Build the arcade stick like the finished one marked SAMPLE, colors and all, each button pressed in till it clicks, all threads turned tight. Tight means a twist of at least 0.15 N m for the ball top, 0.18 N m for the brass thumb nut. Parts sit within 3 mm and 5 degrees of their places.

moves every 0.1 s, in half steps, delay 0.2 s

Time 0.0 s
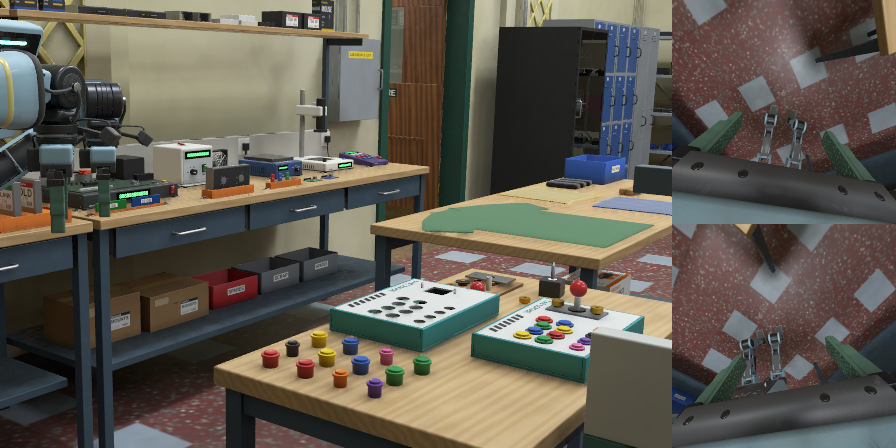C510 R391565586499600500527500404110e353519520 L386573672500600500527500404110e346538735

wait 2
B502502499
B504504497
B505506496
B507508495
B509510494
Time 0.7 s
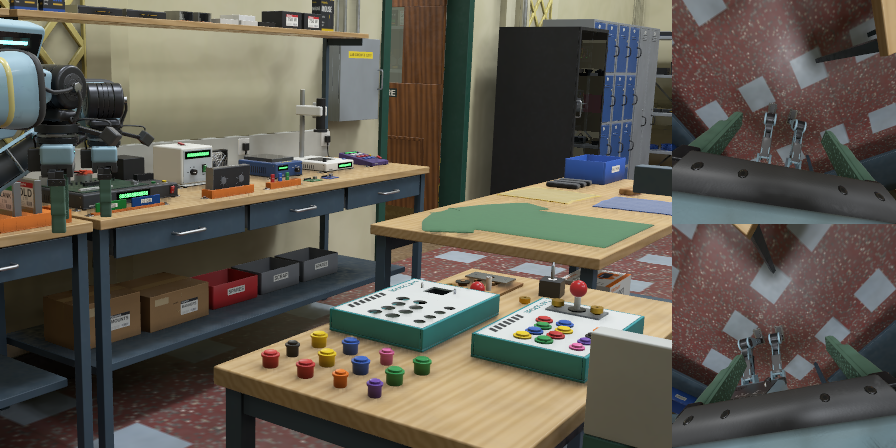C510 R392565588499600500526500403110e354519521 L387573673500600500526500404110e347538736

B511511493
B512513492
B514515491
B516517490
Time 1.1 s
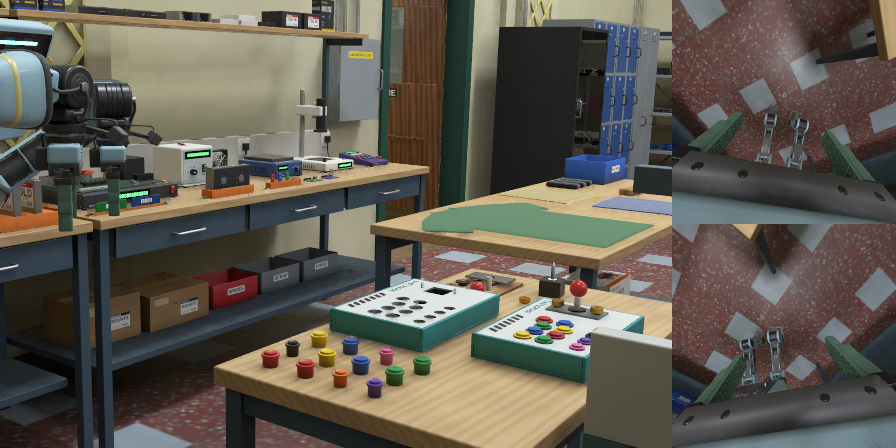C510 R394565591499600500524501403110e355519526 L391573677500600500524500403110e353538741

B517519488
B518520487
B520522487
B522523486
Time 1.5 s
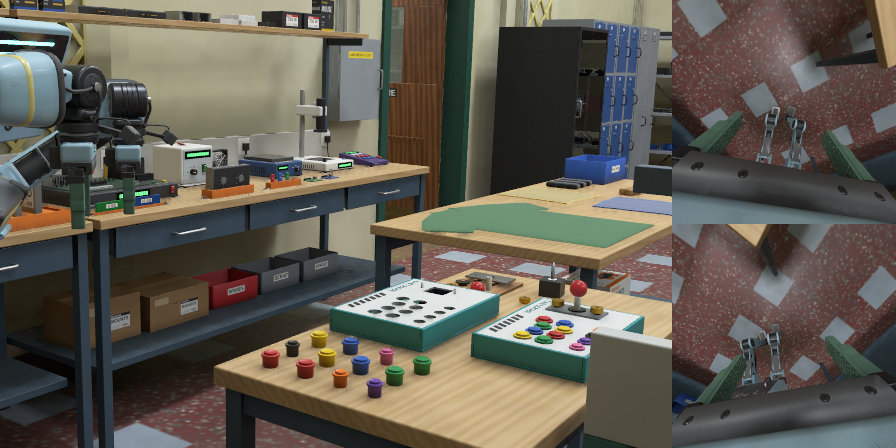C510 R398565597499600500521500402110e356519533 L398573683500600500521500402110e362538748

B524525484
B525526483
B526528483
B527529482
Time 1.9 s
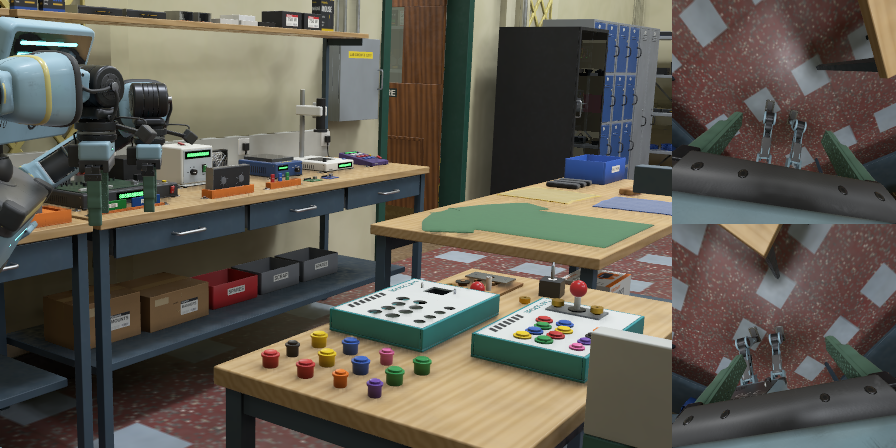C510 R404565605500600500516501401110e359519543 L408573691500600500516500401110e375538758

B528530481
B529531480
B531533480
B532534479
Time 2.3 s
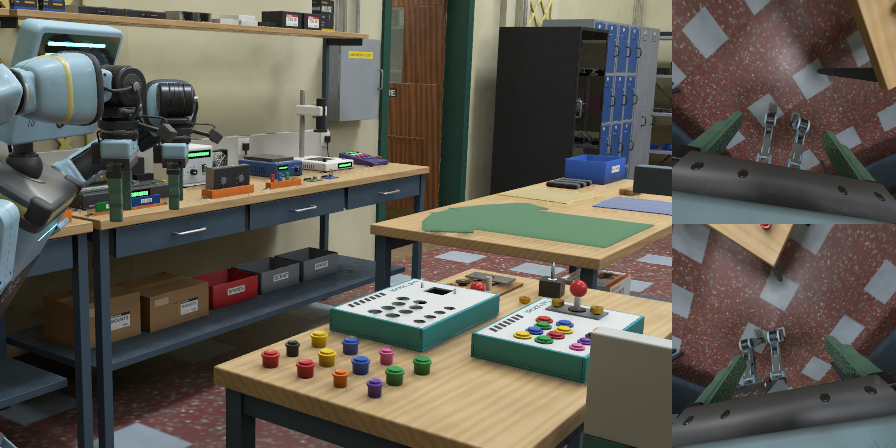C510 R411565615500600500510501401110e363519555 L420573700500600500510500401110e391538768

B533534478
B533535478
B534536477
B535537477
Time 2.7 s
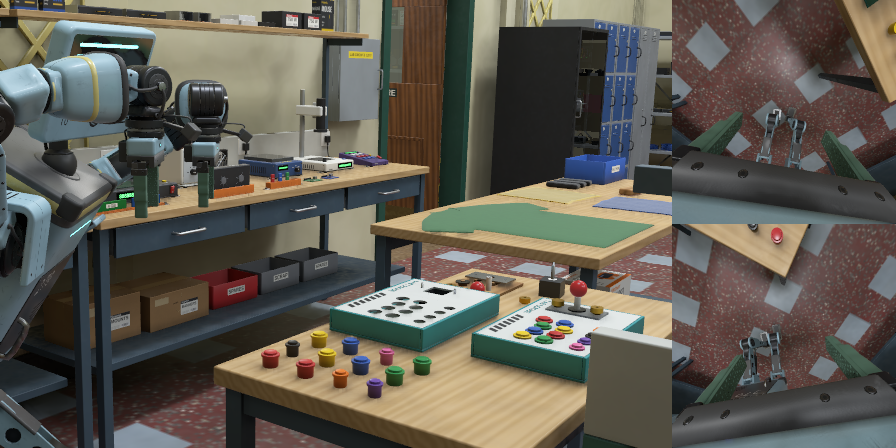C510 R420565625500600500504501400110e368519569 L435573709500600500504500400110e411538780

B536538476
B536538476
B536538476
B537539476
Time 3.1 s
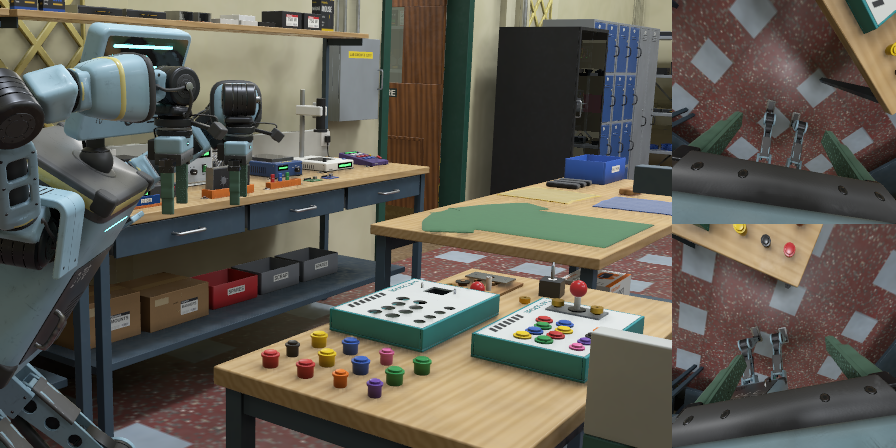C510 R431565636500600500496500400110e375519583 L452573718500600500496500400110e433538790

B538540475
B538540475
B537539475
B537539475
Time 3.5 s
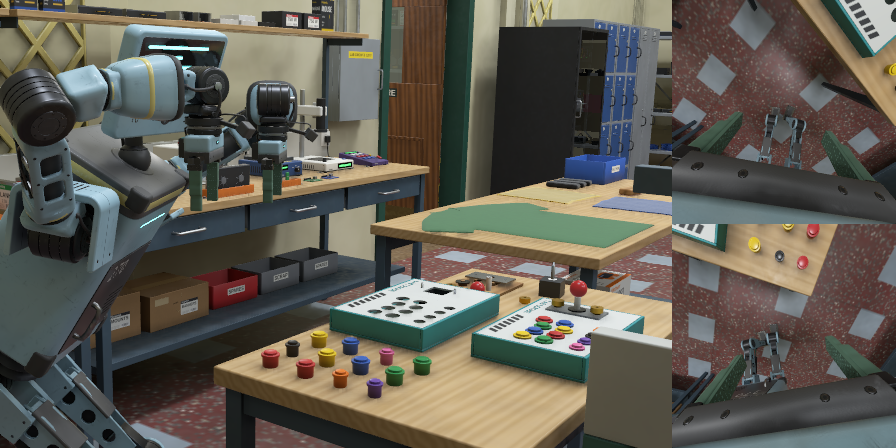C510 R443565646500600501489500401110e384519598 L470573727500600500489500401110e457538800

B537539475
B537539475
B537539476
B537539476
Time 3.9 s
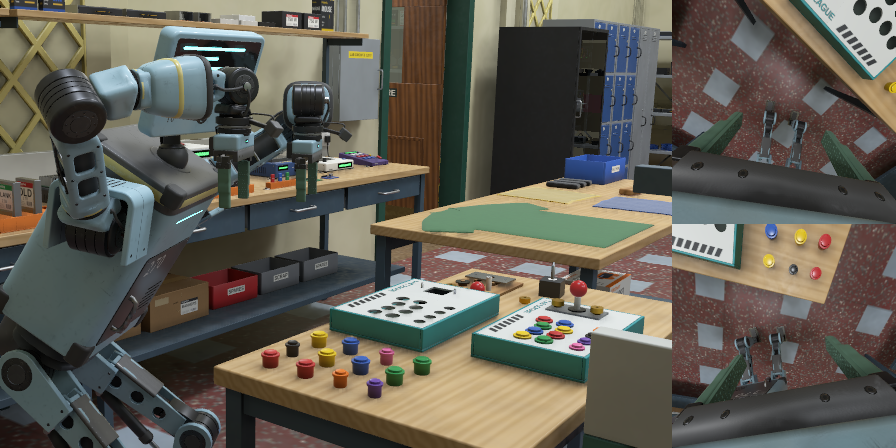C510 R456565655500600501481500402110e393519612 L489573733500600500481500402110e481538807

B537539476
B536538476
B535537476
B534536477
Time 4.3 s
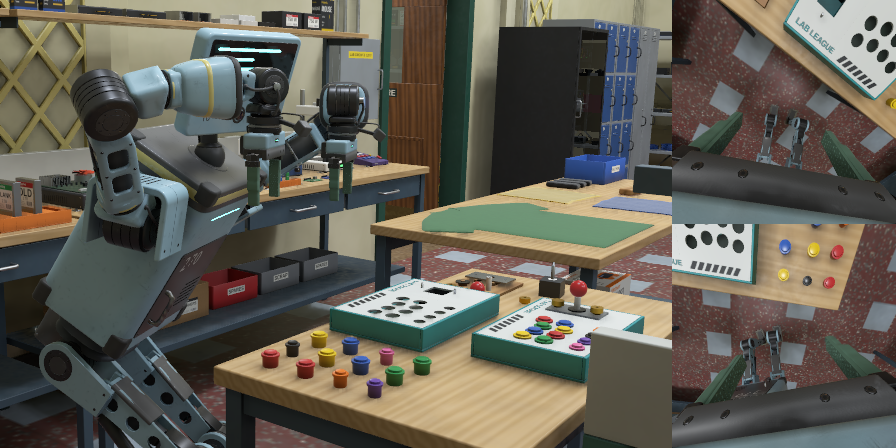C510 R469565663500600501474500403110e403519624 L508573739500600500474500403110e506538813

B534535478
B533535478
B532534479
B531533479
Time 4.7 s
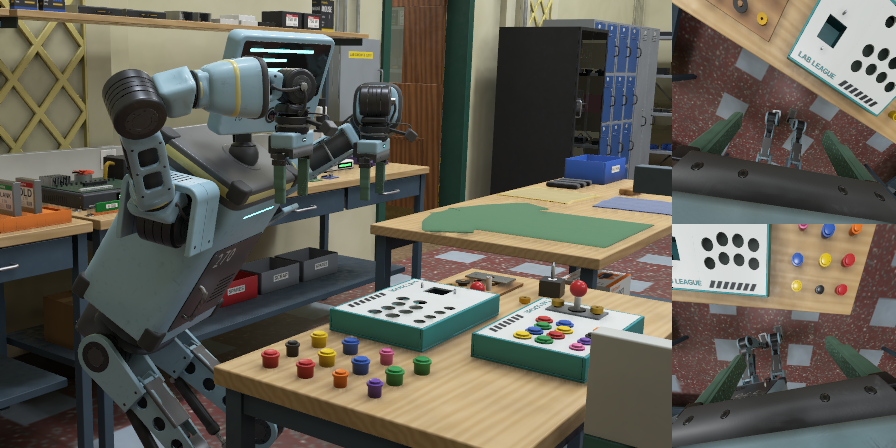C510 R484565670500600501466500406110e413519636 L529573742500600500467500406110e529538817

B530532480
B529531481
B528529482
B526528482
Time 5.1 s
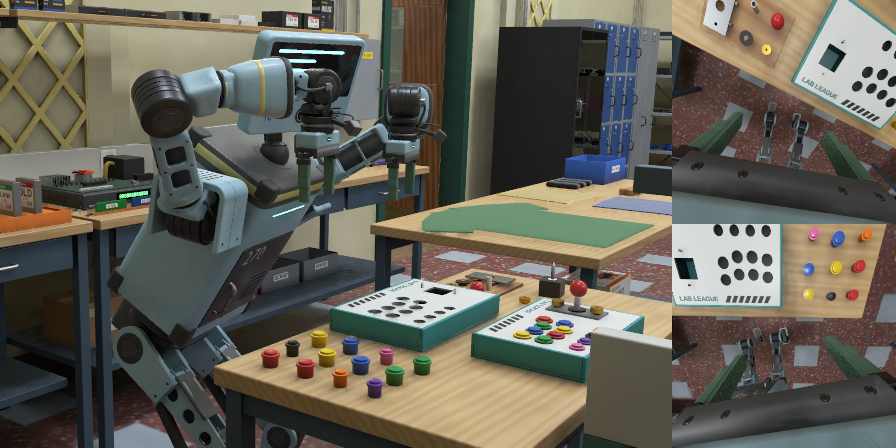C510 R494565674500600501461500408110e423519645 L543573744500600500462500408110e550538819

B525527483
B524525484
B522524485
B521523486
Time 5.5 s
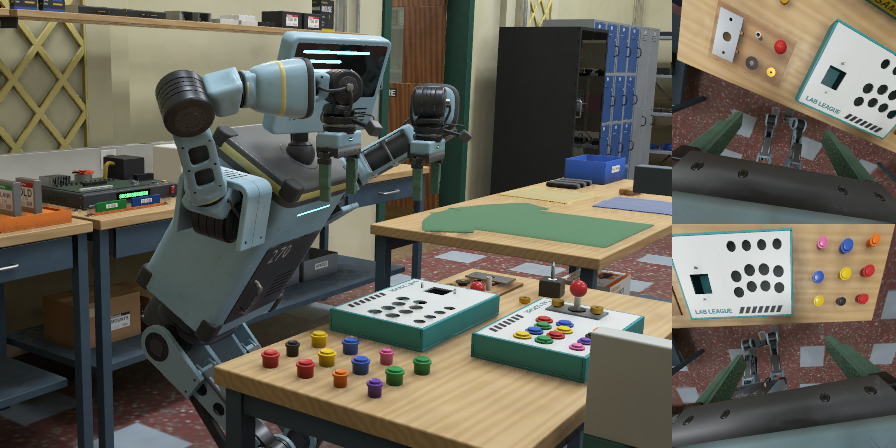C510 R504565678500600501457500410110e432519652 L556573745500600500457500410110e568538819

B519521487
B518519488
B516517489
B514515490
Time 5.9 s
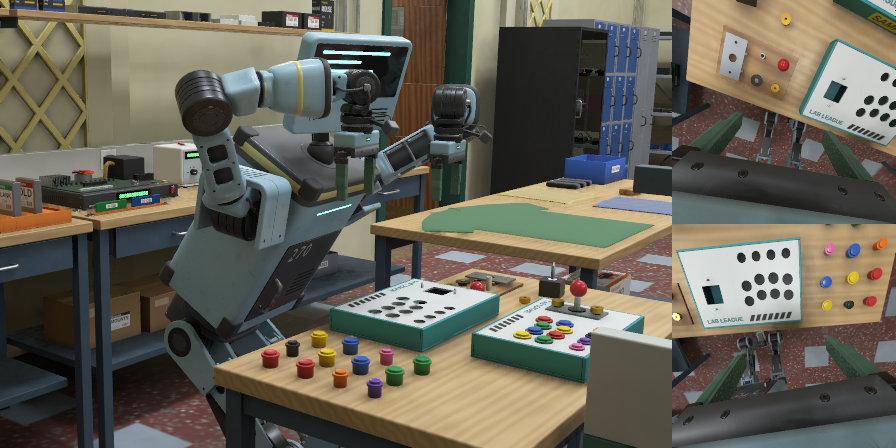C510 R512565680500600501453500412110e439519658 L567573746500600500453500412110e581538819

B513514492
B511512493
B510510494
B508509495
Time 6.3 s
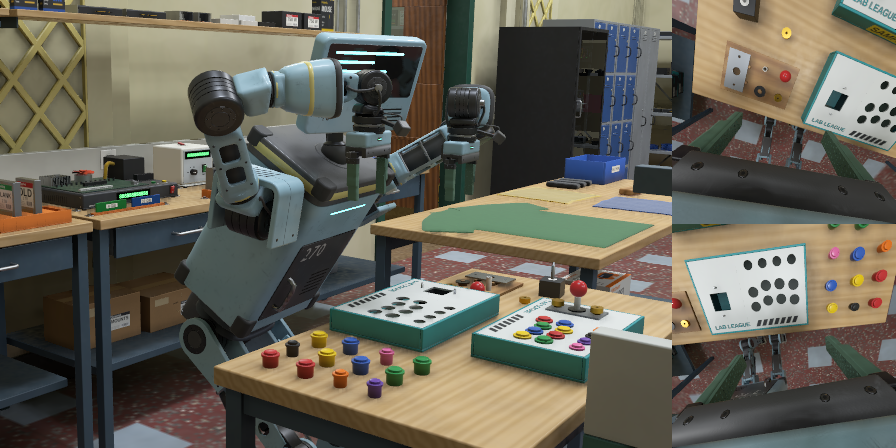C510 R518565682500600501451500413110e444519661 L574573746500600500451500413110e590538818

B506507496
B504504497
B502502498
hold
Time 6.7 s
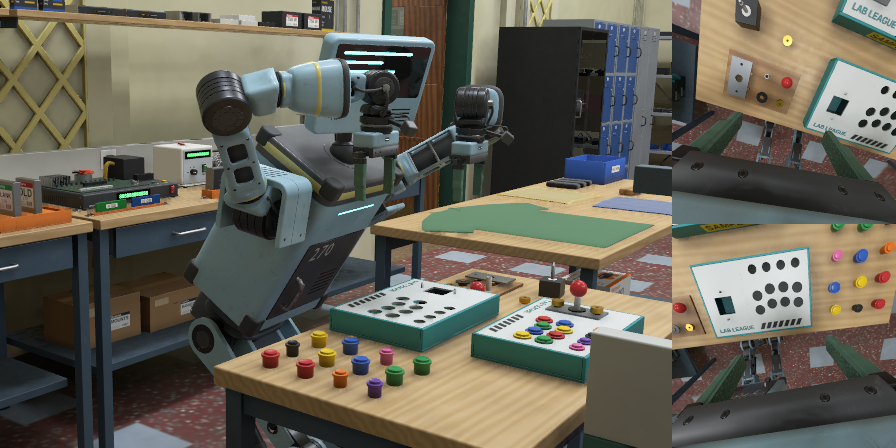C510 R520565683500600501450500414110e446519663 L578573746500600500450500414110e595538818

hold
hold
hold
R489506475 L526510503500500500460
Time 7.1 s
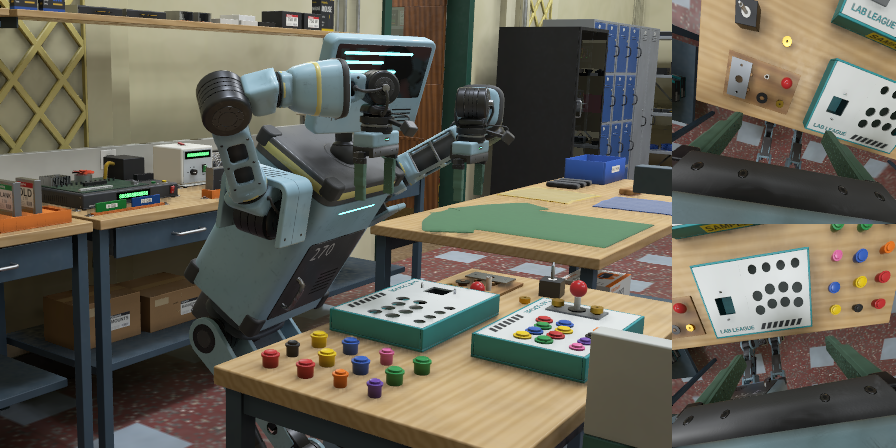C510 R520565682500600501449500414110e446519663 L578573745500600500450500414110e595538818

R477514447500502500500 L553520508500498500460
R466520422500504500500 L576528509500498500460
R460522410500506500500 L589534509500498500460
R456526406 L595538511500496500460
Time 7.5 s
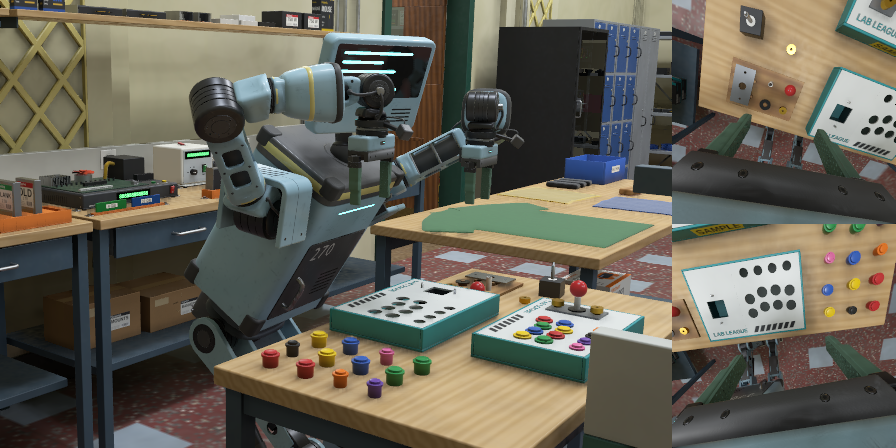C510 R516568672500600501448501414110e441525658 L588577747500600500450500413073e598543821

R456528406497504500500 L595542514500496500467e514530517
R457528405497506500500 L594544513e511526515
R457528405499506502500 L592546511501498498500
R457532405499504502500 L589550512
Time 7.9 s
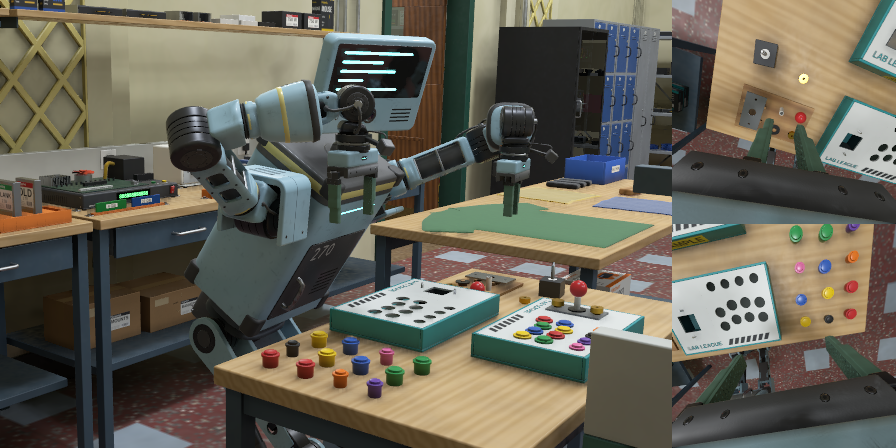C510 R506574652501600501445501416110e432539650 L609586750499600500452500412025e601550824

R457536407499504502500e470540493 L586554512498498499500
R459540414499504502500e468518507 L576560511498496499500
R464538424497504500500e474502512 L562562510
R475534446e481498510 L537552505
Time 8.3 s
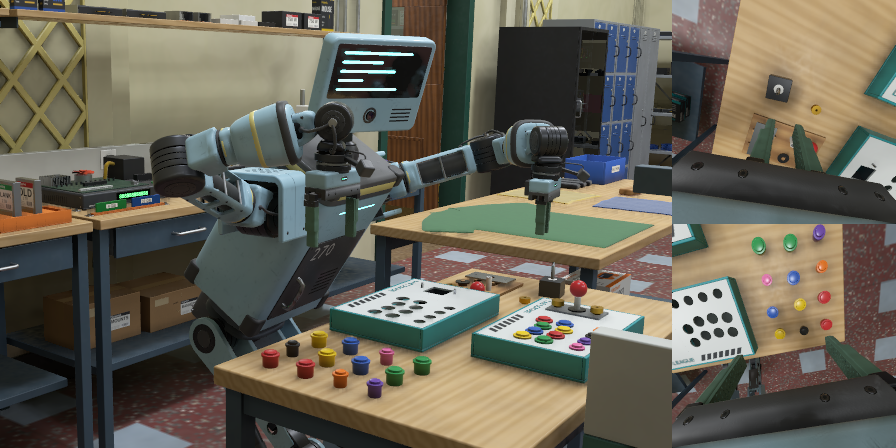C510 R497582632500600501443501418110e425548648 L627598752500600500454500411025e604557824

R486528470e489504504 L516536500
R495516488 L503520500
hold
R500500500500502500500 L500498500
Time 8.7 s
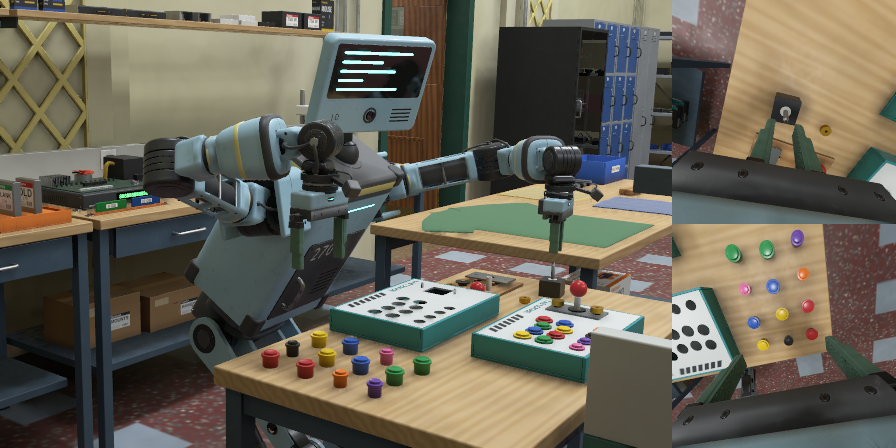C510 R494588625500600500442500418110e423549649 L633607753500600500455500411025e605562824

hold
hold
E500502
E498519
E495548
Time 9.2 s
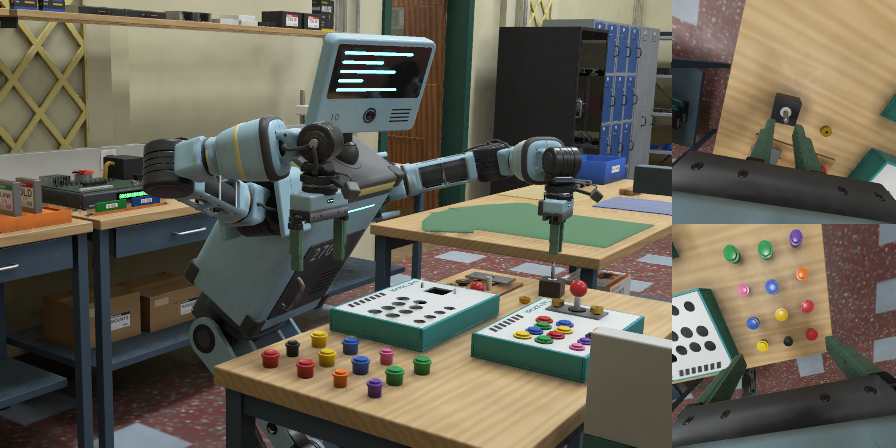C510 R494588624500600500441500419110e423549649 L633606753500600500455500411025e605561824

E492576
E490590
E491581
E494554
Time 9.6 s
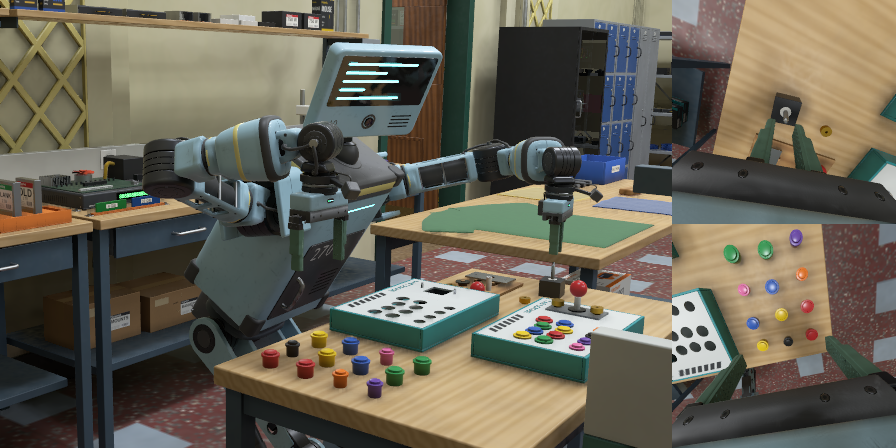C510 R494588624500600500441500419110e423549649 L633606753500600500455500411025e605561824

hold
hold
hold
hold
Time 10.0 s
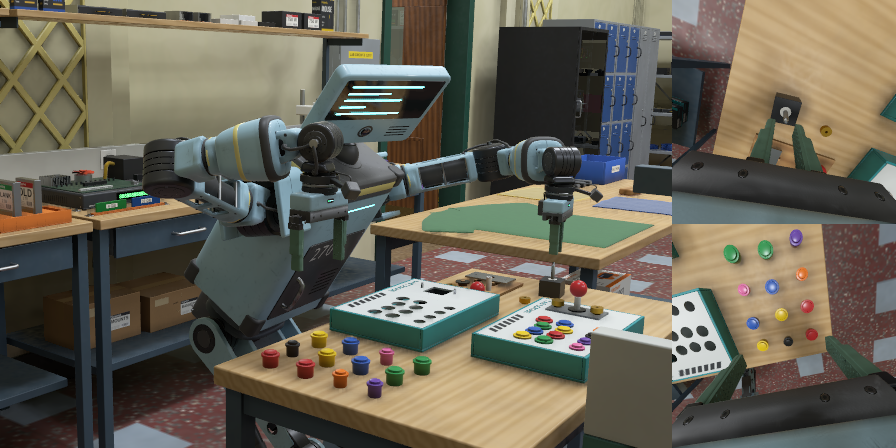C510 R494588625500600500441500419110e423549649 L633606753500600500455500411025e605561824

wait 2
L497516498
L495532496502502501500
L497546498
L498550499
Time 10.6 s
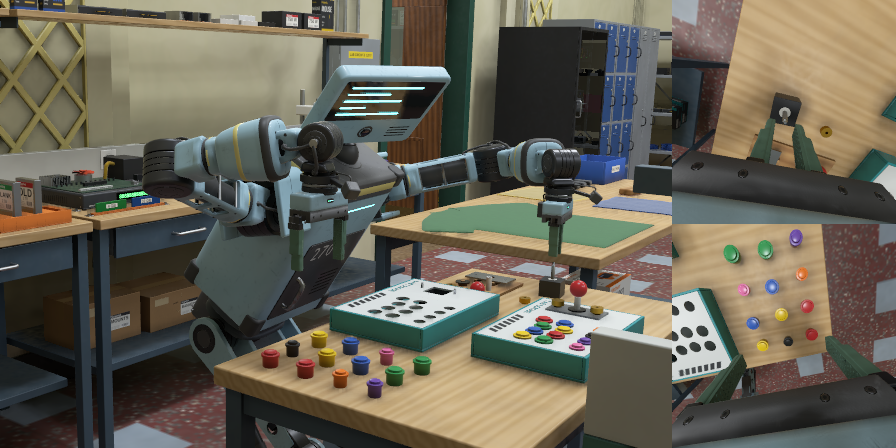C510 R494588625500600500441500419110e423549649 L632610752500600500454500411025e605563824

L500544500e502512504
L499532502
L500514500
L500504500
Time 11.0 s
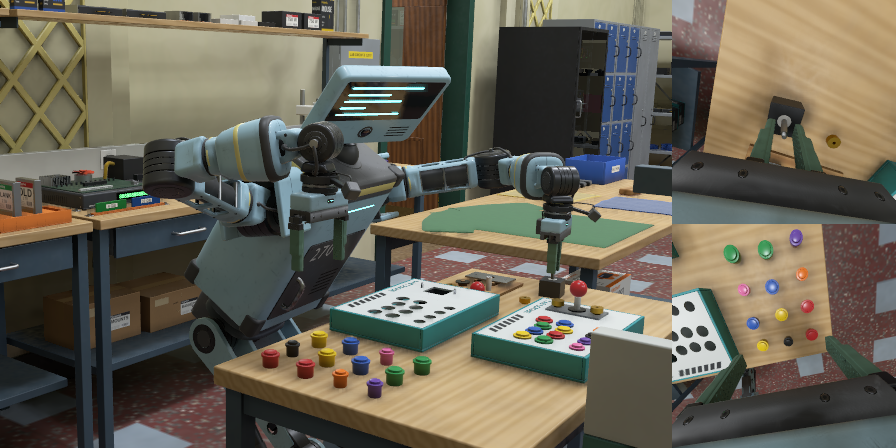C510 R494588625500600500441500419110e423549649 L632619752500600501454501411025e606566824

hold
hold
L500500500500500500474
hold
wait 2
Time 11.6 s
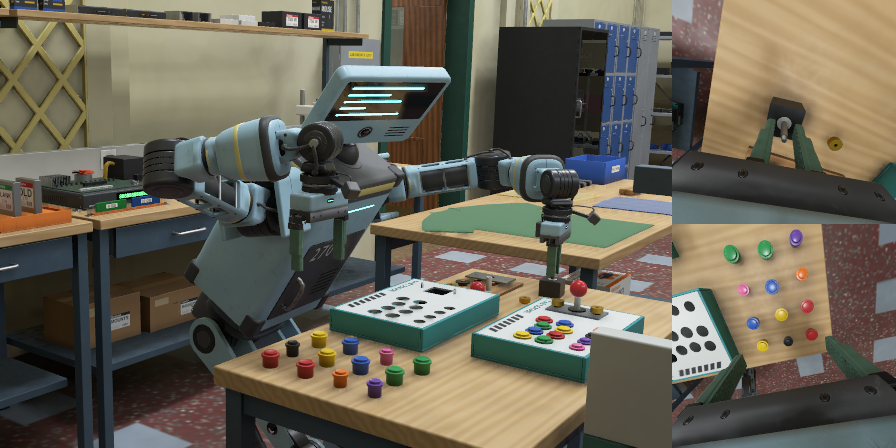C510 R494588624500600500441500419110e423549649 L632619752500600501454500411013e606567824

hold
hold
L498488499
L494464495
L476444485500502500500
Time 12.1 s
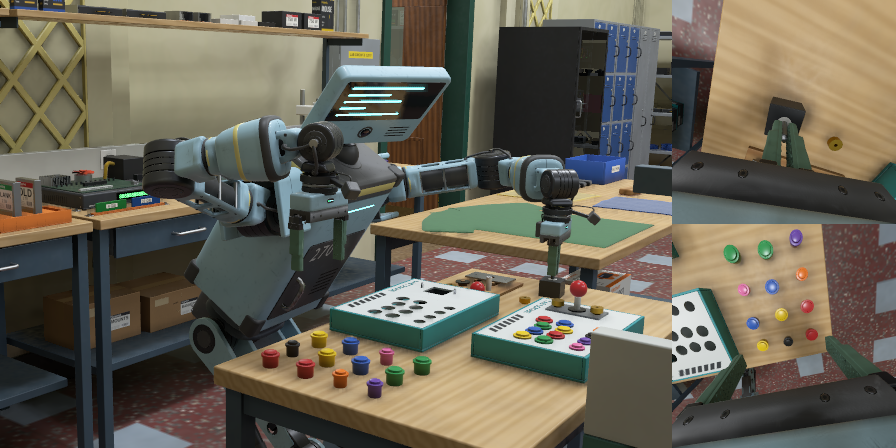C510 R494588625500600500441500419110e423549649 L632619752500600501454500411008e606566824

L449442472500504500500
L428450459500506500500
L419460452500506500500e491474468
L416470452500504500500e490472460
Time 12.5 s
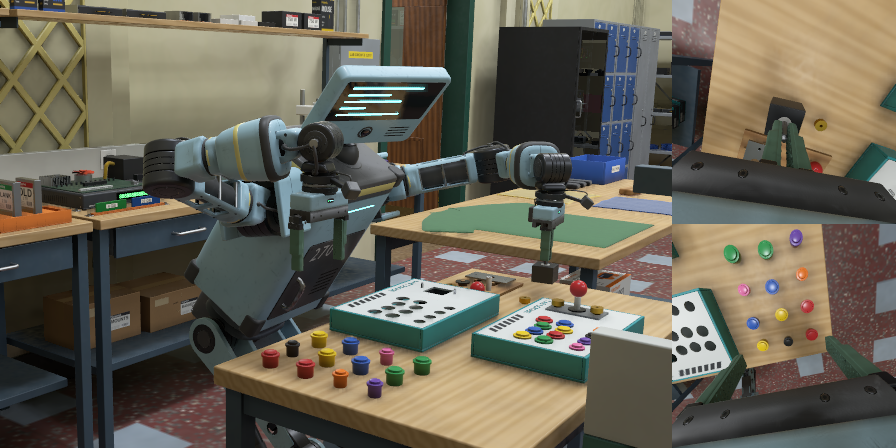C510 R494588625500600500441500419110e423549649 L622607746500600500451500413008e604561821

L416476452500504500500e488476459
L414480451500504500500e486478455
L414482451499504502500
L414484451499506502500
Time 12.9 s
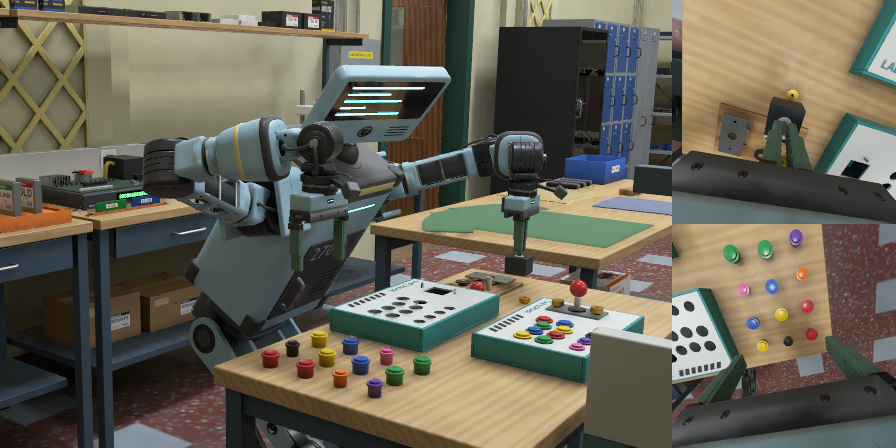C510 R494588625500600500441500419110e423549649 L603602736500600501449501414008e602556812

L413488450500506500500
L413490450500504500500
L413492450500504500500e471482438
L413494450500506500500e468484439
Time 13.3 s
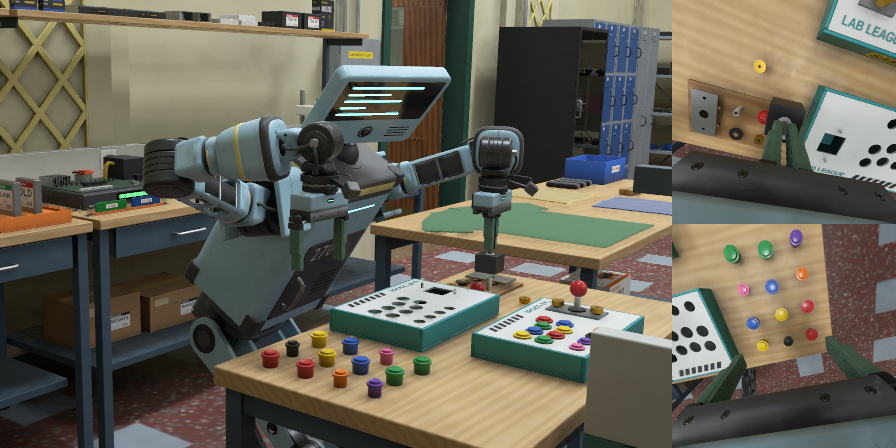C510 R494588624500600500441500419110e423549649 L584599724500600501446501416008e598553800

L413498450e465488436
L419508452499504502500e466496439
L427520458e468500446
L447526470500502500500e479508462
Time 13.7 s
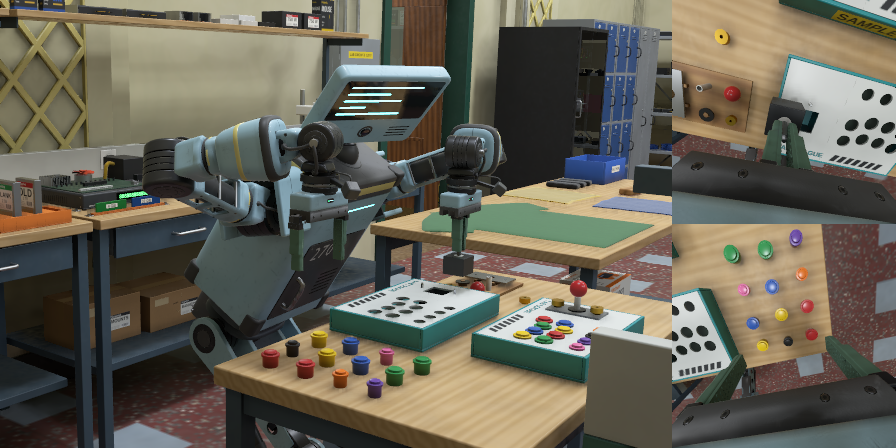C510 R494588624500600500441500419110e423549649 L565599713500600501443501418008e590550786

L477528488e494516481
L497524498e502512497
L502512501
L500502500
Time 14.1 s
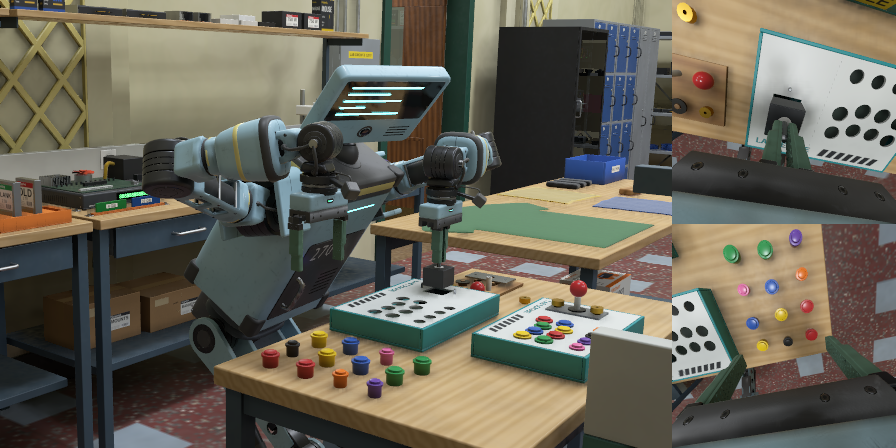C510 R494588624500600500441500419110e423549649 L558605709500600501442501419008e588553780

hold
hold
hold
L503504500500500503500
L503510500
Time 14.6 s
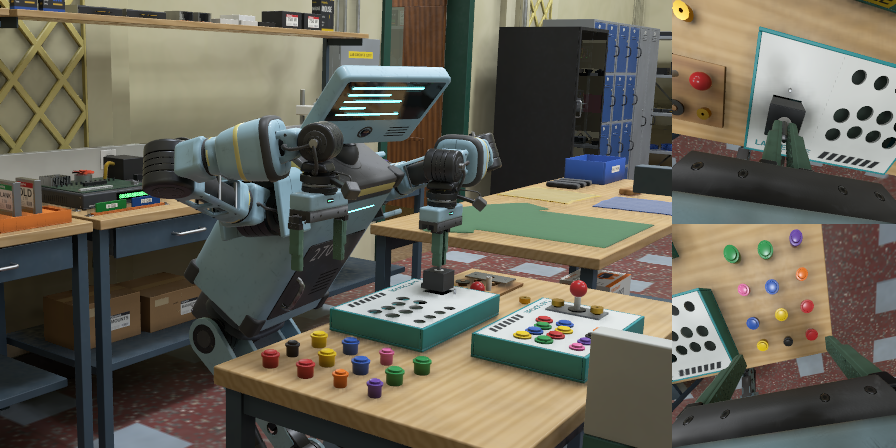C510 R494588624500600500441500419110e423549649 L558605709500600501442501419008e588553780

L503512500
L500514500
L499520502
L500524500
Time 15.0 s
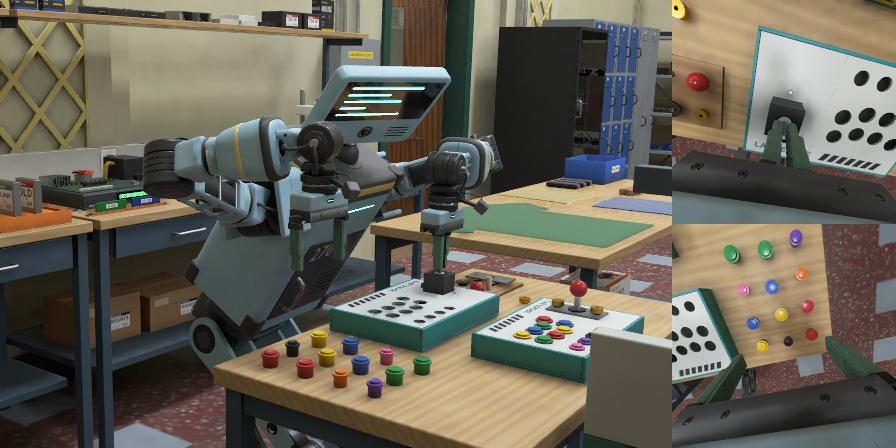C510 R494588624500600500441500419110e423549649 L559608709499600501442500419008e588554780

L500514500
L500504500
hold
hold
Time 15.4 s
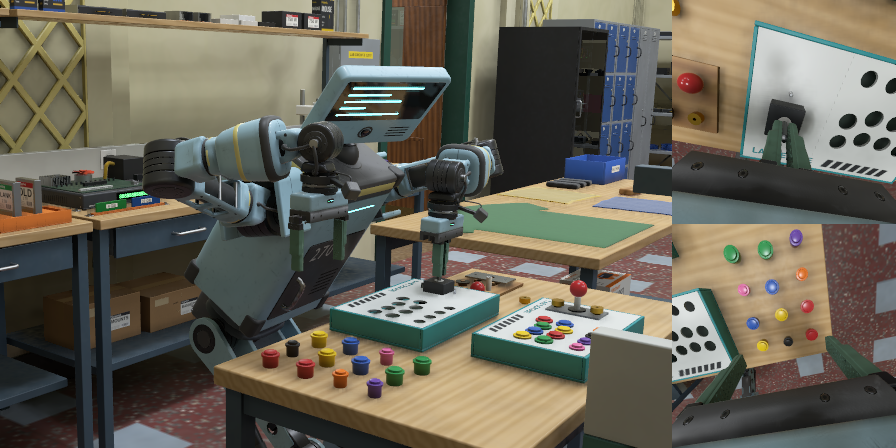C510 R494588624500600500441500419110e423549649 L559611709499600501442500419008e589556780

L500514500
L500526500
L500526500
L500518500
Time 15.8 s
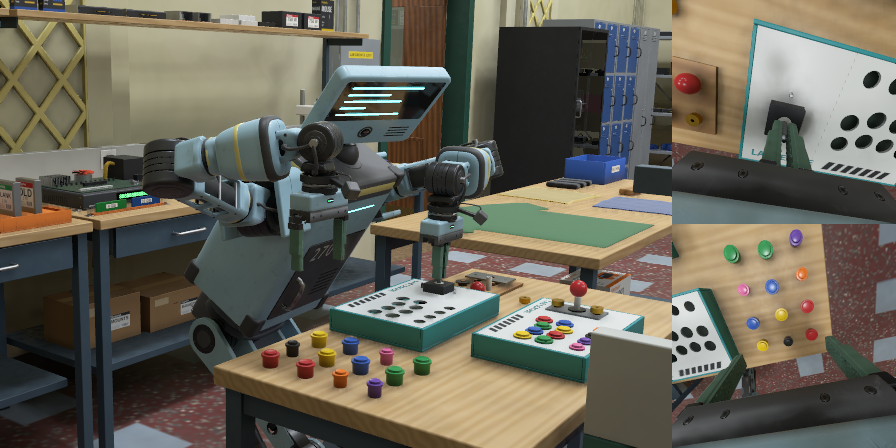C510 R494588624500600500441500419110e423549649 L559614709499600501442500419008e589558780

L500510500
L500504500
L500502500
hold
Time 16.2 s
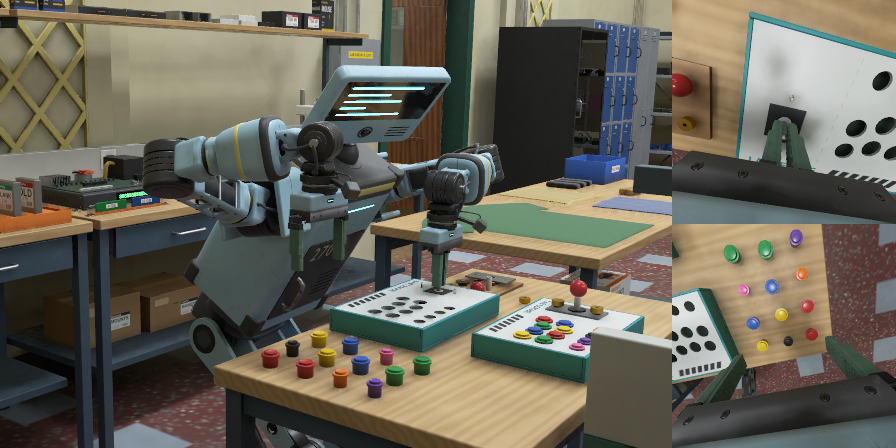C510 R494588625500600500441500419110e423549649 L559617709499600501442500419008e590559780

hold
L500500500500500500540
L500500500500500500540
L500500500500500500540
L500500500500500500540
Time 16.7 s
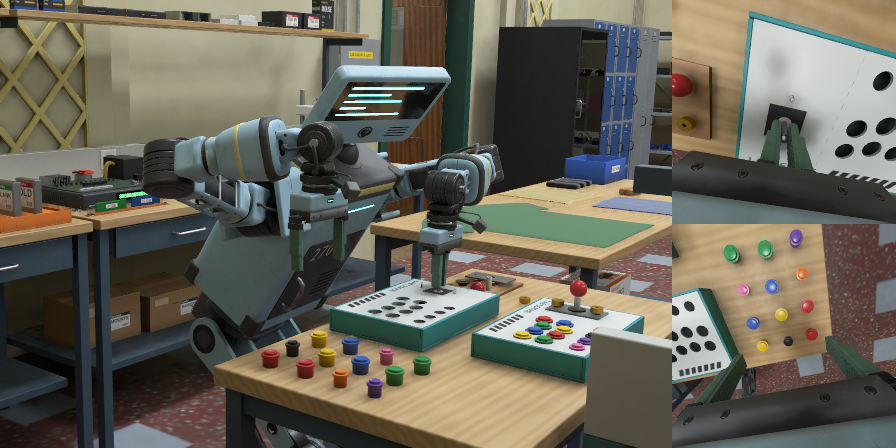C510 R494588624500600500441500419110e423549649 L559617709499600501442500419025e590559780

hold
hold
hold
hold
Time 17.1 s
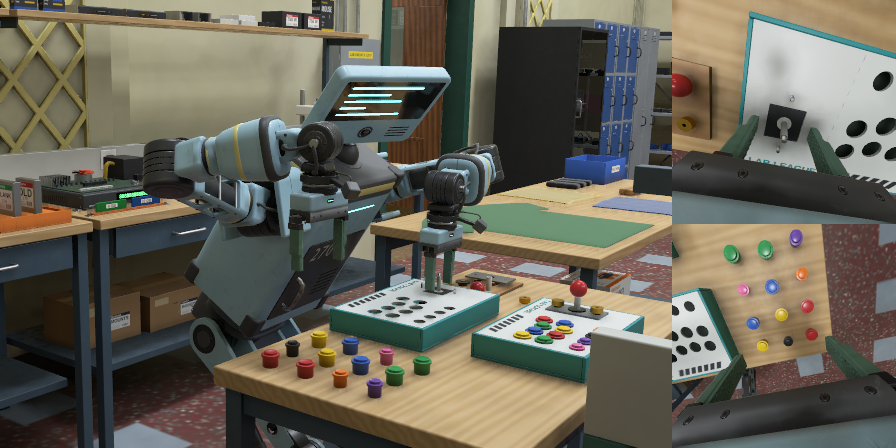C510 R494588624500600500441500419110e423549649 L559617709499600501442500419072e590559780

hold
L500498500
L500486500
L500464500
L505444506e496466512
L512432517
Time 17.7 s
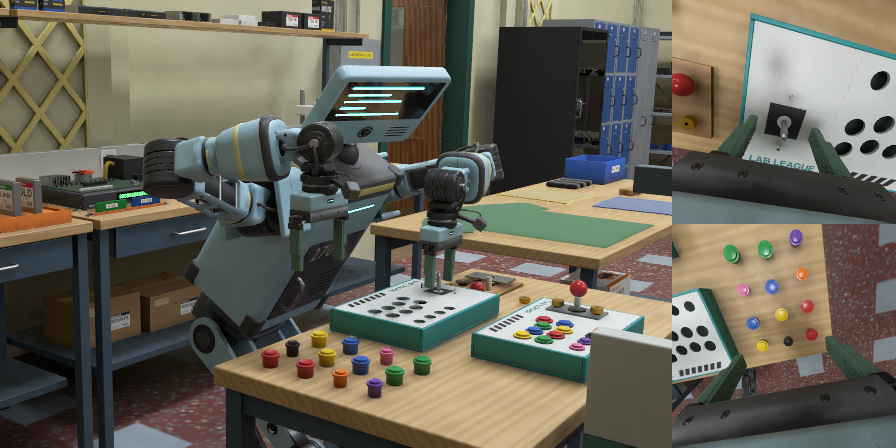C510 R494588624500600500441500419110e423549649 L559614709499600501442500419072e589558780

R500500500 L524444538
L539472564
L550492583
L554506588e540504590
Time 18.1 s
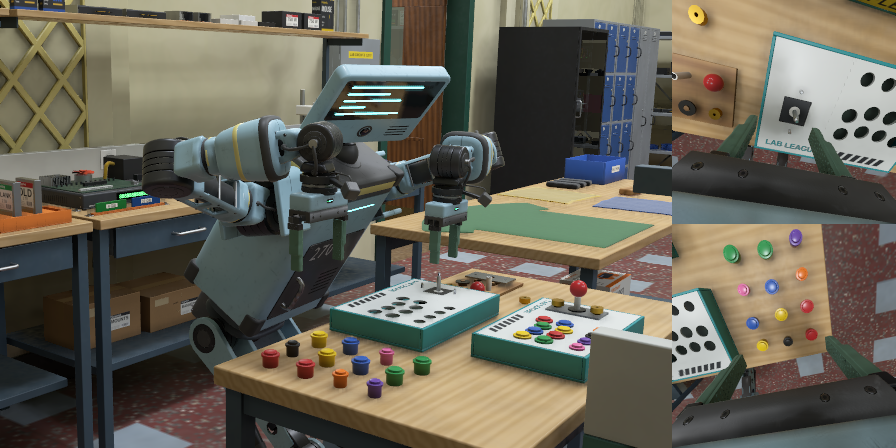C510 R494588624500600500441500419110e422549649 L565602720499600501442500419072e593552789

L552514587e534508591
L552516584e528512589
L552518584e524518591
L552522584e519520594
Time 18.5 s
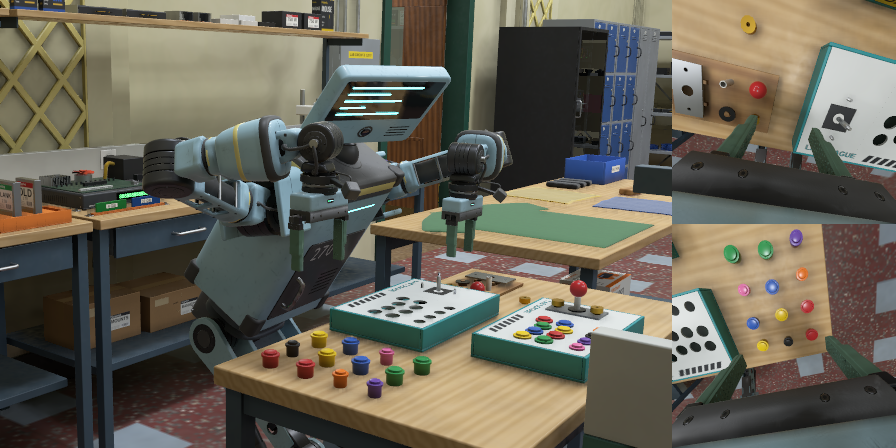C510 R494588624500600500441500419110e423549649 L576605736499600500442500419072e601554809

L550526583e513522592
L550528583e508526593
L549530582501500498500e502526591
L549532582
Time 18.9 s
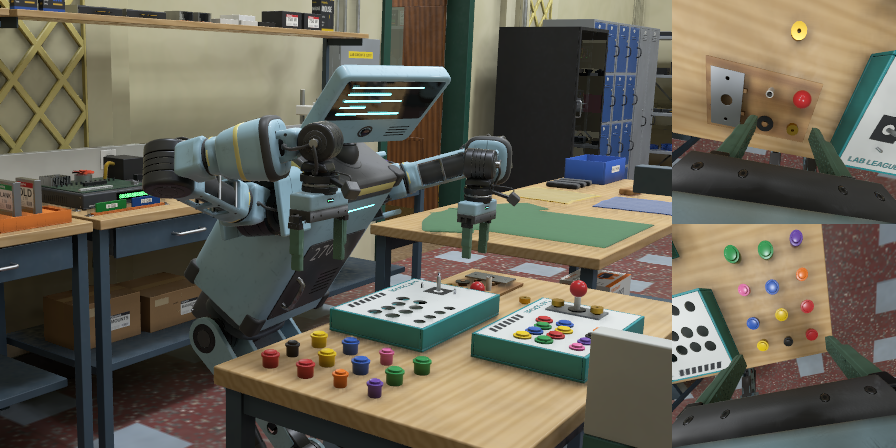C510 R494588624500600500441500419110e422549649 L587610755499600500442500419072e604559830

L546536575
L542544567500500500500
L530544547
L513538522
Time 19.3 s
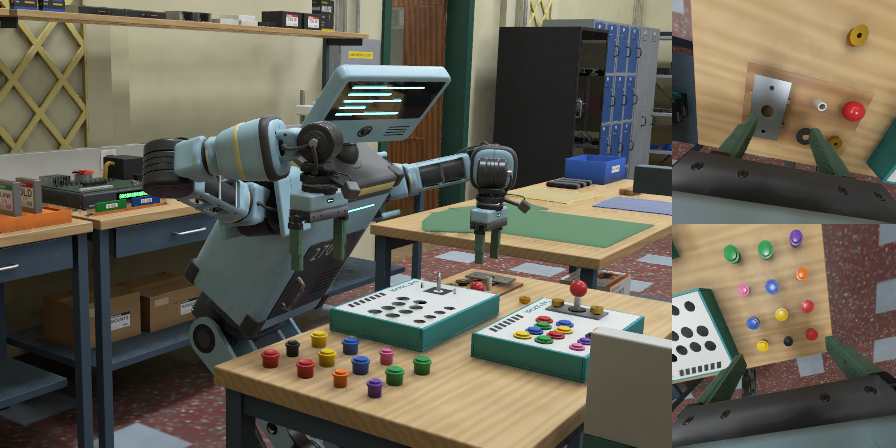C510 R494588624500600500441500419110e422549649 L597619772500600500442500419072e602566848

L502526504
hold
hold
hold
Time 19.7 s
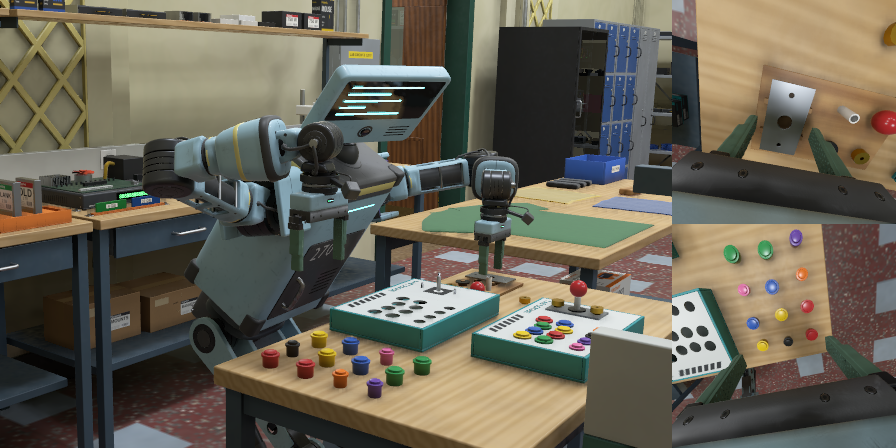C510 R494588624500600500441500419110e422549649 L599624775500600501442500419072e602569851

L500500500
L500506500
L501514498
L501518498
L501518498498500499500
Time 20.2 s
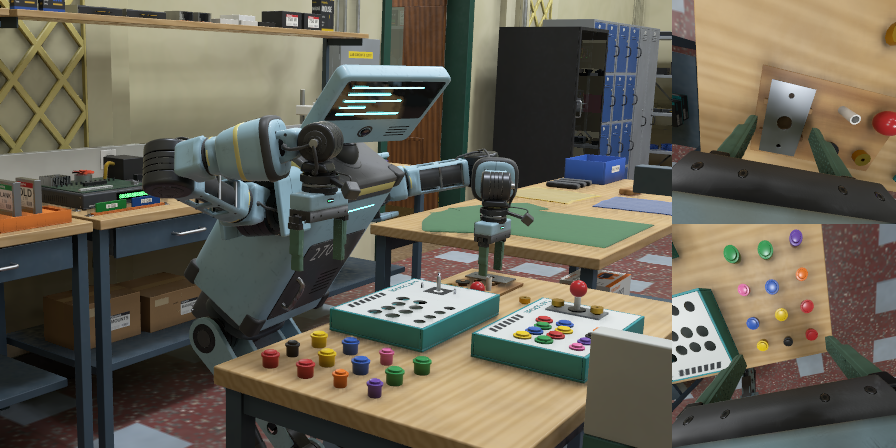C510 R494588624500600500441500419110e423549649 L599626774500600501442501419072e602570851

L500514500
hold
hold
hold
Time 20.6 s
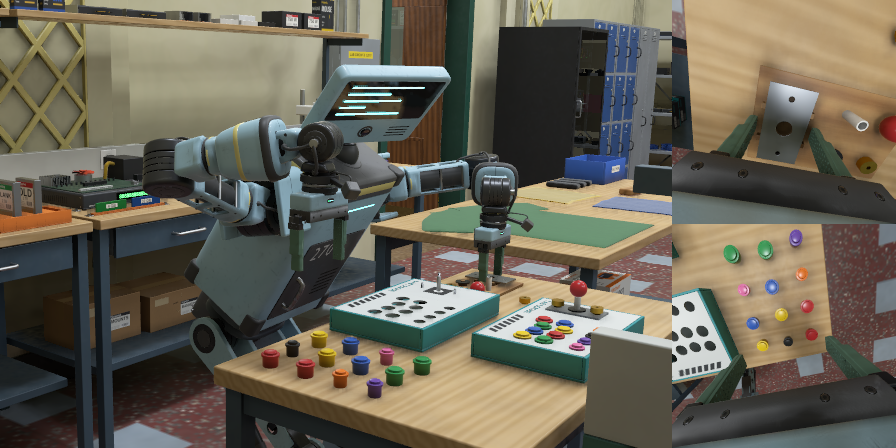C510 R494588624500600500441500419110e423549649 L599629774500600500442500419072e602571851

L500500500500500500460
L500500500500500500460e498490499
L500500500500500500460e500494497
L500498500500500500460e500500500
L501500498500500500490e500496500
L500502500500500500490e500496497
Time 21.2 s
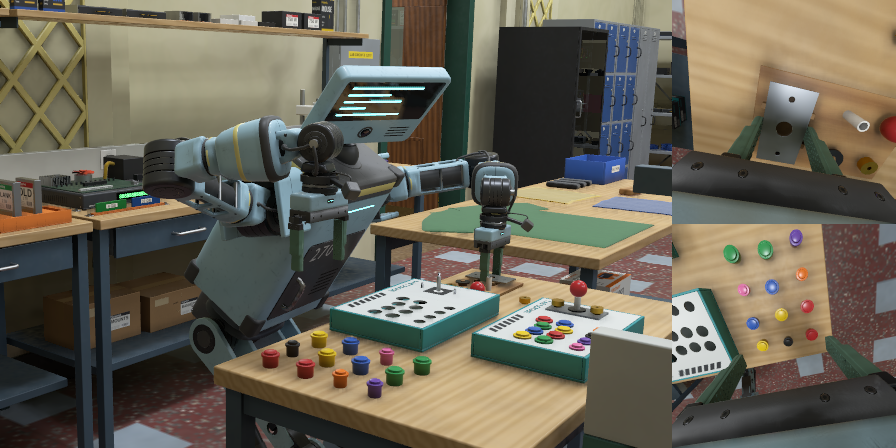C510 R494588624500600500441500419110e422549649 L599628774500600500442500419057e602571851

L500486497500500500490e500496500
L498462496e499488494
L488444479e502474477
L470440453e507462450
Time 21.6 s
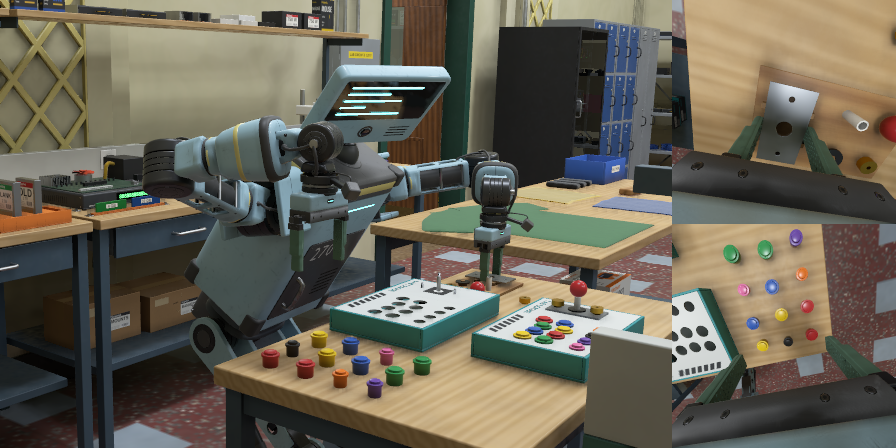C510 R494588624500600500441500419110e423549649 L599626774500600500442500419057e602569851

L459446432
L453456422
L450464420
L448468419
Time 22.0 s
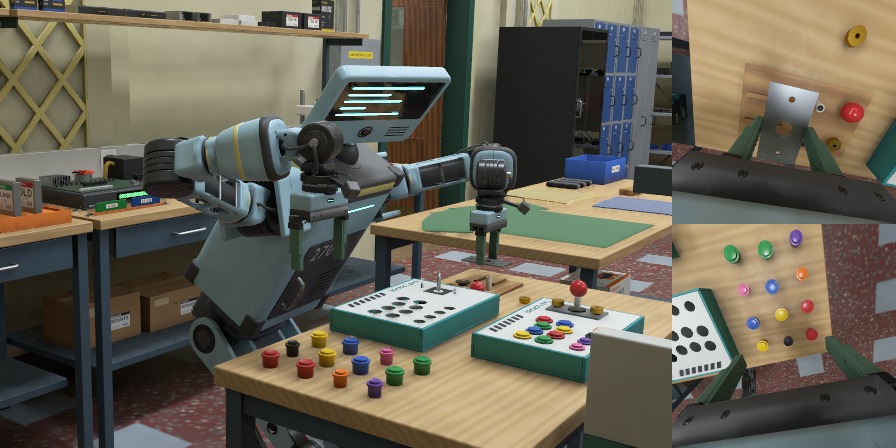C510 R494588624500600500441500419110e423549649 L592614763501600500442501419057e604561836

L450472417e492472407
L448476416e485472404
L448480416e481478408
L448484416e476482409
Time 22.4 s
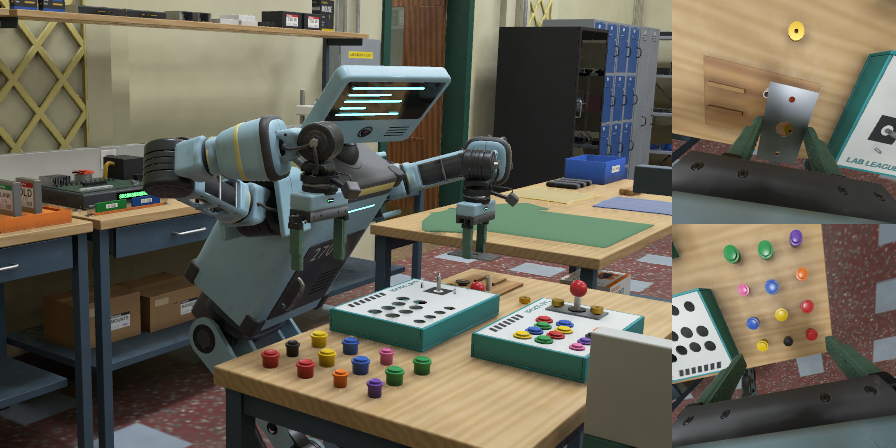C510 R494588624500600500441500419110e423549649 L581607745501600500442501419057e602555816

L448486416
L446490415
L446498415
L448508416e456500415
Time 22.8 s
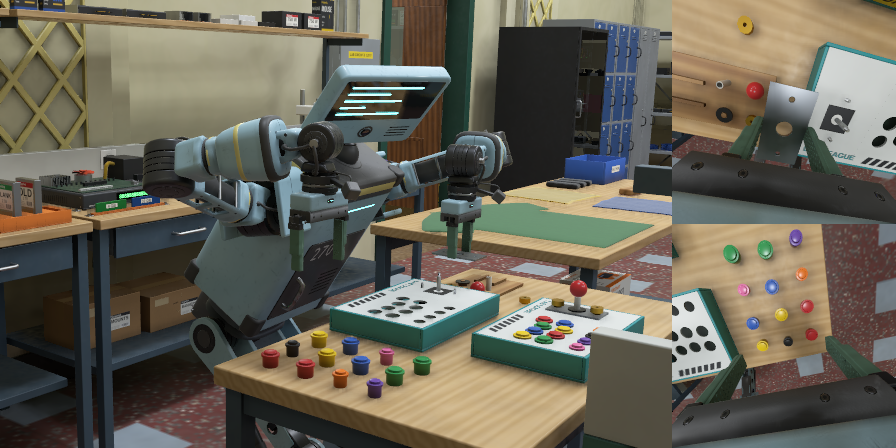C510 R494588624500600500441500419110e423549649 L569604726500600500442501419057e596552795

L460526433e465508434
L476544462e483520460
L492550487e499524484
L500540497
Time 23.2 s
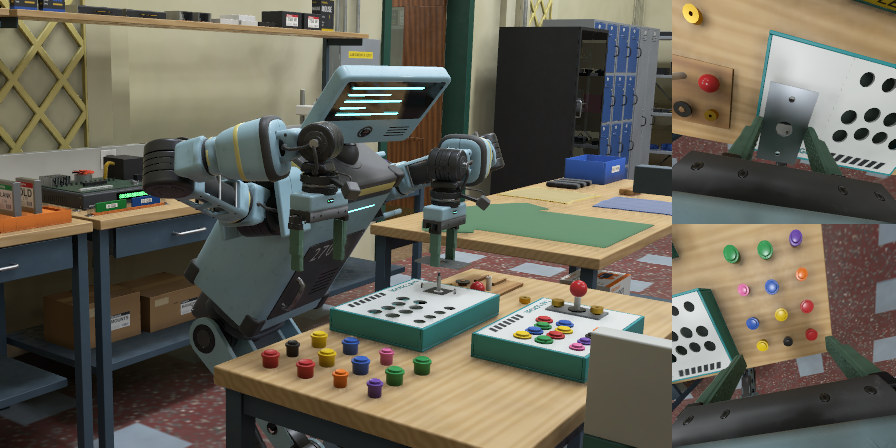C510 R494588624500600500441500419110e423549649 L559608710500600500442501419057e589555781

L500526500
L500514500
hold
hold
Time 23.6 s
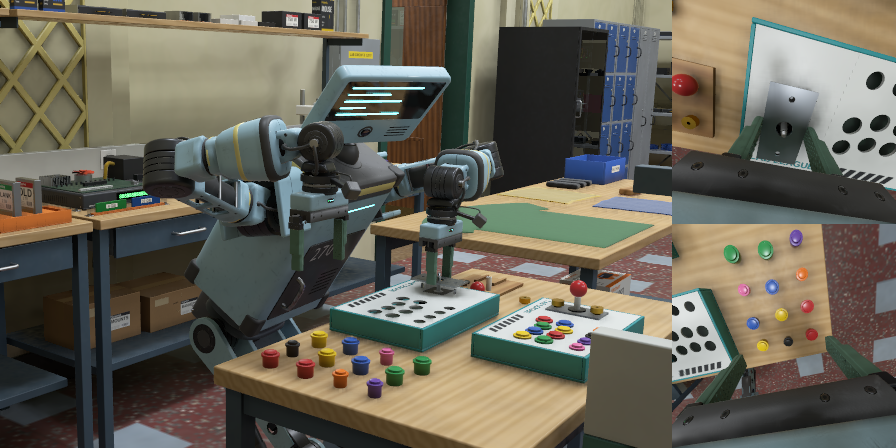C510 R494588624500600500441500419110e423549649 L559616709500600500442500419057e590558780

hold
L499502502
L499506502
L500512500
L500514500
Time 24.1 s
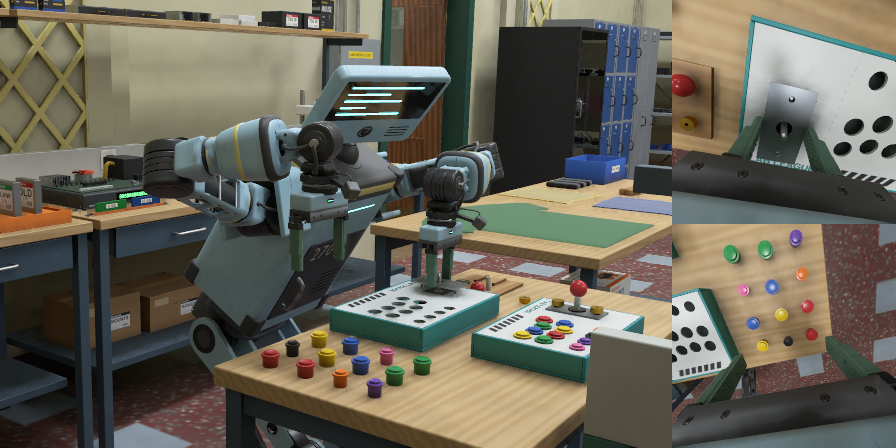C510 R494588624500600500441500419110e423549649 L559616709500600500442500419057e590558780

L500514500
L500512500
L500508500
L500504500
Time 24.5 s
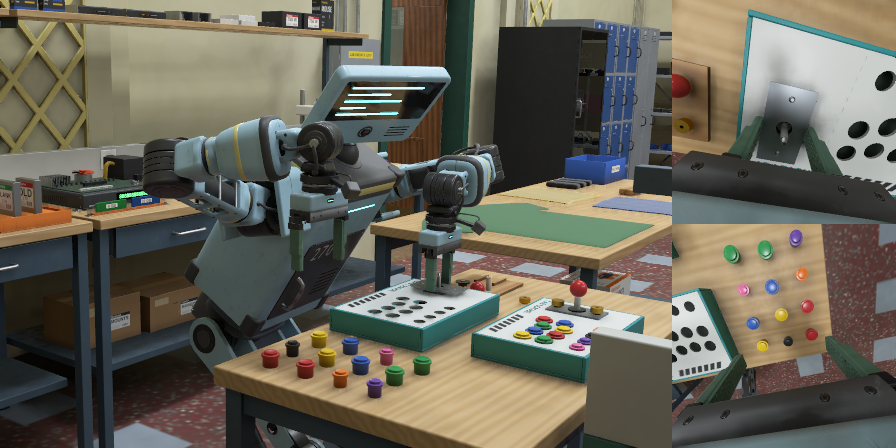C510 R494588624500600500441500419110e423549649 L559619709500600500442500419057e590560780

hold
hold
L500500500500500500510
L500500500500500500509
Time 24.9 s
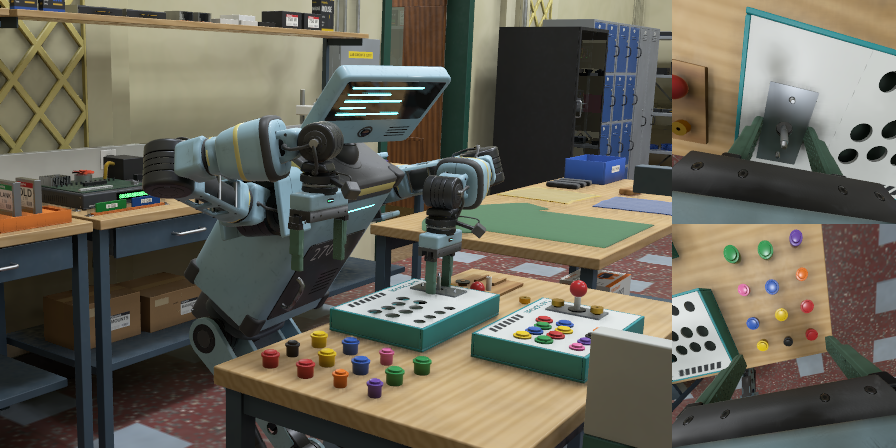C510 R494588624500600500441500419110e423549649 L559620709500600500442500419057e590560780

hold
hold
L500496500
L500472500
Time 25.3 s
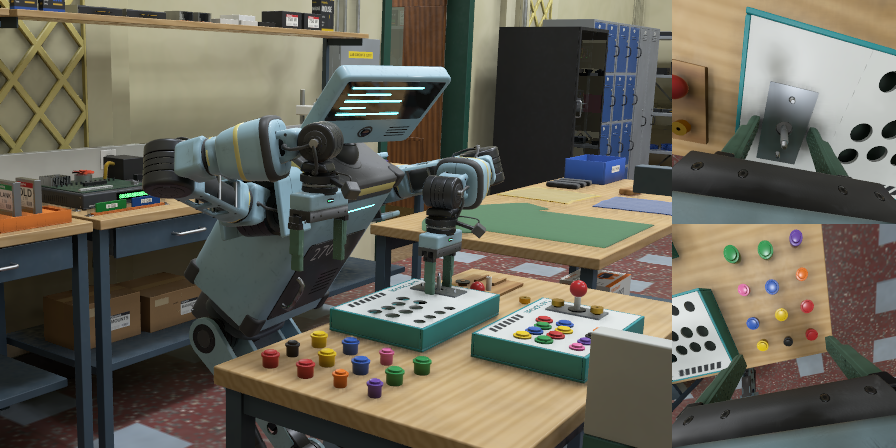C510 R494588624500600500441500419110e423549649 L559620709500600500442500419066e590560780

L502446501500498500500
L512428504500494500500e493458512
L526424509500488500500e497458520
L555448524500480500500e514476538
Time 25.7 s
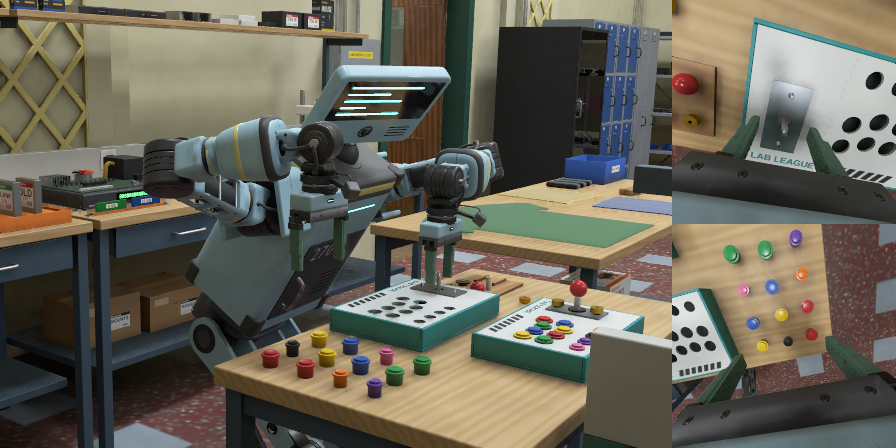C510 R494588624500600500441500419110e423549649 L560610709500600500444500417066e589555781

L585482536500472500500
L599508544500468500500
L599522544502468501500
L596530542502468501500
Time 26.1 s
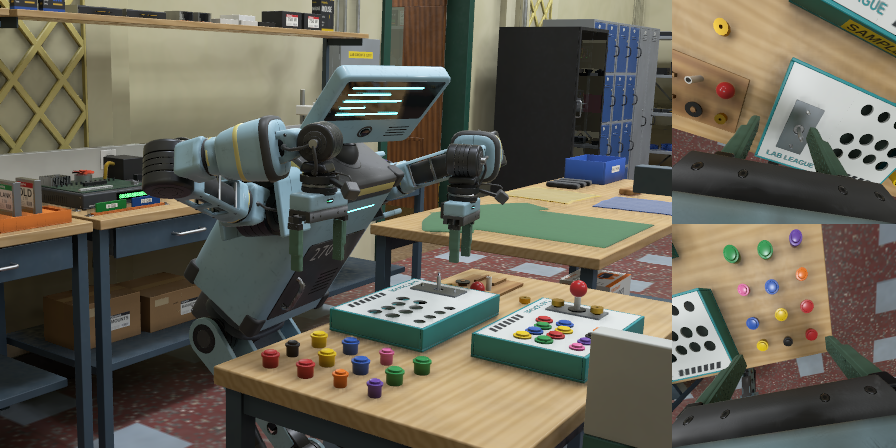C510 R494588624500600500441500419110e423549649 L576604717500600500461500408066e595553792

L594536541501468498500e524516551
L592542541501470498500
L588546539500470500500
L581556536500470500500
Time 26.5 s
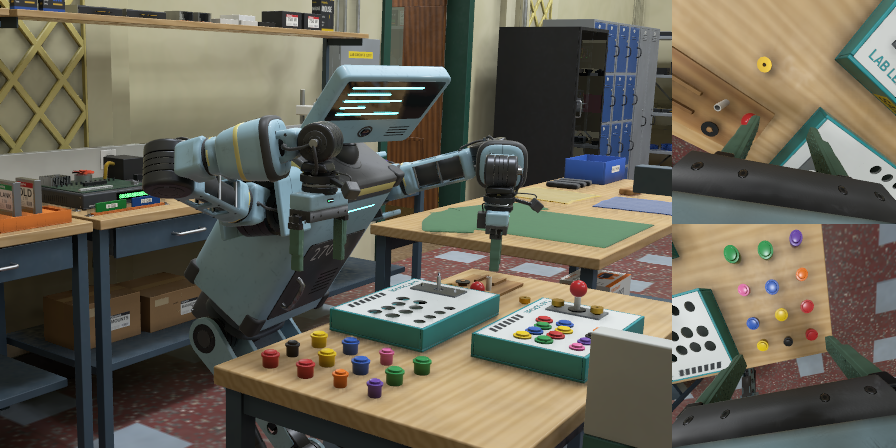C510 R494588624500600500441500419110e422549649 L597611726500600500484500401066e600557803

L568560529501474498500
L544552518501484498500
L520536507498494499500e504512508
L506520502
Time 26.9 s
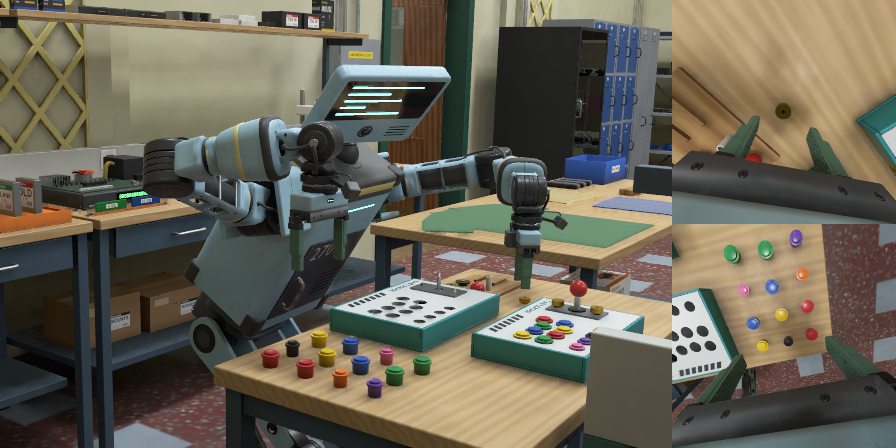C510 R494588624500600500441500419110e422549649 L611623732500600501502501400066e604565809

hold
hold
hold
L497510500500500500472
L497522500
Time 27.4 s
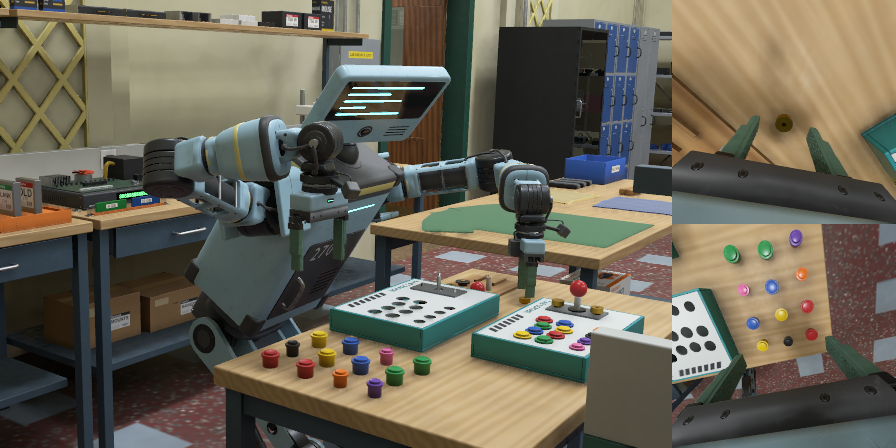C510 R494588624500600500441500419110e423549649 L612626733500600500503500400066e604565809

L500526500
L500522500
L500512500
L500504500
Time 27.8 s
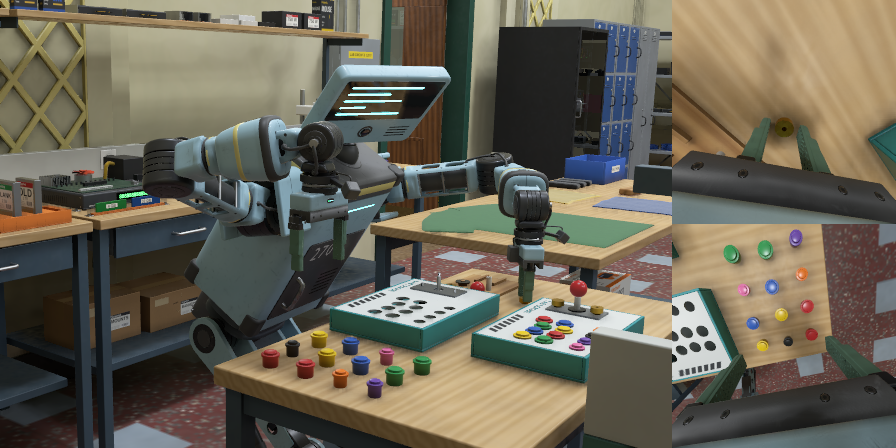C510 R494588624500600500441500419110e423549649 L612631733500600500503500400038e604568809

hold
hold
L500500500501500498462
hold
L500500500500500500500
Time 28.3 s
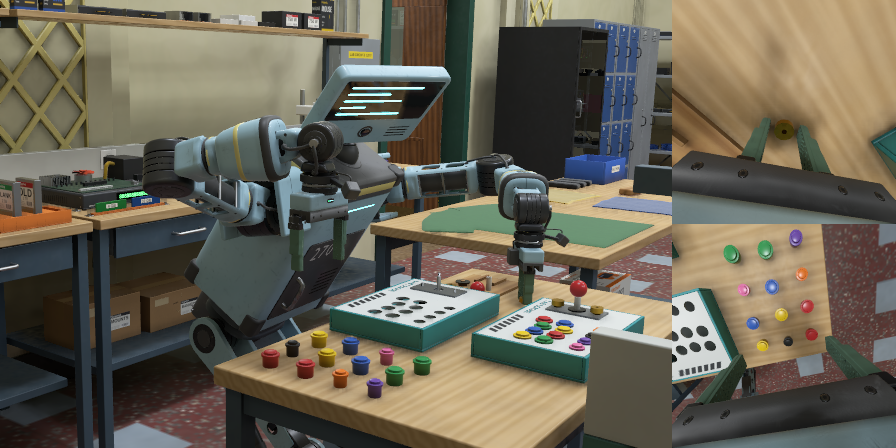C510 R494588624500600500441500419110e423549649 L612631733501600500503500400032e604568809

hold
L500494500
L498474499500496500500
L492454494500492500500
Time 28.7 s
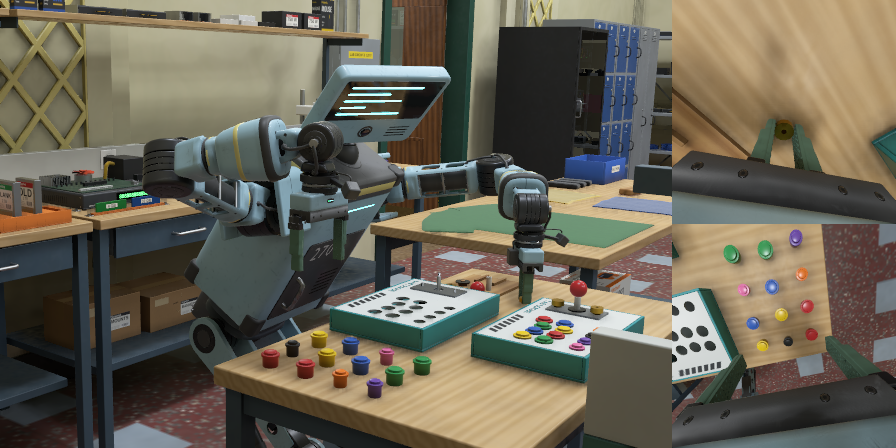C510 R494588624500600500441500419110e423549649 L612631733501600501503501400024e604568809

L473444482500482500500
L454444468500472500500e485462474
L440452460500468500500e480460463
L435462456500468500500
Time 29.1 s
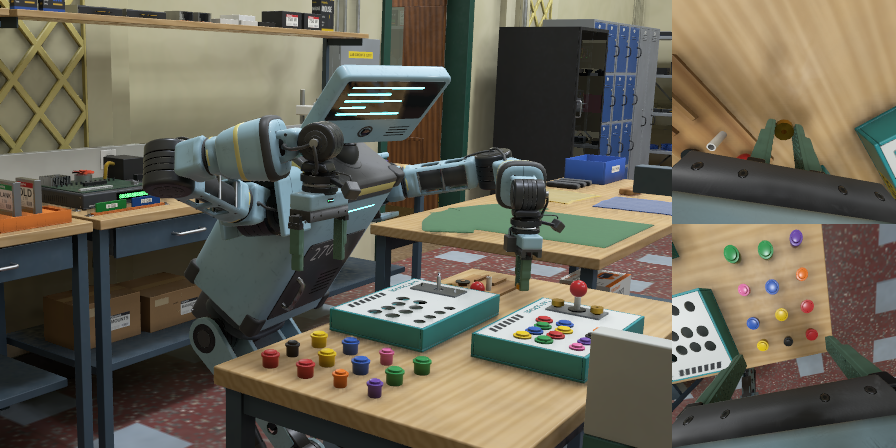C510 R494588625500600500441500419110e423549649 L607620729501600500516500401024e602562806

L434468455500468500500
L431472456500468500500
L429476454500468500500
L429480452499468502500
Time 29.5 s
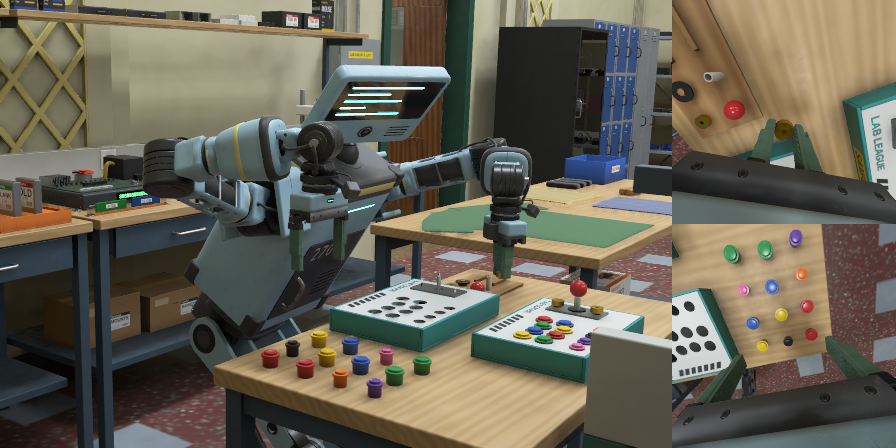C510 R494588624500600500441500419110e423549649 L592613719501600501540500408024e597556796

L429486452499468502500e467482448
L428492453500468500500e463480450
L431504456500470500500e464490451
L442518461500474500500
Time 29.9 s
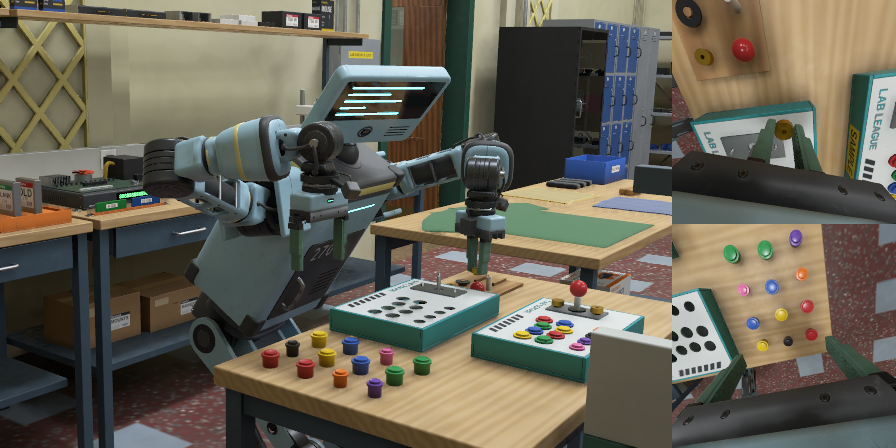C510 R494588624500600500441500419110e423549649 L576609709500600500561500421024e590552784

L465524476
L486524489497496500500
L497518498
L500508500500500500500
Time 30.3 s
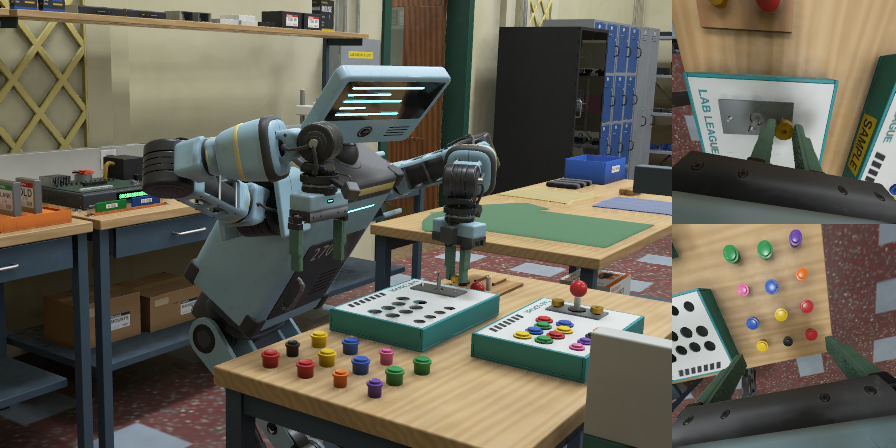C510 R494588624500600500441500419110e423549649 L567614703500600500570500428024e586553778

hold
hold
hold
hold
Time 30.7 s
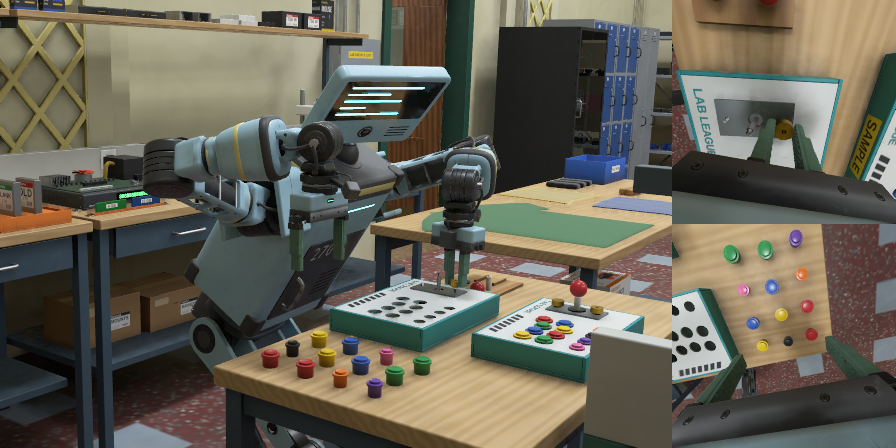C510 R494588624500600500441500419110e423549649 L567615703500600500570500428024e586554777

L499502502
L499504502
L499506502
L500508500
L500508500
L500506500
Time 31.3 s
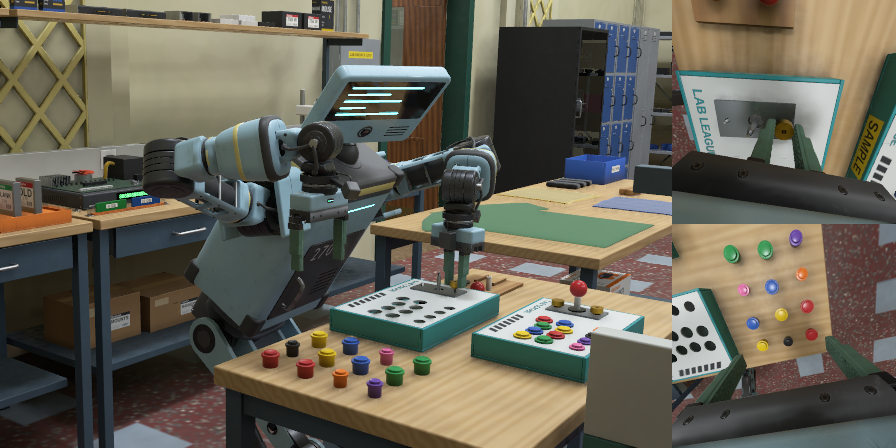C510 R494588624500600500441500419110e423549649 L567616703500600500570500428024e587555777

hold
hold
L500500500
hold
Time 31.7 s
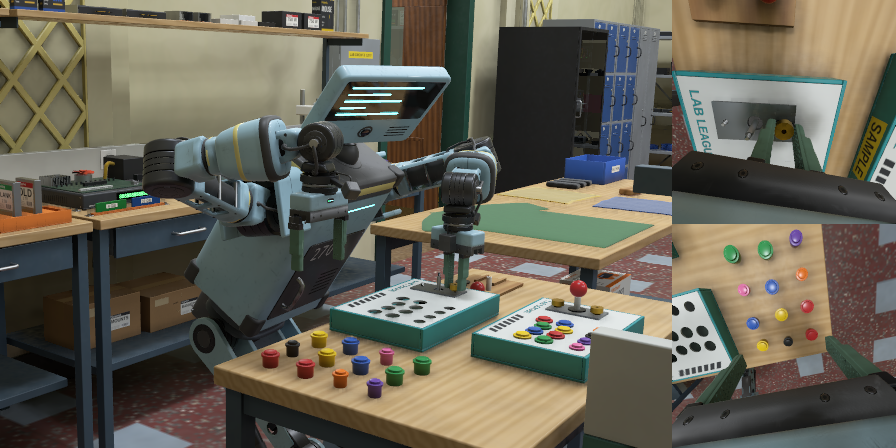C510 R494588624500600500441500419110e423549649 L567617703500600500570500428024e587555777

L500500500500508500500
L500500500500550500500
L500500500500594500500e506514502
L500500500499614502500
L500500500500618500500e506516499
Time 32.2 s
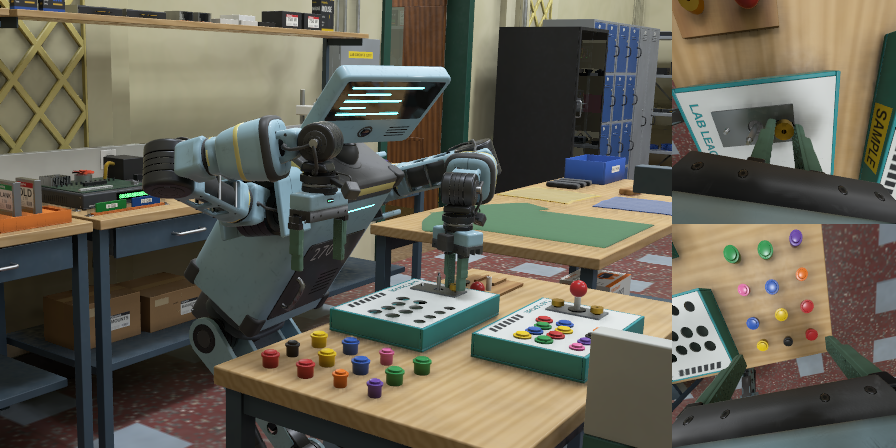C510 R494588624500600500441500419110e423549649 L567617703500600500529500404024e587557777

L500500500500618500500
L500500500500618500500
L500500500500618500500e504514501
L502500501500620500500
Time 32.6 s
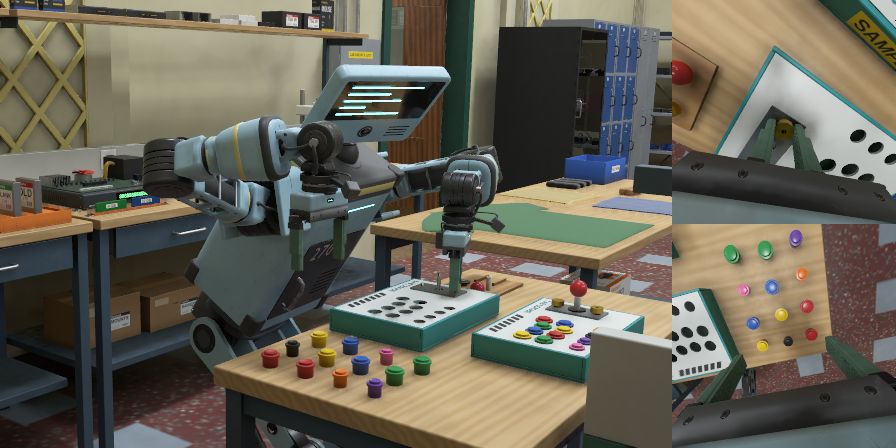C510 R494588624500600500441500419110e423549649 L567617703501600500444500417024e589561777

L502500501500620500500
L500500500500618500500e503512500
L501500498500618500500
L501500498500618500500
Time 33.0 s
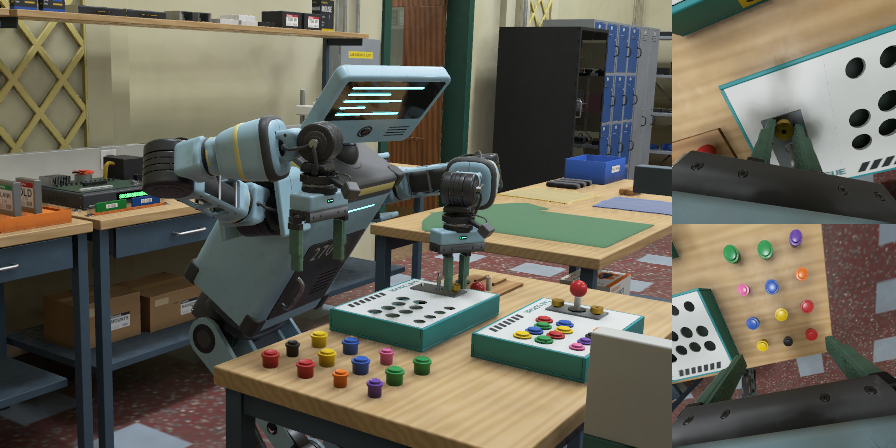C510 R494588624500600500441500419110e422549649 L567617703501600500402501481024e589564777

L501500498500618500500e502508501
L501500498500620500500
L501498498500620500500
L501498498500618500500e501510498
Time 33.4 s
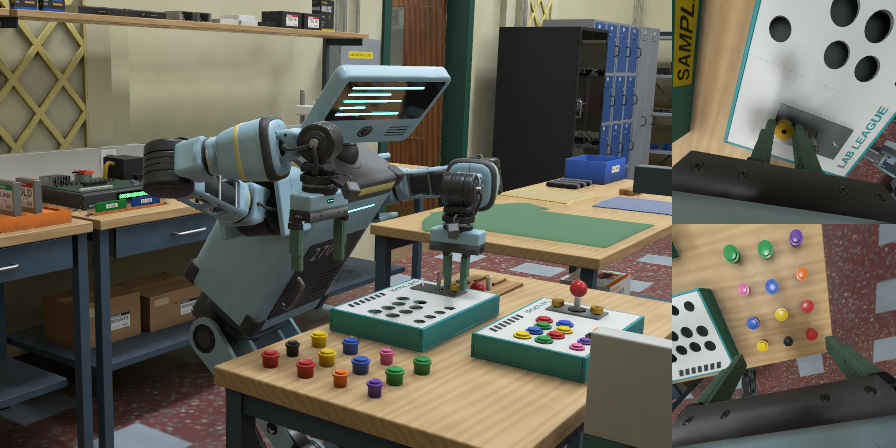C510 R494588624500600500441500419110e423549649 L567617703501600500424500565024e590567777

L501498498500618500500
L501498498500618500500e500504497
L501498498500616500500
L501498498500614500500
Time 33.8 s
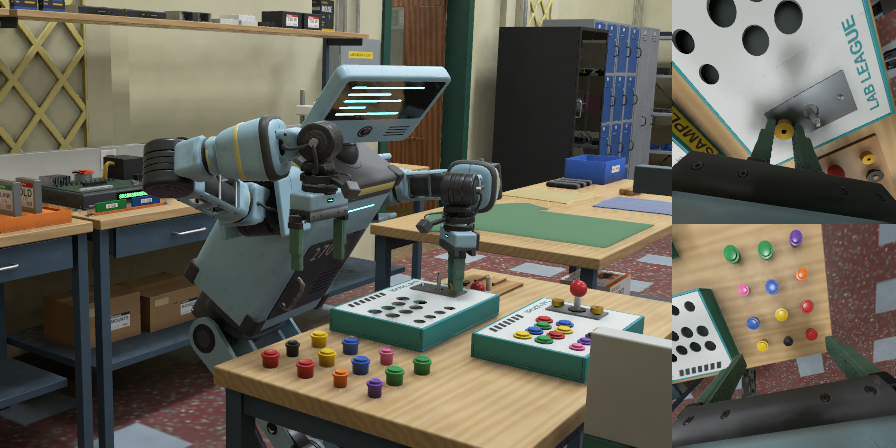C510 R494588624500600500441500419110e423549649 L567617703500600500503500600024e590569776

L501498498498614499500e500502497
L500498497498614499500
L500498497500612500500
L500498497500610500500e500504500
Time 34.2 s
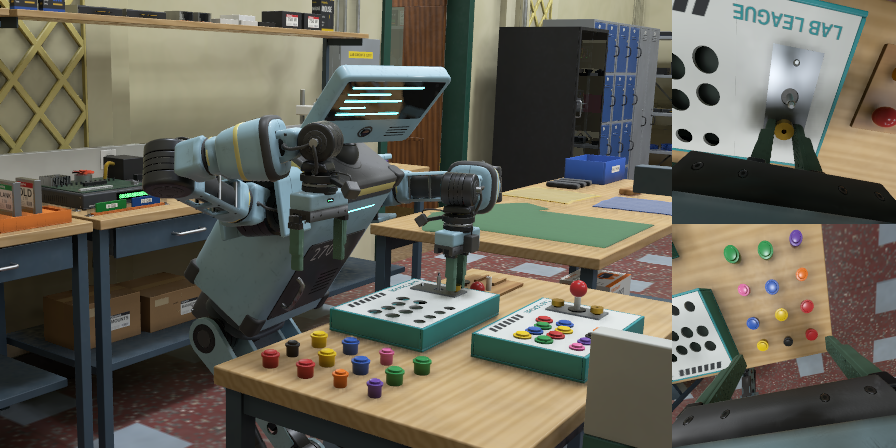C510 R494588624500600500441500419110e423549649 L567617703501600500578499563024e590571776

L500498497498580499500
L500498497498534499500
hold
hold
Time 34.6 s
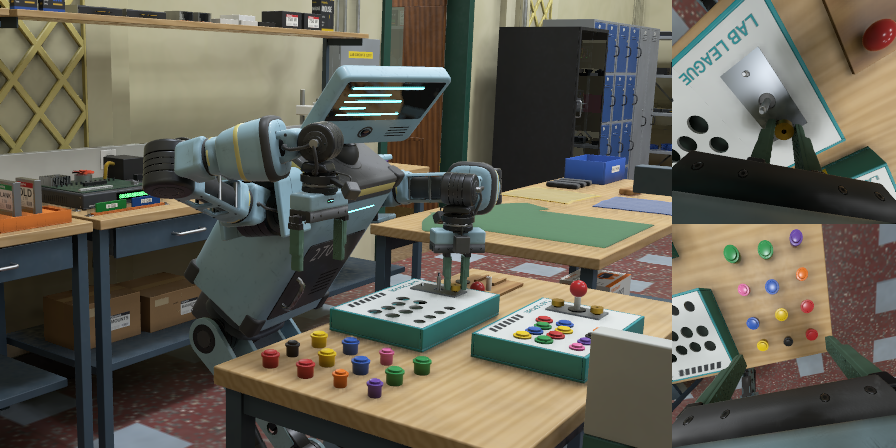C510 R494588625500600500441500419110e423549649 L567617703501600500599499511024e590572776

L500498497500500500510
L500498497500500500507
L500500500
hold
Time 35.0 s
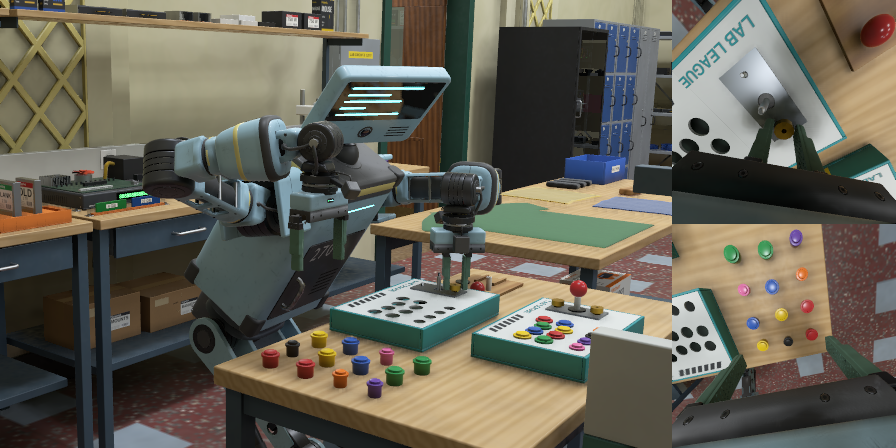C510 R494588624500600500441500419110e423549649 L567617703501600500599499510033e590572776

L499500502500486500500
L500500500500440500500
L500500500500400500500e500494503
L500500500500384500500
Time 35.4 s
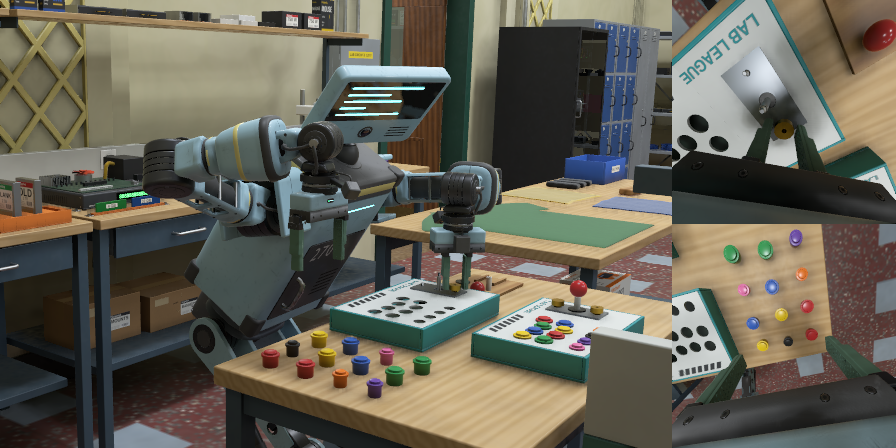C510 R494588624500600500441500419110e423549649 L567617703501600500595499530031e590572776

L500500500500382500500e499486502
L500502500500382500500
L500500500500382500500
L500500500500382500500e500492503
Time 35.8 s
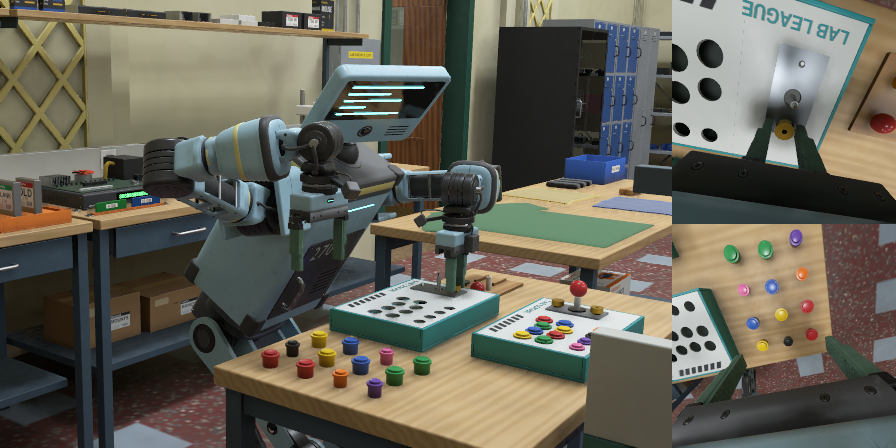C510 R494588624500600500441500419110e422549649 L567617703501600500538500593031e590569776

L502498501500382500500
L500498500500382500500
L500500500500382500500e497490500
L500500500500382500500
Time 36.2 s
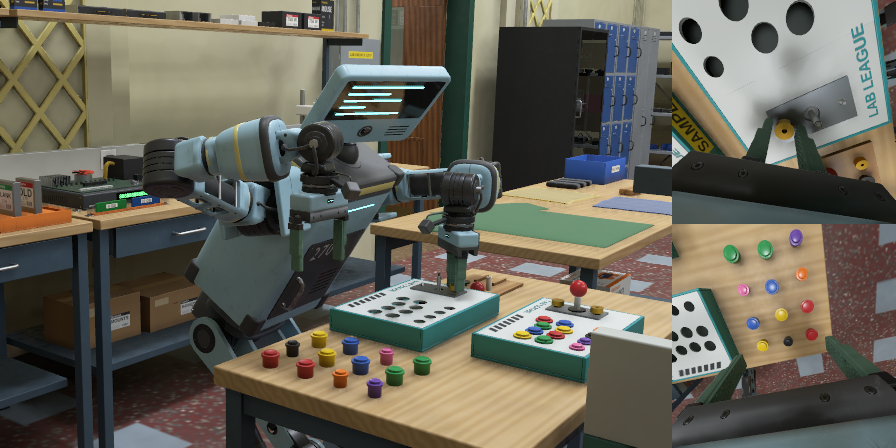C510 R494588624500600500441500419110e423549649 L567617703501600500451500587031e590568776

L500500500500382500500e497486500
L500500500500382500500
L500500500500380500500e497486500
L500500500500380500500
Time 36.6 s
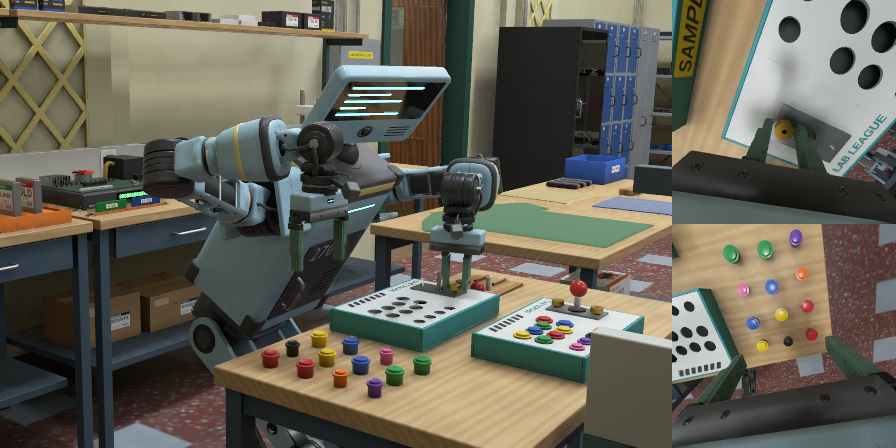C510 R494588624500600500441500419110e423549649 L567617703501600500401501517031e589566777

L500500500500382500500
L500502500500382500500e498486503
L500500500500382500500
L499498502500382500500e496480502
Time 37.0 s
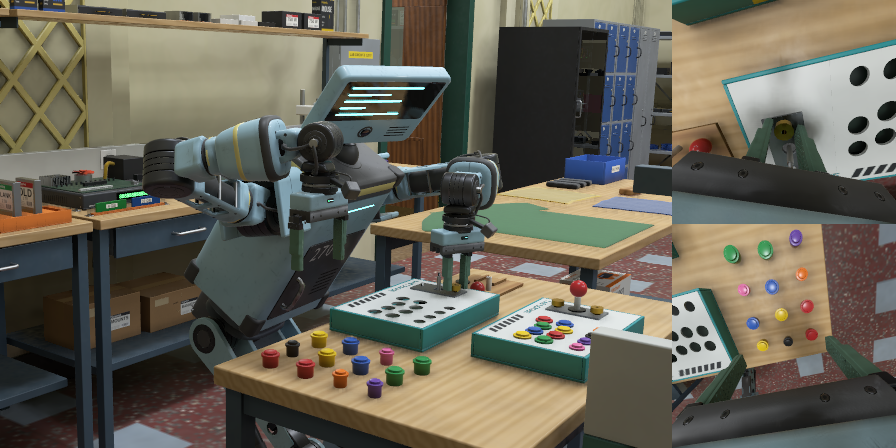C510 R494588624500600500441500419110e423549649 L567617703500600500425501433031e589563777

L500500500500382500500
L500500500498382499500
L500502500500382500500e495480504
L500500500500382500500
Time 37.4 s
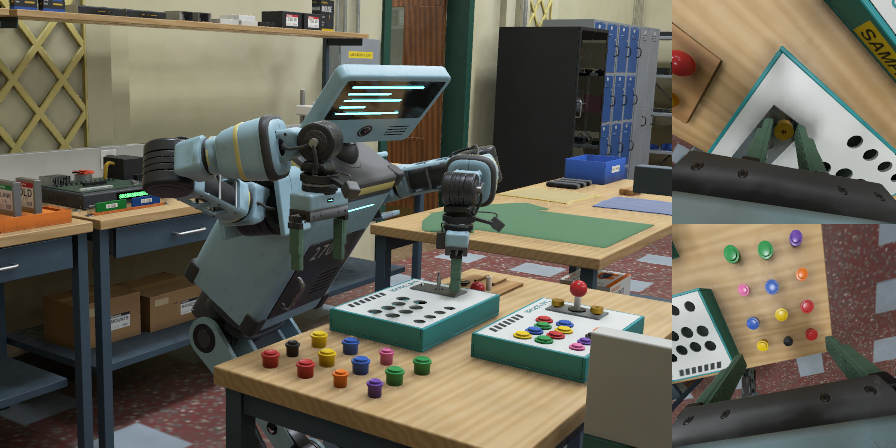C510 R494588624500600500441500419110e422549649 L567617703501600500505500400031e588559777

L500500500500396500500
L500500500500442500500
L500498500500482500500
hold
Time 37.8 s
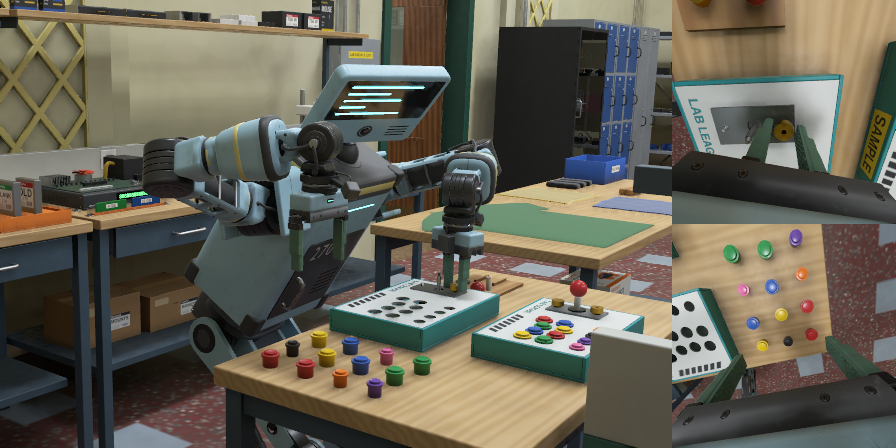C510 R494588624500600500441500419110e422549649 L567617703500600500568500427031e587556777

hold
L500500500500500500469
hold
hold
hold
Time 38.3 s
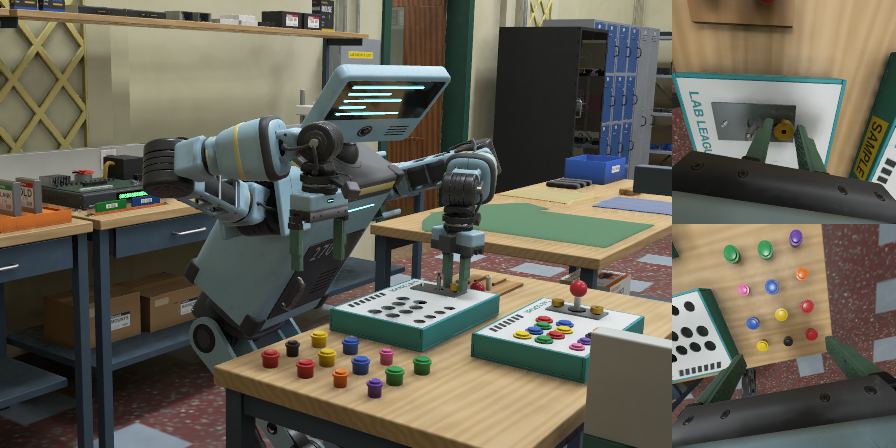C510 R494588624500600500441500419110e422549649 L567617703500600500569500428024e587556777

L500500500500516500500
L500500500500560500500e502504501
L500500500500600500500
L500500500500616500500
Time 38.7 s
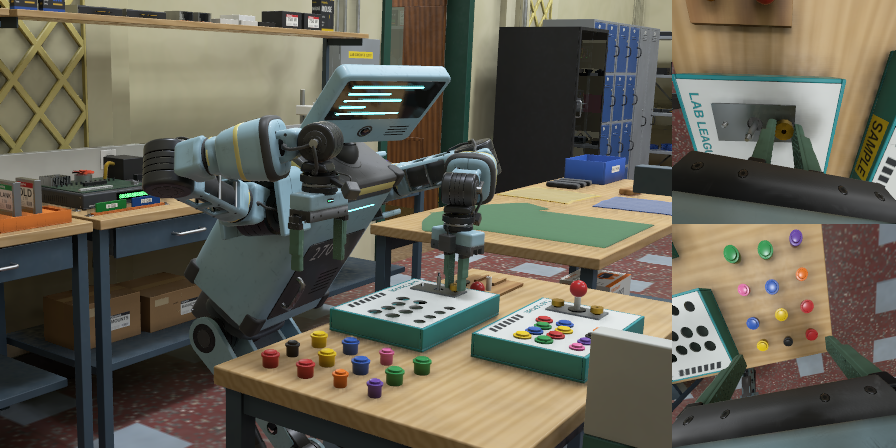C510 R494588624500600500441500419110e423549649 L567617703500600500561500421023e587556777

L500500500500618500500e508518503
L500500500500618500500
L500500500500618500500e504514501
L500500500500620500500
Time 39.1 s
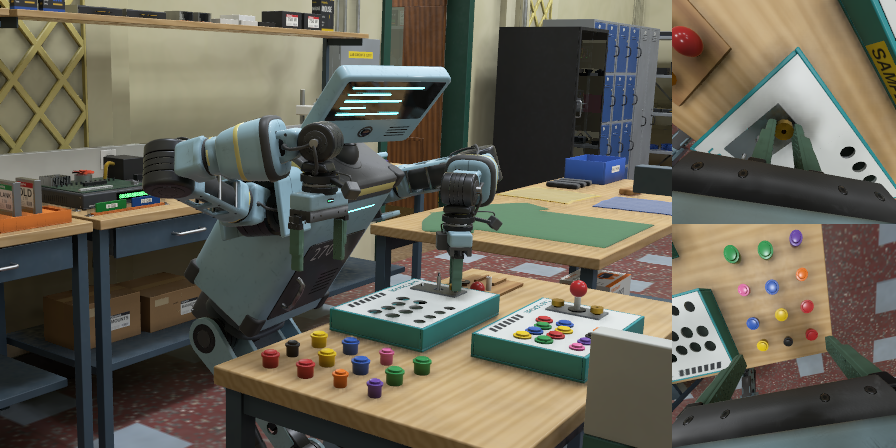C510 R494588624500600500441500419110e422549649 L567617703501600500479500402023e589561777

L500500500500620500500e504514501
L500500500500618500500
L500500500500618500500e503512500
L500500500500618500500
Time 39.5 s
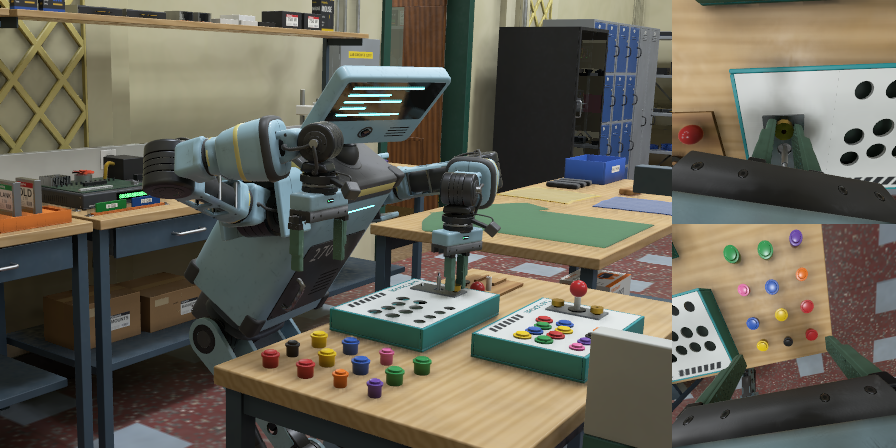C510 R494588624500600500441500419110e422549649 L567617703501600500410501455023e589564777

L500500500500618500500
L500500500500620500500e501510498
L500500500500618500500
L500500500500616500500e501508498
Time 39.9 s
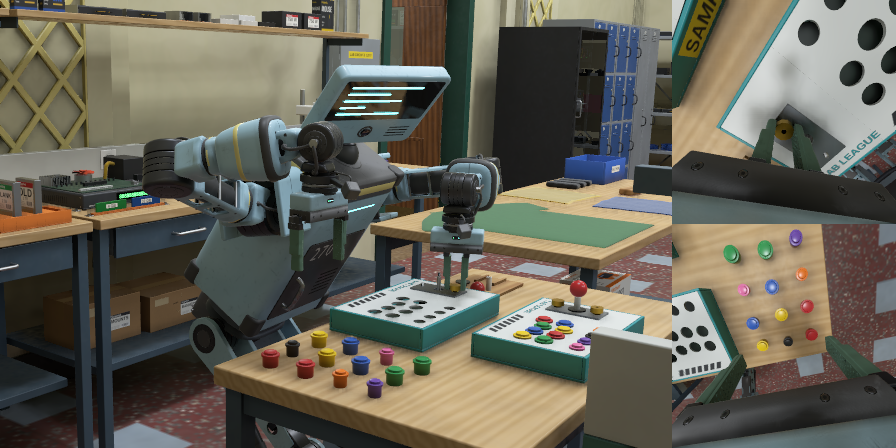C510 R494588624500600500441500419110e423549649 L567617703501600500409501542023e590567777

L500500500500614500500
L500500500500614500500
L501500498500614500500e500506497
L501500498500612500500
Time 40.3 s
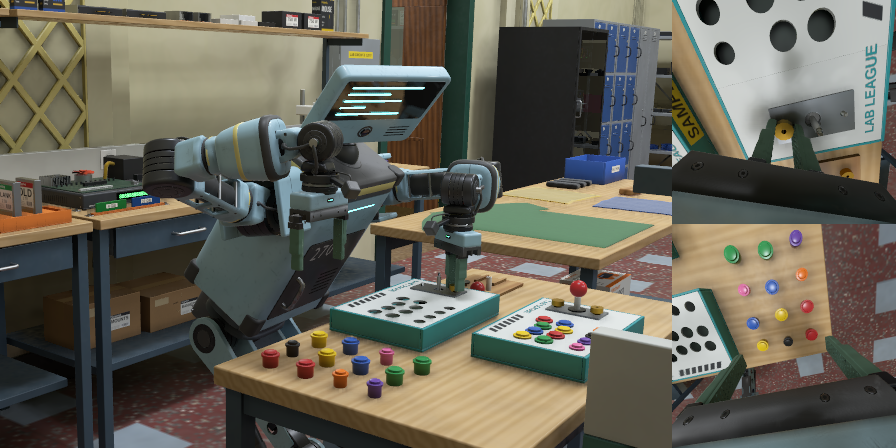C510 R494588624500600500441500419110e423549649 L567617703500600500474500596023e590569777

L501500498500612500500
L501500498500614500500e500504500
L501500498498614499500
L501500498498612499500
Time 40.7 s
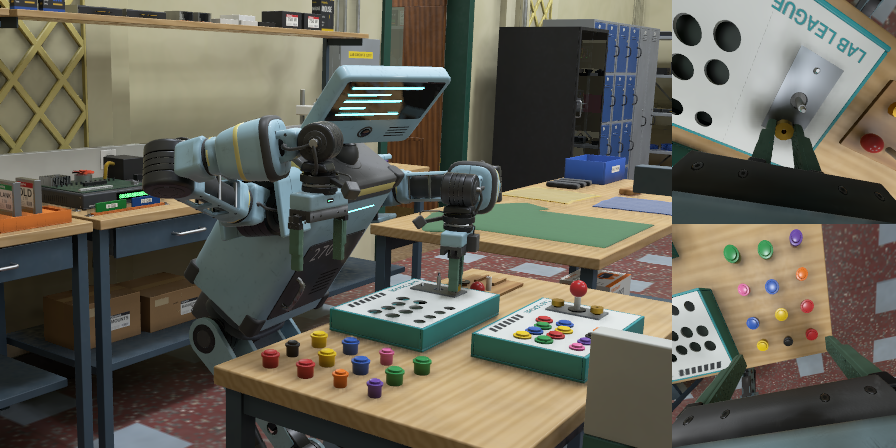C510 R494588624500600500441500419110e423549649 L567617703500600500564500577023e590571776

L501500498500610500500e500502500
L501500498500580500500
L501500498498534499500
hold
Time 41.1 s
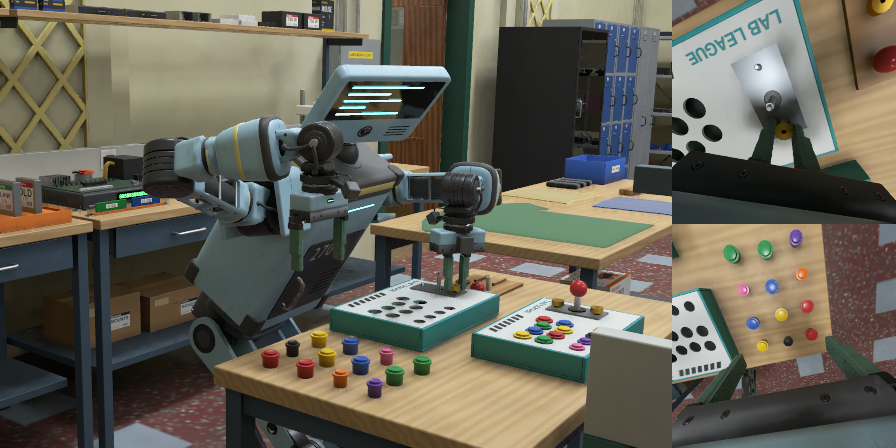C510 R494588625500600500441500419110e423549649 L567617703500600500599500517023e590572776

hold
L501500498500500500510
L501500498500500500509
hold
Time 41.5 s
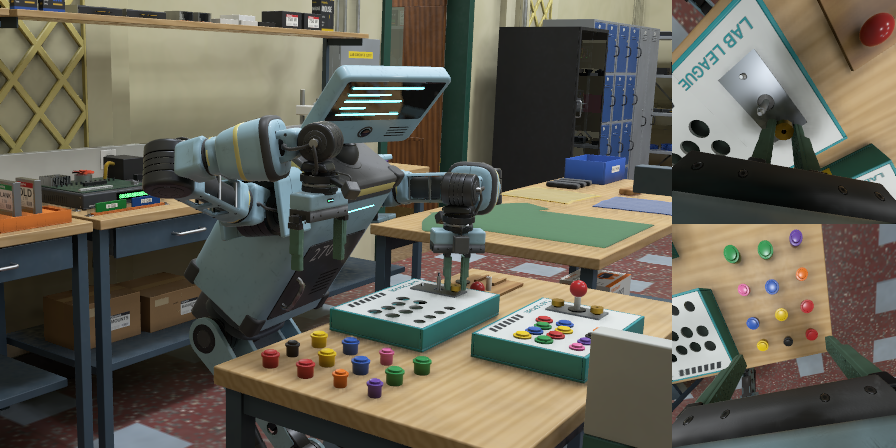C510 R494588624500600500441500419110e423549649 L567617703500600500600500509027e590572776

hold
L499500502498484499500
L500500500500442500500
L500500500500406500500
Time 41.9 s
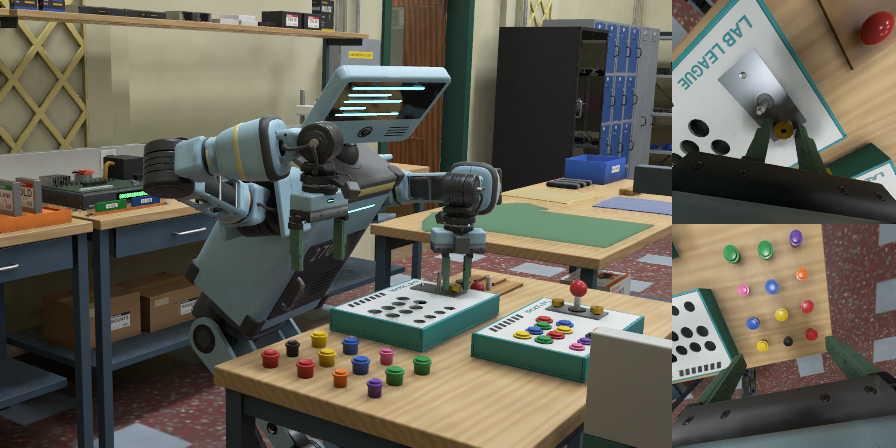C510 R494588624500600500441500419110e423549649 L567617703500600500599500510032e590572776

L500500500500390500500e498490499
L500500500500386500500
L500500500500386500500
L500500500500388500500e500494503
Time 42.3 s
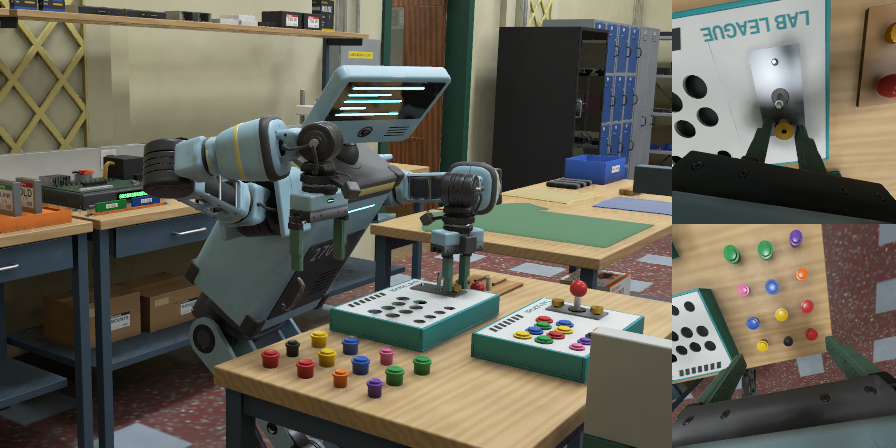C510 R494588624500600500441500419110e423549649 L567617703501600500569500572032e590570776

L500500500500388500500
L500500500500388500500e500486503
L500500500500386500500
L500500500500386500500
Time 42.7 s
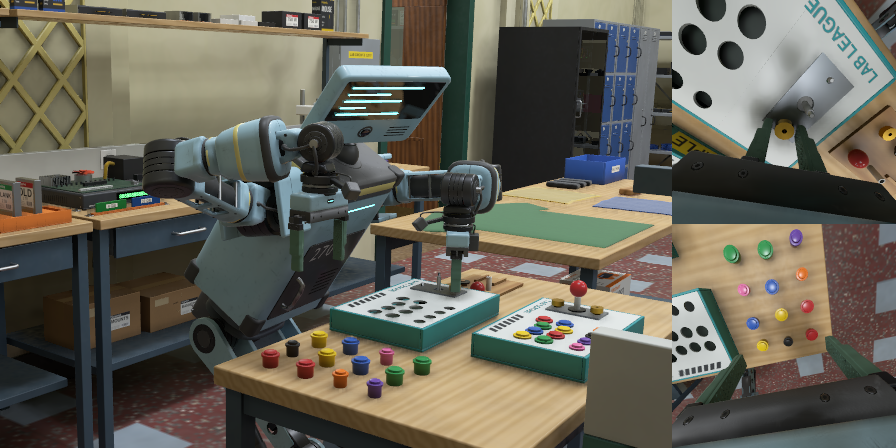C510 R494588624500600500441500419110e423549649 L567618703501600500481500598032e590569776

L500500500500386500500e499492502
L500500500500384500500
L500500500500382500500e497486500
L500500500499382502500
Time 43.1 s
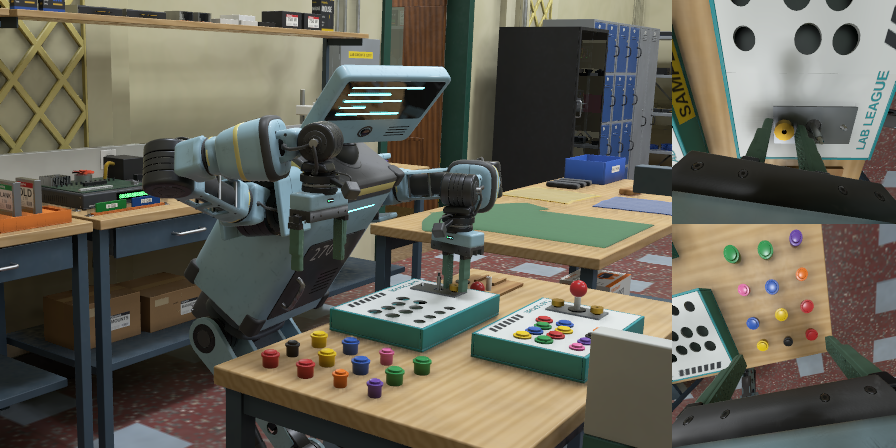C510 R494588624500600500441500419110e422549649 L567617703501600500419501558032e590567777

L500498500499382502500e499488502
L500500500500380500500
L500500500500380500500e496484499
L500500500500382500500
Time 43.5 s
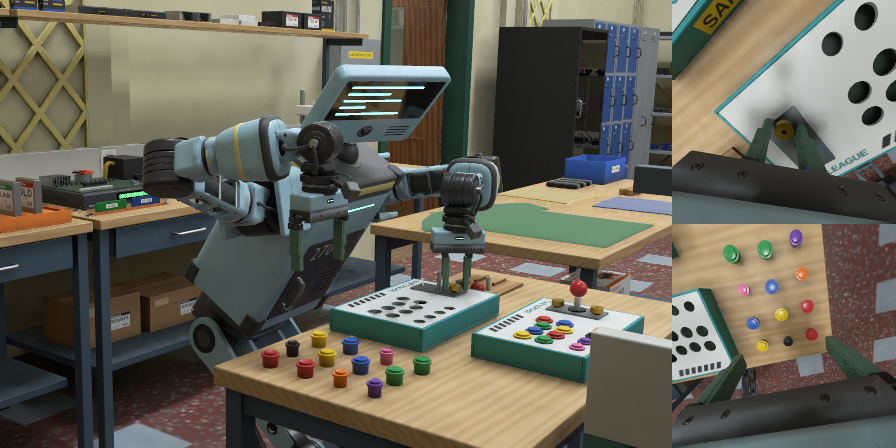C510 R494588624500600500441500419110e423549649 L567617703500600500404500473032e589564777

L500500500500382500500e496482502
L500500500500382500500
L500500500500382500500
L500502500500382500500e494482501
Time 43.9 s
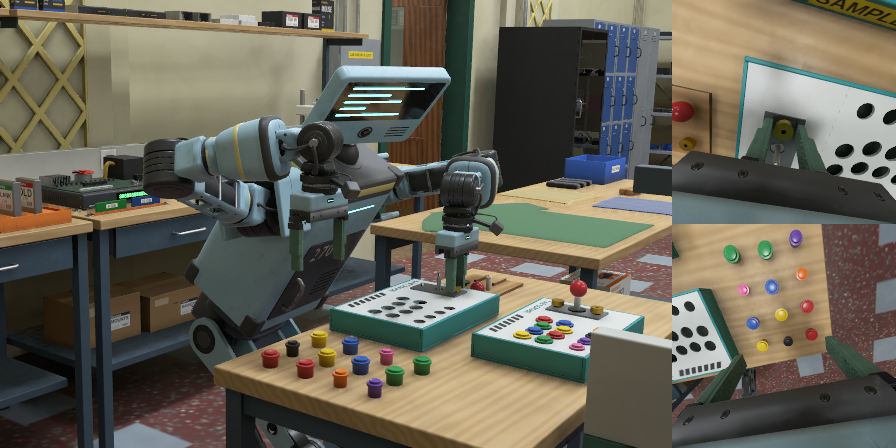C510 R494588624500600500441500419110e422549649 L567617703501600500461500408032e588561777

L500500500500382500500
L499498502500382500500
L499500502499416502500e496484502
L500500500500466500500
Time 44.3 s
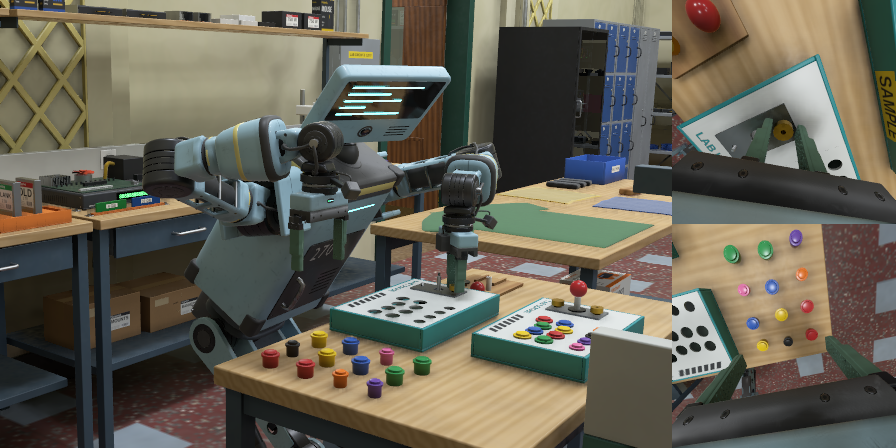C510 R494588624500600500441500419110e423549649 L567617703501600501547500412032e587557777

hold
L500500500500500500500
hold
L500500500500500500468
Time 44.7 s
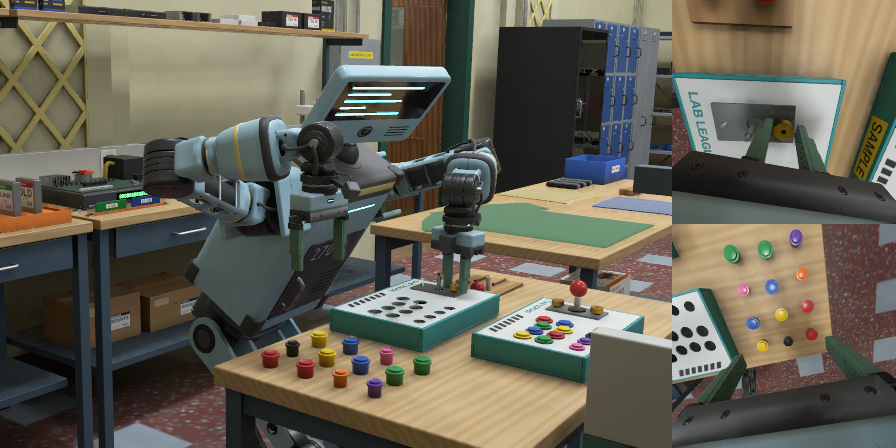C510 R494588624500600500441500419110e423549649 L567617703501600501569500427032e587556777

hold
hold
hold
L500500500500502500500
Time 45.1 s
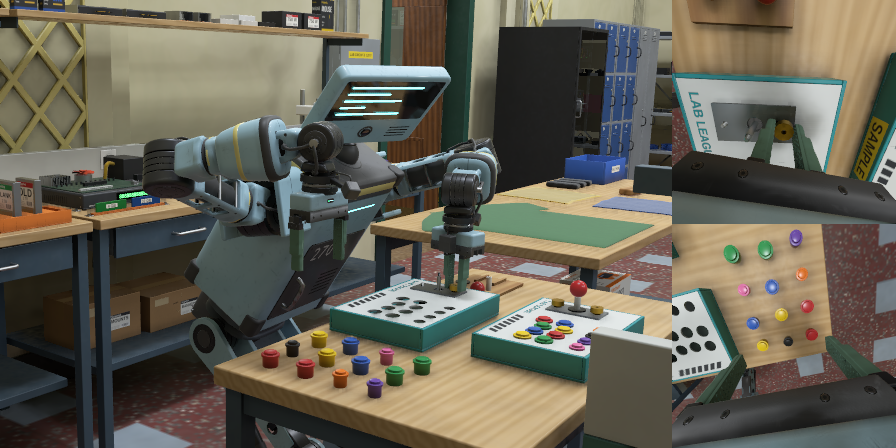C510 R494588624500600500441500419110e423549649 L567617703501600501569500428024e587556777

L498500499500536500500
L498500499500584500500
L500500500499610502500e509520502
L500500500499618502500
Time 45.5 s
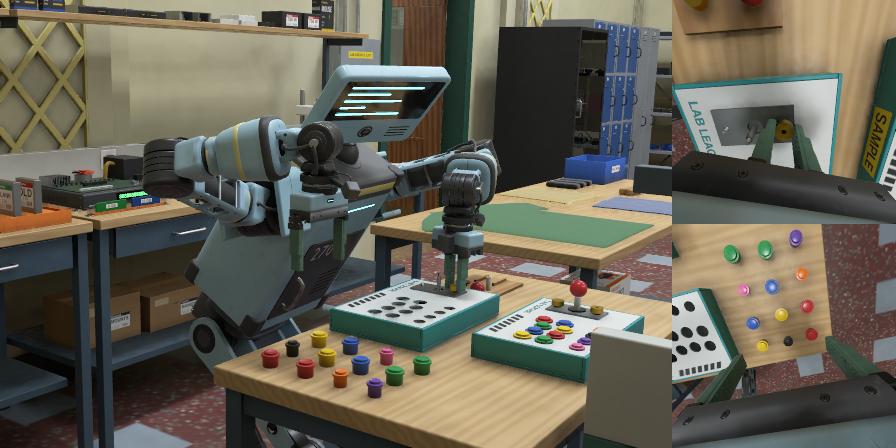C510 R494588624500600500441500419110e423549649 L567617703501600501544500410023e587558777

L500500500500618500500e504516498
L500500500500618500500
L500500500500620500500e504514501
L500500500500620500500
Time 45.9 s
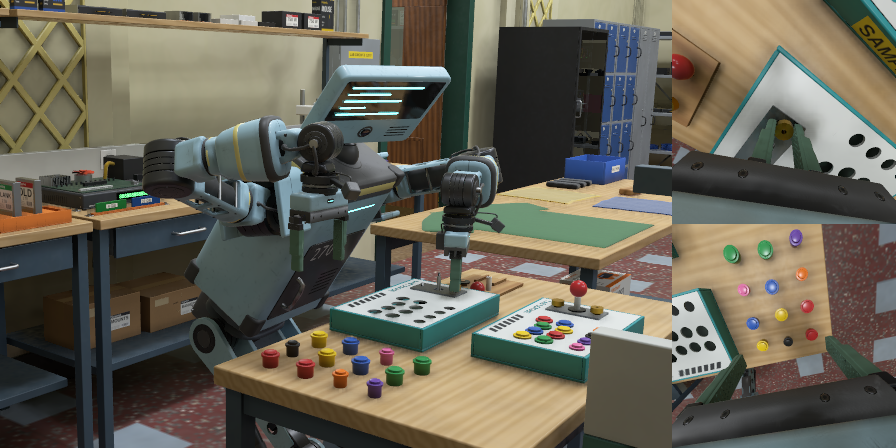C510 R494588624500600500441500419110e423549649 L567617703501600500458500409023e589562777

L500500500500618500500
L500500500500618500500e503512500
L500500500500618500500
L500500500500618500500e501510498
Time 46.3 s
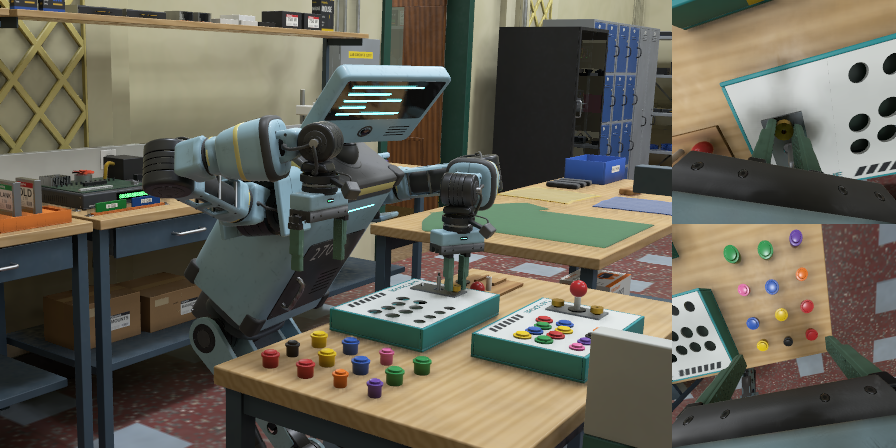C510 R494588624500600500441500419110e422549649 L567617703501600500403501476023e590565777

L500500500500620500500
L500500500500620500500e501508498
L500500500500616500500
L500500500500614500500
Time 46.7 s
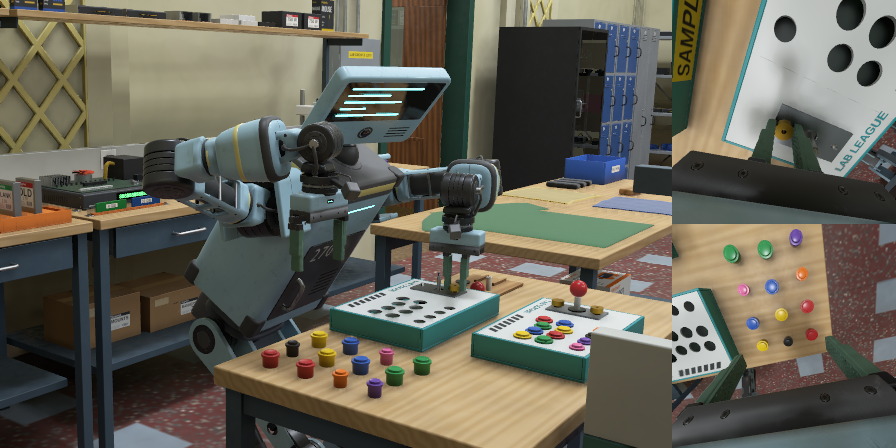C510 R494588624500600500441500419110e423549649 L567618703501600500421500561023e590567777

L500500500500614500500e501510498
L501500498500614500500
L501500498500612500500e500502500
L501500498500612500500
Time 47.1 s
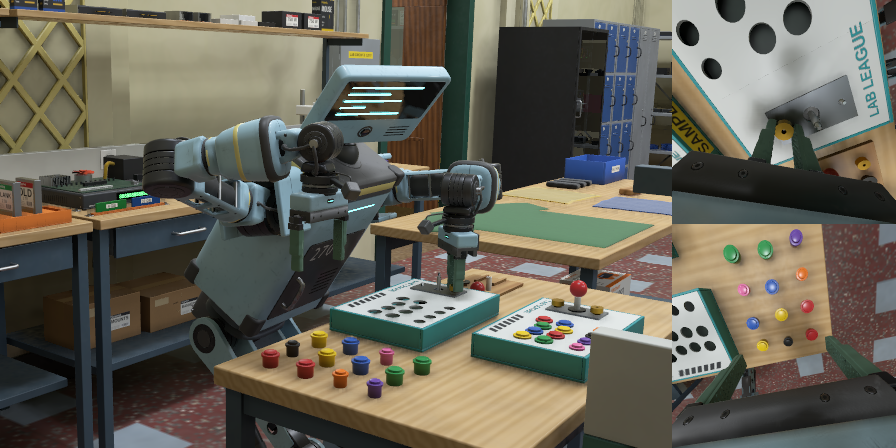C510 R494588624500600500441500419110e423549649 L567618703500600500495500600023e590570776

L501500498500614500500
L501500498500614500500
L501500498498612499500e500502497
L501500498498612499500
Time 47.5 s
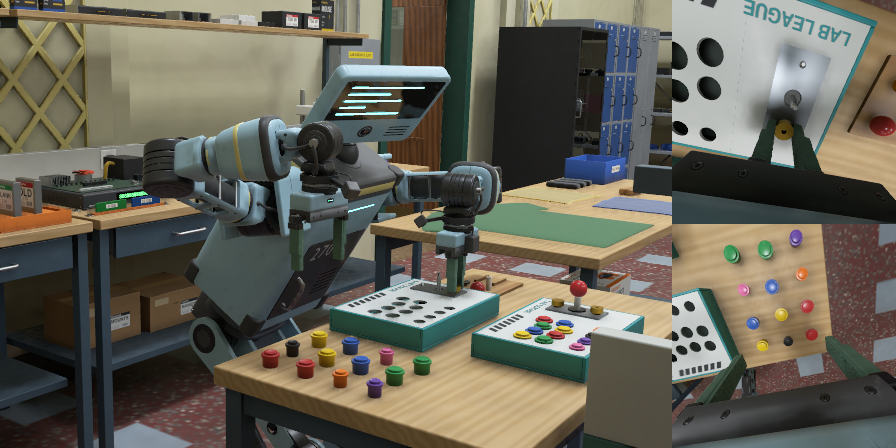C510 R494588624500600500441500419110e423549649 L567618703500600500572500569023e590572776

L501500498500600500500
L501500498500556500500
L501500498498518499500
hold
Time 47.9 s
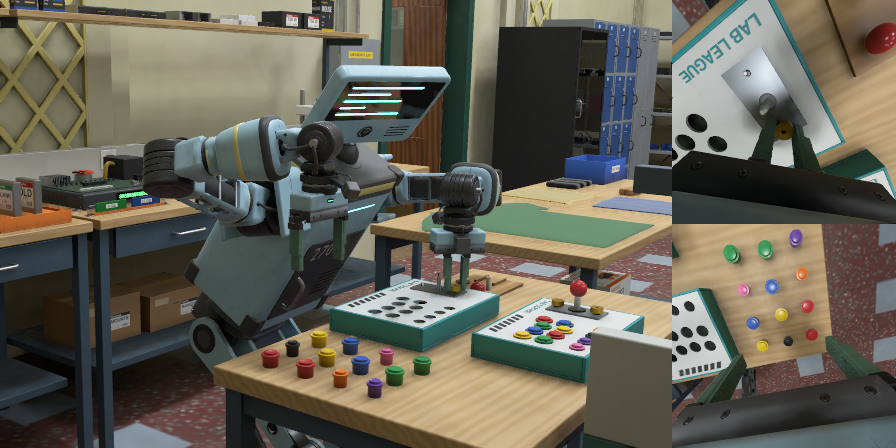C510 R494588625500600500441500419110e423549649 L567618703500600500599500510023e590572776

hold
L501500498500498500510
L501500498500498500509
hold
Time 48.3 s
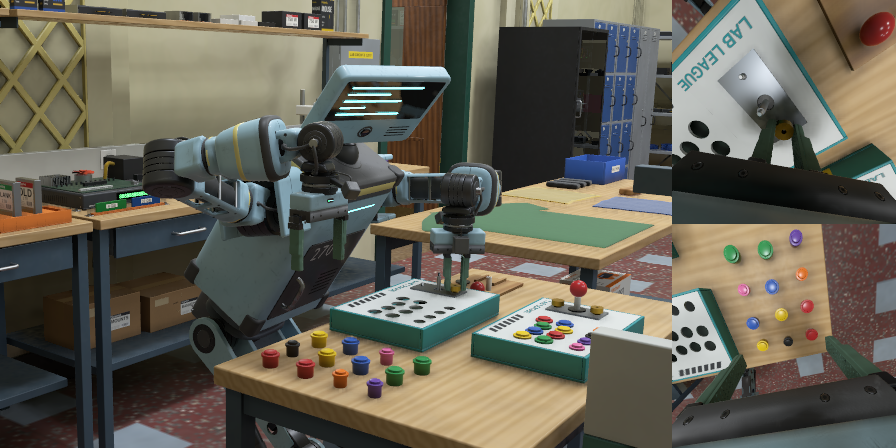C510 R494588624500600500441500419110e423549649 L567618703500600500600500509027e590573776

hold
L500500500500486500500
L500500500500444500500e500492503
L500500500500406500500
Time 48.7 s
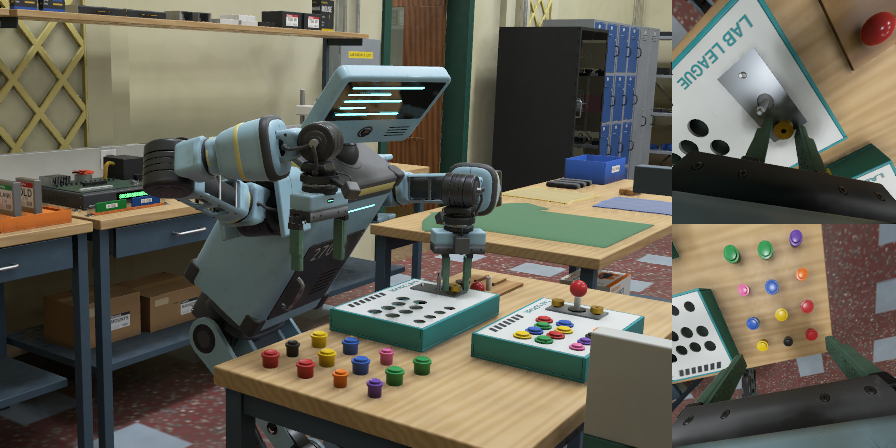C510 R494588624500600500441500419110e423549649 L567618703500600500599500513032e590573776

L500500500500390500500
L499500502500386500500e500490503
L500500500500386500500
L500500500500388500500
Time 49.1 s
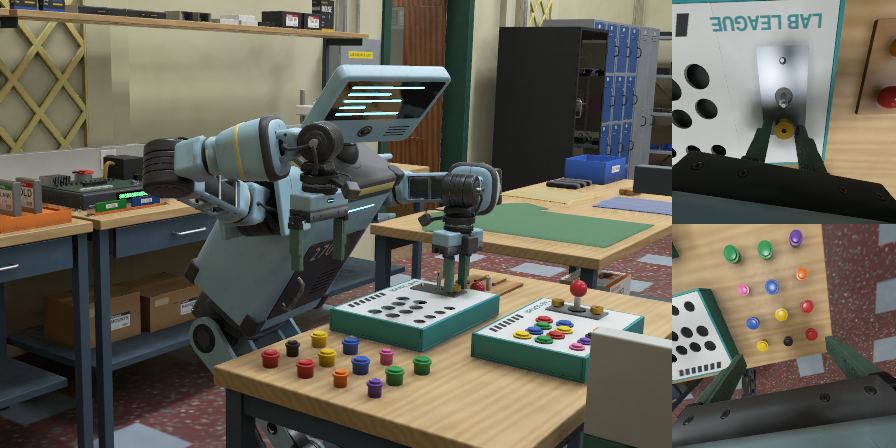C510 R494588624500600500441500419110e422549649 L567618703500600500561500579032e590571776

L500502500500388500500e498490499
L500500500500386500500
L500498500500386500500
L500500500500388500500e500492500
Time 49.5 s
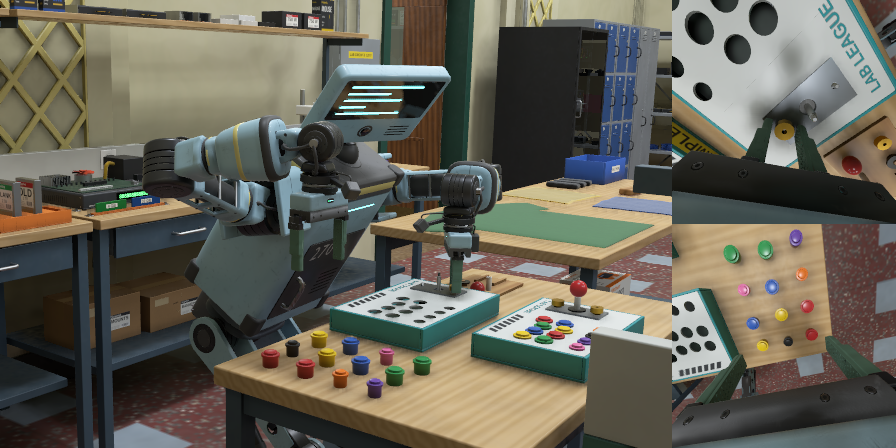C510 R494588624500600500441500419110e422549649 L567618703501600500481500598032e590569777

L500500500500386500500
L500500500500384500500e497488500
L500500500500382500500
L500498500499380502500e499486502
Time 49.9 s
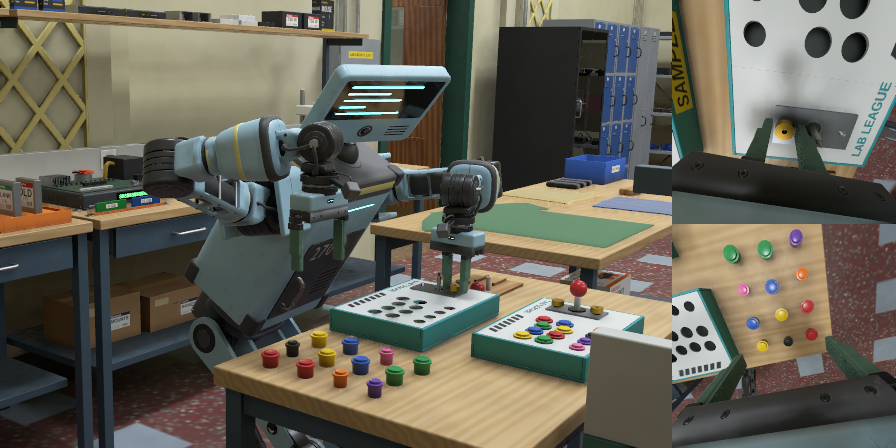C510 R494588624500600500441500419110e423549649 L567618703501600500413501549032e590567777

L500500500499382502500
L500500500500382500500
L499502502502382501500e496484499
L500500500500382500500
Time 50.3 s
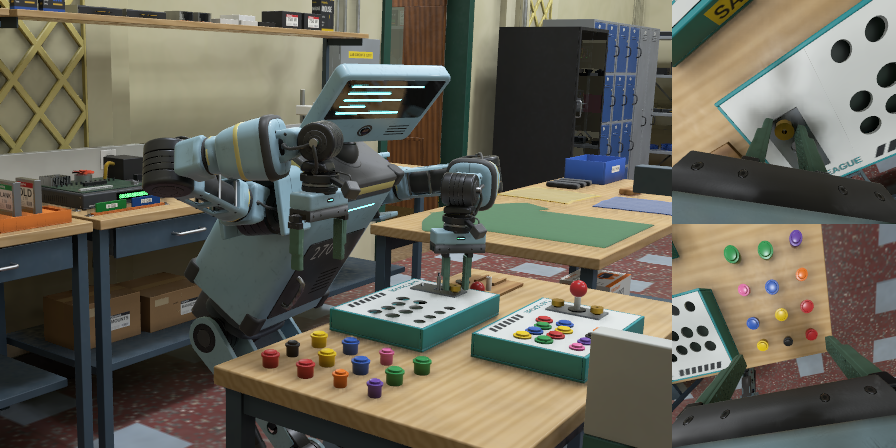C510 R494588624500600500441500419110e422549649 L567618703501600500407501462032e590565777

L500500500500380500500
L500500500500380500500e496484502
L500500500500382500500
L500500500500382500500
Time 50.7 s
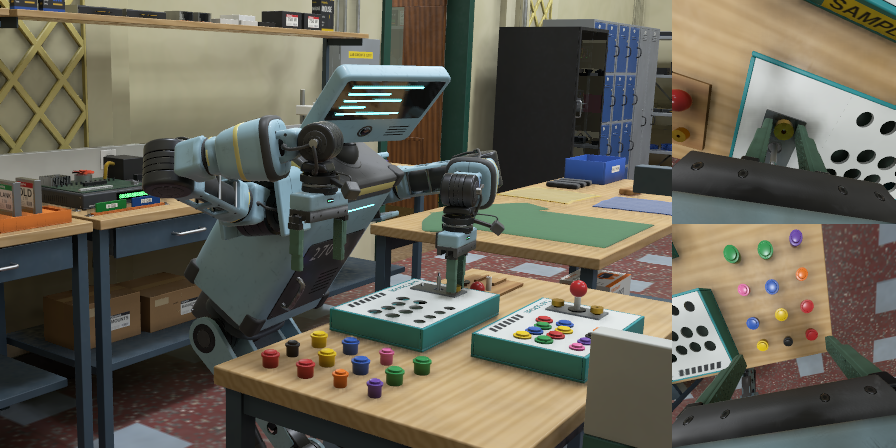C510 R494588624500600500441500419110e423549649 L567618703501600500472500404032e589561777

L500500500500382500500e494482501
L500500500500384500500
L500500500500416500500
L500500500500464500500
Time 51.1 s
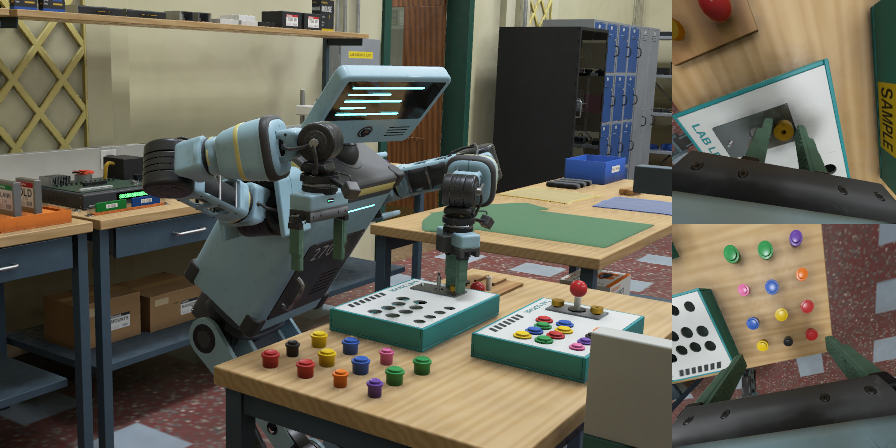C510 R494588624500600500441500419110e423549649 L567618703501600500563500422032e587558777

hold
hold
L499500502500500500468
hold
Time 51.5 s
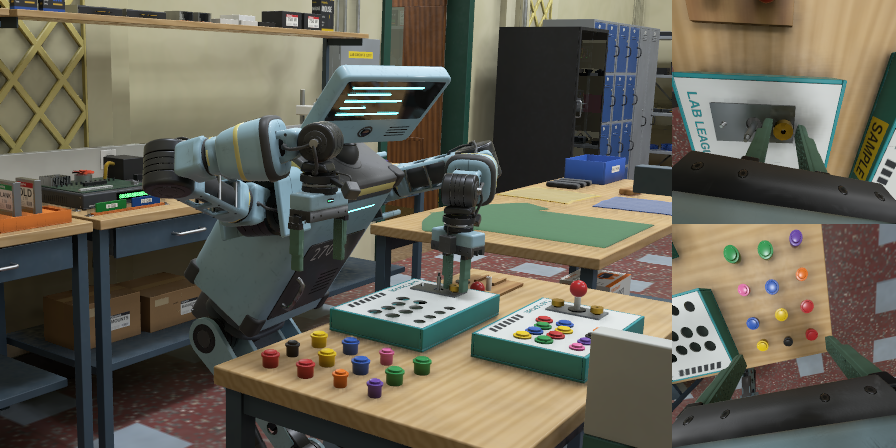C510 R494588624500600500441500419110e423549649 L567618703501600500569500428032e587557777

L500500500
hold
L500500500500502500500
L500500500500536500500e500500500
L500500500500584500500
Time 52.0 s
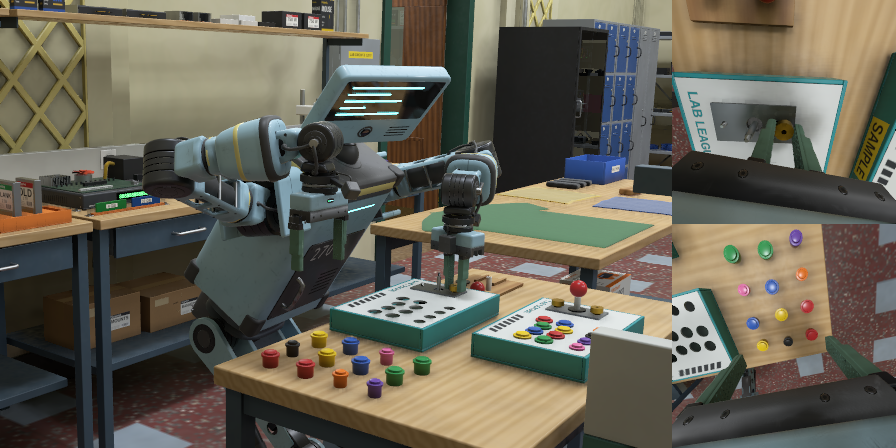C510 R494588624500600500441500419110e423549649 L567618703501600500569500428024e587557777

L500500500500612500500
L500500500500618500500e506518499
L500500500500618500500
L500500500500618500500e504516498
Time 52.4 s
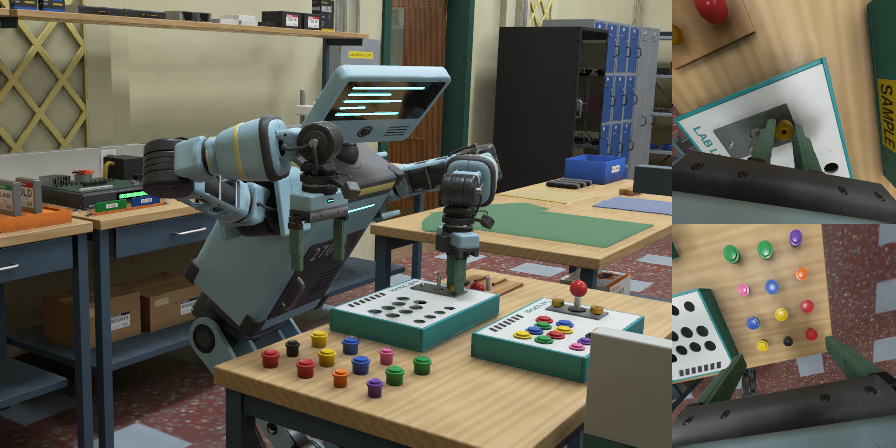C510 R494588624500600500441500419110e423549649 L567618703501600500513500401024e588560777

L500500500500618500500
L500500500500620500500e503510500
L500500500502620501500
L500500500502618501500
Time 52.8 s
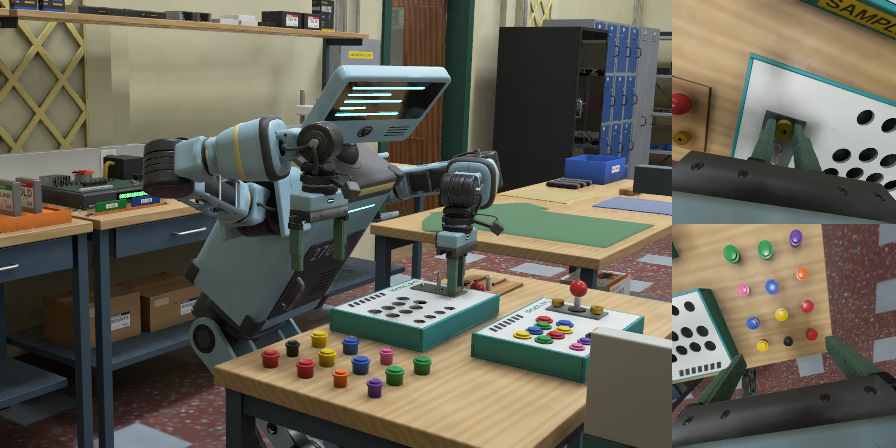C510 R494588624500600500441500419110e423549649 L567618703501600500431500428024e589564777

L500500500500618500500e503514500
L500500500500618500500
L500500500500620500500e501510498
L500500500500620500500
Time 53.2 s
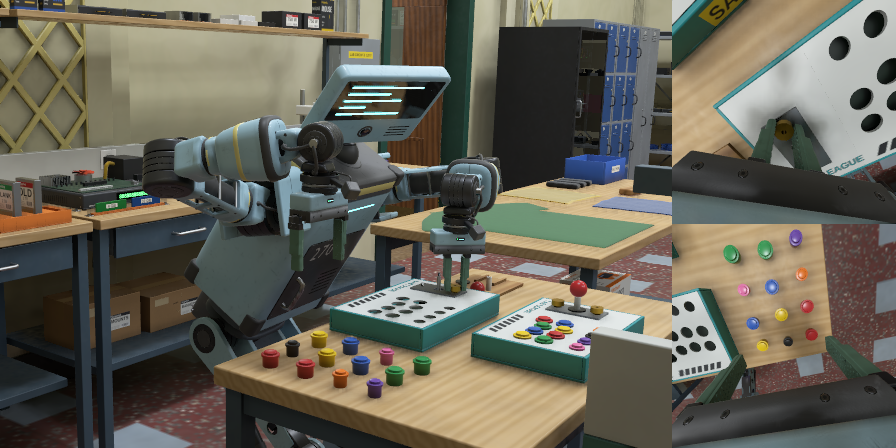C510 R494588624500600500441500419110e423549649 L567618703500600500400500509024e590567777

L500500500500616500500e501508498
L500500500500614500500
L500500500500614500500e500504497
L501500498500614500500
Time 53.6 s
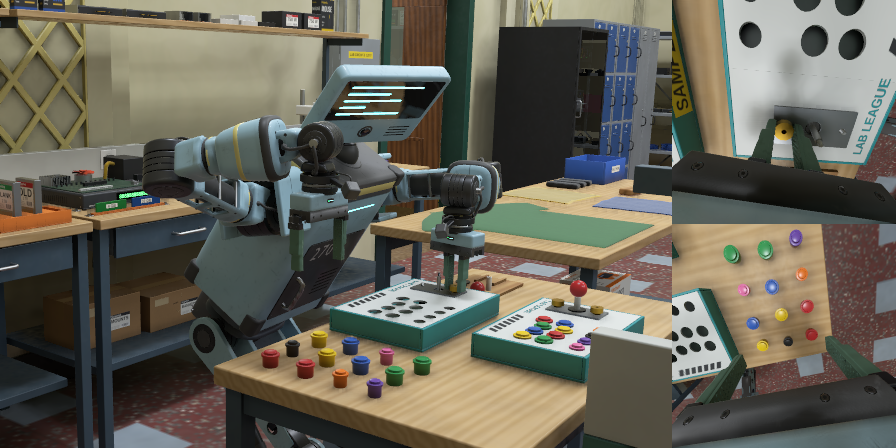C510 R494588624500600500441500419110e423549649 L567618703501600500444500583023e590569776

L501498498500612500500
L501498498500612500500e500506497
L501498498500614500500
L501498498500614500500e500504500
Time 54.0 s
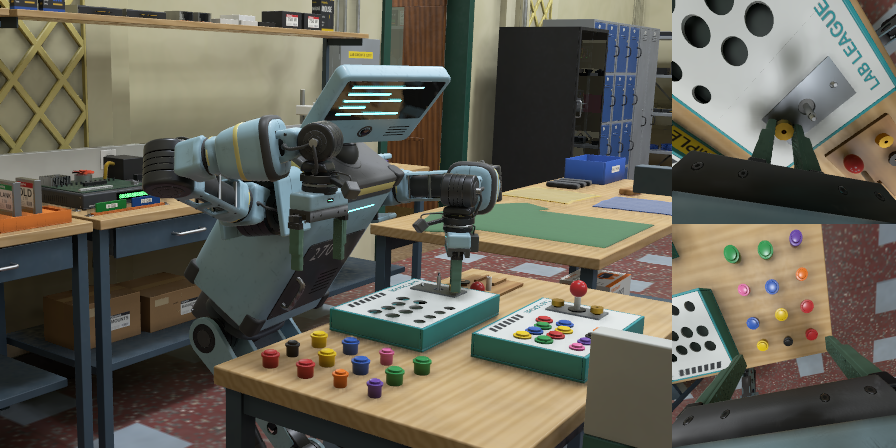C510 R494588624500600500441500419110e423549649 L567618703500600500526500597023e590571776

L501498498500612500500
L501498498500612500500
L501498498500600500500e500502500
L501498498500556500500
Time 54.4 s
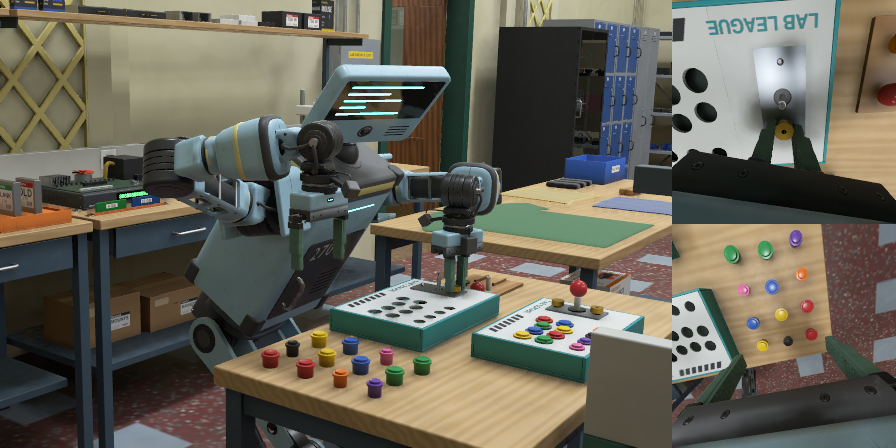C510 R494588625500600500441500419110e422549649 L567618703500600500590499544023e590572776

L501498498500518500500
hold
hold
L501498498500498500510
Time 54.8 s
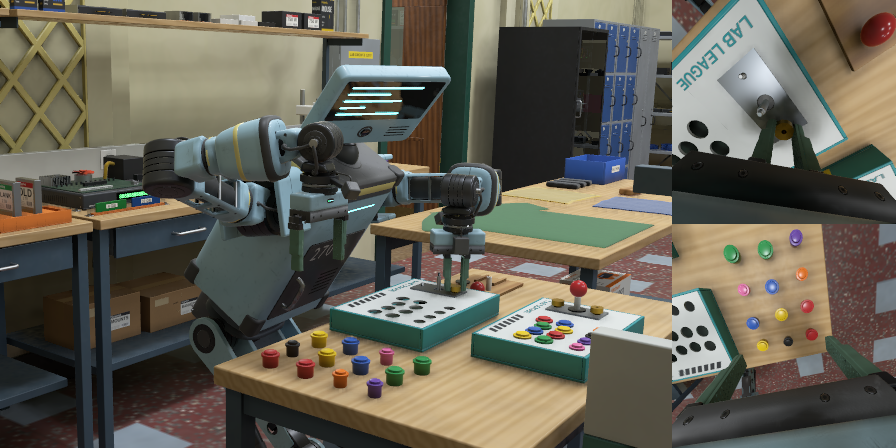C510 R494588624500600500441500419110e423549649 L567618703501600500600499508023e590572776

L501498498500498500509
hold
hold
L499500502500486500500
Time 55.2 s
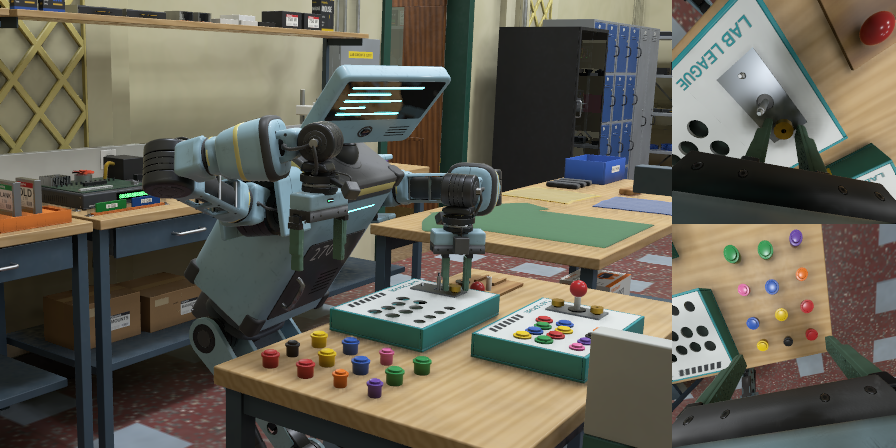C510 R494588624500600500441500419110e423549649 L567618703501600500600499509032e590572776

L499502502500444500500
L500502500500406500500e500492503
L500500500500390500500
L500498500500388500500
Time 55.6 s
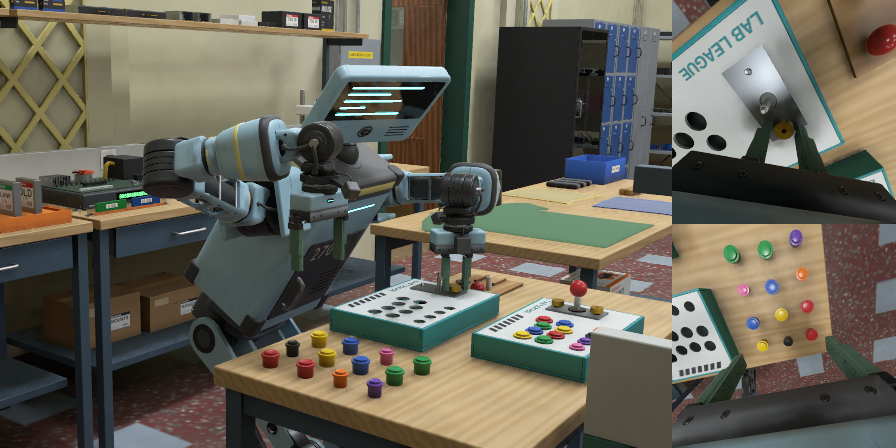C510 R494588624500600500441500419110e423549649 L567618703500600500593499537032e590572776

L500500500500390500500e500494503
L500500500500388500500
L500500500500388500500
L500500500500388500500e500492503
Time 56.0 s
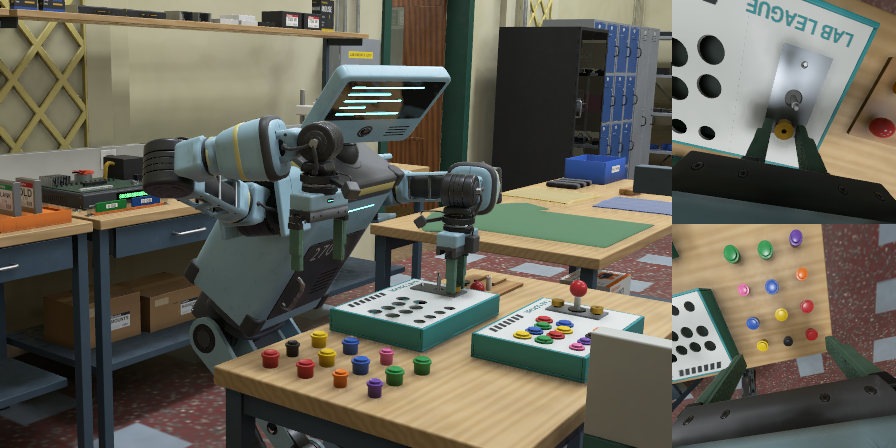C510 R494588624500600500441500419110e423549649 L567618703500600500535500594032e590570776

L500500500500388500500
L500500500500390500500e500490503
L500500500500390500500
L500500500500388500500e499488504
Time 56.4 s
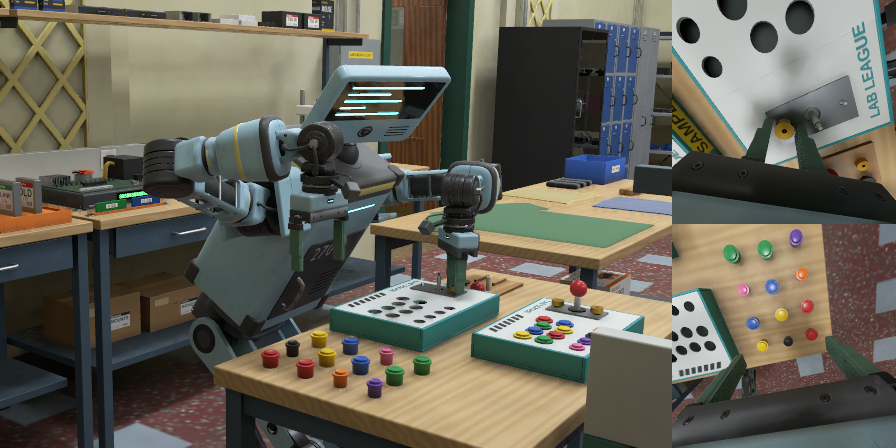C510 R494588624500600500441500419110e423549649 L567618703500600500453500588032e590569777

L500500500500388500500
L500500500500388500500
L500500500500388500500e497488500
L500500500500388500500
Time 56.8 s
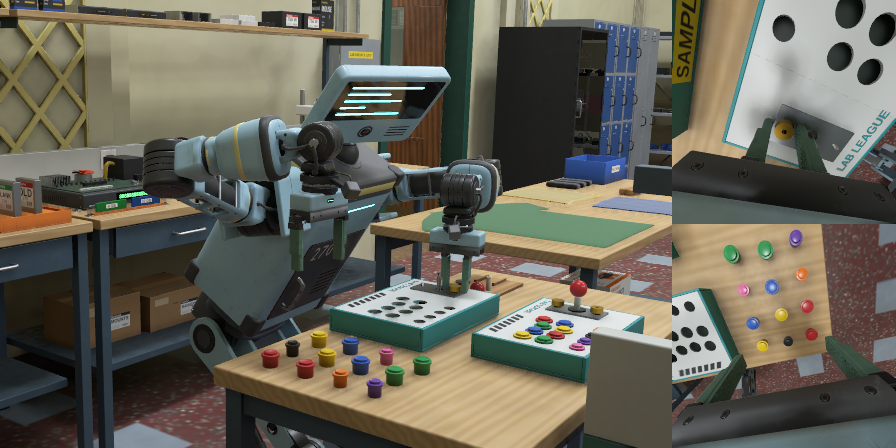C510 R494588624500600500441500419110e423549649 L567618703501600500403501524032e590567777

L500500500500388500500e497486500
L500500500499390502500
L500500500500390500500e498486503
L500502500500388500500
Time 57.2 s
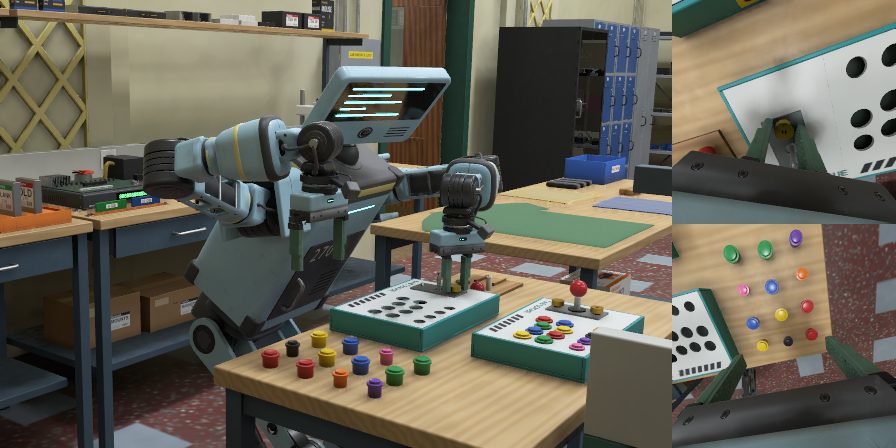C510 R494588624500600500441500419110e422549649 L567618703501600500424500435032e589564777

L500498500500388500500e496482502
L500500500500402500500
L500500500500444500500
hold
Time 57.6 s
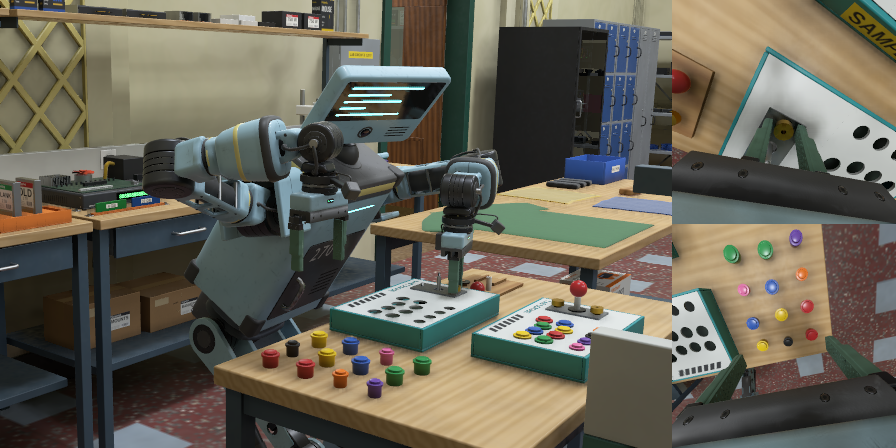C510 R494588624500600500441500419110e423549649 L567618703501600500486500401032e588561777

hold
L500500500500500500468
hold
hold
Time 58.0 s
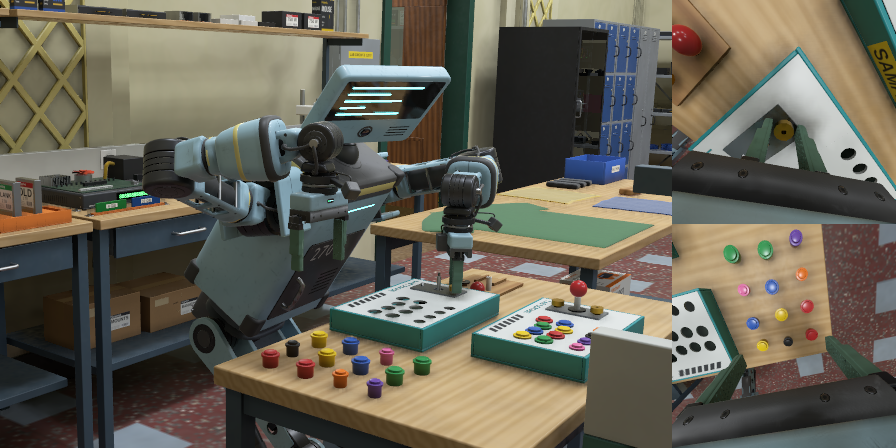C510 R494588624500600500441500419110e423549649 L567618703501600500502500400032e588561777

hold
L500500500500502500500
L500500500500536500500
L500500500500582500500
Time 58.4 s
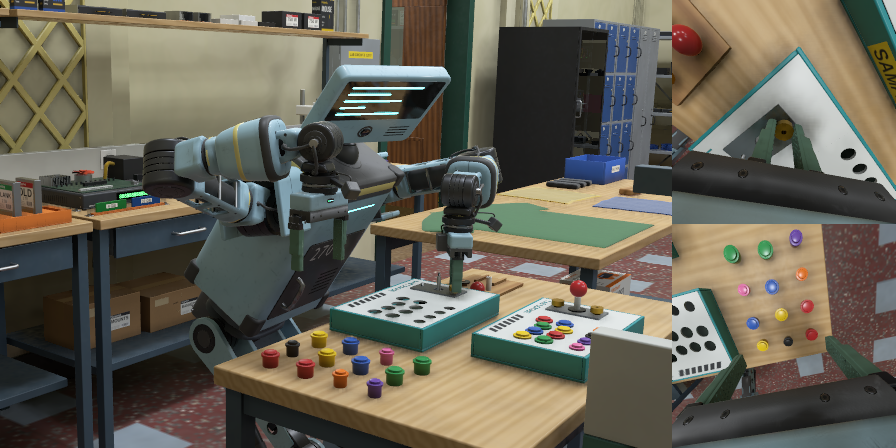C510 R494588624500600500441500419110e423549649 L567618703501600500502500400023e588561777

L500500500500608500500e503512500
L500500500500614500500
L500500500500614500500e503510500
L500500500500616500500
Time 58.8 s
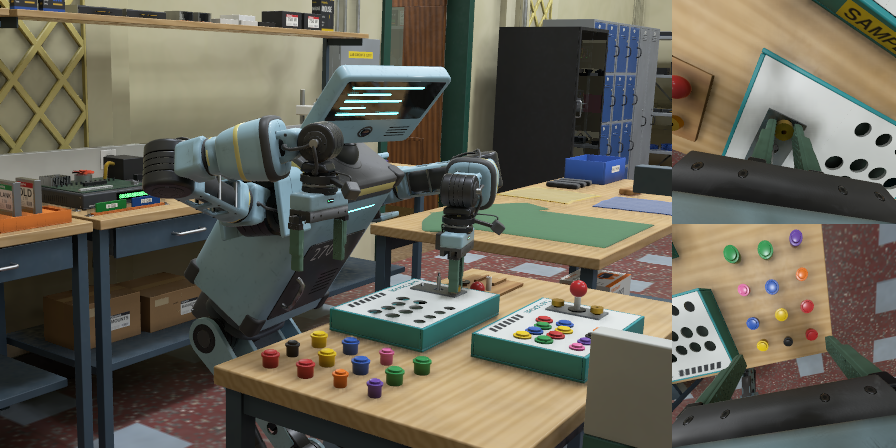C510 R494588624500600500441500419110e423549649 L567618703501600500444501417023e589564777

L500500500500616500500
L500500500500616500500e503510502
L500500500500616500500
L500500500500614500500
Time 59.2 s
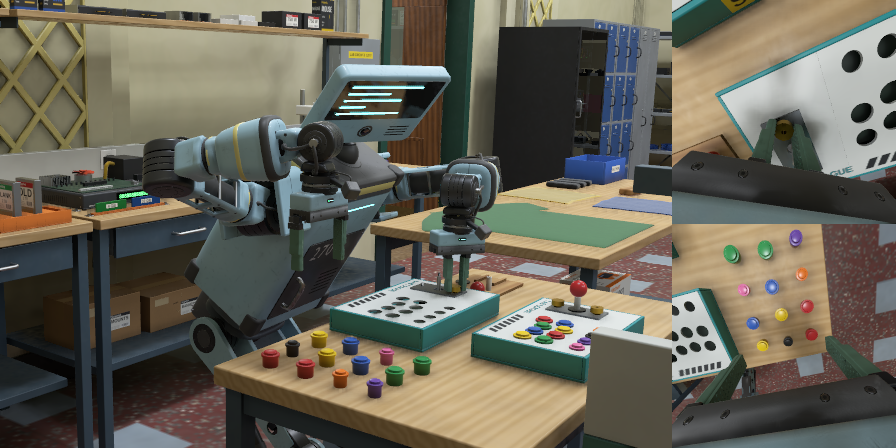C510 R494588624500600500441500419110e422549649 L567618703501600500401501490023e590566777

L500500500500614500500e502510497
L500500500500616500500
L500500500500616500500e502506501
L500500500500616500500
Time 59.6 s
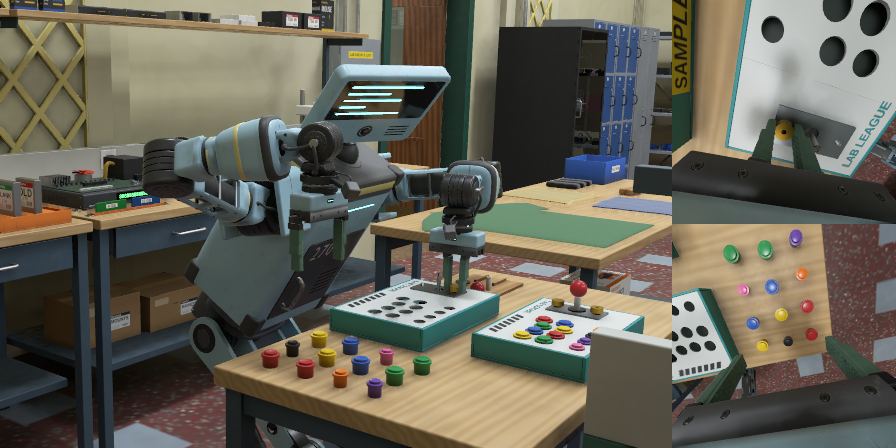C510 R494588624500600500441500419110e423549649 L567618703501600500428501570023e590569777

L501500498500616500500
L501500498500614500500e500504500
L501500498501614498500
L501500498501616498500
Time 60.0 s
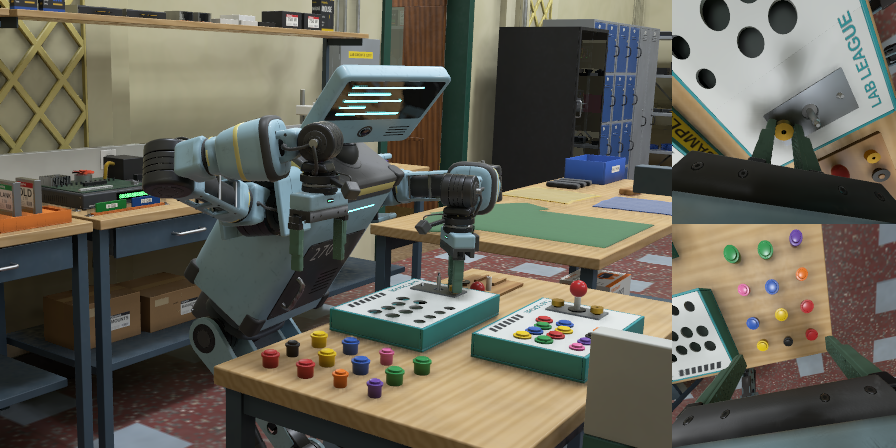C510 R494588625500600500441500419110e422549649 L567618703500600500507500600023e590570776

L501500498500604500500
L501500498500588500500e500500500
L500500500500566500500
L499500502500542500500
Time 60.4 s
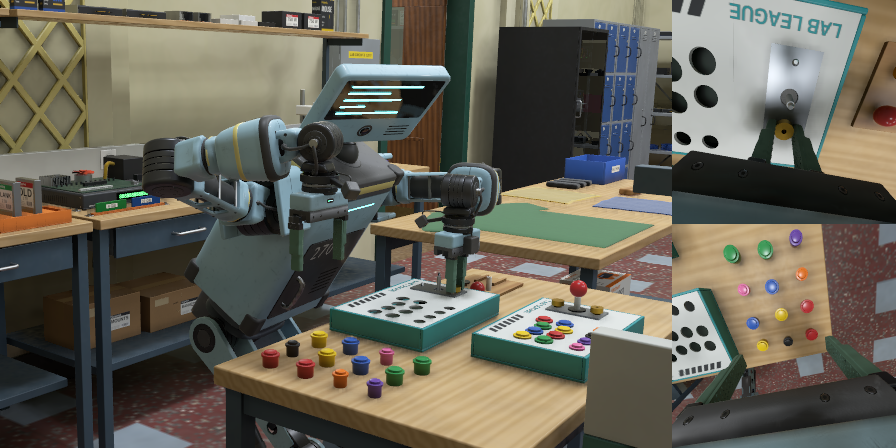C510 R494588624500600500441500419110e422549649 L567618703500600500575499566025e590572776

L499500502500522500500
hold
hold
L500500500500502500510
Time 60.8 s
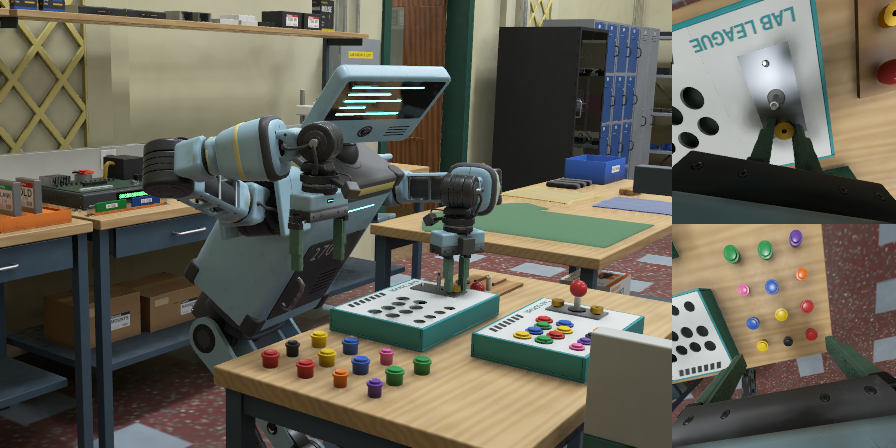C510 R494588624500600500441500419110e423549649 L567618703501600500590499543025e590572776

L500500500500502500507
hold
hold
L500490500500496500500
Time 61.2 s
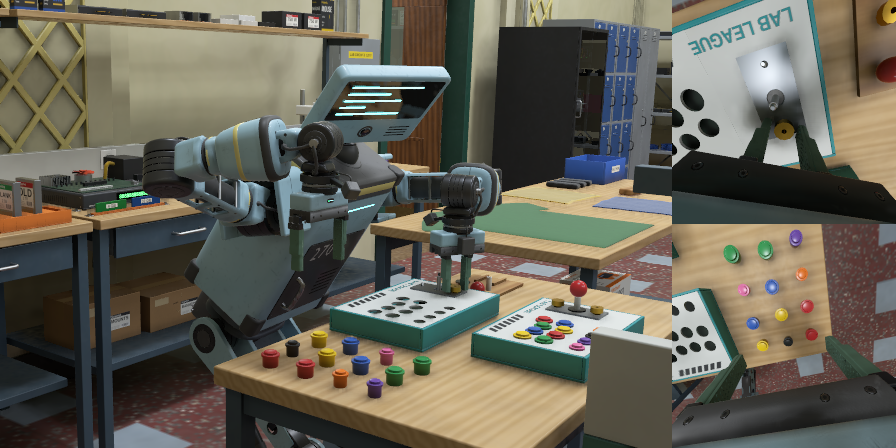C510 R494588624500600500441500419110e423549649 L567618703501600500591499542032e590572776

L500464500500488500500
Re500500500 L501442508500470500500e498454509
L502434534500434500500e508430533
L506440559500406500500e520432557
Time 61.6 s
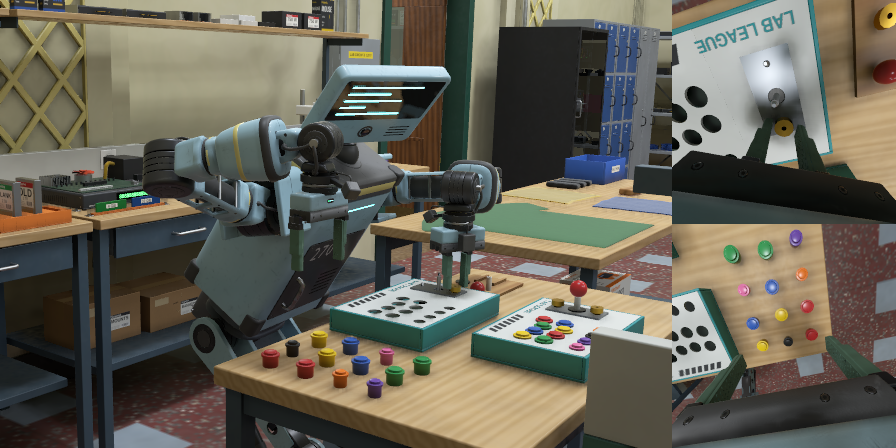C510 R494588624500600500441500419110e423549649 L567611704501600500585499552032e590567777

L508468579500398500500e527450570
L510496587502396501500e533470582
L510514593502394501500e534484585
L509526594502394501500e531492586
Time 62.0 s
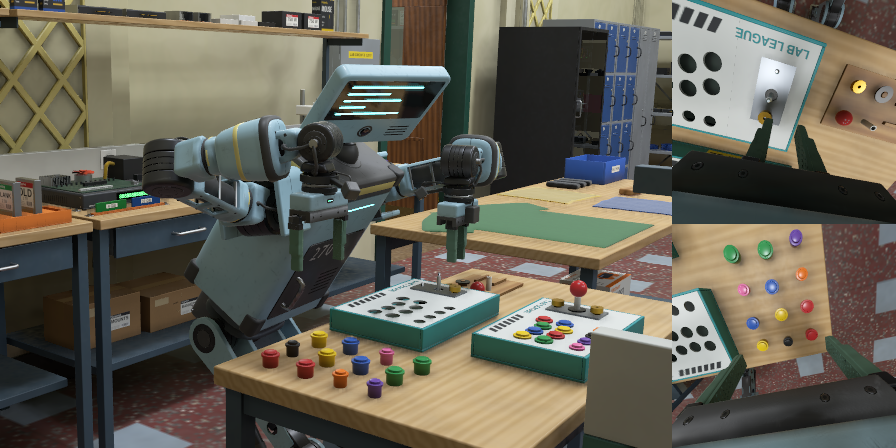C510 R494588624500600500441500419110e423549649 L568603717501600500537500593032e595555791

L507538590500394500500e526498585
L507546588500392500500e520500580
L507554580502394501500e516504575
L506560572502398501500e512508564
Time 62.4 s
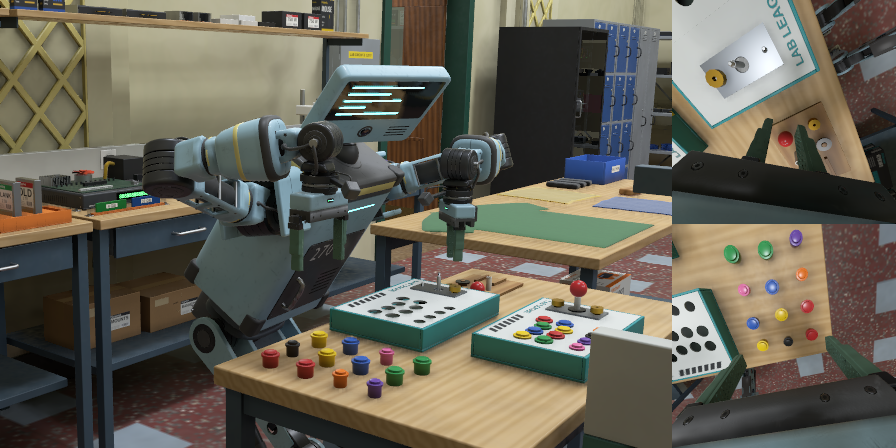C510 R494588624500600500441500419110e423549649 L570610737501600499459501591032e601554810

L503556552502426501500e509512544
L501542526502466501500
L501526508500490500500
L500510503
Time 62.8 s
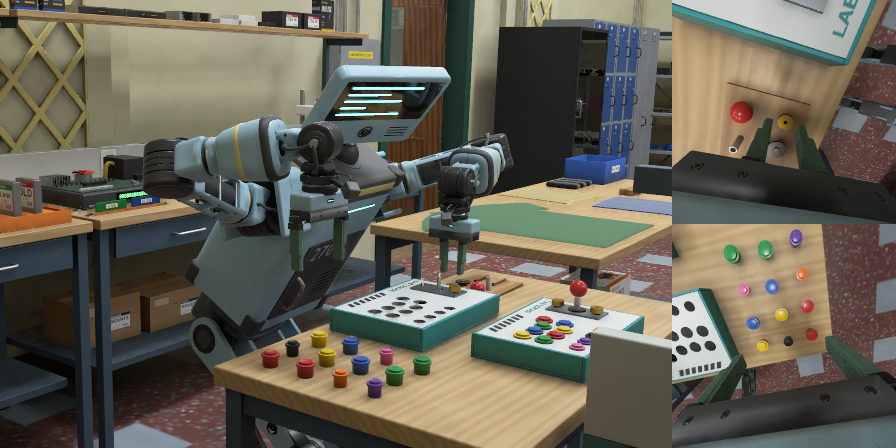C510 R494588625500600500441500419110e422549649 L572622750501600500413500549032e603557820

hold
hold
L500512497500500500506
L500524497
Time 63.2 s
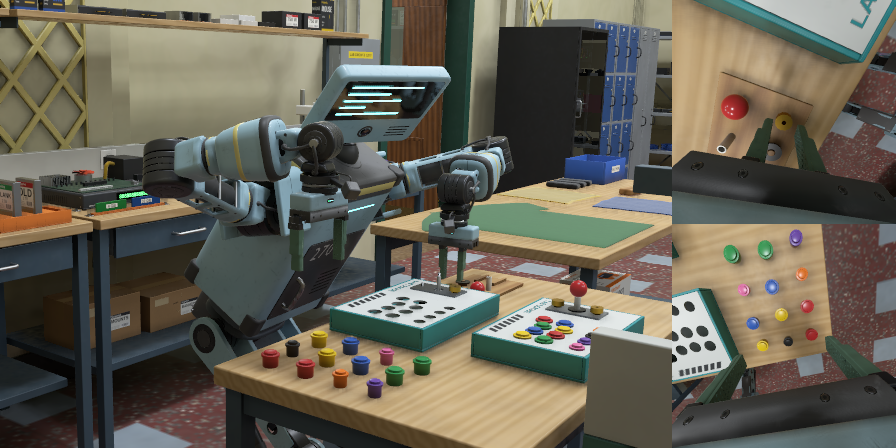C510 R494588624500600500441500419110e423549649 L572624751501600500412501547032e604558820

L500526497
L500520500
L500512500
hold
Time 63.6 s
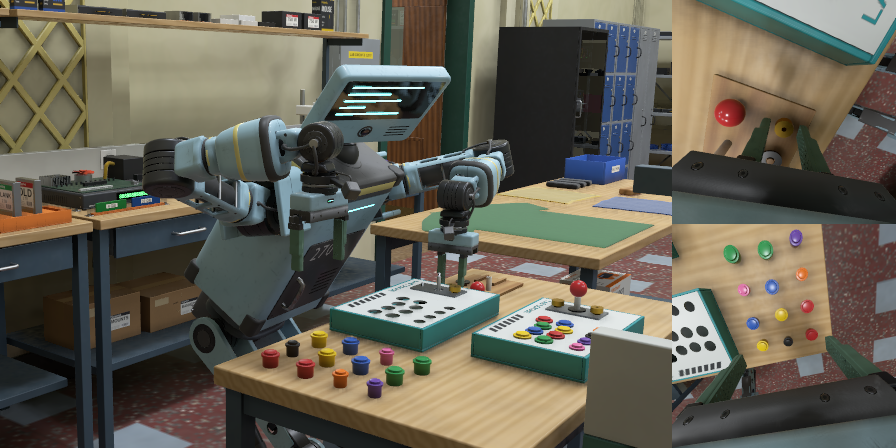C510 R494588624500600500441500419110e423549649 L572629750501600500412501547038e604560819

L500500500
hold
L500500500500502500462
hold
hold
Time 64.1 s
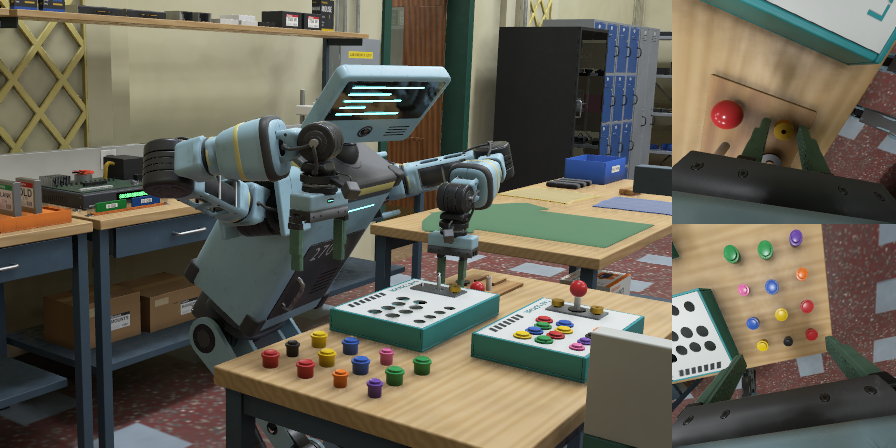C510 R494588624500600500441500419110e423549649 L572629751501600500412501548029e604561819

hold
L500496500500494500500
L500476497500474500500
L496456492500450500500e490464497
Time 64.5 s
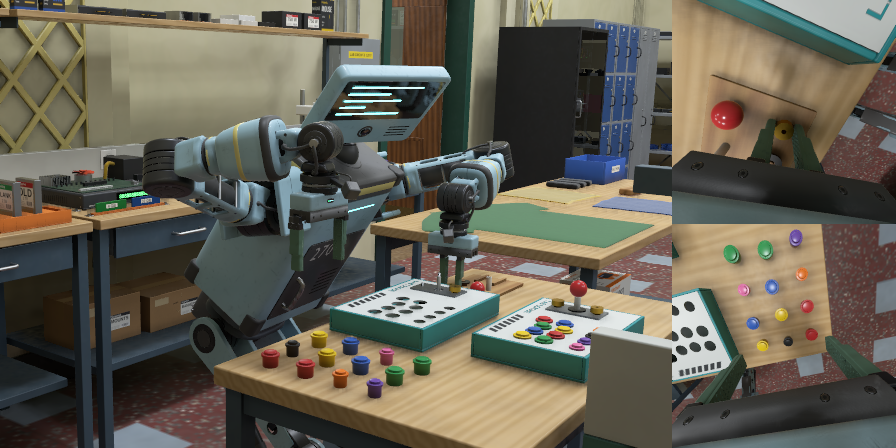C510 R494588624500600500441500419110e423549649 L572629750501600500411501547024e604561819

L488448479502422501500e484456481
L481448466502402501500e481454468
L474454458500394500500e475452456
L472460451500394500500e472452454
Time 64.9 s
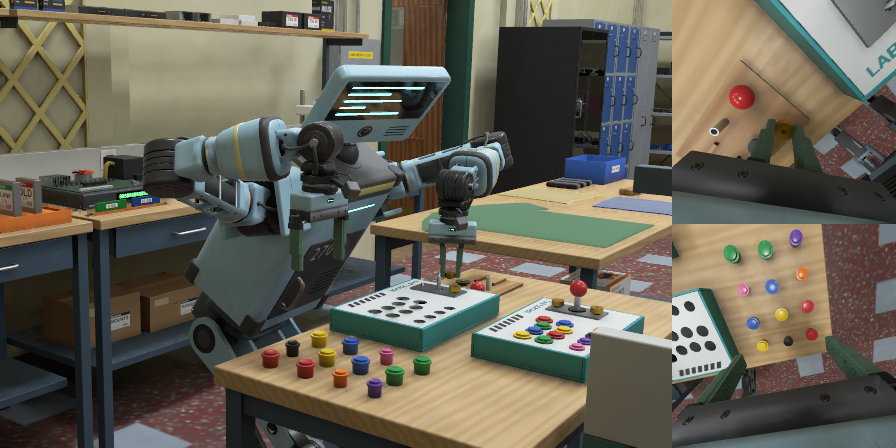C510 R494588624500600500441500419110e423549649 L569619746500600500400500494024e601552815

L471466448500392500500e468456449
L470472447500392500500e464456448
L466478445500392500500e459458444
L468482443500392500500e455462444
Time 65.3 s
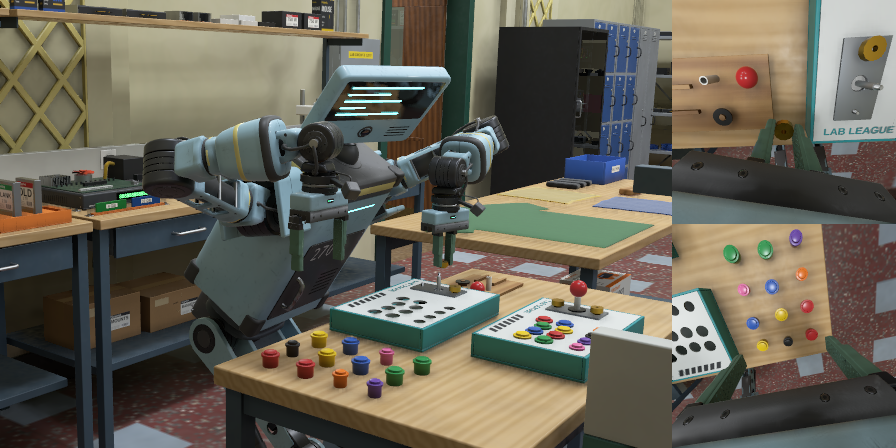C510 R494588624500600500441500419110e423549649 L563611735500600500436500423024e594542804

L466488442500392500500e452464444
L466496442500392500500e448468443
L468508443498394499500e448476443
L473522450498402499500e452486447
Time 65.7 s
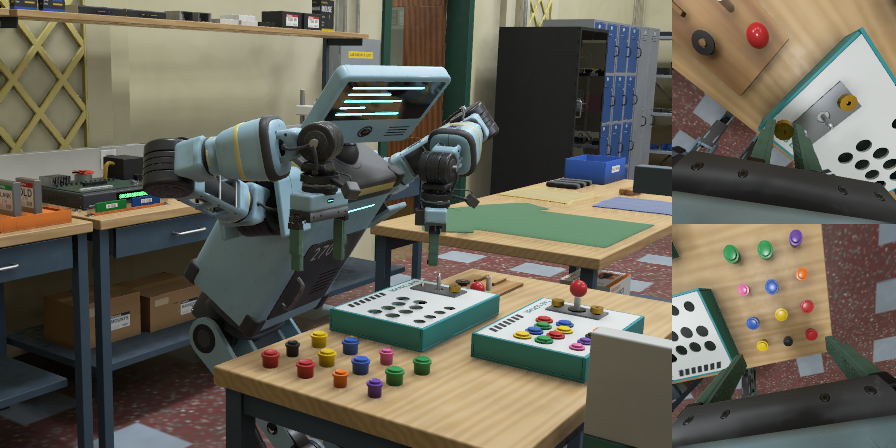C510 R494588624500600500441500419110e423549649 L555608722500600501512501401024e583534791

L483528470500438500500e479506464
L492528487e507524480
L498518499e515522494
L500508500
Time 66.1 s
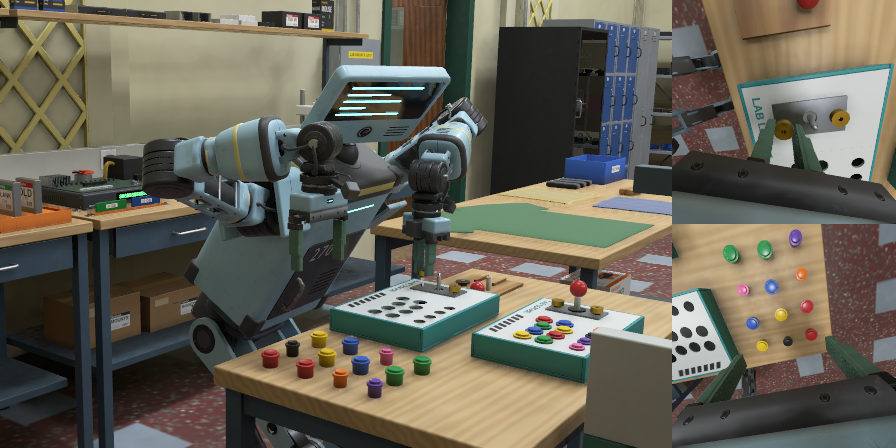C510 R494588624500600500441500419110e423549649 L551614715500600500556500417024e578535783

hold
hold
hold
hold
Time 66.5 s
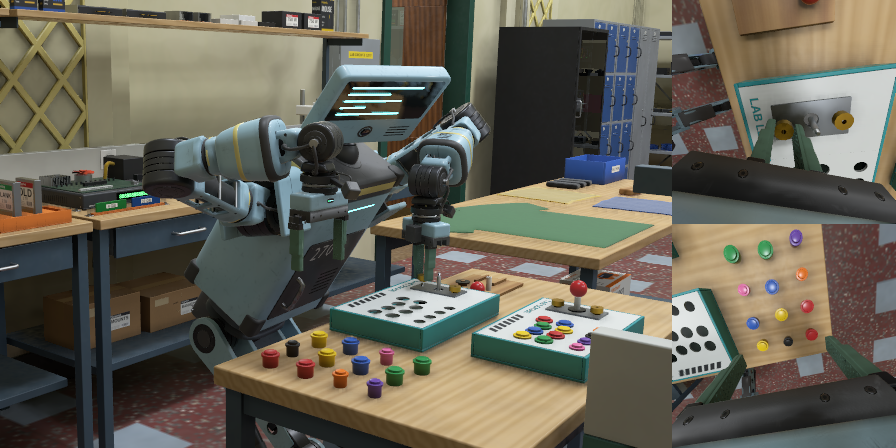C510 R494588624500600500441500419110e423549649 L551615715500600500556500417024e579536782

L500502500
L497504500
L497506500
L500508500
L502508501
L500506500
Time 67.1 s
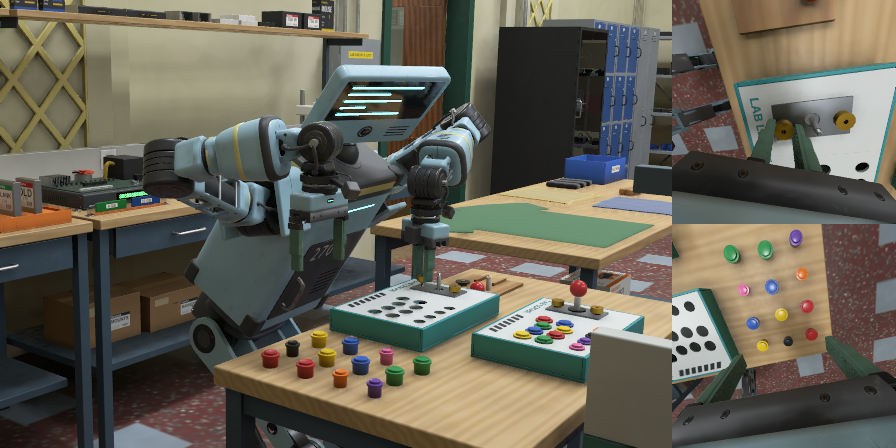C510 R494588624500600500441500419110e423549649 L550616715500600500556500417024e579536782

hold
hold
L500502500498548499500
L500502500498598499500e522528501
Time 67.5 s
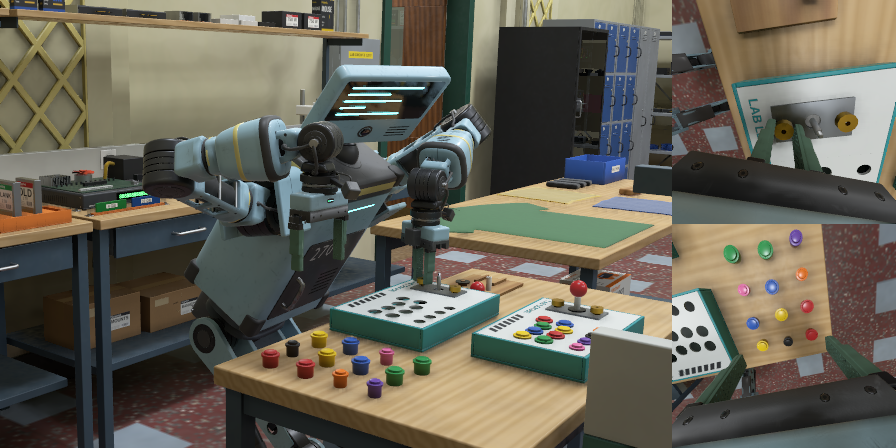C510 R494588624500600500441500419110e423549649 L551617715500600500556500417024e579537782

L500502500500618500500
L500500500500620500500e523536500
L500500500500620500500
L500500500500620500500e518532499
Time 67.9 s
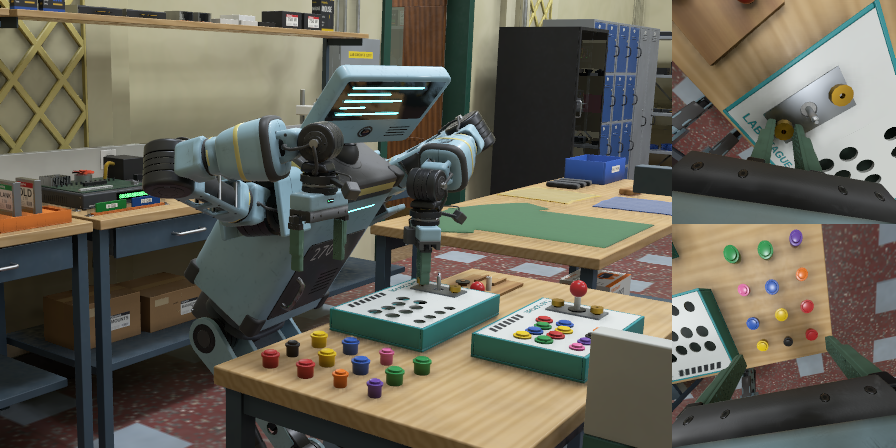C510 R494588624500600500441500419110e423549649 L551617715501600500490500400024e584544782

L500500500500618500500
L500500500500618500500e513526500
L500500500500618500500
L500500500500618500500
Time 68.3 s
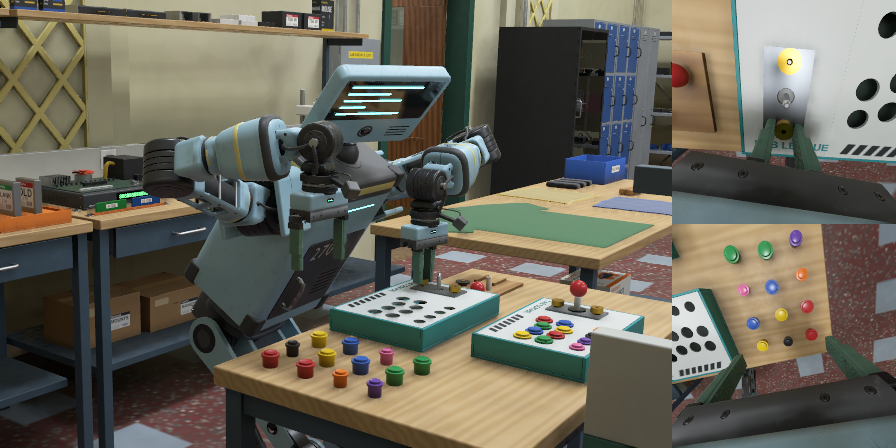C510 R494588624500600500441500419110e422549649 L551617715501600500416500446024e588550781

L500500500500618500500e510528497
L500500500500618500500
L501500498500620500500e505520496
L501500498500620500500
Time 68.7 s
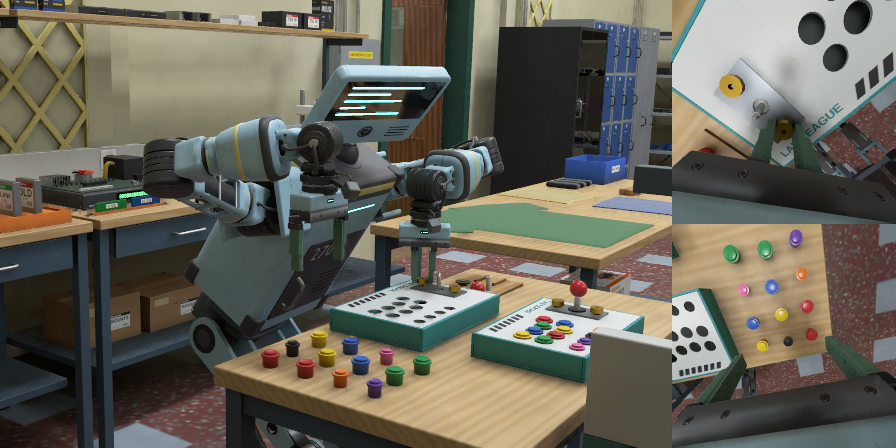C510 R494588624500600500441500419110e423549649 L550617715501600500405501531024e590557781

L500500497500618500500e504522495
L498500499500618500500
L498500499500618500500e502516497
L498500499500618500500
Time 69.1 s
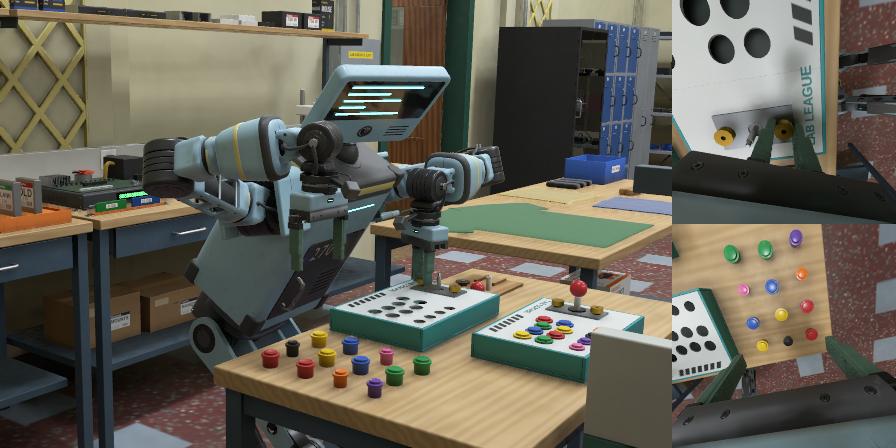C510 R494588625500600500441500419110e423549649 L550617715500600500465500594024e591562780

L500500497500620500500e501514496
L500500497500620500500
L500500497500618500500
L500500497500618500500e501512498
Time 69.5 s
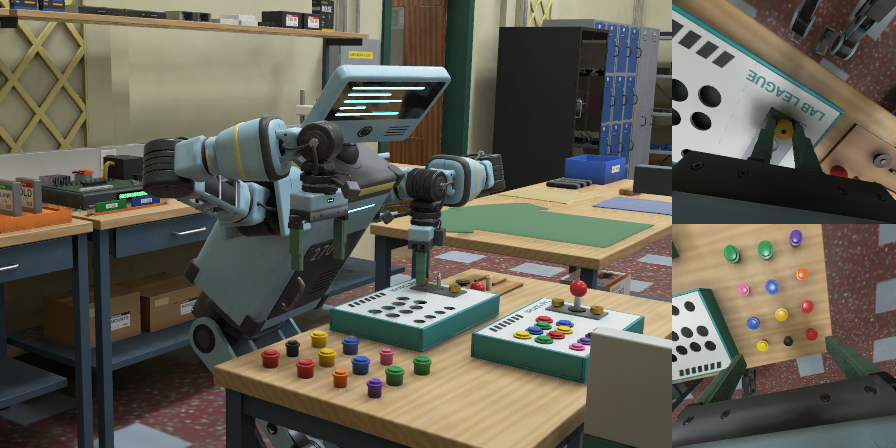C510 R494588625500600500441500419110e423549649 L550617715500600500552499585024e592565780

L498500499498620499500
L498500499498612499500
L498500499500568500500
L498500499500524500500
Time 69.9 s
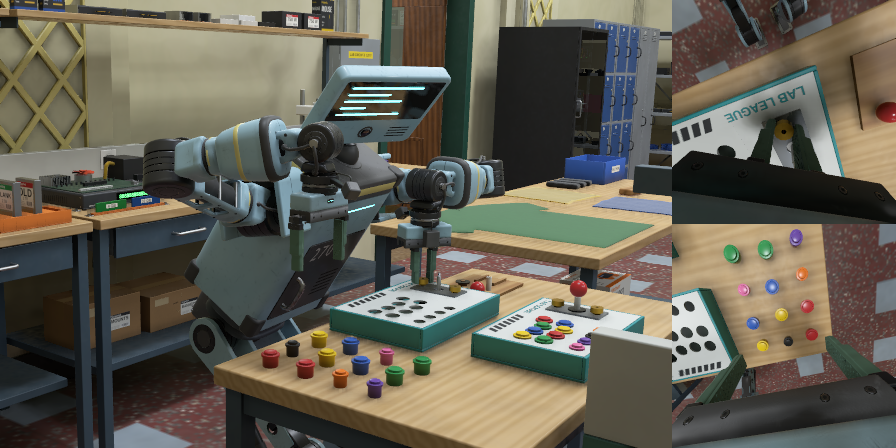C510 R494588624500600500441500419110e423549649 L551617715501600500600499504024e592569779

hold
hold
L498500499500500500510
L498500499500500500507
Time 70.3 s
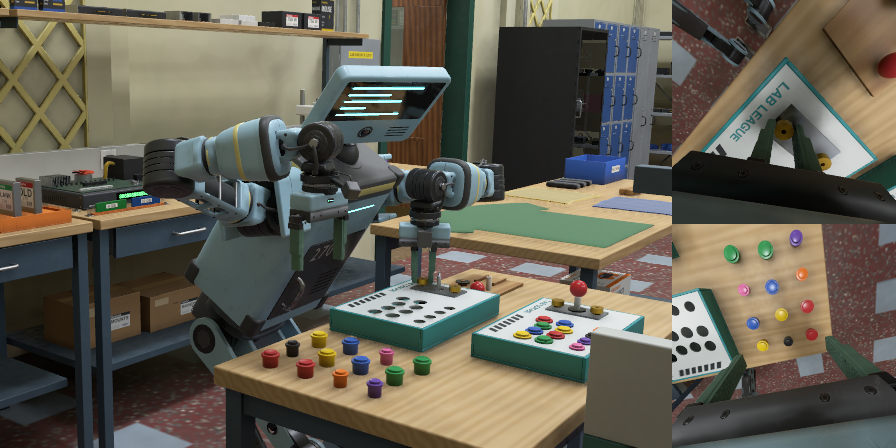C510 R494588624500600500441500419110e423549649 L551617715501600500600499493024e592570779

hold
hold
L500500500500492500500
L500500500500452500500e500488503
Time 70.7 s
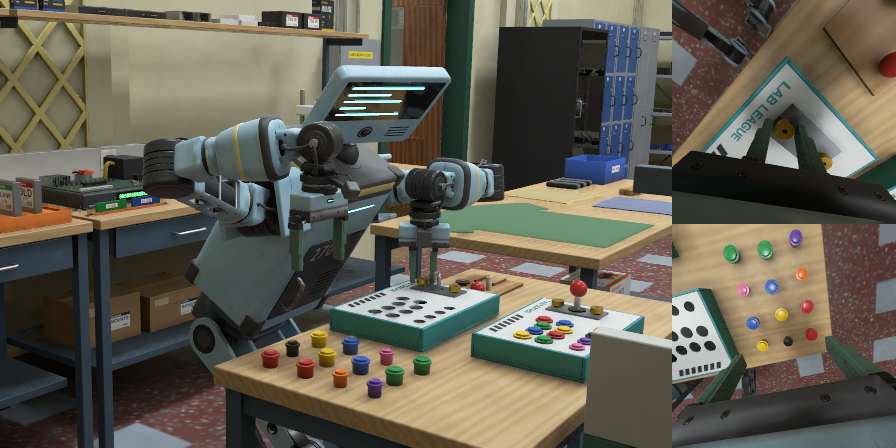C510 R494588624500600500441500419110e423549649 L550617715501600500600499493031e592570779

L501500498500408500500
L501500498500386500500e501486506
L500500500500384500500
L500500500500384500500e498480503
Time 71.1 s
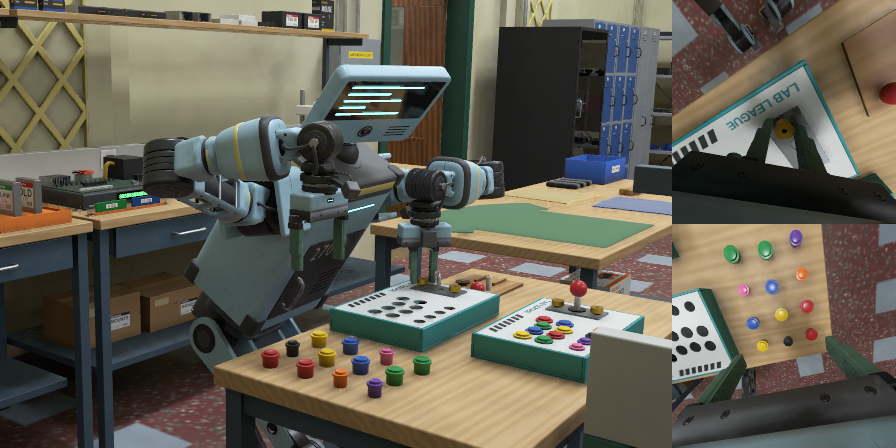C510 R494588624500600500441500419110e422549649 L550617715501600500592499539031e592567779

L500500500500384500500
L500500500500384500500
L500500500500384500500e498482503
L500500500500384500500
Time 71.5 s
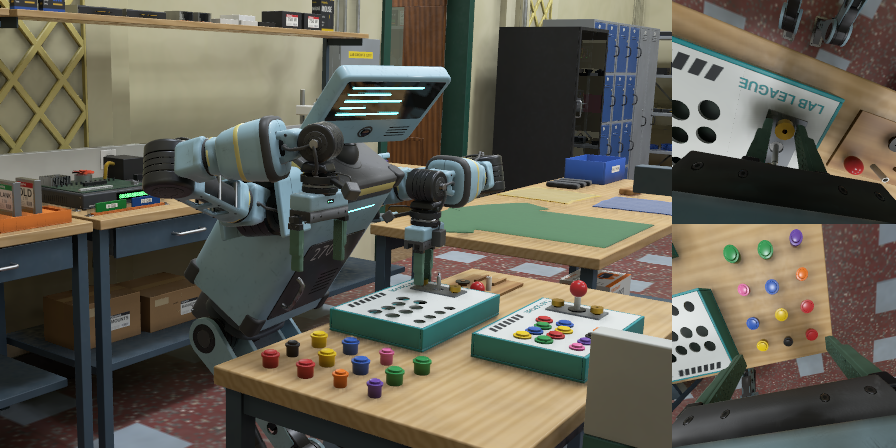C510 R494588624500600500441500419110e423549649 L551617715501600500529500596031e591564780

L500500500500384500500e498480506
L499502502500384500500
L500500500500384500500e493474502
L500498500500384500500
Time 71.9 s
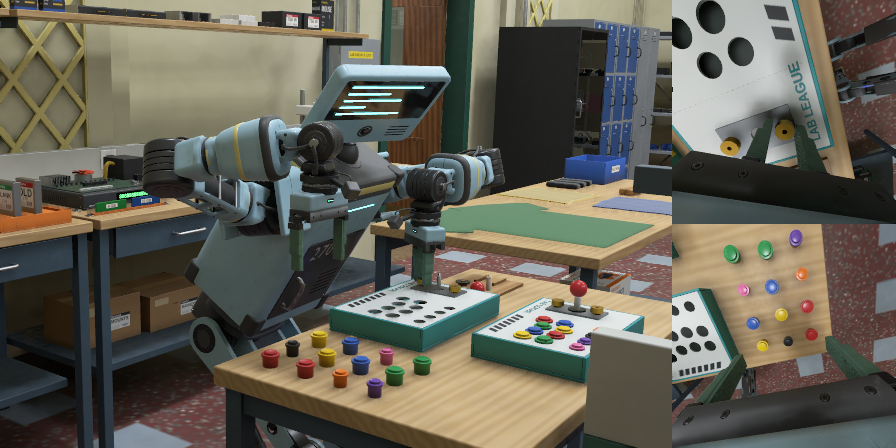C510 R494588624500600500441500419110e423549649 L551617715501600500445500583031e591560781

L500498500500384500500
L500502500500384500500e494476505
L500500500500384500500
L500500500500382500500e490474503
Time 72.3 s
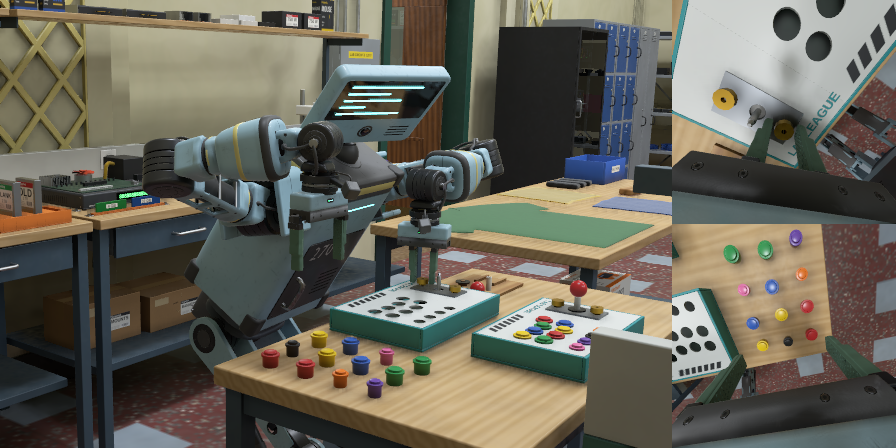C510 R494588624500600500441500419110e423549649 L550617715501600500401501511031e589554781

L500500500500382500500e488470503
L500500500500384500500
L502500501500384500500e486470502
L500500500499384502500
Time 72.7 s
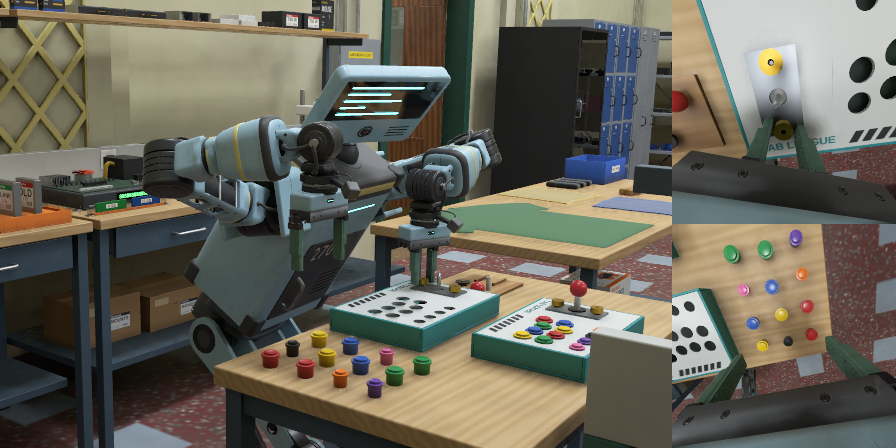C510 R494588624500600500441500419110e423549649 L550617715501600500429501430031e586548781

L500500500499384502500e480464503
L500500500500384500500
L500498500500392500500
L500500500500432500500
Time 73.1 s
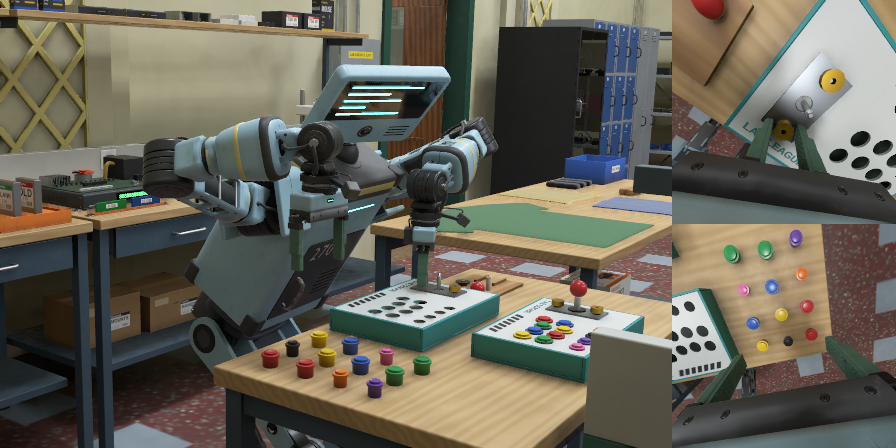C510 R494588624500600500441500419110e423549649 L551617715500600500508500400031e582541782

hold
hold
hold
L500500500500500500468
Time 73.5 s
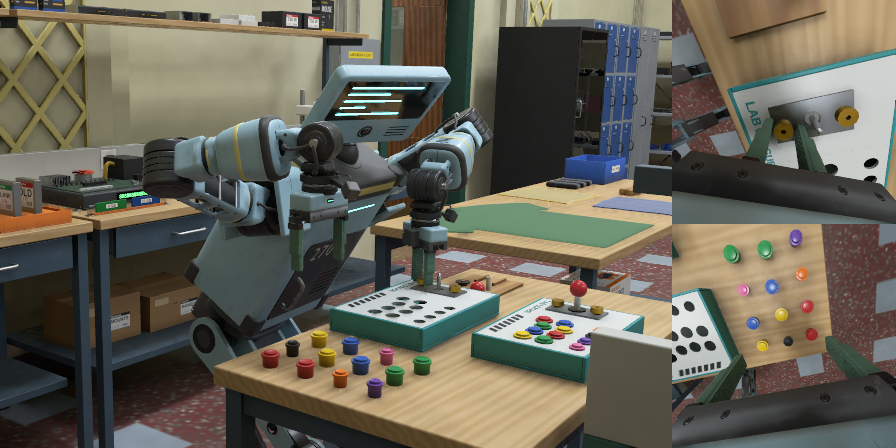C510 R494588624500600500441500419110e423549649 L551617715501600500548499412031e581539782

hold
hold
L500500500
L500500500500526500500
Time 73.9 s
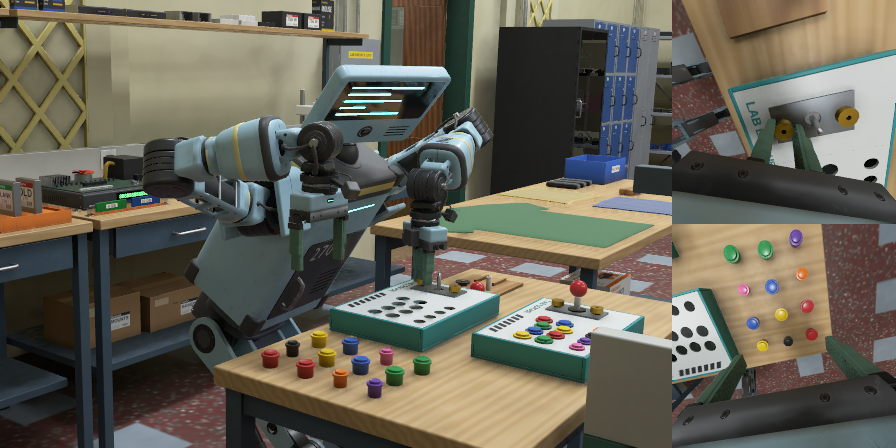C510 R494588624500600500441500419110e423549649 L550617715501600500548500412025e581539782

L500500500500574500500e513520500
L500500500500606500500
L500500500500616500500e522532501
L500500500500618500500
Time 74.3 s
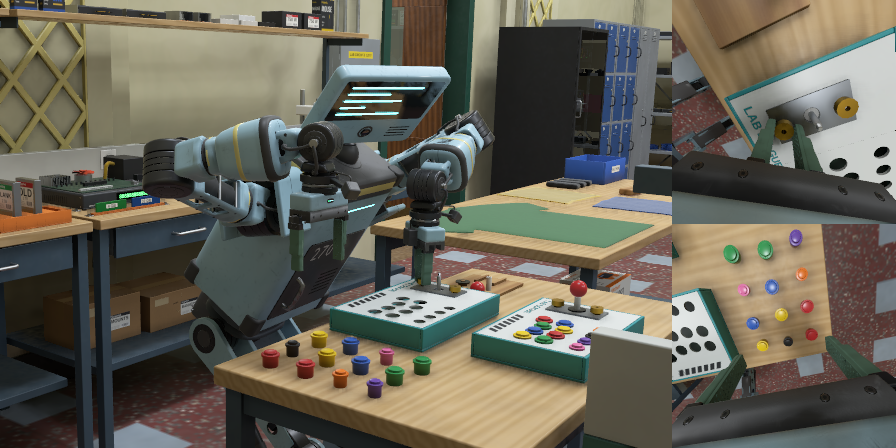C510 R494588624500600500441500419110e423549649 L550617715501600500513500401025e583543782

L500500500500618500500e516528499
L500500500500618500500
L500500500500618500500
L500500500500616500500e513528500
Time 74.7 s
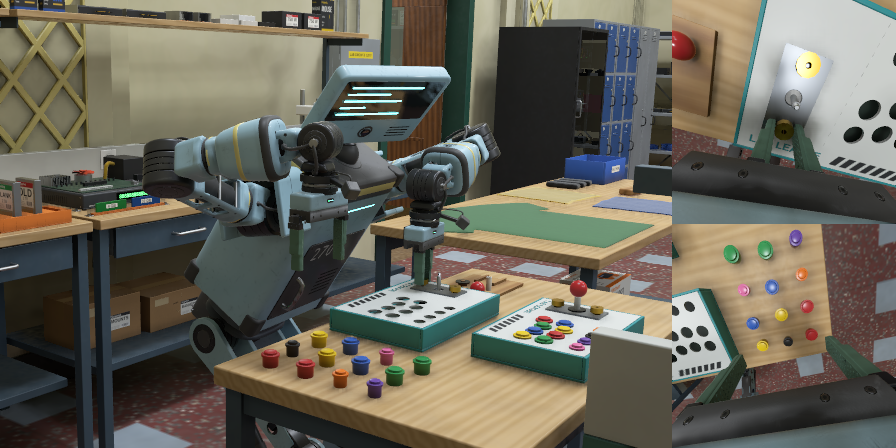C510 R494588624500600500441500419110e423549649 L551617715501600500431500427025e587550781

L500500500500616500500
L500500500500618500500e507520498
L500500500500618500500
L500500500500618500500
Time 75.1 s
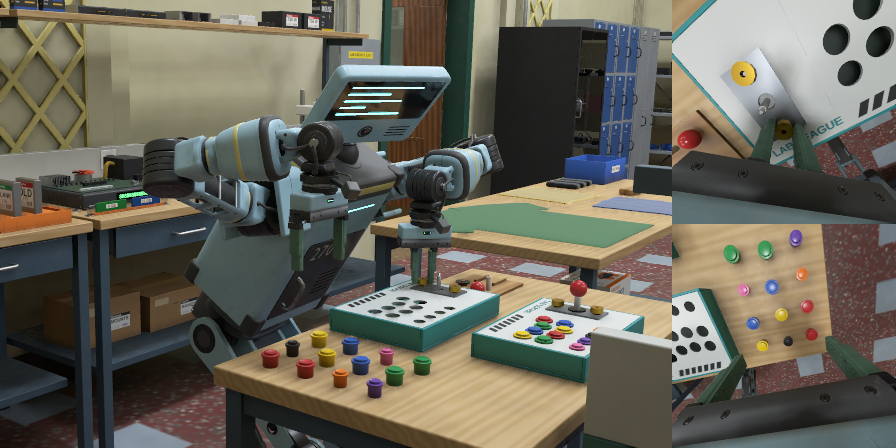C510 R494588624500600500441500419110e422549649 L551617715501600500400501507025e590555781

L500500500500618500500e504520495
L500500500500616500500
L500500500500616500500
L500498500500618500500e502516497
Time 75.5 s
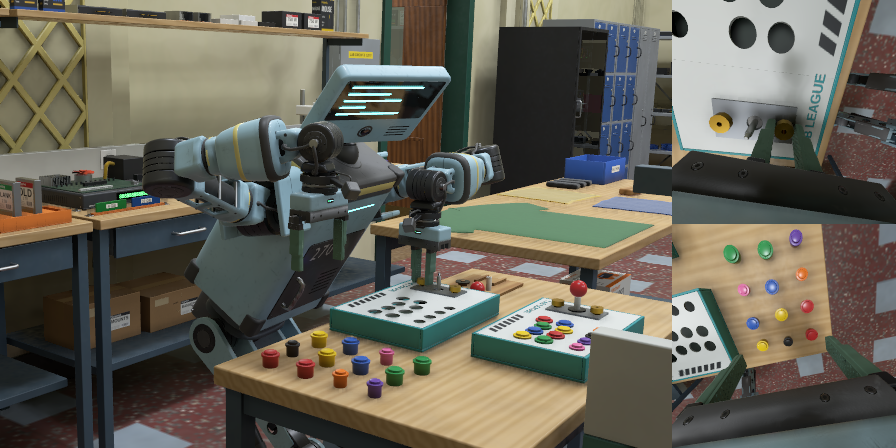C510 R494588624500600500441500419110e423549649 L551617715501600500443500582025e591561781

L501498498500618500500
L500498497500618500500
L500498497500618500500e501516496
L500498497500618500500
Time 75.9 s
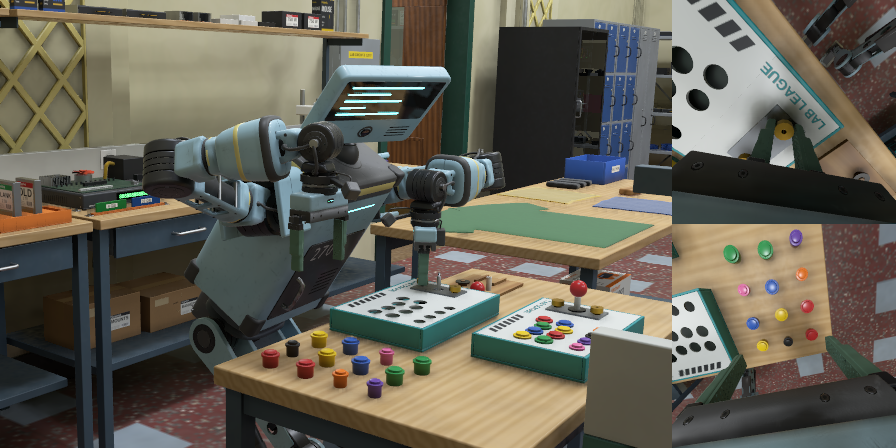C510 R494588624500600500441500419110e423549649 L551617715500600500527500596025e592565780

L500498497500618500500e503514500
L500498497498616499500
L500498497498616499500e501512498
L500498497500592500500
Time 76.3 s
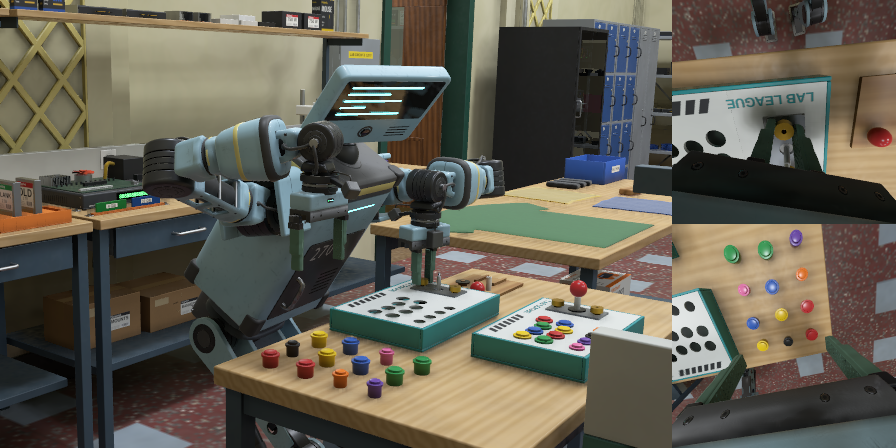C510 R494588625500600500441500419110e423549649 L551618715501600500592499540025e592569779

L500498497500544500500
hold
hold
L500498497499500502510
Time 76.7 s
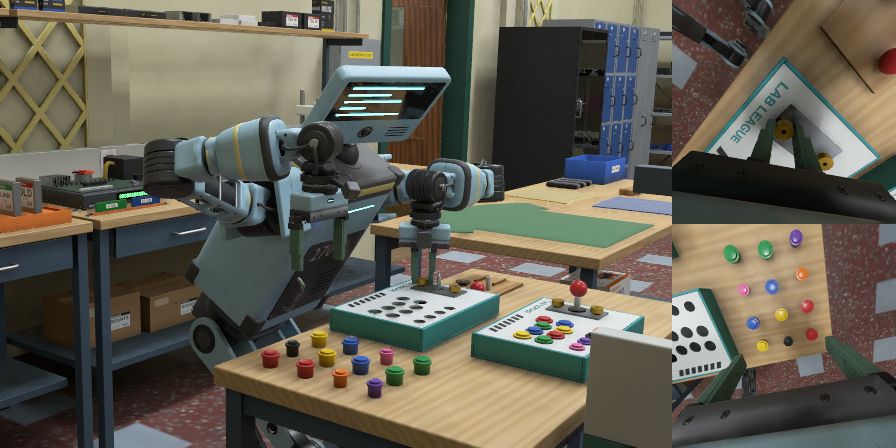C510 R494588625500600500441500419110e423549649 L551618715501600500599499488025e592570779

L500498497499500502507
hold
hold
L499500502498492499500
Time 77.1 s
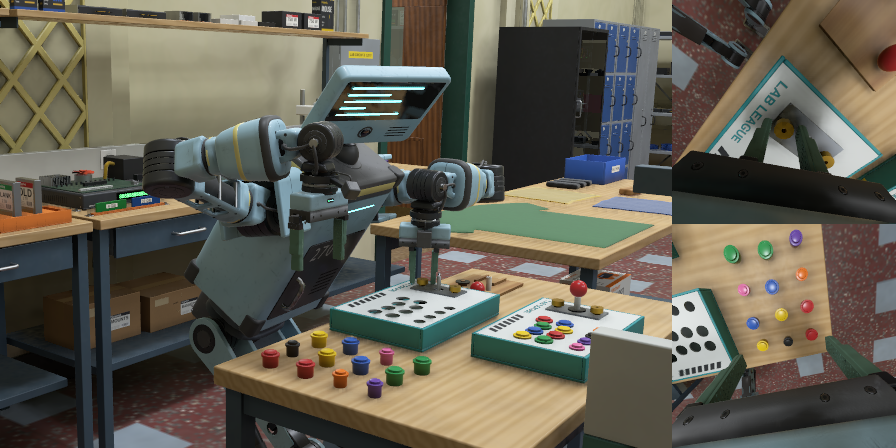C510 R494588624500600500441500419110e423549649 L551617715500600500599500488032e592570779

L499500502501450498500e500490503
L500500500500406500500
L501500498500388500500e498480503
L500502500500384500500
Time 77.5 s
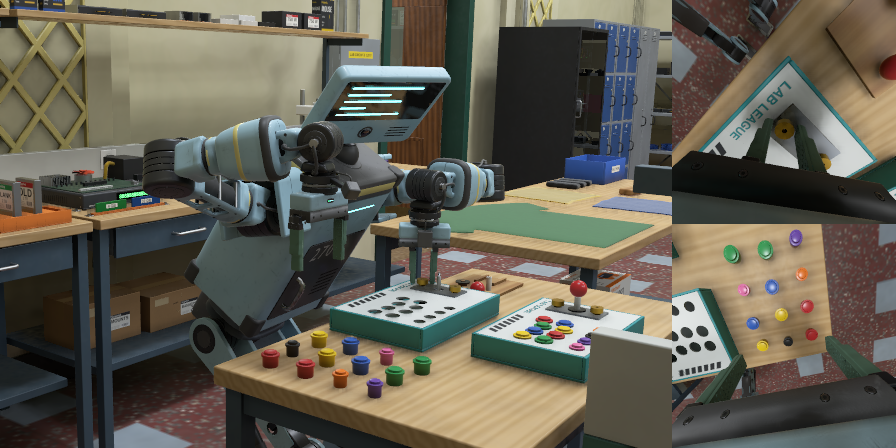C510 R494588624500600500441500419110e423549649 L550617715501600500599499514032e592569779

L500500500500382500500
L500500500500382500500e499484504
L500500500500382500500
L500500500500382500500e498482503
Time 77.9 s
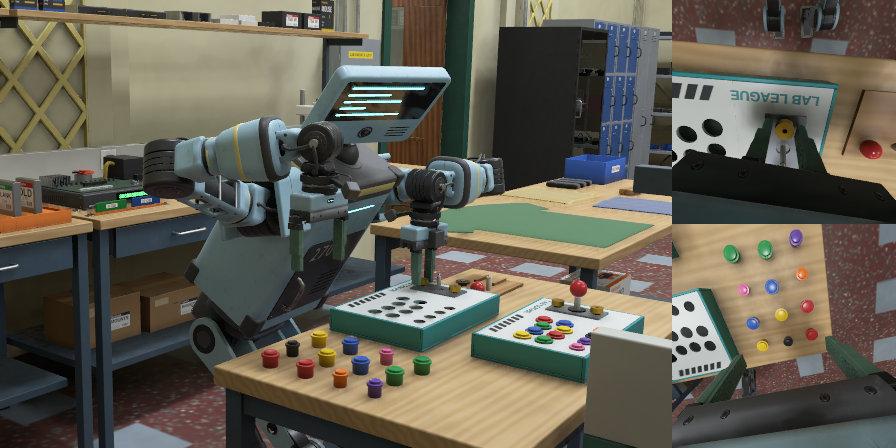C510 R494588624500600500441500419110e423549649 L550617715501600500552500585032e592565780

L499500502500384503500
L500500500500384500500e498480506
L500500500500382500500
L500500500500382500500e495476504
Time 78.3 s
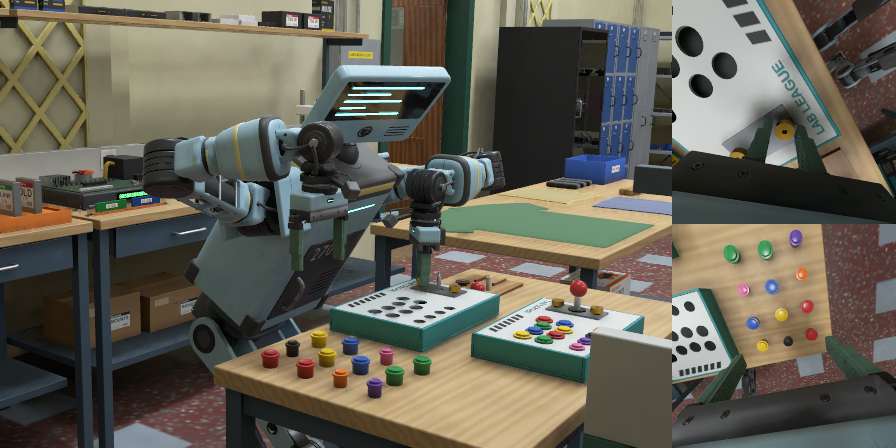C510 R494588624500600500441500419110e423549649 L550617715500600500467500594032e591561780

L500500500500382500500
L500500500502382501500e493476502
L500500500500384500500
L500500500500384500500e492474504
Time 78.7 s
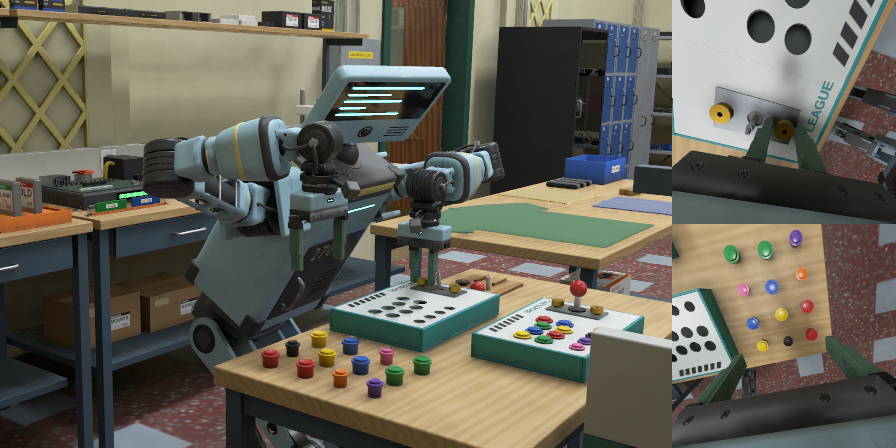C510 R494588624500600500441500419110e423549649 L550617715501600500406501534032e590556781

L499500502500382500500
L500498500500382500500e489470504
L502500501500382500500
L500500500500382500500e486470502
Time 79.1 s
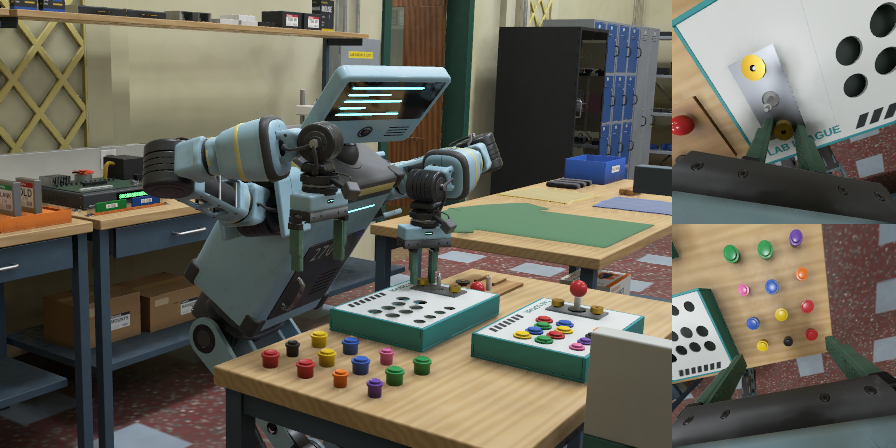C510 R494588624500600500441500419110e423549649 L550617715501600500414501448032e587550781

L500500500499384502500
L500500500500384500500e483468502
L500500500500382500500
L500500500500390500500e477466500
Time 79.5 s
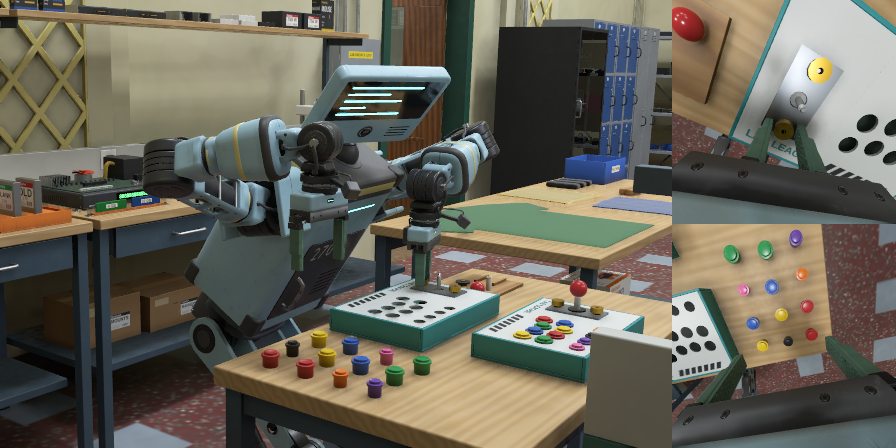C510 R494588624500600500441500419110e423549649 L551617715500600500486500401032e584544782

L500500500500432500500
L500500500500476500500
hold
hold
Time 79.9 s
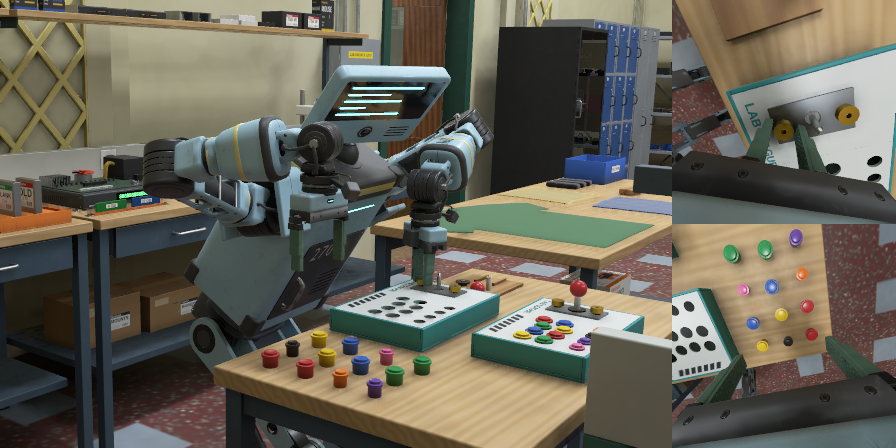C510 R494588624500600500441500419110e423549649 L550617715501600500548500412032e581539782

L500500500500502500468
hold
hold
hold
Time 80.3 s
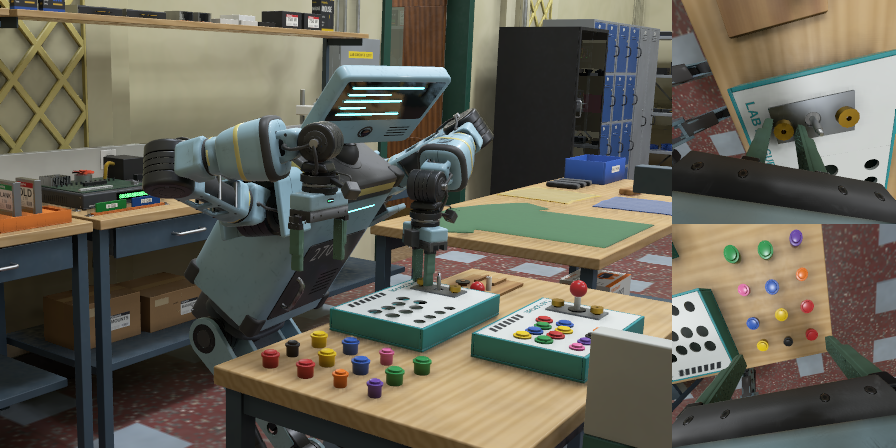C510 R494588624500600500441500419110e423549649 L550617715501600500547500412025e581539782

L500500500500508500500
L500500500500548500500
L500500500500592500500e520528500
L500500500500614500500
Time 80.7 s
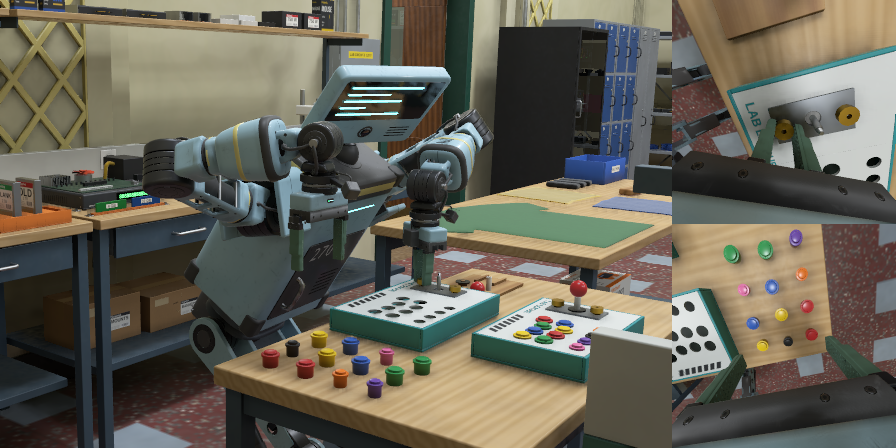C510 R494588624500600500441500419110e423549649 L550617715501600500533500406023e582541782

L500500500500618500500e518532499
L500500500500618500500
L500500500500618500500e514530498
L500500500500618500500
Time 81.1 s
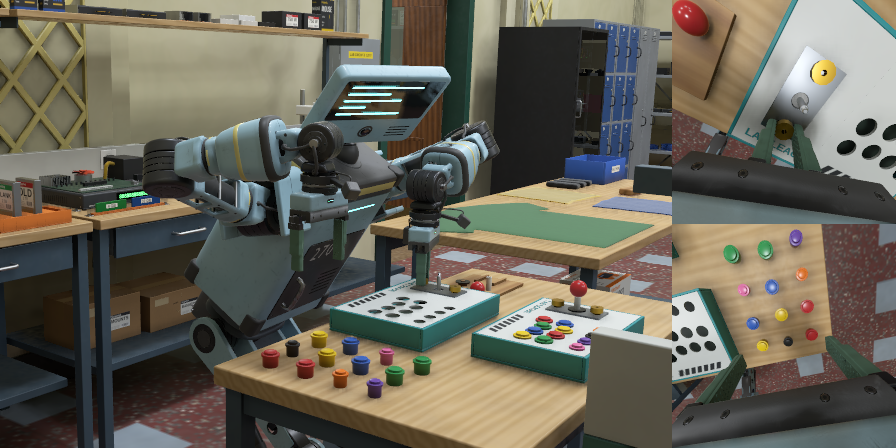C510 R494588624500600500441500419110e423549649 L550617715501600500449500414023e586548781

L500500500500616500500e511526498
L501498498500616500500
L501498498500618500500e508522499
L500498497500618500500
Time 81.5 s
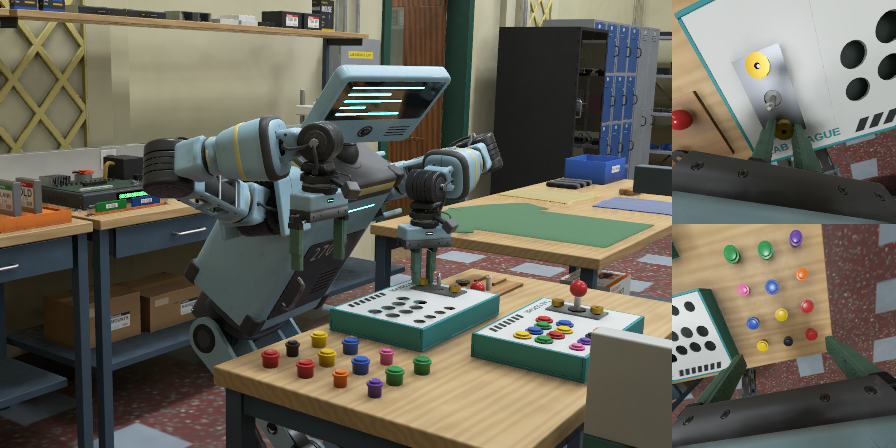C510 R494588624500600500441500419110e422549649 L551618715501600500401501485023e589554781

L498498499500618500500
L498498499500618500500e507522500
L498498499500618500500
L498498499500618500500e504518498
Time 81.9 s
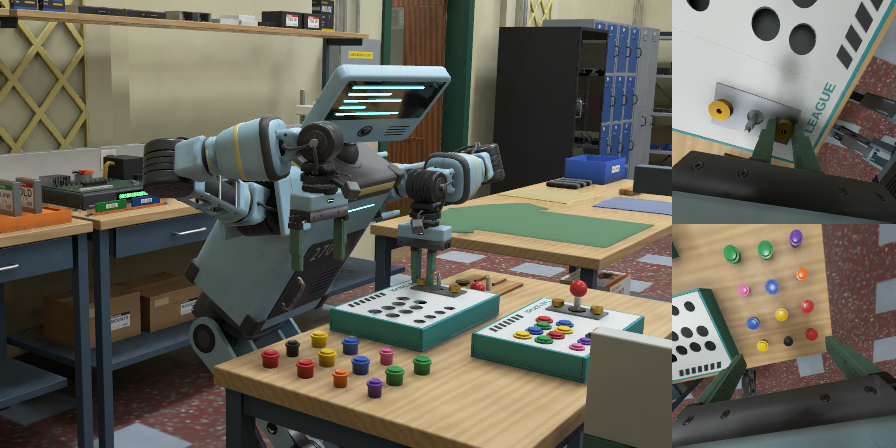C510 R494588624500600500441500419110e423549649 L551618715501600500426501567023e591560781

L498498499500618500500
L498498499500618500500e502516497
L498498499500616500500
L498498499500616500500e503514500
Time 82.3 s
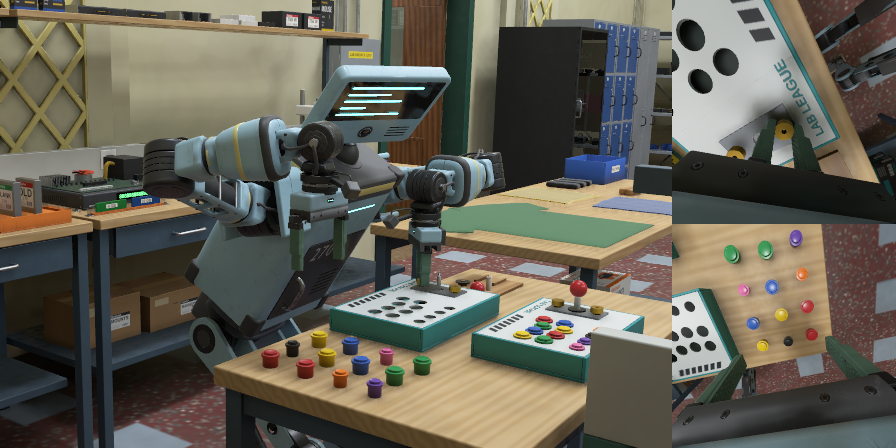C510 R494588624500600500441500419110e423549649 L551618715501600500506500600023e592564780

L498498499500618500500
L498498499500618500500e501510498
L498498499500618500500
L498498499500618500500
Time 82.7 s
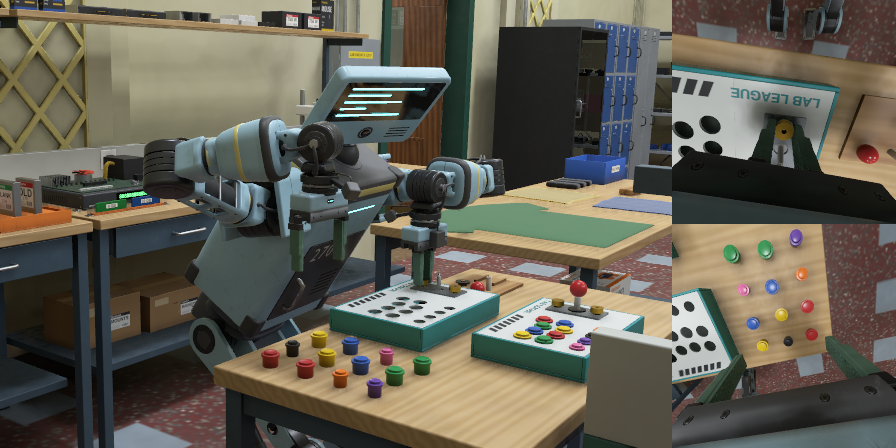C510 R494588624500600500441500419110e423549649 L551618715501600500581500559023e592567780

L498498499500610500500e501512498
L498498499500568500500
L498498499500524500500
hold
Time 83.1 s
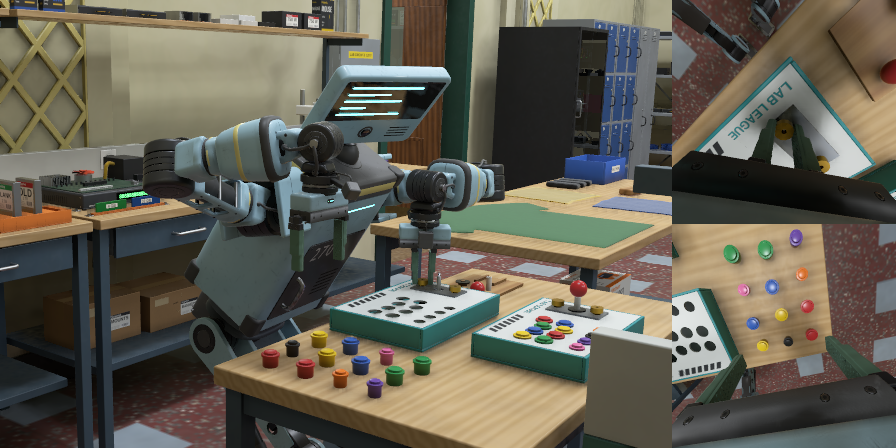C510 R494588624500600500441500419110e423549649 L551618715500600500599500490023e592570779

hold
L498498499500500500510
L498498499500500500509
hold
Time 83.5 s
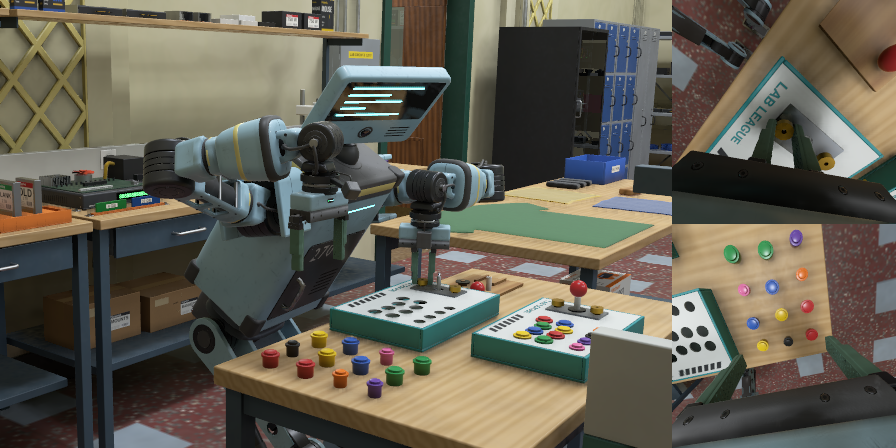C510 R494588624500600500441500419110e423549649 L550618715500600500599500487027e592570779

hold
L502500501500490500500
L502500501500450500500
L500500500500408500500e500488503
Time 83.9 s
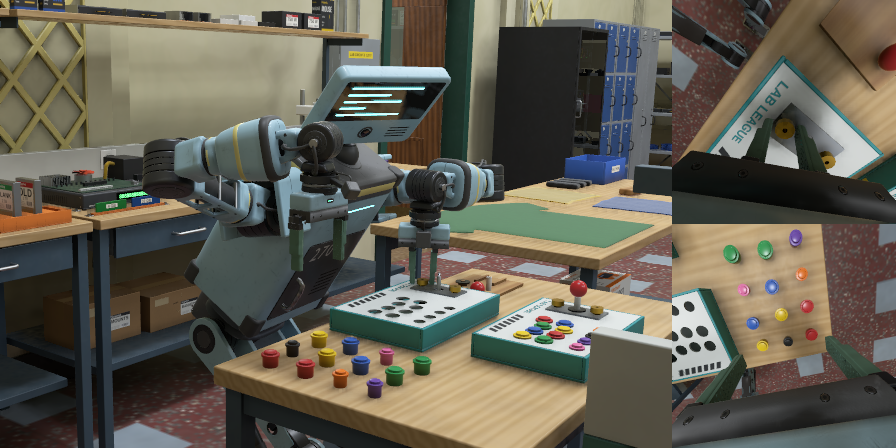C510 R494588624500600500441500419110e423549649 L550617715500600500600500495032e592570779

L500502500500386500500
L500500500500382500500e497486500
L500500500500382500500
L500500500500382500500e498480503
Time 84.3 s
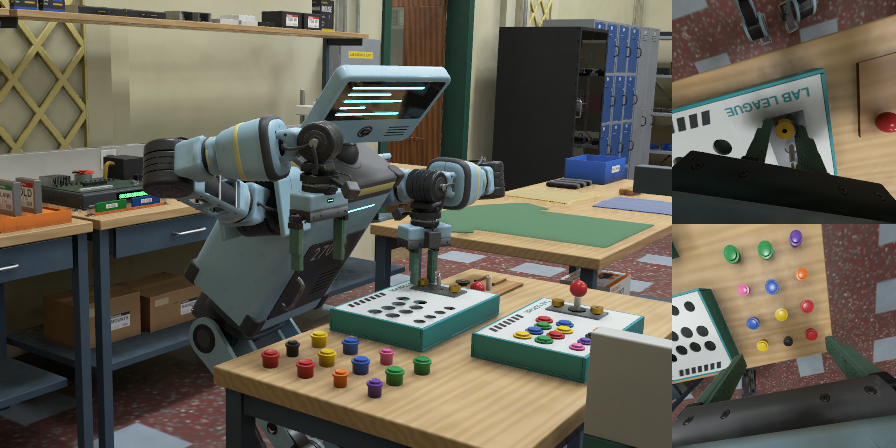C510 R494588624500600500441500419110e423549649 L550618715501600500578500563032e592567780

L500500500500382500500
L500500500500384500500
L500500500500384500500e498482503
L500500500500382500500
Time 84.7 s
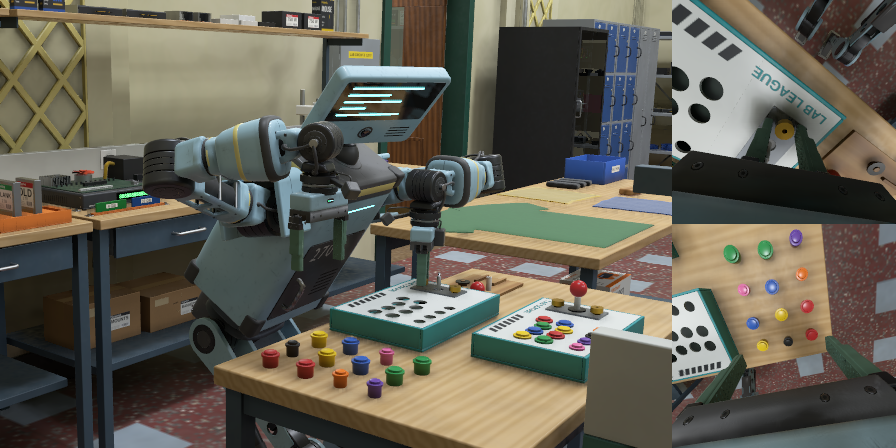C510 R494588624500600500441500419110e423549649 L550618715501600500500500600032e592564780

L500500500500382500500e495474504
L500502500500382503500
L500498500499382502500
L500500500500382500500e493476502
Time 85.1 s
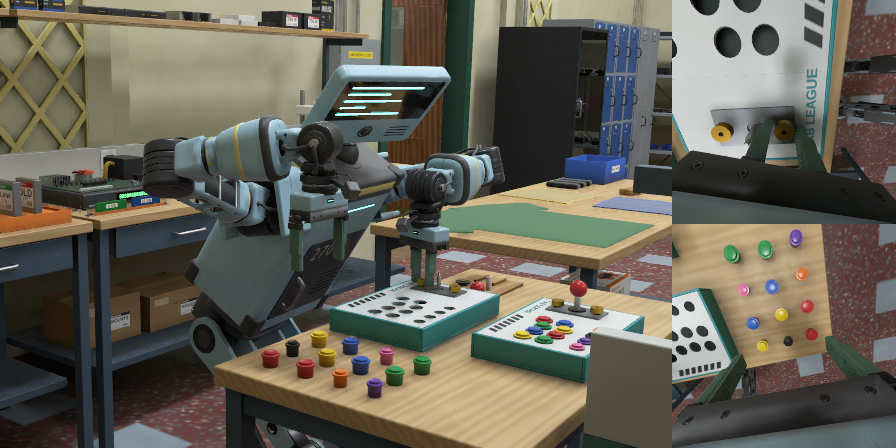C510 R494588624500600500441500419110e423549649 L550618715501600500422501563032e591559781

L500500500500384500500
L500500500502384501500e490474500
L500500500500382500500
L500500500500382500500
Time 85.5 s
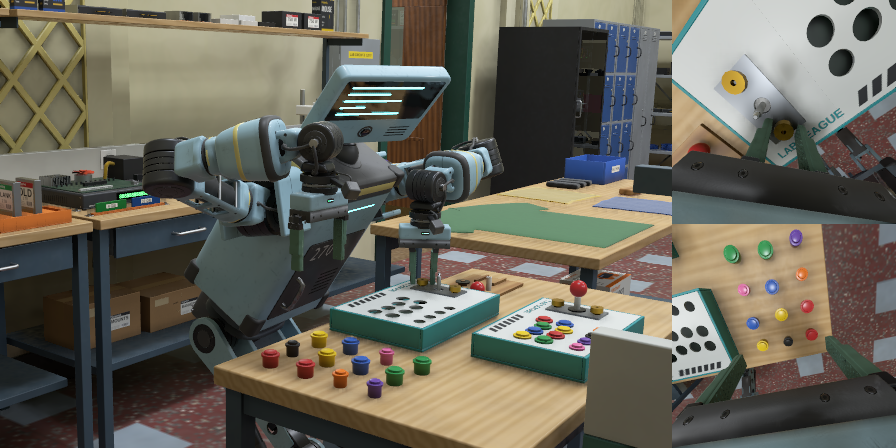C510 R494588624500600500441500419110e423549649 L550618715501600500402501480032e589554781

L500500503500382500500e488470503
L500500500500382500500
L500500500500382500500e483466502
L500500500500382500500
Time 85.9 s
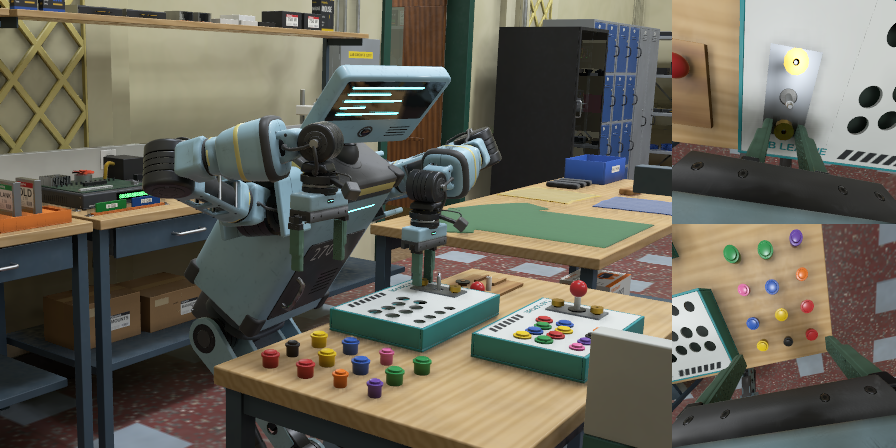C510 R494588624500600500441500419110e423549649 L550618715501600500465500406032e586548781

L500498500500384500500
L500500500500392500500e482470501
L502500501500432500500
L500500500500476500500
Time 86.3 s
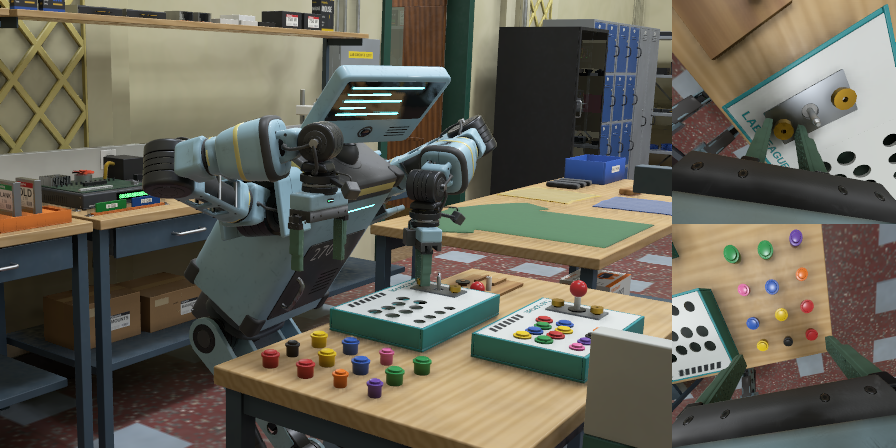C510 R494588624500600500441500419110e423549649 L550618715501600500538500407032e582541781

L500500500
hold
L500500500500500500468
hold
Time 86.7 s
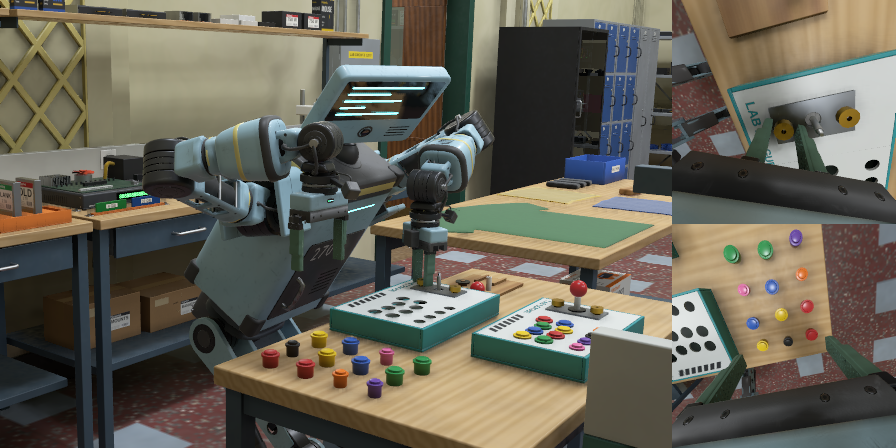C510 R494588624500600500441500419110e423549649 L551618715501600500548500412032e582540781

hold
hold
L500500500500508500500
L500500500500550500500
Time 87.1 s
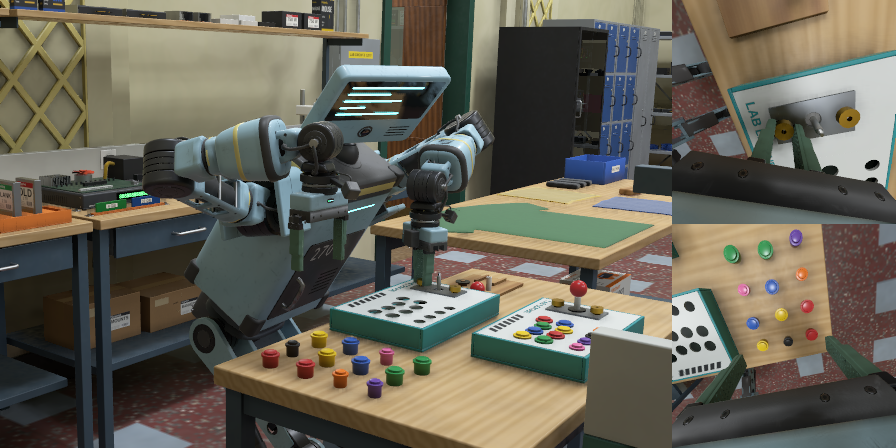C510 R494588624500600500441500419110e423549649 L550618715501600500548500412024e582540781

L500500500500594500500e517526500
L500500500499614502500
L500500500499618502500e519530502
L500500500500618500500
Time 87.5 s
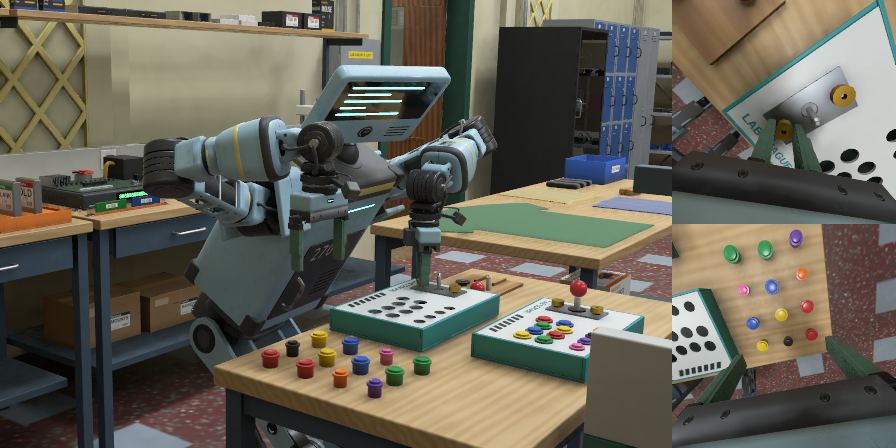C510 R494588624500600500441500419110e423549649 L551618715501600500491500400024e585545781

L500500500500618500500
L500500500500618500500e513528500
L500500500500616500500
L500500500500616500500e508524496
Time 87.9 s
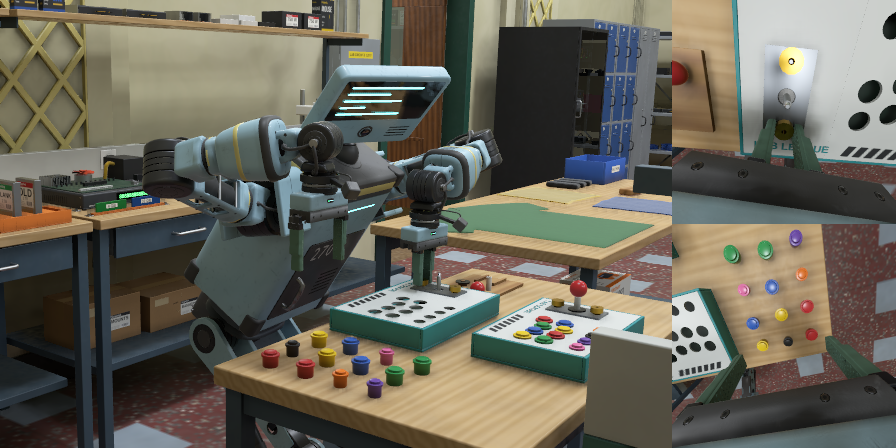C510 R494588624500600500441500419110e423549649 L551618715501600500417501444024e588552781

L500500500500618500500
L500498500500618500500e507522498
L500498500500618500500
L500498500500618500500e506520499
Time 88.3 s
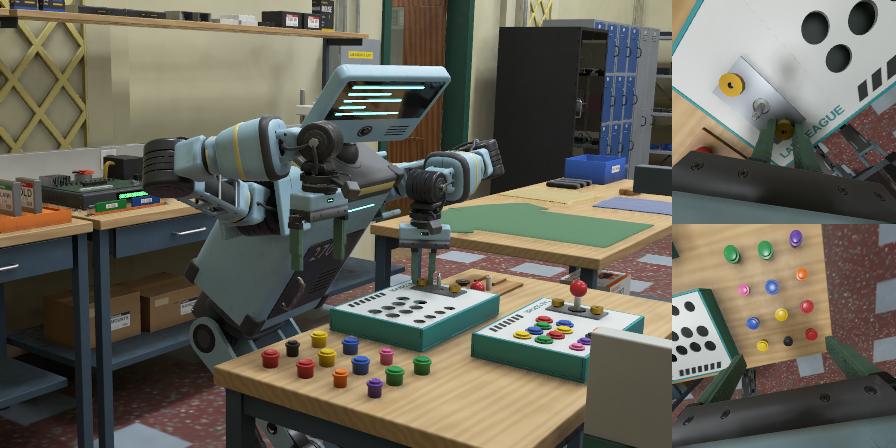C510 R494588624500600500441500419110e422549649 L551618715501600500404501529024e590557781

L500498500500618500500
L498498499500618500500e504518498
L498498499500618500500
L498498499500618500500e502516497
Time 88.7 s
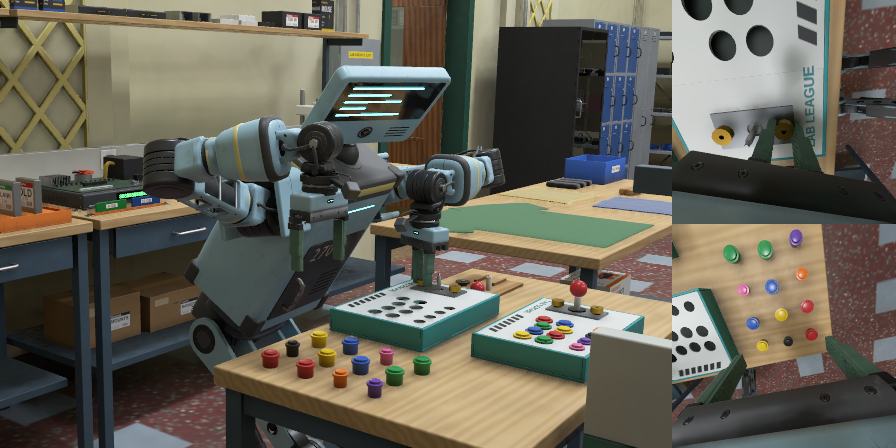C510 R494588624500600500441500419110e423549649 L551618715501600500462500593023e591562780

L500498497500618500500
L501498498500618500500e503514500
L500498497500618500500
L500498497500618500500
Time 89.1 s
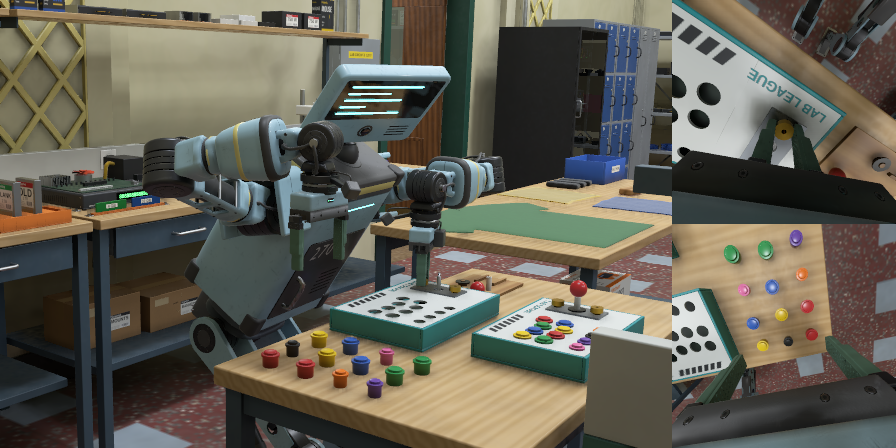C510 R494588625500600500441500419110e423549649 L551618715501600500548500587023e592566780

L500498497500618500500e501510498
L500498497500616500500
L500498497500608500500
L500498497500568500500
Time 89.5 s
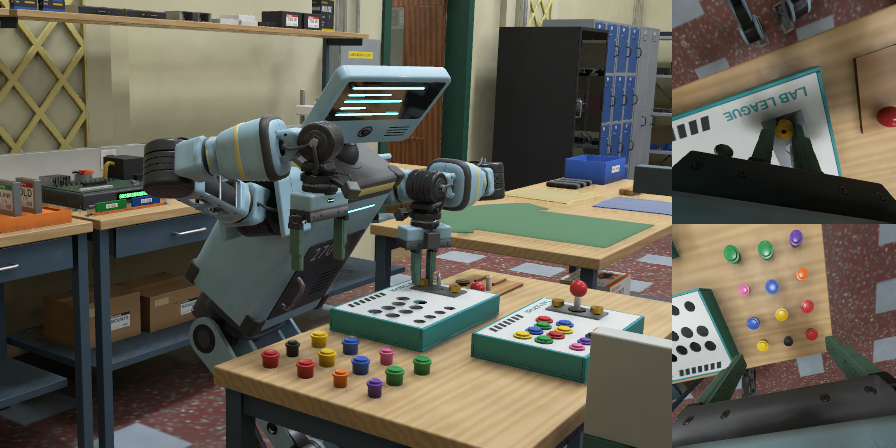C510 R494588625500600500441500419110e423549649 L551618715501600500598499518023e592569779

L500498497499526502500
Le500490503
hold
hold
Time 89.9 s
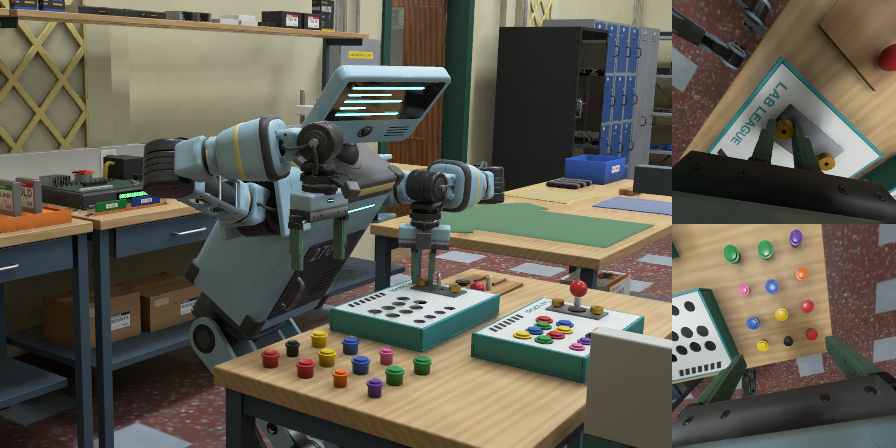C510 R494588625500600500441500419110e423549649 L551618715501600500599499487023e592570779

L500498497500498500510
L500498497498498499509
hold
hold
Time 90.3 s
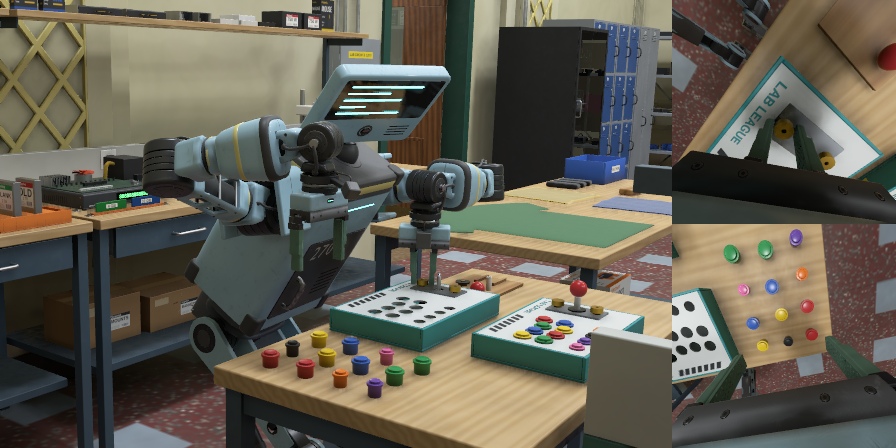C510 R494588624500600500441500419110e422549649 L551618715501600500599499487032e592569779

L500500503500492503500
L499500502500452503500
L500502500500408500500
L500502500501388498500e500488500
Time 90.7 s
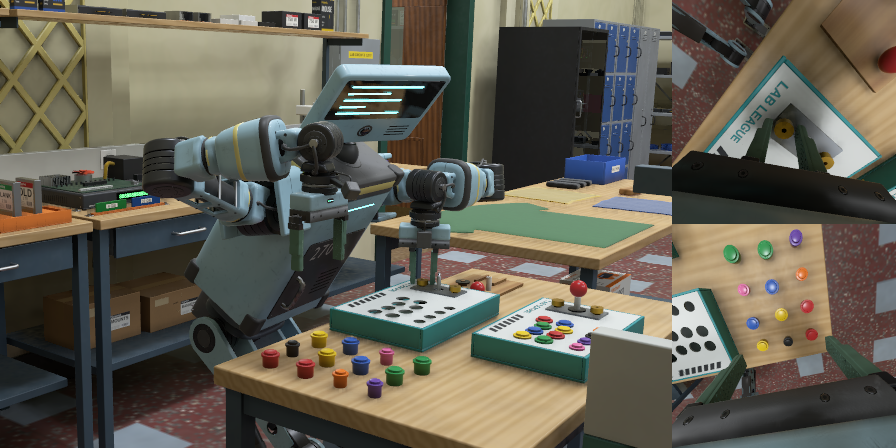C510 R494588624500600500441500419110e422549649 L551618715500600500600500502032e592570780

L500500500500386500500
L500498500500386500500e497486500
L500500500500384500500
L500500500500384500500e498480503
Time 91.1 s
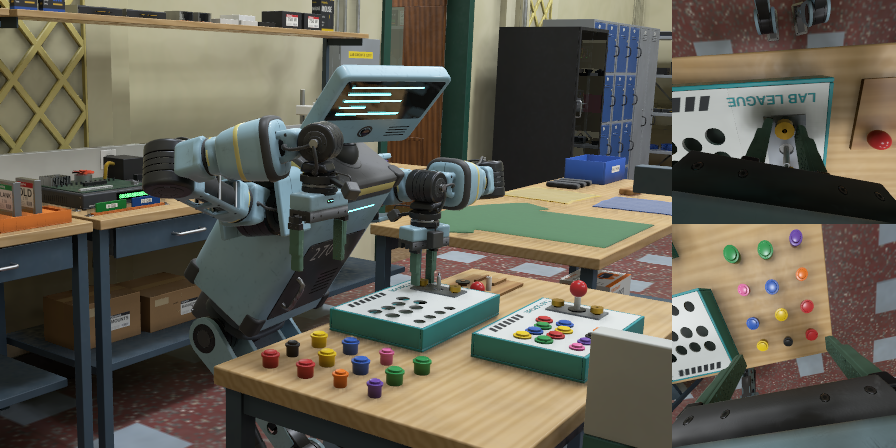C510 R494588624500600500441500419110e423549649 L551618715501600500564500577032e592567780

L500500500500386500500
L500500500500384500500e498482503
L500500500500384500500
L500500500500386500500e494478501
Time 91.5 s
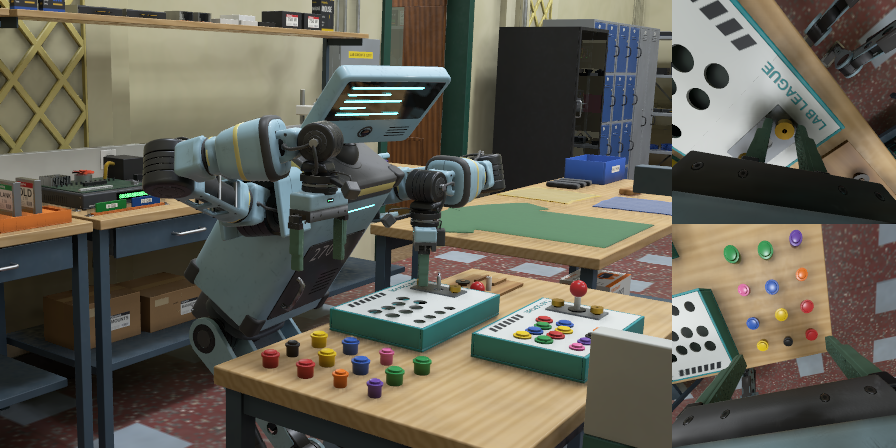C510 R494588624500600500441500419110e423549649 L551618715501600500482500598032e591563780

L500500500499386502500
L500500500499384502500e494480501
L500500500502384501500
L500500500502386501500e493476502
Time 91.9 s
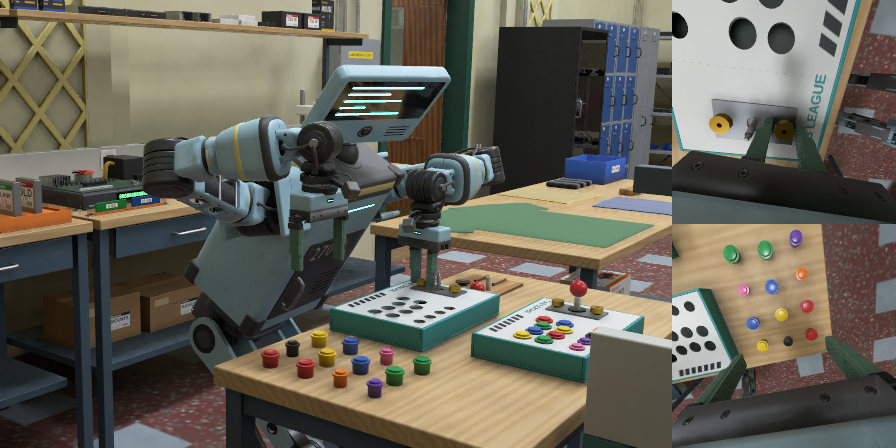C510 R494588624500600500441500419110e423549649 L551618715501600499413501550032e591559781

L500500500500386500500
L499500502500384500500
L500500500500384500500e490474503
L500500500500384500500
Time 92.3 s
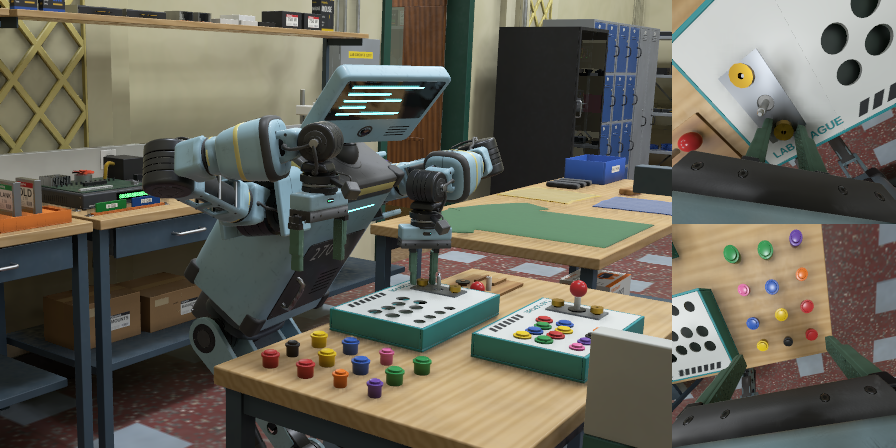C510 R494588624500600500441500419110e423549649 L550618715501600500406501466032e589554781

L500500500500386500500e488470503
L500500500500386500500
L502500501500392500500e486470502
L502500501500432500500
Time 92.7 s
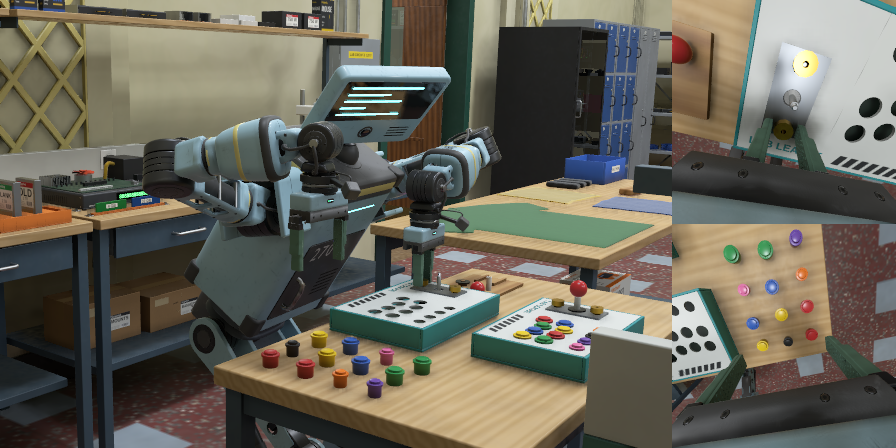C510 R494588624500600500441500419110e423549649 L550618715501600500466500406032e586548781

hold
hold
hold
L500500500500500500468
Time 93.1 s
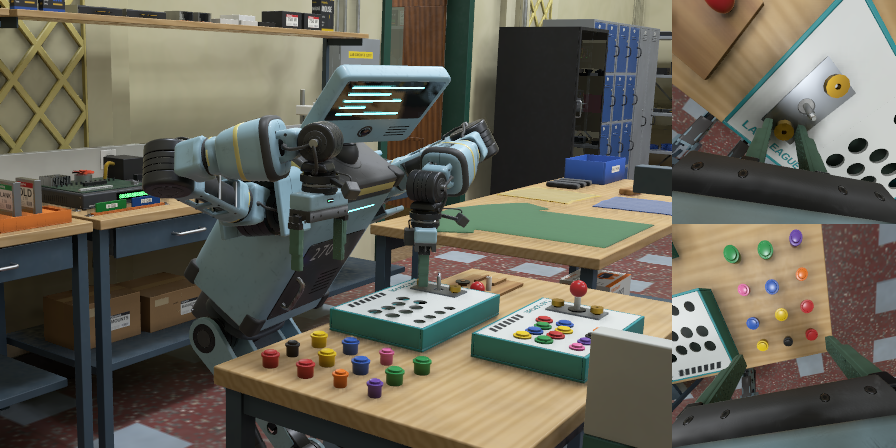C510 R494588624500600500441500419110e423549649 L551618715501600500495500400032e585545781

hold
hold
hold
L500500500500508500500
L500500500500546500500
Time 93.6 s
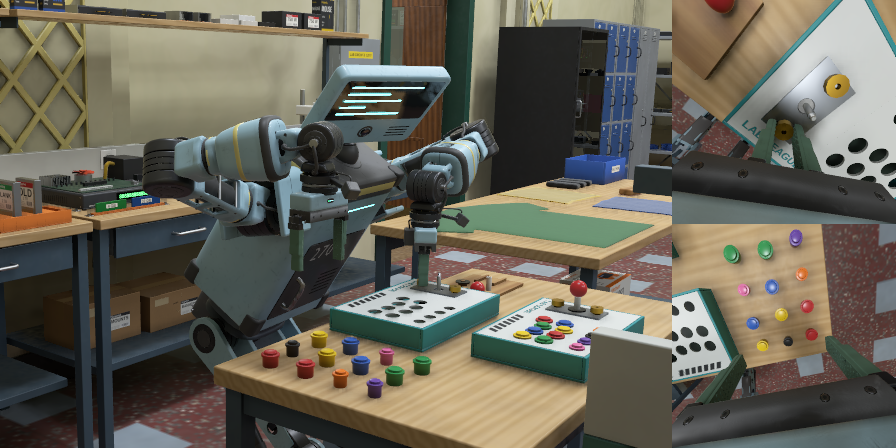C510 R494588624500600500441500419110e423549649 L551618715501600500495500400023e585545782

L498500499500586500500
L498500499500604500500e511524498
L500500500500606500500
L500500500500608500500
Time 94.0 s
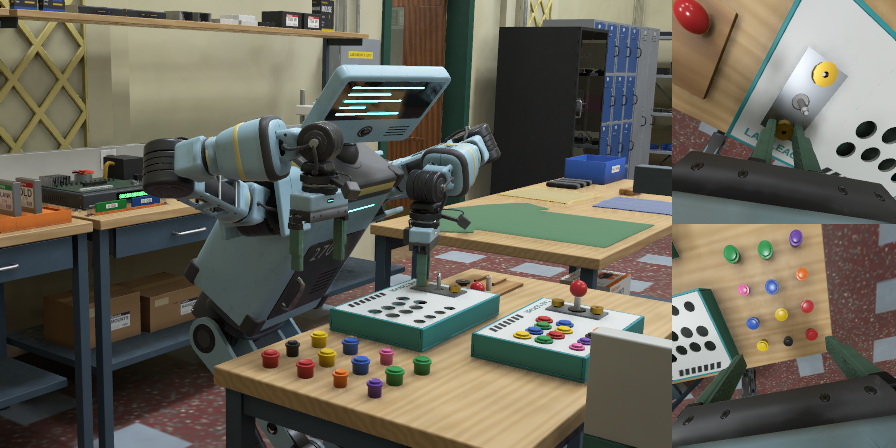C510 R494588624500600500441500419110e423549649 L551618715501600500453500412023e587550781

L500500500500608500500e510526497
L500500500500608500500
L500500500500608500500e505520496
L500500500500608500500
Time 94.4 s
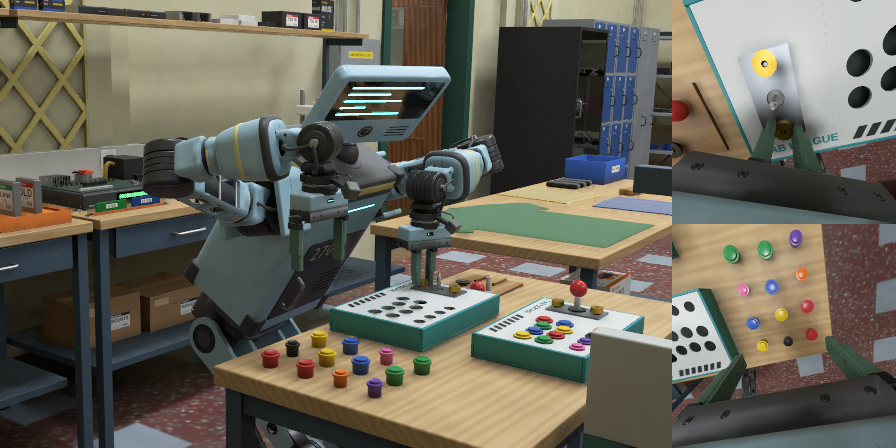C510 R494588624500600500441500419110e422549649 L551618715501600500404501473023e590556781

L500500500500608500500e506518499
L500498500500608500500
L500498500500606500500
L500498500500606500500e504518498
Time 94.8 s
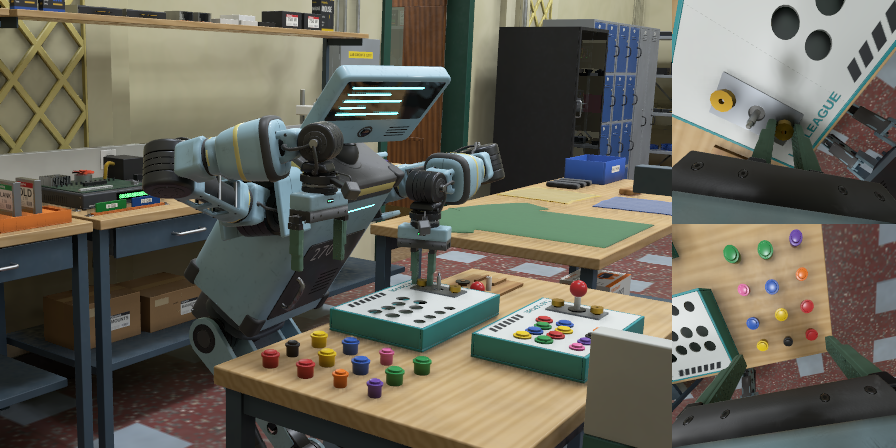C510 R494588624500600500441500419110e423549649 L550618715501600500415501552023e591560781

L500498500500608500500
L501498498500608500500e503512500
L501498498500608500500
L501498498500608500500
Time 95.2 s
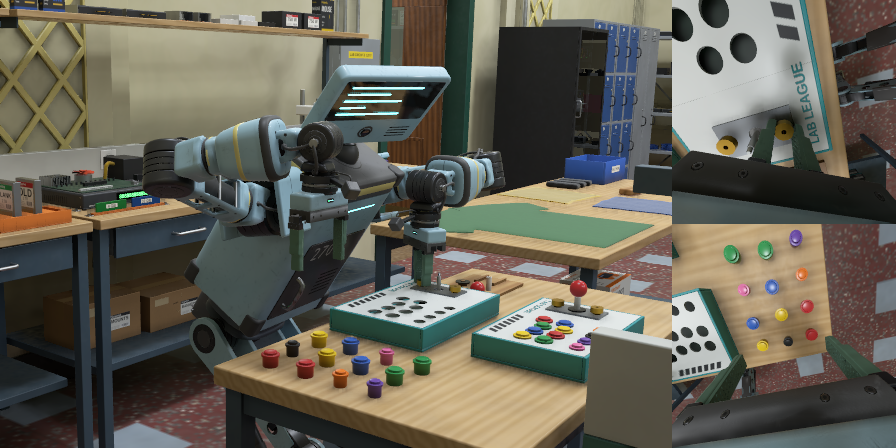C510 R494588624500600500441500419110e423549649 L550618715500600500479500598023e592564780

L501498498500608500500e501510498
L501498498500608500500
L501498498500606500500
L500498497498594499500e500510497
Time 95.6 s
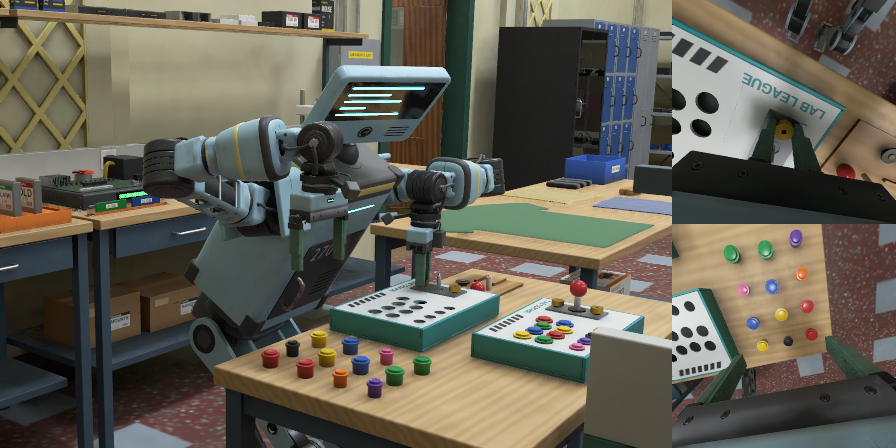C510 R494588624500600500441500419110e423549649 L550618715500600500557500582023e592567780

L500498497498578499500
L500498497500556500500
L498498499500536500500
L500498500500520500500
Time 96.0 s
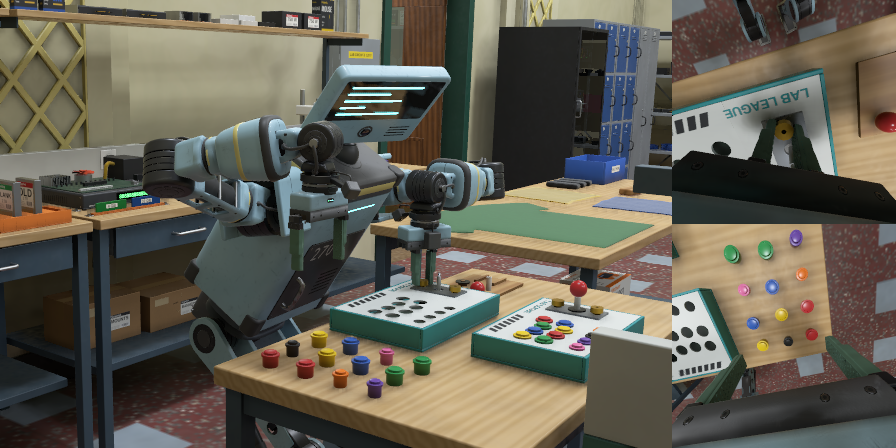C510 R494588624500600500441500419110e423549649 L551618715501600500594499534024e592569779

hold
hold
hold
hold
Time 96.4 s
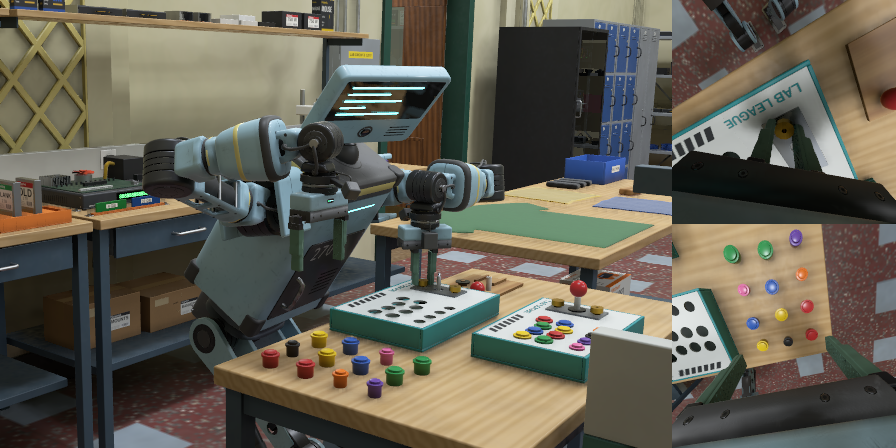C510 R494588624500600500441500419110e423549649 L551618715501600500597499523024e592570779

hold
L499498502
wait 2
L499496502500546500500e500500500
L499496502500584500500
L500498500500562500500
L500498500500522500500
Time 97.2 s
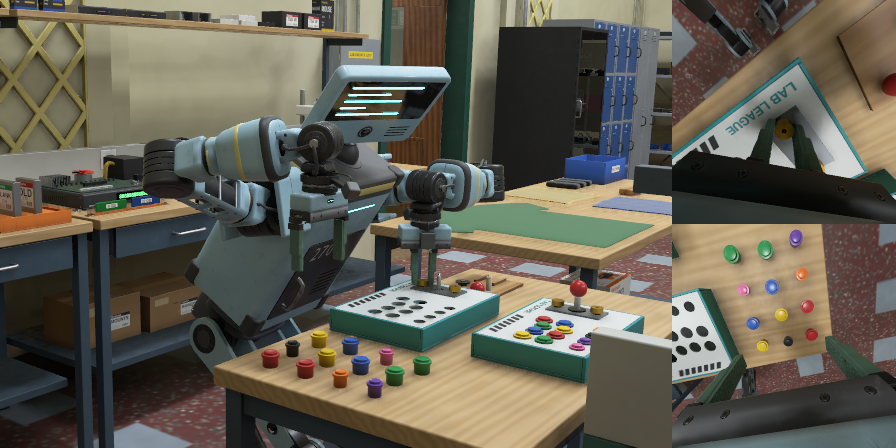C510 R494588624500600500441500419110e423549649 L551618715501600500600499492025e592571779

hold
hold
L500498500500528500500
L500498500500554500500e500500500
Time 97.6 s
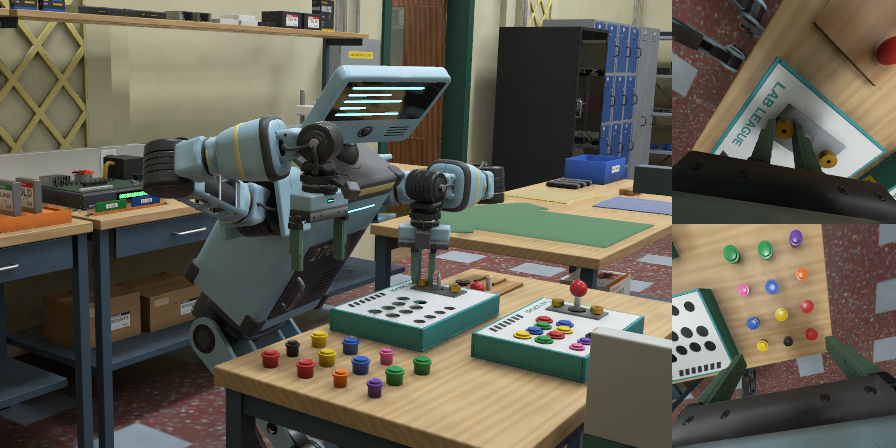C510 R494588624500600500441500419110e423549649 L551618715501600500598499479024e592571779

L500498500500540500500
hold
hold
hold
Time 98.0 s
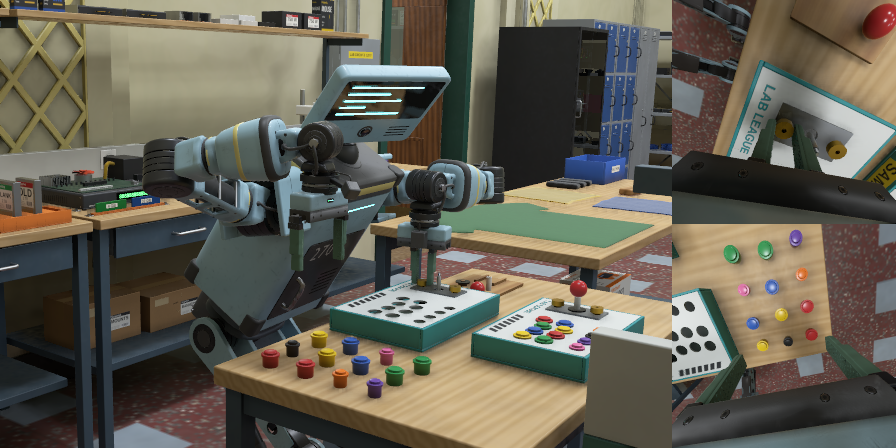C510 R494588624500600500441500419110e423549649 L551618715501600500591499459024e592571779

L500500500500504500510
L500500500500504500508
L500500500500502500500
hold
L502488501500490500500
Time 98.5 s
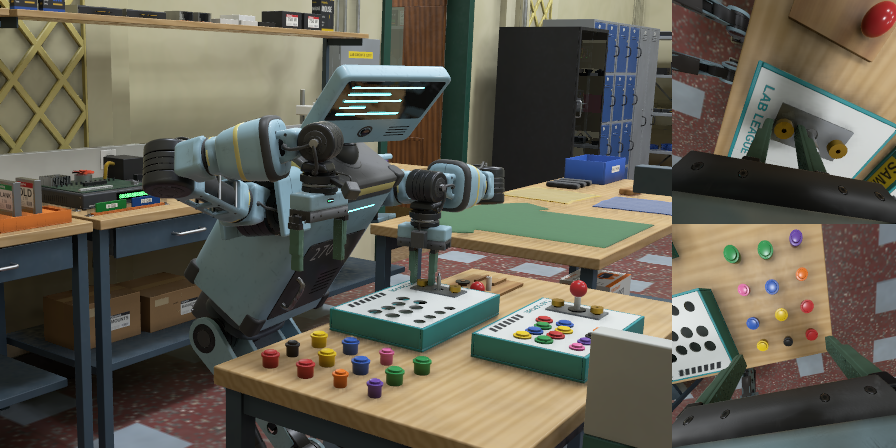C510 R494588624500600500441500419110e423549649 L551618715501600500590499457032e592571779

L503468502500470500500
L511458508500440500500
L521460518500410500500e508464523
L531468528502392501500e515466536
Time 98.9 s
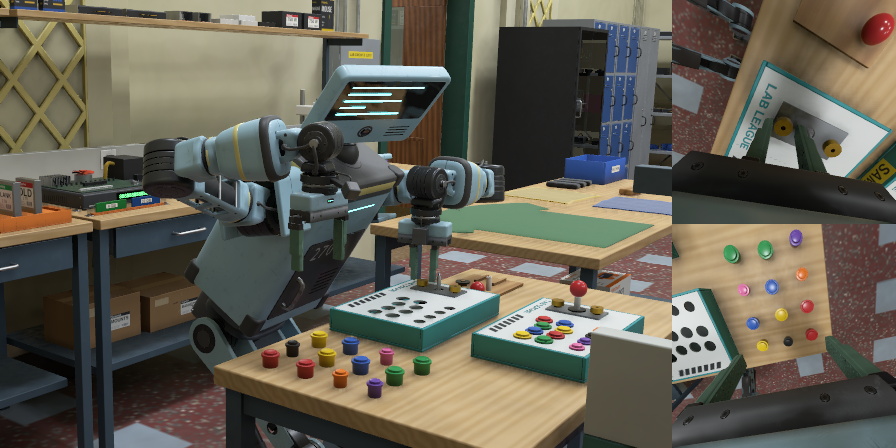C510 R494588624500600500441500419110e423549649 L551613715500600500596500473032e593568780

L538478533502386501500e518470543
L542486534500386500500
L542490534500386500500
L541490536502386501500e515480546
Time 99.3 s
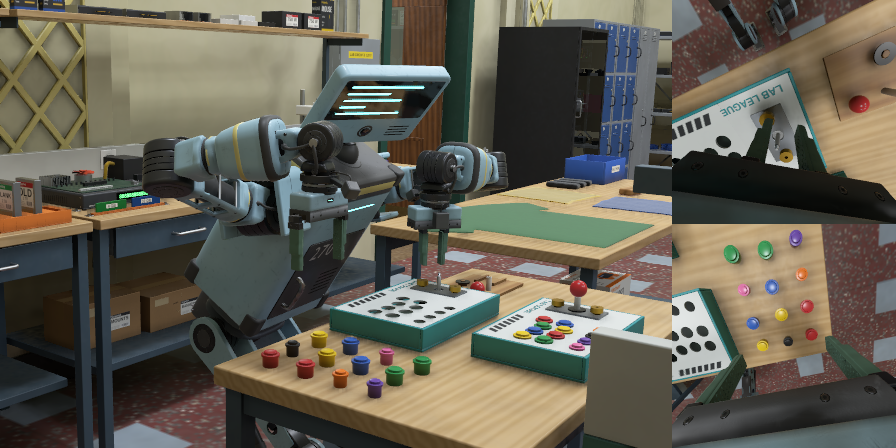C510 R494588624500600500441500419110e423549649 L558607721500600500586500551032e596562790

L541496536502386501500e513476550
L541498536501386498500e513480552
L541500536500386500500e511486548
L541502536502386501500e510486550
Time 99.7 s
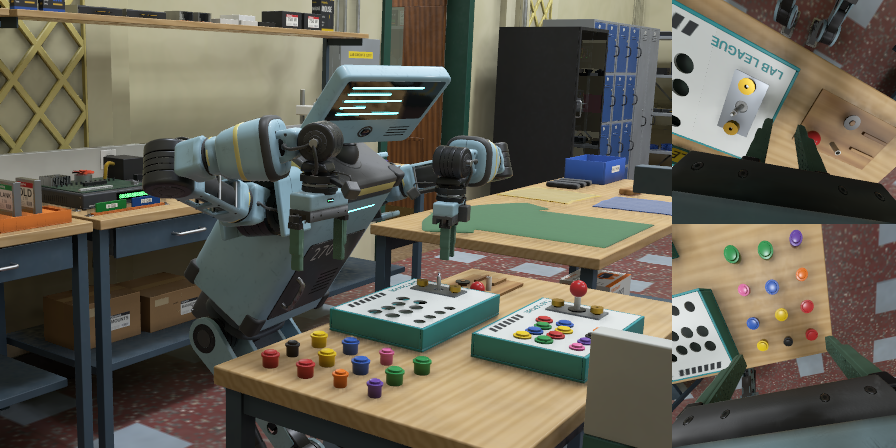C510 R494588624500600500441500419110e423549649 L567606729500600500517500599032e600558801

L541506536502384501500e507486548
L541506536501386498500e506486549
L542506534501386498500e504486548
L542510534500386500500e502488547
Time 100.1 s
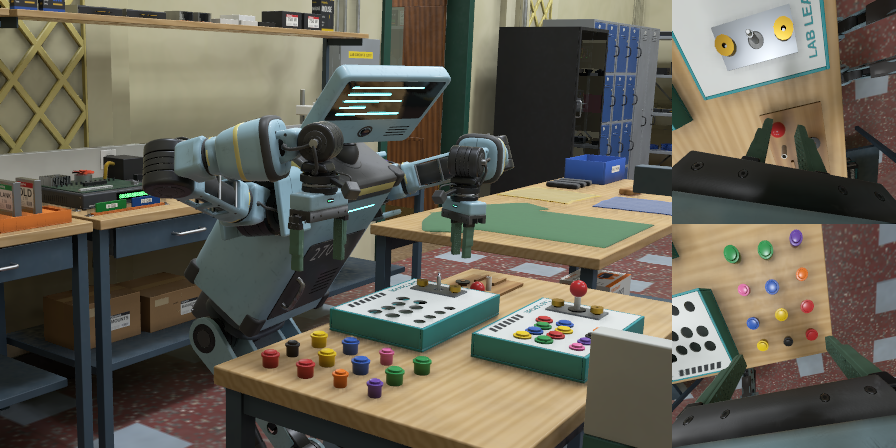C510 R494588624500600500441500419110e423549649 L576606737500600500436500577032e602555812

L541514536502386501500e502492547
L539516534502386501500e500492543
L538518533500386500500e498492539
L536524532501386498500
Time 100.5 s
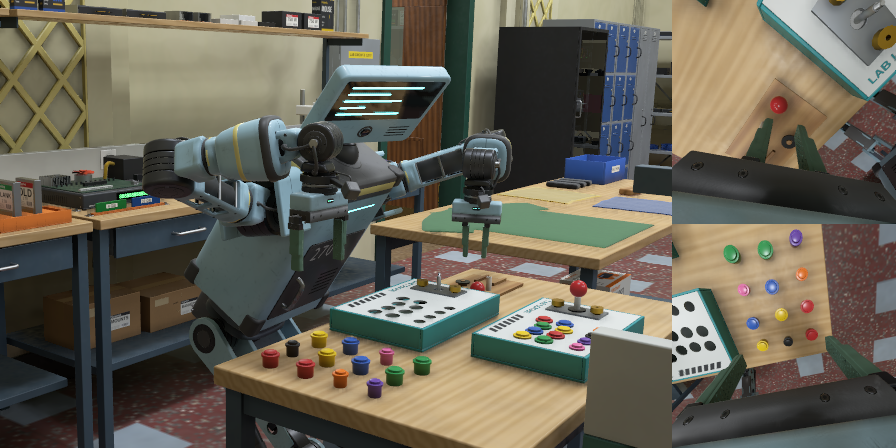C510 R494588624500600500441500419110e423549649 L587609746500600500401500490032e602552822

L536530529501386498500
L528534523500410500500
L515536514500456500500e503510512
L505528506500488500500e502506501
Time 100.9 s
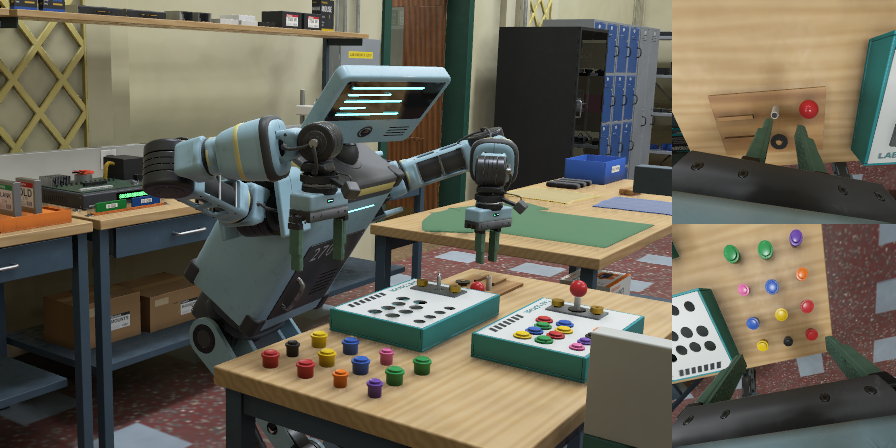C510 R494588624500600500441500419110e423549649 L593614752501600500433501426032e602553829

L502512501
hold
hold
L500516500500500500495
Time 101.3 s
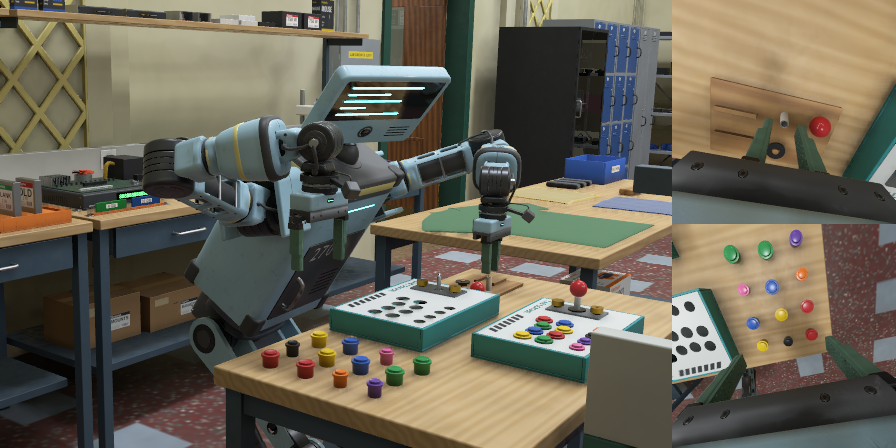C510 R494588624500600500441500419110e423549649 L595619753501600500442500419032e603554829

L498532499
L498534499
L500528500
L500516500
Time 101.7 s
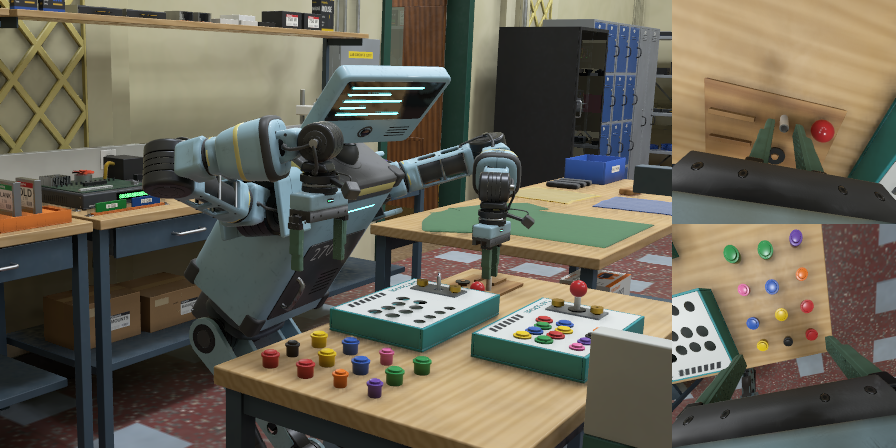C510 R494588624500600500441500419110e423549649 L595624753501600500442500419027e603557828

hold
L500500500
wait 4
L500502500
hold
hold
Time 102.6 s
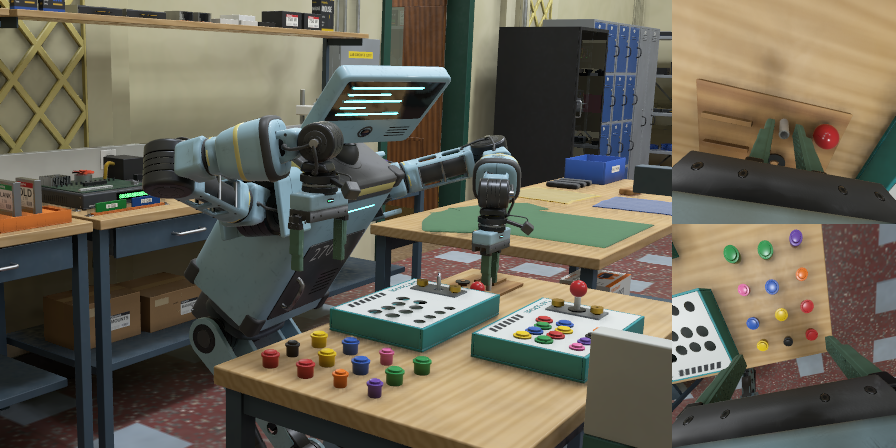C510 R494588624500600500441500419110e423549649 L595626753501600500442500419027e604558828

hold
L500500500500500500473
hold
hold
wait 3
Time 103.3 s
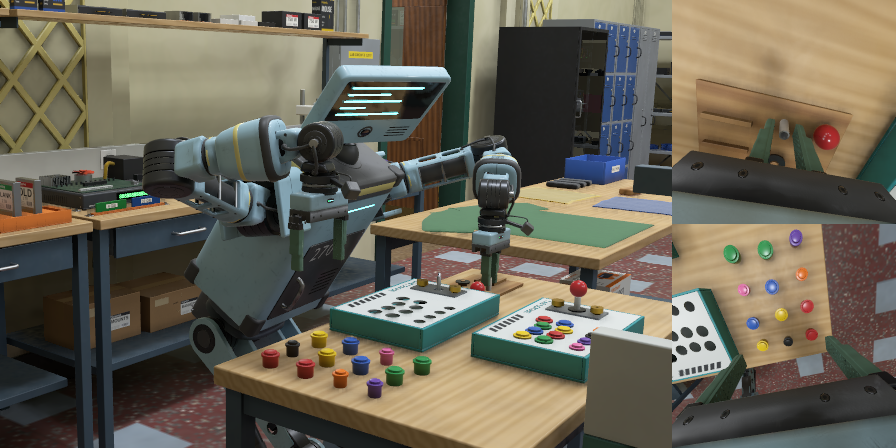C510 R494588624500600500441500419110e423549649 L595627753501600500442500419015e604558828

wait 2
L498486499
L500464497
L493444490e490470490
L477432470e486458472
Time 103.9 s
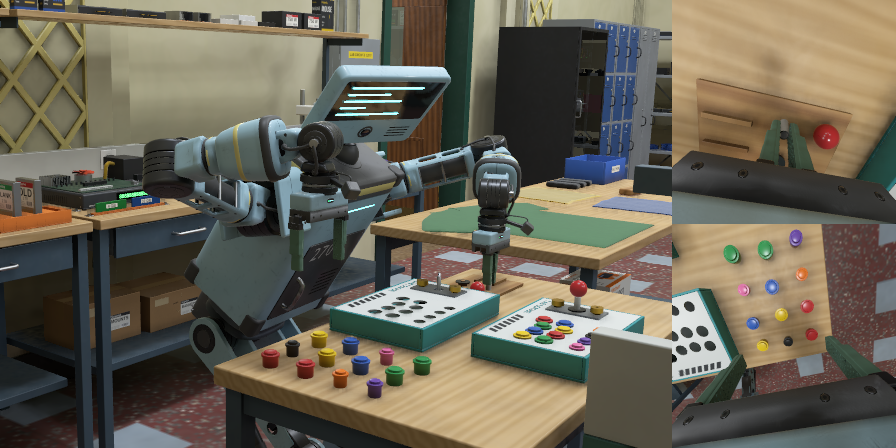C510 R494588624500600500441500419110e423549649 L594624753501600500442500419012e603557828

L462432454e484460451
L452442441e482464437
L448454433e480470427
L444462431e478476423
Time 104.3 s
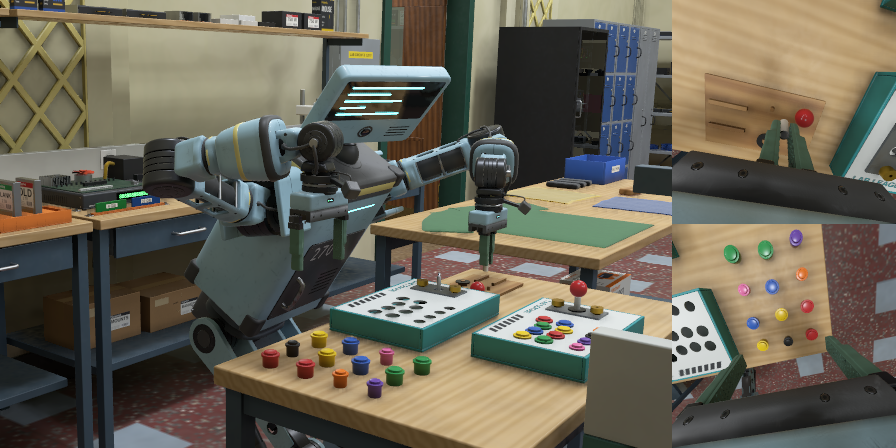C510 R494588624500600500441500419110e423549649 L588610745501600500442500419012e600548819

L441468428e473478422
L441472426500500500500e467478420
L441478426
L441484426
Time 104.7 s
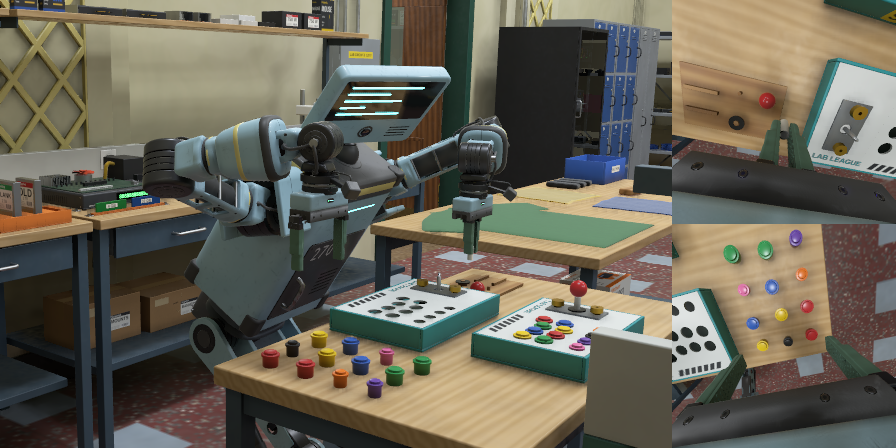C510 R494588624500600500441500419110e423549649 L576602730501600500442501419012e594543802

L441496428
L446510435e461504428
L462522451e472506451
L482526477
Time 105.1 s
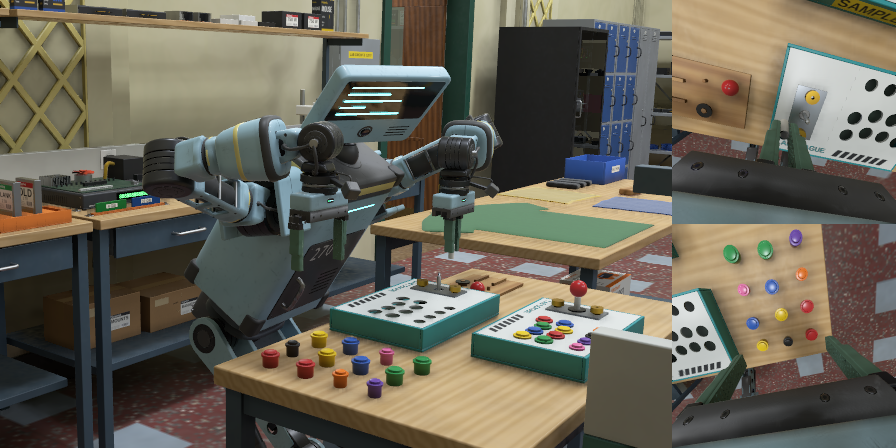C510 R494588624500600500441500419110e423549649 L563600714501600501442501419012e585542785

L496520495
L500512500
hold
hold
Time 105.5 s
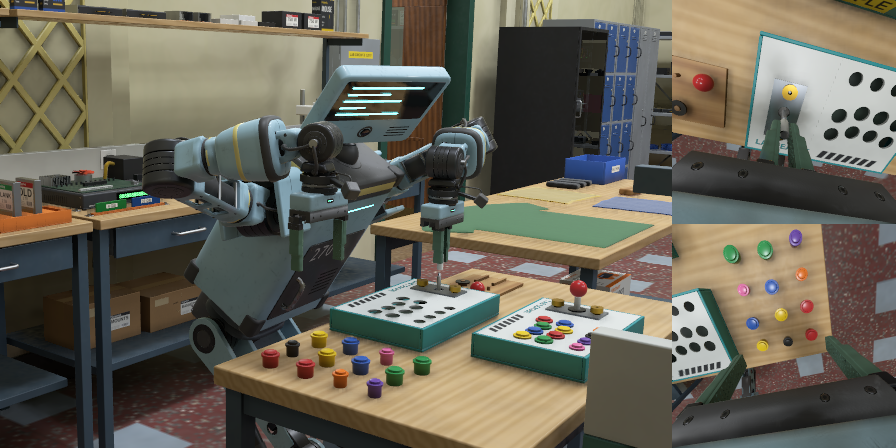C510 R494588624500600500441500419110e423549649 L559604709501600500442501419012e584544781

L500500500
hold
hold
L500502500
L499506502
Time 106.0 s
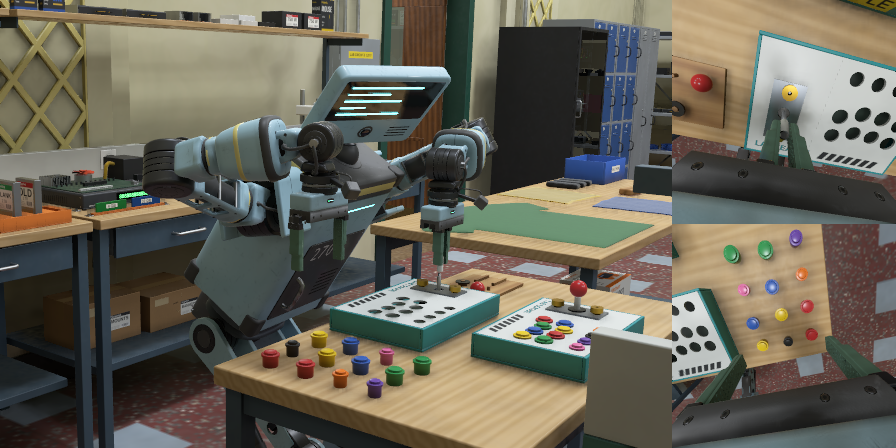C510 R494588624500600500441500419110e423549649 L559605709501600500442501419012e584544781

L499512502
L502516501
L500522500
L500524500
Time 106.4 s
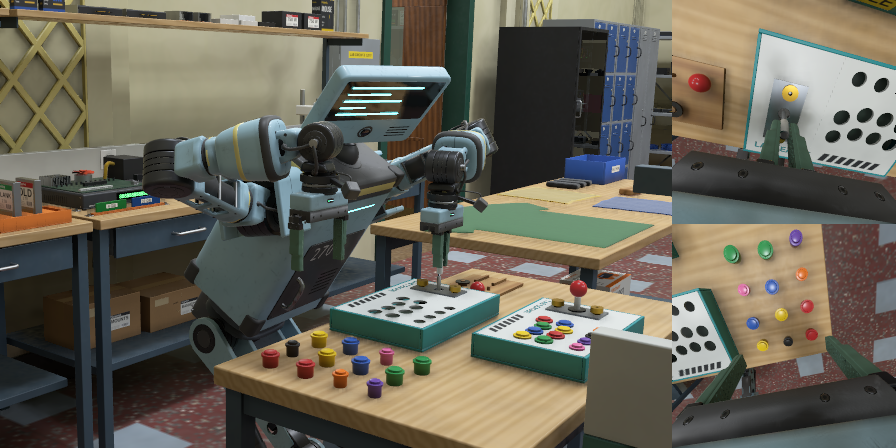C510 R494588624500600500441500419110e423549649 L559607709501600500442501419012e585545781

L499520502
hold
hold
hold
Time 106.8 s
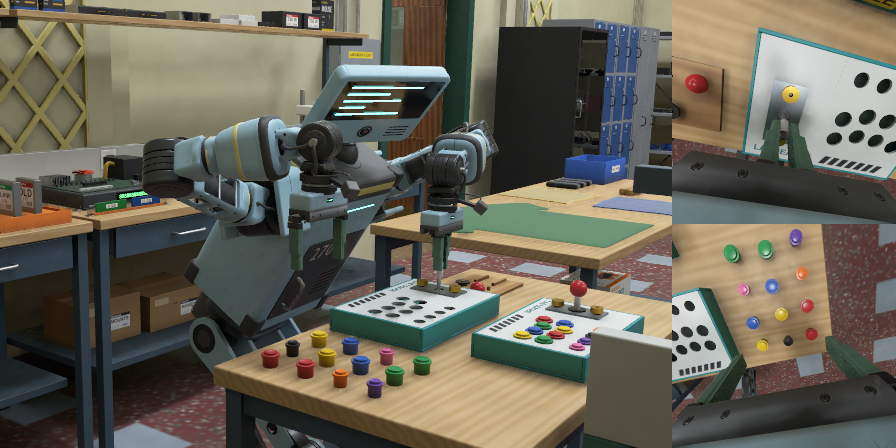C510 R494588625500600500441500419110e423549649 L559608709501600499442500418012e585546781

L500510500
L500498500
L500488500
L500480500
L499486502
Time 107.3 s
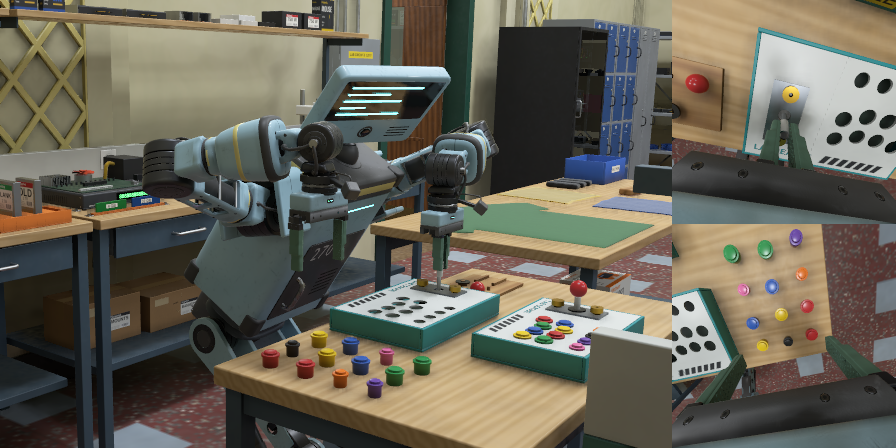C510 R494588624500600500441500419110e423549649 L559607709501600500442500419012e585546781

L498494499
hold
L500498500
hold
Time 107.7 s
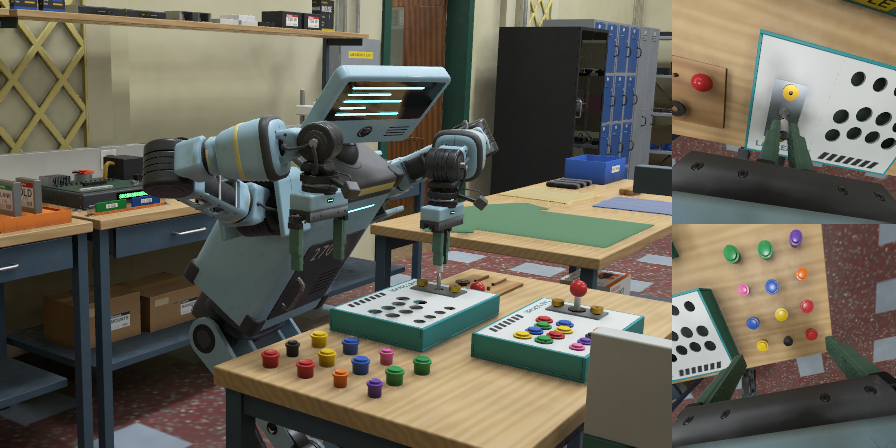C510 R494588624500600500441500419110e423549649 L559605709501600500442501419012e585545781

hold
L500502500
L500506500
L500512500
L500518500e500500500
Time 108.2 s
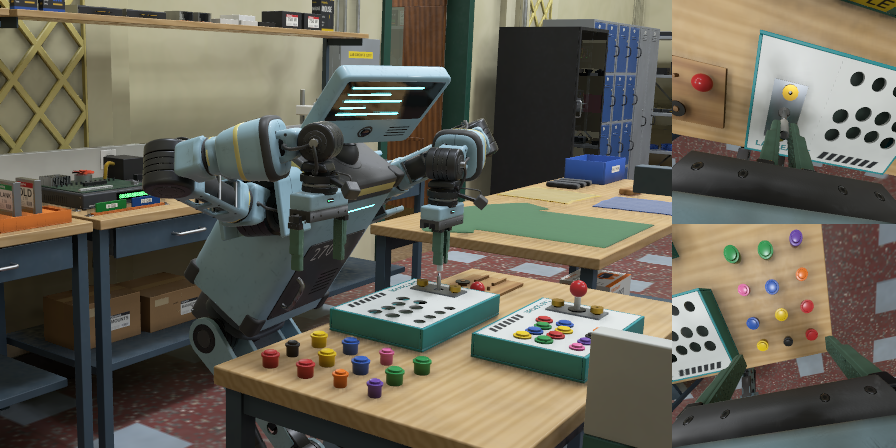C510 R494588624500600500441500419110e423549649 L559605709501600500442501419012e585545781

L500522500
L500522500
L500520500
hold
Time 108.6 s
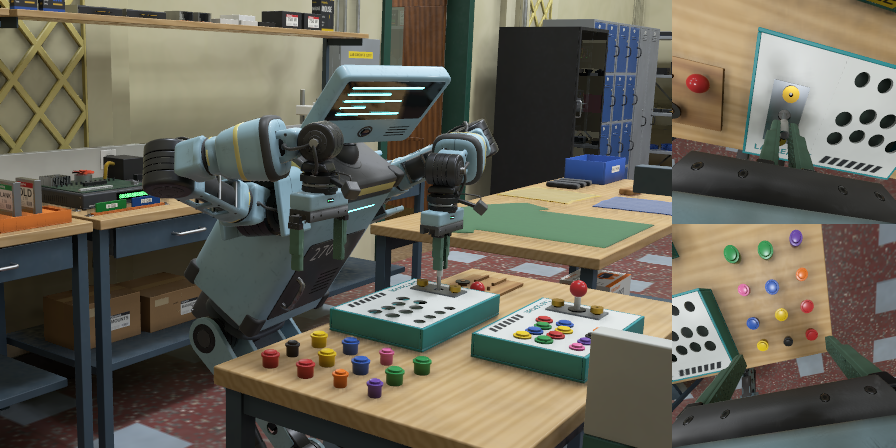C510 R494588625500600500441500419110e423549649 L559608709501600500442500419012e585545781

hold
L500508500
L500498500500500500500
L500488500
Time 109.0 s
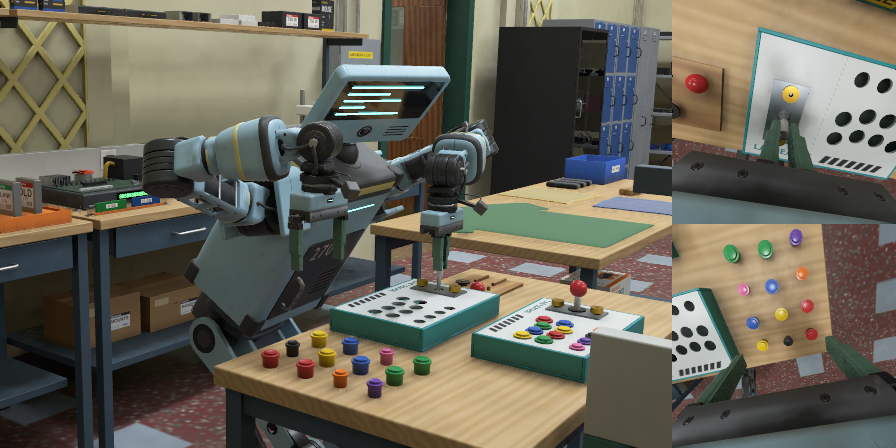C510 R494588625500600500441500419110e423549649 L559608709501600500442500419012e585545781

L500480500
L500484500
L500492500
hold
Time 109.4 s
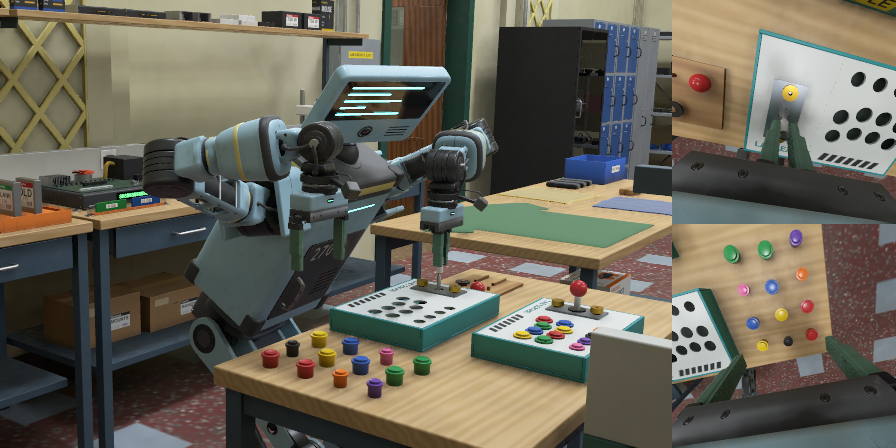C510 R494588624500600500441500419110e423549649 L559605709501600500442500419012e585544782

hold
hold
L498504499
L498506499
L500508500
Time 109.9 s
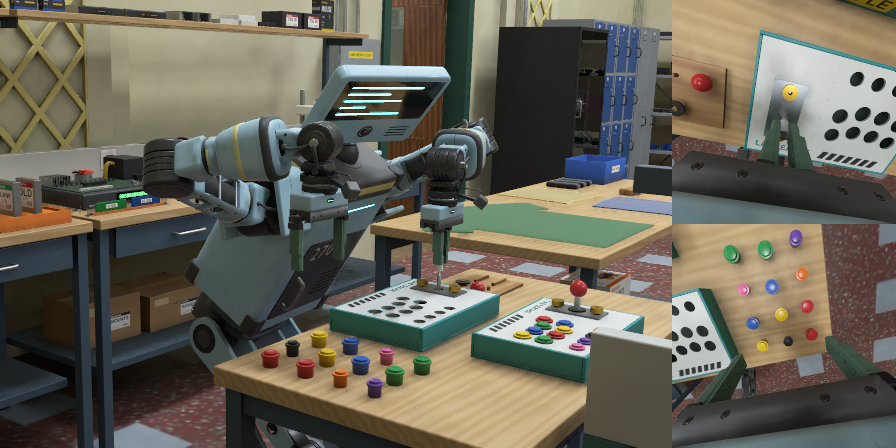C510 R494588624500600500441500419110e423549649 L559605709501600500442500419012e585544782

L502508501
hold
hold
L499500502
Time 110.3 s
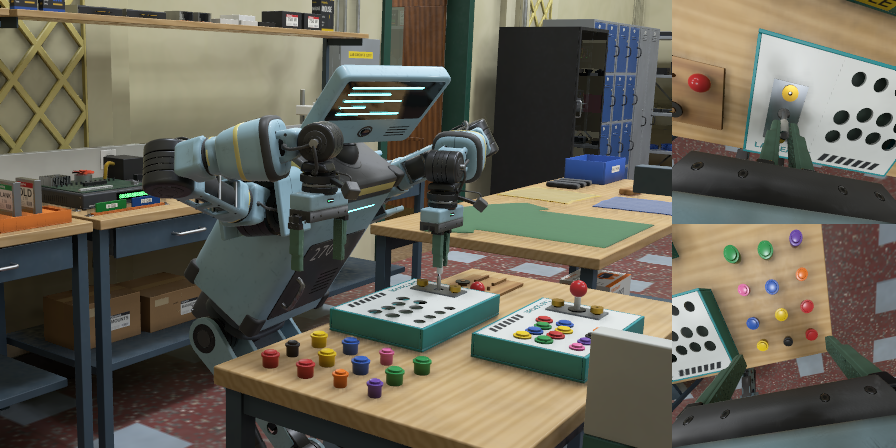C510 R494588624500600500441500419110e423549649 L559606709501600500442500419012e585545782

L497500500
hold
L500500497
hold
L501500498
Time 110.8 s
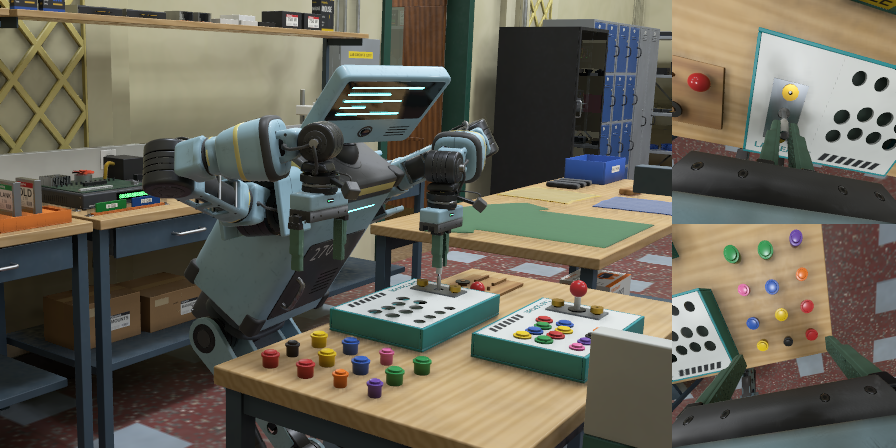C510 R494588624500600500441500419110e423549649 L559606709501600500442500419012e585545781

L501500498
L503500500
hold
L502502501
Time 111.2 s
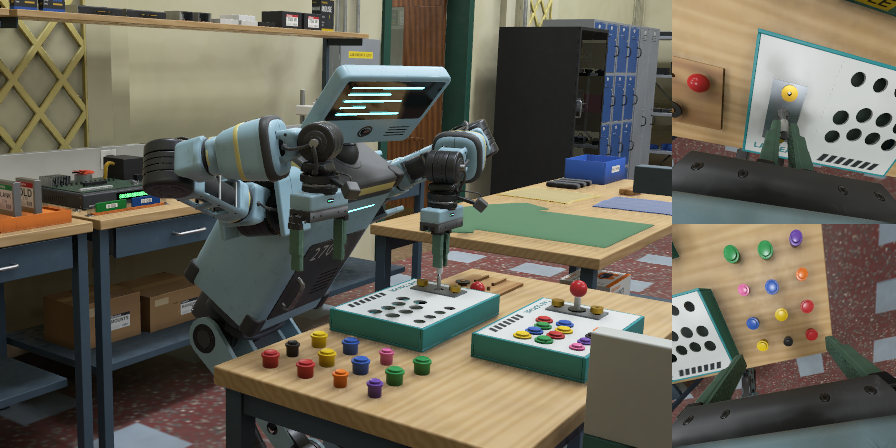C510 R494588624500600500441500419110e423549649 L559606709501600500442500419012e585545781

L499504502
L499510502
L499518502
L500522500
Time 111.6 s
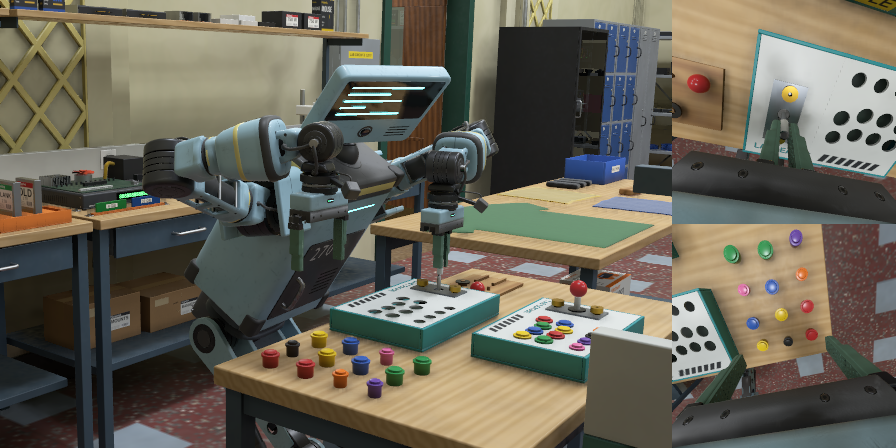C510 R494588624500600500441500419110e423549649 L559607709501600500442500419012e585546781

L500514500
hold
hold
L500514500e498500499
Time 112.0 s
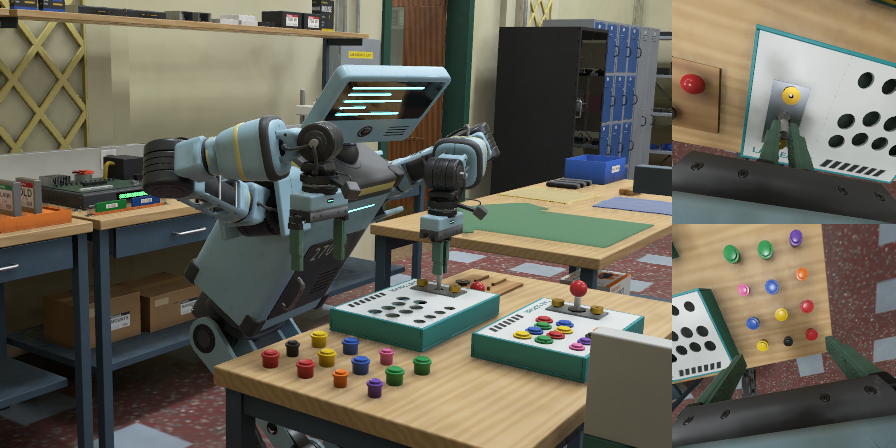C510 R494588624500600500441500419110e423549649 L559610709501600500442500419012e586547781

L500528500
L500528500
L500518500
L500510500
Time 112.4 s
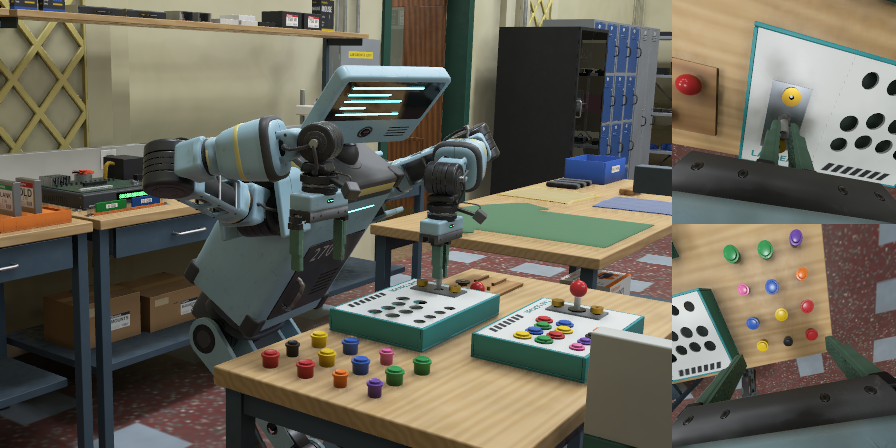C510 R494588624500600500441500419110e423549649 L559614709501600500442500419012e586548781

L500506500
hold
hold
hold
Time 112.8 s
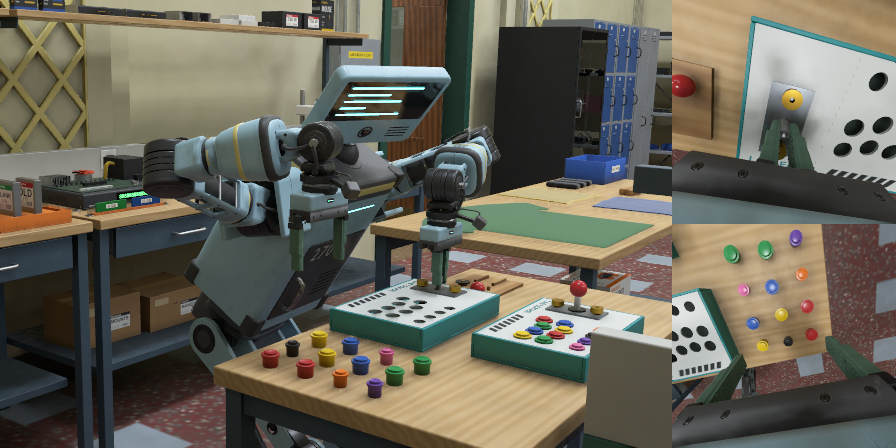C510 R494588624500600500441500419110e423549649 L559616709501600500442500419012e586549780

L500500500500500500536
hold
hold
hold
hold
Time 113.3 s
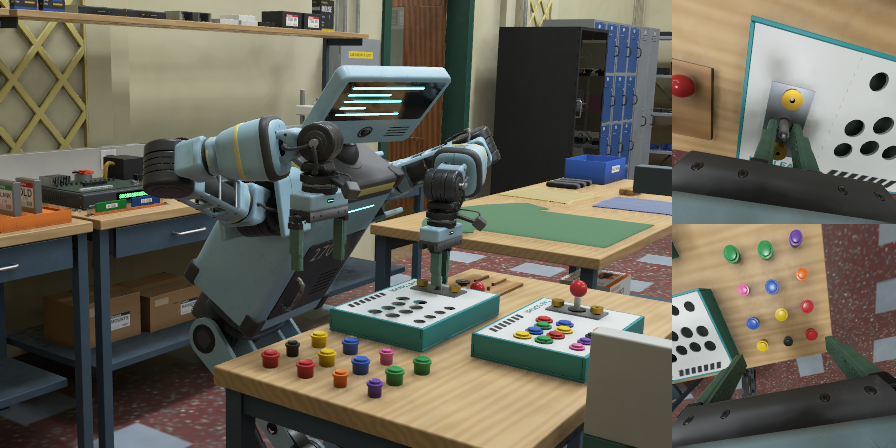C510 R494588624500600500441500419110e423549649 L559616709501600500442500419034e586549780

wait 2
L500498500
L500486500
L500462500
L506448515
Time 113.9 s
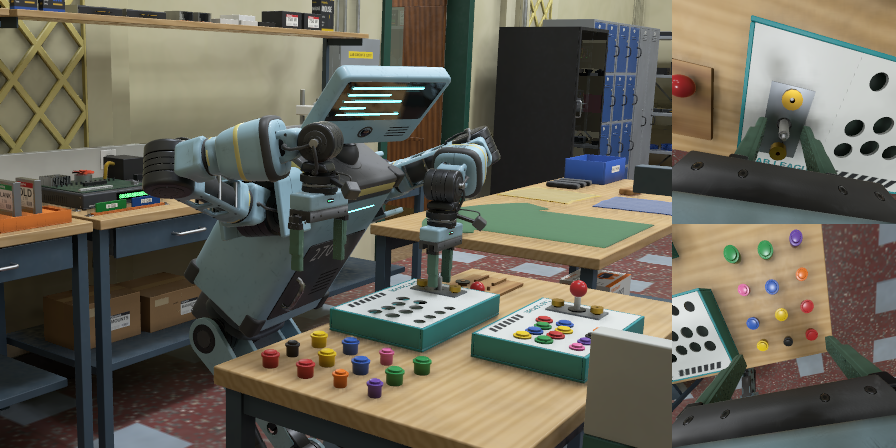C510 R494588624500600500441500419110e423549649 L559616709501600500442500419048e586549780

L516448539e512468544
L526462565e524470565
L534482585e534484581
L538502593e538498589
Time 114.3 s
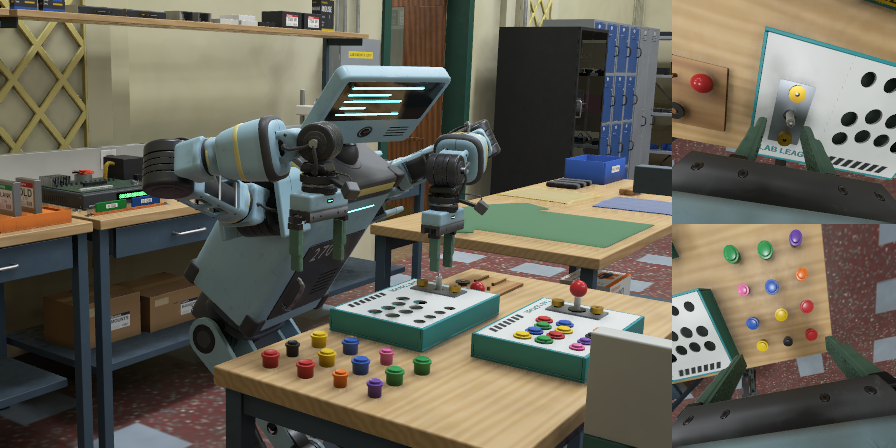C510 R494588624500600500441500419110e422549649 L561605715501600499442500419048e588543789

L538514593e534504591
L536520592e530510590
L536526592e527516590
L536532589e523520590
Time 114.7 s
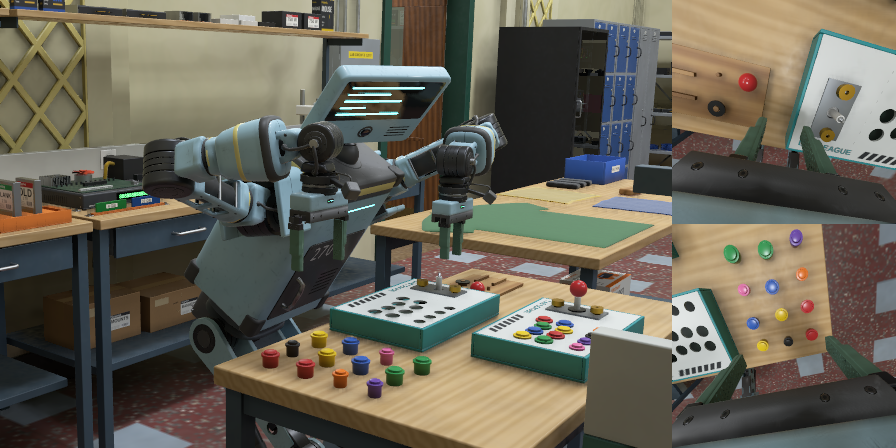C510 R494588624500600500441500419110e423549649 L569606735501600499442500419048e596543810

L534538585e518526586
L530546580502500501500e512530577
L526554569
L518552549
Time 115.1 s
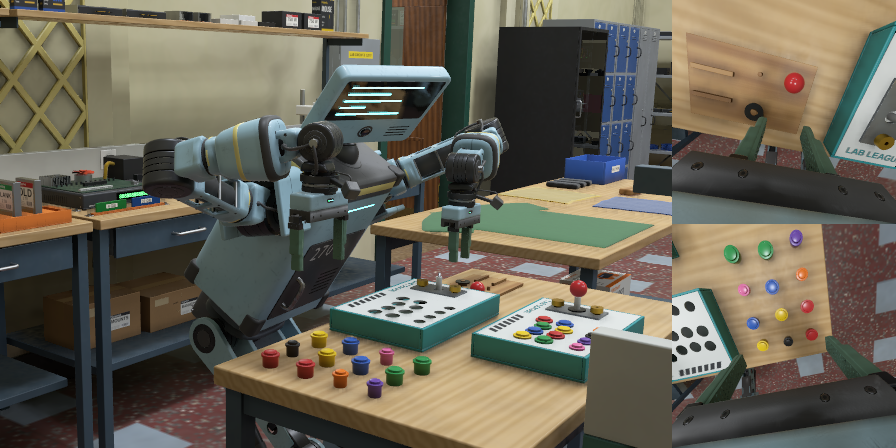C510 R494588624500600500441500419110e422549649 L577614754501600499442500419048e601549829

L509542524
L502526507
L500510500
hold
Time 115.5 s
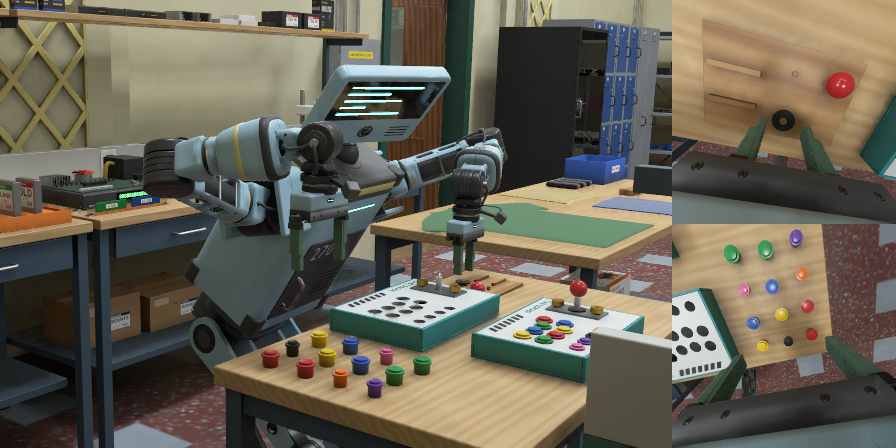C510 R494588625500600500441500419110e423549649 L580624763500600500442500419048e602554836

hold
L501508498
L501516498
L500518500
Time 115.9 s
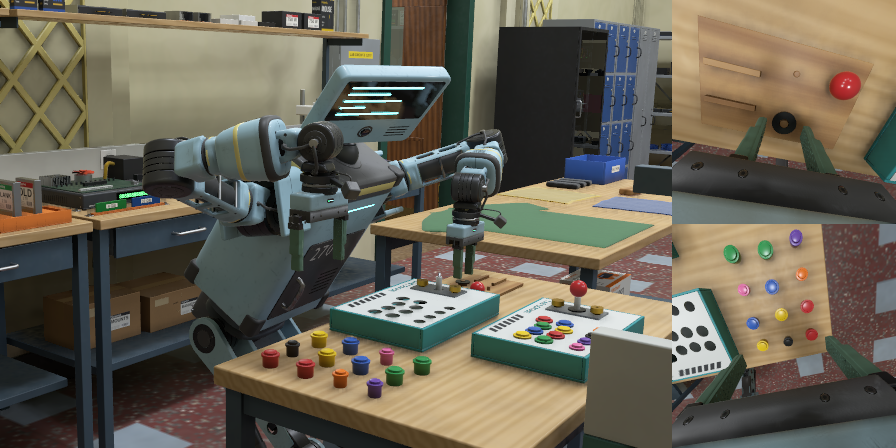C510 R494588624500600500441500419110e423549649 L581625763501600500442500419048e602555835

L499516502
hold
hold
L500500500501500498500
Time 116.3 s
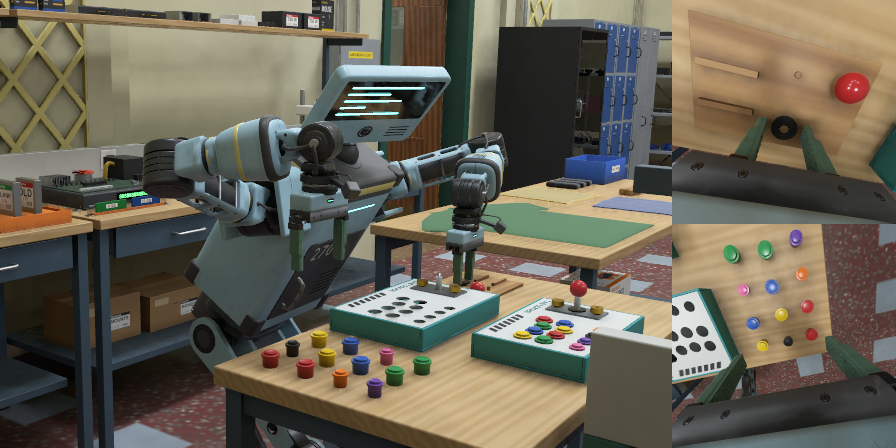C510 R494588624500600500441500419110e423549649 L581629763501600500442500418048e603556835

hold
hold
L500500500500500500460
L500500500500500500460
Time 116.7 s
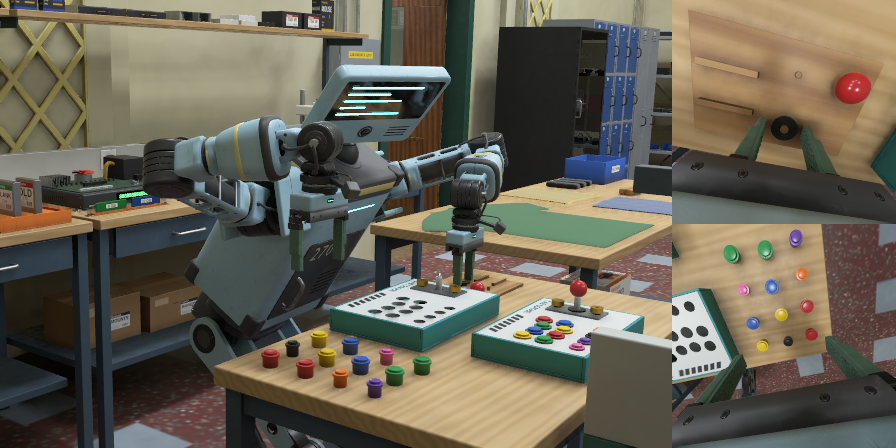C510 R494588624500600500441500419110e423549649 L581629763501600501442501418048e603556834

L500500497500500500460
L500500497500500500465
L500496500
L500476500
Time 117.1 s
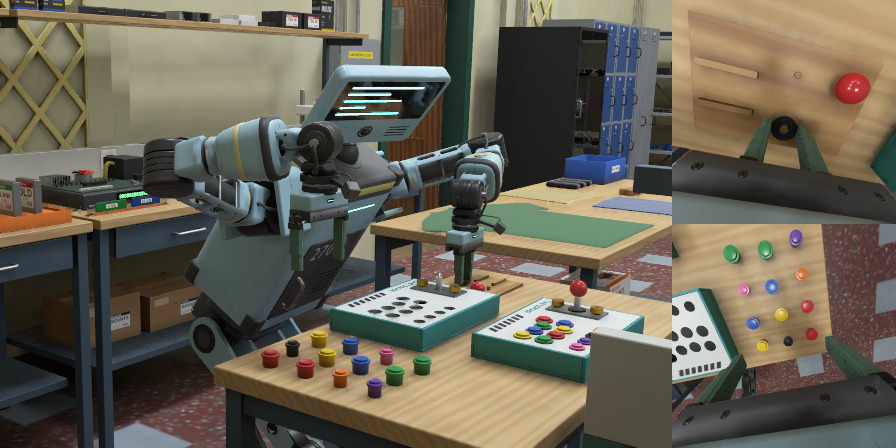C510 R494588624500600500441500419110e423549649 L581629763501600501442501419035e603556834

L499452494e490472503
L490436473e488462479
L480434447e489460452
L473444430e489464432
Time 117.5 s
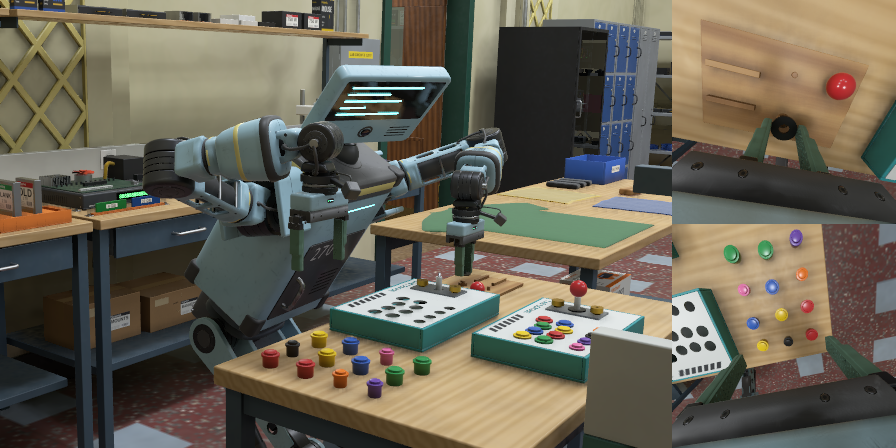C510 R494588625500600500441500419110e423549649 L580619760501600500442501419034e601551833

L470456420e486470419
L466466415e482476414
L465472414e479482412
L466478412e476488412
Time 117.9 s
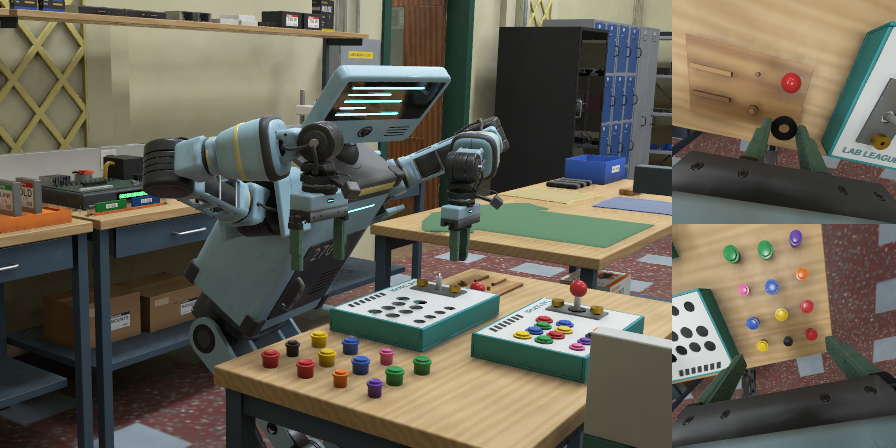C510 R494588624500600500441500419110e423549649 L573609743501600501442501419034e598544815

L466484409e470492413
L466490409e468500413
L464496411e465506416
L467508418e465510424
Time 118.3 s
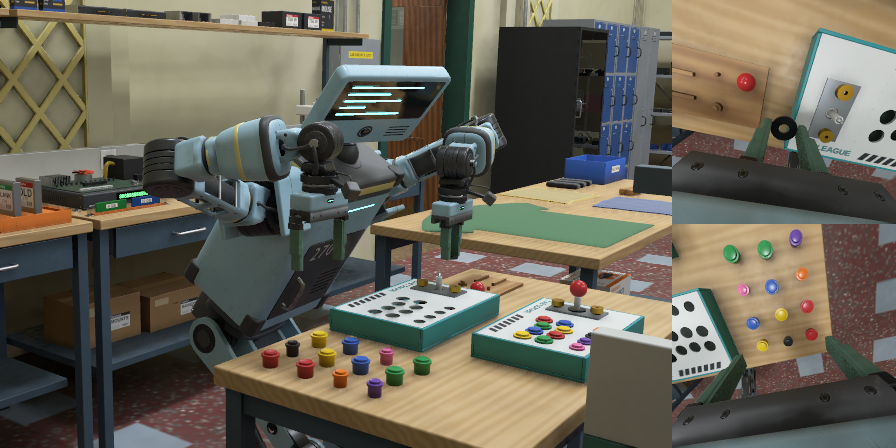C510 R494588624500600500441500419110e423549649 L565605724501600501442501419034e591543795

L473520430e468514436
L484524458
L494524485
L500516500
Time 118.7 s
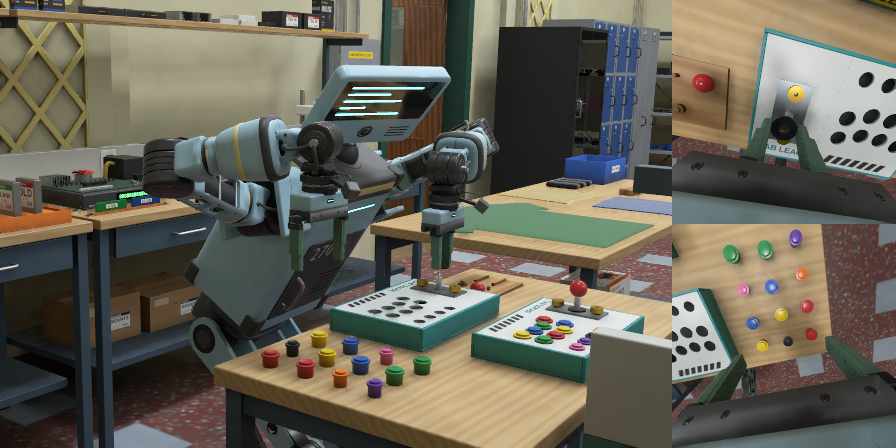C510 R494588624500600500441500419110e423549649 L559608709501600501442501419034e585545781

L502508501499500502500
hold
hold
L500500500
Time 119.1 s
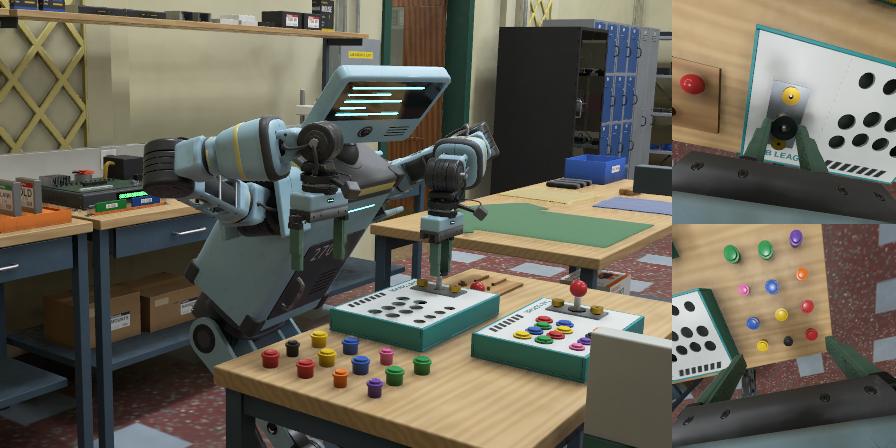C510 R494588624500600500441500419110e423549649 L559610709500600500442500418034e585547781

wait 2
L499502502
L499506502
L500510500
L500514500
L499522502
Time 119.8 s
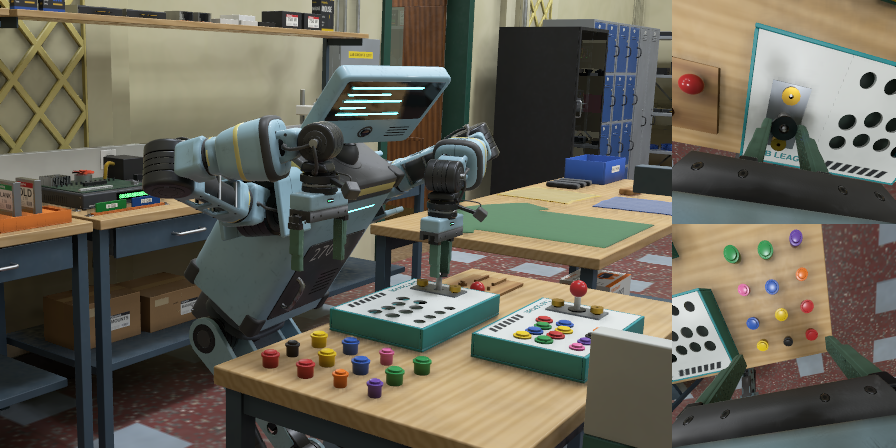C510 R494588624500600500441500419110e423549649 L559612709500600500442500418034e586547781

L499528502
L500526500
L500520500
L500514500
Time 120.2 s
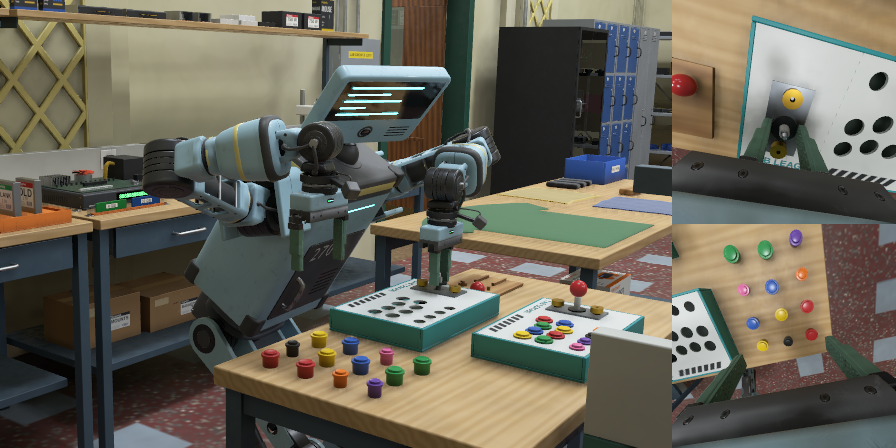C510 R494588624500600500441500419110e423549649 L559617709500600500442500419034e586550780

L500508500
hold
hold
L500500500500500500511
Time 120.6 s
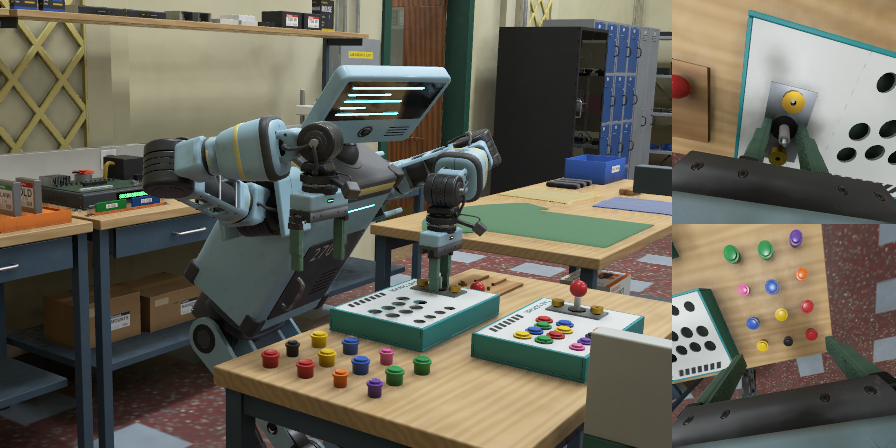C510 R494588624500600500441500419110e423549649 L559619709500600500442500418034e587551780

hold
hold
hold
L500496500
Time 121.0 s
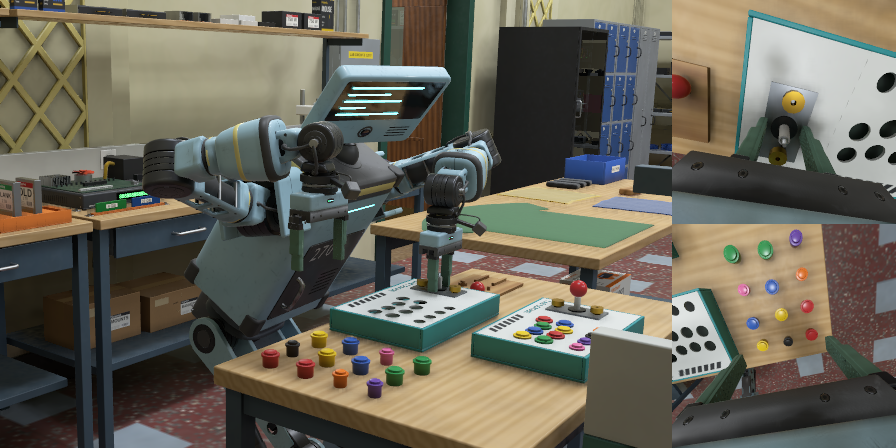C510 R494588624500600500441500419110e423549649 L559619709500600500442500418045e587551780

L500472500e493482502
L502446501e491470508
L508430509500490500500e494464518
L519428522500480500500e498462529
L538452543501472498500
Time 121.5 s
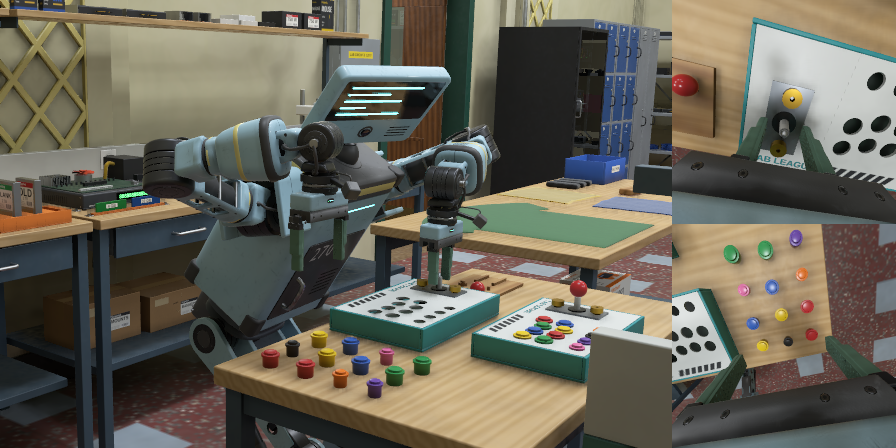C510 R494588624500600500441500419110e423549649 L559611709500600500443500418045e585545782

L552482561500468500500
L558506569500464500500
L560520570500464500500e530498573
L558530566500464500500e527502570
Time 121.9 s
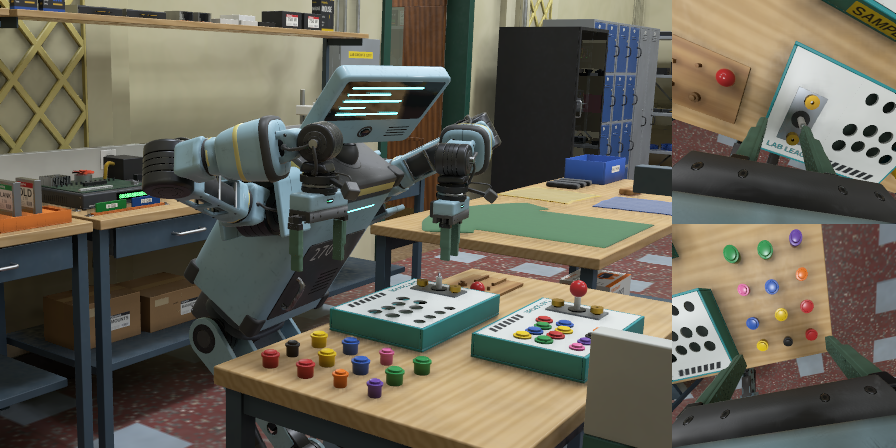C510 R494588624500600500441500419110e423549649 L568603720501600500462500407045e591542796

L555536564500464500500e525508566
L550546560502466501500
L543552552502468501500
L528548533500480500500
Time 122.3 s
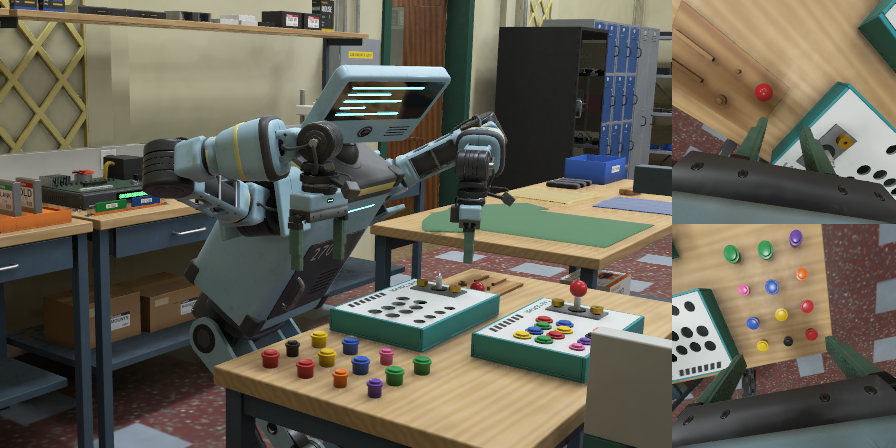C510 R494588624500600500441500419110e422549649 L581610734501600500489500401045e597543810

L512536514501492498500
L503518502
L500506500500500500500
hold
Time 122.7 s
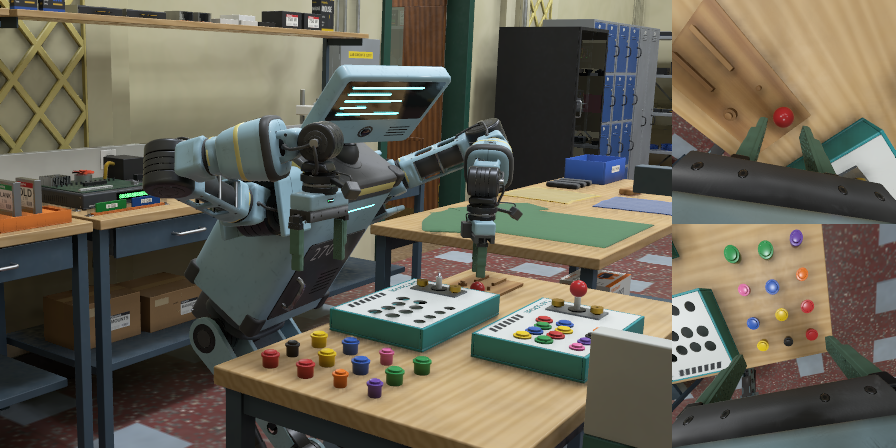C510 R494588624500600500441500419110e423549649 L586619740501600500502500400045e599547814

hold
L500518500500500500503
L499538502
L499544502e503510492
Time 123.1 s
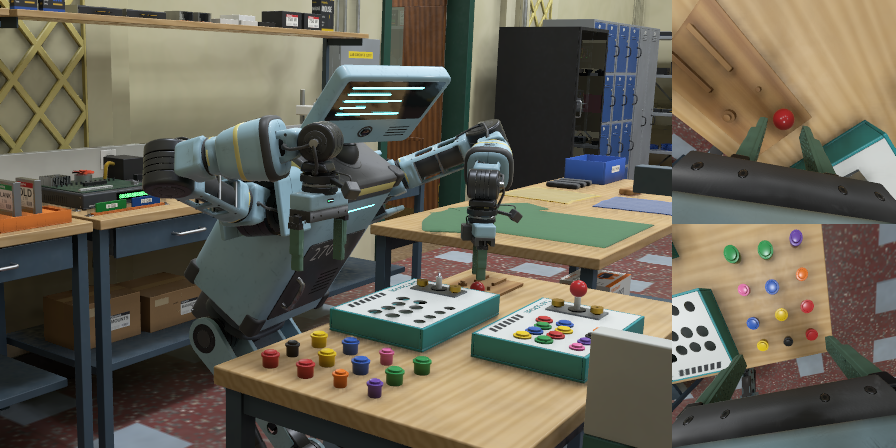C510 R494588624500600500441500419110e423549649 L586619740501600500502500400045e599548814

L500536500e502506494
L500520500e502508497
hold
hold
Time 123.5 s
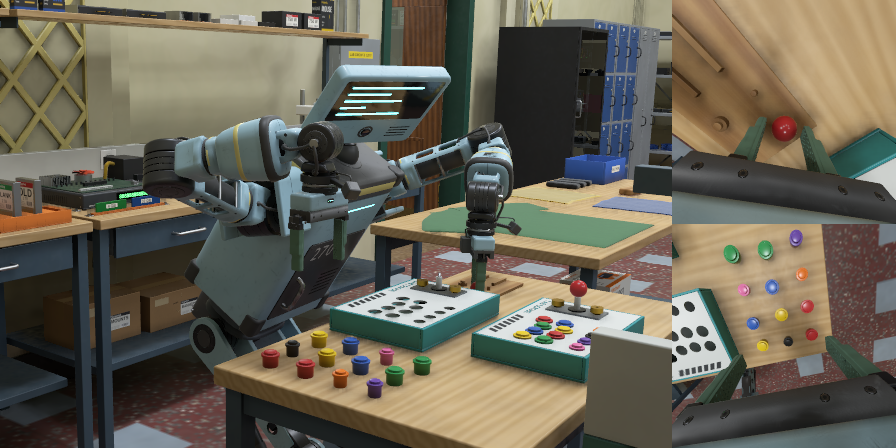C510 R494588624500600500441500419110e423549649 L586628741500600500502500400048e600550813

hold
L500498500500500500460
L500500500500500500460
L500500500500500500460
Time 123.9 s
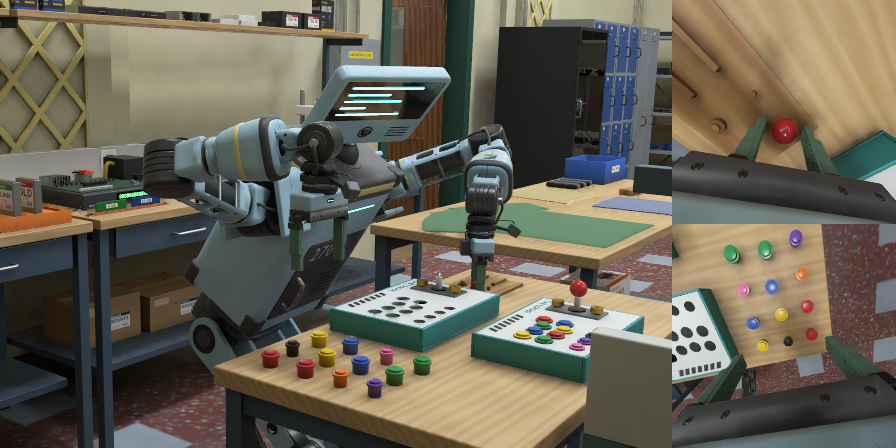C510 R494588624500600500441500419110e423549649 L586628741501600500502500400048e600550813

L500500500500500500466
L498496499500498500500
L498474496500494500500
L494448491500486500500
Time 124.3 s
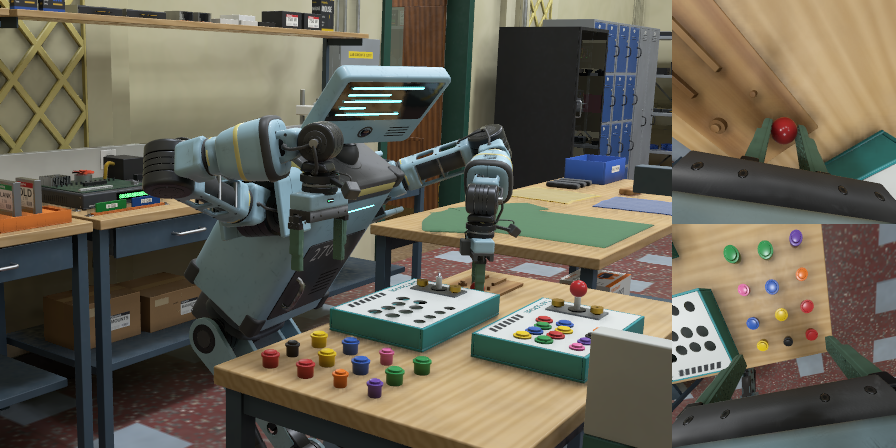C510 R494588624500600500441500419110e423549649 L586628741501600500503500400033e600550813

L483432480500476500500
L472430467500468500500
L462436454500464500500
L457444448500464500500e476478449
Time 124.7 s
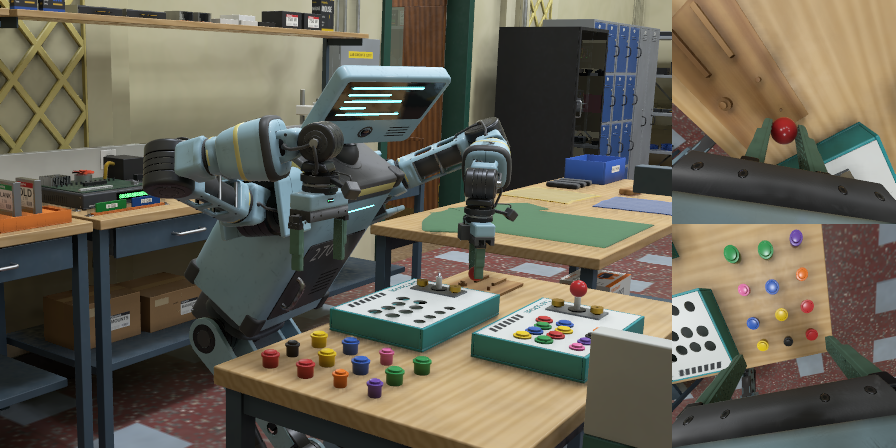C510 R494588625500600500441500419110e423549649 L582615736500600500519500402033e597544810

L453450442500464500500e475484444
L452458441500464500500e466480439
L448466439500464500500e458476436
L446474435500464500500
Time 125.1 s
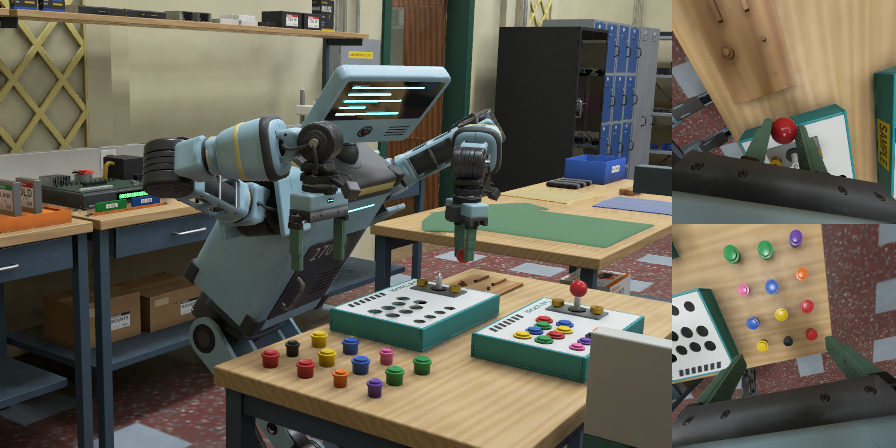C510 R494588624500600500441500419110e423549649 L572603724500600500546500411033e590539798

L448494436498466499500
L454518445498468499500
L471530466500480500500
L490530487
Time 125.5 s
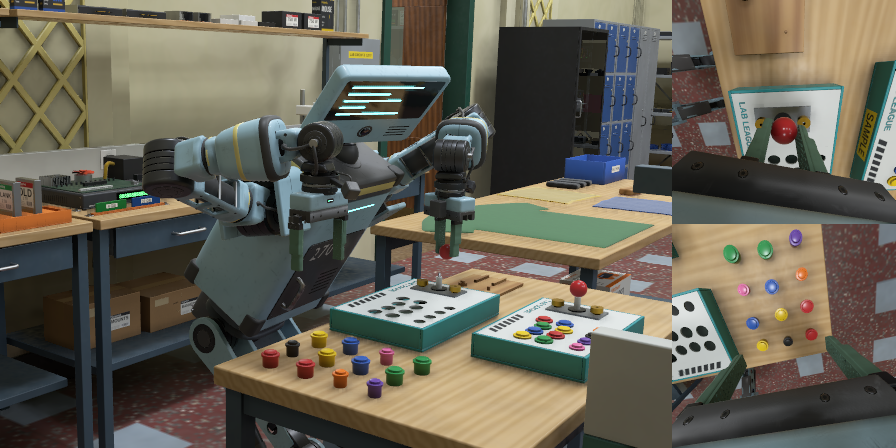C510 R494588624500600500441500419110e423549649 L561602711501600500567500426033e581537784

L498520499
L500508500
hold
hold
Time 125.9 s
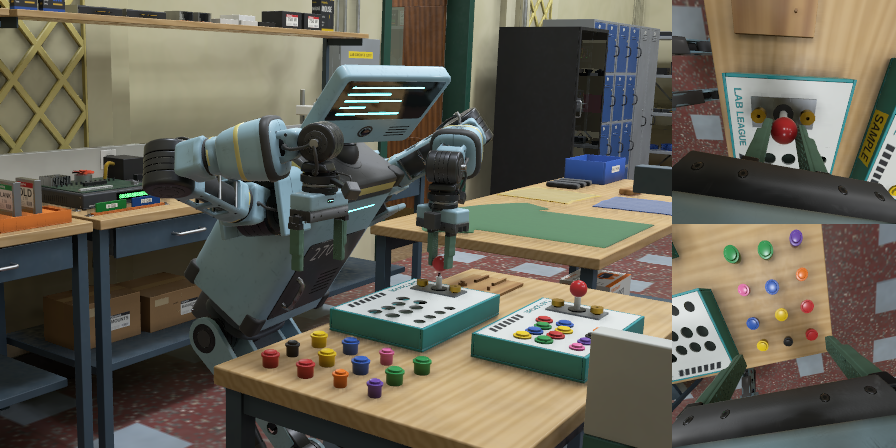C510 R494588625500600500441500419110e423549649 L559606709501600500569500428033e581539782

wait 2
L499502502
L499504502
L499506502
L502508501
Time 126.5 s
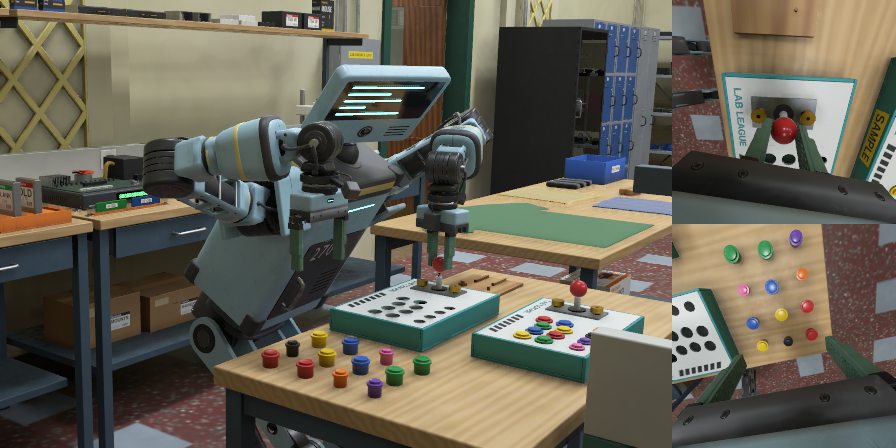C510 R494588624500600500441500419110e423549649 L559607709501600500569500428033e581539782

L502508501e499498502
L500508500e497496500
hold
hold
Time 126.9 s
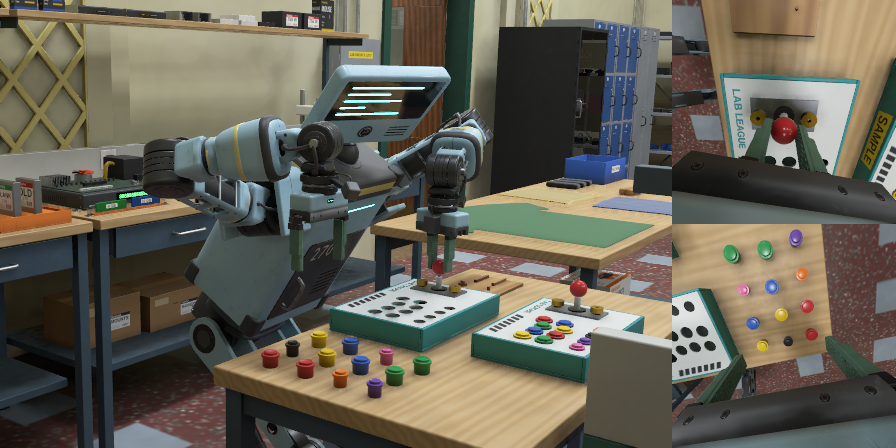C510 R494588624500600500441500419110e423549649 L559608709500600500569500428033e581539781

hold
L500502500499550502500
L500502500499600502500
L503502500500616500500e518530499
L503502500500618500500
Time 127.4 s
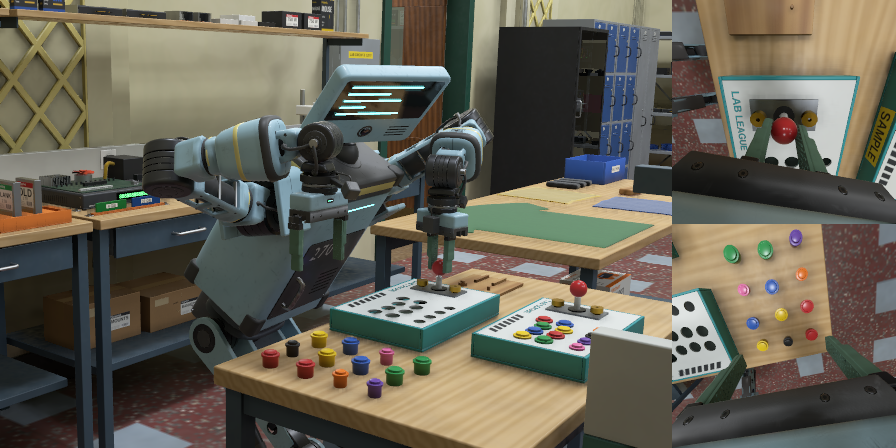C510 R494588624500600500441500419110e422549649 L559608709500600500549500413033e583542781

L501502498500620500500e514528498
L501502498500620500500
L501502498500618500500
L501502498500618500500e511526498
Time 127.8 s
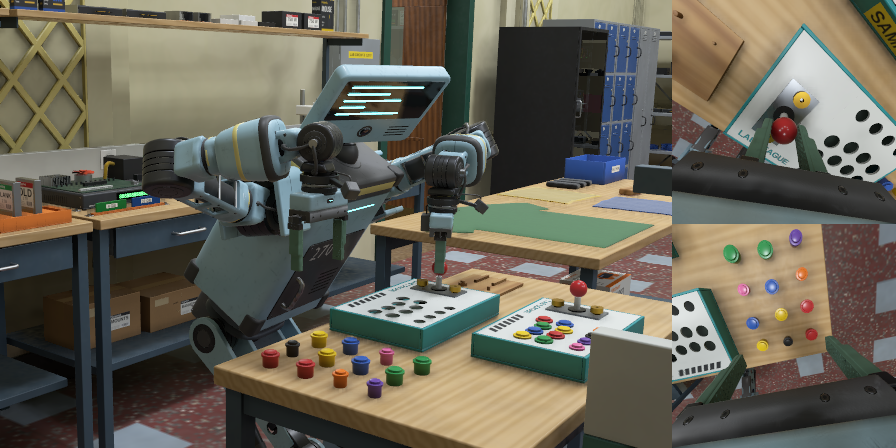C510 R494588624500600500441500419110e423549649 L559609709500600500462500407033e586548781

L501502498500618500500
L501502498500618500500e508522499
L501500498499620502500
L501500498500620500500e507522498
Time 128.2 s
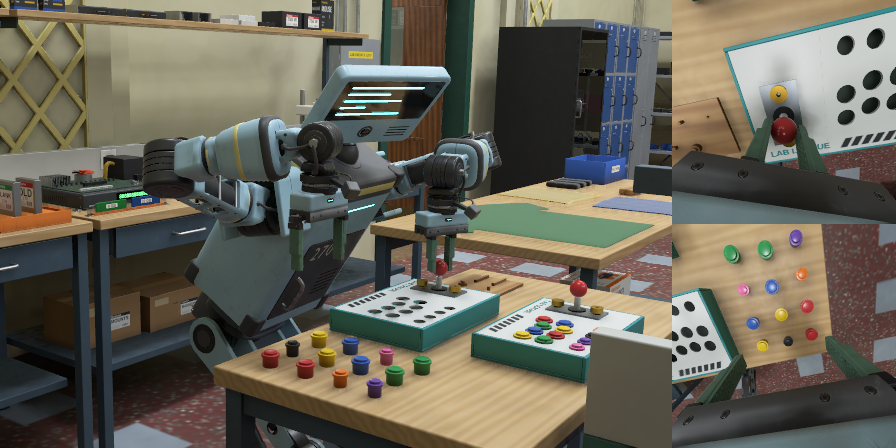C510 R494588624500600500441500419110e423549649 L559609709501600500404501471033e588554780

L501500498500618500500
L501500498500618500500e504516498
L500500500498618499500
L500500500500618500500
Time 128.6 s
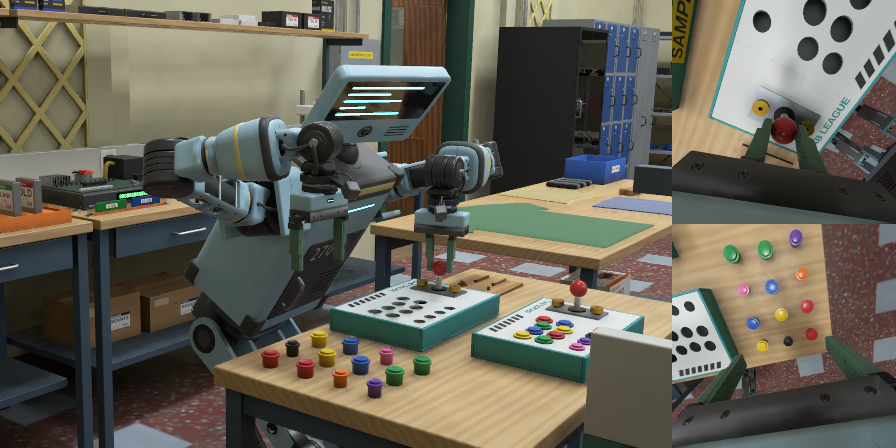C510 R494588624500600500441500419110e423549649 L559609709500600500418500557033e590559779

L500500500500618500500e502514497
L500500500500620500500
L500500500498620499500
L500500500498618499500e502516497
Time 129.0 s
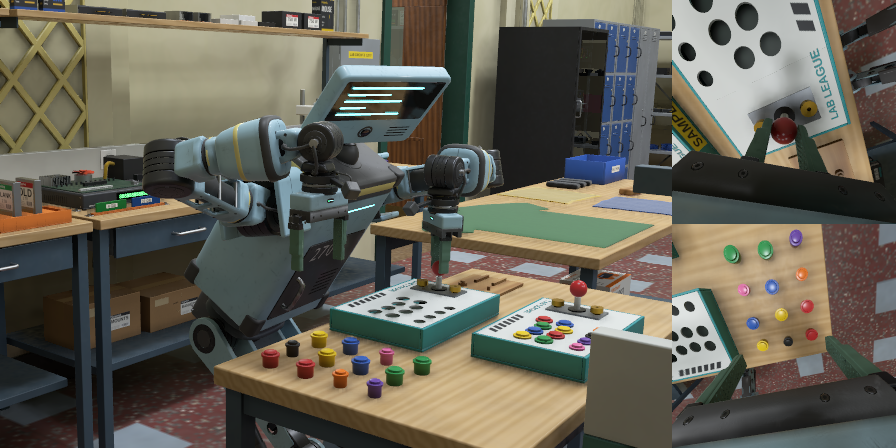C510 R494588624500600500441500419110e423549649 L559609709500600500505500600033e590563779

L500500500501618498500
L500500500501618498500e500508497
L500500500500618500500
L500500500500610500500
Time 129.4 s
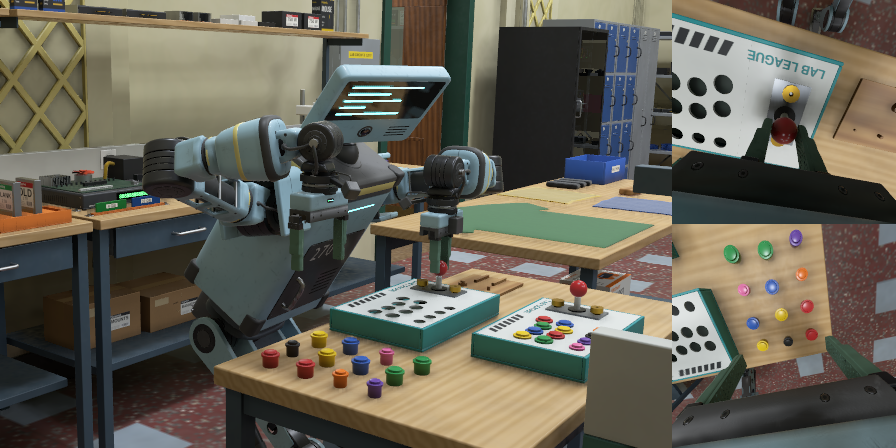C510 R494588624500600500441500419110e423549649 L559609709501600500574499568033e591566778

L500500500498570499500
hold
hold
hold
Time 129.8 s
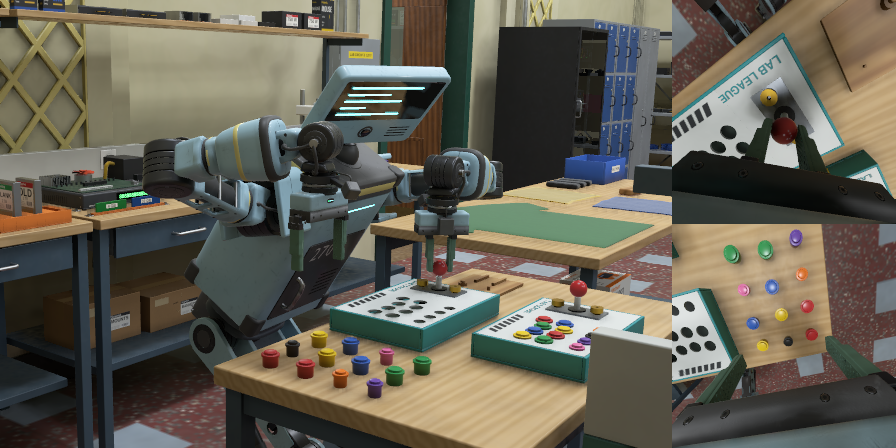C510 R494588624500600500441500419110e423549649 L559609709500600500599500510033e591568778

L501500498500502500510
L501500498500502500509
hold
hold
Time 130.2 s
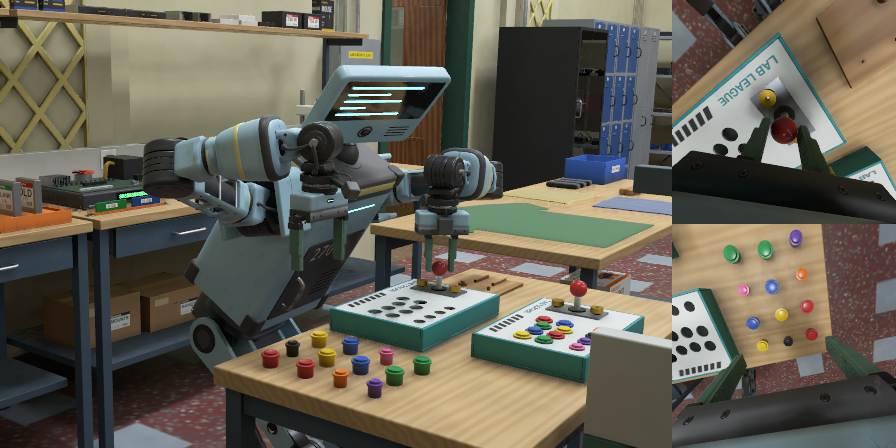C510 R494588624500600500441500419110e423549649 L559609709500600500600500509043e591568778

L500500500500474500500e499490502
L500500500500426500500
L500500500500394500500
L500500500500386500500e497484500
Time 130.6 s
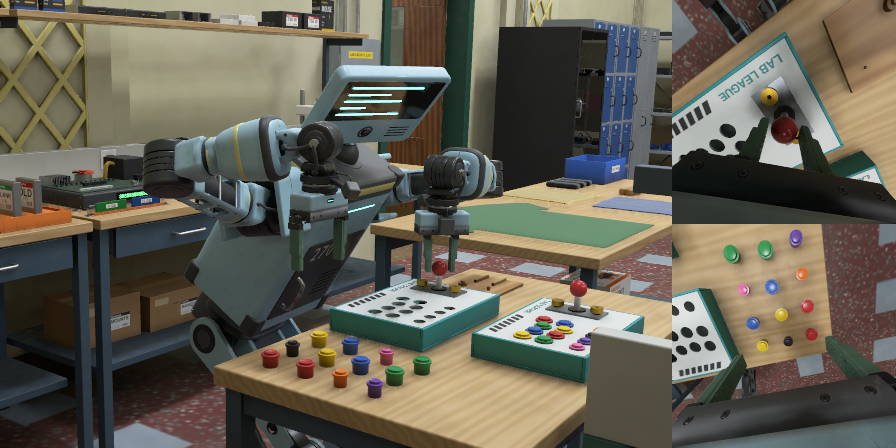C510 R494588624500600500441500419110e423549649 L559609709500600500594500534042e591567778

L500500500500386500500
L500500500500384500500e498482503
L502502501500384500500
L502498501500384500500
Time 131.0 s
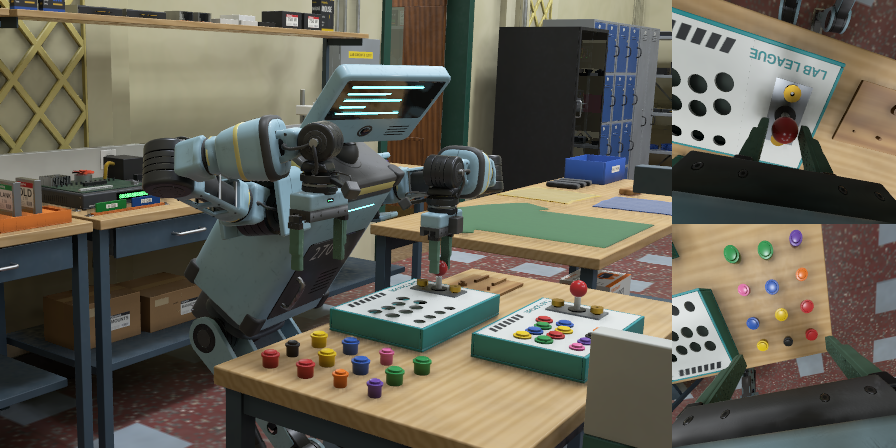C510 R494588624500600500441500419110e423549649 L559609709501600500535500594042e591564779

L500500500499384502500e498482503
L500500500499384502500
L500500500500384500500
L500500500502386501500e494482501
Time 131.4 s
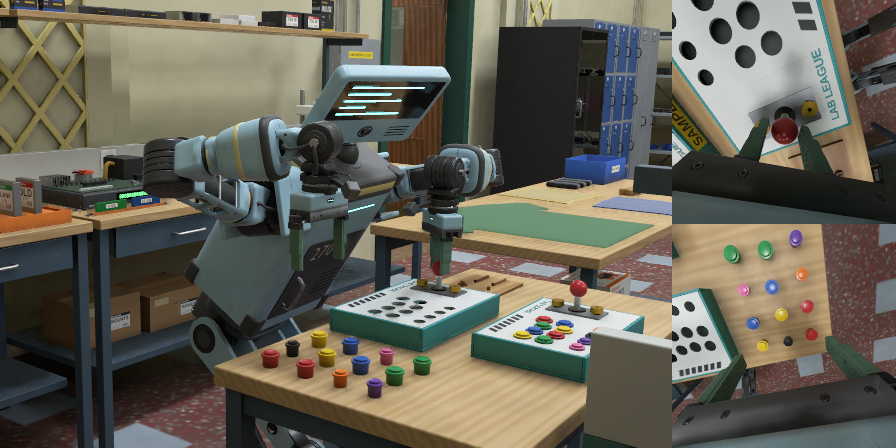C510 R494588624500600500441500419110e422549649 L559609709501600499450501587042e590560780

L500500500500386500500
L500500500500384500500e495480504
L500500500499384502500
L500500500499384502500e494474505
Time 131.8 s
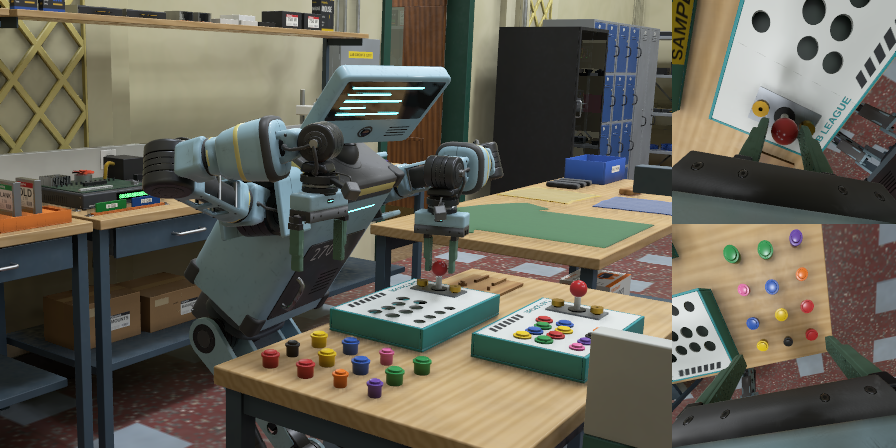C510 R494588624500600500441500419110e423549649 L559609709501600500402501518042e589556780

L500500500500384500500
L500500500500384500500
L500500500500386500500e490478503
L502500501500386500500
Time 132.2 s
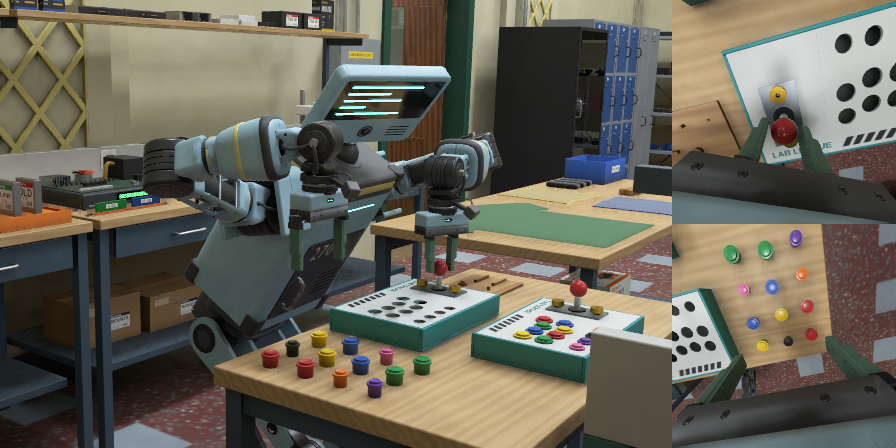C510 R494588624500600500441500419110e423549649 L559609709501600500424500436042e588551781

L500500500499384502500e488472503
L499500502499384502500
L499500502500384500500e484470501
L500500500502384501500
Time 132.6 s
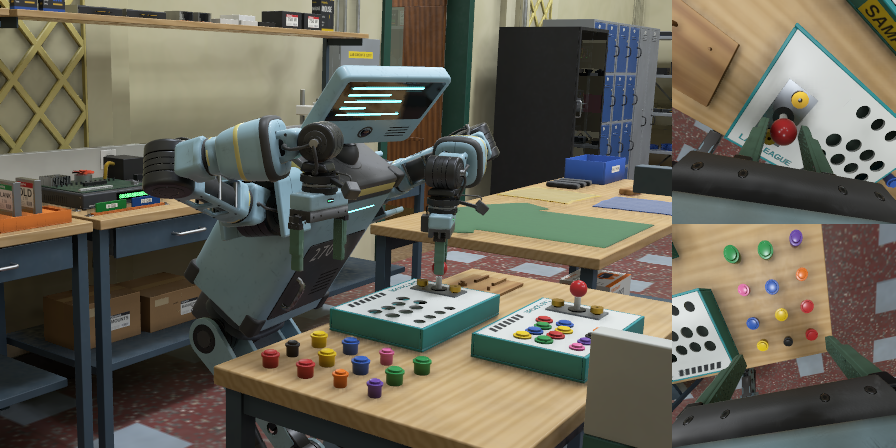C510 R494588624500600500441500419110e423549649 L559609709501600499500499400042e585546781

L501498498500412500500
L500500500500458500500e490486500
hold
hold
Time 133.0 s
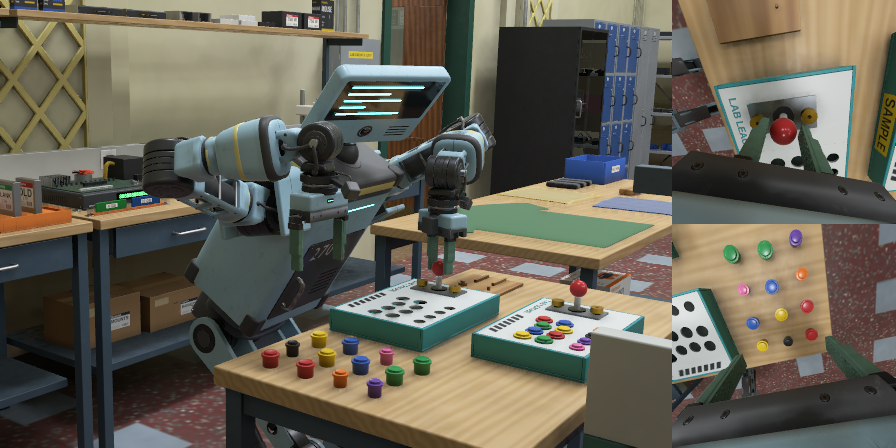C510 R494588624500600500441500419110e423549649 L559609709501600500558500419042e582541781

hold
L500500500500500500460
L500500500500500500460
L500500500500500500461
hold
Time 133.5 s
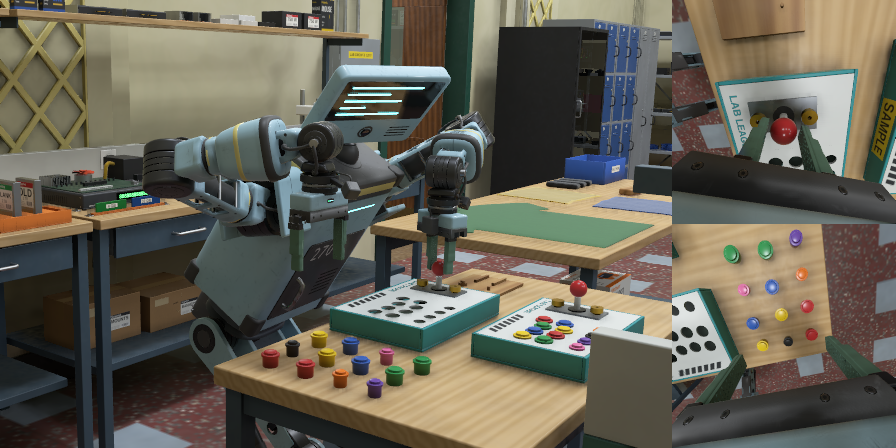C510 R494588624500600500441500419110e423549649 L559609709500600500559500419034e582541781

L500500500500526500500
L500500500500574500500
L501500498500606500500e516526499
L501500498500616500500
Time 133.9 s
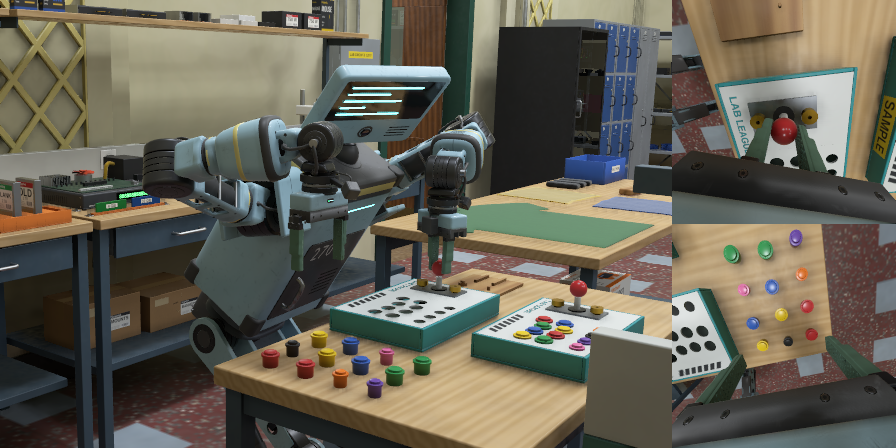C510 R494588624500600500441500419110e423549649 L559609709501600500546500411033e584543781

L500500500500618500500
L500500500500618500500e513526500
L500500500500618500500
L500500500500618500500e510524497
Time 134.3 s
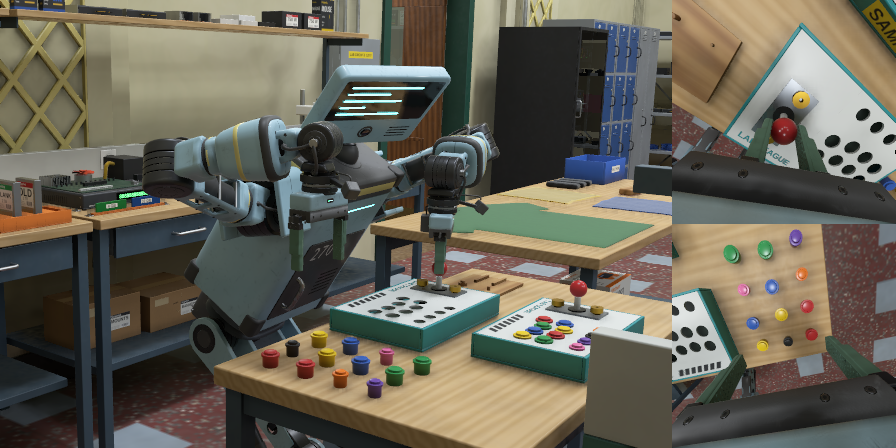C510 R494588624500600500441500419110e423549649 L559609709500600500461500408032e587549781

L500500500500616500500
L500500500500616500500e507520498
L500500500500618500500
L500500500500618500500
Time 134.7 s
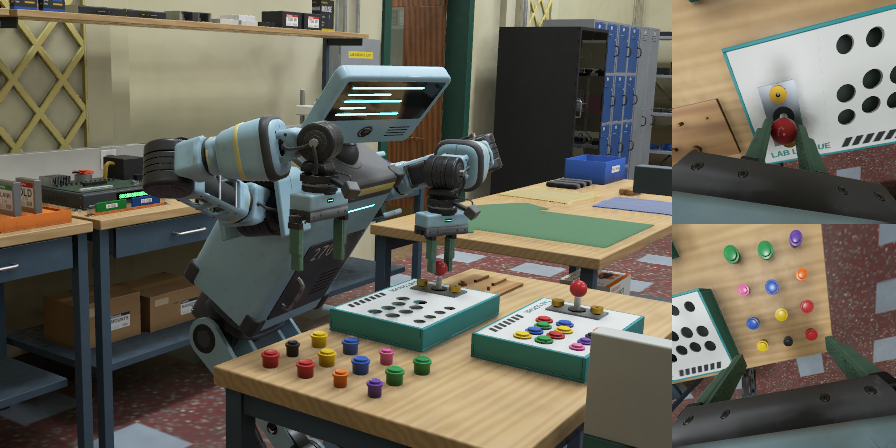C510 R494588624500600500441500419110e423549649 L559609709500600500404500472032e589555780

L501500498500618500500e504518495
L501500498500618500500
L500500500498618499500
L500500500498618499500e504514501
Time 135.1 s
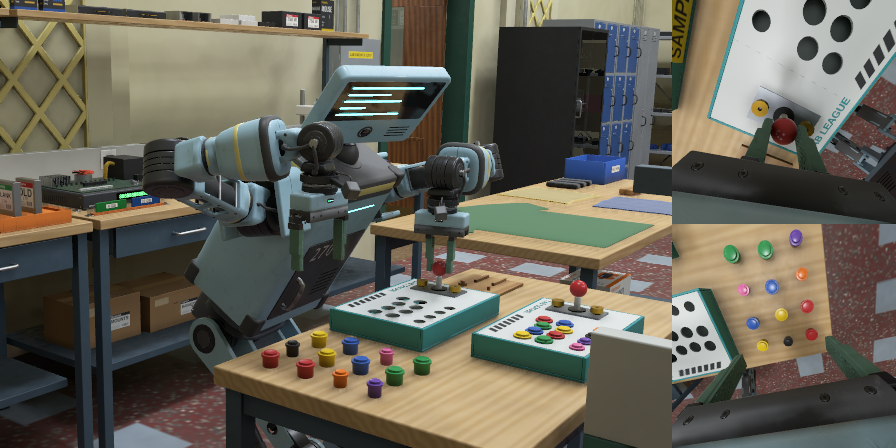C510 R494588624500600500441500419110e423549649 L559609709500600500418500557032e590560779

L501500498500618500500
L501500498500616500500
L501500498498616499500e501512496
L500500500498618499500
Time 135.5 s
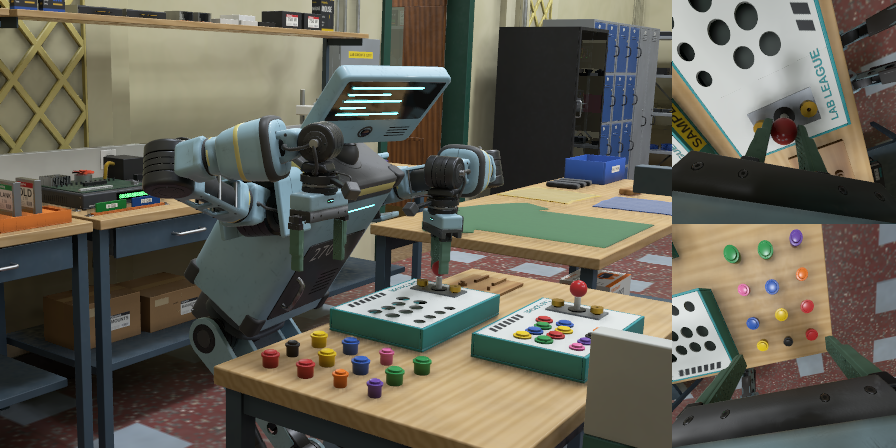C510 R494588624500600500441500419110e423549649 L559609709500600501493499600032e590564779

L501500498498618499500e503510502
L501500498498618499500
L501500498498618499500
L501500498500618500500e502508501
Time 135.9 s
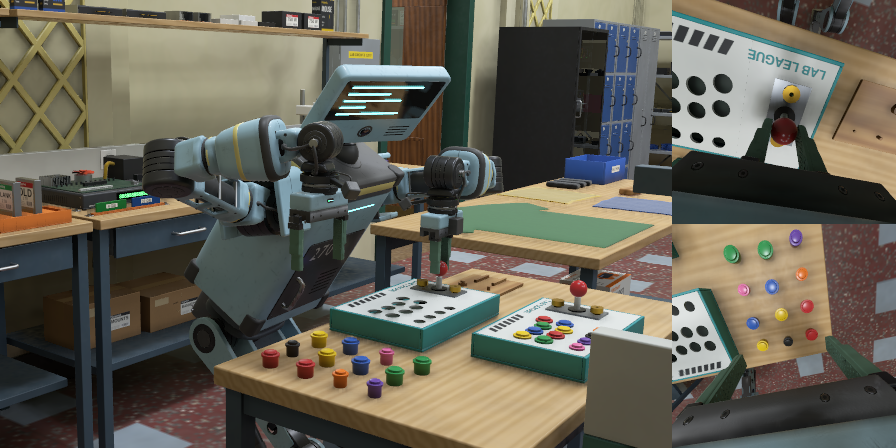C510 R494588624500600500441500419110e423549649 L559609709500600500573500569032e591566778

L501498498500590500500
L501498498498544499500
hold
hold
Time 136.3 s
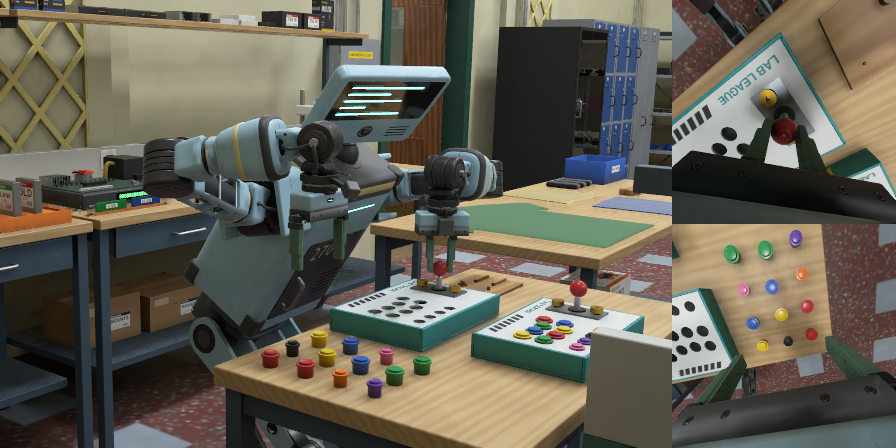C510 R494588624500600500441500419110e423549649 L559609709500600500600500503032e591568778

L501498498500498500510
L501498498501498498509
hold
L500502500498500499500
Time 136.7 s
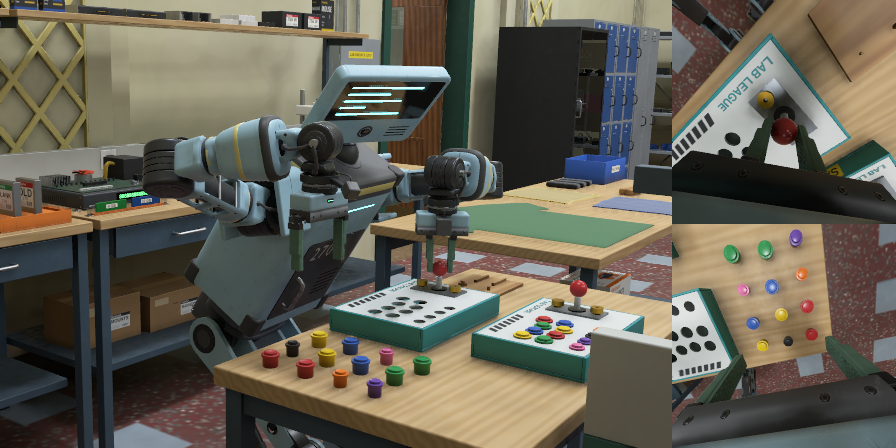C510 R494588624500600500441500419110e423549649 L559609709500600500600500501041e591568778

L499502502498492499500
L499500502500450500500
L500500500500406500500
L500500500499386502500e499486502
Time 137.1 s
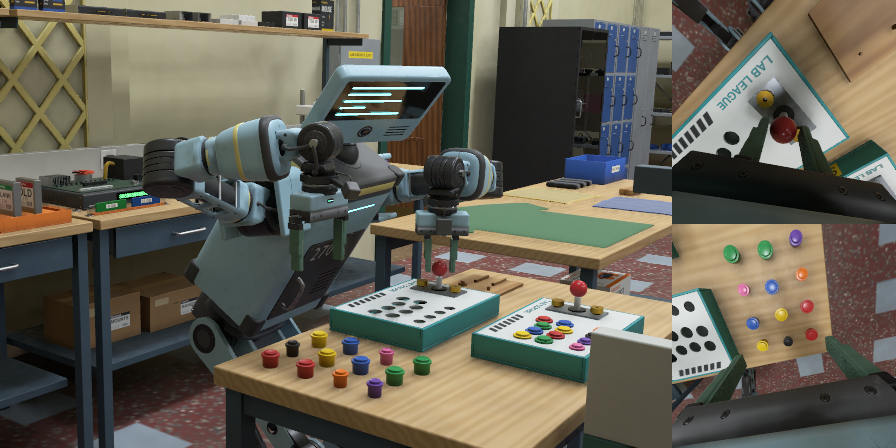C510 R494588624500600500441500419110e423549649 L559609709501600500600499508041e591568778

L500500500499384502500
L500500500500382500500e499486504
L500502500502382501500
L500500500502382501500e498484503
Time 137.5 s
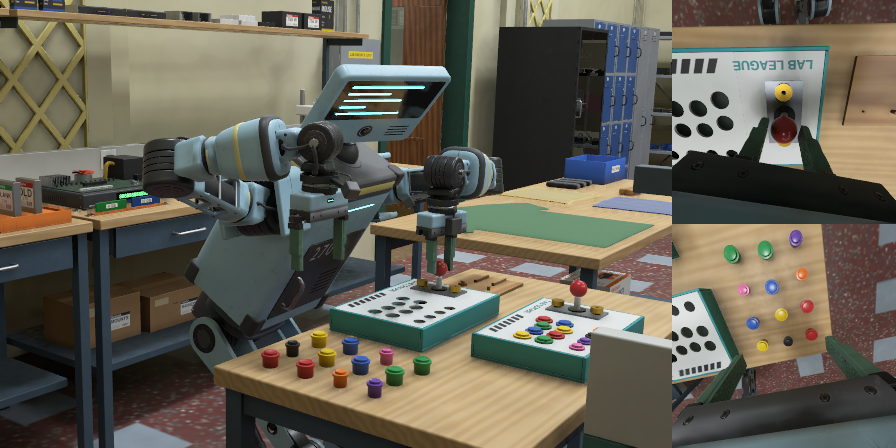C510 R494588624500600500441500419110e423549649 L559609709501600499560500580041e591565779

L500498500500382500500
L500498500500382500500e498480506
L500500500500382500500
L500500500500382500500
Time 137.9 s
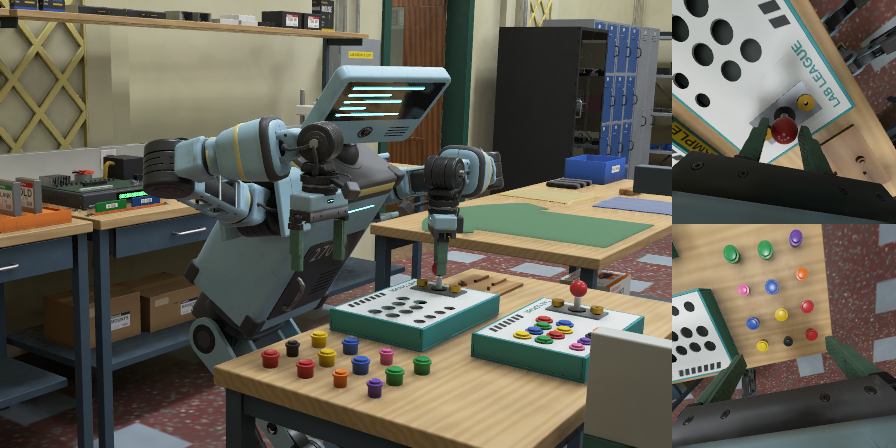C510 R494588624500600500441500419110e423549649 L559609709501600500475500597041e590561779

L500500500500382500500e496480505
L500500500500382500500
L500500500500384500500e493476502
L500500500500384500500
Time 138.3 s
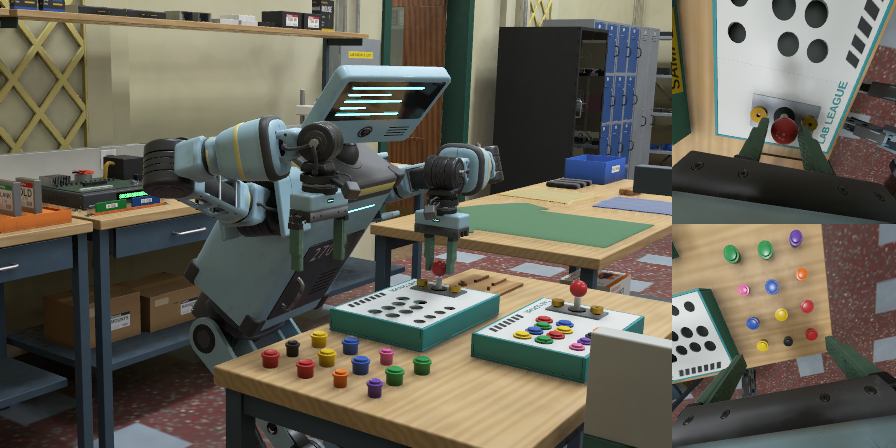C510 R494588624500600500441500419110e423549649 L559609709501600500409501542041e589557780

L500500500500382500500
L500500500499382502500e494478505
L500500500499382502500
L502500501500382500500e490474503
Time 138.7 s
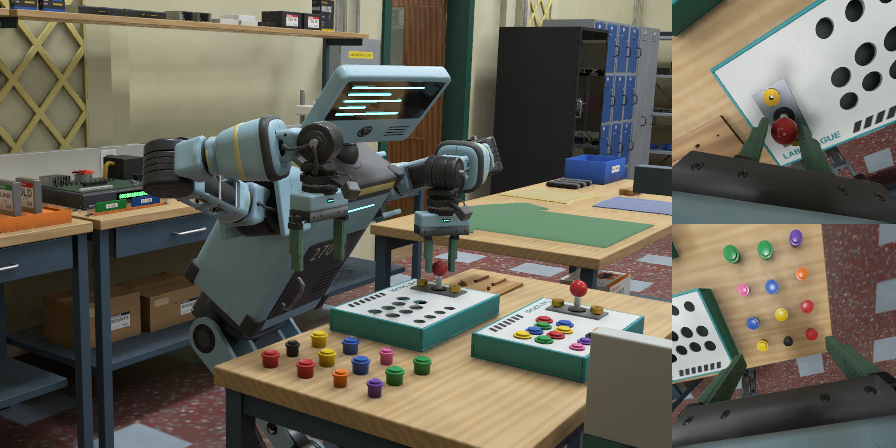C510 R494588624500600500441500419110e423549649 L559609709501600500416500446041e588553780

L500500500500382500500
L500500500500382500500e486470502
L499502502500382500500
L500500500500382500500
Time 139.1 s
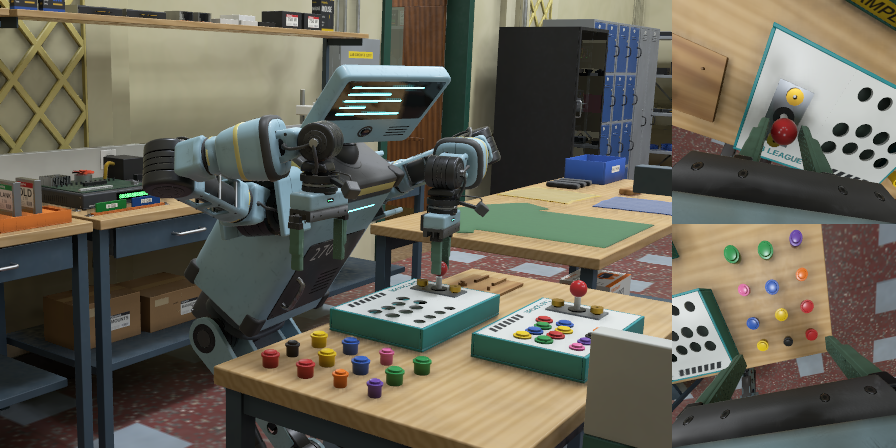C510 R494588624500600500441500419110e423549649 L559609709501600500478500402041e585547781

L500500500500392500500e483472502
L500498500500432500500
L500498500500476500500
hold
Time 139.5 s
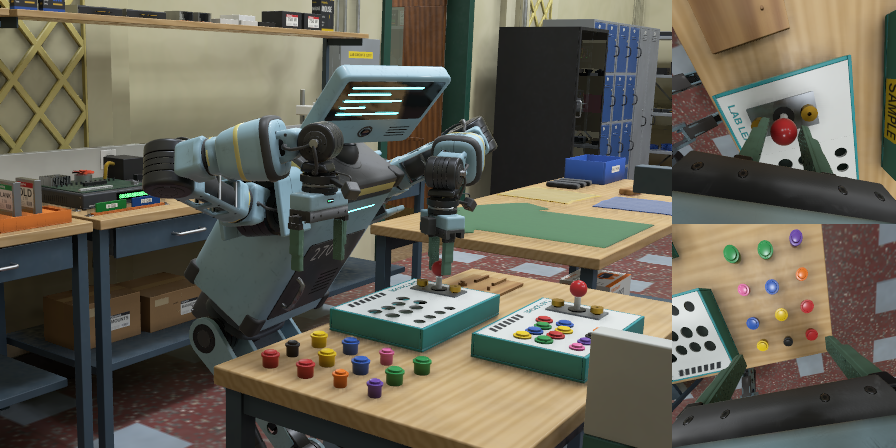C510 R494588624500600500441500419110e423549649 L559609709501600500556500417041e582541781

hold
L500500500500500500460
L500500500500500500460
L500500500500500500462
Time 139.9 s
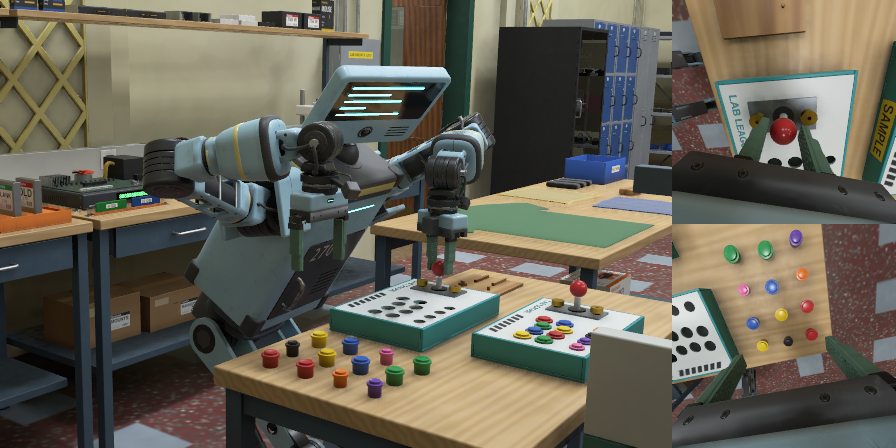C510 R494588624500600500441500419110e423549649 L559609709501600500560500420037e582541781

hold
L500500500500528500500
L500500500500574500500
L500500500500606500500e516526499
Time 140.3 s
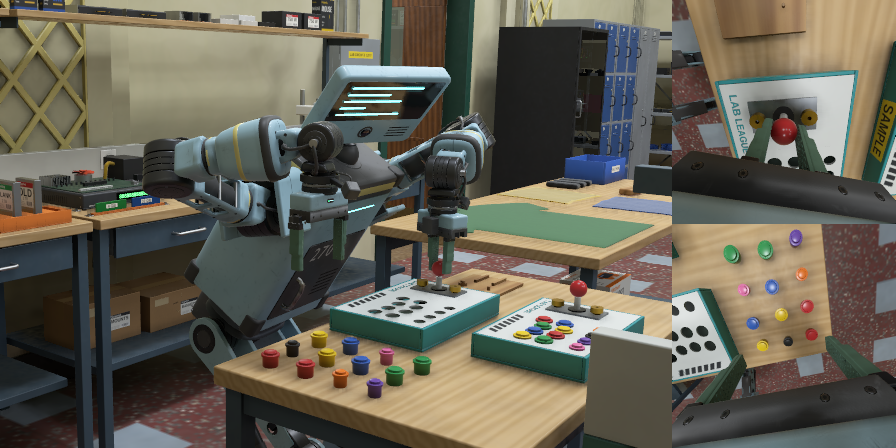C510 R494588624500600500441500419110e423549649 L559609709501600500553500415032e583542781

L500500500500616500500
L500500500500618500500e514526498
L500500500502618501500
L500500500502618501500e510524497
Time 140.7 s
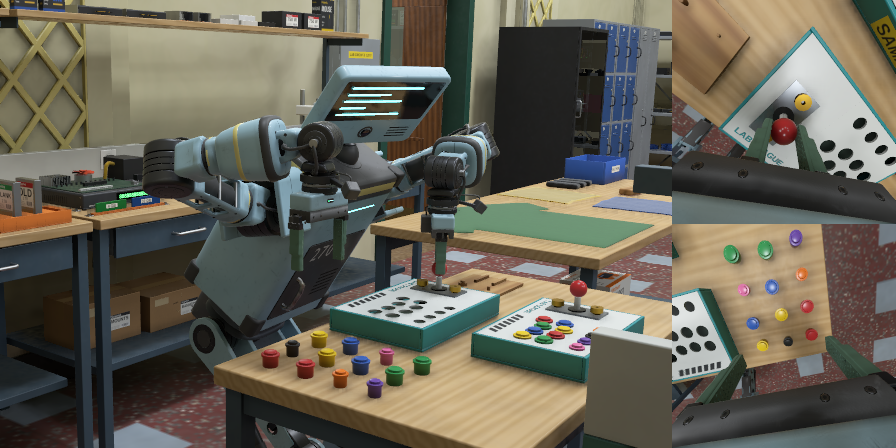C510 R494588624500600500441500419110e423549649 L559609709501600499472500404032e586548781

L500500500500618500500
L500500500500618500500
L502500501501618498500e507522498
L502500501501618498500
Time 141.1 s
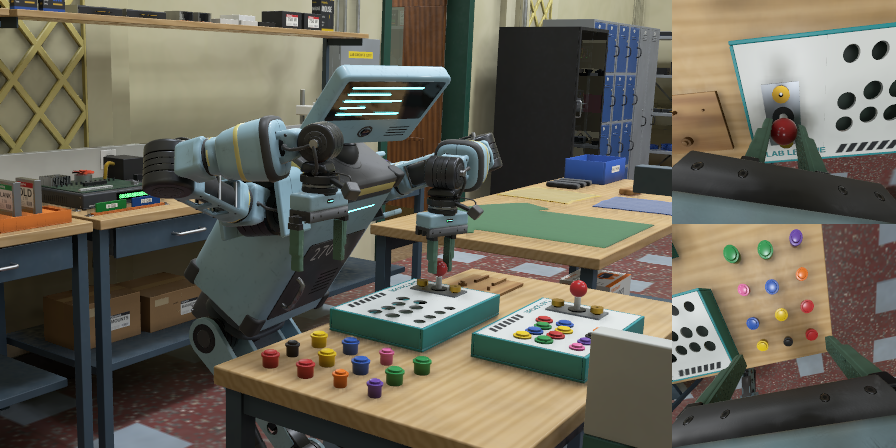C510 R494588624500600500441500419110e423549649 L559609709500600500408500461032e589555780

L500500500501618498500e504516498
L502500501498618499500
L502500501498618499500
L501500498500618497500e502516497
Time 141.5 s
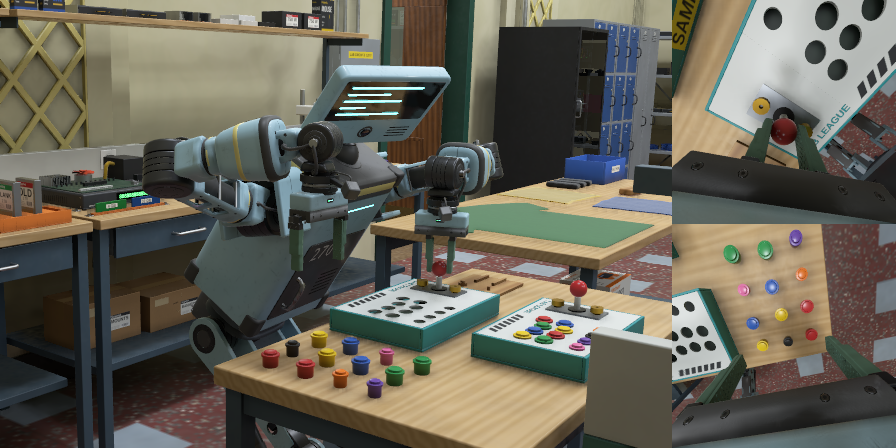C510 R494588624500600500441500419110e422549649 L559609709500600500412500547032e590559780

L501500498500618497500
L501500498498618499500e503512500
L501500498498618499500
L501500498498618499500
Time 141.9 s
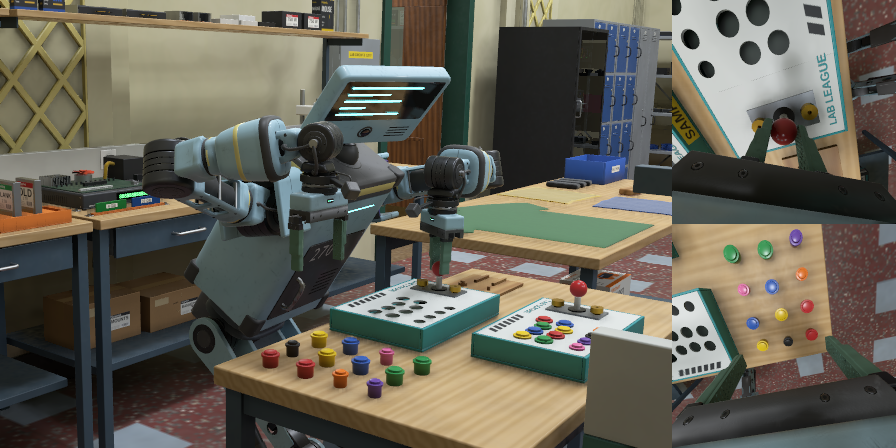C510 R494588624500600500441500419110e423549649 L559609709500600500482500598032e590563779

L501500498498618499500e501512496
L501500498498618499500
L501500498498618499500e501510498
L501500498498618499500
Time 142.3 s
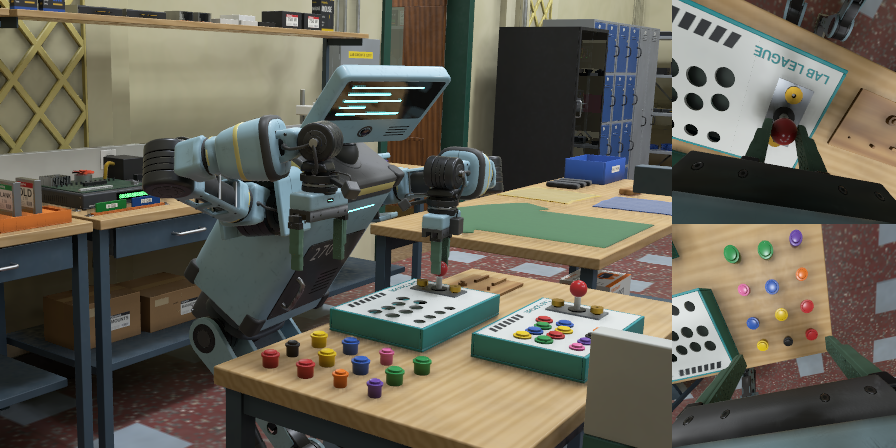C510 R494588624500600500441500419110e422549649 L559609709500600500565499576032e591566778

L501500498500618500500e500508497
L500500497500592500500
L500500497498544499500
hold
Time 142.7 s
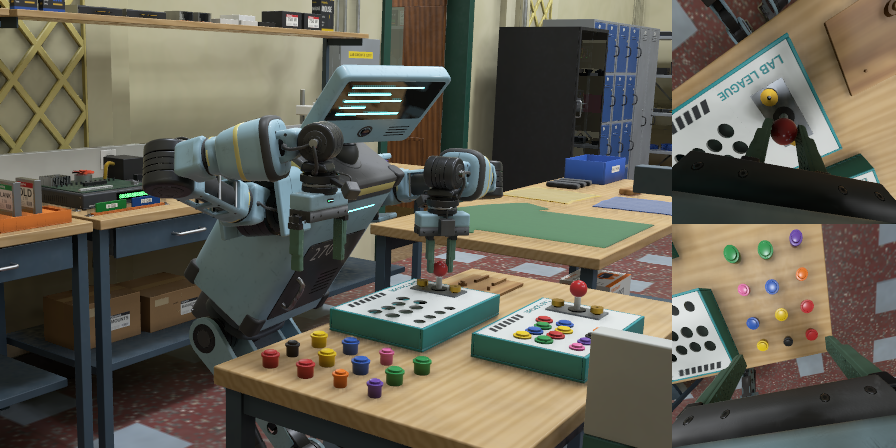C510 R494588624500600500441500419110e423549649 L559609709500600500600500505032e591568778

hold
L501500498500500500510
L501500498500500500509
hold
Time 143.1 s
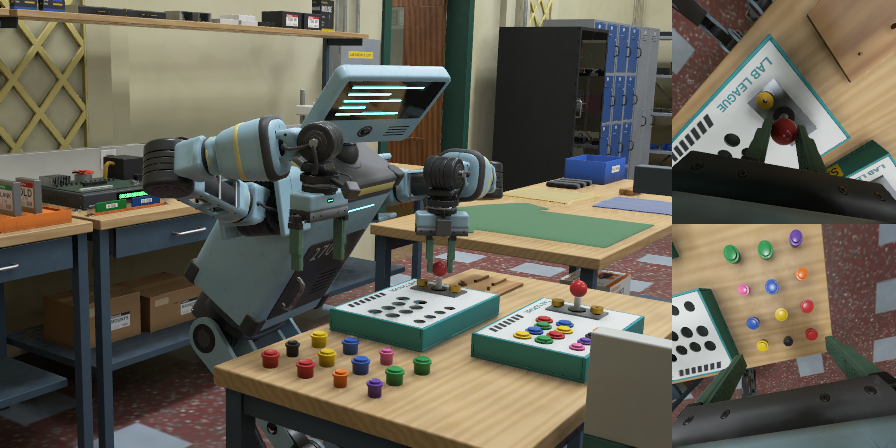C510 R494588624500600500441500419110e423549649 L559609709501600500600499500035e591568778

L498500499
L498500499498492499500
L498500499500450500500
L500500500499406502500e500492503
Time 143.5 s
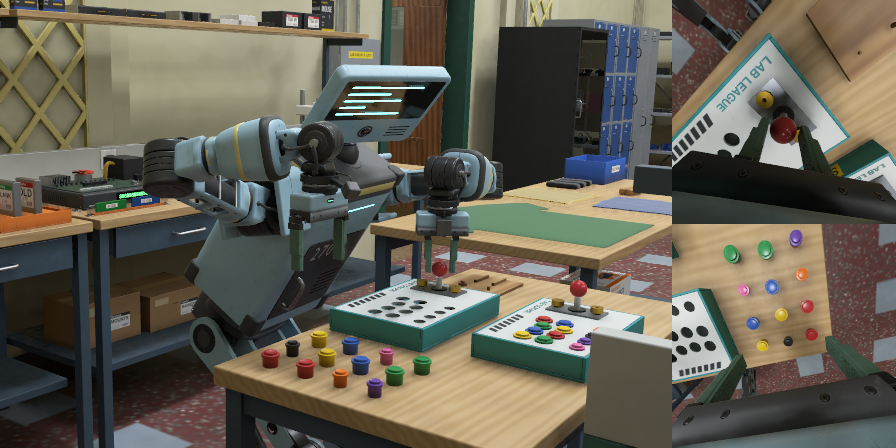C510 R494588624500600500441500419110e423549649 L559609709501600500600499502041e591568778

L500500500499386502500
L500500503500382500500e499482504
L500500500500382500500
L500498500500382500500
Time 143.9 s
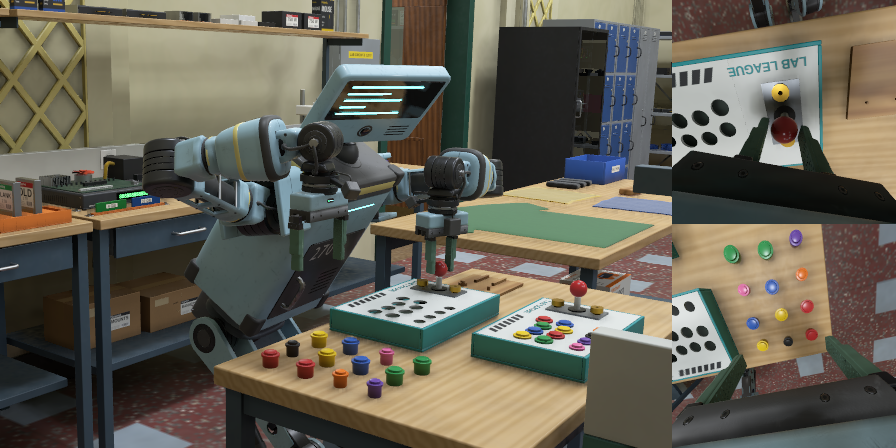C510 R494588624500600500441500419110e422549649 L559609709501600500569500572041e591566778

L500500500500382500500e499488504
L500500500500382500500
L500500500500382500500e498484503
L500500500500382500500e496480502
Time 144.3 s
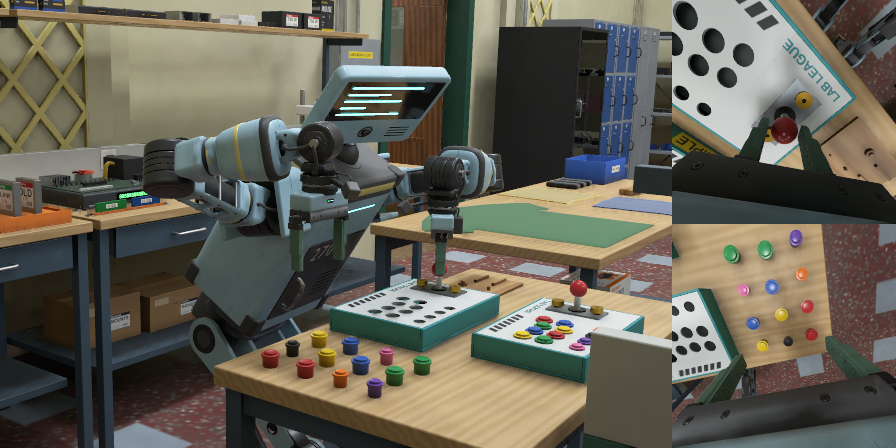C510 R494588624500600500441500419110e423549649 L559609709501600500487500599041e591563779

L500500500499382502500
L500500500499382502500e498482506
L500500500500382500500
L500500500502382501500e493476502
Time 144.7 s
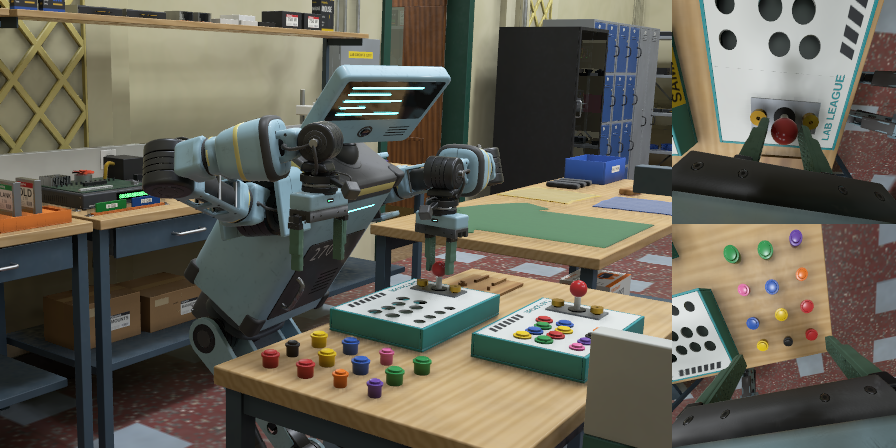C510 R494588624500600500441500419110e423549649 L559609709501600499415501552041e590559780

L500500500500384503500
L500500500500384500500
L502500501500382500500e492474504
L500500500500382500500
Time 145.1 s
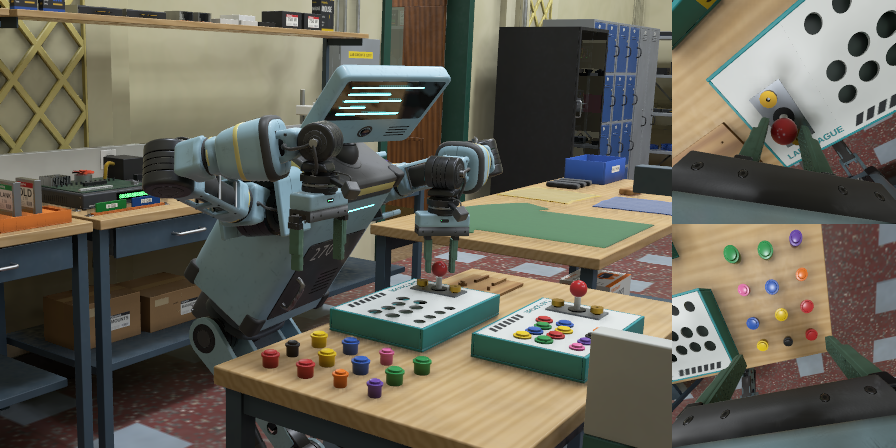C510 R494588624500600500441500419110e423549649 L559609709501600500406501467041e589555780

L500500500500382500500
L500500500500382500500e490476503
L500500500500382500500
L499500502500382500500e486470502
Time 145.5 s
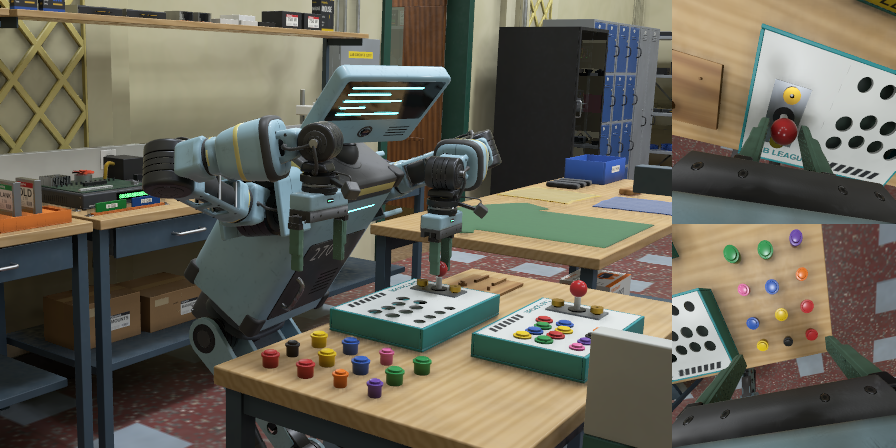C510 R494588624500600500441500419110e423549649 L559609709501600500467500406041e587549781

L500500500500382500500
L500500500500390500500e485472504
L500500500500432500500
L500500500500476500500
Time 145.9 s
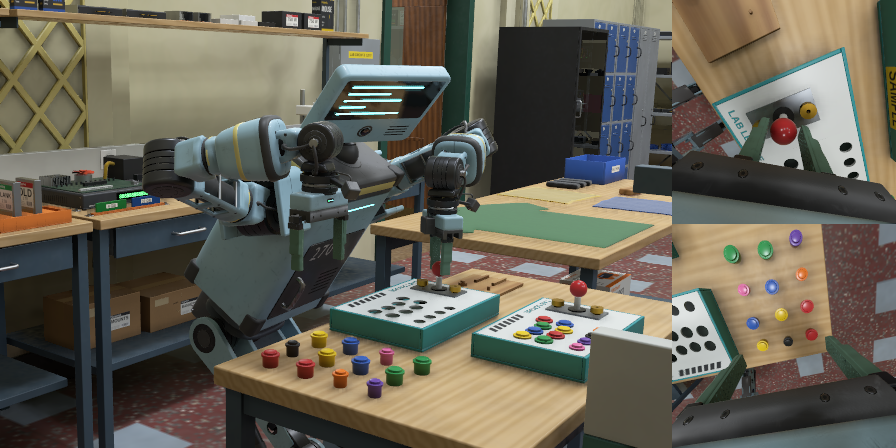C510 R494588624500600500441500419110e423549649 L559609709501600500551500414041e583543781

hold
hold
L500498500500502500460
hold
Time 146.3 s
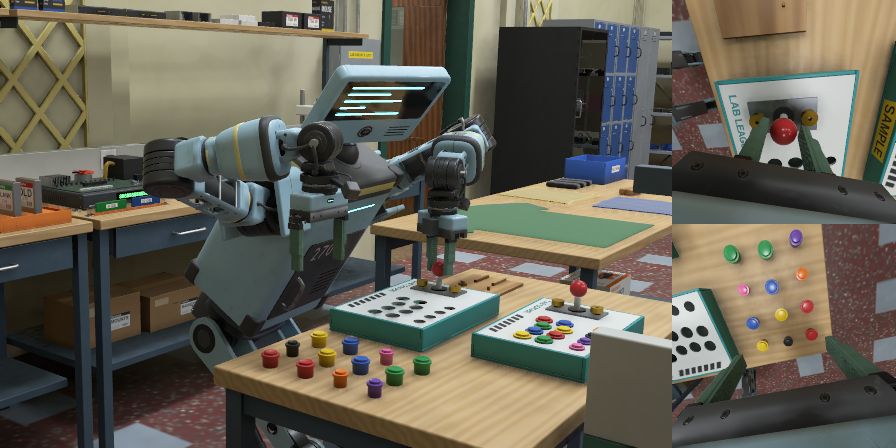C510 R494588624500600500441500419110e423549649 L559609709500600500560500420041e583542781

L500500500
hold
L500500500500508500500
L500500500500550500500
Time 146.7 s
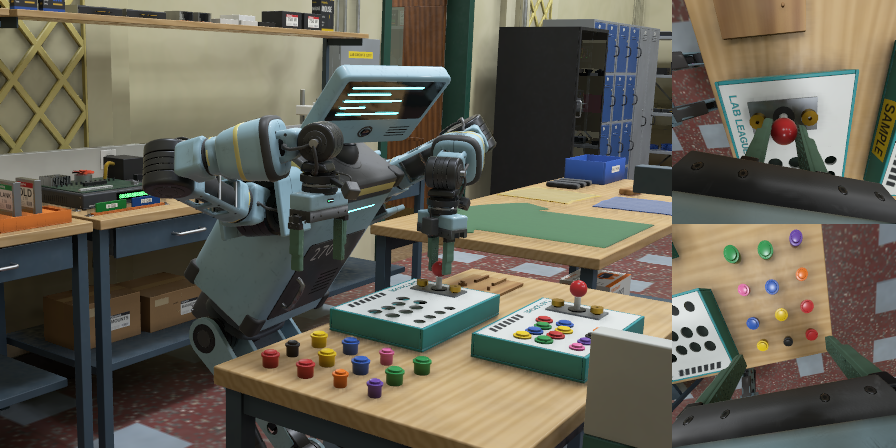C510 R494588624500600500441500419110e423549649 L559609709500600500559500419033e583542781

L500500500500594500500e513520502
L500500500500614500500
L500500500500616500500
L500500500500618500500e513526500
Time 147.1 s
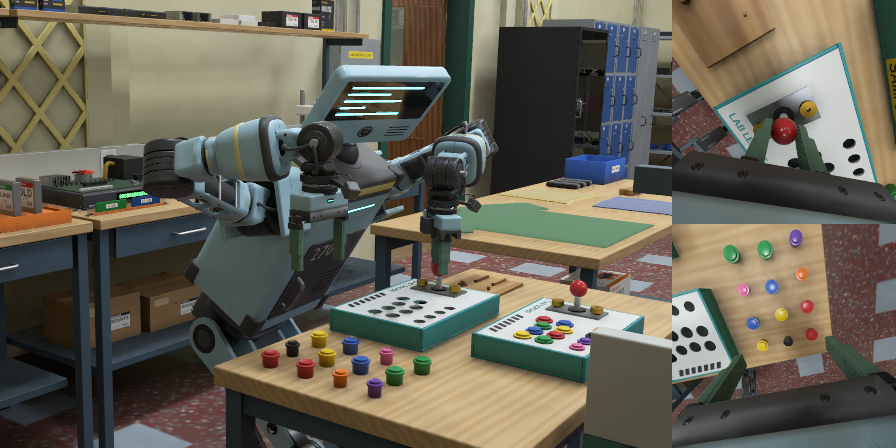C510 R494588624500600500441500419110e423549649 L559609709501600500504500400033e585547781

L500500500500618500500
L500500500500618500500e510524497
L500500500500618500500
L500500500500618500500e507520498
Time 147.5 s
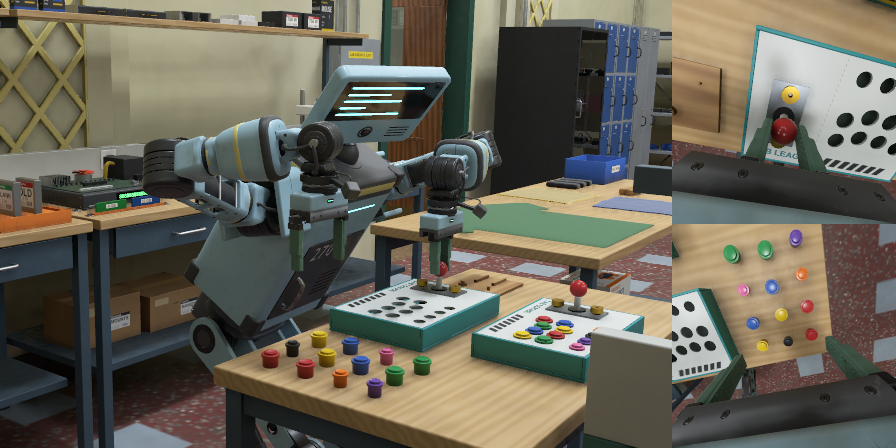C510 R494588624500600500441500419110e423549649 L559609709501600500425500434033e588553781

L500500500500618500500
L500500500500618500500
L503500500501618498500e504520495
L501500498501618498500
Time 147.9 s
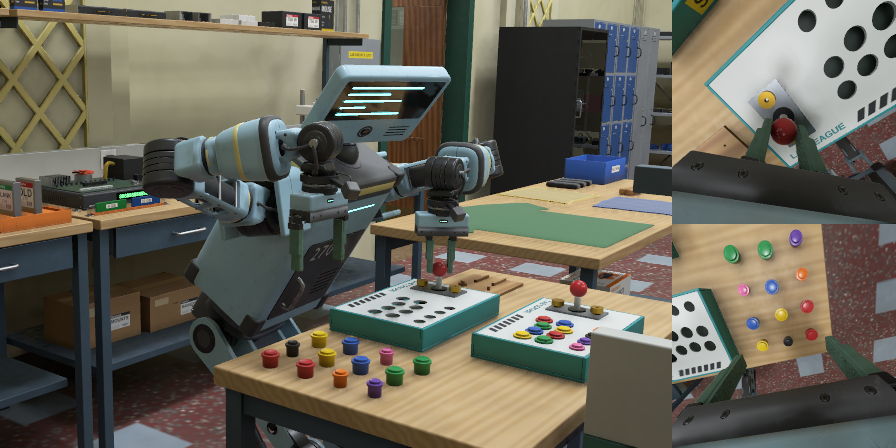C510 R494588624500600500441500419110e423549649 L559610709500600500401500517033e590558780

L500500500500618500500e502514497
L500500500498618499500
L501500498498618499500
L501498498500618500500e503514500
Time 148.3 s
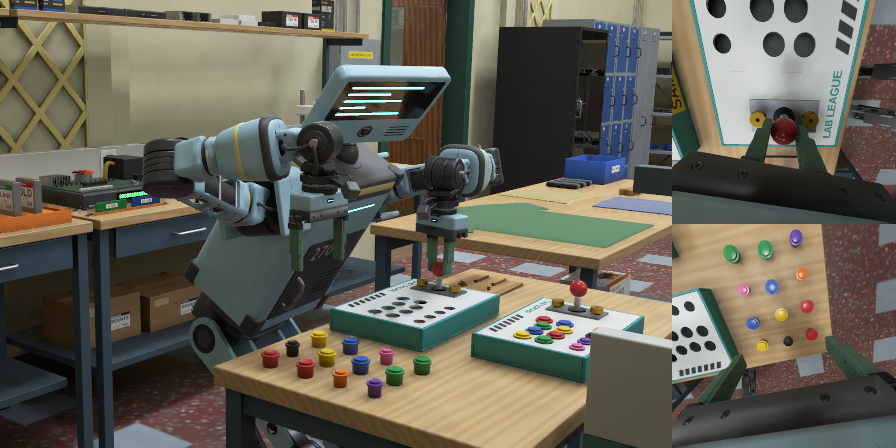C510 R494588624500600500441500419110e423549649 L559610709500600500451500587033e590562779

L501498498500618500500
L501500498498618499500e501508498
L501500498498618499500
L501500498498618499500
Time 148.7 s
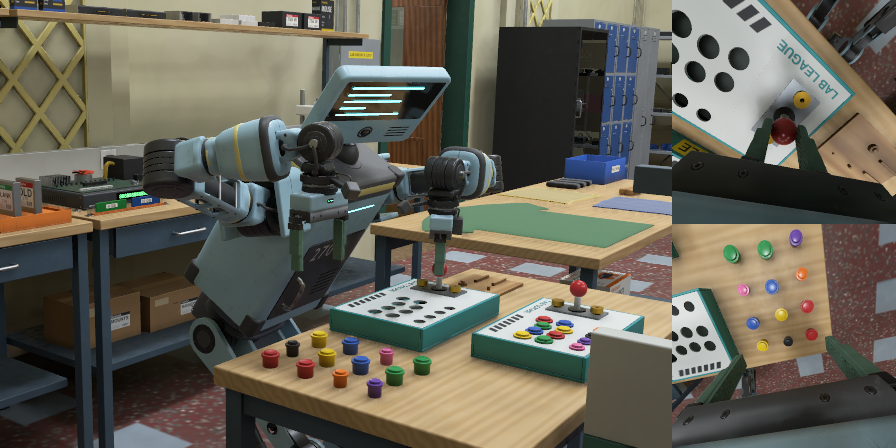C510 R494588624500600500441500419110e423549649 L559610709500600501537499593033e591565778

L501498498498620499500e501512498
L501498498498620499500
L501498498500610500500
L501498498500568500500e500502500
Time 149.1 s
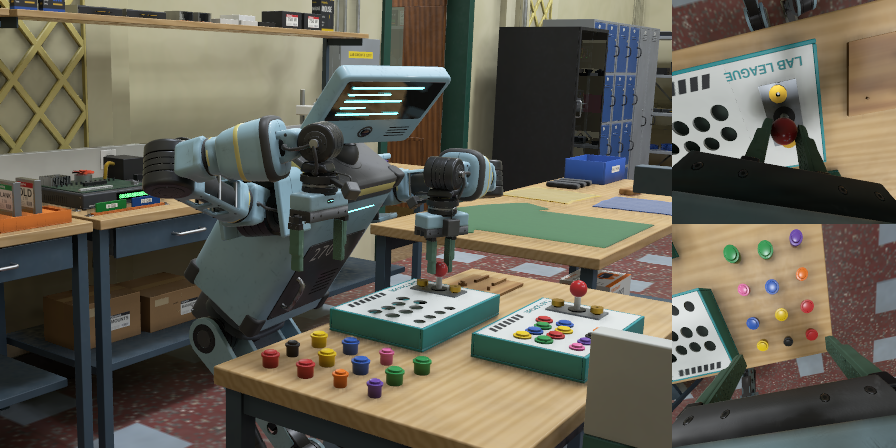C510 R494588624500600500441500419110e423549649 L559610709500600500596500529033e591568778

L501498498498524499500
hold
hold
L501498498500498500510
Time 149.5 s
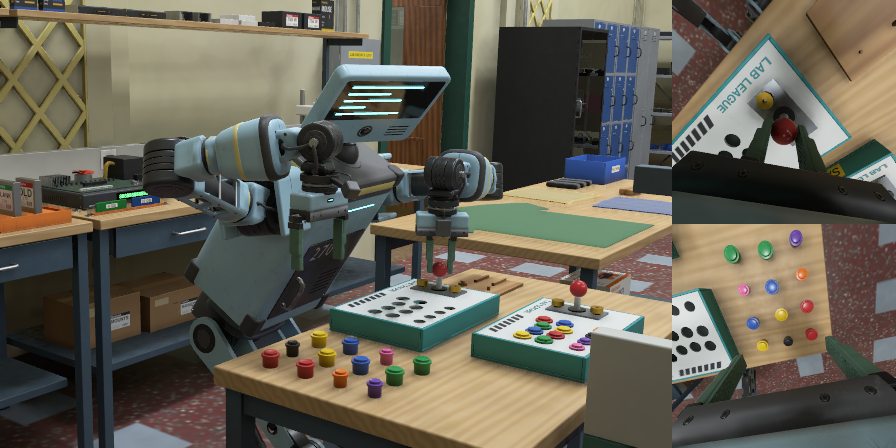C510 R494588624500600500441500419110e422549649 L559610709500600500600500498033e591569778

L501498498500498500509
hold
hold
L497502500500492500500
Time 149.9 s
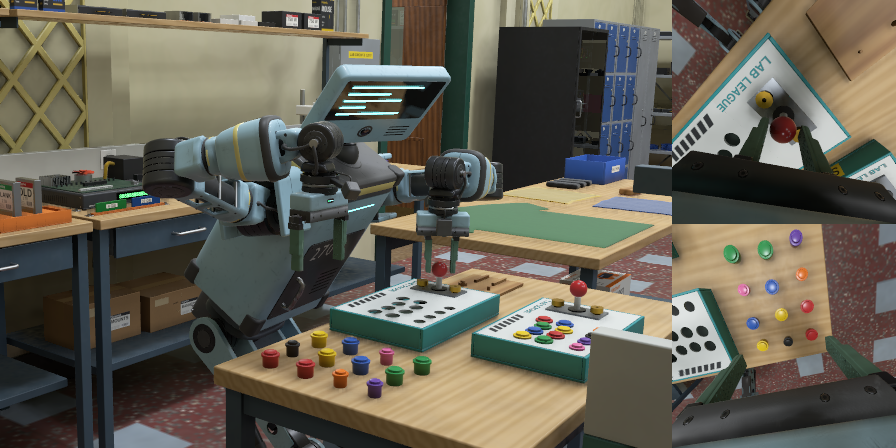C510 R494588624500600500441500419110e423549649 L559609709500600500600500499042e591569778

L497502500500452500500e498474506
L500500500500406500500e497462508
L502498501500384500500
L500500500500382500500e498480506
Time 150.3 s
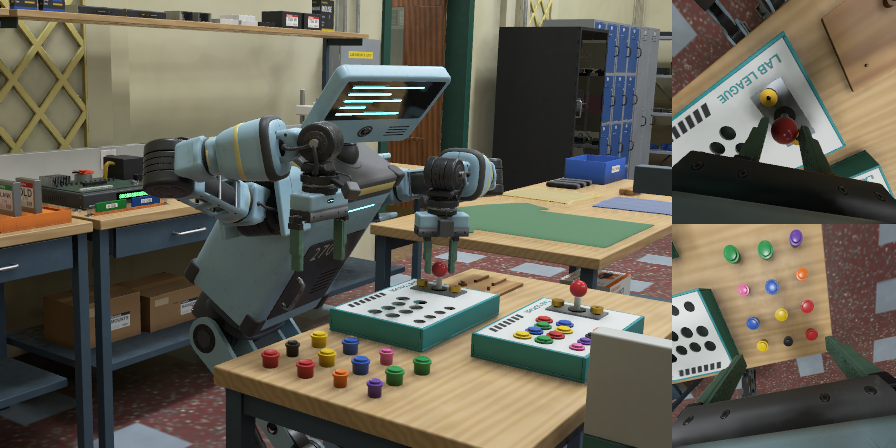C510 R494588624500600500441500419110e423549649 L559610709500600500594500535042e591564779

L500502500500382500500
L500500500500382500500e496482502
L500500500500382500500
L500498500500382500500e496480505
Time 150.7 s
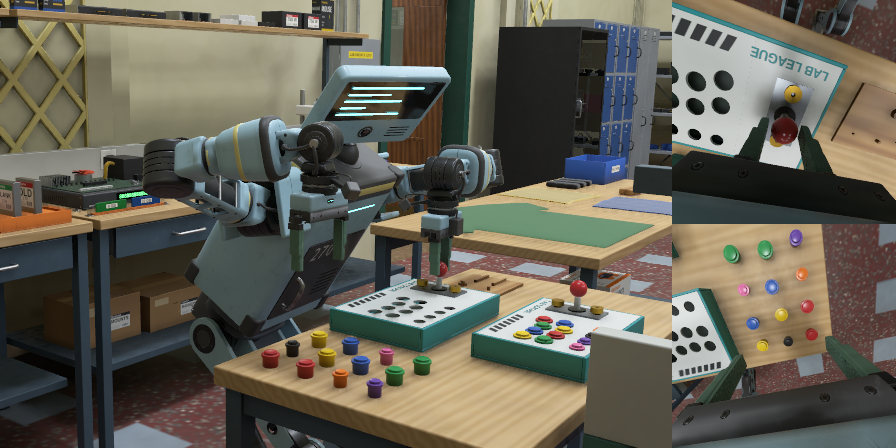C510 R494588624500600500441500419110e423549649 L559610709501600500532500595042e590560779

L500500500500388500500
L502500501500394500500
L500500500499392502500
L500500500499386502500
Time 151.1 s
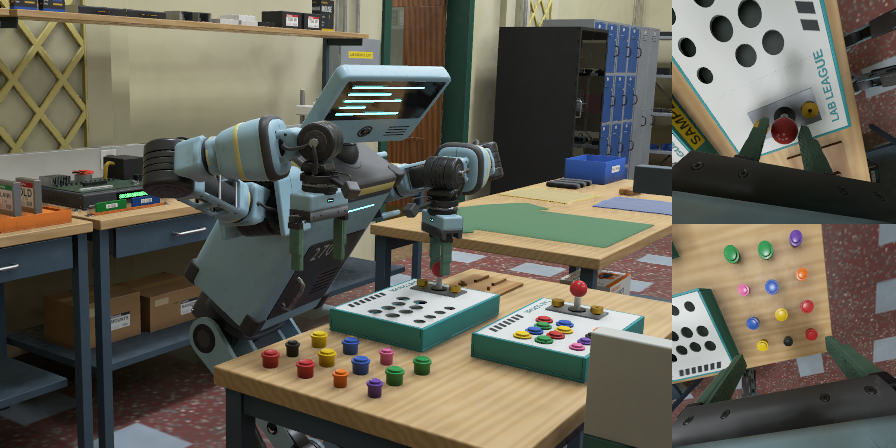C510 R494588624500600500441500419110e423549649 L559610709501600500450501586042e589557780

L500500500502382501500e493480502
L500500500502380501500
L500500500500382500500
L500500500500382500500e490474503
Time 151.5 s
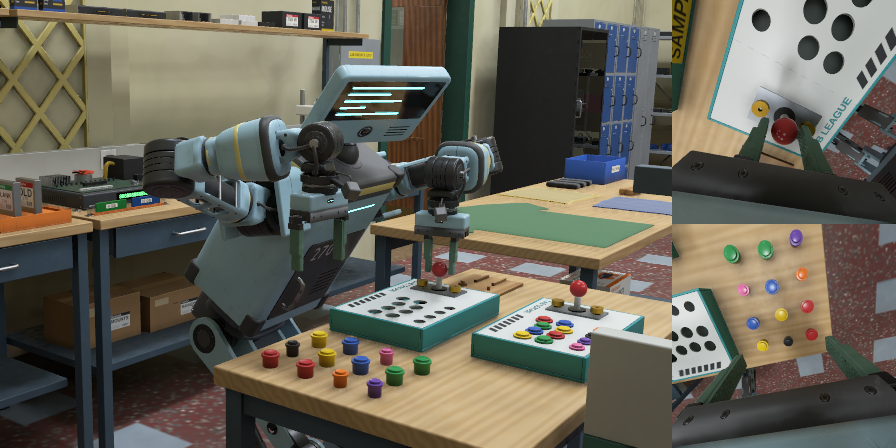C510 R494588624500600500441500419110e423549649 L559609709500600500401500516042e588553780

L500500500500382500500
L500500500500382500500e486470502
L500502500500382500500
L500498500500380500500e485470504
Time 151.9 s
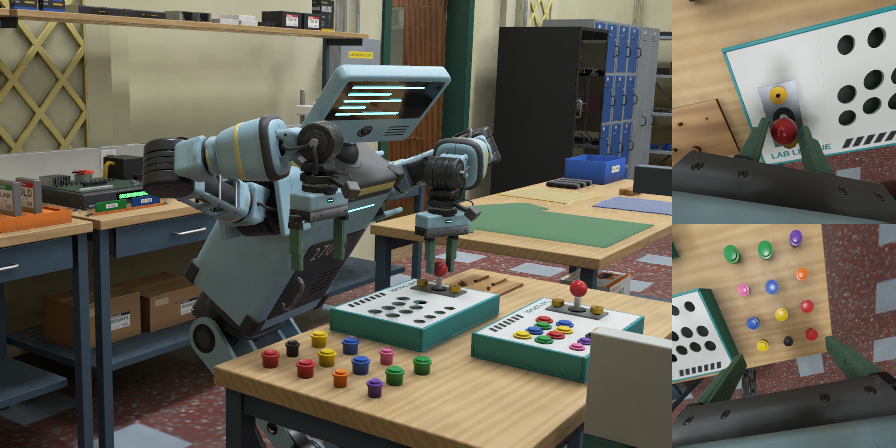C510 R494588624500600500441500419110e423549649 L559610709501600500425500433042e586548781

L500500500500380500500
L500500500500384500500e482470501
L500500500500418500500
L500498500500464500500
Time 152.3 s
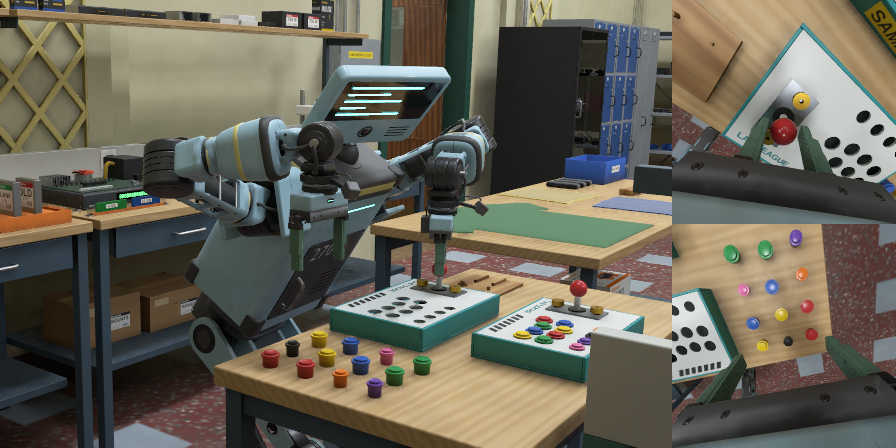C510 R494588624500600500441500419110e423549649 L559610709501600500505500400042e582541781

hold
hold
L500500500500502500460
L500500500500502500460
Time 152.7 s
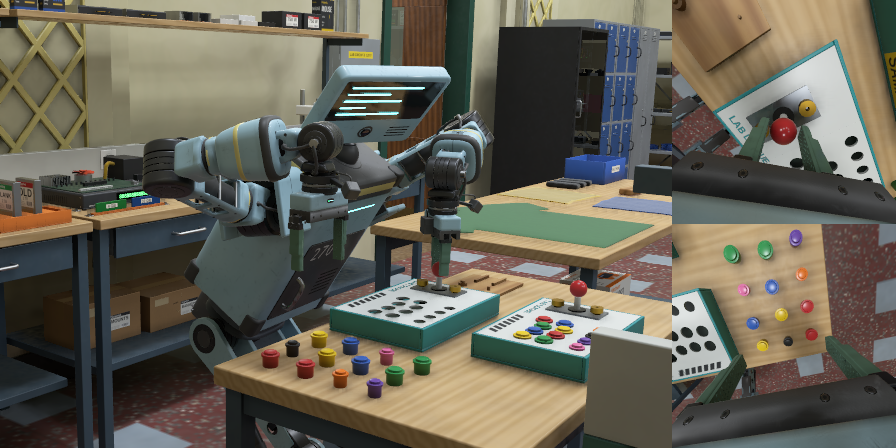C510 R494588624500600500441500419110e423549649 L559609709501600500521500402042e581540781

L500500500500500500464
hold
L500500500500514500500
L500500500500556500500
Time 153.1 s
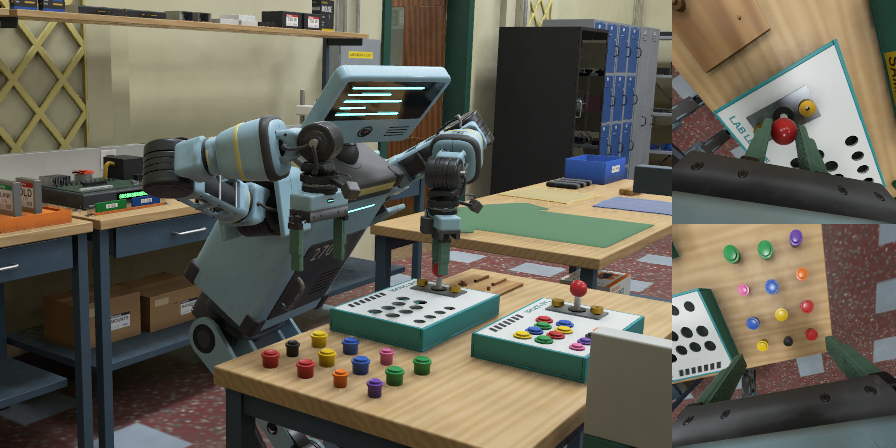C510 R494588624500600500441500419110e423549649 L559609709501600500520500402033e581540781

L500500500500594500500e516522502
L500500500499610502500
L500500500500612500500e516528499
L500500500500610500500
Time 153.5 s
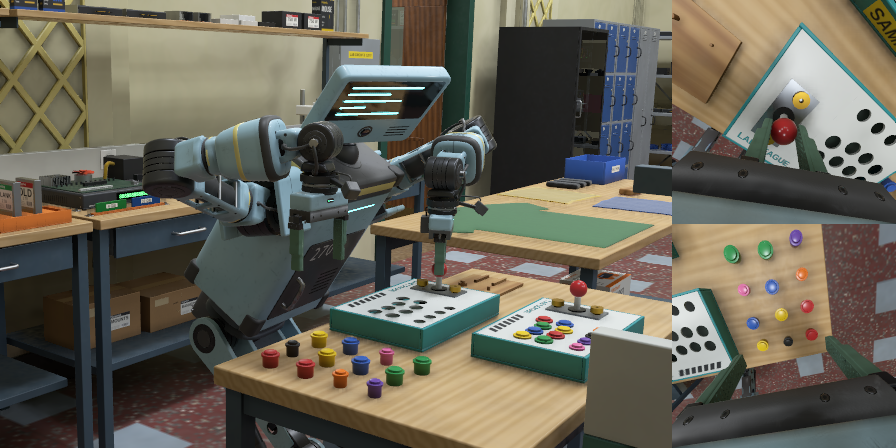C510 R494588624500600500441500419110e423549649 L559609709501600500462500408033e585545781

L500500500500610500500e511524498
L500500500500612500500
L500500500500612500500e510524497
L502500501500612500500
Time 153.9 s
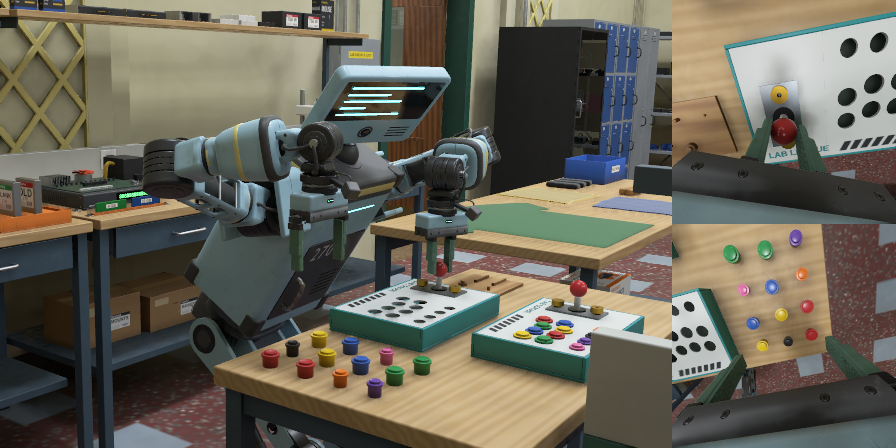C510 R494588624500600500441500419110e423549649 L559610709500600499406500467033e587551781

L502500501500612500500e507518498
L500500500501612498500
L500500500501610498500
L500500500500610500500e506518499
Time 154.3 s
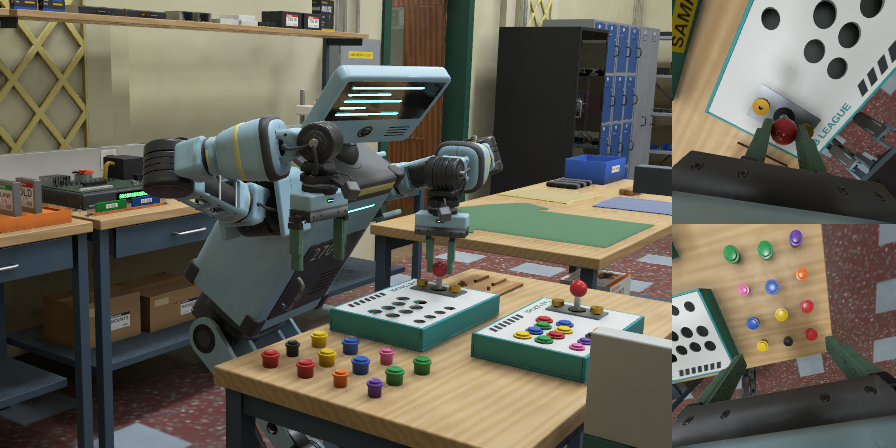C510 R494588624500600500441500419110e423549649 L559610709500600500413500549033e589556780

L500500500500612500500
L501500498498612499500
L501500498498612499500e504516498
L501500498500612500500
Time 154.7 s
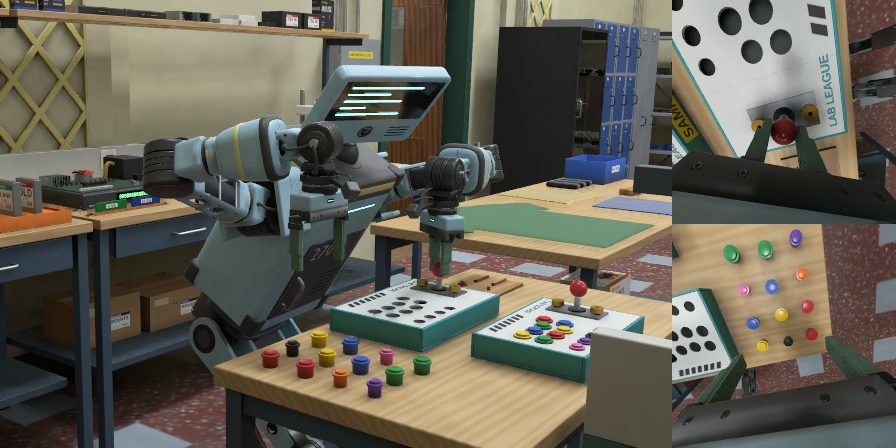C510 R494588624500600500441500419110e423549649 L559610709500600500478500598033e590560779

L501500498500612500500e501512496
L501500498498612499500
L501500498498606499500
L501500498500592500500e500506497
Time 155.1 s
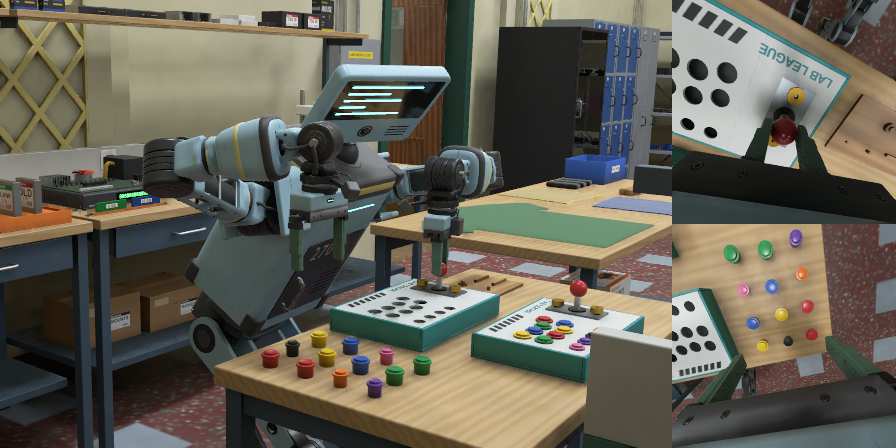C510 R494588625500600500441500419110e422549649 L559610709500600500558500582033e591563779

L501500498500576500500
L501500498498554499500
L501500498498532499500
L501500498500516500500
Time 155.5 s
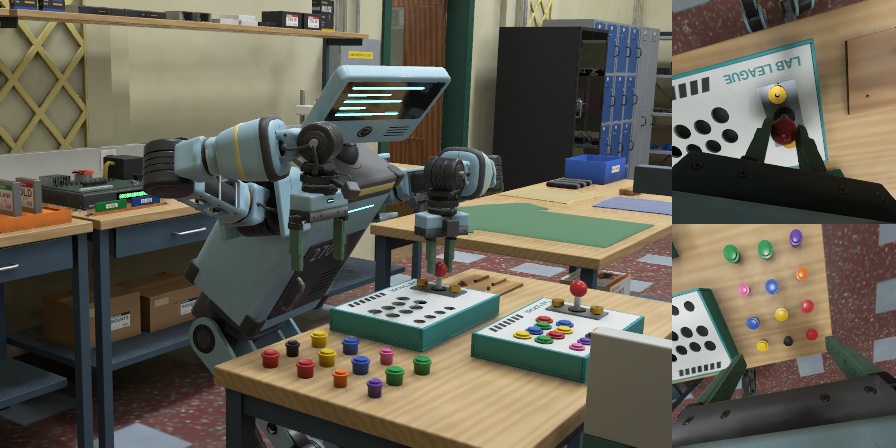C510 R494588625500600500441500419110e423549649 L559610709500600500592500540033e591565779

hold
hold
R484514495500500500460e488508503 L500500500500504500510
R468532489500500500460e470516510 L500496500500504500509
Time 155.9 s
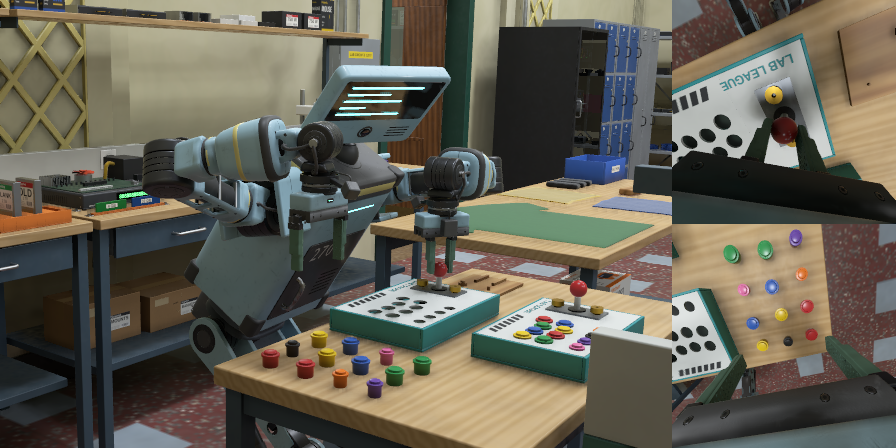C510 R493589624500600500441500419110e423549649 L559610709500600500594500535033e591565778

R456550485500500500460e460532510 L500474500
R449564484500500500460e456530515 L502452501500498500500
R449574484500500500460e456512525 L509450512500470500500
R449578484499500502470 L517458528500438500500
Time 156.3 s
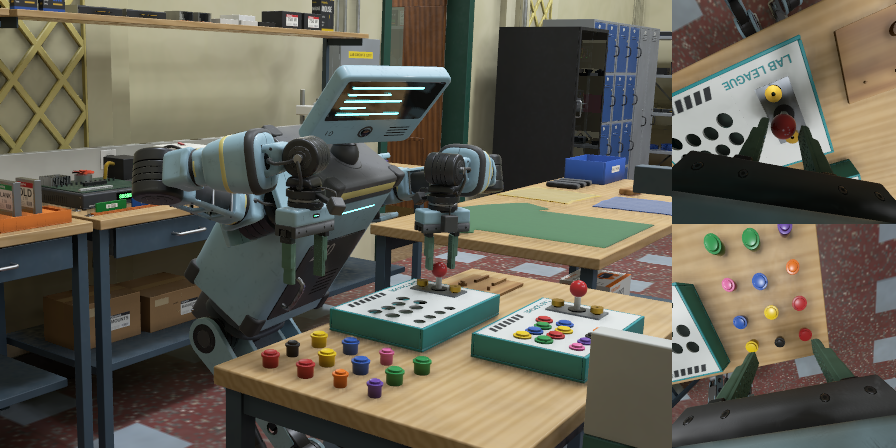C510 R485599622500600500442501419060e415555652 L559604709500600500594500534042e590562779

R455574486 L526468539500418500500
R463566490 L529478544500412500500e520474547
R475552494 L531484548502410501500e520474553
R488536496 L533488550502410501500e519478554
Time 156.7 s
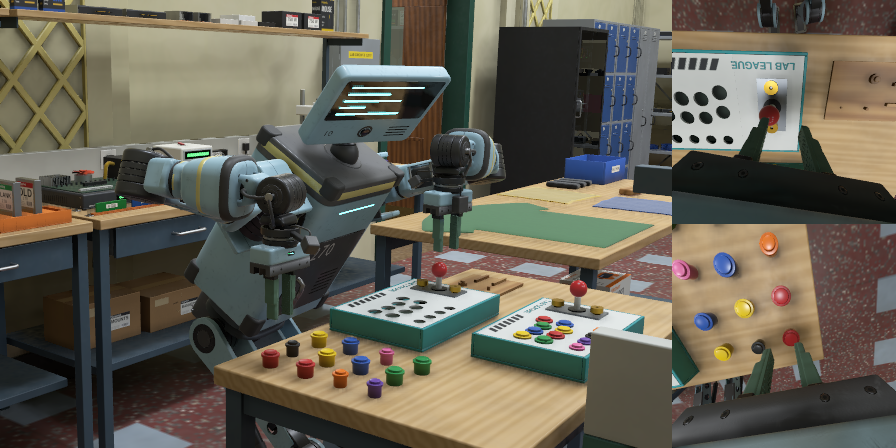C510 R476615619500600500442500419030e408554657 L564597717501600499561500579042e594557787

R496518499 L533490550502410501500e518482556
L533490550502410501500e515482556
L533490550501410498500e512482554
L533494550501410498500e511484556
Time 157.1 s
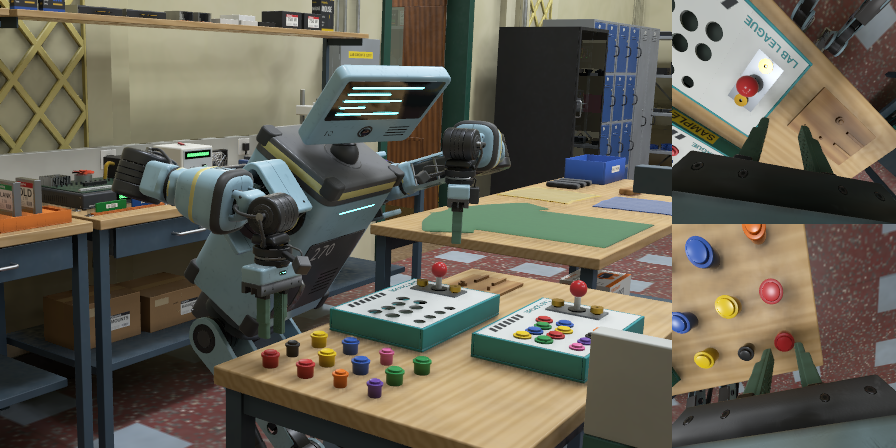C510 R474620618500600500442500419030e408554657 L571594728500600500498500600042e598553799

L531494548502410501500e510486557
L533494550502410501500e507486558
L533496550500410500500e504486558
L532496551500410500500e502486561
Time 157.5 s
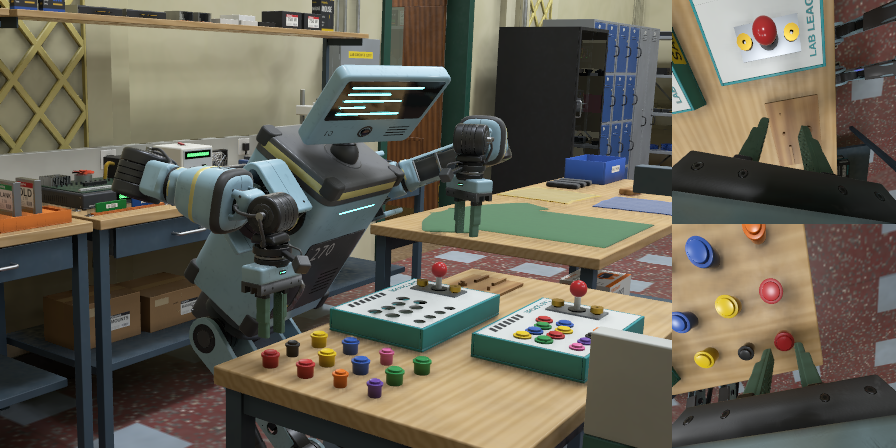C510 R474619618500600500442500419030e408554657 L578593738500600500435500576042e600549812

L533496550500410500500e498486559
L533498550502410501500e498490556
L533500550502410501500e496492555
L533500550501410498500e494490555
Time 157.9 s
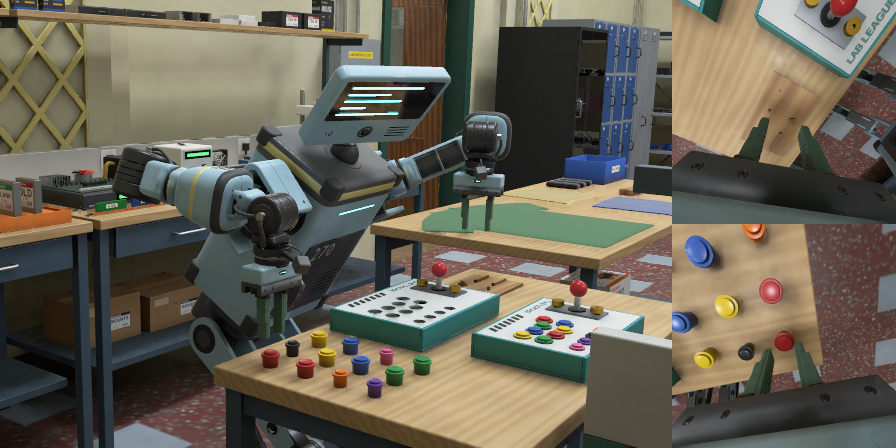C510 R474619619500600500442500419030e408554657 L586592750500600500402500518042e600547825

L533502550501410498500e492492554
L533504550500410500500
L533506550500412500500e500518550
L531510548502416501500e501522546
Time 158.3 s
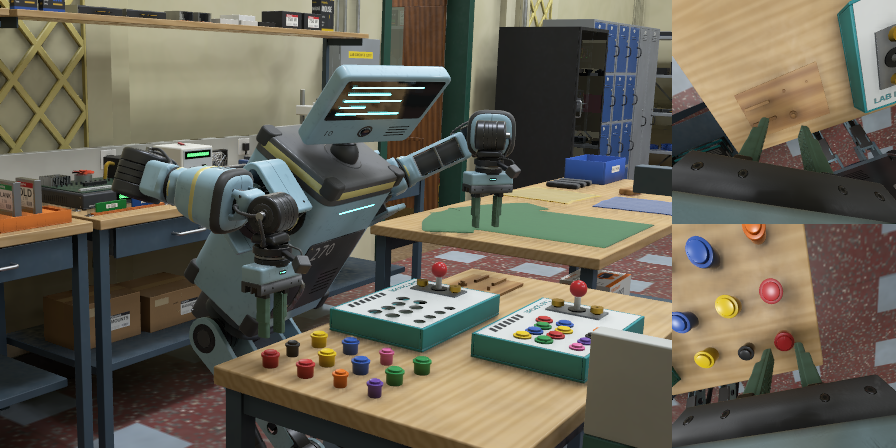C510 R474619618500600500442500419030e408554657 L593593761500600500413500451042e598545837

L526516539502442501500
L518520526500476500500
L508514513500494500500
L502506504
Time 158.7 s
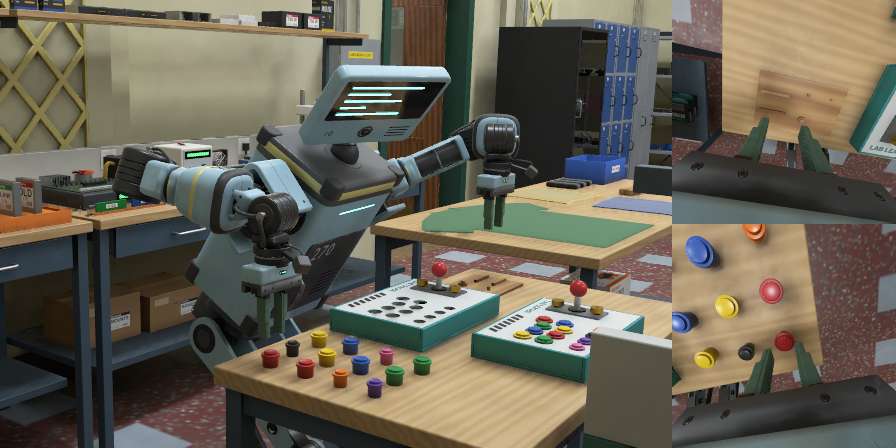C510 R474619619500600500442500419030e408554657 L598596769500600500441500419042e598550846

hold
hold
R498520499
R498538499503500500500
R499540502
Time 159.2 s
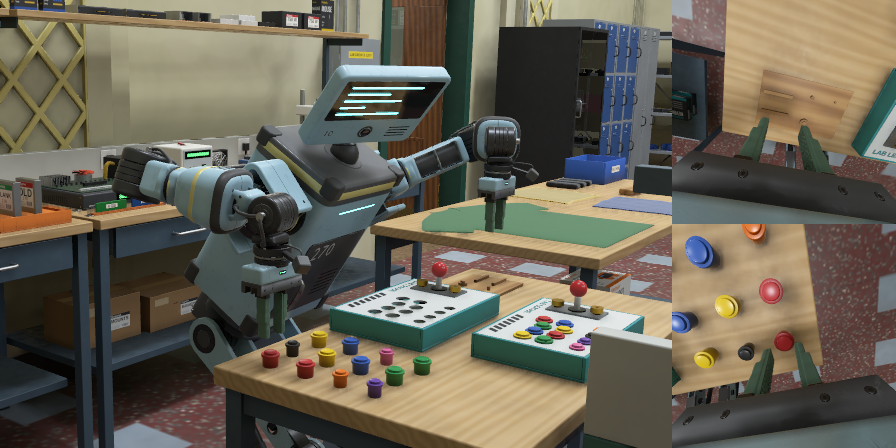C510 R474620618500600500442500419030e408554657 L599597770500600500442500419042e598550846

R499534502
R499520502
hold
hold
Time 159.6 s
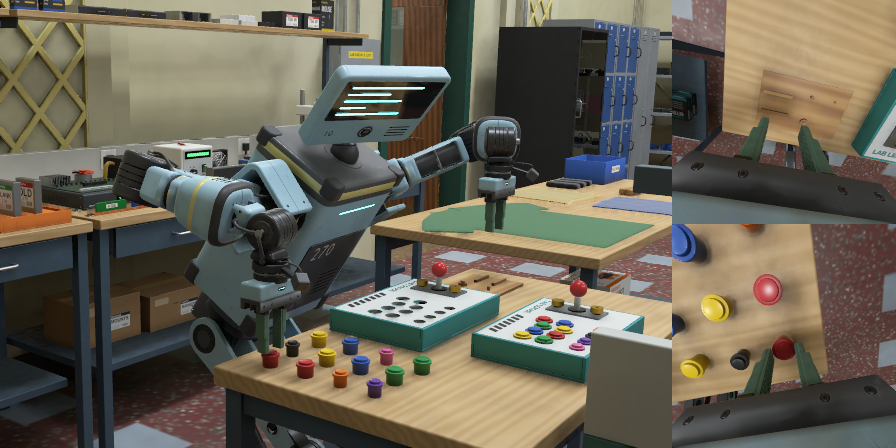C510 R474628619500600501442501419030e409555656 L599597770500600500442500419042e598550846

R500500500502500501470
hold
hold
hold
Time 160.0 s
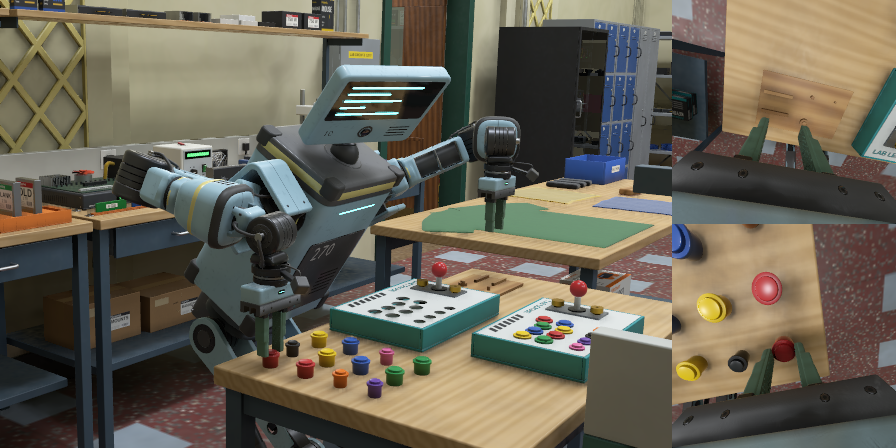C510 R474628619499600502442501419024e409555656 L599597770500600500442500419042e598550846

R502486501
R505462506
R519448522
R542446547
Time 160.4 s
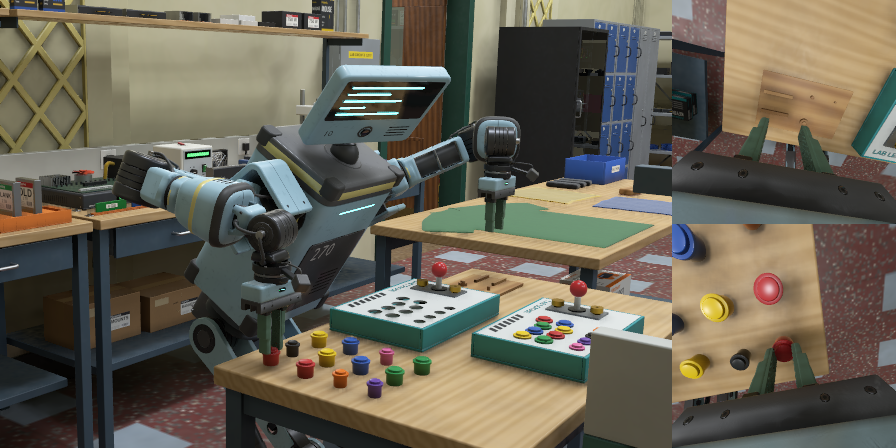C510 R474624619499600502442501419023e408554656 L599597770500600500442500419042e598550846

R558454563
R562464571
R562472571e526538465
R560480567e535554456
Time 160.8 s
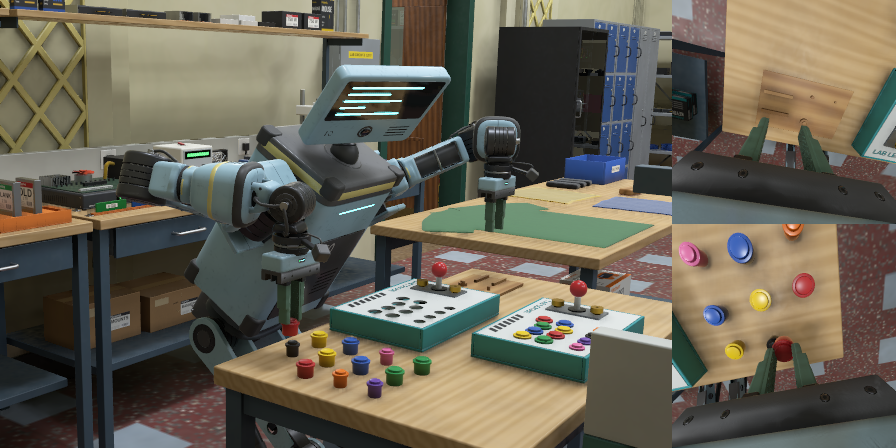C510 R485614632499600501442500419023e411556654 L599597770500600500442500419042e598550846

R556484559e546566452
R542488544e543562460
R527492530e530530477
R524494525e520480493
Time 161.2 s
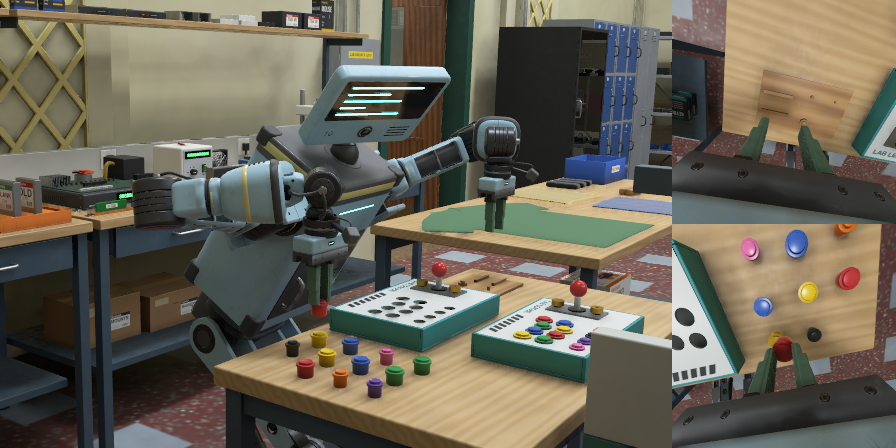C510 R496610644499600501442501419023e421568644 L599597770500600500442500419042e598550846

R524494525
R525494526
R527494530501498498500
R542490547e541426508
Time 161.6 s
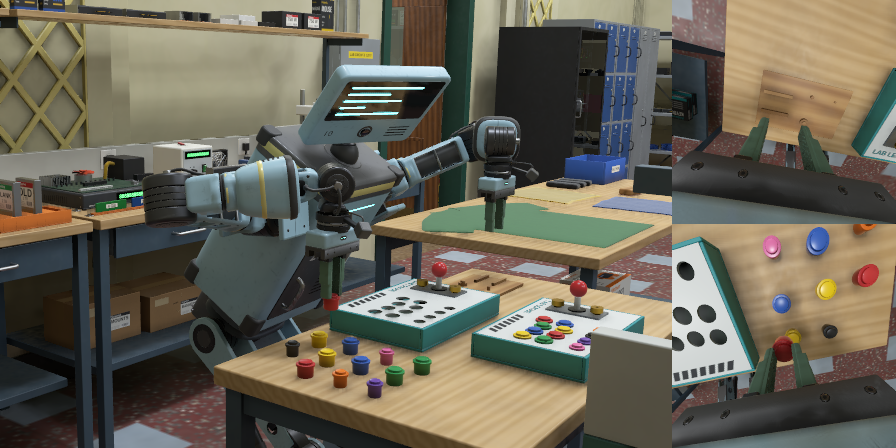C510 R501609650499600501441500419023e425559644 L599597770500600500442500419042e598550846

R561488566e566408512
R570490577e582406517
R570492580
R568494579501498498500
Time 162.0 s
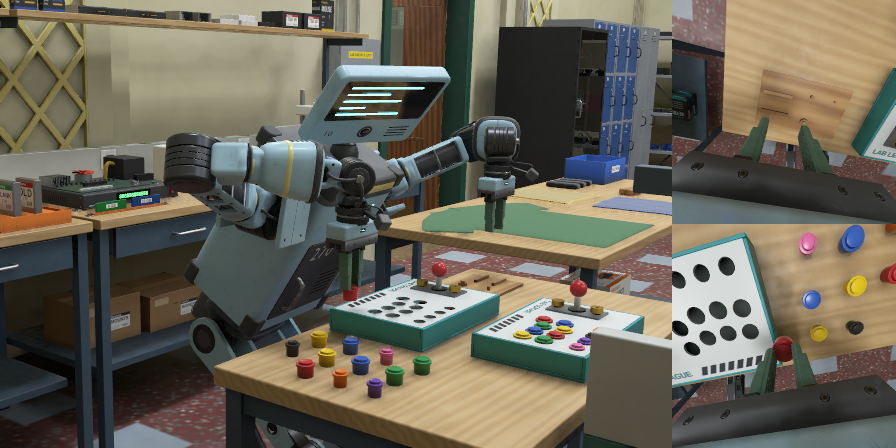C510 R512607663499600501442501419023e438541647 L599597770500600500442500419042e598550846

R568496579
R568500579e595462524
R568506576e596490509
R561518568e594512498
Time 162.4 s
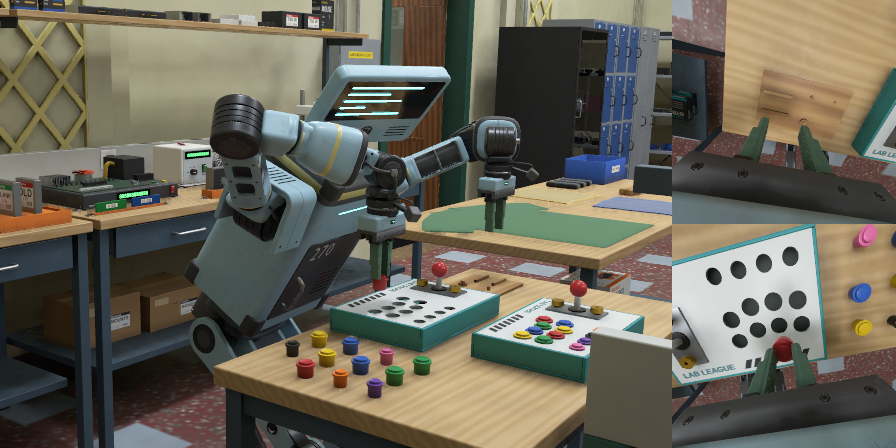C510 R527606680499600501442500418023e460527653 L599597770500600500442500419042e598550846

R551528558e582522494
R530530533e554532488
R511528508e523534480
R501518498e507528480
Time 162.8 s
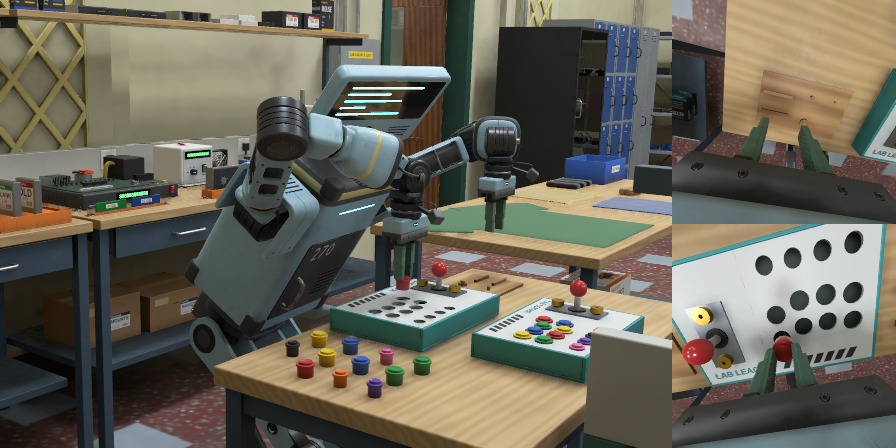C510 R538611692499600501442501418023e477531652 L599597770500600500442500419042e598550846

Re502518487
R500502500
hold
hold
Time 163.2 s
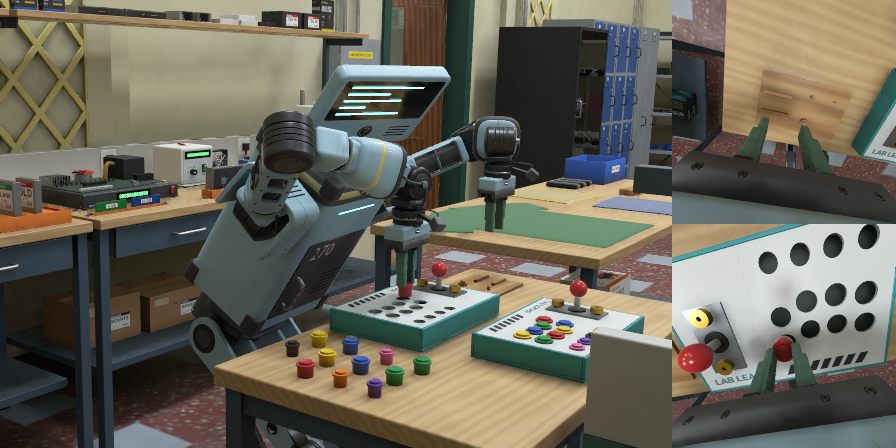C510 R538614692499600502442501418023e478536649 L599597770500600500442500419042e598550846

hold
R495502496
R492504494499500502500
R495504496
R498506499
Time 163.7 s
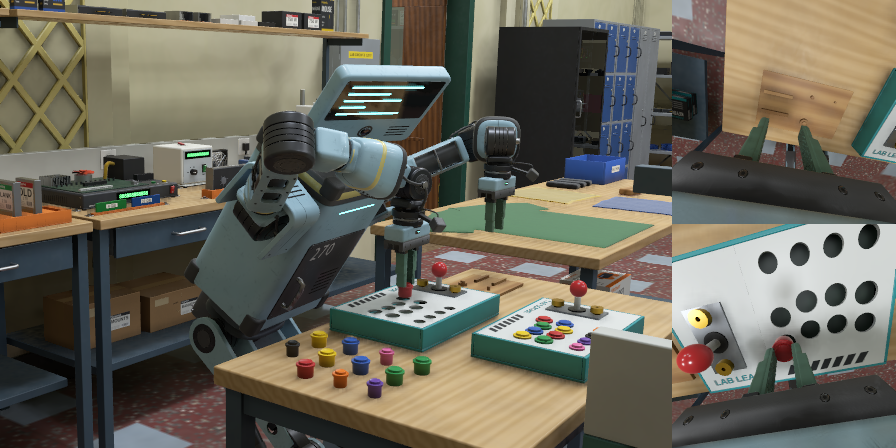C510 R537614692499600502442501418023e478536649 L599597770500600500442500419042e598550846

R500510500
R500512500
R500518500e507520490
R500526500e510534483
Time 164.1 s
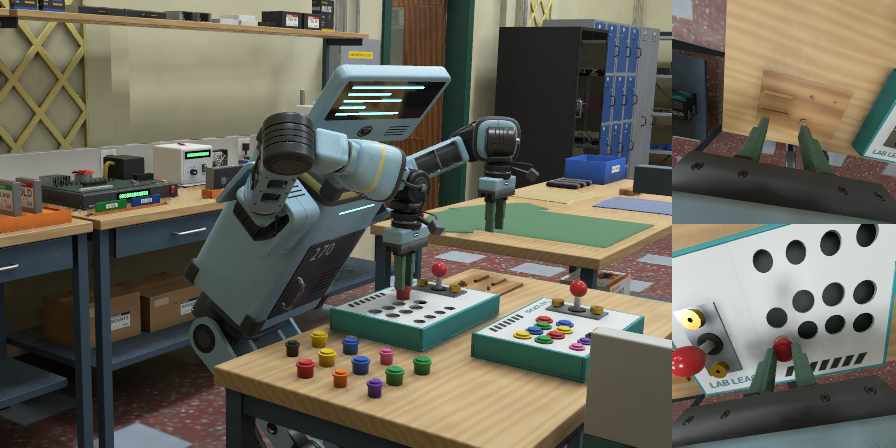C510 R537616691499600501442500418023e479536649 L599597770500600500442500419042e598550846

R500528500
R500524500
R500524500
R498528499
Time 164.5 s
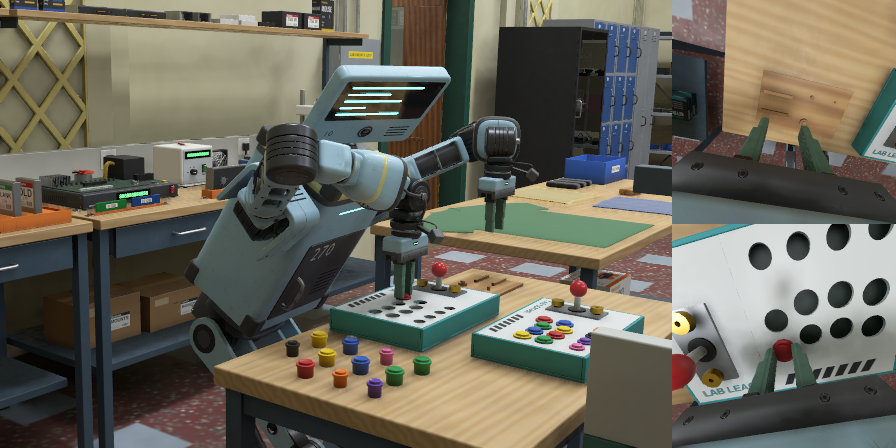C510 R537620692499600501442500418023e480541646 L599597770500600500442500419042e598550846

hold
hold
R498520499
R498512499
R500504500
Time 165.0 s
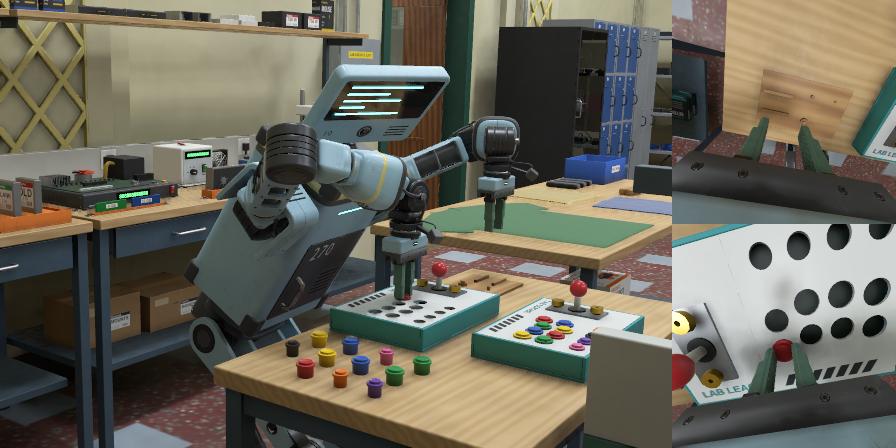C510 R537620692500600500442500418023e480541646 L598597770500600500442500419042e598550846

R500498500
hold
hold
R500498500500500500510
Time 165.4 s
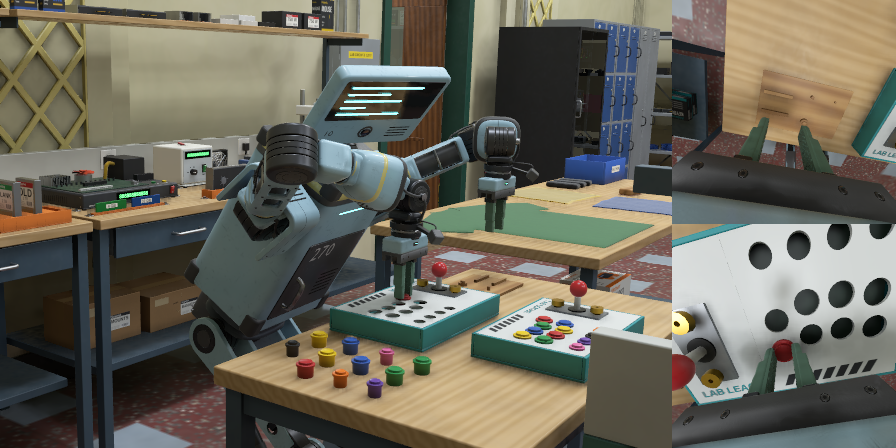C510 R537620692499600501442500418023e480541647 L599597770500600500442500419042e598550846

R500498500500500500508
hold
hold
R498496499
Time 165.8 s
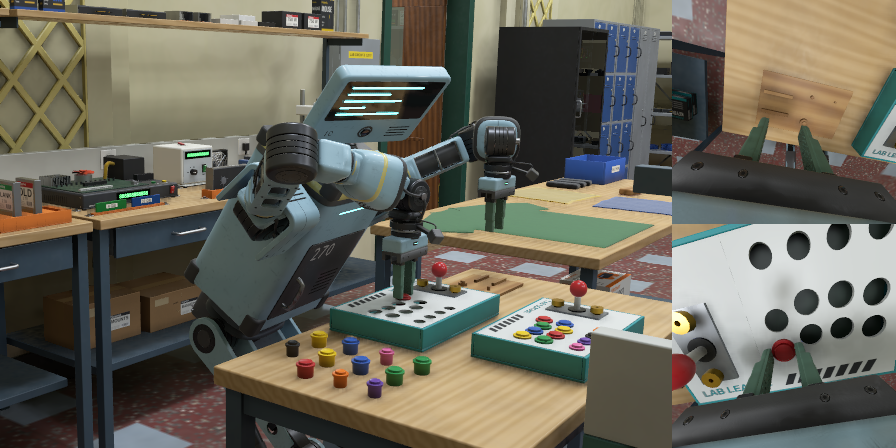C510 R537620692499600501442500418031e480540647 L599597770500600500442500419042e598550846

R498476496
R494456488
R479454462
R466462432e422522474
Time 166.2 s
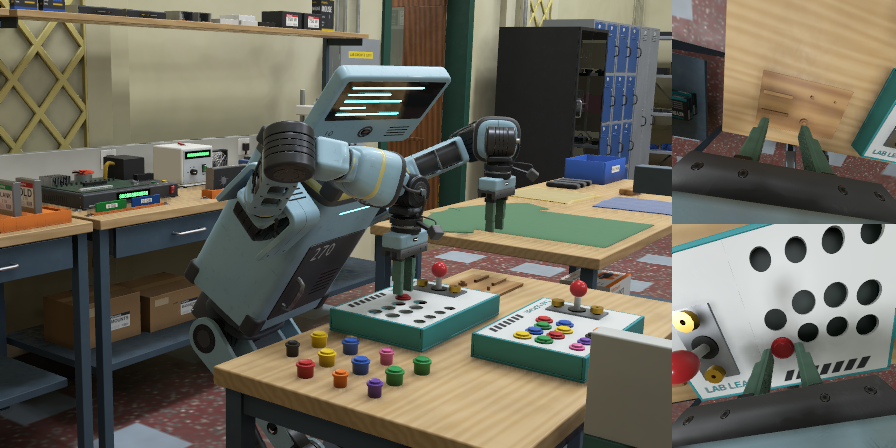C510 R536615690499600501442500418031e477539647 L599597770500600500442500419042e598550846

R458476416e414536471
R456488412e415544474
R455496414
R453504412
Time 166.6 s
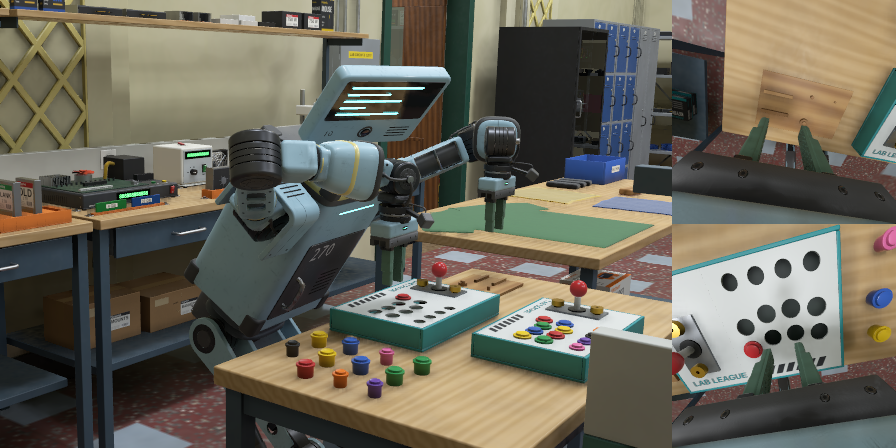C510 R528609674499600502442501418031e459546641 L599597770500600500442500419042e598550846

R454508411
R454514411
R455520414
R458528419
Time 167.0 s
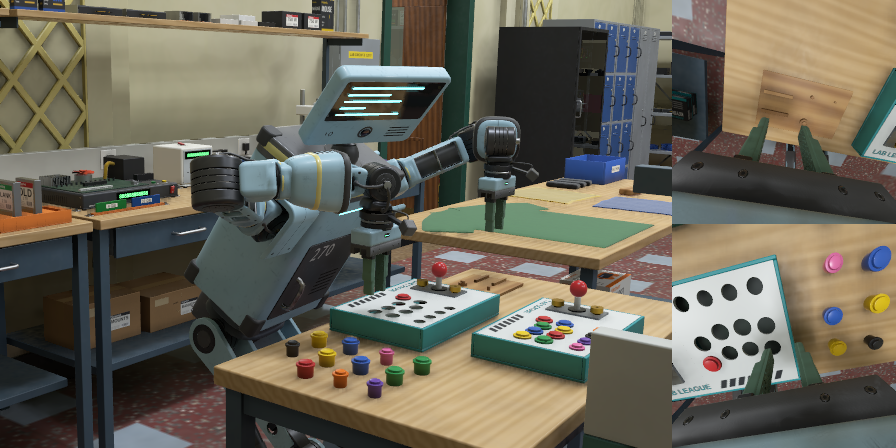C510 R518610655499600502442501418031e443557639 L599597770500600500442500419042e598550847

R464542431
R474552448
R487548470
R496534489
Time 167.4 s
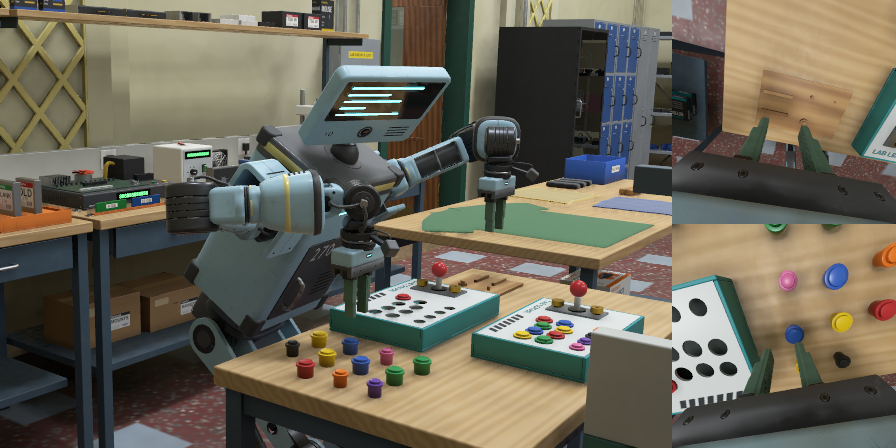C510 R510619640499600502442501418031e434568639 L599597770500600500442500419042e598550846

R498518499
hold
R502500501
hold
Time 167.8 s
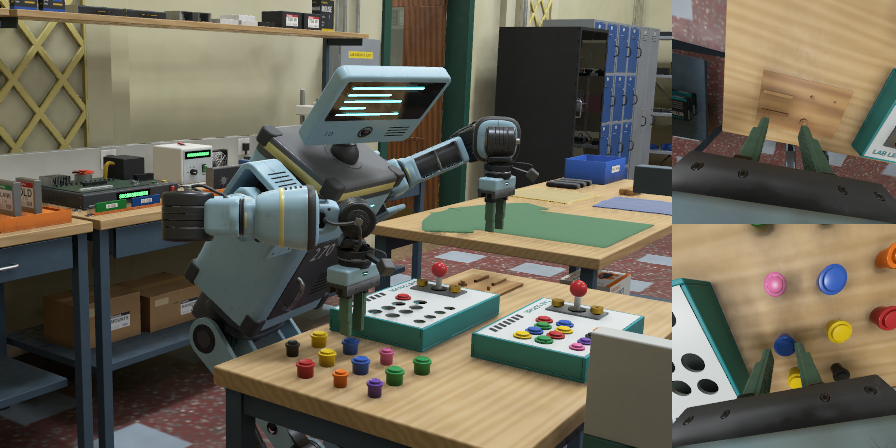C510 R509624639499600501442501418031e433569638 L599597770500600500442500419042e598550846

R500502500
R498510499
R498516499
R497518500
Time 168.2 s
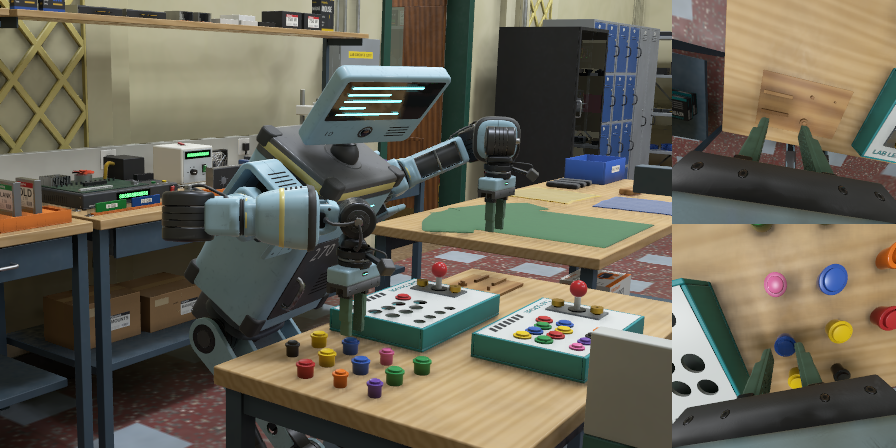C510 R509625639499600501442500418031e433570638 L599597770500600500442500419042e598550846

R497516500
hold
R500502500
hold
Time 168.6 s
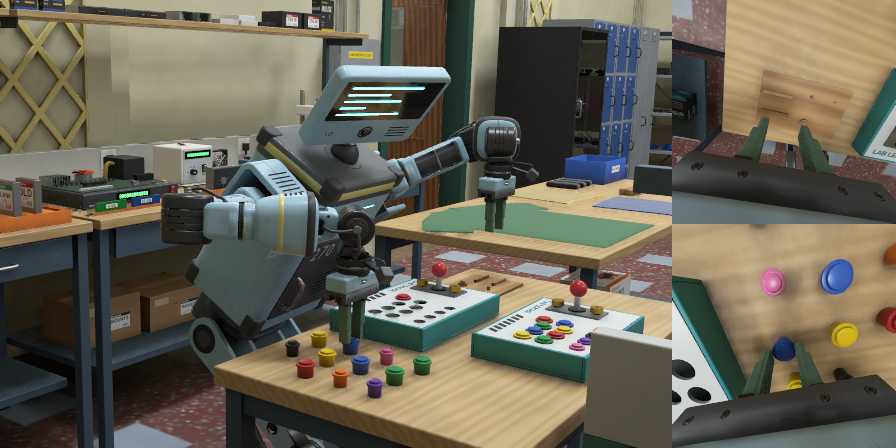C510 R509628639499600501442500418031e433571638 L599597770500600500442500419042e598550846

hold
R500500500498500499470
hold
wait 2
R502486501
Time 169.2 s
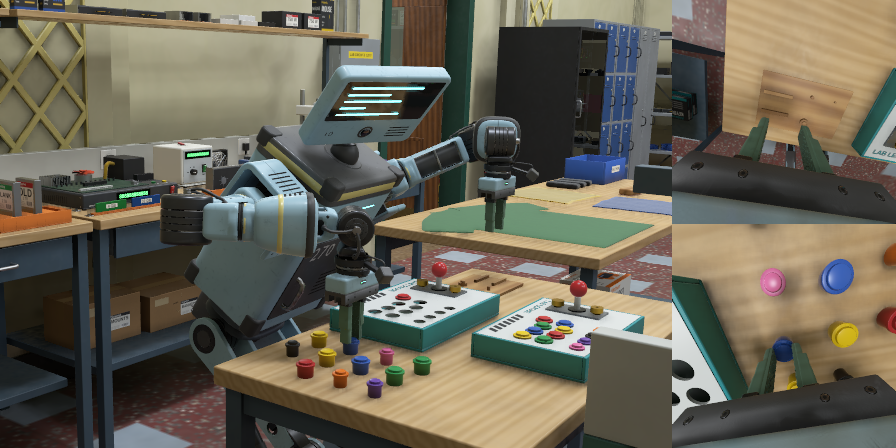C510 R509628639500600501442500418023e432571639 L599597770500600500442500419042e598550846

R504464505
R516444519
R531436538e535458496
R544438555e548450496
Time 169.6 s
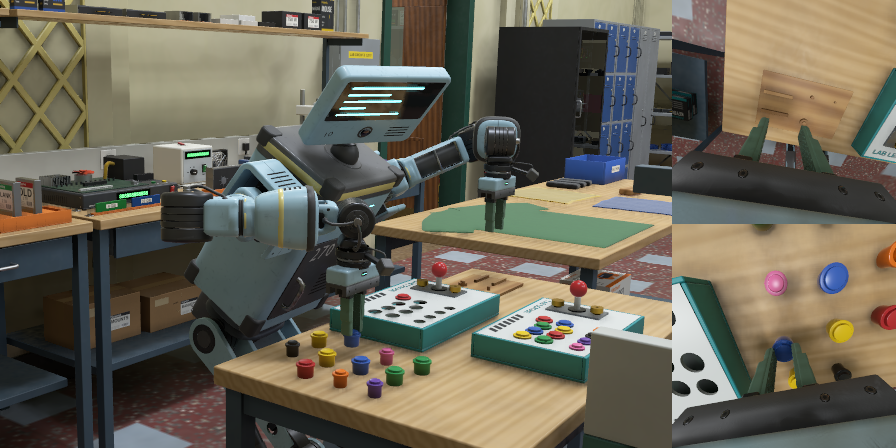C510 R510621640500600501442500418023e434568639 L599597770500600500442500419042e598550846

R550452567502502501500e557440500
R556462572e564434505
R559470574e571440508
R560480577
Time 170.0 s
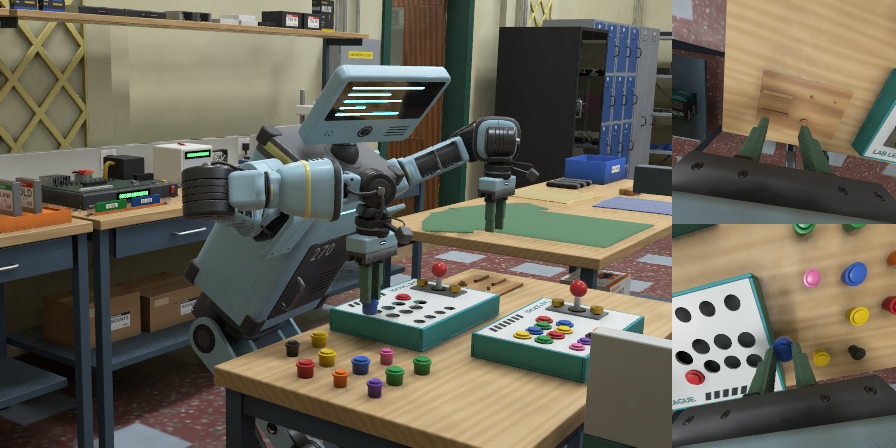C510 R521609654499600500441500419023e446555639 L599597770500600500442500419042e598550846

R558488579
R560494577
R561500578
R558512573
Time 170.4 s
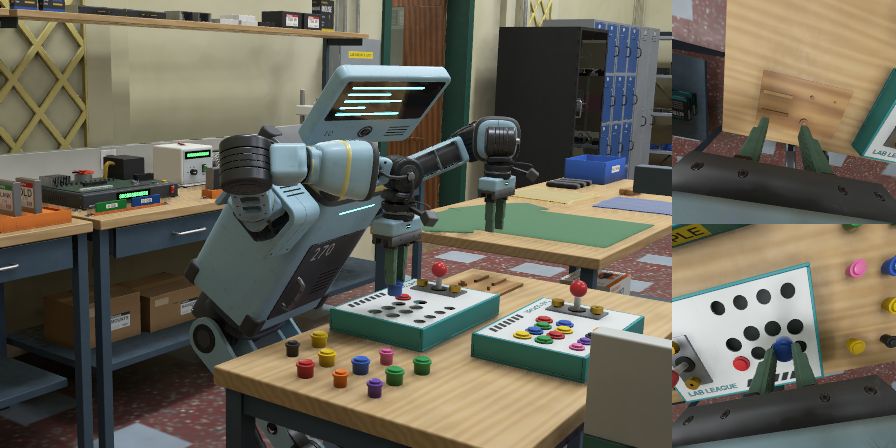C510 R534606671499600500441500419023e464543643 L599597770500600500442500419042e598550846

R551526566e576488522
R535534546
R517532520
R506522505
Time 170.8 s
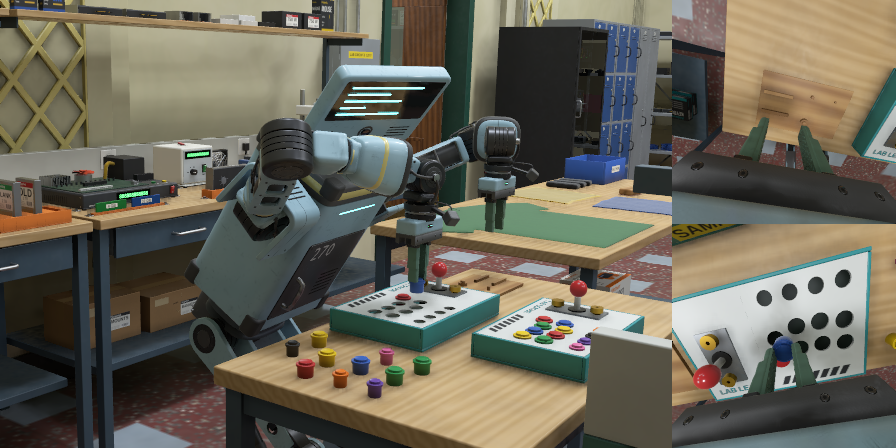C510 R545611685499600500441499419023e480539648 L599597770500600500442500419042e598550846

R500512500
hold
hold
hold
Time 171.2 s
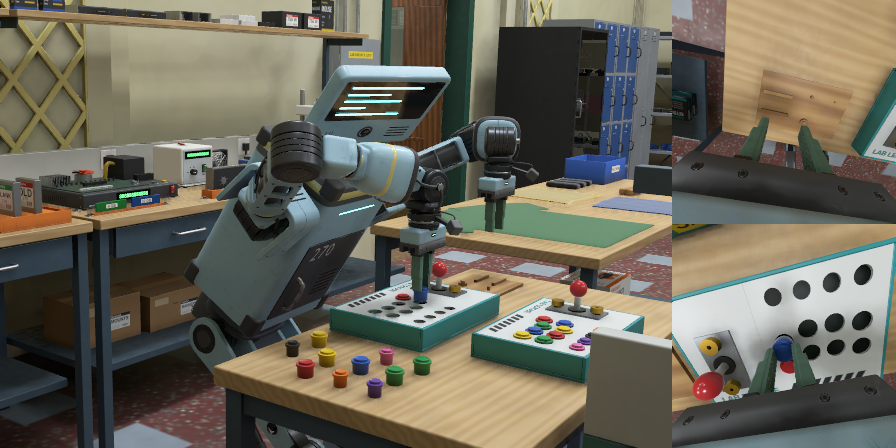C510 R546614685499600501441500419023e482540648 L599597770500600500442500419042e598550846

R501508498
R501518498502500501500
R500524500
R500528500
R500526500e506518492
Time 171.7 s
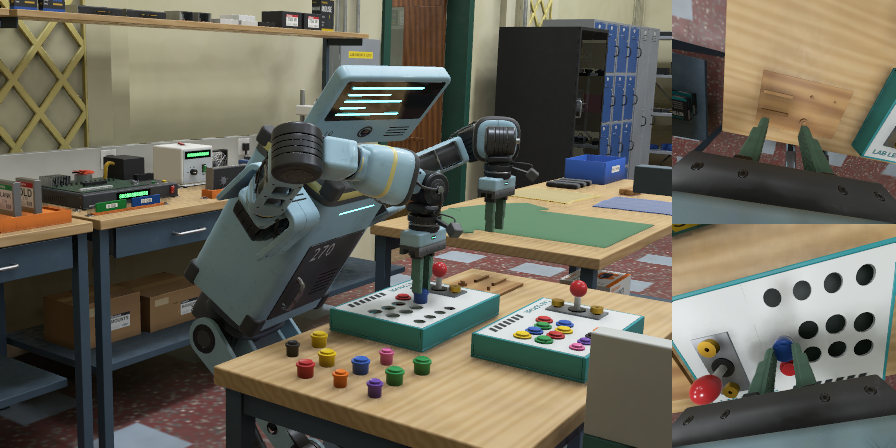C510 R546616685499600501441500419023e483541647 L599597770500600500442500419042e598550846

R500524500e506522489
R498524499e506524489
R500526500e506524489
R500528500
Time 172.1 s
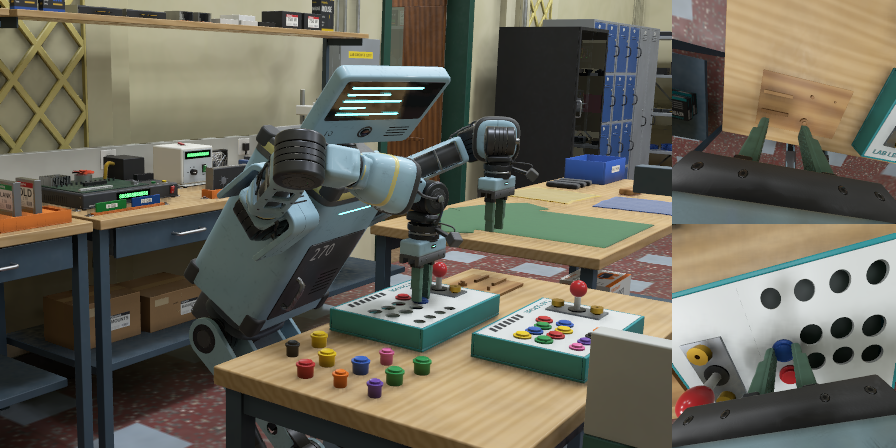C510 R545620685499600501441500419023e484544646 L598596770500600500442500419042e598550846

hold
R500520500
R500510500
R500504500
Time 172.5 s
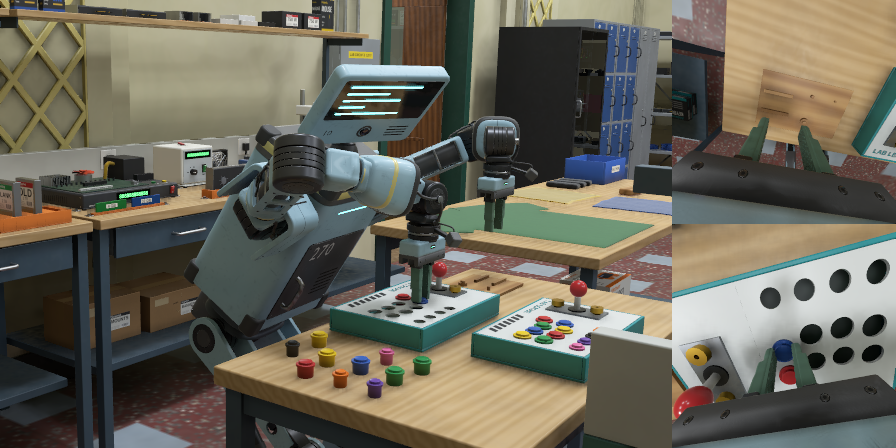C510 R545620685499600501441500419023e484545645 L598597770500600500442500419042e598550846

R500498500
R500496500
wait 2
R500496500500500500510
R500496500500500500508
hold
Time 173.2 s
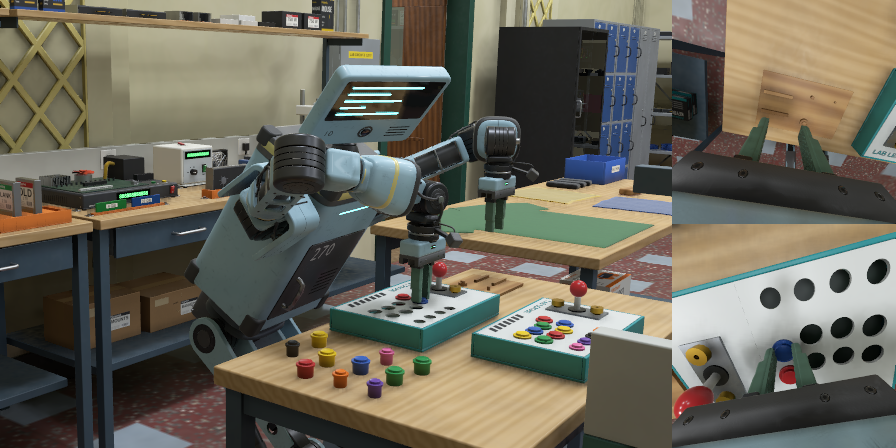C510 R545620685499600501441500419023e484545645 L599597770500600500442500419042e598550846

hold
hold
hold
R500488500
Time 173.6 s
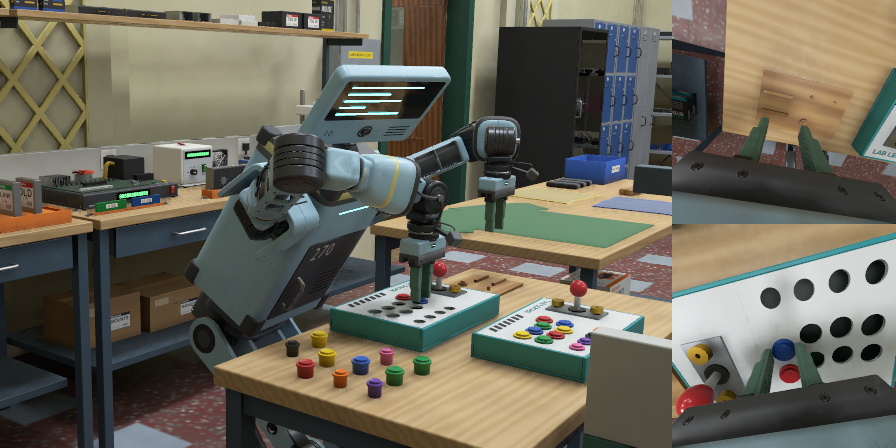C510 R545619685499600501441500419031e483545645 L599597770500600500442500419042e598550846

R500464500
R499450482
R497454448
R494468418e454516481
R492484404e456522479
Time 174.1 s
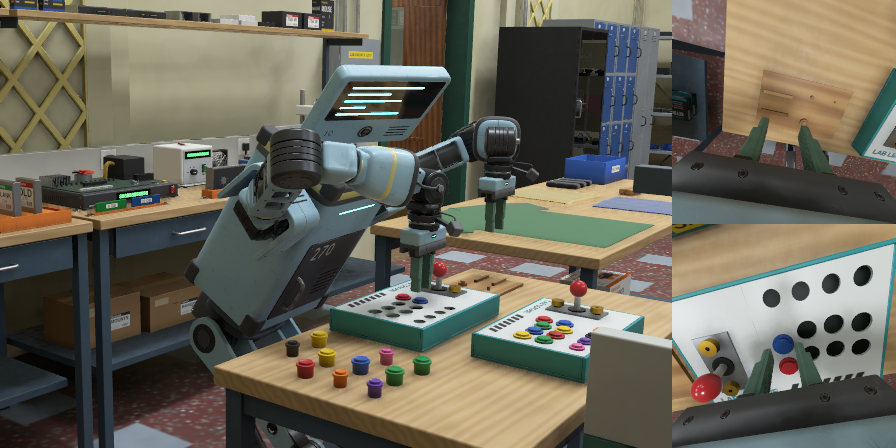C510 R545611682499600501441500419031e479542645 L599597770500600500442500419042e598550846

R493494400e462524481
R494498401e468524483
R494506401
R493508400
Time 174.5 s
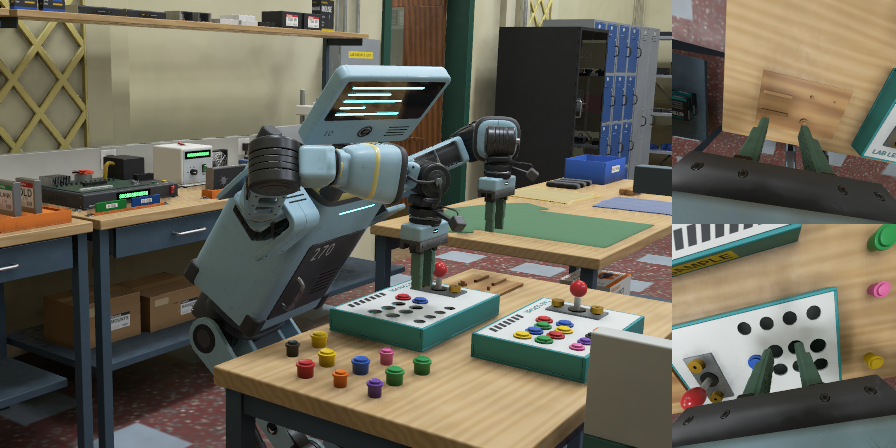C510 R544608661499600502441501419031e470548641 L599597770500600500442500419042e598550846

R493512400498500499500
R493514402
R493520402
R495524404
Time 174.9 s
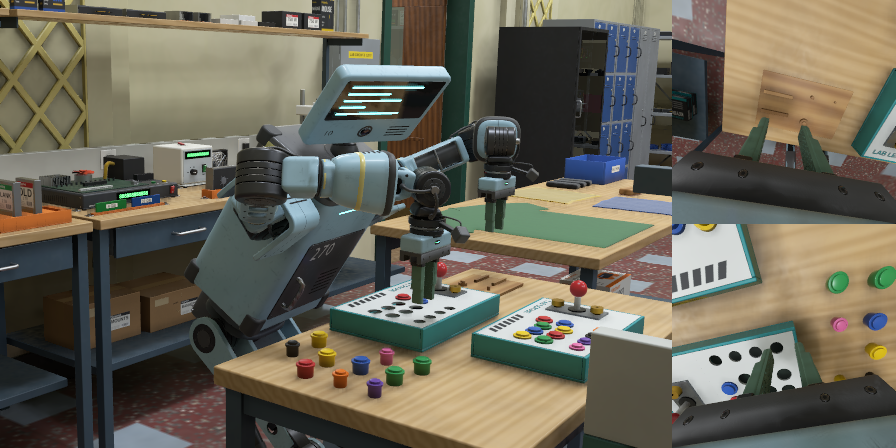C510 R542610640499600502441501419031e466552639 L599597770500600500442500419042e598550846

R494534411
R495542424
R498544446e508528493
R500538473
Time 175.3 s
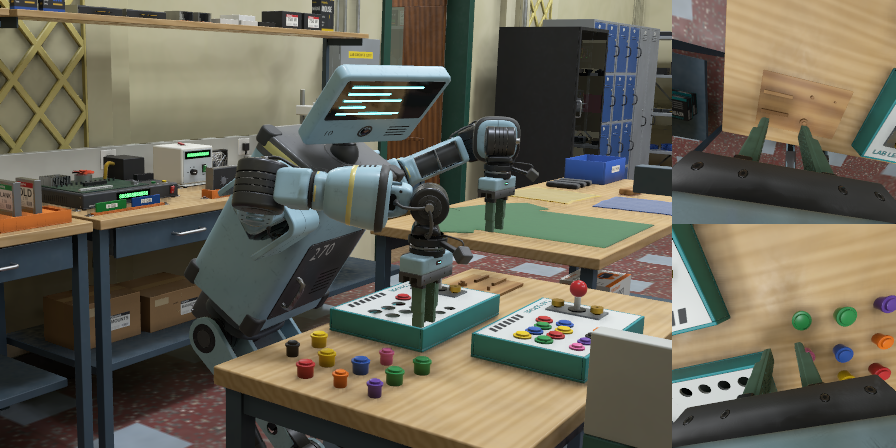C510 R541617619499600502441501419031e467557637 L599597770500600500442500419042e598550846

R500524490
hold
R500502500
hold
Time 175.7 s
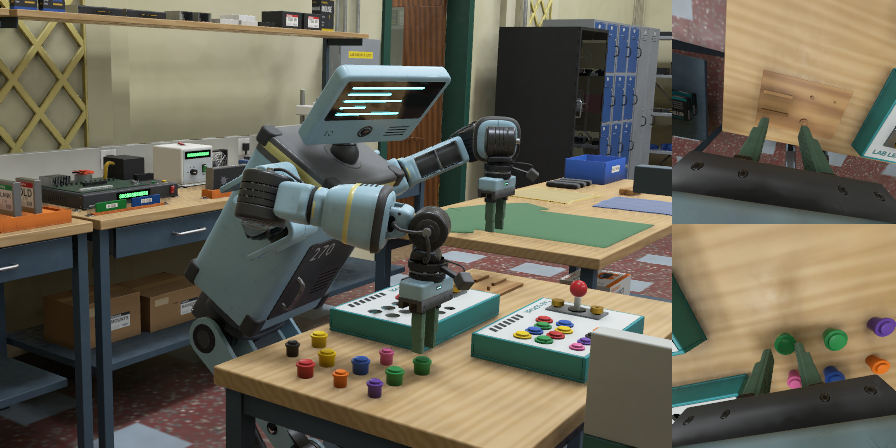C510 R540624614499600501441501419031e468560636 L599597770500600500442500419042e598550846

hold
R500508500
R498518499
R497520498
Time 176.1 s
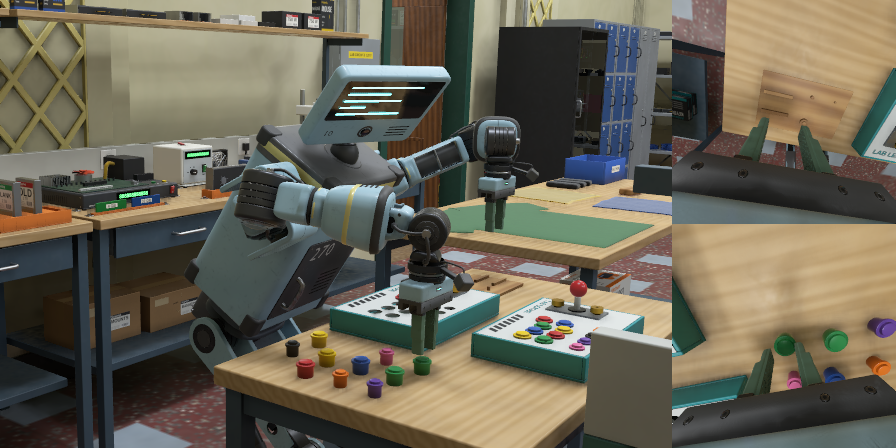C510 R540624614499600501441501419031e468560636 L599597770500600500442500419042e598550846

R498516499
R500510500
hold
hold
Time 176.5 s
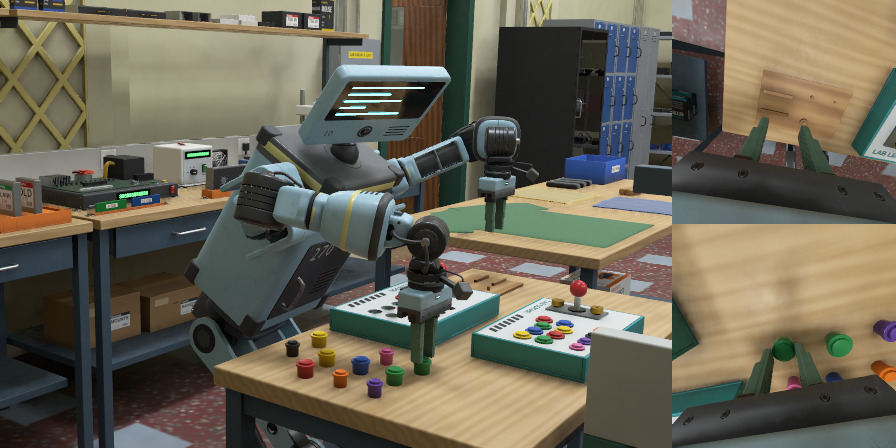C510 R540628613499600501441501419031e468561636 L599597770500600500442500419042e598550846

R500500500499500502470
hold
hold
hold
R499496502
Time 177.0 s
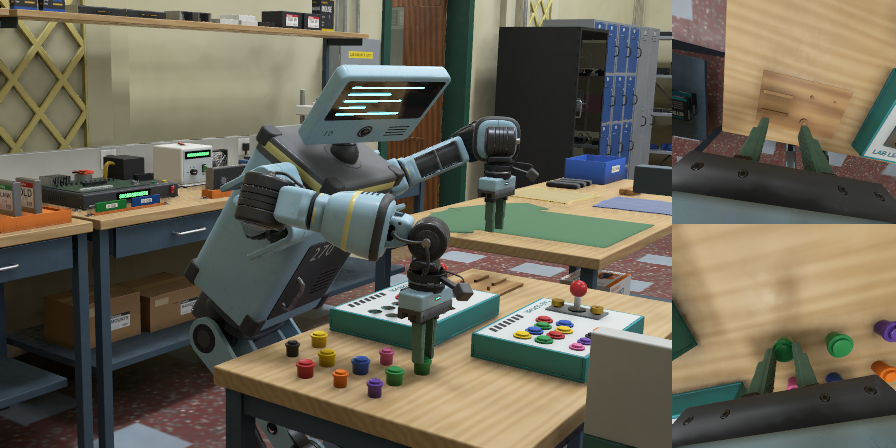C510 R540628613499600501441500419023e469561636 L599597770500600500442500419042e598550846

R498472506
R498448516
R495438546
R492442577
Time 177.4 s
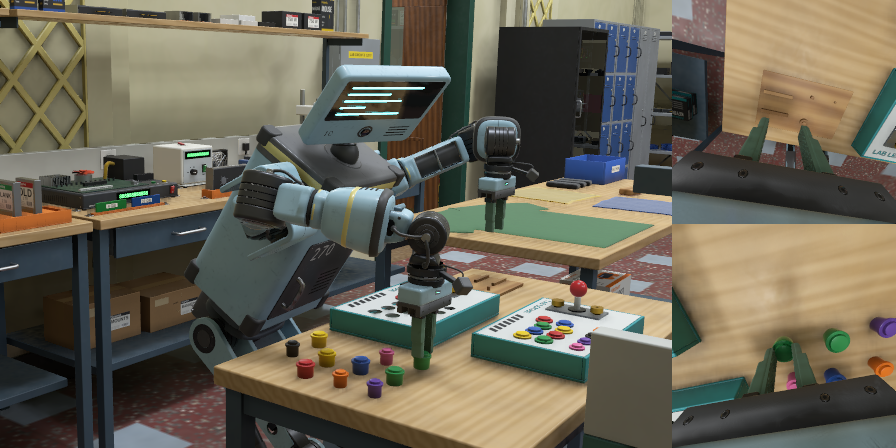C510 R540622615499600500441500419023e467559637 L599597770500600500442500419042e598550846

R492452594
R492464601
R491474606
R491478606e492488504
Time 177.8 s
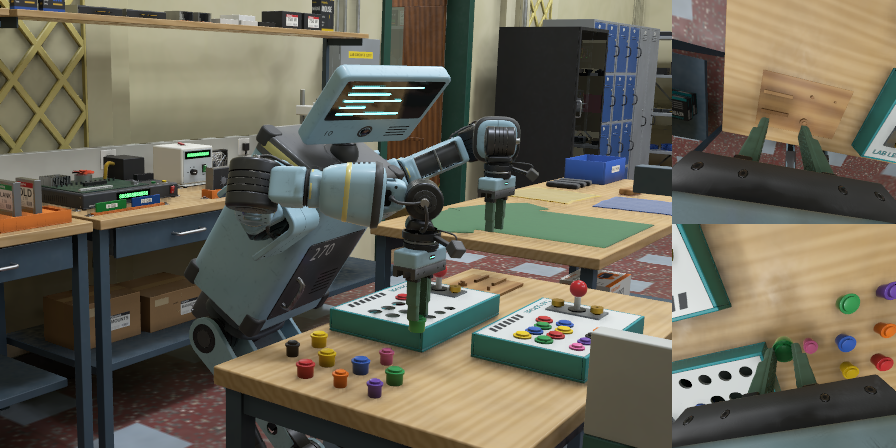C510 R538611634499600500441499419023e462553638 L599597770500600500442500419042e598550846

R490482607
R491488608
R491492608
R491498608
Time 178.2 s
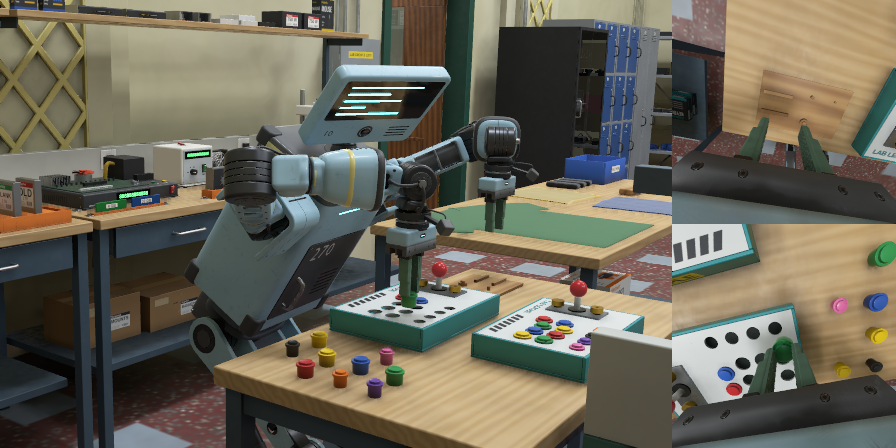C510 R536607657499600500441499419023e462549640 L599597770500600500442500419042e598550846

R492512601
R492524587e531488508
R496532552503500500500
R500534517
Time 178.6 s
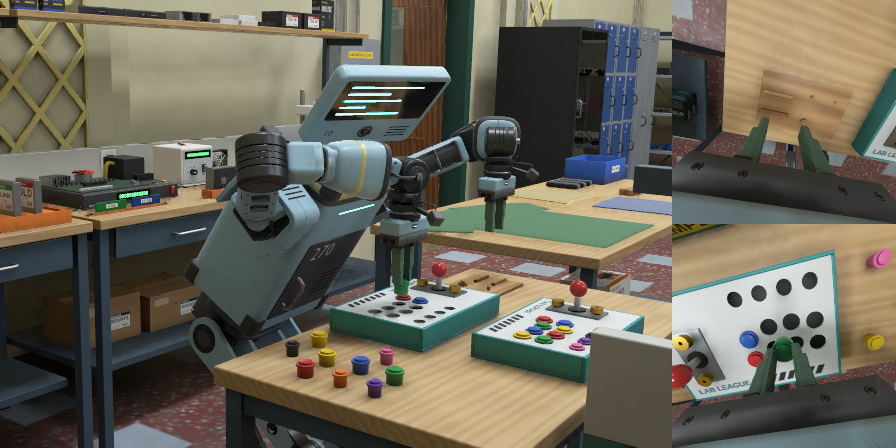C510 R534609679499600500441499419023e468544642 L599597770500600500442500419042e598550846

R502522501
hold
R500500500
hold
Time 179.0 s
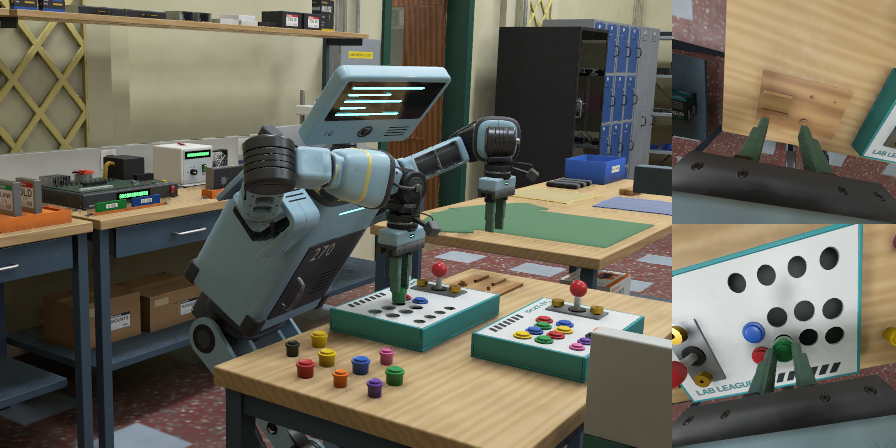C510 R534614681499600501441500419023e470545642 L599597770500600500442500419042e598550846

hold
R500508500
R500518500501500498500
R500524500
R500528500
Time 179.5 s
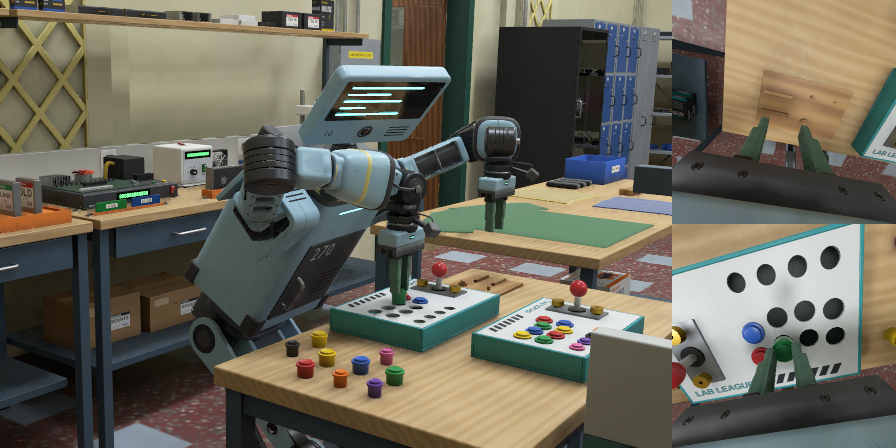C510 R534616681499600501441501419023e470546642 L599597770500600500442500419042e598550846

R500528500
R500524500
R500522500
R500528500
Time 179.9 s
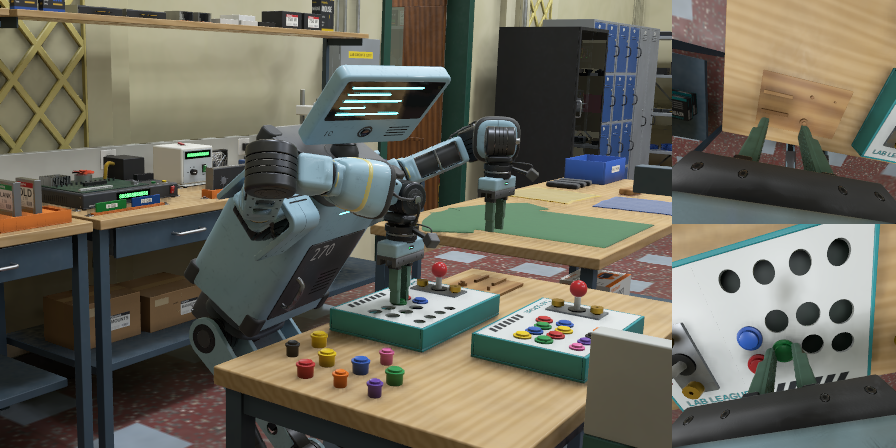C510 R534620681500600501441501419023e471547641 L599597770500600500442500419042e598550846

R498528499
hold
R500518500
R500510500
R500502500
R500496500
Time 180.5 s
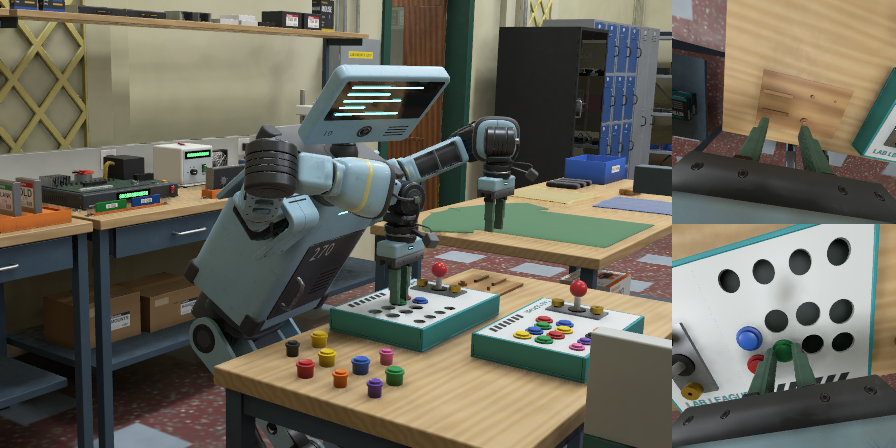C510 R534620681500600501441501419023e471547641 L599597770500600500442500419042e598550846

hold
hold
R500496500500500500510
R500496500502500501508
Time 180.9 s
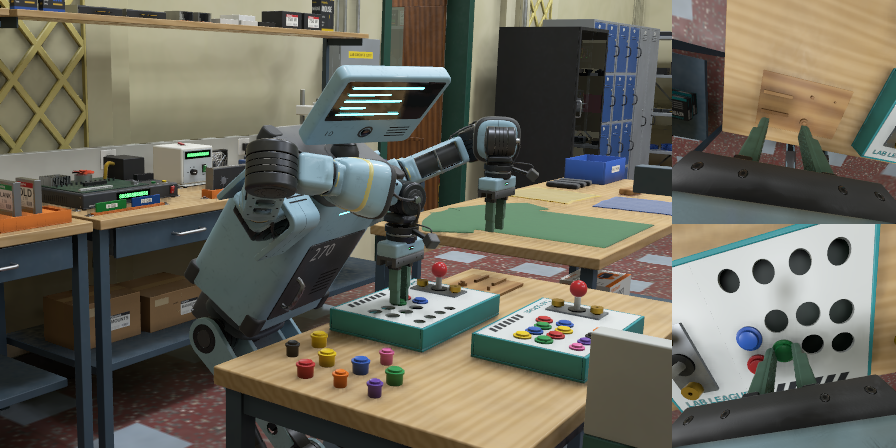C510 R534620681499600501441501419023e471547641 L599597770500600500442500419042e598550846

hold
hold
R500496500e500506497
R497474498
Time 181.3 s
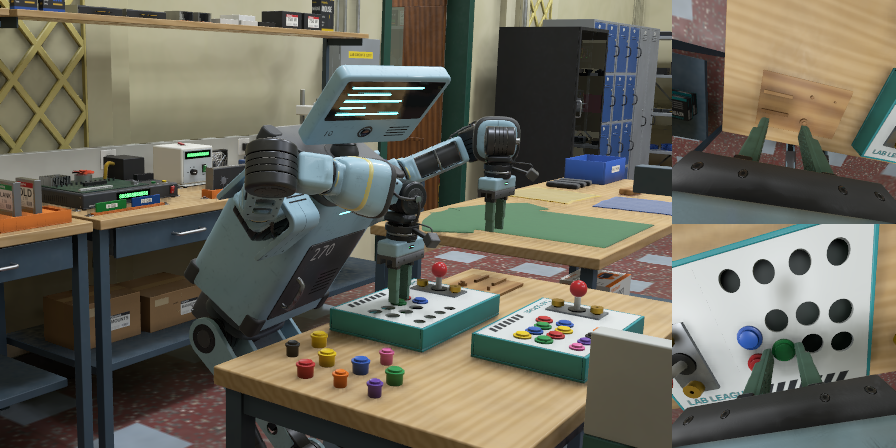C510 R534619681499600502441501419031e471547641 L599597770500600500442500419042e598550846

R490452493
R466452472498500499500
R440464450
R425484436
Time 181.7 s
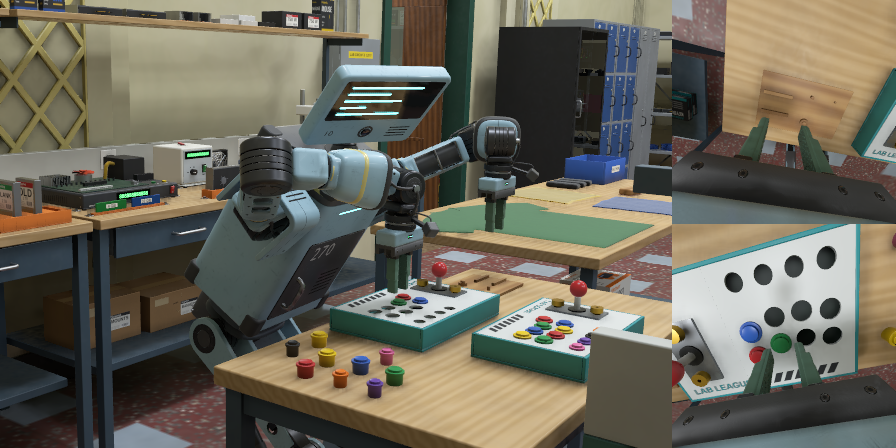C510 R531611679499600501441501419031e465546641 L599597770499600500442500419042e598550846

R422500431e398564486
R422510431e402578491
R422516434
R424524435
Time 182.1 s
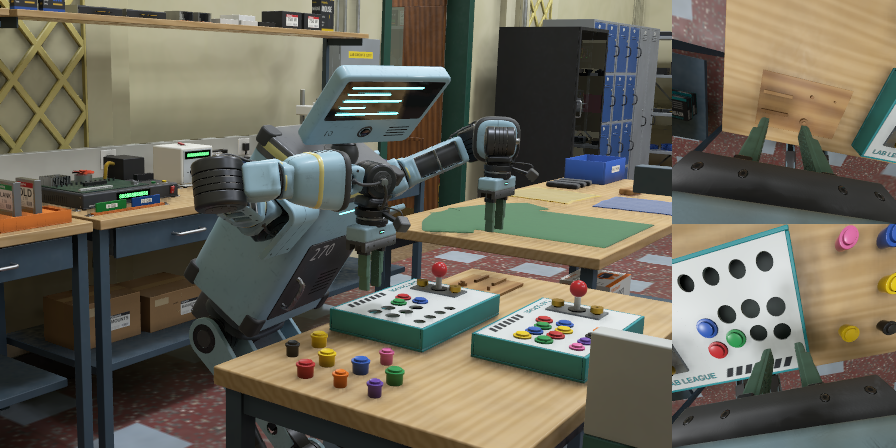C510 R514610664500600502442501419031e442559638 L599597770500600500442500419042e598550846

R425530436
R432538441
R442544451
R464542471
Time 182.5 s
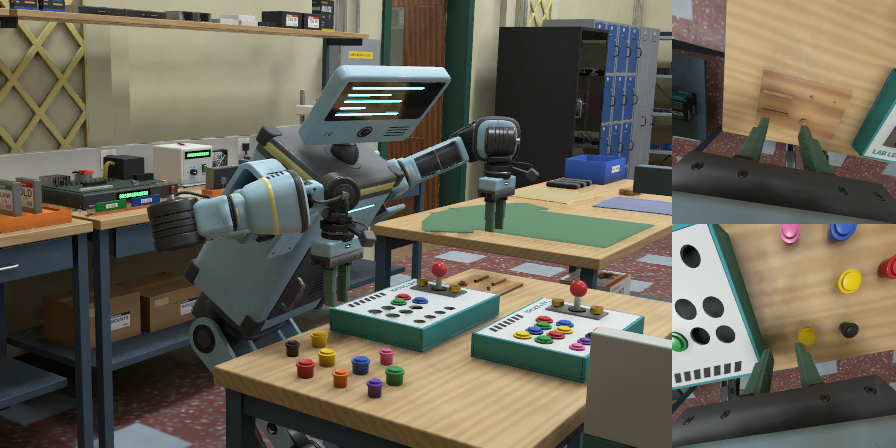C510 R498616651500600502442502419031e424579641 L599597770500600500442500419042e598550847

R488534489
R500520497
hold
hold
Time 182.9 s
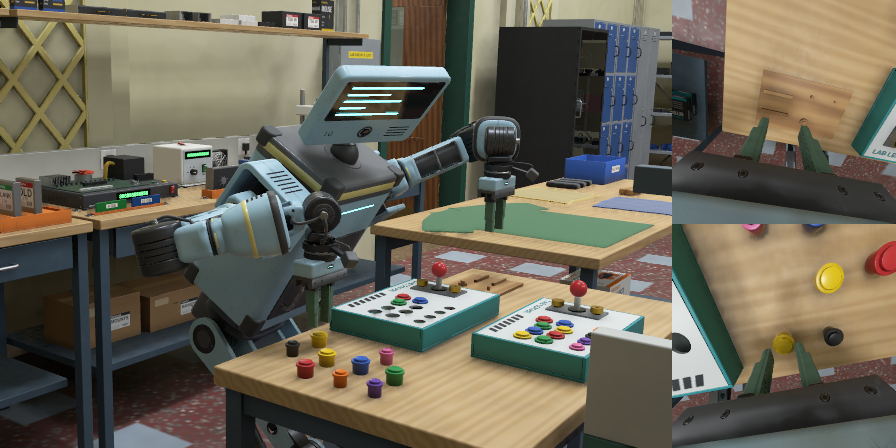C510 R494624648500600502442501419031e419586644 L599597770500600500442500419042e598550847

hold
R500508500
R500518500
R500520500
R500516500
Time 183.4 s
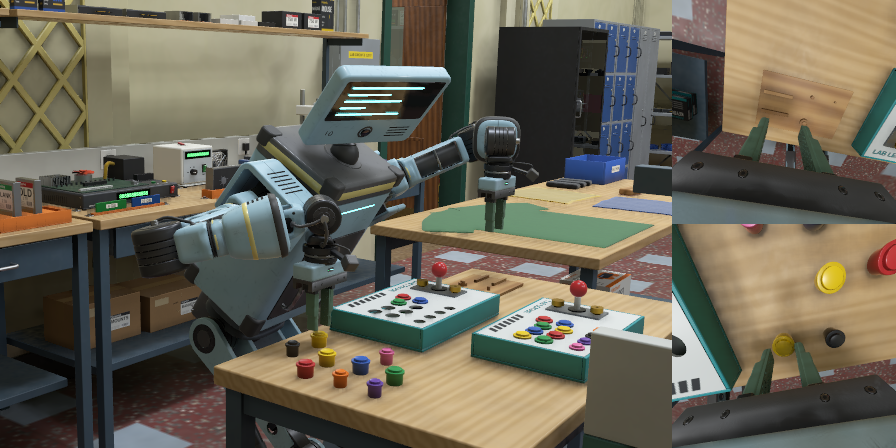C510 R494626648500600501442501419031e419587644 L599597770500600500442500419042e598550846

hold
hold
R502500501
hold
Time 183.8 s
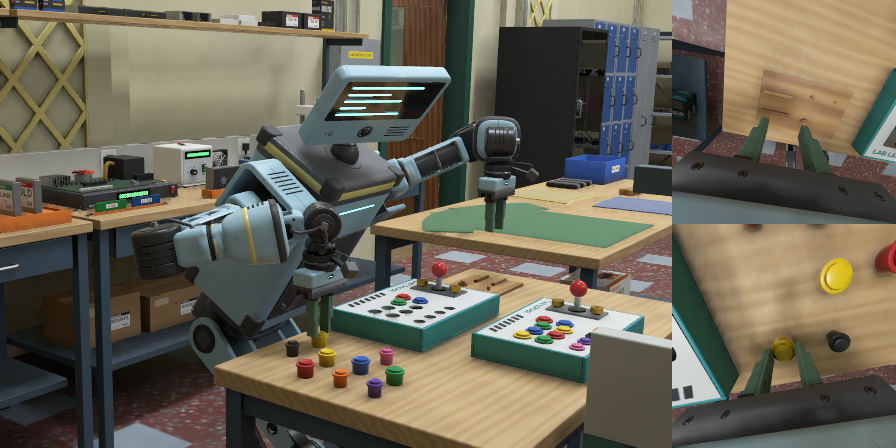C510 R494628648500600501442501419031e419587644 L599597770500600500442500419042e598550846

R500500500500500500470
hold
hold
hold
R500496500
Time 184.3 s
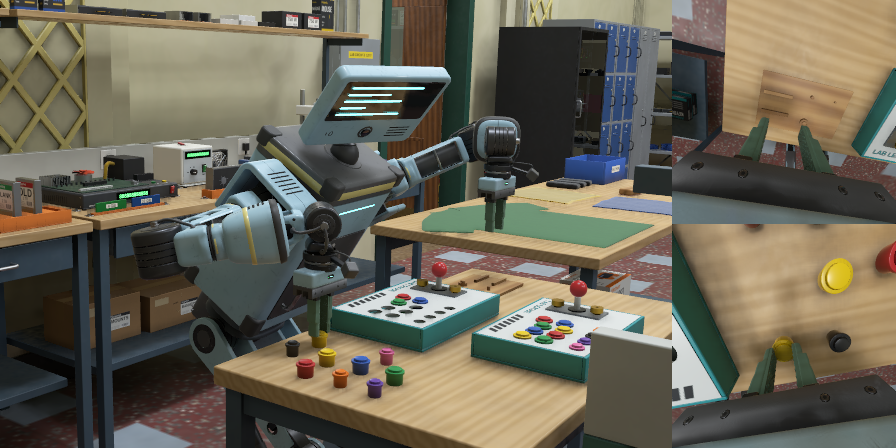C510 R494628648500600501442501419023e419587644 L599597770500600500442500419042e598550846

R505474504
R514448508
R540438523
R567440538
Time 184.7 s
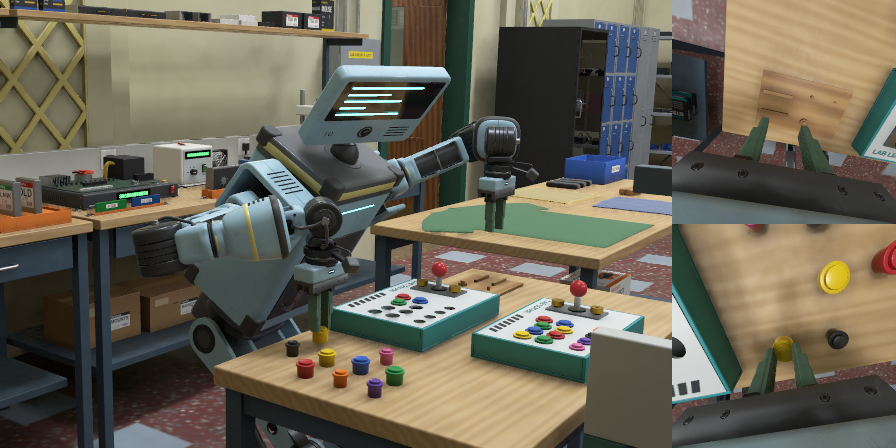C510 R495622648500600501442501419023e421584643 L599597770500600500442500419042e598550846

R582450547e584394478
R589464552e595404486
R590474553e599416494
R592480554
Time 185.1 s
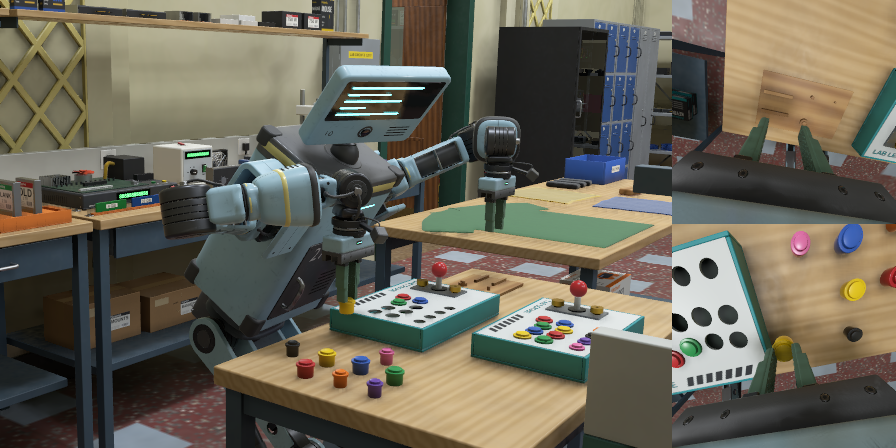C510 R512611658499600501442500419023e438562638 L599597770500600500442500419042e598550846

R594486555
R595492554
R590506550
R578520543e590482517
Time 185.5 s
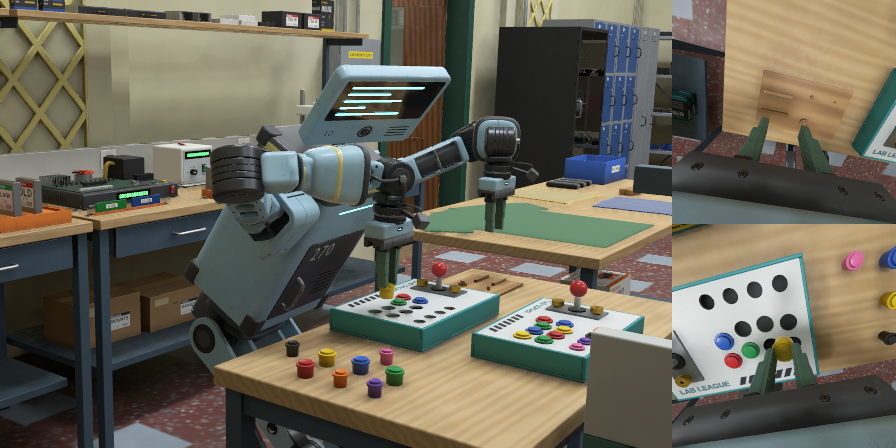C510 R534607671499600501441500419023e462547641 L599597770500600500442500419042e598550846

R545530526
R515534506
R501522498
hold
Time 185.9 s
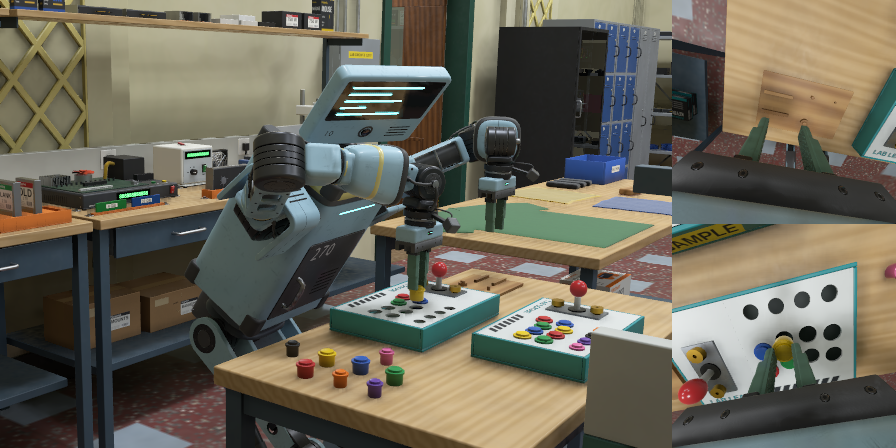C510 R543613675499600501441500419023e475545643 L599597770500600500442500419042e598550846

hold
R498510499
R498520499502500501500
R498526499
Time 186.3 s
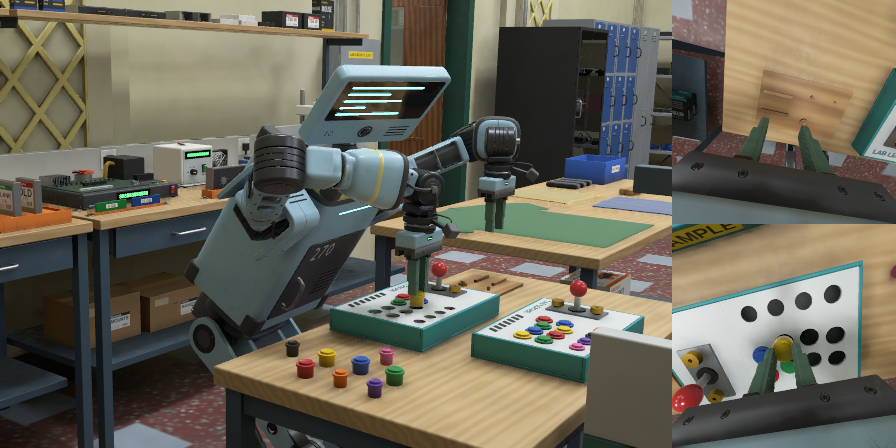C510 R543614675499600501441500419023e475545643 L599597770500600500442500419042e598550846

R500526500
R500526500
R500524500
R500522500
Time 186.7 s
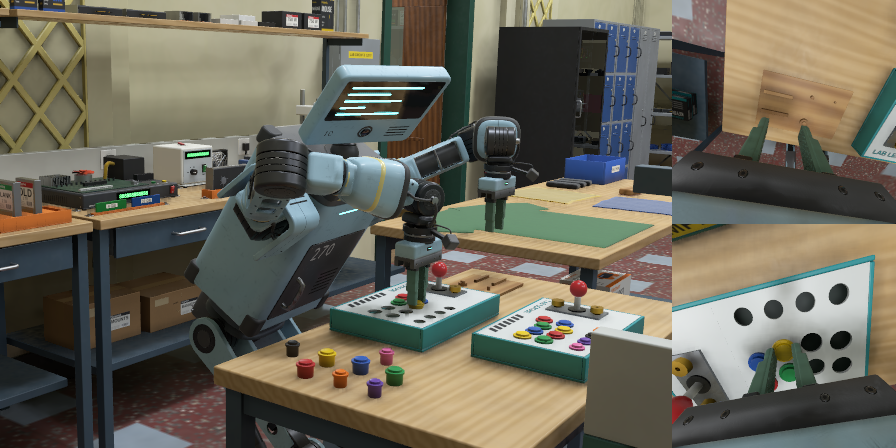C510 R542620675499600502441501419023e476547642 L599597770500600500442500419042e598550846

R500528500
hold
hold
R498518499
R500510500
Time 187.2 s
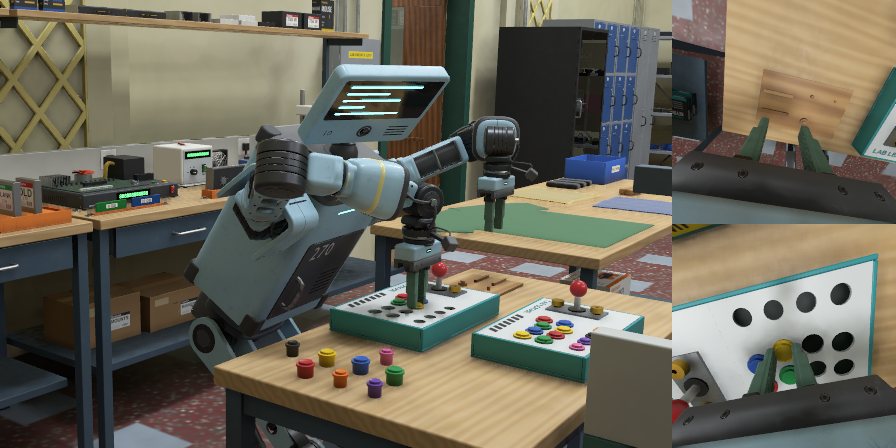C510 R542620675500600501441501419023e476547642 L598597770500600500442500419042e598550846

R500504500
R500498500
R500496500
hold
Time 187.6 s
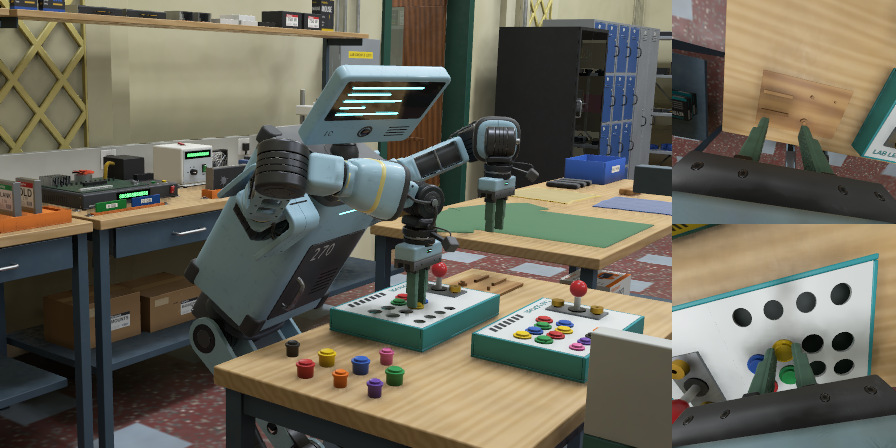C510 R542620675499600502441501419023e476547642 L599597770500600500442500419042e598550846

hold
R500496500500500500510
R500496500500500500508
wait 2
R500486500
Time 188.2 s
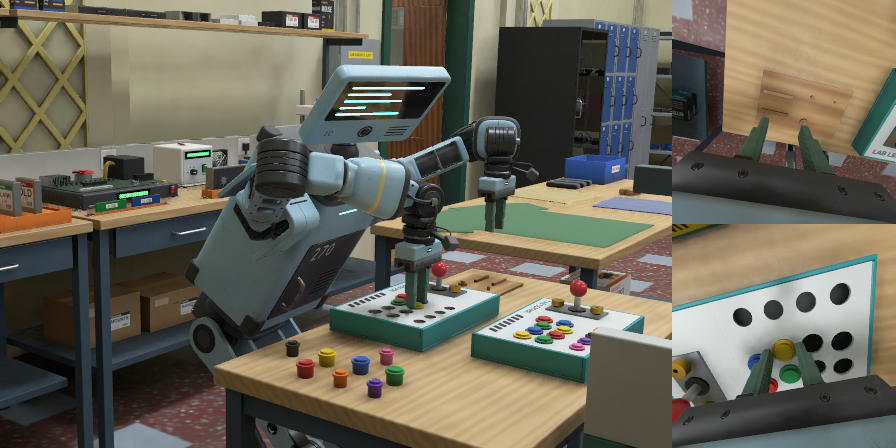C510 R542619675499600502441501419033e476547642 L599597770500600500442500419042e598550846

R498458499e490492503
R488446479
R472456441
R459472412
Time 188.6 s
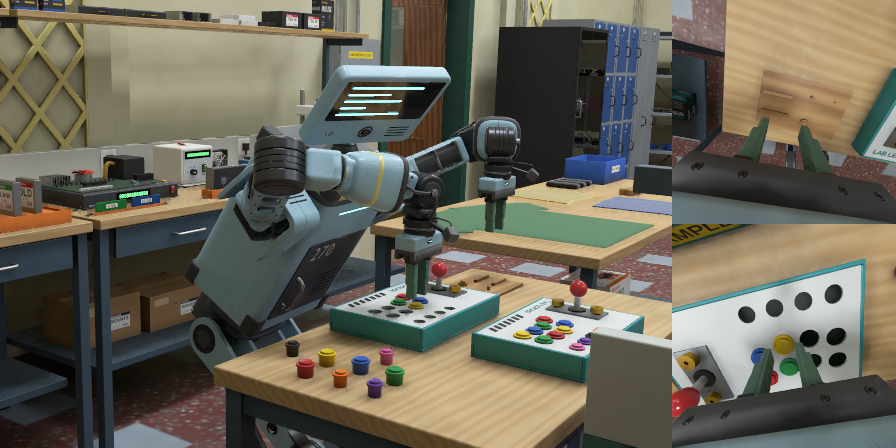C510 R542612673499600502441501419031e472546642 L599597770500600500442500419042e598550846

R454486401
R453498400
R456504399497500500500e438542486
R454508398
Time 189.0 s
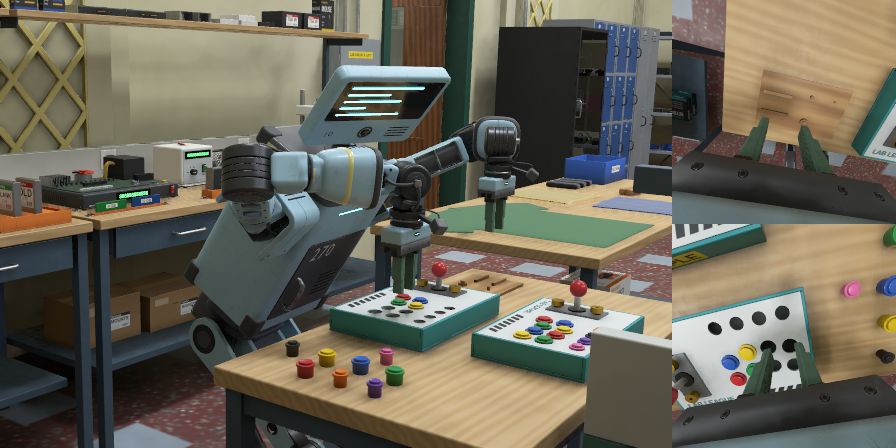C510 R531609650499600502441501419031e457551639 L599597770500600500442500419042e598550846

R453512400
R454518401
R456524402
R458532409
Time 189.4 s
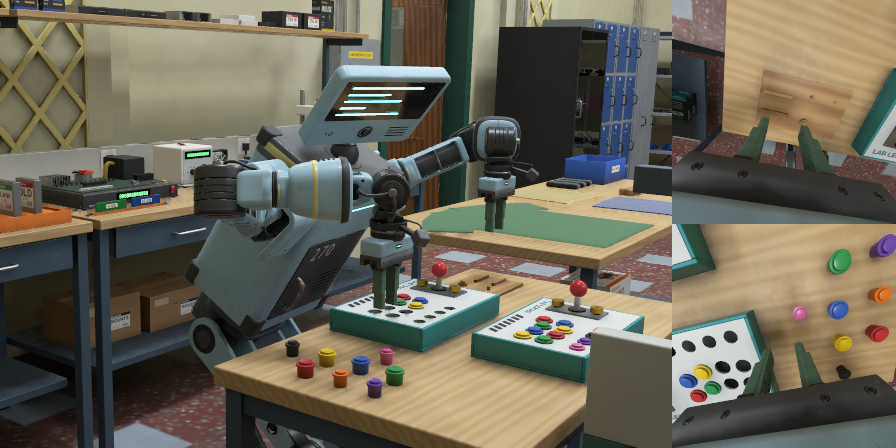C510 R521612628499600502441501419031e446559637 L599597770500600500442500419042e598550846

R462544417
R472548437
R485542466
R496528489
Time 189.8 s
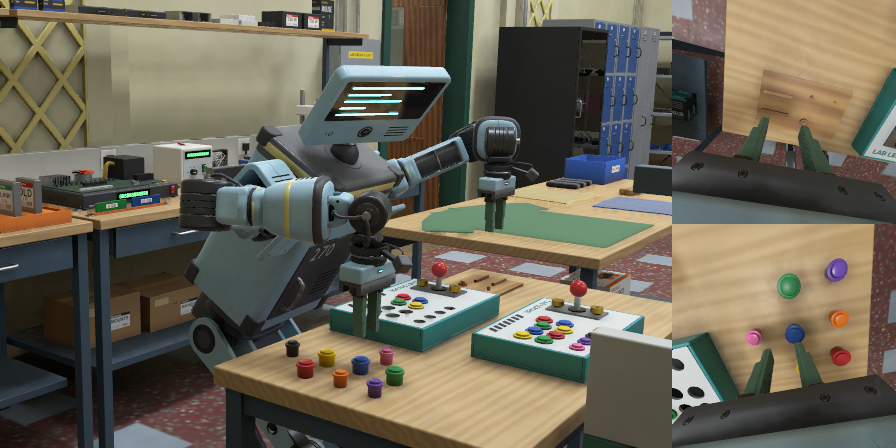C510 R514620614499600502441501419031e441565637 L599597770500600500442500419042e598550846

R500512497
R500504500
hold
hold
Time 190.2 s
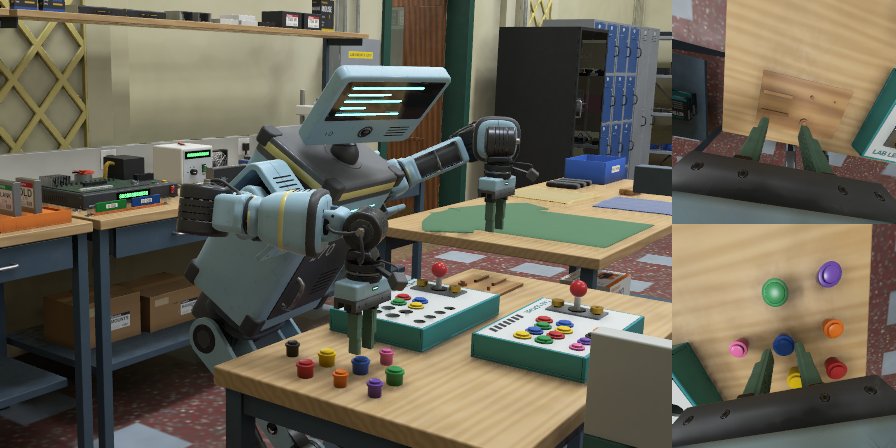C510 R513624612499600501441500419031e441566637 L599597770500600500442500419042e598550846

R502508501
R500518503
R499520502
R500516500
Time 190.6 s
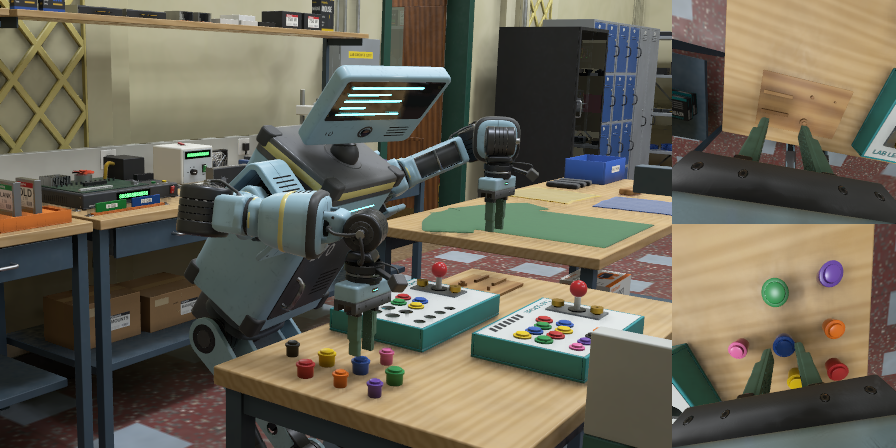C510 R513626612499600501441500419031e441566637 L599597770500600500442500419042e598550846

R500510500
hold
hold
R500500500500500500470
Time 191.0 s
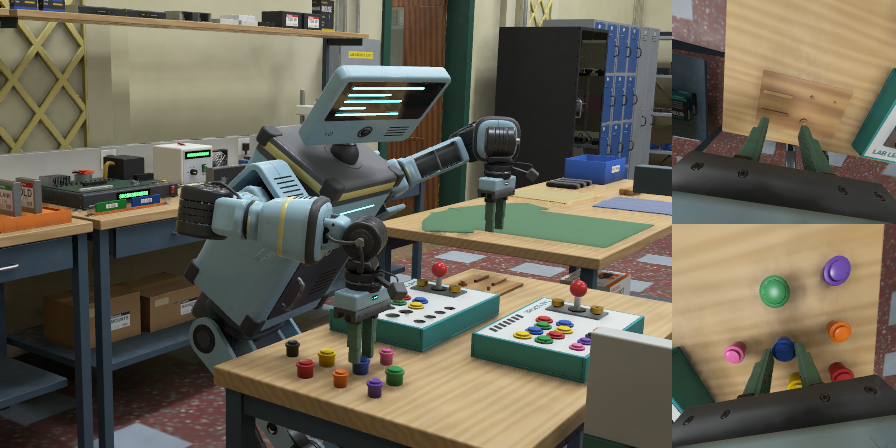C510 R513628612499600501441500419031e441567637 L599597770500600500442500419042e598550846

hold
hold
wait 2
R500486503
R501462508
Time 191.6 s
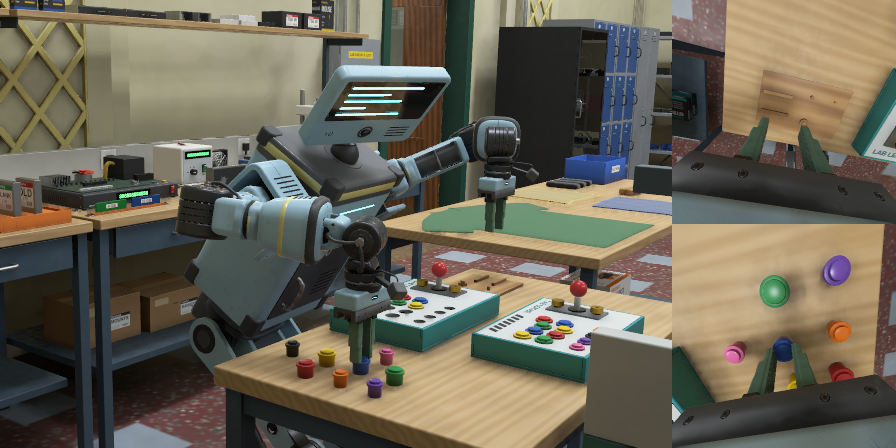C510 R513628613499600501441500419023e441567637 L599597770500600500442500419042e598550846

R507446530e496494502
R514444561
R520450583
R523456590
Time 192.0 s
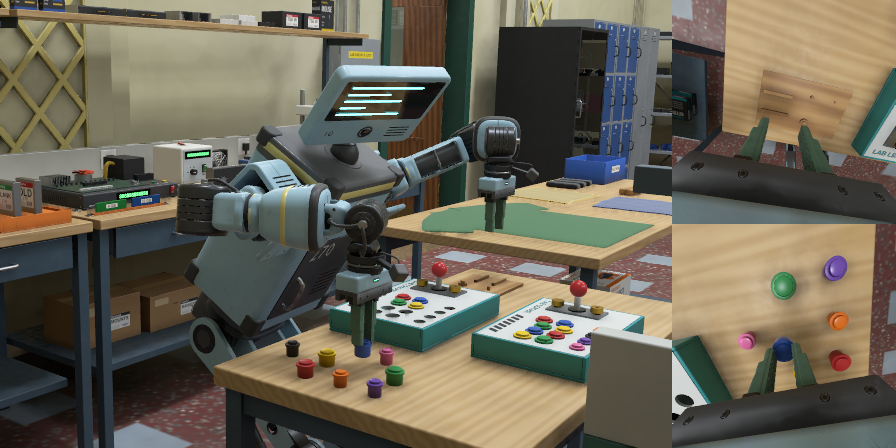C510 R515617622499600501441500419023e440565637 L599597770500600500442500419042e598550846

R523466592
R524472595
R524476595
R525480596e530470503
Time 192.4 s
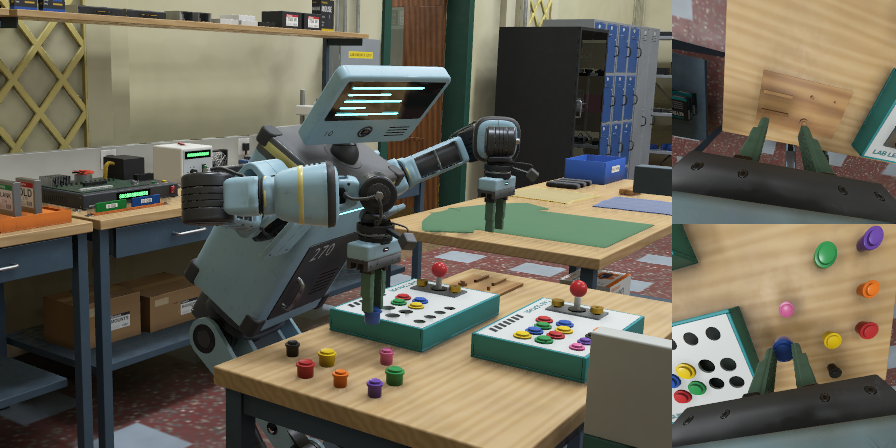C510 R520610640499600500441500419023e444559638 L599597770500600500442500419042e598550846

R524486598e538472503
R524494598
R523508592
R522524581
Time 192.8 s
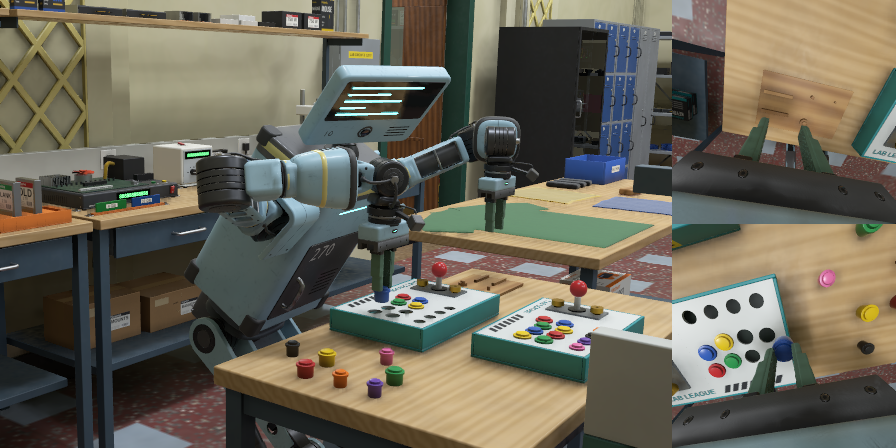C510 R525607661499600500441500419023e452552639 L599597770500600500442500419042e598550846

R515534556
R506534525
R501524506
R500510500
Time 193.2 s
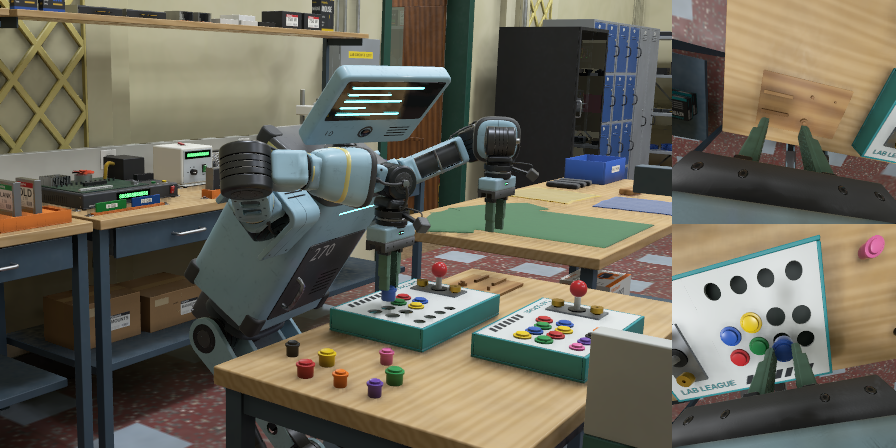C510 R528613673499600501441500419023e460548640 L599597770500600500442500419042e598550846

hold
hold
R500508500
R500518500502500501500
R500526500
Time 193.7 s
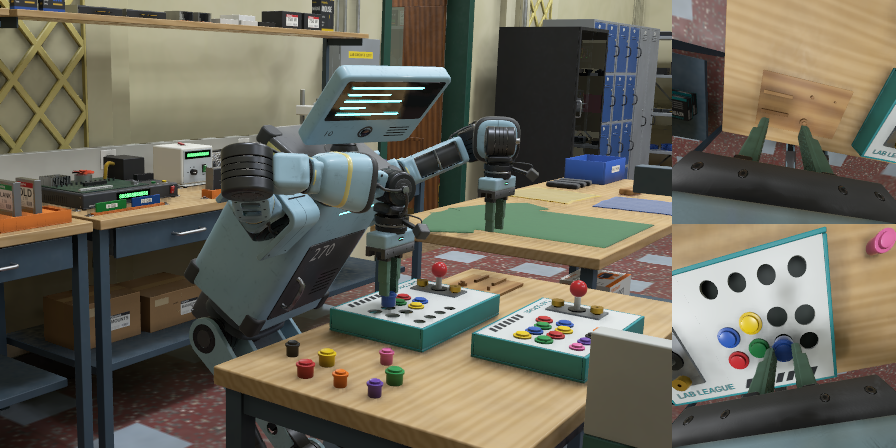C510 R528614673499600501441500419023e460549640 L599597770500600500442500419042e598550846

R500528500
R500526500e505516494
R500524500
R500522500
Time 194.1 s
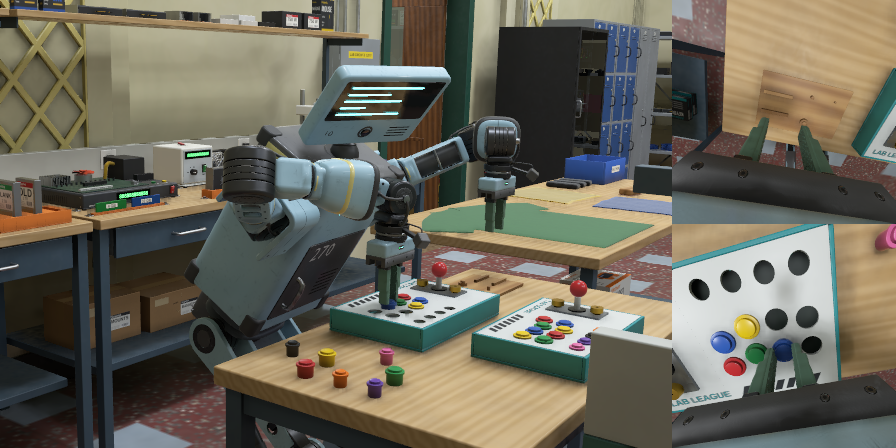C510 R528620674498600502441500419023e461551639 L599597770500600500442500419042e598550846

R500526500
R500528500
R500526500
R500520500
R500510500
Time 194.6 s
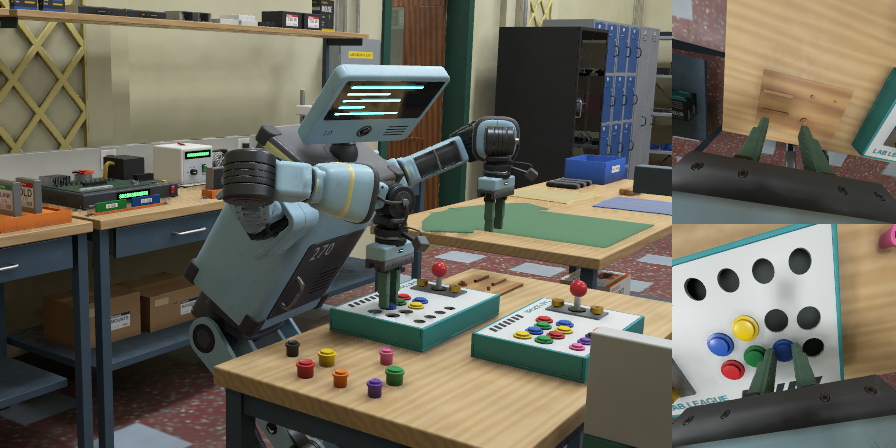C510 R528620674499600501441500419023e462551639 L598597770500600500442500419042e598550846

R500504500
R500498500
R500496500
hold
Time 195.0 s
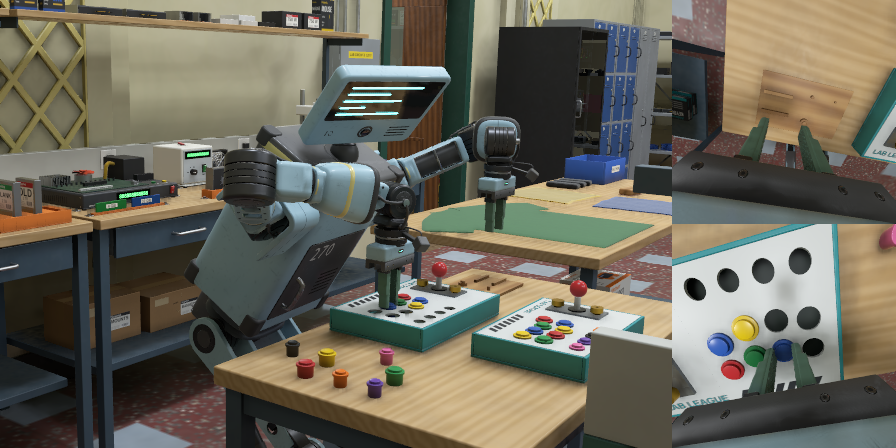C510 R528620674499600501441500419023e461551639 L599597770500600500442500419042e598550847

hold
R500496500500500500510
R500496500500500500508
hold
R500500500
R498486499
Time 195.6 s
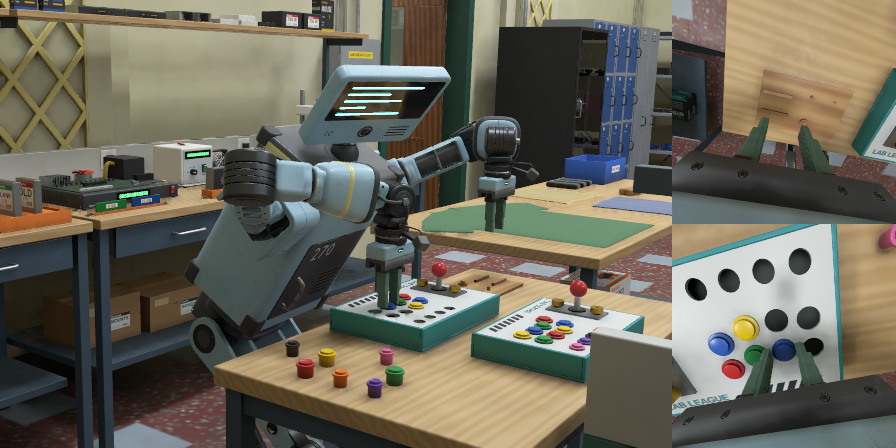C510 R528620674499600501441500419031e461551639 L599597770500600500442500419042e598550846

R496462495
R486450475
R468454443
R453468420
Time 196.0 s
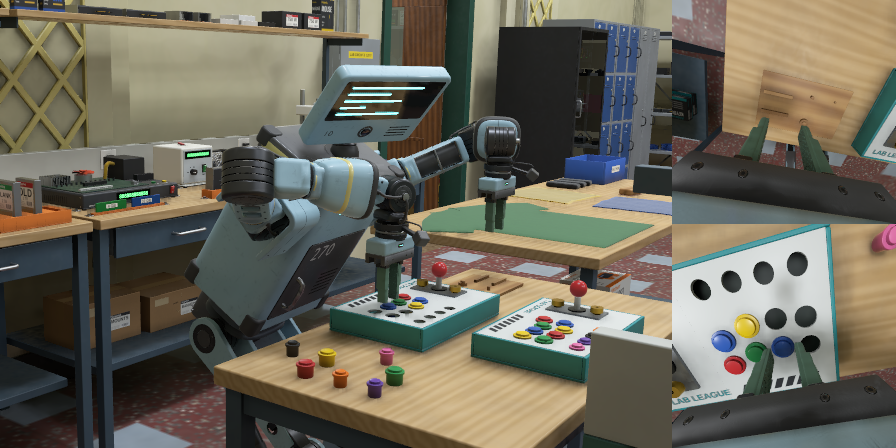C510 R527614672499600501442500419031e458550639 L599597770500600500442500419042e598550846

R447484410e423552492
R447496410e429560494
R448504409
R447508408
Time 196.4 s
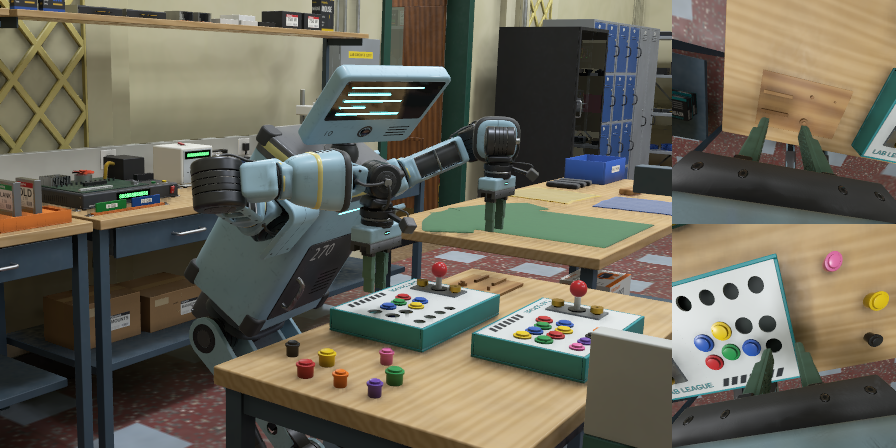C510 R517608655499600502441501419031e441560638 L599597770500600500442500419042e598550846

R446510409
R447514410
R448518409497500500500
R448520409
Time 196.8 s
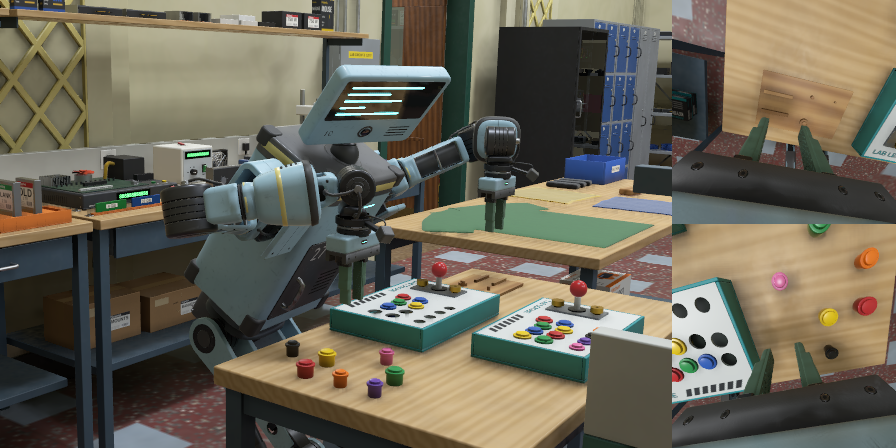C510 R506610636499600502442501419031e430571639 L599597770500600500442500419042e598550846

R447526410
R451532416
R458538423
R469540442
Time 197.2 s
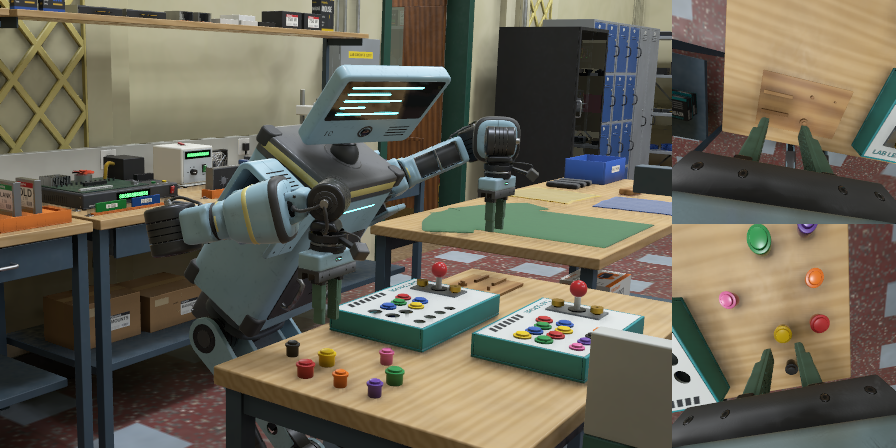C510 R495615617500600502442501419031e424579641 L599597770500600500442500419042e598550847

R484538471
R496526492
R500512500
hold
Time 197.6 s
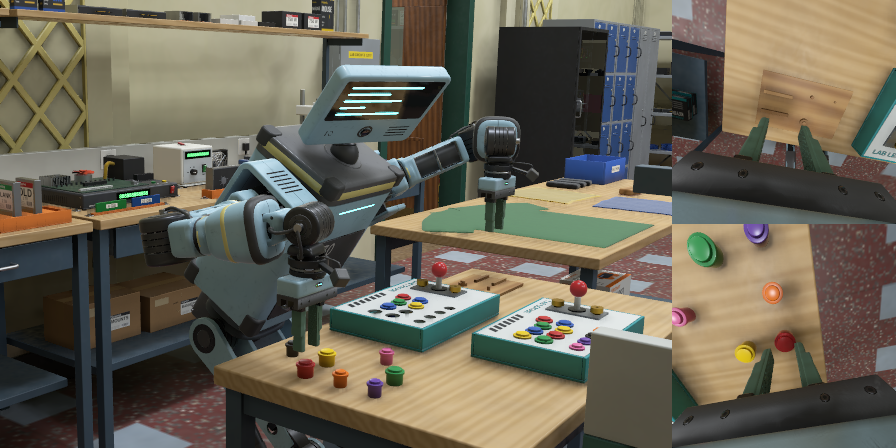C510 R489623607499600502442501419031e423581642 L599597770500600500442500419042e598550846

hold
hold
R500510500
R498518499
R498520499
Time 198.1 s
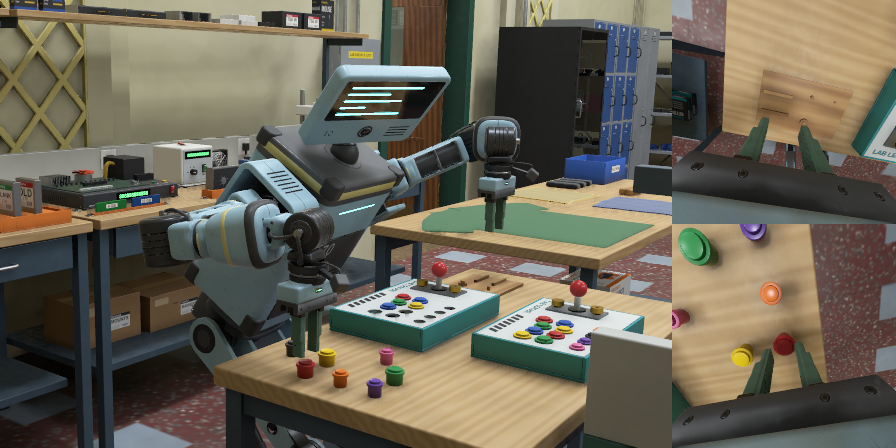C510 R489624607499600501442500419031e423582642 L599597770500600500442500419042e598550846

R500516500
R500510500
R500504500
hold
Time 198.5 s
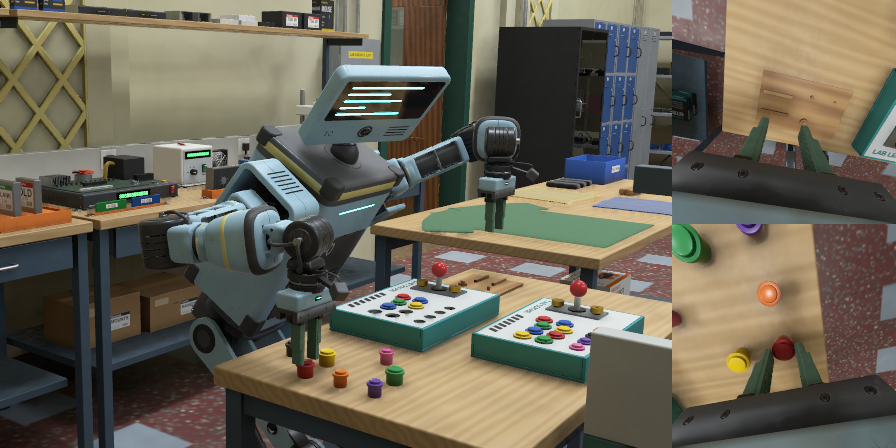C510 R489628607499600501442500419031e422583642 L599597770500600500442500419042e598550846

hold
R500500500501500498470
hold
hold
hold
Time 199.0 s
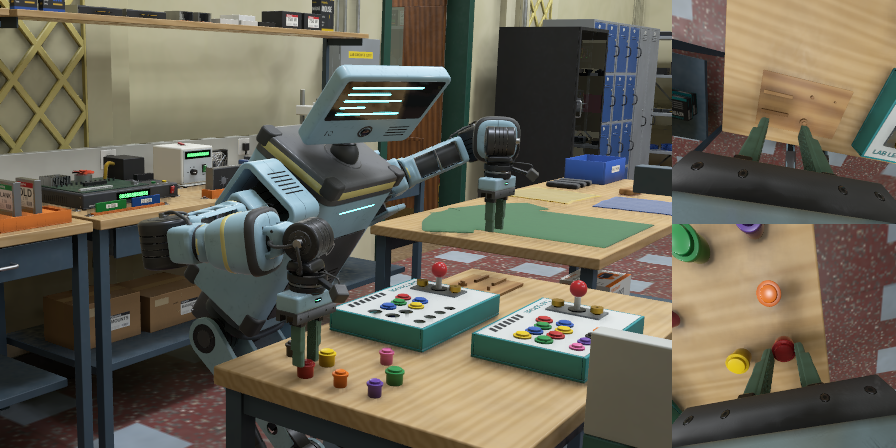C510 R489628607500600501442501419024e422583642 L599597770500600500442500419042e598550846

R503486502
R505462506
R518444523
R538442549
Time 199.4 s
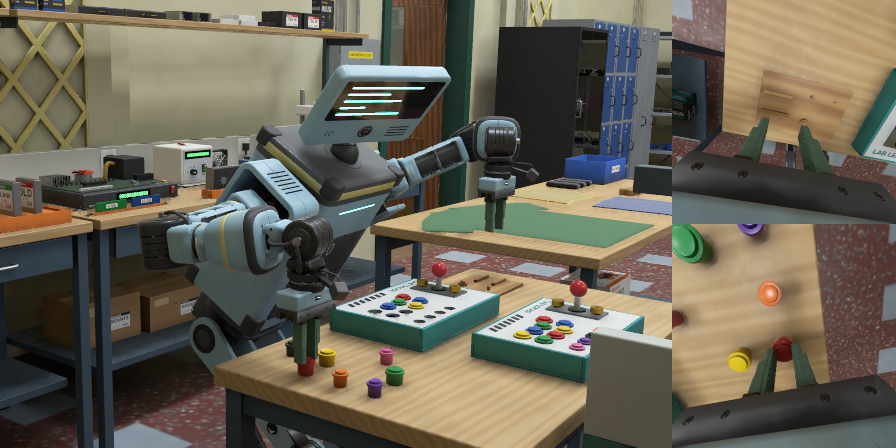C510 R489624607500600502442501419023e423582642 L599597770500600500442500419042e598550846

R554450568
R560460577
R561470578e536458489
R563476580500500500500e543456490
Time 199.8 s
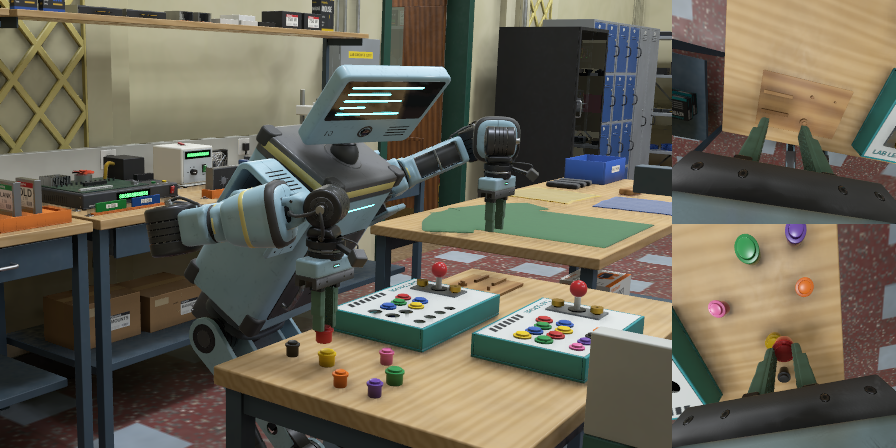C510 R500613621500600501442500419023e428574640 L599597770500600500442500419042e598550846

R564482581e549450492
R565484584e552448494
R565488584e558450496
R566490582e566448499
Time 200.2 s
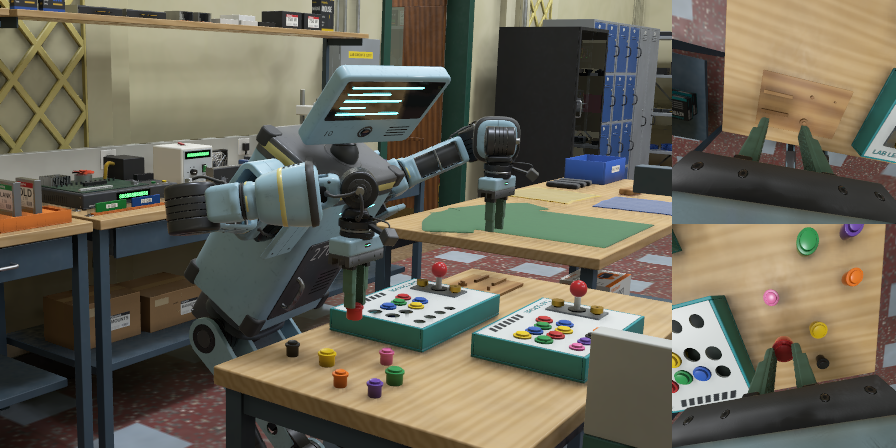C510 R514609638499600500441500419023e438563638 L599597770500600500442500419042e598550846

R566494582e570448503
R565498584e577452508
R563508580e577460510
R559518572e574470511
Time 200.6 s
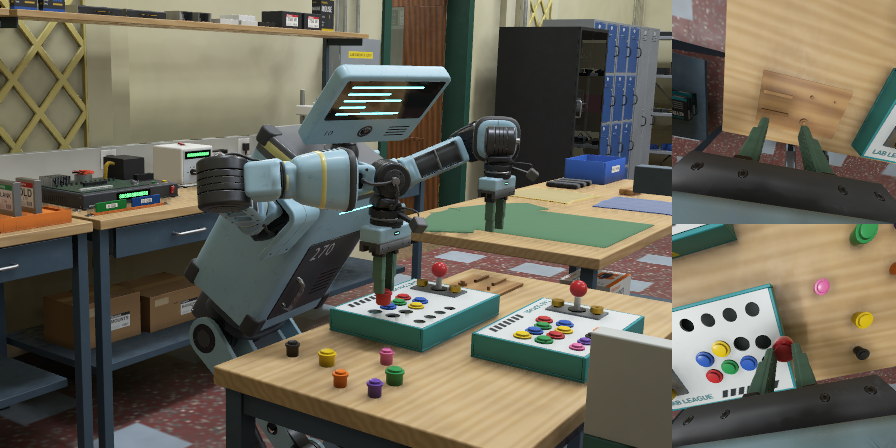C510 R529607658499600500441499419023e454552639 L599597770500600500442500419042e598550846

R542526551
R519534524
R505528504
R500512497
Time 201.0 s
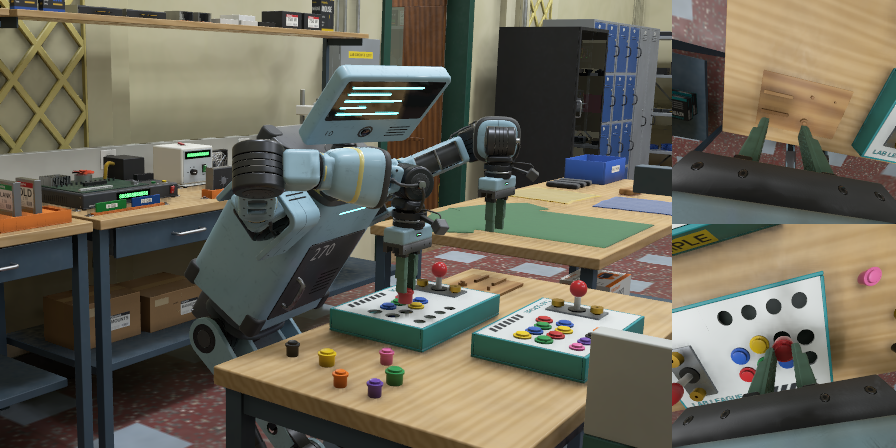C510 R537612668499600500441500419023e466548640 L599597770500600500442500419042e598550846

hold
hold
R500508500
R500518500500500503500
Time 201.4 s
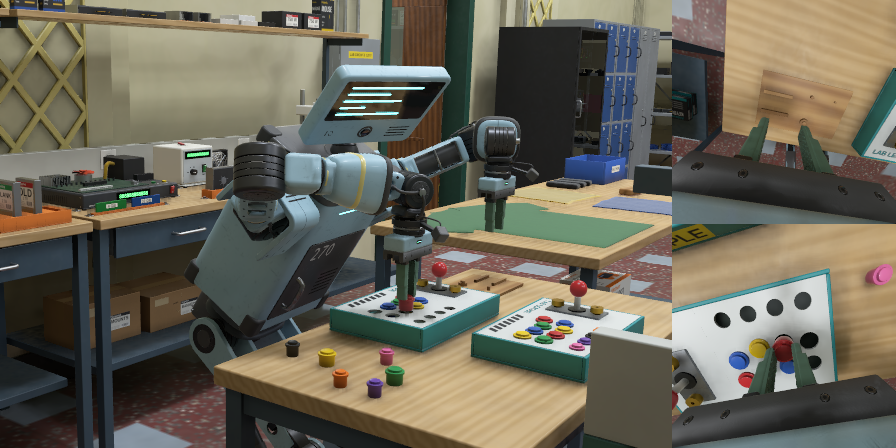C510 R537614667499600501441500419023e466548640 L599597770500600500442500419042e598550846

R500526500
R500528500
R500528500
R500524500
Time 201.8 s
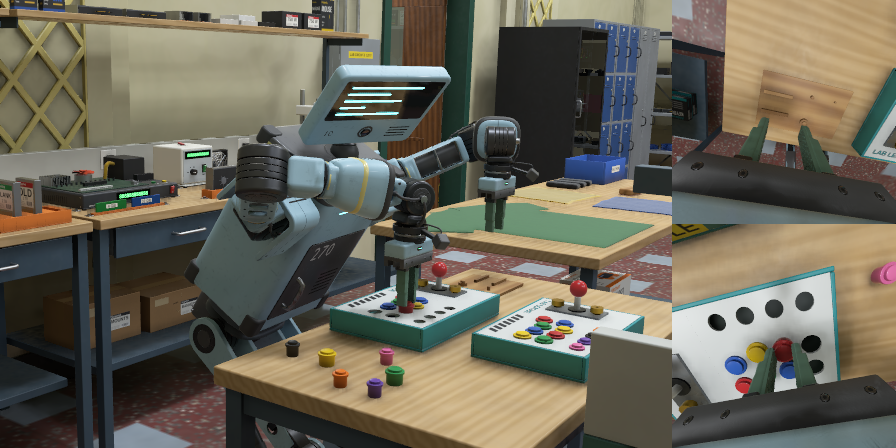C510 R537619667498600501441500419023e467550640 L599597770500600500442500419042e598550846

R500522500
R500526500
R500528500
R500526500502500501500
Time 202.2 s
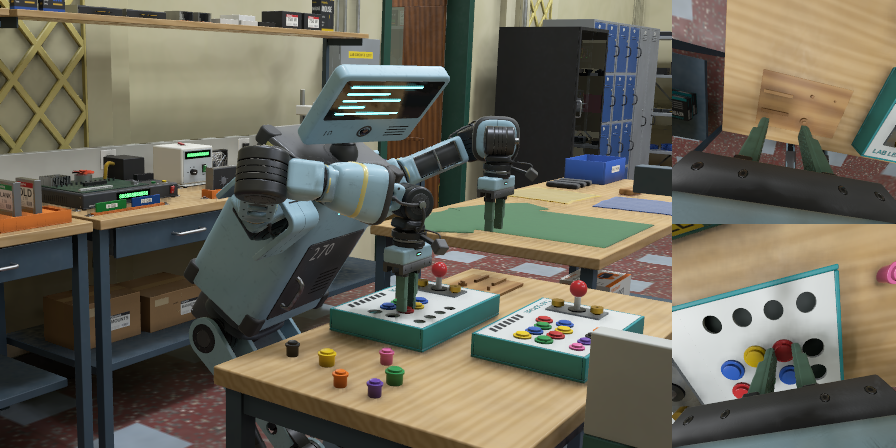C510 R537620667499600500441500419023e467550640 L598597770500600500442500419042e598550846

R500520500
R500512500
R500504500
R500498500
R500496500
hold
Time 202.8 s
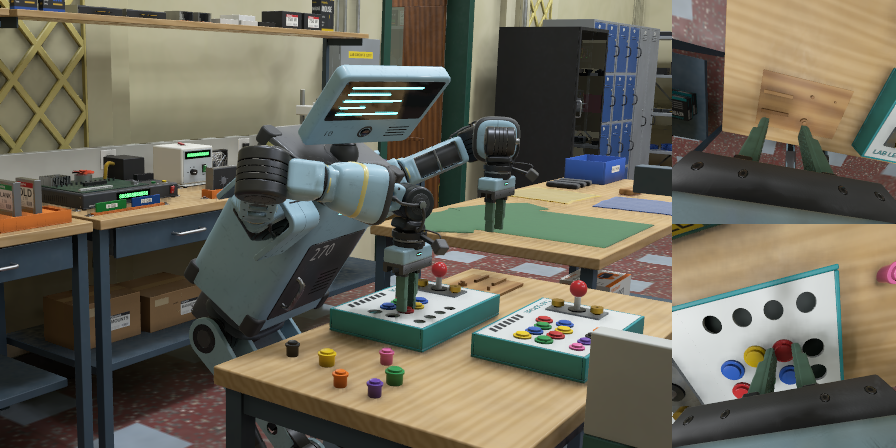C510 R537620667499600501441500419023e467550640 L599597770500600500442500419042e598550846

hold
R500496500500500500510
R500496500500500500508
hold
hold
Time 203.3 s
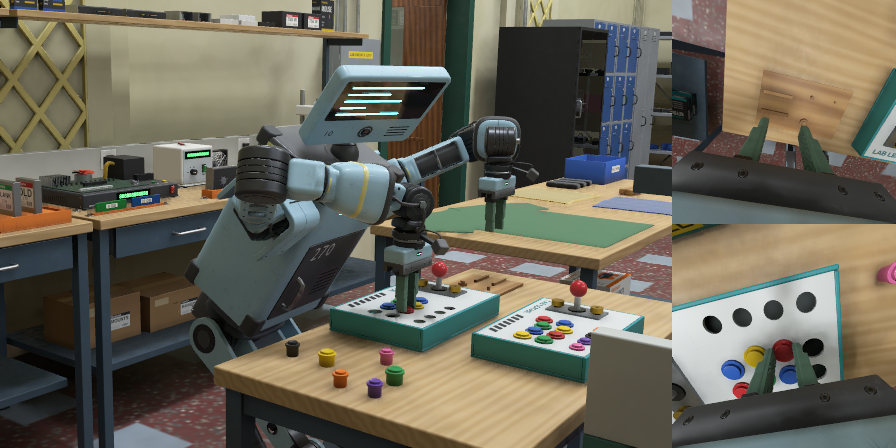C510 R537620667499600501441500419032e467550640 L599597770500600500442500419042e598550846

R498488499
R497464498
R484452481
R462456454e443514492
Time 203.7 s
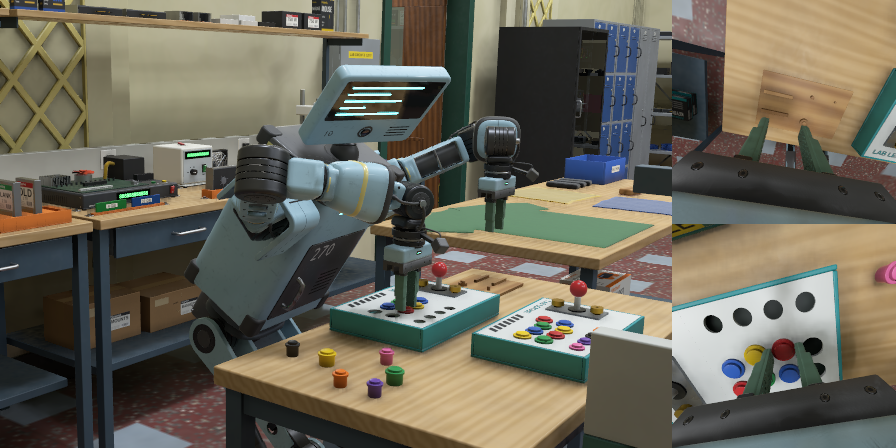C510 R536617667499600501441500419031e466548640 L599597770500600500442500419042e598550846

R443470432e424532488
R436484425e420540490
R436494425e425544494
R436502425
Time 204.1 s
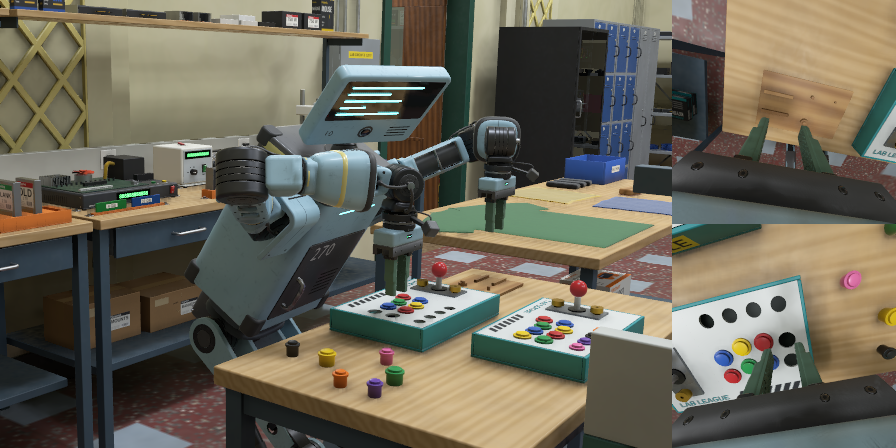C510 R527609656499600501441501419031e451554638 L599597770500600500442500419042e598550846

R436508425
R438514423
R438520423
R438526426
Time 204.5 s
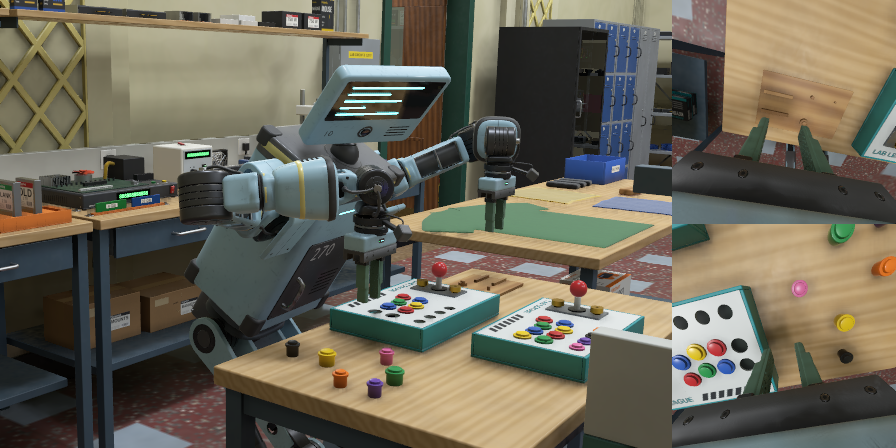C510 R513610640499600502442501419031e436565638 L599597770500600500442500419042e598550846

R445534434
R454544445498500499500
R468546463
R488540483
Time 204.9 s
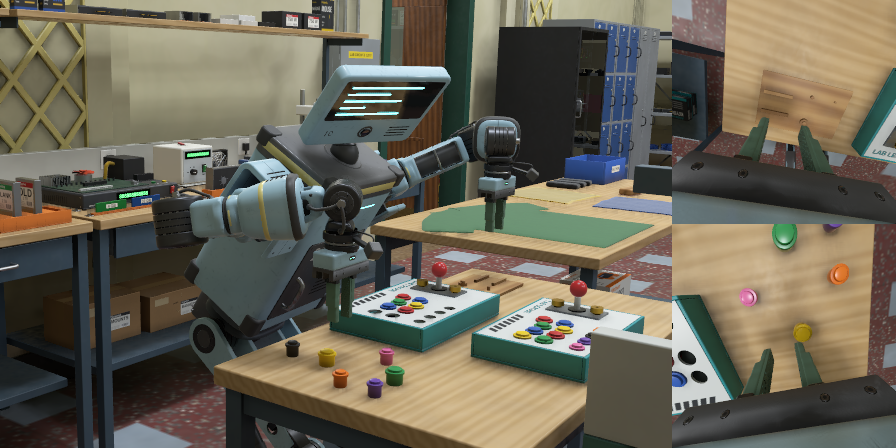C510 R501616625500600502442501419031e426576640 L599597770500600500442500419042e598550847

R498526496
hold
R502502501
hold
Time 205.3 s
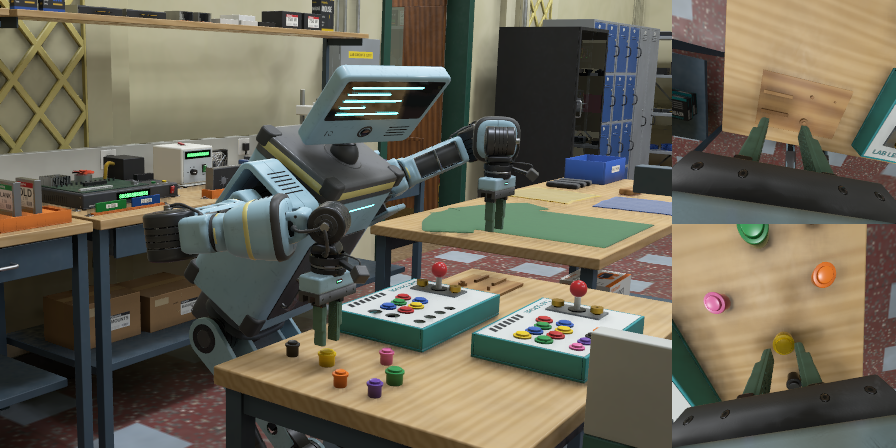C510 R498624621500600501442501419031e425579641 L599597770500600500442500419042e598550846

hold
R500508500
R500518500
R500520500
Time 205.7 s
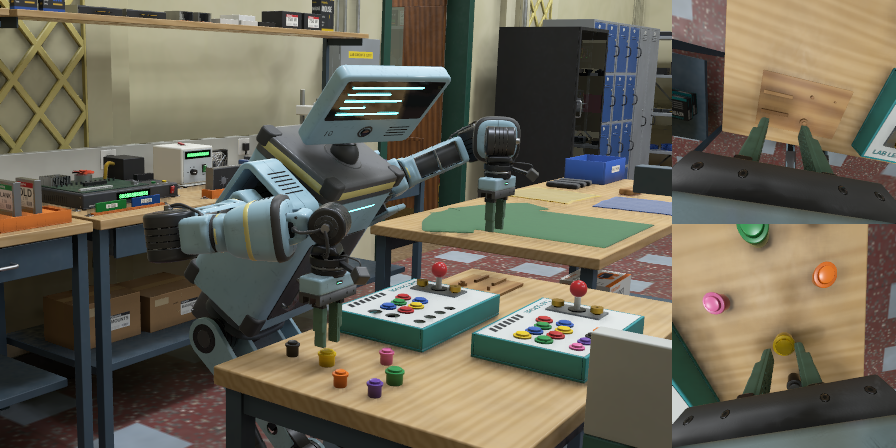C510 R498624621500600501442501419031e425579641 L599597770500600500442500419042e598550846

R500516500
R500510500
hold
hold
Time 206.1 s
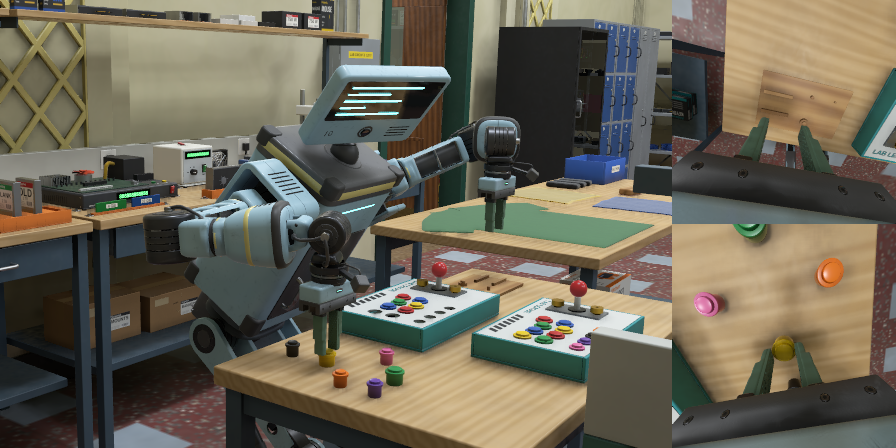C510 R498628622500600501442501419031e424580641 L599597770500600500442500419042e598550846

R500500500500500500470
hold
hold
hold
R502488501
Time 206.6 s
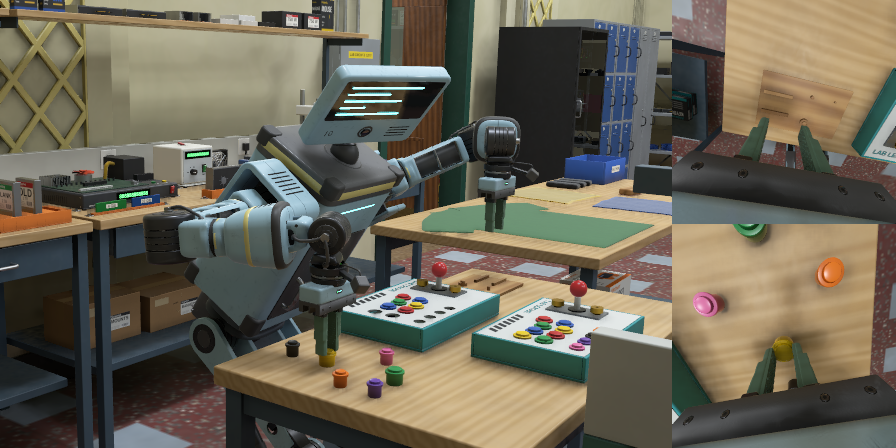C510 R498628622500600501442501419023e424580641 L599597770500600500442500419042e598550846

R504464505
R513446522
R526444549
R536448569
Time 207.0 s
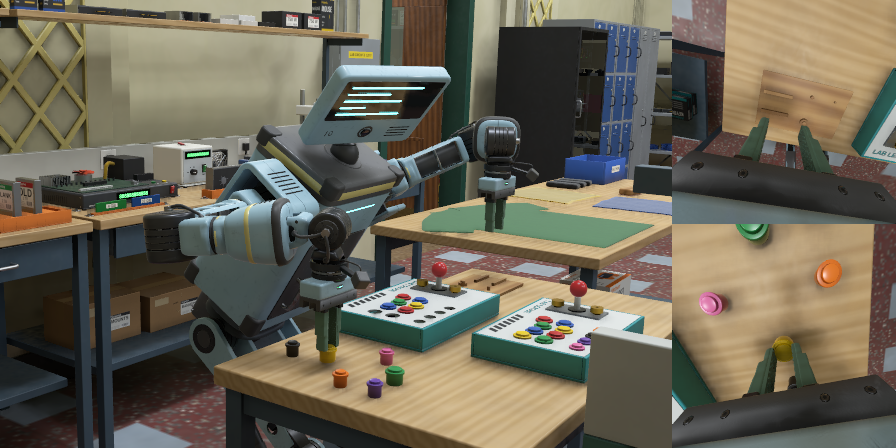C510 R499623622500600501441501419023e426578641 L599597770500600500442500419042e598550846

R540458580
R540466583e536460492
R542474584
R544482585
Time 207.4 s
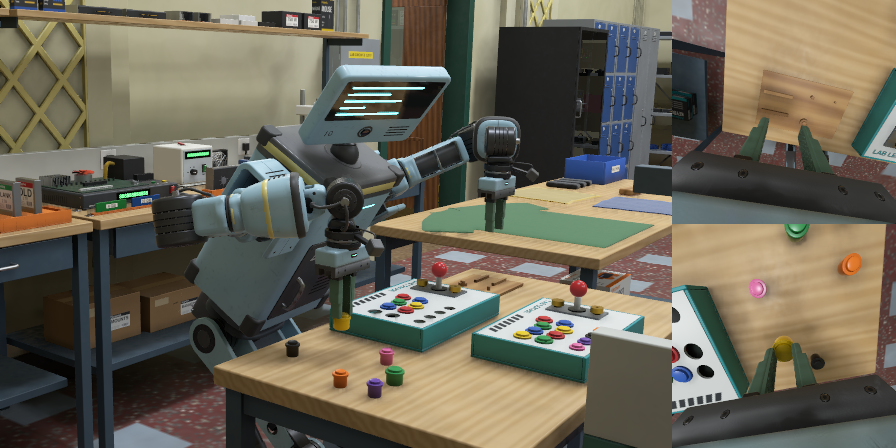C510 R506612638500600500442500419023e432569639 L599597770500600500442500419042e598550846

R545486586
R544498585
R540512577
R528524556e547478500
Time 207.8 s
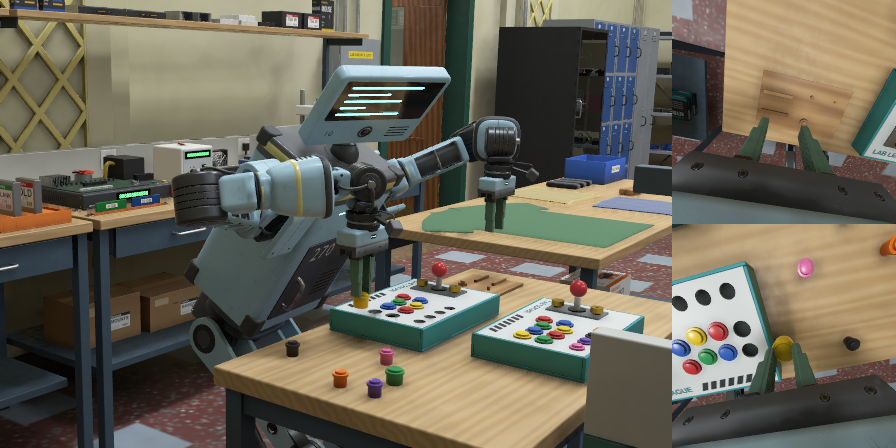C510 R516608656499600500442500419023e443557639 L599597770500600500442500419042e598550846

R515528526e525500496
R505524506
hold
R500502500
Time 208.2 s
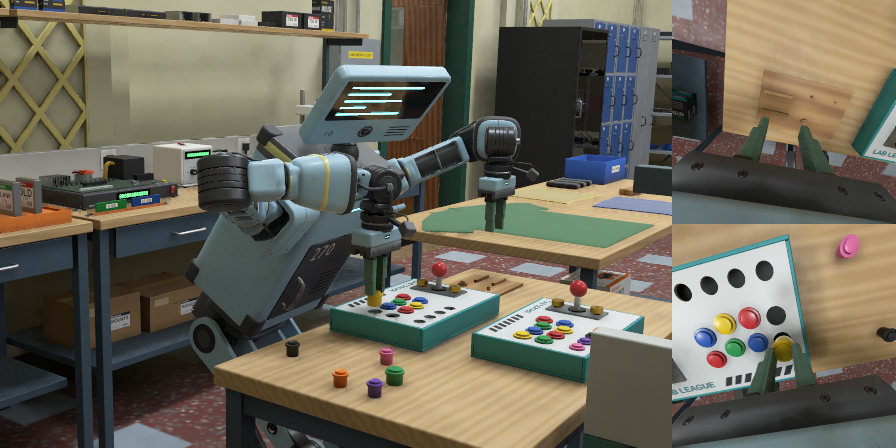C510 R521613666499600501442500419023e450554638 L599597770500600500442500419042e598550846

hold
hold
R500510500
R500518500
R500524500
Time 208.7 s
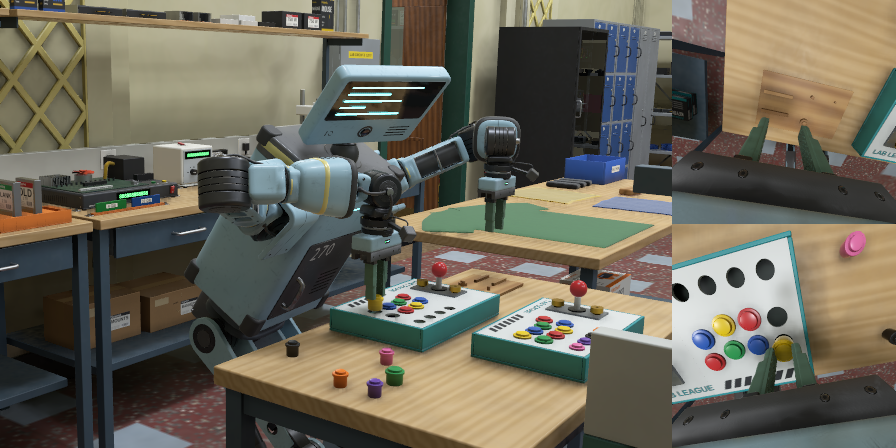C510 R521614666500600501441501419023e450555638 L599597770500600500442500419042e598550846

R500528500
R500528500
R500524500
R500524500502500501500
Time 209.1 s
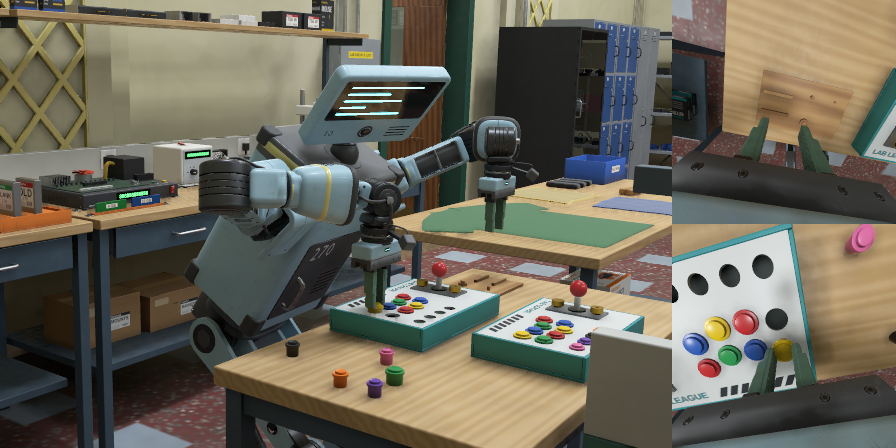C510 R521620666500600501441500419023e451556638 L599597770500600500442500419042e598550846

R500528500
R500528500
hold
R500520500
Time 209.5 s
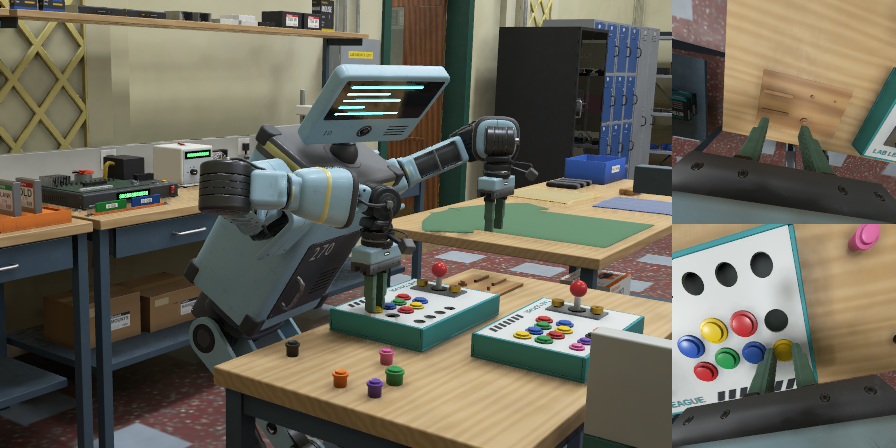C510 R521620666500600501441500419023e451556638 L598597770500600500442500419042e598550846

R500512500
R500504500
R500498500
R500496500
hold
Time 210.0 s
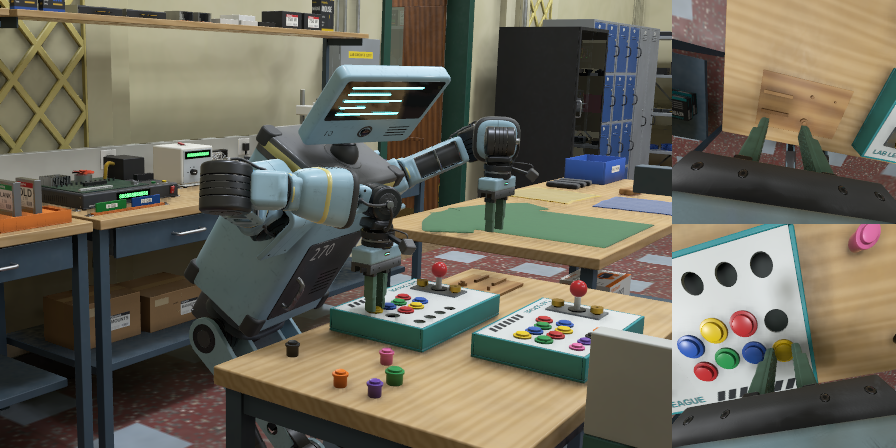C510 R521620666499600501441500419023e451556638 L599597770500600500442500419042e598550846

hold
R500496500500500500510
R500496500500500500508
hold
R500500500
R501486498
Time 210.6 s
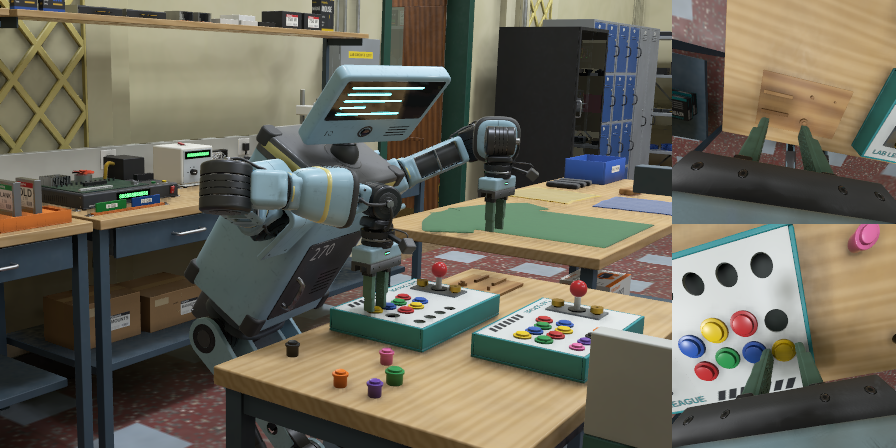C510 R521620666499600501441500419031e451556638 L599597770500600500442500419042e598550846

R502460494
R502448471
R504454435
R508470409e485516496
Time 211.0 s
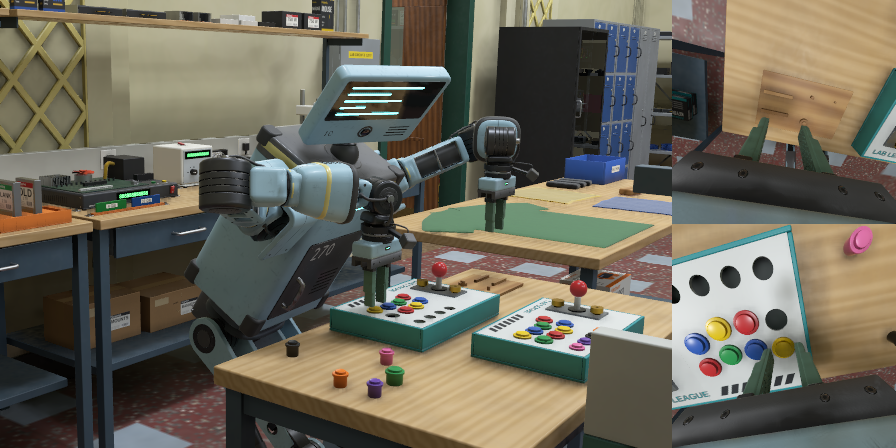C510 R521614665499600501441500419031e449554638 L599597770500600500442500419042e598550846

R511486396
R510500393
R509506394
R509512394
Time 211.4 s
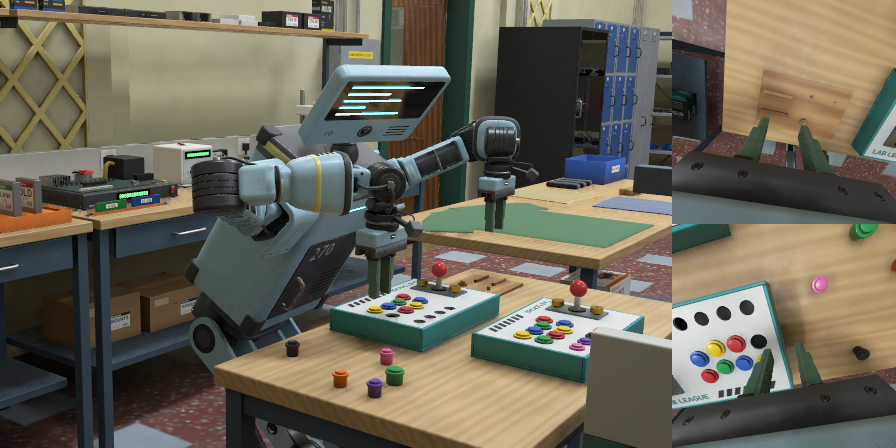C510 R523608645499600502441501419031e447557638 L599597770500600500442500419042e598550846

R511516396
R511522396
R510528397
R510534403
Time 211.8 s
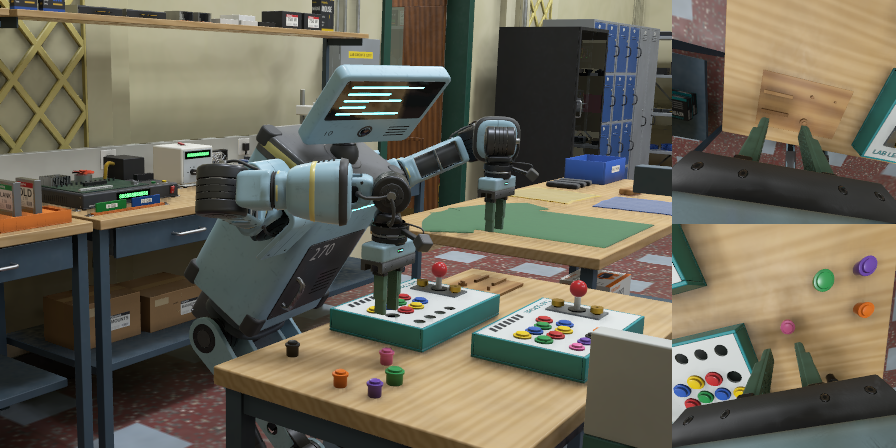C510 R525611622499600502441501419031e451557637 L599597770500600500442500419042e598550846

R510542413
R508544436
R506540469
R503530492
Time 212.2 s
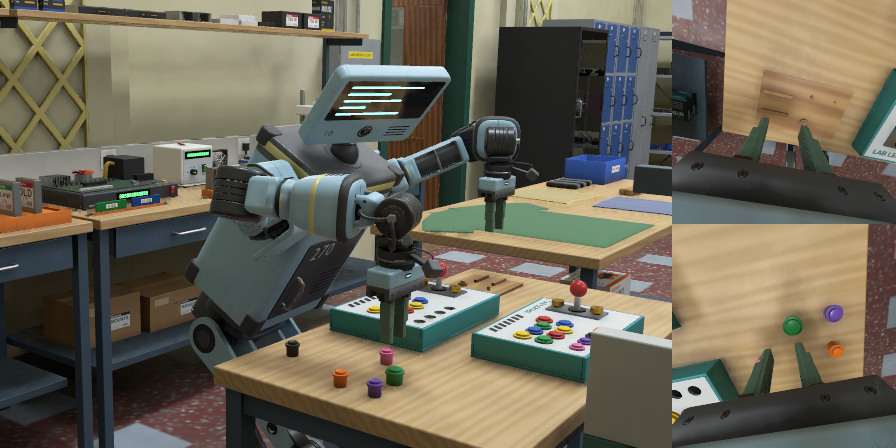C510 R527619602499600502441501419031e460559636 L599597770500600500442500419042e598550846

hold
R500502500498500499500
hold
hold
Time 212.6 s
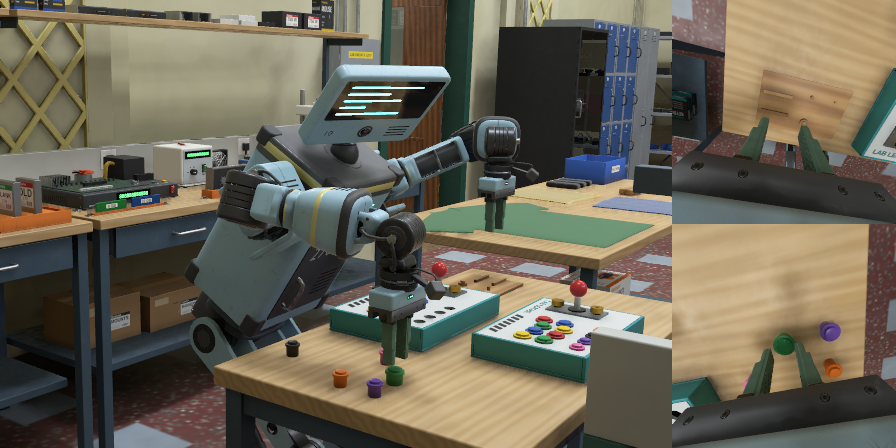C510 R527624600499600501441501419031e460561636 L599597770500600500442500419042e598550846

R501510498
R501518498
R500520500e500512497
R500516500e500512497
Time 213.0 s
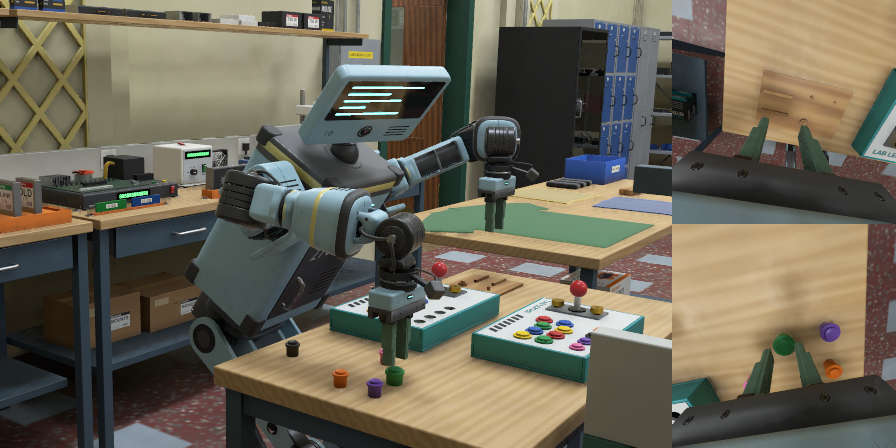C510 R527625600499600501441501419031e460561636 L599597770500600500442500419042e598550846

R500510500
hold
hold
R498500499500500500470
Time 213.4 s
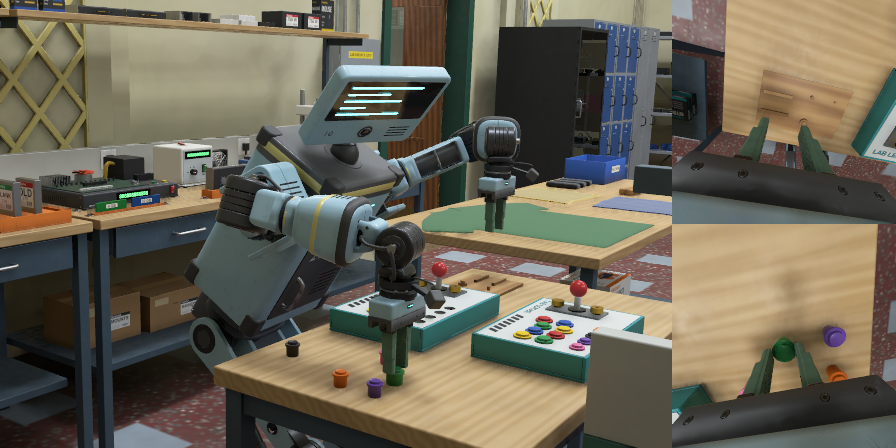C510 R527628600499600501441500419031e460563635 L599597770500600500442500419042e598550846

hold
hold
hold
hold
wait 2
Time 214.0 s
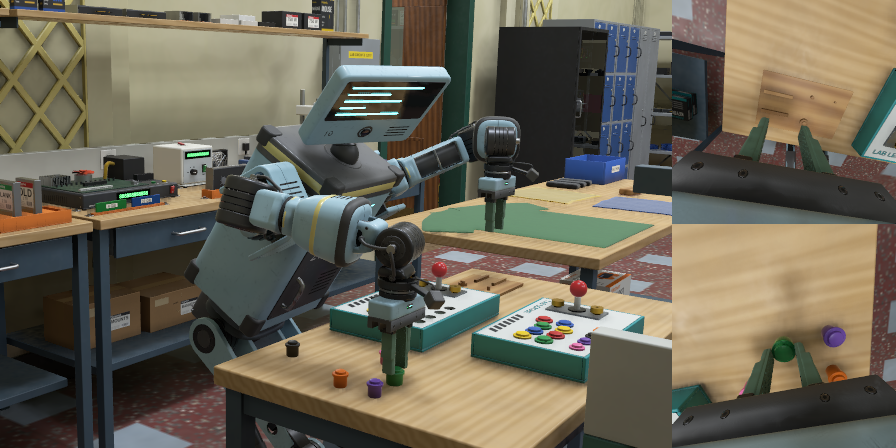C510 R527628600499600501441501419025e460563635 L599597770500600500442500419042e598550846

hold
R500496503
R501476506
R500454513
R502444541
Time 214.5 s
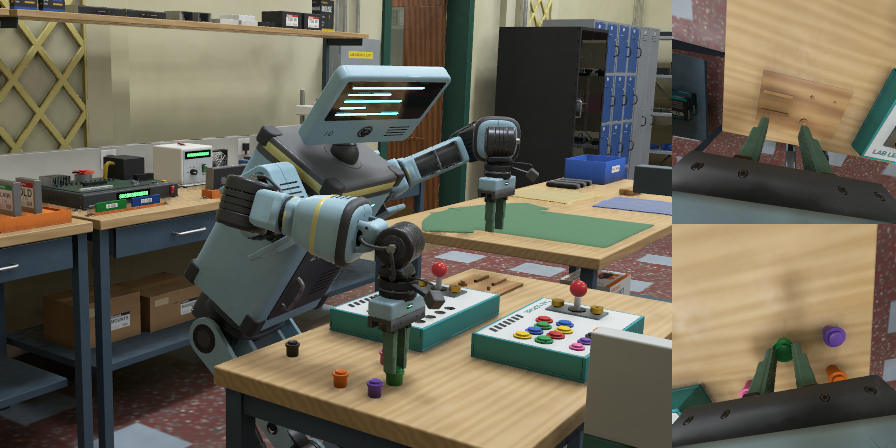C510 R527627600499600501441500419023e460562635 L599597770500600500442500419042e598550846

R501446568
R502456584
R504464591
R504472595
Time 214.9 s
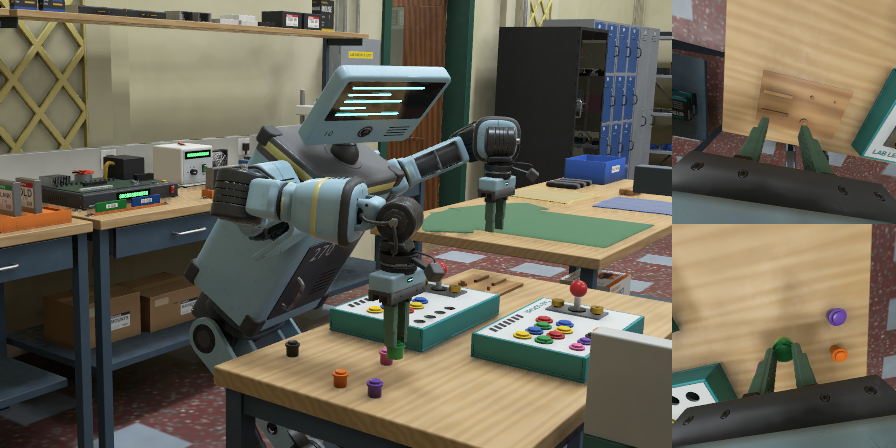C510 R527615611500600500441500419023e455558637 L599597770500600500442500419042e598550846

R505476596
R504482598e495490504
R504486598e500492503
R504490598e508488503
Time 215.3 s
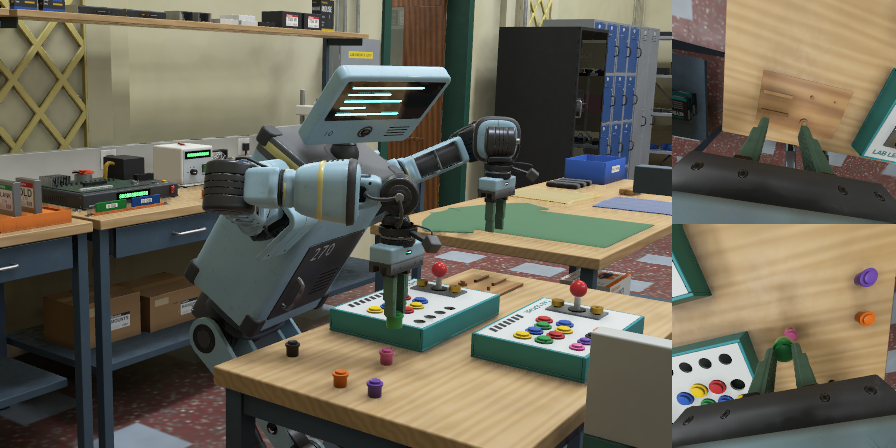C510 R529609634500600500441500419023e452555638 L599597770500600500442500419042e598550846

R505496596
R504510588
R503522572
R503530540
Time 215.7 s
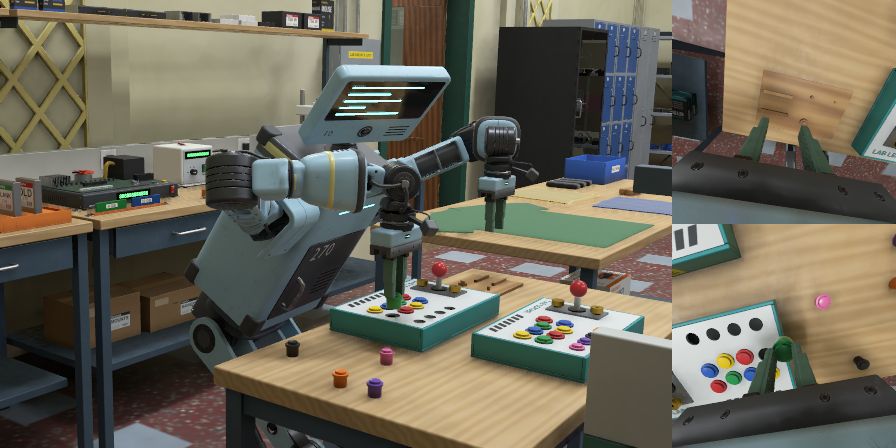C510 R529608653499600500441500419023e455551639 L599597770500600500442500419042e598550846

R500530513
R500518500
hold
hold
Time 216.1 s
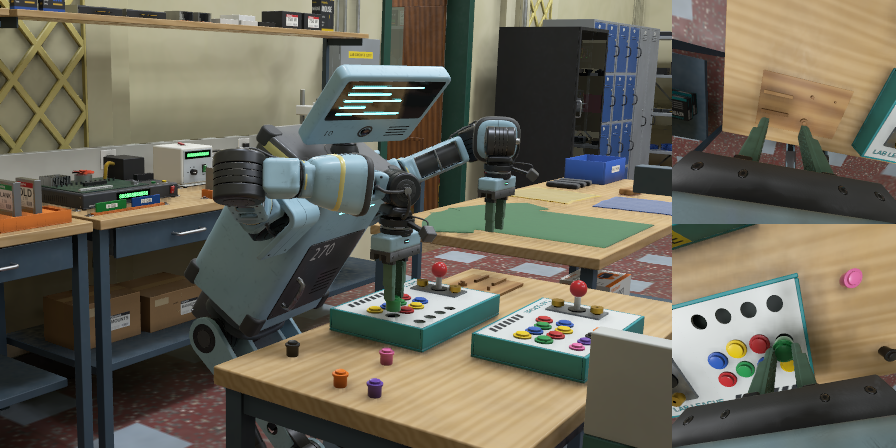C510 R530614660499600501441500419023e457552639 L599597770500600500442500419042e598550846

hold
R500510500
R499520502502500501500
R499526502
R500526500
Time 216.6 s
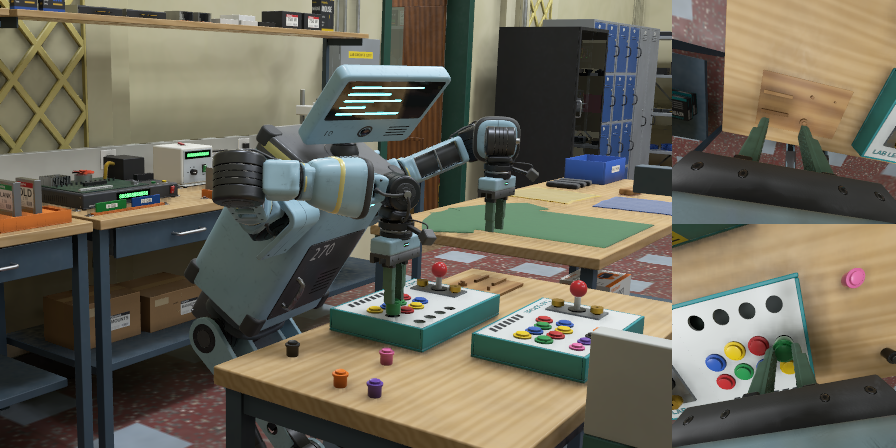C510 R530615660499600501441501419023e457552638 L599597770500600500442500419042e598550846

R500526500
R500524500
R500524500
R500528500
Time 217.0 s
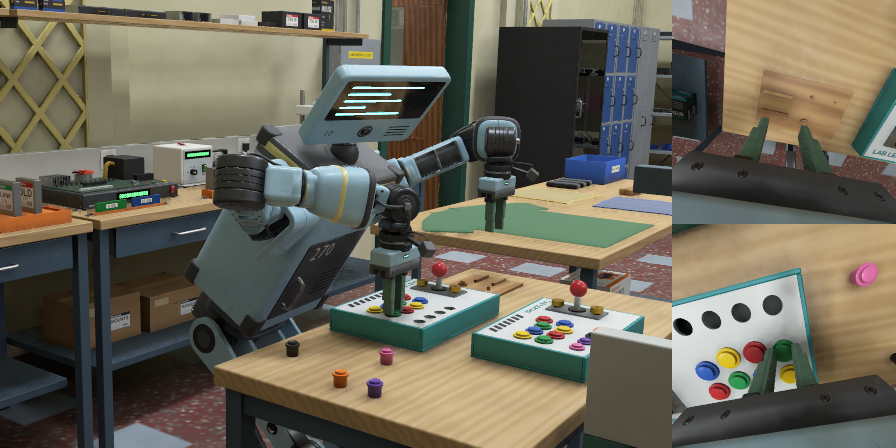C510 R530620660499600501441501419023e457553638 L599597770500600500442500419042e598550846

hold
hold
R500520500
R500512500
R500504500e500508497
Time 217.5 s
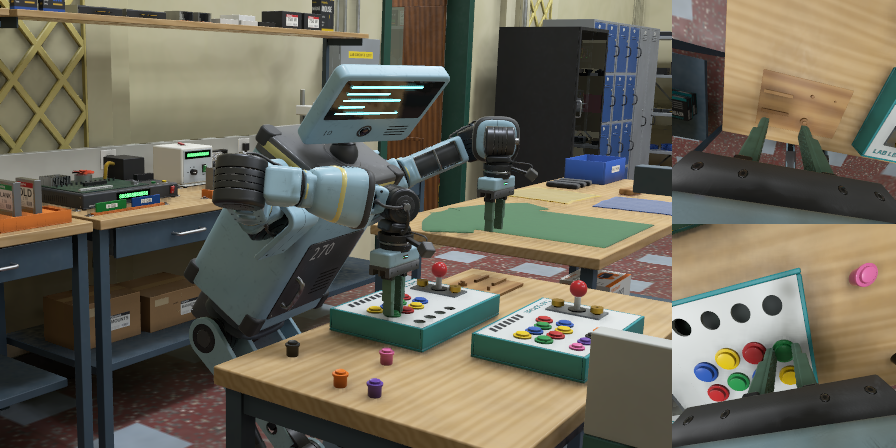C510 R530620660499600501441500419023e458553638 L598597770500600500442500419042e598550846

R500498500
R500496500
hold
hold
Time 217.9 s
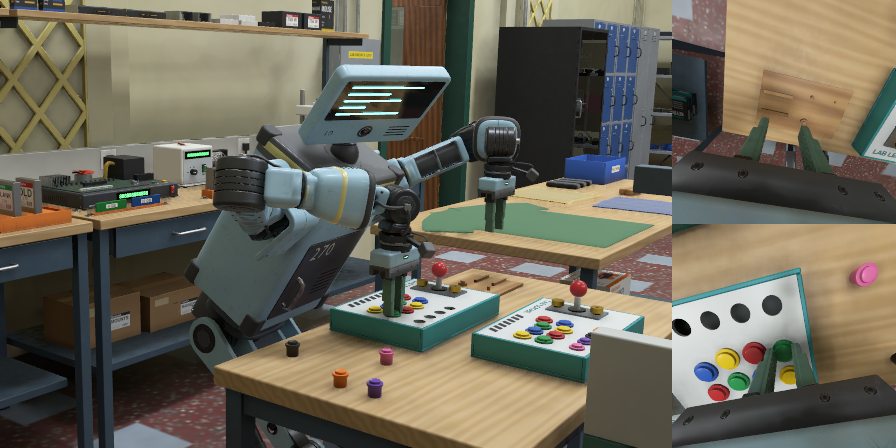C510 R530620660499600501441501419023e457554638 L599597770500600500442500419042e598550847

R500496500500500500510
R500496500500500500508
hold
hold
R500486500
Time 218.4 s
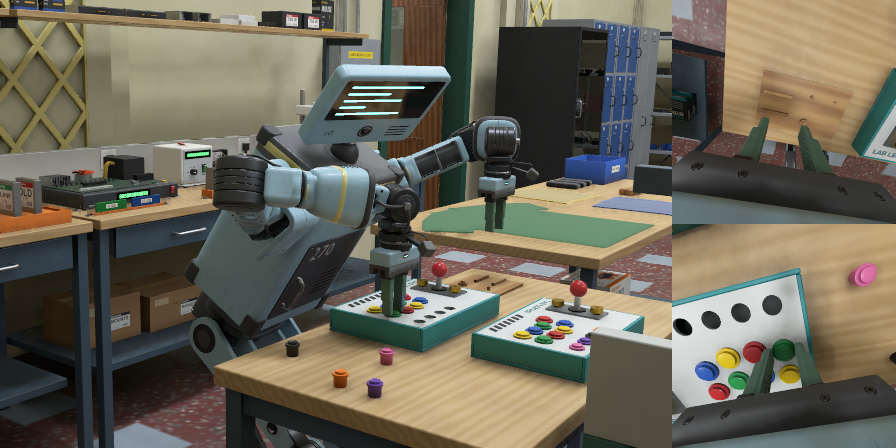C510 R530620660499600501441500419031e457554638 L599597770500600500442500419042e598550846

R500460500
R491446478
R476454439
R463472410
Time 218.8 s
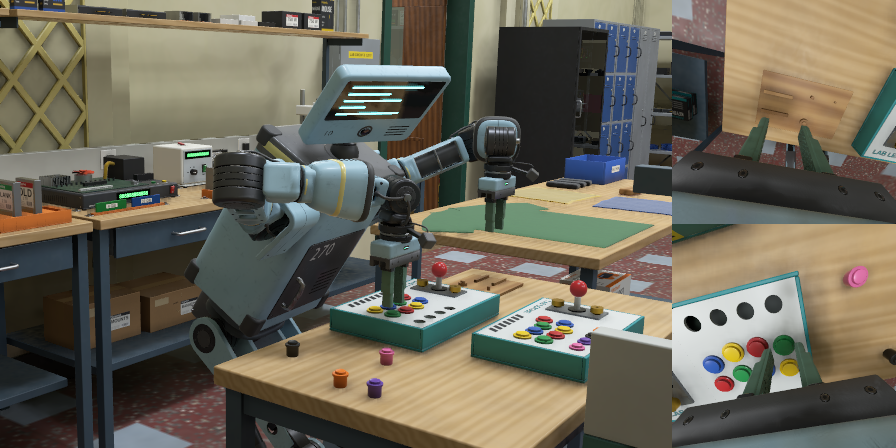C510 R529612658499600501441500419031e455552638 L599597770500600500442500419042e598550846

R458488399
R460498397e455536496
R460504397e465538496
R460508397
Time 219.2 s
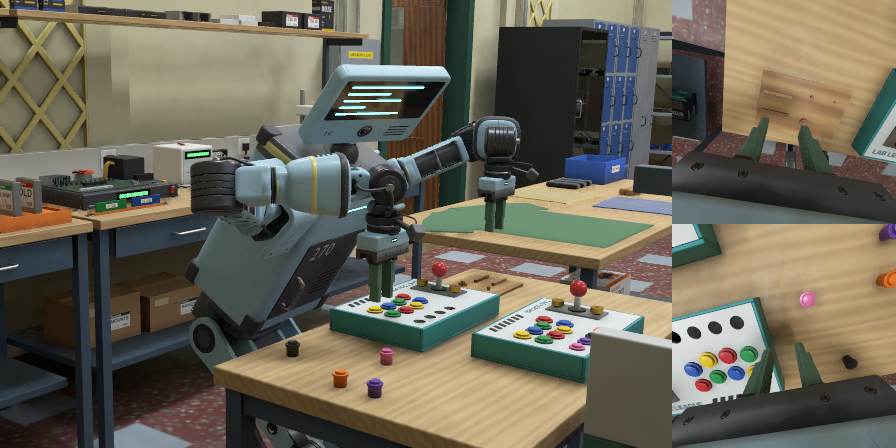C510 R521608637499600502441501419031e444558638 L599597770500600500442500419042e598550846

R460512397
R460518397497500500500
R461526398
R464536405
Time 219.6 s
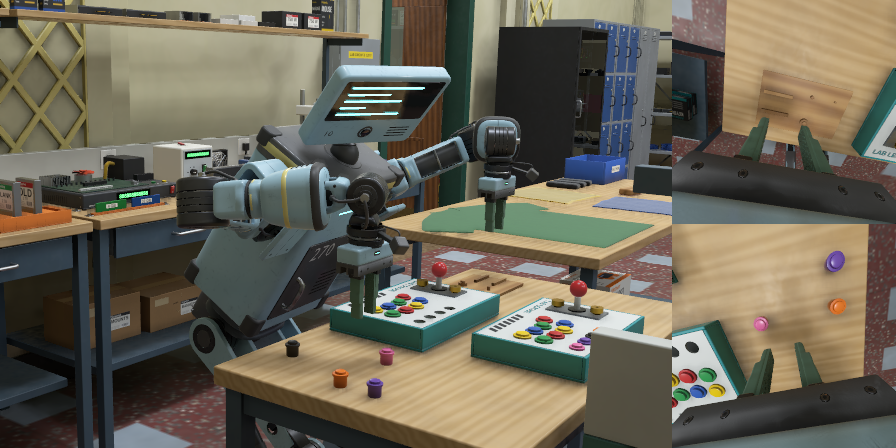C510 R512611615499600502441501419031e439564638 L599597770500600500442500419042e598550847

R468544416
R476546435
R486542465
R497530488
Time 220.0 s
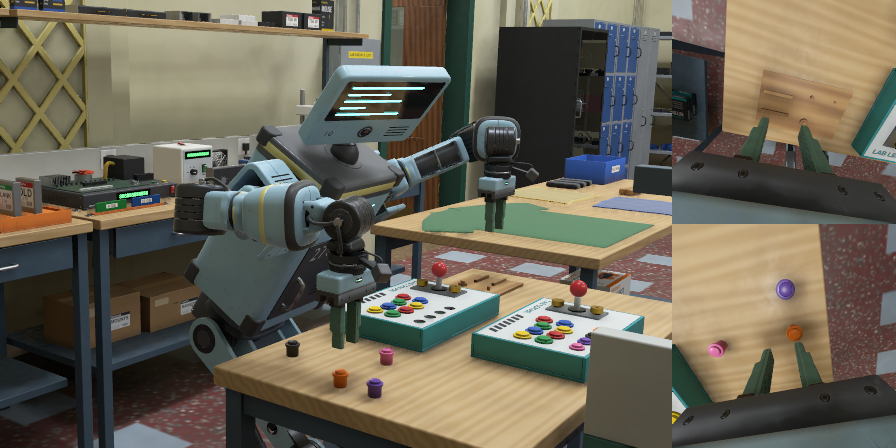C510 R504620597499600502441501419031e440566637 L599597770500600500442500419042e598550846

R500514497
hold
hold
hold
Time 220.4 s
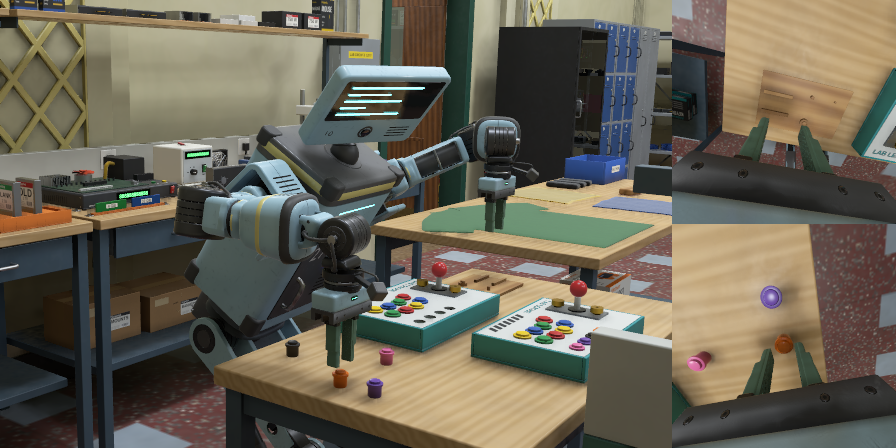C510 R504624596499600501441500419031e440567637 L599597770500600500442500419042e598550846

R503510500500500500494
R503518500
R500520500
R500516500
hold
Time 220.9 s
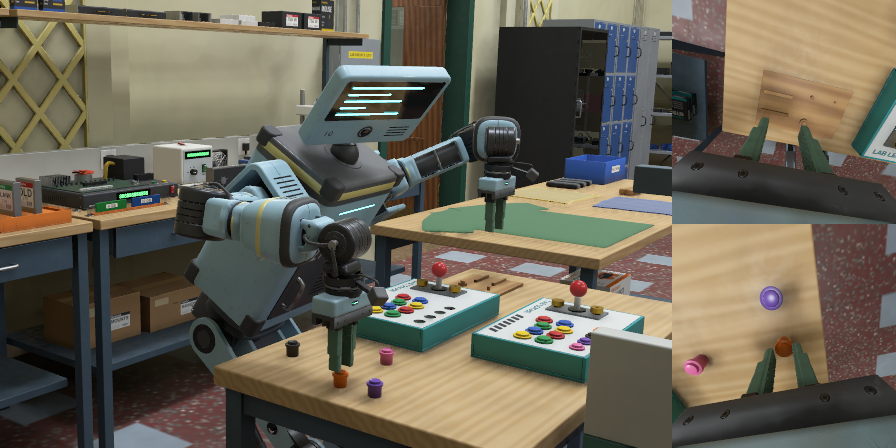C510 R504627596499600501441500419025e440568637 L599597770500600500442500419042e598550846

R500502500
hold
hold
R500500500501500498476
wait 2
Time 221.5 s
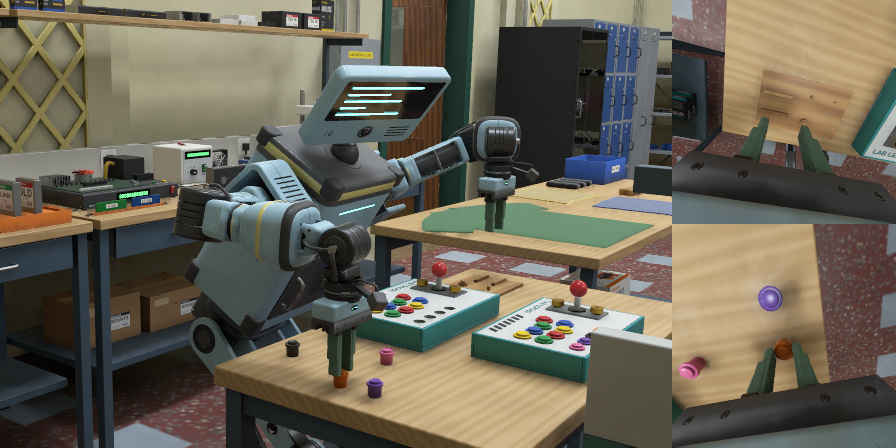C510 R504628596499600501441501419024e440568637 L599597770500600500442500419042e598550846

hold
R500486503
R504464508
R516448525
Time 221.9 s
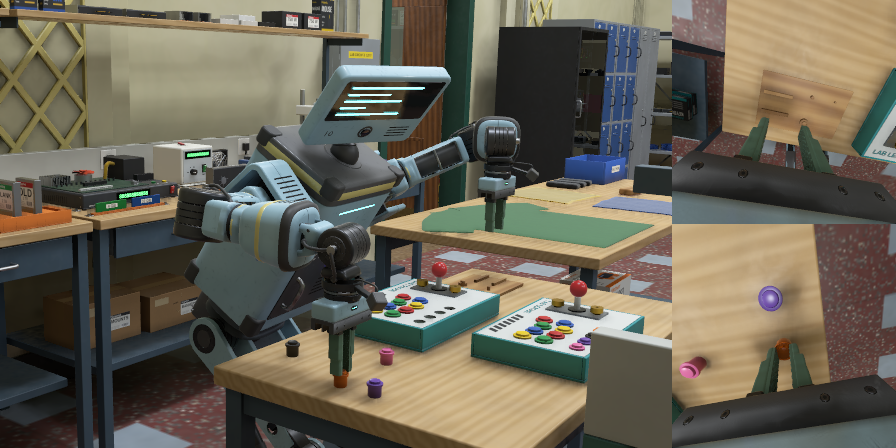C510 R504627596500600502441501419017e440568637 L599597770500600500442500419042e598550846

R536446549e510486500
R550452570499500502500
R554464578
R557470580
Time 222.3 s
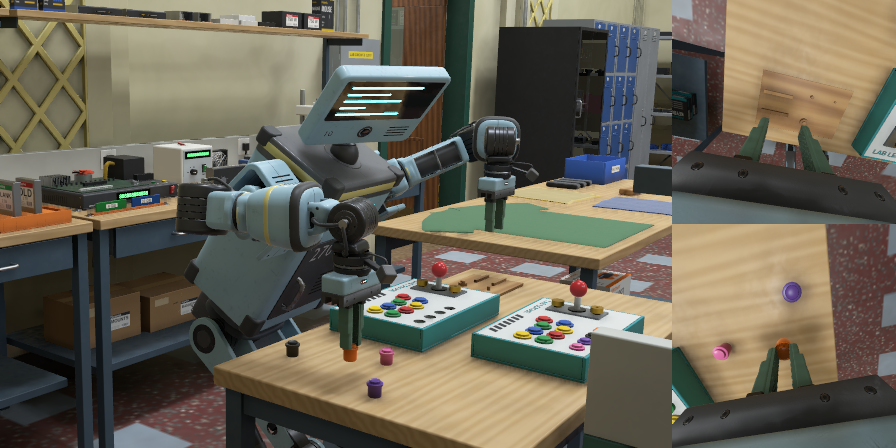C510 R511616605499600501441500419017e442564637 L599597770500600500442500419042e598550846

R556476582
R558480583
R558482583
R558484583e548474503
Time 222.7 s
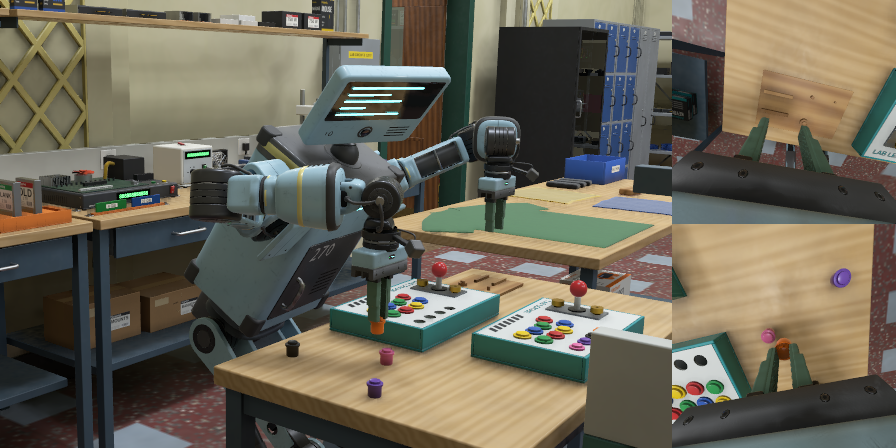C510 R523610623499600500441500419017e449558637 L599597770500600500442500419042e598550846

R559486582
R559490582
R558492583
R559494584
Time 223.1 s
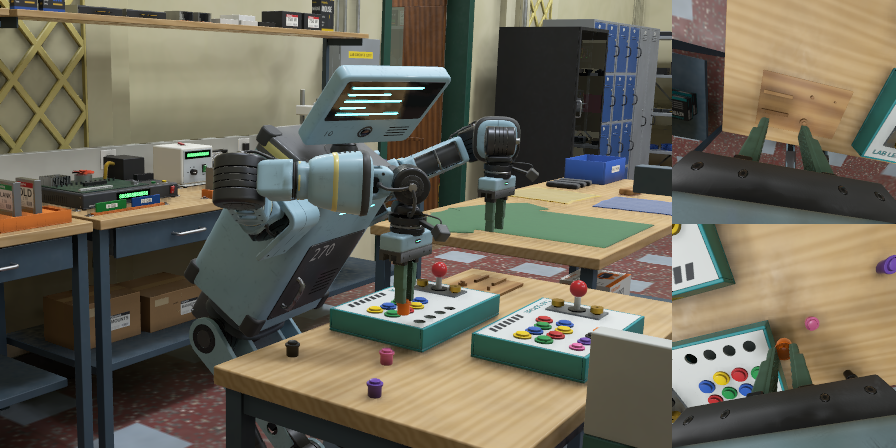C510 R536607641499600501441500419017e460551639 L599597770500600500442500419042e598550846

R559496584
R558498583e569478522
R558502583e570484523
R556512579
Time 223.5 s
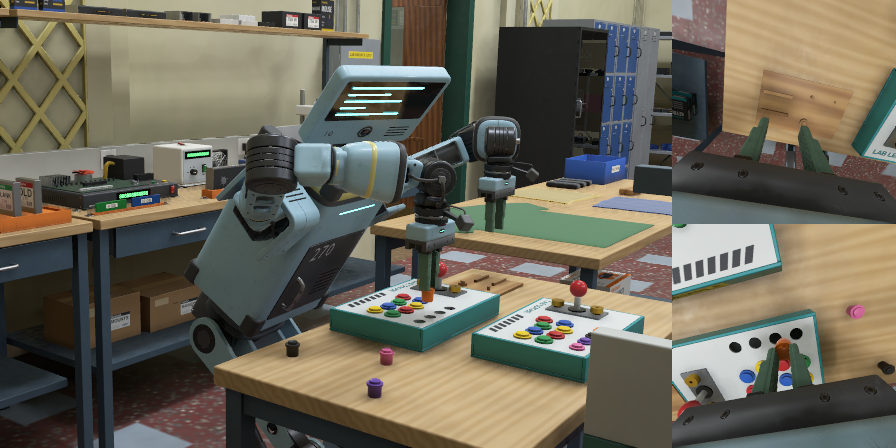C510 R549606660499600500441500419017e475544643 L599597770500600500442500419042e598550846

R549524572
R534534551e548518509
R516534522e523532492
R503526502
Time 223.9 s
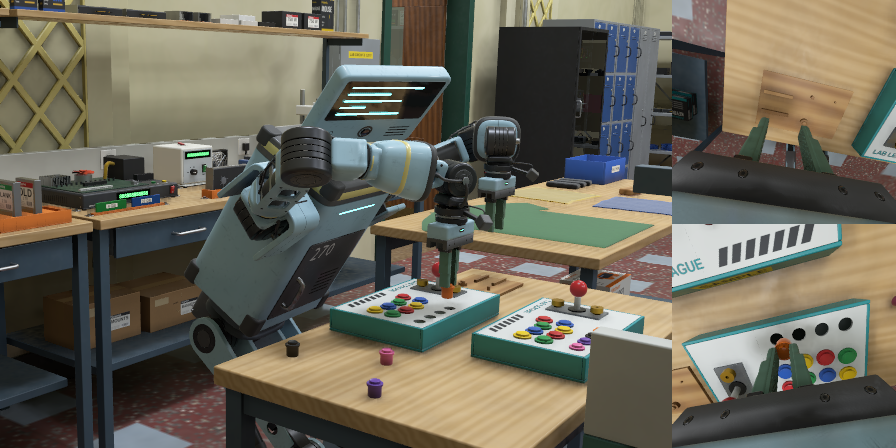C510 R559611675499600500441500419017e489544648 L599597770500600500442500419042e598550846

hold
R498502499
hold
hold
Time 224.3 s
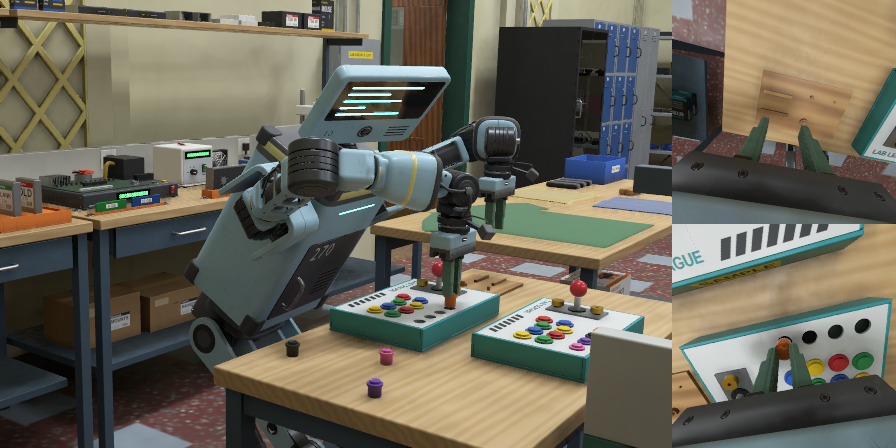C510 R560614675499600501441500419017e490546647 L599597770500600500442500419042e598550846

hold
R498502499
R500506497500500503500
R501510498
R500514500
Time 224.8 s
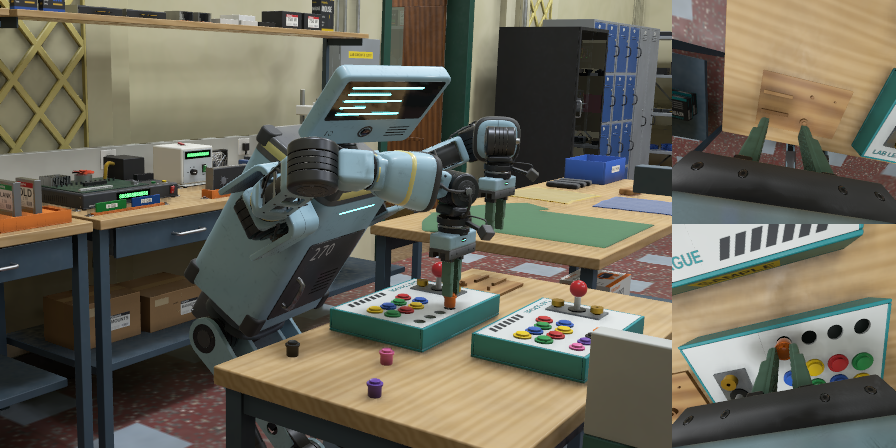C510 R560615675499600501441500419017e490547647 L599597770500600500442500419042e598550846

R500520500
R500526500
R500528500
R500524500
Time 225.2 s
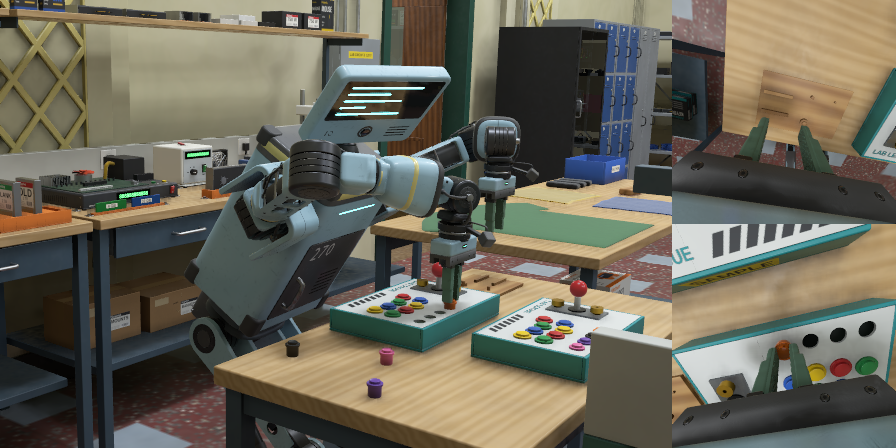C510 R560619675498600501441500419017e491548647 L599597770500600500442500419042e598550846

R500522500
R500528500
hold
hold
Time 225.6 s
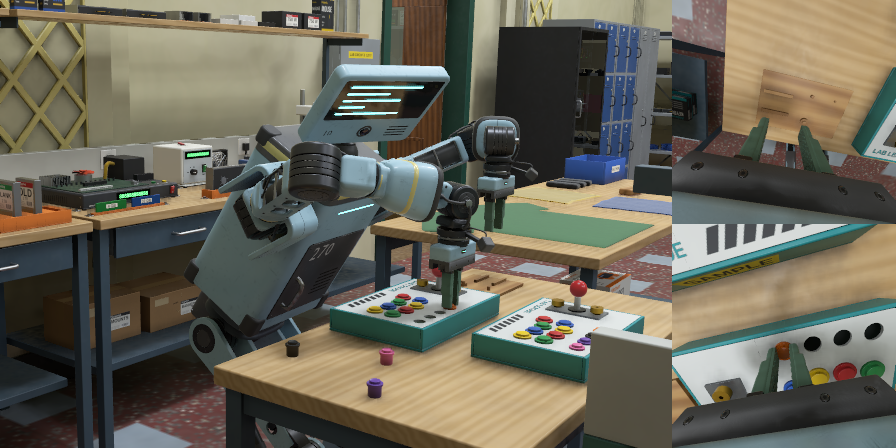C510 R560620675499600500441500419017e491549646 L598597770500600500442500419042e598550846

R498520499
R498512499
R500504500
R500498500
hold
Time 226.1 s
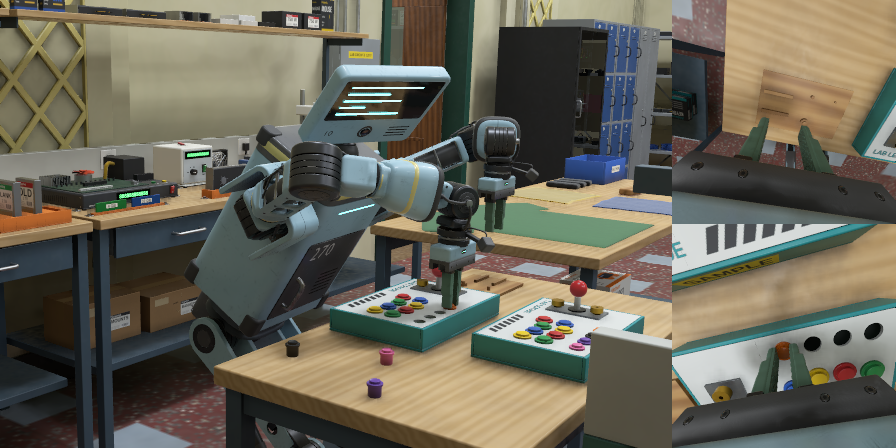C510 R560620675498600501441500419017e491548647 L599597770500600500442500419042e598550846

R500496500
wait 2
R500496500500500500510
R500496500500500500508
hold
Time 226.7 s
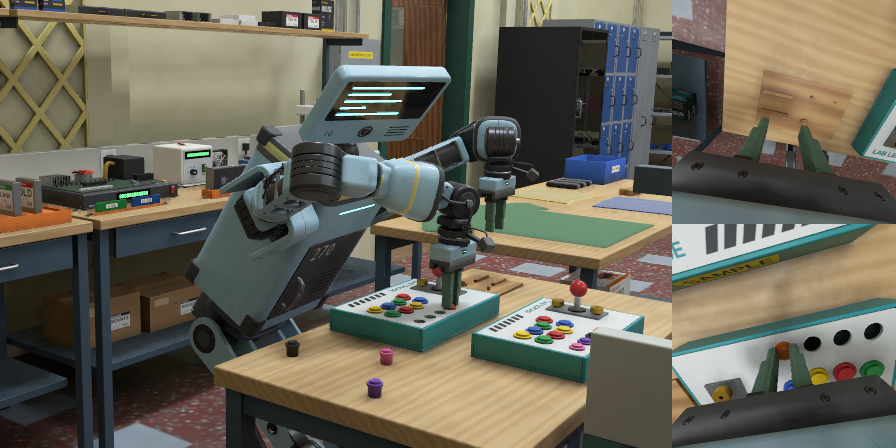C510 R560620675498600501441500419019e491548647 L599597770500600500442500419042e598550846

hold
R497488498
R494462495
R475450486
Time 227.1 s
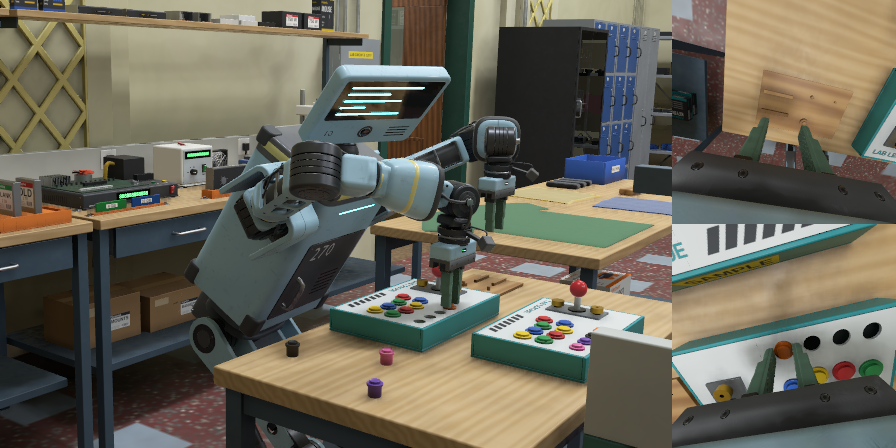C510 R559618675498600501441500419025e491548647 L599597770500600500442500419042e598550846

R443456470e434496478
R418470456e410510467
R410484450
R410494450500500500500
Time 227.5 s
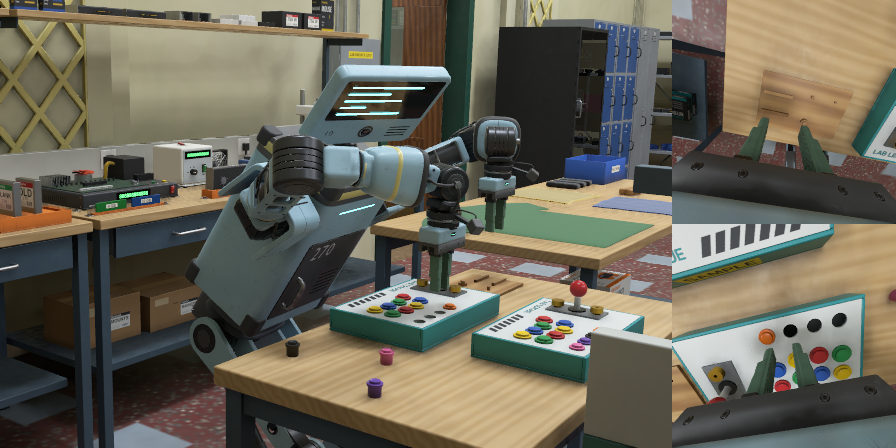C510 R549609669498600501441500419025e478546643 L599597770500600500442500419042e598550847

R409500452
R409502452
R410506450
R410510450e402564494
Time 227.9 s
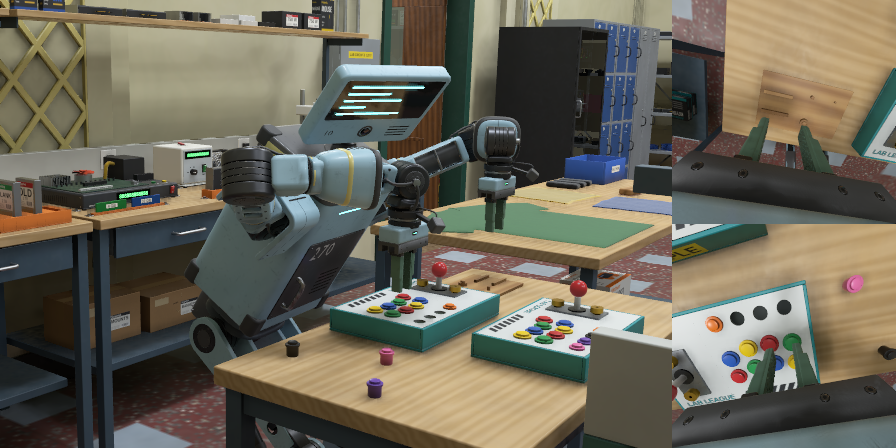C510 R529609658499600501441501419025e455553638 L599597770499600500442500419042e598550847

R407512450500500500500
R408514449
R410516450
R412520451499500502500
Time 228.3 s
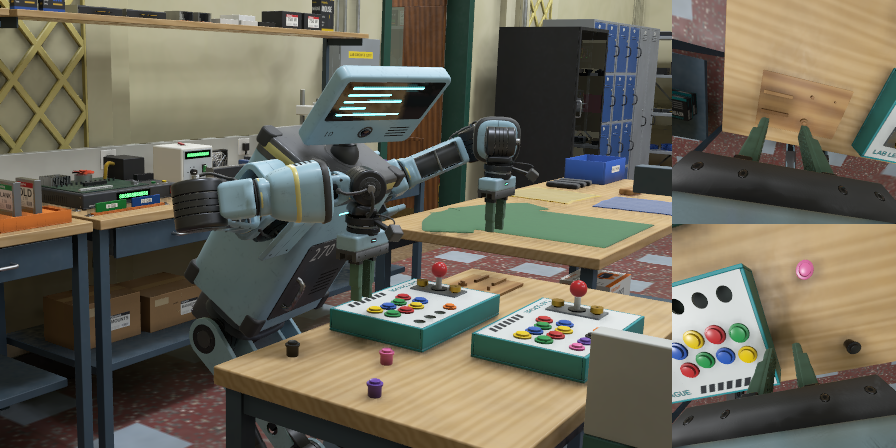C510 R506612646500600502441501419025e433568639 L599597770500600500442500419042e598550846

R412522451
R415528454
R422534457e444572538
R442536467
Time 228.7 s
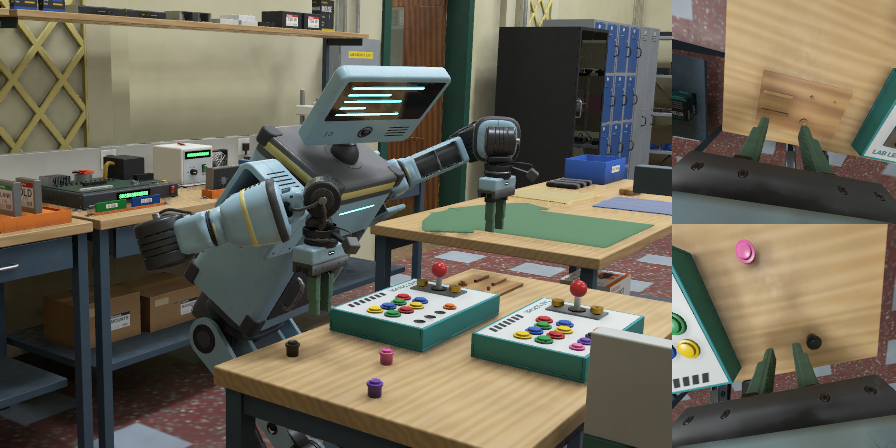C510 R490616637500600502442501419025e418588645 L599597770500600500442500419042e598550846

R472536484
R494528495
hold
hold
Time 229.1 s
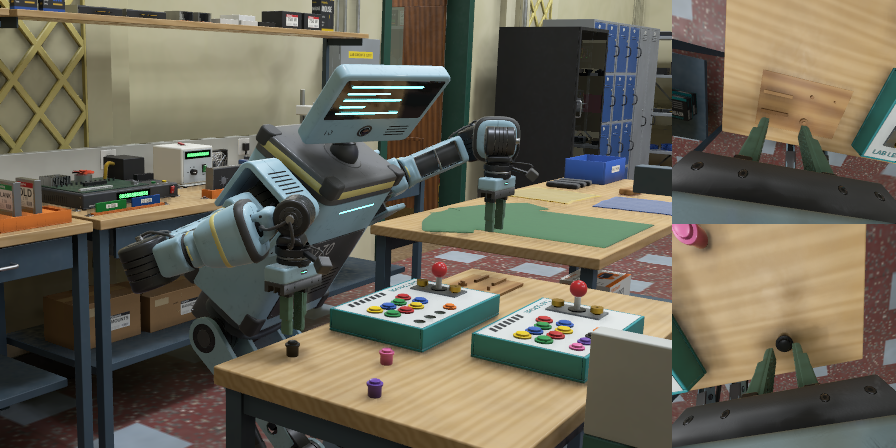C510 R482624633500600501442501419025e412595650 L599597770500600500442500419042e598550847

hold
R500508500
R498518499
R498520499
R500516500
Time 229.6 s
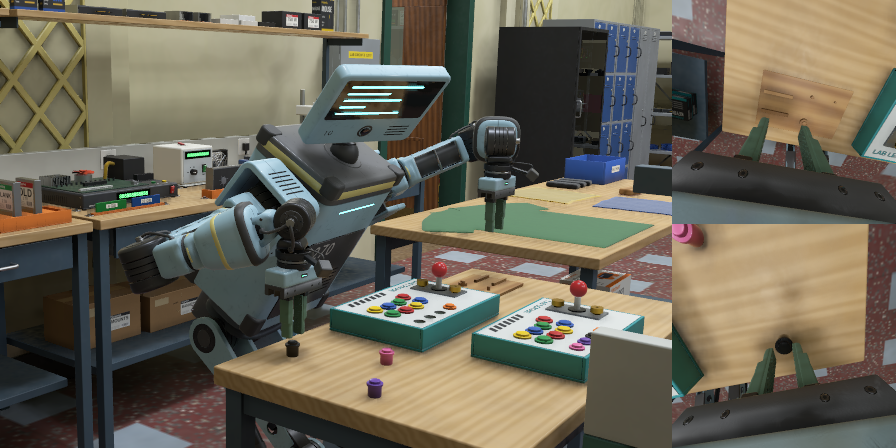C510 R482625633499600501442501419025e412596650 L599597770500600500442500419042e598550846

hold
R500502500
hold
hold
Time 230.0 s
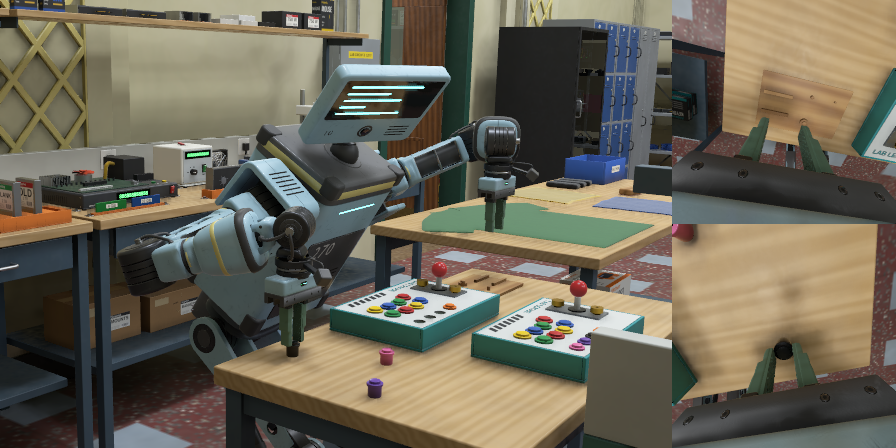C510 R482628633499600501442501419025e411596650 L599597770500600500442500419042e598550846

R500500500500500500476
hold
hold
hold
R503486502
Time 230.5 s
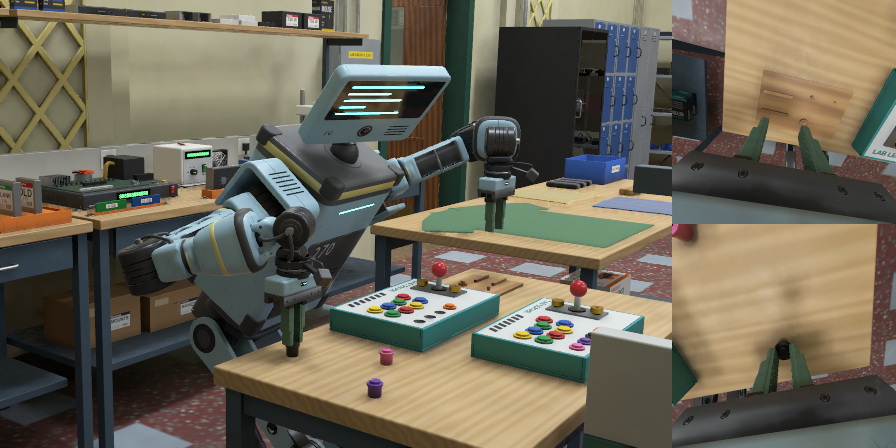C510 R482628633499600501442501419017e411596650 L599597770500600500442500419042e598550846

R509460504
R529444514
R560442527
R580450537
R590462543
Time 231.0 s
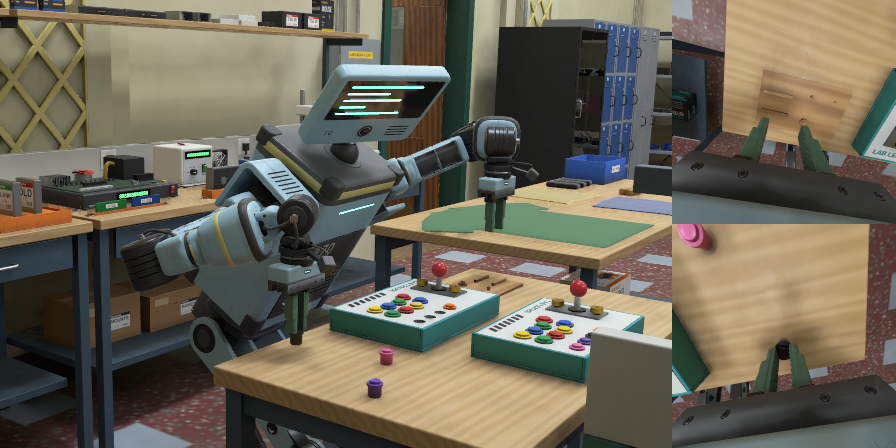C510 R486619635499600501442500419017e417588645 L599597770500600500442500419042e598550846

R594470545
R595476546e581414478
R596480545e588422486
R598486546e593428492
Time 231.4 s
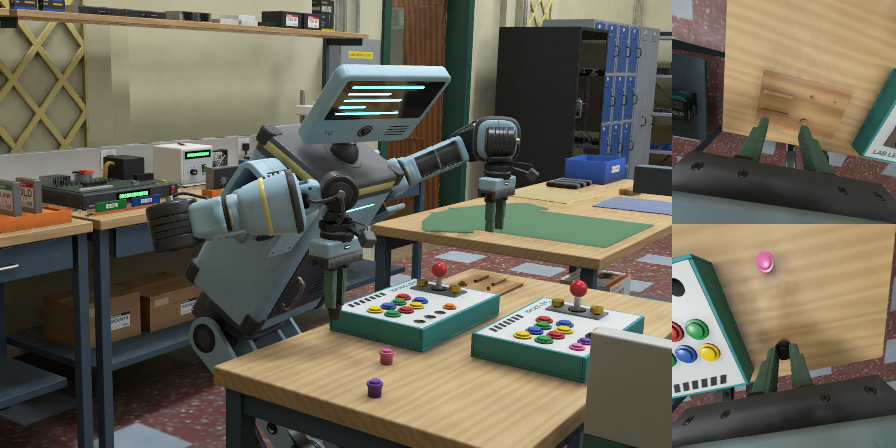C510 R508610646499600501441500419017e434567639 L599597770500600500442500419042e598550846

R598488546e597434500
R598492546e600442507
R598494546e603454512
R600498547
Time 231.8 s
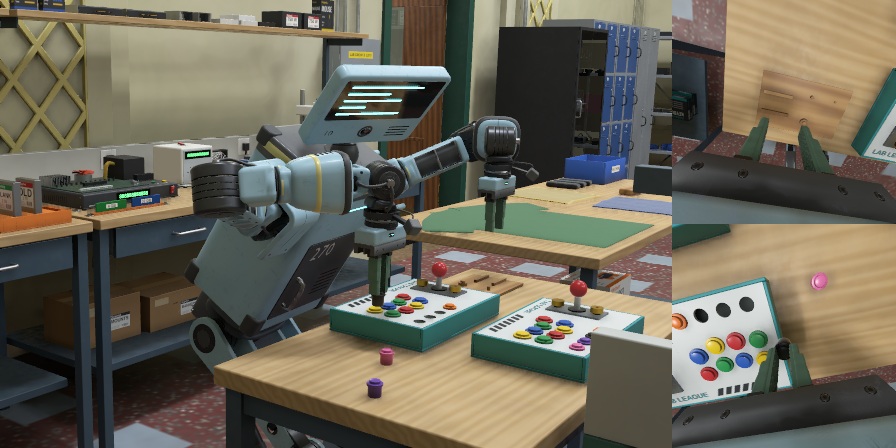C510 R527607654498600501441500419017e456552638 L599597770500600500442500419042e598550846

R595508544
R587518540
R563528530
R530534513
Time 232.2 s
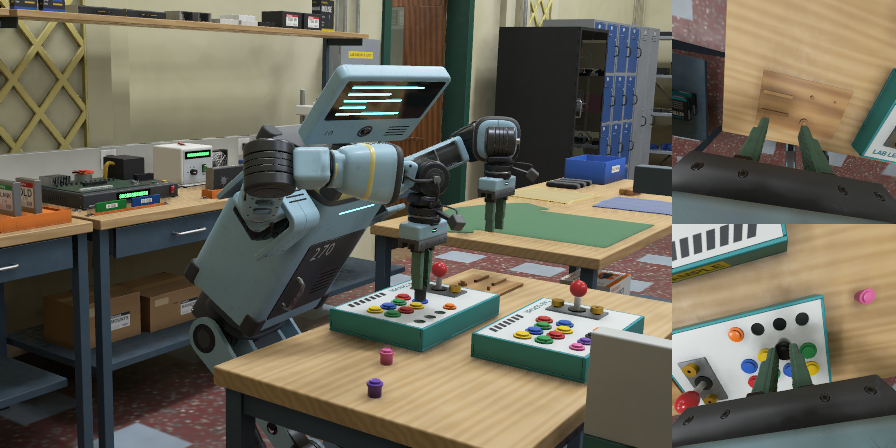C510 R548608664498600501441500419017e478546643 L599597770500600500442500419042e598550846

R507528500
R498514499
hold
hold
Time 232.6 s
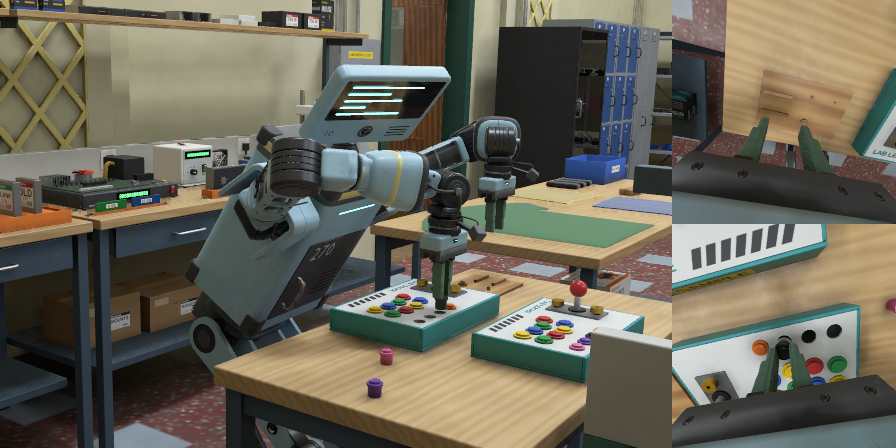C510 R554614667499600501441500419017e482547644 L599597770500600500442500419042e598550846

hold
R500508500
R500518500
R500524500
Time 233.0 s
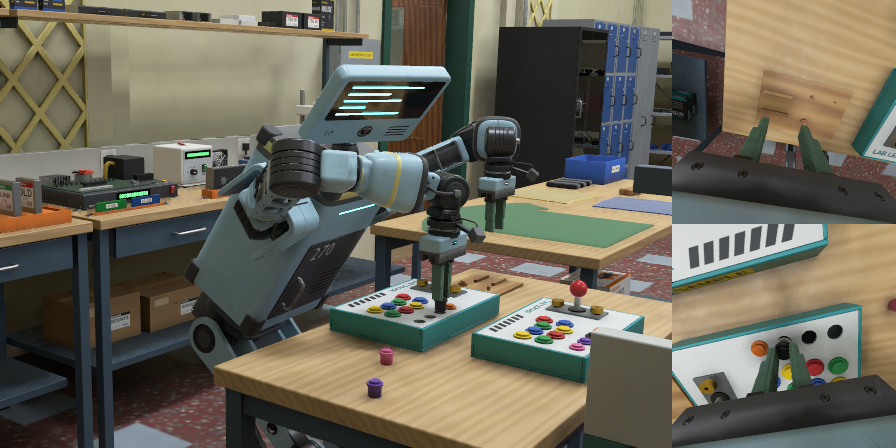C510 R554614667499600501441500419017e482547644 L599597770500600500442500419042e598550846

R500526500
R500528500e506518495
R500526500
R500522500502500501500
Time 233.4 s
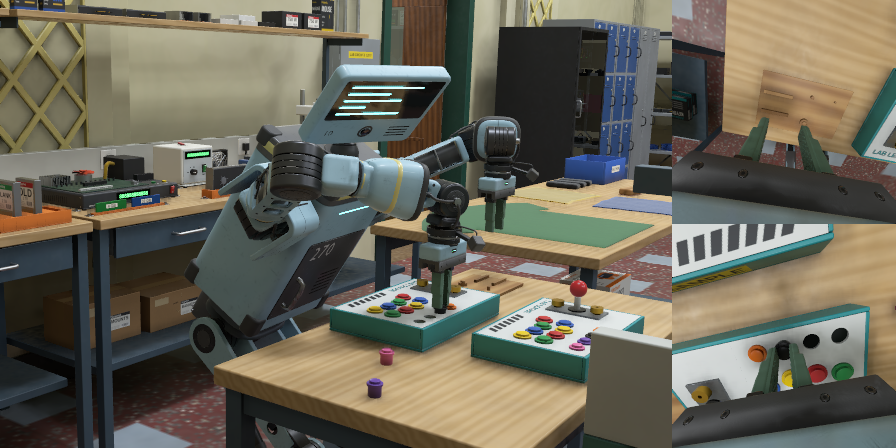C510 R554620667499600501441500419017e483549643 L599597770500600500442500419042e598550846

R500528500
hold
hold
R500520500
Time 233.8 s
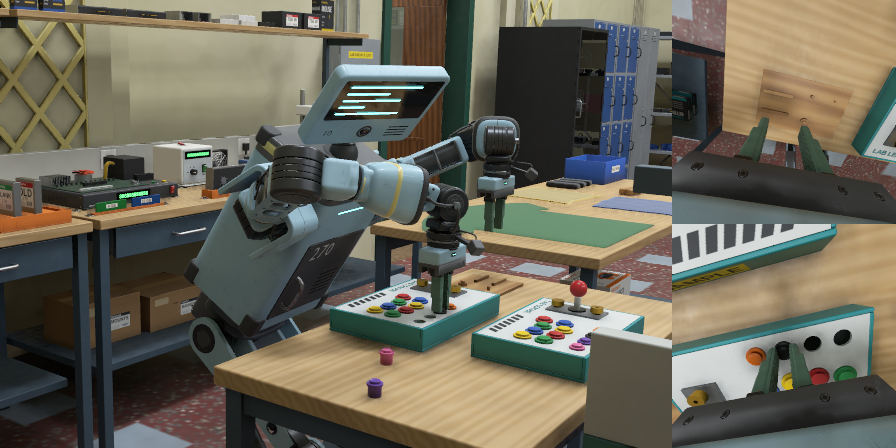C510 R554620667499600501441500419017e483550643 L598597770500600500442500419042e598550846

R500512500
R500504500
R500498500
R500496500500500500500
hold
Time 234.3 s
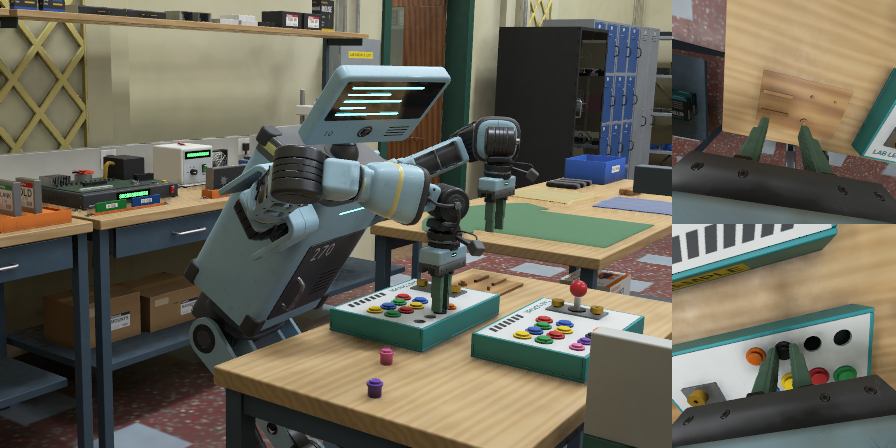C510 R554620667498600501441500419017e483550643 L599597770500600500442500419042e598550846

hold
R500496500500500500510
R500496500500500500508
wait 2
R500488497
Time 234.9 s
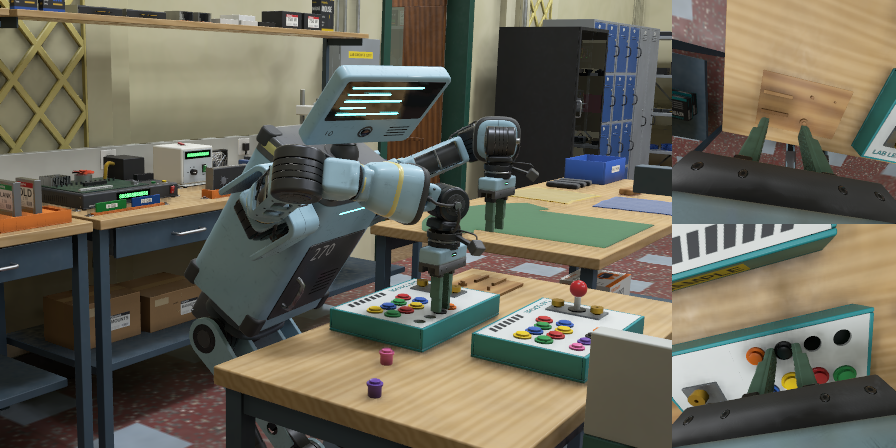C510 R554619667499600501441500419025e483549643 L599597770500600500442500419042e598550846

R498462493
R488450473
R473456440
R462470414
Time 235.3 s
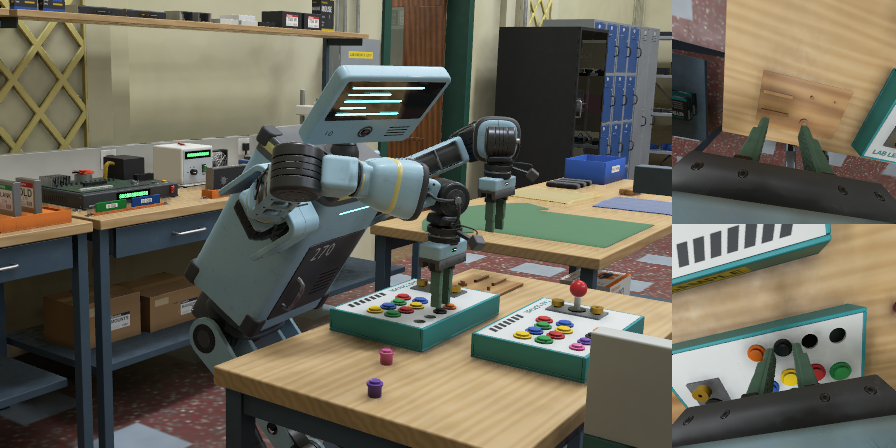C510 R553614666499600501441500419025e480547643 L599597770500600500442500419042e598550846

R459484404e444520481
R459494404e449526482
R459498404e454526485
R459502404
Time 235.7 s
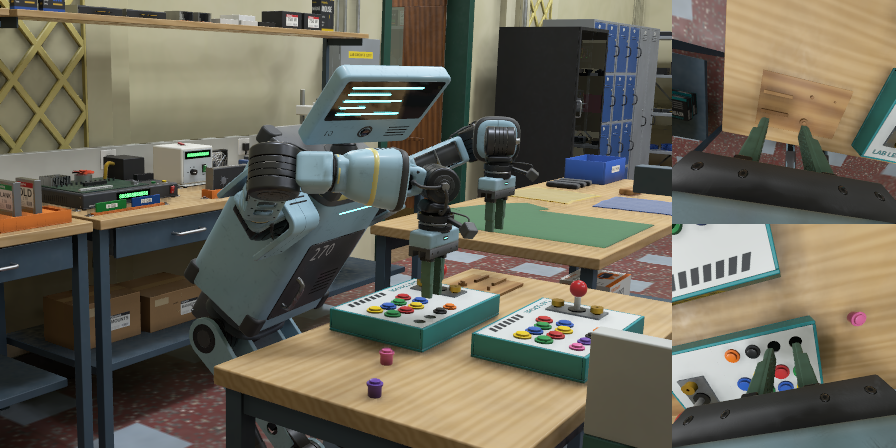C510 R545608647499600502441501419025e468551639 L599597770500600500442500419042e598550846

R458506406
R458510406498500499500
R459512404
R459512404
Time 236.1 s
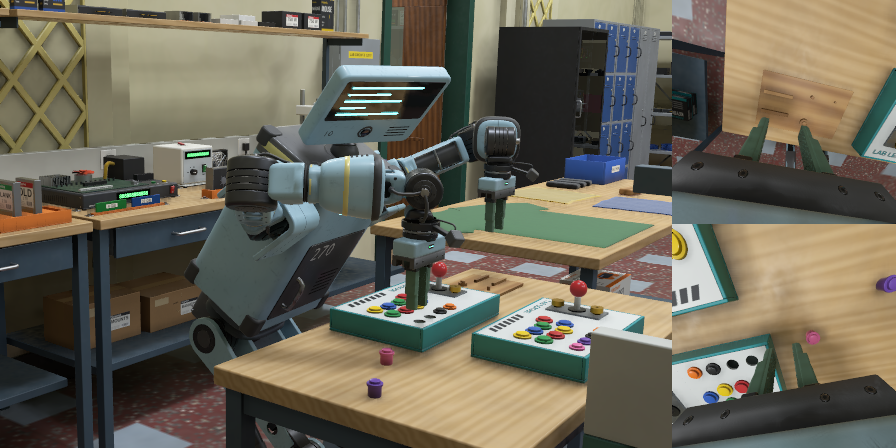C510 R536609626499600502441501419025e460555637 L599597770500600500442500419042e598550846

R460516407
R461520406
R461524406
R462528411
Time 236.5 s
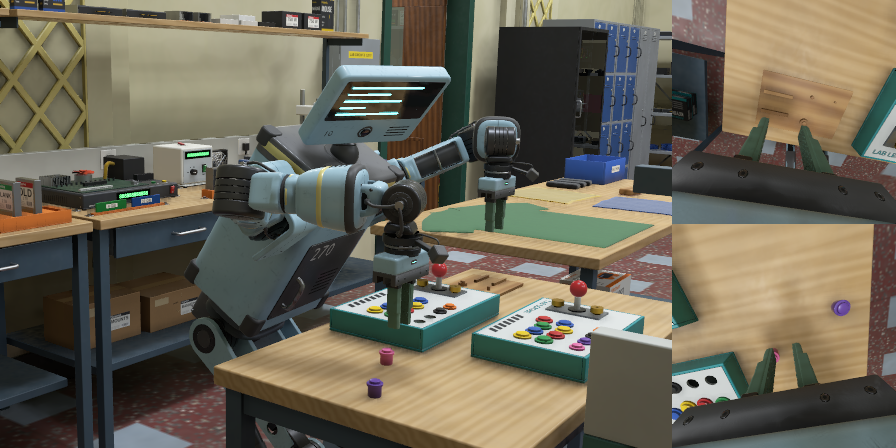C510 R527612606499600502441501419025e457559636 L599597770500600500442500419042e598550846

R466534419
R476538442
R490536473
R498526493
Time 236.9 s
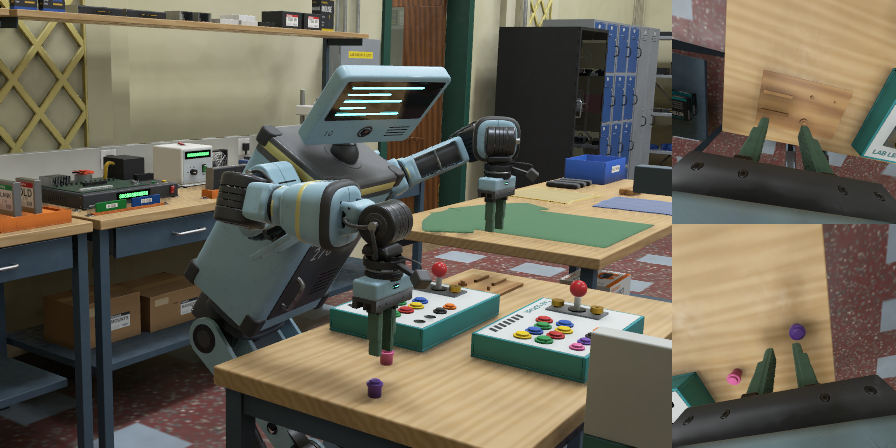C510 R519619587499600502441501419025e460562635 L599597770500600500442500419042e598550846

R500512500
hold
hold
R500508500
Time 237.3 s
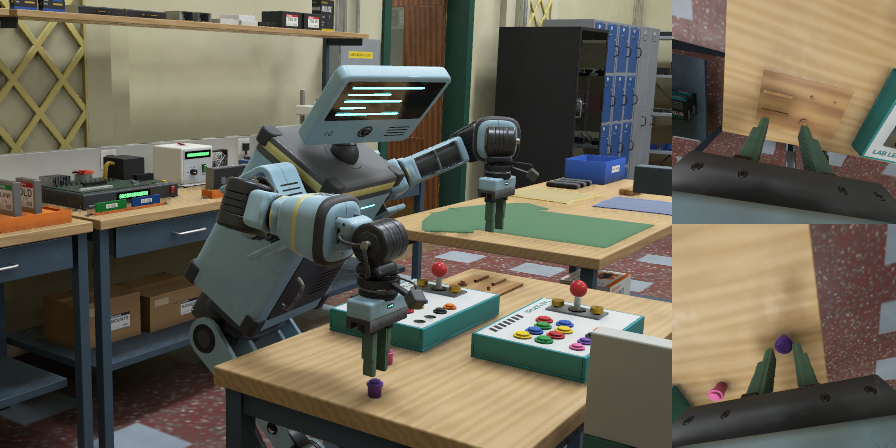C510 R518624585499600501441500419025e461564635 L599597770500600500442500419042e598550846

R500518500
R500520500
R501516498
R500510500
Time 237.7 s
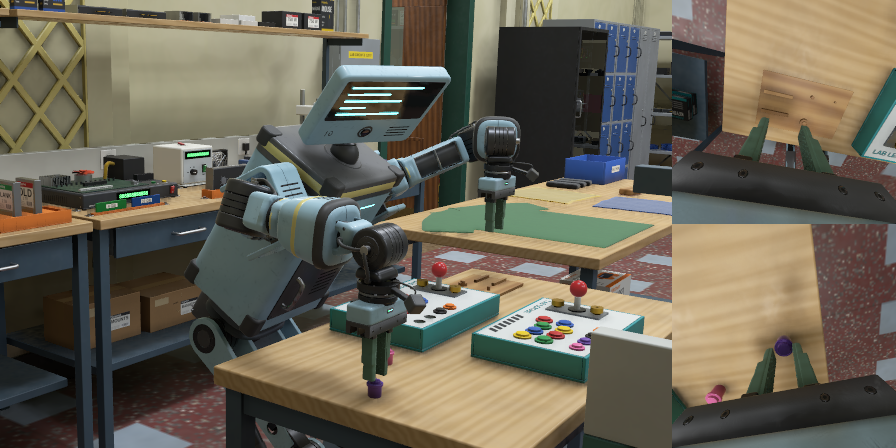C510 R518627585499600501441500419025e461565635 L599597770500600500442500419042e598550846

hold
R500500500
hold
hold
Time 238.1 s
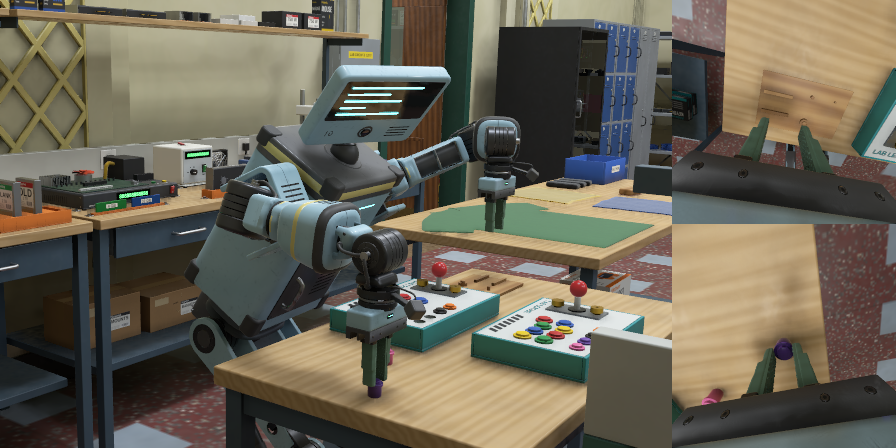C510 R518628585499600501441500419025e461565635 L599597770500600500442500419042e598550846

hold
R500500500500500500476
hold
hold
hold
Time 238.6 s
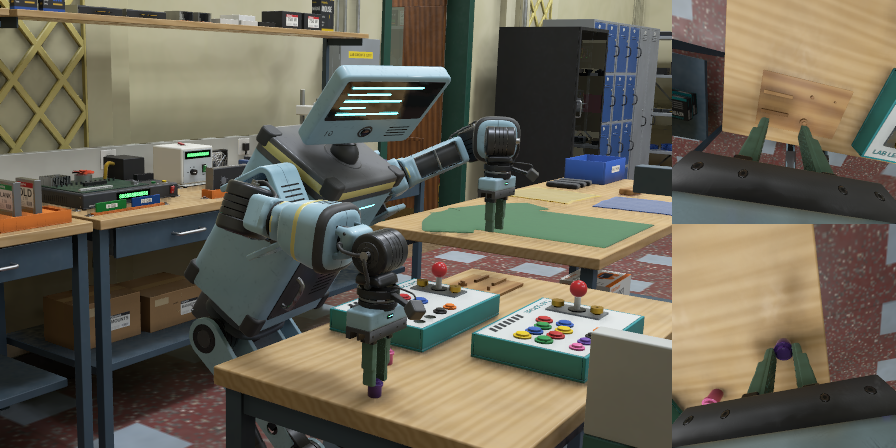C510 R518628585499600501441500419018e461565635 L599597770500600500442500419042e598550846

R502494501
R504470505
R507444518e490488503
R516436545
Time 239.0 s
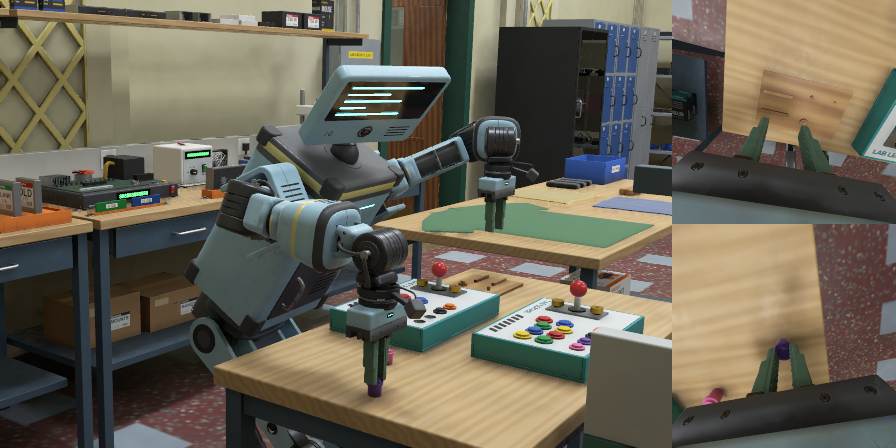C510 R518625585499600501441500419017e461564635 L599597770500600500442500419042e598550846

R527442570
R537452588
R538464596
R540474597
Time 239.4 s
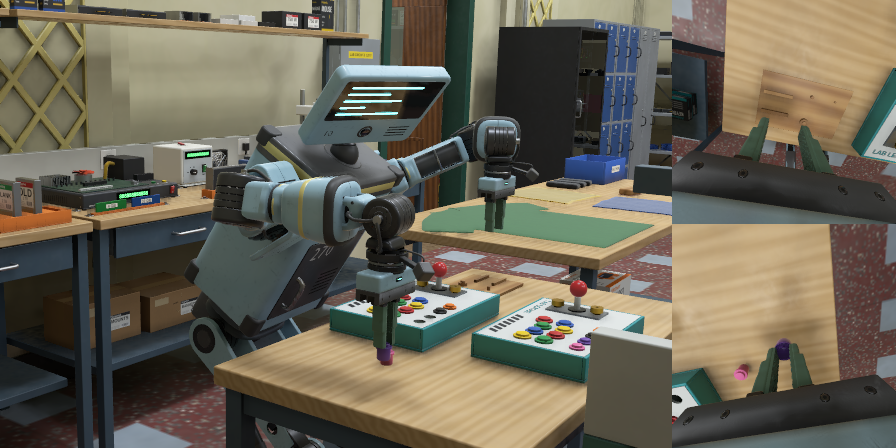C510 R524613599499600501441500419017e457560636 L599597770500600500442500419042e598550846

R538480599
R540484600
R540488600
R540492600e526484505
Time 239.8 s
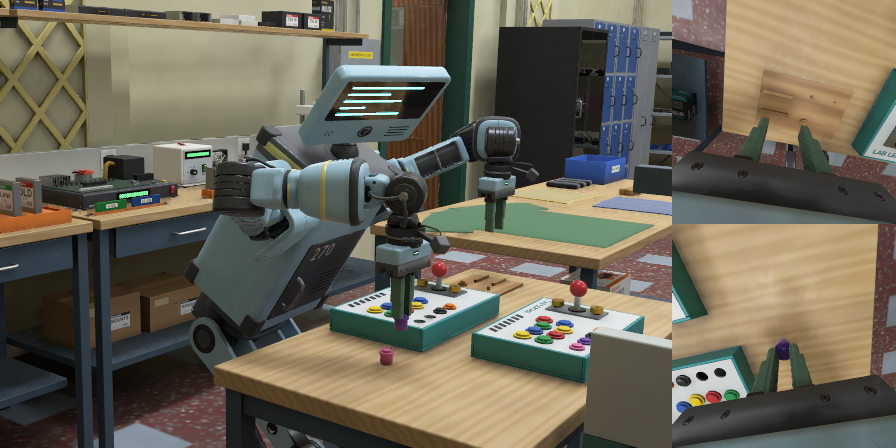C510 R532608621499600500441500419017e458555637 L599597770500600500442500419042e598550846

R541494598e532484507
R543500600e540480510
R540506600e544480511
R538516593
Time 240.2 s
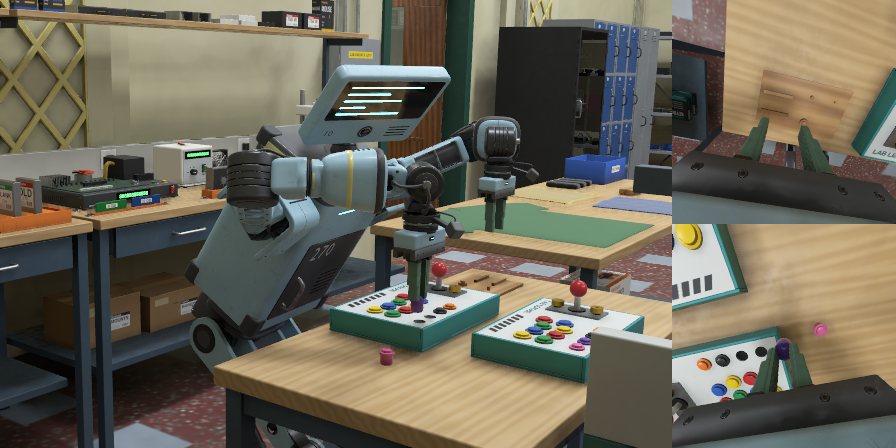C510 R541606643499600501441500419017e465551639 L599597770500600500442500419042e598550846

R532528577
R518534543
R505532514
R498520499
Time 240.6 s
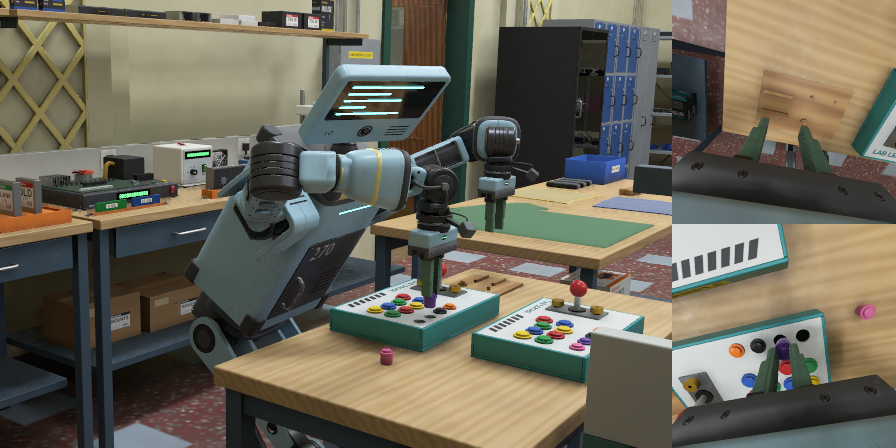C510 R548612659499600501441500419017e474548641 L599597770500600500442500419042e598550846

R500506497
hold
hold
R500508500
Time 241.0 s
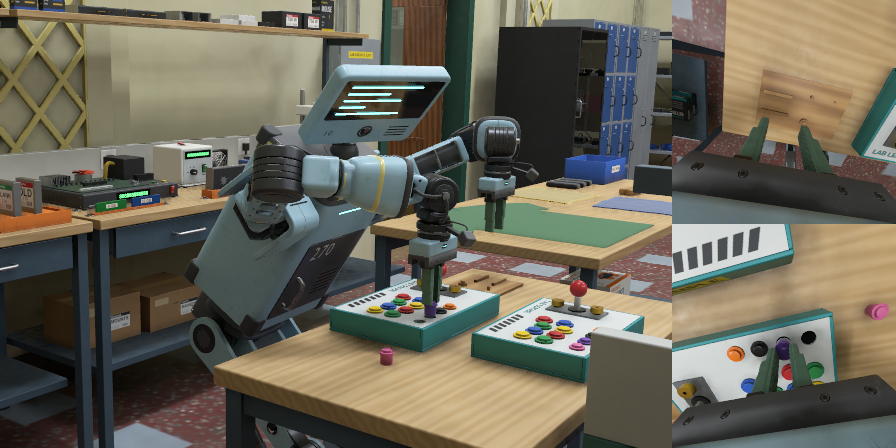C510 R548614659499600501441500419017e474549641 L599597770500600500442500419042e598550846

R500518500
R500526500
R500528500
R500526500
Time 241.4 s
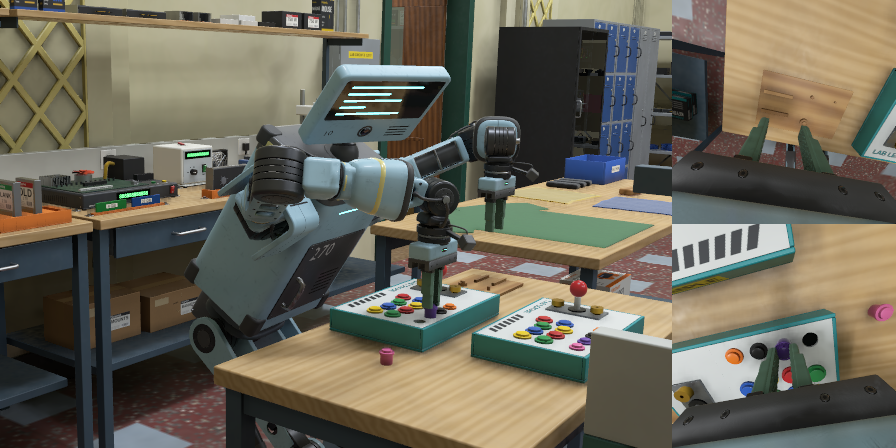C510 R548617659499600501441500419017e475550641 L599597770500600500442500419042e598550846

R500524500
R500524500
R500530500
hold
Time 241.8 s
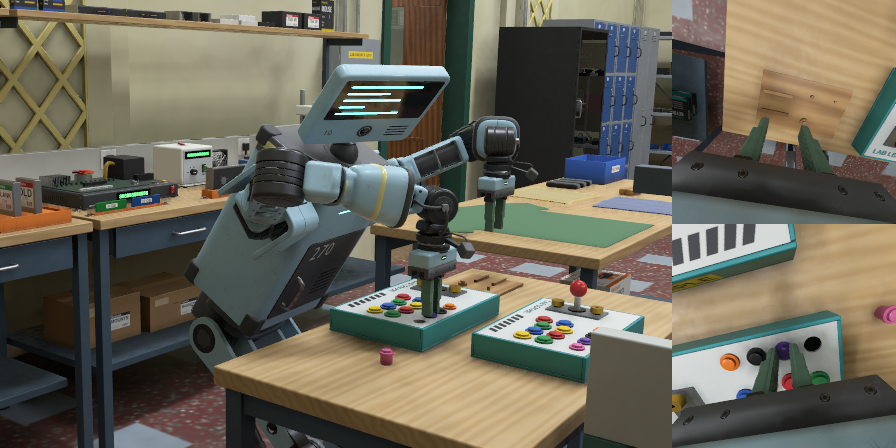C510 R548620659500600500441500419017e475551640 L598596770500600500442500419042e598550846

hold
R500520500
R500512500
R500504500
R500498500502500501500
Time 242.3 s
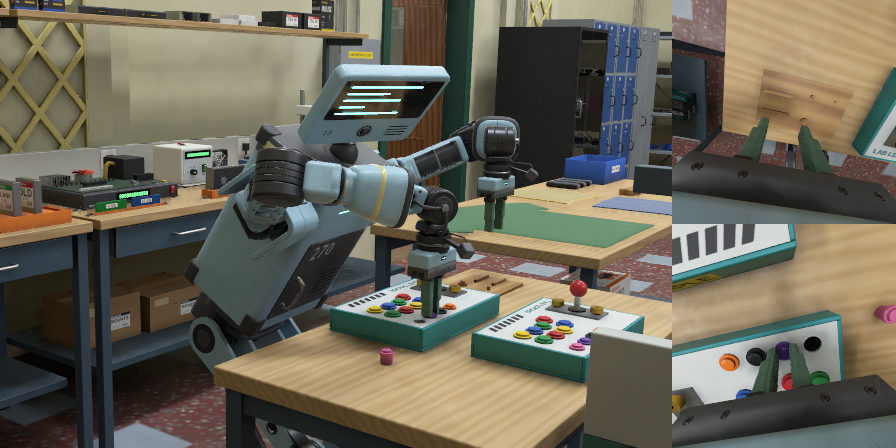C510 R548620659499600501441500419017e475551640 L599597770500600500442500419042e598550846

hold
Re501506498
hold
hold
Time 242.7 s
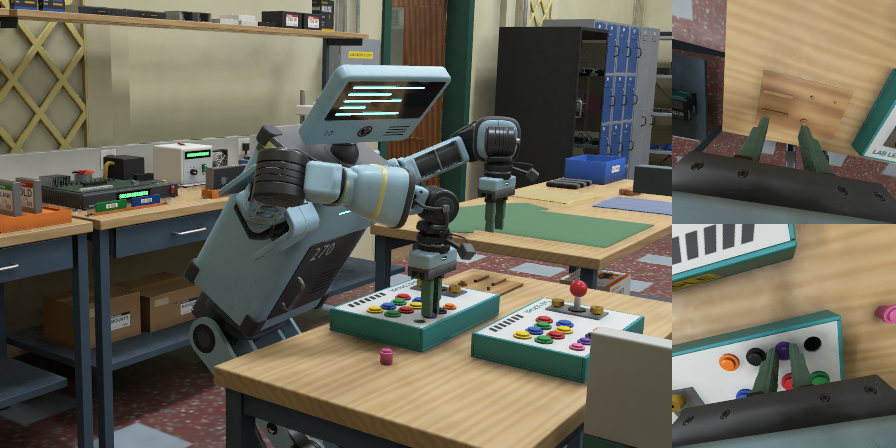C510 R548620659499600501441500419017e475551640 L599597770500600500442500419042e598550846

R500496500500500500510
R500496500500500500508
R500498500
hold
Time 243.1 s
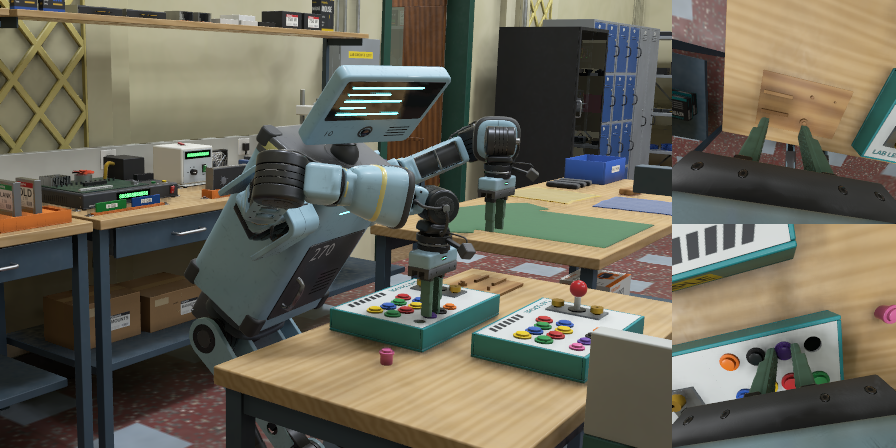C510 R548620659499600501441500419025e475551640 L599597770500600500442500419042e598550846

R500498500
R498476499
R493454490
R476454462
R456470435
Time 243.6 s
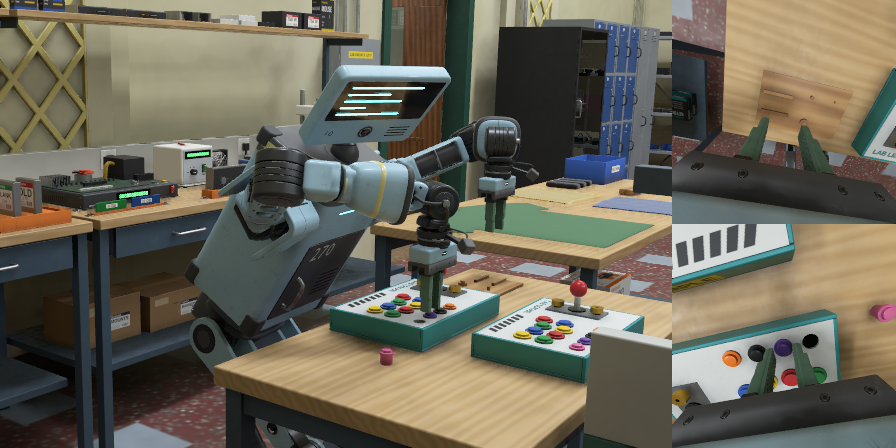C510 R547615658499600501441500419025e474550641 L599597770500600500442500419042e598550846

R446490419
R444508415e436532485
R445520416e441540486
R446528419
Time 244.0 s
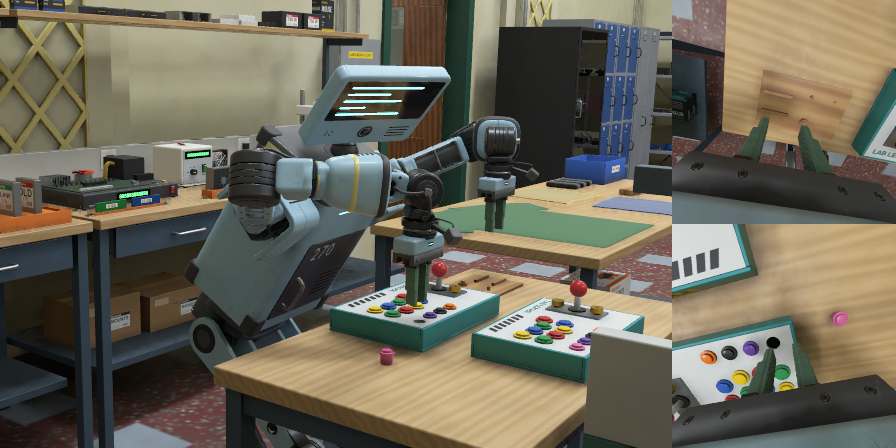C510 R537612642499600501441501419025e461554638 L599597770500600500442500419042e598550846

R451538428
R458542439498500499500
R476540462
R492532487
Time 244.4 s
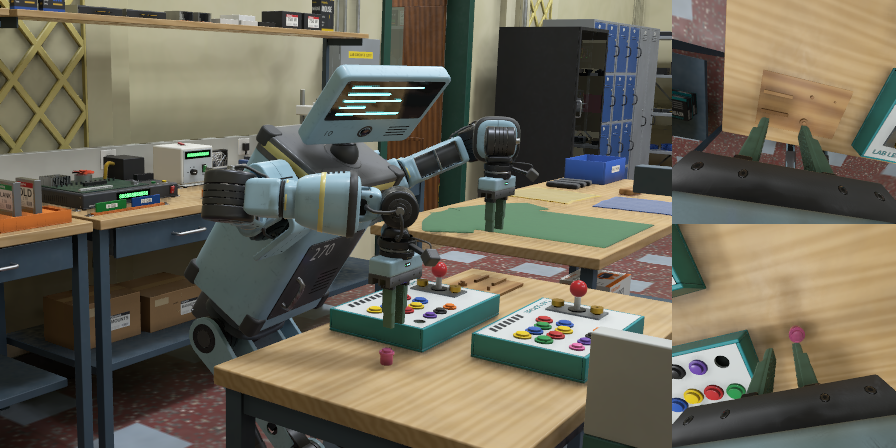C510 R526619626500600501441501419025e450561636 L599597770500600500442500419042e598550846

R501518498
hold
hold
hold
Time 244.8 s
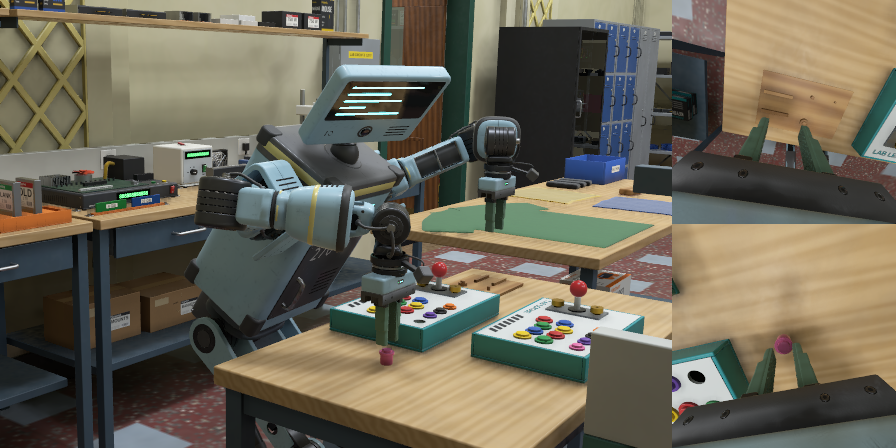C510 R525624624500600501441501419025e450563636 L599597770500600500442500419042e598550846

R500508500
R502518501
R499520502
R499516502
R500508500
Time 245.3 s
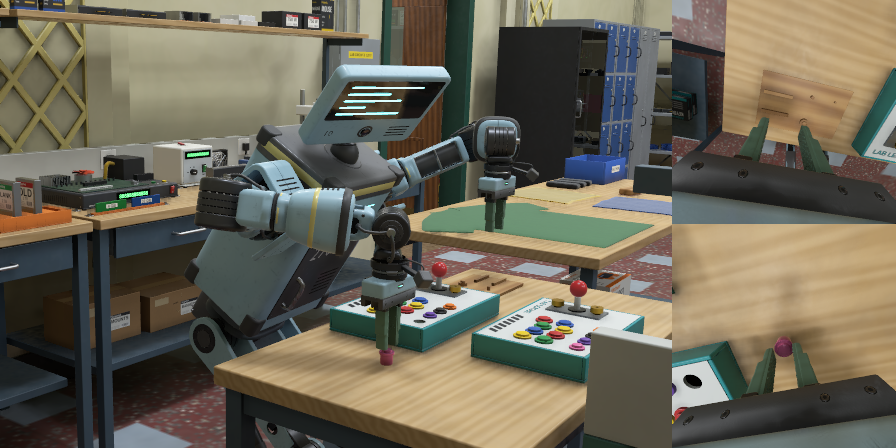C510 R525627625500600501441501419025e450563636 L599597770500600500442500419042e598550846

hold
hold
R500500500500500500476
hold
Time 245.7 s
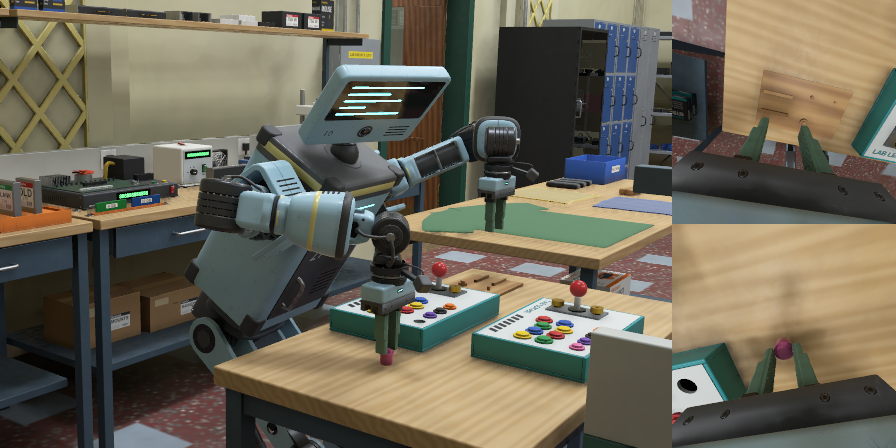C510 R525628625500600501441501419025e450564636 L599597770500600500442500419042e598550846

hold
hold
R500496500
R504474505
R509448514
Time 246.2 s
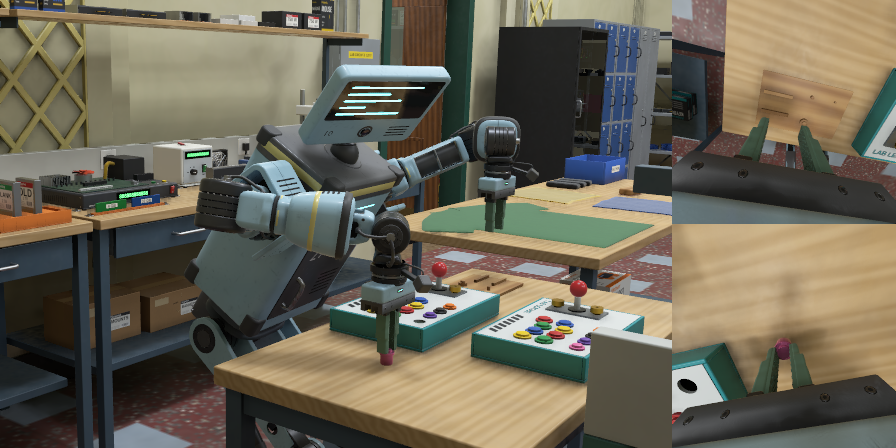C510 R525628625500600501441501419017e450564636 L599597770500600500442500419042e598550846

R522436537
R538438559e534468505
R548446573e547464508
R551460578e553464510
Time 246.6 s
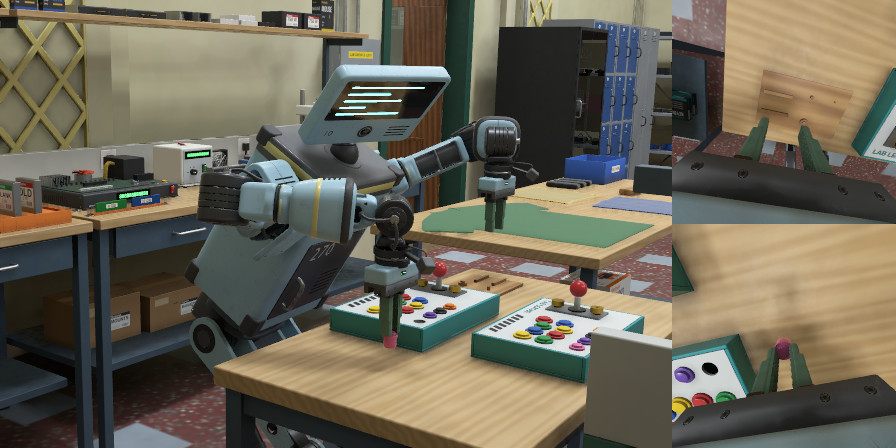C510 R528617630500600501441501419017e453558637 L599597770500600500442500419042e598550846

R551480578e554470511
R544502571e551482508
R528520543e532494504
R512528517
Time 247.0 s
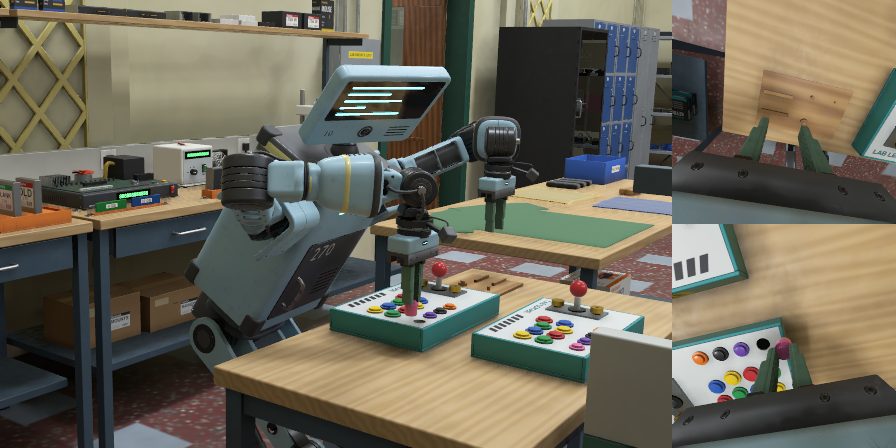C510 R540610649499600500441500419017e465552639 L599597770500600500442500419042e598550846

R503520502
hold
hold
hold
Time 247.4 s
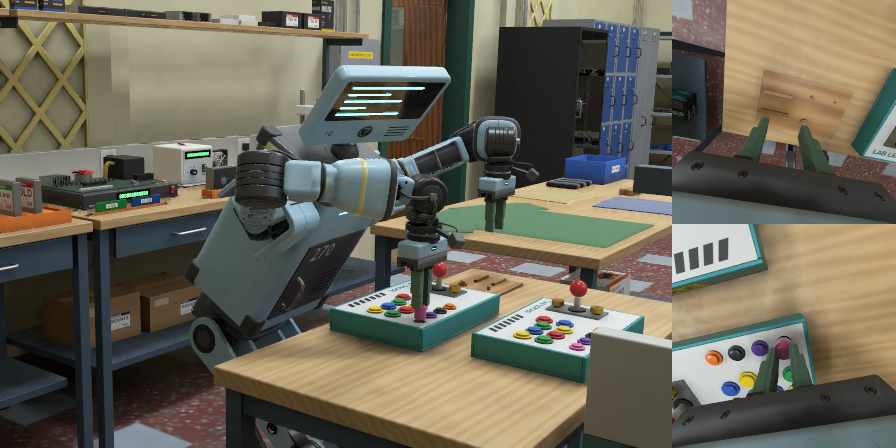C510 R542614651500600501441500419017e467552639 L599597770500600500442500419042e598550846

R499510502
R499520502502500501500
R500526500
R500526500
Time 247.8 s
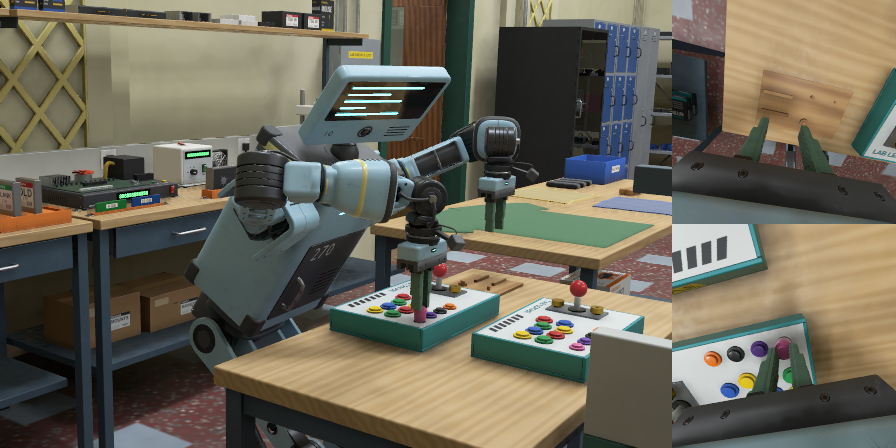C510 R542616651499600501441501419017e467553639 L599597770500600500442500419042e598550846

R500526500
R500524500
R498524499
R498530499
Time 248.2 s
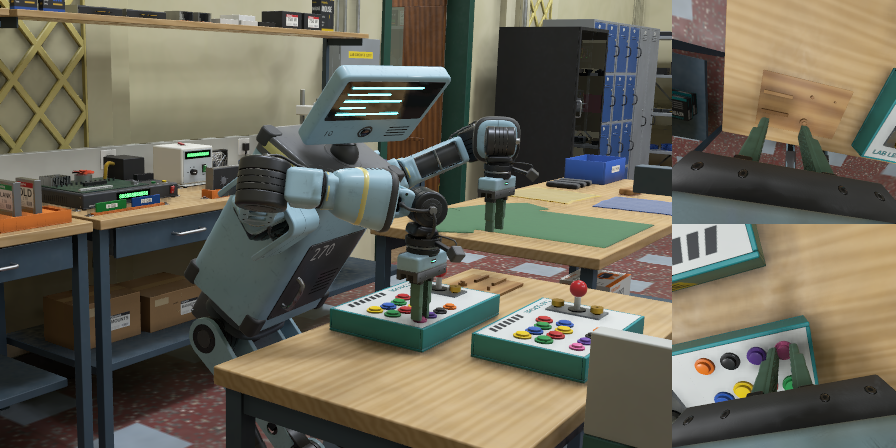C510 R542620651500600501441501419017e468554638 L598597770500600500442500419042e598550846

hold
hold
R500520500
R500512500
R500504500
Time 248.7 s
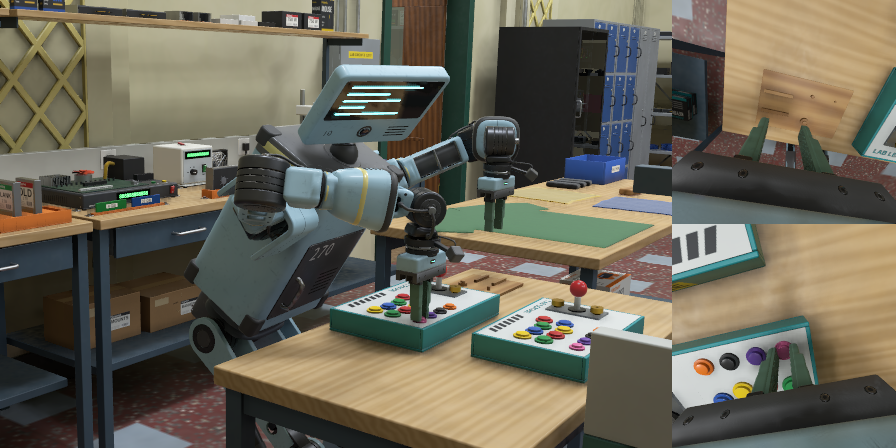C510 R542620651500600501441501419016e468554638 L598597770500600500442500419042e598550846

R500498500
hold
R500496500
hold
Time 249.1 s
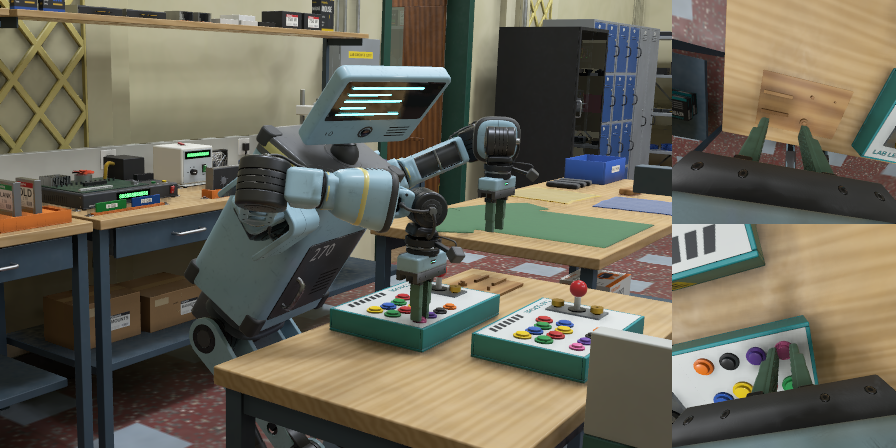C510 R542620651499600502441501419017e468554638 L599597770500600500442500419042e598550846

hold
R500496500500500500510
R500496500500500500508
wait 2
R498488499
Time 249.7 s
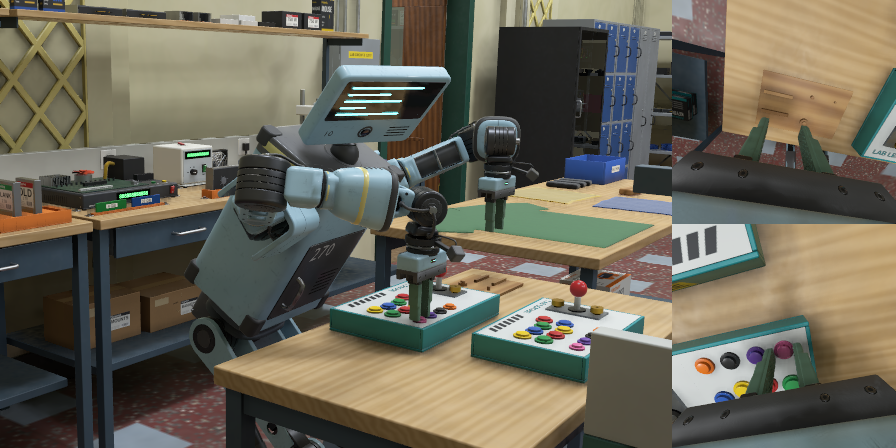C510 R542619651499600502441501419025e467553638 L599597770500600500442500419042e598550846

R494462498
R478442489
R450438473498500499500e442502497
R430442460e425516494
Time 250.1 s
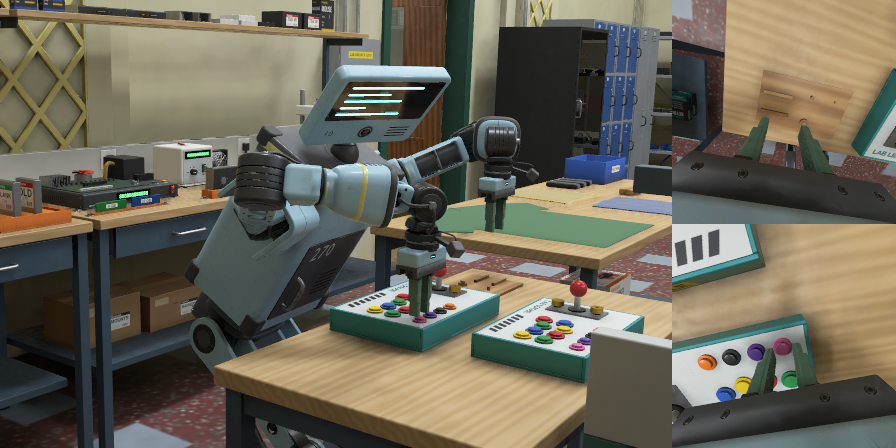C510 R541614650499600502441501419025e464551639 L599597770500600500442500419042e598550846

R419452454
R418460453
R415466454
R413470452499500502500
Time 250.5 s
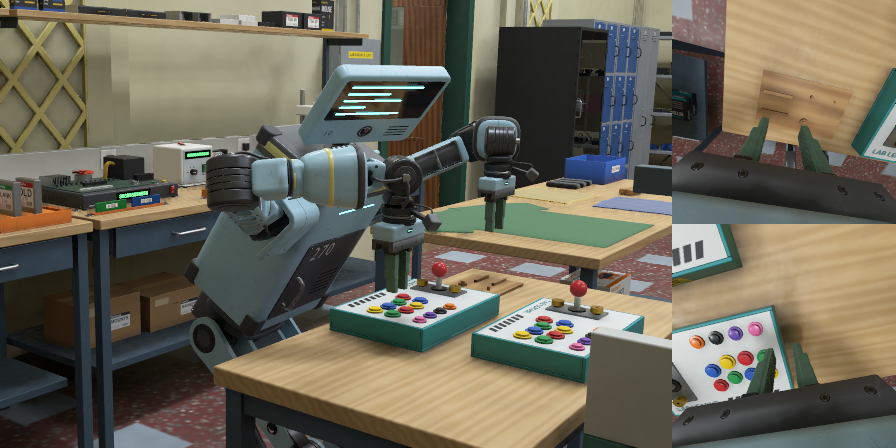C510 R525602642500600501441501419025e447556638 L599597770500600500442500419042e598550846

R410474450
R413480450
R418490453499500502500
R433500462
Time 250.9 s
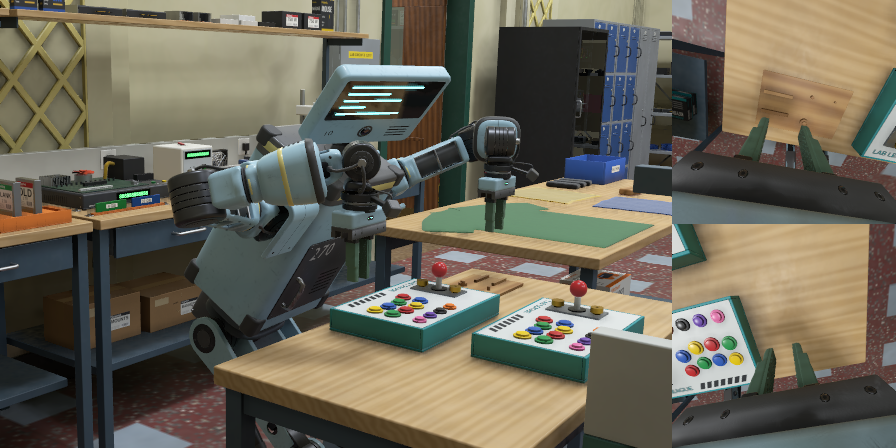C510 R506596631500600501442501419025e432565639 L599597770500600500442500419042e598550847

R456510475
R478512486
hold
R498502499
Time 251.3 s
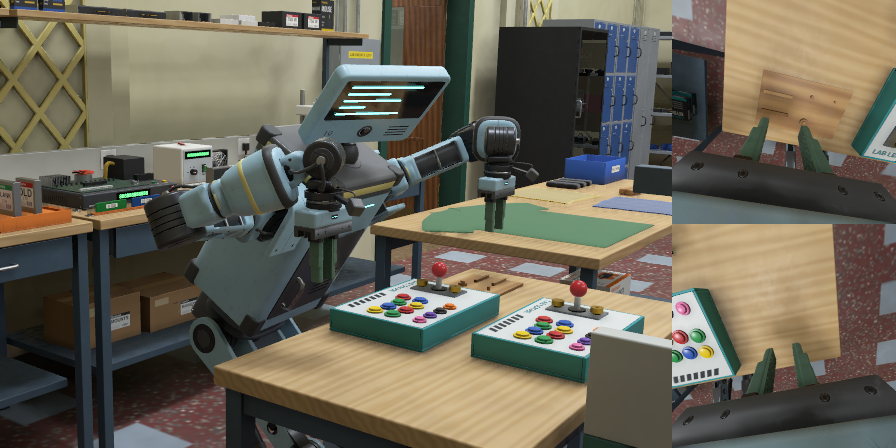C510 R494596625500600501442501419025e426573641 L599597770500600500442500419042e598550847

hold
hold
hold
hold
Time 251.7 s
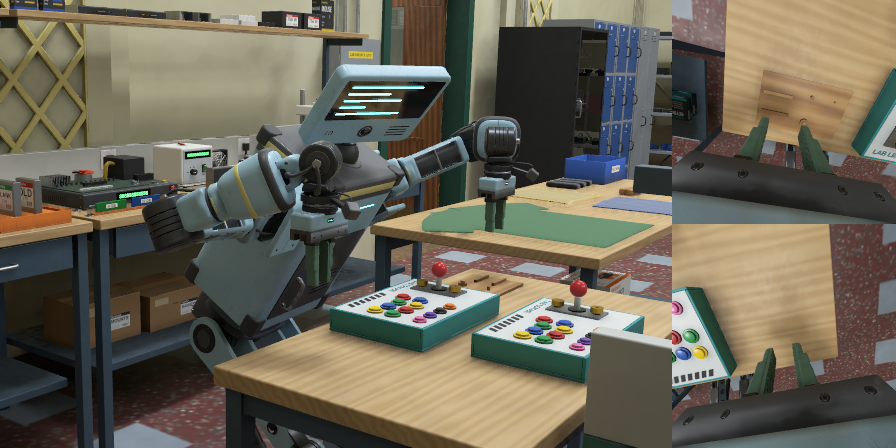C510 R494597624500600500442500419025e426573641 L599597770500600500442500419042e598550846

hold
hold
hold
hold
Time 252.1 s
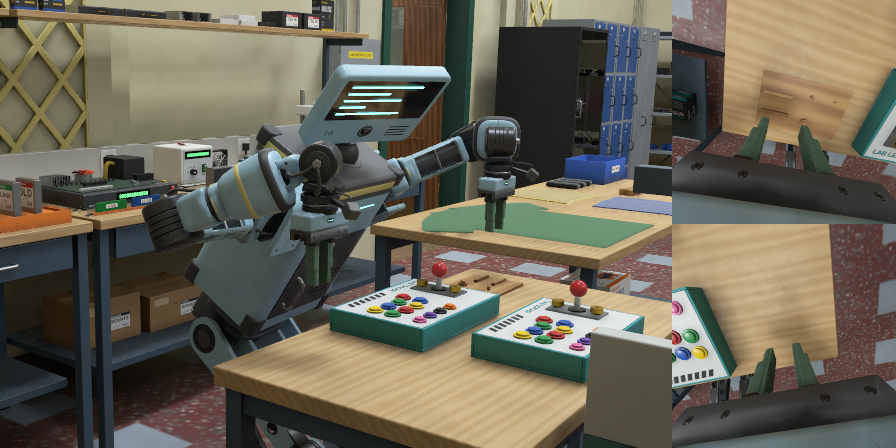C510 R494597624500600500442500419025e426573641 L599597770500600500442500419042e598550846

done
